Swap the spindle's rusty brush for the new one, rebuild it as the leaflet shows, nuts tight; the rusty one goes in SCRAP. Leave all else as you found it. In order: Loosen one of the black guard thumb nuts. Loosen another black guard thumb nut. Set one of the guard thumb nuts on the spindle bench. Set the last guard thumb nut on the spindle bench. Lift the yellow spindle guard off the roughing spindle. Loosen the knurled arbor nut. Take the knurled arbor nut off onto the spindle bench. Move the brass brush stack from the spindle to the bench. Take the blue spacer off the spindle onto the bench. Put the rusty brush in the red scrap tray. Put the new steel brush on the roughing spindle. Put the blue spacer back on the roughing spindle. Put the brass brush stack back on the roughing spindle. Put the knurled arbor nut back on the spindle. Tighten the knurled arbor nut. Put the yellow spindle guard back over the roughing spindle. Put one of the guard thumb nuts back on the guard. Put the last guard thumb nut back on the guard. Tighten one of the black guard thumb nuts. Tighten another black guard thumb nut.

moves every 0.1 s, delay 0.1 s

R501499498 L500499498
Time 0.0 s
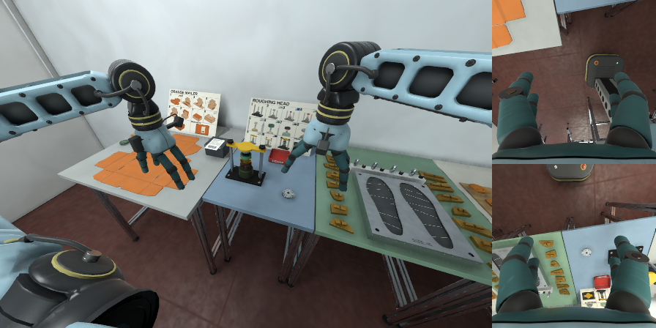C538 R541568325500600500411500547112t519434631i519566631m481566631r481434631e574519256 L448575333500600500588500453112t519566631i519434631m481434631r481566631e392533283 E528538

R505500494
R512500487
R521500477
R530499469
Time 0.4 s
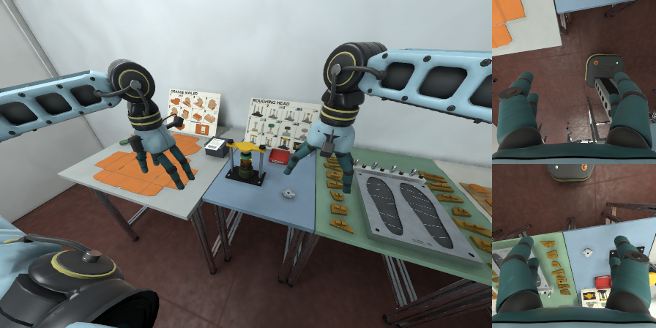C538 R544568323500600500412500547112t519434631i519566631m481566631r481434631e576518254 L448575333500600500588500453112t519566631i519434631m481434631r481566631e392533283 E528538

R537498462
R542499458
R544499456
R544499455
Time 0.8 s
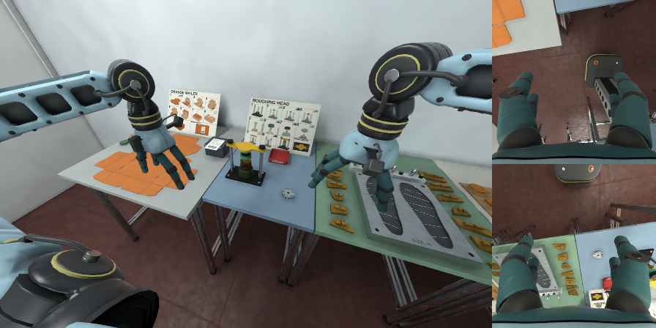C538 R556568310500600501411500547112t519434631i519566631m481566631r481434631e589515243 L448575333500600500588500453112t519566631i519434631m481434631r481566631e391533283 E528538

R545499454
R545499454
R543499456
R541500458e524511457
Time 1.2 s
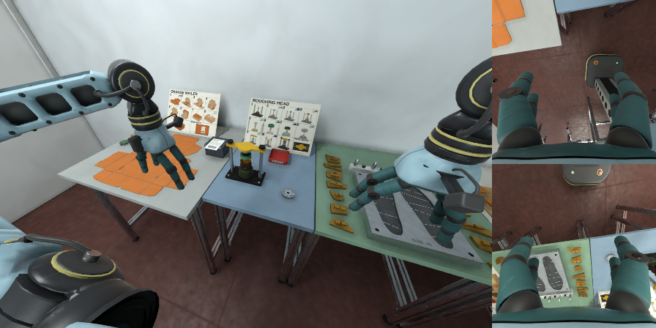C538 R572568295500600501411499547112t519434631i519566631m481566631r481434631e602516227 L448575333500600500588499453112t519566631i519434631m481434631r481566631e391533283 E528538

R535500464e518511462
R529500470 L500500499
R519499480
R510499489
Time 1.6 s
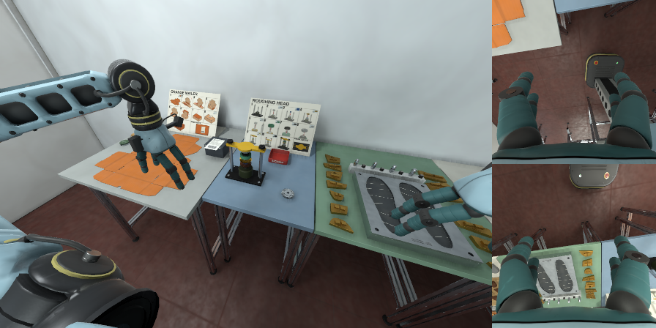C538 R583568283499600501411499547112t519434631i519566631m481566631r481434631e610520213 L448575333500600500588500453112t519566631i519434631m481434631r481566631e391533283 E528538

hold
hold
hold
hold
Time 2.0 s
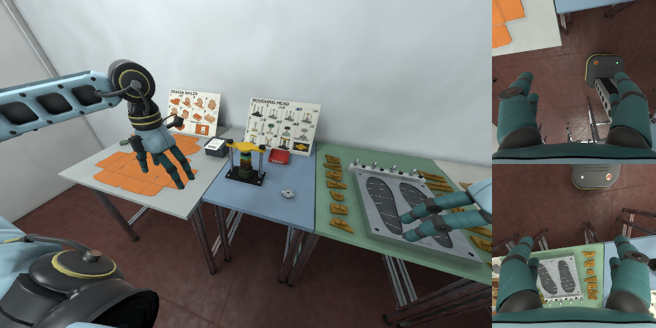C538 R585568282500600500411500547112t519434631i519566631m481566631r481434631e611521210 L448575333500600500588500453112t519566631i519434631m481434631r481566631e391533283 E528538

hold
R501500498
R501499497
hold
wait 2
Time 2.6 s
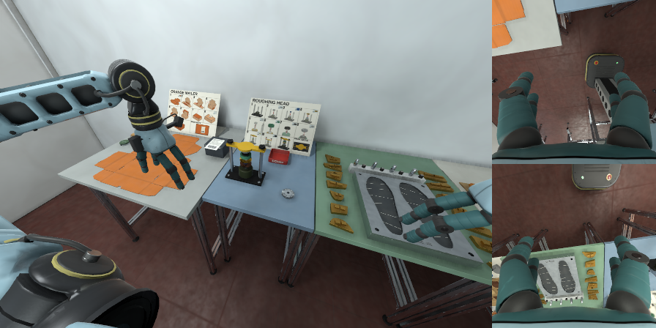C538 R585568281500600500411500547112t519434631i519566631m481566631r481434631e611521210 L448575333500600500588500453112t519566631i519434631m481434631r481566631e391533283 E528538

R500500499
B503502501
B509506503
B519511505
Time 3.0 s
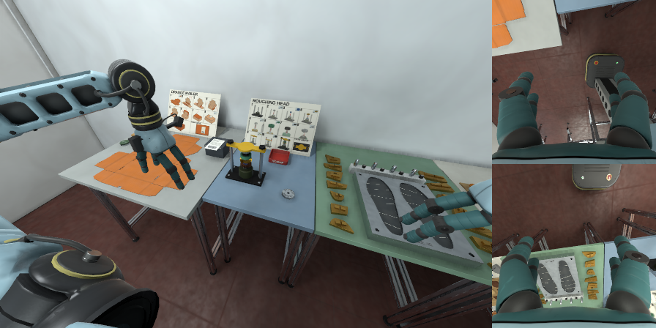C538 R585568282500600500411500547112t519434631i519566631m481566631r481434631e611521210 L448575334500600500588500453112t519566631i519434631m481434631r481566631e391533284 E528538

B528517508
B537523511
B544527513
B550531515
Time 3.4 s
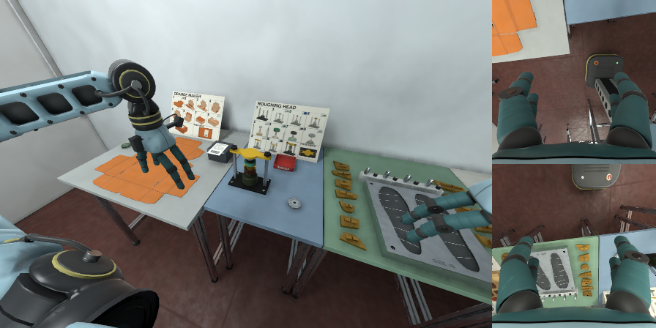C538 R585568282500600500411500547112t519434631i519566631m481566631r481434631e611521207 L448575334500600500588500453112t519566631i519434631m481434631r481566631e392533282 E528538

B554534516
B557535517
B558536517
B558536517
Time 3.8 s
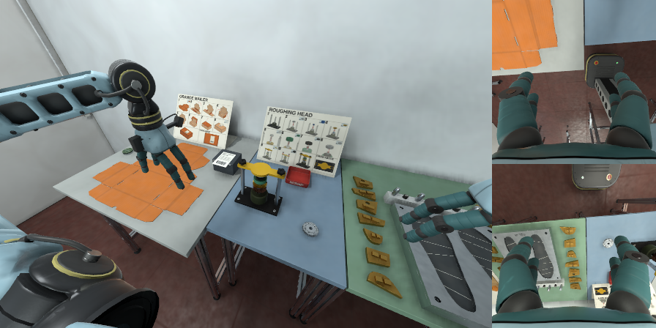C538 R585568282500600500411500547112t519434631i519566631m481566631r481434631e611521205 L448575334500600500588500453112t519566631i519434631m481434631r481566631e392533280 E528538

B556535517
B552532516
B547529514
B540525512
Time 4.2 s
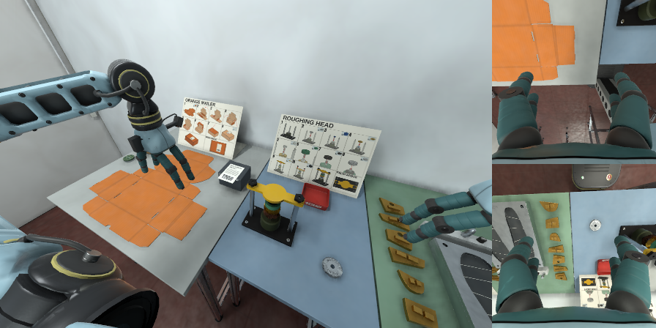C538 R585568281500600500412500547112t519434631i519566631m481566631r481434631e611521205 L448575333500600499588500453112t519566631i519434631m481434631r481566631e392533280 E528538

B532520510
B524514507
B515508504
hold
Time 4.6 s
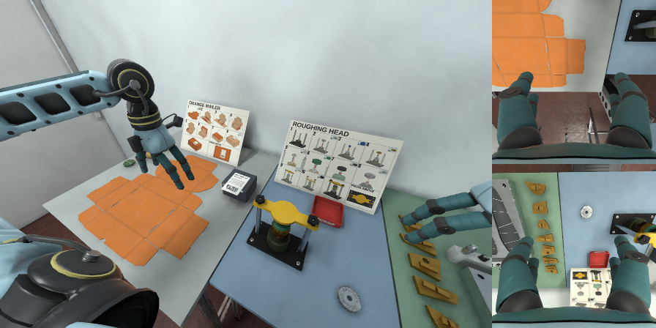C538 R585568281500600500412500547112t519434631i519566631m481566631r481434631e611521207 L448575333500600499588499453112t519566631i519434631m481434631r481566631e392533281 E528538

hold
hold
hold
hold
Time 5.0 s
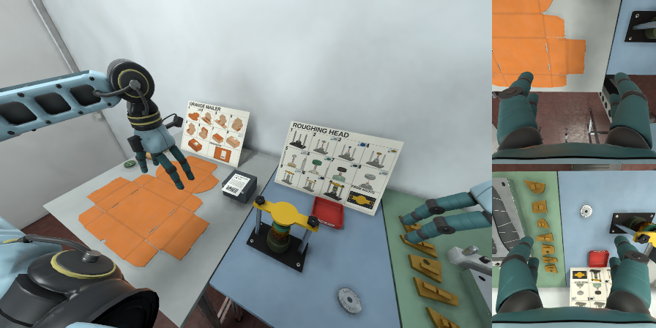C538 R585568281500600500412500547112t519434631i519566631m481566631r481434631e611521210 L447575333500600500588500453112t519566631i519434631m481434631r481566631e391533284 E528538

hold
hold
hold
hold
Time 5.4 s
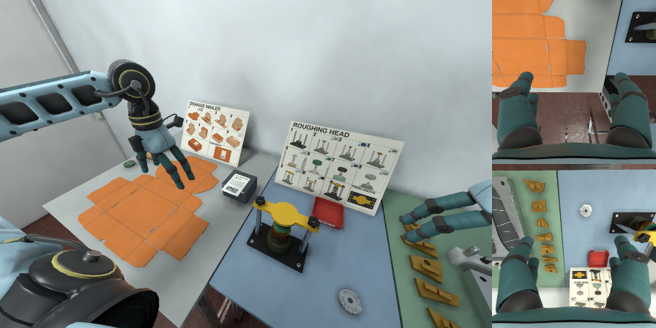C538 R585568281500600500412500547112t519434631i519566631m481566631r481434631e611521209 L448575333500600500588500453112t519566631i519434631m481434631r481566631e391533283 E528538

E488503
E461509
E430516
E408521
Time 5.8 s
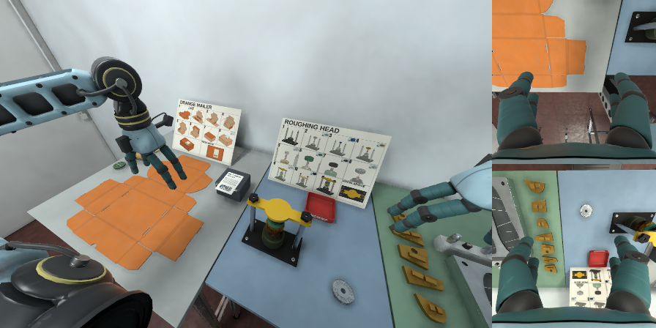C539 R581567288500600500408500539112t519434631i519566631m481566631r481434631e612521219 L439574329500600500592500461112t519566631i519434631m481434631r481566631e387533274 E523539

E406522
E427517
hold
hold
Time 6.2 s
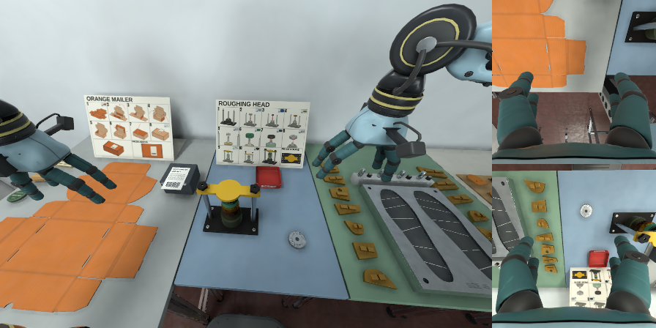C544 R554566313500600500400500504112t519434631i519566631m481566631r481434631e608519260 L407573301500600500600500496112t519566631i519434631m481434631r481566631e378531232 E502543

hold
hold
hold
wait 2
R490504500500498500500t500512500i500488500m500488500r500512500 L509501503500509500500t500488500i500512500m500512500r500488500
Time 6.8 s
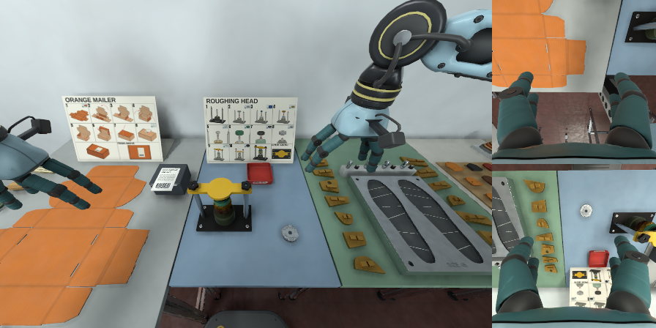C544 R551566316500600500400500500112t519434631i519566631m481566631r481434631e607519264 L405572298500600500600500500112t519566631i519434631m481434631r481566631e378531227 E500544

R478508502500495500500 L519503507500520500500
R462513504500491500500t500511500i500489500m500489500r500511500 L530505512500532500500t500489500i500511500m500511500r500489500
R451516506500489501500t500510499i500490499m500490499r500510499 L537507516500541500500t500489499i500510499m500510499r500490499e506486528
R443519507500487501500t500511500i500489500m500490500r500511500 L545508518501549500500t500489500i500511500m500511500r500489500e513476531
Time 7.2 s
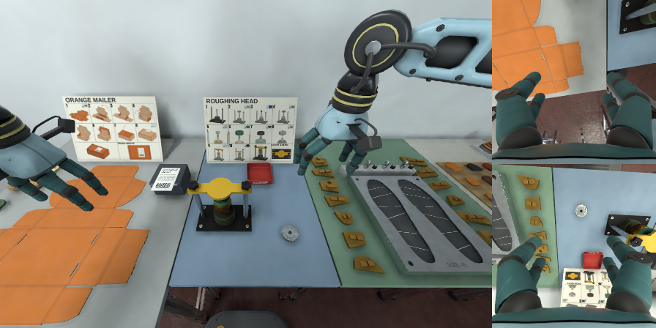C544 R542569317501600500400501493091t519447631i519554632m481554632r481446632e603517268 L412574301499600499597500474091t519553631i519446631m481446631r481554631e378531232 E500544

R439521507501486501500t500511500i500489500m500489500r500511500 L550509520501555499500t500489500i500511500m500511500r500489500
R437522506501485501500t500512500i500489500m500489500r500511500 L554509521501558499500t500488500i500512500m500512500r500488500
R437522506501485502500t500511500i500489500m500489500r500511500 L554509521500558498500t500489500i500511500m500511500r500489500
R442520506500487502500t500505500i500490500m500490500r500510500 L554509522500558498500t500495500i500510500m500510500r500490500
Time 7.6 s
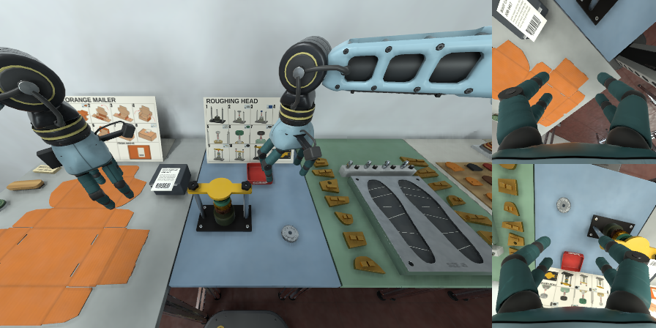C544 R521576320501600500403501476064t519461631i519541631m481542631r481459631e588515279 L429577308498600500560501420064t519539631i519459631m481459631r481541631e384521244 E500544

R449517505500489502500t500504500i500496500m500496500r500504500 L554509521500558498500t500496500i500505500m500505500r500495500
R461513504501491501500t500501500m500500499 L555509521501558498500t500499500i500501500m500501500r500499500
R473509502501493501500t500506499i500494499m500494499r500506499 L554509520501557498500t500493499i500507499m500507499r500493499e524504546
R485505501t500501500i500499500m500499500r500501500 L549508518500551498500t500499500i500501500m500501500r500499500e517516546
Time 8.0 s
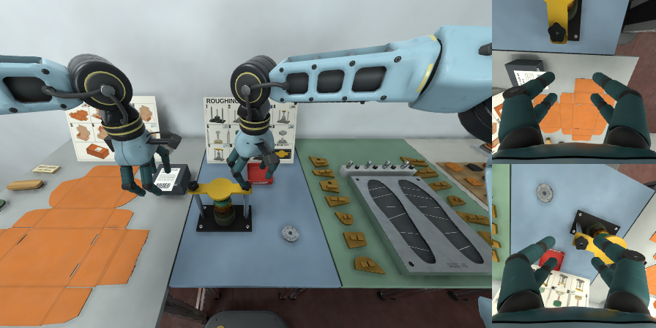C544 R504582322501600499407501464053t519466631i519535631m481536631r481465631e572517287 L447580315498600500494499400053t519534631i519465631m481465631r481535631e395514259 E500544

Rt500506499i500491499m500491499r500509499 L541506516500544498500t500495499i500508499m500508499r500492499e512524543
Rt500498500i500501500m500500501r500499500 L530505512500533498500t500502500i500499500m500499500r500501500e510519531
R500500499i500501500m500501500r500499500 L521503508501523498500e509511519
Rm500503500 L513502504501513499500e507505510
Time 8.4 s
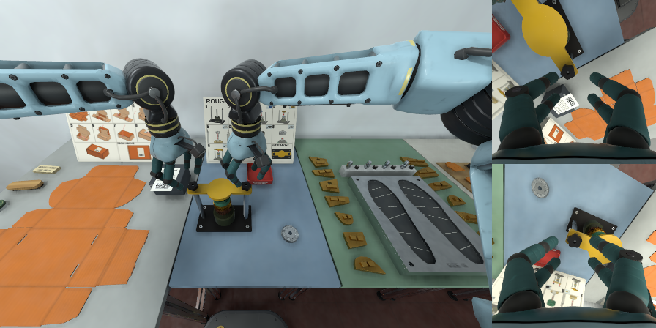C544 R501583322500600500408500462045t519469631i519531631m481531631r481469631e569518288 L461583321499600499447499415045t519531631i519470631m481470631r481530631e400520274 E500544

R500499498 L507500501501507499500
hold
hold
L501500499500500500500
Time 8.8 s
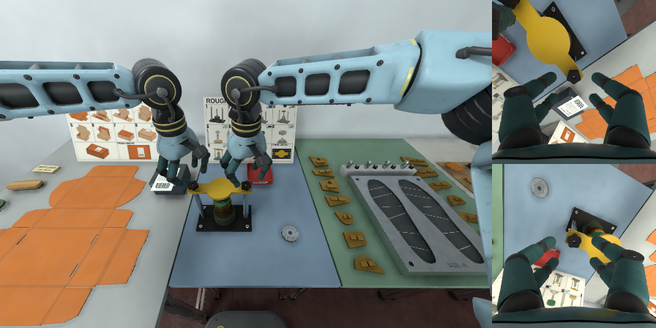C544 R500583322500600500408500462050t519467631i519533631m481533631r481467631e569518288 L463583322500600500439500421049t519532631i519467631m481467631r481532631e402521276 E500544

hold
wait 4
L501499498
hold
hold
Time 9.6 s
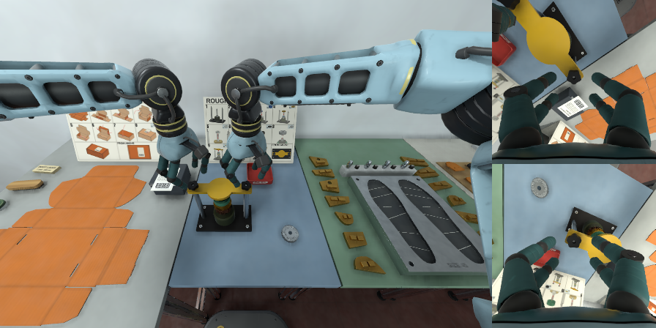C544 R501583322500600500408500462050t519467631i519533631m481533631r481467631e569518288 L463583322500600500439500421049t519532631i519467631m481467631r481533631e402521276 E500544

hold
R501507499t500506500i500494500m500494500r500506500 L500507499t500494500i500506500m500506500r500494500
R500515499t500512500i500488500m500488500r500512500 L500515499t500488500i500512500m500512500r500488500
R500522499t500512500i500488500m500488500r500512500e498505504 L500522499i500512500m500512500r500488500
R500524499t500501500i500497500m500498500r500503500e497505504 L500524499t500498500i500503500m500503500r500497500
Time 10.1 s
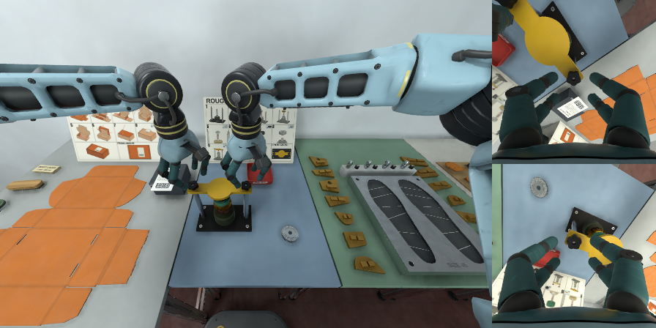C544 R500585322500600500408500462040t519472631i519528631m481529631r481472631e569519289 L463585322500600500439500421039t519527631i519472631m481472631r481528631e402521277 E500544

R500521499t500506498i500490497m500490497r500510497 L500521499t500494498i500511497m500511497r500489497
R501516499t500501500i500497500m500498500r500503500 L500516498t500498500i500503499m500503499r500497499
R501509499t500508498i500489497m500489497r500511497 Lt500492498i500512497m500512497r500488497
Rt500501501i500500501m500499501r500500501 Lt500499501i500499501m500499501r500501501
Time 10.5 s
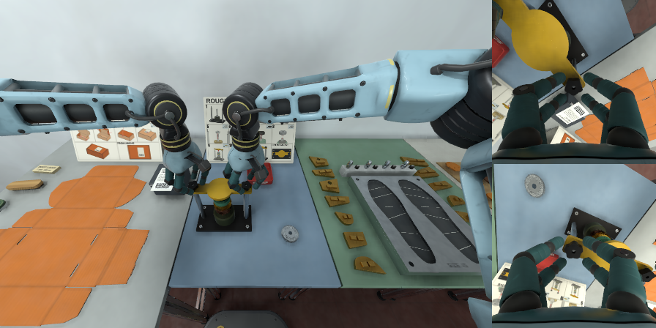C544 R500593322500600500408500462023t519480630i519519630m481520630r481481630e568520290 L463593322500600500439500420022t519520630i519482630m481482630r481518630e402523278 E500544

Rt500503500i500495499m500495499r500505499 Lt500497499i500505499m500505499r500495499
Rt500497501i500503501m500503501r500497501 Lt500502502i500496502m500496502r500504502
Rt500499501i500503501m500502501r500497501 Lt500502501
Rt500503500i500498501m500499501r500502501 Lt500498501i500502501m500502501r500498501
Rt500504500i500497501r500503501 Lt500495500i500503501r500497501
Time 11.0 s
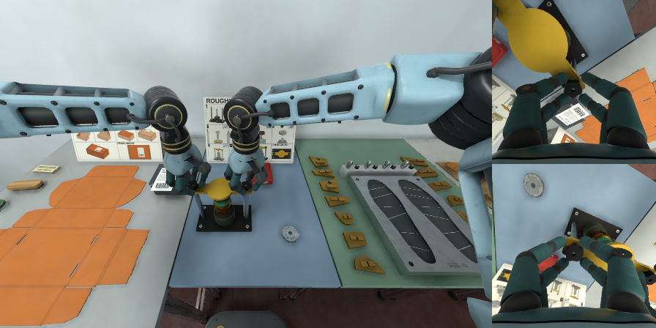C544 R500594322500600500408500462020t519481631i519517630m481517630r481483630e568521290 L463594322500600500439500421019t519518631i519483630m481483630r481517630e402524278 E500544

Rt500505500 Li500504500r500496500
Rt500504500i500496500m500496500r500504500 Lt500495500i500504500m500504500r500496500
Rt500504500i500495500r500505500 Lt500495500i500505500m500504500r500495500
Rt500504500i500495500m500496500r500505500 Lt500495500m500499500
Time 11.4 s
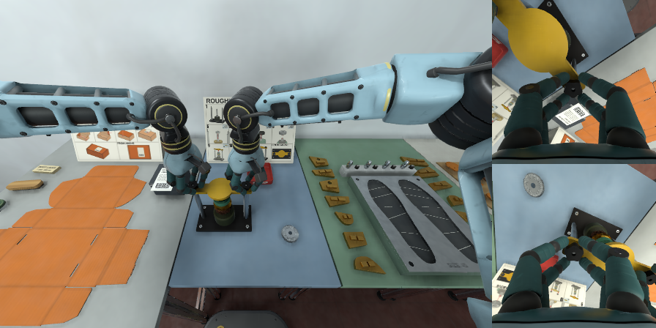C544 R500594322500600500408500462012t519486631i519514631m481515631r481486631e568521290 L463594322500600500439500421010t519513631i519487631m481486631r481513631e402524278 E500544

Rt500504500i500495500m500496500r500502500 Lt500495500i500505500r500501500
Rt500504501i500495500r500499500 Lt500495500i500505500r500501500
Rt500504500i500500499m500501500 L501500499t500495500i500505500
Rt500505500i500501499 Lt500498499i500504498m500504499r500495498
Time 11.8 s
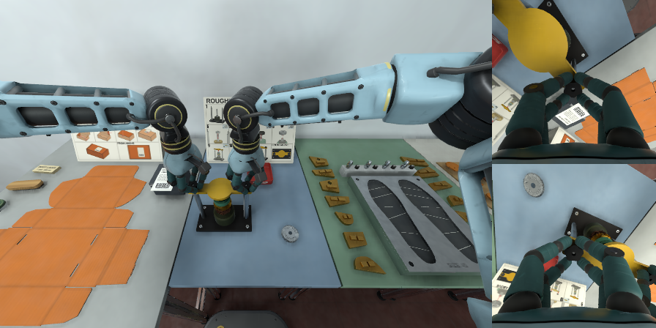C544 R500594322500600500408500462003t519490631i519509632m481512631r481488632e568521290 L463594322500600500439500421000t519507631i519491631m481485631r481512631e402524278 E500544

Rt500503498i500494497m500495498r500507497 Lt500494496i500511494m500512496r500487495
Rt500507496i500486494m500487495r500514494 Lt500489494i500518490m500519492r500480491
R500500499500496500500t500508495i500483493m500484494r500517493 L500499499500496500500t500492496i500513493m500514494r500485493
R500499499500476500500 L501499498500477500500i500513493r500487494
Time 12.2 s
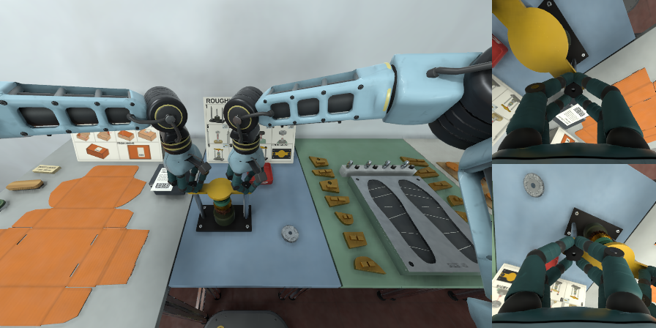C544 R500594322500600500408500462000t519494630i519507630m481509630r481490630e568521290 L463594322500600500439500420000t519505630i519494630m481489630r481508630e402524278 E500544

R501499499500454501500 L501499498500455500500t500492496
R501499499500439501500i500485493 L501499498500439500500m500512495e506490498
R501499499500434501500t499509496i500483492m500487494r500516492 L501499498500433500500t500491495i500515492m500514493r500486493e504495499
R501499499501432500500t499510495i500481490m500485492r500518491 L501499498500432500500t499490495i500517491m500516492r500484492e502498500
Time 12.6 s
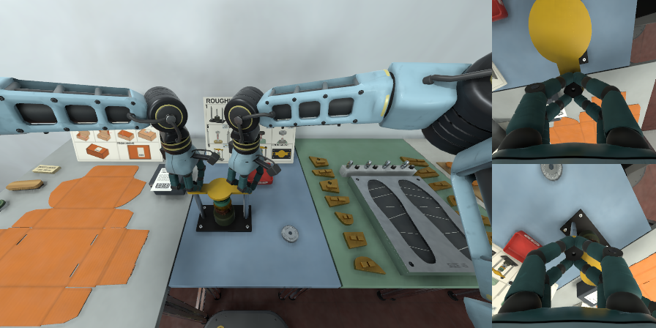C544 R500594322500600499441499419000t519494630i519507630m481507630r481491630e569524292 L463594322500600500489500401000t519505630i519493630m481489630r481507630e403521277 E500544

R501499499501432500500t499511495i500480489m500484491r500519490 L500499498500432501500t499489494i500519489m500518491r500482490e502498500
R501499499501432500500 L500498498500432501500r500483491e501500501
R501498499500432500500 L500498499500431501500i500519490e501499501
R501498499500432500500 L500498498500431500500r500486492e499502501
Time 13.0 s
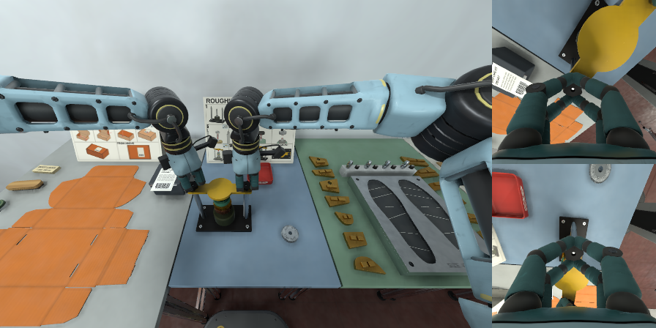C544 R500594322500600500520500402000t519495629i519506630m481505629r481495629e571529294 L463594322500600500566500425000t519502628i519496629m481492629r481504629e404520277 E500544

R501499499500432500500 L500498498501432500500t499492496
R501498499500432501500 L500498497501432500500m500514493e500501501
R500498499500432501500 L500498497500432501500e501500501
R500498499500432501500 L500498497500432500500t499491496e499504503
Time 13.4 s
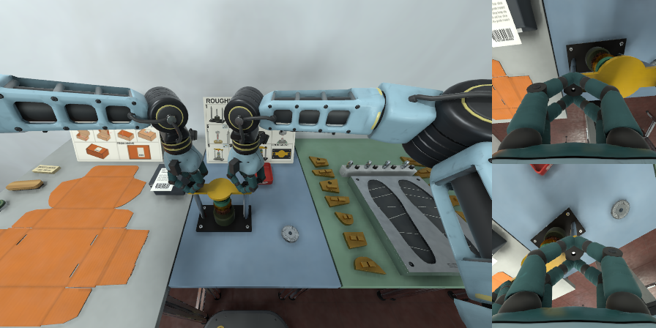C545 R500594322500600499586499449000t519495630i519506630m481504628r481495629e572533296 L463594322500600500600500499000t519502628i519496630m481493629r481504629e404520276 E500544

R500498499500432501500 L500498497500432500500m500514493r500485492e501500501
R500498498500432500500 L500498497500432500500e500501501
R500498498500432500500 L501498497500432500500m500514493e502500501
R500498498500432501500 L501498497500432500500t499491495i500517490e502499501
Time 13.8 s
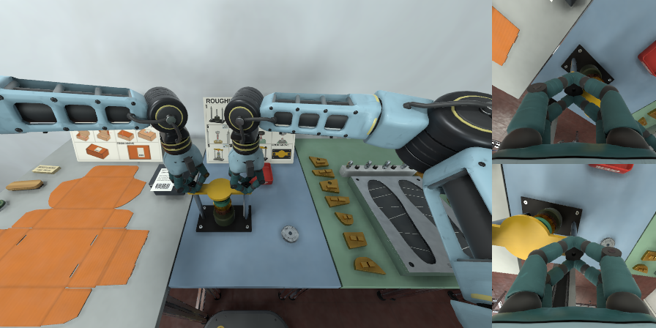C545 R500594322501600500596500529000t520497629i519504630m481504628r481495629e573537297 L463594322500600500568500573000t520502629i519497630m481494628r481505629e403521276 E500544

R500498498500432501500 L501498497500432500500m500514493e502500501
R500498498500432501500 L501498497500432500500e502500501
R500498498500431500500 L501498497500432500500e500502502
R500498498500431500500 L501498497500432500500r500484491
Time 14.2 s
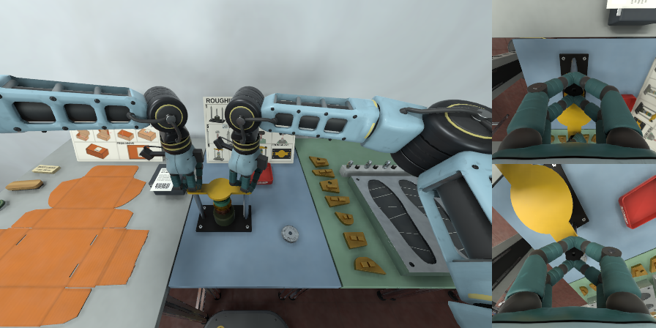C545 R500594322500600500543500590000t520497629i519504630m481504628r481495629e573540297 L463594322500600500491500600000t520502629i519497629m481495628r481505629e403520276 E500544

R500498498500432500500 L501498498500432500500e501501502
R500498498500432500500 L501498498500432500500e501500501
R500498498500436500500 L501498498500435499500e498506503
R501498498500455500500 L501498497500455500500
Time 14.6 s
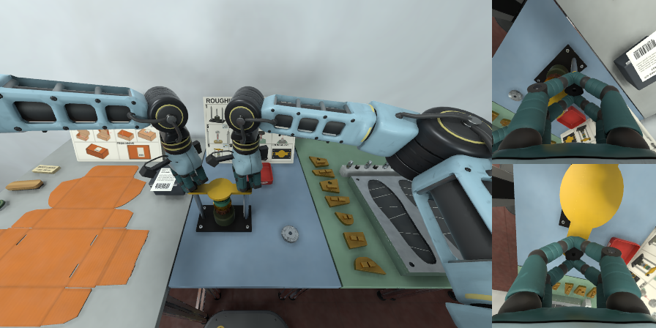C545 R500594322500600500461500592000t520497629i519504630m481504628r481495629e573543298 L463594322500600500421500561000t520502629i519497630m481495628r481505629e404520276 E500544

R501498498500477500500 L501498497500477500500
hold
hold
hold
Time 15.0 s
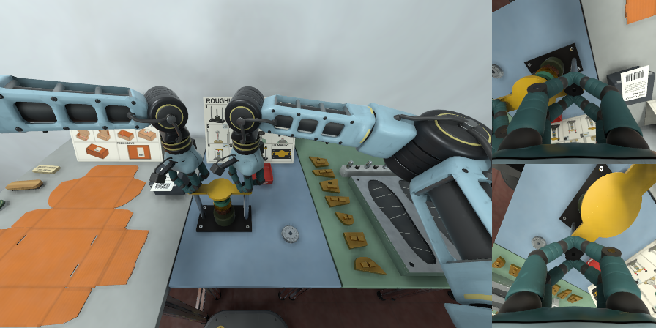C545 R500594322500600500436500577000t520497629i519504630m481504628r481495629e573544298 L463594322500600500406500534000t520502629i519497630m481495628r481505629e404520276 E500544

hold
hold
R501497497
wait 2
Rt499507496i500484492m500489494r500514493 Lt499493496i500515492m500511494r500486493
Rt499499500i500495497m500498499r500504498 Lt499501499i500504496m500502498r500496497
R501496497t499489502i500508501m500509502r500492501 Lt499511502i500491501m500492502r500508501
Rt499487502i500512501m500512503r500488502 Lt499514503i500486502m500489503r500512502
Rt499486502i500513501m500513502r500487502 Lt499515503i500485502m500488503r500512502
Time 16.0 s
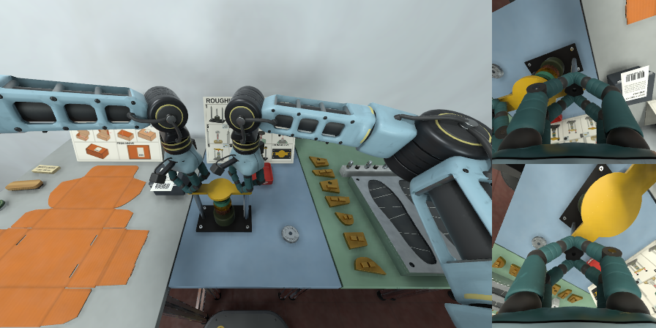C545 R500594321500600500436500577000t520494629i519506630m481506629r481494630e573544298 L463594321500600500406500534000t520505629i519496629m481493629r481507629e404520276 E500544

R500498498i500512501m500512502r500489502 Lt499511502i500486502m500489502r500511502
Rt500498500i500508500m500509501r500496500 Lt499504500i500495500m500496500r500508501
Ri500501500m500502500 L499500500t500499500i500499500
Ri500498500m500498500r500502500 Li500502500m500502500r500499500
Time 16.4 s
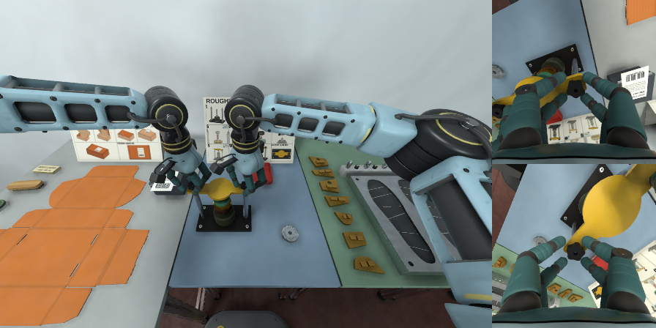C544 R500593322500600500436500577022t519481631i519520631m481520631r481481631e573544299 L463594322500600500406500534023t519520632i519481631m481481631r481519631e403520277 E500544

R501499499t500501500i500497500 Li500502500r500497500
R501499499500512500500m500497500r500501500 L501498499500513500500m500501500e497506503
R501499499500535500500 L501498498500535500500r500498500
R501499499500554500500 L500499499500554500500
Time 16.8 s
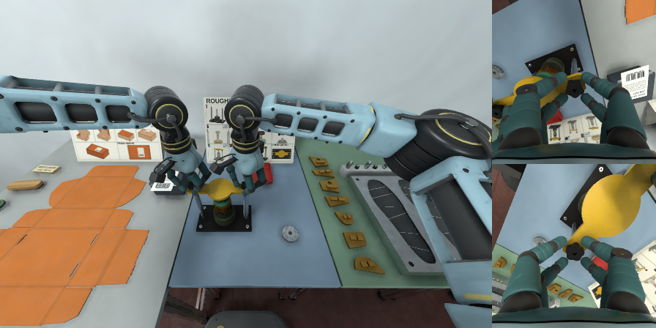C544 R500593322500600500439500579019t519483631i519518631m481518631r481483631e573544299 L463593322500600500407500538019t519517631i519482631m481483631r481518631e403521277 E500544

R500499499501565500500e500491498 L500500499500564500500e495513505
R501499499501567500500 L500500499500567500500
R500500498500568500500 L501500499500568500500
R501500498500568500500 L501500499500568500500e496512505
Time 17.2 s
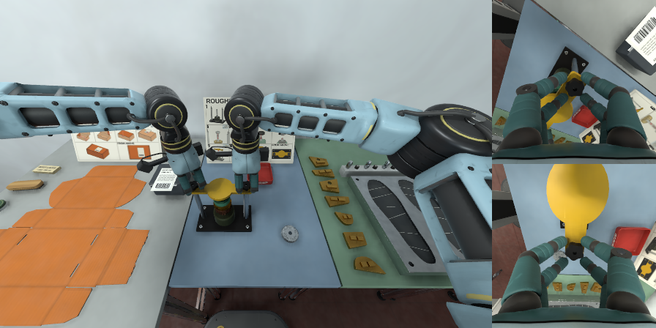C544 R500593322500600500506500600018t519483631i519517631m481517631r481483631e573541298 L463593322500600500455500589019t519517631i519483631m481483631r481518631e401525278 E500544

R501500499500568500500 L501499499500568500500
R501499499501568500500 L500499499500568500500
R501499499501568500500e499489497 L500500499500568500500e500502501
R500499498500568500500 L501499498500568500500
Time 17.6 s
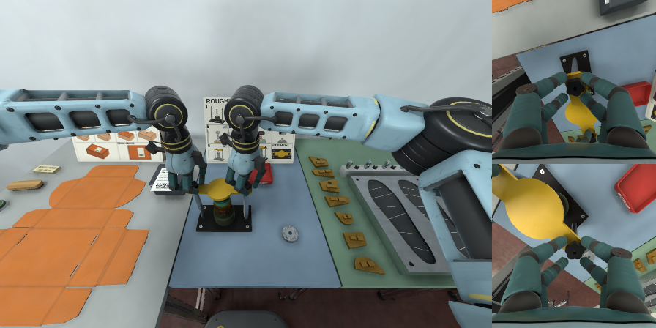C544 R500593322500600500578500563018t519483631i519517631m481517631r481483631e573539298 L463594322500600499536501593019t519517631i519483631m481483631r481518631e400528280 E500544

R500499499500568500500 L501500498500568500500e501499500
R501499499500568500500 L501499498501568500500
R501500499501568500500 L500500499500568500500
R501500499501568500500 L500499499500568500500e500500500
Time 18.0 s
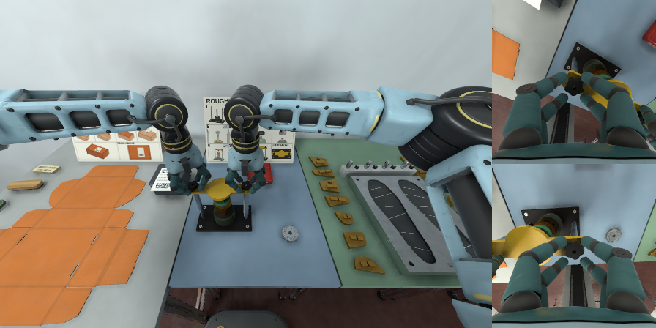C544 R500593322500600500599500485018t519483631i519517631m481517631r481483631e572535297 L463594322499600500593501536019t519517631i519483631m481483631r481518631e400528280 E500544

R500500499500568500500 L500500499500568500500
R500499499500568500500e496487495 L501499499500568499500
R501499499500568500500 L501499499500568500500e501498500
R501499499500568500500 L500500499500568500500
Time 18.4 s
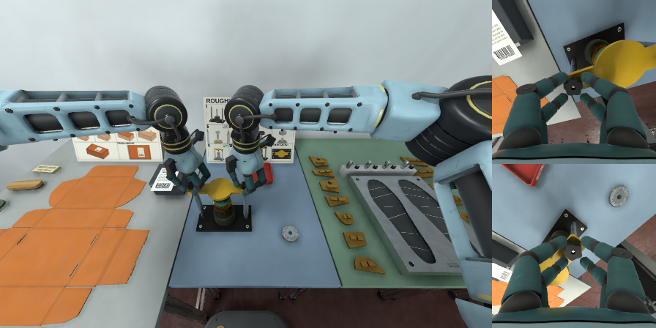C544 R500593322500600500555500416018t519483631i519517631m481517631r481483631e572531295 L463593322500600500589500455019t519517631i519483631m481483631r481518631e400529280 E500544

R501499499500568500500 L500500499500568500500
R501500498500568500500 L501500499500568500500e501499500
R500500499500568500500 L501499499500568500500
R500500499500568500500 L501499499500568500500
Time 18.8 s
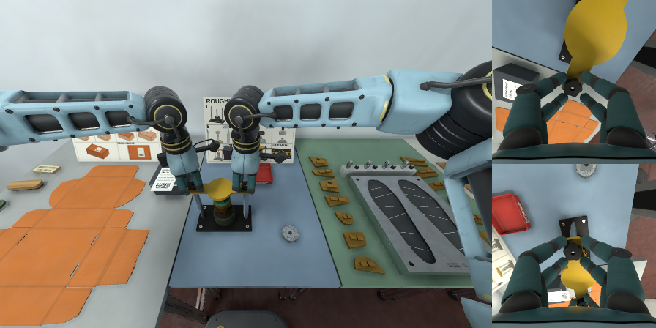C544 R500593322500600500475500403018t519483631i519517631m481517631r481483631e571526293 L463594322500600500527500404019t519517631i519483631m481483631r481518631e400529280 E500544

R500499499500568500500 L501499499500568500500
R501499499500555500500e493486493 L500500499500556500500
R501499499500533500500 L500500499500533500500
hold
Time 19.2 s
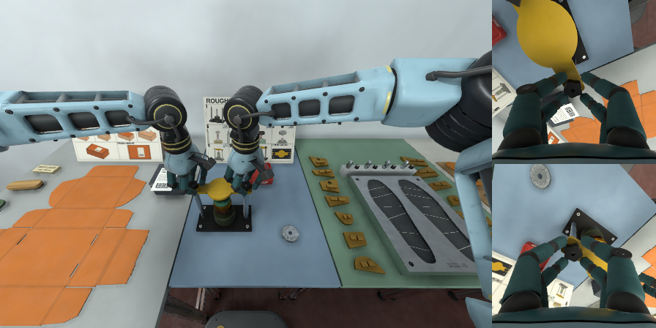C544 R500593322500600500413500451018t519483631i519517631m481517631r481483631e568522291 L463594322500600500449500414019t519517631i519483631m481483631r481518631e399529280 E500544

R501499499500503500500 L501499499500503500500
hold
hold
hold
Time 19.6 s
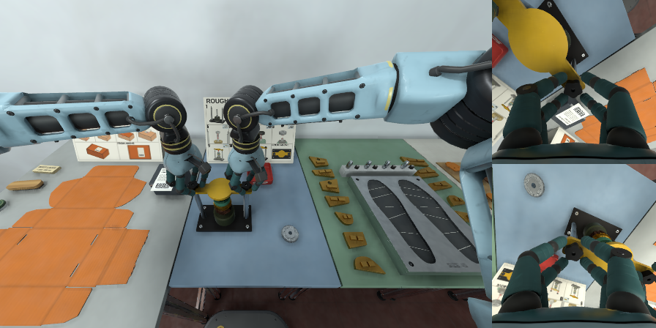C544 R500593322500600500408500461018t519483631i519517631m481517631r481483631e568520290 L463594322500600500439500421019t519517631i519483631m481483631r481518631e399530280 E500544

hold
hold
R500501499
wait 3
R501500499t500505500i500495500m500494500r500505500 Lt500494500i500505500m500505500r500494500
hold
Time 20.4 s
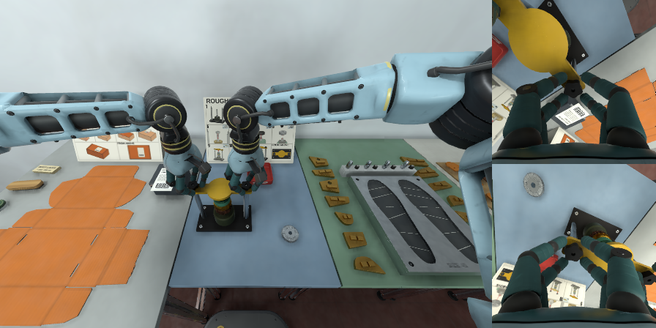C544 R500594322500600500408500461018t519483631i519517631m481517631r481483631e568521290 L463594322500600500439500420019t519517631i519483631m481483631r481518631e399530280 E500544

Rt500505500i500495500m500494500r500505500 Lt500494500i500505500m500505500r500494500
Rt500505500i500495500m500494500r500505500 Lt500494500i500505500m500500499r500494500
Rt500505500i500495500m500494500r500505500 Lt500494500i500505500m500499500r500494500
Rt500505500i500495500m500499500r500505500 Lt500494500i500505500r500499500
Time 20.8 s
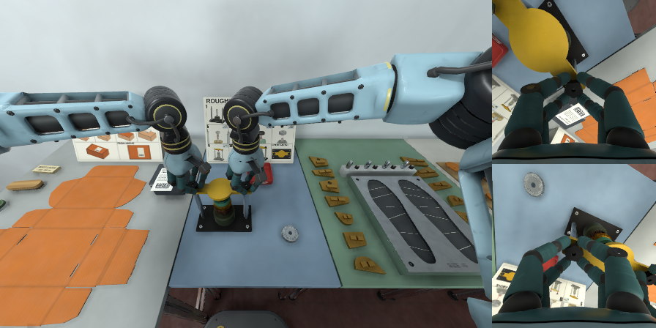C544 R500594322500600500408500461007t519489631i519512631m481511632r481488631e568521290 L463594322500600500439500420006t519510632i519488631m481486631r481512632e399530280 E500544

Rt500500499i500495500m500500499r500506500 Li500505500r500500499
Rt500499499i500495500r500507499 Lt500498499m500501499r500497498
Rt500504498i500495498m500491497r500507497 Lt500496498i500506497m500507498r500491497
Rt500508497i500491495m500486494r500510494 Lt500493496i500510495m500511496r500486495
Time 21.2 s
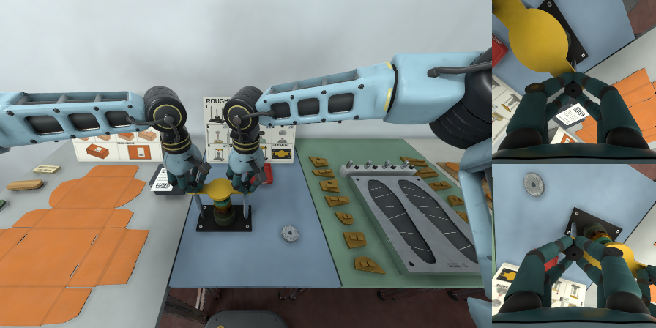C544 R500594322500600500408500461002t519490631i519508632m481511632r481490633e568521290 L463594322500600500439500420000t519506632i519491632m481485631r481511632e399530280 E500544

R500500499500496500500t500511496i500488493m500483493r500514492 L501499499500496500500t500492496i500511494m500512495r500485494
R500499499500477500500 L501499499500477500500t500494497i500509495m500509496r500488495e501500501
R501499499500455500500t499507498i500491496m500488495r500511495 L501499499500455500500i500508496m500508497
R501499498500439501500t499505498i500493496m500491496r500509496 L501499499500439500500i500509496m500509497r500489495
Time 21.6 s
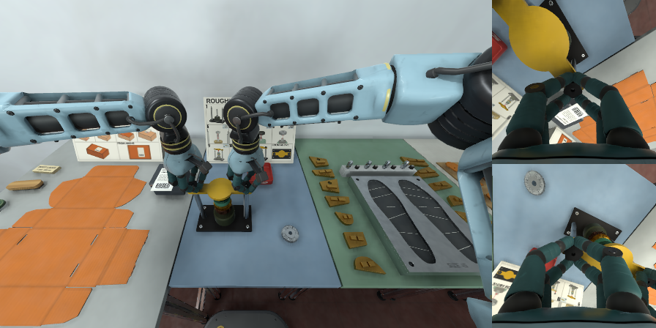C544 R500594322500600500411500454000t519493630i519507631m481506631r481491631e568521291 L463594322500600500446500416000t519504631i519493631m481488630r481508631e399530280 E500544

R501499499500434501500t499506498i500491496m500490496r500511496 L501499499500433500500t500493496i500511495m500510496r500488494e504491498
R501499499500432500500t499507497i500489495m500489495r500512495 L501499499500432500500t500492496i500512494m500511496r500487494
R500499499500432500500i500488494m500488494r500514494 L500499499500432501500
R500499499500432500500 L500498499500432501500e506490498
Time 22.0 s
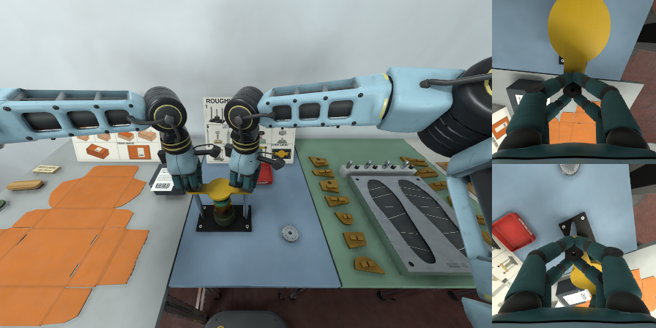C544 R500594322500600500468500405000t519494630i519507631m481506631r481491631e570526293 L463594322501600500520500402000t519504630i519493631m481489630r481507631e400527279 E500544

R500499499500432500500 L500498499500432500500
R500499498501432500500 L499499498501432500500
R500499498501432500500 L499499498501432500500e506488496
R500499498500432501500 L499499498500432501500e506491498
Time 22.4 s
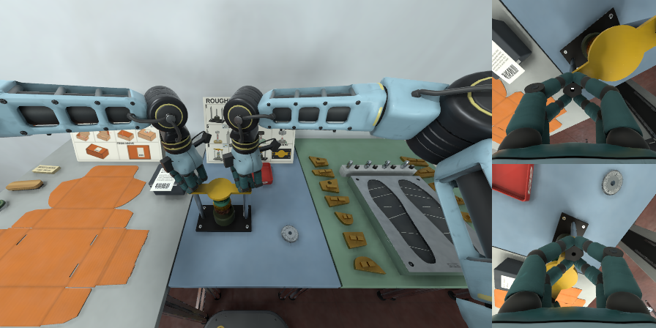C544 R500594322500600500549499413000t519494630i519507631m481506631r481492631e571531295 L463594322500600500586500449000t519504630i519493631m481489630r481507631e402523277 E500544

R500499498500432500500 L499499497500432500500e502497500
R500499498500432500500 L499499497500432500500
R500499498500432500500 L499498496500432500500e500501501
R500499498500432500500 L499498496500432500500e502500501
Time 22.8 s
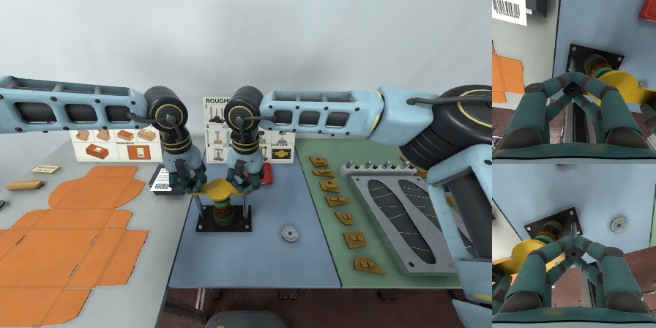C545 R500594322500600500597500478000t519494630i519508631m481506631r481492631e572535296 L463594322500600500596500530000t519504630i519493630m481490630r481507631e403520276 E500544

R500499498500432500500 L500499496499432500500e499505503
R500499498500432501500 L500499496500432500500e502500502
R500499498500432500500 L500499496499432500500e501501502
R500499498500432500500 L501498496500432500500e502500501
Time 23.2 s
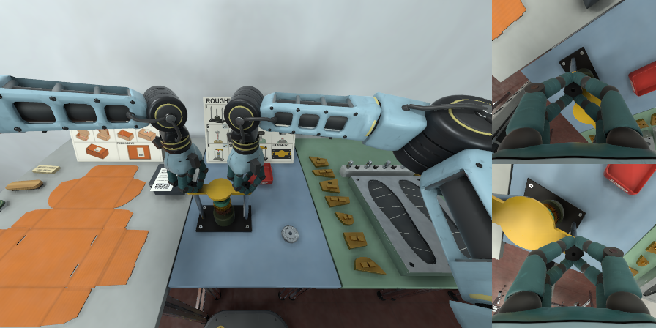C545 R500594322500600500582500557000t519494630i519508631m481506631r481492631e573539297 L463594322500600500542500591000t519504630i519493630m481490630r481507631e403520276 E500544

R500499498500432500500 L501499496499432500500e501502502
R500499498500431500500 L501499496500432500500e501501502
R500499498500431501500 L502499496499432500500e502499502
R500499498500432500500 L502499496500432500500e501501502
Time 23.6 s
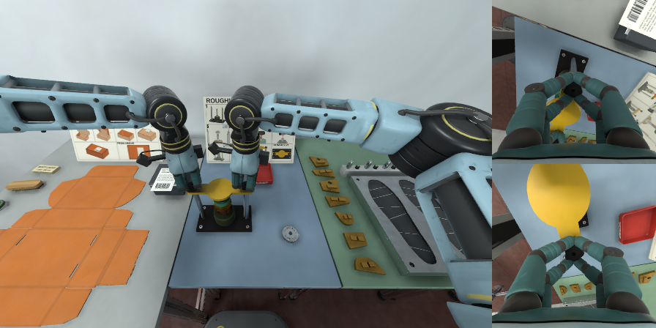C545 R500594322500600500513500599000t519494630i519508631m481507631r481492631e573542298 L463594322500600500461500592000t519504630i519493630m481490630r481507631e403520276 E500544

R500499498500436500500 L502498496499436500500e503499501
R500499498500455500500 L502498497500455500500e503499501
L502499497500477500500
R500499498500493500500
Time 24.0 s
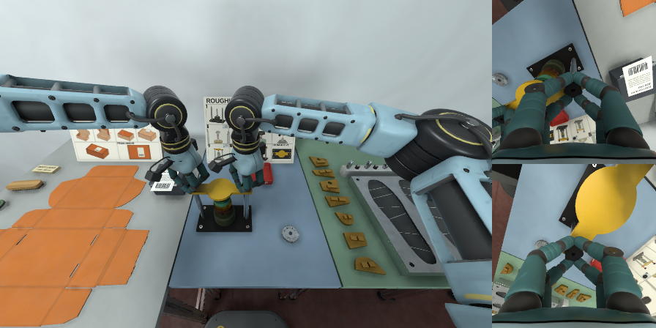C545 R500594322500600500441500581000t519494630i519507630m481506631r481492631e573544298 L463593322500600500408500540000t519504630i519493630m481490630r481507631e404520276 E500544

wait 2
Li500511495
Rt499502498i500493496m500493496r500508495 Lt499497498i500506497m500505498r500492496
Rt499495500i500502499m500503499r500499498 L502498497t499506500i500497500m500498500r500502499
Rt499490501i500509501m500510501r500492500 Lt499512501i500491501m500493501r500509500
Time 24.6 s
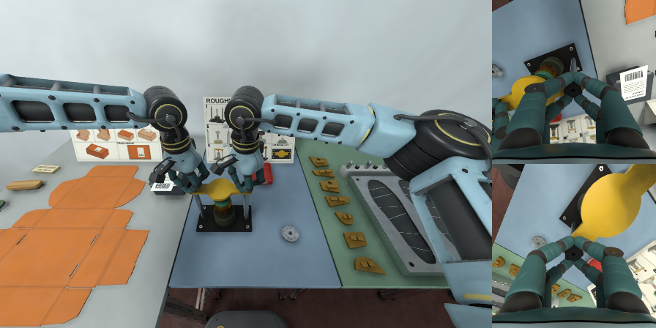C545 R500594322500600500436500577000t519494630i519507630m481507631r481491631e573544299 L463594322500600500406500534000t519505630i519493630m481490630r481508631e404520276 E500544

R501498497t499490501i500510501m500510500r500492500 Li500489501m500493501r500509500
Rt500491501i500510501m500510501r500492501 Lt500508501i500489501m500493501r500508500
Rt500496500i500504500m500505500r500496500 Lt500503500i500495500m500496501
Rt500499500m500501500r500499500 Li500499500m500499500r500501500
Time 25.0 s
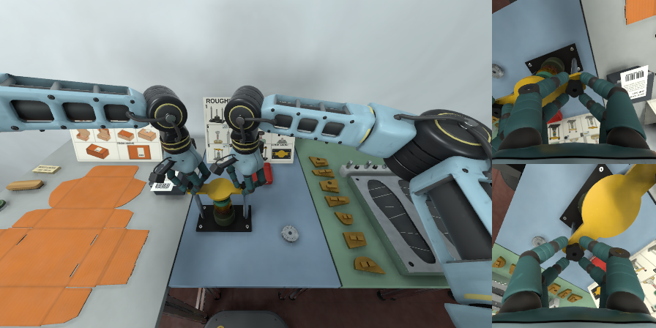C544 R500593322500600500436500577017t518483631i519516631m481516631r481484631e573544299 L463593322500600500406500534016t518516631i519484631m481484631r481516631e404520276 E500544

Rt500501500i500499500
Lr500499500
R501499499500504500500 L501499499500504500500
R500499499500522500500 L501499499500522500500
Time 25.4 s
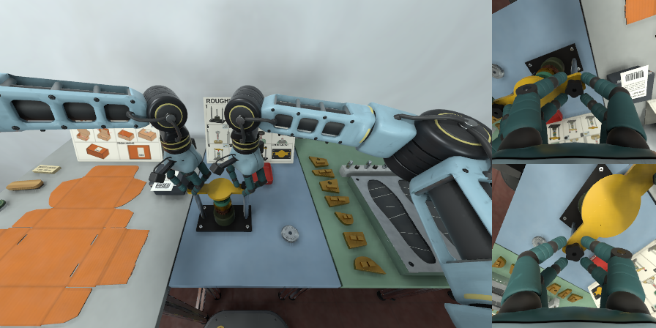C544 R500594322500600500436500577019t519482631i519517631m481517631r481482631e573544299 L463593322500600500406500535019t518517631i519483631m481483631r481518631e404520276 E500544

R500499499500544500500 L501499499500544500500
R500499499500559500500e500492498 L500499499500559500500e495512506
R501499499500564500500 L500499499500564500500
R501500499500565500500 L500500499500565500500e495514506
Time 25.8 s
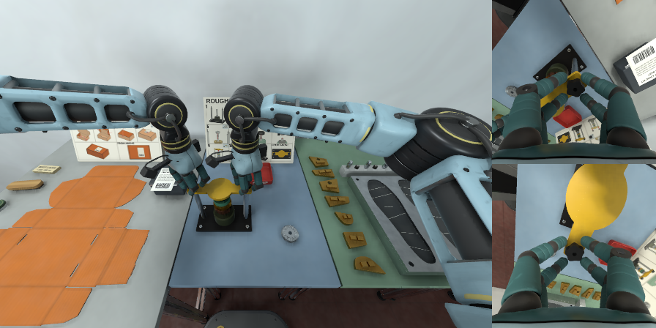C544 R500593322500600500473500596018t519483631i519517631m481517631r481482631e573543299 L463593322500600500429500570018t518517631i519483631m481483631r481517631e403522277 E500544

R501500499501566500500 L501500499500566500500
R501500499501566500500 L501500499500566500500e496513505
R501499499501566500500 L501500499500566500500
R500499499500565500500e499490497 L500499499501565500500
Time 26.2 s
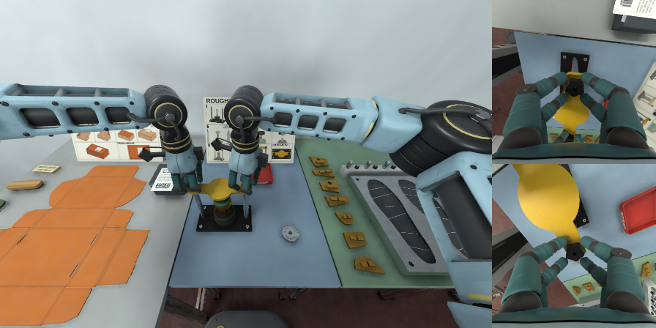C544 R500594322501600500551500586018t519483631i519517631m481517631r481482631e573540298 L463593322500600499501501600018t518517631i519483631m481483631r481517631e401526279 E500544

R501499499500565500500 L500499498501565500500
R500499499500565500500 L500500498501565500500e499502501
R501500499500566500500 L501500498500566500500
R501500499500566500500 L501499499500566500500
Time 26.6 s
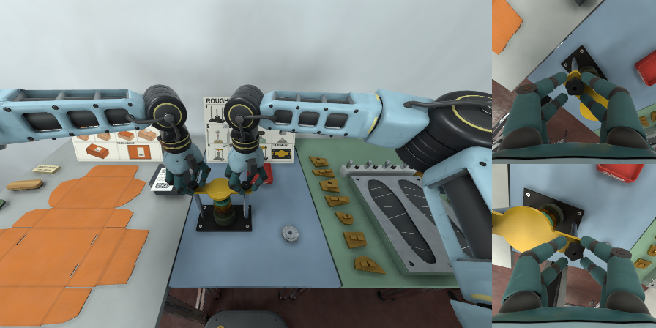C544 R500593322500600500597500523018t519483631i519517631m481517631r481482631e573536297 L463593322500600500573500569018t518517631i519483631m481483631r481517631e400528279 E500544

R501500499501566500500 L501499499500566500500e501500501
R501499499501565500500 L500499499500565500500
R500499498500565500500 L500500499500565500500
R500499498500566500500 L501500499500566500500e500500500
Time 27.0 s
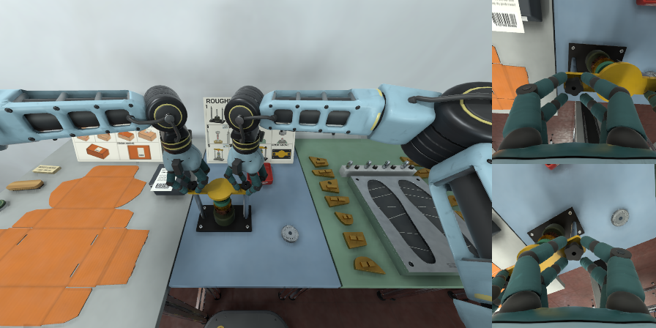C544 R500594322500600500584500446018t519483631i519517631m481517631r481482631e572533296 L463593322500600500600500495018t518517631i519483631m481483631r481517631e400528280 E500544

R500500499500566500500e495487495 L501500499500566500500
R501500499500566500500 L501499499500566500500
R501499499500565500500 L500499499500565500500e501498500
R501499499500565500500 L500500499500565500500
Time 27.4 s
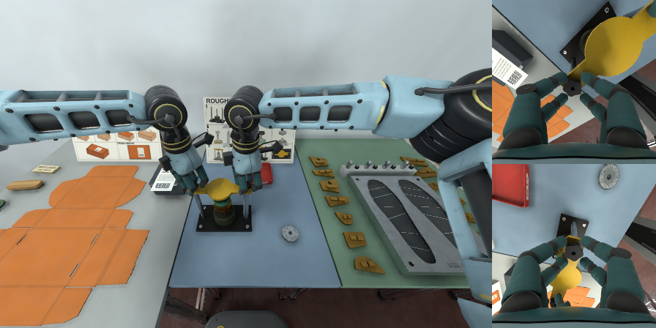C544 R500594322500600500519500402018t519483631i519517631m481517631r481482631e571529294 L463593322500600500565500424018t518517631i519483631m481483631r481517631e400529280 E500544

R501499499500565500500 L501500499500565500500
R501500499500566500500 L501500499500566500500e500500500
R500500499500566500500 L500499499500566500500
R500500499500566500500 L500499499500566500500
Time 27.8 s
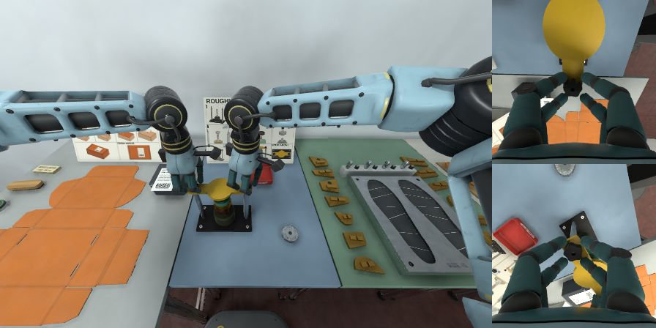C544 R500594322500600500443500418018t519483631i519517631m481517631r481482631e570525292 L463594322500600500491500400018t518517631i519483631m481483631r481517631e400529280 E500544

R500499499500562500500 L501499499500562500500
R501499499500543500500 L501500499500543500500
R501499499500522500500 L501500499500522500500
hold
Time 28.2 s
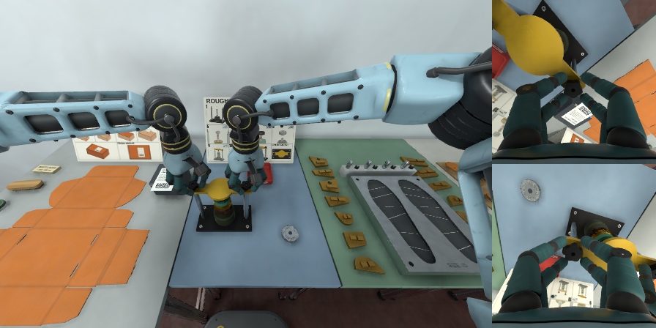C544 R500594322500600500403500478018t519483631i519517631m481517631r481482631e568521290 L463593322500600500427500432018t518517631i519483631m481483631r481517631e399530280 E500544

hold
hold
Rt500505500i500495500m500495500r500505500 Lt500495500i500505500m500504500r500495500
hold
Rt500505500i500495500 Lt500495500i500505500m500504500r500495500
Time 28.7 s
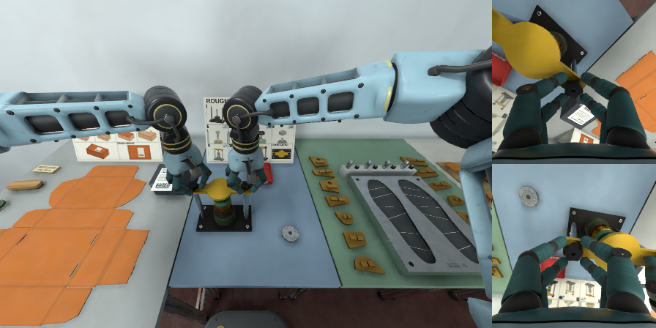C544 R500594322500600500401500484016t519484631i519516631m481517631r481483631e567520290 L463593322500600500423500436017t518516631i519483631m481483631r481517631e399530280 E500544

Rt500505500i500495500m500495500r500505500 Lt500495500i500505500m500500501r500495500
Rt500505500i500495500m500495500r500505500 Lt500495500i500505500m500499500r500495500
Rt500505500i500495500m500495500r500505500 Lt500495500i500505500r500500499
Rt500506500i500495500m500495500r500499500 Lt500495500i500505500r500501500
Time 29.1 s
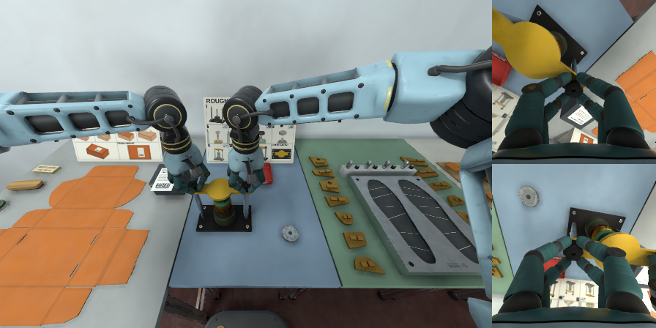C544 R500594322500600500401500483004t519490631i519510631m481511631r481488631e567520290 L463593322500600500423500436004t518510631i519490631m481485632r481512632e399530280 E500544

Ri500500499m500494500 Lt500498500m500501500r500498500
Rt500503498i500496498m500496498r500505498 Lt500497498i500505497m500507498r500492498
Rt500506496i500492496m500491495r500511496 Lt500495496i500509495m500512496r500487495
Rt500508495i500487494m500487493r500515494 Lt500494496i500510494m500512495r500487494
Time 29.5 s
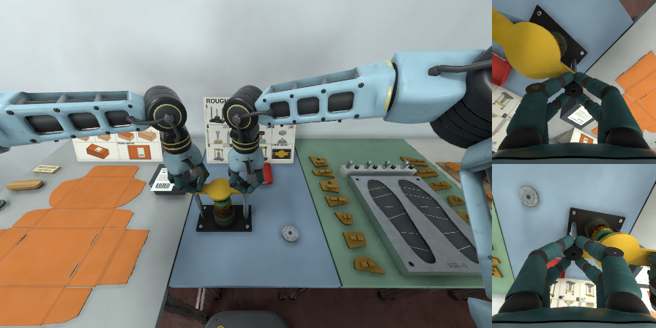C544 R500593322500600500401500483000t519493632i519509631m481509632r481488631e567520290 L463593322500600500423500436000t518506631i519492632m481485631r481512632e399530280 E500544

Rt500509496i500487494r500515494 Lt500496498i500508496m500508497r500490496
R501499498500496500500 L501499499500496500500m500507497
R501499498500477500500 L501498498500478500500e502499501
R501499498500456500500 L501498498500456500500
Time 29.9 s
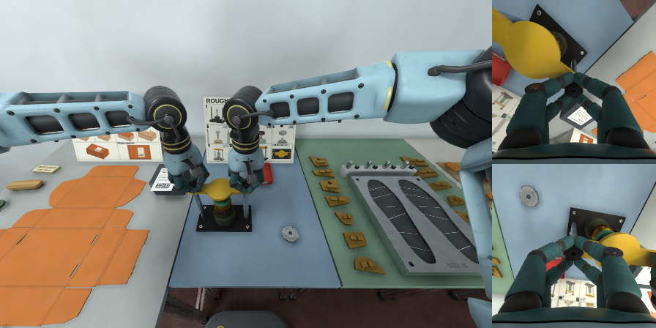C544 R500594322500600500402500482000t519494630i519507630m481507631r481491631e568520290 L463594322500600500424500435000t519506630i519493630m481488630r481510631e399530280 E500544

R501499498500441501500 L501499499500441500500
R501499498500436501500e505513507 L501499499500436500500t500495498i500508496m500508497r500491496e504492498
R501499499500435500500 L501498499500435500500t500494497i500510495m500509496r500489495
R500499499500434500500 L500498498500434500500t500493497i500511495m500511496r500488495
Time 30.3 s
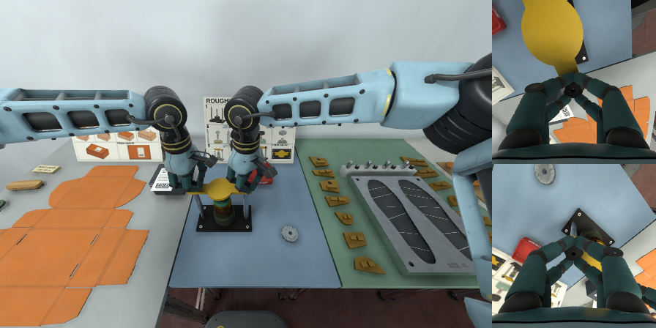C544 R500594322500600500430500429000t520494630i519507630m481507631r481491631e570524292 L463594322500600500475500403000t519506630i519493630m481488630r481508631e400527279 E500544

R500499499500434500500 L500498498500434500500e505490498
R500499499500434500500 L500499499500434500500r500489495
R500499498500435500500 L500499498500434501500
R500499498501435500500 L499498498500434501500e507489497
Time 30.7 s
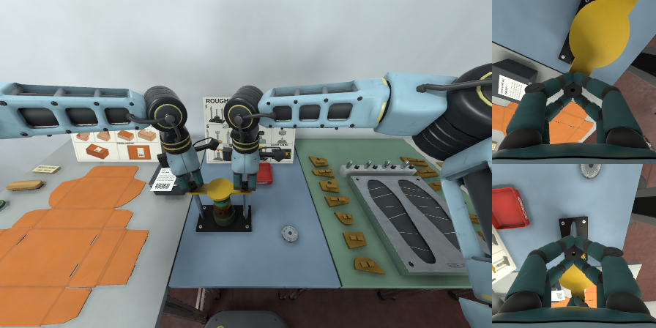C544 R500594322500600499503499400000t520494630i519507631m481507631r481491631e571529294 L463594322500600500552499415000t519505630i519493630m481489630r481507630e401524278 E500544

R500499498500434500500 L499498498500435501500e505492497
R500499498500434500500 L499499497501435500500e501499499
R500499498500434500500 L499499497501434500500
R500499498500435501500 L499499497500434500500e500501501
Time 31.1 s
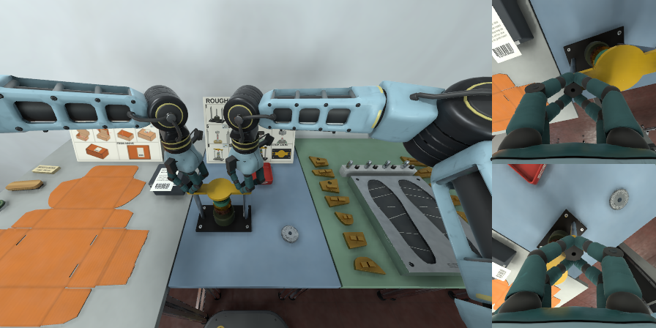C545 R500593322501600499574499433000t520494630i519507631m481507630r481491631e572533295 L463593322500600500598500478000t519505630i519493630m481489630r481507631e403521276 E500544

R500499498500434501500 L500498496500434500500e502500502
R500499498500434500500 L500499496500435500500m500509496e500503503
R500499498501434500500 L500499496500435500500e501500501
R500499498500435501500 L500499496499434500500e503499501
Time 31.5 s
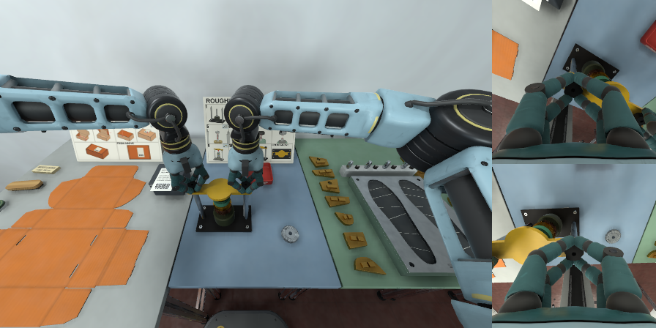C545 R500594322500600499600500507000t520495630i519507631m481507631r481491631e573537296 L463593322500600500583500556000t519506630i519494630m481490630r481508631e403520276 E500544

R500499498500435501500 L501498496499434500500e502501502
R500499498500434500500 L501498496499434500500e502501502
R500499498500434500500 L501499496500435500500e500503503
R500499498500434500500 L501499496500435500500e502499501
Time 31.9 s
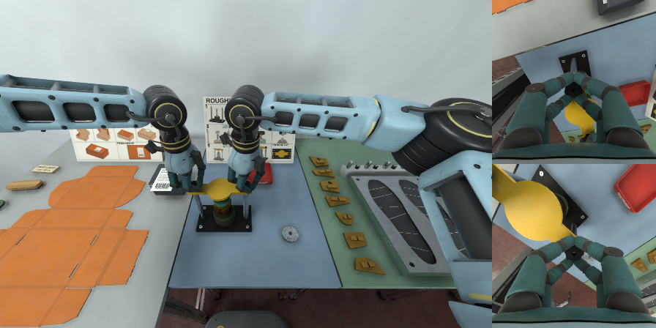C545 R500593322500600500564500576000t520495630i519507631m481507631r481491631e573540297 L463593322500600500517500599000t519506630i519494630m481490630r481508631e403520276 E500544

R500499498500434500500 L502499497500435500500e501502503
R500499498500434500500 L502498497500434500500e502500502
R500499498500434500500 L502499497499434500500e501502503
R500499498500438501500 L502499497499438500500e502501502
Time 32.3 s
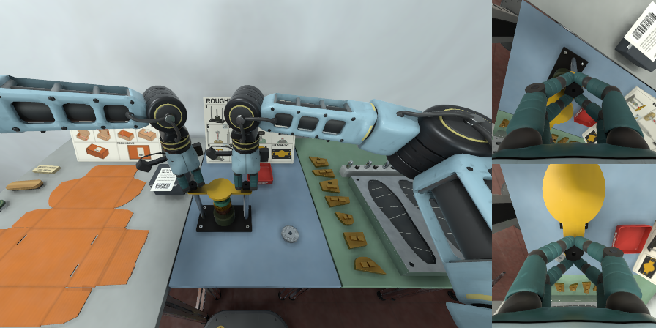C545 R500593322501600500489500599000t520495630i519507631m481507631r481491631e573542298 L463593322500600500441500581000t519506630i519494630m481490630r481508631e403520276 E500544

R500499498500457501500 L502499497500457500500
R500499498500478500500 L502498498500478500500
hold
L501499498
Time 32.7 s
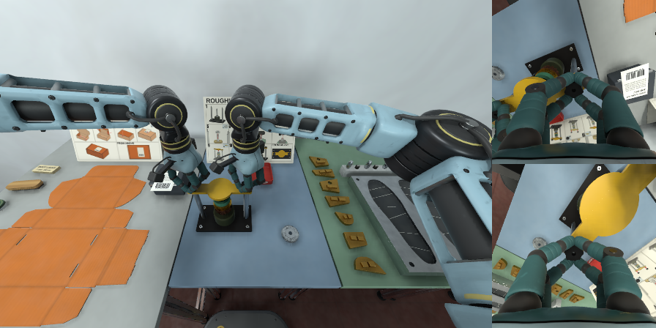C545 R500593322500600500437500578000t520495630i519507631m481507631r481491631e573544299 L463593322500600500406500535000t519506630i519494630m481490630r481508631e404520276 E500544

hold
Rr500512494 Li500510495
Rt499502498i500493496m500494496r500508496 Lt500498498i500505497m500505497r500493496
Rt499494500i500502499m500503499r500499499 L502498498t500505500i500496500m500498500r500502499
Rt499489500i500509500m500509500r500493500 Lt500510501i500490501m500494501r500508500
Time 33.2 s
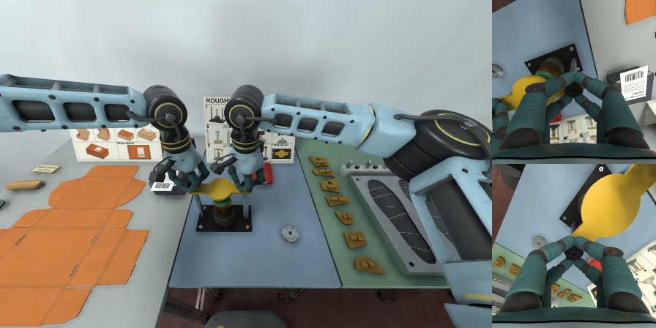C545 R500593322500600500436500577000t520494630i519507631m481507630r481491631e573544299 L463593322500600500406500534000t519506630i519494630m481490630r481508631e404520276 E500544

Rt499489501i500510501m500509501r500492500 Lt500510501i500489501m500493501r500508500
Rt500492501i500510501m500509501r500492500 Lt500508501i500489501m500493501r500507500
Rt500497501i500504501m500505501 Lt500503500i500495500m500497500
Ri500501500m500502500r500499500 L500500499i500499500m500499500r500501500
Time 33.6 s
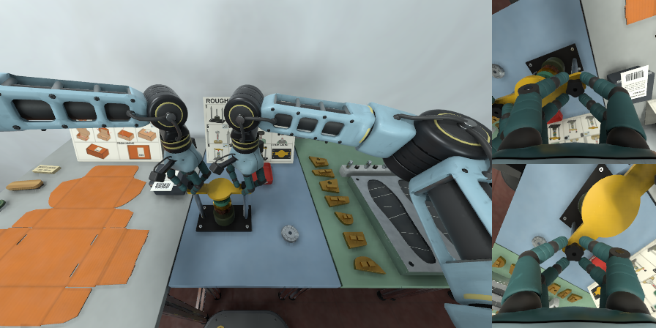C544 R500593322500600500436500577017t519483631i519516631m481516631r481484631e573544299 L463593322500600500406500534017t519517631i519484631m481484631r481516631e404520277 E500544

Rt500501500m500499500
R501499499m500499500
R501499499500504500500 L500499498500504500500
R501499499500522500500 L500498498500522500500
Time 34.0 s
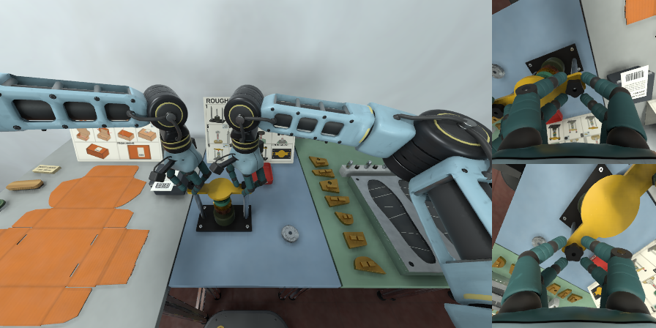C544 R500593322500600500436500577019t519483631i519518631m481517631r481483631e573544299 L463593322500600500406500535019t519517631i519483631m481483631r481518631e404520277 E500544

R501499499500544500500e500493499 L501499499500544500500e495510505
R501499499500559500500 L501499499500559500500
R501499499501564500500 L501500500500564500500
R501500498500565500500 L500500499501565500500e495513505
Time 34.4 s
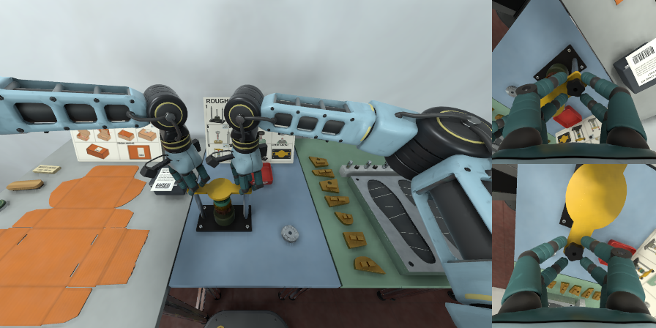C544 R500593322500600500473500596018t519483631i519517631m481517631r481483631e573542299 L463593322500600499429500570018t519517631i519483631m481483631r481517631e402523278 E500544

R501499498501566500500 L500500499501566500500
R501499499500566500500 L500499498500566500500e495513504
R500500499500566500500 L501499499500566500500
R500500499500565500500e499490497 L501500499500565500500
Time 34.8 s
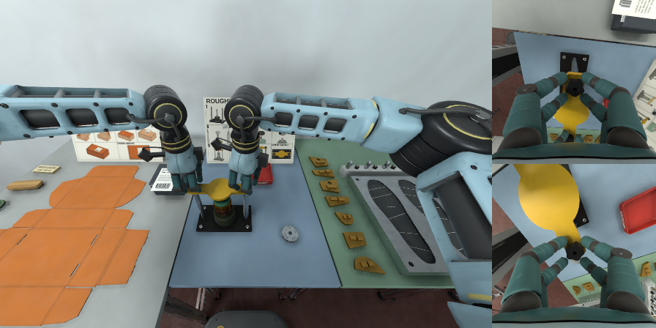C544 R500593322501600500551500586018t519483631i519517631m481517631r481483631e573540298 L463593322500600500501500600018t519517631i519483631m481483631r481517631e401526279 E500544

R500499499501565500500 L501500499500565500500e500502502
R501499499501566500500 L500500499500565500500
R501499499500566500500 L500499498500566500500
R501500499500566500500 L501499499501566500500e501500500
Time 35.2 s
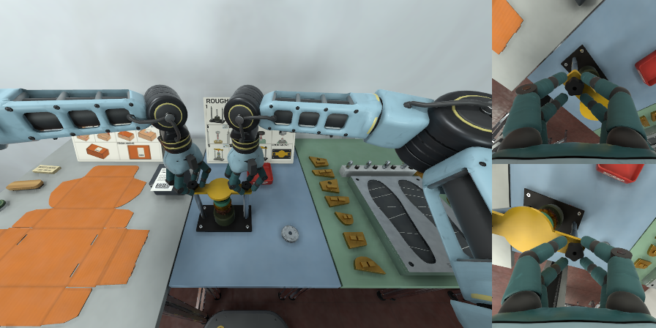C544 R500593322500600500597500523018t519483631i519517631m481517631r481483631e573536297 L463593322500600499573501569018t519517631i519483631m481483631r481517631e400528280 E500544

R501500499500565500500 L501499499500566500500
R500499499500565500500 L501500499500565500500
R500499498500566500500 L500499499500565500500e500499500
R500499499500566500500 L500500499500565500500
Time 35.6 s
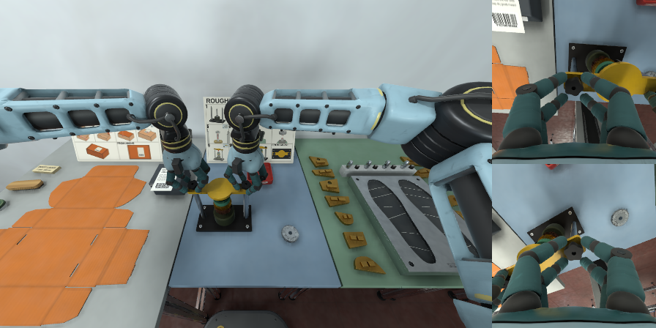C544 R500593322500600500584500446018t519483631i519517631m481517631r481483631e572534296 L463593322500600500600500495018t519517631i519483631m481483631r481517631e400528280 E500544

R501500499500566500500 L500500499500566500500
R501500499500565500500e496487495 L501500498500566500500e501500500
R501500499500565500500 L501499499500566500500
R500499499500565500500 L501499499500566500500
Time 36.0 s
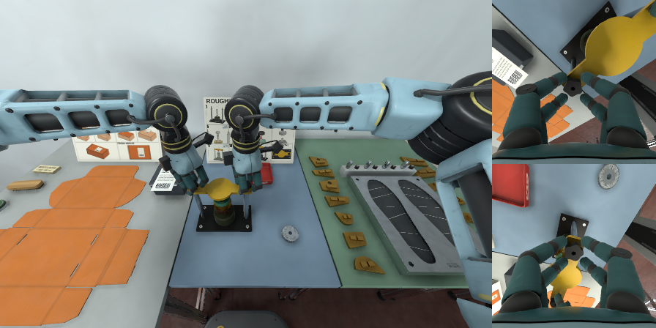C544 R500594322500600500519500402018t519483631i519517631m481517631r481483631e572530295 L463593322500600500566500425018t519517631i519483631m481483631r481517631e400528280 E500544

R500499498500566500500 L501499499500566500500e501499500
R501499499500566500500 L500500499500565500500
R501500499500566500500 L500500499500565500500
R501499499500565500500 L501499499500565500500
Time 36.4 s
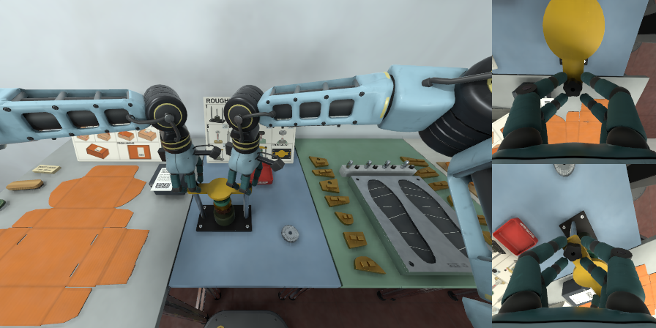C544 R500593322500600500442500418018t519483631i519517631m481517631r481483631e570525292 L463593322500600500491500400018t519517631i519483631m481483631r481517631e400528279 E500544

R500499499500562500500 L501499499500562500500e497510504
R501499499500543500500 L500500499500543500500
R501500499500522500500 L500500499500522500500
hold
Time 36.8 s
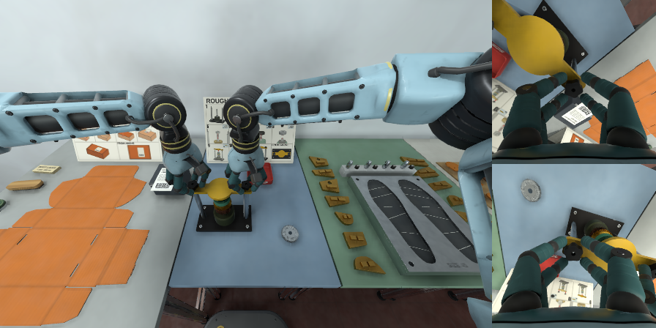C544 R500593322500600500403500478018t519483631i519517631m481517631r481483631e568521290 L463593322500600500427501432018t519517631i519483631m481483631r481517631e399531280 E500544

hold
hold
Rt500505500i500495500m500495500r500504500 Lt500496500i500505500m500504500r500496500
hold
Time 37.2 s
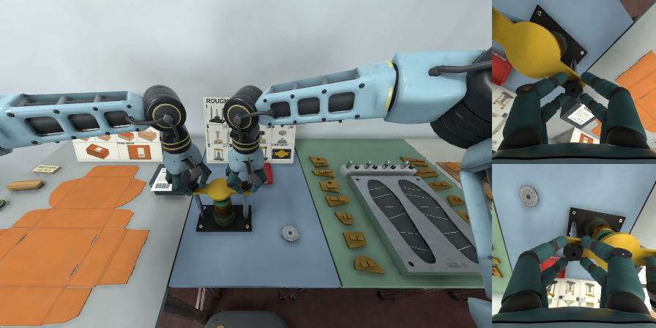C544 R500593322500600500401500483018t519483631i519517631m481517631r481483631e568520290 L463593322500600500423500436018t519517631i519483631m481483631r481517631e399531280 E500544

Rt500505500i500495500m500495500r500504500 Lt500496500
Rt500506500i500495500m500495500r500504500 Lt500496500i500505500m500504500r500496500
Rt500506500i500495500m500495500r500504500 Lt500496500i500505500m500499500r500496500
Rt500506500i500495500m500495500r500504500 Lt500496500r500496500
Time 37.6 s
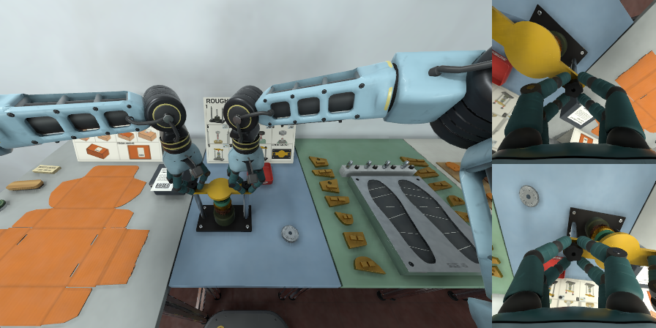C544 R500594322500600500401500483005t519490631i519511631m481511631r481487631e568520290 L463593322500600500423500436007t519512631i519489631m481486631r481513631e399531280 E500544

Rt500505499i500495500m500494499r500499500 Lt500496500i500505500r500501500
Rt500503499i500499500m500495499r500501500 Lt500496500i500501500r500501500
Rt500505498i500495498m500493497r500506498 Lt500496500i500499500
Rt500508496i500490495m500489495r500511496 Lt500499499i500504498m500503499r500496499
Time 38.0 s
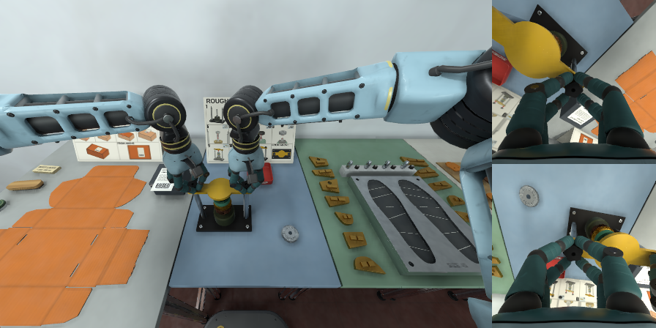C544 R500593322500600500401500483000t519492632i519509632m481510632r481488631e568520290 L463593322500600500423500436000t519507631i519491631m481485631r481513631e399531280 E500544

Rt500510495i500487493m500486493r500514494 Lt500497498i500509496m500508497r500491497
Ri500488494 Lt500496498i500511496m500509497r500490497
R500499499500496500500t499508496 L501499499500497500500m500508497
R500499498500478500500 L501499499500478500500m500507498r500492497
R501499498500456500500 L501499498500457500500
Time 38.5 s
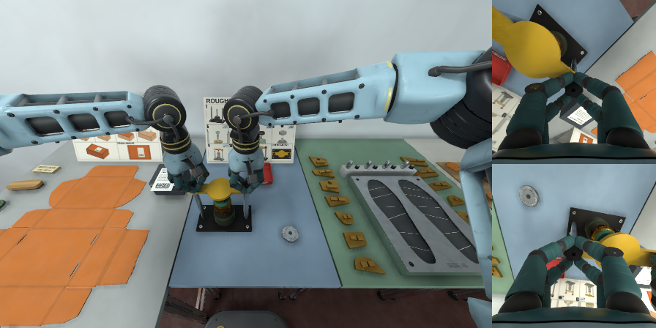C544 R500594322500600500402500482000t519495631i519507630m481507631r481491630e568520290 L463593322500600500424500435000t519506630i519493631m481488630r481510631e399531280 E500544

R501499498500441500500 L501499498500441500500t499495498i500510496m500507498r500492497e504492499
R501499499500436500500 L501499498500436500500t499494497i500511495m500508497r500491496
R500499499500435500500 L500499498500434500500i500512494m500510496r500490495
R500498499500434500500 L500499498500434500500t500493497i500513494r500489495e505491498
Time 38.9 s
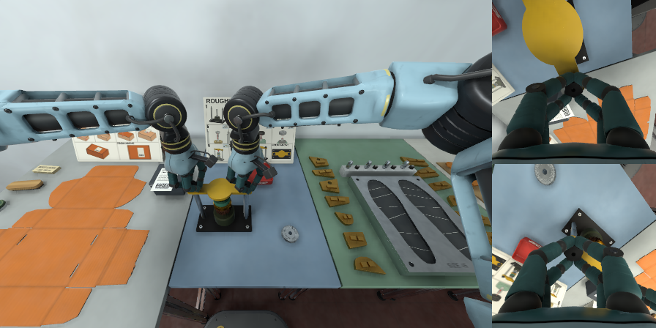C544 R500594322500600500430500429000t519495630i519507630m481507630r481491630e570524292 L463593322500600500475500403000t519506630i519494631m481489630r481508630e400528279 E500544

R500498499500434500500e503512505 L500499499500434500500m500511496
R500499498500434500500 L500499498500434500500
R500499498500435500500 L500499498500434500500
R500499498500435500500 L500499498500434500500e506489497
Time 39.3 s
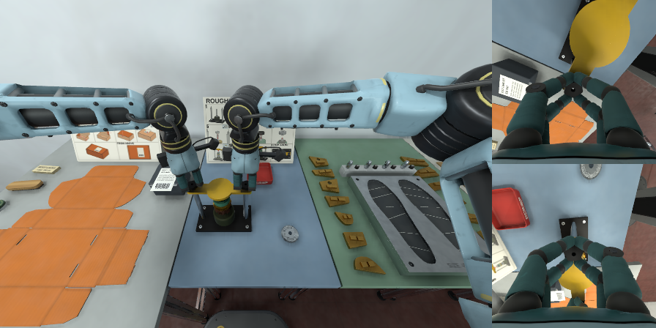C545 R500594322500600500503500400000t519495630i519508631m481507630r481491630e571529294 L463593322500600500552500415000t519506630i519494631m481489630r481507630e401525278 E500544

R500499498500434501500 L500499498500435500500
R500498498500434501500 L500499497500435501500e506491498
R500498498500434500500 L500499497500434501500e503497500
R500499498501434500500 L500499497500434500500
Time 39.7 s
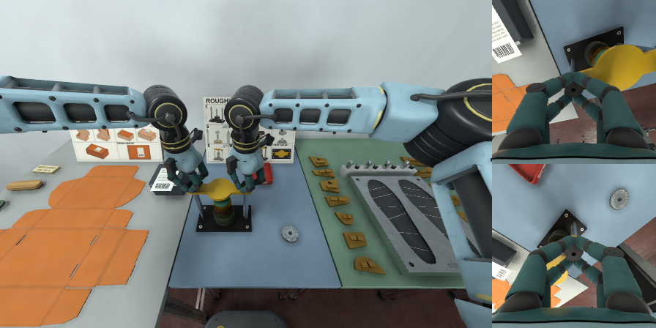C545 R500593322500600499574500433000t519495630i519508631m481507630r481491630e572533295 L463593322500600500598500478000t519506630i519494631m481490630r481507630e403520276 E500544

R500499498501434500500e500508503 L500499497500434500500e500502502
R500498498500434500500 L500499496500434500500e501500501
R500498498500435500500 L501499496500434500500e499504503
R500498498500435500500 L501499497500435500500e501501502
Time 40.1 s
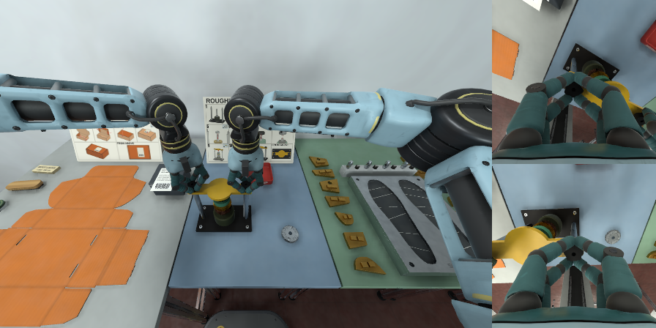C545 R500593322501600500600499507000t519495630i519508631m481507630r481491630e572536296 L463593322500600500583500556000t519506630i519494631m481490630r481507630e403520276 E500544

R500499498500435501500 L501499497500435500500e501502503
R500499498500434501500 L501499497500435500500e502500502
R500498498500434500500 L501499497500434500500e503499501
R500498498500434500500 L501499497500434500500t499492497e502501502
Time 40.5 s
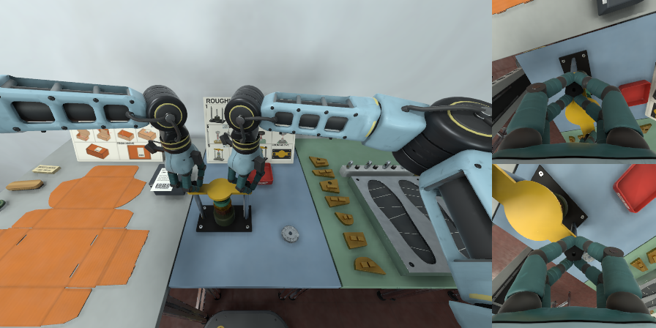C545 R500594322500600500565500576000t519495630i519508631m481507630r481491630e573539297 L463593322500600500517500598000t519506630i519494631m481491630r481508630e403520276 E500544

R500499498500434500500 L501499497500434500500
R501500498500434500500 L501499498499435500500e501502503
R501500498500434500500 L501499498500435500500i500513494e501501502
R501499498500438500500 L501499498500438500500e498506504
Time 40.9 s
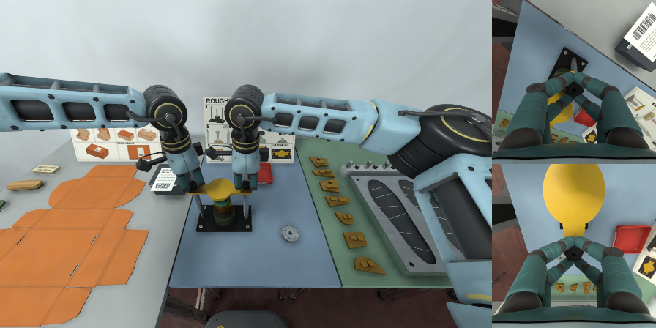C545 R500593322500600500489500599000t519495630i519508631m481507630r481491630e573542298 L463593322500600500441500581000t519506631i519494631m481491630r481508630e404519276 E500544

R500498498500457500500 L501498498500456500500
R500496498500478500500 L501496498
R501494498 L501494498r500489495
R501492498 L501492498
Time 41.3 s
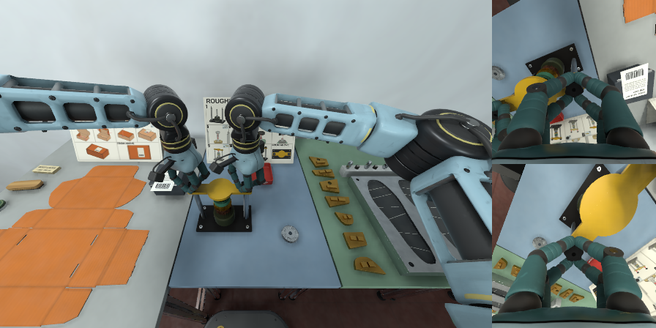C545 R500593322500600500437500577000t519495630i519508631m481507630r481491630e573544299 L463593322500600500406500535000t519506631i519494631m481491630r481508630e403521277 E500544

R501492499t499506497i500490495m500490495r500509496 L501491498t500495498i500509496m500505498r500493497
R500492499t499505498i500492497m500492497r500507497 L501492498
L500494499
R501496499r500508497
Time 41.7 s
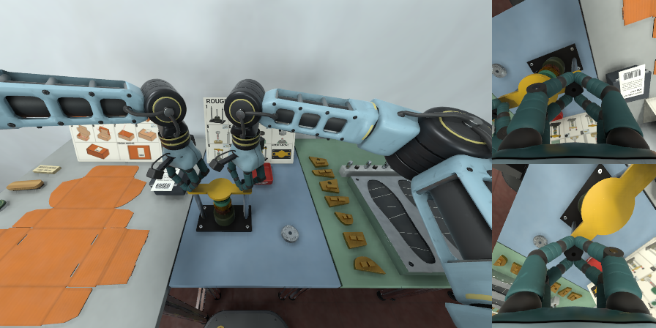C544 R500590322500600500436500577000t519495630i519508630m481507630r481491630e573543299 L463590322500600500406500535000t519506631i519494631m481490630r481508630e403520276 E500544

R501498499i500491496m500491496
L501499499
Rt499506497m500490495r500509496 L501499499
Rt499507497i500490495
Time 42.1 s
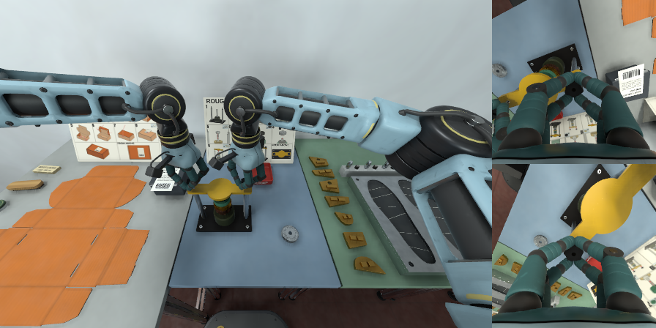C544 R500590322500600500436500577000t519494631i519508631m481507631r481491630e573542299 L463590322500600500406500535000t519506631i519494631m481490630r481508630e403520276 E500544

hold
R501499498m500490495r500510496 L501499497e498504501
R504498490i500490495 L502498489500501500500
R507497479i500489495m500489495 L504498479500502500500
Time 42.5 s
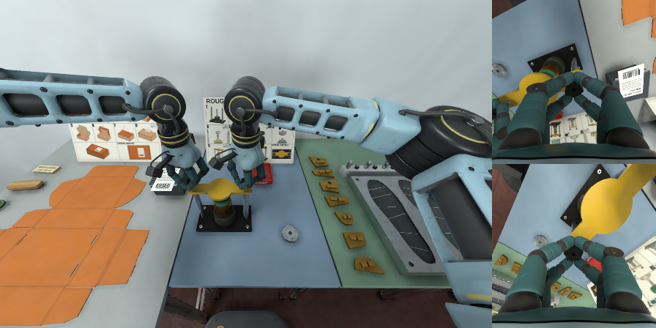C544 R500590322500600500436500577000t519495631i519507630m481507630r481491630e573542299 L463589322500600500406500535000t519506631i519494631m481490630r481508630e403520276 E500544

R512498463r500511495 L506499464500503500500
R515501452t499508497i500488495 L508503453500504500500
R518511446m500488495r500512495 L509514447500505500500i500510495m500507497r500492496e491500490
R517523446e522505494 L509526449499505500500t499494497i500512495m500508497r500491496e494503497
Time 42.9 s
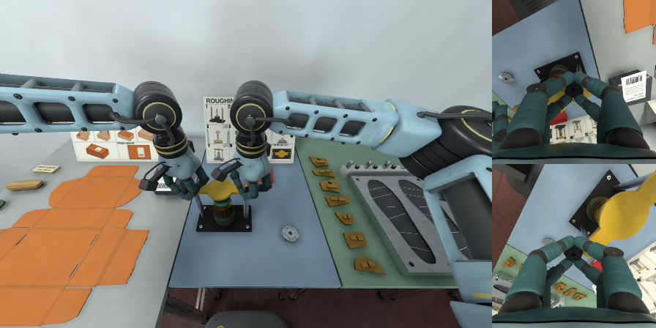C544 R503589311500600501436499577000t519495631i519507630m481507630r481491630e579542297 L465589311500600500407500538000t519506631i519494631m481490630r481508630e401519272 E500544

R514539456t499508496 L507541459499504500500t499493497i500513494m500509496r500489496e499507506
R511551468 L505552472499503500500t499492496i500513493r500489495e505509515
R506560482 L503560484m500510496e511513522
R503563491 L502562493e515516527
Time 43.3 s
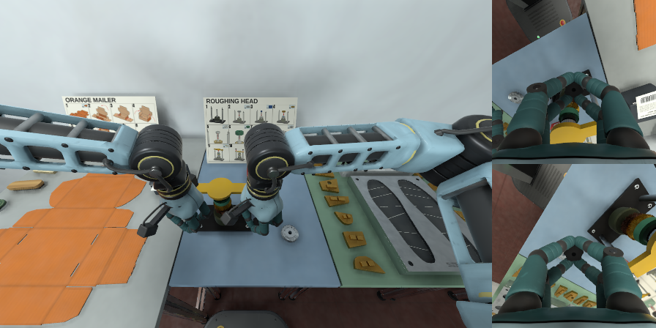C544 R508601296500600501436499577000t519495631i519508631m481507631r481491630e585546296 L467602297500600500409499542000t519506631i519494631m481490630r481508630e400520274 E500544

R501565496 L500563497
R501563497 L500561498e514527529
R501557498 L500554498e508533525
R500548499 L500546498e506532521
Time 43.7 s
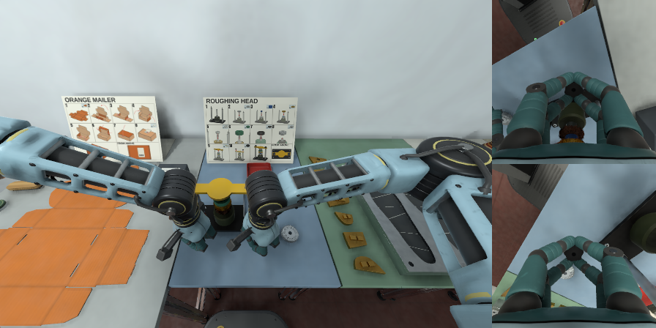C544 R509624294500600500436500577000t519495631i519508631m481507631r481491630e584556297 L467624295499600499410500543000t519505630i519494631m481490630r481507630e405527283 E500544

R500536499 L500534499e504524514
R500524499 L500523499
R501513499 L500513500
R500506499 L500506500t499494497i500511495m500508497r500491496
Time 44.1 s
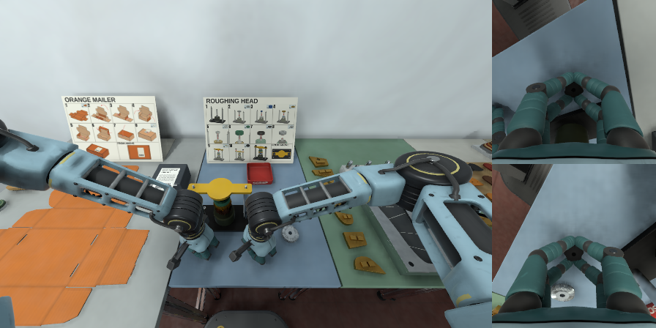C544 R509638293500600500436500577000t519495631i519508631m481507631r481491630e583563297 L467638295500600499410500543000t519505630i519494631m481490630r481507630e408536289 E500544

Lt499495498i500510496m500506498r500493497
hold
Lt500494498i500511495m500508497r500491496
Lt500493497i500513494m500509496r500490495
Lm500510495r500489495
Lt499500500i500498500m500499500r500502500
Lt499500500m500499500
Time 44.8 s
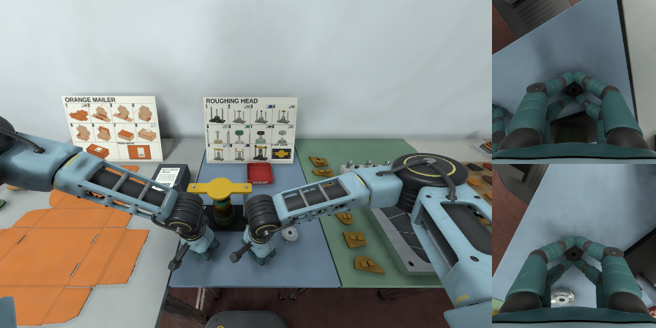C544 R509640294500600500436500577000t519495631i519508631m481507631r481491630e582564298 L467639295500600500410500543000t519506631i519494631m481491630r481508630e408537290 E500544

Li500498500r500502500
Li500498500m500501500r500502500
Li500498500
Li500498500r500502500
Li500498500
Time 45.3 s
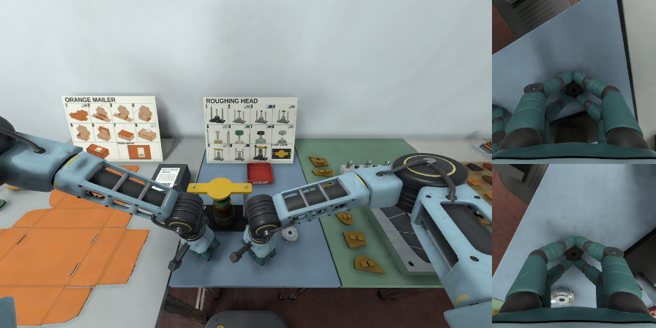C544 R509640294500600500436500577000t519495631i519508631m481507631r481491630e582564298 L467639295500600500410500543000t519506631i519491631m481489630r481510630e408537290 E500544

hold
Li500498500r500502500
Li500498500
Li500498500r500502500
Li500498500r500502500
Li500498500
Li500498499r500502499
Rt499507497i500502500r500498500
Rt499505498
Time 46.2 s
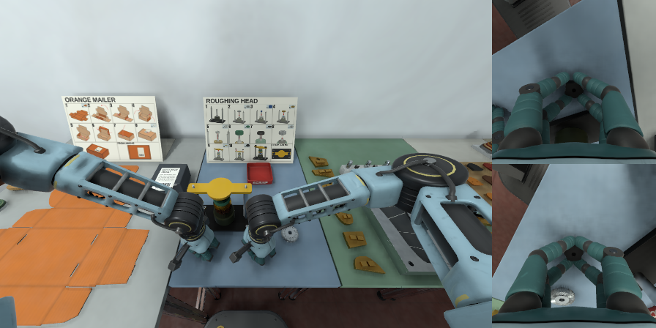C544 R509640294500600500436500577000t519495631i519508631m481507631r481491630e582564298 L467639295500600500410500543004t519506631i519486631m481489630r481514629e408537290 E500544

Ri500502500m500489494r500498500
Ri500502499m500493496r500498499
Rt499503499i500502500m500498499r500498500
Ri500502500m501500500r500498500
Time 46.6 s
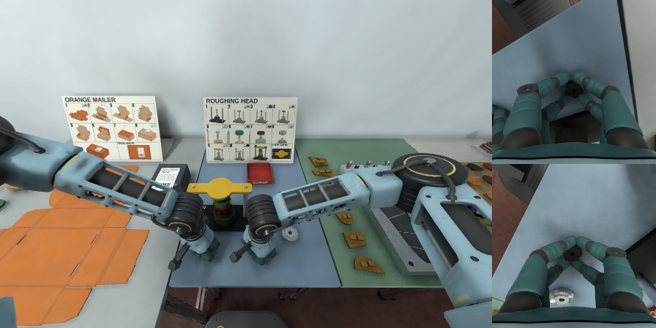C544 R509640294500600500436500577000t520497630i519511631m481502629r481487631e582564298 L467639295500600500410500543004t519506631i519485630m481489630r481515629e408537290 E500544

Rt499500500i500502500m500501501r500498500
hold
hold
Ri500502499r500498499
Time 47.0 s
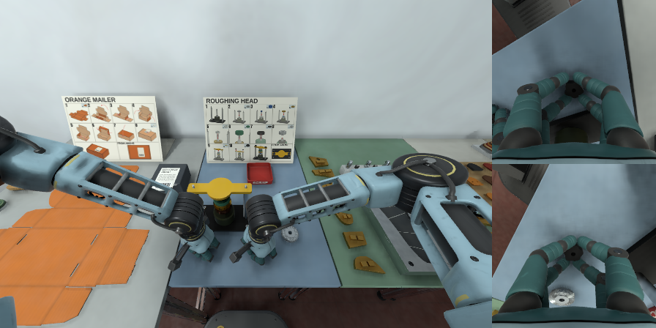C544 R509640294500600500436500577000t520496630i519513630m481505630r481485630e582564298 L467639295500600500410500543004t519506631i519485630m481489630r481515629e408537290 E500544

Rm500497499
Ri500503500r500497500
Ri500504501r500496501
Ri500504501r500496501
Rm500498499r500498500 Li500497501r500503501
Rt500501500i500499500m500499500r500501500 Li500499500r500501500
Rt500499500m500501500 Lt500501500m500499500
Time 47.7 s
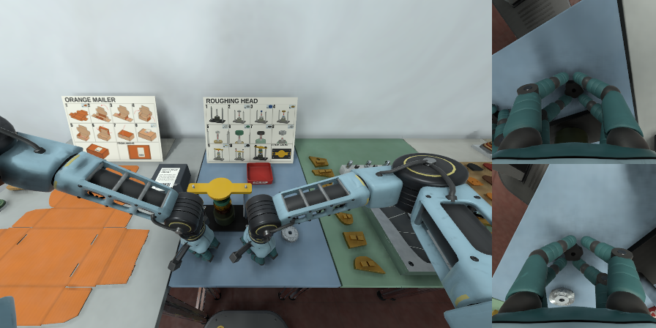C544 R509640294500600500436500577005t520496630i519518631m481505630r481481630e582564298 L467639295500600500410500543005t519506631i519484631m481489630r481516629e408537290 E500544

Rt500496500i500501500m500504500r500499500 Lt500504500i500498500m500496500r500502500
Rt499494500i500504500m500506500r500496500 Lt500506500i500495500m500494500r500505500
Rt499478500i500514500m500521500r500486500 Lt500524500i500484500m500481500r500518501
Rt498476499i500511500m500523499r500489500 Lt500534500i500473501m500470501r500529502
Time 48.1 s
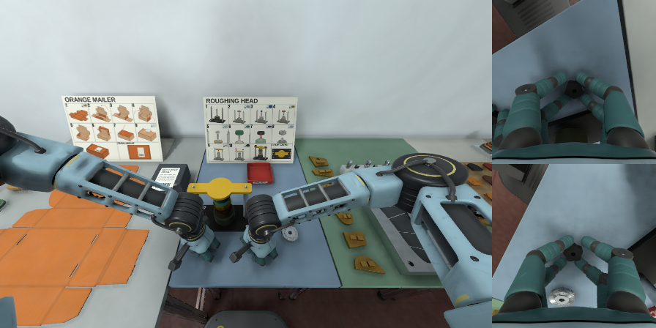C544 R509640294500600500436500577011t520491630i519519631m481509631r481479630e582564298 L467640295500600500410500543013t519511631i519481631m481485630r481519629e408537290 E500544

Rt498478499i500505500m500522499r500495500 Lt499541498i500470500m500470500r500531501
Rt499491499i500499500m500511499r500503500 Lt499533496i500480500m500480500r500520501
Rt500502501m500500501 Lt500511499i500489499r500507500
Rt500506501m500495501 Lt500497501i500498500
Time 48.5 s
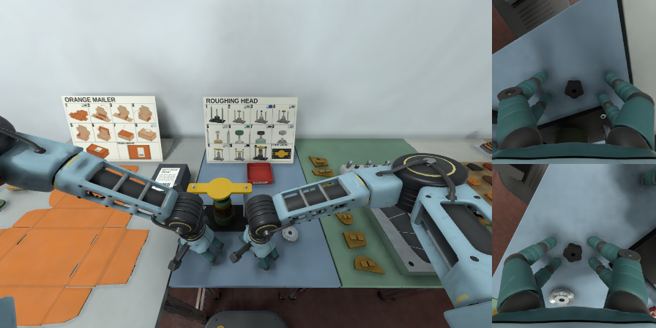C544 R509640294500600500436500577042t518468630i519526631m481531630r481473631e582564298 L467640295500600500410500543085t518554629i519453631m481456631r481548631e408537290 E500544

Rt500506501i500498500m500494501 Lt500492503
Ri500498501r500501501 Li500501500
Ri500500501
Rt500503499i500495499m500494499r500506499 Lt500499500
Rt500500501i500501500m500499500r500499500
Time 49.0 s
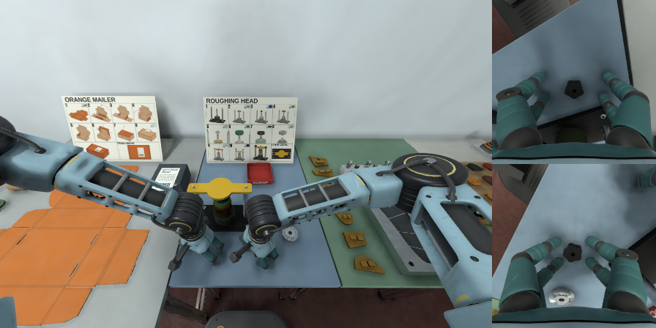C544 R509640294500600500436500577033t518475631i519524631m481526631r481475631e582564298 L467640295500600500410500543079t518548631i519453631m481454631r481548631e408537290 E500544

Rt500499500r500499500
L500499499
R501497499t500499500 L500497499
R501487499m500501500 L500488499
R500475499 L501477499
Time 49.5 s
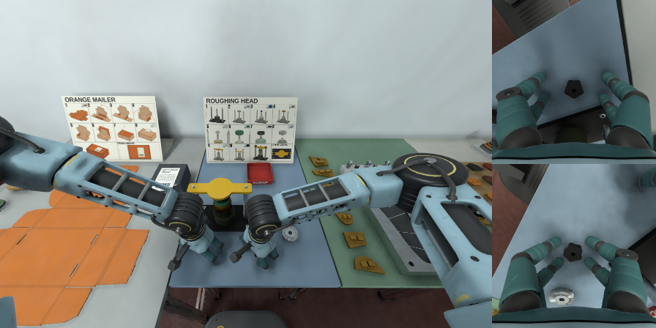C544 R509639294500600500436500577034t518475631i519525631m481524631r481475631e582564297 L467639295500600500410500543078t518547631i519453631m481454631r481548631e408537290 E500544

R500460499500502500500 L501463499
R502448499500506500500 L500453499
R505441499500520500500 L500444499e481479476
R509442499500535500500 L500439499e482481475
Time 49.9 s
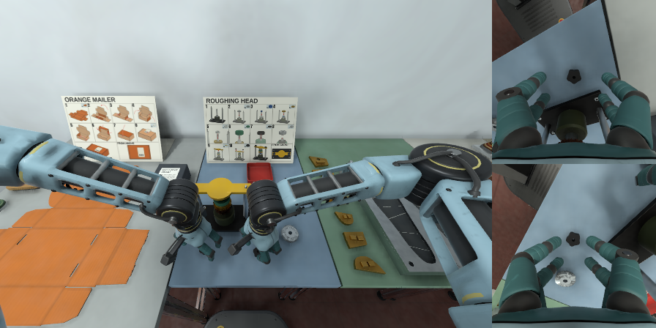C544 R509625294499600500440499580034t518475631i519525631m481525631r481475631e584558297 L467626295500600500410500543078t518547631i519453631m481454631r481548631e405531285 E500544

R512456500499550499500 L501437500499501500500e485483476
R515472500499559499500 L503437503499505500500e490484479
R516486500499564499500 L507440510499514500500e498486487
R517493500500565500500 L512444520500525501500e507489497
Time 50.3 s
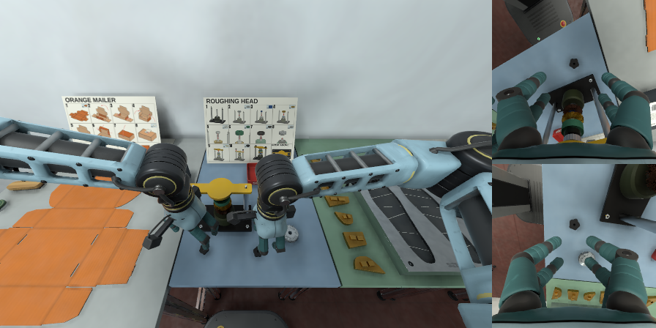C544 R514610294500600500496500600034t518475631i519525631m481525631r481475631e589550295 L468604296501600500411500546078t518547631i519453631m481454631r481548631e399524276 E500544

R517496500500565500500 L518457532500540501500e517495512
R517496500500565500500 L523470542500551500500e525501523
R515496500500563500500 L525485545500555500500e528507529
R514497500500560500500 L525494544500554500500e525525535
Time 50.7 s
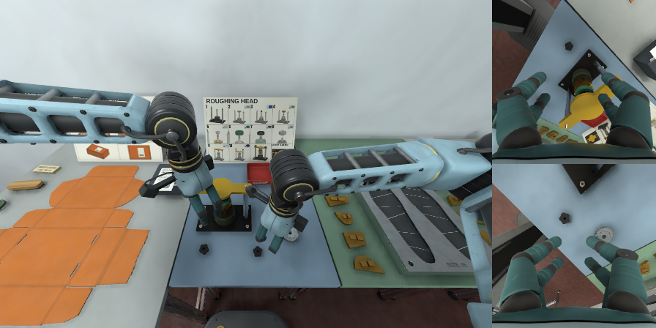C544 R519609294500600500569500573034t518475631i519525631m481525631r481475631e595549291 L474589308500600500443500582078t518547631i519453631m481454631r481548631e403522278 E500544

R514497500500559499500 L520504535501545500500e517544536
R515496500500561499500e513494490 L511507522501528499500e508539525
R511497499500548499500e510495491 L504506509501512499500e502524513
R506497498500527500500 Le499508503
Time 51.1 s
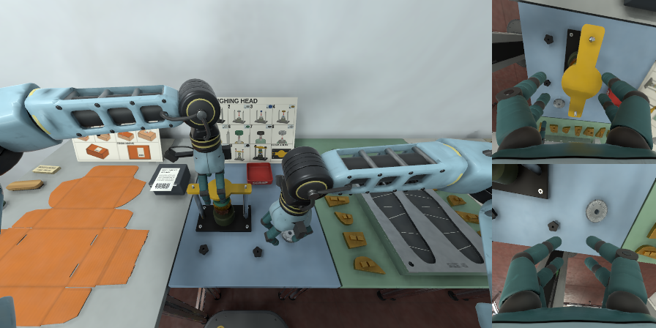C545 R525608294500600500600500508034t518475631i519525631m481525631r481475631e600547287 L480590319500600499488501599078t518547631i519453631m481454631r481548631e409532288 E500544

L500500499
R500499499500502500500
R500500500
hold
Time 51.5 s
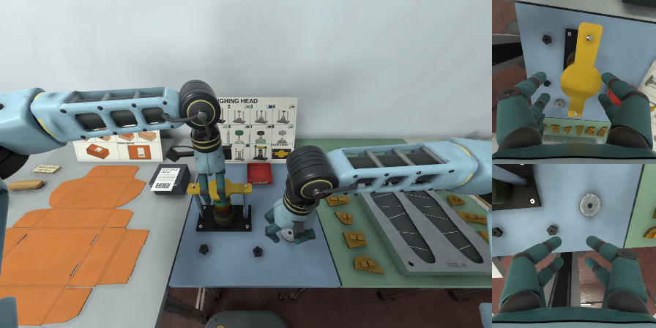C544 R526607294500600500600500493034t518475631i519525631m481525631r481475631e601546286 L480590319500600500489500599078t518547631i519453631m481454631r481548631e409534290 E500544

hold
hold
L491495497500501500500e494494494
L480489496500502501500e487487486
L467482495500503501500e479479476
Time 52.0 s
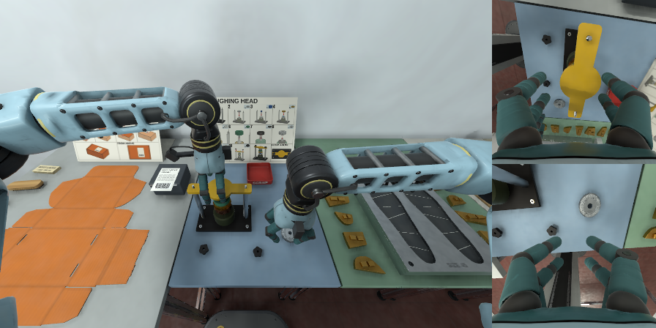C544 R526607294500600500600500493034t518475631i519525631m481525631r481475631e601546286 L479590319500600500490500599078t518547631i519453631m481454631r481548631e409534289 E500544

L459477494500504500500e474477468
L452473493500504500500
L447471492500504500500e468491463
L447471492500504501500e471496465
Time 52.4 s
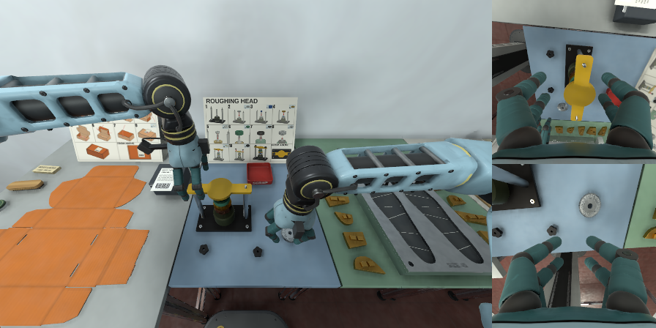C544 R526607294500600500600500493034t518475631i519525631m481525631r481475631e601546286 L466583318501600500494500600078t518547631i519453631m481453631r481548631e400527279 E500544

L451473493500505501500
L459477494
L468482495499503501500
L481489496
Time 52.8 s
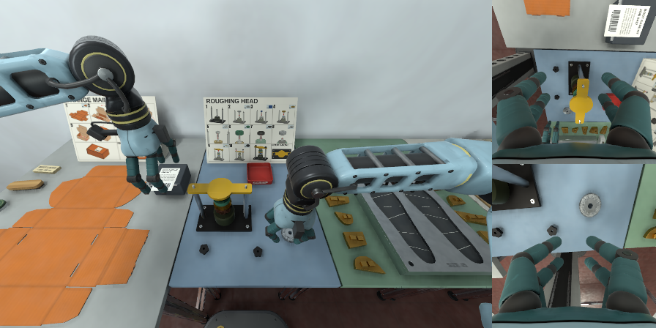C544 R526607294500600500600500493034t518475631i519525631m481525631r481475631e602546286 L449574316501600501499499600078t518547631i519453631m481453631r481548631e390527267 E500544

hold
hold
hold
L500499499
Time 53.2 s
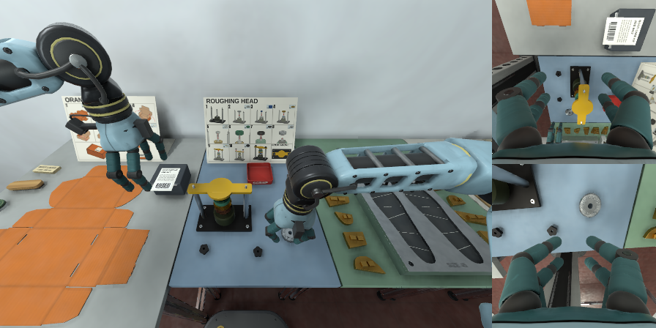C544 R526607294500600500600500493034t518475631i519525631m481525631r481475631e601546286 L444571315500600500500500600078t518547631i519453631m481453631r481548631e388528264 E500544

L499499499
L497498500501498500500
L493497500502495499500
L489496500503492498500e495499489
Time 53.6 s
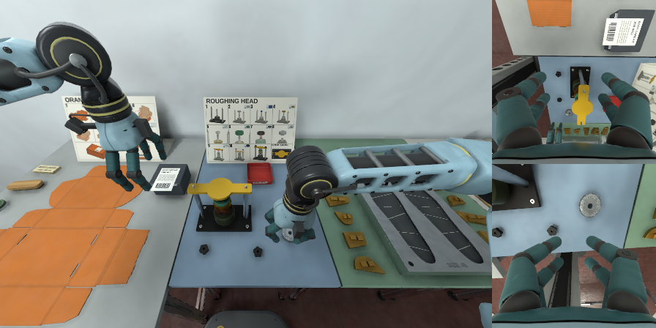C544 R526607294500600500600500493034t518475631i519525631m481525631r481475631e601546286 L444571315500600500500500600078t518547631i519453631m481453631r481548631e387528264 E500544

L485494500503490497500e493498484
L482493499504488496500e492498480
L479492499504485495500e489501477
L477492499505482493500e488504474
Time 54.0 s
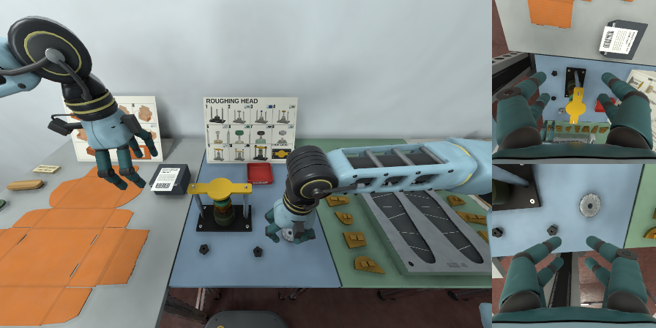C544 R526607294500600500600500493034t518475631i519525631m481525631r481475631e601546286 L439569315504600504488497599078t518547631i519453631m481453631r481548631e385528259 E500544

L476491499505481490500e487507471
L477492498506480488500e486512470
L479493498506480485500e486517470
L483494498505480483500e487521472
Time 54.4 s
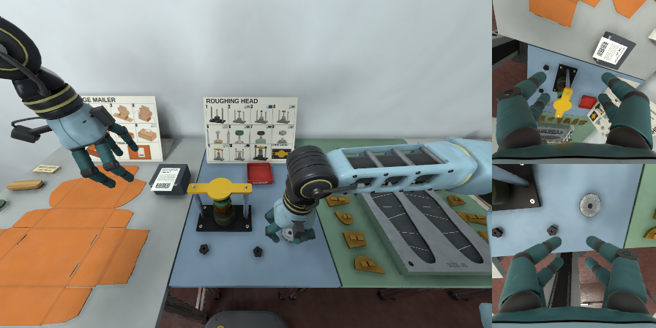C544 R526607294500600500600500493034t518475631i519525631m481525631r481475631e601546286 L431566316513598512466493594078t518547631i519453631m481453631r481548631e380531249 E500544

L488495499504481480500e488526476
L496496501504483478500e489530481
L504497502503486476500e490535487
L513497504502489474500e492538495
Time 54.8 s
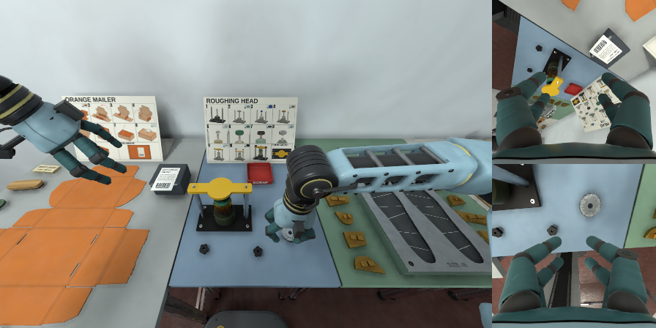C544 R526607294500600500600500493034t518475631i519525631m481525631r481475631e602546286 L426564316532592523444499583078t518547631i519453631m481453631r481548631e375540240 E500544

L520497506501493474500e494541505
Re499500500 L527498508500499476500e498541515
L534501510499505479500e502541527
L542503511498512483500e507536539
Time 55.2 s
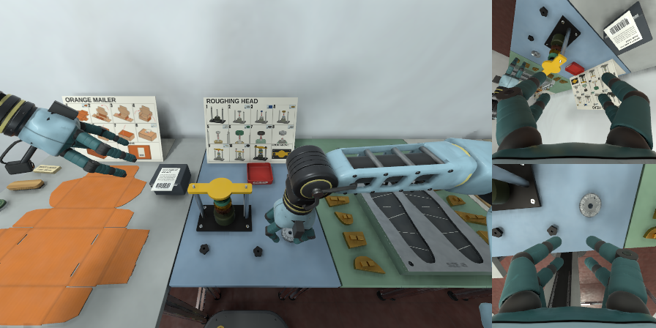C544 R526607295500600500600500493034t518475631i519525631m481525631r481475631e602546286 L432564318557577529438517576078t518547631i519453631m481453631r481548631e373555240 E500544

L551505510498518487500e513530549
L559505508498522493500e519519557
L565504504499524499500e524506560
L567503499501525505500e527493558
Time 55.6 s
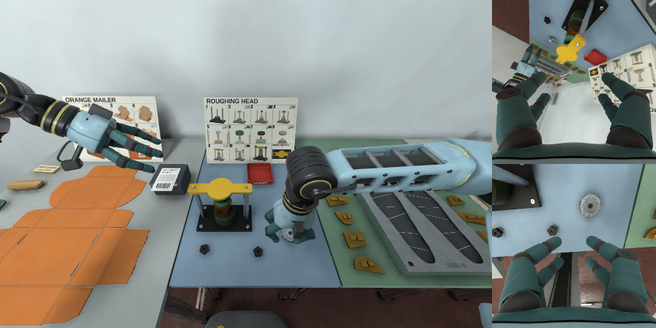C544 R526607294500600500600500493034t518475631i519525631m481525631r481475631e602546286 L449565322573567514457529586078t518547631i519453631m481453631r481548631e377566256 E500544

L566504495502525510500e531480556
L561506492503524514500e532470550
Re500501500 L553508490504521518500e534462543
L543510490506519521500e534457534
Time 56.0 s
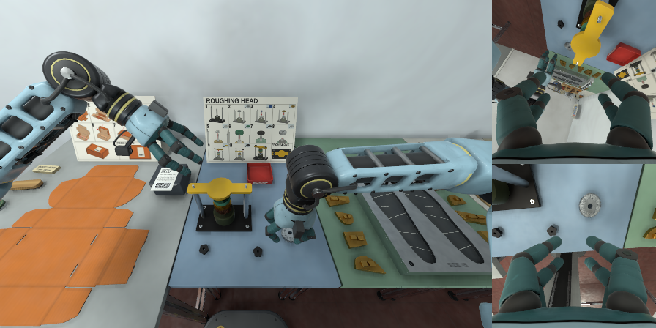C544 R526607294500600500600500493034t518475631i519525631m481525631r481475631e601546286 L472566321567574492483526595078t518547631i519453631m481453631r481548631e387560276 E500544

L532511492507515524500e534453526
L522512495508512525500e534452519
L513511499508509525500e532453512
L506509502508507523500e530456506
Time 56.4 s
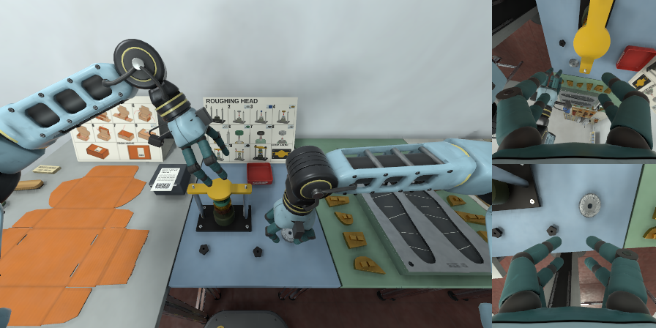C544 R526607294500600500600500493034t518475631i519525631m481525631r481475631e601546286 L484571318542590486497516599078t518547631i519453631m481453631r481548631e399545286 E500544

L500506504508504522500e527460502
L495504505508502520500e524465498
L493502506507501517500e520470496
L492500506506501514500e516476495
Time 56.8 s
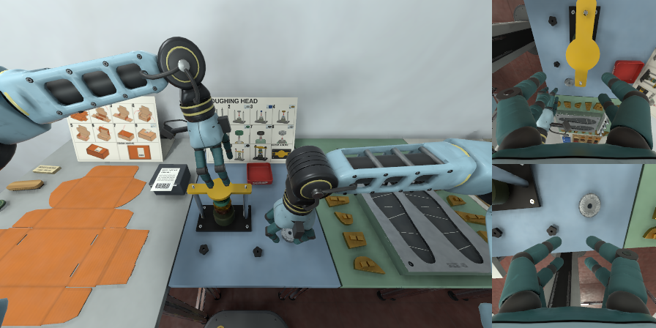C544 R526607294500600500600500493034t518475631i519525631m481525631r481475631e601546286 L484575320515599493501507600078t518547631i519453631m481453631r481548631e409530288 E500544

L493499505505500510500e513482496
L495499503504500507500
hold
hold
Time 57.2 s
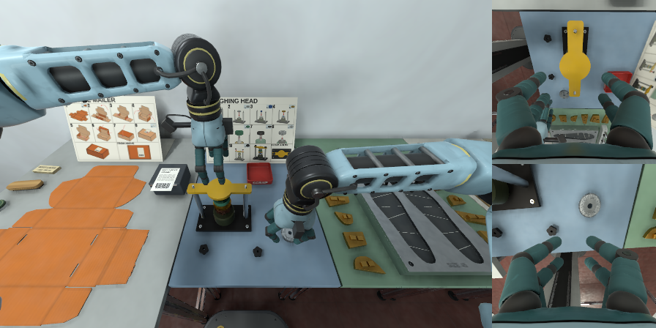C544 R526607294500600500600500493034t518475631i519525631m481525631r481475631e601546286 L482575322501600499501501600078t518547631i519453631m481453631r481548631e414523286 E500544

hold
R502497499500508500500 L500509498
R504495499500518500500 L500519498
R507495499500532500500 L499532499
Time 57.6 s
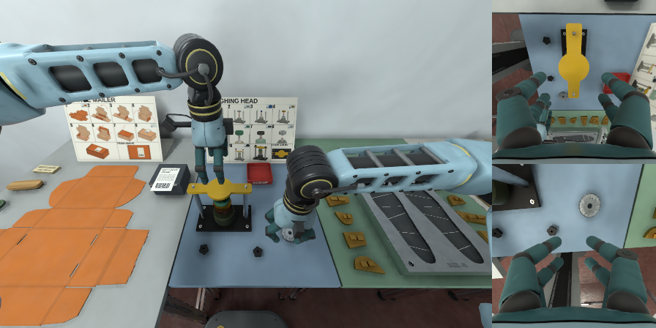C544 R526607294500600500600500491034t518475631i519525631m481525631r481475631e601546286 L482575322500600500501500600078t518547631i519453631m481453631r481548631e414523286 E500544

R510498499500541500500e508496492 L499539499
R511499500500543500500 L499541499
R510500500500540500500 L500538498
R507500499500532500500 L500529498
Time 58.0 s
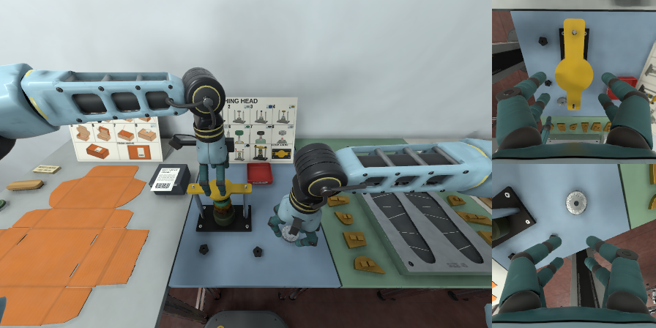C544 R529606294500600500586500449034t518475631i519525631m481525631r481475631e604545283 L481588322500600500501500600078t518547631i519453631m481453631r481548631e413527288 E500544

R505500499500523499500 L500520499
R503499499500513499500 L499511499
R501499499500506500500 L499506499
R500499499500502500500
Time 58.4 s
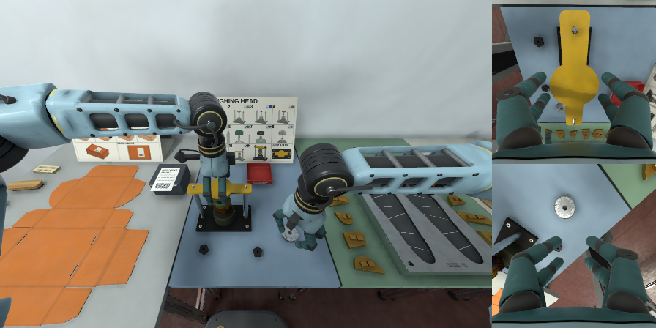C544 R531606294500600500566500425034t518475631i519525631m481525631r481475631e606545282 L481597322500600500501500600078t518547631i519453631m481453631r481548631e413530290 E500544

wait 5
R499500499 L499499499
hold
hold
hold
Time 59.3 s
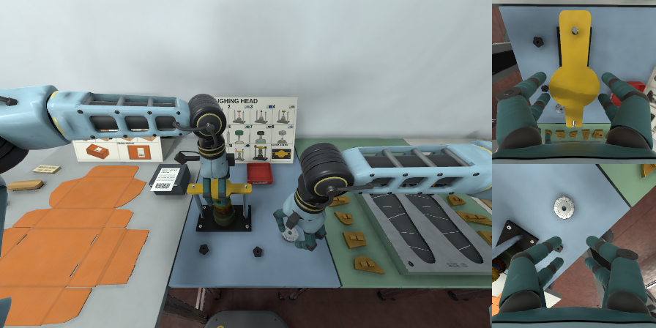C544 R531606295500600500564500423034t518475631i519525631m481525631r481475631e606545282 L481597322500600500501500600078t518547631i519453631m481453631r481548631e413531290 E500544

Lt500495500i500505500m500505500r500496500
hold
Li500505500m500505500r500496500
Lt500495500i500505500m500505500r500496500
Lt500495500i500505500m500505500r500496500
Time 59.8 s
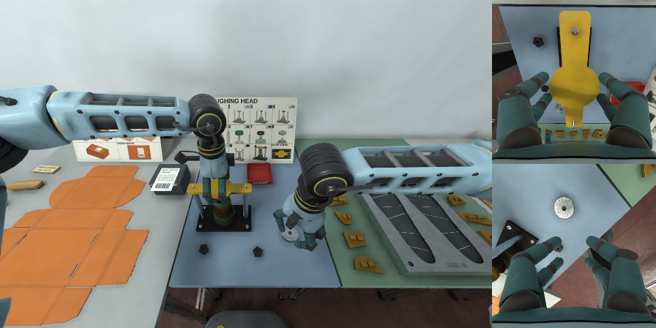C544 R531606294500600500564500423034t518475631i519525631m481525631r481475631e606545282 L481597322500600500501500600070t518543631i519457631m481458631r481544631e413531290 E500544

Lt500495500i500505500m500505500r500496500
Lt500501500i500505500m500501500r500496500
Lt500497500m500505500r500496500
Lt500490499i500514499m500515499r500486499
Lt500483498i500523496m500525496r500476497
L500498499t500482497i500526495m500527495r500473495
L500493499
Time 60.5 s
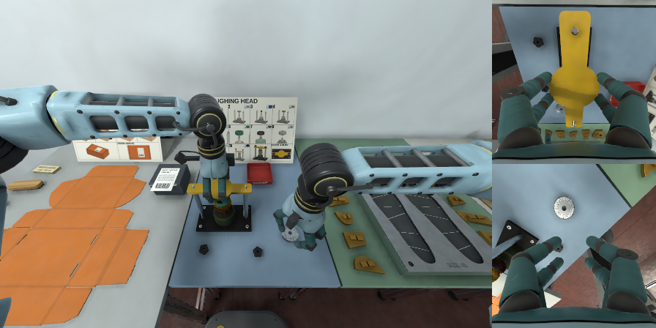C544 R531606294500600500564500423034t518475631i519525631m481525631r481475631e606545282 L481597322500600500501500600061t519539631i519462631m481461631r481540631e413531290 E500544

L500485499
L500479499i500526495m500527495r500475496
L498475499
L491474498
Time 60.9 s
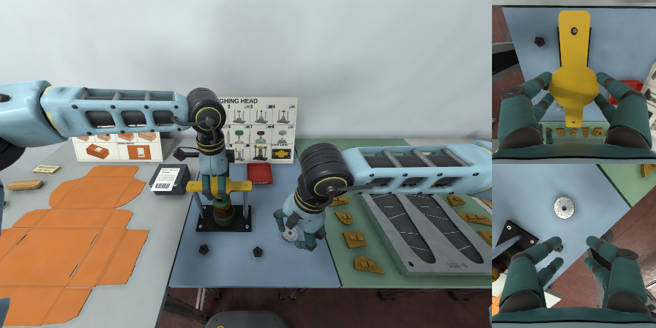C544 R531606294500600500564500423034t518475631i519525631m481525631r481475631e606545282 L481593322500600500501500600060t519538631i519462631m481461631r481539631e412529289 E500544

L482475496e487491488
L466482493
R499498499 L451491491
R498491499500501500500 L441497489
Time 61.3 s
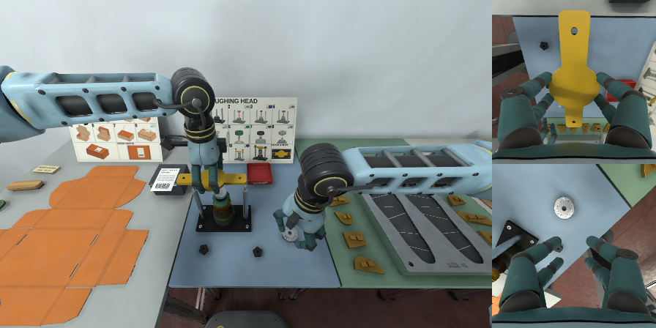C544 R531606294500600500564500423034t518475631i519525631m481525631r481475631e606545282 L475585321500600500501500600060t519538631i519462631m481461631r481539631e408527285 E500544

R497481500500503500500 L436499488
R493468503500509500500 L435499488
R486460507500518500500 L435499488
R472462514500534500500e471474515 L436500488e466521460
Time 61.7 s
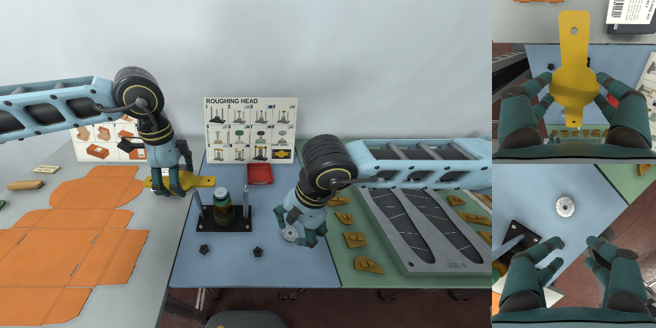C544 R530600295500600500561500421034t518475631i519525631m481525631r481475631e606543282 L454585318501600501501499600060t519538631i519462631m481461631r481539631e391532273 E500544

R460471521500549500500e459472521 L438500489e471521461
R452483525500560500500e450475523 L443500490
R449492527500564500500e447480522 L451499491
R449498528500565500500 L464499492
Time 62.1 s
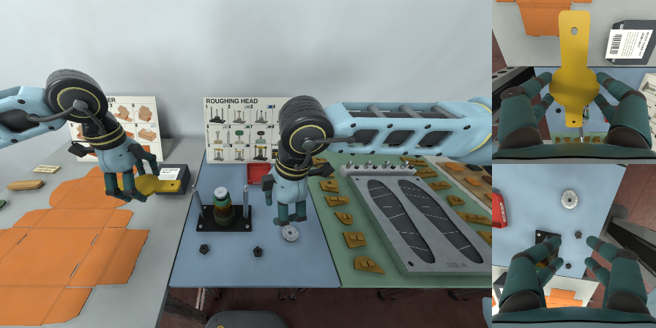C544 R518589302500600500514500401034t518475631i519525631m481525631r481475631e593534288 L433585315501600501501499600060t519538631i519462631m481461631r481539631e380540259 E500544

R449500528501566501500 L476499494
R449500528501566501500 L487499496
R450501527501566501500 L494499498
R450503528501565501500
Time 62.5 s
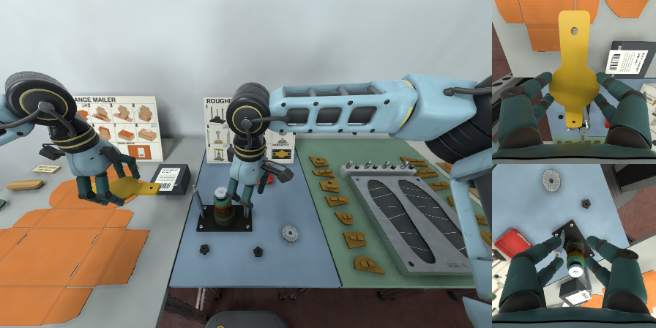C544 R500589312501600499438500421034t518475631i519525631m481525631r481475631e574529294 L422585313501600500501500600060t519538631i519462631m481461631r481539631e377545252 E500544

R453509526502561500500
R466522519502545501500
R481534510502526501500
R494535503
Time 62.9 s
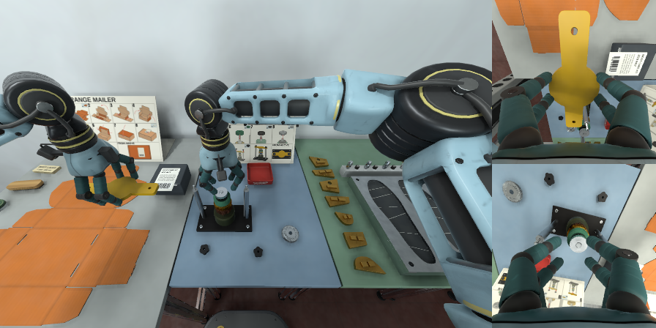C544 R483592321501600499402501482034t518475631i519525631m481525631r481475631e555529295 L422585312500600500501500600060t519538631i519462631m481461631r481539631e377545252 E500544

R500528500501503501500
R501516499
R501508499
hold
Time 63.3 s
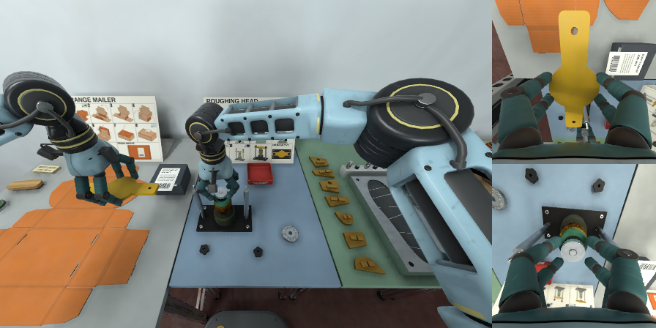C544 R481602322500600500400500492034t518475631i519525631m481525631r481475631e552533297 L422585312500600500501500600060t519538631i519462631m481461631r481539631e377545252 E500544

hold
hold
hold
hold
R502500498
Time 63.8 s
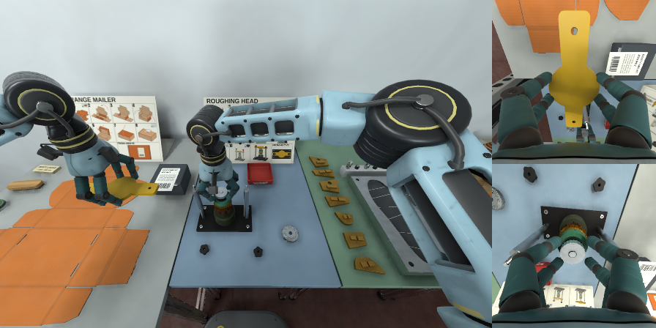C544 R481603322500600500400500492034t518475631i519525631m481525631r481475631e553534297 L422585312500600500501500600060t519538631i519462631m481461631r481539631e377545252 E500544

R503499498 L502498498
hold
R502499499
L502499499
hold
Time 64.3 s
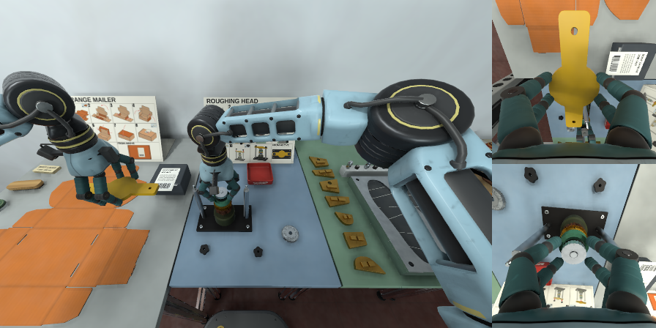C544 R482603322500600500400500492034t518475631i519525631m481525631r481475631e553534297 L422585312500600500501500600060t519538631i519462631m481461631r481539631e377545252 E500544

hold
Rt500505500i500495500m500495500r500505500
hold
Ri500495500r500505500
Rt500505500i500495500m500495500r500505500
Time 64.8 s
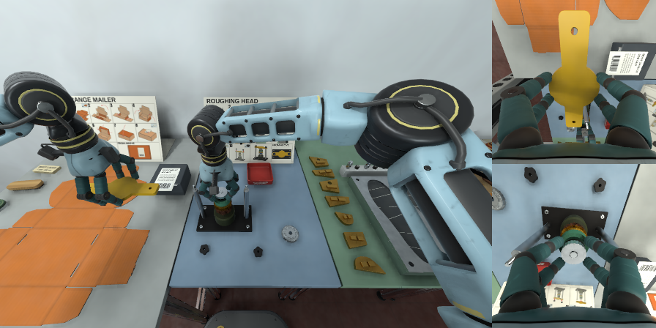C544 R482603322500600500400500491026t518479631i519521631m481521631r481479631e553534297 L422585312500600500501500600060t519538631i519462631m481461631r481539631e377545252 E500544

Ri500495500m500495500r500505500
Rt500505500i500495500r500505500
Rt500505500i500495500m500495500r500501500
Rt501500500i500499500m500499500r500501500 Lt499484498i501526495m501527495r501475496
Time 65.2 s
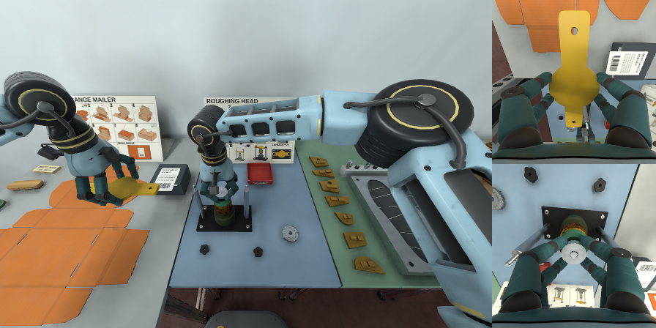C544 R482603322500600500400500492017t518484631i519517631m481517631r481483631e553534297 L422585312500600500501500600060t519538631i519462631m481461631r481539631e377545252 E500544

Rt500506498i500489496m500489496r500512496 Li501526495m501527495r501475496
Rt500513494i500479490m500479490r500523490 Li501526495m501527495r501475496
Rt500518491i500472485m500472485r500530484 Li501526495m501527495r501475496
Rr500528485 Li501526495m501527495r501475496
R501499499500488500500t499515493m500475487 Li501526495m501527495r501475496
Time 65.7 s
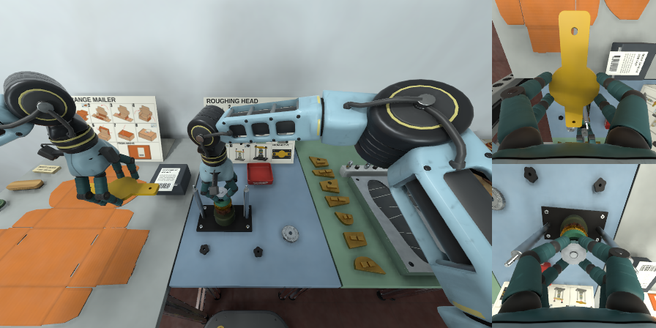C544 R482603322500600500400500492010t519487629i519514630m481514630r481485631e553534297 L422585312500600500501500600060t519538631i519462631m481461631r481539631e377545252 E500544

R501498499500465500500 Li501526495m501527495r501475496
R501498499500445500500 Li501526495m501527495r501475496
R501498499500435500500 Li501526495m501527495r501475496
R501498499500433500500 Li501526495m501527495r501475496
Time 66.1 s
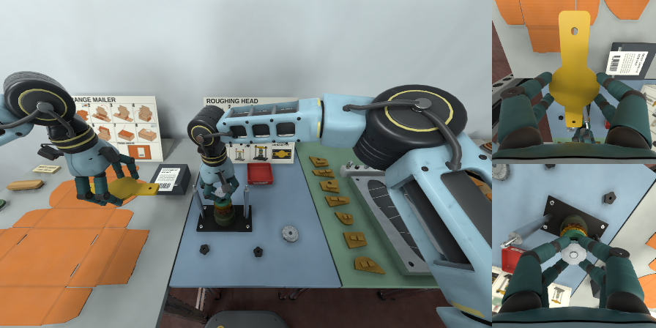C544 R482603322500600500413500450010t520487629i519514630m481513630r481485631e554535298 L422585312500600500501500600060t519538631i519462631m481461631r481539631e377545252 E500544

R501498499500432500500 Li501526495m501527495r501475496
R501498499500432500500 Li501526495m501527495r501475496
R501498499500432500500 Li501526495m501527495r501475496
R501498499500432500500 Li501526495m501527495r501475496
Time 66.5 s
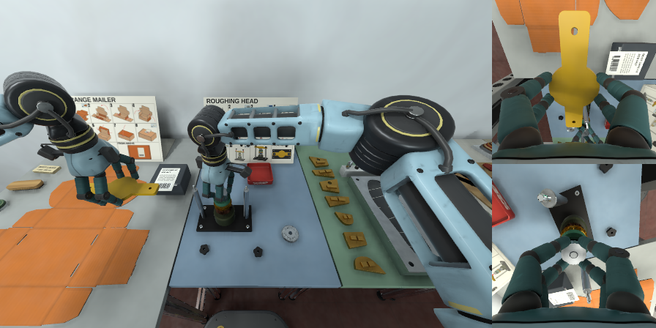C544 R482603322500600500479500402010t519487629i519514630m481514630r481485631e555539299 L422585312500600500501500600060t519538631i519462631m481461631r481539631e377545252 E500544

R500498499500432500500 Li501526495m501527495r501475496
R500498499500432500500 Li501526495m501527495r501475496
R500498499500432501500 Li501526495m501527495r501475496
R500498499500432501500 Li501526495m501527495r501475496
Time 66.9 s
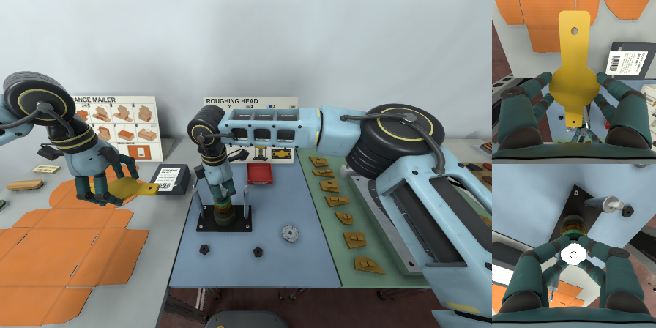C544 R482603322500600500558499418010t519488629i519514630m481514630r481485631e555542300 L422585312500600500501500600060t519538631i519462631m481461631r481539631e377545252 E500544

R500498498500432501500 Li501526495m501527495r501475496
R500498498501432500500 Li501526495m501527495r501475496
R500498498501431500500e500502500 Li501526495m501527495r501475496
R500498498500431500500t499513495i501474486m501475487r501528485 Li501526495m501527495r502475496
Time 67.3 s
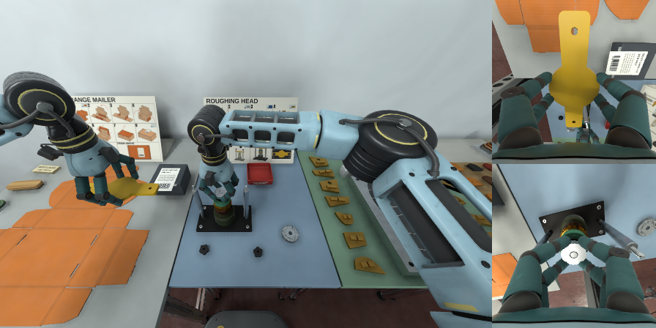C544 R482603322500600500599500488010t519488629i519514630m481514630r481485631e555545300 L422585312500600500501500600060t519538631i519462631m481461631r481539631e377545252 E500544

R501498498500432500500 Li501526495m501527495r502475496
R501498498500432501500 Li501526494m501527494r502475495
R501498498500432501500 Li502526494m502527494r502475495
R501498498500432500500 Li502526495m502527495r502475496
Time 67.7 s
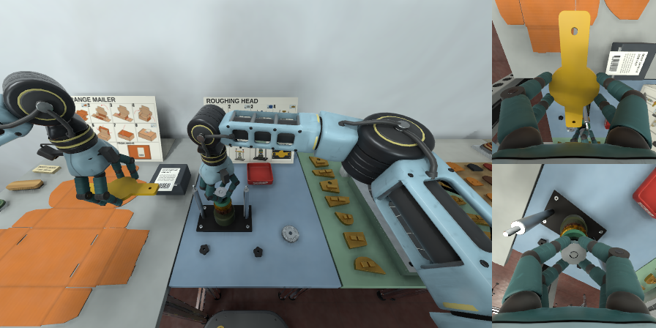C544 R482603322500600500575500566010t520488630i519514630m481514630r481485631e555546300 L422585312500600500501500600060t519538631i519462631m481461631r481539631e377545252 E500544

R501498498500432500500i501474486m501475487r501527485 Li502526495m502527495r502475496
R501499498500432500500 Li502526495m502527495r502475496
R501499498500432500500 Li502526495m502527495r502475496
R501498498500432500500i501474486m501475487r501527485 Li502526495m502527495r502475496
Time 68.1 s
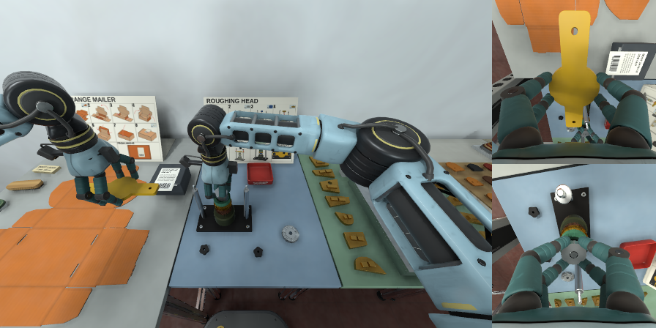C544 R482603322500600500502500600010t520488630i519514630m481514630r481485631e556548301 L422585312500600500501500600060t519538631i519462631m481461631r481539631e377545252 E500544

R501498498500431500500t498513494i501474486m501475487r501527485 Li502526495m502527495r502475496
R501499498500444500500i501474486m501475487r501527485 Li502526495m502527495r502475496
R501499499500466500500i501474485m501475486r501527485 Li502526495m502527495r502475496
Ri501474485m501475486r501527485 Li502526495m502527495r502475496
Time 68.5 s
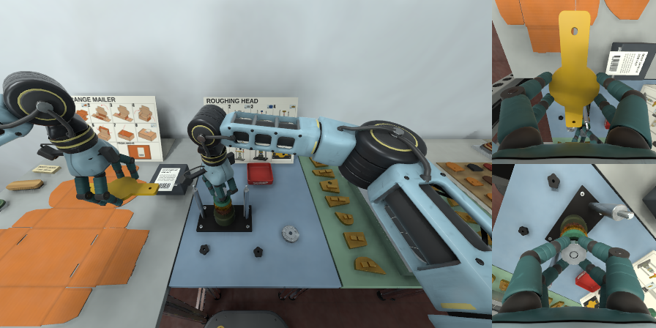C544 R482603322500600500433500574010t519487630i519514630m481514630r481485630e556550301 L422585312500600500501500600060t519538631i519462631m481461631r481539631e377545252 E500544

Ri501474485m501475486r501527485 Li502526495m502527495r502475496
Ri502474486m502475487r502527485 Li502526495m502527495r502475496
Ri502475486m502475487r502527485 Li502526495m502527495r502475496
Rt499507497i501486494m501487494r501515494 Li502526495m502527495r502475496
R501498499t500501500i500500499m500500499r500499500 Li502526495m502527495r502475496
Rt500498500i500502500m500502500r500498500 Li502526495m502527495r502475496
Rt500496500i500504500m500504500r500496500 Li502526495m502527495r502475496
Rt500494500i500506500m500505500r500495500 Li502526495m502527495r502475496
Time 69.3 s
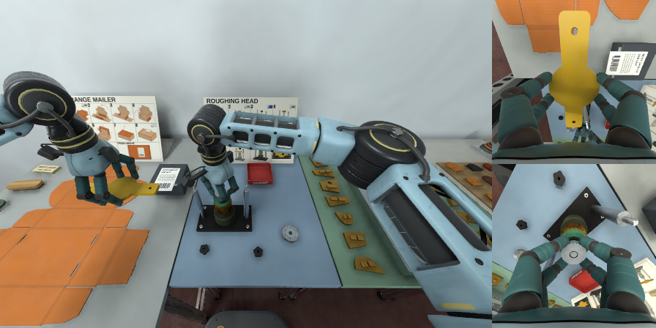C544 R482603322500600500428500570015t519485630i519516630m481516630r481483631e556550301 L422585312500600500501500600060t519538631i519462631m481461631r481539631e377545252 E500544

Rt499493501i500507501m500506501r500494500 Li502526495m502527495r502475496
Rt499494501i500505501r500496500 Li502526495m502527495r502475496
Rt499497501r500498500 Li502526495m502527495r502475496
Rt500499500 Li502526494m502527494r502475495
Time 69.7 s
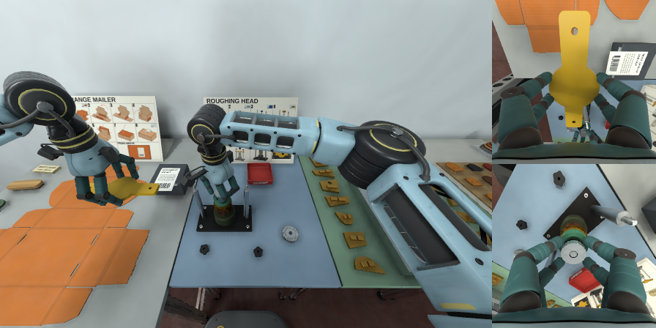C544 R482602322500600500428500570029t518477631i519522631m481522631r481477631e556550301 L422585312500600500501500600060t519538631i519462631m481461631r481539631e377545252 E500544

Li502526494m502527494r502475495
R501499498500512500500 Li502526495m502527495r502475496
R501499498500535500500 Li502526495m502526495r502475496
R501499499500555500500 Li502526495m502526495r502475496
R502499499500565500500 Li502526494m502527494r502475495
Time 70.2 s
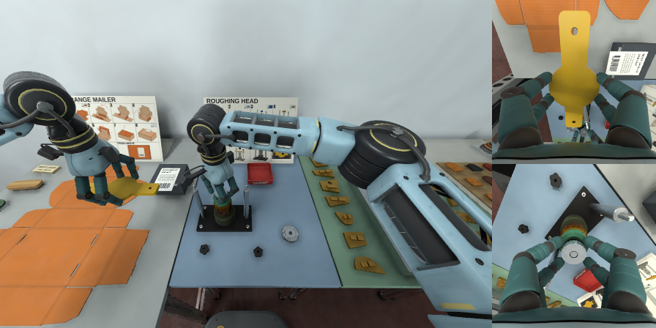C544 R482602322500600500440500580029t519477631i519523631m481522631r481477631e555549301 L422585312500600500501500600060t519538631i519462631m481461631r481539631e377545252 E500544

R502499499500567500500e500494499 Li502526494m502527494r502475495
R501500499500568500500 Li502526495m502527495r502475496
R501500499501568500500 Li502526495m502526495r502475496
R501499499501568500500 Li502526495m502526495r502475496
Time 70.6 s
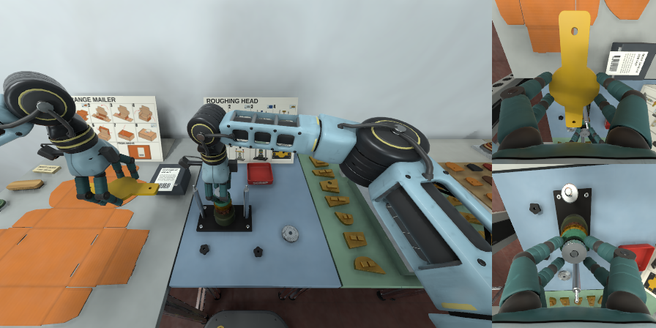C544 R482602322500600500516500599029t519477631i519523631m481522631r481477631e555548301 L422585312500600500501500600060t519538631i519462631m481461631r481539631e377545252 E500544

R501499498501568500500 Li502526495m502527495r502475496
R501499498500568501500 Li502526494m502527494r502475495
R501499499500568501500 Li502526494m502527494r502475495
R501499499500568500500 Li502526495m502526495r502475496
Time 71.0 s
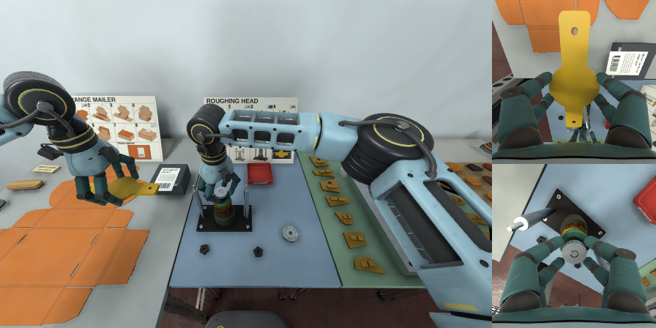C544 R482602322500600500584500554029t519477631i519523631m481522631r481477631e555546301 L422585312500600500501500600060t519538631i519462631m481461631r481539631e377545252 E500544

R502500499500568500500 Li502526495m502526495r502475496
R501500498500568500500e498491498 Li502526495m502527495r502475496
R501500499500568500500 Li502526494m502527494r502475495
R501499499500568500500 Li502526494m502527494r502475495
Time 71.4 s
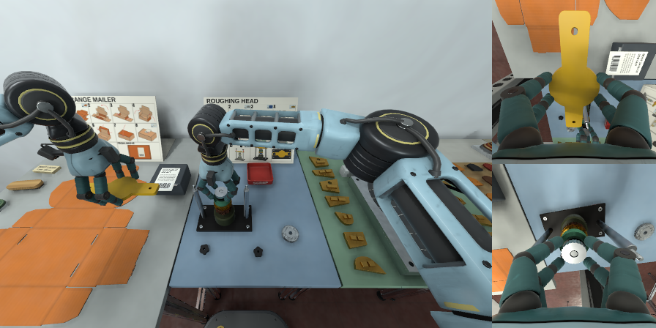C544 R482602322500600500597500474029t519477631i519523631m481522631r481477631e556544300 L422585312500600500501500600060t519538631i519462631m481461631r481539631e377545252 E500544

R501499499500568500500 Li502526495m502526495r502475496
R501499499500568500500 Li502526495m502526495r502475496
R501499499500568500500 Li502526495m502527495r502475496
R501499498500568500500 Li502526494m502527494r502475495
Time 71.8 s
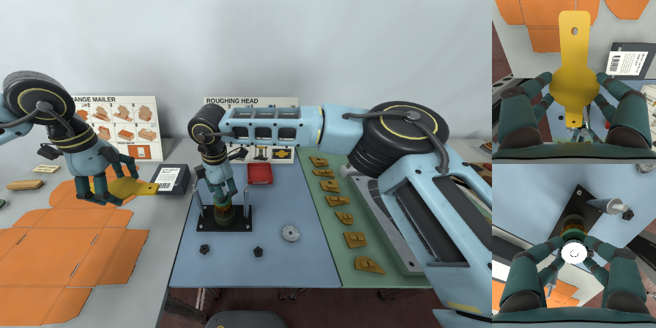C544 R482602322500600500546500411029t519477631i519523631m481522631r481477631e555541300 L422585312500600500501500600060t519538631i519462631m481461631r481539631e377545252 E500544

R501500498500568500500 Li502526494m502527494r502475495
R501500499500568500500 Li502526495m502526495r502475496
R501500499500568500500 Li502526495m502526495r502475496
R501499499500568500500 Li502526495m502527495r502475496
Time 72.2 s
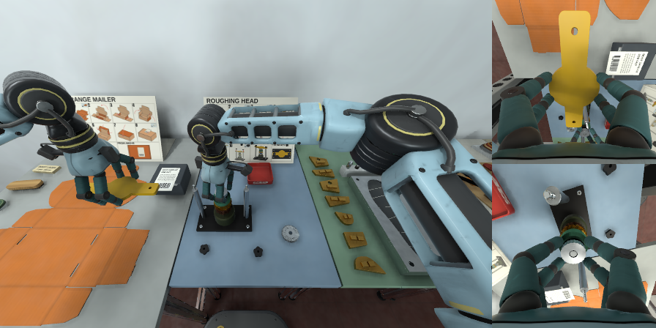C544 R482602322500600500465500406029t519477631i519523631m481522631r481477631e555538299 L422585312500600500501500600060t519538631i519462631m481461631r481539631e377545252 E500544

R502499499499568500500 Li502526494m502527494r502475495
R502499499500568500500 Li502526494m502527494r502475495
R501499499500555500500 Li502526495m502526495r502475496
R501499499500533500500 Li502526495m502526495r502475496
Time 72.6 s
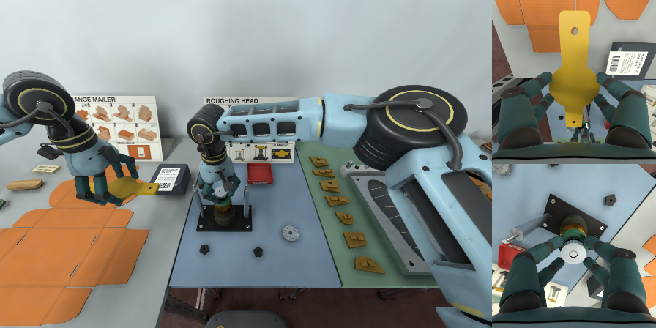C544 R482602322500600500407500463029t519477631i519523631m481522631r481477631e554535298 L422585312500600500501500600060t519538631i519462631m481461631r481539631e377545252 E500544

Li502526495m502527495r502475496
Li502526494m502527494r502475495
Li502526494m502527494r502475495
Li502526495m502526495r502475496
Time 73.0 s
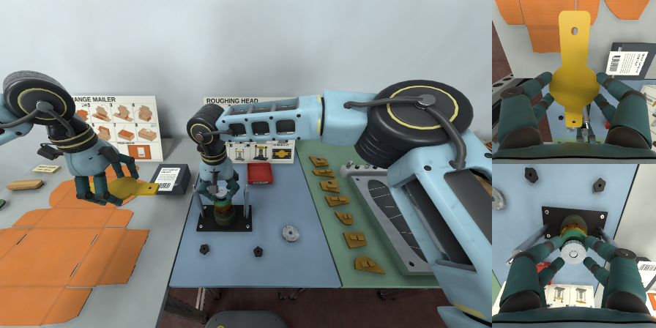C544 R482602322500600500400500492029t519477631i519523631m481522631r481477631e553534297 L422585312500600500501500600060t519538631i519462631m481461631r481539631e377545252 E500544

Rt500504500i500494500m500495500r500505500 Li502526495m502526495r502475496
Li502526495m502527495r502475496
Rt500504500m500494500r500505500 Li502526494m502527494r502475495
Rt500504500i500494500m500494500r500505500 Li502526494m502527494r502475495
Rt500504500i500494500m500495500r500505500 Li502526495m502526495r502475496
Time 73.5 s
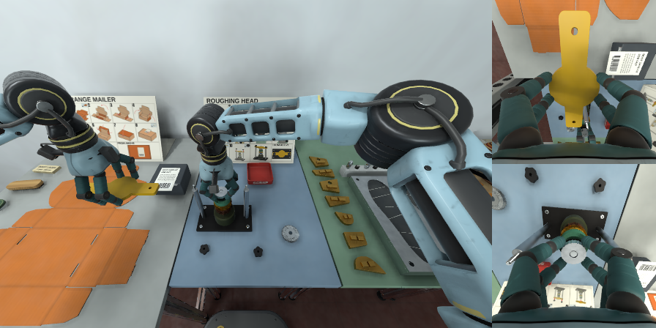C544 R482602322500600500400500491020t519481631i519518631m481518631r481481631e553534297 L422585312500600500501500600060t519538631i519462631m481461631r481539631e377545252 E500544

Rt500502500i500497500m500499500r500501500 Li502526495m502526495r502475496
Rt500506498i500489496m500489496r500510496 Li502526495m502526495r502475496
Rt500513495i500479490m500478490r500521491 Li502526494m502527494r502475495
Rt500518491i500472484m500471484r500528485 Li502526494m502527494r502475495
Rt500517492 Li502526495m502526495r502475496
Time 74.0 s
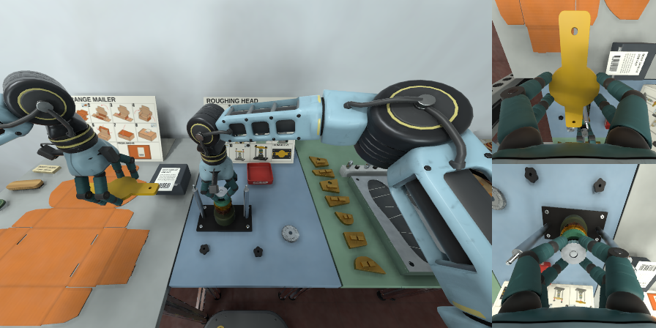C544 R482602322500600500400500491013t519484631i519514631m481515631r481484631e553534297 L422585312500600500501500600060t519538631i519462631m481461631r481539631e377545252 E500544

R502499499500488500500i500475486 Li502526495m502526495r502475496
R502499499500466500500i500475486m500474486 Li502526495m502526495r502475496
R502498499500446500500 Li502526494m502527494r502475495
R502498499500435500500t498512494 Li502526494m502527494r502475495
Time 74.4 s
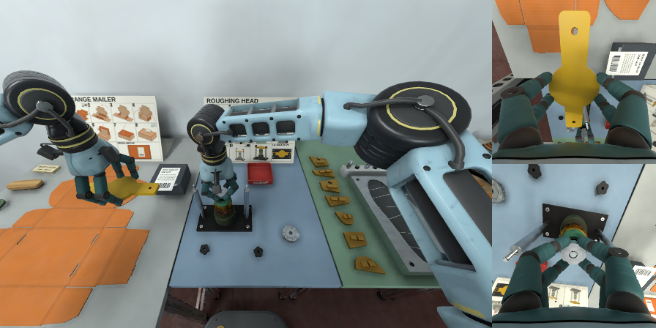C544 R482603322500600500403500477008t520488629i519512630m481513630r481485630e554535298 L422585312500600500501500600060t519538631i519462631m481461631r481539631e377545252 E500544

R502499499500432500500 Li502526495m502526495r502475496
R501498499500432500500 Li502526495m502526495r502475496
R501498499500432500500e500507502 Li502526494m502526494r502475495
R501498499500432500500 Li502526494m502527494r502475495
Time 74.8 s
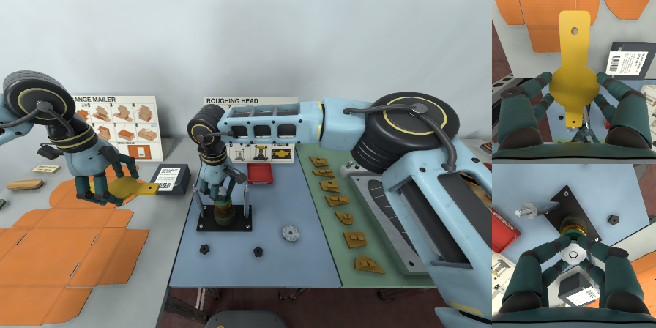C544 R482602322500600500450500414008t520488628i519512630m481513630r481485630e555538299 L422585312500600500501500600060t519538631i519462631m481461631r481539631e377545253 E500544

R501498499500432500500 Li502526494m502527494r502475495
R501498499500432500500 Li502526495m502526495r502475496
R501498500500432500500 Li502526495m502526495r502475496
R500498499500432500500 Li502526495m502526495r502475496
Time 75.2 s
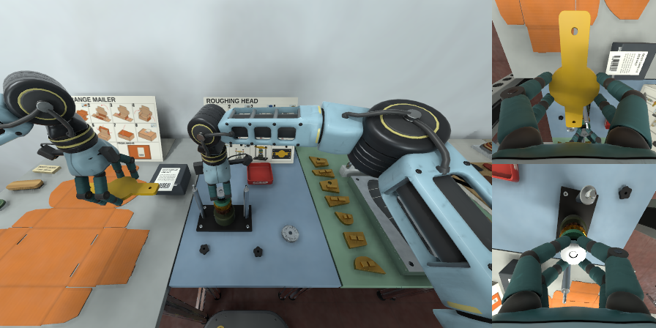C544 R482602322500600500530499405008t520488628i519512630m481513630r481486630e555541300 L422585312500600500501500600060t519538631i519462631m481461631r481539631e377545252 E500544

R500498499500432500500 Li502526494m502527494r502475495
R500498499501432501500 Li502526494m502527494r502475495
R500498499500432501500 Li502526495m502526495r502475496
R500498499500432501500 Li502526495m502526495r502475496
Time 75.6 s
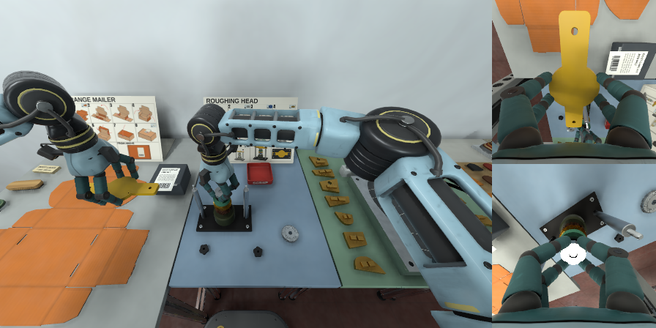C544 R482602322500600499591499458008t520488628i519512630m481514630r481486630e555544300 L422585312500600500501500600060t519538631i519462631m481461631r481539631e377545252 E500544

R500498498500432500500 Li502526495m502526495r502475496
R500498498501431501500 Li502526494m502527494r502475495
R500498498501431501500 Li502526494m502527494r502475495
R500498498500432501500 Li502526495m502526495r502475496
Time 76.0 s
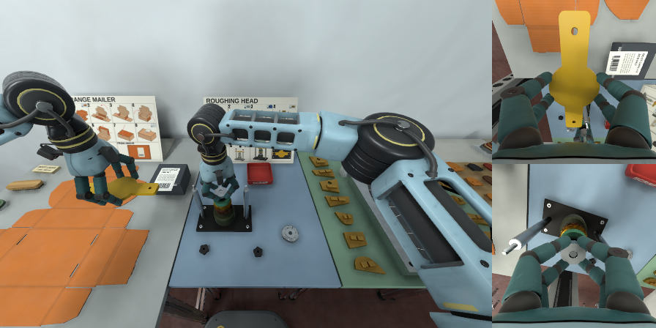C544 R482602322501600500592500539008t520488628i519512630m481514630r481486630e555546300 L422585312500600500501500600060t519538631i519462631m481461631r481539631e377545252 E500544

R500498498500432500500 Li502526495m502526495r502475496
R500498498500432500500 Li502526494m502526494r502475495
R500498498500431500500 Li502526494m502527494r502475495
R501498497500432501500e501500500 Li502526494m502527494r502475495
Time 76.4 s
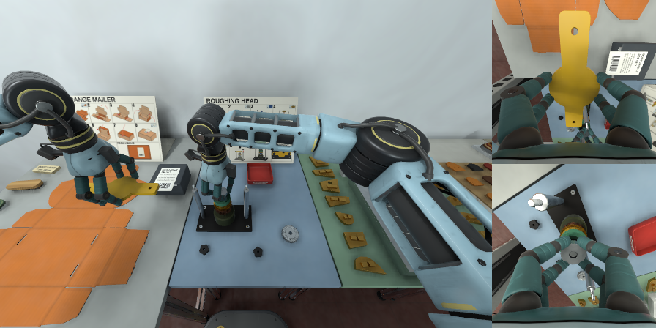C544 R482602322501600500533500595008t520488628i519512630m481514630r481485630e555548301 L422585312500600500501500600060t519538631i519462631m481461631r481539631e377545252 E500544

R501498497500432501500 Li502526495m502526495r502475496
R501498498500432501500 Li502526495m502526495r502475496
R501498498500444500500 Li502526495m502526495r502475496
R501499498500466500500 Li502526494m502526494r502475495
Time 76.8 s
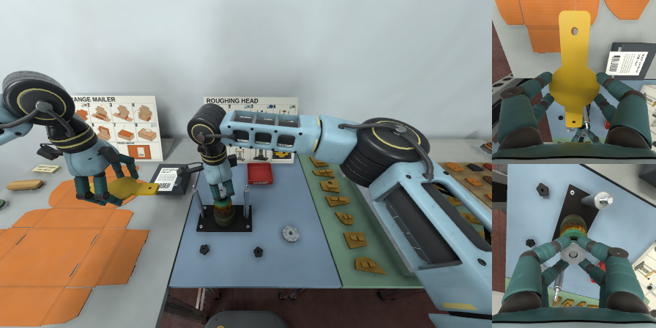C545 R482602322500600500452500588008t520488628i519512630m481513630r481485630e556548301 L422585312500600500501500600060t519538631i519462631m481461631r481539631e377545252 E500544

Li502526494m502526494r502475495
Li502526494m502526494r502475495
Li502526495m502526495r502475496
Li502526495m502526495r502475496
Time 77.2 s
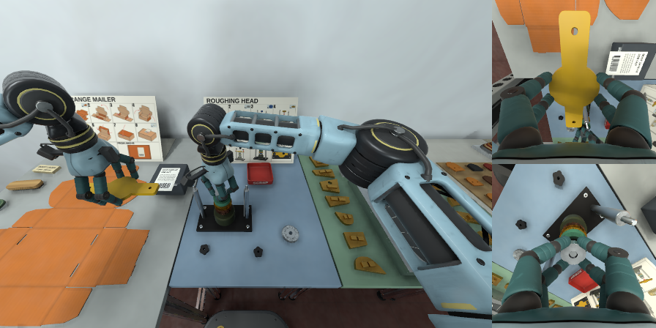C544 R482602322500600500428500570008t520488628i519512630m481513630r481485630e556549301 L422585312500600500501500600060t519538631i519462631m481461631r481539631e377545252 E500544

R502498498t499510496i500478488m500477488r500523489 Li502526495m502526495r502475496
Rt499502499i500490495m500489495r500511495 Li502526495m502526495r502475496
Rt499493502i500505500m500503500r500497500 Li502526495m502526495r502475496
Rt499490503i500510501m500509501r500492501 Li502526495m502526495r503475496
Rt499490502i500511501m500509500r500492501 Li502526495m502526495r503475496
Rt499492501i500509501m500508500r500493501 Li502526495m502526495r503475496
Rt499498500i500504500m500503500r500497500 Li502526494m502526494r503475495
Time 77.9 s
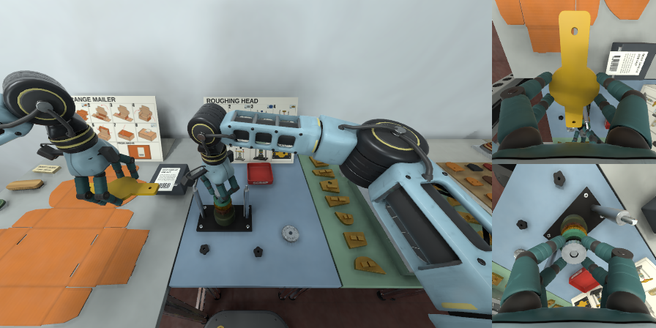C544 R482602322500600500428500570025t519479631i519520631m481520631r481480631e556549301 L422585312500600500501500600060t519538631i519462631m481461631r481539631e377545252 E500544

Ri500501500 Li502526494m502526494r503475495
Ri500499500m500499500r500501500 Li503526495m502526495r503475496
R501499499t500501500 Li503526495m503526495r503475496
R501499499500512500500 Li503526495m503526495r503475496
R501499499500535500500i500499500 Li503526495m503526495r503475496
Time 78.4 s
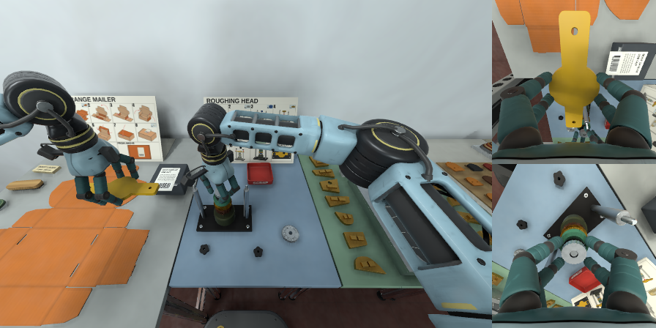C544 R482602322500600500428500570030t518477631i519523631m481523631r481477631e556549301 L422585312500600500501500600060t519538631i519462631m481461631r481539631e377545252 E500544

R501499499500555500500 Li503526495m503526495r503475496
R501499499500565500500 Li503526495m503526495r503475496
R501499499500567500500 Li503526495m503526495r503475496
R501499499500568500500 Li503526495m503526495r503475496
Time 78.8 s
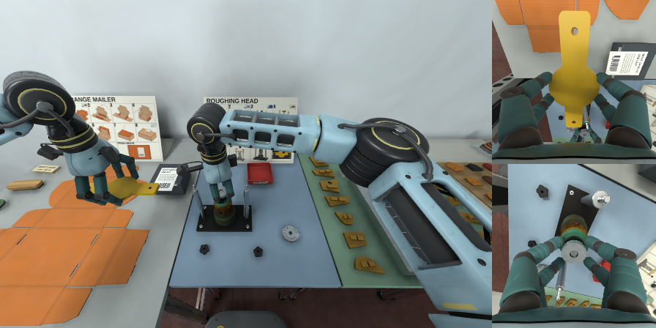C544 R482602322500600500475500597029t518477631i519523631m481523631r481478631e556548301 L422585312500600500501500600060t519538631i519462631m481461631r481539631e377545252 E500544

R501499499501568500500 Li503526495m503526495r503475496
R501499498501568500500 Li503526495m503526495r503475496
R501500498501568500500 Li503526494m503526494r503475495
R502500498500568500500 Li503526494m503526494r503475495
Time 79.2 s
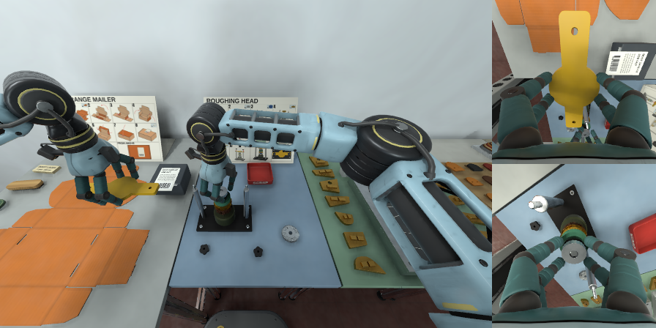C544 R482602322501600500555500584029t518477631i519523631m481523631r481478631e555547301 L422585312500600500501500600060t519538631i519462631m481461631r481539631e377545252 E500544

R502500499500568501500 Li503526495m503526495r503475496
R501499499500568501500 Li503526495m503526495r503475496
R501499499500568500500e498491498 Li503526495m503526495r503475496
R501499499500568500500 Li503526495m503526495r503475496
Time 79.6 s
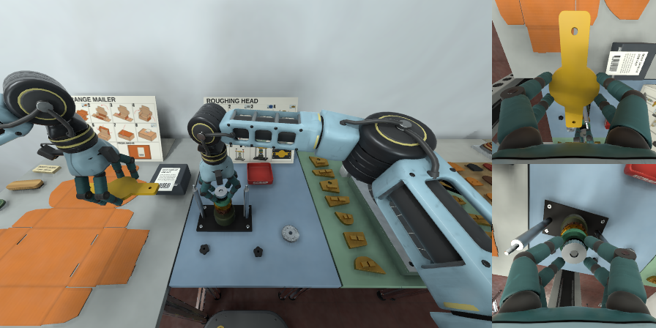C544 R482602322500600500599500516029t518477631i519523631m481523631r481478631e556546301 L422585312500600500501500600060t519538631i519462631m481461631r481539631e377545252 E500544

R501499499500568499500 Li503526495m503526495r503475496
R501499499500568500500 Li503526495m503526495r503475496
R501500499500568500500 Li503526495m503526495r503475496
R501500499500568500500 Li503526495m503526495r503475496
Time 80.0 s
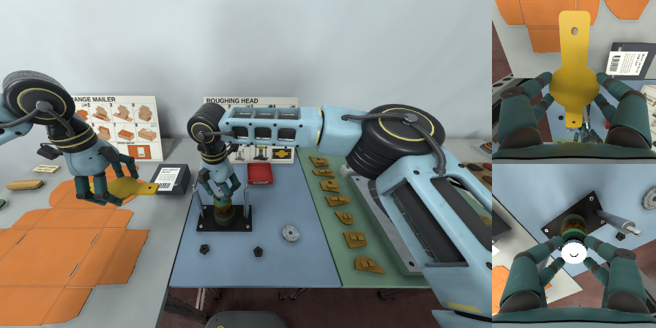C544 R482602322500600500578500437029t518477631i519523631m481523631r481478631e555542300 L422585312500600500501500600060t519538631i519462631m481461631r481539631e377545252 E500544

R501500499500568500500 Li503526495m503526495r503475496
R501499498500568500500 Li503526494m503526494r503475495
R501499498500568500500 Li503526494m503526494r503475495
R501499499500568500500 Li503526495m503526495r503475496
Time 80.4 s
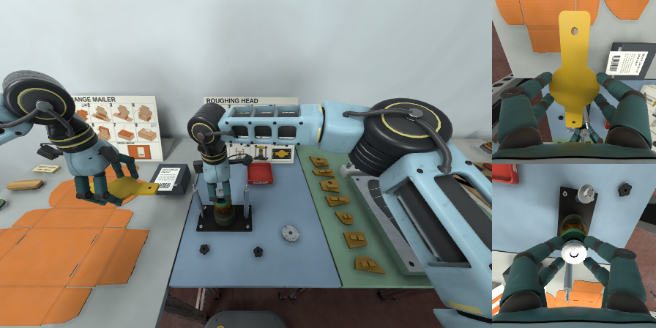C544 R482602322500600500506500400029t518477631i519523631m481523631r481478631e555540299 L422585312500600500501500600060t519538631i519462631m481461631r481539631e377545252 E500544

R501499499500568500500 Li503526495m503526495r503475496
R501499499500568500500 Li503526495m503526495r503475496
R501500498500568500500 Li503526495m503526495r503475496
R502500499500568500500 Li503526495m503526495r503475496
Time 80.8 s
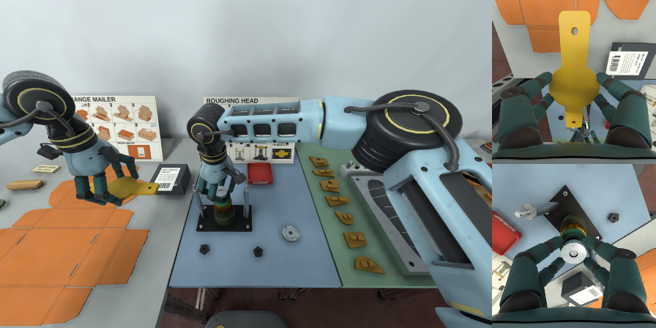C544 R482602322500600500430500429029t518477631i519523631m481523631r481478631e554537298 L422585312500600500501500600060t519538631i519462631m481461631r481539631e377545252 E500544

R502499499500555500500 Li503526495m503526495r503475496
R502499499500533500500 Li503526495m503526495r503475496
Li503526494m503526494r503475495
Li503526494m503526494r503475495
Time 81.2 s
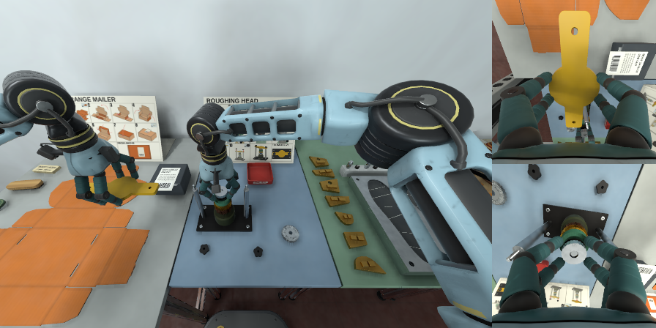C544 R482602322500600500401500489029t518477631i519523631m481523631r481478631e554534297 L422585312500600500501500600060t519538631i519462631m481461631r481539631e377545252 E500544

Li503526495m503526495r503475496
Li503526495m503526495r503475496
Rt500505500i500495500m500495500r500505500 Li503526495m503526495r503475496
Li503526495m503526495r503475496
Rt500505500i500495500m500495500r500505500 Li503526495m503526495r503475496
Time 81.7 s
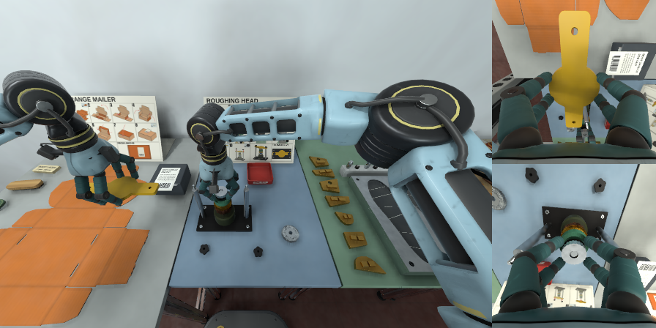C544 R482602322500600500400500491025t518480631i519521631m481521631r481479631e554534297 L422585312500600500501500600060t519538631i519462631m481461631r481539631e377545252 E500544

Rt500505500i500495500m500495500r500505500 Li503526494m503526494r503475495
Rt500505500i500495500m500495500r500501500 Li503526494m503526494r503475495
Rt500501500i500499500m500499500r500502500 Li503526495m503526495r503475496
Rt500507497i500489495m500488495r500513495 Li503526495m503526495r503475496
Rt500513494i500479490m500478490r500523490 Li503526495m503526495r503475496
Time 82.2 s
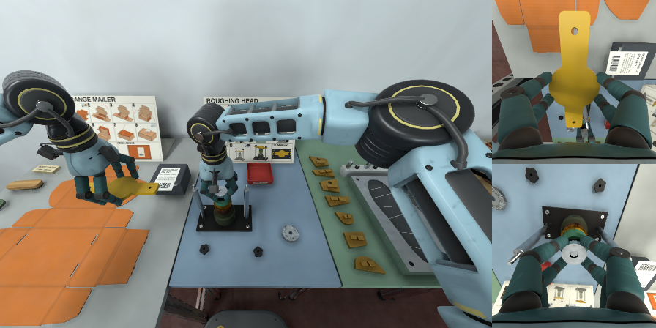C544 R482602322500600500400500491016t518484632i519517632m481518632r481482632e554534297 L422585312500600500501500600060t519538631i519462631m481461631r481539631e377545252 E500544

Ri500480491m500479491 Li503526495m503526495r503475496
Ri500482492 Li503526495m503526495r503475496
R501498499500488500500t500510496m500482492 Li503526494m503526494r503475495
R501498499500466500500 Li503526494m503526494r503475495
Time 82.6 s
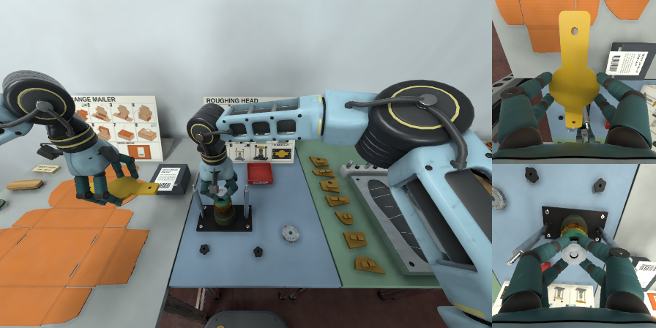C544 R482602322500600500400500491010t519487630i519514630m481515630r481484631e554534297 L422585312500600500501500600060t519538631i519462631m481461631r481539631e377545252 E500544

R501498499500446500500t499509496 Li503526495m503526495r503475496
R501498498500435501500t499512495i500480491m500480491r500521490 Li503526495m503526495r503475496
R501498499500432500500t499513494i500478489m500478489r500524488 Li503526495m503526495r503475496
R501498499500432500500t499515493i500475487m500476487r500526486e500506502 Li503526495m503526495r503475496
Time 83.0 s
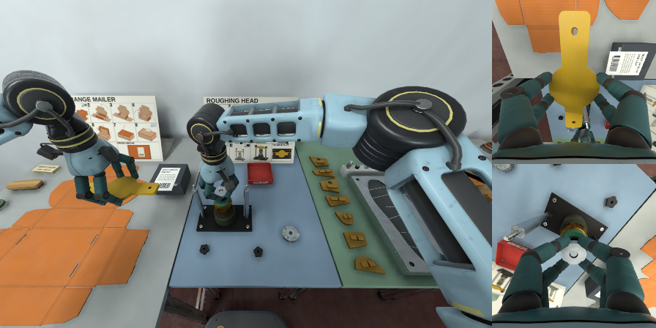C544 R482602322500600500419500442010t520488630i519514630m481514630r481485631e554536298 L422585312500600500501500600060t519538631i519462631m481461631r481539631e377545252 E500544

R501498499500432500500t499516492i500474486m500475486r500527485 Li503526494m503526494r503475495
R501498498500432500500m500475487r500527486 Li503526494m503526494r503475495
R501498499500432500500t498515493 Li503526495m503526495r503475496
R501498499500432500500 Li503526495m503526495r503475496
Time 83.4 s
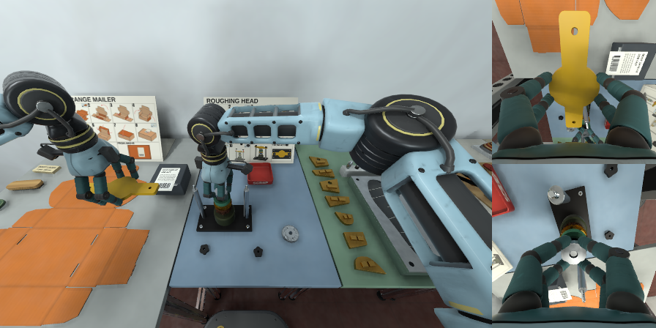C544 R482602322500600500489500401008t520489629i519513630m481513630r481487630e555539299 L422585312500600500501500600060t519538631i519462631m481461631r481539631e377545252 E500544

R501498499500432500500 Li503526495m503526495r503475496
R501498499500432501500 Li503526494m503526494r503475495
R501498499500432501500 Li503526494m503526494r503475495
R501498499500432501500 Li503526495m503526495r503475496
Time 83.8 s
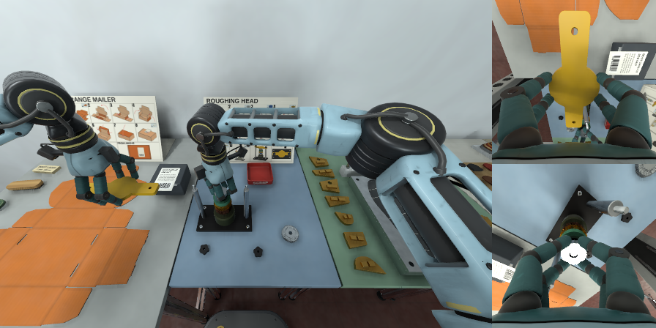C544 R482602322500600499566499425008t520489629i519513630m481513630r481487630e555542300 L422585312500600500501500600060t519538631i519462631m481461631r481539631e377545252 E500544

R501498498501432500500 Li503526495m503526495r503475496
R501498498501432500500 Li503526495m503526495r503475496
R501498498500432500500 Li503526494m503526494r503475495
R501498499500431500500 Li503526494m503526494r503475495
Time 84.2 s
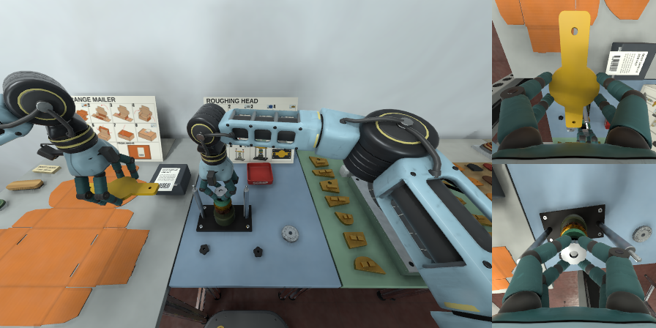C544 R482602322501600500600499498008t520489629i519513630m481513630r481487630e555545300 L422585312500600500501500600060t519538631i519462631m481461631r481539631e377545252 E500544

R501498498500432500500 Li503526495m503526495r503475496
R501498498500432501500 Li503526495m503526495r503475496
R501498498500432501500 Li503526495m503526495r503475496
R501498498500432500500 Li503526494m503526494r503475495
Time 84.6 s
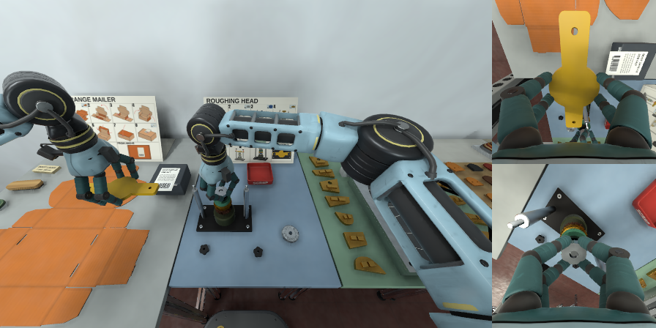C544 R482602322500600500568499573008t520489629i519513630m481513630r481487630e556547301 L422585312500600500501500600060t519538631i519462631m481461631r481539631e377545252 E500544

R501498498500432500500 Li503526494m503526494r503475495
R501498498500432500500 Li503526495m503526495r503475496
R501498498499431500500 Li503526495m503526495r503475496
R501498498500431500500 Li503526494m503526495r503475495
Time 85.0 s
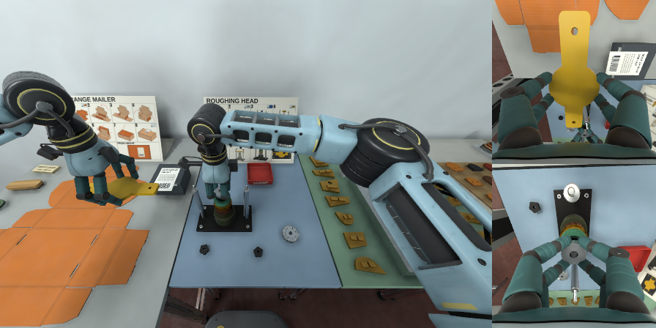C544 R482602322500600500492500600008t520489629i519513630m481513630r481487630e556549301 L422585312500600500501500600060t519538631i519462631m481461631r481539631e377545252 E500544

R501498498500444500500 Li503526494m503526495r503475495
R501498498500467500500 Li503526495m503526495r503475496
Li503526495m503526495r503475496
R501498498500497500500 Li503526494m503526495r503475495
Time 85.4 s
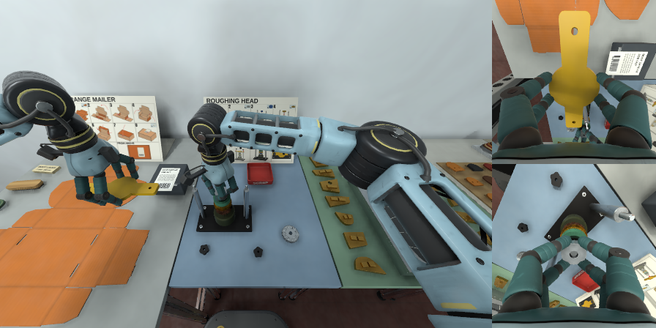C544 R482602322500600500430500572008t520489629i519513630m481513630r481487630e556550301 L422585312500600500501500600060t519538631i519462631m481461631r481539631e377545252 E500544

Li503526494m503526495r503475495
Li503526494m503526495r503475495
Rt499512494i500477488m500478489r500523488 Li503526495m503526495r503475496
Rt499503498i500489495m500490495r500511495 Li503526495m503526495r503475496
Rt499492501i500504500m500504500r500496500 Li503526494m503526495r503475495
Rt499489502i500509501m500509501r500491501 Li503526494m503526495r503475495
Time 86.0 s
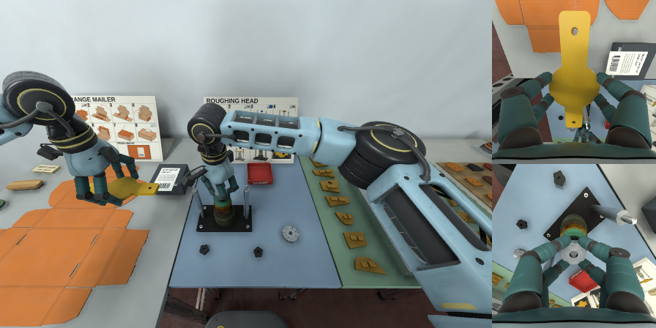C545 R482602322500600500428500570010t521488629i519514630m481514630r481486630e556550301 L422585312500600500501500600060t519538631i519462631m481461631r481539631e377545252 E500544

Rt499489502i500509501m500510501r500491501 Li503526494m503526495r503475495
Rt498492501i500509501m500509501r500491501 Li503526494m503526495r503475495
Rt499498500i500504500m500505500r500496500 Li503526495m503526495r503475496
Ri500501500m500501500r500499500 Li503526495m503526495r503475496
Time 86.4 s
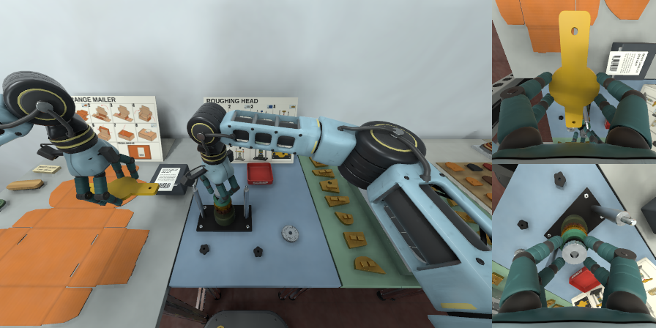C544 R482602322500600500428500570031t519476631i519523631m481523631r481477631e556550301 L422585312500600500501500600060t519538631i519462631m481461631r481539631e377545252 E500544

Ri500499500m500499500r500501500 Li503526494m503526495r503475495
R501499499t500501500m500498500 Li503526494m503526495r503475495
R501498499500512500500i500499500r500501500 Li503526494m503526495r503475495
R501498499500534500500 Li503526494m503526495r503475495
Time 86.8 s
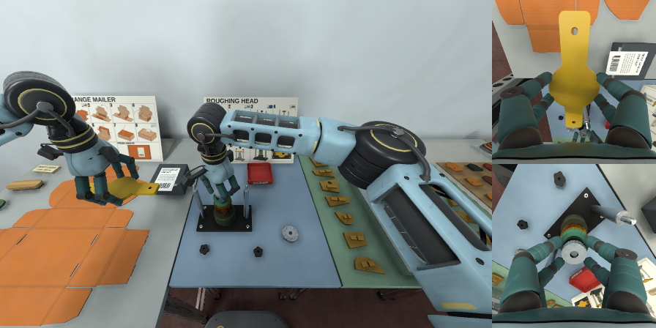C544 R482602322500600500429500570030t519477631i519523631m481523631r481477631e556550301 L422585312500600500501500600060t519538631i519462631m481461631r481539631e377545252 E500544

R501499499500555500500e499494499 Li503526494m503526495r503475495
R501500499500565500500 Li503526494m503526495r503475495
R501500499500568500500 Li503526495m503526495r503475496
R502499499500568500500 Li503526495m503526495r503475496
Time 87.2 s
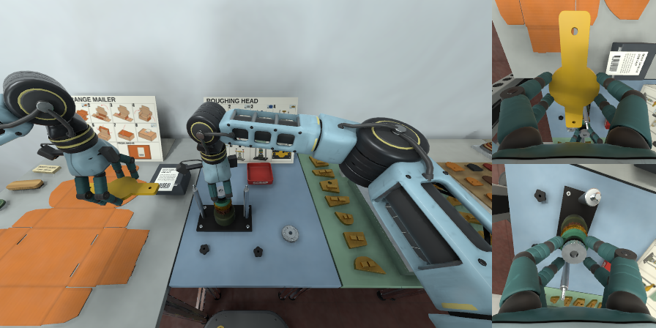C544 R482601322500600500485500599029t519477631i519523631m481523631r481477631e556548301 L422585312500600500501500600060t519538631i519462631m481461631r481539631e377545252 E500544

R502499499501568500500 Li503526494m503526495r503475495
R501499498501568500500 Li503526494m503526495r503475495
R501500498501568500500 Li503526494m503526495r503475495
R501500498500568500500 Li503526494m503526495r503475495
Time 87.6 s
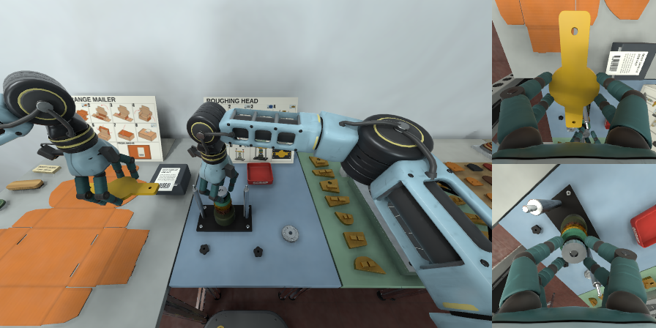C544 R482601322500600500563500578029t519477631i519523631m481522631r481477631e556547301 L422585312500600500501500600060t519538631i519462631m481461631r481539631e377545252 E500544

R501499499500568500500 Li503526494m503526495r503475495
R501499499500568500500 Li503526494m503526495r503475495
R501499499500568500500 Li503526494m503526495r503475495
R501500499500568500500e499492498 Li503526494m503526495r504475495
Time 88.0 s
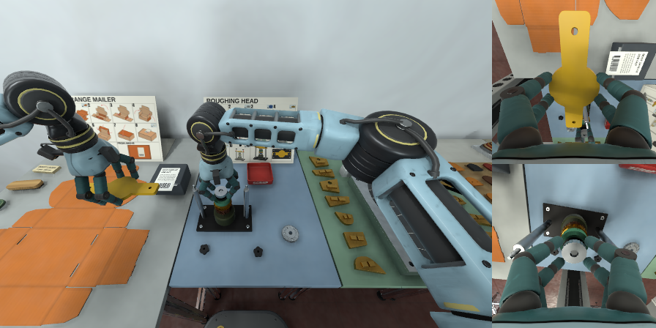C544 R482601322500600500600500505029t519477631i519523631m481522631r481477631e555545301 L422585312500600500501500600060t519538631i519462631m481461631r481539631e377545252 E500544

R502500499501568500500 Li503526494m503526495r504475495
R501499499501568500500 Li503526494m503526495r504475495
R501499499500568500500 Li503526494m503526495r504475495
R501499499500568500500 Li503526494m503526495r504475495
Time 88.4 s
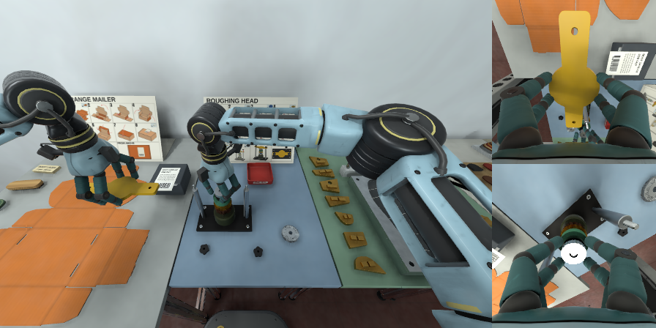C544 R482601322500600500571500430029t519477631i519523631m481522631r481477631e555542300 L422585312500600500501500600060t519538631i519462631m481461631r481539631e377545252 E500544

R501499499500568500500 Li503526494m503526495r504475495
R501499499500568500500 Li503526494m503526495r504475495
R501499498500568500500 Li503526494m504526495r504475495
R501500498500568500500 Li504526494m504526495r504475495
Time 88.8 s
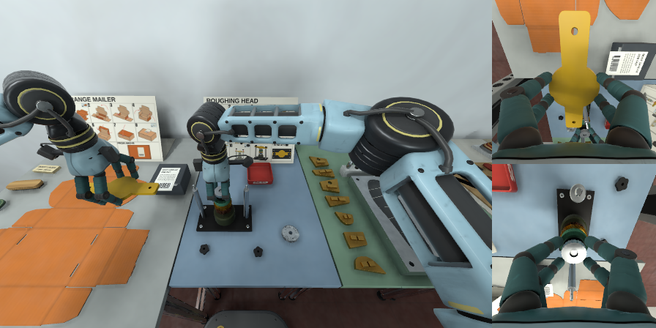C544 R482601322500600500495500400029t519477631i519523631m481522631r481477631e555540299 L422585312500600500501500600060t519538631i519462631m481461631r481539631e377545252 E500544

R501500498500568500500 Li504526494m504526495r504475495
R501499499500568500500 Li504526494m504526495r504475495
R501499499500568500500 Li504526494m504526495r504475495
R501499499500568500500 Li504526494m504526495r504475495
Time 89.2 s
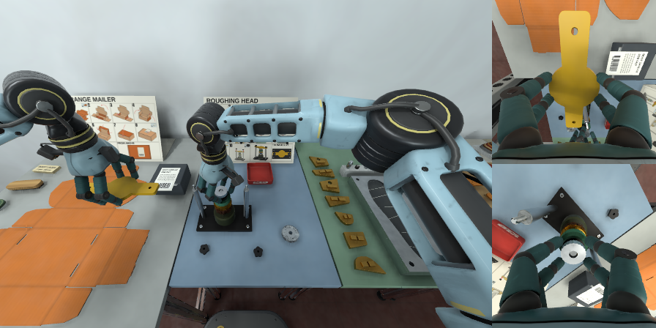C544 R482601322500600500423500436029t519477631i519523631m481522631r481477631e554537298 L422585312500600500501500600060t519538631i519462631m481461631r481539631e377545252 E500544

R502500499500555500500e496490496 Li504526494m504526495r504475495
R502499499500533501500 Li504526494m504526495r504475495
R502499499 Li504526494m504526495r504475495
Li504526494m504526495r504475495
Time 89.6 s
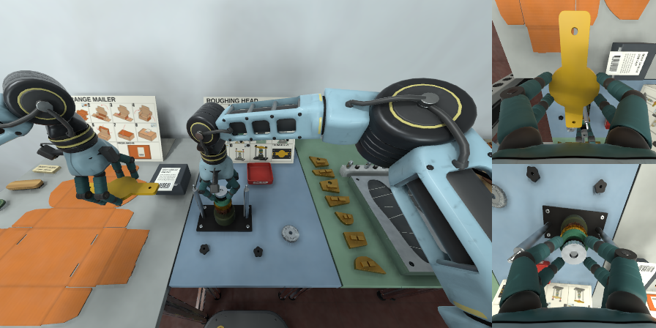C544 R482601322500600500400500491029t519477631i519523631m481522631r481477631e553533297 L422585312500600500501500600060t519538631i519462631m481461631r481539631e377545252 E500544

R501500499500500500500 Li504526494m504526495r504475495
Li504526494m504526495r504475495
Rt500505500i500495500m500496500r500505500 Li504526494m504526495r504475495
Li504526494m504526495r504475495
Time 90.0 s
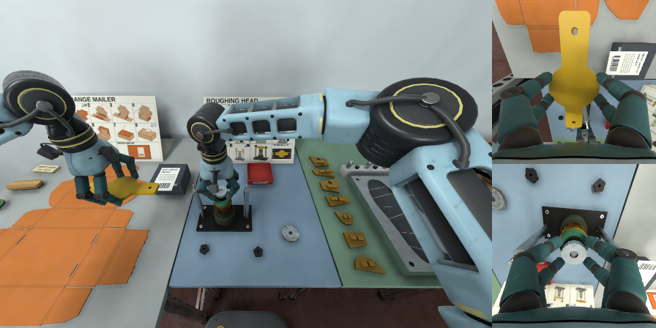C544 R482602322500600500400500492029t519477631i519523631m481522631r481477631e553533297 L422585312500600500501500600060t519538631i519462631m481461631r481539631e377545252 E500544

Rt500505500i500495500m500496500r500505500 Li504526494m504526495r504475495
Rt500505500i500495500m500496500r500505500 Li504526494m504526495r504475495
Rt500505500i500495500m500496500r500505500 Li504526494m504526495r504475495
R501499499t500505500i500495500m500496500r500501500 Li504526494m504526495r504475495
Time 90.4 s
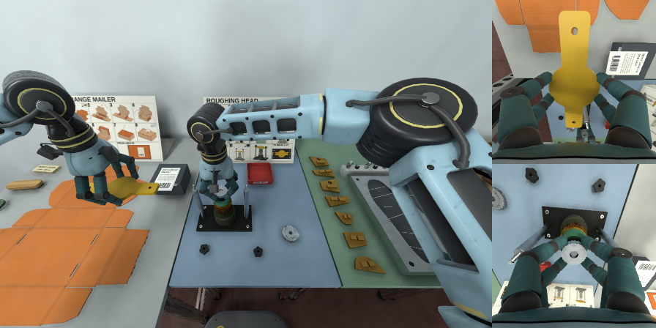C544 R482602322500600500400500491017t519484631i519517631m481518631r481482631e553533297 L422585312500600500501500600060t519538631i519462631m481461631r481539631e377545252 E500544

Rt500503499i500494498m500494498r500507498 Li504526494m504526495r504475495
Rt500510495i500484492m500484493r500518492 Li504526494m504526495r504475495
Rt500515492i500476487m500476488r500526487 Li504526494m504526495r504475495
Ri500477488 Li504526494m504526495r504475495
R501498499500488500500 Li504526494m504526495r504475495
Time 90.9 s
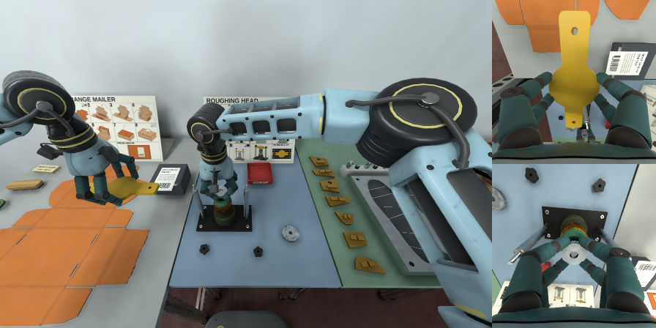C544 R482602322500600500400500491010t519488630i519514630m481515630r481485631e553533297 L422585312500600500501500600060t519538631i519462631m481461631r481539631e377545252 E500544

R501498499500466500500i500477489r500525488 Li504526494m504526495r504475495
R501498499500446500500m500477489r500525487 Li504526494m504526495r504475495
R501498499500435500500t499513494i500475487m500476488r500527486 Li504526494m504526495r504475495
R501498499500432500500m500475487r500528485 Li504526494m504526495r504475495
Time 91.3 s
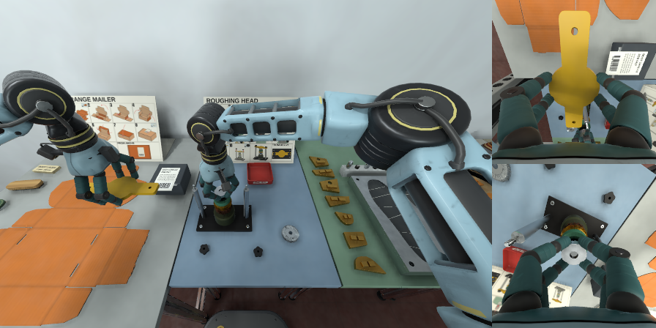C544 R482602322500600500413500450009t520488629i519514630m481514630r481485631e554535298 L422584312500600500501500600060t519538631i519462631m481461631r481539631e377545252 E500544

R501498499500432500500t499514494 Li504526494m504526495r504475495
R501498499500432500500r500527486 Li504526494m504526495r504475495
R501498499500432500500 Li504526494m504526495r504475495
R501498499500432500500 Li504526494m504526495r504475495
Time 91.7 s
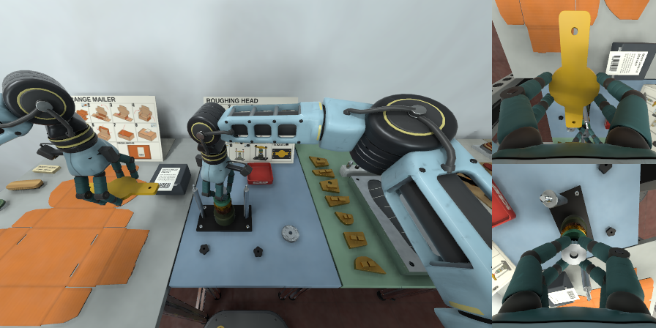C544 R482602322500600500478500402009t520489629i519513630m481514630r481485631e555539299 L422585312500600500501500600060t519538631i519462631m481461631r481539631e377545252 E500544

R500498498500432500500t499513494r500528485 Li504526494m504526495r504475495
R500498498500432500500 Li504526494m504526495r504475495
R500498498500431501500 Li504526494m504526495r504475495
R501498498500431501500 Li504526494m504526495r504475495
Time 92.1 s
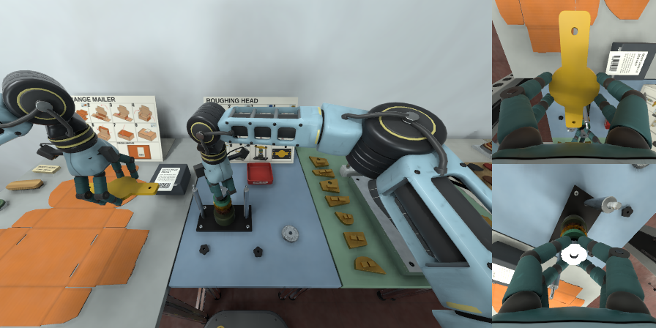C544 R482602322500600500558499418009t520489629i519513630m481514630r481485631e555542299 L422585312500600500501500600060t519538631i519462631m481461631r481539631e377545252 E500544

R501498498500432500500 Li504526494m504526495r504475495
R501498498500432500500 Li504526494m504526495r504475495
R501498498500432500500 Li504526494m504526495r504475495
R501498498500432501500 Li504526494m504526495r504475495
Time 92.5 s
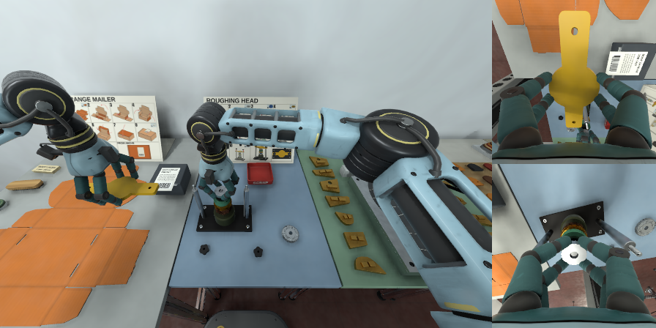C544 R482601322500600499599499488009t520489629i519513630m481514630r481485631e555544300 L422585312500600500501500600060t519538631i519462631m481461631r481539631e377545252 E500544

R501498498500432501500 Li504526494m504526495r504475495
R501498498500432501500e501501500 Li504526494m504526495r504475495
R501498498500432500500 Li504526494m504526495r504475495
R501498498501432500500 Li504526494m504526495r504475495
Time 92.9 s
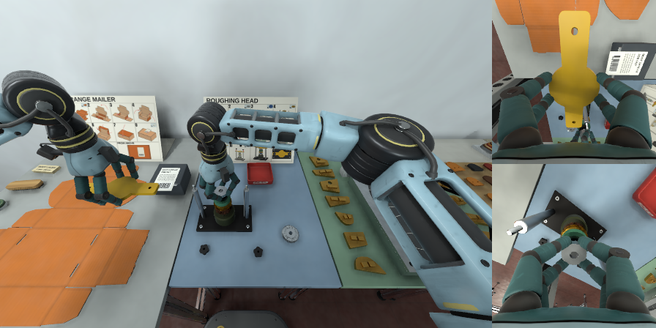C545 R482602322500600500575500566009t520489629i519513630m481514630r481485631e556546300 L422585312500600500501500600060t519538631i519462631m481461631r481539631e377545252 E500544

R502498498500432500500 Li504526494m504526495r504475495
R502498498500432500500 Li504526494m504526495r504475495
R502498498500432500500 Li504526494m504526495r504475495
R502498498500432500500 Li504526494m504526495r504475495
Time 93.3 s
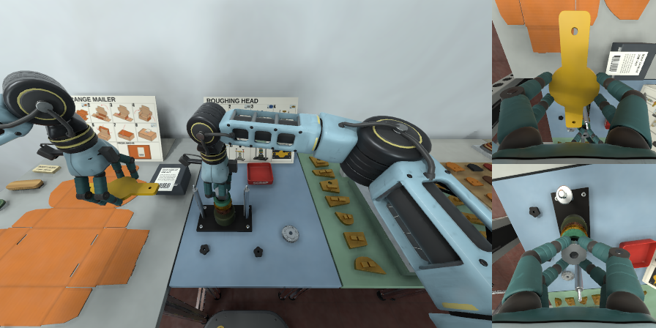C544 R482602322501600500502500600009t520489629i519513630m481514630r481485631e556547301 L422585312500600500501500600060t519538631i519462631m481461631r481539631e377545252 E500544

R502498498500431501500 Li504526494m504526495r504475495
R502498499500444500500i501475486m501476487r501528484 Li504526494m504526495r504475495
R502498499500466500500i501475486m501476487r501528484 Li504526494m504526495r504475495
Ri501475487m501476488r501528485 Li504526494m504526495r504475495
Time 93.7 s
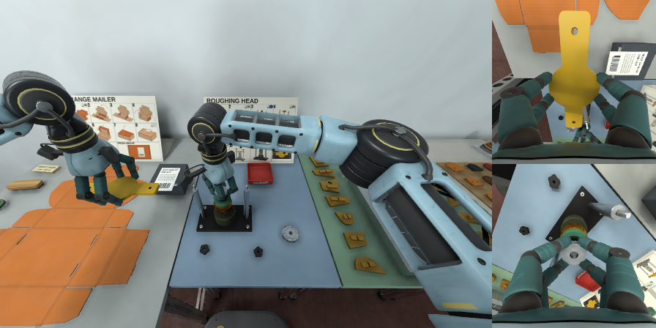C544 R482602322500600500433500574009t520489629i519513630m481514630r481485630e556549301 L422585312500600500501500600060t519538631i519462631m481461631r481539631e377545252 E500544

Ri501475486m501476487r501527485 Li504526494m504526495r504475495
Ri501475486m501475487r501527485 Li504526494m504526495r504475495
Ri501475486m501475487r501527485 Li504526494m504526495r504475495
Rt499506498i501487495m501487495r501515494 Li504526494m504526495r504475495
Rt500501500i500500501m500501500r500501500 Li504526494m504526495r504475495
Rt500498500i500502500m500502500r500498500 Li504526494m504526495r504475495
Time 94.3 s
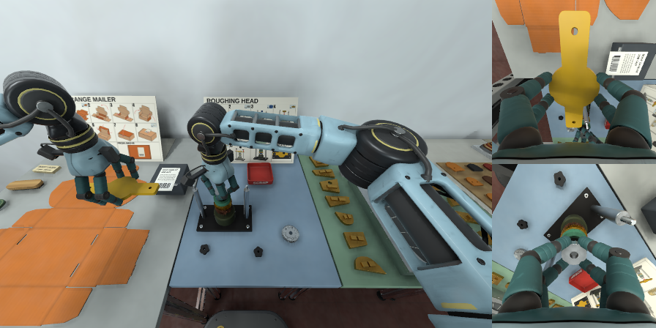C544 R482601322500600500428500569009t520488629i519514630m481514630r481485631e556549301 L422585312500600500501500600060t519538631i519462631m481461631r481539631e377545252 E500544

Rt500496500i500503500m500504500r500496500 Li504526494m504526495r504475495
R501499499t499493500i500505499m500505500r500494500 Li504526494m504526495r504475495
Rt499492501i500506500m500506501r500494500 Li504526494m504526495r504475495
Rt499493501i500505500r500497500 Li504526494m504526495r504475495
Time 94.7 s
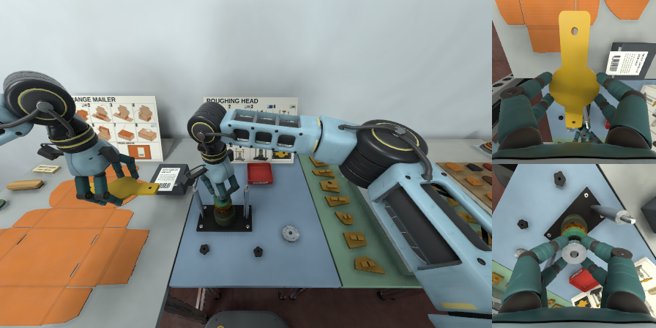C544 R482601322500600500428500570018t520484630i519518631m481519630r481481631e556549301 L422585312500600500501500600060t519538631i519462631m481461631r481539631e377545252 E500544

Rt500497501i500503500m500502500 Li504526494m504526495r504475495
Ri500501500 Li504526494m504526495r504475495
R501499499 Li504526494m504526495r504475495
R501498499500512500500 Li504526494m504526495r504475495
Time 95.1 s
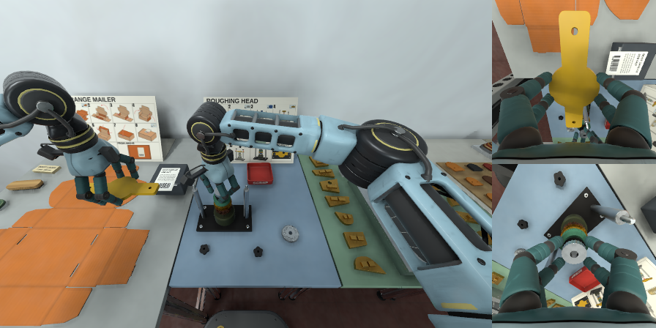C544 R482601322500600500428500570029t519478631i519523631m481523631r481478631e556549301 L422585312500600500501500600060t519538631i519462631m481461631r481539631e377545252 E500544

R501498499500535500500 Li504526494m504526495r504475495
R501499499500555500500 Li504526494m504526495r504475495
R501500498500565500500 Li504526494m504526495r504475495
R501500498500567500500 Li504526494m504526495r504475495
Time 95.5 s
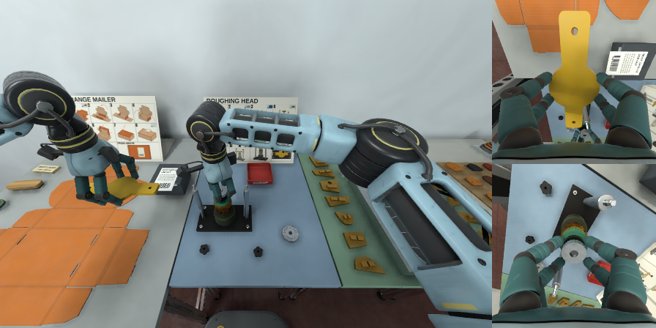C544 R482601322500600500465500594029t519478631i519523631m481523631r481478631e555549301 L422585312500600500501500600060t519538631i519462631m481461631r481539631e377545252 E500544

R501499499500568500500 Li504526494m504526495r504475495
R502499499501568500500 Li504526494m504526495r504475495
R502499499501568500500 Li504526494m504526495r504475495
R501500499501568500500 Li504526494m504526495r504475495
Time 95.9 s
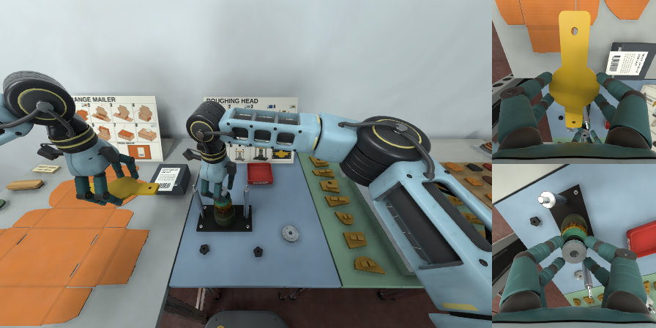C544 R482601322501600500545500589029t519478631i519523631m481523631r481478631e555548301 L422585312500600500501500600060t519538631i519462631m481461631r481539631e377545252 E500544

R501500499500568501500e499493499 Li504526494m504526495r504475495
R501500499500568500500 Li504526494m504526495r504475495
R501499499500568500500 Li504526494m504526495r504475495
R501499498500568500500 Li504526494m504526495r504475495
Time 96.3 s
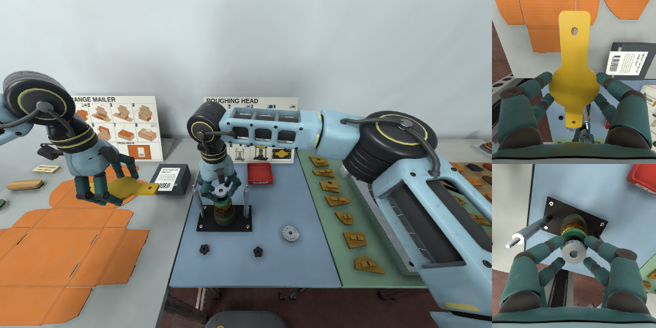C544 R482601322500600500597500526029t519478631i519523631m481523631r481478631e556545301 L422585312500600500501500600060t519538631i519462631m481461631r481539631e377545252 E500544

R501499498501568500500 Li504526494m504526495r504475495
R501499499500568500500 Li504526494m504526495r504475495
R501499499500568500500 Li504526494m504526495r504475495
R501500499500568500500 Li504526494m504526495r504475495
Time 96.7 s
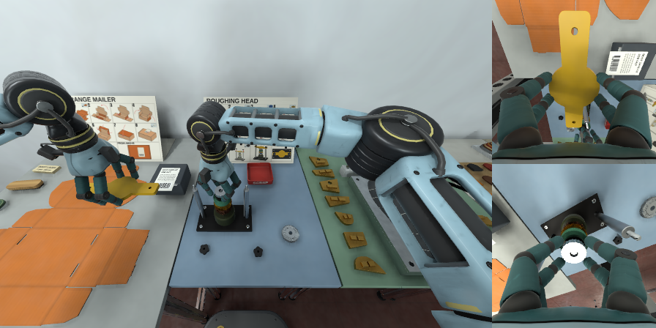C544 R482601322500600500584500446029t519478631i519523631m481523631r481478631e555543300 L422585312500600500501500600060t519538631i519462631m481461631r481539631e377545252 E500544

R501500499500568500500 Li504526494m504526495r504475495
R501499499500568500500 Li504526494m504526495r504475495
R501499499500568500500 Li504526494m504526495r504475495
R502499499500568500500 Li504526494m504526495r504475495
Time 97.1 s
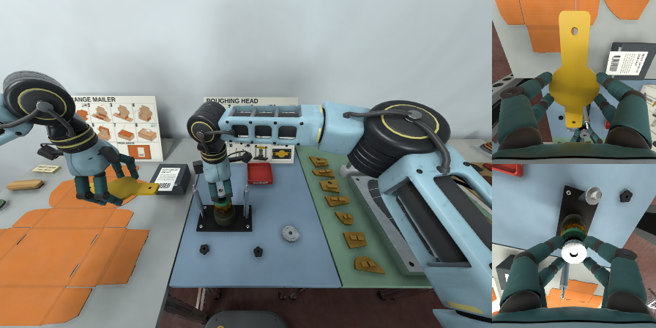C544 R482601322500600500516500401029t519478631i519523631m481523631r481478631e555541300 L422585312500600500501500600060t519538631i519462631m481461631r481539631e377545252 E500544

R501499498500568500500e496489497 Li504526494m504526495r504475495
R501500499500568500500 Li504526494m504526495r504475495
R501500498500568500500 Li504526494m504526495r504475495
R501500499500568500500 Li504526494m504526495r504475495
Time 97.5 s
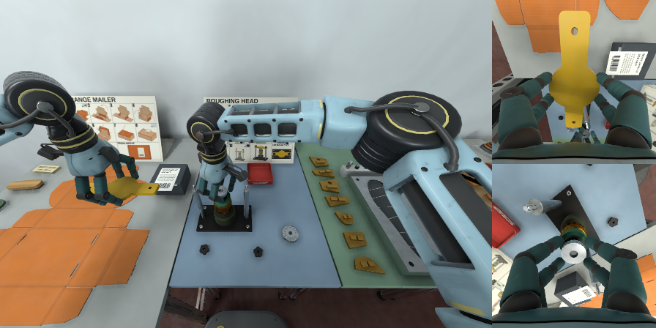C544 R482601322500600500438500422029t519478631i519523631m481523631r481478631e555537299 L422585312500600500501500600060t519538631i519462631m481461631r481539631e377545252 E500544

R501499499500568500500 Li504526494m504526495r504475495
R501499499500555500500 Li504526494m504526495r504475495
R502499499500533500500 Li504526494m504526495r504475495
Li504526494m504526495r504475495
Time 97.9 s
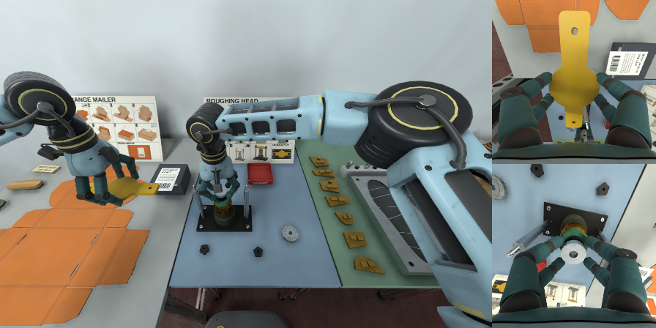C544 R482601322500600500401500486029t519478631i519523631m481523631r481478631e554534297 L422585312500600500501500600060t519538631i519462631m481461631r481539631e377545252 E500544

Li504526494m504526495r504475495
Li504526494m504526495r504475495
Li504526494m504526495r504475495
Rt500505500i500496500m500496500r500505500 Li504526494m504526495r504475495
Li504526494m504526495r504475495
Rt500505500i500496500r500505500 Li504526494m504526495r504475495
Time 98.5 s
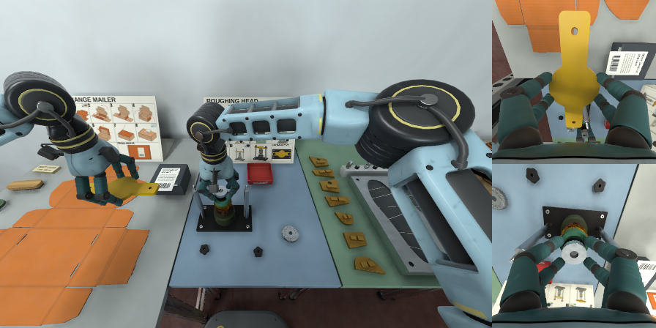C544 R482601322500600500400500491027t519479631i519522631m481522631r481478631e554534297 L422585312500600500501500600060t519538631i519462631m481461631r481539631e377545252 E500544

Rt499505500i500496500m500496500r500505500 Li504526494m504526495r504475495
Rt499505500i500496500m500496500r500505500 Li504526494m504526495r504475495
Rt500503500i500496500r500500499 Li504526494m504526495r504475495
Rt500500499i500496500m500501500r500499499 Li504526494m504526495r504475495
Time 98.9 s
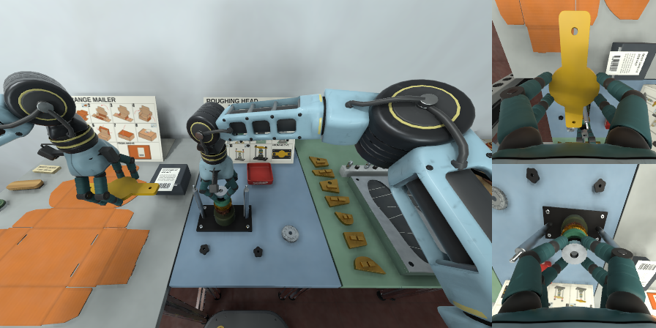C544 R482601322500600500400500491017t519485631i519517631m481518631r481483631e553534297 L422585312500600500501500600060t519538631i519462631m481461631r481539631e377545252 E500544

Rt500507497i500491497m500490497r500511496 Li504526494m504526495r504475495
Rt500515494i500481492m500480492r500523491 Li504526494m504526495r504475495
Rt500515494i500481491m500479491r500523491 Li504526494m504526495r504475495
R500499499500488501500i500483492m500481492r500520492 Li504526494m504526495r504475495
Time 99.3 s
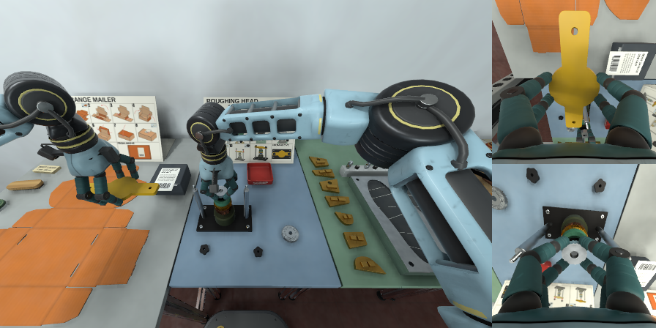C544 R482601322500600500400500491011t519487631i519514630m481516631r481486630e553534297 L422585312500600500501500600060t519538631i519462631m481461631r481539631e377545252 E500544

R500499499500466501500i500482491m500480491 Li504526494m504526495r504475495
R500499499500446500500r500520491 Li504526494m504526495r504475495
R500499499500435500500t499514494i500479490m500478490r500523489 Li504526494m504526495r504475495
R500499499500432500500t499516493i500477488m500476488r500526487 Li504526494m504526495r504475495
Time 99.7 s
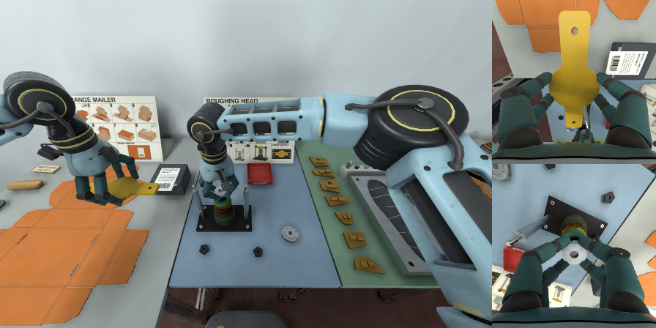C544 R482602322500600500413500451010t520487630i519514630m481515630r481486631e554535298 L422585312500600500501500600060t519538631i519462631m481461631r481539631e377545252 E500544

R501499498500432500500t499517492i500475487m500475487r500527486 Li504526494m504526495r504475495
R501499498500431500500 Li504526494m504526495r504475495
R501499498500431500500 Li504526494m504526495r504475495
R500499498500432500500 Li504526494m504526495r504475495
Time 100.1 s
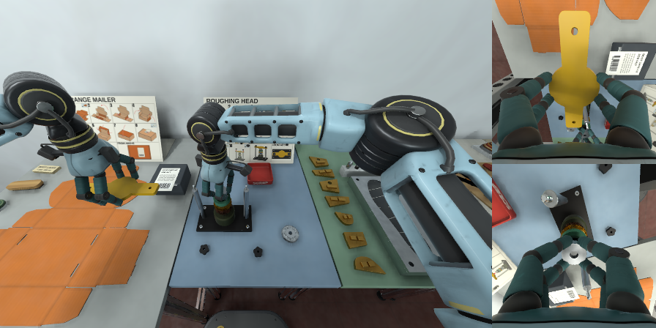C544 R482601322500600500479500402006t521491629i519513630m481515630r481486631e555539299 L422585312500600500501500600060t519538631i519462631m481461631r481539631e377545252 E500544

R500499498500432500500 Li504526494m504526495r504475495
R500499498500432500500 Li504526494m504526495r504475495
R500499498500432500500 Li504526494m504526495r504475495
R501499498500432500500 Li504526494m504526495r504475495
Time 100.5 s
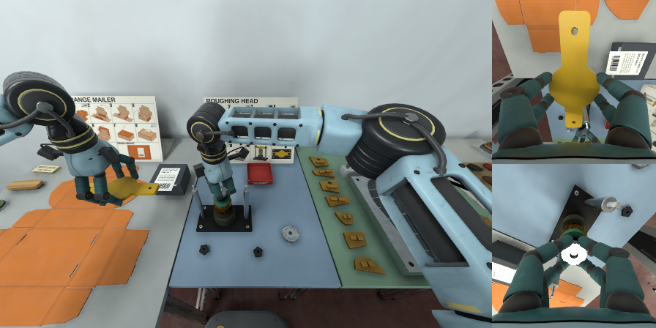C544 R482601322500600500558500419006t521491629i519513630m481515630r481486631e555542300 L422585312500600500501500600060t519538631i519462631m481461631r481539631e377545252 E500544

R501499498500432500500 Li504526494m504526495r504475495
R501499498500432500500 Li504526494m504526495r504475495
R501499498500432501500 Li504526494m504526495r504475495
R501499498500432501500 Li504526494m504526495r504475495
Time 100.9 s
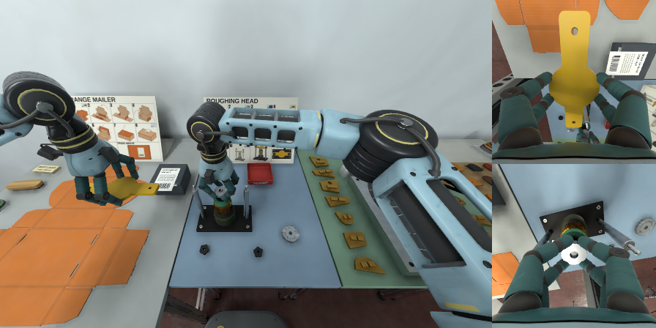C544 R482601322501600499599499488005t521492629i519513630m481515630r481486631e555545300 L422585312500600500501500600060t519538631i519462631m481461631r481539631e377545252 E500544

R501499498501432501500 Li504526494m504526495r504475495
R501499498501431500500 Li504526494m504526495r504475495
R501499498501431500500 Li504526494m504526495r504475495
R501499498500432500500 Li504526494m504526495r504475495
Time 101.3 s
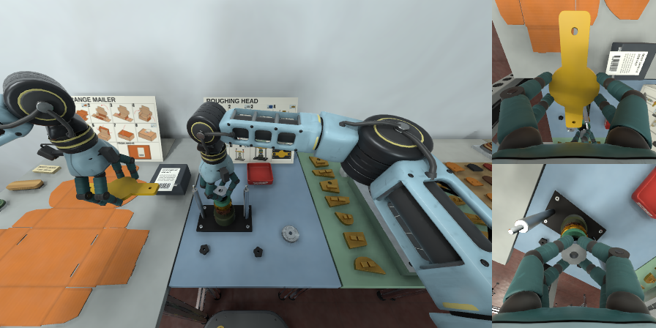C544 R482601322500600500575500566003t521493628i519512630m481515630r481486631e556547301 L422585312500600500501500600060t519538631i519462631m481461631r481539631e377545252 E500544

R501499498500432500500 Li504526494m504526495r504475495
R502499498500432500500 Li504526494m504526495r504475495
R502499498500432500500 Li504526494m504526495r504475495
R501499498500432500500 Li504526494m504526495r504475495
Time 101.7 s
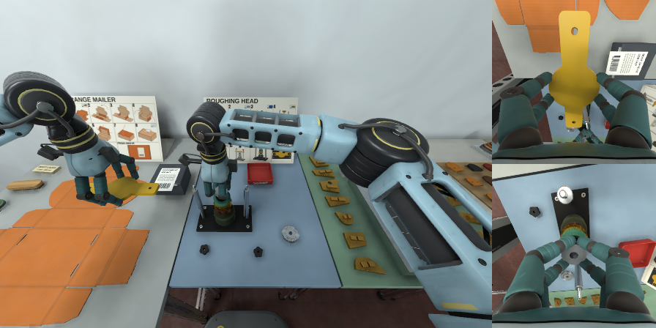C544 R482601322500600500501500600001t521495627i519512630m481515630r481486631e556549301 L422585312500600500501500600060t519538631i519462631m481461631r481539631e377545252 E500544

R501499499500432500500 Li504526494m504526495r504475495
R502499499500444500500 Li504526494m504526495r504475495
R501498499500467500500 Li504526494m504526495r504475495
R501497499 Li504526494m504526495r504475495
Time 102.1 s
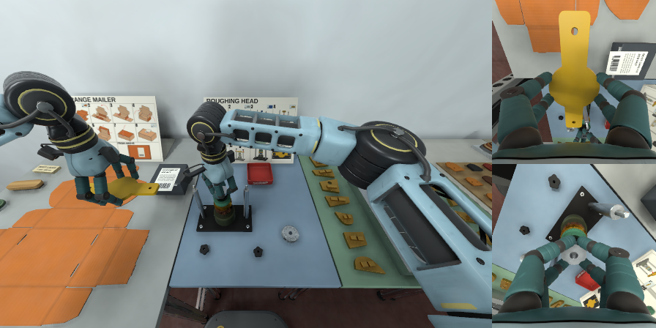C544 R482601322500600500432500574001t521495627i519512629m481515630r481486631e556550301 L422585312500600500501500600060t519538631i519462631m481461631r481539631e377545252 E500544

R501498499500497500500 Li504526494m504526495r504475495
Li504526494m504526495r504475495
Li504526494m504526495r504475495
Li504526494m504526495r504475495
Li504526494m504526495r504475495
R501493499 Li504526494m504526495r504475495
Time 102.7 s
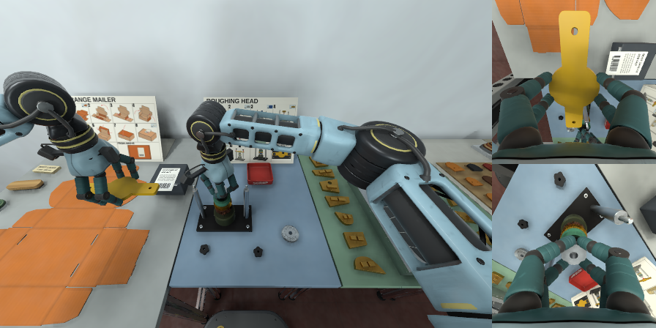C544 R482601322500600500428500569001t521495627i519512629m481515630r481486631e556550301 L422585312500600500501500600060t519538631i519462631m481461631r481539631e377545252 E500544

R501483499 Li504526494m504526495r504475495
R507473499500501500500 Li504526494m504526495r504475495
R517467500e511484498 Li504526494m504526495r504475495
R532472501500503500500e525485498 Li504526494m504526495r504475495
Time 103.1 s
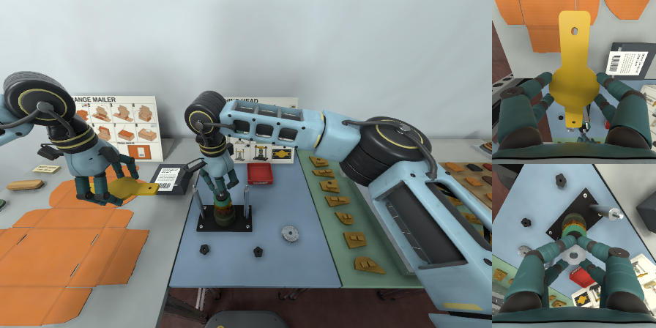C544 R483595322500600500429500570001t521495627i519512629m481515630r481486631e556548301 L422585312500600500501500600060t519538631i519462631m481461631r481539631e377545252 E500544

R547482503500504500500 Li504526494m504526495r504475495
R558493504500505500500 Li504526494m504526495r504475495
R563498505499506500500 Li504526494m504526495r504475495
R564501505499506499500 Li504526494m504526495r504475495
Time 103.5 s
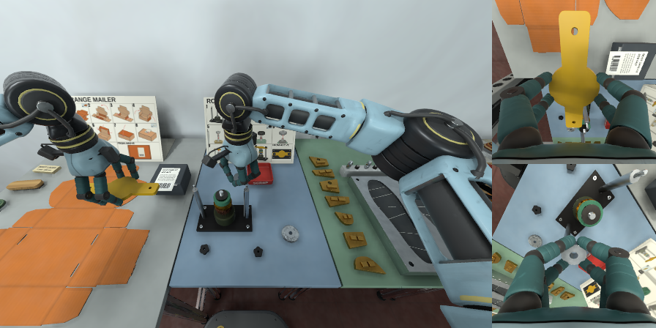C544 R499589324499600501432499573001t521495627i519512629m481515630r481486631e569544300 L422585312500600500501500600060t519538631i519462631m481461631r481539631e377545252 E500544

R564504505499506499500 Li504526494m504526495r504475495
R561512504500505499500 Li504526494m504526495r504475495
R556524503500505499500 Li504526494m504526495r504475495
R546538502499504499500 Li504526494m504526495r504475495
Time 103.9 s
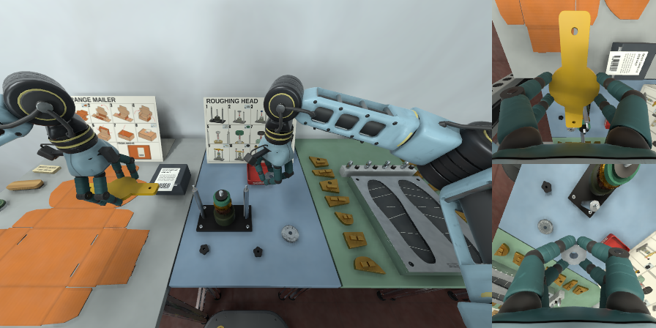C544 R520591326499600501437499578001t521495627i519512629m481515630r481486631e588547295 L422585312500600500501500600060t519538631i519462631m481461631r481539631e377545252 E500544

R532550501499503499500 Li504526494m504526495r504475495
R518557501e514521493 Li504526494m504526495r504475495
R508561500 Li504526494m504526495r504475495
R503561499 Li504526494m504526495r504475495
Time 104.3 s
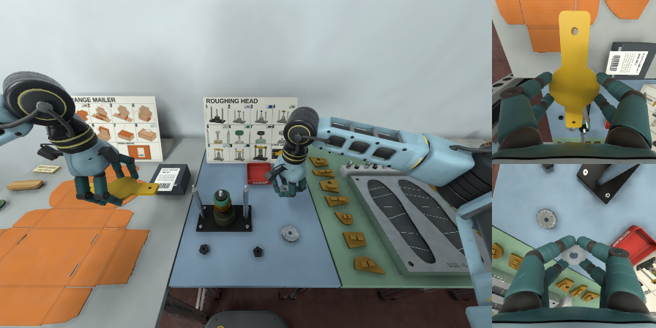C544 R530609327500600500440500580001t521495627i519512629m481515630r481486631e597554290 L422585312500600500501500600060t519538631i519462631m481461631r481539631e376545252 E500544

R501561498 Li504526494m504526495r504475495
R501556498 Li504526494m504526495r504475495
R501550498 Li504526494m504526495r504475495
R500539498 Li504526494m504526495r504475495
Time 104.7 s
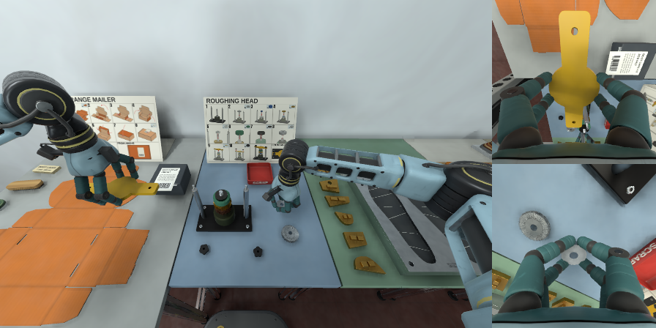C544 R531630327501600499440501580001t521495627i519512629m481515630r481486631e597562290 L422585312500600500501500600060t519538631i519462631m481461631r481539631e376545252 E500544

R500527499 Li504526494m504526495r504475495
R500516499 Li504526494m504526495r504475495
R501508499 Li504526494m504526495r504475495
Li504526494m504526495r504475495
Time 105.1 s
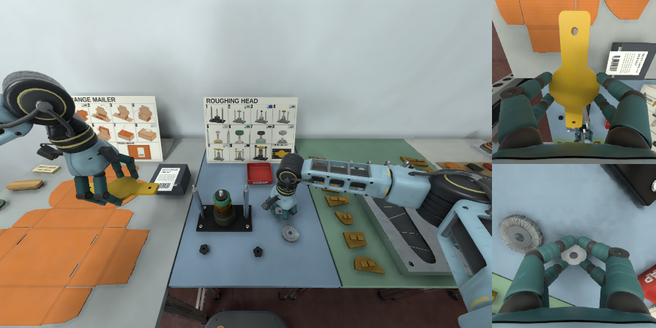C544 R531639327501600500440501580001t521495627i519512629m481515630r481486631e596567290 L422585312500600500501500600060t519538631i519462631m481461631r481539631e376545252 E500544

R501501499 Li504526494m504526495r504475495
Li504526494m504526495r504475495
Li504526494m504526495r504475495
Li504526494m504526495r504475495
Li504526494m504526495r504475495
Rt499506497i500481490m500479489r500524488 Li504526494m504526495r504475495
Rt499492502i500497498m500495497r500507496 Li504526494m504526495r504475495
Rt499476504i500517502m500514501r500486500 Li504526494m504526495r504475495
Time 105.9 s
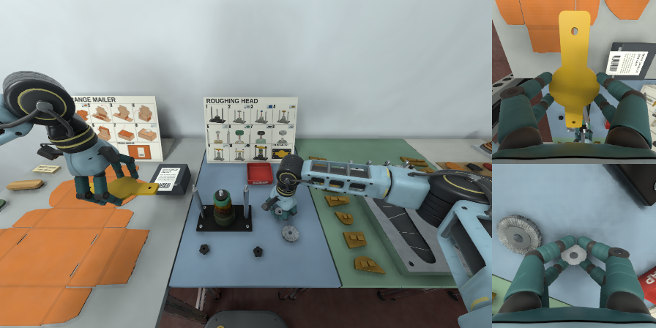C544 R531640327501600500440500580001t521495627i519512629m481515630r481486631e596567290 L422585312500600500501500600060t519538631i519462631m481461631r481539631e377545253 E500544

Rt499471503i500524502m500521501r500479500 Li504526494m504526495r504475495
Rt499472501i500525501m500524501r500477500 Li504526494m504526495r504475495
R501500499t498479499i500521499m500514500r500485500 Li504526494m504526495r504475495
Rt498491500i500516499r500494500 Li504526494m504526495r504475495
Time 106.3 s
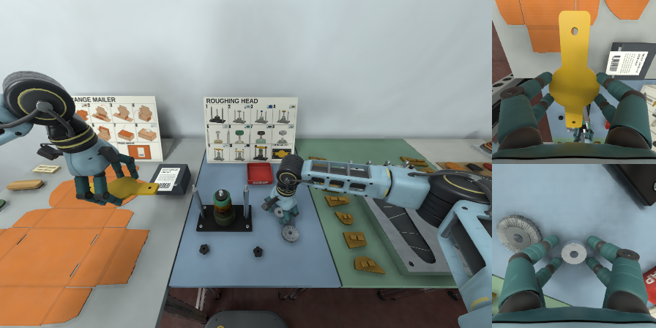C544 R531640327500600500440500580046t520467631i519529631m481531631r481469631e596567290 L422585312500600500501500600060t519538631i519462631m481461631r481539631e377545252 E500544

Rt498501500i500508499r500499500 Li504526494m504526495r504475495
Rt499505501i500498501r500501500 Li504526494m504526495r504475495
R500499499t500505500i500494501 Li504526494m504526495r504475495
R500493499i500494501 Li504526494m504526495r504475495
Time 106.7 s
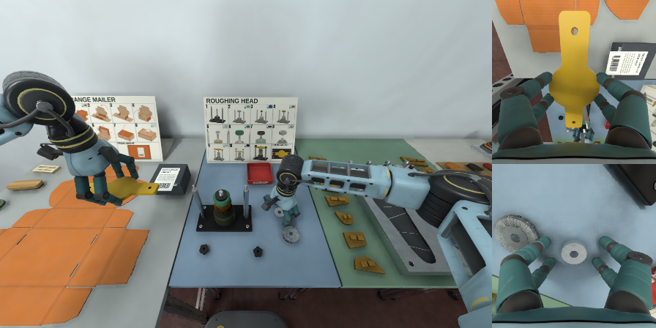C544 R531640327500600500440500580066t518461631i519543630m481537631r481463631e596567290 L422585312500600500501500600060t519538631i519462631m481461631r481539631e377545252 E500544

R500483499t500505500i500493500m500492500r500508500 Li504526494m504526495r505475495
R501470499t500511499i500485498m500483498r500517498 Li504526494m504526495r505475495
R501458499t500500501i500499500m500500501r500499500 Li504526494m504526495r505475495
R501448499t500497500m500505500 Li504526494m504526495r505475495
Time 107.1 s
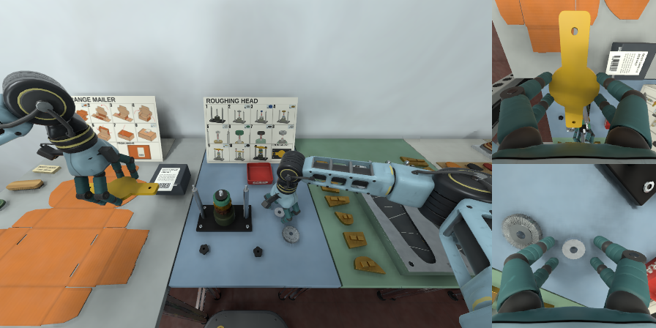C544 R531635327500600500440500580050t518467631i519533631m481531631r481470631e597566290 L422585312500600500501500600060t519538631i519462631m481461631r481539631e377545252 E500544

R500441499 Li504526494m504526495r505475495
R500437499 Li504526494m504526495r505475495
R499436499t500499500m500502500e498473501 Li504526494m504526495r505475495
R492437498e492473504 Li504526494m504526495r505475495
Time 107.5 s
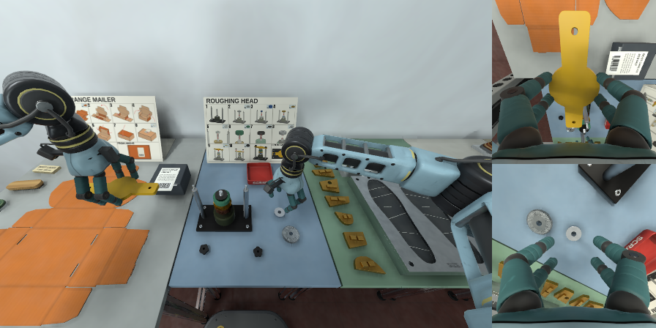C544 R531615327500600501440500580054t518465631i519535631m481535631r481465631e598558290 L422585312500600500501500600060t519538631i519462631m481461631r481539631e376545252 E500544

R482441497499498500500e482473509 Li504526494m504526495r505475495
R468450496499497500500 Li504526494m505526495r505475495
R454463495500496500500 Li504526494m505526495r505475495
R444477494500495500500 Li504526494m505526495r505475495
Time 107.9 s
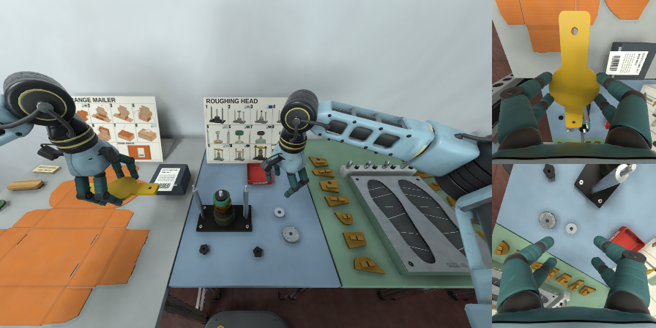C544 R525595326500600500438500579055t518464631i519536631m481536631r481464631e593549292 L422585312500600500501500600060t519538631i519462631m481461631r481539631e376545252 E500544

R439488493500494500500 Li504526494m505526495r505475495
R438495493500494500500 Li504526494m505526495r505475495
R437499493501494501500 Li504526494m505526495r505475495
R439504493501495501500 Li504526494m505526495r505475495
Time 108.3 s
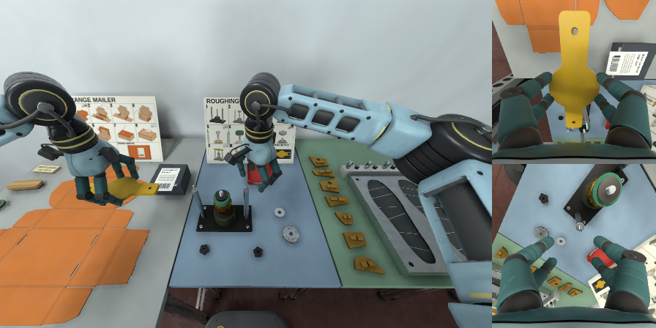C544 R505589324501600499433501575055t518464631i519536631m481536631r481464631e576545299 L422585312500600500501500600060t519538631i519462631m481461631r481539631e377545252 E500544

R442512493501495501500 Li504526494m505526495r505475495
R455526494501496501500 Li504526494m505526495r505475495
R474543496 Li504526494m505526495r505475495
R491552498 Li504526494m505526495r505475495
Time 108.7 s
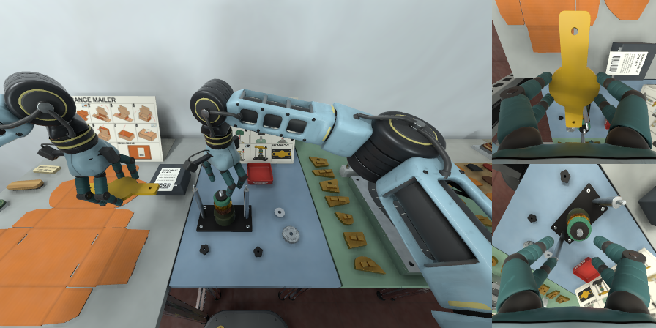C544 R484592323501600499429501571055t518464631i519536631m481536631r481464631e557546301 L422585312500600500501500600060t519538631i519462631m481461631r481539631e377545252 E500544

R500551499 Li504526494m505526495r505475495
R502542499 Li504526494m505526495r505475495
R501530499 Li504526494m505526495r505475495
R501519499 Li504526494m505526495r505475495
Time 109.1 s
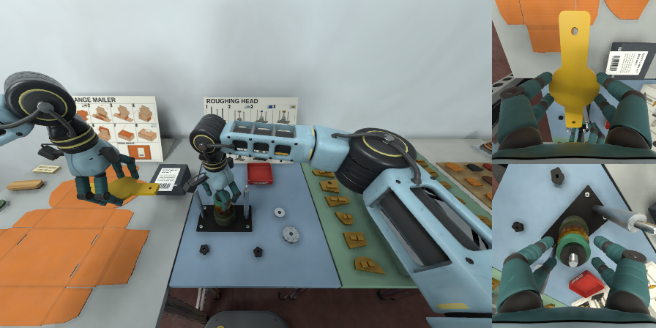C544 R482610322501600500429500570055t518464631i519536631m481536631r481464631e555554301 L422585312500600500501500600060t519538631i519462631m481461631r481539631e377545252 E500544

R501509499 Li504526494m505526495r505475495
R502504499 Li504526494m505526495r505475495
Li504526494m505526495r505475495
R501500499 Li504526494m505526495r505475495
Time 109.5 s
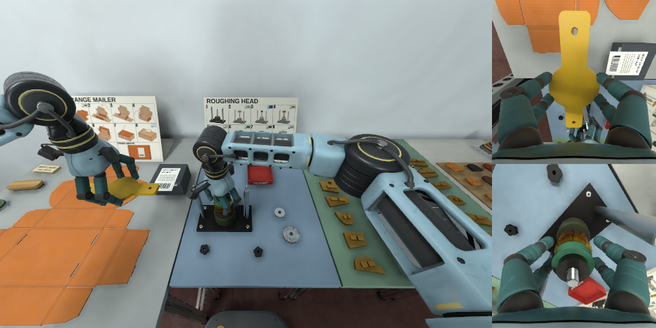C544 R482615322500600500429500570055t518464631i519536631m481536631r481464631e556556302 L422585312500600500501500600060t519538631i519462631m481461631r481539631e377545252 E500544

Li504526494m505526495r505475495
Li504526494m505526495r505475495
Li504526494m505526495r505475495
Rt500505500i500495500m500495500r500505500 Li504526494m505526495r505475495
Li504526494m505526495r505475495
Rt500505500i500495500m500495500r500505500 Li504526494m505526495r505475495
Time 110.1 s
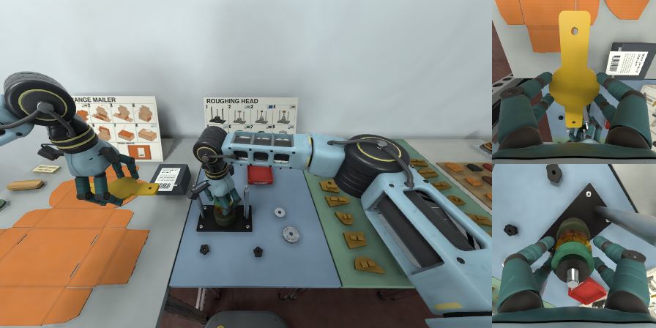C544 R482615322500600500429500570051t518466631i519534631m481534631r481466631e556557302 L422585312500600500501500600060t519538631i519462631m481461631r481539631e377545252 E500544

Rt500505500i500495500m500495500r500505500 Li504526494m505526495r505475495
R501499499t500505500i500495500m500495500r500505500 Li504526494m505526495r505475495
Rt501500500i500495500m500495500r500501500 Li504526494m505526495r505475495
Rt500501500i500499500m500499500 Li504526494m505526495r505475495
Rt500506499i500491498m500491498r500510498 Li504526494m505526495r505475495
Rt500513497i500483495m500483495r500519495 Li504526494m505526495r505475495
Rt500517495i500477492m500477492r500526492 Li504526494m505526495r505475495
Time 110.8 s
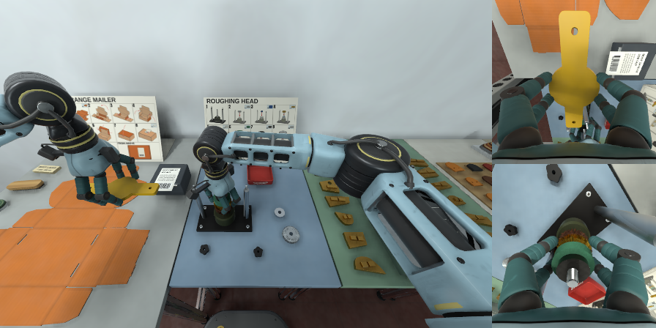C544 R482615322500600500429500570040t519471631i519528631m481528631r481470631e556556302 L422585312500600500501500600060t519538631i519462631m481461631r481539631e377545252 E500544

R501493499m500477493r500524493 Li504526494m505526495r505475495
R501482499i500478493 Li504526494m505526495r505475495
R501468499 Li504526494m505526495r505475495
R501458499 Li504526494m505526495r505475495
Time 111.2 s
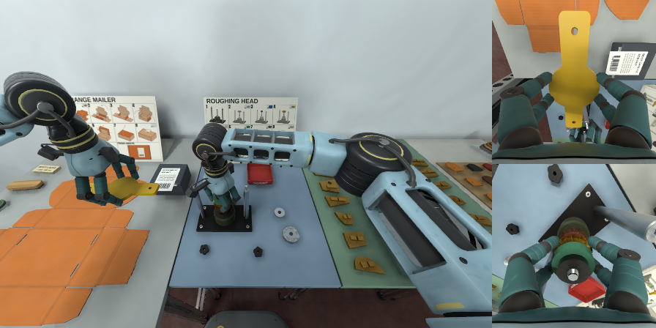C544 R482612322500600500429500570038t519473630i519527631m481527631r481471631e556556302 L422585312500600500501500600060t519538631i519462631m481461631r481539631e377545252 E500544

R501451498 Li504526494m505526495r505475495
R501449496 Li504526494m505526495r505475495
R505455484e504475496 Li504526494m505526495r505475495
R510467465e512481497 Li504526494m505526495r505475495
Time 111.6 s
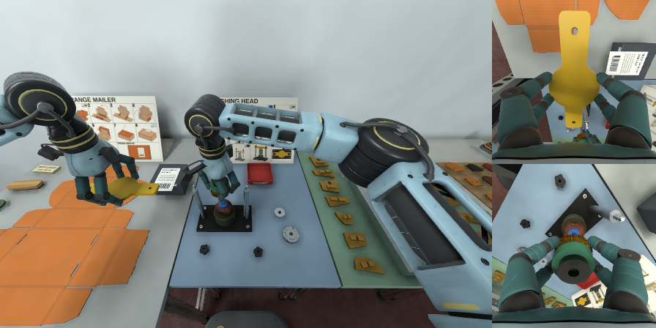C544 R482595322500600500429500570038t519473630i519527631m481528631r481472631e556548301 L422585312500600500501500600060t519538631i519462631m481461631r481539631e377545252 E500544

R514486448e519491499 Li504526494m505526495r505475495
R516505440e521500500 Li504526494m505526495r505475495
R515526445 Li504526494m505526495r505475495
R512544457 Li504526494m505526495r505475495
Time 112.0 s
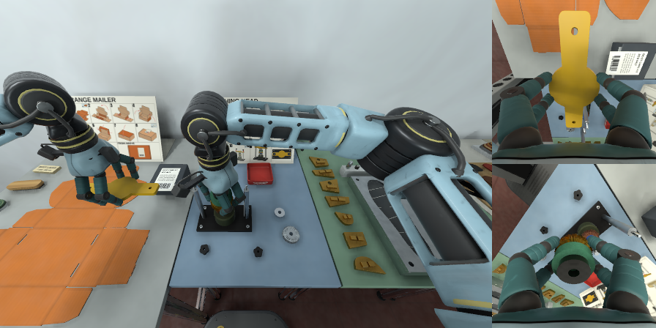C544 R486592305500600502429499570038t519473630i519527631m481528631r481472631e561544300 L422585312500600500501500600060t519538631i519462631m481461631r481539631e377545252 E500544

R508556471 Li504526494m505526495r505475495
R504563484 Li504526494m505526495r505475495
R503565492 Li504526494m505526495r505475495
R502566496 Li504526494m505526495r505475495
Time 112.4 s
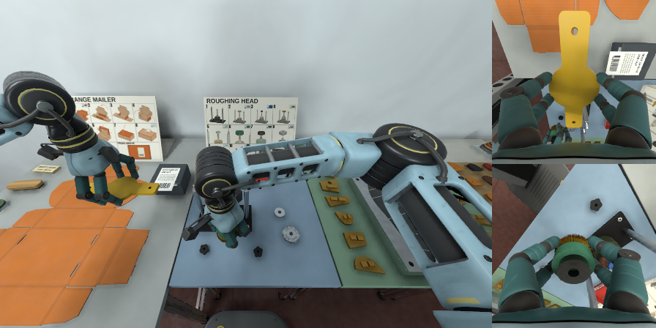C544 R488611296500600501429500570038t519473630i519527631m481528631r481472631e564551301 L422585312500600500501500600060t519538631i519462631m481461631r481539631e377545252 E500544

R502562498 Li504526494m505526495r505475495
R501555498 Li504526494m505526495r505475495
R501543498 Li504526494m505526495r505475495
R501531498 Li504526494m505526495r505475495
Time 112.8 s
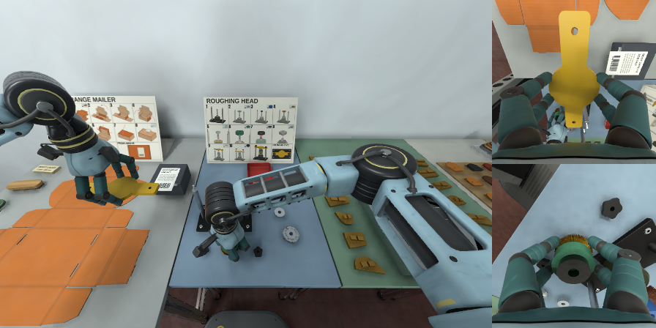C544 R488633295501600500429501570038t519473630i519527631m481528631r481472631e563562302 L422585312500600500501500600060t519538631i519462631m481461631r481539631e377545252 E500544

R501519499 Li504526494m505526495r505475495
R501509499 Li504526494m505526495r505475495
R501503499 Li504526494m505526495r505475495
Li504526494m505526495r505475495
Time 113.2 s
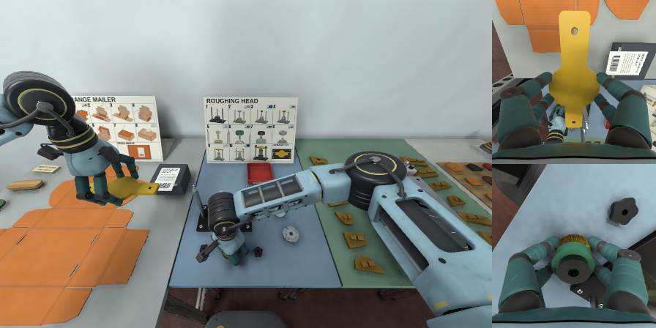C544 R488640295500600500429500570038t519473630i519527631m481528631r481472631e562566301 L422585312500600500501500600060t519538631i519462631m481461631r481539631e377545252 E500544

Li504526494m505526495r505475495
Li504526494m505526495r505475495
Li504526494m505526495r505475495
Li504526494m505526495r505475495
R501501499t500507498i501489497m501488497r501512497 Li504526494m505526495r505475495
Rt500499500i500499500m500499500r500499500 Li504526494m505526495r505475495
Rt500498500i500502500m500502500r500498500 Li504526494m505526495r505475495
Rt500496500i500504500m500504500r500496500 Li504526494m505526495r505475495
Rt500494500i500508500m500508500r500494500 Li504526494m505526495r505475495
Rt499493500i500509500m500508500r500493500 Li504526494m505526495r505475495
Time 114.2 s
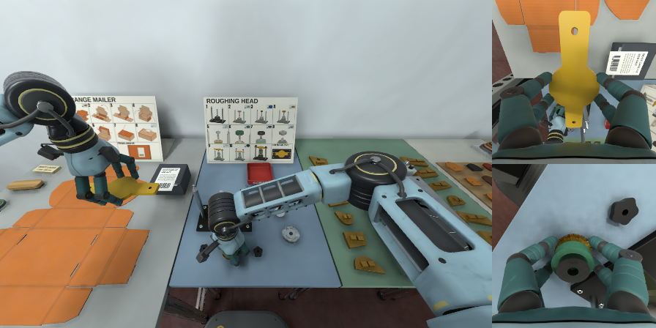C544 R488640296500600500429500570044t519469630i519529631m481530631r481469631e562566301 L422585312500600500501500600060t519538631i519462631m481461631r481539631e377545253 E500544

Rt499493500i500509500m500508500r500493500 Li504526494m505526495r505475495
Rt499495501i500508501r500494501 Li504526494m505526495r505475495
Rm500505501r500495501 Li504526494m505526495r505475495
R501500499m500501501 Li504526494m505526495r505475495
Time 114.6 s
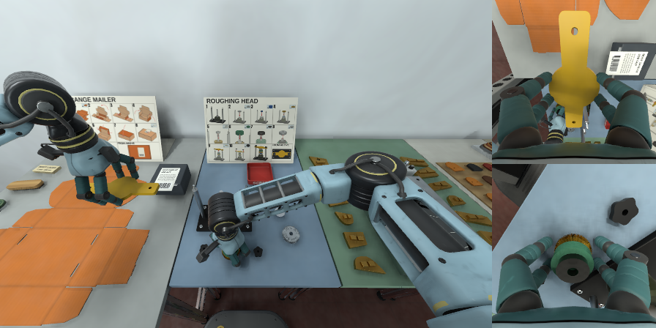C544 R488640295500600500429500570060t518462631i519538631m481538631r481462631e562566301 L422585312500600500501500600060t519538631i519462631m481461631r481539631e377545253 E500544

R501495499t500502500i500496500m500496500r500504500 Li504526494m505526495r505475495
R502485499t500509499i500486498m500486498r500514498 Li504526494m505526495r505475495
R501472499t500515498i500477496m500477496r500523496 Li504526494m505526495r505475495
R501460499t500499500i500501500m500501500r500499500 Li504526494m505526495r505475495
R501450499r500491501 Li504526494m505526495r505475495
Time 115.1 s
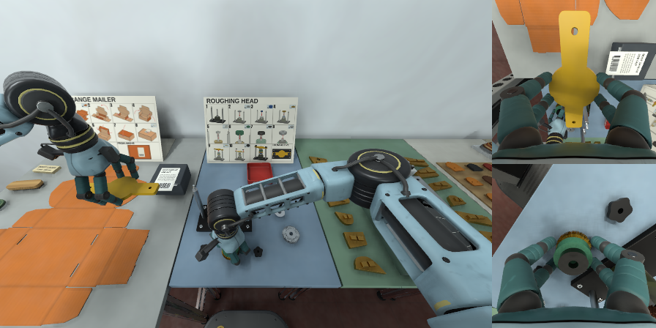C544 R488635295500600500429500570042t518470630i519528630m481528630r481472630e563564301 L422585312500600500501500600060t519538631i519462631m481461631r481539631e377545252 E500544

R501443499t500491501i500512501m500513501r500488501 Li504526494m505526495r505475495
R501440499t500497500i500506500m500506500r500494500 Li504526494m505526495r505475495
R500438500i500502500m500502500r500498500 Li504526494m505526495r505475495
R499439505 Li504526494m505526495r505475495
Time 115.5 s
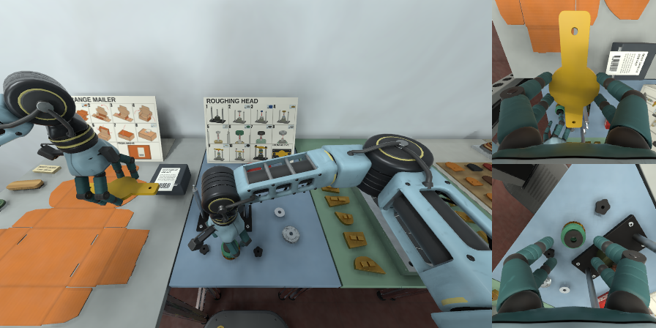C544 R488617295500600501429499570057t518463631i519536631m481536631r481464631e565555302 L422585312500600500501500600060t519538631i519462631m481461631r481539631e377545252 E500544

R497441513 Li504526494m505526495r505475495
R495448524 Li504526494m505526495r505475495
R491458537 Li504526494m505526495r505475495
R489471545 Li504526494m505526495r505475495
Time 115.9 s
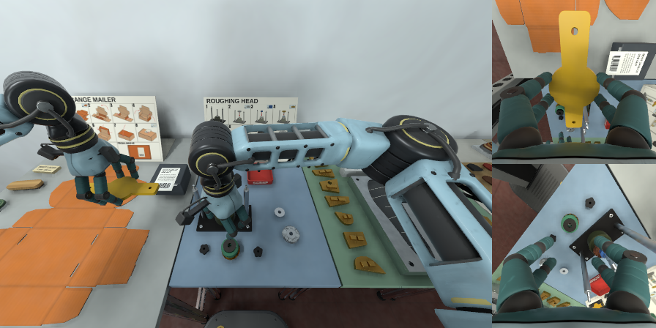C544 R487596300500600500429500570057t518464631i519536631m481536631r481463631e564546301 L422585312500600500501500600060t519538631i519462631m481461631r481539631e377545253 E500544

R489484548 Li504526494m505526495r505475495
R490493544 Li504526494m505526495r505475495
R492498536 Li504526494m505526495r505475495
R495499525 Li504526494m505526495r505475495
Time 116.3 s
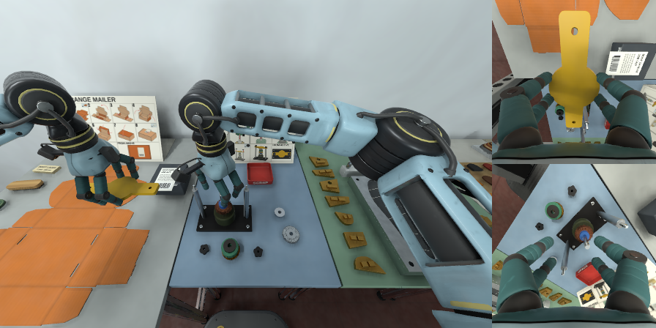C544 R483589316500600499429501570056t518464631i519536631m481536631r481463631e558544300 L422585312500600500501500600060t519538631i519462631m481461631r481539631e377545252 E500544

Li504526494m505526495r505475495
R500500504 Li504526494m505526495r505475495
Li504526494m505526495r505475495
Li504526494m505526495r505475495
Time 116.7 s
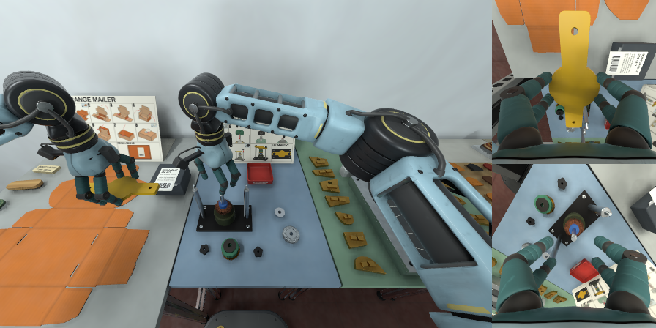C544 R482588322500600500429500570056t518464631i519536631m481536631r481463631e554544300 L422585312500600500501500600060t519538631i519462631m481461631r481539631e377545252 E500544

Li504526494m505526495r505475495
R501506499t500512500i500488500m500488500r500512500 Li504526494m505526495r505475495
R501517499 Li504526494m505526495r505475495
R501532499t500512500i500488500m500488500r500512500 Li504526494m505526495r505475495
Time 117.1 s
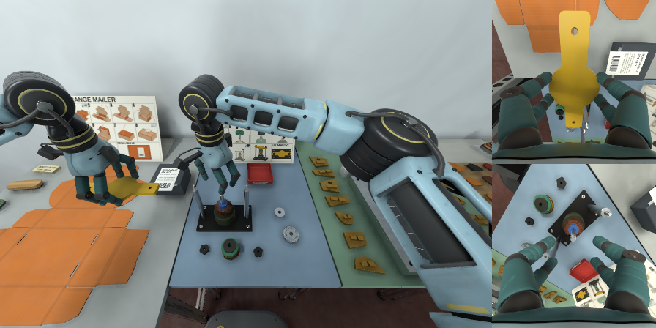C544 R482590322500600500429500570046t518469631i519532631m481531631r481468631e554544300 L422585312500600500501500600060t519538631i519462631m481461631r481539631e377545252 E500544

R501545499t500502500i500497500m500497500r500503500 Li504526494m505526495r505475495
R502553499t500507498i500489497m500489497r500511497 Li504526494m505526495r505475495
R502553498t500502499i500497499m500497499r500503499 Li504526494m505526495r505475495
R501545498t500508498i500489497m500489497r500511497 Li504526494m505526495r505475495
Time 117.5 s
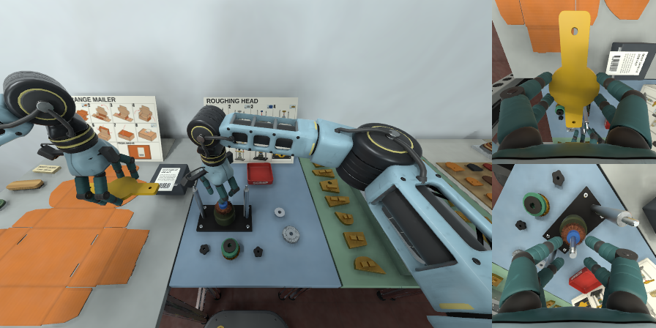C544 R482606322500600500429500570027t518478630i519521630m481521630r481478630e555551301 L422585312500600500501500600060t519538631i519462631m481461631r481539631e377545252 E500544

R501533498t500500501i500499500m500499500r500501500 Li504526494m505526495r505475495
R501520499t500506499i500491498m500491498r500510498 Li504526494m505526495r505475495
R501510499t500497501i500504502m500504502r500496502 Li504526494m505526495r505475495
R501504499m500505502 Li504526494m505526495r505475495
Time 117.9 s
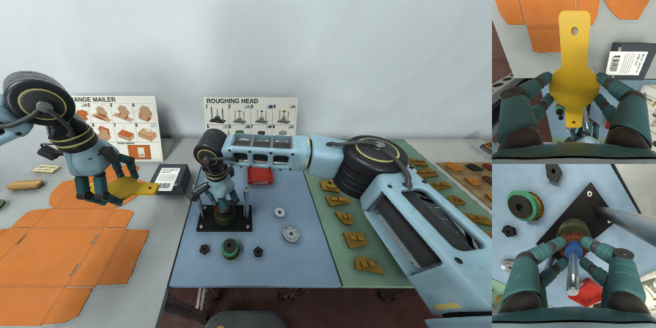C544 R482617322500600500429500570016t518483630i519515629m481515629r481485629e555557302 L422585312500600500501500600060t519538631i519462631m481461631r481539631e377545252 E500544

Li504526494m505526495r505475495
Rt500499501 Li504526494m505526495r505475495
Li504526494m505526495r505475495
Li504526494m505526495r505475495
Li504526494m505526495r505475495
Rt500505500i500496500m500496500r500504500 Li504526494m505526495r505475495
Li504526494m505526495r505475495
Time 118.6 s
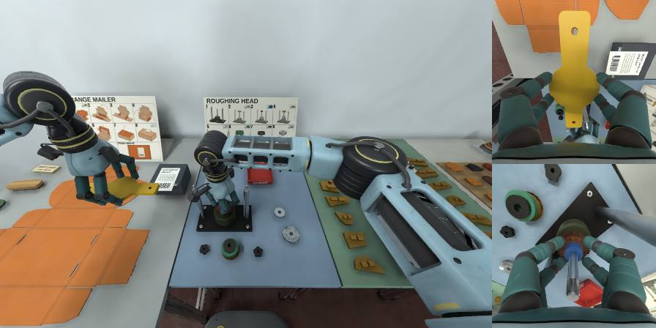C544 R482618322500600500429500570025t518479631i519521631m481521631r481479631e555558302 L422585312500600500501500600060t519538631i519462631m481461631r481539631e377545252 E500544

Rt500505500i500496500m500496500r500505500 Li504526494m505526495r505475495
Rt500499500i500496500m500496500r500504500 Li504526494m505526495r505475495
Ri500496500m500496500r500504500 Li504526494m505526495r505475495
Ri500496500m500496500r500504500 Li504526494m505526495r505475495
Ri500496500m500496500r500504500 Li504526494m505526495r505475495
Ri500496500m500496500r500504500 Li504526494m505526495r505475495
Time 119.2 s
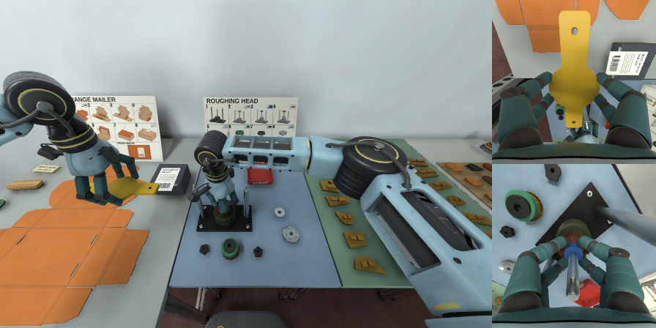C544 R482618322500600500429500570015t518482631i519514631m481514631r481486631e555558302 L422585312500600500501500600060t519538631i519462631m481461631r481539631e377545252 E500544

Ri500496500m500496500r500504500 Li504526494m505526495r505475495
Ri500496500m500496500r500505500 Li504526494m505526495r505475495
Ri500496500m500496500r500505500 Li504526494m505526495r505475495
Ri500496500m500496500r500505500 Li504526494m505526495r505475495
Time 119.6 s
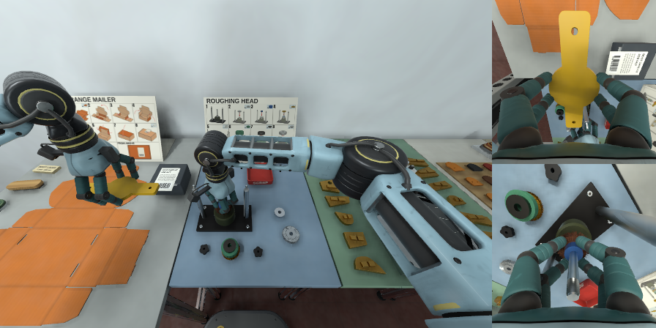C544 R482618322500600500429500570011t518482631i519510631m481510631r481490631e555558302 L422585312500600500501500600060t519538631i519462631m481461631r481539631e377545252 E500544

Rm500499500 Li504526494m505526495r505475495
Rt500504499i500496498m500495498r500506497 Li504526494m505526495r505475495
Rt500507497i500491495m500490495r500511494 Li504526494m505526495r505475495
Rt500509497i500488494m500487494r500513493 Li504526494m505526495r505475495
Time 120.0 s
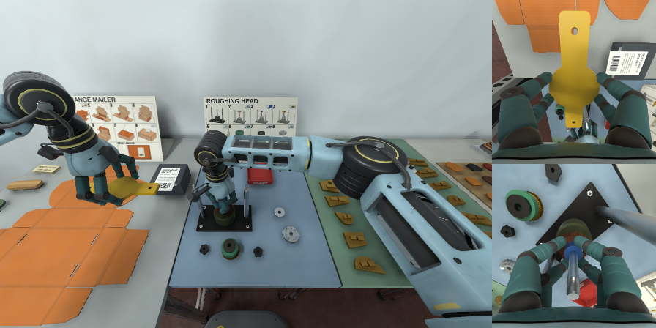C544 R482618322500600500429500570009t518482631i519507631m481509631r481491632e555558302 L422585312500600500501500600060t519538631i519462631m481461631r481539631e377545252 E500544

Ri500489495m500488494r500513494 Li504526494m505526495r505475495
Rt500503500i500493497m500491496r500510496 Li504526494m505526495r505475495
R501493498i500493497m500493497r500508497 Li504526494m505526495r505475495
R501483498t500504499i500492496m500491496r500509496 Li504526494m505526495r505475495
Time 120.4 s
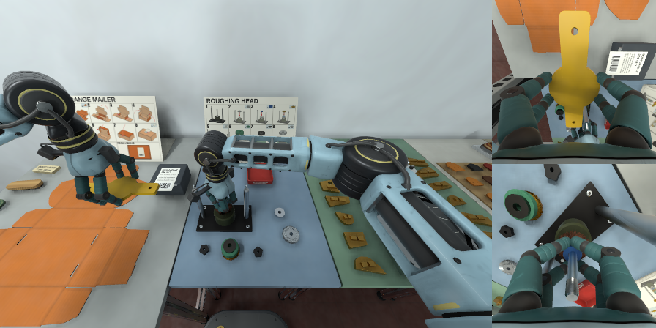C544 R482618322500600500429500570000t518489629i519503629m481503629r481497629e555558301 L422585312500600500501500600060t519538631i519462631m481461631r481539631e377545252 E500544

R501470498i500491496r500510496 Li504526494m505526495r505475495
R501460498r500510495 Li504526494m505526495r505475495
R501454498t500504499i500490496m500490496 Li504526494m505526495r505475495
R501452498 Li504526494m505526495r505475495
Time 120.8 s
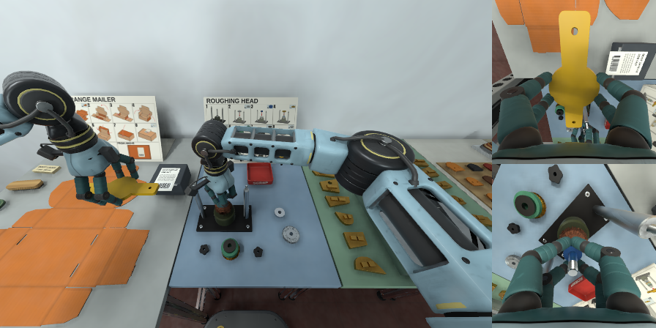C544 R482610322500600500429500570000t518489629i519503629m481504629r481497630e556554301 L422585312500600500501500600060t519538631i519462631m481461631r481539631e377545252 E500544

R507453501m500490495 Li504526494m505526495r505475495
R517457506500502500500t500505498i500490495m500490495r500512495 Li504526494m505526495r505475495
R531467514500505500500m500490495 Li504526494m505526495r505475495
R545481521500508500500e532491498 Li504526494m505526495r505475495
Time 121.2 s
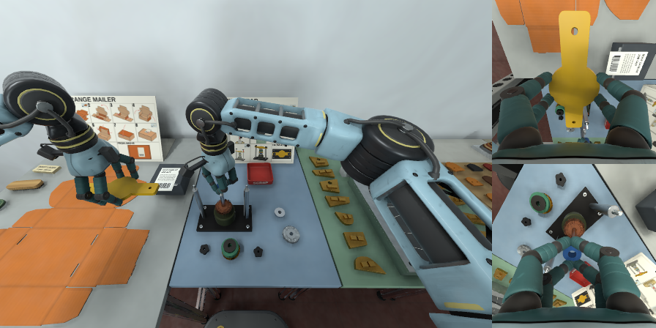C544 R484593323500600500429500570000t519489630i519502630m481503630r481496630e557547301 L422585312500600500501500600060t519538631i519462631m481461631r481539631e377545252 E500544

R555494526499509500500i500490495e539497497 Li504526494m505526495r505475495
R560500527500510499500t500504499i500492496m500491496r500511494 Li504526494m505526495r505475495
R559508526500509499500t500504499i500492496m500490495r500512494 Li504526494m505526495r505475495
R555518525500509499500i500491495m500489494r500513493 Li504526494m505526495r505475495
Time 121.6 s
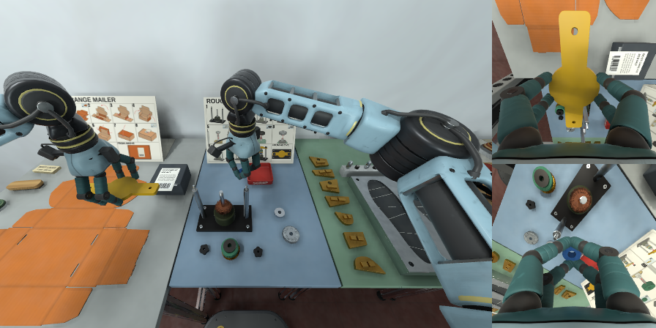C544 R501589332499600500436500577000t519491629i519501629m481503630r481496631e570545300 L422585312500600500501500600060t519538631i519462631m481461631r481539631e377545252 E500544

R546533521500507500500 Li504526494m505526495r505475495
R534547515500506500500 Li504526494m505526495r505475495
R521557509 Li504526494m505526495r505475495
R511562503 Li504526494m505526495r505475495
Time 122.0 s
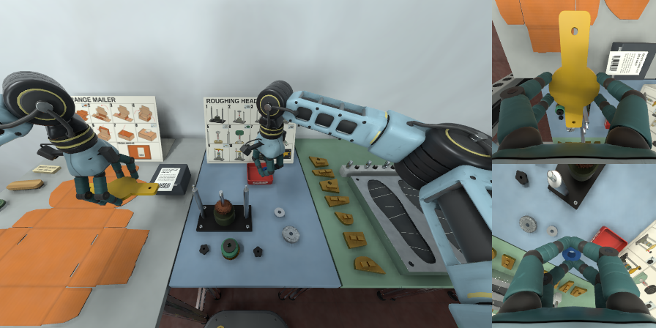C544 R517599340499600500444500583000t519491629i519500629m481503630r481495631e581550298 L422585312500600500501500600060t519538631i519462631m481461631r481539631e376545252 E500544

R504563500 Li504526494m505526495r505475495
R501563499 Li504526494m505526495r505475495
R501560499 Li504526494m505526495r505475495
R501553498501500500500 Li504526494m505526495r505475495
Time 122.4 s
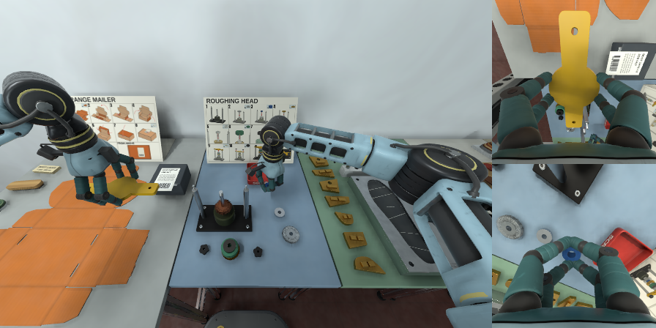C544 R520621341500600499445501584000t519491629i519500629m481502629r481495631e583560298 L422585312500600500501500600060t519538631i519462631m481461631r481539631e377545252 E500544

R501541498 Li504526494m505526495r505475495
R500529498 Li504526494m505526495r505475495
R500517499 Li504526494m505526495r506475495
R500509499i500493497m500491496r500512494 Li504526494m505526495r506475495
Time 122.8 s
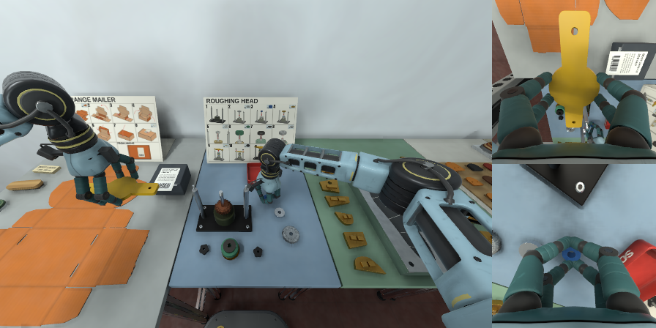C544 R520638341500600500445500584000t519491629i519500629m481502629r481495631e581567297 L422585312500600500501500600060t519538631i519462631m481461631r481539631e376545252 E500544

Rt499502499i500495498m500493497r500510495 Li504526494m505526495r506475495
R501501499 Li504526494m505526495r506475495
Ri500494497r500510495 Li504526494m505526495r506475495
Rt500503499i500493497m500490496r500512495 Li504526494m505526495r506475495
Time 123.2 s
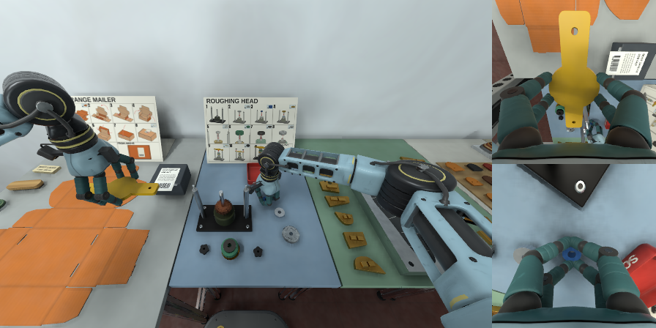C544 R520640341500600500445500584000t519491629i519500629m481503630r481496631e581568298 L422585312500600500501500600060t519538631i519462631m481461631r481539631e377545252 E500544

Rt500502499i500494497m500492496r500510496 Li504526494m505526495r506475495
Li504526494m506526495r506475495
Rt499500500i500504501m500500499r500498500 Li504526494m506526495r506475495
Ri500503500m500499500 Li504526494m506526495r506475495
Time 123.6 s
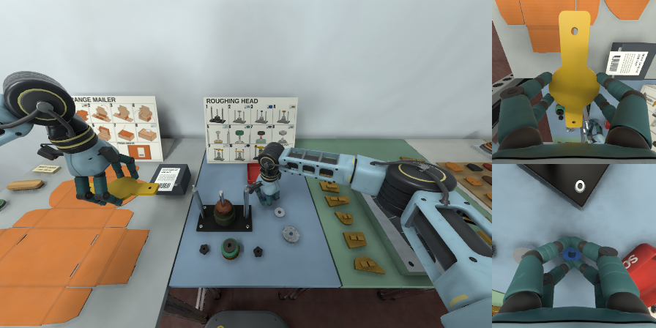C544 R520640341500600500445500584000t519491629i519500629m481504631r481496631e581568298 L422585312500600500501500600060t519538631i519462631m481461631r481539631e377545252 E500544

Li504526494m506526495r506475495
Ri500503500r500498500 Li504526494m506526495r506475495
Ri500504501r500498500 Li504526494m506526495r506475495
Ri500505502m500501500r500498500 Li504526494m506526495r506475495
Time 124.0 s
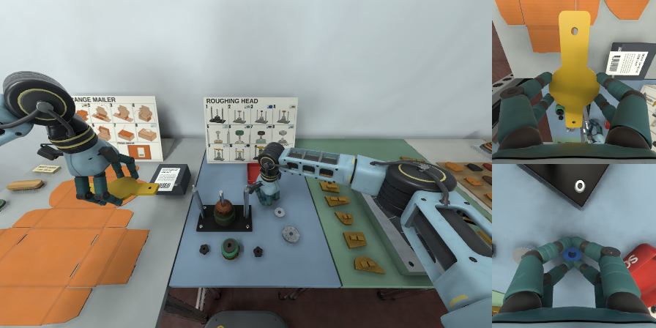C544 R520640341500600500445500584000t519491629i519503629m481504631r481495630e581568297 L422585312500600500501500600060t519538631i519462631m481461631r481539631e377545252 E500544

Rt500499500i500505502r500498500 Li504526494m506526495r506475495
Li504526494m506526495r506475495
Li504525494m506526495r506475495
Ri500505501r500497500 Li504525494m506526495r506475495
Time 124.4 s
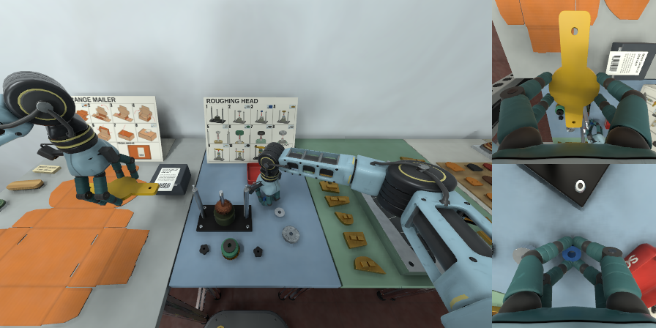C544 R520640341500600500445500584000t519490629i519506630m481504630r481493630e581568297 L422585312500600500501500600060t519538631i519462631m481461631r481539631e377545252 E500544

Ri500505502 Li504526494m506526495r506475495
Ri500506502 Li504526494m506526495r506475495
Rr500497500 Li504526494m506526495r506475495
Rr500497500 Li504526494m506526495r506475495
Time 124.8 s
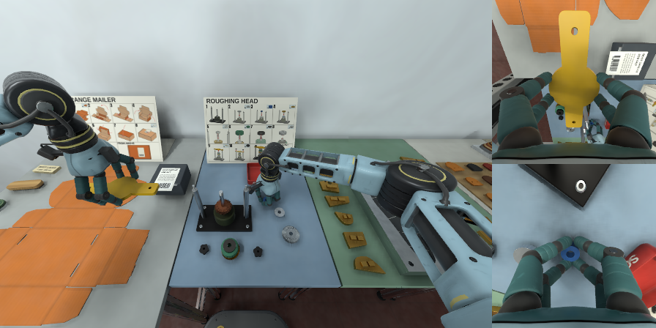C544 R520640341500600500445500584002t519490629i519508631m481505630r481490630e581568298 L422585312500600500501500600060t519538631i519462631m481461631r481539631e377545252 E500544

Ri500503501r500499500 Li504526494m506526495r506475495
Ri500499500r500501500 Li504526494m506526495r506475495
Rt500498500i500502500m500502500r500499500 Li504526494m506526495r506475495
Rt500495500i500505500m500505500r500497500 Li504526494m506526495r506475495
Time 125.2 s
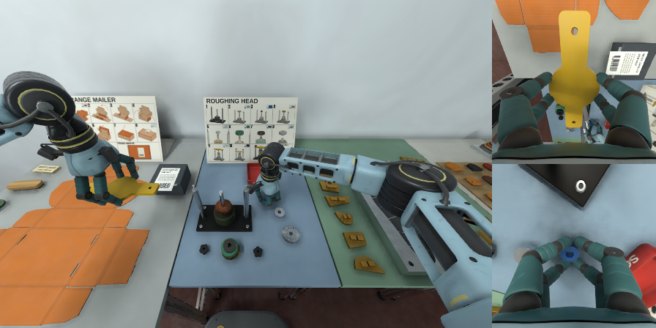C544 R520640341500600500445500584001t519490629i519508630m481505630r481489630e581568298 L422585312500600500501500600060t519538631i519462631m481461631r481539631e377545252 E500544

Rt500487501i500515500m500518500r500489500 Li504526494m506526495r506475495
Rt499472501i500530500m500534500r500474500 Li504526494m506526495r506475495
Rt499468500i500535499m500538498r500469499 Li504526494m506526495r506475495
Rt499472498i500531497m500533496r500472498 Li504526494m506526495r506475495
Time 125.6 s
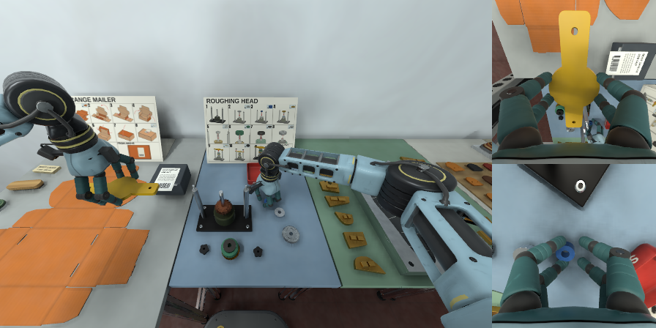C544 R520640341500600500445500584026t520477630i519519630m481518630r481480630e581568298 L422585312500600500501500600060t519538631i519462631m481461631r481539631e377545252 E500544

Rt499482498i500521497m500519497r500480498 Li504526494m506526495r506475495
Rt499499500i500502500m500499501r500494500 Li504526494m506526495r506475495
Rt500508502i500492502m500491503r500505502 Li504526494m506526495r506475495
Rm500490503r500508502 Li504526494m506526495r506475495
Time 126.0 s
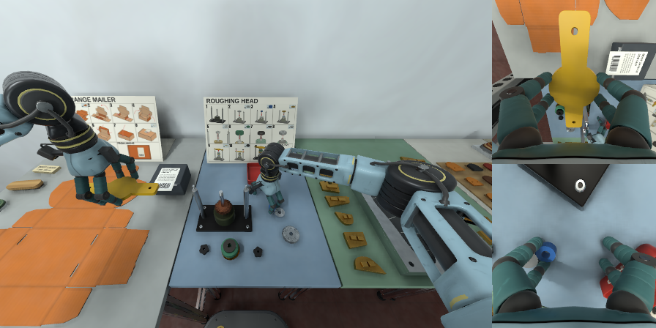C544 R520640341500600500445500584083t519449629i519548628m481547628r481453629e581568297 L422585312500600500501500600060t519538631i519462631m481461631r481539631e377545252 E500544

Rt500508501i500493501m500493501r500507501 Li504526494m506526495r506475495
Rt500506501i500495501r500505501 Li504526494m506526495r506475495
Rt500506500 Li504526494m506526495r506475495
Ri500494500m500494500r500506500 Li504526494m506526495r506475495
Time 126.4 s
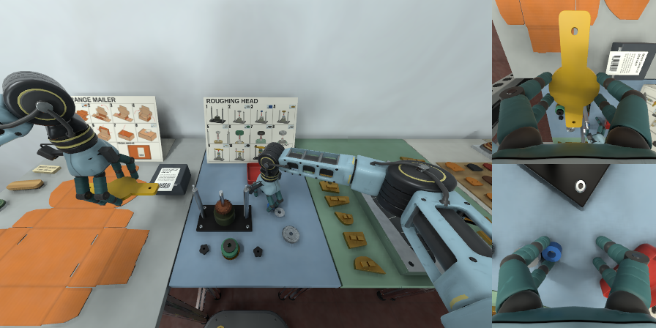C544 R520640341500600500445500584063t519459631i519538631m481538631r481461631e581568298 L422585312500600500501500600060t519538631i519462631m481461631r481539631e377545252 E500544

Rt500510499i500485498m500484498r500516498 Li504526494m506526495r506475495
Rt499515498i500476495m500476495r500526495 Li504526494m506526495r506475495
R501500499i500484497m500485497r500518497 Li504526494m506526495r506475495
R501499499t500504500i500497500m500498500r500504499 Li504526494m506526495r506475495
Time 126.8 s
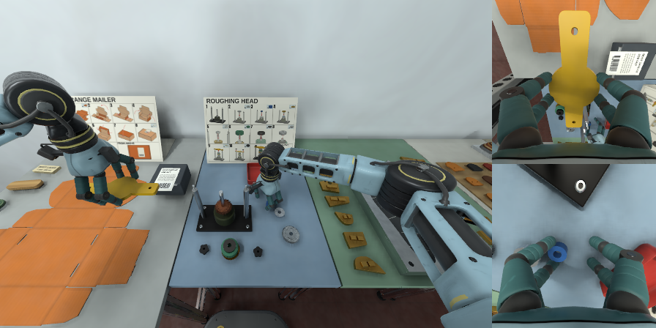C544 R520640341500600500445500584039t519470630i519525629m481524629r481474630e581568298 L422585312500600500501500600060t519538631i519462631m481461631r481539631e377545252 E500544

R501493499t500496501i500507502m500508502r500493502 Li504526494m506526495r506475495
R501483499t500493501i500510502m500510502r500489502 Li504526494m506526495r506475495
R501470499t500494501i500509502m500509502r500490502 Li504526494m506526495r506475495
R501457499t500496500i500508501m500507501r500492501 Li504526494m506526495r506475495
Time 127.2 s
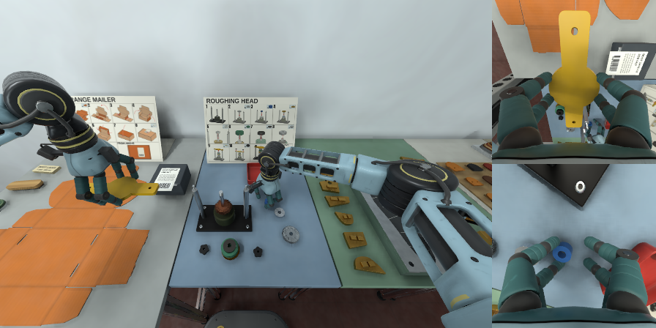C544 R520638341500600500445500584036t519471630i519524630m481524629r481477630e581567297 L422585312500600500501500600060t519538631i519462631m481461631r481539631e377545252 E500544

R500448499t500497500i500506501m500506501r500494501 Li504526494m506526495r506475495
R501441499 Li504526494m506526495r506475495
R500437499t500498500i500503500m500504500r500497500 Li504526494m506526495r506475495
R499436498r500497500e498470500 Li504526494m506526495r506475495
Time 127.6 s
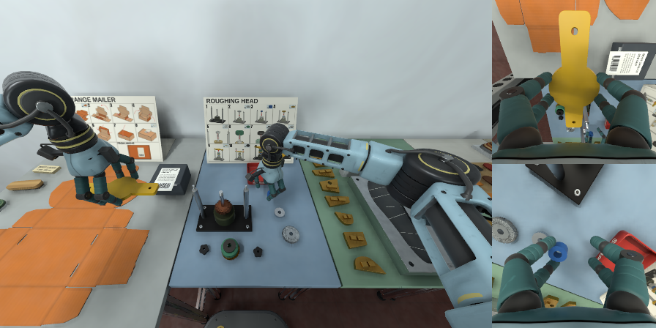C544 R520621341500600501445499584048t519467631i519531631m481531631r481469631e583560297 L422585312500600500501500600060t519538631i519462631m481461631r481539631e377545252 E500544

R493438495499499500500i500502500m500502500 Li504526494m506526495r506475495
R485440491499498500500 Li504526494m506526495r506475495
R473449485499496499500 Li504526494m506526495r506475495
R460462479500493499500i500501500 Li504526494m506526495r506475495
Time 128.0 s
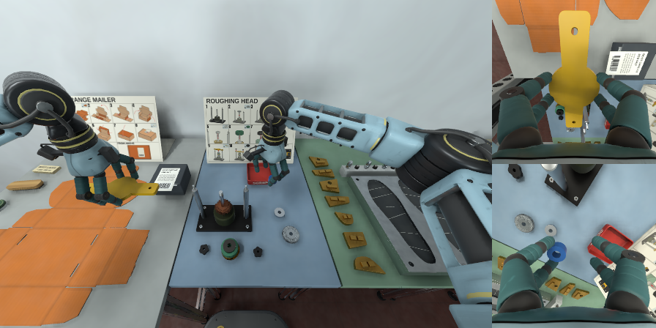C544 R517599340499600500444499583052t519465631i519533631m481534631r481467631e582550298 L422585312500600500501500600060t519538631i519462631m481461631r481539631e376545252 E500544

R451476474500491500500m500501500r500499500 Li504526494m506526495r506475495
R446488472500491500500 Li504526494m506526495r506475495
R445496471500491501500 Li504525494m506526495r506475495
R444500471500490501500 Li504526494m506526495r506475495
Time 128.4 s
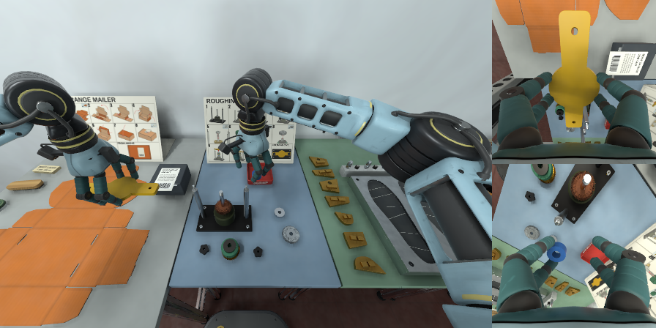C544 R502589332501600500437500578052t519465631i519534631m481534631r481466631e570545300 L422585312500600500501500600060t519538631i519462631m481461631r481539631e377545252 E500544

R452512475500491501500 Li504525494m506526495r505475495
R465530481i500501500 Li504525494m506526495r505475495
R481548489500497501500 Li504525494m506526495r505475495
R493557494 Li504526494m506526495r505475495
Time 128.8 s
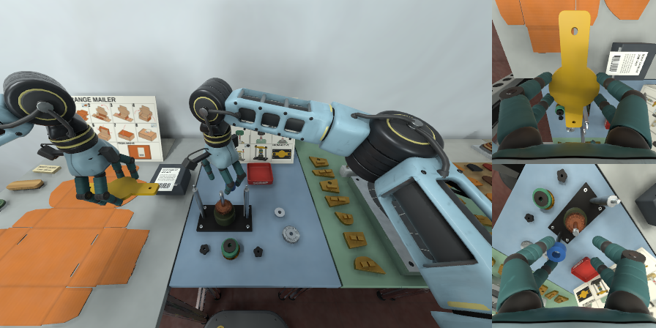C544 R484593324501600500429500571052t519465631i519534631m481534631r481466631e557546301 L422585312500600500501500600060t519538631i519462630m481461631r481539631e377545253 E500544

R499558498500499501500 Li504526495m506526495r505475495
R502552499 Li504525495m506526495r505475495
R501541499 Li504525495m506526495r505475495
R501529498 Li504525495m506526496r505475495
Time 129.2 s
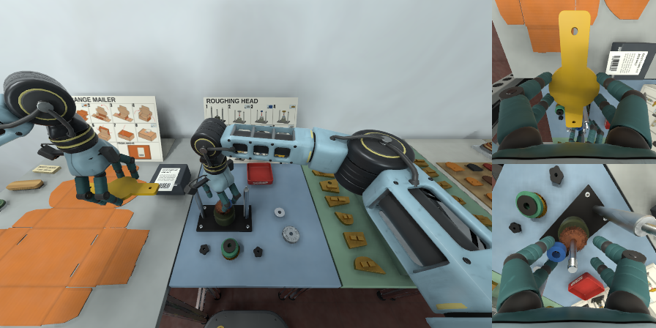C544 R481612322500600500428500570053t519465631i519535631m481534631r481466631e555555302 L422585312500600500501500600060t519538631i519462630m481461631r481539631e377545252 E500544

R501518498 Li504526495m506526495r505475495
R502510499 Li504526495m506526495r505475495
Rt500499500i500501500m500502500r500498500 Li504526495m506527495r505476495
Li504526495m506527495r505476495
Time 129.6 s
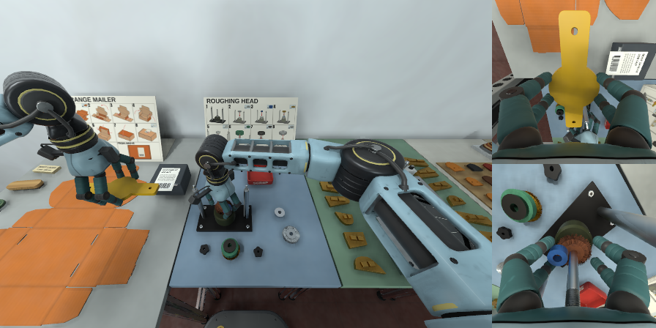C544 R482621322500600500428500570053t519465631i519535631m481534631r481466631e555559302 L422585312500600500501500600060t519538631i519462630m481461631r481539631e377545252 E500544

Li504526495m506527495r505476495
Li504526495m506527495r505475495
Li504526494m506527495r505475495
Li504526494m506527495r505476495
Rt500496500i500504500m500503500r500497500 Li504526495m506527495r505476495
Li504526495m506527495r505476495
Li504526494m506527495r505476495
Li504526494m506527495r505476495
Li504526494m506527495r505476495
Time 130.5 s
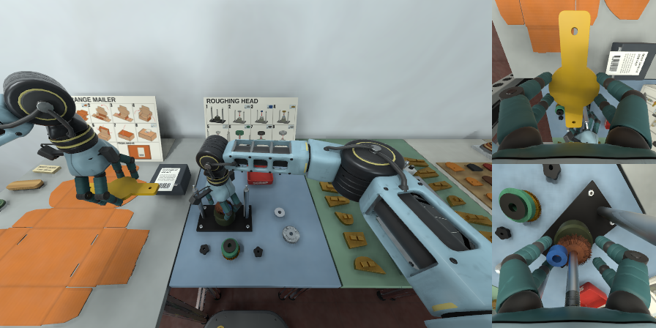C544 R482621322500600500428500570062t519461631i519539631m481538631r481462631e555559302 L422585312500600500501500600060t519538631i519462630m481461631r481539631e377545252 E500544

Li504526494m506527495r505476495
R501497499 Li504526494m506527495r505476495
R501494499 Li504526494m506527495r505476495
R501491499 Li504526494m506527495r505476495
R501490499 Li504526494m506527495r505476495
R503491496500502500500 Li504526494m506527495r505476495
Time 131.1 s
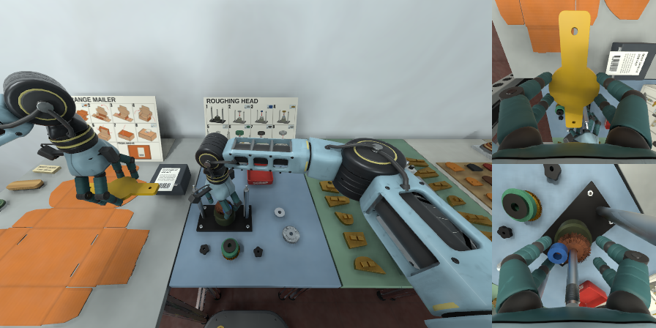C544 R482619322500600500428500570062t519461631i519539631m481539631r481462631e556559302 L422585312500600500501500600060t519538631i519462630m481461631r481539631e377545252 E500544

R507494492500505500500 Li504526494m506527495r505476495
R510497489500507500500 Li504526494m506527495r505476495
R510499489500507500500 Li504526494m506527495r505476495
R508499491500506500500 Li504526494m506527495r505476495
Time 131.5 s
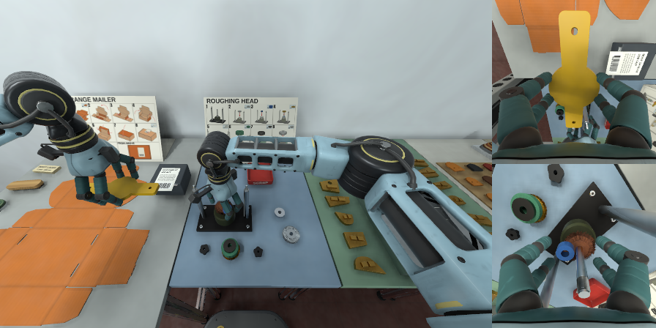C544 R484617320500600500432500574062t519461631i519539631m481539631r481461631e558557302 L422585312500600500501500600060t519538631i519462630m481461631r481539631e377545252 E500544

R505499494500504500500 Li504526494m506527495r505476495
R503499496 Li504526494m506527495r505476495
Li504526494m506527495r505476495
Li504526495m506527495r505476496
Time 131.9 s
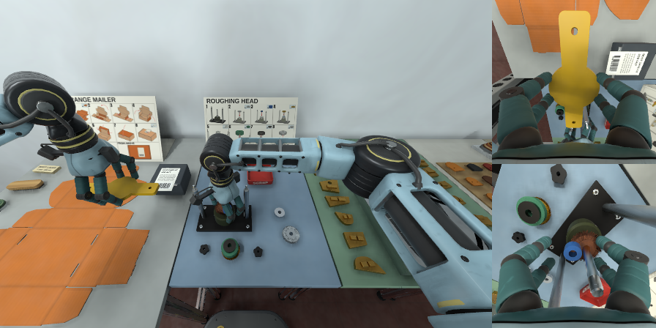C544 R485617318500600500436500577062t519461631i519539631m481539631r481461631e560557302 L422585312500600500501500600060t519538631i519462630m481461631r481539630e377545252 E500544

Li504526495m506527495r505476496
Li504526494m506527495r506476495
Li504526494m506527495r506476495
R501501499t500512500i500488500m500488500r500512500 Li504526495m506527495r506476496
R502502499 Li504526495m506527495r506476496
Rt500512500i500488500m500488500r500512500 Li504526495m506527495r506476496
Rt500511500i500488500m500488500r500512500 Li504526495m506527495r506476496
R501500498t500502500i500497500m500497500r500503500 Li504526495m506527495r506476496
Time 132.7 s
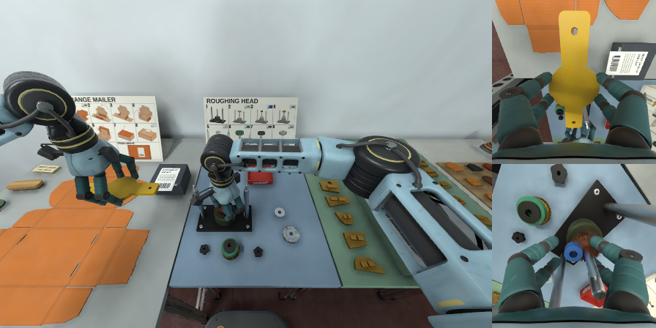C544 R485618318500600500436500577040t519472631i519529631m481528631r481472631e560557302 L422585312500600500501500600060t519538631i519462630m481461631r481539631e377545252 E500544

Rt500507499i500489498m500489498r500511498 Li504526495m506527495r506476496
Rt499500500i500499500m500499500r500501500 Li504526495m506527495r506476496
Rt500506499i500491498m500491498r500509498 Li504526495m506527495r506476496
Rt500502501i500499501m500500501r500500501 Li504526495m506527495r506476496
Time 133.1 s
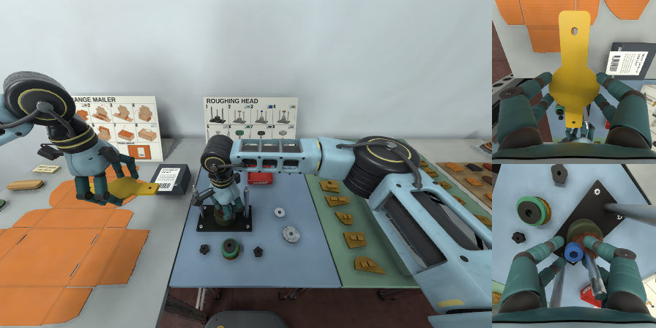C544 R485618318500600500436500577025t519479630i519520630m481520630r481480630e560557302 L422585312500600500501500600060t519538631i519462630m481461631r481539631e377545252 E500544

Rt500504499i500494499m500494499r500506499 Li504526495m506527495r506476496
Rt500503501i500498501m500498501r500502501 Li504526495m506527495r506476496
Rt500504501i500497501r500503501 Li504526495m506527495r506476496
Rt500503501i500497501m500498501r500503501 Li504526495m506527495r506476496
Rt500505500i500496501m500497501r500504501 Li504526495m506527495r506476496
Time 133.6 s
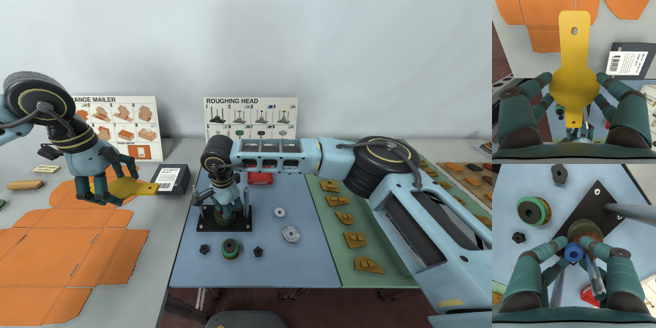C544 R485618318500600500436500577015t519484631i519515631m481515630r481485631e560557302 L422585312500600500501500600060t519538631i519462630m481461631r481539631e377545252 E500544

Rt500506500i500495500m500496501r500505500 Li504526495m506527495r506476496
Ri500495500m500496500r500505500 Li504526495m506527495r506476496
Rt500505500i500495500m500495500r500505500 Li504526495m506527495r506476496
Rt500505500i500495500m500494500r500505500 Li504526495m506527495r506476496
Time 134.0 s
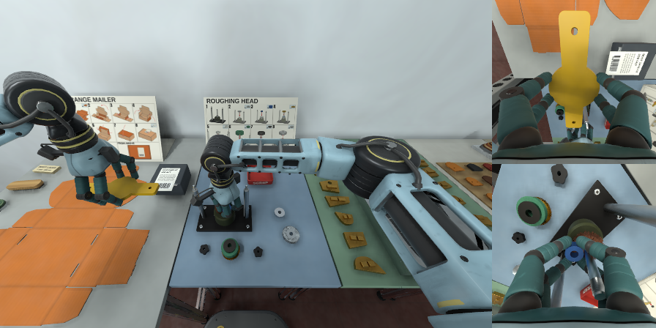C544 R485618318500600500436500577004t519490631i519510631m481512631r481490631e560557302 L422585312500600500501500600060t519538631i519462630m481461631r481539631e377545252 E500544

Rt500505500i500501500r500499500 Li504526495m506527495r506476496
Rm500494500 Li504526495m506527495r506476496
Rt500503498i500494497m500495497r500506497 Li504526495m506527495r506476496
Rt500505496i500488495m500491495r500512495 Li504526495m506527495r506476496
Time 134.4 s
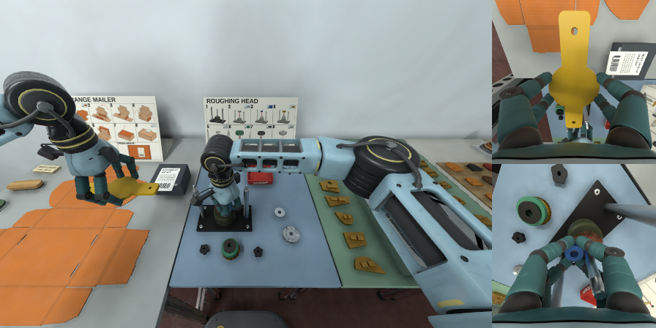C544 R485618318500600500436500577000t519494632i519510631m481508632r481489632e560557302 L422585312500600500501500600060t519538631i519462630m481461631r481539631e377545252 E500544

Rt500508495i500484493m500488493r500516493 Li504526495m506527495r506476496
Rm500488494r500514494 Li504526495m506527495r506476496
R501495499 Li504526495m506527495r506476496
R501486499i500491496 Li504526495m506527495r506476496
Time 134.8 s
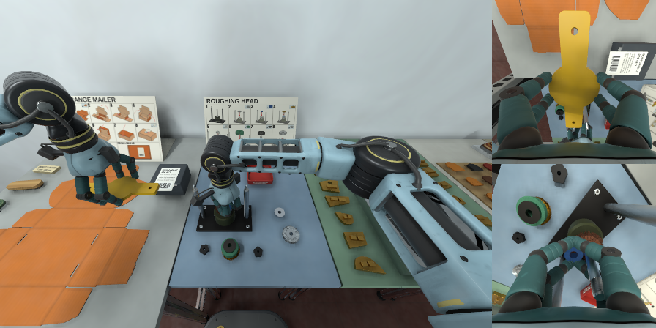C544 R485618318500600500436500577000t520497629i519503629m481504629r481496629e560557302 L422585312500600500501500600060t519538631i519462630m481461631r481539631e377545252 E500544

R501476499t499505498 Li504526495m506527495r506476496
R501466499 Li505526495m506527495r506476496
R501461499 Li505526495m506527495r506476496
R501458499e498478498 Li505526495m506527495r506476496
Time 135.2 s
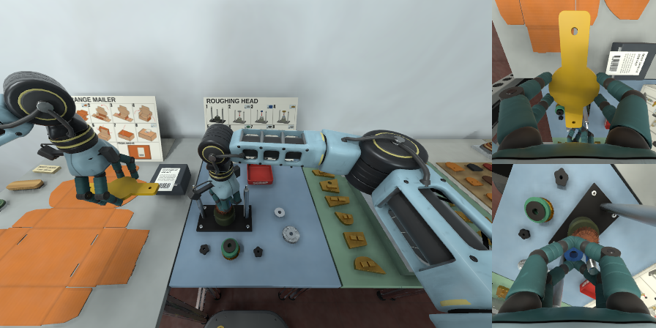C544 R485609318500600500436500577000t520497629i519503629m481503629r481497629e561554302 L422585312500600500501500600060t519538631i519462630m481461631r481539631e377545252 E500544

R502457500 Li505526495m506527495r506476496
R504456501 Li505526495m506527495r506476496
R515462508500502499500 Li505526495m506527495r506476496
R531473519500504499500 Li505526495m506527495r506476496
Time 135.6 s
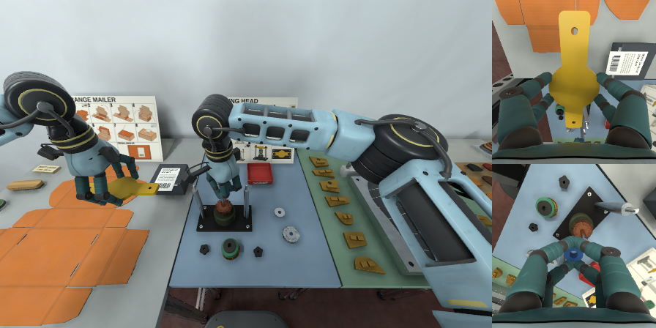C544 R486594319500600500436499577000t520497629i519503629m481503629r481497629e561547301 L422585312500600500501500600060t519538631i519462630m481461631r481539631e377545252 E500544

R546485528500505500500 Li505526495m506527495r506476496
R555494534500505500500 Li505526495m506527495r506476496
R557503535500505500500 Li505526495m506527495r506476496
R556512535500505499500 Li505526495m506527495r506476496
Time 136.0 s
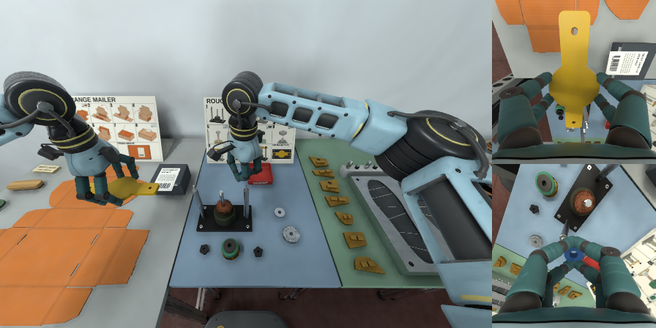C544 R501589329499600500440499580000t520497629i519503629m481503629r481497629e570545300 L422585312500600500501500600060t519538631i519462630m481461631r481539631e377545252 E500544

R549526531500505499500 Li505526495m506527495r506476496
R539542524500504499500 Li505526495m506527495r506476496
R527555516 Li505526495m506527495r506476496
R515563508 Li505526495m506527495r506476496
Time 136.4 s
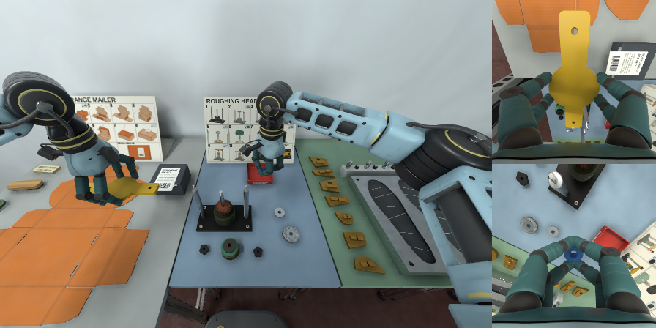C544 R517599339500600499445500583000t520497629i519503630m481503629r481497629e581549298 L422585312500600500501500600060t519538631i519462630m481461631r481539631e376545252 E500544

R507567502 Li505526495m506527495r506476496
R502568499 Li505526495m506527495r506476496
R500564498 Li505526495m506527495r506476496
R500557498 Li505526495m506527495r506476496
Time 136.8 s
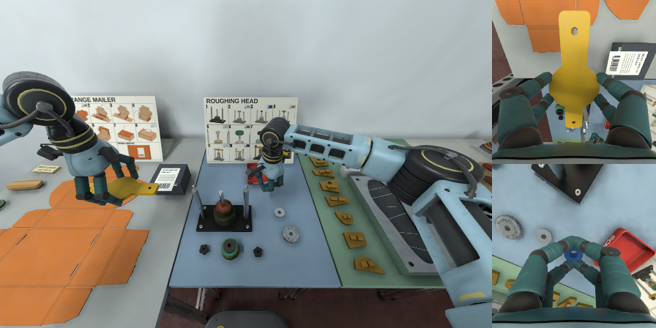C544 R520623341501600499445501584000t520497629i519503629m481503629r481497629e583560298 L422585312500600500501500600060t519538631i519462630m481461631r481539631e377545252 E500544

R500546498 Li505526495m506527495r506476496
R500533498501500501500 Li505526495m507527495r506476496
R500520498 Li505526495m507527495r506476496
R500510499 Li505526495m507527495r506476496
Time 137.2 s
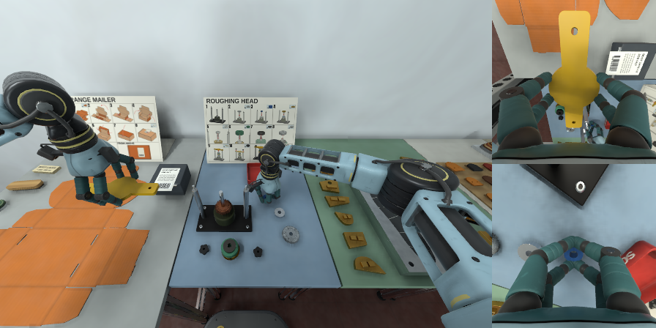C544 R520638341500600499445501584000t520497629i519503630m481503629r481497629e581567297 L422585312500600500501500600060t519538631i519462630m481461631r481539631e377545252 E500544

Li505526495m507527495r506476496
Li505526495m507527495r506476496
Li505526495m507527495r506476496
Li505526495m507527495r506476496
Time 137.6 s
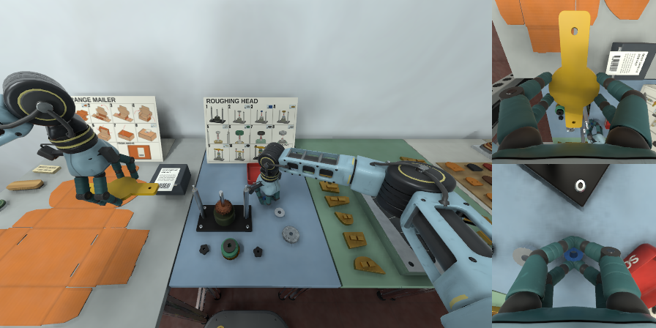C544 R520640341500600500445500584000t520497629i519503629m481503629r481497629e581569297 L422585312500600500501500600060t519538631i519462630m481461631r481539631e377545252 E500544

Li505526495m507527495r506476496
Li505526495m507527495r506476496
Rt500501500i500502500m500499500r500498500 Li505526495m507527495r506476496
R501500499t500501500i500504501m500499500r500496501 Li505526495m507527495r506476496
Rt500499500i500504501r500496501 Li505526495m507527495r506476496
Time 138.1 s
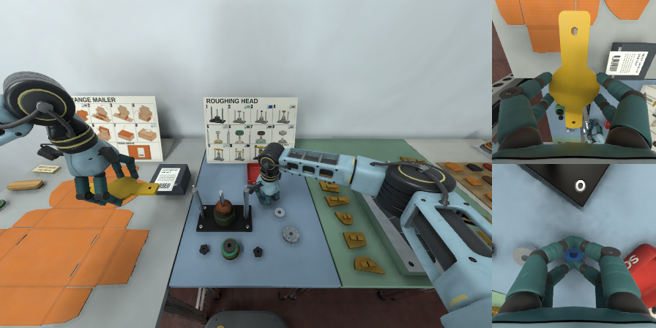C544 R520640341500600500445500584000t520498629i519503629m481503629r481496630e581569297 L422585312500600500501500600060t519538631i519462630m481461631r481539631e377545252 E500544

Ri500505502m500499500r500495502 Li505526495m507527495r506476496
Ri500506502r500494502 Li505526495m507527495r506476496
Li505526495m507527495r506476496
Rm500501500 Li505526495m507527495r506476496
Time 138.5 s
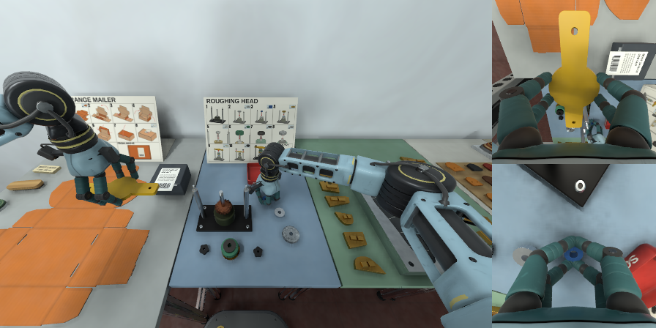C544 R520640341500600500445500584000t520497629i519506630m481503629r481494630e581569297 L422585312500600500501500600060t519538631i519462630m481461631r481539631e377545252 E500544

Ri500506502r500494502 Li505526495m507527495r506476496
Li505526495m507527495r506476496
Li505526495m507527495r506476496
Li505526495m507527495r506476496
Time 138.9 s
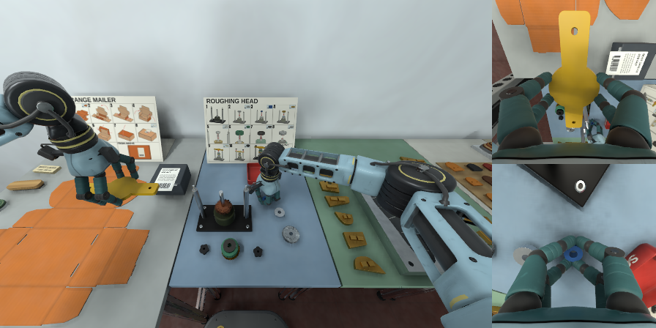C544 R520640341500600500445500584000t520496629i519510631m481504630r481490631e581569298 L422585312500600500501500600060t519538631i519462630m481461631r481539631e377545252 E500544

Li505526495m507527495r506476496
Li505526495m507527495r506476496
Li505526495m507527495r506476496
Ri500502500r500498500 Li505526495m507527495r506476496
Li505526495m507527495r506476496
Li505526495m507527495r506476496
Ri500502500r500498500 Li505526495m507527495r506476496
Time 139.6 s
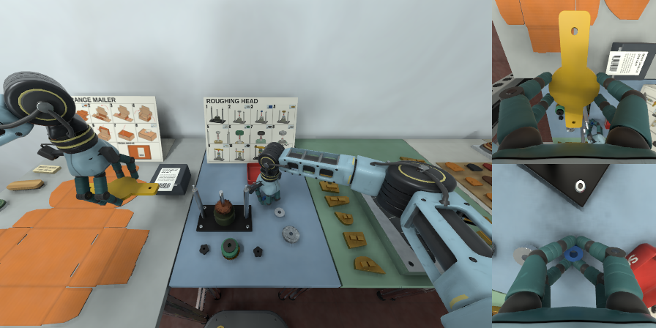C544 R520640341500600500445500584000t520496630i519510631m481505630r481490631e581569297 L422585312500600500501500600060t519538631i519462630m481461631r481539631e377545252 E500544

Ri500503500r500497500 Li505526495m507527495r506476496
Li505526495m507527495r506476496
Ri500504501r500496501 Li505526495m507527495r506476496
Li505526495m507527495r506476496
Li505526495m507527495r506476496
Li505526495m507527495r506476496
Li505526495m507527495r506475496
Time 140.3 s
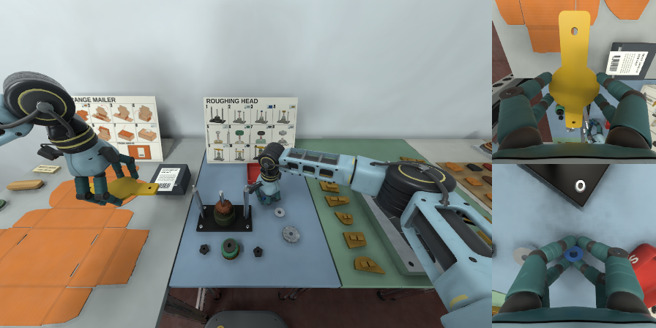C544 R520640341500600500445500584000t520496629i519512630m481505630r481488630e581569297 L422585312500600500501500600060t519538631i519462630m481461631r481539631e377545252 E500544

Li505526495m507527495r506475496
Li505526495m507527495r506475496
Li505526495m507527495r506475496
Li505526495m507527495r506475496
R501500499 Li505526495m507527495r506475496
R501499499 Li505526495m507527495r506475496
Li505526495m507527495r506475496
Ri500505502r500495502 Li505526495m507527495r506475496
Ri500506502r500494502 Li505526495m507527495r506475496
Li505526495m507527495r506475496
Ri500505501r500495501 Li505526495m507527495r506475496
Li505526495m507527495r506475496
Li505526495m507527495r506475496
Li505526495m507527495r506475496
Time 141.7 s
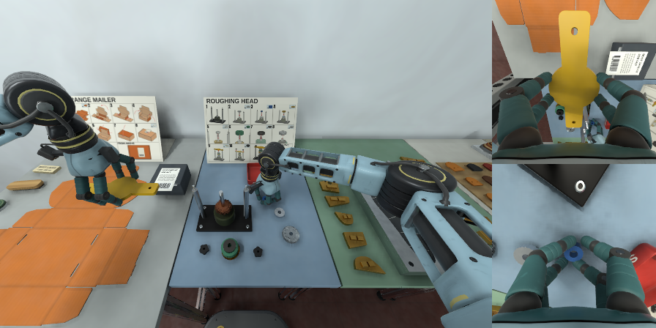C544 R520640341500600500445500584006t520496629i519518632m481505630r481482632e581568297 L422585312500600500501500600060t519538631i519462630m481461631r481539631e377545252 E500544

Li505526495m507527495r506475496
Ri500502500r500498500 Li505526495m507527495r506475496
Ri500499500r500501500 Li505526495m507527495r506475496
Rt500498500i500502500m500502500r500498500 Li505526495m507527495r506475496
Rt500495500i500505500m500505500r500495500 Li505526495m507527495r506475496
Rt499485501i500511500m500515501r500489500 Li505526495m507527495r506475496
Rt499478500i500516499m500522500r500484499 Li505526495m507527495r506475496
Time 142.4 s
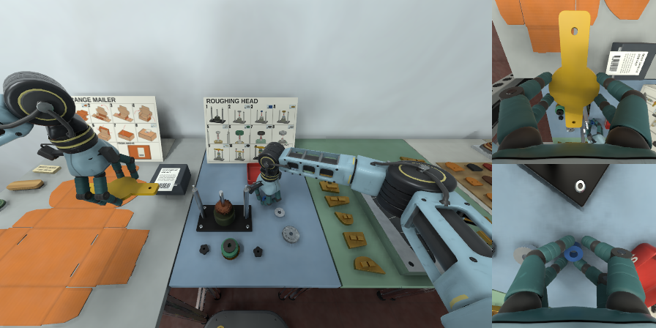C544 R520640341500600500445500584011t520492630i519520632m481508630r481480632e581568297 L422585312500600500501500600060t519538631i519462630m481461631r481539631e377545252 E500544

Rt499481501i500515499m500519500r500485499 Li505526495m507527495r506475496
Rt499492500i500512498m500509500r500488498 Li505526495m507527495r506475496
Rt499500501i500504500r500498500 Li505526495m507527495r506475496
Ri500495500r500507500 Li505526495m507527495r506475496
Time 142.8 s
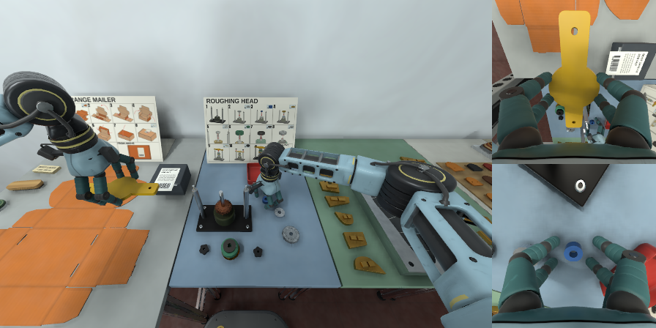C544 R520640341500600500445500584046t519473631i519535630m481526630r481465630e581568297 L422585312500600500501500600060t519538631i519462630m481461631r481539631e377545252 E500544

Ri500490501m500499501r500510501 Li505526495m507527495r506475496
Ri500491500 Li505526495m507527495r506475496
Ri500494500m500499500r500505500 Li505526495m507527495r506475496
Li505526495m507527495r506475496
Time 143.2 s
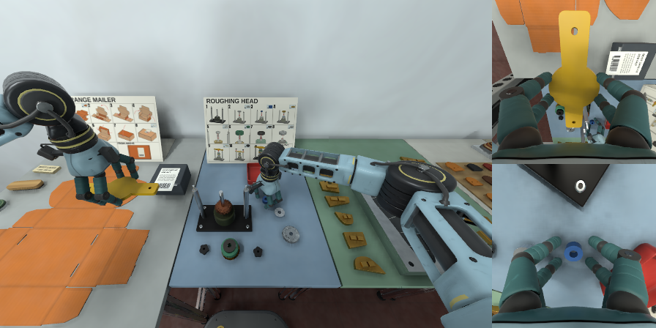C544 R520640341500600500445500584036t518475631i519527631m481526631r481473631e581568297 L422585312500600500501500600060t519538631i519462630m481461631r481539631e377545252 E500544

Li505526495m507527495r506475496
Li505526495m507527495r506475496
R501499499 Li505526495m507527495r506475496
Li505526495m507527495r506475496
R501495499 Li505526495m507527495r506475496
R501490499 Li505526495m507527495r506475496
R501484499 Li505526495m507527495r506475496
R501480499 Li505526495m507527495r506475496
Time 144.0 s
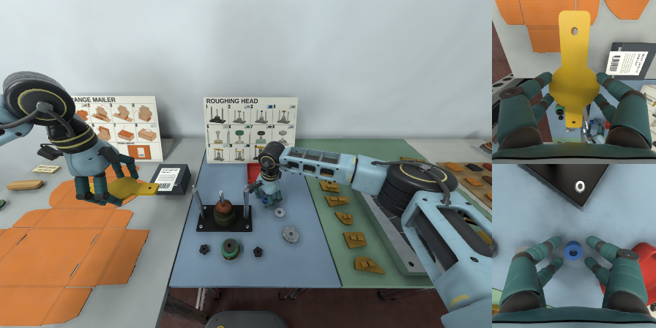C544 R520638341500600500445500584034t518475631i519526631m481525631r481475631e581568297 L422585312500600500501500600060t519538631i519462630m481461631r481539631e377545252 E500544

R501477499 Li505526495m507527495r506475496
R500478498e501487501 Li505526495m507527495r506475496
R501482499 Li505526495m507527495r506475496
R501488499 Li505526495m507527495r506475496
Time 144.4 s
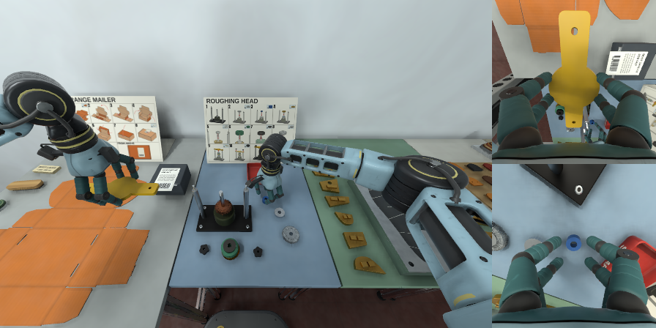C544 R520631341500600500445500584034t518475631i519526631m481525631r481475631e582564297 L422585312500600500501500600060t519538631i519462630m481461631r481539631e377545252 E500544

Lt499484498i505526495m507527495r506475496
Li505526495m507527495r506475496
Li505526495m507527495r506475496
Li505525495m507527495r506475496
Li505525495m507527495r506475496
Li505526495m507527495r506475496
R501494499t500489500i500510500m500511500r500489500 Li505526495m507527495r506475496
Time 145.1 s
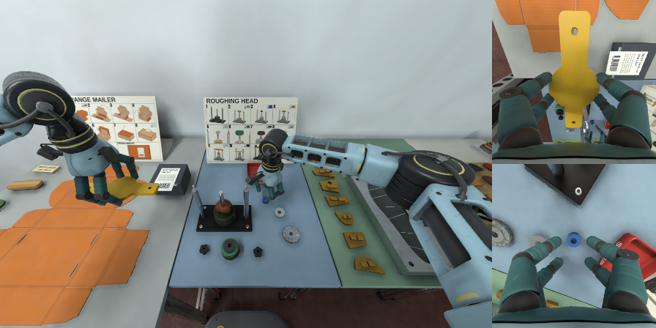C544 R520628341500600500445500584034t518475631i519526631m481525631r481475631e583562298 L422585312500600500501500600060t518538631i519462630m481461631r481539631e377545252 E500544

R501484499 Li505526495m507527495r506475496
R501470499i500509500 Li505525495m507527495r506475496
R501458499 Li505525495m507527495r506475496
R500448499 Li505526495m507527495r506475496
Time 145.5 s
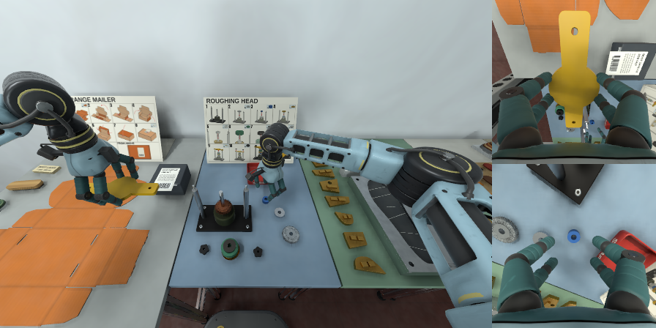C544 R520622341500600500445500584053t518465631i519534631m481534631r481465631e583560297 L422585312500600500501500600060t518538631i519462630m481461631r481539631e377545252 E500544

R499441499 Li505526495m507527495r506475496
R493439496500499500500 Li505526495m507527495r506475496
R484441491500497500500 Li505525495m507527495r506475496
R472450484499495500500 Li505525495m507527495r506475496
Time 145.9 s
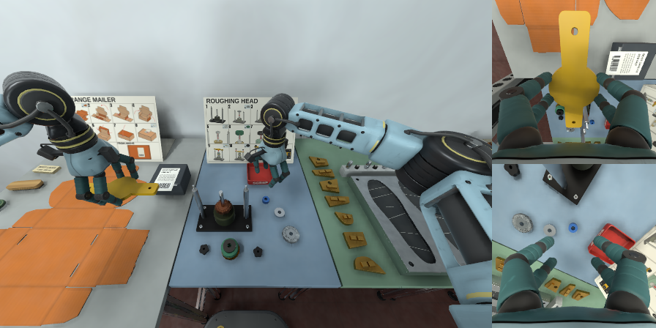C544 R518601340500600501445499583055t518464631i519536631m481535631r481464631e583552297 L422585312500600500501500600060t518538631i519462630m481461631r481539631e376545252 E500544

R460463479499493500500 Li505526495m507527495r506475496
R451477475500492500500 Li505526495m507527495r506475496
R446488472500491500500 Li505526495m507527495r506475496
R444496471500491500500 Li505525495m507527495r506475496
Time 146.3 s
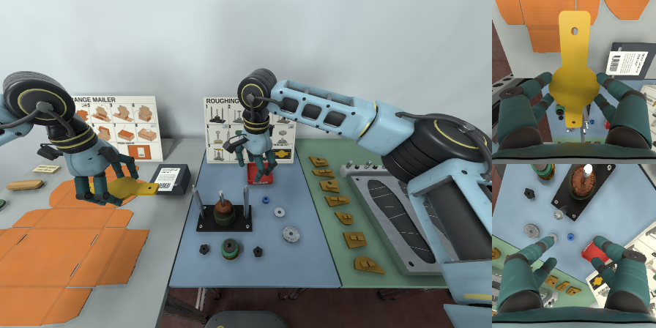C544 R504589333500600500438500578055t518464631i519536631m481535631r481464631e574546299 L422585312500600500501500600060t518538631i519462630m481461631r481539631e377545252 E500544

R444500470500490500500 Li505525495m507527495r506475496
R452512474500492500500 Li505526495m507527495r506475496
R466530481500494501500 Li505526495m507527495r506475496
R481548489 Li505526495m507527495r506475496
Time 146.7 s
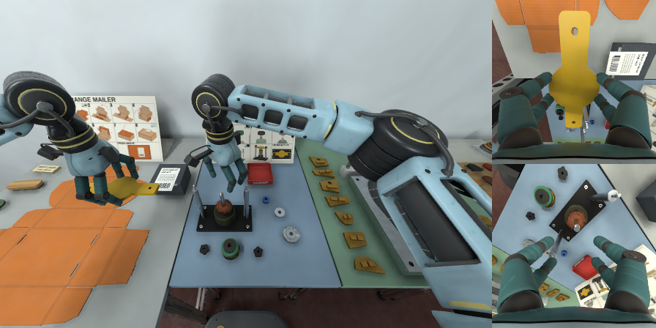C544 R485591324501600500430501571055t518464631i519536631m481535631r481464631e559545301 L422585312500600500501500600060t518538631i519462630m481461631r481539631e377545252 E500544

R493557495500498501500 Li505525495m507527495r506475496
R500558498 Li505525495m507527495r506475496
R502552499 Li505526495m507527495r506475496
R502541499 Li505526495m507527495r506475496
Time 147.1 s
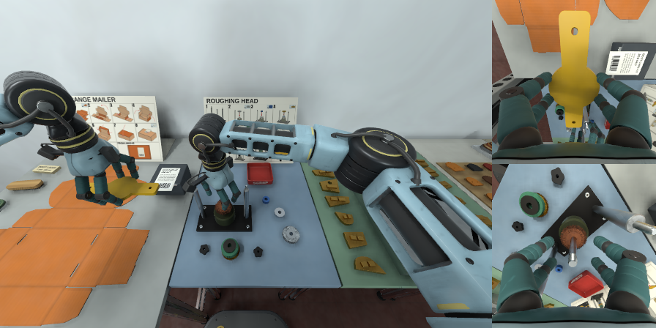C544 R482610322501600500428501569055t518464631i519536631m481536631r481464631e555553301 L422585312500600500501500600060t518538631i519462630m481461631r481539631e377545252 E500544

R501529499 Li505526495m507527495r506475496
R501518498 Li505525495m507527495r506475496
R501510499 Li505525495m507527495r506475496
Li505526495m507527495r506475496
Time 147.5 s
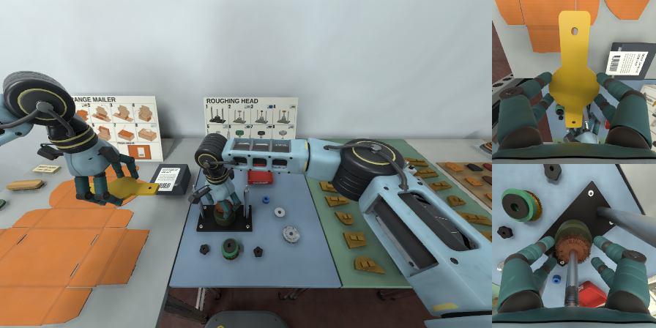C544 R482620322501600500428501569055t518464631i519536631m481535631r481464631e555559302 L422585312500600500501500600060t518538631i519462630m481461631r481539631e377545252 E500544

Li505526495m507527495r506475496
Li505526495m507527495r506475496
Li505525495m507527495r506475496
Li505525495m507527495r506475496
Li505526495m507527495r506475496
Rt500505500i500495500m500495500r500505500 Li505526495m507527495r506475496
Li505526495m507527495r506475496
Rt500505500i500495500m500495500r500505500 Li505525495m507527495r506475496
Rt500505500i500495500m500495500r500505500 Li505525495m507527495r506475496
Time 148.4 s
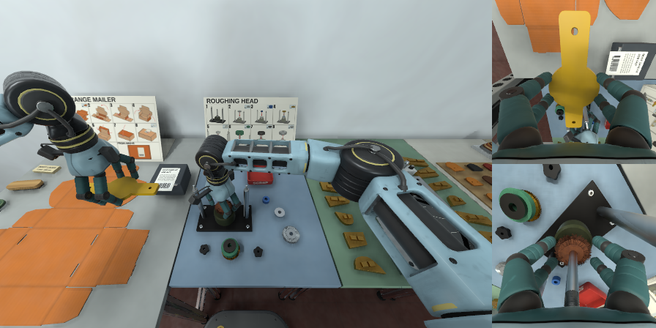C544 R482621322500600500428500569049t518468631i519533631m481533631r481467631e555559302 L422585312500600500501500600060t518538631i519462630m481461631r481539631e377545252 E500544

Rt500505500i500495500m500495500r500505500 Li505526495m507527495r506475496
Rt500500499i500495500m500495500r500500501 Li505526495m507527495r506475496
Rt500501500i500499500m500499500r500501500 Li505526495m507527495r506475496
Rt500507498i500491498m500491498r500510498 Li505525495m507527495r506475496
Rt500514497i500483496m500483496r500520495 Li505525495m507527495r506475496
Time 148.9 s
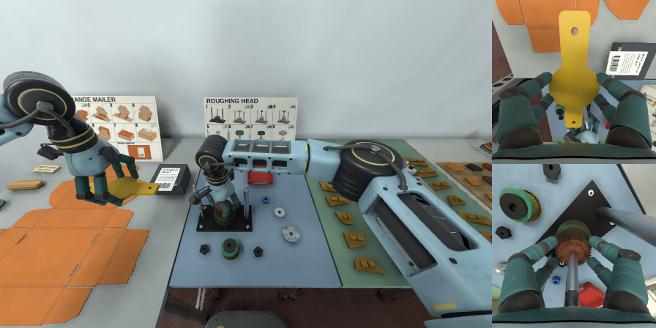C544 R482621323500600500428500569042t518470631i519528631m481529631r481469632e555559302 L422585312500600500501500600060t518538631i519462630m481461631r481539631e377545252 E500544

Rt500518495i500477493m500477493r500526492 Li505525495m507527495r506475496
R501493499t500516496m500477493 Li505526495m507527495r506475496
R501483499r500523493 Li505526495m507527495r506475496
R501470499 Li505525495m507527495r506475496
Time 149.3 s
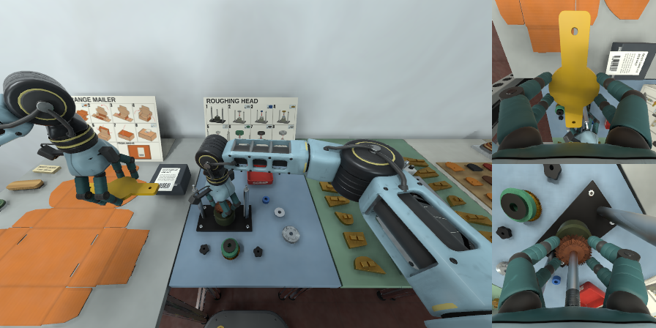C544 R482620322500600500428500569038t519473630i519527631m481528631r481471631e555559302 L422585312500600500501500600060t518538631i519462630m481461631r481539631e377545252 E500544

R501460499 Li505525495m507527495r506475496
R501453499 Li505525495m507527494r506475496
R501451499 Li505526495m507527494r506475496
R502450501500501500500 Li505526495m507527495r506475496
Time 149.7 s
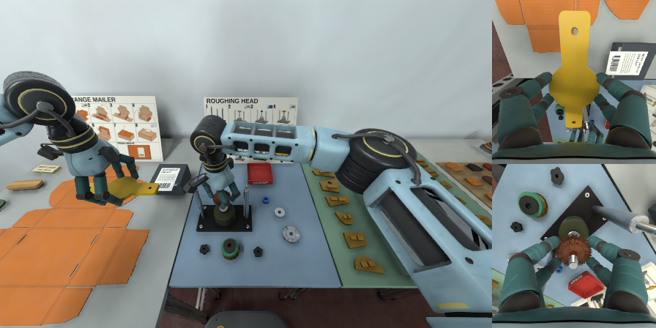C544 R482606322500600500428500569038t519473630i519527631m481527631r481471631e556554302 L422585312500600500501500600060t518538631i519462630m481461631r481539631e377545252 E500544

R505450505500503500500 Li505525495m507526495r506475496
R512458517501509501500 Li505525495m507526495r506475496
R521473534502516502500 Li505525495m507526495r506475496
R529487548503522502500 Li505526495m507527495r506475496
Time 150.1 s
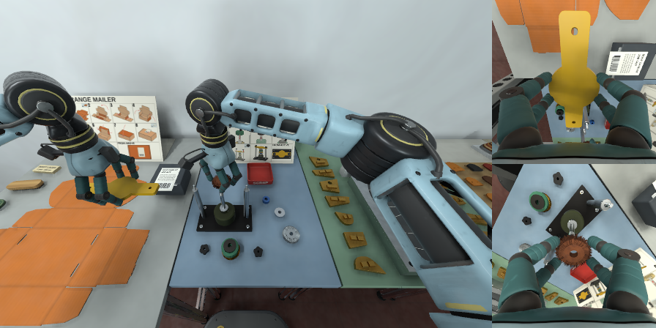C544 R484590326499600501433499574038t519473630i519527631m481527631r481471631e556546301 L422585312500600500501500600060t518538631i519462630m481461631r481539631e377545253 E500544

R533495555504525503500 Li505526495m507526495r506475496
R534498557504526503500 Li505525495m507526495r506475496
R534499557504527503500 Li505525495m507526495r506475496
R534501556504527503500 Li505525495m507527495r506475496
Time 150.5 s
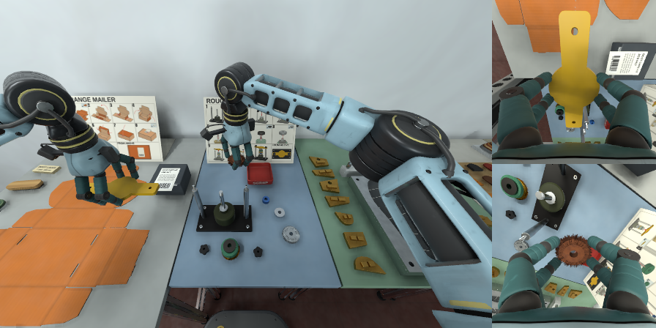C544 R494588346496600504458494590038t519473630i519527631m481527631r481471631e559545300 L422585312500600500501500600060t518538631i519462630m481461631r481539631e377545252 E500544

R534505556505527503500 Li505526495m507526495r506475496
R532515553505525502500 Li505526495m507526495r506475496
R529528547505522502500 Li505525495m507526495r506475496
R522542536504517502500 Li505525495m507527494r506475496
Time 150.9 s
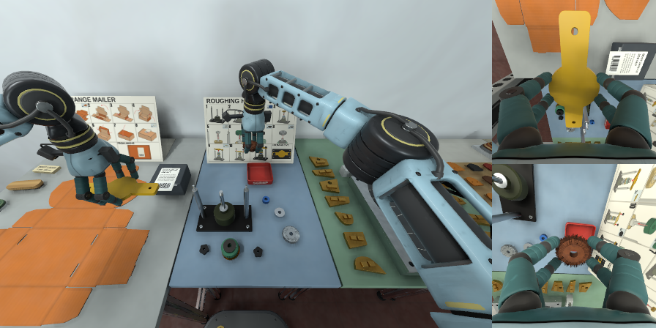C544 R506591366495599509489490599038t519473630i519527631m481527631r481471631e557546301 L422585312500600500501500600060t518538631i519462630m481461631r481539631e377545252 E500544

R515553524503511501500 Li505525495m507527494r506475496
R508558512502506500500 Li505525495m507526495r506475496
R504555504 Li505525495m507526495r506475496
R502546500 Li505525495m507526495r506475496
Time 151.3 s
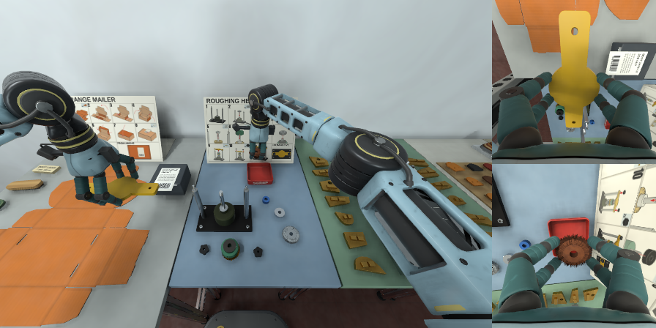C544 R511609374496599512502488599038t519473630i519527631m481527631r481471631e553555301 L422585312500600500501500600060t518538631i519462630m481461631r481539631e377545252 E500544

R501534498 Li505526495m507526495r506475496
R501521498 Li505526495m507526495r506475496
R501511498 Li505525495m507526495r506475496
R501504498 Li505525495m507527494r506475496
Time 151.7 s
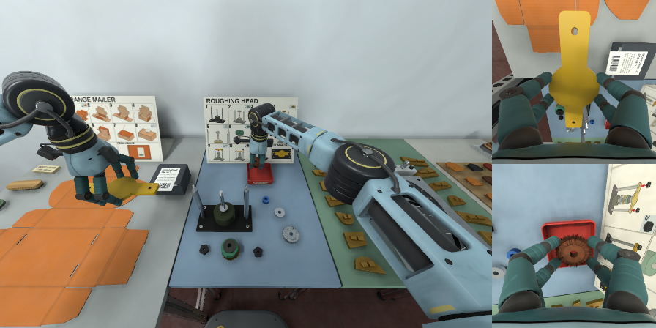C544 R511621374496599513502487599038t519473630i519527631m481527631r481471631e552561301 L422585312500600500501500600060t518538631i519462630m481461631r481539631e377545252 E500544

Li505525495m507526494r506475496
Li505525495m506526495r506475496
Li505525495m506526495r506475496
Li505525495m506526495r506475496
Li505525495m506526495r506475496
Rt499514497m501477493r501523493 Li505525495m506526495r506475496
Ri501477493m501477493r501523493 Li505525495m506526495r506475496
R501499497 Li505525495m506526495r506475496
Li505525495m506526495r506475496
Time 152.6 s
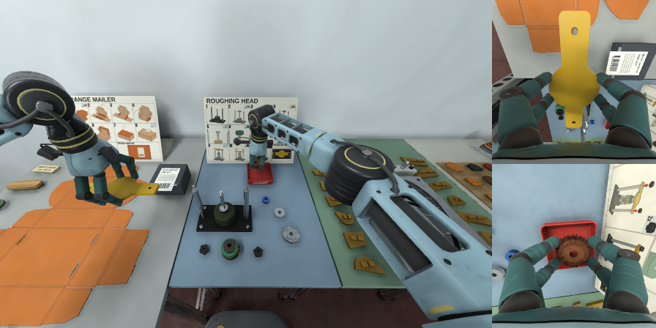C544 R511622374496599513502487599038t519473631i519527631m481527631r481471631e552562301 L422585312500600500501500600060t518538631i519462630m481461631r481539631e377545252 E500544

Li505525495m506526495r506475496
Li505525495m506526495r506475496
Li505525495m506526495r506475496
Li505525495m506526495r506475496
R503500498 Li505525495m506526495r506475496
R509507498500499500500 Li505525495m506526495r506475496
R515517497501498500500 Li505525495m506526495r506475496
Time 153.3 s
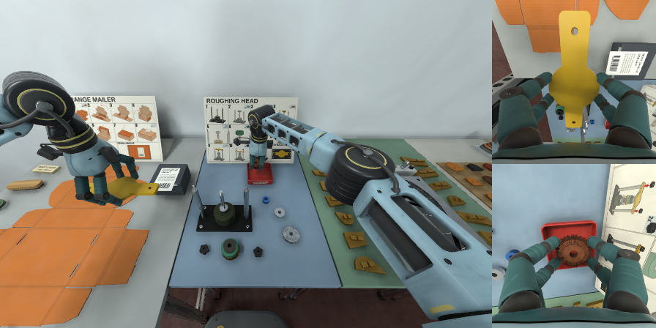C544 R511622374496599513502487599038t519472631i519527631m481527631r481471631e553562301 L422585312500600500501500600060t518538631i519462630m481461631r481539631e377545252 E500544

R516529497501497500500 Li505525495m506526495r506475496
R513535497 Li505525495m506526495r506475496
R508533498 Li505525495m506526495r506475496
R504525498 Li505525495m506526495r506475496
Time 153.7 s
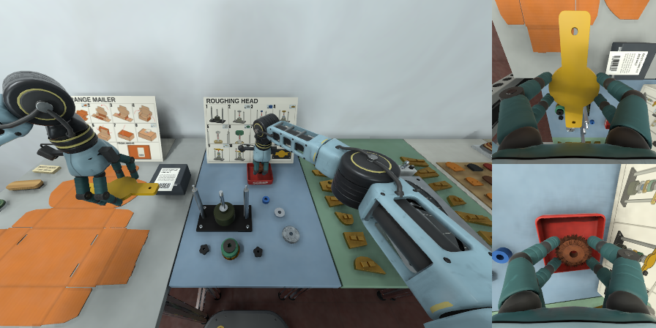C544 R515631374496599513499486599038t519472631i519527631m481527631r481471631e557566301 L422585312500600500501500600060t518538631i519462630m481461631r481539631e376545252 E500544

R501515498 Li505525495m506526495r506475496
Li505525495m506526495r506475496
Li505525495m506526495r506475496
R501500498500500500500 Li505525495m506526495r506475496
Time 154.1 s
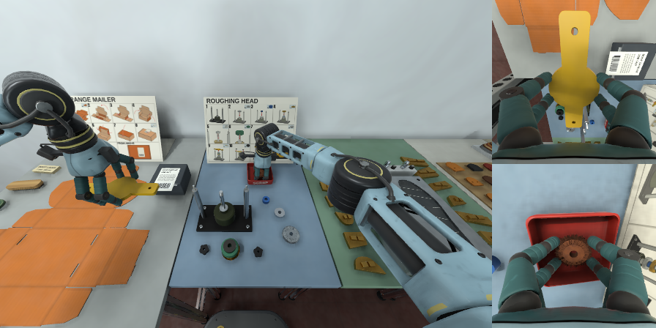C544 R516638374496599513499487599038t519473631i519527631m481527631r481472631e556569301 L422585312500600500501500600060t518538631i519462630m481461631r481539631e377545252 E500544

Li505525495m506526495r506475496
Li505525495m506526495r506475496
Rt500511498i501483495m501482495r501517496 Li505525495m506526495r506475496
Rt500504500i500494499m500494499r500506499 Li505525495m506526495r506475496
Rt500499500i500501500m500501500r500499500 Li505525495m506526495r506475496
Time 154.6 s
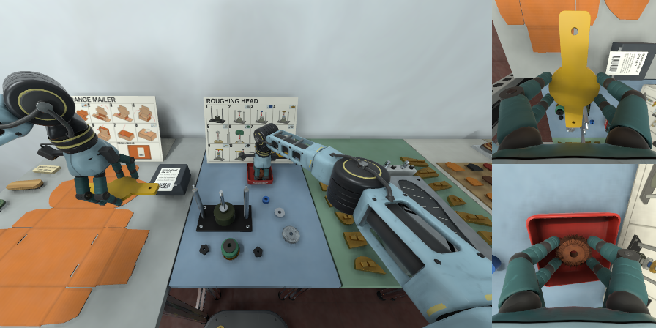C544 R516638374496599513499487599038t519472631i519527631m481528631r481472631e556569301 L422585312500600500501500600060t518538631i519462630m481461631r481539631e377545252 E500544

Rt500497500i500503500m500503500r500497500 Li505525495m506526495r506475496
Rt500496500i500503500m500503500r500496500 Li505525495m506526495r506475496
Li505525495m506526495r506475496
Li505525495m506526495r506475496
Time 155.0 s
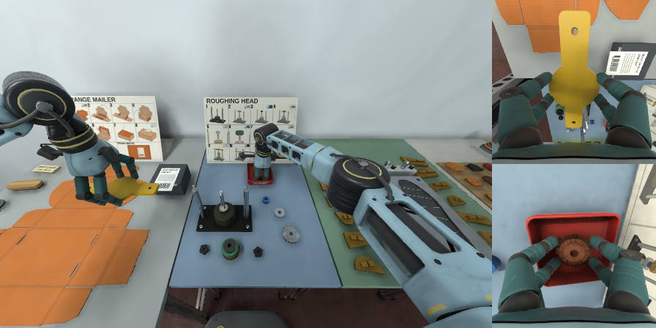C544 R516638374496599513499487599045t519470631i519531631m481531631r481470631e556569301 L422585312500600500501500600060t518538631i519462630m481461631r481539631e377545252 E500544

Rr500496501 Li505525495m506526495r506475496
Li505525495m506526495r506475496
R502499499r500495501 Li505525495m506526495r506475496
R502497499r500495500 Li505525495m506526495r506475496
R501488498r500495500 Li505525495m506526495r506475496
R501476498 Li505525495m506526495r506475496
R502460496500499500500i500501500r500501500 Li505525495m506526495r506475496
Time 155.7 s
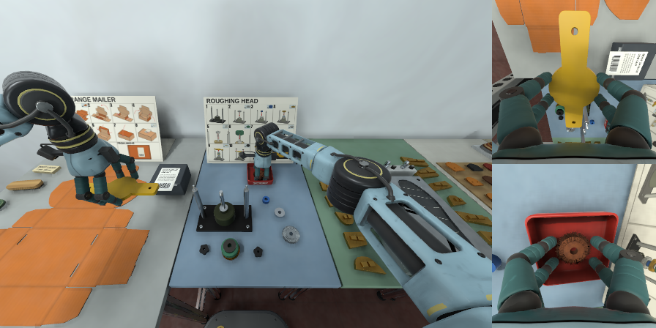C544 R516636374496599513499487599047t519468631i519531631m481532631r481466631e556568301 L422585312500600500501500600060t518538631i519462630m481461631r481539631e377545252 E500544

R503450492500497500500 Li505525495m506526495r506475496
R507446480499494499500 Li505525495m506526495r506475496
R512449467498490498500e541471497 Li505525495m506526495r506475496e501499502
R517461453497486497500r500501500 Li505525495m506526495r506475496
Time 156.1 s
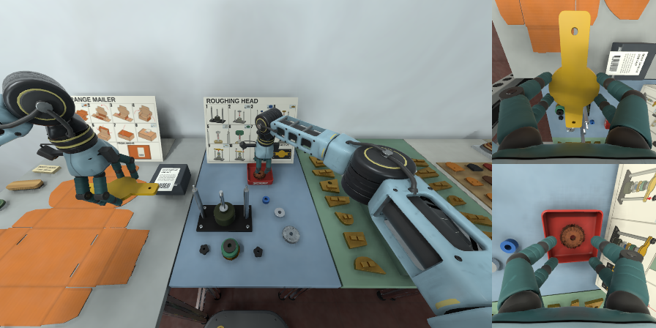C544 R517621371496599513496486599048t519468631i519532631m481532631r481466631e564561301 L422585312500600500501500600060t518538631i519462630m481461631r481539631e377545252 E500544

R520476443496482497500 Li505525495m506526495r506475496
R522489437496480497500 Li505525495m506526495r506475496
R522495435495479497500 Li505525495m506526495r506475496
R522499435495479497500 Li505525495m506526495r506475496
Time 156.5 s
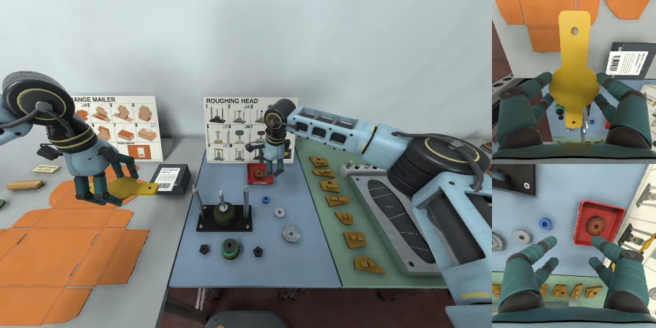C544 R522611354497599511476489596048t519468631i519532631m481532631r481467631e582554298 L422585312500600500501500600060t518538631i519462630m481461631r481539631e377545252 E500544

R522500435495479497500 Li505525495m506526494r506475496
R523500434495479497500 Li505525495m506526494r506475496
R522502435494479498500 Li505525495m506526495r506475496
R521511438494480498500 Li505525495m506526495r506475496
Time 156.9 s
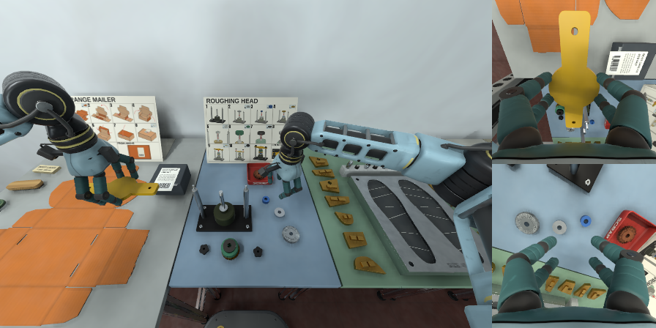C544 R530610331498600507452493588048t519468631i519532631m481532631r481467631e598553290 L422585312500600500501500600060t518538631i519462630m481461630r481539631e376545252 E500544

R519522443495482498500e525507479 Li505525495m506526495r506475496
R515533456496486498500e517511485 Li505525495m506526495r506475496
R510539470497491499500e510512491 Li505525495m506526495r506475496
R505535484e502512497 Li505525495m506526495r506475496
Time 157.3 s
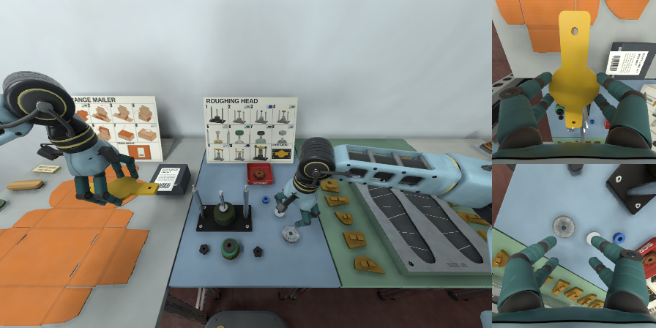C544 R536617312500600503434498575048t519468631i519532631m481532631r481467631e607556282 L422585312500600500501500600060t518538631i519462630m481461630r481539631e376545253 E500544

R503527492498498500500e501510499 Li505525495m506526495r506475496
R501515497 Li505525495m506526495r506475496
R501508498 Li505525495m506526495r506475496
Li505525495m506526495r506475496
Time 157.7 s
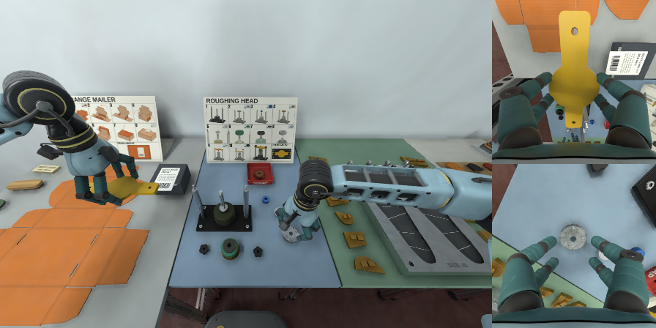C544 R538627308500600500431500572048t519468631i519532631m481532631r481467631e608559281 L422585312500600500501500600060t518538631i519462630m481461630r481539631e376545252 E500544

Li505525495m506526495r506475496
Li505525495m506526495r506475496
Li505525495m506526495r506475496
Li504525495m506526495r506475496
Li504525495m506526495r506475496
Li504525495m506526495r506475496
R500500500 Li504525495m506526495r506475496
Li504525495m506526495r506475496
Li504525495m506526495r506475496
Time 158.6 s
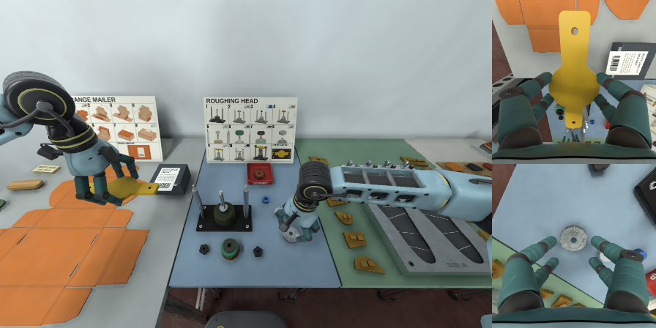C544 R538628308500600500431500572048t519468631i519532631m481532631r481467631e608560281 L422585312500600500501500600060t518538631i519462630m481461630r481539631e376545252 E500544

Li504525495m506526495r506475496
Li504525495m506526495r506475496
Li504525495m506526495r506475496
Li504525495m506526495r506475496
R500504499t500496500i500504500m500504500r500497500 Li504525495m506526495r506475496
R500511498 Li504525495m506526495r506475496
R500519497 Li504525496m506526495r506475496
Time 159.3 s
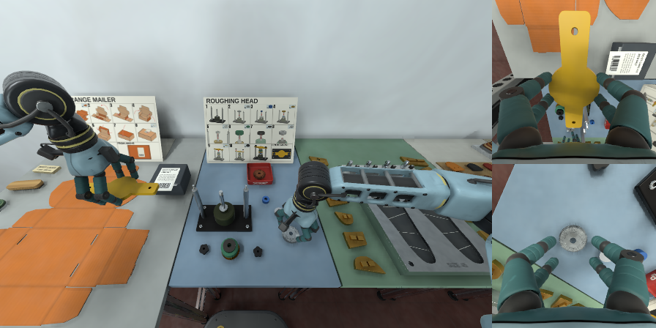C544 R537629308500600500431500572051t519466631i519533631m481533631r481466631e608560281 L422585312500600500501500600060t518538631i519462630m481461630r481539631e376545253 E500544

R501525498 Li504525496m506526495r506475496
R501524498 Li504525495m506526495r506475496
R501519498 Li504526495m506526495r506475496
R500512499 Li504526495m506526495r506475496
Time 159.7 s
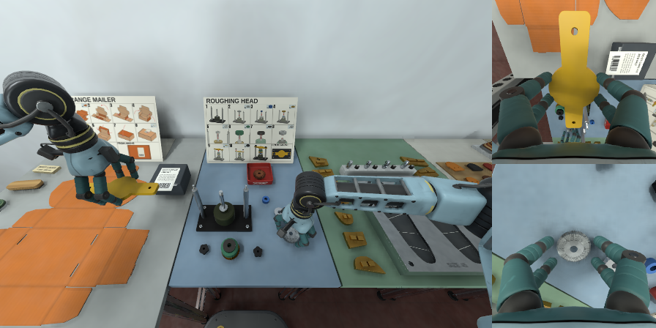C544 R537637307500600500431500572055t519464631i519536631m481536631r481465631e607563282 L422585312500600500501500600060t518538631i519462631m481461630r481539631e376545252 E500544

R500507499 Li504526495m506526495r506475496
Li504526495m506526495r506475496
Li504526495m506526495r506475496
Li504526495m506526495r506475496
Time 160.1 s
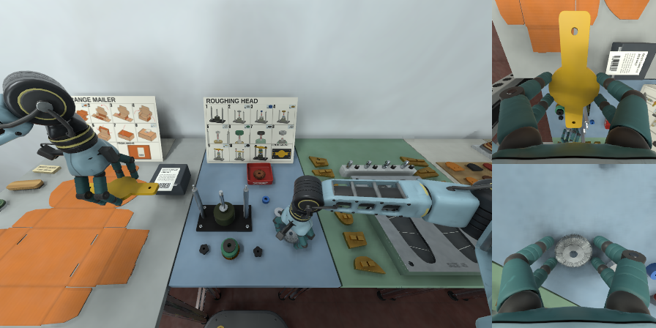C544 R537640307500600500431500572055t519464631i519536631m481536631r481465631e607565282 L422585312500600500501500600060t518538631i519462631m481461630r481539631e376545252 E500544

Li504526495m506526495r506475496
Li504526495m506526495r506475496
Li504526495m506526495r506475496
Rt500505500i500495500m500495500r500505500 Li504526495m506526495r506475496
Li504526495m506526495r506475496
Rt500505500i500495500m500495500r500505500 Li504526495m506526495r506475496
Rt500505500i500495500m500495500r500505500 Li504526495m506526495r506475496
Rt500505500i500495500m500495500r500501500 Li504526495m506526495r506475496
Rt500501500i500495500m500500499 Li504526495m506526495r506475496
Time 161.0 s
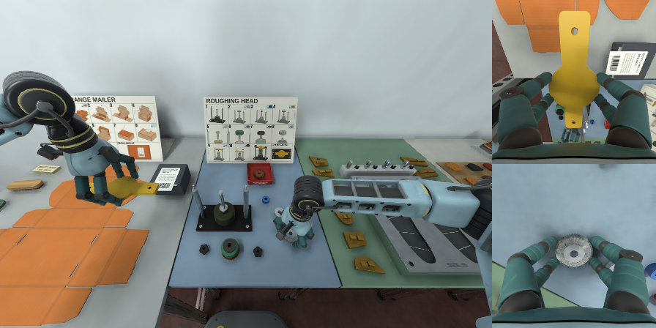C544 R537640307500600500431500572045t519470631i519531631m481531631r481469631e607565282 L422585312500600500501500600060t518538631i519462631m481461630r481539631e376545252 E500544

Rt500503499i500495499m500495499r500505499 Li504526495m506526495r506475496
Rt500509498i500487497m500486497r500515497 Li504526495m506526495r506475496
Rt500515496i500479494m500477494r500524494 Li504526495m506526495r506475496
Rt500516496i500477493m500475493r500524493 Li504526495m506526495r506475496
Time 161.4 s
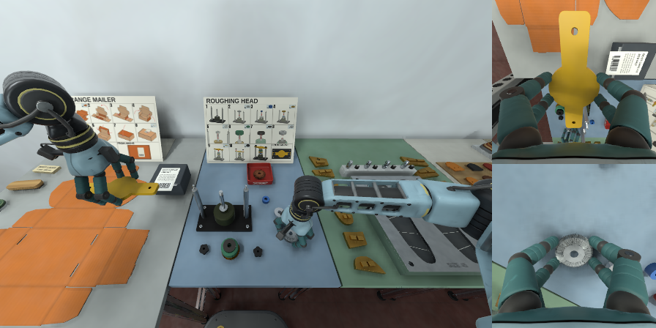C544 R537640307500600500431500572041t519471631i519528631m481530631r481470631e607565282 L422585312500600500501500600060t518538631i519462631m481461630r481539631e376545252 E500544

R501494499 Li504526495m506526495r506475496
R501483499t499514496 Li504526495m506526495r506475496
R501469499 Li504526495m506526495r506475496
R500456499i500478493 Li504526495m506526495r506475496
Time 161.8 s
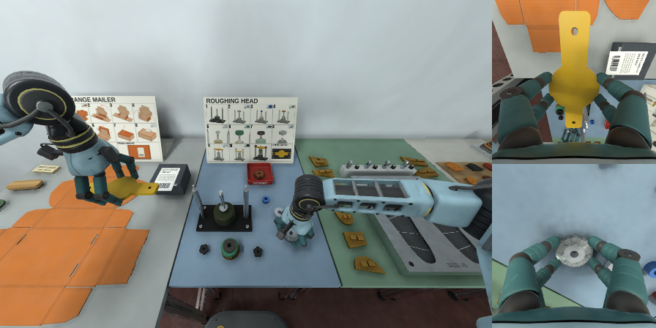C544 R537638307500600500431500572037t520473631i519527631m481529631r481472631e607564282 L422585312500600500501500600060t518538631i519462631m481461630r481539631e376545252 E500544

R500446499 Li504526495m506526495r506475496
R500440499 Li504526495m506526495r506475496
R500436500 Li504526495m506526495r506475496
R498435500e497473501 Li504526495m506526495r506475496
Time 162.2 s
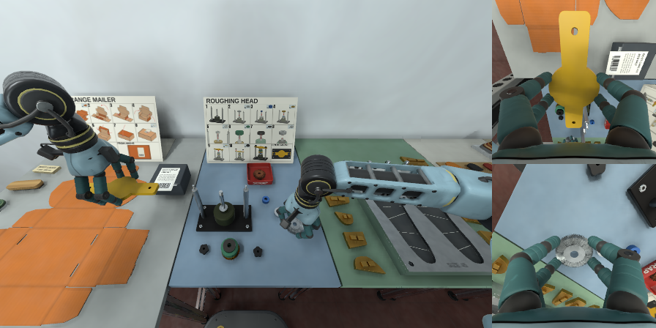C544 R537620307500600500431499572037t519473630i519527631m481529631r481472631e609557281 L422585312500600500501500600060t518538631i519462631m481461630r481539631e376545252 E500544

R491437502e490473507 Li504526495m506526495r505475496
R480441504e479471515 Li504526495m506526495r505475496
R466450508500499500500 Li504526495m506526495r505475496
R453463512 Li504526495m506526495r505475496
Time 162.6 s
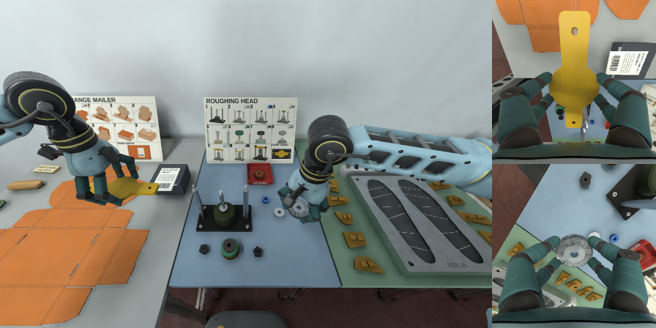C544 R534598308500600500431500572037t519473630i519527631m481529631r481472631e606548282 L422585312500600500501500600060t518538631i519462631m481461630r481539631e376545253 E500544

R444478514500499500500 Li504526495m506526495r505475496
R439490515500499500500 Li504526495m506526495r505475496
R438496515 Li504526495m506526495r505475496
R437499515501498501500 Li504526495m506526495r505475496
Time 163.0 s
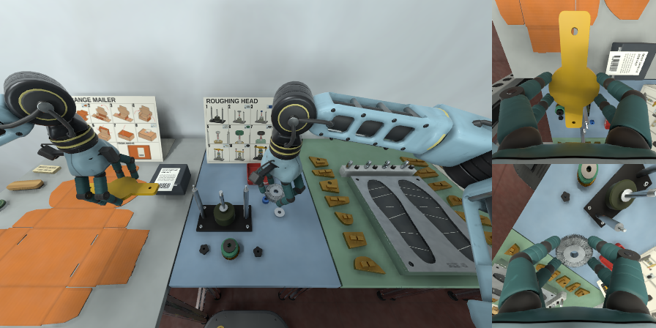C544 R517589313501600500430501572037t519473630i519527631m481529631r481472631e590542293 L422585312500600500501500600060t518538631i519462631m481461630r481539631e377545252 E500544

R438500516 Li504526495m506526495r505475496
R438500516501498501500 Li504526495m506526495r505475496
R445506514 Li504526495m506526495r505475496
R456515511 Li504526495m506526495r505475496
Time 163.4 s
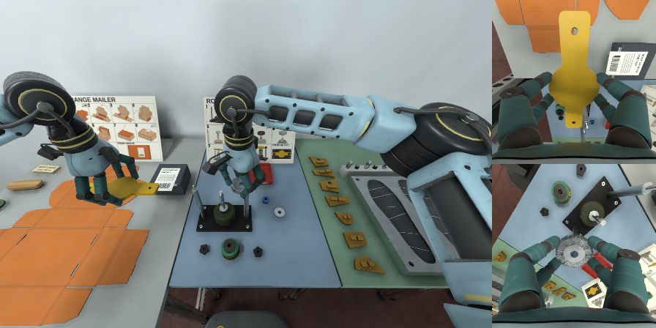C544 R494588319501600499429501570037t519473630i519527631m481529631r481472631e567541299 L422585312500600500501500600060t518538631i519462631m481461630r481539631e377545252 E500544

R471522507e471508501 Li504526495m506526495r505475496
R486523503e486508501 Li504526495m506526495r505475496
R496518500 Li504526495m506526495r505475496
R501510499 Li504526495m506526495r505475496
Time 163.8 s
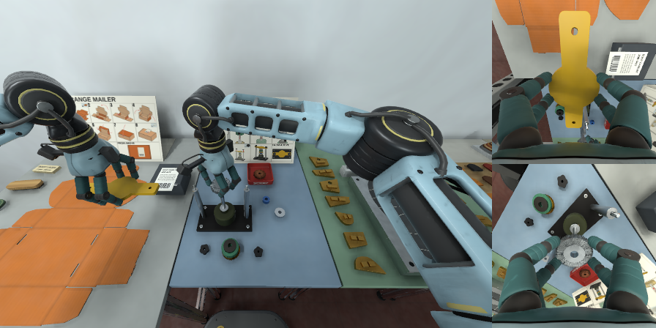C544 R482594322501600499428501570037t519473630i519527631m481529631r481472631e555544300 L422585312500600500501500600060t518538631i519462631m481461630r481539631e377545252 E500544

R501504499 Li504526495m506526495r505475496
R501501499 Li504526495m506526495r505475496
Li504526495m506526495r505475496
Li504526495m506526495r505475496
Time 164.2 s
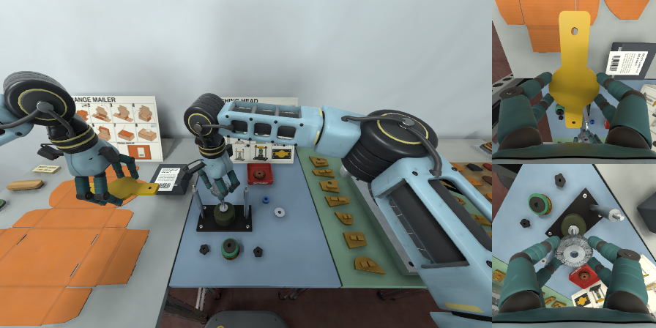C544 R482597323500600500428500570037t519473630i519527631m481529631r481472631e555545300 L422585312500600500501500600060t518538631i519462631m481461630r481539631e377545252 E500544

Li504526495m506526495r505475496
Li504526495m506526495r505475496
Li504526495m506526495r505475496
Li504526495m506526495r505475496
R501500498 Li504526495m506526495r505475496
R502501497 Li504526495m506526495r505475496
R502502497 Li504526495m506526495r505475496
R502502498 Li504526495m506526495r505475496
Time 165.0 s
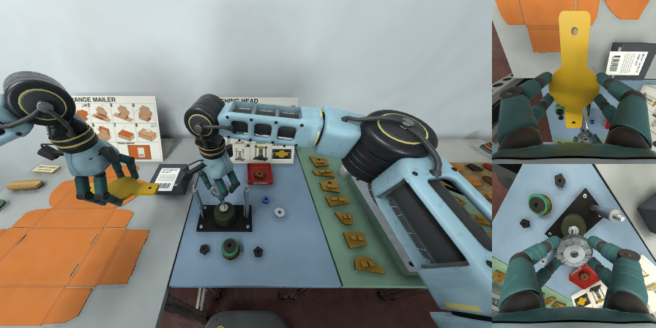C544 R482598322500600500428500570037t519473630i519527631m481529631r481472631e555545300 L422585312500600500501500600060t518538631i519462631m481461630r481539631e377545252 E500544

R501503499 Li504526495m506526495r505475496
R501504499 Li504526495m506526495r505475496
R501504499 Li504526495m506526495r505475496
R501503499t499513497i501478493m501476493r501523493 Li504526495m506526495r505475496
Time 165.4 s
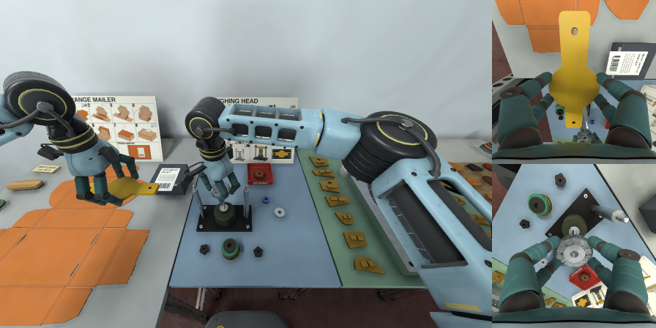C544 R482599322500600500428500570037t519473630i519527631m481529631r481472631e555545301 L422585312500600500501500600060t518538631i519462631m481461630r481539631e377545252 E500544

Ri501478493m501476493r501523493 Li504526495m506526495r505475496
Ri501478493m501476493r501523493 Li504526495m505526495r505475496
Ri501478493m501476493r501523493 Li504526495m505526495r505475496
Ri501478493m501476493r501523493 Li504526495m505526495r505475496
Ri501478493m501476493r501523493 Li504526495m505526495r505475496
Ri501478493m501476493r501523493 Li504526495m505526495r505475496
R501502501496500500500i501478493m501476493r501523493 Li504526495m505526495r505475496
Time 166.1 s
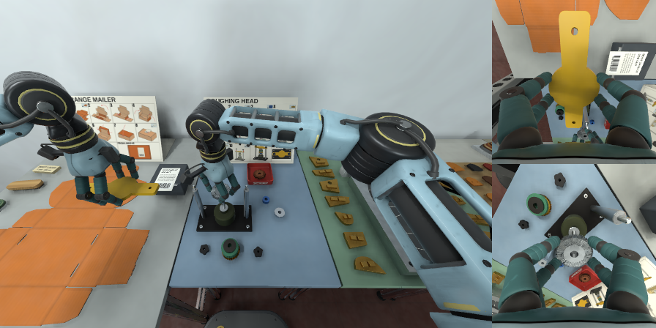C544 R482600322500600500428500570038t519473631i519527631m481529631r481472631e555546301 L422585312500600500501500600060t518538631i519462631m481461630r481539631e377545252 E500544

R501504502493500501500i501478493m501476493r501523493 Li504526495m505526495r505475496
R501506502493500501500i501478493m501476493r501523493 Li504526495m505526495r505475496
R501507502i501478493m501476493r501523493 Li504526495m505526495r505475496
R501507501i502478493m502476493r502523493 Li504526495m505526495r505475496
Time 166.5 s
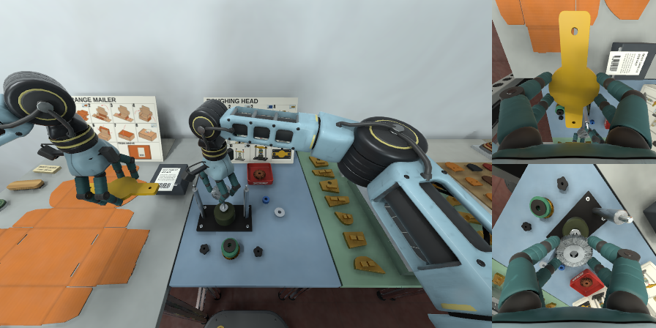C544 R482602323500600493428505570038t519473631i519527631m481529631r481472631e555548301 L422585313500600500501500600060t518538631i519462631m481461630r481539631e377545253 E500544

R501507501501500500500i502479493m502477493r502523493 Li504526495m505526495r505475496
R501505499505500499500t499514496i502479493m502477493r502523493 Li504526495m505526495r505475496
R502503498508500500500i502479493m502477493r502523493 Li504526495m505526495r505475496
R502501497507500500500i502479493m502477493r502523493 Li504526495m505526495r505475496
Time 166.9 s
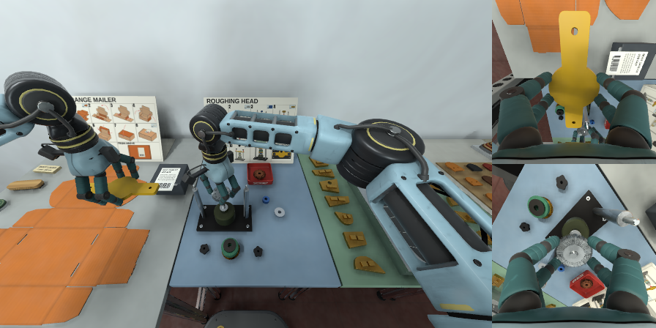C544 R482604323500600495428503570038t519473631i519527631m481529631r481471631e554549301 L422585313500600500501500600060t518538631i519462631m481461630r481539631e377545253 E500544

Ri502479493m502477493r502523493 Li504526495m505526495r505475496
Ri502479493m502477492r502523492 Li504526495m505526495r505475496
Ri502479493m502477493r502523493 Li504526495m505526495r505475496
R501499499i502479493m502477493r502523493 Li504526495m505526495r505475496
Ri502479493m502477493r502523493 Li504526495m505526495r505475496
R501500499i502479493m502477493r502523493 Li504526495m505526495r505475496
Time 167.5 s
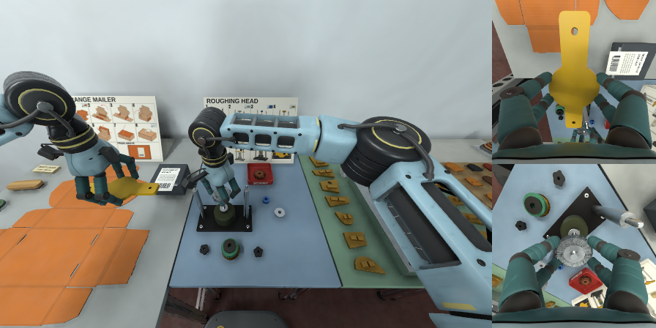C544 R482604322500600500428500570037t519473631i519527631m481529631r481472631e556548301 L422585312500600500501500600060t518538631i519462631m481461630r481539631e377545252 E500544

R501504499i502479493m502477493r502523493 Li504526495m505526495r505475496
R501510499i502479493m502477493r502523493 Li504526495m505526495r505475496
R501517499i502479493m502477493r502523493 Li504526495m505526495r505475496
R501521499i502479493m502477493r502523493 Li504526495m505526495r505475496
R501524499i502479493m502477493r502523493 Li504526495m505526495r505475496
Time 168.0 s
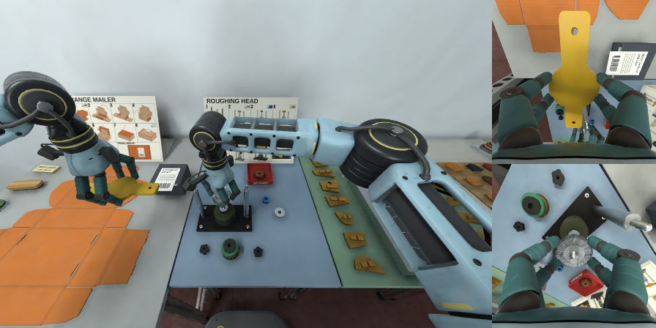C544 R482607322500600500428500570037t519473631i519527631m481529631r481472631e556549301 L422585312500600500501500600060t518538631i519462631m481461630r481539631e377545252 E500544

R501525499i502479493m502477493r502523493 Li504526495m505526495r505475496
R502524499i502479493m502477493r502523493 Li504526495m505526495r505475496
R501521499i502479493m502477493r502523493 Li504526495m505526495r505475496
R501516499i502479493m502477493r502523493 Li504526495m505526495r505475496
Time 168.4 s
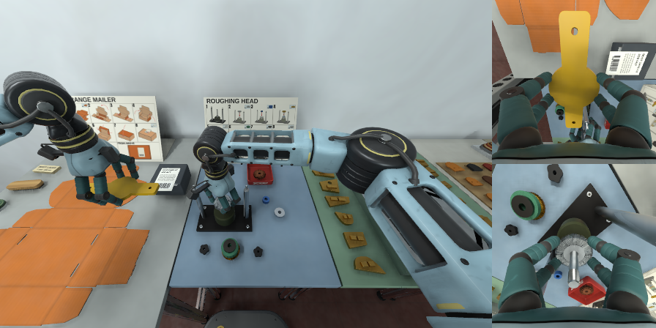C544 R482616322500600500428500570037t519473631i519527631m481529631r481472631e555553302 L422585312500600500501500600060t518538631i519462631m481461630r481539631e377545252 E500544

R501511499i502479493m502477493r502523493 Li504526495m505526495r505475496
R501506499i502479493m502477492r502523492 Li504526495m505526495r505475496
R501503499i502479493m502477492r502523492 Li504526495m505526495r505475496
Ri502479493m502477492r502523492 Li504526495m505526495r505475496
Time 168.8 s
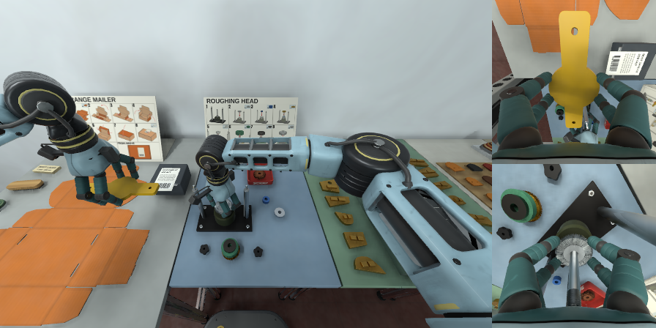C544 R482621322500600500428500570037t519473631i519527631m481529631r481472631e555556302 L422585312500600500501500600060t518538631i519462631m481461630r481539631e377545252 E500544

Ri502479493m502477493r502523493 Li504526495m505526495r505475496
Ri502479493m502477493r502523493 Li504526495m505526495r505475496
Ri502479493m502477493r502523493 Li504526495m505526495r505475496
Ri502479493m502477493r502523493 Li504526495m505526495r505475496
Rt499510497i502484495m502482495r502518495 Li504526495m505526495r505475496
Rt500503499i501494499m501494499r501506499 Li504526495m505526495r505475496
Rt500499500i500501500m500501500r500499500 Li504526495m505526495r505475496
Rt500497500i500503500m500503500r500497500 Li504526495m505526495r505475496
Rt500495500i500505500m500505500r500495500 Li504526495m505526495r505475496
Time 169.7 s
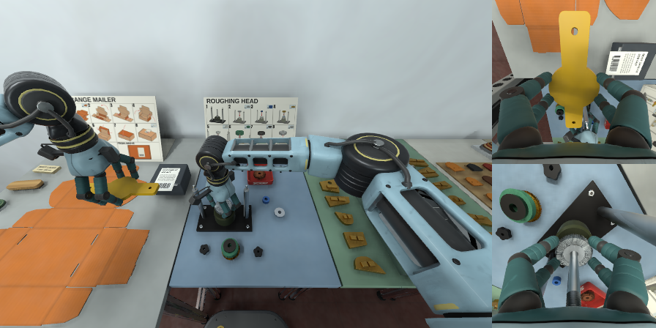C544 R482621322500600500428500570041t520471631i519528631m481530631r481470631e555556302 L422585312500600500501500600060t518538631i519462631m481461630r481539631e377545252 E500544

Rt499492500i500508500m500507500r500493500 Li504526495m505526495r505475496
Ri500507500 Li504526495m505526495r505475496
Rt499497500i500504500m500502500r500497500 Li504526495m505526495r505475496
Li504526495m505526495r505475496
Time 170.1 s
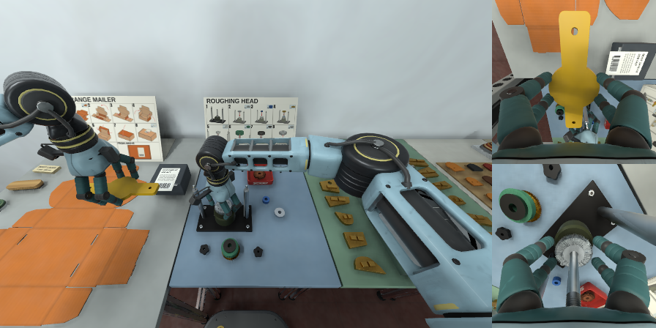C544 R482621322500600500428500570056t519464631i519536631m481537631r481463631e555556302 L422585312500600500501500600060t518538631i519462631m481461630r481539631e377545252 E500544

Li504526495m505526495r505475496
R501497499 Li504526495m505526495r505475496
R501487499 Li504526495m505526495r505475496
R501476498 Li504526495m505526495r505475496
R502464498 Li504526495m505526495r505475496
R502456499 Li504526495m505526495r505475496
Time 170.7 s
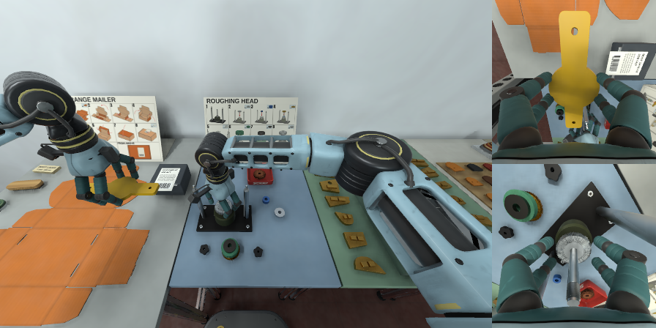C544 R482618322500600500428500570056t518464631i519536631m481536631r481463631e555554301 L422585312500600500501500600060t518538631i519462631m481461630r481539631e377545252 E500544

R501452499 Li504526495m505526495r505475496
R502451500 Li504526495m505526495r505475496
R505451501 Li504526495m505526495r505475496
R513453505500502500500 Li504526495m505526495r505475496
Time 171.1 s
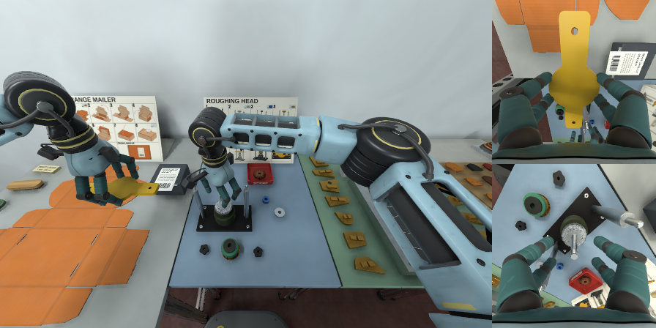C544 R482602322500600500428500570056t518464631i519536631m481536631r481463631e556547301 L422585312500600500501500600060t518538631i519462631m481461630r481539631e377545252 E500544

R530466513500505500500 Li504526495m505526495r505475496
R546481521500508500500 Li504526495m505526495r505475496
R558494527500509500500e541497497 Li504526495m505526495r505475496
R561500528500510499500 Li504526495m505526495r505475496
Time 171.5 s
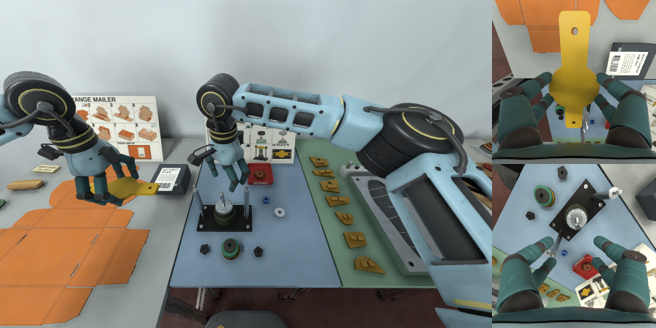C544 R491589326499600500432499573056t518464631i519536631m481536631r481463631e563542300 L422585312500600500501500600060t518538631i519462631m481461630r481539631e377545253 E500544

R559509527500510499500 Li504526495m505526495r505475496
R555519525500509499500 Li504526495m505526495r505475496
R545536520500507499500 Li504526495m505526495r505475496
R534549515500505500500 Li504526495m505526495r505475496
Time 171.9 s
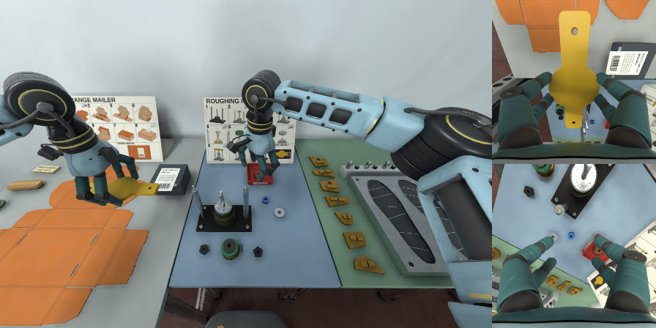C544 R511591336500600500441500581056t518464631i519536631m481536631r481463631e577543298 L422585312500600500501500600060t518538631i519462631m481461630r481539631e376545252 E500544

R520559508500503500500 Li504526495m505526495r505475496
R510562503 Li504526495m505526495r505475496
R504559500 Li504526495m505526495r505475496
R501552498 Li504526495m505526495r505475496
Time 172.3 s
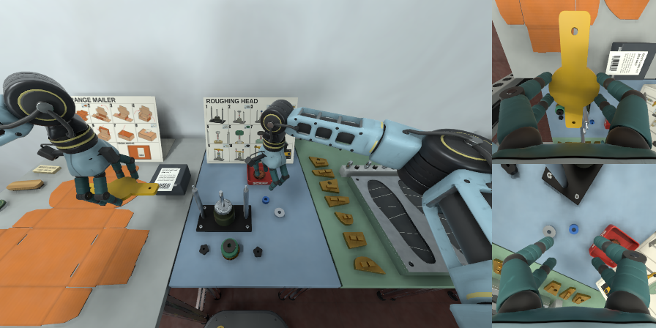C544 R519611341500600499445500583056t518464631i519536631m481536631r481463631e583552297 L422585312500600500501500600060t518538631i519462631m481461630r481539631e376545252 E500544

R501540498 Li504526495m505526495r505475496
R500527498 Li504526495m505526495r505475496
R501515499 Li504526495m505526495r505475496
R500507499 Li504526495m505526495r505475496
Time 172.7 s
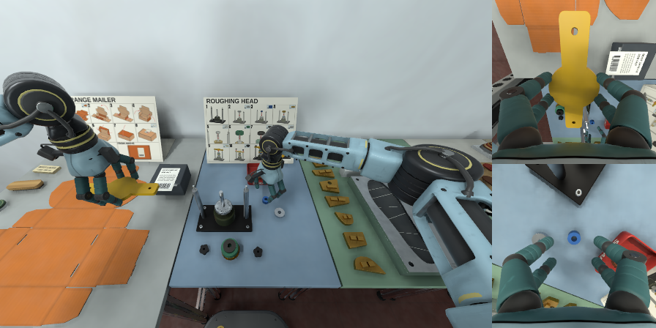C544 R520626341500600500445500583056t518464631i519536631m481536631r481463631e582559298 L422585312500600500501500600060t518538631i519462631m481461630r481539631e377545252 E500544

Li504526495m505526495r505475496
Li504526495m505526495r505475496
Li504526495m505526495r505475496
Li504526495m505526495r505475496
Li504526495m505526495r505475496
R501500499t500506500i500494500m500494500r500506500 Li504526495m505526495r505475496
R501507499t500512500i500488500m500488500r500512500 Li504526495m505526495r505475496
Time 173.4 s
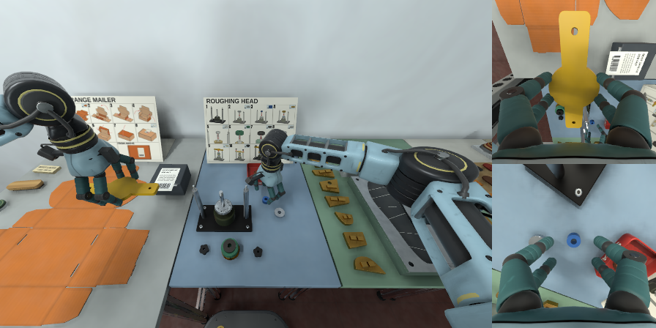C544 R520628341500600500445500583056t518464631i519536631m481536631r481463631e582560298 L422585312500600500501500600060t518538631i519462631m481461630r481539631e377545252 E500544

R501515499t500512500i500488500m500488500r500512500 Li504526495m505526495r505475496
R501522499t500510500i500490500m500489500r500511500 Li504526495m505526495r505475496
R501525499t500503500i500494499m500494499r500506499 Li504526495m505526495r505475496
R501521498t500503500i500497500m500497500r500504500 Li504526495m505526495r505475496
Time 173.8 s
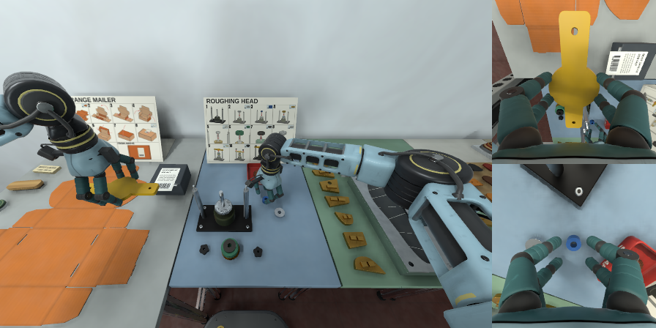C544 R520633341500600500445500583032t518476631i519525631m481525631r481475631e582562298 L422585312500600500501500600060t518538631i519462631m481461630r481539631e377545252 E500544

R501515498t500504500i500494499m500494499r500506499 Li504526495m505526495r505475496
R501508499t500509498i500486496m500486496r500514496 Li504526495m505526495r505475496
R501505499t500502500i500497500m500497500r500503500 Li504526495m505526495r505475496
Rt500497501i500504501m500504501r500497501 Li504526495m505526495r505475496
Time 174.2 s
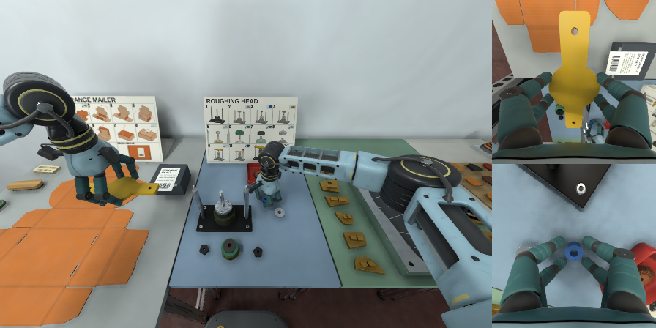C544 R520639341500600500445500583019t518482630i519517630m481517630r481482630e581565298 L422585312500600500501500600060t518538631i519462631m481461630r481539631e377545252 E500544

Li504526495m505526495r505475496
Li504526495m505526495r505475496
Rm500502501 Li504526495m505526495r505475496
Li504526495m505526495r505475496
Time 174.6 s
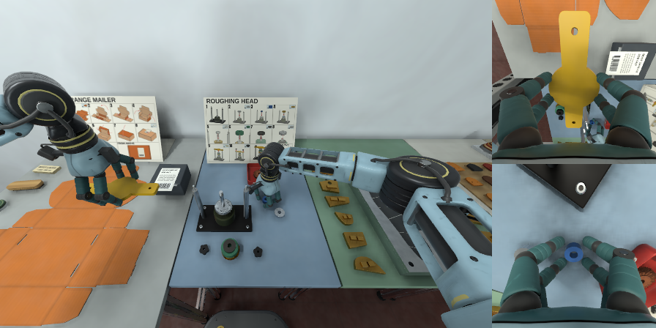C544 R520640341500600500445500583026t518479631i519521631m481521631r481480631e581566298 L422585312500600500501500600060t518538631i519462631m481461630r481539631e377545252 E500544

Rt500505500i500496500m500496500r500504500 Li504526495m505526495r505475496
Rm500495500 Li504526495m505526495r505475496
Rt500505500i500496500m500495500 Li504526495m505526495r505475496
Rt500505500i500496500m500496500r500504500 Li504526495m505526495r505475496
Rt500505500i500496500m500495500r500504500 Li504526495m505526495r505475496
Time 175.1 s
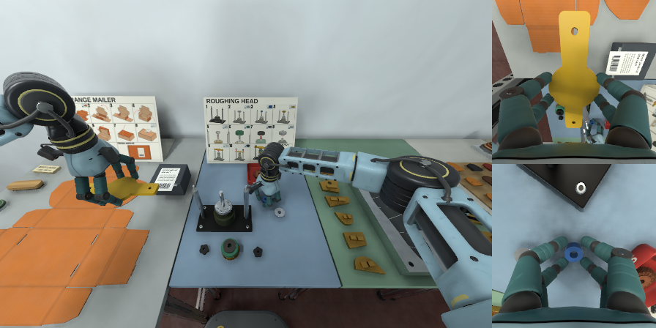C544 R520640341500600500445500583017t518484631i519517631m481517631r481484631e581566298 L422585312500600500501500600060t518538631i519462631m481461630r481539631e377545252 E500544

Rt500505500i500496500m500495500r500504500 Li504526495m505526495r505475496
Rt500505500i500496500m500495500r500504500 Li504526495m505526495r505475496
Rt500505500i500496500m500495500r500504500 Li504526495m505526495r505475496
Rt500505500i500496500m500495500r500504500 Li504526495m505526495r505475496
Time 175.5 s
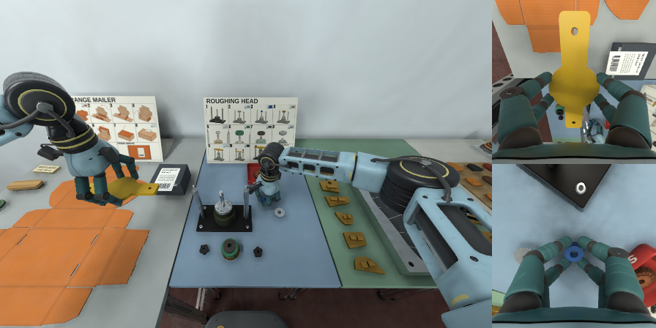C544 R520640341500600500445500583006t518490631i519513631m481511631r481488631e581566298 L422585312500600500501500600060t518538631i519462631m481461630r481539631e377545252 E500544

Rt500501500i500496500m500501500r500504500 Li504526495m505526495r505475496
Ri500496501m500501500r500504501 Li504526495m505526495r505475496
Ri500496500r500499500 Li504526495m505526495r505475496
Rt500504499i500498499m500495499r500502499 Li504526495m505526495r505475496
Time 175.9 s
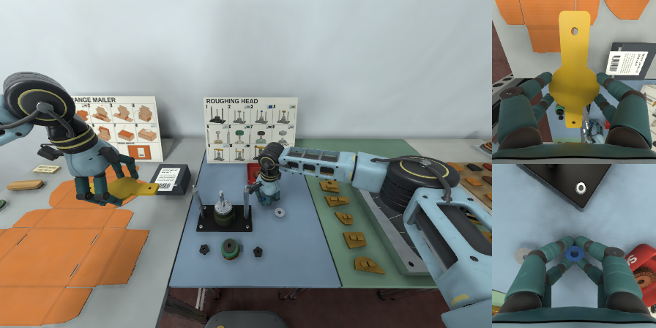C544 R520640341500600500445500583001t518492632i519509631m481511631r481491631e581566298 L422585312500600500501500600060t518538631i519462631m481461630r481539631e377545252 E500544

Rt500508497i500494496m500489496r500507496 Li504526495m505526495r505475496
Rt500510495i500490494m500486494r500512494 Li504526495m505526495r505475496
Ri500489494m500487494r500512494 Li504526495m505526495r505475496
R501498499i500489495r500511495 Li504526495m505526495r505475496
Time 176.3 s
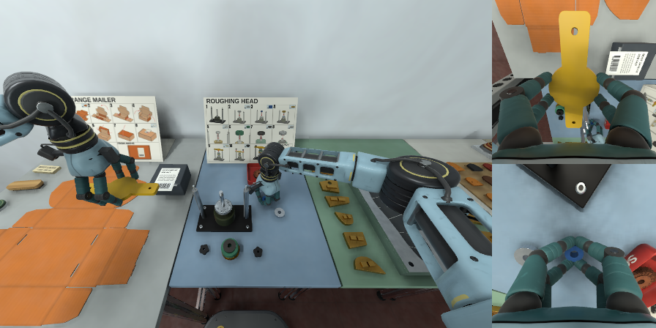C544 R520640341500600500445500583000t519496630i519508630m481506630r481493630e581566298 L422585312500600500501500600060t518538631i519462631m481461630r481539631e377545252 E500544

R501489499i500489495 Li504526495m505526495r505475496
R501478499 Li504526495m505526495r505475496
R501464499e504481500 Li504526495m505526495r505475496
R501454499 Li504526495m505526495r505475496
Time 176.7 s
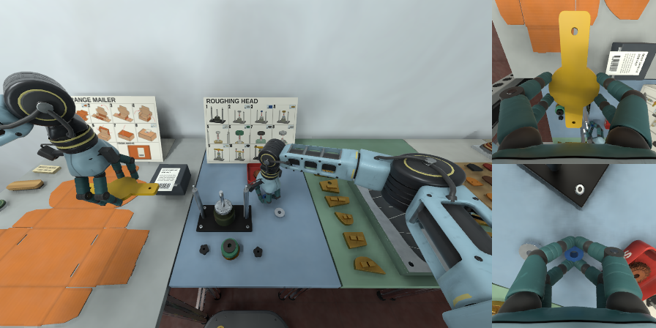C544 R520635341500600500445500583000t519496630i519507630m481506630r481494629e581564298 L422585312500600500501500600060t518538631i519462631m481461630r481539631e377545252 E500544

R501445499 Li504526495m505526495r505475496
R500440499 Li504526495m505526495r505475496
R500438498 Li504526495m505526495r505475496
R498438497 Li504526495m505526495r505475496
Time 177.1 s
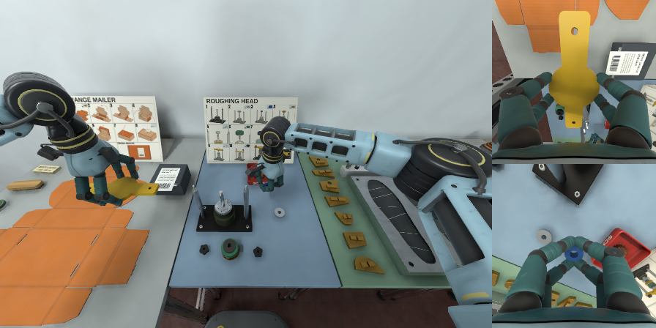C544 R520616341499600500445499583000t519496630i519507630m481506630r481494630e583556297 L422585312500600500501500600060t518538631i519462631m481461630r481539631e377545252 E500544

R491440494500499499500 Li504526495m505526495r505475496
R481443490500497499500 Li504526495m505526495r505475496
R468454483499495500500 Li504526495m505526495r505475496
R457467478499493500500 Li504526495m505526495r505475496
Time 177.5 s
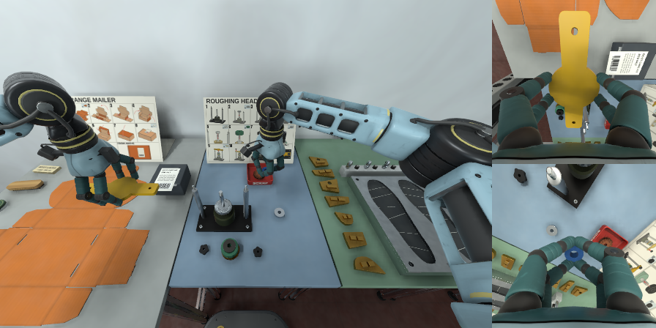C544 R515595339500600501443499582000t519496630i519507630m481506630r481494630e581547297 L422585312500600500501500600060t518538631i519462631m481461630r481539631e376545252 E500544

R450481474499491500500 Li504526495m505526495r505475496
R447491473500491500500e459491505 Li503526495m505526495r505475496
R446497472500491500500 Li503526495m505526495r505475496
R448501472500491501500 Li503526495m505526495r505475496
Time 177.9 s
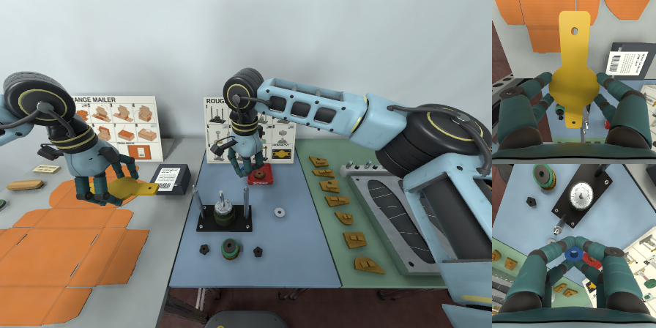C544 R497589330501600500435500576000t519496630i519507630m481506630r481494630e569542299 L422585312500600500501500600060t518538631i519462631m481461630r481539631e377545252 E500544

R457509477500492501500 Li503526495m505526495r505475496
R469519483500494501500 Li503526495m505526495r505475496
R483523490 Li503526495m505526495r505475496
R494520495 Li503526495m505526495r505475496
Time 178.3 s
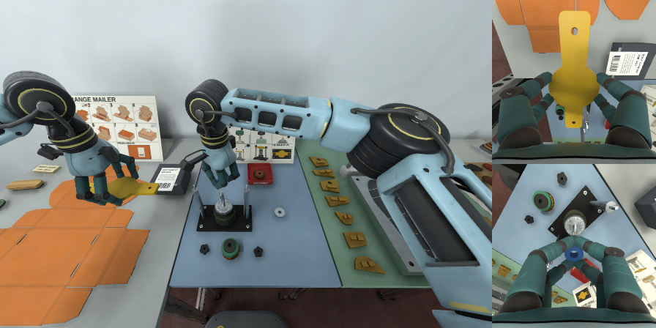C544 R483593323501600500429501570000t519496630i519507630m481506630r481494630e557542300 L422585312500600500501500600060t518538631i519462631m481461630r481539631e377545253 E500544

R500512498 Li503526495m505526495r505475496
R501506499 Li503526495m505526495r505475496
Li503526495m505526495r505475496
Li503526495m505526495r505475496
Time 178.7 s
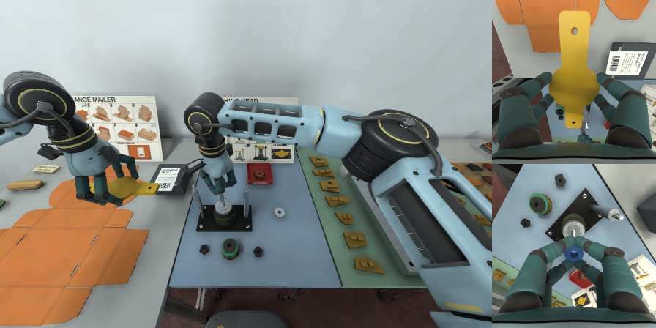C544 R482597322500600500428500570000t519496630i519507630m481506630r481494630e555545300 L422585312500600500501500600060t518538631i519462631m481461630r481539631e377545252 E500544

Li503526495m505526495r505475496
Li503526495m505526495r505475496
Li503526495m505526495r505475496
Li503526495m505526495r505475496
Li503526495m505526495r505475496
R502500498 Li503526495m505526495r505475496
R502501498 Li503526495m505526495r505475496
R502502498 Li503526495m505526495r505475496
R502503499 Li503526495m505526495r505475496
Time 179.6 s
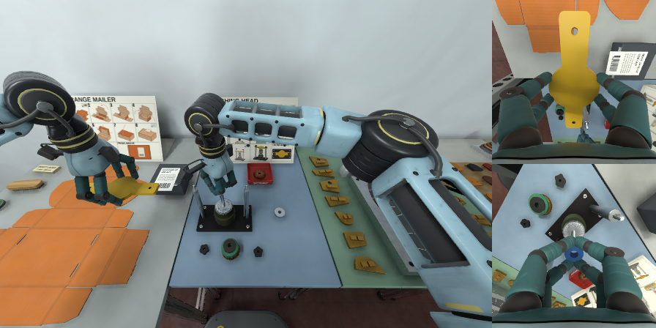C544 R482597322500600500428500570000t519496630i519507630m481506630r481494630e555545300 L422585312500600500501500600060t518538631i519462631m481461630r481539631e377545252 E500544

R502503499 Li503526495m505526495r505475496
R501504499 Li503526495m505526495r505475496
R501504499 Li503526495m505526495r505475496
R501503499 Li503526495m505526495r505475496
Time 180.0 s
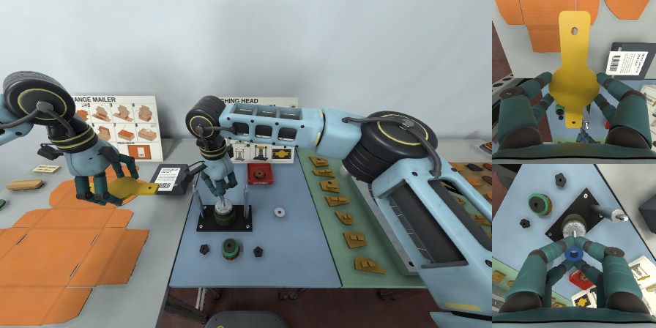C544 R482599322500600500428500570000t519496630i519507630m481506630r481494630e556545301 L422585312500600500501500600060t518538631i519462631m481461630r481539631e377545252 E500544

R501502499 Li503526495m505526495r505475496
Li503526495m505526495r505475496
Li503526495m505526495r505475496
Li503526495m505526495r505475496
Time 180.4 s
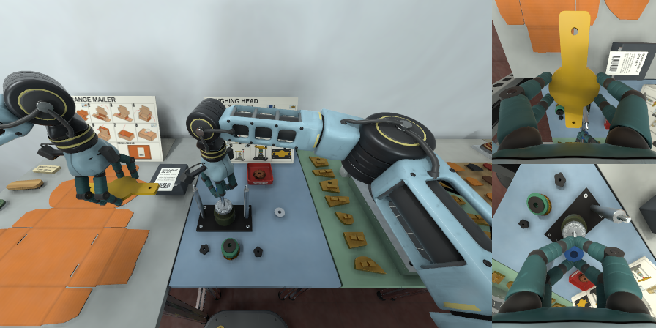C544 R482600322500600500428500570000t519496630i519507630m481506630r481494630e556546301 L422585312500600500501500600060t518538631i519462631m481461630r481539631e377545252 E500544

Li503526495m505526495r505475496
Li503526495m505526495r505475496
R501501499 Li503526495m505526495r505475496
R501503499 Li503526495m505526495r505475496
R502505499 Li503526495m505526495r505475496
R502506499 Li503526495m505526495r505475496
R502507499 Li503526495m505526495r505475496
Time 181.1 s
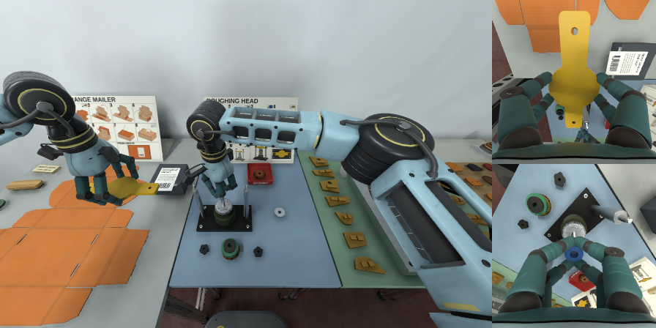C544 R482601322500600500428500570000t519496630i519507630m481506630r481494630e556546301 L422585312500600500501500600060t518538631i519462631m481461630r481539631e377545252 E500544

R501507498 Li503526495m505526495r505475496
R501506498 Li503526495m505526495r505475496
Li503526495m505526495r505475496
Li503526495m505526495r505475496
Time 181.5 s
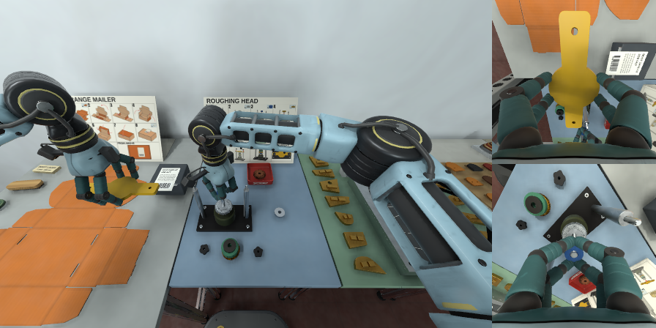C544 R482603322500600500428500570000t519496630i519507630m481506630r481494630e556548301 L422585312500600500501500600060t518538631i519462631m481461630r481539631e377545252 E500544

R501499499 Li503526495m505526495r505475496
Li503526495m505526495r505475496
Li503526495m505526495r505475496
R501502499 Li503526495m505526495r504475496
R501506499 Li503526495m505526495r504475496
R501512499 Li503526495m505526495r504475496
R501516499 Li503526495m505526495r504475496
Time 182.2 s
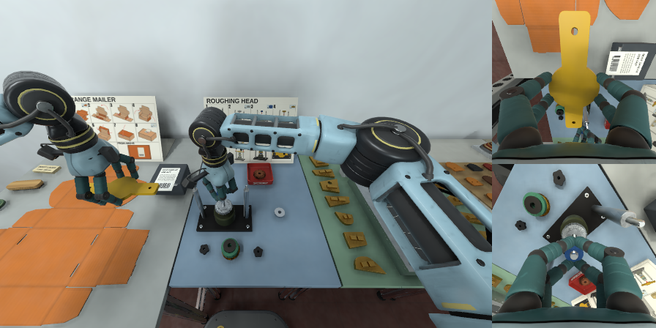C544 R482605322500600500428500570000t519496630i519507630m481506630r481494630e556548301 L422585312500600500501500600060t518538631i519462631m481461630r481539631e377545252 E500544

R501519499 Li503526495m505526495r504475496
R501521498 Li503526495m505526495r504475496
R501520498 Li503526495m505526495r504475496
R501518499 Li503526495m505526495r504475496
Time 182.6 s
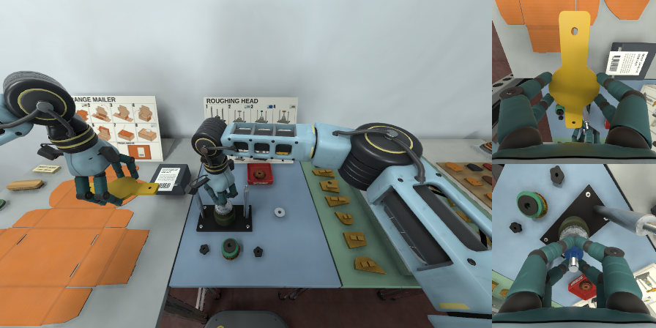C544 R482611322500600500428500570000t519496630i519507630m481506630r481494630e556551301 L422585312500600500501500600060t518538631i519462631m481461630r481539631e377545252 E500544

R501515499 Li503526495m505526495r504475496
R501511499 Li503526495m505526495r504475496
R501507499 Li503526495m505526495r504475496
Li503526495m505526495r504475496
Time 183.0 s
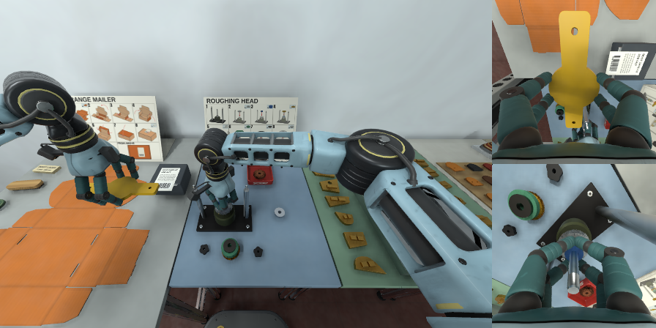C544 R482617322500600500428500570000t519496630i519507630m481506630r481494630e555554302 L422585312500600500501500600060t518538631i519462631m481461630r481539631e377545252 E500544

R501501499 Li503526495m505526495r504475496
Li503526495m505526495r504475496
Li503526495m505526495r504475496
Li503526495m505526495r504475496
Li503526495m505526495r504475496
Li503526495m505526495r504475496
Rt499504499i500493497m500493497r500506497 Li503526495m505526495r504475496
Rt499490501i500507500m500508500r500492500 Li503526495m505526495r504475496
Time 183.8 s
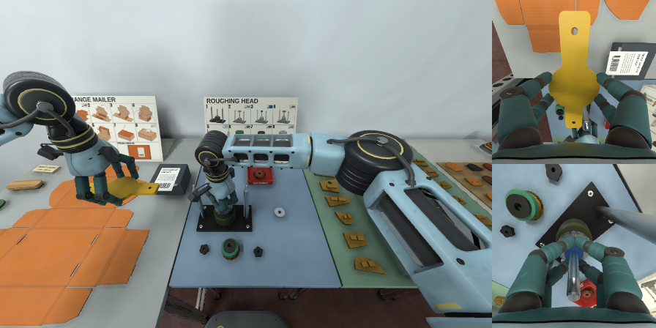C544 R482618322500600500428500570000t519496630i519507630m481506630r481494630e555554302 L422585312500600500501500600060t518538631i519462631m481461630r481539631e377545252 E500544

Rt500474502i500523502m500524502r500476502 Li503526495m505526495r504475496
Rt500474501i500528501m500530501r500471501 Li503526495m505526495r504475496
Rt500473500i500524501m500525501r500475501 Li503526495m505526495r504475496
Rt500482499i500513500m500518499r500487500 Li503526495m505526495r504475496
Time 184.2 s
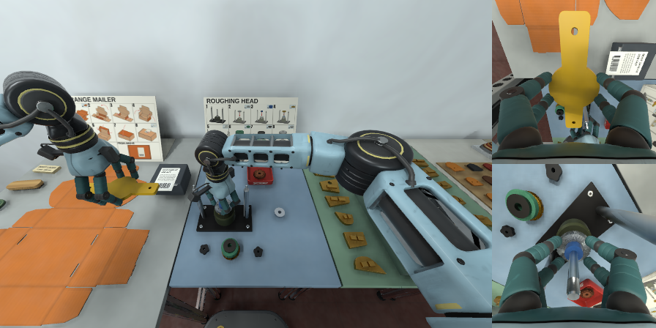C544 R482618322500600500428500570040t519472632i519528632m481527632r481472631e555554302 L422585312500600500501500600060t518538631i519462631m481461630r481539631e377545252 E500544

Rt500494500m500507500 Li503526495m505526495r504475496
Rt500501500m500501500 Li503526495m505526495r504475496
Li503526495m505526495r504475496
Rt500502500 Li503526495m505526495r504475496
R502493499 Li503526495m505526495r504475496
R502482499 Li503526495m505526495r504475496
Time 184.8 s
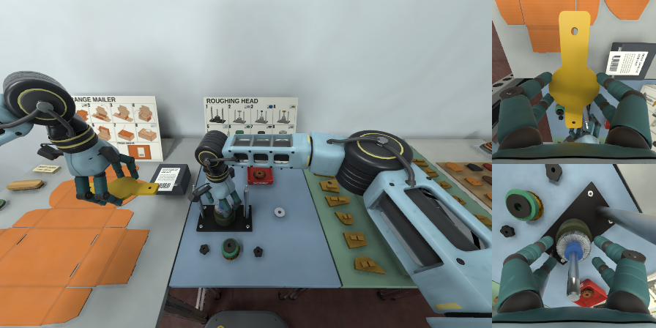C544 R482618322500600500428500570057t519463631i519536631m481537631r481464631e555554302 L422585312500600500501500600060t518538631i519462631m481461630r481539631e377545252 E500544

R501470499 Li503526495m505526495r504475496
R501460498 Li503526495m505526495r504475496
R501454498 Li503526495m505526495r504475496
R501452499 Li503526495m505526495r504475496
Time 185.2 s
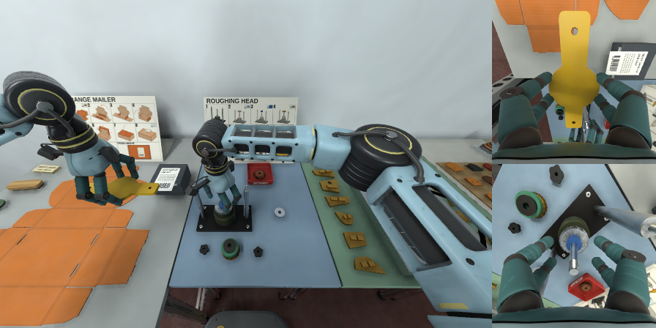C544 R482609322500600500428500570057t519464631i519536631m481537631r481464631e556551301 L422585312500600500501500600060t518538631i519462631m481461630r481539631e377545252 E500544

R503454493 Li503526495m505526495r504475496
R505457481 Li503526495m505526495r504475496
R509469466e512481496 Li503526495m505526495r504475496
R512486451 Li503526495m504526495r504475496
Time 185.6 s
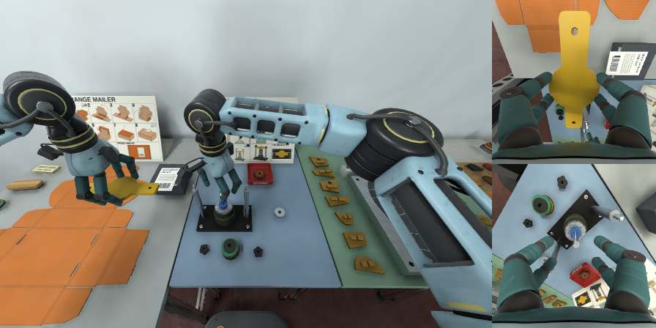C544 R483593320500600500428500570057t519464631i519536631m481537631r481464631e557543300 L422585312500600500501500600060t518538631i519462631m481461630r481539631e377545252 E500544

R515508445 Li503526495m504526495r504475496
R514527446 Li503526495m504526495r504475496
R511543457 Li503526495m504526495r504475496
R508555471 Li503526495m504526495r504475496
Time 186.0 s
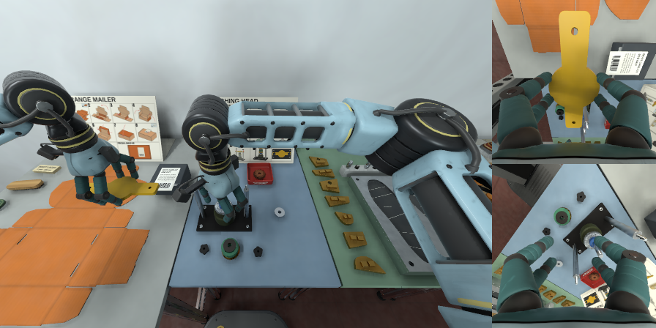C544 R486593303500600501428499570057t519464631i519536631m481537631r481464631e563541300 L422585312500600500501500600060t518538631i519462631m481461630r481539631e377545253 E500544

R505558484 Li503526495m504526495r504475496
R503555492 Li503526495m504526495r504475496
R502544496 Li503526495m504526495r504475496
R501532498 Li503526495m504526495r504475496
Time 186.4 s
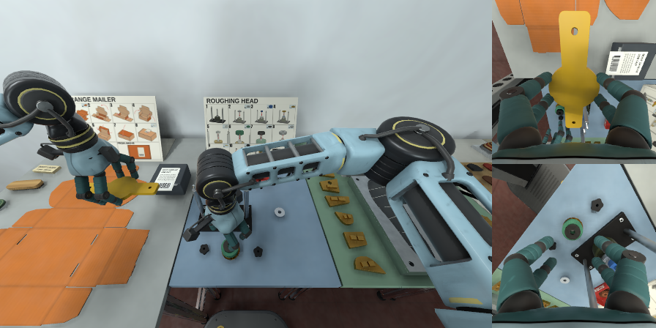C544 R488612296500600500428500570057t519464631i519536631m481537631r481464631e564549301 L422585312500600500501500600060t518538631i519462631m481461630r481539631e377545252 E500544

R501520499 Li503526495m504526495r504475496
R501511499 Li503526495m504526495r504475496
Li503526495m504526495r504475496
Li503526495m504526495r504475496
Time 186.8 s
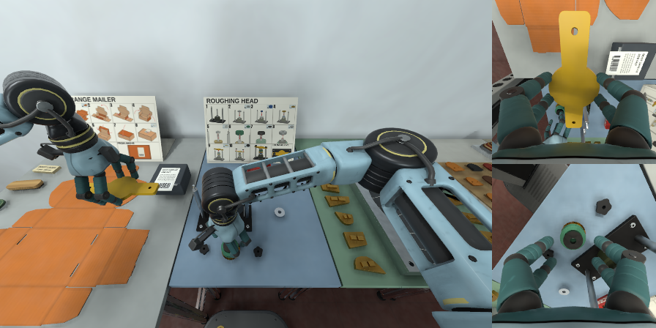C544 R488621296500600500428500570057t519464631i519536631m481537631r481464631e563553302 L422585312500600500501500600060t518538631i519462631m481461630r481539631e377545252 E500544

Li503526495m504526495r504475496
Li503526495m504526495r504475496
Li503526495m504526495r504475496
Li503526495m504526495r504475496
R500506498 Li503526495m504526495r504475496
R500516496 Li503526495m504526495r504475496
R499529496 Li503526495m504526495r504475496
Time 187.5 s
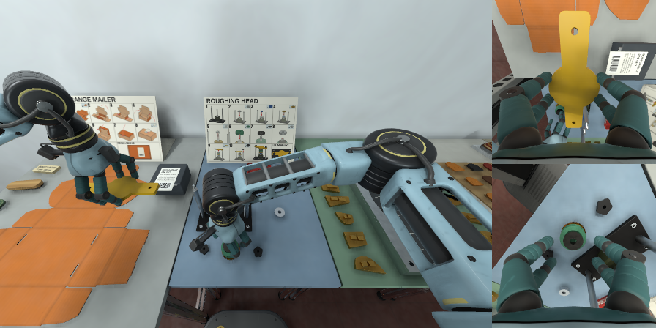C544 R488622296500600500428500570057t519464631i519536631m481537631r481464631e563554302 L422585312500600500501500600060t518538631i519462631m481461630r481539631e377545252 E500544

R500538497 Li503526495m504526495r504475496
R501538498 Li503526495m504526495r504475496
R501531499 Li503526495m504526495r504475496
R501520498 Li503526495m504526495r504475496
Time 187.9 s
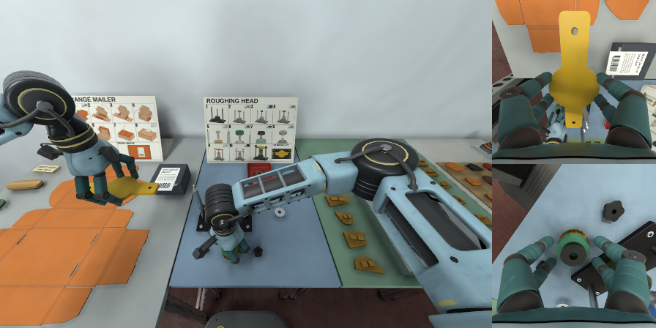C544 R488634295500600500428501570057t519464631i519536631m481537631r481464631e562560302 L422585312500600500501500600060t518538631i519462631m481461630r481539631e377545252 E500544

R501510499 Li503526495m504526495r504475496
R501504499 Li503526495m504526495r504475496
R501501499 Li503526495m504526495r504475496
Li503526495m504526495r504475496
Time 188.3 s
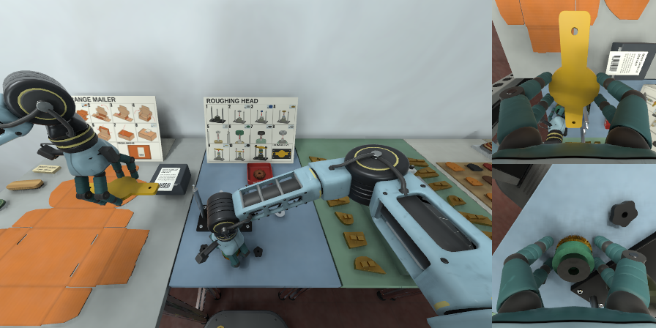C544 R488639295500600500428500570057t519464631i519536631m481537631r481464631e561562302 L422585312500600500501500600060t518538631i519462631m481461630r481539631e377545252 E500544

Li503526495m504526495r504475496
Li503526495m504526495r504475496
Ri500499500 Li503526495m504526495r504475496
Rt500505500i500495500m500495500r500505500 Li503526495m504526495r504475496
Li503526495m504526495r504475496
Rt500505500i500495500m500495500r500505500 Li503526495m504526495r504475496
Rt500505500i500495500m500495500r500505500 Li503526495m504526495r504475496
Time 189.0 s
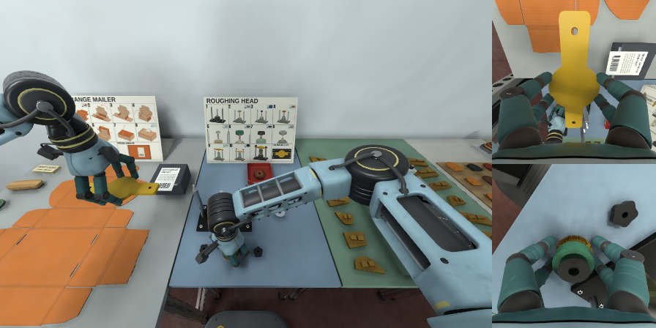C544 R488640295500600500428500570048t519468631i519533632m481532631r481468631e561562302 L422585312500600500501500600060t518538631i519462631m481461630r481539631e377545252 E500544

Rt500505500i500495500m500495500r500505500 Li503526495m504526495r504475496
Rt500505500i500494500m500499500r500501500 Li503526495m504526495r504475496
Rt500505500i500494500 Li503526495m504526495r504475496
Rt500501500i500494500 Li503526495m504526495r504475496
Rt500503499i500495499m500495499r500505499 Li503526495m504526495r504475496
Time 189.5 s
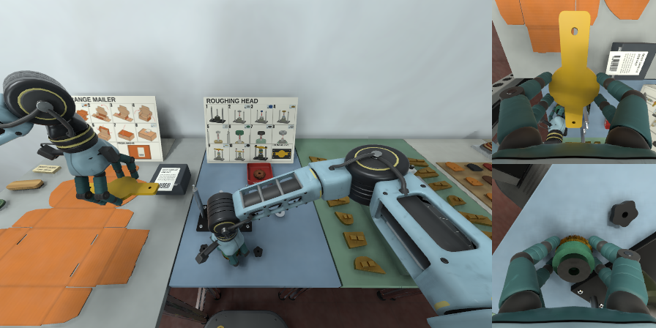C544 R488639295500600500428500570039t519473632i519528632m481532632r481468631e561562302 L422585312500600500501500600060t518538631i519462631m481461630r481539631e377545253 E500544

Rt500509497i500486496m500485497r500515497 Li503526495m504526495r504475496
Rt500512496i500482494m500481495r500519495 Li503526495m504526495r504475496
Li503526495m504526495r504475496
R501493499i500483495 Li503526495m504526495r504475496
R501482499i500482495m500482496r500518496 Li503526495m504526495r504475496
R501467499t499512497i500481494m500480495r500519495e503481501 Li503526495m504526495r504475496
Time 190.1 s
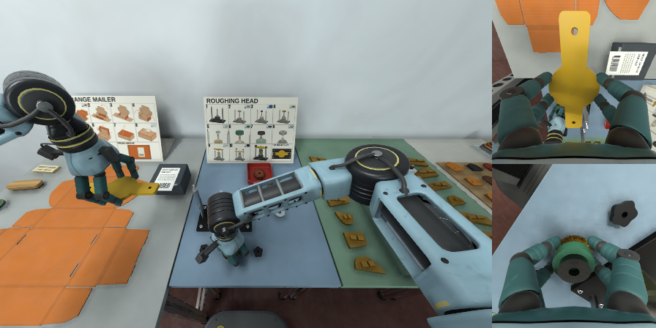C544 R488639295500600500428500570036t519474630i519527631m481530631r481471631e561562302 L422585312500600500501500600060t518538631i519462631m481461630r481539631e377545252 E500544

R501452499i500480494 Li503526495m504526495r504475496
R501441499t500514497i500478493m500477494r500522494 Li503526495m504526495r504475496
R501434499t500515496i500477492m500476493r500524493 Li503526495m504526495r504475496
R500431501 Li503526495m504526495r504475496
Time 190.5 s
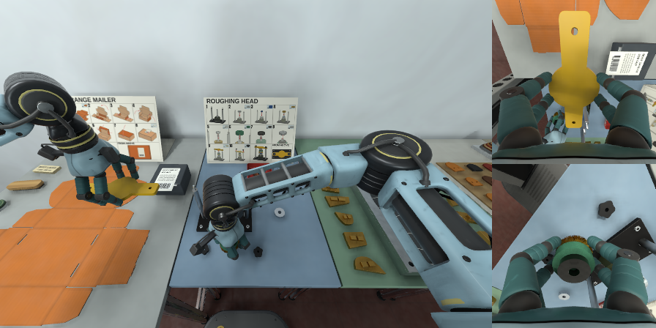C544 R488622295500600500428500570035t519475631i519526631m481530631r481471631e563555302 L422585312500600500501500600060t518538631i519462631m481461630r481539631e377545252 E500544

R499431504 Li503526495m504526495r504475496
R497435514 Li503526495m504526495r504475496
R495442527 Li503526495m504526495r504475496
R491454542 Li503526495m504526495r504475496
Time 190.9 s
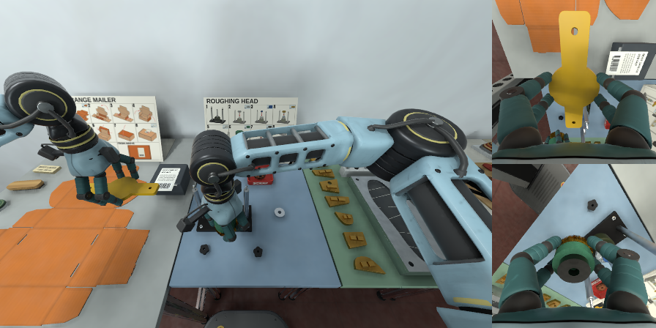C544 R487599298500600500428500570035t519475631i519526631m481530631r481471631e564544300 L422585312500600500501500600060t518538631i519462631m481461630r481539631e377545253 E500544

R488470554 Li503526495m504526495r504475496
R488489555 Li503526495m504526495r504475496
R490508548 Li503526495m504526495r504475496
R494519533 Li503526495m504526495r504475496
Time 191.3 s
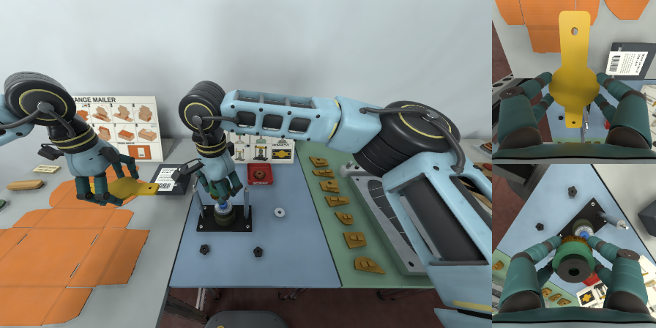C544 R483589316500600499428501570035t519475631i519526631m481530631r481471631e559541300 L422585312500600500501500600060t518538631i519462631m481461630r481539631e377545252 E500544

R497522517 Li503526495m504526495r504475496
R500518506 Li503526495m504526495r504475496
R501511500 Li503526495m504526495r504475496
Li503526495m504526495r504475496
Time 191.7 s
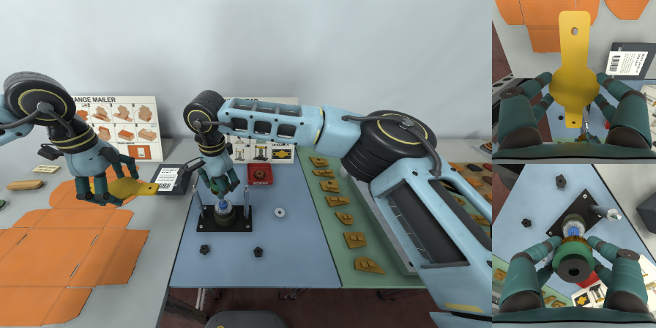C544 R482597322500600499428501570035t519475631i519526631m481530631r481471631e555545300 L422585312500600500501500600060t518538631i519462631m481461630r481539631e377545252 E500544

Li503526495m504526495r504475496
Li503526495m504526495r504475496
Li503526495m504526495r504475496
Li503526495m504526495r504475496
Li503526495m504526495r504475496
R501500498 Li503526495m504526495r504475496
R501501497 Li503526495m504526495r504475496
R501502497 Li503526495m504526495r504475496
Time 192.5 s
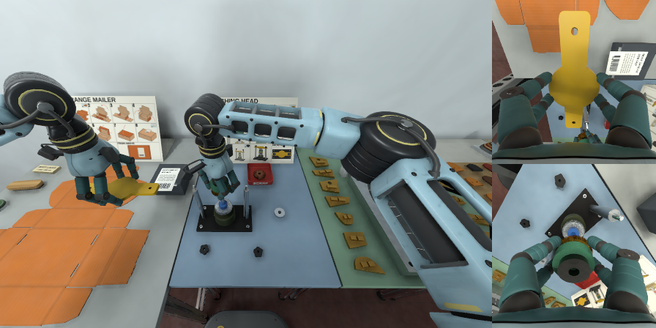C544 R482597322500600500428500570035t519475631i519526631m481530631r481471631e555546300 L422585312500600500501500600060t518538631i519462631m481461630r481539631e377545252 E500544

R502502498 Li503526495m504526495r504475496
R502502498 Li503526495m504526495r504475496
R501503499 Li503526495m504526495r504475496
R501503499 Li503526495m504526495r504475496
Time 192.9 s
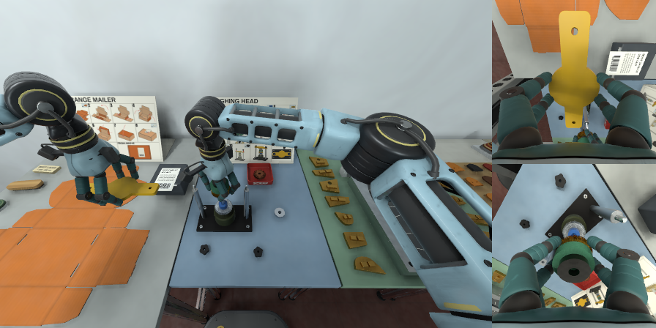C544 R482599322500600500428500570035t519475631i519526631m481530631r481471631e555546301 L422585312500600500501500600060t518538631i519462631m481461630r481539631e377545252 E500544

R501503499 Li503526495m504526495r504475496
Li503526495m504526495r504475496
Li503526495m504526495r504475496
R501500499 Li503526495m504526495r504475496
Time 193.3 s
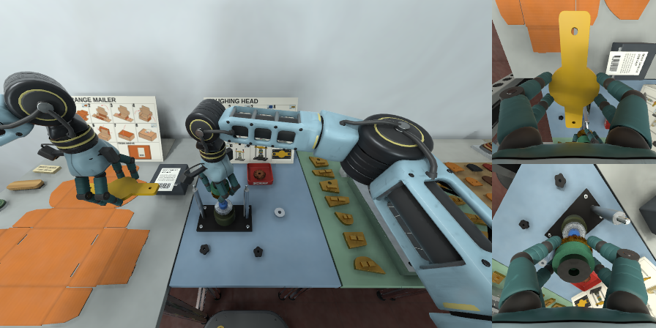C544 R482600322500600500428500570035t519475631i519526631m481529631r481471631e555547301 L422585312500600500501500600060t518538631i519462631m481461630r481539631e377545252 E500544

Li503526495m504526495r504475496
Li503526495m504526495r504475496
Li503526495m504526495r504475496
R501500500498500500500 Li503526495m504526495r504475496
R501502502495500500500 Li503526495m504526495r504475496
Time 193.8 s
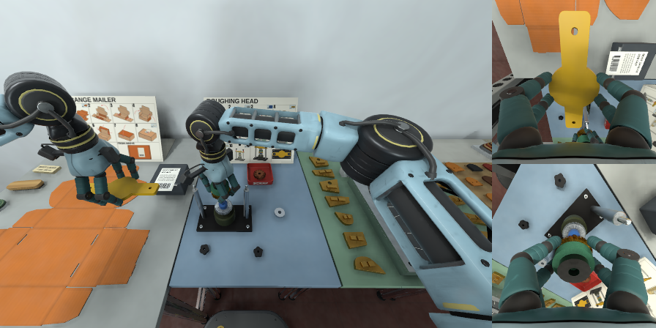C544 R482600322500600500428500570035t519475631i519526631m481529631r481471631e555547301 L422585312500600500501500600060t518538631i519462631m481461630r481539631e377545252 E500544

R501504503493500500500 Li503526495m504526495r504475496
R502506502 Li503526495m504526495r504475496
R502507502 Li503526495m504526495r504475496
R502507502 Li503526495m504526495r504475496
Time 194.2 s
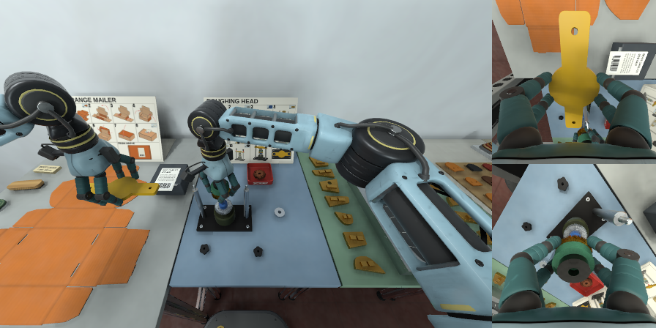C544 R481602323500600493428505569035t519475631i519526631m481529631r481471631e554549301 L422585313500600500501500600060t518538631i519462631m481461630r481539631e377545253 E500544

R502506501503500500500 Li503526495m504526495r504475496
R502504499506500500500 Li503526495m504526495r504475496
R502502498507500500500 Li503526495m504526495r504475496
Li503526495m504526495r504475496
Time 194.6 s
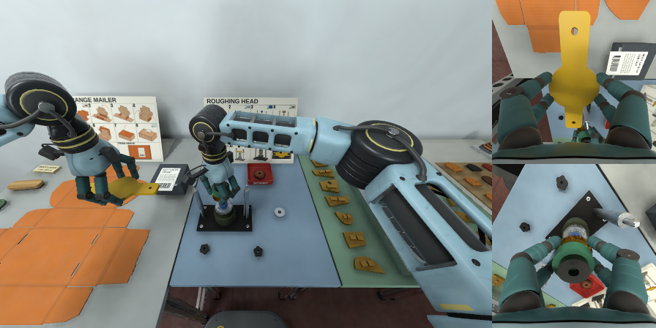C544 R482604323500600495428503569035t519475631i519526631m481529631r481471631e555549302 L422585313500600500501500600060t518538631i519462631m481461630r481539631e377545253 E500544

R502499499503500500500 Li503526495m504526495r504475496
Li503526495m504526495r504475496
Li503526495m504526495r504475496
Li503526495m504526495r504475496
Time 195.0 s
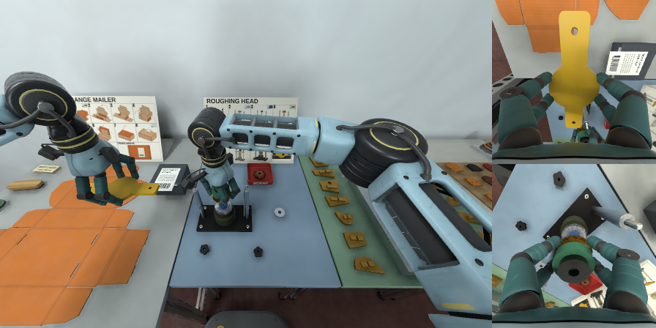C544 R482604322500600500428500570035t519475631i519526631m481529631r481471631e556549301 L422585312500600500501500600060t518538631i519462631m481461630r481539631e377545253 E500544

R502501499 Li503526495m504526495r504475496
R502506499 Li503526495m504526495r504475496
R502512499e499502500 Li503526495m504526495r504475496
R502517499 Li503526495m504526495r504475496
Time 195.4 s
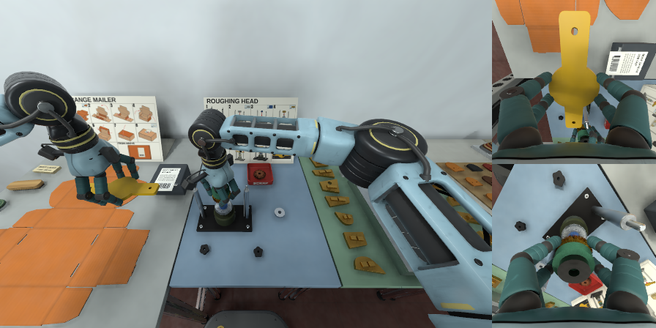C544 R482605322500600500428500570035t519475631i519526631m481529631r481471631e556549301 L422585312500600500501500600060t518538631i519462631m481461630r481539631e377545253 E500544

R502518499 Li503526495m504526495r504475496
R501518499 Li503526495m504526495r504475496
R502515499 Li503526495m504526495r504475496
R502511499 Li503526495m504526495r504475496
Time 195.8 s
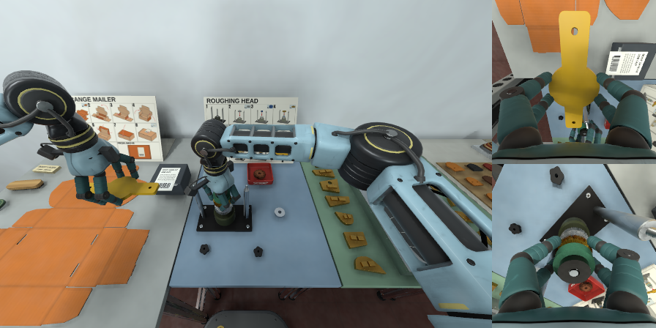C544 R482612322500600500428500570035t519475631i519526631m481529631r481471631e555550301 L422585312500600500501500600060t518538631i519462631m481461630r481539631e377545253 E500544

R502507499t499514496i501477493m501476493r501524493 Li503526495m504526495r504475496
Ri501477493m501476493r501524493 Li503526495m504526495r504475496
R501502500i501477493m501476493r501524493 Li503526495m504526495r504475496
Ri501477492m501476493r501524493 Li503526495m504526495r504475496
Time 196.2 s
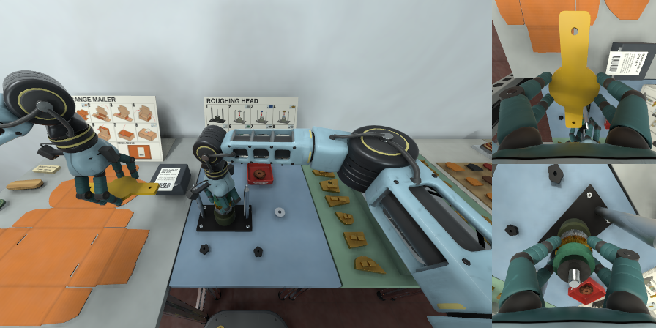C544 R482614322500600500428500570035t519475631i519526631m481529631r481471631e555552302 L422585312500600500501500600060t518538631i519462631m481461630r481539631e377545253 E500544

Ri501477492m501476493r501524493 Li503526495m504526495r504475496
Ri501477492m501477493r501524493 Li503526495m504526495r504475496
Ri501477492m501477493r501524493 Li503526495m504526495r504475496
Ri501477492m501477493r501524493 Li503526495m504526495r504475496
Rt500507498i501488497m501488497r501512497 Li503526495m504526495r504475497
Rt500499500i500500501m500499500r500499500 Li503526495m504526495r504475497
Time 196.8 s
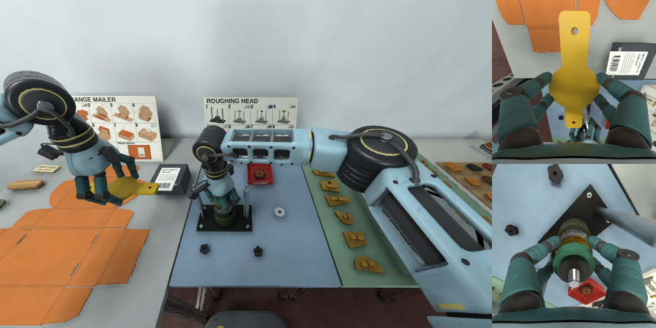C544 R482614322500600500428500570035t519475631i519526631m481529631r481471631e555552302 L422585313500600500501500600060t518538631i519462631m481461630r481539631e377545253 E500544

Rt500498500i500502500m500502500r500498500 Li503526495m504526495r504475496
Rt500496500i500504500m500504500r500496500 Li503526495m504526495r504475496
Rt500492500i500509499m500508500r500493500 Li502526495m504526495r504475496
Rt499491500i500510499m500508500r500493500 Li502526495m504526495r504475496
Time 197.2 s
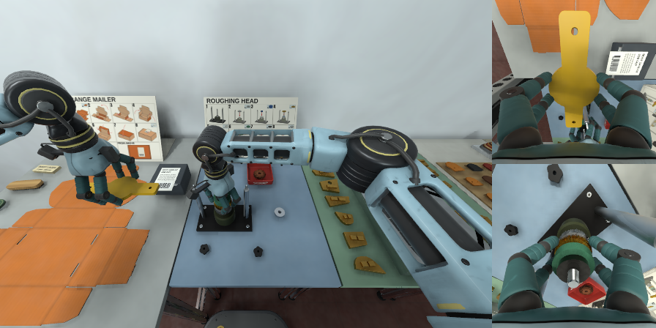C544 R482615322500600500428500570043t519470631i519529631m481532631r481467631e555552301 L422585312500600500501500600060t518538631i519462631m481461630r481539631e377545253 E500544

R501499498i500506500m500503500r500497500 Li502526495m504526495r504475496
Rt499498500 Li502526495m504526495r504475496
Rr500501500 Li502526495m504526495r504475496
Li502526495m504526495r504475496
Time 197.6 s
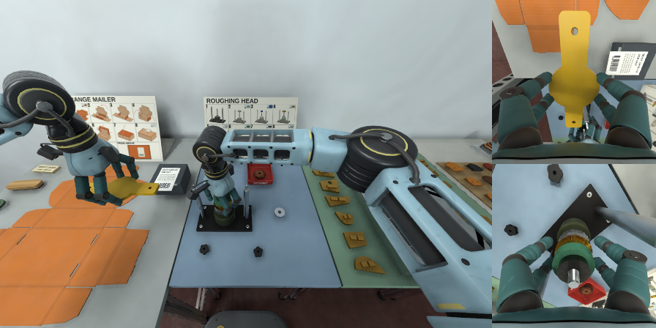C544 R482615322500600500428500570057t518463631i519537631m481537631r481463631e555552301 L422585312500600500501500600060t518538631i519462631m481461630r481539631e377545252 E500544

R501493499r500501500 Li502526495m504526495r504475496
R501482499 Li502526495m504526495r504475496
R501470499 Li502526495m504526495r504475496
R501460499 Li502526495m504526495r504475496
R502454499 Li502526495m504526495r504475496
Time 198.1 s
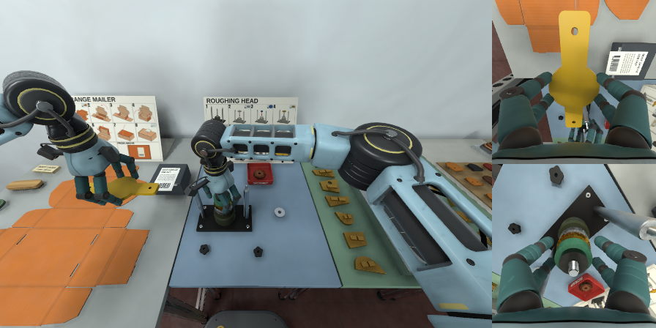C544 R482610322500600500428500570057t518464631i519537631m481536631r481463631e555550301 L422585312500600500501500600060t518538631i519462631m481461630r481539631e377545252 E500544

R503451499 Li502526495m504526495r504475496
R514456500500501500500 Li502526495m504526495r504475496
R533467502500503500500 Li502526495m504526495r504475496
R552480504500505500500 Li502526495m504526495r504475496
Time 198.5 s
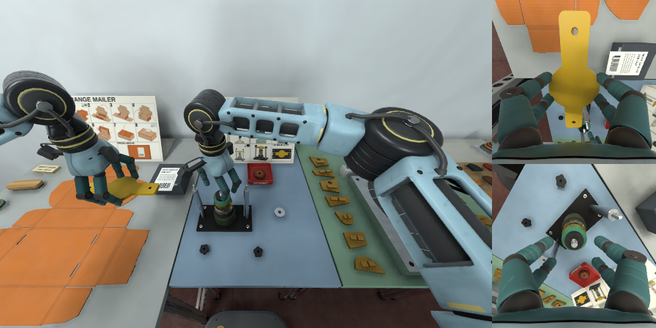C544 R483593322500600500428500570057t518464631i519537631m481536631r481463631e557543300 L422585312500600500501500600060t518538631i519462631m481461630r481539631e377545252 E500544

R563491505499506500500 Lt500484498i502526495m504526495r504475496
R567497506499506500500 L502498499i502526495m504526495r504475496
R568500506499506499500 Li502526495m504526495r504475496
R566506505500507499500e553504483 Li502526495m504526495r504475496
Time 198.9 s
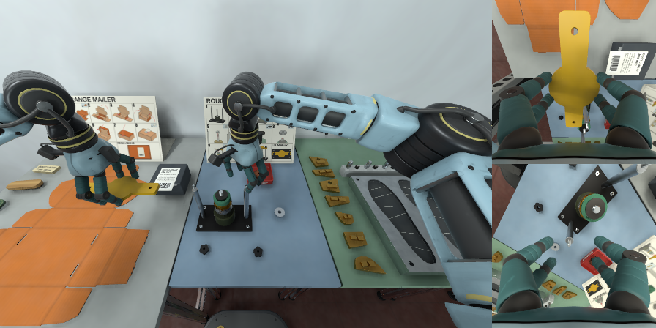C544 R502588324499600500433499574057t518464631i519537631m481536631r481463631e574542298 L422585312500600500501500600060t519538631i519462631m481461630r481539631e377545252 E500544

R564515504500506499500 Li502526495m504526495r504475496
R556529504499505499500 Li502526495m504526495r504475496
R545544503499504499500 Li503526495m504526495r504475496
R530556502499503499500 Li503526495m504526495r504475496
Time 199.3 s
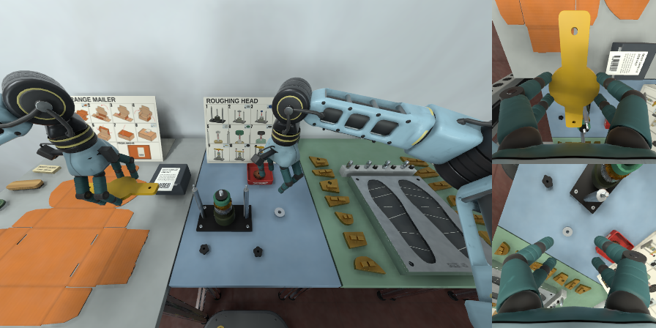C544 R524593326499600501438499579057t518464631i519537631m481536631r481463631e593545292 L422584312500600500501500600060t519538631i519462631m481461630r481539631e377545252 E500544

R516562500 Li503526495m504526495r504475496
R506561499 Li503526495m504526495r504475496
R502556498 Li503526495m504526495r504475496
R501545499e497515503 Li503526495m504526495r504475496
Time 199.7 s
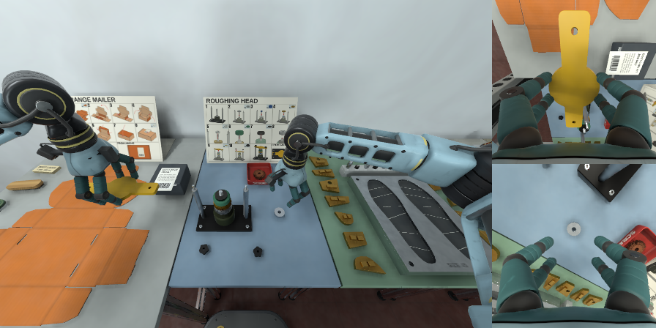C544 R531613327500600499440500580057t518464631i519537631m481536631r481463631e598554290 L422584312500600500501500600060t519538631i519462631m481461630r481539631e376545252 E500544

R500533499 Li503526495m504526495r504475496
R500520499 Li503526495m504526495r504475496
R500511498 Li503526495m504526495r504475496
Li503526495m504526495r504475496
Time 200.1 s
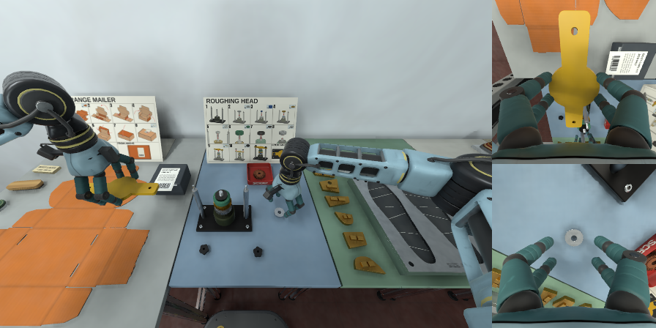C544 R531627327500600500440501580057t518464631i519537631m481536631r481463631e597558290 L422585312500600500501500600060t519538631i519462631m481461630r481539631e376545252 E500544

R501501499 Li503526495m504526495r504475496
Li503526495m504526495r504475496
Li503526495m504526495r504475496
Li503526495m504526495r504475496
Li503526495m504526495r504475496
R500504499t500511500i500488500m500489500r500511500 Li503526495m504526495r504475496
R499511498t500504500i500494500m500494500r500506500 Li503526495m504526495r504475496
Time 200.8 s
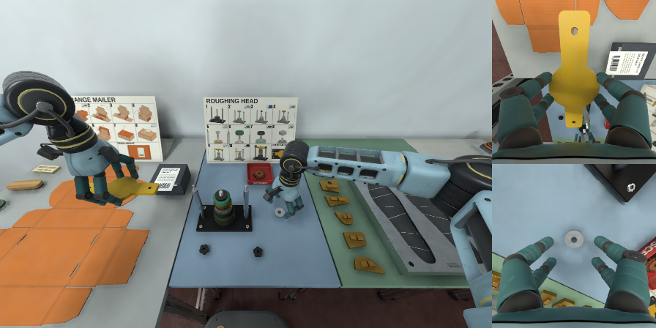C544 R532628327500600500440500580057t518464631i519537631m481536631r481463631e597559290 L422585312500600500501500600060t519538631i519462631m481461630r481539631e376545252 E500544

R499519498t500503500i500496500m500496500r500504500 Li503526495m504526495r504475496
R499524498t500505500i500495500m500495500r500505500 Li503526495m504526495r504475496
R500524498t500505500m500495500r500505500 Li503526495m504526495r504475496
R500519498t500505500r500505500 Li503526495m504526495r504475496
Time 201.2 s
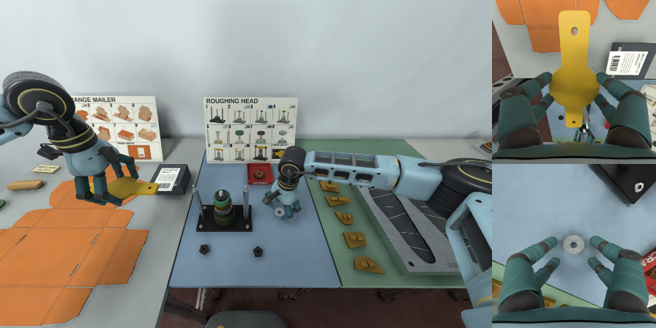C544 R531634327500600500440500580044t518470631i519530631m481530631r481470631e596562291 L422585312500600500501500600060t519538631i519462631m481461630r481539631e377545252 E500544

R501512499t500504499i500492498m500492498r500508498 Li503526495m504526495r504475496
R501506499t500510497i500484495m500484495r500516495 Li503526495m504526495r504475496
Rt501500500i500501500m500500501r500499500 Li503526495m504526495r504475496
Ri500505501m500505501r500496501 Li503526495m504526495r504475496
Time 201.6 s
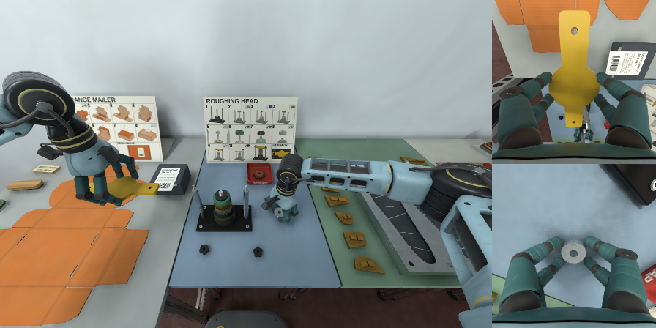C544 R531639327500600500440500580027t518477630i519520630m481521630r481479630e596564291 L422585312500600500501500600060t519538631i519462631m481461630r481539631e376545252 E500544

R501500499t500495502i500509502m500508502r500492502 Li503526495m504526495r504475496
Ri500504501r500496501 Li503526495m504526495r504475496
Li503526495m504526495r504475496
Li503526495m504526495r504475496
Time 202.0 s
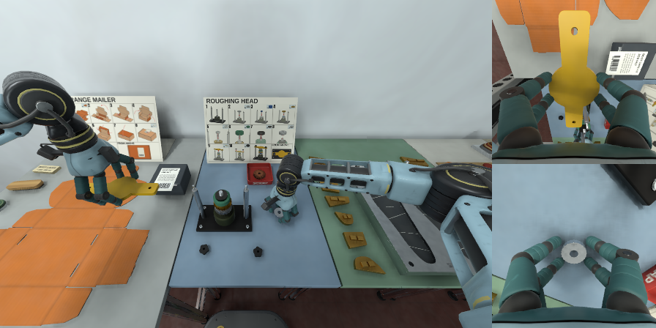C544 R531640327500600500440500580034t518475631i519525631m481525631r481475631e596564291 L422585312500600500501500600060t519538631i519462631m481461630r481539631e376545252 E500544

Rt500505500i500495500m500496500r500504500 Li503526495m505526495r504475496
Li503526495m505526495r504475496
Rt500505500i500495500m500495500r500504500 Li503526495m505526495r504475496
Rt500505500i500495500m500496500r500504500 Li503526495m505526495r504475496
Rt500505500i500495500m500496500r500504500 Li503526495m505526495r504475495
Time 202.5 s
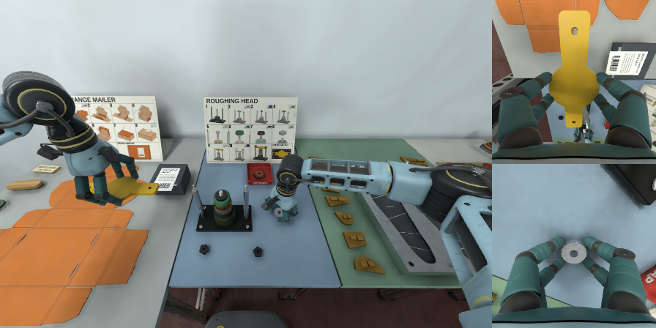C544 R531640327500600500440500580024t518480631i519521631m481521631r481479631e596564291 L422585312500600500501500600060t519538631i519462631m481461630r481539631e376545252 E500544

Rt500505500i500495500m500496500r500504500 Li503526495m505526495r504475495
Rt500505500i500495500m500496500r500504500 Li503526495m505526495r504475496
Rt500501500i500498500m500501500r500504500 Li503526495m505526495r504475496
Rt500501500m500499500r500500501 Li503526495m505526495r504475496
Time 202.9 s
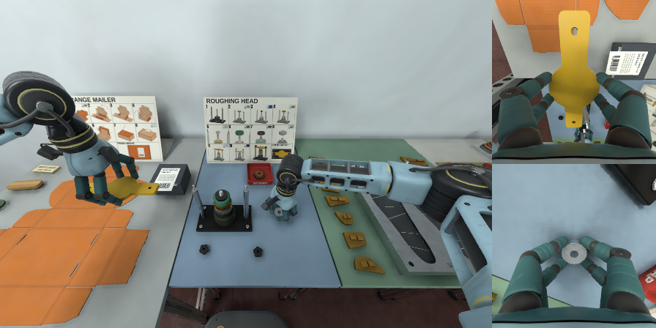C544 R531640327500600500440500580016t518485632i519517631m481518631r481483631e596564291 L422585312500600500501500600060t519538631i519462631m481461630r481539631e376545252 E500544

Rt500505498i500493498m500493498r500505498 Li503526495m505526495r504475496
Rt500509497i500488496m500487496r500510496 Li503526495m505526495r505475496
Rt500511496i500484494m500484494r500514494 Li503526495m505526495r505475496
R500494499t500508497i500488495m500488495r500511496 Li503526495m505526495r505475496
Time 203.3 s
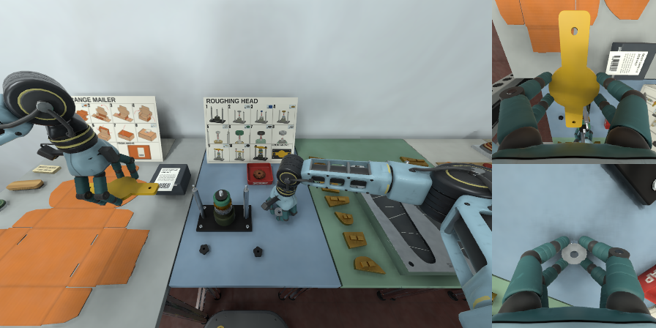C544 R531640327500600500440500580012t519487631i519514631m481516631r481484631e596564291 L422585312500600500501500600060t519538631i519462631m481461630r481539631e377545252 E500544

R500483499t500505498i500492497m500490497r500509497 Li503526495m505526495r505475495
R501468499 Li503526495m505526495r505475495
R501454499 Li503526495m505526495r505475496
R501444499t499506498i500491496m500489496r500511496 Li503526495m505526495r505475496
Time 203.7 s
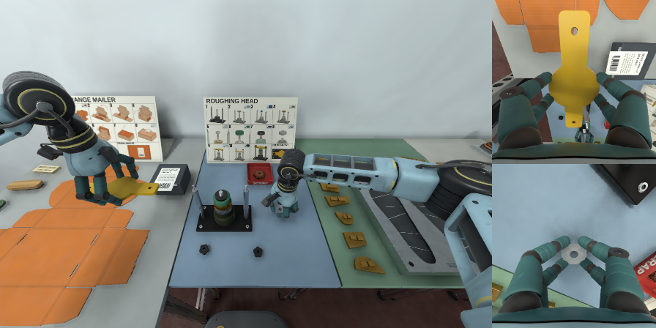C544 R531633327500600500440500580010t519487631i519514631m481516631r481484631e596562291 L422585312500600500501500600060t519538631i519462631m481461630r481539631e376545252 E500544

R501438499t499507497i500489495m500487494r500513495 Li503526495m505526495r505475495
R499435499i500488495m500486494r500514494 Li503526495m505526495r505475495
R497433499 Li503526495m505526495r505475495
R488436498500499500500e488471504 Li503526495m505526495r505475495
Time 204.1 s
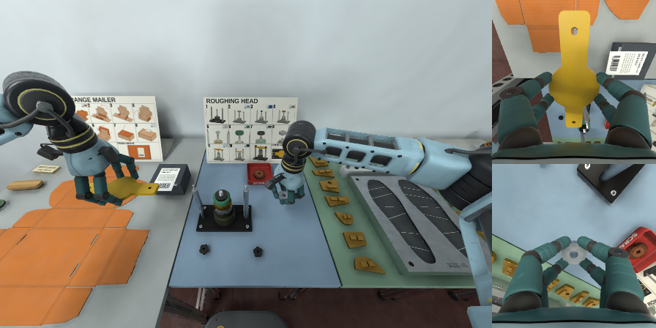C544 R531611327500600500440500580008t519488630i519512630m481515631r481484631e598554290 L422585312500600500501500600060t519538631i519462631m481461630r481539631e376545252 E500544

R476441497500498500500i500490496r500513495 Li504526495m505526495r505475496
R461453495500496500500 Li504526495m505526495r505475495
R448467494499495500500t500505499i500492497m500489496r500511496 Lt499484498i504526495m505526495r505475495
R440481493499494500500t500503499i500494498m500490497r500510497 Li504526495m505526495r505475495
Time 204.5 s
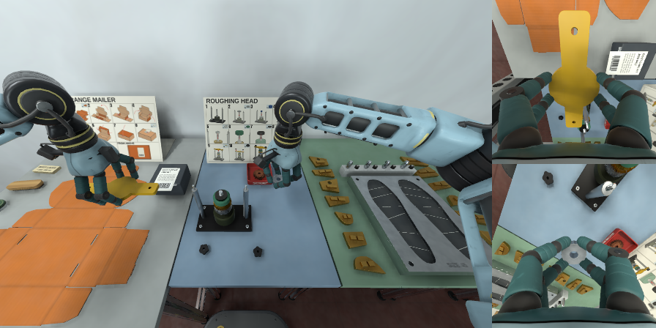C544 R521591326500600501438499578007t519489630i519512630m481515631r481484630e592544292 L422585312500600500501500600060t519538631i519462631m481461630r481539631e376545252 E500544

R435491493500494500500t500504499m500491497r500509497 Li504526495m505526495r505475495
R434497493501494500500t499504498i500492497m500490496r500511496 Li504526495m505526495r505475495
R434500492501494501500t499505498i500491496m500488495r500512495 Li504526495m505526495r505475495
R441505493501494501500t499506497i500489495m500487494r500514494 Li504526495m505526495r505475495
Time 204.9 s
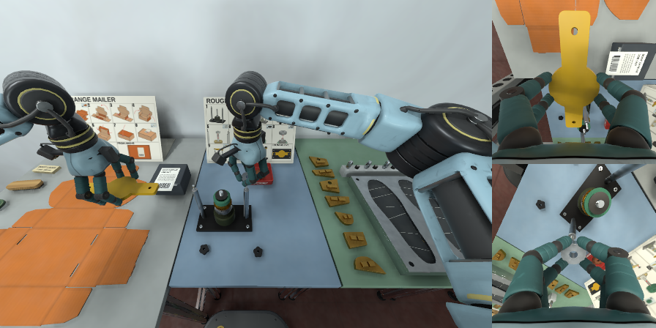C544 R498588324501600500432501574005t519490630i519511630m481515631r481484631e573541298 L422585312500600500501500600060t519538631i519462631m481461630r481539631e377545252 E500544

R452514494501495501500t499505498m500487495 Li504526495m505526495r505475495
R468521496 Li504526495m505526495r505475495
R484523497i500490496 Li504526495m505526495r505475495
R495518498 Li504526495m505526495r505475495
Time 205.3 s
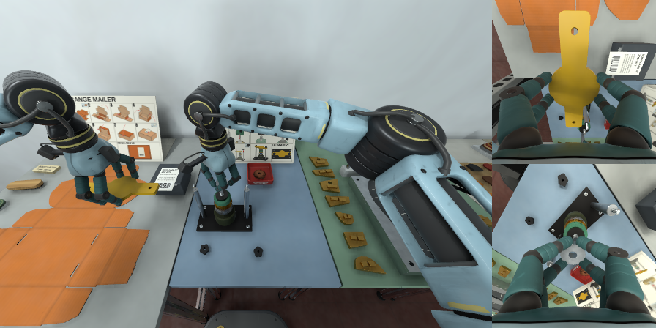C544 R483593322501600500429501570004t519491629i519511629m481514630r481483631e556543300 L422585312500600500501500600060t519538631i519462631m481461630r481539631e377545252 E500544

R500511499500499501500 Li504526495m505526495r505475495
Rt499502499i500494497m500492497r500510496 Li504526495m505526495r505475495
Li504526495m505526495r505475495
Rt499502499 Li504526495m505526495r505475495
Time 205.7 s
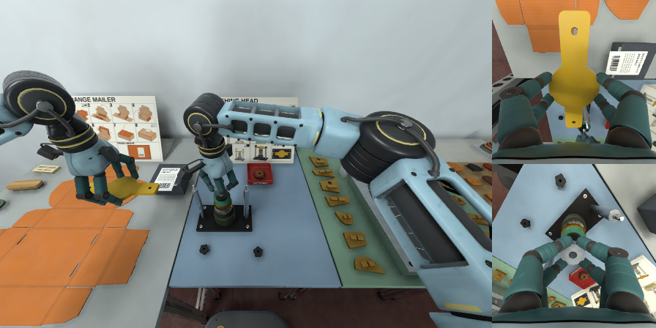C544 R481597322500600500428500569005t520490629i519512630m481515630r481483631e555545300 L422585312500600500501500600060t519538631i519462631m481461630r481539631e377545252 E500544

Ri500494498 Li504526495m505526495r505475495
Li504526495m505526495r505475495
Li504526495m505526495r505475495
Li504526495m505526495r505475495
Li504526495m505526495r505475495
R501500498 Li504526495m505526495r505475495
R501501498 Li504526495m505526495r505475495
R501502498e498499500 Li504526495m505526495r505475495
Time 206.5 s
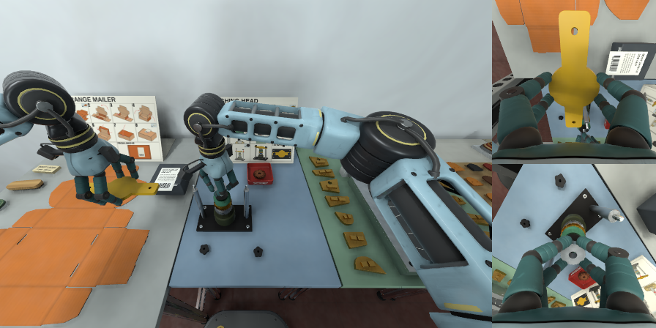C544 R481597322500600500428500569006t520490629i519512630m481515630r481483631e555545301 L422585312500600500501500600060t519538631i519462631m481461630r481539631e377545252 E500544

R501503499e498499500 Li504526495m505526495r505475495
R501503499e498499500 Li504526495m505526495r505475495
R501504499 Li504526495m505526495r505475495
R501504498 Li504526495m505526495r505475495
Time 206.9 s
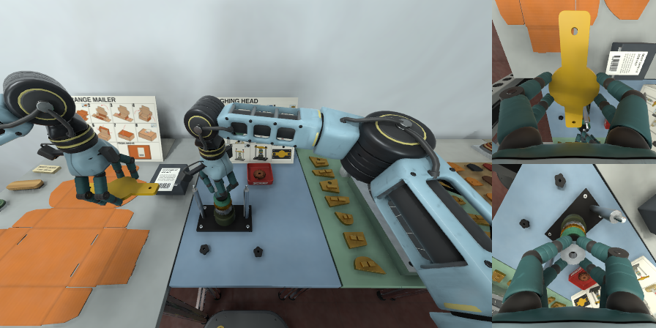C544 R481599322500600500428500569006t520490629i519512630m481515630r481483631e555545301 L422585312500600500501500600060t519538631i519462631m481461630r481539631e377545252 E500544

R501504499 Li504526495m505526495r505475495
R501502499 Li504526495m505526495r505475495
Li504526495m505526495r505475495
Li504526495m505526495r505475495
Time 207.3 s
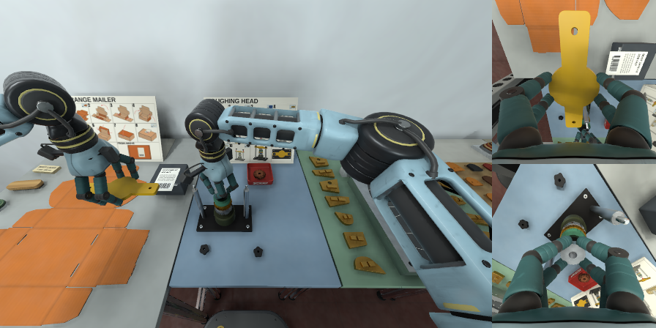C544 R481600322500600500428500569006t520490629i519512630m481515630r481483631e555546301 L422585312500600500501500600060t519538631i519462631m481461630r481539631e377545252 E500544

Li504526495m505526495r505475495
Li504526495m505526495r505475495
Li504526495m505526495r505475495
R501500499 Li504526495m505526495r505475495
R501502499 Li504526495m505526495r505475495
R501503499 Li504526495m505526495r505475495
R501503499500504500500 Li504526495m505526495r505475495
R501502499500523500500 Li504526495m505526495r505475495
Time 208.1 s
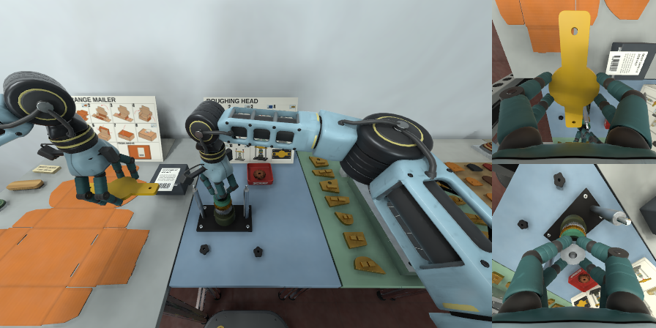C544 R481601322500600500428500570006t520490629i519512630m481515630r481483631e555546301 L422585312500600500501500600060t519538631i519462631m481461630r481539631e377545252 E500544

R501501499501546500500 Li504526495m505526495r505475495
R502501500501561500500 Li504526495m505526495r505475495
R502500500500567501500t498504499i500492497m500490496r500512496 Li504526495m505526495r505475495
R502500500500568501500i500491497m500489496r500513496 Li504526495m505526495r505475495
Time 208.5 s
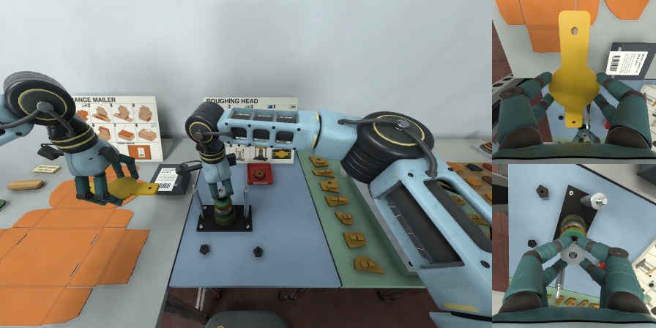C544 R481601323501600500474500597006t520490629i519512630m481515630r481483630e555546301 L422585312500600500501500600060t519538631i519462631m481461630r481539631e377545253 E500544

R503501499500569501500t498505498i500490496m500487495r500514495 Li504526495m505526495r505475495
R503501499500568500500 Li504526495m505526495r505475495
R503500498500568500500e499491498 Li504526495m505526495r505475495
R503500498500568500500r500514495 Li504526495m505526495r505475495
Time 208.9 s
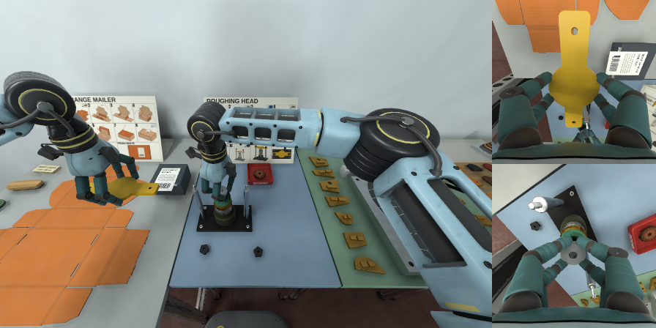C544 R482601323500600500554500584005t520490629i519511630m481515630r481483630e555544300 L422585312500600500501500600060t519538631i519462631m481461630r481539631e377545252 E500544

R503500498500568500500 Li504526495m505526495r505475495
R503500498500568500500 Li504526495m505526495r505475495
R502500497500568500500 Li504526495m505526495r505475495
R502500497500568500500 Li504526495m505526495r505475495
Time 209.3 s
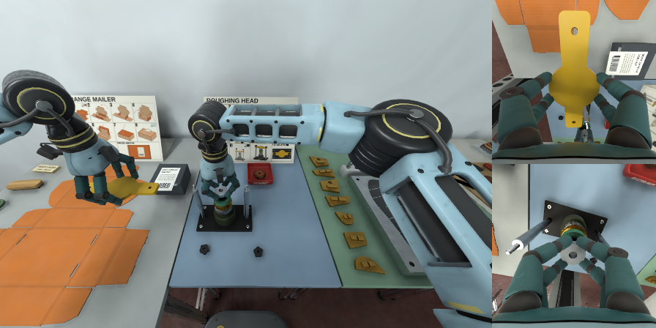C544 R482601323500600499599500516005t520490629i519511630m481515630r481483630e556541299 L422584312500600500501500600060t519538631i519462631m481461630r481539631e377545252 E500544

R502500497500569499500 Li504526495m505526495r505476495
R501500496500569499500 Li504526495m505526495r505476495
R501500496500568499500 Li504526495m505526495r505475495
R501500496500568500500e496488496 Li504526495m505526495r505475495
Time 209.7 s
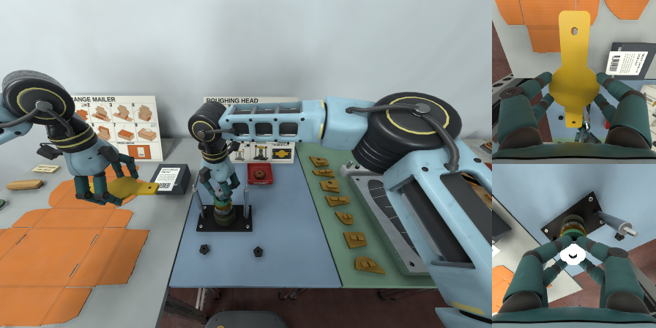C544 R482601322500600500578500437005t520490629i519511630m481515630r481483631e555538299 L422584312500600500501500600060t519538631i519462631m481461630r481539631e377545252 E500544

R500500497500568500500 Li504526495m505526495r505475495
R500500497500568500500 Li504526495m505526495r505476495
R500500497500568500500 Li504526495m505526495r505476495
R499500497500568500500 Li504526495m505526495r505476495
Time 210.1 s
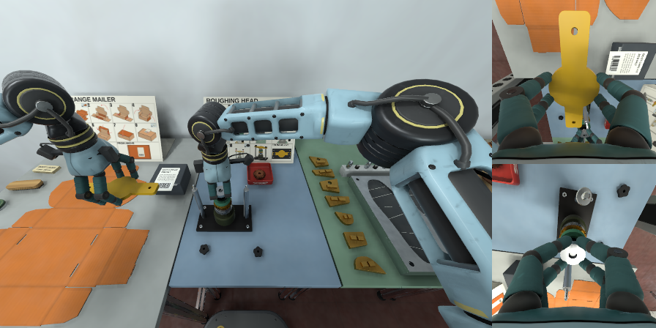C544 R482601322500600500506500400005t520490629i519511630m481514630r481483631e554534297 L422584312500600500501500600060t519538631i519462631m481461630r481539631e377545252 E500544

R499500498500568499500 Li504526495m505526495r505475496
R499500498500568500500 Li504526495m505526495r505475496
R499500498500568500500 Li504526495m505526495r505476496
R499500499500568500500 Li504526495m505526495r505476496
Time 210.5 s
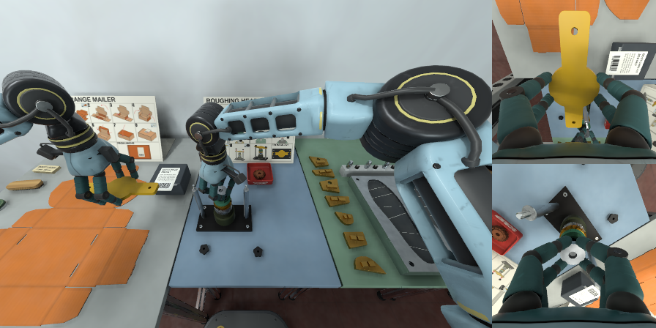C544 R482601322500600500430500429005t520490629i519511630m481514630r481483631e552530295 L422584312500600500501500600060t519538631i519462631m481461630r481539631e377545252 E500544

R500500499499564500500 Li504526495m505526495r505475496
R500500499500545500500 Li504526495m505526495r505475496
Li504526495m505526495r505475496
R501500499500507500500 Li504526495m505526495r505475496
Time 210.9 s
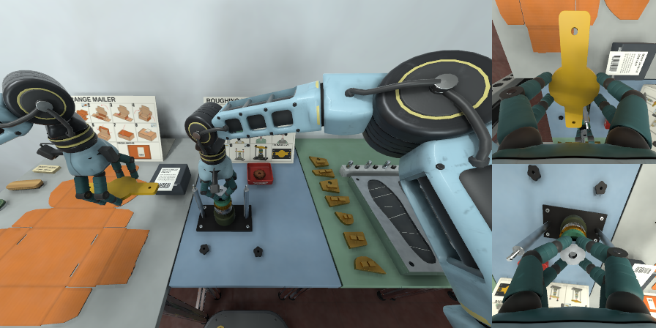C544 R481601322500600500401500489005t520490629i519511630m481514630r481483631e550526293 L422584312500600500501500600060t519538631i519462631m481461630r481539631e377545252 E500544

Li504526495m505526495r505475496
Li504526495m505526495r505475496
Rt499505498m500488495 Li504526495m505526495r505475496
Rt499501499i500495497m500493497r500510496 Li504526495m505526495r505475496
Rt499494501i500504500m500501500r500501499 Li504526495m505526495r505475496
Rt499488501i500511501m500507500r500495500 Li504526495m505526495r505475496
Rt499488502i500512502m500508501r500495501 Li504526495m505526495r505475496
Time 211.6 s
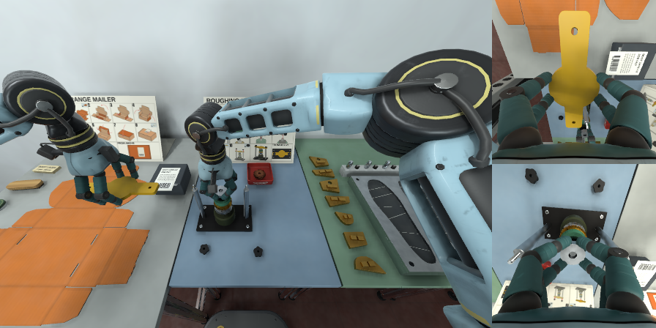C544 R481601322500600500400500492007t520489629i519512629m481515630r481482631e550526293 L422584312500600500501500600060t519538631i519462631m481461630r481539631e377545252 E500544

Rt499489502m500508501r500495501 Li504526495m505526495r505475496
R501499498t499496501i500504501m500504501 Li504526495m505526495r505475496
Rt499500500i500501500m500501500r500499500 Li504526495m505526495r505475496
Li504526495m505526495r505475496
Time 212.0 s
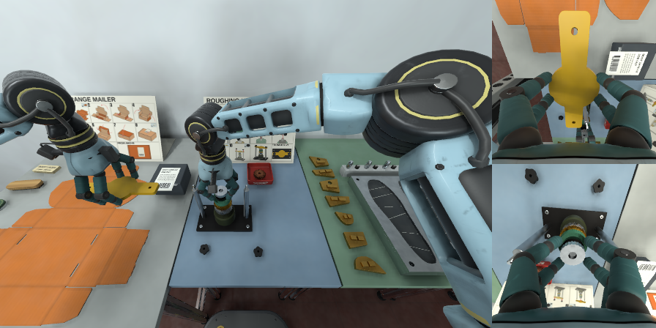C544 R481601322500600500400500492031t519476632i519523631m481523631r481477631e550526293 L422584312500600500501500600060t519538631i519462631m481461630r481539631e377545252 E500544

R501499499 Li504526495m505526495r505475496
R501499499500496501500t500501500 Li504526495m505526495r505475496
R501499499500477501500 Li504526495m505526495r505475496
R501499499500455500500 Li504526495m505526495r505475496
R502499499500439500500 Li504526495m505526495r505475496
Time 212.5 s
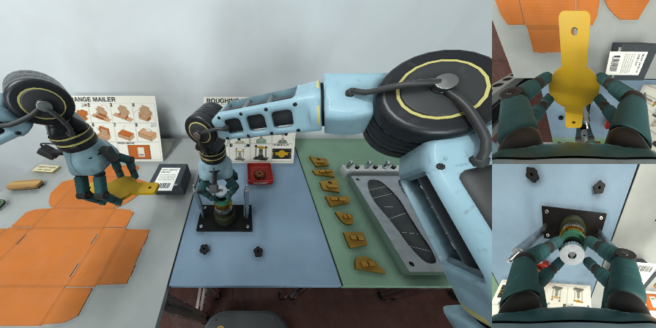C544 R481601322500600500401500484029t518477631i519523631m481522631r481477631e550526293 L422584312500600500501500600060t519538631i519462631m481461630r481539631e377545252 E500544

R501499499500433500500 Li504526495m505526495r505475496
R501499499500432500500e503511506 Li504526495m505526495r505475496
R501499499500432500500 Li504526495m505526495r505475496
R501500499500432500500 Li504526495m505526495r505475496
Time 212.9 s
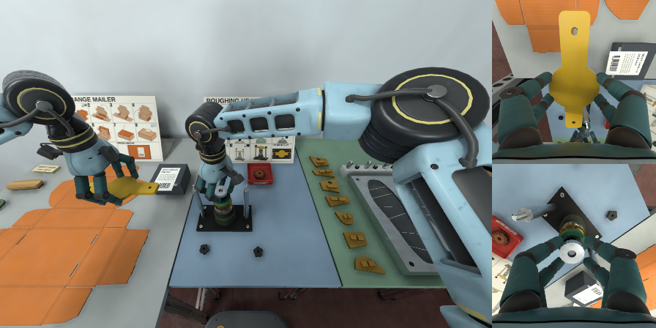C544 R481601322500600500441500419029t518478631i519523631m481522631r481477631e552531296 L422585312500600500501500600060t519538631i519462631m481461630r481539631e377545252 E500544

R502500499500432500500 Li504526495m505526495r505475496
R502500499500432501500 Li504526495m505526495r505475496
R502499499500432501500 Li504526495m505526495r505475496
R501499499500432501500 Li504526495m505526495r505475496
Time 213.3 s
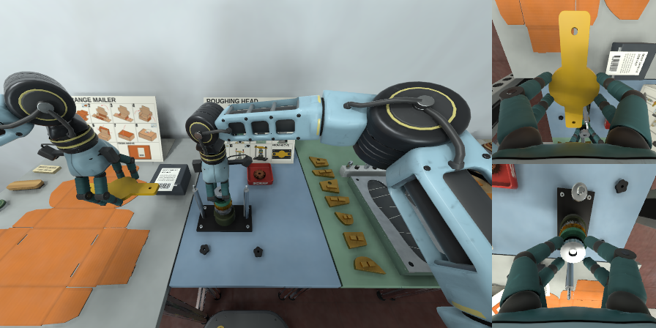C544 R482601322500600499520499402029t518478631i519523631m481522631r481477631e553535298 L422585312500600500501500600060t519538631i519462631m481461630r481539631e377545252 E500544

R501499499501432500500 Li504526495m505526495r505475496
R501500499501432500500 Li504526495m505526495r505475496
R501500499500432500500 Li504526495m505526495r505475496
R501500499500432500500 Li504526495m505526495r505475496
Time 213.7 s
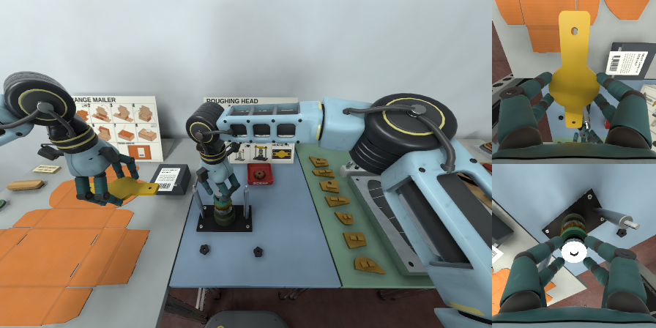C544 R482601322500600500586500449029t518478631i519523631m481522631r481477631e554539299 L422585312500600500501500600060t519538631i519462631m481461630r481539631e377545252 E500544

R501499499500432501500e501505501 Li504526495m505526495r505475496
R502499499500432501500 Li504526495m505526495r505475496
R502499499500432501500 Li504526495m505526495r505475496
R502500499500432500500 Li504526495m505526495r505475496
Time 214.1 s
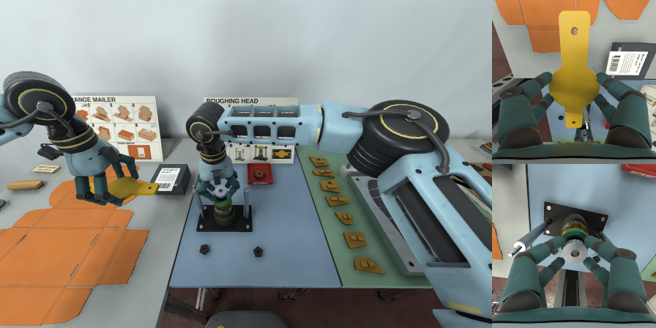C544 R482601322500600500595500530029t518478631i519523631m481522631r481477631e555541299 L422585312500600500501500600060t519538631i519462631m481461630r481539631e377545252 E500544

R501500499500432500500 Li504526495m505526495r505475496
R501499499500432500500 Li504526495m505526495r505475495
R501499499500432500500 Li504526495m505526495r505475495
R501499499500432500500 Li504526495m505526495r505475496
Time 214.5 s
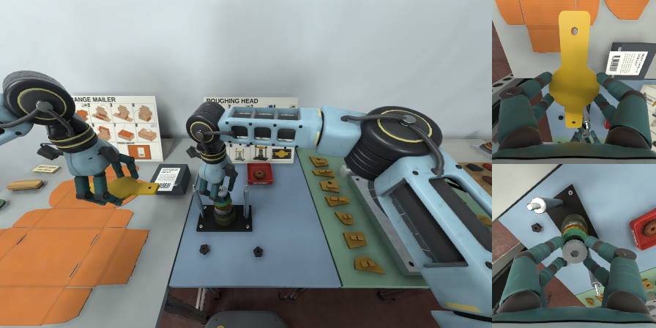C544 R482601322500600500542500591029t518478631i519523631m481522631r481477631e555544300 L422585312500600500501500600060t519538631i519462631m481461630r481539631e377545252 E500544

R502500499500432500500 Li504526495m505526495r505475496
R502500499500432501500 Li504526495m505526495r505475496
R501500499500436501500 Li504526495m505526495r505475496
R501499499500456500500 Li504526495m505526495r505475495
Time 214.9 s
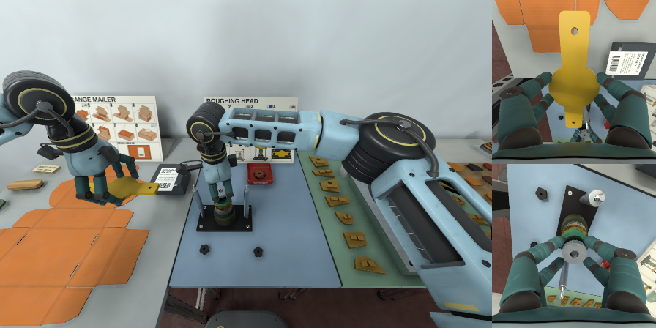C544 R482601322500600500460500592029t518478631i519523631m481522631r481477631e556546301 L422585312500600500501500600060t519538631i519462631m481461630r481539631e377545252 E500544

R501499499500478500500 Li504526495m505526495r505475495
Li504526495m505526495r505475496
R501500499500499500500 Li504526495m505526495r505475496
Li504526495m505526495r505475496
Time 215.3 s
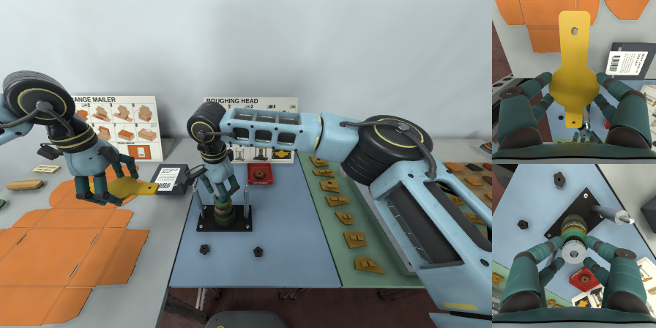C544 R482601322500600500428500570029t518478631i519523631m481522631r481477631e556547301 L422585312500600500501500600060t519538631i519462631m481461630r481539631e377545252 E500544

Rt500506500i500495500m500495500r500505500 Li504526495m505526495r505475495
Li504526495m505526495r505475495
Rt500506500i500495500r500505500 Li504526495m505526495r505475496
Rt500506500i500495500m500495500r500505500 Li504526495m505526495r505475496
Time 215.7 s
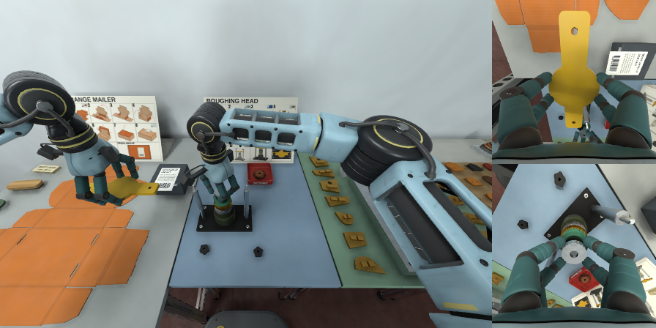C544 R482601322500600500428500570022t518482631i519520631m481519631r481480631e556547301 L422585312500600500501500600060t519538631i519462631m481461630r481539631e377545252 E500544

Rt500501500i500495500m500495500r500505500 Li504526495m505526495r505475496
Ri500498500m500501500r500501500 Li504526495m506526495r505475495
R501499499t500508497i500489496m500490496r500511496 Li504526495m506526495r505475495
Rt500515494i500480491m500480491r500521491 Li504526495m506526495r505475496
R501499499500503500500t500515494i500480491m500479491r500521491 Li504526495m506526495r505475496
R501499499500523500500i500481491r500521490 Li504526495m506526495r505475496
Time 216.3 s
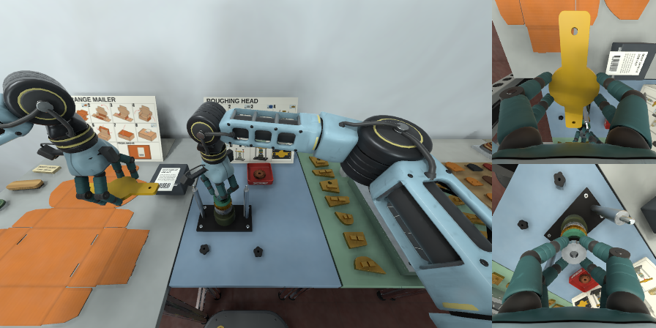C544 R482601322500600500428500570012t519486631i519515631m481516631r481484631e556547301 L422585312500600500501500600060t519538631i519462631m481461630r481539631e377545252 E500544

R501499499500545500500i500481491e498494499 Li504526495m506526495r505475495
R501499499500561500500m500480491r500521490 Li504526495m506526495r505475495
R502498499501567500500t499514494i500478489m500477489r500523488 Li504526495m506526495r505475496
R502498499501568500500t499515492i500476487m500475487r500526486 Li504526495m506526495r505475496
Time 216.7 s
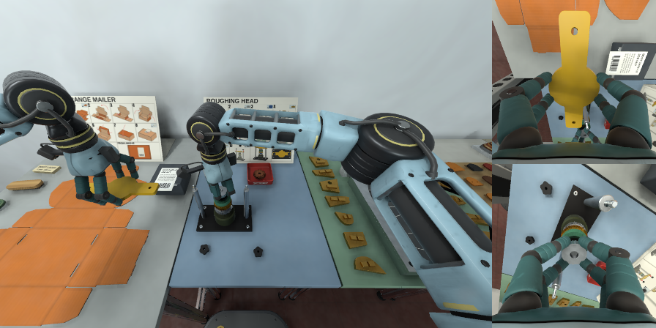C544 R482601322500600500464501593010t519488630i519514630m481515630r481485631e555546301 L422585312500600500501500600060t519538631i519462631m481461630r481539631e377545252 E500544

R502499499501568500500t499516492i500475486m500473486r500527485 Li504526495m506526495r505475496
R502498499500568500500 Li504526495m506526496r505475496
R502498499500568500500t499514493i500476487m500474486r500526486 Li504526495m506526496r505475496
R502498498500568501500 Li504526495m506527495r505475496
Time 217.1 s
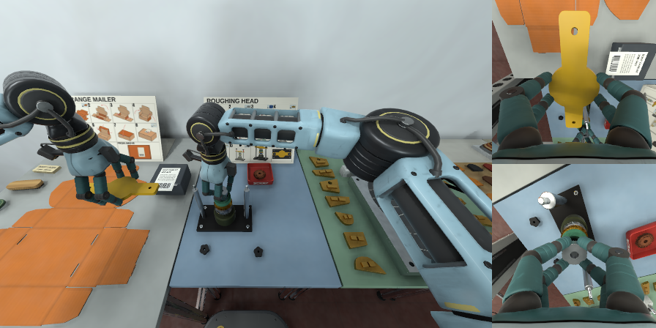C544 R482602322501600500545500589007t519489630i519513630m481515630r481485630e556544300 L422585312500600500501500600060t519538631i519462631m481461630r481539631e377545252 E500544

R502498498501568500500e499489497 Li504526495m506527495r505476496
R502498498501568500500 Li504526495m506527495r505476496
R502498497500568500500 Li504526495m506527495r505475496
R502498497500568500500 Li504526495m506527495r505475496
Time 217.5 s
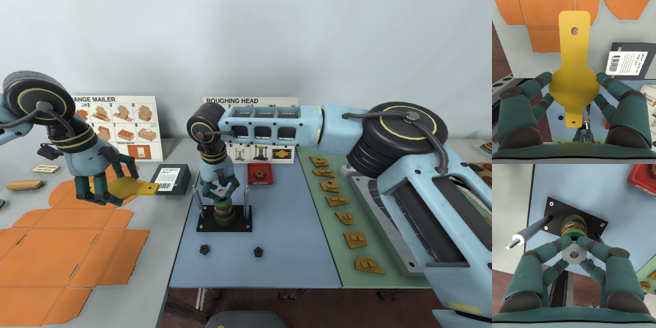C545 R482602322500600500596500527007t519489629i519513630m481515630r481485631e555541299 L422585312500600500501500600060t519538631i519462631m481461631r481539631e377545252 E500544

R501498497500568500500 Li504526495m506527495r505475496
R501498497501568500500 Li504526495m506527495r505475496
R501498497501568500500 Li504526495m506527495r505475496
R501498497500568500500 Li504526495m506527495r505475496
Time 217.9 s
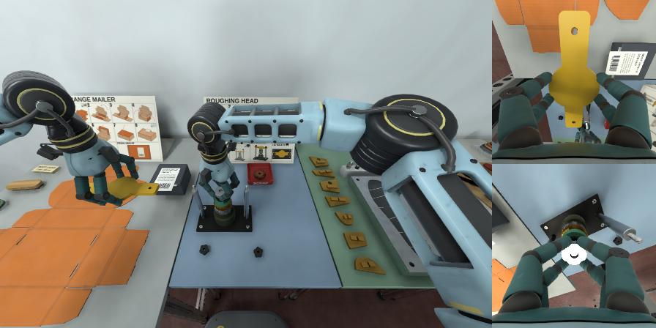C545 R482602322500600500584500446007t519489629i519512630m481515630r481485631e555538298 L422585312500600500501500600060t519538631i519462631m481461631r481539631e377545252 E500544

R501498497500568500500 Li504526495m506527495r505475496
R500498497500568500500 Li504526495m506527495r505475496
R500498497500568499500e493488495 Li504526495m506527495r505475496
R500498498500568500500 Li504526495m506527495r505475496
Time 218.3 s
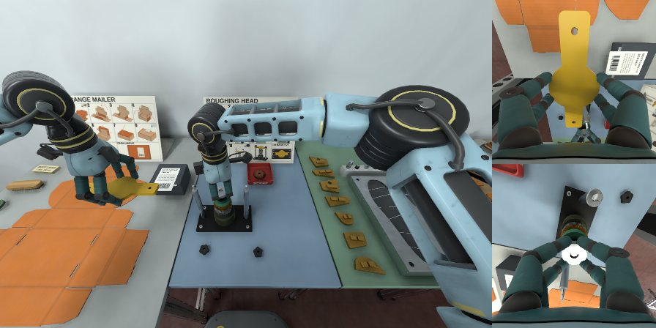C545 R482602322500600500517500401007t519489629i519512630m481515630r481485631e554535297 L422585312500600500501500600060t519538631i519462631m481461631r481539631e377545252 E500544

R500498498500568500500t499514494i501477488m501474486r501527485 Li504526495m506527495r505475496
R500498498500568500500 Li504526495m506527495r505475496
R500498498500568500500 Li504526495m506527495r505475496
R500498499500568500500 Li504526495m506527495r505475496
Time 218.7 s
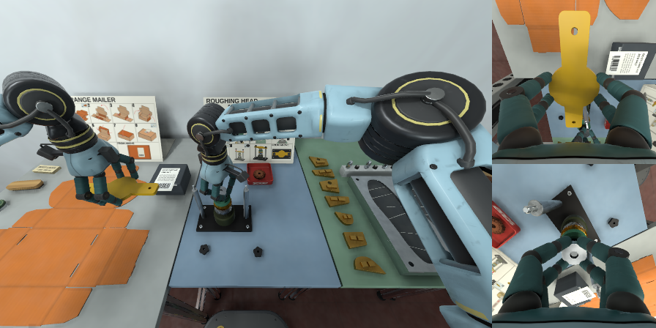C544 R482602322500600500438500421007t519489630i519512630m481515630r481485631e552531296 L422585312500600500501500600060t519538631i519462631m481461631r481539631e377545252 E500544

R500498499500565500500 Li504526495m506527495r505475496
R500498499500545500500 Li504526495m506527495r505475496
R501498499500523501500 Li504526495m506527495r505475496
Li504526495m506527495r505475496
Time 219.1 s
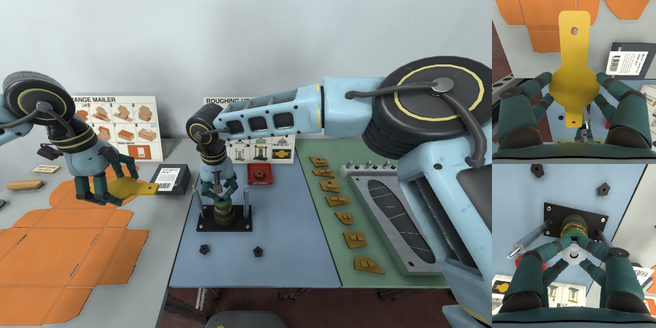C544 R482602322501600500401501485007t519489630i519512630m481515630r481485631e550527294 L422585312500600500501500600060t519538631i519462631m481461631r481539631e377545252 E500544

Ri501478488m501474486r501528485 Li504526495m506527495r505475496
R501498499500500500500 Li504526495m506527495r505475496
Rt499510496i501483492m501480491r501521490 Li504526495m506527495r505475496
Rt500503499i500494498m500493498r500508498 Li504526495m506527495r505475496
Rt500499500i500501500m500501500r500499500 Li504526495m506527495r505475496
Rt500497500i500503500m500503500r500497500 Li504526495m506527495r505475496
Rt500496500i500504500m500505500r500496500 Li504526495m506527495r505475496
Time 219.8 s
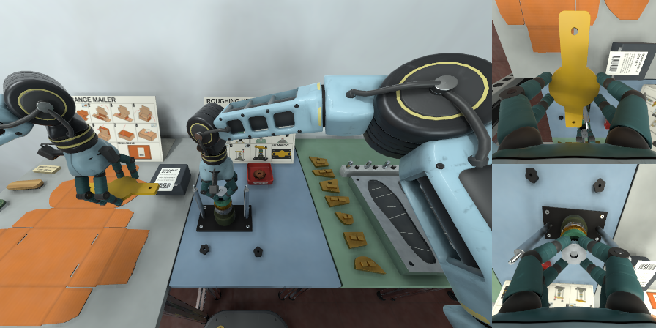C544 R482602322500600500400500492010t520488630i519514630m481516631r481483631e551527294 L422585312500600500501500600060t519538631i519462631m481461631r481539631e377545252 E500544

Rt499491500i500507500m500507500r500494499 Li504526495m506527495r505475496
R501499499t499490500i500508500m500508500r500493499 Li504526495m506527495r505475496
Rt499493500m500503500r500497500 Li504526495m506527495r505475496
Rt500498500i500503500m500499500 Li504526495m506527495r505475496
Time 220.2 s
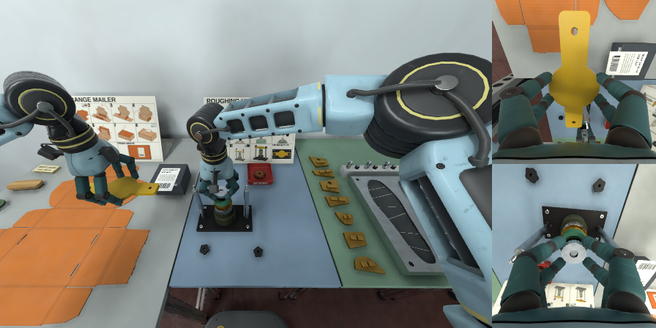C544 R482602322500600500400500492025t519479630i519520630m481523631r481478631e551527294 L422585312500600500501500600060t519538631i519462631m481461631r481539631e377545252 E500544

R501499499t500501501i500500501r500501501 Li504526495m506527495r505475496
R501499499500496500500m500499500r500501500 Li504526495m506527495r505475496
R501499499500477500500 Li504526495m506527495r505475496
R501499499500455500500 Li504526495m506527495r505475496
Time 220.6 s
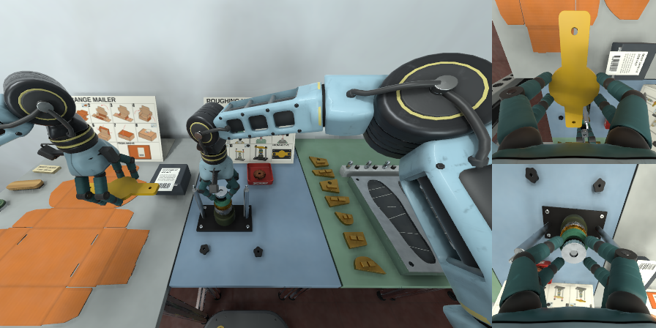C544 R482601322500600500400500491029t519477631i519523631m481522631r481477631e551527294 L422585312500600500501500600060t519538631i519462631m481461631r481539631e377545252 E500544

R501499499500439500500e503510505 Li504526495m506527495r505475496
R501499499500433500500 Li504526495m506527495r505475496
R501500499500432500500 Li504526495m506527495r505475496
R501500499500432500500 Li504526495m506527495r505475496
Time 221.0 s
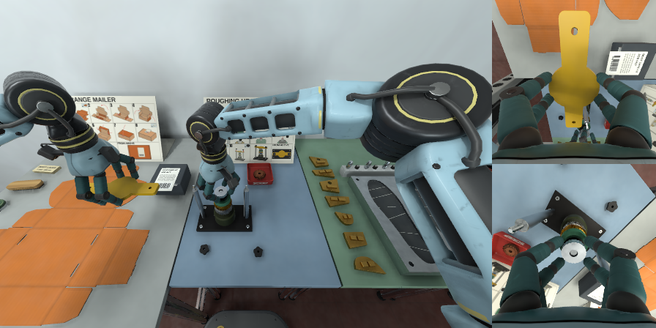C544 R482601322500600500426500433028t519478631i519523631m481523631r481477631e552530295 L422585312500600500501500600060t519538631i519462631m481461631r481539631e377545252 E500544

R501500499500432500500 Li504526495m506527495r505475496
R502500499500432500500 Li504526495m506527495r505475496
R501499499500432500500 Li504526495m506527495r505475496
R501499498500432500500 Li504526495m506527495r505475496
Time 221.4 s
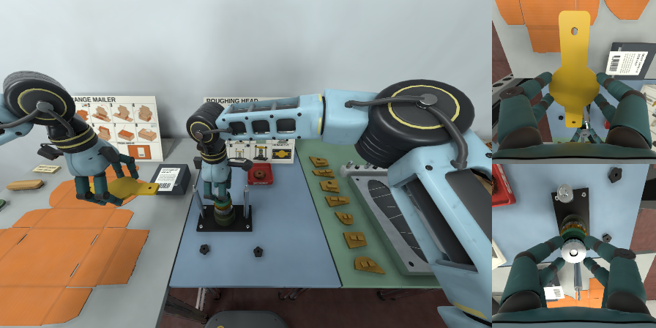C544 R482601322500600500500500400028t519478631i519522631m481523631r481477631e554534297 L422585312500600500501500600060t519538631i519462631m481461631r481539631e377545252 E500544

R501499499500432501500 Li504526495m506527495r505475496
R501500498500432501500 Li504526495m506527495r505475496
R501500499500432501500 Li504526495m506527495r505475496
R502500499501432500500 Li504526495m506527495r505475496
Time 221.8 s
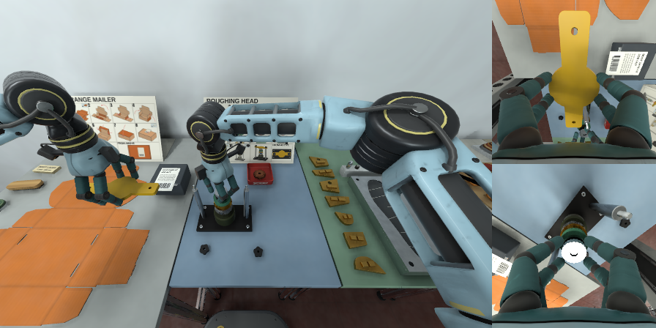C544 R482601322500600499574500433028t519478631i519522631m481523631r481477631e555538299 L422585312500600500501500600060t519538631i519462631m481461631r481539631e377545252 E500544

R501499499501432500500e499507502 Li504526495m506527495r506475496
R501500499500432500500 Li504526495m506527495r506475496
R501499498500432500500 Li504526495m506527495r506475496
R501500499500432500500 Li504526495m506527495r506475496
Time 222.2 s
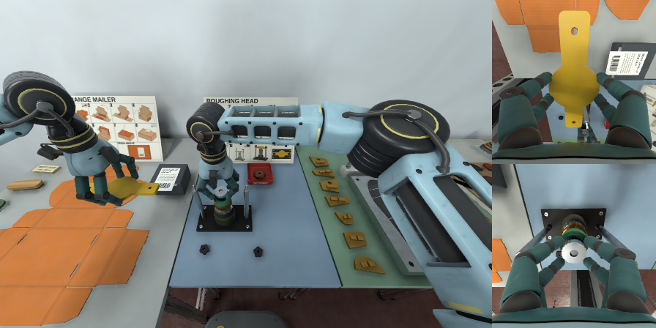C544 R482601322501600500600499510028t519478631i519523631m481523631r481477631e555541300 L422585312500600500501500600060t519538631i519462631m481461631r481539631e377545252 E500544

R502500499500432501500 Li504526495m506527495r506475496
R501500499500432501500 Li504526495m506527495r506475496
R501500499500432500500 Li504526495m506527495r506475496
R501499499500432500500 Li504526495m506527495r506475496
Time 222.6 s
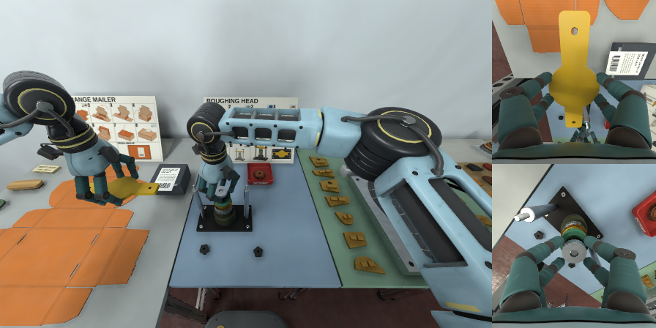C544 R482602322500600500560500580028t519478631i519523631m481523631r481477631e556544300 L422585312500600500501500600060t519538631i519462631m481461631r481539631e377545252 E500544

R501499499500432500500e498504501 Li504526495m506527495r506475496
R501500498500433500500 Li504526495m506527495r506475496
R501500499500432500500 Li504526495m506527495r506475496
R502500499500436500500 Li504526495m506527495r506475496
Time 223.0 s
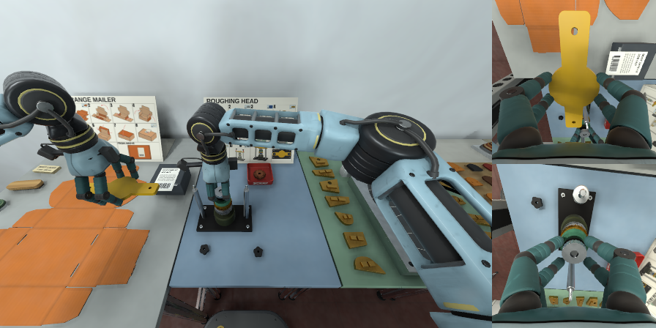C544 R482602322500600500481500598028t519478631i519523631m481523631r481477631e556546301 L422585312500600500501500600060t519538631i519462631m481461631r481539631e377545252 E500544

R501499499500455500500 Li504526495m506527495r506475496
Li504526495m506527495r506475496
R501499499500493500500 Li504526495m506527495r506475496
Li504526495m506527495r506475496
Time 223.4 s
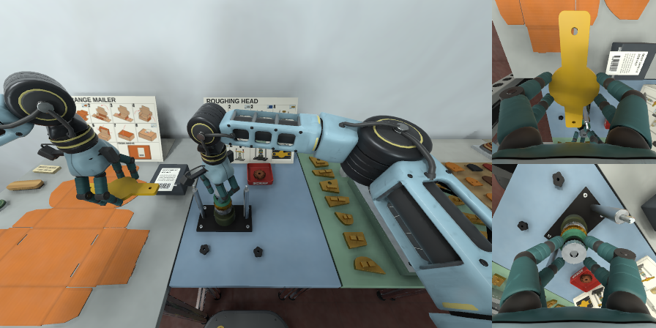C544 R482602322500600500429500570028t519478631i519523631m481523631r481477631e556547301 L422585312500600500501500600060t519538631i519462631m481461631r481539631e377545252 E500544

Li504526495m506527495r506475496
Li504526495m506527495r506475496
Rt500505500i500494500m500496500r500504500 Li504526495m506527495r506475496
Li504526495m506527495r506475496
Rt500506499i500494499m500496500r500504500 Li504526495m506527495r506475496
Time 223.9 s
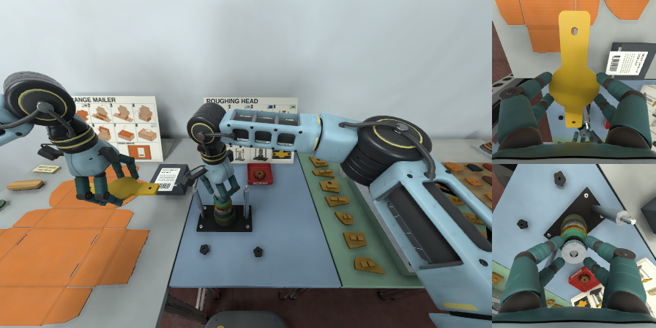C544 R482602322500600500428500569027t519479631i519522631m481522631r481478631e556547301 L422585312500600500501500600060t519538631i519462631m481461631r481539631e377545252 E500544

Rt500506499i500494499m500496500r500504500 Li504526495m506527495r506475496
Rt500501500i500494500m500496500r500504500 Li504526495m506527495r506475496
Ri500499500m500496500r500504500 Li504526495m506527495r506475496
Rt500504499i500494498m500494498r500506498 Li504526495m506527495r506475496
Rt500512496i500484493m500485494r500516494 Li504526495m506527495r506475496
R501500498500504500500t500514494i500480490m500481491r500520491 Li504526495m506527495r506475496
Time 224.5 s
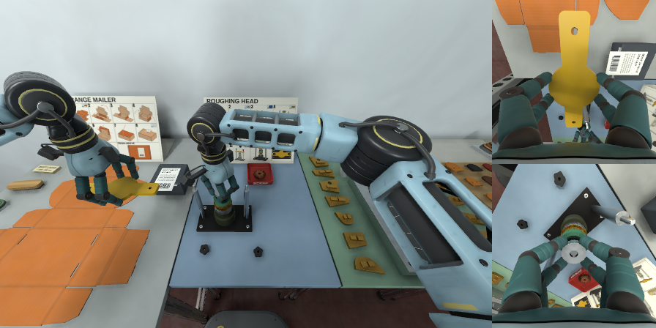C544 R482602322500600500428500569016t519483631i519516631m481517631r481483631e556547301 L422585312500600500501500600060t519538631i519462631m481461631r481539631e377545252 E500544

R501500498500523500500i500481491m500481492 Li504526495m506527495r506475496
R502499499500545500500 Li504526495m506527495r506475496
R502499498500561500500 Li504526495m506527495r506475496
R502499498500567500500t499511495i500480490m500480490r500520490 Li504526495m506527495r506475496
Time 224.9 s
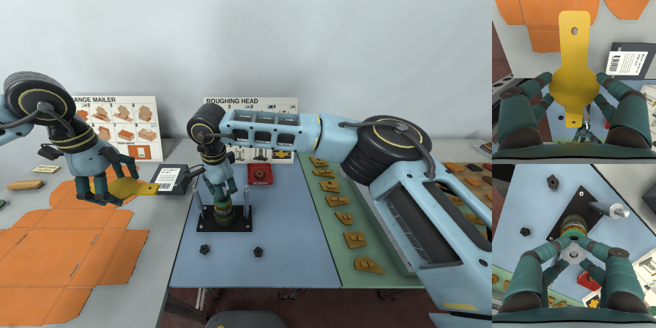C544 R482602322500600500446500584008t520488629i519513630m481515630r481485630e556547301 L422585312500600500501500600060t519538631i519462631m481461631r481539631e377545252 E500544

R502499498500568500500t499512494i500478488m500477489r500523489e499491498 Li504526495m506527495r506475496
R501499498501569500500t499514493i500475486m500475487r500525487 Li504526495m506527495r506475496
R501498498501568500500 Li504526495m506527495r506475496
R501498498500568500500 Li504526495m506527495r506475496
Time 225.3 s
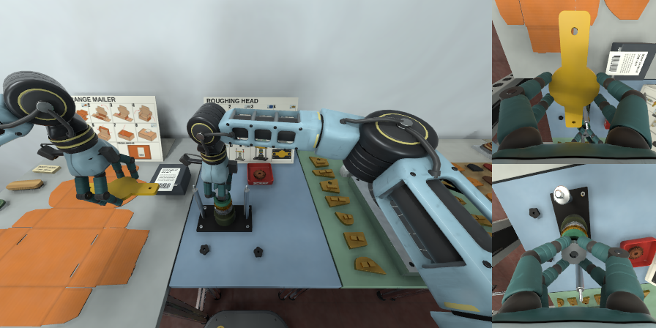C544 R482602322501600500526500597007t520489629i519512630m481515630r481486630e555544300 L422585312500600500501500600060t519538631i519462631m481461631r481539631e377545252 E500544

R501499498500568501500 Li504526495m506527495r506475496
R501499498500568501500 Li504526495m506527495r506475496
R501498498501568500500 Li504526495m506527495r506475496
R501498498500568500500 Li504526495m506527495r506475496
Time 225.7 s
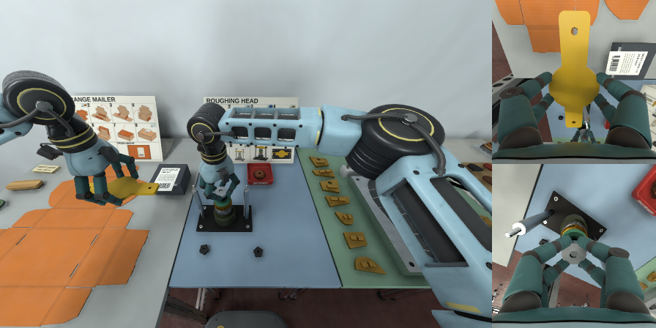C544 R482602322500600500589500546007t520489629i519512630m481515630r481486630e555542300 L422585312500600500501500600060t519538631i519462631m481461631r481539631e377545252 E500544

R501498498500568500500 Li504526495m506527495r506475496
R501498498500568500500 Li504526495m506527495r506475496
R501498498501569500500 Li504526495m506527495r506475496
R500498498501569500500e496488496 Li504526495m506527495r506475496
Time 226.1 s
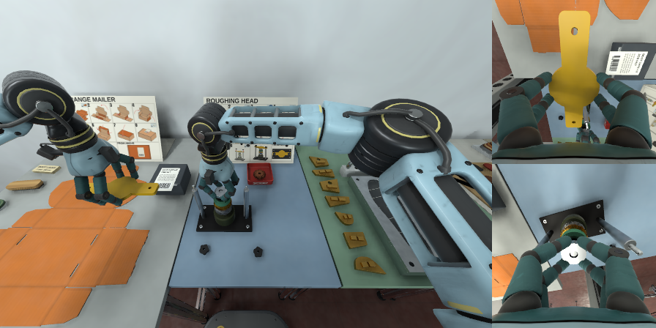C544 R482602322500600499594500465007t520489629i519512630m481514630r481486630e555540299 L422585312500600500501500600060t519538631i519462631m481461631r481539631e377545252 E500544

R500498498500568500500 Li504526495m506527495r506475496
R500498498500568500500 Li504526495m506527495r506475496
R500498498500568500500 Li504526495m506527495r506475496
R500499498500568500500 Li504526495m506527495r506475496
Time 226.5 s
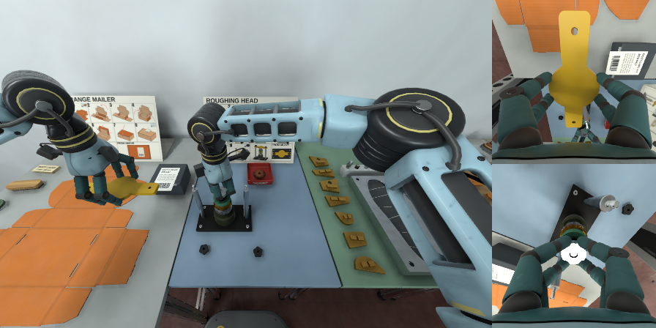C544 R482602322500600500537500407007t520489629i519512630m481514630r481486630e554536298 L422584312500600500501500600060t519538631i519462631m481461631r481539631e377545252 E500544

R501499499500568500500 Li504526495m506527495r506475496
R501498499500568500500 Li504526495m506527495r506475496
R501498499500568500500 Li504526495m506527495r506475496
R501499499500568500500 Li504526495m506527495r506475496
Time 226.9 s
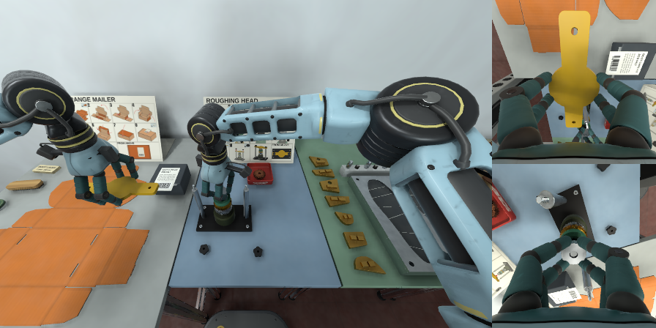C544 R482602322499600500456500410007t520489629i519512630m481514630r481486630e553532297 L422584312500600500501500600060t519538631i519462631m481461631r481539631e377545252 E500544

R501498499500568500500e492486493 Li504526495m506527495r506475496
R501498499500564500500 Li504526495m506527495r506475496
R501498499500545500500 Li504526495m506527495r506475496
R501498499500523500500 Li504526495m506527495r506475496
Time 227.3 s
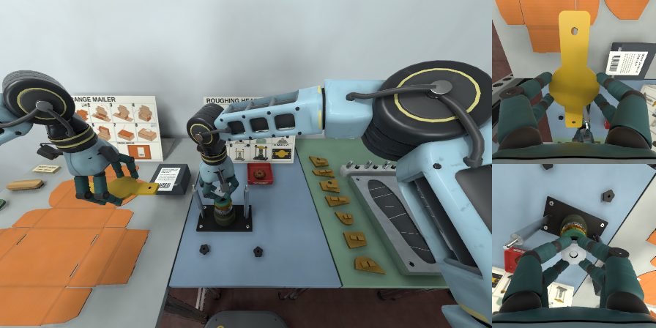C544 R482602322500600500404500472007t520489629i519512630m481514630r481486630e551528294 L422585312500600500501500600060t519538631i519462631m481461631r481539631e377545252 E500544

Li504526495m506527495r506475496
Rt498508497i500483492m500483493r500517492 Li504526495m506527495r506475496
Ri500484493m500484493r500517493 Li504526495m506527495r506475496
Li504526495m506527495r506475496
Li504526495m506527495r506475496
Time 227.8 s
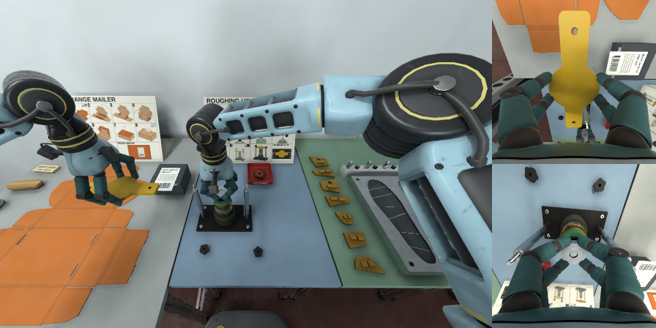C544 R482602322500600500400500491008t520488629i519512630m481515630r481485630e551527294 L422585312500600500501500600060t519538631i519462631m481461631r481539631e377545252 E500544

R502498499 Li505526495m506527495r506475496
Li505526495m506527495r506475496
Li505526495m506527495r506475496
Rt499510496i500481491m500480491r500520491 Li505526495m506527495r506475496
Rt499512494i500478488m500478489r500523488 Li505526495m506527495r506475496
Rt499514493i500476486m500475487r500525487 Li505526495m506527495r506475496
Li505526495m506527495r506475496
R502497499t499511495i500479489m500478489r500522489 Li505526495m506527495r506475496
Rt499502499i500491496m500490496r500511496 Li505526495m506527495r506475496
Rt499492501i500505500m500503500r500497500 Li505526495m506527495r506475496
Rt499489502i500510501m500508501r500492501 Li505526495m506527495r506475496
Rt499488502i500510501m500508501r500492501 Li505526495m506527495r506475496
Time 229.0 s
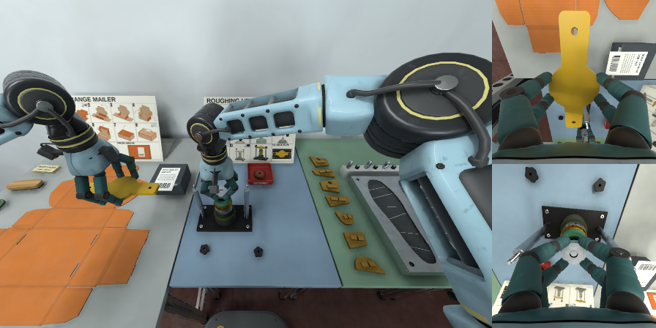C544 R482602322500600500400500491014t520485629i519515630m481517630r481483630e551526294 L422585312500600500501500600060t519538631i519462631m481461631r481539631e377545252 E500544

Rt499492502i500509501m500507501r500493501 Li505526495m506527495r506475496
Rt499498501i500504501m500503501r500497501 Li505526495m506527495r506475496
Ri500501500m500501500 Li505526495m506527495r506475496
Ri500499500m500499500r500501500 Li505526495m506527495r506475496
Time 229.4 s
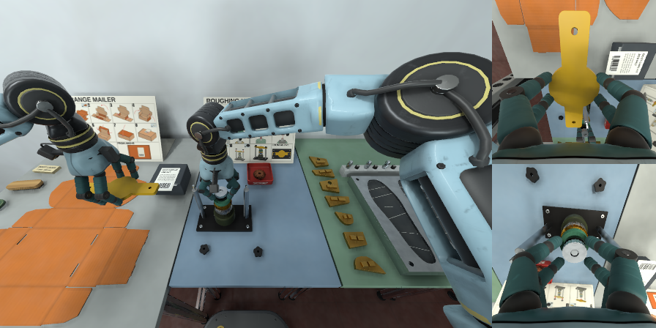C544 R482601322500600500400500491032t519476632i519524631m481524631r481476631e551526294 L422585312500600500501500600060t519538631i519462631m481461631r481539631e377545252 E500544

Li505526495m506527495r506475496
R501499498500488500500 Li505526495m506527495r506475496
R501499498500466500500 Li505526495m506527495r506475496
R501499499500446500500 Li505526495m506527495r506475496
R501500499500435500500 Li505526495m506527495r506475496
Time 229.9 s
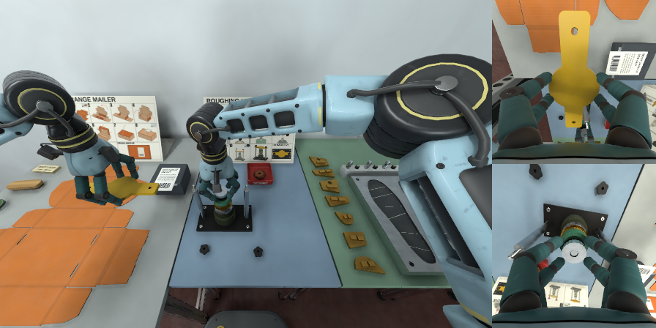C544 R482601322500600500403500477030t518477632i519523631m481523631r481477631e551527294 L422585312500600500501500600060t519538631i519462631m481461631r481539631e377545253 E500544

R502499500500432500500 Li505526495m506527495r506475496
R501499499500432500500 Li505526495m506527495r506475496
R501500499500432500500 Li505526495m506527495r506475496
R501500498500432500500 Li505526495m506527495r506475496
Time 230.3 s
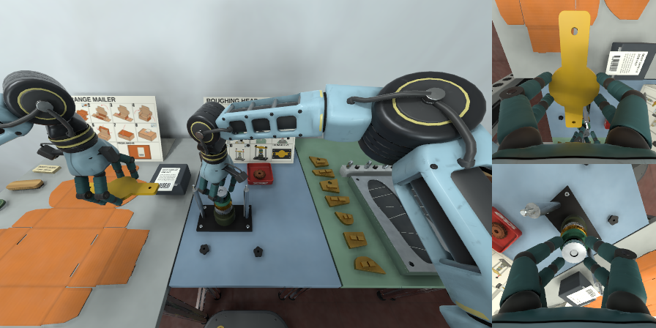C544 R482601322500600500450500414030t518477632i519523631m481523631r481477631e553532296 L422585312500600500501500600060t519538631i519462631m481461631r481539631e377545252 E500544

R501500499500432500500 Li505526495m506527495r506475496
R501499499500432500500 Li505526495m506527495r506475496
R501499499500432500500 Li505526495m506527495r506475496
R502500499500432500500 Li505526495m506527495r506475496
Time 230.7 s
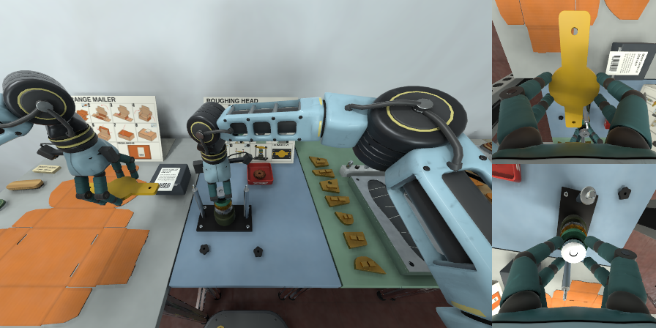C544 R482601322500600500531500405030t518477632i519523631m481523631r481477631e554536298 L422585312500600500501500600060t519538631i519462631m481461631r481539631e377545252 E500544

R501500499500432501500e501507502 Li505526495m506527495r506475496
R501500499500432501500 Li505526495m506527495r506475496
R501499498500432501500 Li505526495m506527495r506475496
R501499498500432500500 Li505526495m506527495r506475496
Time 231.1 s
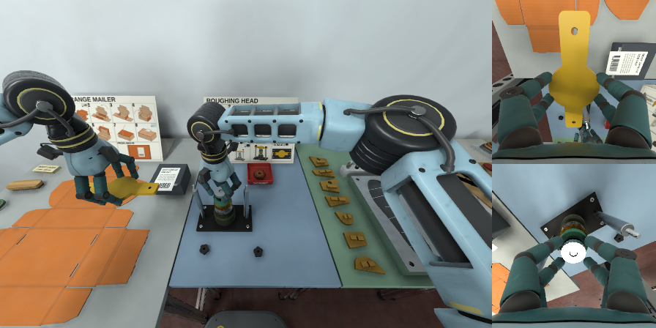C544 R482601322500600499591500459030t518477632i519523631m481523631r481477631e555539299 L422584312500600500501500600060t519538631i519462631m481461631r481539631e377545252 E500544

R502500499501432500500 Li505526495m506527495r506475496
R501500499500432500500 Li505526495m506527495r506475496
R501500499500432500500 Li505526495m506527495r506475496
R501499499500432500500 Li505526495m506527495r506475496
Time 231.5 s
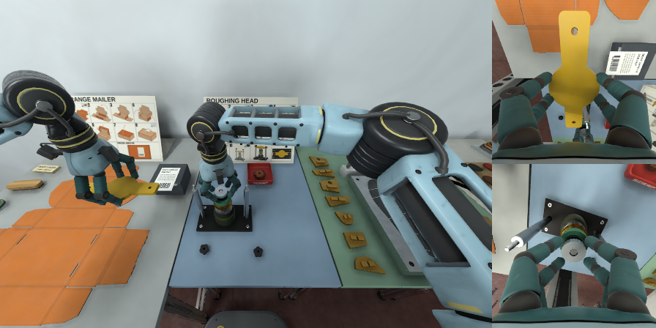C544 R482601322500600500592500540030t518477632i519523631m481523631r481477631e555542300 L422584312500600500501500600060t519538631i519462631m481461631r481539631e377545252 E500544

R501499499500432501500 Li505526495m506527495r506475496
R501500499500432501500 Li505526495m506527495r506475496
R501500499500432500500 Li505526495m506527495r506475496
R502500499500432500500 Li505526495m506527495r506475496
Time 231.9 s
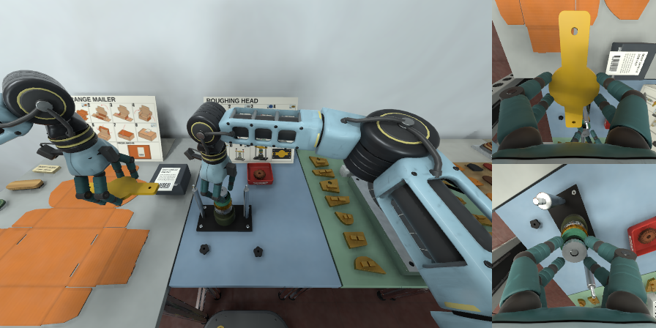C544 R482601322500600500532500595030t518477632i519523631m481523631r481477631e556545300 L422584312500600500501500600060t519538631i519462631m481461631r481539631e377545252 E500544

R501499499500432500500e498504501 Li505526495m506527495r506475496
R501499499500433500500 Li505526495m506527495r506475496
R501500499500445500500 Li505526495m506527495r506475496
R501500498500467500500 Li505526495m506527495r506475496
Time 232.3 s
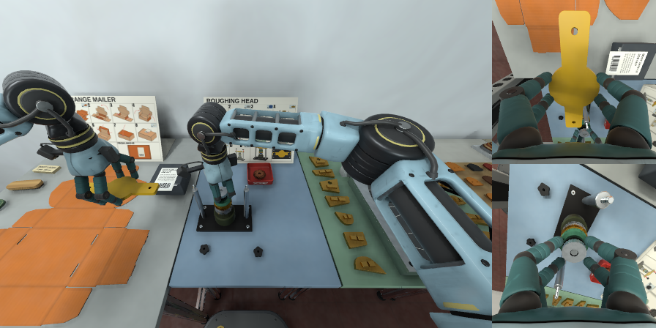C544 R482601322500600500451500587030t518477632i519523631m481523631r481477631e556547301 L422585312500600500501500600060t519538631i519462631m481461631r481539631e377545252 E500544

Li505526495m506527495r506475496
R501499499500497500500 Li505526495m506527495r506475496
Li505526495m506527495r506475496
Li505526495m506527495r506475496
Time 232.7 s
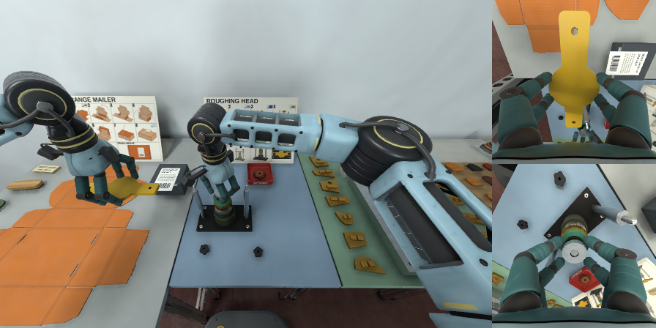C544 R482602322500600500428500570030t518477632i519523631m481523631r481477631e556548301 L422585312500600500501500600060t519538631i519462631m481461631r481539631e377545252 E500544

Li505526495m506527495r506475496
Li505526495m506527495r506475496
Li505526495m506527495r506475496
R501500498 Li505526495m506527495r506475496
Li505526495m506527495r506475496
Li505526495m506527495r506475496
Li505526495m506527495r506475496
Li505526495m506527495r506475496
Li505526495m506527495r506475496
Rt500506500i500495500m500495500r500506500 Li505526495m506527495r506475496
Li505526495m506527495r506475496
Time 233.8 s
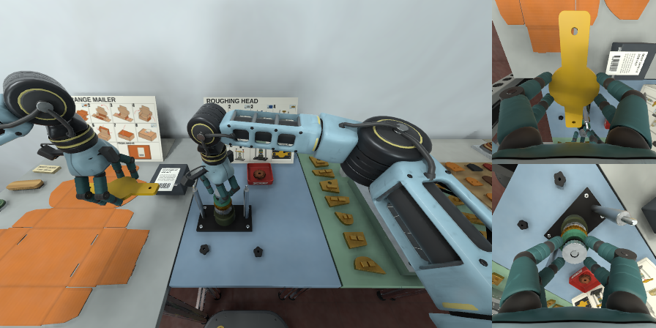C544 R482602322500600500428500570030t518477632i519523631m481523631r481477631e556548301 L422585312500600500501500600060t519538631i519462631m481461631r481539631e377545252 E500544

Rt500506500i500495500m500495500r500506500 Li505526495m506527495r506475496
Rt500506500i500495500m500495500r500506500 Li505526495m506527495r506475496
Rt500506500i500495500m500499500r500506500 Li505526495m506527495r506475496
Rt500502500i500495500r500501500 Li505526495m506527495r506475496
Rt500505498i500493498m500491497r500508497 Li505526495m506527495r506475496
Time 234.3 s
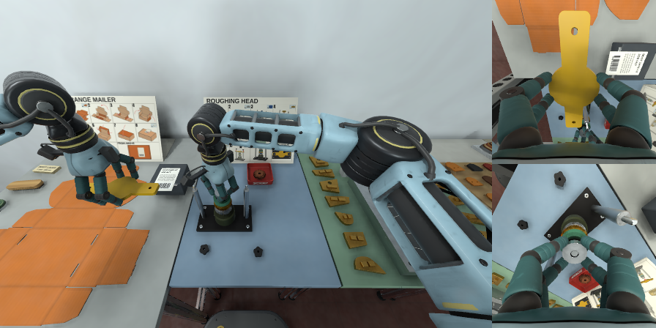C544 R482602322500600500428500570015t518485632i519517632m481519632r481484632e556548301 L422585312500600500501500600060t519538631i519462631m481461631r481539631e377545252 E500544

Rt500512494i500483492m500480491r500518491 Li505526495m506527495r506475496
Rt500514493i500479490m500477490r500522489 Li505526495m506527495r506475496
Ri500481491r500521490 Li505526495m506527495r506475496
R501499499500504500500 Li505526495m506527495r506475496
R501499499500523500500 Li505526495m506527495r506475496
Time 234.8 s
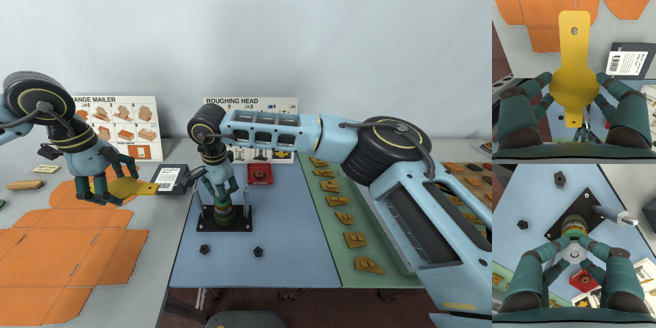C544 R482602322500600500428500570011t519488630i519514631m481516631r481486631e556548301 L422585312500600500501500600060t519538631i519462631m481461631r481539631e377545252 E500544

R501499499500545500500 Li505526495m506527495r506475496
R501499499500561500500 Li505526495m506527495r506475496
R502499499500567500500t500514494i500479490m500477490r500522489 Li505526495m506527495r506475496
R502499499500568500500t500515493i500476488m500475488r500525487e498493499 Li505526495m506527495r506475496
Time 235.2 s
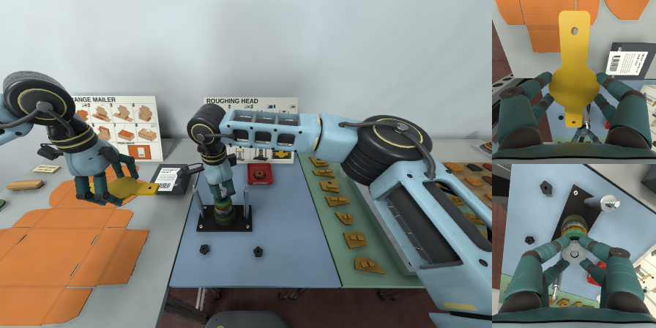C544 R482602322500600500464500593011t519488630i519514631m481516631r481486631e556547301 L422585312500600500501500600060t519538631i519462631m481461631r481539631e377545252 E500544

R502499499501568500500t499517492i500474486m500472486r500527485 Li505526495m506527495r506475496
R502499499501568500500m500473486 Li505526495m506527495r506475496
R502499498501568500500 Li505526495m506527495r506475496
R502499498500568500500 Li505526495m506527495r506475496
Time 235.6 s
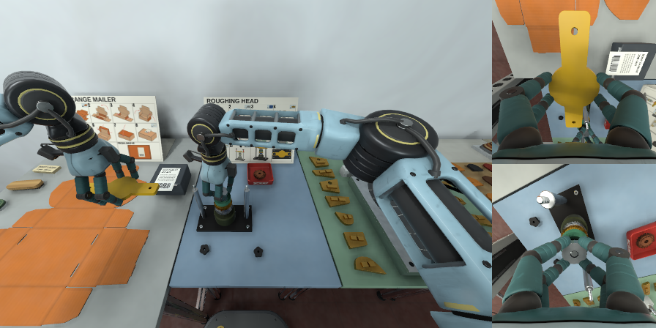C544 R482602322501600500545500589010t519488630i519514630m481515630r481486630e556545300 L422585312500600500501500600060t519538631i519462631m481461631r481539631e377545252 E500544

R502499498500568500500 Li505526495m506527495r506475496
R502499498500568500500 Li505526495m506527495r506475496
R502499498501568500500e498489497 Li505526495m506527495r506475496
R502499498501568500500 Li505526495m506527495r506475496
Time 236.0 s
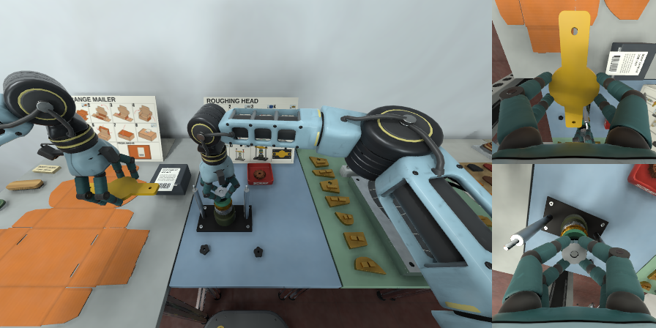C544 R482602322500600500596500527010t519488630i519514630m481515630r481486630e556543300 L422585312500600500501500600060t519538631i519462631m481461631r481539631e377545252 E500544

R502499498500568500500 Li505526495m506527495r506475496
R502499498500568500500 Li505526495m506527495r506475496
R502499498500568500500 Li505526495m506527495r506475496
R502499497500569500500 Li505526495m506527495r506475496
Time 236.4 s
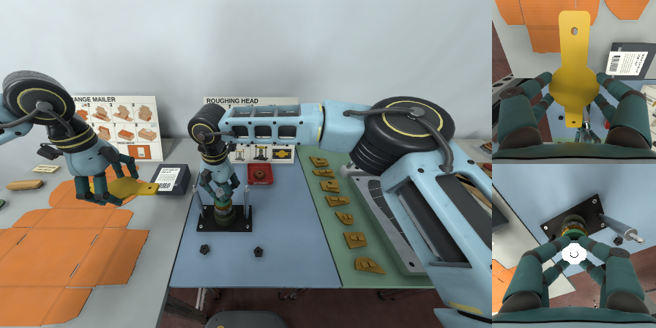C544 R482602322500600500584500446010t519488630i519514630m481515630r481486631e555539299 L422585312500600500501500600060t519538631i519462631m481461631r481539631e377545252 E500544

R501499497500568500500 Li505526495m506527495r506475496
R501499497500568500500 Li505526495m506527495r506475496
R501499498500568500500 Li505526495m506527495r506475496
R501499498500568500500 Li505526495m506527495r506475496
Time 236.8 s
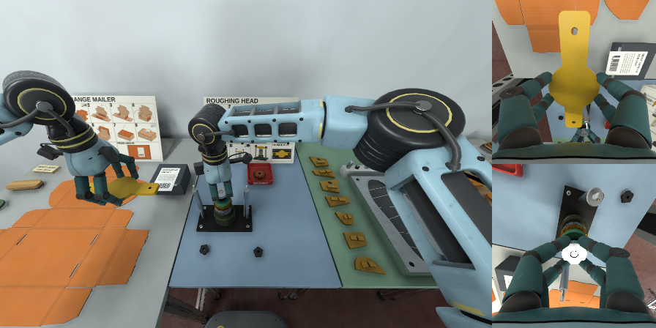C545 R482602322500600500517500401010t519488630i519514630m481515630r481486631e555536298 L422585312500600500501500600060t519538631i519462631m481461631r481539631e377545252 E500544

R501499498500568500500 Li505526495m506527495r506475496
R501499498500568500500e493486494 Li505526495m506527495r506475496
R501499498500568500500 Li505526495m506527495r506475496
R501499498500568500500 Li505526495m506527495r506475496
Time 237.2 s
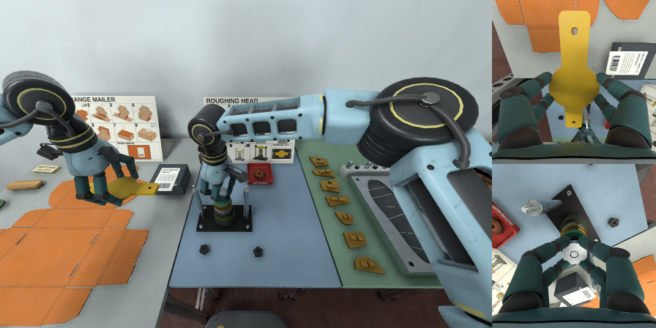C544 R482602322500600500438500421010t519488630i519514630m481515630r481486631e553532296 L422585312500600500501500600060t519538631i519462631m481461631r481539631e377545252 E500544

R501499498500564500500 Li505526495m506527495r506475496
R501498498500545500500 Li505526495m506527495r506475496
R501498498500523500500i501474486m501474486r501527485 Li505526495m506527495r506475496
Ri501474486m501474486r501527485 Li505526495m506527495r506475496
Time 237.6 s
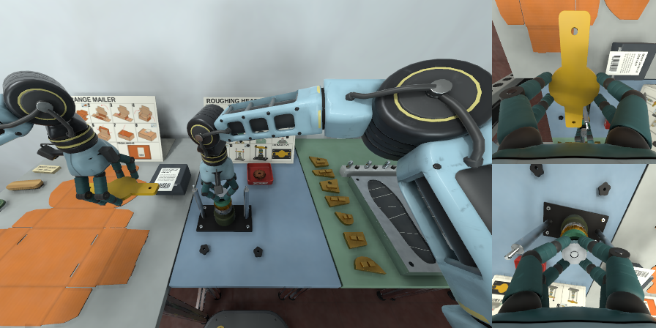C544 R482602322500600500401500485010t519488630i519514630m481515630r481486631e551528294 L422585312500600500501500600060t519538631i519462631m481461631r481539631e377545252 E500544

Ri501474486m501474486r501527485 Li505526495m506527495r506475496
Ri501474486m501474486r501527485 Li505526495m506527495r506475496
Rt499513494i501480490m501479490r501521490 Li505526495m506527495r506475496
Rt500504498i500493497m500493497r500507497 Li505526495m506527495r506475496
Rt500499500i500501500m500501500r500499500 Li505526495m506527495r506475496
Rt500497500i500503500m500503500r500497500 Li505526495m506527495r506475496
Rt500496500i500505500m500505500r500496500 Li505526495m506527495r506475496
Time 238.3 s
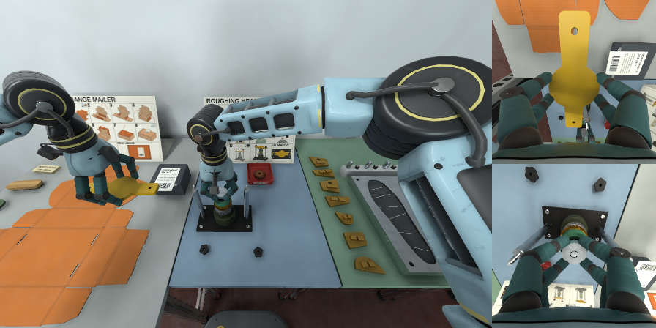C544 R482602322500600500400500491014t520486631i519516630m481517631r481484631e551527294 L422585312500600500501500600060t519538631i519462631m481461631r481539631e377545252 E500544

Rt499492500i500507500m500507500r500493500 Li505526495m506527495r506475496
Rt499492500i500507500m500507500r500493500 Li505526495m506527495r506475496
Rt499495500i500503500m500503500r500495500 Li505526495m506527495r506475496
Rm500500501r500499500 Li505526495m506527495r506475496
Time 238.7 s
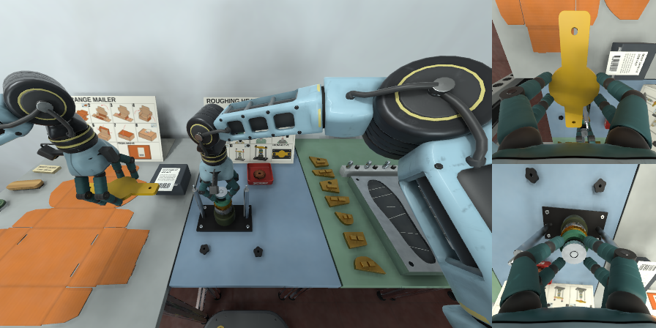C544 R482602322500600500400500491028t519478631i519522631m481524631r481477631e551527294 L422585312500600500501500600060t519538631i519462631m481461631r481539631e377545252 E500544

Rm500499500 Li505526495m506527495r506475496
R501499499500496500500m500499500 Li505526495m506527495r506475496
R501499499500477500500 Li505526495m506527495r506475496
R501499499500455500500 Li505526495m506527495r506475496
R501499499500439500500 Li505526495m506527495r506475496
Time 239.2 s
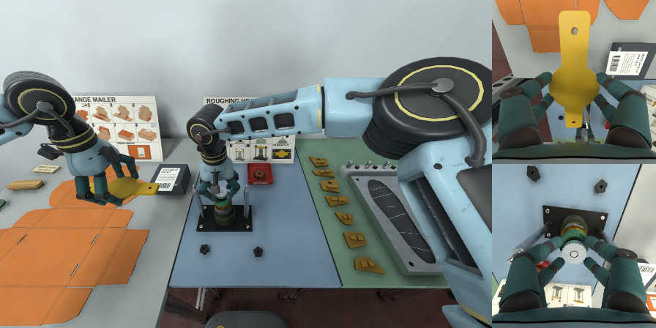C544 R482602322500600500401500483029t518477631i519523631m481523631r481477631e551528294 L422585312500600500501500600060t519538631i519462631m481461631r481539631e377545252 E500544

R502499499500434500500 Li505526495m506527495r506475496
R501499499500432500500 Li505526495m506527495r506475496
R501500499500432500500 Li505526495m506527495r506475496
R501500499500432500500 Li505526495m506527495r506475496
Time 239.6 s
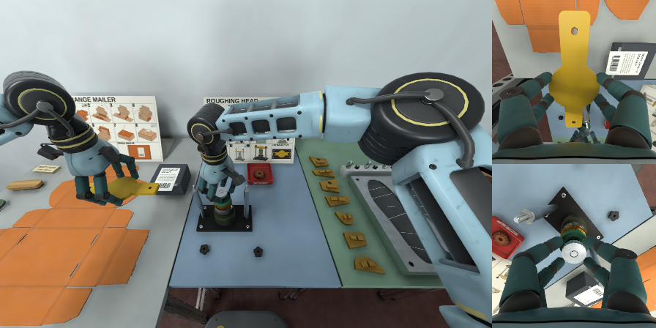C544 R482602322500600500441500419029t518477631i519522631m481523631r481477631e553532296 L422585312500600500501500600060t519538631i519462631m481461631r481539631e377545252 E500544

R501500499500432500500 Li505526495m506527495r506475496
R501500499500432500500 Li505526495m506527495r506475496
R501500499500432500500 Li505526495m506527495r506475496
R501499499500432500500 Li505526495m506527495r506475496
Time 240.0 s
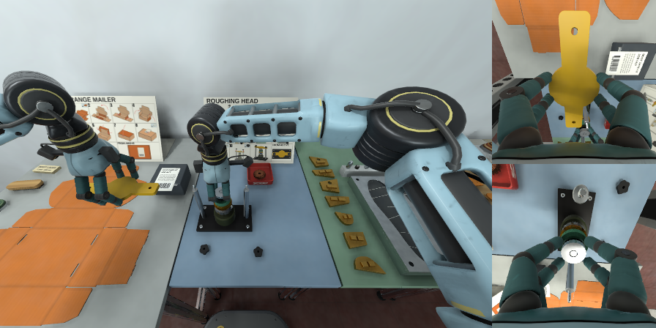C544 R482602322500600500520500402029t518477631i519522631m481523631r481477631e554537298 L422585312500600500501500600060t519538631i519462631m481461631r481539631e377545252 E500544

R501499499500432500500 Li505526495m506527495r506475496
R501499499500432501500 Li505526495m506527495r506475496
R501500498500432501500 Li505526495m506527495r506475496
R502500499500432500500e501506501 Li505526495m506527495r506475496
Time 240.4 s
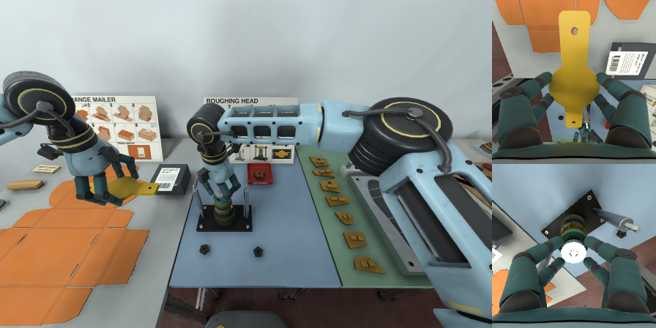C544 R482602322500600500586499450029t518477631i519522631m481523631r481477631e555540299 L422585312500600500501500600060t519538631i519462631m481461631r481539631e377545252 E500544

R502500499500432500500 Li505526495m506527495r506475496
R501499499500432500500 Li505526495m506527495r506475496
R501499499500432501500 Li505526495m506527495r506475496
R501499499500432501500 Li505526495m506527495r506475496
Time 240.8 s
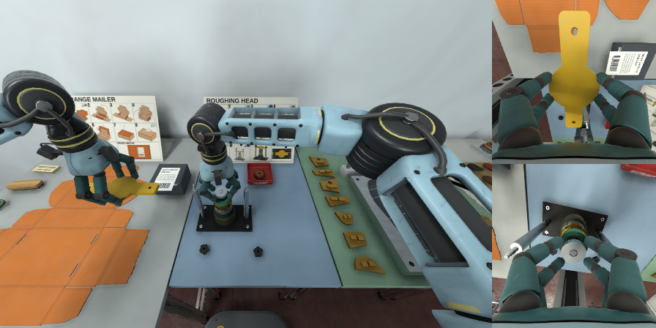C544 R482602322501600500595500530029t518477631i519522631m481523631r481477631e555542300 L422584312500600500501500600060t519538631i519462631m481461631r481539631e377545252 E500544

R501500499500432500500 Li505526495m506527495r506475496
R501500498500432500500 Li505526495m506527495r506475496
R501500498500433500500 Li505526495m506527495r506475496
R501500499500432500500 Li505526495m506527495r506475496
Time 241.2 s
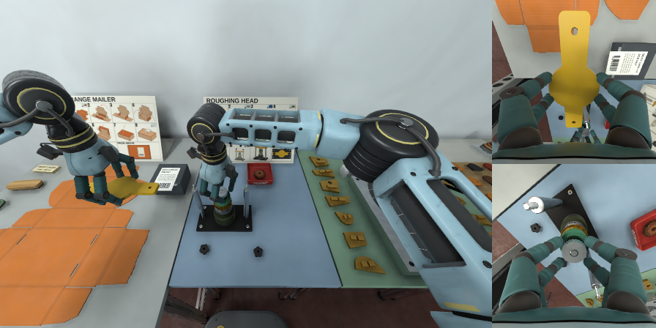C544 R482602322500600500542500591029t518477631i519522631m481523631r481477631e555545300 L422584312500600500501500600060t519538631i519462631m481461631r481539631e377545252 E500544

R501500499500432501500 Li505526495m506527495r506475496
R501499499500432501500 Li505526495m506527495r506475496
R502500499500436500500e501501500 Li505526495m506527495r506475496
R501500499500455500500 Li505526495m506527495r506475496
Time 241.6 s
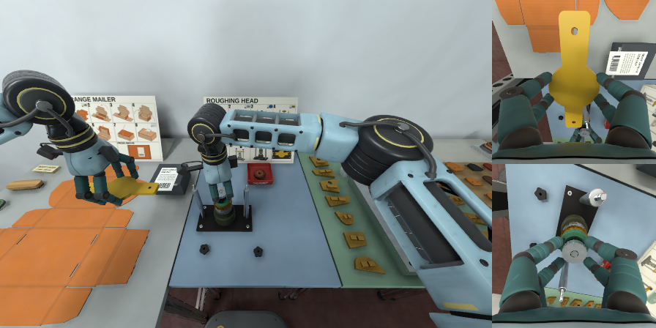C544 R482602322500600500461500592029t518477631i519522631m481523631r481477631e556547301 L422584312500600500501500600060t519538631i519462631m481461631r481539631e377545252 E500544

R501499499 Li505526495m506527494r506475496
Li505526495m506527494r506475496
R501499499500499500500 Li505526495m506527495r506475496
Li505526495m506526495r506475496
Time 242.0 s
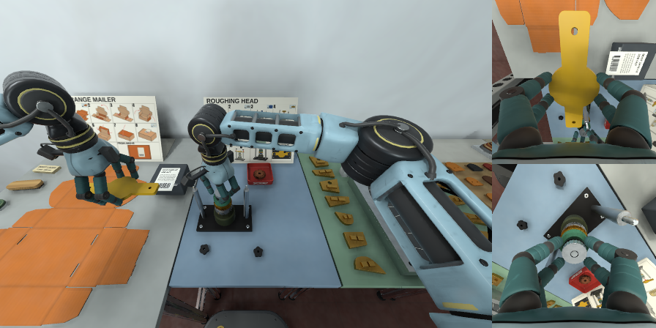C544 R482602322500600500428500570029t518477631i519522631m481523631r481477631e556547301 L422585312500600500501500600060t519538631i519462631m481461631r481539631e377545252 E500544

Li505526495m506526495r506475496
Rt500504500i500496500m500495500r500505500 Li505526495m506527495r506475496
Li505526495m506527495r506475496
Rr500505500 Li505526495m506527495r506475496
Rt500504500i500496500m500495500r500505500 Li505526495m506526495r506475496
Rm500495500r500505500 Li505526495m506526495r506475496
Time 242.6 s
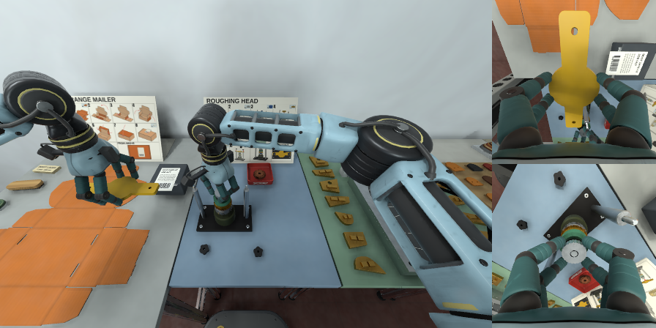C544 R482602322500600500428500570020t518482631i519518631m481518631r481483631e556547301 L422585312500600500501500600060t519538631i519462631m481461631r481539631e377545252 E500544

Rt500504501i500496501m500499500r500501500 Li505526495m506527495r506475496
Rt500499500i500499500m500498499r500502499 Li505526495m506527495r506475496
Rt500506497i500489496m500487495r500513495 Li505526495m506527495r506475496
Rt500512494i500481491m500479490r500522490 Li505526495m506526495r506475496
Ri500481491 Li505526495m506526495r506475496
R501499498500504500500t500510496i500482492m500482492 Li505526495m506527495r506475496
R501499498500522500500 Li505526495m506527495r506475496
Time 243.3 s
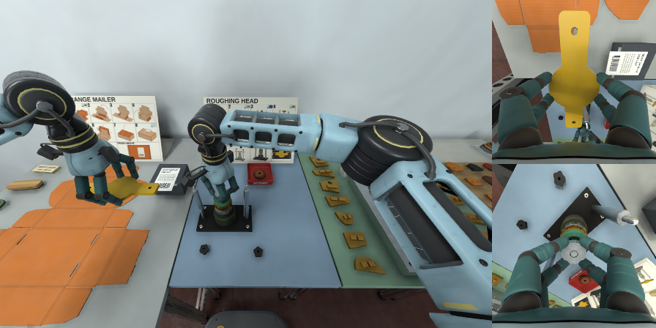C544 R482602322500600500428500570013t519486629i519515630m481514630r481485630e556547301 L422585312500600500501500600060t519538631i519462631m481461631r481539631e377545252 E500544

R501499498500543500500 Li505526495m506527495r506475496
R501499498500558500500i500481492m500481492r500521491 Li505526495m506526495r506475496
R501499498500564500500t499511496i500479490m500479490r500523489 Li505526495m506526495r506475496
R501499498501565500500t499513495i500476488m500476488r500525487 Li505526495m506527495r506475496
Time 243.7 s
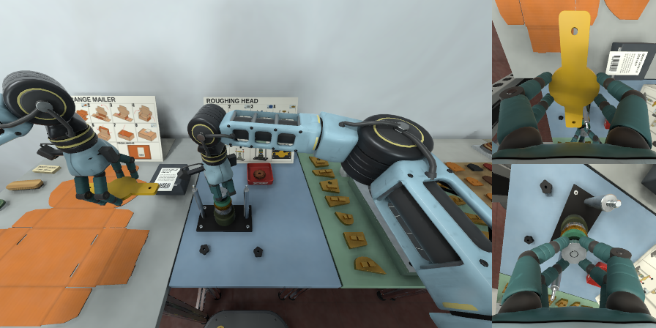C544 R482602322500600500463500593012t519486629i519515630m481514630r481486630e556547301 L422585312500600500501500600060t519538631i519462631m481461631r481539631e377545252 E500544

R501499498501565500500t499514494i500475487m500475487r500526486 Li505526495m506527495r506475496
R501498498501565500500 Li505526495m506527495r506475496
R501498498500565500500t499513494r500525487 Li505526495m506526495r506475496
R501498498500565500500 Li505526495m506526495r506475496
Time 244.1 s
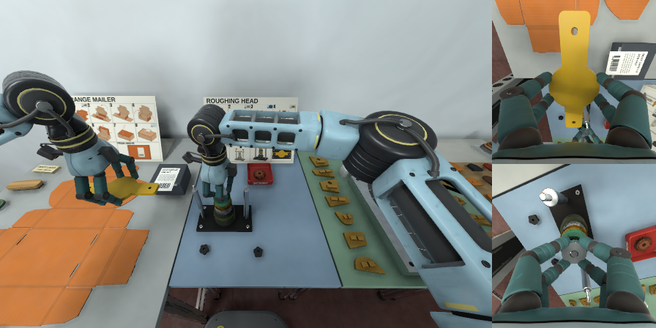C544 R482602322500600500540500592011t519487629i519515630m481513630r481487630e555545300 L422585312500600500501500600060t519538631i519462631m481461631r481539631e377545252 E500544

R501498498500565500500 Li505526495m506527495r506475496
R501498498501565500500 Li505526495m506527495r506475496
R501498498501565500500e498491498 Li505526495m506527495r506475496
R501498499500565500500 Li505526495m506526495r506475496
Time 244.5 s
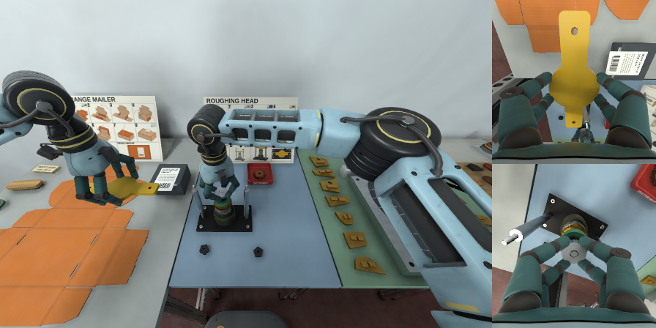C544 R482602322500600500594500535011t519487629i519515630m481513630r481487630e555543300 L422585312500600500501500600060t519538631i519462631m481461631r481539631e377545252 E500544

R501498499500565500500 Li505526495m506526495r506475496
R502498499500565500500 Li505526495m506527495r506475496
R502498498501565500500 Li505526495m506527495r506475496
R502498498501565500500 Li505526495m506527495r506475496
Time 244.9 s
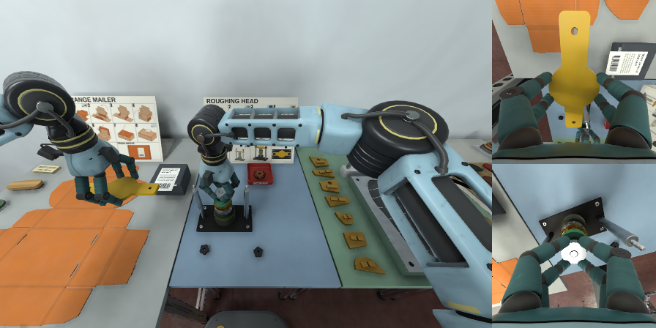C544 R482603322500600499591500458011t520487629i519514630m481513630r481487630e555541299 L422585312500600500501500600060t519538631i519462631m481461631r481539631e377545252 E500544

R502498498500565500500e496490497 Li505526495m506526495r506475496
R502498499500565500500 Li505526495m506526495r506475496
R502498499500565500500i501475487m501477488r501525487 Li505526495m506527494r506475496
R502498498500565500500 Li505526495m506527495r506475496
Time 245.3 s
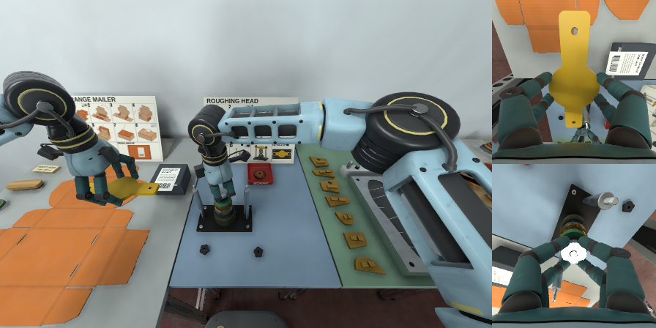C544 R482603322500600500533500406011t520487629i519514630m481512630r481487630e555537298 L422585312500600500501500600060t519538631i519462631m481461631r481539631e377545252 E500544

R502498498500564500500 Li505526495m506527495r506475496
R502498498500559500500t499511495i501479489m501481490r501521489 Li505526495m506526495r506475496
R502498498500554500500t499512495i501477488m501478489r501523488 Li505526495m506526495r506475496
R502498498500548500500t499513494i501476486m501477488r501525486 Li505526495m506527494r506475496
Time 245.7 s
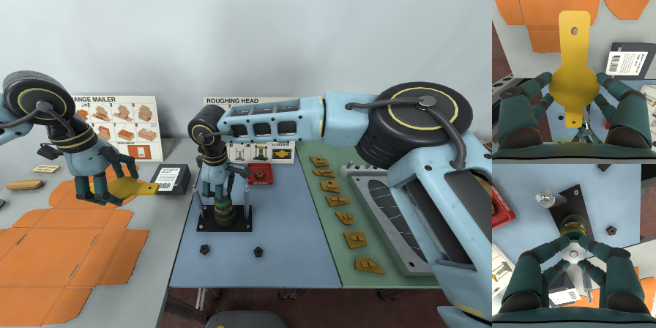C545 R482603322500600500458500409011t520487629i519514630m481513630r481487630e554534297 L422585312500600500501500600060t519538631i519462631m481461631r481539631e377545252 E500544

R502498498500543500500i501475487m501477489r501525487 Li505526495m506527495r506475496
R503498498500539500500i501475487m501478489r501523487 Li505526495m506527495r506475496
R503498498500535500500i501475487m501479489r501522488 Li505526495m506526495r506475496
R503498497500530500500t498516493i501475486m501479489r501521488 Li505526495m506526495r506475496
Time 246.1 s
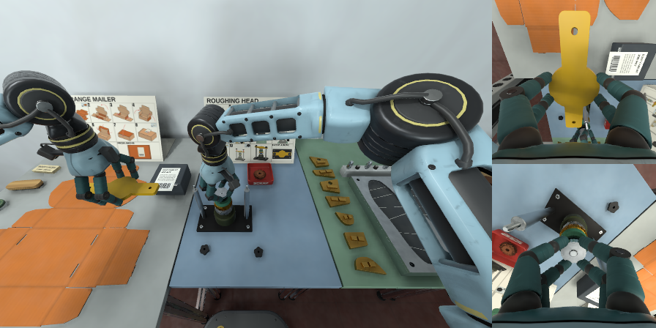C545 R482603322500600500418500443013t520485629i519514630m481512630r481489630e553531296 L422585312500600500501500600060t519538631i519462631m481461631r481539631e377545252 E500544

R503499497500526500500t498515494i501475487m501479489r501521489 Li505526495m506527494r506475496
R503498496500517500500i501475486m501481490r501519489 Li505526495m506527495r506475496
R502498496i501474486m501483491r501517490 Li505526495m506527495r506475496
R502498496500504500500i501474486m501483491r501517491 Li505526495m506526495r506475496
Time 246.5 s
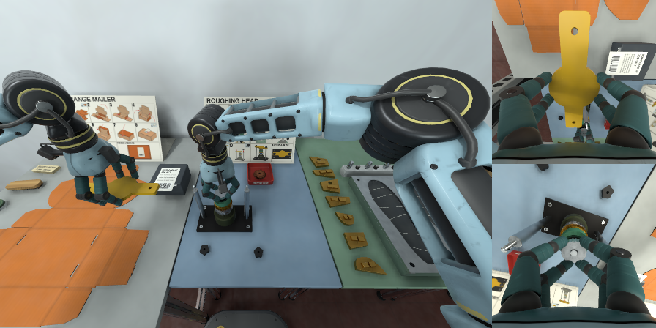C545 R482603322500600500404500471015t519484630i519515630m481509629r481492629e553530295 L422585312500600500501500600060t519538631i519462631m481461631r481539631e377545252 E500544

Ri501474486m502483491r502516491 Li505526495m506526495r506475496
Ri501474486m502483492r502516491 Li505526495m506527494r506475496
Rt499513495i501480490m501487494r501512494 Li505526495m506527495r506475496
Rt500504498i500493497m500496498r500504498 Li505526495m506527495r506475496
Rt500499500i500501500m500501500r500499500 Li505526495m506526495r506475496
Rt500497500i500503500m500503500r500497500 Li505526495m506526495r506475496
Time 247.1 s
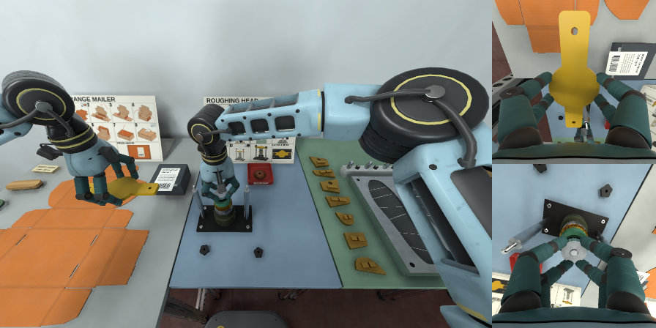C545 R482603322500600499404500473017t519483630i519516630m481510629r481491629e552530295 L422585312500600500501500600060t519538631i519462631m481461631r481539631e377545251 E500544

Rt500496500i500504500m500504500r500496500 Li505526495m506527494r506475496
Rt500492500i500507500m500512500r500487500 Li505526495m506527495r506475496
Rt500494501i500508501m500514501r500485501 Li505526495m506527495r506475496
Rt500497501m500515501r500485501 Li505526495m506526495r506475496
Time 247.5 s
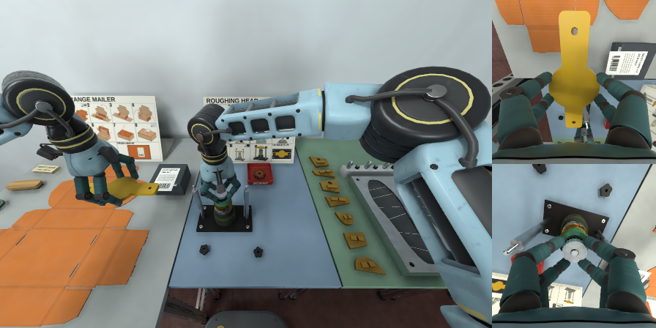C545 R482602322500600500403500475027t519478630i519521630m481515629r481485630e552530295 L422585312500600500501500600060t519538631i519462631m481461631r481539631e377545252 E500544

Ri500502500m500507501r500495501 Li505526495m506526495r506475496
Ri500499500m500501501 Li505526495m506527494r506475496
R501497500m500498501r500502500 Li505526495m506527495r506475496
R501488499 Li505526495m506527495r506475496
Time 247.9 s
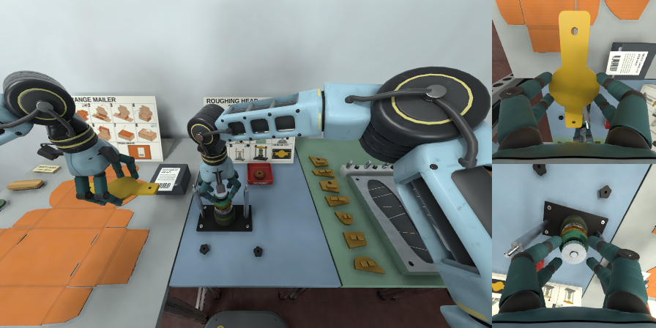C544 R482602322500600500403500475035t519475631i519526631m481527631r481473631e552530296 L422585312500600500501500600060t519538631i519462631m481461631r481539631e377545253 E500544

R502476498500498500500 Li505526495m506526495r506475496
R506465496500491500500m500499500 Li505526495m506526495r506475496
R511461494500480500500 Li505526495m506527494r506475496
R518471490500464500500e520490496 Li505526495m506527495r506475496
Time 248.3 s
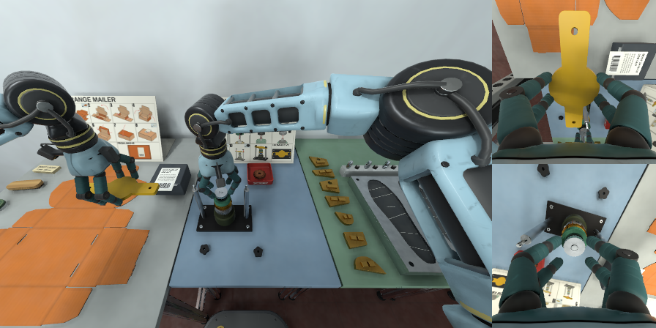C544 R483596322500600500404500471033t519475631i519525631m481526631r481474631e553527294 L422585312500600500501500600060t519538631i519462631m481461631r481539631e377545252 E500544

R524485486500450500500e527496499 L503499499i505526495m506527495r506475496
R529496484500441500500 L512499501i505526495m506526495r506475496
R530499483500437500500 L525499503i505526495m506526495r506475496
R531500483500436499500 L540498506i505526495m506527494r506475496
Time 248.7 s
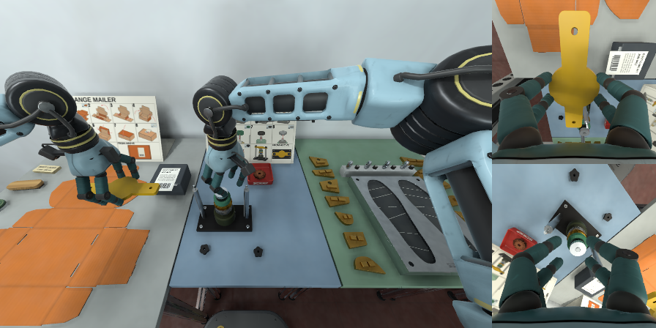C544 R490588318499600500432500427033t519475631i519525631m481525631r481475631e563525294 L423585313500600500501500600060t519538631i519462631m481461631r481539631e377545253 E500544

R531500483500437499500 L551498507i505526495m506527495r506475496
R530500483500437499500 L560498508i505526495m506526495r506475496e527474538
R530500482499437499500 L565499509i505526495m506526495r506475496e534473541
R530500482499437499500 L567498510i505526495m506526495r506475496e539474541
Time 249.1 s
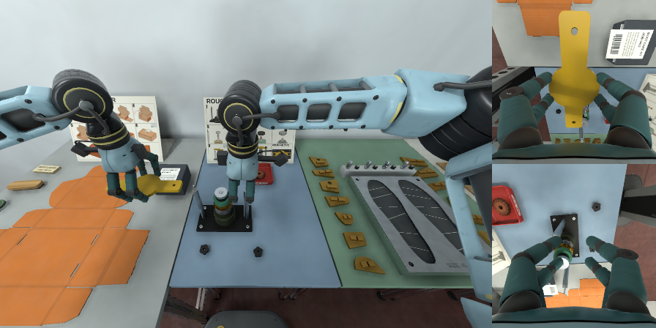C544 R500588312500600501503501400033t519475631i519525631m481525631r481475631e574528293 L439585315499600500501500600060t519538631i519462631m481461631r481539631e383538264 E500544

R530500483499437500500 L568498510i505526495m506527495r506475496e544478541
R530500483500437500500 L568498510i505526495m506527495r506475496e547482539
R530500483500437500500 L566500509i505526495m506526495r506475496e549486536
R529500483500437499500 L560503508i505526495m506526495r506475496e546491530
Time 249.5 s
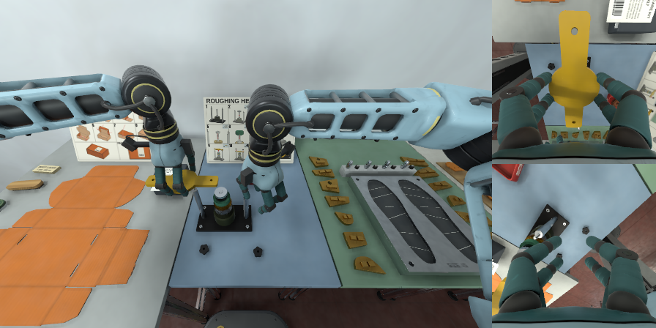C544 R510588307499600500572501431033t519475631i519525631m481525631r481475631e585533292 L462585319499600499501501600060t519538631i519462631m481461631r481539631e398529278 E500544

R529500483500437499500 L550508506i505526495m506527494r506475496
R529500483500437499500 L532512504i505526495m506527495r506475496
R528501483499437499500e527513487 L516514502i505526495m506526495r506475496
R528509483499438499500e528515485 L505511501i505526495m506526495r506475496
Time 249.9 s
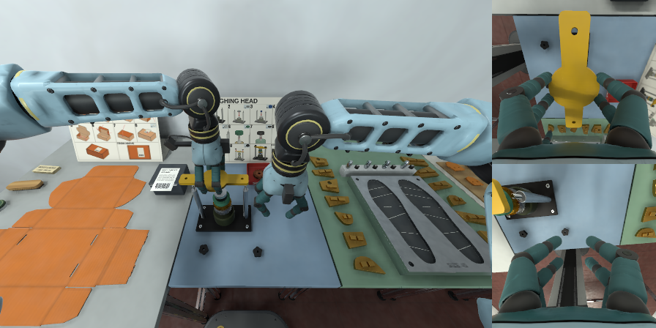C544 R520588301500600501600500501033t519475631i519525631m481525631r481475631e595538288 L480587322499600499501501600060t519538631i519462631m481461631r481539631e412526287 E500544

R526520484499441499500e526518485 L501506500i505526495m506527494r506475496
R521532487500454500500 Li505526495m506527495r506475496
R514538491500469500500 L500500499i505526495m506527495r506475496
R507535495500483500500 Li505526495m506526495r506475496
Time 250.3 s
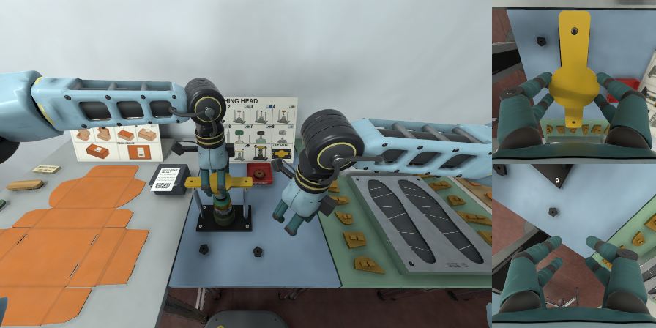C544 R530594296500600500575500566033t519475631i519525631m481525631r481475631e605544283 L481590322500600500501500600060t519538631i519462631m481461631r481539631e413528288 E500544

R502526497 Li505526495m506526495r506475496
R500515498 Li505526495m506527494r506475496
Li505526495m506527495r507475496
R500502499 Li505526495m506527495r507475496
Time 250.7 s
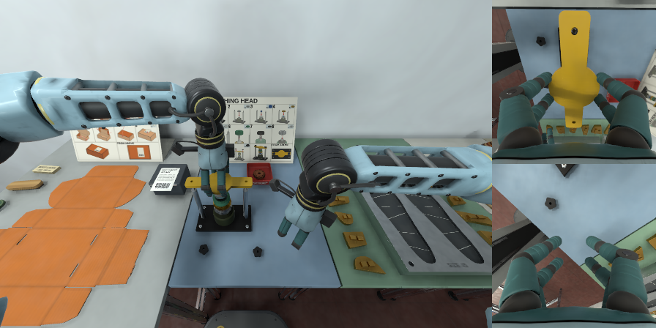C544 R531605294500600500564500577033t519475631i519525631m481525631r481475631e607549282 L481590322500600500501500600060t519538631i519462631m481461631r481539631e413528288 E500544

Li505526495m506526495r507475496
Li505526495m506526495r507475496
Li505526495m506527494r507475496
Li505526495m506527495r507475496
Li505526495m506527495r507475496
Li505526495m506526495r507475496
R499499499 L499499498i505526495m506526495r507475496
R498499499 L498499499i505526495m506527494r507475496
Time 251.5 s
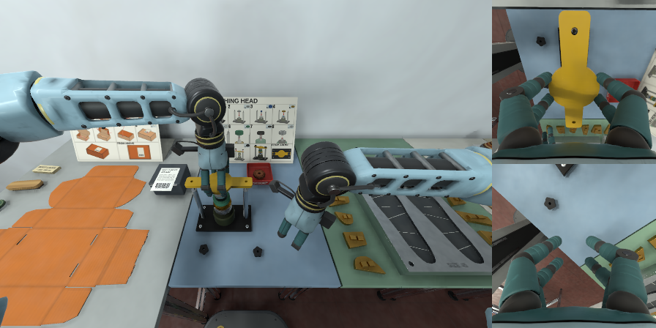C544 R531605295500600500565500576033t519475631i519525631m481525631r481475631e607549282 L481590322500600500501500600060t519538631i519462631m481461631r481539631e413528288 E500544

L498499499i505526495m506527494r507475496
Li505526495m506527495r507475496
Li505526495m506526495r507475496
Li505526495m506526495r507475496
Li505526495m506526495r507475496
Li505526495m506527495r507475496
L500501499i505526495m506527495r507475496
L500502499i505526495m506526495r507475496
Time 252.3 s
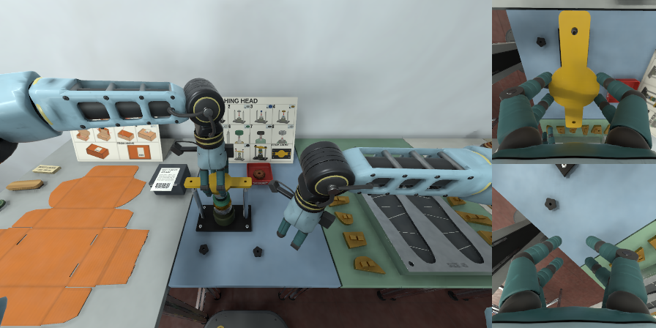C544 R531605295500600500565500576033t519475631i519525631m481525631r481475631e606549282 L481590322500600500501500600060t519538631i519462631m481461631r481539631e413528288 E500544

L500503499i505526495m506526495r507475496
L500503499i505526495m506526495r507475496
L500503498i505526495m506527495r507475496
L499503498i505526495m506527495r507475496
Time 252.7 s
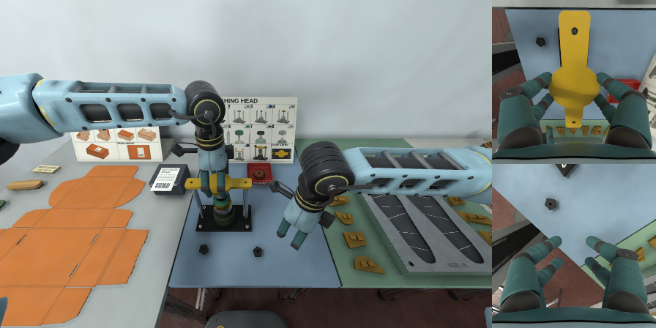C544 R531605295500600500565500576033t519475631i519525631m481525631r481475631e606549282 L481592322500600500501500600060t519538631i519462631m481461631r481539631e413528288 E500544

L499503499i505526495m506526495r507475496
L499503499i505526495m506526495r507475496
L500502499i505526495m506526495r507475496
Li505526495m506526495r507475496
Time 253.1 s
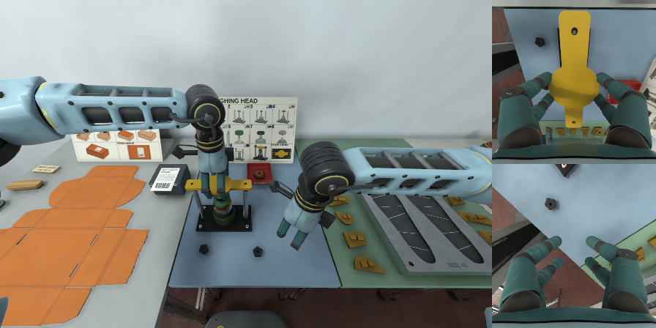C544 R531605295500600500565500576033t519475631i519525631m481525631r481475631e606549282 L481593322500600500501500600060t519538631i519462631m481461631r481539631e413529289 E500544

Li505526495m506527495r507475496
Li505526495m506527495r507475496
Li505526495m506526495r507475496
Li505526495m506526495r507475496
Li505526495m506526495r507475496
L500501499i505526495m506527495r507475496
L500503499i505526495m506527495r507475496
L500506499i505526495m506526495r507475496
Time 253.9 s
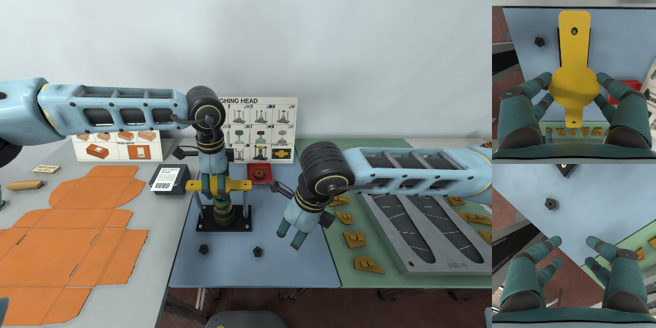C544 R531605295500600500565500576033t519475631i519525631m481525631r481475631e606549282 L481594322500600500501500600060t519538631i519462631m481461631r481539631e413529289 E500544

L499507499i505526495m506526495r507475496
L499506499i505526495m506526495r507475496
L499505499i505526495m506527495r507475496
Li505526495m506527495r507475496
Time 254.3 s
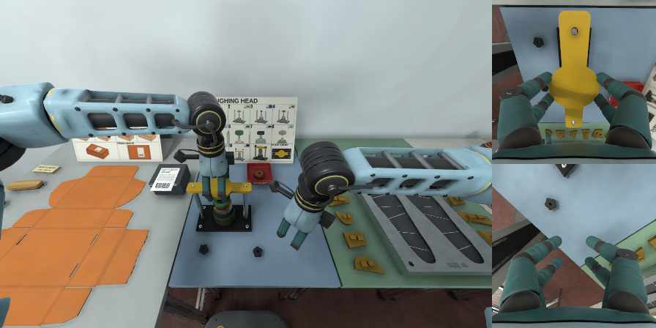C544 R531605295500600500565500576033t519475631i519525631m481525631r481475631e606549282 L481597322500600500501500600060t519538631i519462631m481461631r481539631e413530289 E500544

L500501498i505526495m506526495r507475496
Li505526495m506526495r507475496
Li505526495m506526495r507475496
Li505526495m506527495r507475496
Li505526495m506527495r507475496
Li505526495m506526495r507475496
Li505526495m506526495r507475496
R497501499500494500500t499492500i500508500m500508500r500492500 L500500499t499492500i503513499m503514499r503487499
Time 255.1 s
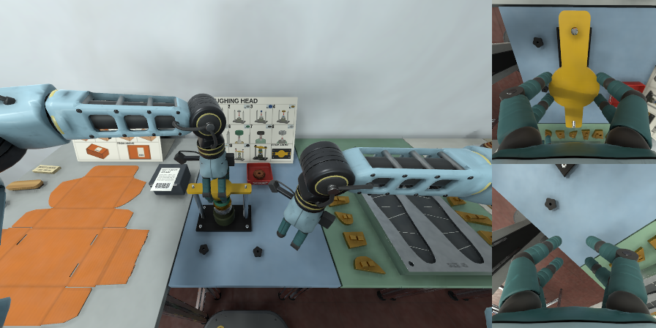C544 R531605295500600500565500576033t519475631i519525631m481525631r481475631e606549282 L481597322500600500501500600060t519538631i519462631m481461631r481539631e413530289 E500544

R491502498500484500500 Lt500501500i500501500m500501500r500501500
R483503498500471500500t500493500 Lt500502500i500498500m500498500r500502500
R476505498500458500500t500497500r500497500 L499499499t500504500i500496500m500496500r500504500
R471506498500448500500e472501521 L499493499500499500500t500504500i500496500m500496500r500504500
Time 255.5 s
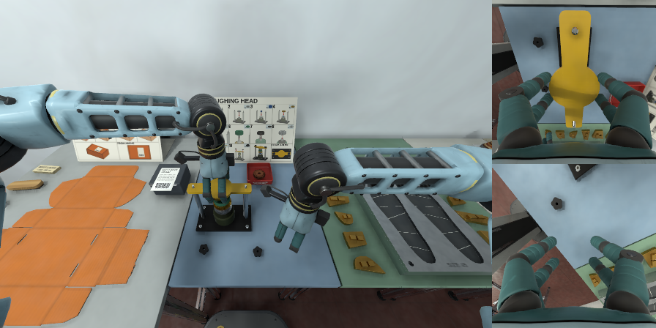C544 R527606295500600500546500589048t518468631i519532631m481532631r481468631e604550285 L481597322500600500501500600065t519541631i519460631m481459631r481542631e413530290 E500544

R467507498500441500500e469501522 L499483498500498500500t500503500r500503500
R466513497500439500500e468504521 L495477490500490500500i500498500r500501500
R466523497500439500500 L489477478500476500500
R471534497500448501500 L483483465500460500500i500499500e479484478
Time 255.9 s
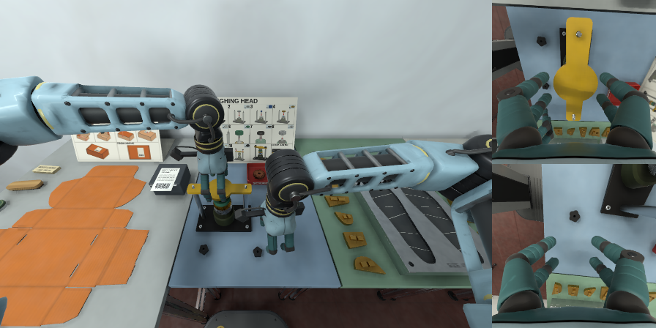C544 R516610294501600500477501597049t518467631i519532631m481533631r481467631e593550292 L480592320500600500493500600071t518544631i519457631m481456631r481545631e412528288 E500544

R479541498501462501500 L478492456500448500500e474484473
R488540498501478501500 L476504451499443500500e472488472
R495532498501490501500 L477518450499443500500
R499521499 L480532457499451500500
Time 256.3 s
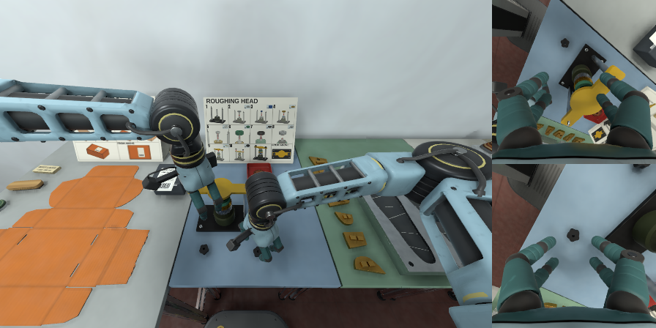C544 R509624294501600500437501578049t518467631i519533631m481533631r481467631e584557297 L473590306500600501437499578072t518544631i519456631m481456631r481545631e403523279 E500544

R501511499500499501500 L485546467499463500500
R501505500 L491556479499477500500
L496560489499489500500
L499558495e511516520
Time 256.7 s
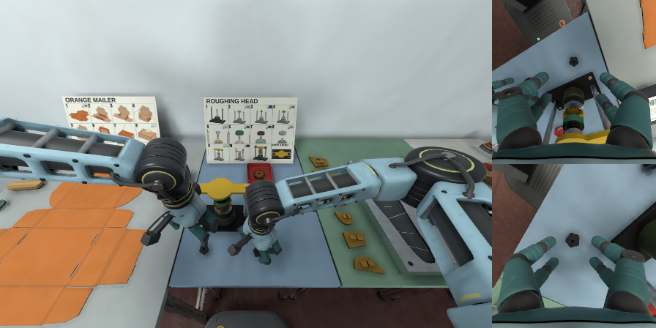C544 R509628294500600500436500577049t518467631i519533631m481533631r481467631e584560297 L468607296500600501411500545072t518544631i519456631m481456631r481545631e398526276 E500544

L500552498e513515520
L500541498e509517517
L500530498e503520513
L500519499e499519508
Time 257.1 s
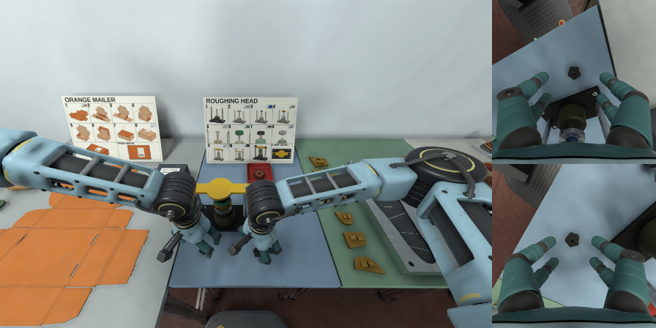C544 R509628294500600500436500577049t518467631i519533631m481533631r481467631e584560297 L467625295500600500410500543072t518544631i519456631m481456631r481545631e402531283 E500544

L500510499
hold
hold
L501500499
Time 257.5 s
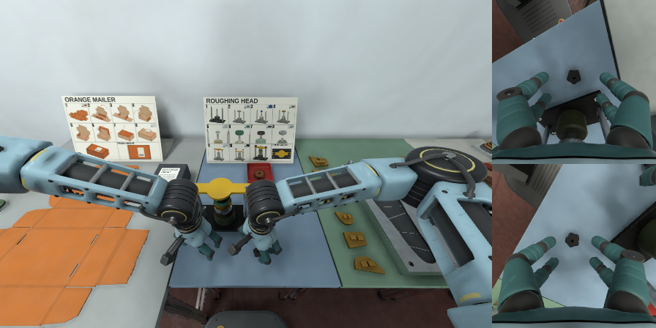C544 R509628294500600500436500577049t518467631i519533631m481533631r481467631e584560297 L467628295500600500410500544072t518544631i519456631m481456631r481545631e401536285 E500544

hold
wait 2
R500507498t500512500i500489500m500488500r500512500 L500507499t500488500i500512500m500513500r500488500e498510503
R501515497t500503500i500496500m500495500r500504500 L500515500i500513500e497520505
R501522497t500508499i500488498m500487498r500512498 L500522500t500488500i500512500m500512500r500488500e498528507
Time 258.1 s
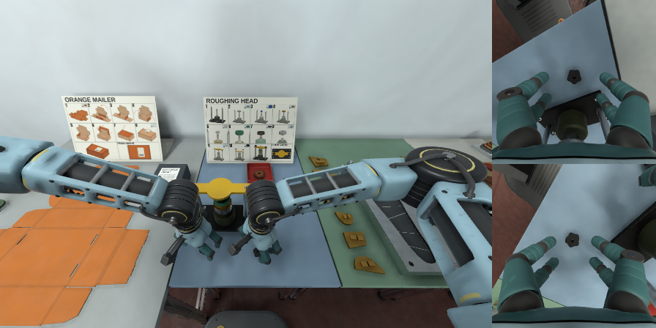C544 R509628294500600500436500577046t518469631i519531631m481531631r481469631e584560297 L467629295500600500410500544068t518542631i519458631m481458631r481543631e401537285 E500544

R501524497t500505500i500495500m500494500r500505500 L500524501t500488500i500512500m500512500r500488500e497529506
R500521498t500505500 L500520500t500488500i500512500m500512500r500488500e497525504
R500515498t500501500i500499500m500498500 L500515499t500499500i500502500m500502500r500498500e497519502
R500509499t500507498i500489497m500489497r500511497 L501508498t500494499i500510498m500510498r500490498e499514501
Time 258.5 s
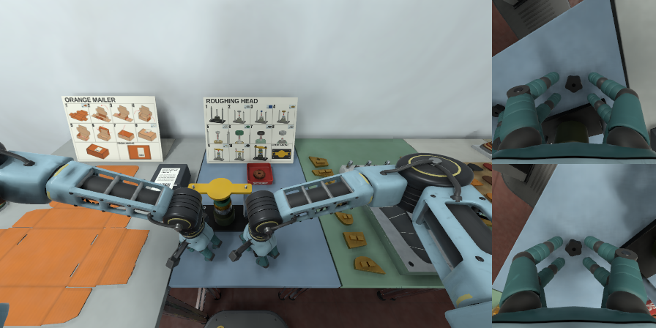C544 R509637293500600500436500577029t518477631i519522631m481521631r481478631e583564297 L467637295500600500410500544036t518525631i519473631m481473631r481528631e400546287 E500544

Rt500501500i500499500m500499500r500501500 L501504499t500498500i500503500m500502500r500497500e498510500
Rt500505499i500493498m500493498r500507498 Lt500491498i500511497m500511497r500488497e497507499
R501500499t500498501i500504501m500505501r500496501 Lt500499501i500500501m500501501r500499501
Ri500503501 L500500499t500496499i500507499m500507499r500493499
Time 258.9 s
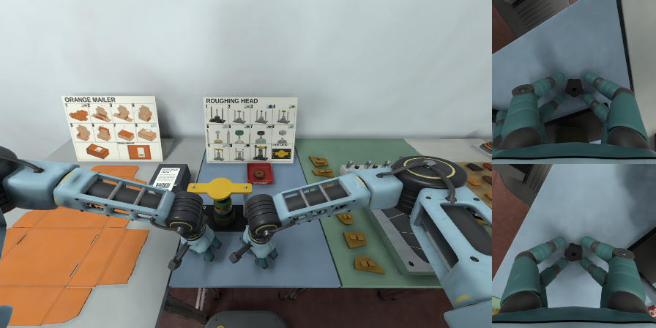C544 R509639293500600500436500577021t518481630i519518630m481517630r481482630e583565297 L468639295500600500410500544025t518521631i519480630m481479630r481521630e400550288 E500544

Lt500502501i500497501m500497501r500503501
Li500497501m500497501
hold
hold
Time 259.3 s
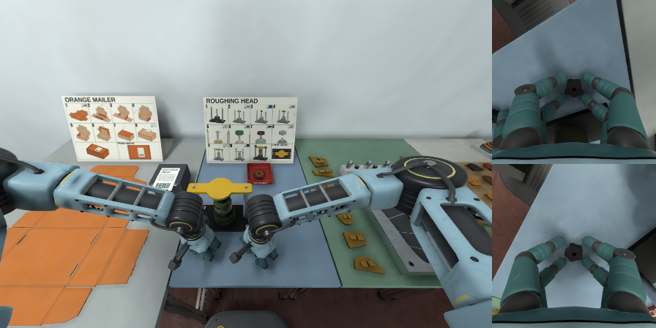C544 R509639293500600500436500577025t518479631i519520631m481520631r481480630e583565297 L467639295500600500410500544022t518520631i519481630m481481630r481519630e399551287 E500544

Rt500504500i500496500m500496500r500504500 Lt500495500i500504500m500504500r500496500
hold
Rt500505500m500496500 Lt500495500i500505500m500505500
Rt500505500i500496500m500496500r500504500 Lt500495500i500505500m500504500r500496500
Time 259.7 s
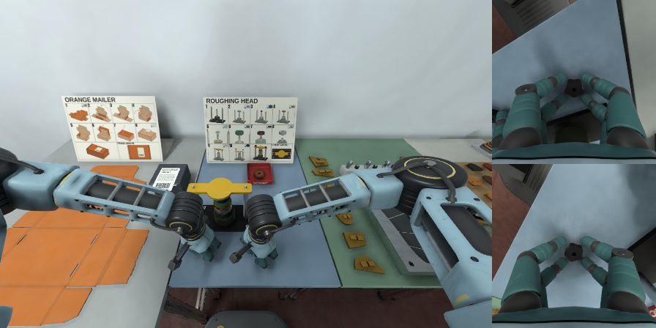C544 R509639293500600500436500577019t518483631i519517631m481518631r481482631e583565297 L467639295500600500410500544017t518516631i519483631m481483631r481518631e399551287 E500544

Rt500504500i500496500m500496500 Lt500495500i500505500m500504500r500496500
Rt500505500m500496500r500504500 Lt500495500i500505500m500504500
Rt500505500i500496500m500496500r500504500 Lt500495500i500505500m500504500r500496500
Rt500505500i500496500m500496500 Lt500495500i500505500m500504500r500496500
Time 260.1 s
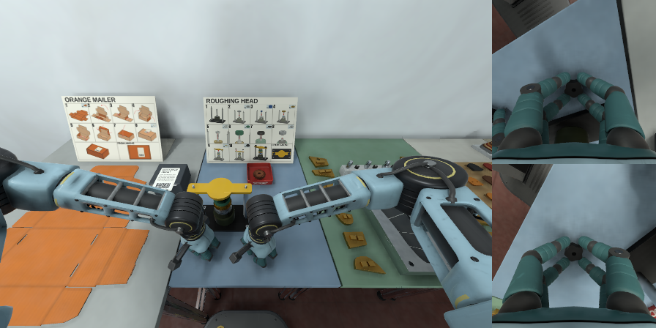C544 R509639293500600500436500577009t518488631i519514631m481513631r481486631e583565297 L467639295500600500410500544007t518511631i519488631m481487631r481514631e399551287 E500544

Rt500505500i500496500m500496500r500504500 Lt500499500i500505500m500499500
Rt500499500i500496500m500501500r500504500 Lt500501500i500505500m500499500r500499500
Ri500496500 Lt500499500m500501500
Ri500495500r500504500 Lt500494498i500505498m500507498r500496499
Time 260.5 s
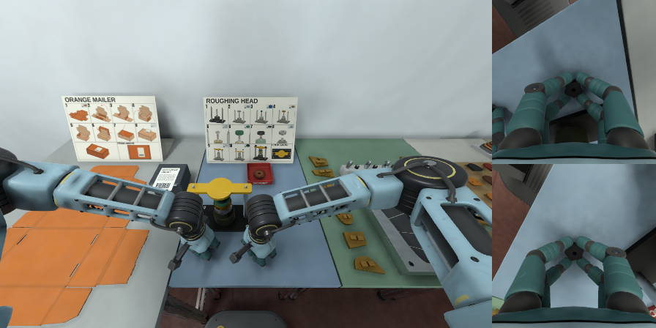C544 R509639293500600500436500577003t519491631i519510631m481512631r481489631e583565297 L467639295500600500410500544002t519510631i519492632m481487631r481512631e399551287 E500544

Ri500495500r500505500 Lt500491496i500508495m500512495r500491496
Ri500495500 Lt500490495i500512493m500514494r500487494
Rt500501500i500498499m500499500r500502499 Lt500492496
Rt500505499i500493497m500493498r500507497 Lr500490496
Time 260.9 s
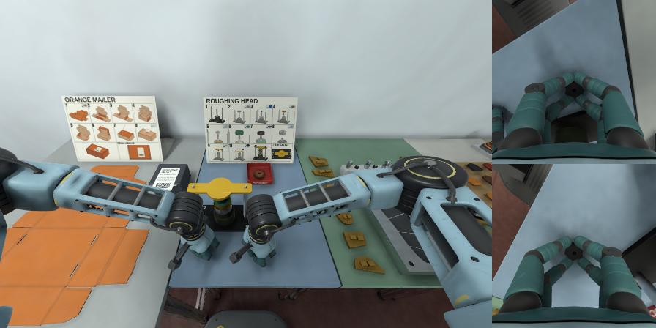C544 R509639293500600500436500577002t519489631i519508632m481513631r481491632e583565297 L467639295500600500410500544000t519506630i519493630m481492630r481508629e399551287 E500544

Rt500508497i500488494m500488496r500512495 Lt499495498i500507497m500506498r500495498
Rt500509496i500486493m500487495r500514493
R500494499 L500494499r500494498
R500483499i500487494m500489495 L500484499
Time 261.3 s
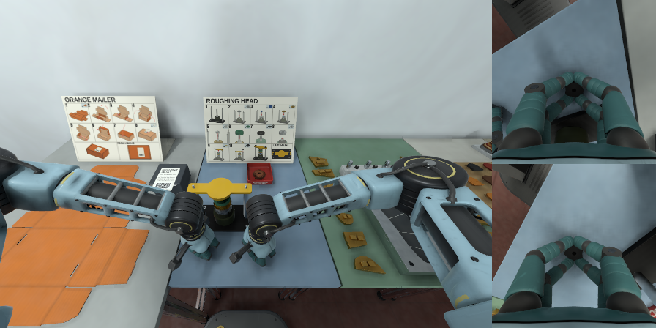C544 R509639293500600500436500577000t519493630i519506631m481509630r481493631e583565297 L467639295500600500410500544000t519506630i519493630m481492630r481509630e399551287 E500544

R500469499 L500470499
R500456499 L501458499
R500446499 L500448499i500509496m500508497r500492497
R500439499 L500442499t499494497i500511495m500509496r500491496e493474486
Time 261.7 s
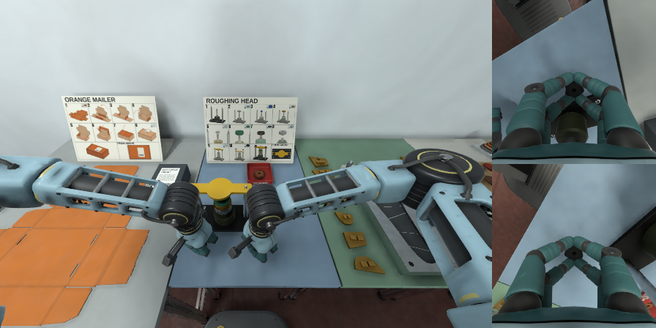C544 R509627293499600500436500577000t519494629i519505630m481508629r481494630e584561297 L467628295500600501410500544000t519506630i519493630m481492630r481509630e397547285 E500544

R500436501 L500438500t499493497i500512494m500510495r500490495e494473485
R500435503 L500437501e496474486
R497437510 L499438508499499500500
R493442521 L498441518499498500500r500491496
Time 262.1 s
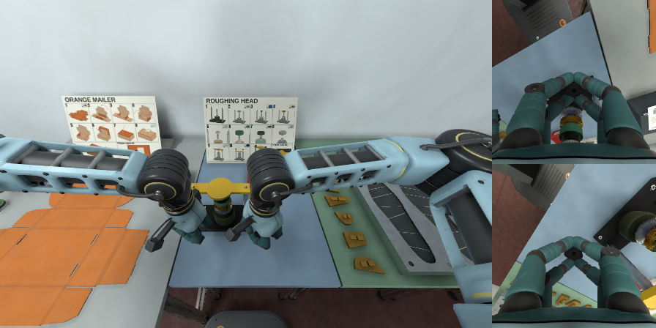C544 R509605294499600500436499577000t519495629i519504630m481508629r481494630e586551296 L467607296500600501410500544000t519506630i519493630m481492630r481508630e394538280 E500544

R488453535 L495451531499496500500
R485467548 L493463544499495501500
R483481553 L491477550500495501500
R484492552 L492489550500495500500
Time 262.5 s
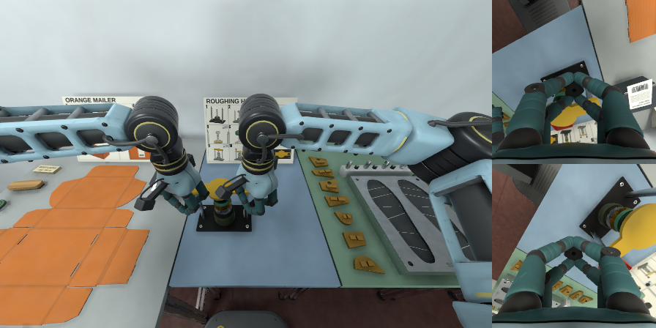C544 R505590307500600499436500577000t519495629i519504630m481508629r481494630e581544297 L465591308500600500408500539000t519506630i519493630m481492630r481508630e394533278 E500544

R487498542 L493497540501496500500
R492502529 L495502528501497500500
R495504517 L497503516
R498504508 L499503507
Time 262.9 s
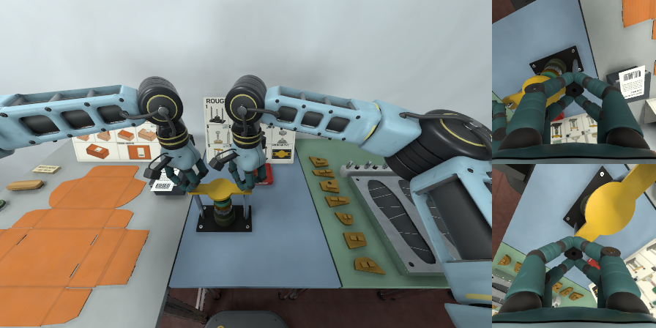C544 R501589321500600499436501577000t519495629i519504630m481508629r481494630e574544299 L463590321500600499406501535000t519506630i519493630m481492630r481508630e398534280 E500544

Lt499495499i500508497m500506498r500495498
L501501500
R501500499501500500500 Lt499495498
hold
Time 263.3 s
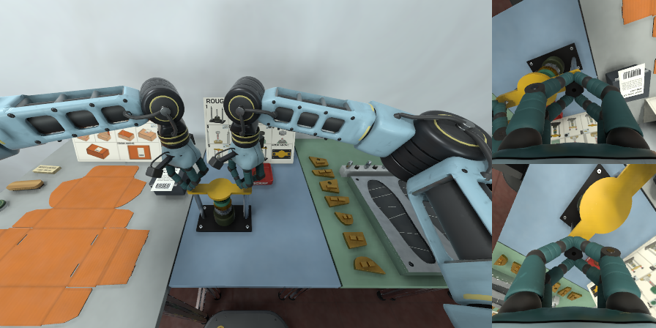C544 R500590322500600500436500577000t519495629i519504630m481508629r481494630e572545299 L463590322500600500406500535000t519506631i519493631m481492630r481509630e398534281 E500544

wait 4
L501499499
hold
hold
R502500498
R502501498 L501500498
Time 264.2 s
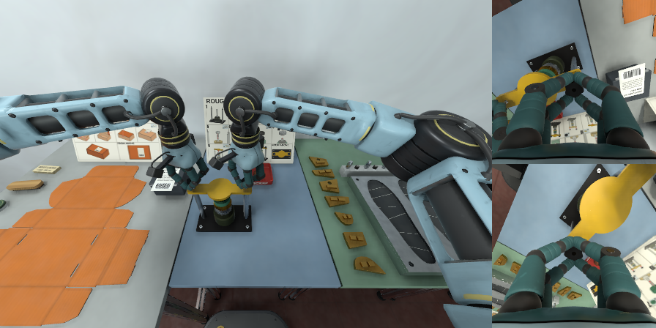C544 R500590322500600500436500577000t519495629i519504630m481508629r481494630e572545299 L463590322500600500406500535000t519506630i519493631m481492630r481509630e398534281 E500544

R502502499 L501501498
R501502499 L501503498
R501503499 L501504499
R501504499 L501504499
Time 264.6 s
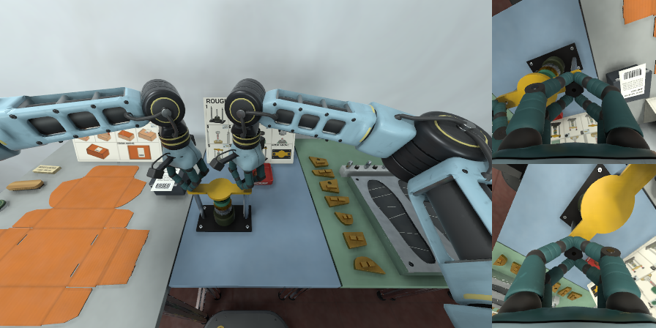C544 R500591322500600500436500577000t519495629i519504630m481508629r481494630e573545299 L463591322500600500406500535000t519506630i519493631m481492630r481509630e398534281 E500544

R501504499 L500504499
R501504499 L500503499
L500502499
hold
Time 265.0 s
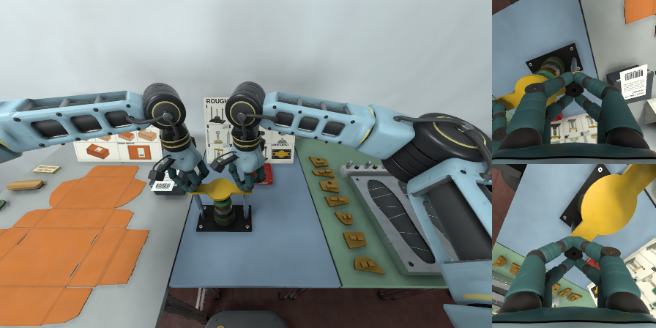C544 R501592322500600500436500577000t519495629i519504630m481508629r481494630e573545299 L463593322500600500406500535000t519506630i519493631m481492630r481509630e398535282 E500544

hold
hold
R501501499 L501501499
R501502499 L501502499e502497500
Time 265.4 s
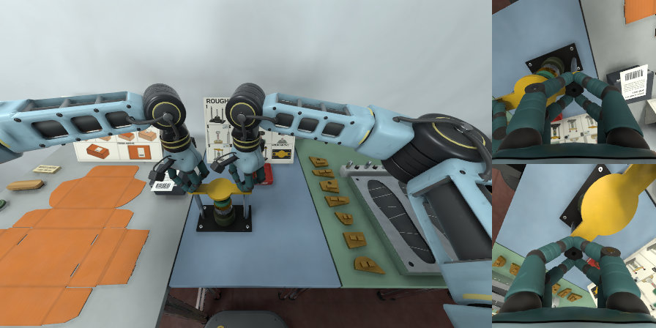C544 R501593322500600500436500577000t519495629i519504630m481508629r481494630e573546299 L463593322500600500406500535000t519506630i519493631m481492630r481509630e398535282 E500544

R501503499 L501502499
R501502499500504500500 L501502499500503500500
R502501499500522500500e501496499 L501501499500522500500
R502501499500543500500 L501501499500543500500
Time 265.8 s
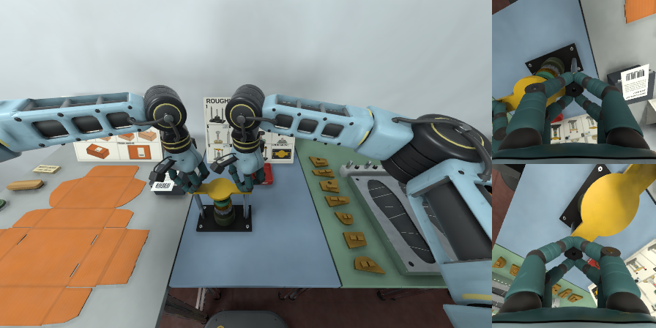C544 R500593322500600500438500579000t519495629i519504630m481508629r481494630e573546299 L463593322500600500407500537000t519506630i519492631m481492630r481509630e398534282 E500544

R502501499500558500500 L501500499500558500500t499495498i500510496m500508497r500492497
R502501499500564500500 L501500499500564500500t499494497i500511495m500509496r500491496
R502501499500566500500 L501500499501566500500t499493497i500512494m500510495r500490496
R502501498500566500500 L501501499501566500500e500506502
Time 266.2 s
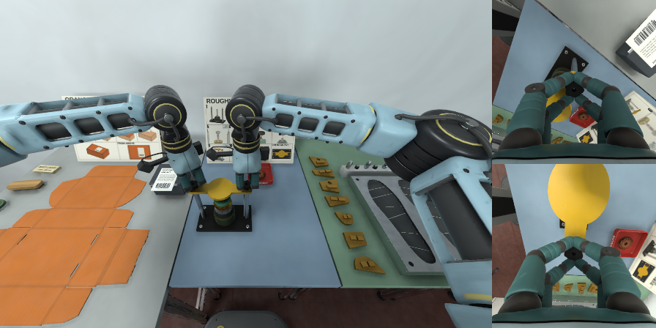C544 R501593322500600500501500600000t519495629i519504630m481507629r481495630e573544299 L463594322500600499452501588000t519506630i519493631m481492630r481509630e398537282 E500544

R502501498500566500500 L501500499501565500500
R502501498500566500500e500491498 L502500499500565501500
R502501498500566500500 L502500499500565501500
R502500497500566500500 L502500499500566500500
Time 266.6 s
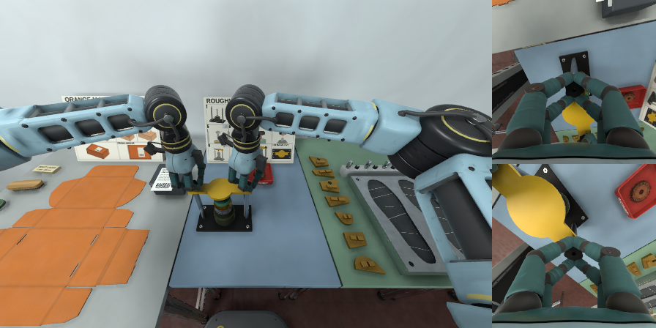C544 R501593322500600500573500568000t519495629i519504630m481507629r481495630e574542298 L463594322500600500529500596000t519506630i519493631m481493630r481509630e398539283 E500544

R501501497500566500500 L501500499500566500500
R501500497500566500500 L501500498500565500500
R501500497500566500500 L502500498500565500500e500504501
R501501497500565500500e498490497 L501500498500565500500
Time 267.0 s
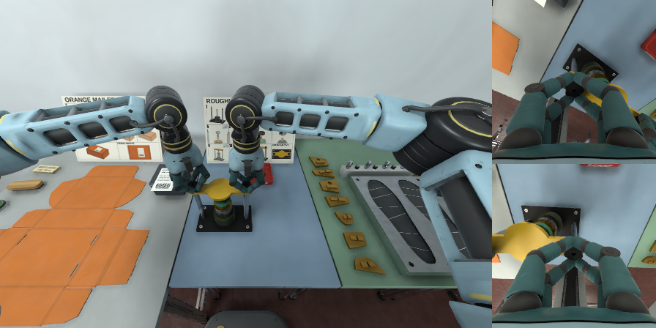C544 R501593322500600500600500495000t519495629i519504630m481507629r481495630e573539297 L463594322500600500589500546000t519505630i519493631m481493630r481508630e397541283 E500544

R500500497500565500500 L501500498500565500500
R500500497500565500500 L501500498500565500500
R500500498500566500500 L501500498500565500500
R500500498500566500500 L501500498500566499500
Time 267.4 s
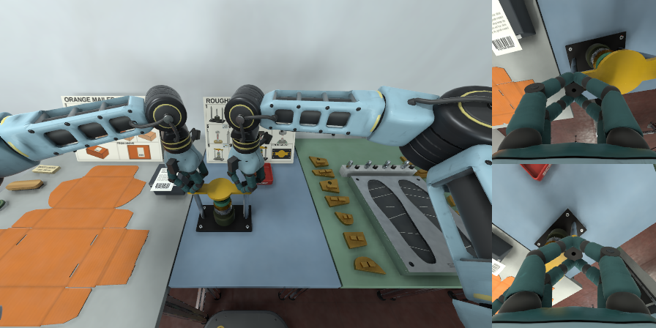C545 R500593322500600500566500425000t519495629i519503630m481507629r481495630e573535296 L463593322499600500595500468000t519505630i519493631m481493630r481508630e397542283 E500544

R500500498500566500500 L501500498500566499500e500504501
R500500498500565501500 L501500498500566500500
R500500499500565501500 L501500498500565500500
R500500499500565500500e495488496 L500500498500565500500
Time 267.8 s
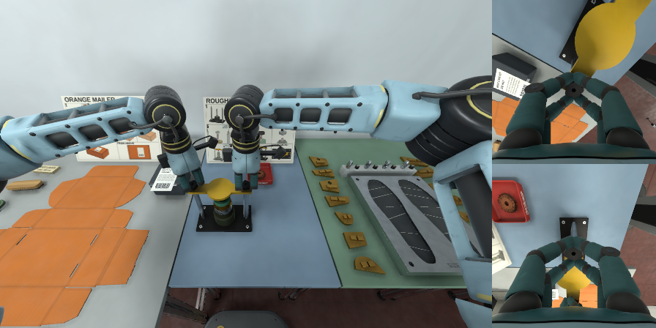C544 R500593322500600500492500400000t519495629i519503630m481507629r481495630e572532295 L463594322500600500543500410000t519505630i519492631m481492630r481508630e397544284 E500544

R500500499500565500500 L500500499500565500500
R500500499500565500500 L500500499500565500500
R500500499500566500500 L500500499500565500500e502503502
R501500500500562500500 L500500499500562501500
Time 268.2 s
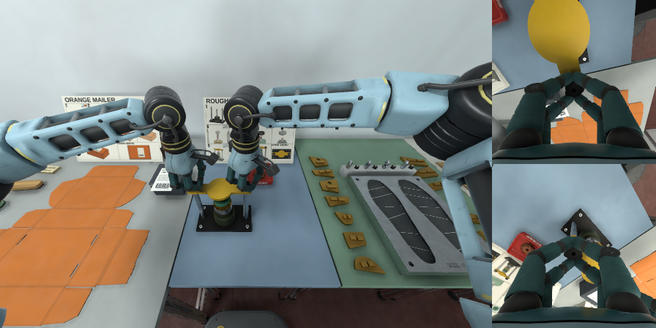C544 R500593322500600500423500436000t519495629i519503630m481507629r481495630e571528294 L463594322500600500465500406000t519505630i519492631m481492630r481508630e397547284 E500544

R501500500500543500500 L500500499500543501500
R501500499500522500500 L501500499500522500500
hold
hold
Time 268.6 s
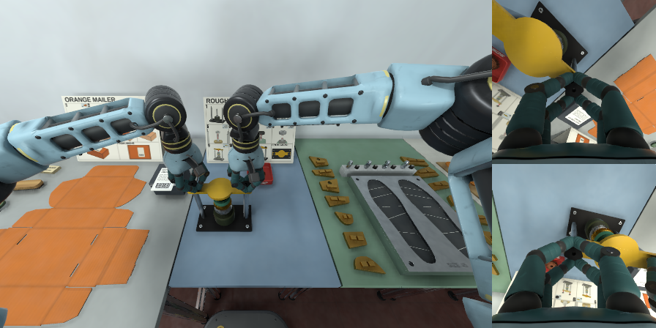C544 R500593322500600500402500479000t519495629i519503630m481507629r481495630e570525293 L463594322500600500426500433000t519505630i519492631m481492630r481508630e397547285 E500544

Lt499496498i500508496m500506497r500494497
Rr500511495
Rt499501499i500495497m500496498r500506497 Lt499500499i500504498m500502499r500498499
Rt499494501i500506500m500504501r500496500 Lt499506500i500497499m500496500r500504500
Rt499489502i500513501m500509502r500489501 Lt499511501i500491501m500492501r500508501
Rt500489502i500513501m500510502r500489501 L500499499t500511501i500490501m500491501r500508501
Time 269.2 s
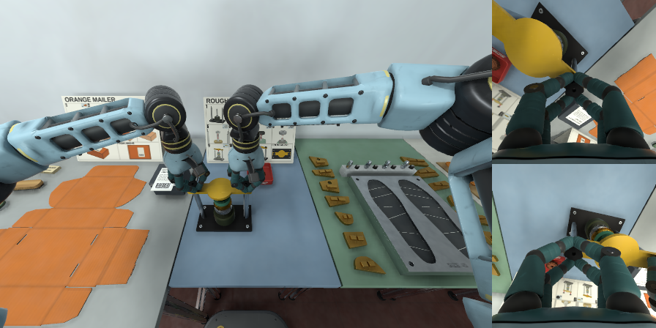C544 R500593322500600500402500480000t519493629i519505630m481508629r481493630e570525292 L463594322500600500426500433000t519507630i519492630m481491630r481510630e397547285 E500544

Rt500490502i500513502m500510502r500489502 Lt500509501i500491501m500492501r500507501
Rt500497501i500508501m500505501 Lt500503500i500496500m500496500r500503500
Ri500502500m500501500r500498500 Lt500499500i500499500m500499500r500501500
Rt500501500i500499500r500501500 Lt500498500i500501500
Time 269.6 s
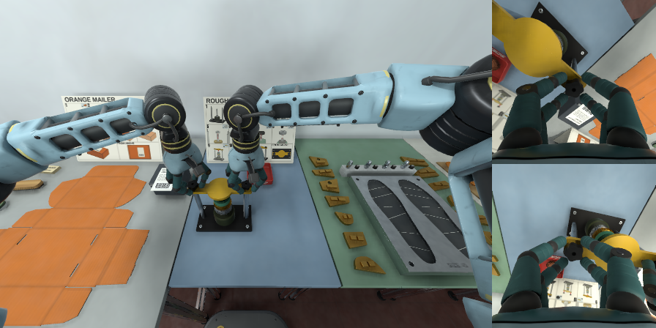C544 R500593322500600500402500480020t519482632i519518631m481518631r481482631e570525292 L463593322500600500426500433020t519519631i519482631m481482631r481517631e397547284 E500544

R500499499 Lt500499500
R500499499500496501500 L501499499500496500500
R501499499500478501500 L501499499500478500500
R501499499500457500500 L501499499500457500500
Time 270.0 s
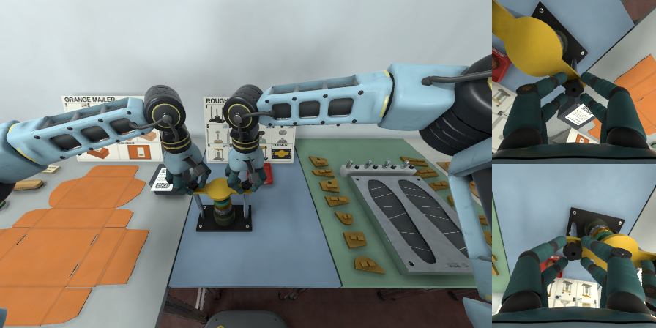C544 R500593322500600500403500477019t519482632i519517631m481518631r481483631e570525292 L463593322500600500428500431018t519517631i519483631m481483631r481517631e397547285 E500544

R501499499500441500500 L501499499500442500500
R501499499500436500500 L501499499500436500500e500494499
R501500499500435500500 L500499498500435500500
R501500499500435500500 L500499498500435501500
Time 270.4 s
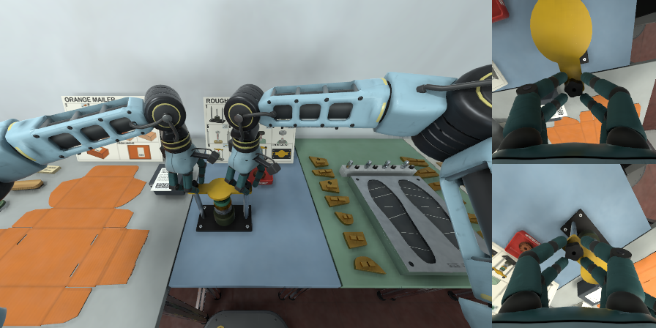C544 R500593322500600499440500420019t519482632i519517631m481518631r481483631e571529294 L463593322500600500488500401018t519517631i519483631m481483631r481517631e397546284 E500544

R500500499501435500500e501510504 L501500499500435500500
R500499499500435500500 L501500499500435500500
R501499499500435501500 L501500499500435500500e501494499
R501500498500435500500 L500499499500435500500
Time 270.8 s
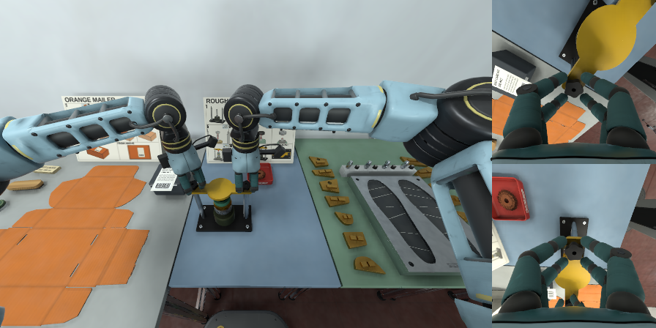C544 R500593322500600500515500401019t519482632i519517631m481518631r481483631e572532296 L463594322500600500563499422018t519517631i519483631m481483631r481517631e397545284 E500544

R501500498500435501500 L501499499500435500500
R501500499500435500500 L501499499500434500500
R501499499500435500500e500508503 L501499499500434501500
R501500499501435500500 L500499499500435501500
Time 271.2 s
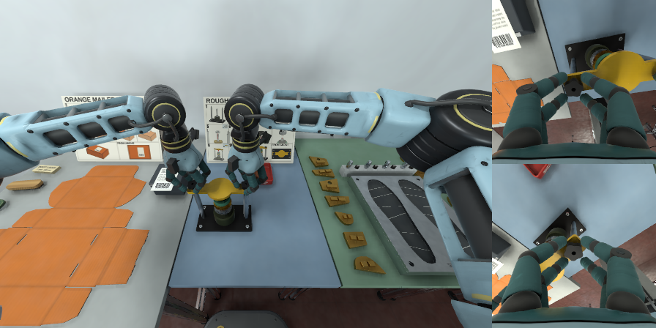C544 R500593322500600499582499442019t519482632i519517631m481518631r481483631e573536297 L463593322501600500600499491018t519517631i519483631m481483631r481517631e397543284 E500544

R501500499500435501500 L500499499500435501500e502491499
R501500499500435501500 L501500498500435500500
R501499499500435500500 L501500498500435500500
R501499499500435500500 L501499499500435500500
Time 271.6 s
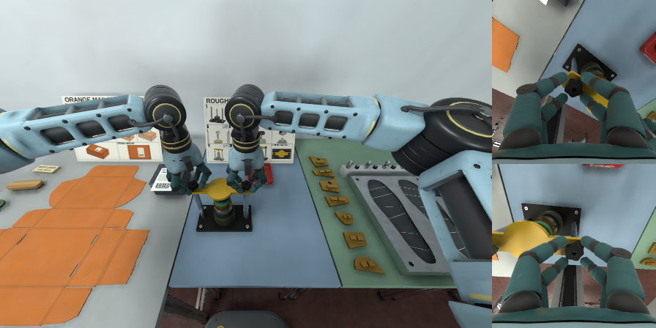C544 R500593322500600500598500518019t519482632i519517631m481518631r481483631e573539298 L463593322500600500576500565018t519517631i519483631m481483631r481517631e397540283 E500544

R500499499500435500500 L500499499500435501500
R500500498500434500500e500505501 L501499499500435501500e502493500
R501500499500434501500 L501500499500435500500
R501500499500435501500 L501500499500435500500
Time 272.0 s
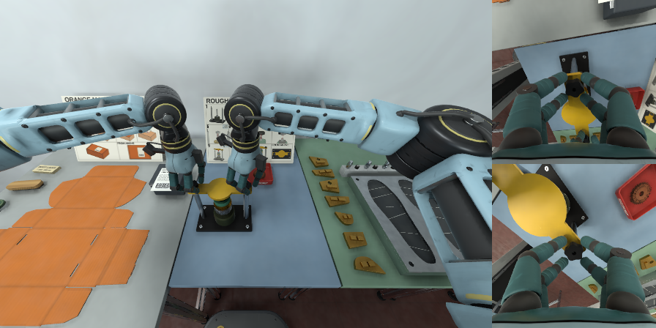C544 R500593322501600500555500583019t519482632i519517631m481518631r481483631e573542298 L463593322500600500506500600018t519517631i519483631m481483631r481517631e397539283 E500544

R501500499500435500500 L501499499500435500500
R501500498500435500500 L501499499500435500500e503492499
R501499498500435500500 L501499499500435500500
R501499498500439500500 L501499499500438500500
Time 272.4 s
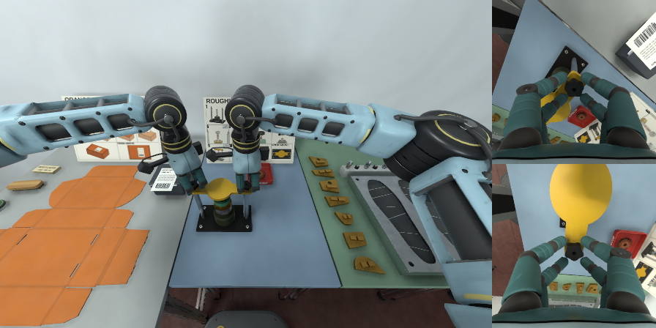C544 R501593322500600500479500598019t519482632i519517631m481518631r481483631e573544299 L463593322500600500433500574018t519517631i519483631m481483631r481517631e398537282 E500544

R500499499500457500500 L501499498500457500500
R500500499500478500500 L500499499500478500500
hold
R501500499
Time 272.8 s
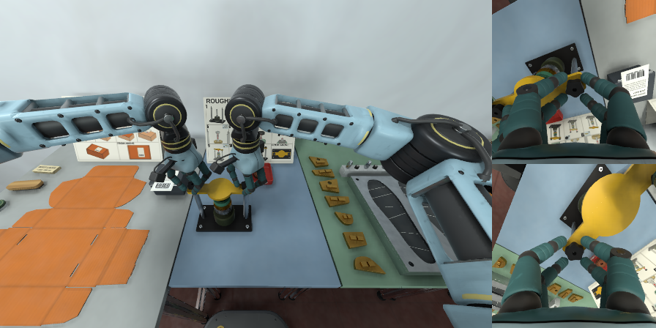C544 R500593322500600500436500577019t519482632i519517631m481518631r481483631e573546299 L463593322500600500406500535018t519517631i519483631m481483631r481517631e398535282 E500544

hold
Rt500506500i500495500m500495500r500506500 Lt500495500i500505500m500504500r500496500
hold
Rt500506500i500495500m500495500r500506500 Lt500495500i500505500m500504500r500496500
Rt500506500i500495500m500495500r500506500 Lt500495500i500505500m500504500r500496500
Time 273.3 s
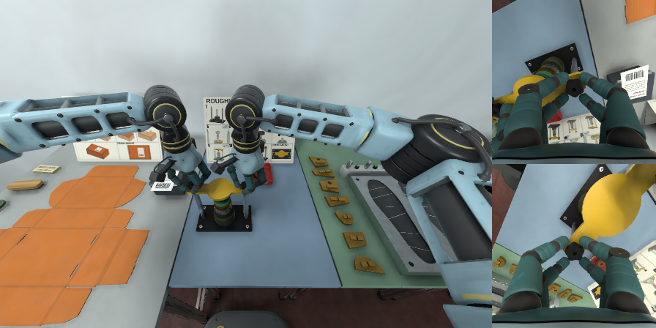C544 R500593322500600500436500577011t519487632i519514631m481515631r481487631e573546299 L463593322500600500406500534012t519514631i519486631m481485631r481515631e398535281 E500544

Rt500506500i500494500m500495500r500506500 Lt500495500i500505500m500504500r500496500
Rt500506500i500494500m500495500r500506500 Lt500495500i500505500m500504500r500496500
Rt500501499i500494499m500500499r500506499 L501500499t500494500i500501500m500504500r500496500
Rt500504498i500495498m500495498r500505498 Lm500505500r500501500
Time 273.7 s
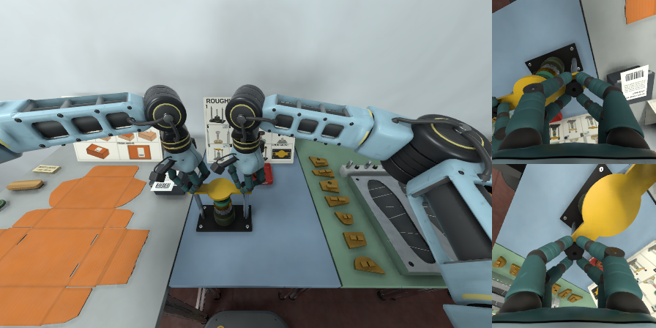C544 R501593322500600500436500577002t519492632i519510632m481511632r481491632e573546299 L463593322500600500406500534003t519509632i519490632m481489631r481511631e398535282 E500544

Rt500507496i500491495m500490495r500509495 Li500499499m500505500r500501500
Rt500510496i500487494m500485494r500514493 Lm500506500
Rt500510496i500486494r500514493 Lt500495498i500505498m500504498r500496499
Ri500487494 Lt500492497i500510497m500508496r500491497
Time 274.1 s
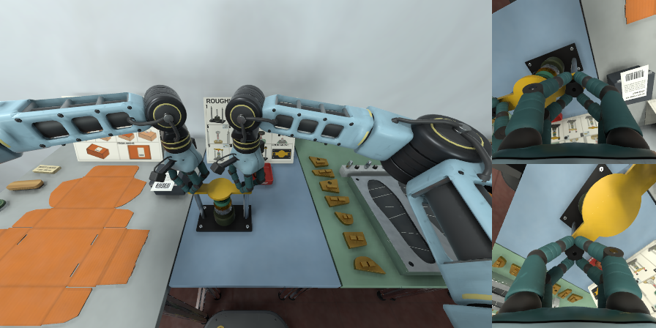C544 R501593322500600500436500577000t519494631i519508631m481510631r481493631e573546299 L463593322500600500406500535001t519507632i519489631m481491632r481512631e398535282 E500544

Lt499490495i500514494m500513493r500486494
Lt499490495i500514494r500487494
R501499499500503500500t499504498i500491496m500491496r500509496 L501499499500504500500
R501499499500522500500 L501499499500522500500t499492496i500512495m500510495r500490496
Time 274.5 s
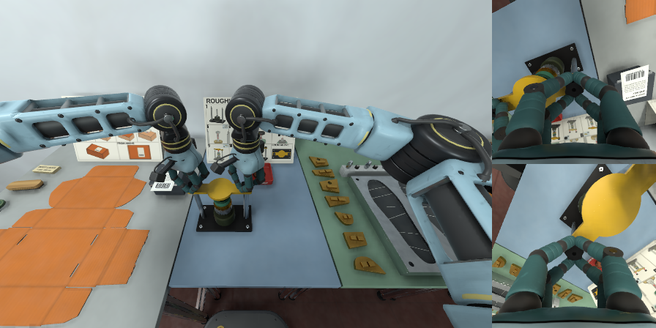C544 R501593322500600500436500577000t520496630i519508631m481509631r481493631e573546299 L463593322500600500406500535000t519505631i519492631m481493631r481509630e398535281 E500544

R501499499500543500500e500494499 L501499499500543500500t499493497i500510496m500508496r500492497
R501499499501559500500t499505498 L501499499500558500500
R501499499501564500500t499506497i500490495m500490496r500511495 L501499498501564500500i500511495m500508496r500492496e500505502
R501499499500565500500t499507497i500488495m500488495r500512495 L501499498501565500500t499492497i500512495m500510496r500490496
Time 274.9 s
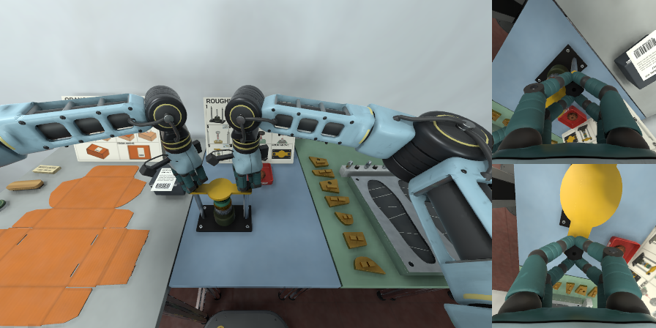C544 R500594322500600500482500598000t519495631i519508631m481509631r481493631e573545299 L463594322500600499435501576000t520504631i519491631m481494630r481508630e398537282 E500544

R501499499500565500500t499508496i500487494m500487494r500513493 L501499499501565500500t499491496i500514494m500511495r500489495
R501499499500565500500 L501499499500565500500
R501499498501566500500r500513494 L501499499500565500500r500489495e500505502
R501499498501566500500e500492498 L501499499500566500500
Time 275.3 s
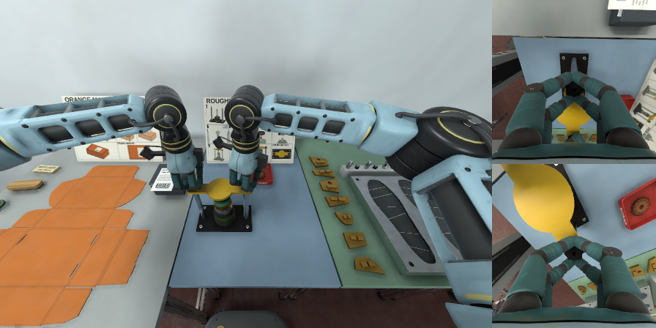C544 R500594322500600500558500582000t519496630i519506630m481508630r481494631e573543299 L463594322500600500510500600000t520503631i519491631m481495630r481507630e398539283 E500544

R501498498500566500500 L501499499501566500500
R501498499500565500500 L501499499501565500500
R501499498500565500500 L501499499501565500500
R501499498501565500500e499489497 L501499499500565500500
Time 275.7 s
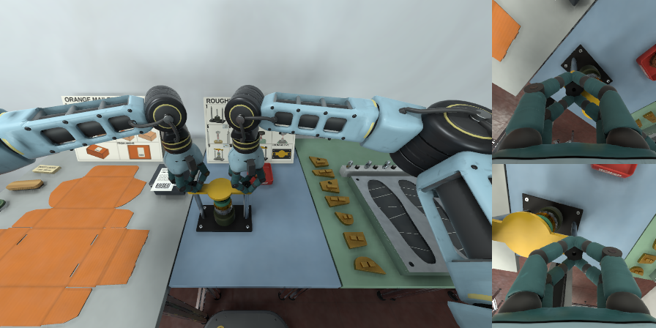C544 R500593322500600499599500515000t519496630i519506630m481508630r481494631e573540298 L463594322500600500578500562000t520503631i519491631m481495630r481506630e397540283 E500544

R501499498501565500500 L501499499500565500500
R501498498500565500500 L501499499500565500500e500503501
R501498498500565500500 L501499499500565500500
R501498498500565500500 L501499499500566500500
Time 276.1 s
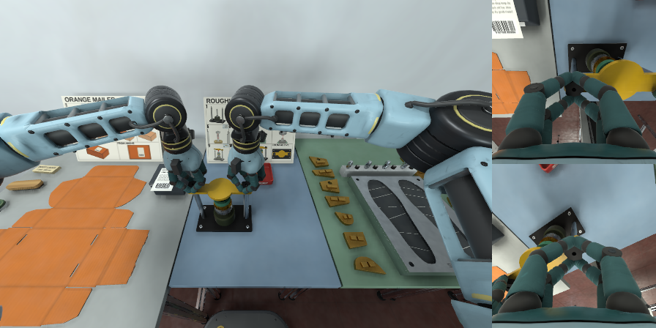C544 R500593322500600500580500439000t519496630i519506630m481508630r481494631e573537297 L463594322500600500599500487000t520503631i519491631m481495630r481506630e397543283 E500544

R501499498500565500500 L501499499500566500500
R501499498500565500500 L501499499500565500500
R501499498500566500500 L501499499500565500500e501504502
R501498498500566500500 L501499499500565500500
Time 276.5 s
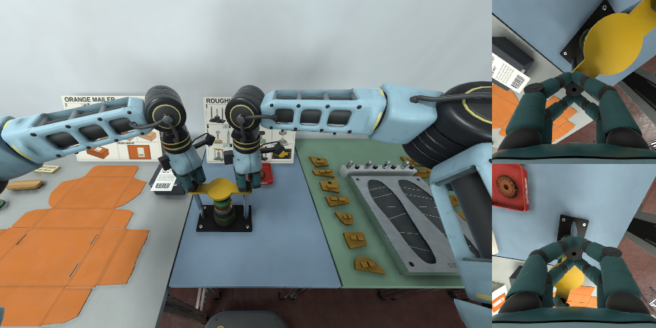C544 R500594322500600500512500401000t519496630i519506630m481508630r481494631e573534296 L463594322500600500560500420000t520503631i519491631m481495630r481506630e397544284 E500544

R501498498500565500500e495486495 L501499499500565500500
R501499498500565500500 L501499498500565500500
R501498498500565500500 L501499498500566500500e502503502
R501498498500565500500 L501499498500566501500
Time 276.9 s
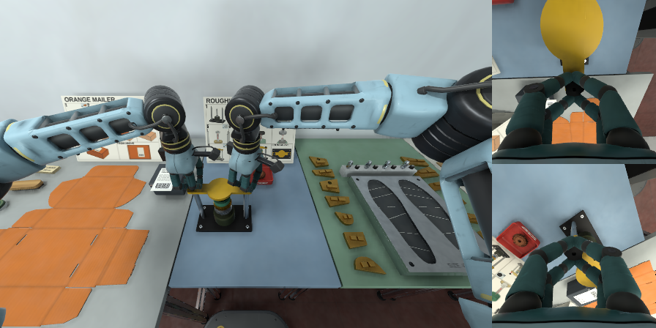C545 R500593322500600500437500422000t519496630i519505630m481508630r481494631e572529294 L463594322500600500485500401000t520503631i519491631m481496630r481506630e397546284 E500544

R501499498500562500500 L501499498500562501500
R501498498500543500500 L501499498500543500500
R501498499500522500500 L501499498500522500500
hold
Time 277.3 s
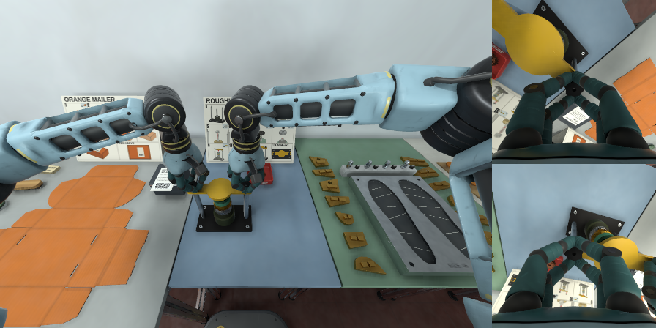C545 R500593322500600500403500477000t519496630i519505630m481508630r481494631e570525292 L463594322501600500427500431000t520503631i519491631m481496630r481506630e397547284 E500544

Lt499493496i500513494m500508496r500492496
Lt499492496i500514494m500510495r500490496
hold
hold
R501498498
R501497498
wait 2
Rt499505498i500492496m500490496r500510495 Lt499494497i500512495m500508496r500492496
Rt499497499i500499498m500498498r500502497 Lt499502499i500504498m500500499r500500499
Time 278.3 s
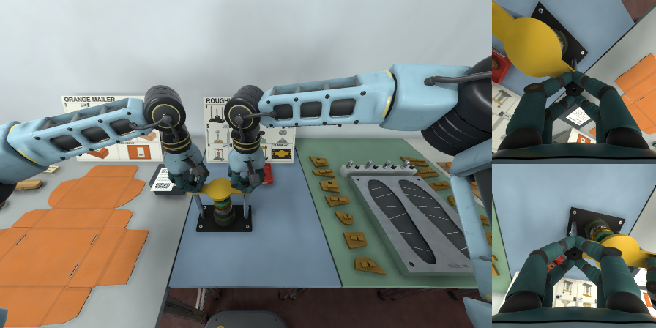C545 R500593322500600500402500479000t519496630i519505630m481508630r481494631e570525292 L463594322500600500425500433000t520503631i519491631m481496630r481506630e397547284 E500544

Rt499489501i500508500m500506500r500492500 Lt499511500i500495500m500491501r500508501
Rt499487501i500511500m500509500r500489500 Lt499513500i500492500m500488501r500511501
Rt499488502i500511501m500509501r500489501 Lt499513500i500491500m500488501r500511501
Rt500493501i500510501r500491500 Lt499508500i500492500m500489501r500509501
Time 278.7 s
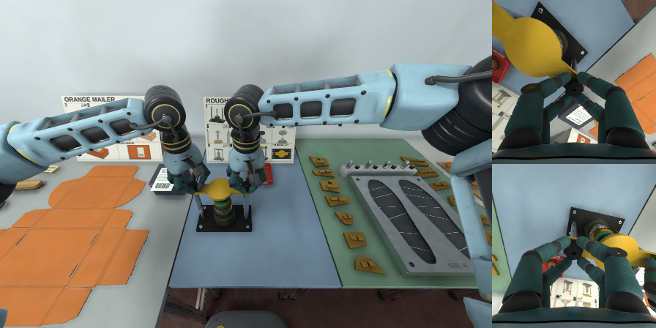C544 R500593322500600500402500479011t519486631i519513630m481514631r481487631e570525292 L463593322500600500425500433011t519514631i519487631m481488631r481513631e397547284 E500544

Rt500498500i500503500m500502500r500496500 Lt499502500i500497500m500495500r500503500
Rt500501500r500499500 Lm500499500
Ri500498500r500501500 L501499500i500501500m500502500r500499500
R501499499 L501498499r500499500
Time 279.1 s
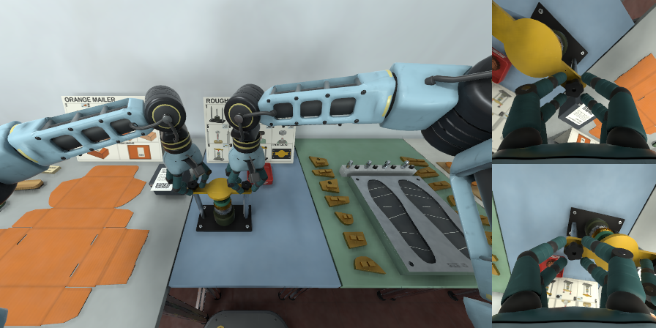C544 R500593322500600500402500479020t519482631i519518631m481517631r481481631e570525292 L463594322500600500425500433020t518518631i519482631m481481631r481518631e397547285 E500544

R501499499500488500500r500501500 L501498499500488500500
R501499499500467500500r500501500 L500499499500467500500
R501499499500448500500 L500499499500448500500e502493500
R501499499500438500500 L500499499500438500500
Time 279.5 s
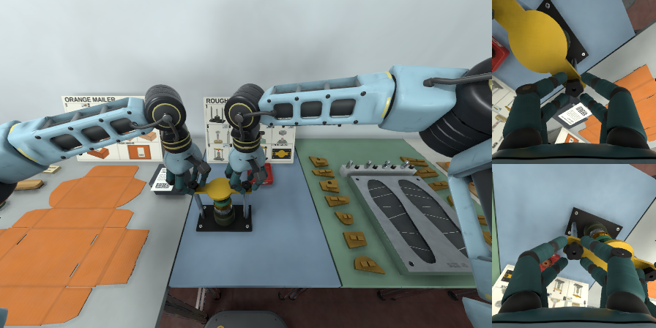C544 R500593322500600500409500458018t518483631i519517631m481517631r481483631e571526293 L463593322500600500442500418019t518518631i519483631m481483631r481517631e397547285 E500544

R501500499500435500500 L501499499500435500500
R500500499500435500500 L501500498500434500500
R500500499500435500500 L501500499500435500500
R500500499500435500500 L501499499500435500500e500495499
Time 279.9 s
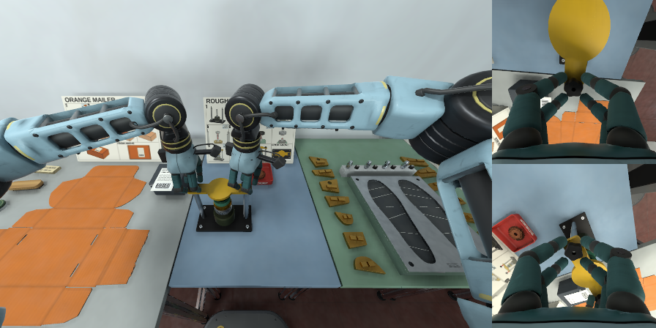C544 R500593322500600500466500406018t518483631i519517631m481517631r481483631e572530295 L463594322500600500518500402019t518518631i519483631m481483631r481517631e397545284 E500544

R501500499500435500500 L500499499500435500500
R501500498500435500500 L500499499500435500500
R501499499500435501500e501509503 L500499498500435500500
R501499499500435501500 L501499499500435501500
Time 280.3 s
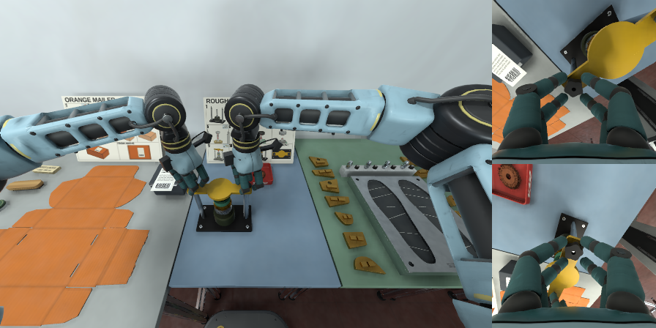C544 R500593322500600499544499410018t518483631i519517631m481517631r481483631e572535296 L463594322500600500583499444019t518518631i519483631m481483631r481517631e397544284 E500544

R501500499501435500500 L501500499500435501500e502493500
R501500499501435500500 L501500499500435501500
R501500499500435500500 L501500499501434500500
R501500499500435500500 L501499499501435500500
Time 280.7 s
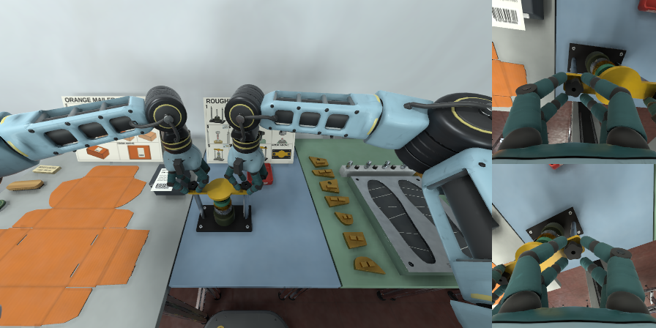C544 R501593322500600500595500469018t518483631i519517631m481517631r481483631e573538297 L463594322500600499598500520019t518518631i519483631m481483631r481517631e397542284 E500544

R500499499500435501500 L501499499500435500500e501494499
R500500499500435501500 L500499499500435500500
R500499498500435500500 L501499499500435500500
R501500498500435500500 L501500498500435500500
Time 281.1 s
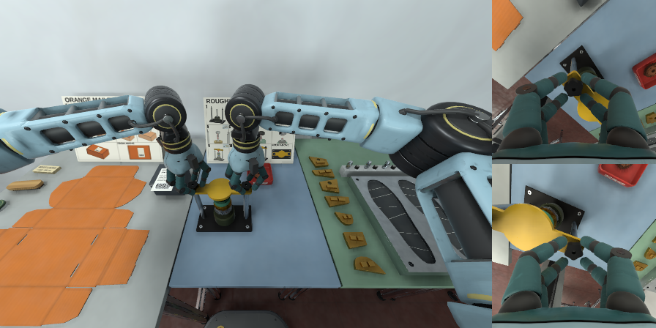C544 R500593322500600500589500546018t518483631i519517631m481517631r481483631e573541298 L463594322500600500553500584019t518518631i519483631m481483631r481517631e397540283 E500544

R501499499500435500500e500505501 L501500499500435500500e502493499
R501500499500435500500 L500499499500435500500
R501500499500435500500 L500499499500435500500
R501500499500434500500 L501499498500435500500
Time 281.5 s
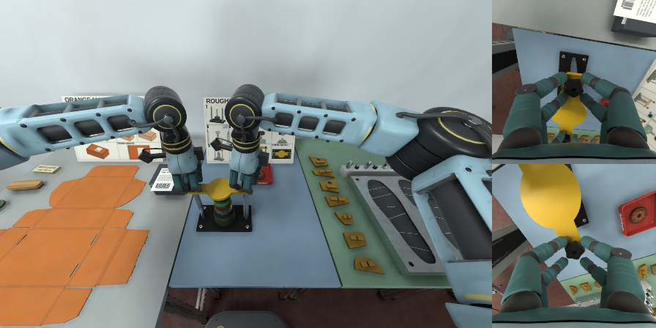C544 R501593322500600500529500596018t518483631i519517631m481517631r481483631e573543299 L463594322500600500477500597019t518518631i519483631m481483631r481517631e397538282 E500544

R501500499500434500500 L501500499499434500500e503492499
R500500499500435500500 L501500499500435500500
R500500499500447500500 L501499499500447500500
R501499499500468500500 L501499499500468500500
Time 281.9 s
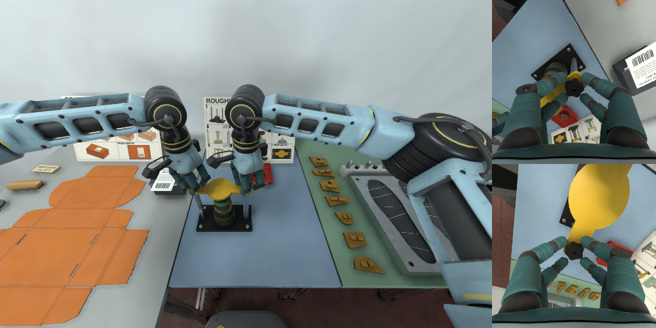C544 R500593322500600500451500587018t518483631i519517631m481517631r481483631e573545299 L463594322500600500414500551019t518518631i519483631m481483631r481517631e398535282 E500544

hold
hold
hold
hold
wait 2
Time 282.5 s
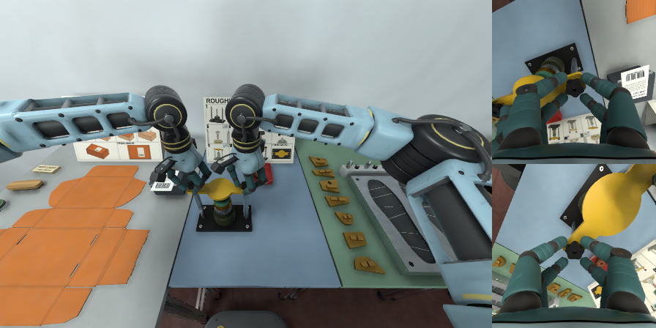C544 R501593322500600500436500577018t518483631i519517631m481517631r481483631e573546299 L463594322500600500406500535019t518518631i519483631m481483631r481517631e398534282 E500544

R500501499
hold
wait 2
Rt500505500i500495500m500496500r500505500 Lt500496500i500505500m500505500r500495500
hold
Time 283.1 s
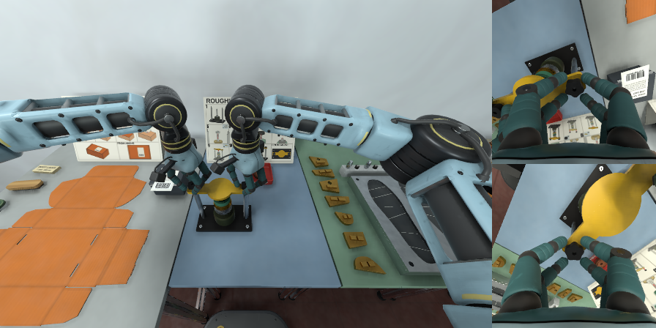C544 R500593322500600500436500577017t518483631i519517631m481517631r481483631e573546299 L463594322500600500406500535019t518518631i519483631m481483631r481517631e398535282 E500544

Rt500506500m500496500r500505500 Lt500496500m500505500
Rt500506500i500495500m500496500r500505500 Lt500496500i500505500m500505500r500495500
Rt500505500i500495500m500496500r500505500 Lt500496500i500505500m500505500r500495500
Rt500500499i500500499m500496500r500505500 Lt500496500i500505500m500505500r500495500
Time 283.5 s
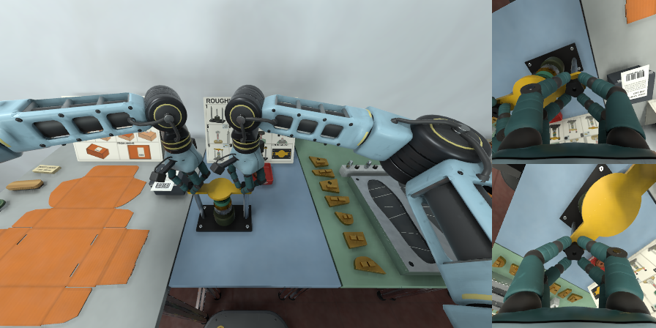C544 R500593322500600500436500577006t518490632i519512631m481513631r481489631e573546299 L463594322500600500406500535008t518513631i519488631m481489631r481512631e398535282 E500544

Rt500503499i500498499m500499500r500502499 Lt500501500i500499500m500501500r500495500
Rt500506497i500493497m500494497r500506497 Li500499500r500494500
Rt500508497i500490496m500491496r500508496 Lt500498500i500504499m500504499r500497499
Rr500509496 Lt500494498i500510497m500509497r500493497
R501499499500504500500 L500500498500503500500t500492497i500512495m500512495r500490494
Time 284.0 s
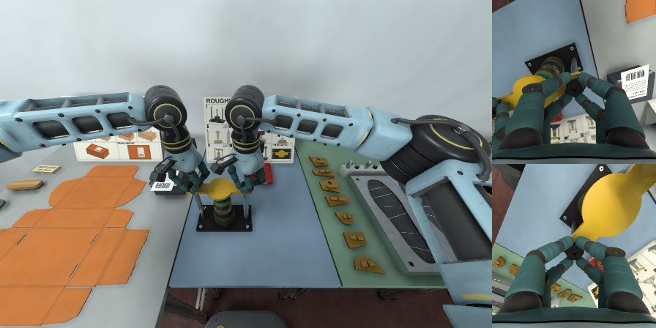C544 R500593322500600500436500577000t519493630i519509630m481510630r481491630e573546299 L463593322500600500406500535007t518512631i519489631m481490632r481509632e398535282 E500544

R501499499500522500500 L500500498500522500500r500491495
R501499499500543500500e500494499 L500499498500543500500r500491496
R501499499500558500500i500492497 L501499498500559500500t500494498i500510496m500510496r500491496
R501499499500564500500t500506497i500491496m500492496r500508496 L501499498500564501500t500494498i500511495m500511495r500490495
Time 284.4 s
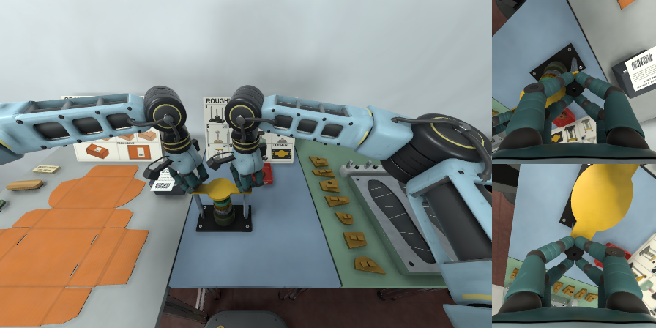C544 R500594322500600500463500593000t519494630i519508630m481510630r481492630e573546299 L463594322500600500422500562001t519509630i519492630m481493631r481507631e398536282 E500544

R501499499501565500500i500490496m500491496r500510496 L500499499500565501500t500493498i500512495m500512495r500488495
R501499499501566500500t499507497i500490495m500490495r500510495 L500499499500565500500t500493497m500512494r500488494e500505502
R501498498501566500500m500491496 L500499499500565500500
R501498499500565500500 L500499499501565500500i500512494
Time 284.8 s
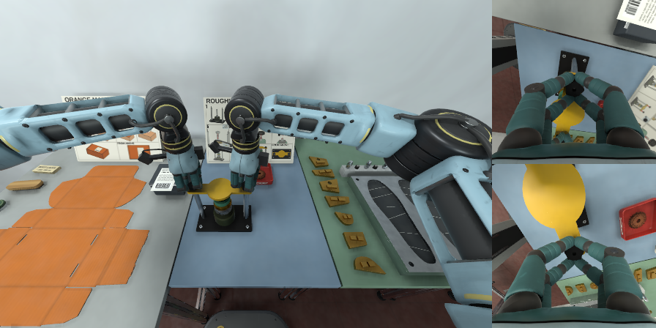C544 R500594322500600500541500591000t519494630i519508630m481508629r481493630e573544299 L463594322500600499490501599000t519508630i519492631m481494631r481507631e398538283 E500544

R501498499500565500500i500490496e500491498 L500499499501565500500
R501499498500565500500 L500499499500566500500
R501498498501565500500 L501499499500566500500
R501499498501565500500 L501499499500565500500e500504501
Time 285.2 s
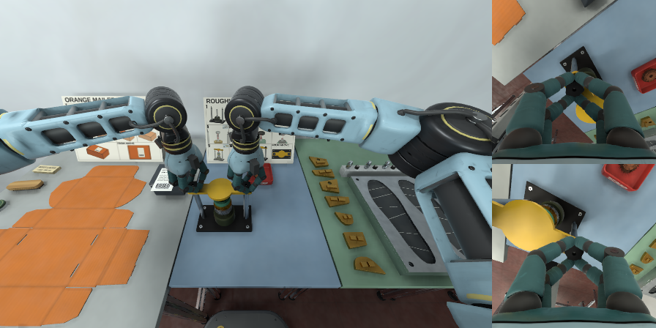C544 R500594322500600500594500534000t519494630i519507630m481508629r481493630e573541298 L463594322500600500564500576000t519508630i519493630m481494630r481507630e397540283 E500544

R501498498500565500500 L501499499500565500500
R501498498500566500500e499490497 L501499499500565500500
R501499498500566500500 L501499499500565500500
R501498498500565500500 L501499499500565499500
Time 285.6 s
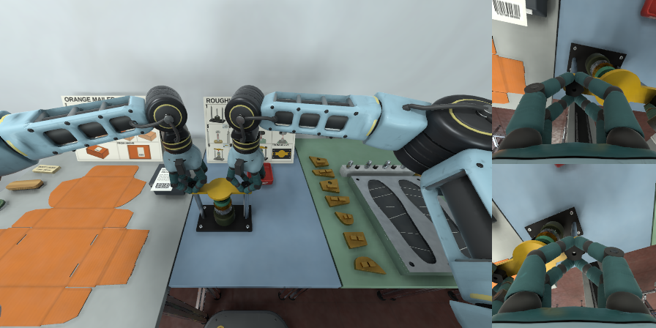C544 R500594322500600500590500456000t519494630i519507630m481508629r481493630e573538297 L463594322500600499600501507000t519508630i519493630m481494630r481507630e397542283 E500544

R501499498500565500500 L501499499500565499500
R501499498500565500500 L501499499500566499500e500504501
R501499498500565500500 L501499499501566500500
R501498498500565500500 L502499499501565500500
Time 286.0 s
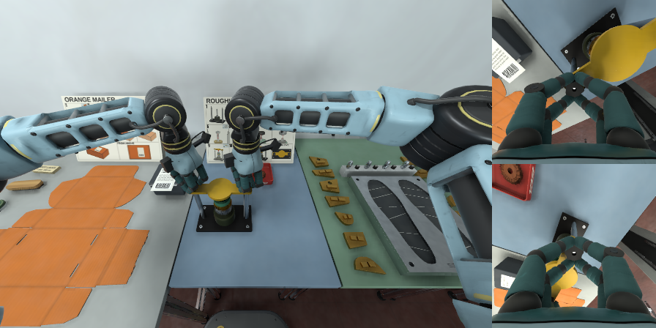C544 R500594322500600500531500405000t519494630i519507630m481508629r481493630e573535296 L463594322500600500575500433000t519508630i519493630m481494630r481507630e397544284 E500544

R501498498500565500500 L502499498500565500500
R501499498500565500500e496487495 L502499498500565500500
R501499498500565500500 L501499498500566500500
R501498498500566500500 L501499498500565500500e502502502
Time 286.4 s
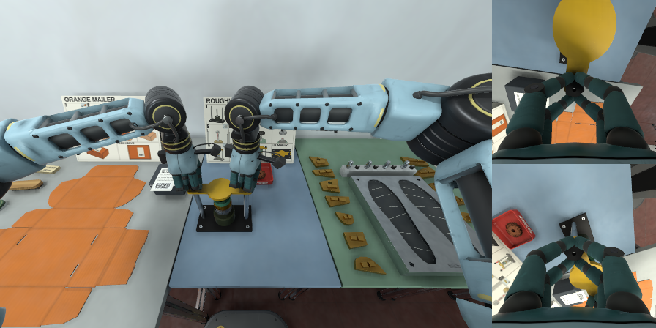C545 R500594322500600500454500411000t519494630i519507630m481508629r481493630e572531295 L463594322500600500504500400000t519508630i519493630m481494630r481507630e397546284 E500544

R501498498500566500500 L501499498500565500500
R501498498500562500500 L501499498500562500500
R501498498500543500500 L501499498500543500500
L501499498500522501500
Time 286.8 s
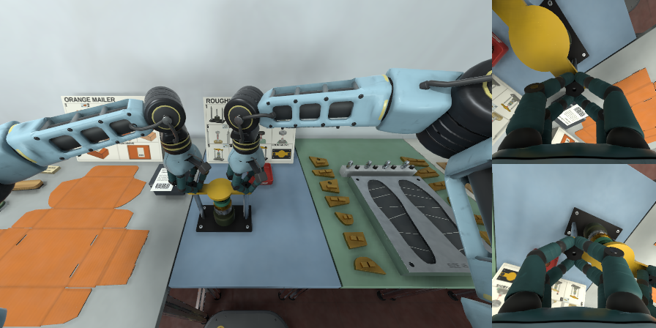C545 R500594322500600500405500469000t519494630i519507630m481508629r481493630e570526293 L463594322501600500433500425000t519508630i519493630m481494630r481507630e397547284 E500544

hold
R501499498501501500500t500504498i500494497m500495498r500506497
L501498498500500500500
hold
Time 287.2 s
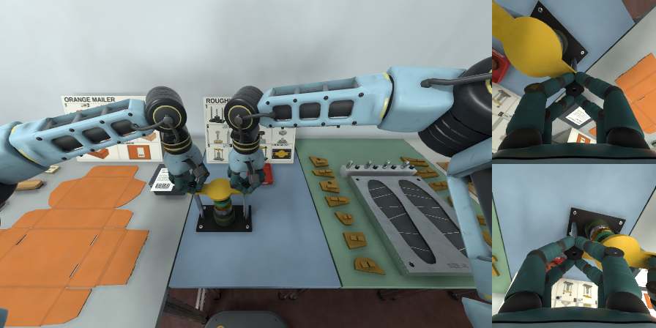C545 R500594322500600500402500479000t519494630i519508630m481508629r481493630e570525292 L463594322500600500425500433000t519508630i519493630m481494630r481507630e397547284 E500544

Rm500495498
R501498498t499500500i500497499m500498499r500503499 Lt499497499i500507497m500506497r500493497
Rt499494501i500504500m500504501r500496500 Lt499504500i500498499m500497499r500503499
Rt499490501i500509501m500508501r500491501 Lt499508501i500491500m500490500r500509500
Rt499490501i500509501m500509501r500491501 Lt499508501i500491501m500490501r500510501
Rt500491501i500509501m500508501r500492501 Lt500507501i500491501m500490501r500510501
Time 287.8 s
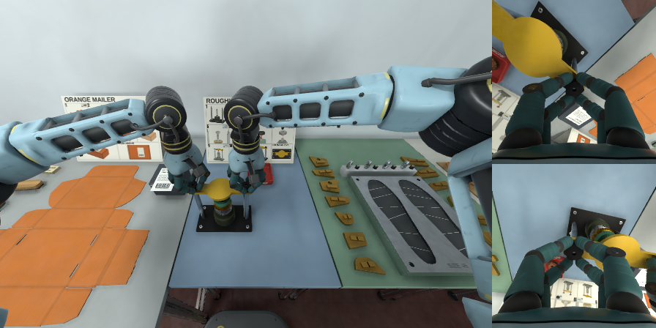C545 R500594322500600500402500479005t519489630i519510630m481511630r481489630e570525292 L463594322500600500426500433006t519512630i519490630m481490630r481510630e397547284 E500544

Rt500497501i500504501m500504501r500496501 Lt500503501i500496501m500495501r500505501
Ri500501500m500501500r500499500 Li500499500m500499500r500501500
Rt500501500 Lt500499500
Rm500499500
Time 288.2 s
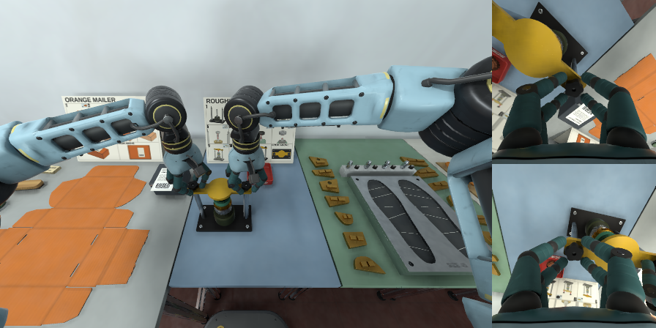C544 R500594322500600500402500479020t518482632i519518631m481518631r481482631e570525293 L463594322500600500426500433019t518518632i519482631m481482631r481518631e397547285 E500544

R500499499500496501500 L501499499500496500500
R501498499500478501500 L501498499500478500500
R501499499500457500500 L501499499500457500500
R501499499500442500500 L500499499500442500500e499494498
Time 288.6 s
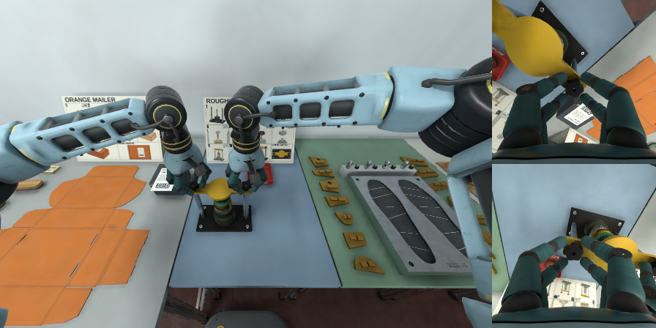C544 R500593322500600500404500472019t518483631i519518631m481517631r481483631e571526293 L463594322500600500431500428018t518517631i519483631m481483631r481518631e397547285 E500544

R501500499500436500500 L500500499500436500500
R501500499500435500500 L500499499500435500500
R501500499500435500500 L501499498501435500500
R500500499500435500500 L501499499501435500500
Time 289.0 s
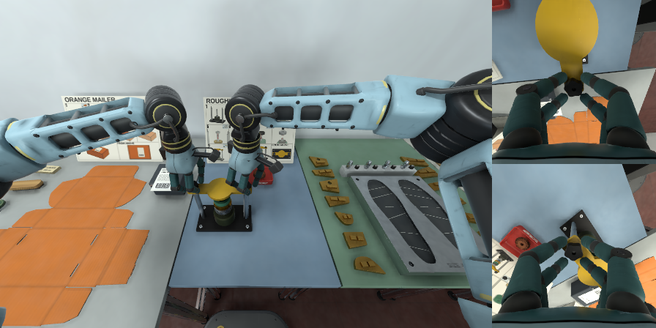C544 R501593322500600500448500414019t518483631i519518631m481517631r481483631e572530295 L463594322500600499498499400018t518517631i519483631m481483631r481518631e397546284 E500544

R500500499500435500500 L501499499500435500500e500495499
R501500498500435500500 L500500499500434500500
R501500499501435500500 L500500499500435500500
R501500499501435500500e501507502 L501500498500435500500
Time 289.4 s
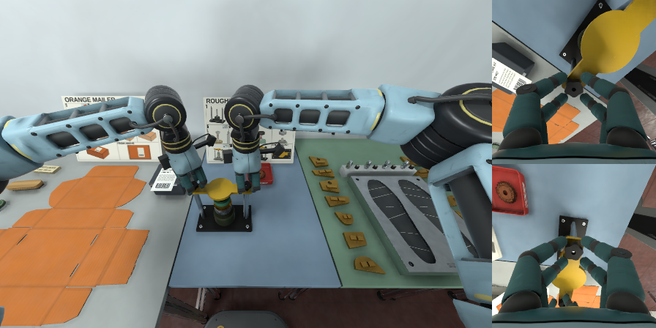C544 R500593322500600499525499403019t518483631i519518631m481517631r481483631e572535296 L463594322500600500570500429018t518517631i519483631m481483631r481518631e397544284 E500544

R501500499500435500500 L501499498500435500500e501493499
R500499499500435500500 L501499499500435500500
R500499499500435501500 L501499499500435500500
R501500499500435501500 L501499499500435501500
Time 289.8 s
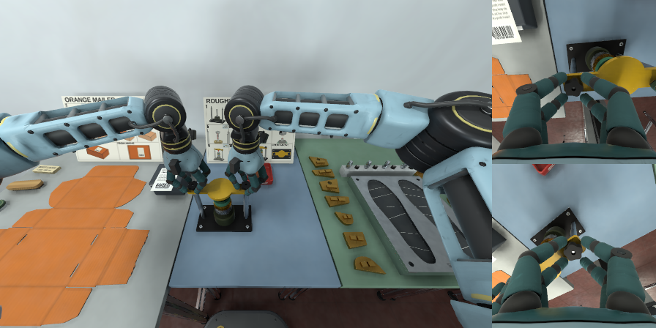C544 R500594322501600500587499451019t518483631i519518631m481517631r481483631e573537297 L463594322500600500600500501018t518517631i519483631m481483631r481518631e397542283 E500544

R501500499500435500500 L501499499500435501500
R501500499500435500500 L501500499500435500500e502493499
R501499499500434500500 L500500499500434500500
R500500498500434500500 L500499499500434500500
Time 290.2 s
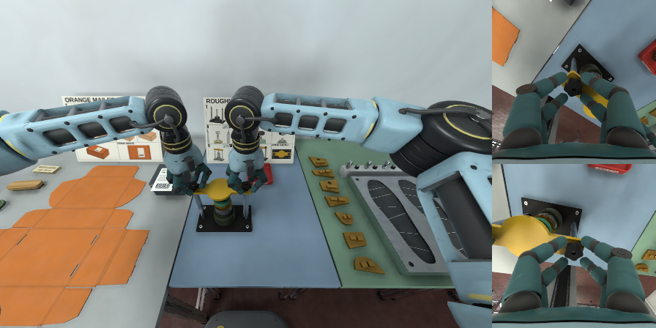C544 R500594322500600500596500528019t518483631i519518631m481517631r481483631e573541298 L463594322500600500569500572018t518517631i519483631m481483631r481518631e397541283 E500544

R501500499500435500500 L500499499500435500500
R501500499500435500500 L501499499500435500500
R501500499500435500500e500504501 L501500499500435500500e503492499
R501499499500435501500 L501500499500435500500
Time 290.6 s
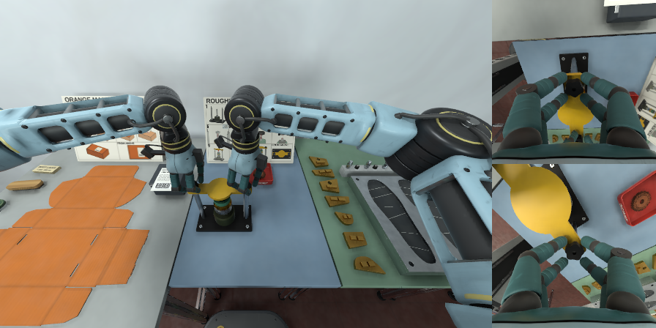C544 R500594322501600500547500588019t518483631i519518631m481517631r481483631e573544299 L463594322500600500496500600018t518517631i519483631m481483631r481518631e397539282 E500544

R501499498500435500500 L501499498500435500500
R501499499500435500500 L501499498500435500500
R500500499500438500500 L501500499500439500500
R500500499500457500500 L500500499500457500500
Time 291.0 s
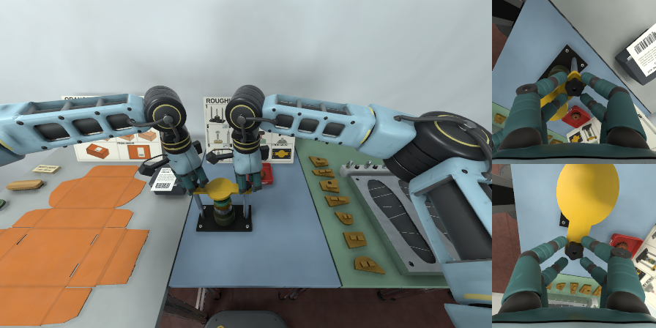C544 R501593322500600500469500595019t518483631i519518631m481517631r481483631e573545299 L463594322500600500426500567018t518517631i519483631m481483631r481518631e398536282 E500544

R500500499500478500500 L500499499500478500500
hold
hold
hold
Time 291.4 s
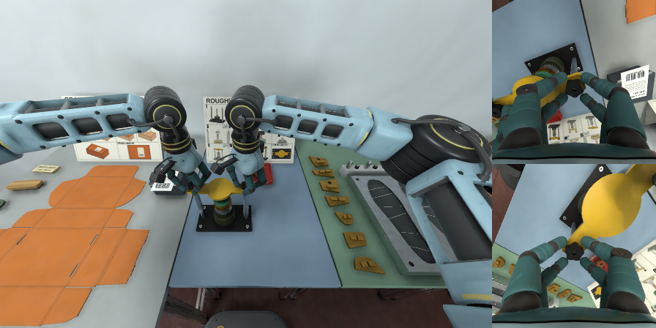C544 R500593322500600500436500576019t518483631i519518631m481517631r481483631e573546299 L463594322500600500406500534018t518517631i519483631m481483631r481518631e398535281 E500544

Rt500506500i500495500m500495500r500505500 Lt500494500i500505500m500505500r500495500
hold
Rt500506500i500495500m500495500r500505500 Lt500494500i500505500m500505500r500495500
Rt500506500i500495500m500495500r500505500 Lt500494500i500505500m500505500r500495500
Rt500506500i500495500m500495500r500505500 Lt500494500i500505500m500505500r500495500
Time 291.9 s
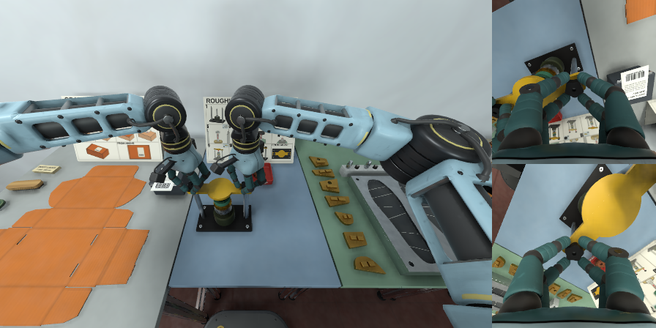C544 R500593322500600500436500577009t518488631i519513631m481513631r481487631e573546299 L463594322500600500406500534008t518511631i519487631m481487631r481513631e398535281 E500544

Rt500506500i500495500m500500499r500505500 Lt500499500i500505500m500505500r500495500
Rt500503499i500499499m500498499r500501499 Li500505500m500500499r500494500
Rt500506497i500492496m500490496r500509496 Li500506499m500500499r500494499
Rt500510494i500485492m500482492r500516492 L501500499t500495498i500504498m500506498r500494498
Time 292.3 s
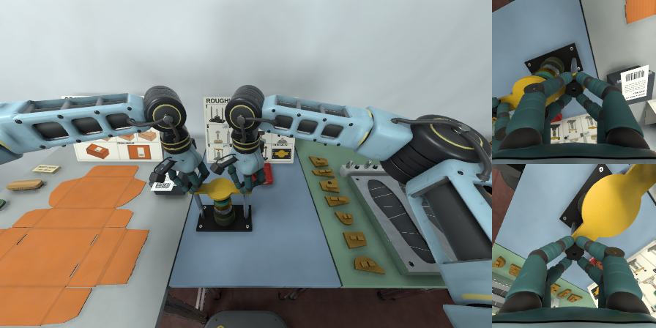C544 R500593322500600500436500577001t519493632i519510632m481513631r481489632e573546299 L463594322500600500406500535002t519509632i519491632m481489632r481511632e398535282 E500544

Rm500483493 Lt500489495i500511494m500515494r500487493
Ri500487494 Lt500488495i500514493m500518493r500484492
Ri500487494 Li500514493m500515493
R501498498500504500500t499508496m500487494r500513494 L501499499500504500500
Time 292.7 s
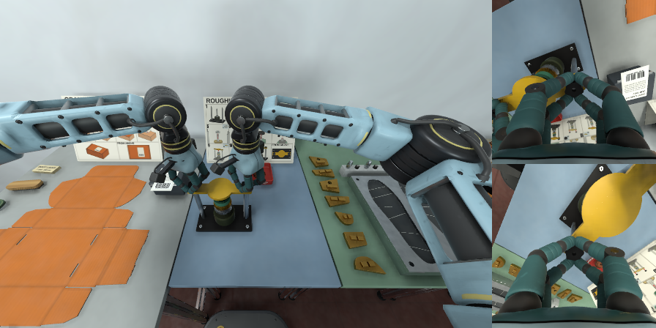C544 R500594322500600500436500577000t519495630i519508630m481507630r481493630e573546299 L463594322500600500406500535000t519507631i519493631m481492631r481508631e398535281 E500544

R501499498500523500500t499509496i500486494 L501499499500523500500m500514493e502500502
R501499498500544500500m500486493r500514493 L501499499500544500500
R501499498500560500500i500485493 L501499499500559500500
R501499499500565500500t499510495i500483492m500484492r500516492 L501499499500565500500t499490495i500516492m500516492r500484492
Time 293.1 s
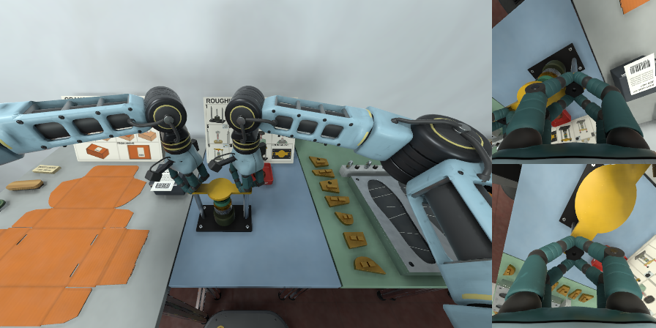C544 R500594322500600500455500590000t519495630i519508630m481507630r481493630e573546299 L463594322500600500417500556000t520506630i519493631m481493630r481508631e398536282 E500544

R501499499500567500500t499512494i500481490m500482490r500517491e500492498 L501499499500567500500t499489494i500518490m500517491r500482490e500506503
R501499499501567500500 L501499499501567500500t499488494i500519489m500519490r500480489
R501499498501567500500 L501499499501567500500t499488494
R501498498500567500500 L501499499501567500500
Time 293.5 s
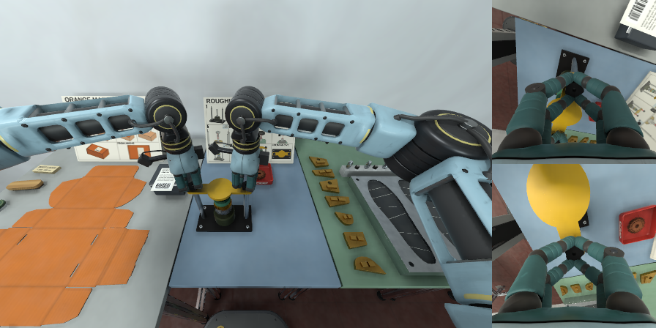C544 R501594322500600500534500594000t519496630i519507630m481505629r481496629e573544299 L463594322500600500482501598000t520505630i519493631m481493630r481507630e398538282 E500544

R501498499500567500500 L501499499500567500500
R501498499500567500500 L501499499500567500500e501504502
R501498499500567500500 L501499499500567500500
R501498499500567500500e498490498 L501499499501567500500
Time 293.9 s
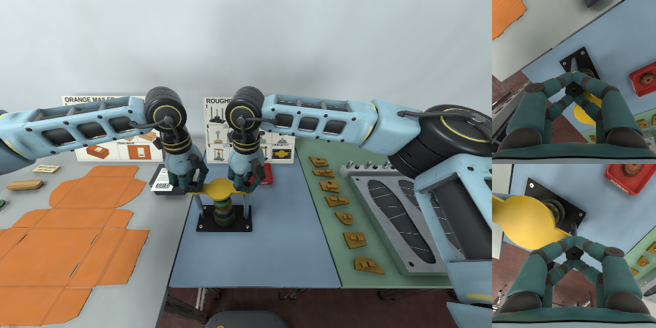C544 R501594322500600500592500539000t520496630i519507630m481504629r481496629e573542298 L463594322500600499560500580000t520505630i519493630m481494630r481507630e397541283 E500544

R501499499500567500500 L501499499501566500500
R501498499500567500500 L501499499501566500500
R501499499500566500500 L501499499500567500500
R501499499500566500500 L501499499500567500500e501505502
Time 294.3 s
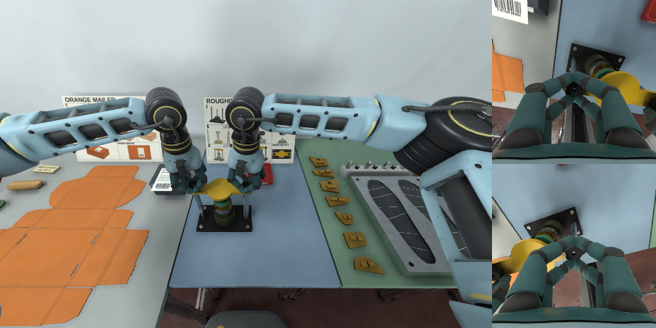C544 R501594322500600500592500460000t520496630i519507630m481503628r481496629e573539298 L463594322500600500599500511000t520505630i519493630m481494630r481507630e397543284 E500544

R501498499500567500500 L501499499500567500500
R501498499500567500500e497488496 L501499498500567500500
R501498499500567500500 L501499498500567500500
R501498499500567500500 L501499498500567500500e502502502
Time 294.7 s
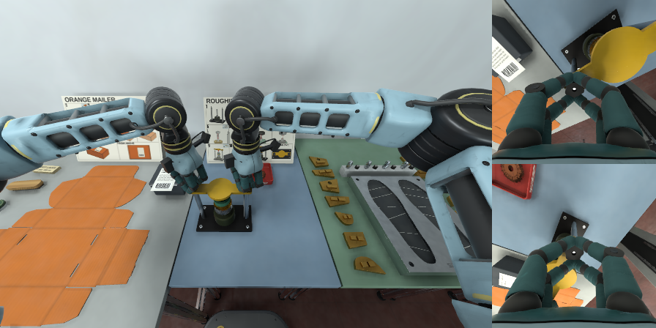C544 R500594322500600500533500406000t520496630i519507630m481503628r481496629e573535296 L463594322500600500576500435000t520505630i519493630m481494630r481507630e397544284 E500544

R502498498500567500500 L501499498500567500500
R502499498500565500500 L501499498500565500500
R502499498500558500500 L501499498500557500500
R502498498500547500500 L501499498500546500500
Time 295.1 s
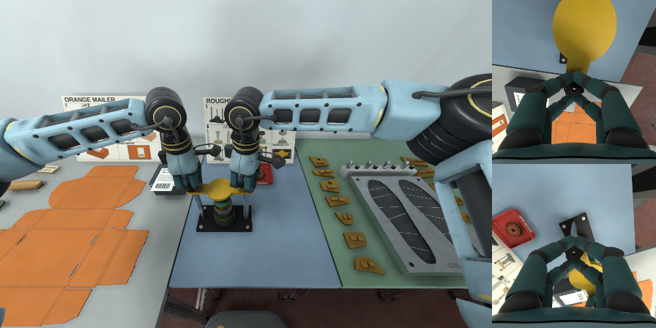C545 R500594322500600500454500411000t520496630i519507630m481503628r481497628e572531295 L463594322500600500505500400000t520505630i519493630m481494630r481507630e397546284 E500544

R502499498500530501500 L501499498500529500500
R502499498 L501498498500514500500
hold
R502499498500501500500 Li500521489
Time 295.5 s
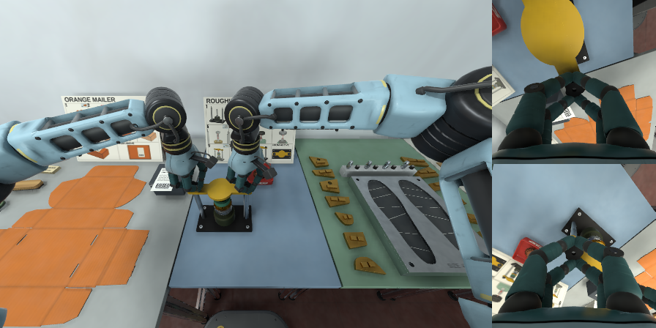C545 R500594322500600500422500438000t520495630i519507630m481507630r481498628e572529294 L463594322500600500463500407000t520504630i519492631m481495630r481507630e397547284 E500544

hold
L501499498500502500500
L501499498500513500500
L501499498500526500500
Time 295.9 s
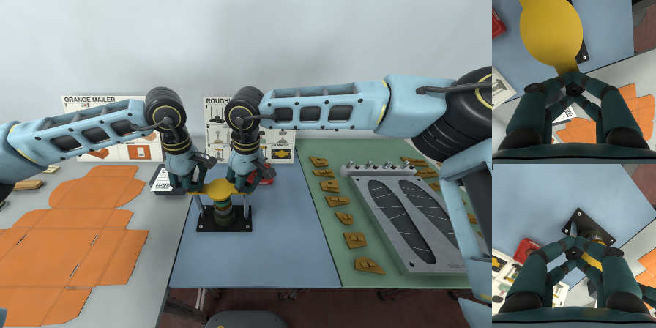C545 R500594322500600500421500438000t520495630i519507630m481508630r481498628e572529294 L463594322500600500460500408000t520504630i519492631m481495630r481507630e397547284 E500544

L501498498500534501500
L501498497500534501500e501500501
L501498497500523501500t498490495
Lm500514492
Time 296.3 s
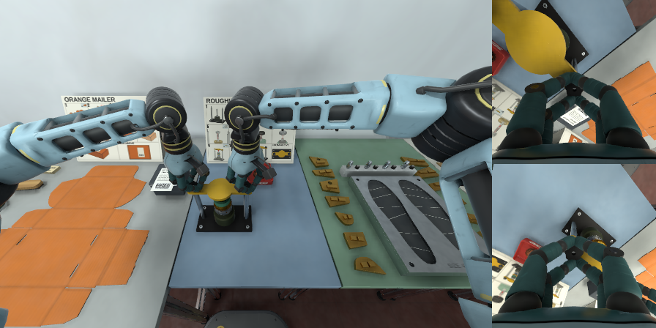C545 R500594322500600500421500438000t520495630i519507630m481508630r481498628e572529294 L463594322500600500429500429000t520500628i519492631m481499628r481505630e397548284 E500544

hold
L501499498500501500500i500522488
hold
Lr500480489
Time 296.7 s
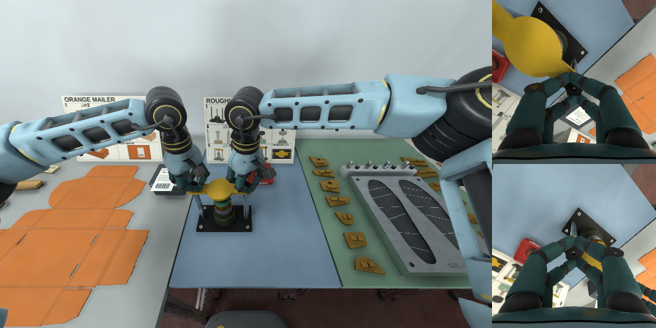C545 R500594322500600500421500438000t520495630i519507630m481508630r481498628e572529294 L463594322500600500426500433000t520499628i519490632m481500628r481507631e397547284 E500544

Lt499494497
Lt499500499i500516491m500505496r500486492
Lt499511502i500502497m500492501r500499497
Lt499519503i500492499m500483503r500509499
L501499498t499519504i500491500m500481504r500509500
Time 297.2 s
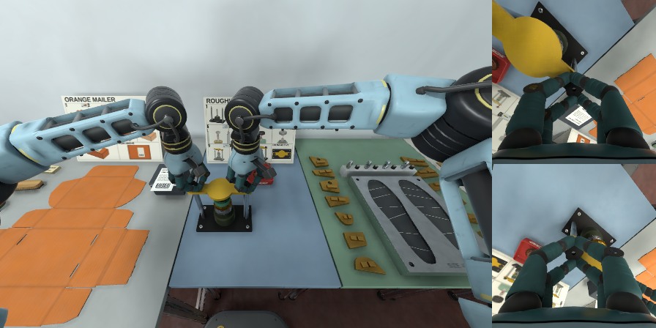C545 R500594322500600500421500439000t520495630i519507630m481508630r481498628e572529294 L463594322500600499426500433000t520502627i519490631m481498627r481510631e397547284 E500544

Lt499516503i500490500m500478504
Lt499506501i500492500m500478504
Lt499501500i500497500m500489502r500502500
Lm500500501
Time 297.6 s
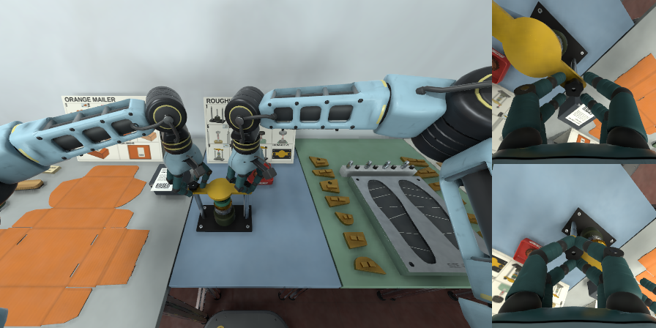C544 R500594322500600500421500438000t520495630i519507630m481508630r481497628e572529294 L463594322500600499425500433025t519521631i519480631m481477631r481518631e397547284 E500544

Li500501500m500504500
Lt500499500m500505499
Li500501500
L501498499501497500500
L501498499501480500500m500501500
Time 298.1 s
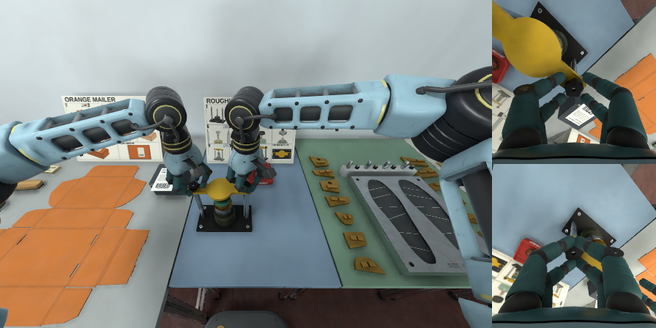C544 R500594322500600500421500439000t520495630i519507630m481508630r481497628e572529294 L463594322500600500425500433023t518519631i519480631m481480631r481519631e397547284 E500544

L501498498500461500500
L502499498500447500500
L502500498500442500500e501496500
L502500499500441500500
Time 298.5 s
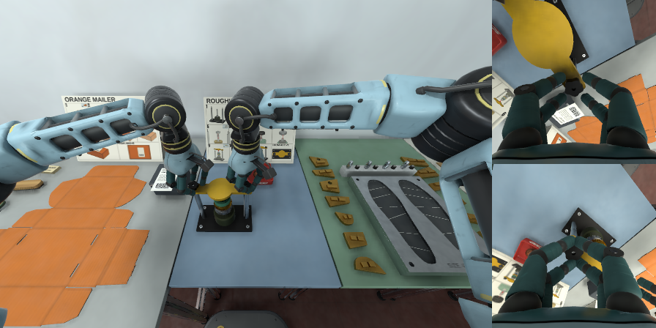C544 R500594322500600500421500439000t520495630i519507630m481508630r481497628e572529294 L463594322500600500455500410022t518519631i519481631m481481631r481519631e397547284 E500544

L501499499500441500500
L501499499500441500500e500495499
L501499498500441500500
L501499498500441500500
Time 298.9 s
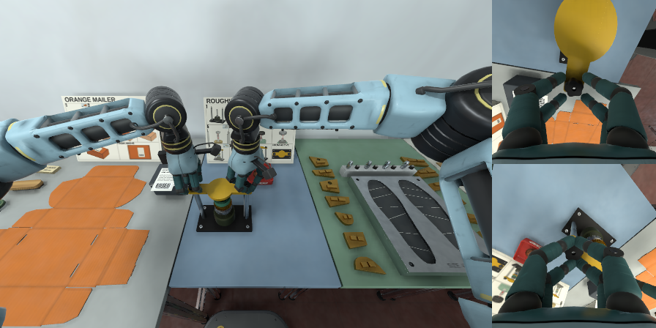C544 R500594322500600500421500439000t520495630i519507630m481508630r481497628e572529294 L463594322500600500526500403022t518519631i519481631m481481631r481519631e397546284 E500544

L501499498500444500500
L502500499500461500500
L502500499500480501500
hold
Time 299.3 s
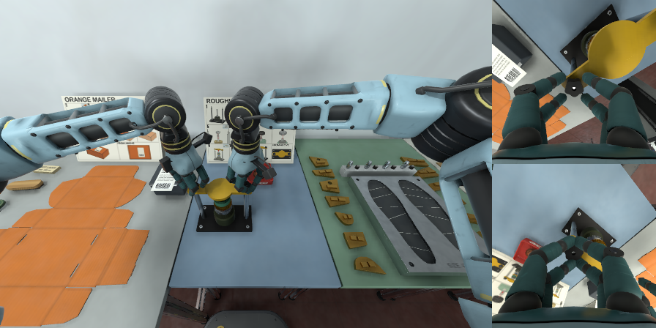C544 R500594322500600500421500439000t520495630i519507630m481508630r481497628e572529294 L463594322501600500580499440022t518519631i519481631m481481631r481519631e397544284 E500544

hold
hold
Lt500495500i500504500m500505500r500495500
hold
Lt500495500i500504500m500505500
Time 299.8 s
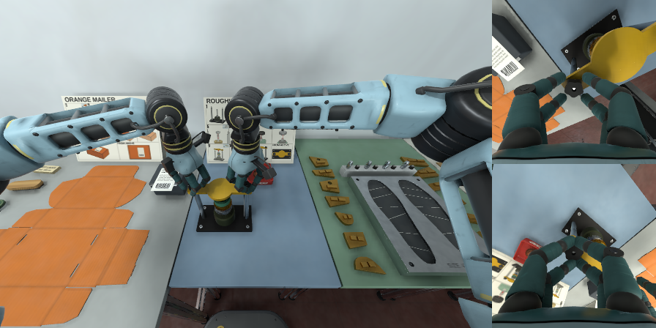C544 R500594322500600500421500439000t520495630i519507630m481508630r481497628e572529294 L463594322500600499583500444021t518518631i519481631m481482631r481518631e397544284 E500544

Lt500495500i500504500m500505500r500495500
Lt500495500i500504500m500505500r500495500
Lt500495500i500504500m500505500r500495500
Lt500495500i500504500m500505500r500495500
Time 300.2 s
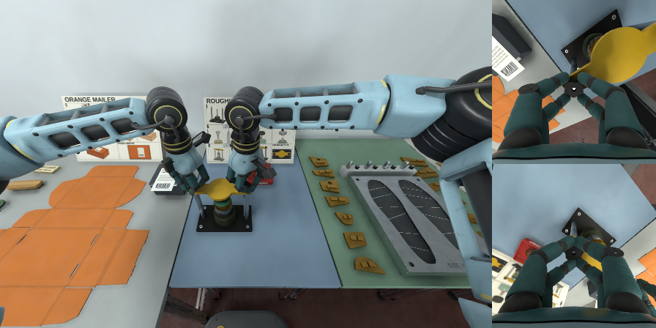C544 R500594322500600500421500439000t520495630i519507630m481508630r481497628e572529294 L463594322500600499583500444009t518512631i519486631m481488631r481512631e397544284 E500544

Lt500495500i500504500m500505500r500495500
Lt500494500i500505500m500506500r500501500
Lt500497498i500503499m500504498r500496498
Lt500492495i500511495m500512494r500488494
Lt500488493i500517491m500518490r500481491
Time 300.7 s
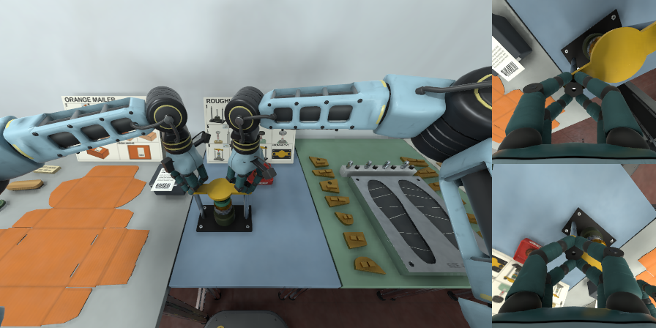C544 R500594322500600500421500439000t520495630i519507630m481508630r481497628e571529294 L463594322500600499583500444002t519508632i519490631m481491632r481510631e397544284 E500544

L501499499501502500500t500490495i500513493m500515492r500485493
L501498499501513500500i500513494r500486493
L501498499500526500500r500486493e500499500
L501498499500534500500i500513494r500485493
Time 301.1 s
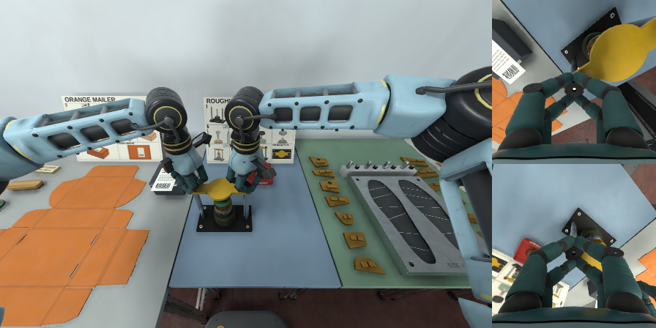C544 R500594322500600500421500439000t520495630i519507630m481508630r481497628e572529294 L463594322500600500578500437000t520505630i519492630m481494630r481507630e397545284 E500544

L502498498500534500500t499491496i500515493m500514493r500485492
L502498498500523500500i500516492m500513493r500485492
Lt498492496i500517491m500514492r500482490
Li500518490r500481490
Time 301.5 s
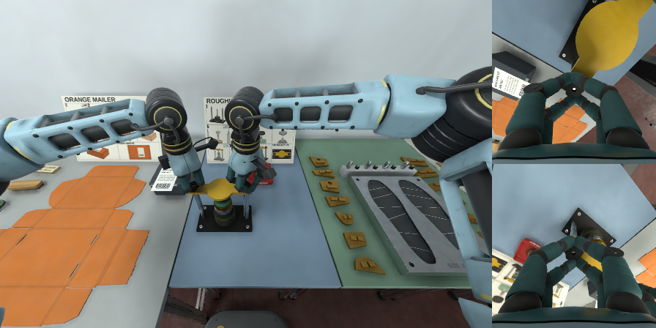C545 R500594322500600500421500439000t520495630i519507630m481508630r481497628e572529294 L463595322500600500551500414000t520500628i519492630m481498628r481507630e397545284 E500544

Lt498494497m500514492
hold
L502498498500503500500
L502498498500514500500
L502498499501527500500r500480490
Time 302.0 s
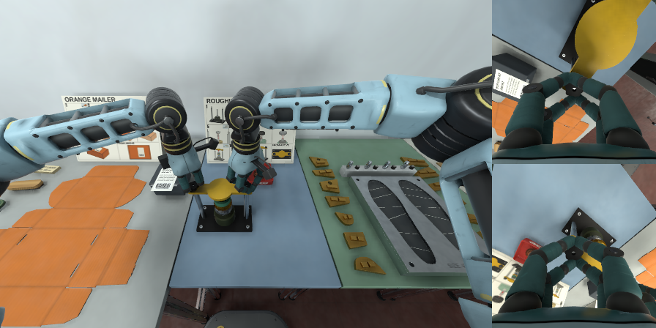C545 R501594322500600500421500439000t520495630i519507630m481508630r481497628e572529294 L463594322500600500550500413000t520498627i519490631m481498629r481507630e397545284 E500544

L502498499501535500500i500522489
L502499498500534501500r500479489
L502499498500524501500
hold
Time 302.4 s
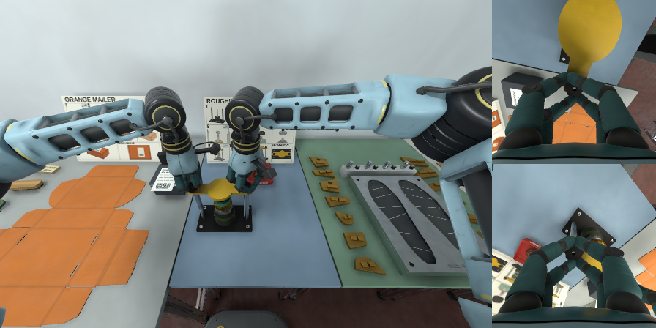C545 R501594322500600500421500439000t520495630i519507630m481508630r481497628e572529294 L463594322500600500518500402000t520497626i519488632m481499629r481509632e397546284 E500544

hold
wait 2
Rt499510495i500485492m500484492r500510494 Lt499499499i500521489m500512493r500480489
Rt499498498i500498497m500497497r500498499 Lt499508503i500510495m500501498r500492495
Rt499484501i500512501m500512501r500483503 Lt499518505i500497499m500487502r500505499
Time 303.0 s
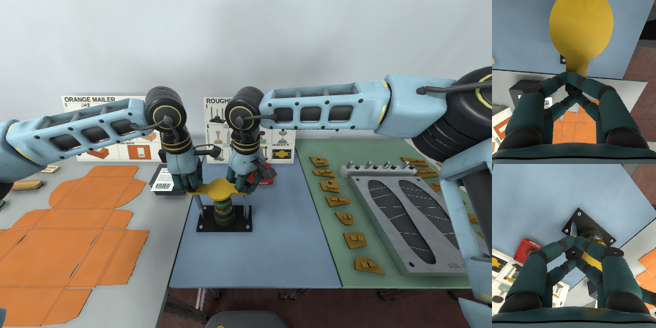C545 R501594322500600500421500439000t520495630i519507630m481508630r481497628e572529294 L463594322500600500507500400000t520497626i519488632m481498629r481509632e397546284 E500544

Rt499481501i500518501m500517501r500478503 Lt499522505i500493499m500483502r500510499
Rt499480501i500519501r500475503 Lt499525506m500483503r500510500
Rt499489500r500482501 Lt499527506i500495500r500509500
Rt500497500i500504500r500494500 Lt499511502m500496500r500505500
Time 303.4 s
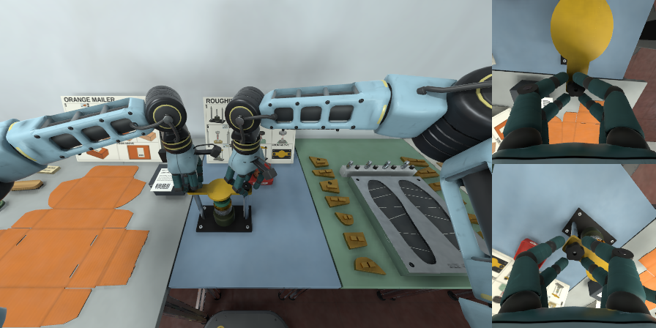C545 R501594322500600500421500439028t519477631i519521631m481521631r481479631e571529294 L463594322500600500507500400013t520513630i519483631m481484631r481516631e397546284 E500544

Rt500501500r500501500 Lt499499500r500501500
R500496500t500502500 Lm500501500r500499500
R501489500 Lt500496499
R501478498
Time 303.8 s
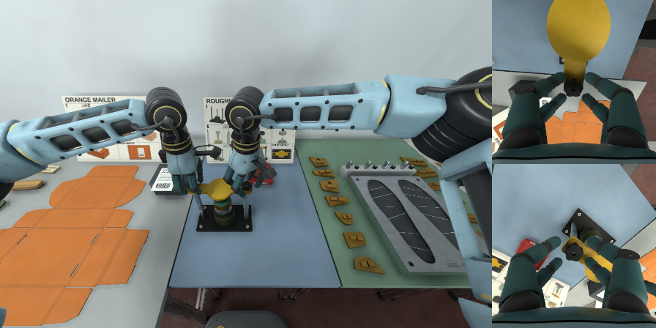C544 R501594322500600500421500439035t519474631i519526631m481525631r481474631e572529294 L463594322500600500507500400024t518521631i519481631m481480631r481520631e397546284 E500544

R502468497 Lt500499500
R507462489
R515460477 L501498499
R525464463 L501498499500491500500
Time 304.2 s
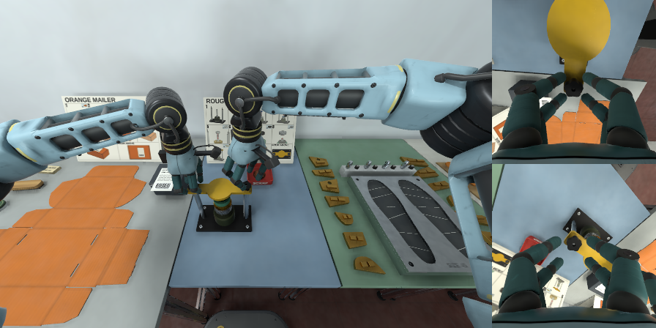C544 R501584321500600500421500439035t519475631i519526631m481525631r481475631e572525292 L463594322500600500507500400022t519520631i519481631m481481631r481519631e397546284 E500544

R532470453 L501498499500475500500e500495499
R534477450 L501499499500461500500
R533482453 L501500499500453500500
R527485460 L500500499500451500500
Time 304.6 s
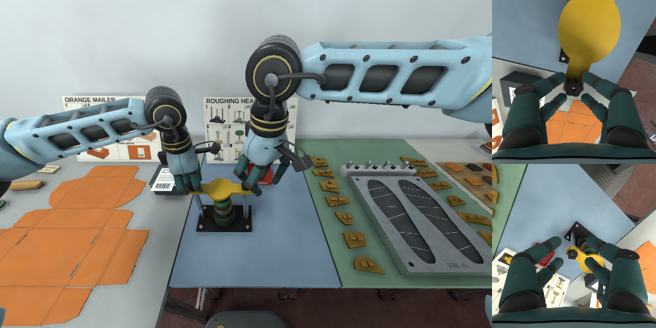C544 R510573307499600501421500439035t519475631i519525631m481525631r481475631e584520285 L463594322500600500531500405022t518520631i519481631m481481631r481519631e397545284 E500544

R520489470 L500500499500451500500
R513493480 L500500499500460500500
Re505497494 L500500499500476500500
hold
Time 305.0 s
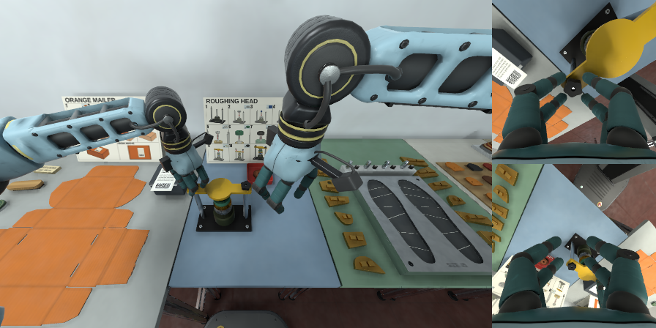C544 R518569296499600501421500439035t519475631i519525631m481525631r481475631e593519279 L463594322500600500578500437022t518519631i519481631m481481631r481519631e397545284 E500544

hold
hold
Lt500495500i500505500m500505500r500496500
hold
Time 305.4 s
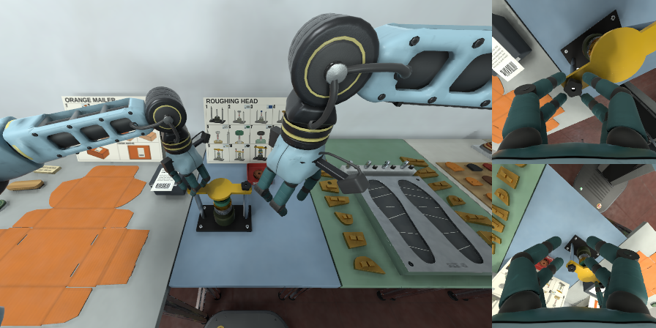C544 R519568295500600500421500439035t519475631i519525631m481525631r481475631e593518278 L463594322500600500583499444022t518519631i519481631m481481631r481519631e397545284 E500544

Lt500495500m500506500r500495500
Lt500495500i500505500m500506500r500495500
Lt500495500i500505500m500506500r500495500
Lt500495500m500506500r500495500
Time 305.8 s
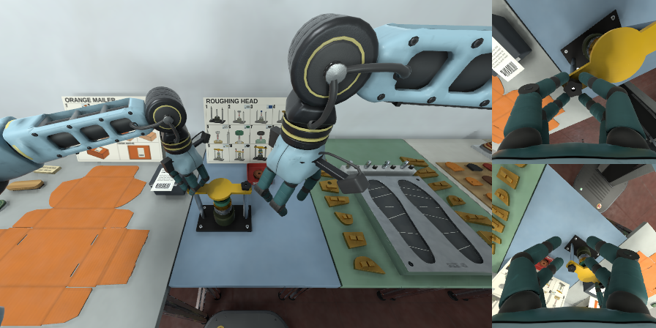C544 R519568295500600500421500439035t519475631i519525631m481525631r481475631e593518278 L463594322500600500583500444011t518514631i519486631m481487631r481514631e397545284 E500544

Lt500495500i500505500m500501500r500495500
Lt500499500i500505500r500495500
Li500506500r500495500
Li500507499r500494500
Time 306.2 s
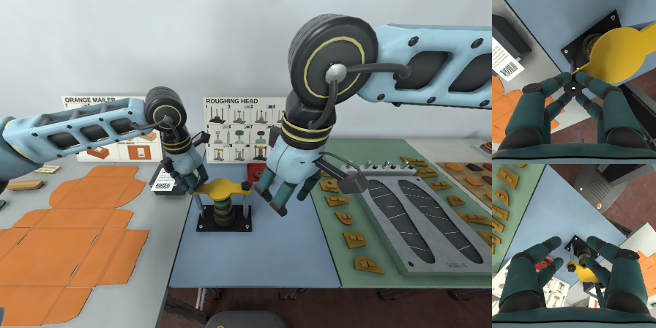C544 R519568295500600500421500439035t519475631i519525631m481525631r481475631e593518278 L463594322500600500583500444004t519510632i519489632m481489632r481510631e397545284 E500544

Lt500494498i500506497m500508497r500495498
Lt500489495i500513493m500516493r500488493
Lt500485493i500520489m500522489r500481489
Lt500485493i500521488m500522488r500480488
L501499499501501500500t499490495i500517491m500517491r500484491
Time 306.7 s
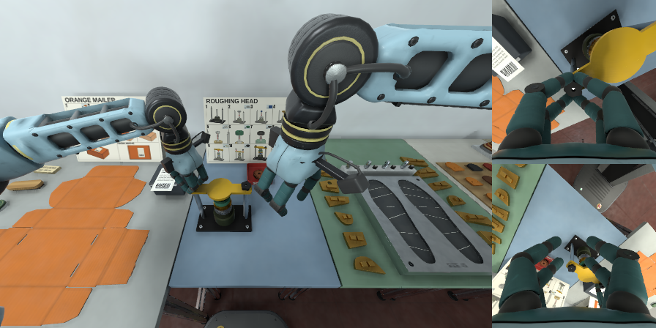C544 R519568295500600500421500439035t519475631i519525631m481525631r481475631e593518278 L463594322500600500583500444000t519506630i519493631m481492631r481506630e397545284 E500544

L501498499501510500500t499494497i500514493m500514493r500487493
R501499498 L501498498500519500500t499495498i500517492m500516492r500484492
L501499498500526500500t499494497i500519490m500518491r500482491e502499501
L502499498500528500500t498494497i500521489m500518490r500480490
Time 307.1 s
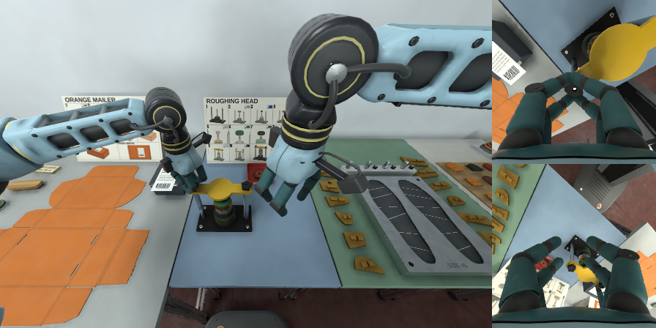C544 R519568295500600500421500439035t519475631i519525631m481525631r481475631e594518278 L463594322500600500577500436000t520500628i519492631m481494630r481507630e397545284 E500544

L502499498500528500500t498494497i500522488m500518490r500479489
L502499498500525500500
L502499497500517500500
hold
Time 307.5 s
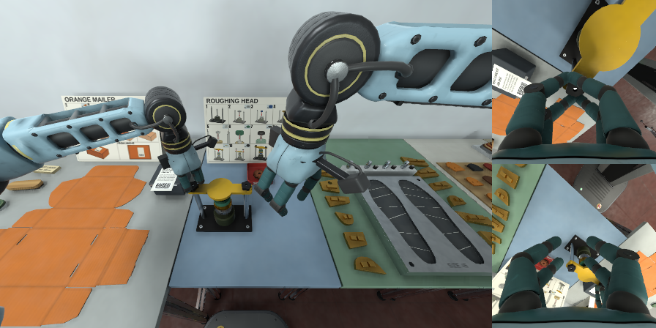C544 R519568295500600500421500439035t519475631i519525631m481525631r481475631e594518277 L463594322500600500553500415000t521497626i519489632m481499628r481505630e397545284 E500544

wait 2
Lt498496498i500525487m500513492
Lt498503501i500516492m500504497r500489494
Lt498517504i500499497m500488502r500506499
Lt498526505i500488499m500477503r500518501
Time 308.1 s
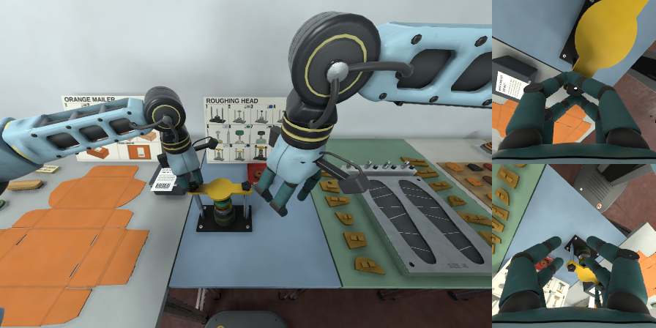C545 R519568294500600500421500439035t519475631i519525631m481525631r481475631e594518277 L463594322501600500548499412000t522497626i519489632m481500628r481506631e397545283 E500544

Lt498529505i500487499m500474503r500520501
L502499497t498527503m500476501r500519500
Lt498510501m500490500r500509500
Lt499501500m500498500r500502500
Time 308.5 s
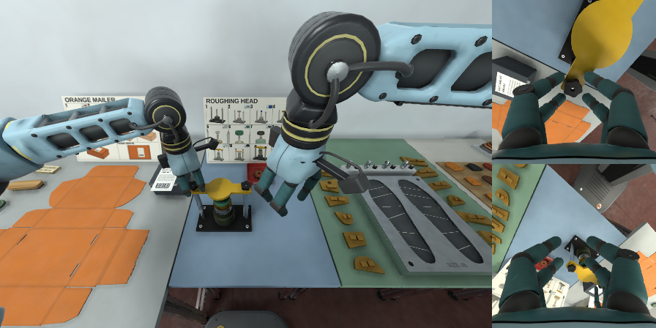C544 R519568295500600500421500439035t519475631i519525631m481525631r481475631e593518278 L463594322500600500547500412031t520525631i519477631m481476631r481524631e396545284 E500544

L500500500t500497500m500502500
Lt500497500r500498500
hold
Lm500501500
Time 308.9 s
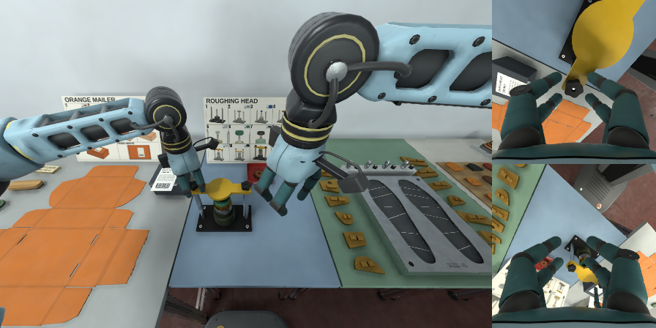C544 R519568295500600500421500439035t519475631i519525631m481525631r481475631e593518278 L463594322500600500547499412035t519526631i519475631m481474631r481526631e397545284 E500544

L500498499
L500492499
L500484499
L500473498
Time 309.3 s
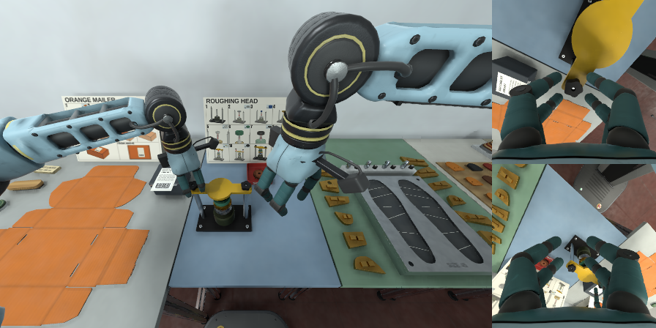C544 R519568295500600500421500439035t519475631i519525631m481525631r481475631e593518278 L463593322500600500547500412034t519525631i519475631m481475631r481525631e397545284 E500544

L498464495
L490460483
L480462469
L471468456e474492469
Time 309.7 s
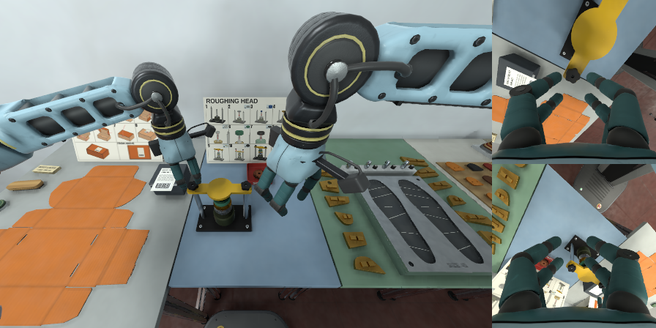C544 R519568295500600500421500439035t519475631i519525631m481525631r481475631e593518278 L462582320501600500547500412034t519525631i519475631m481475631r481525631e396541283 E500544

L466474450
L467479451
L471483456499500501500
L478487465
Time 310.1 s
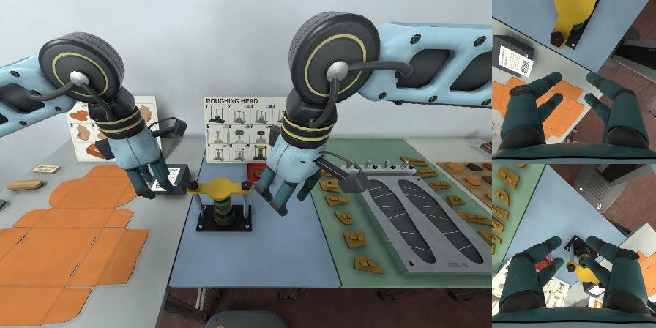C544 R519568295500600500421500439035t519475631i519525631m481525631r481475631e593518278 L451572305501600501547501412034t519525631i519475631m481475631r481525631e386540271 E500544

L484491475
L491495485
hold
hold
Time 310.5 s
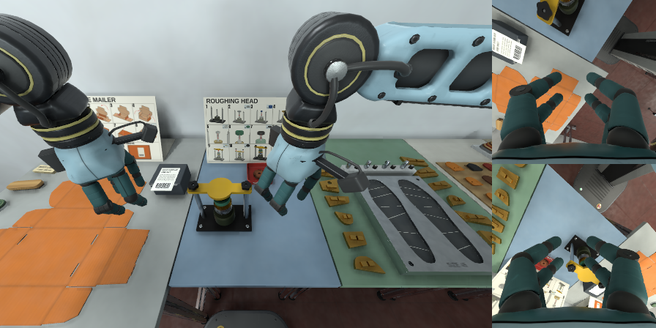C544 R519568295500600500421500439035t519475631i519525631m481525631r481475631e593518278 L444568295500600501547501412034t519525631i519475631m481475631r481525631e381541263 E500544

hold
hold
hold
hold
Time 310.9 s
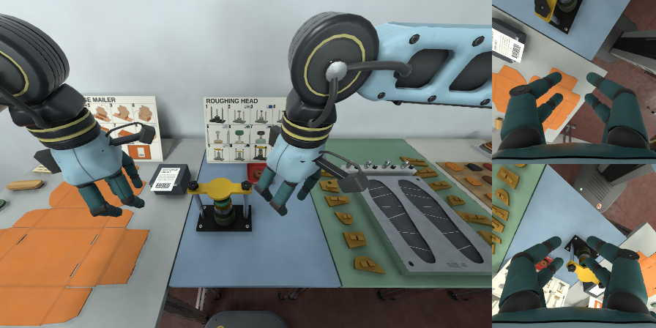C544 R519568295500600500421500439035t519475631i519525631m481525631r481475631e593518278 L444568295500600500547500412034t519525631i519475631m481475631r481525631e381541262 E500544

hold
hold
hold
hold
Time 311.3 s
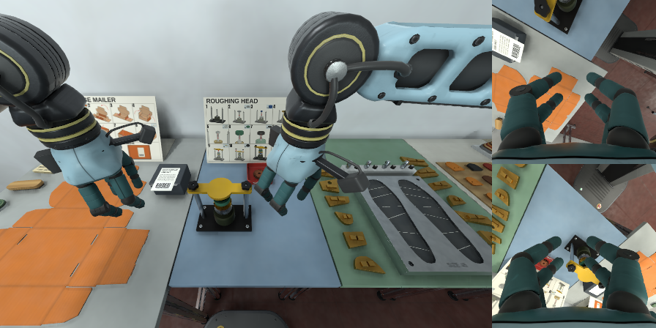C544 R519568295500600500421500439035t519475631i519525631m481525631r481475631e593518278 L444568295500600500547500412034t519525631i519475631m481475631r481525631e381541262 E500544

hold
hold
hold
hold
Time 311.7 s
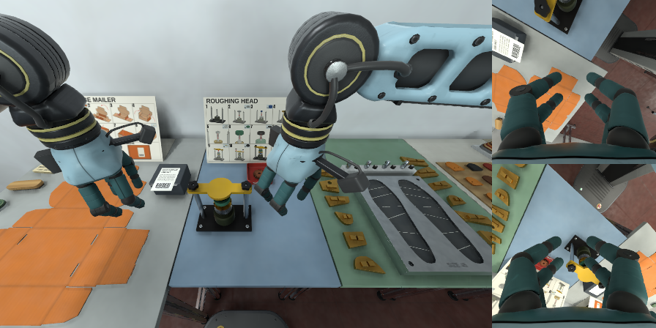C544 R519568295500600500421500439035t519475631i519525631m481525631r481475631e593518278 L444568295500600500547500412034t519525631i519475631m481475631r481525631e381541262 E500544

done
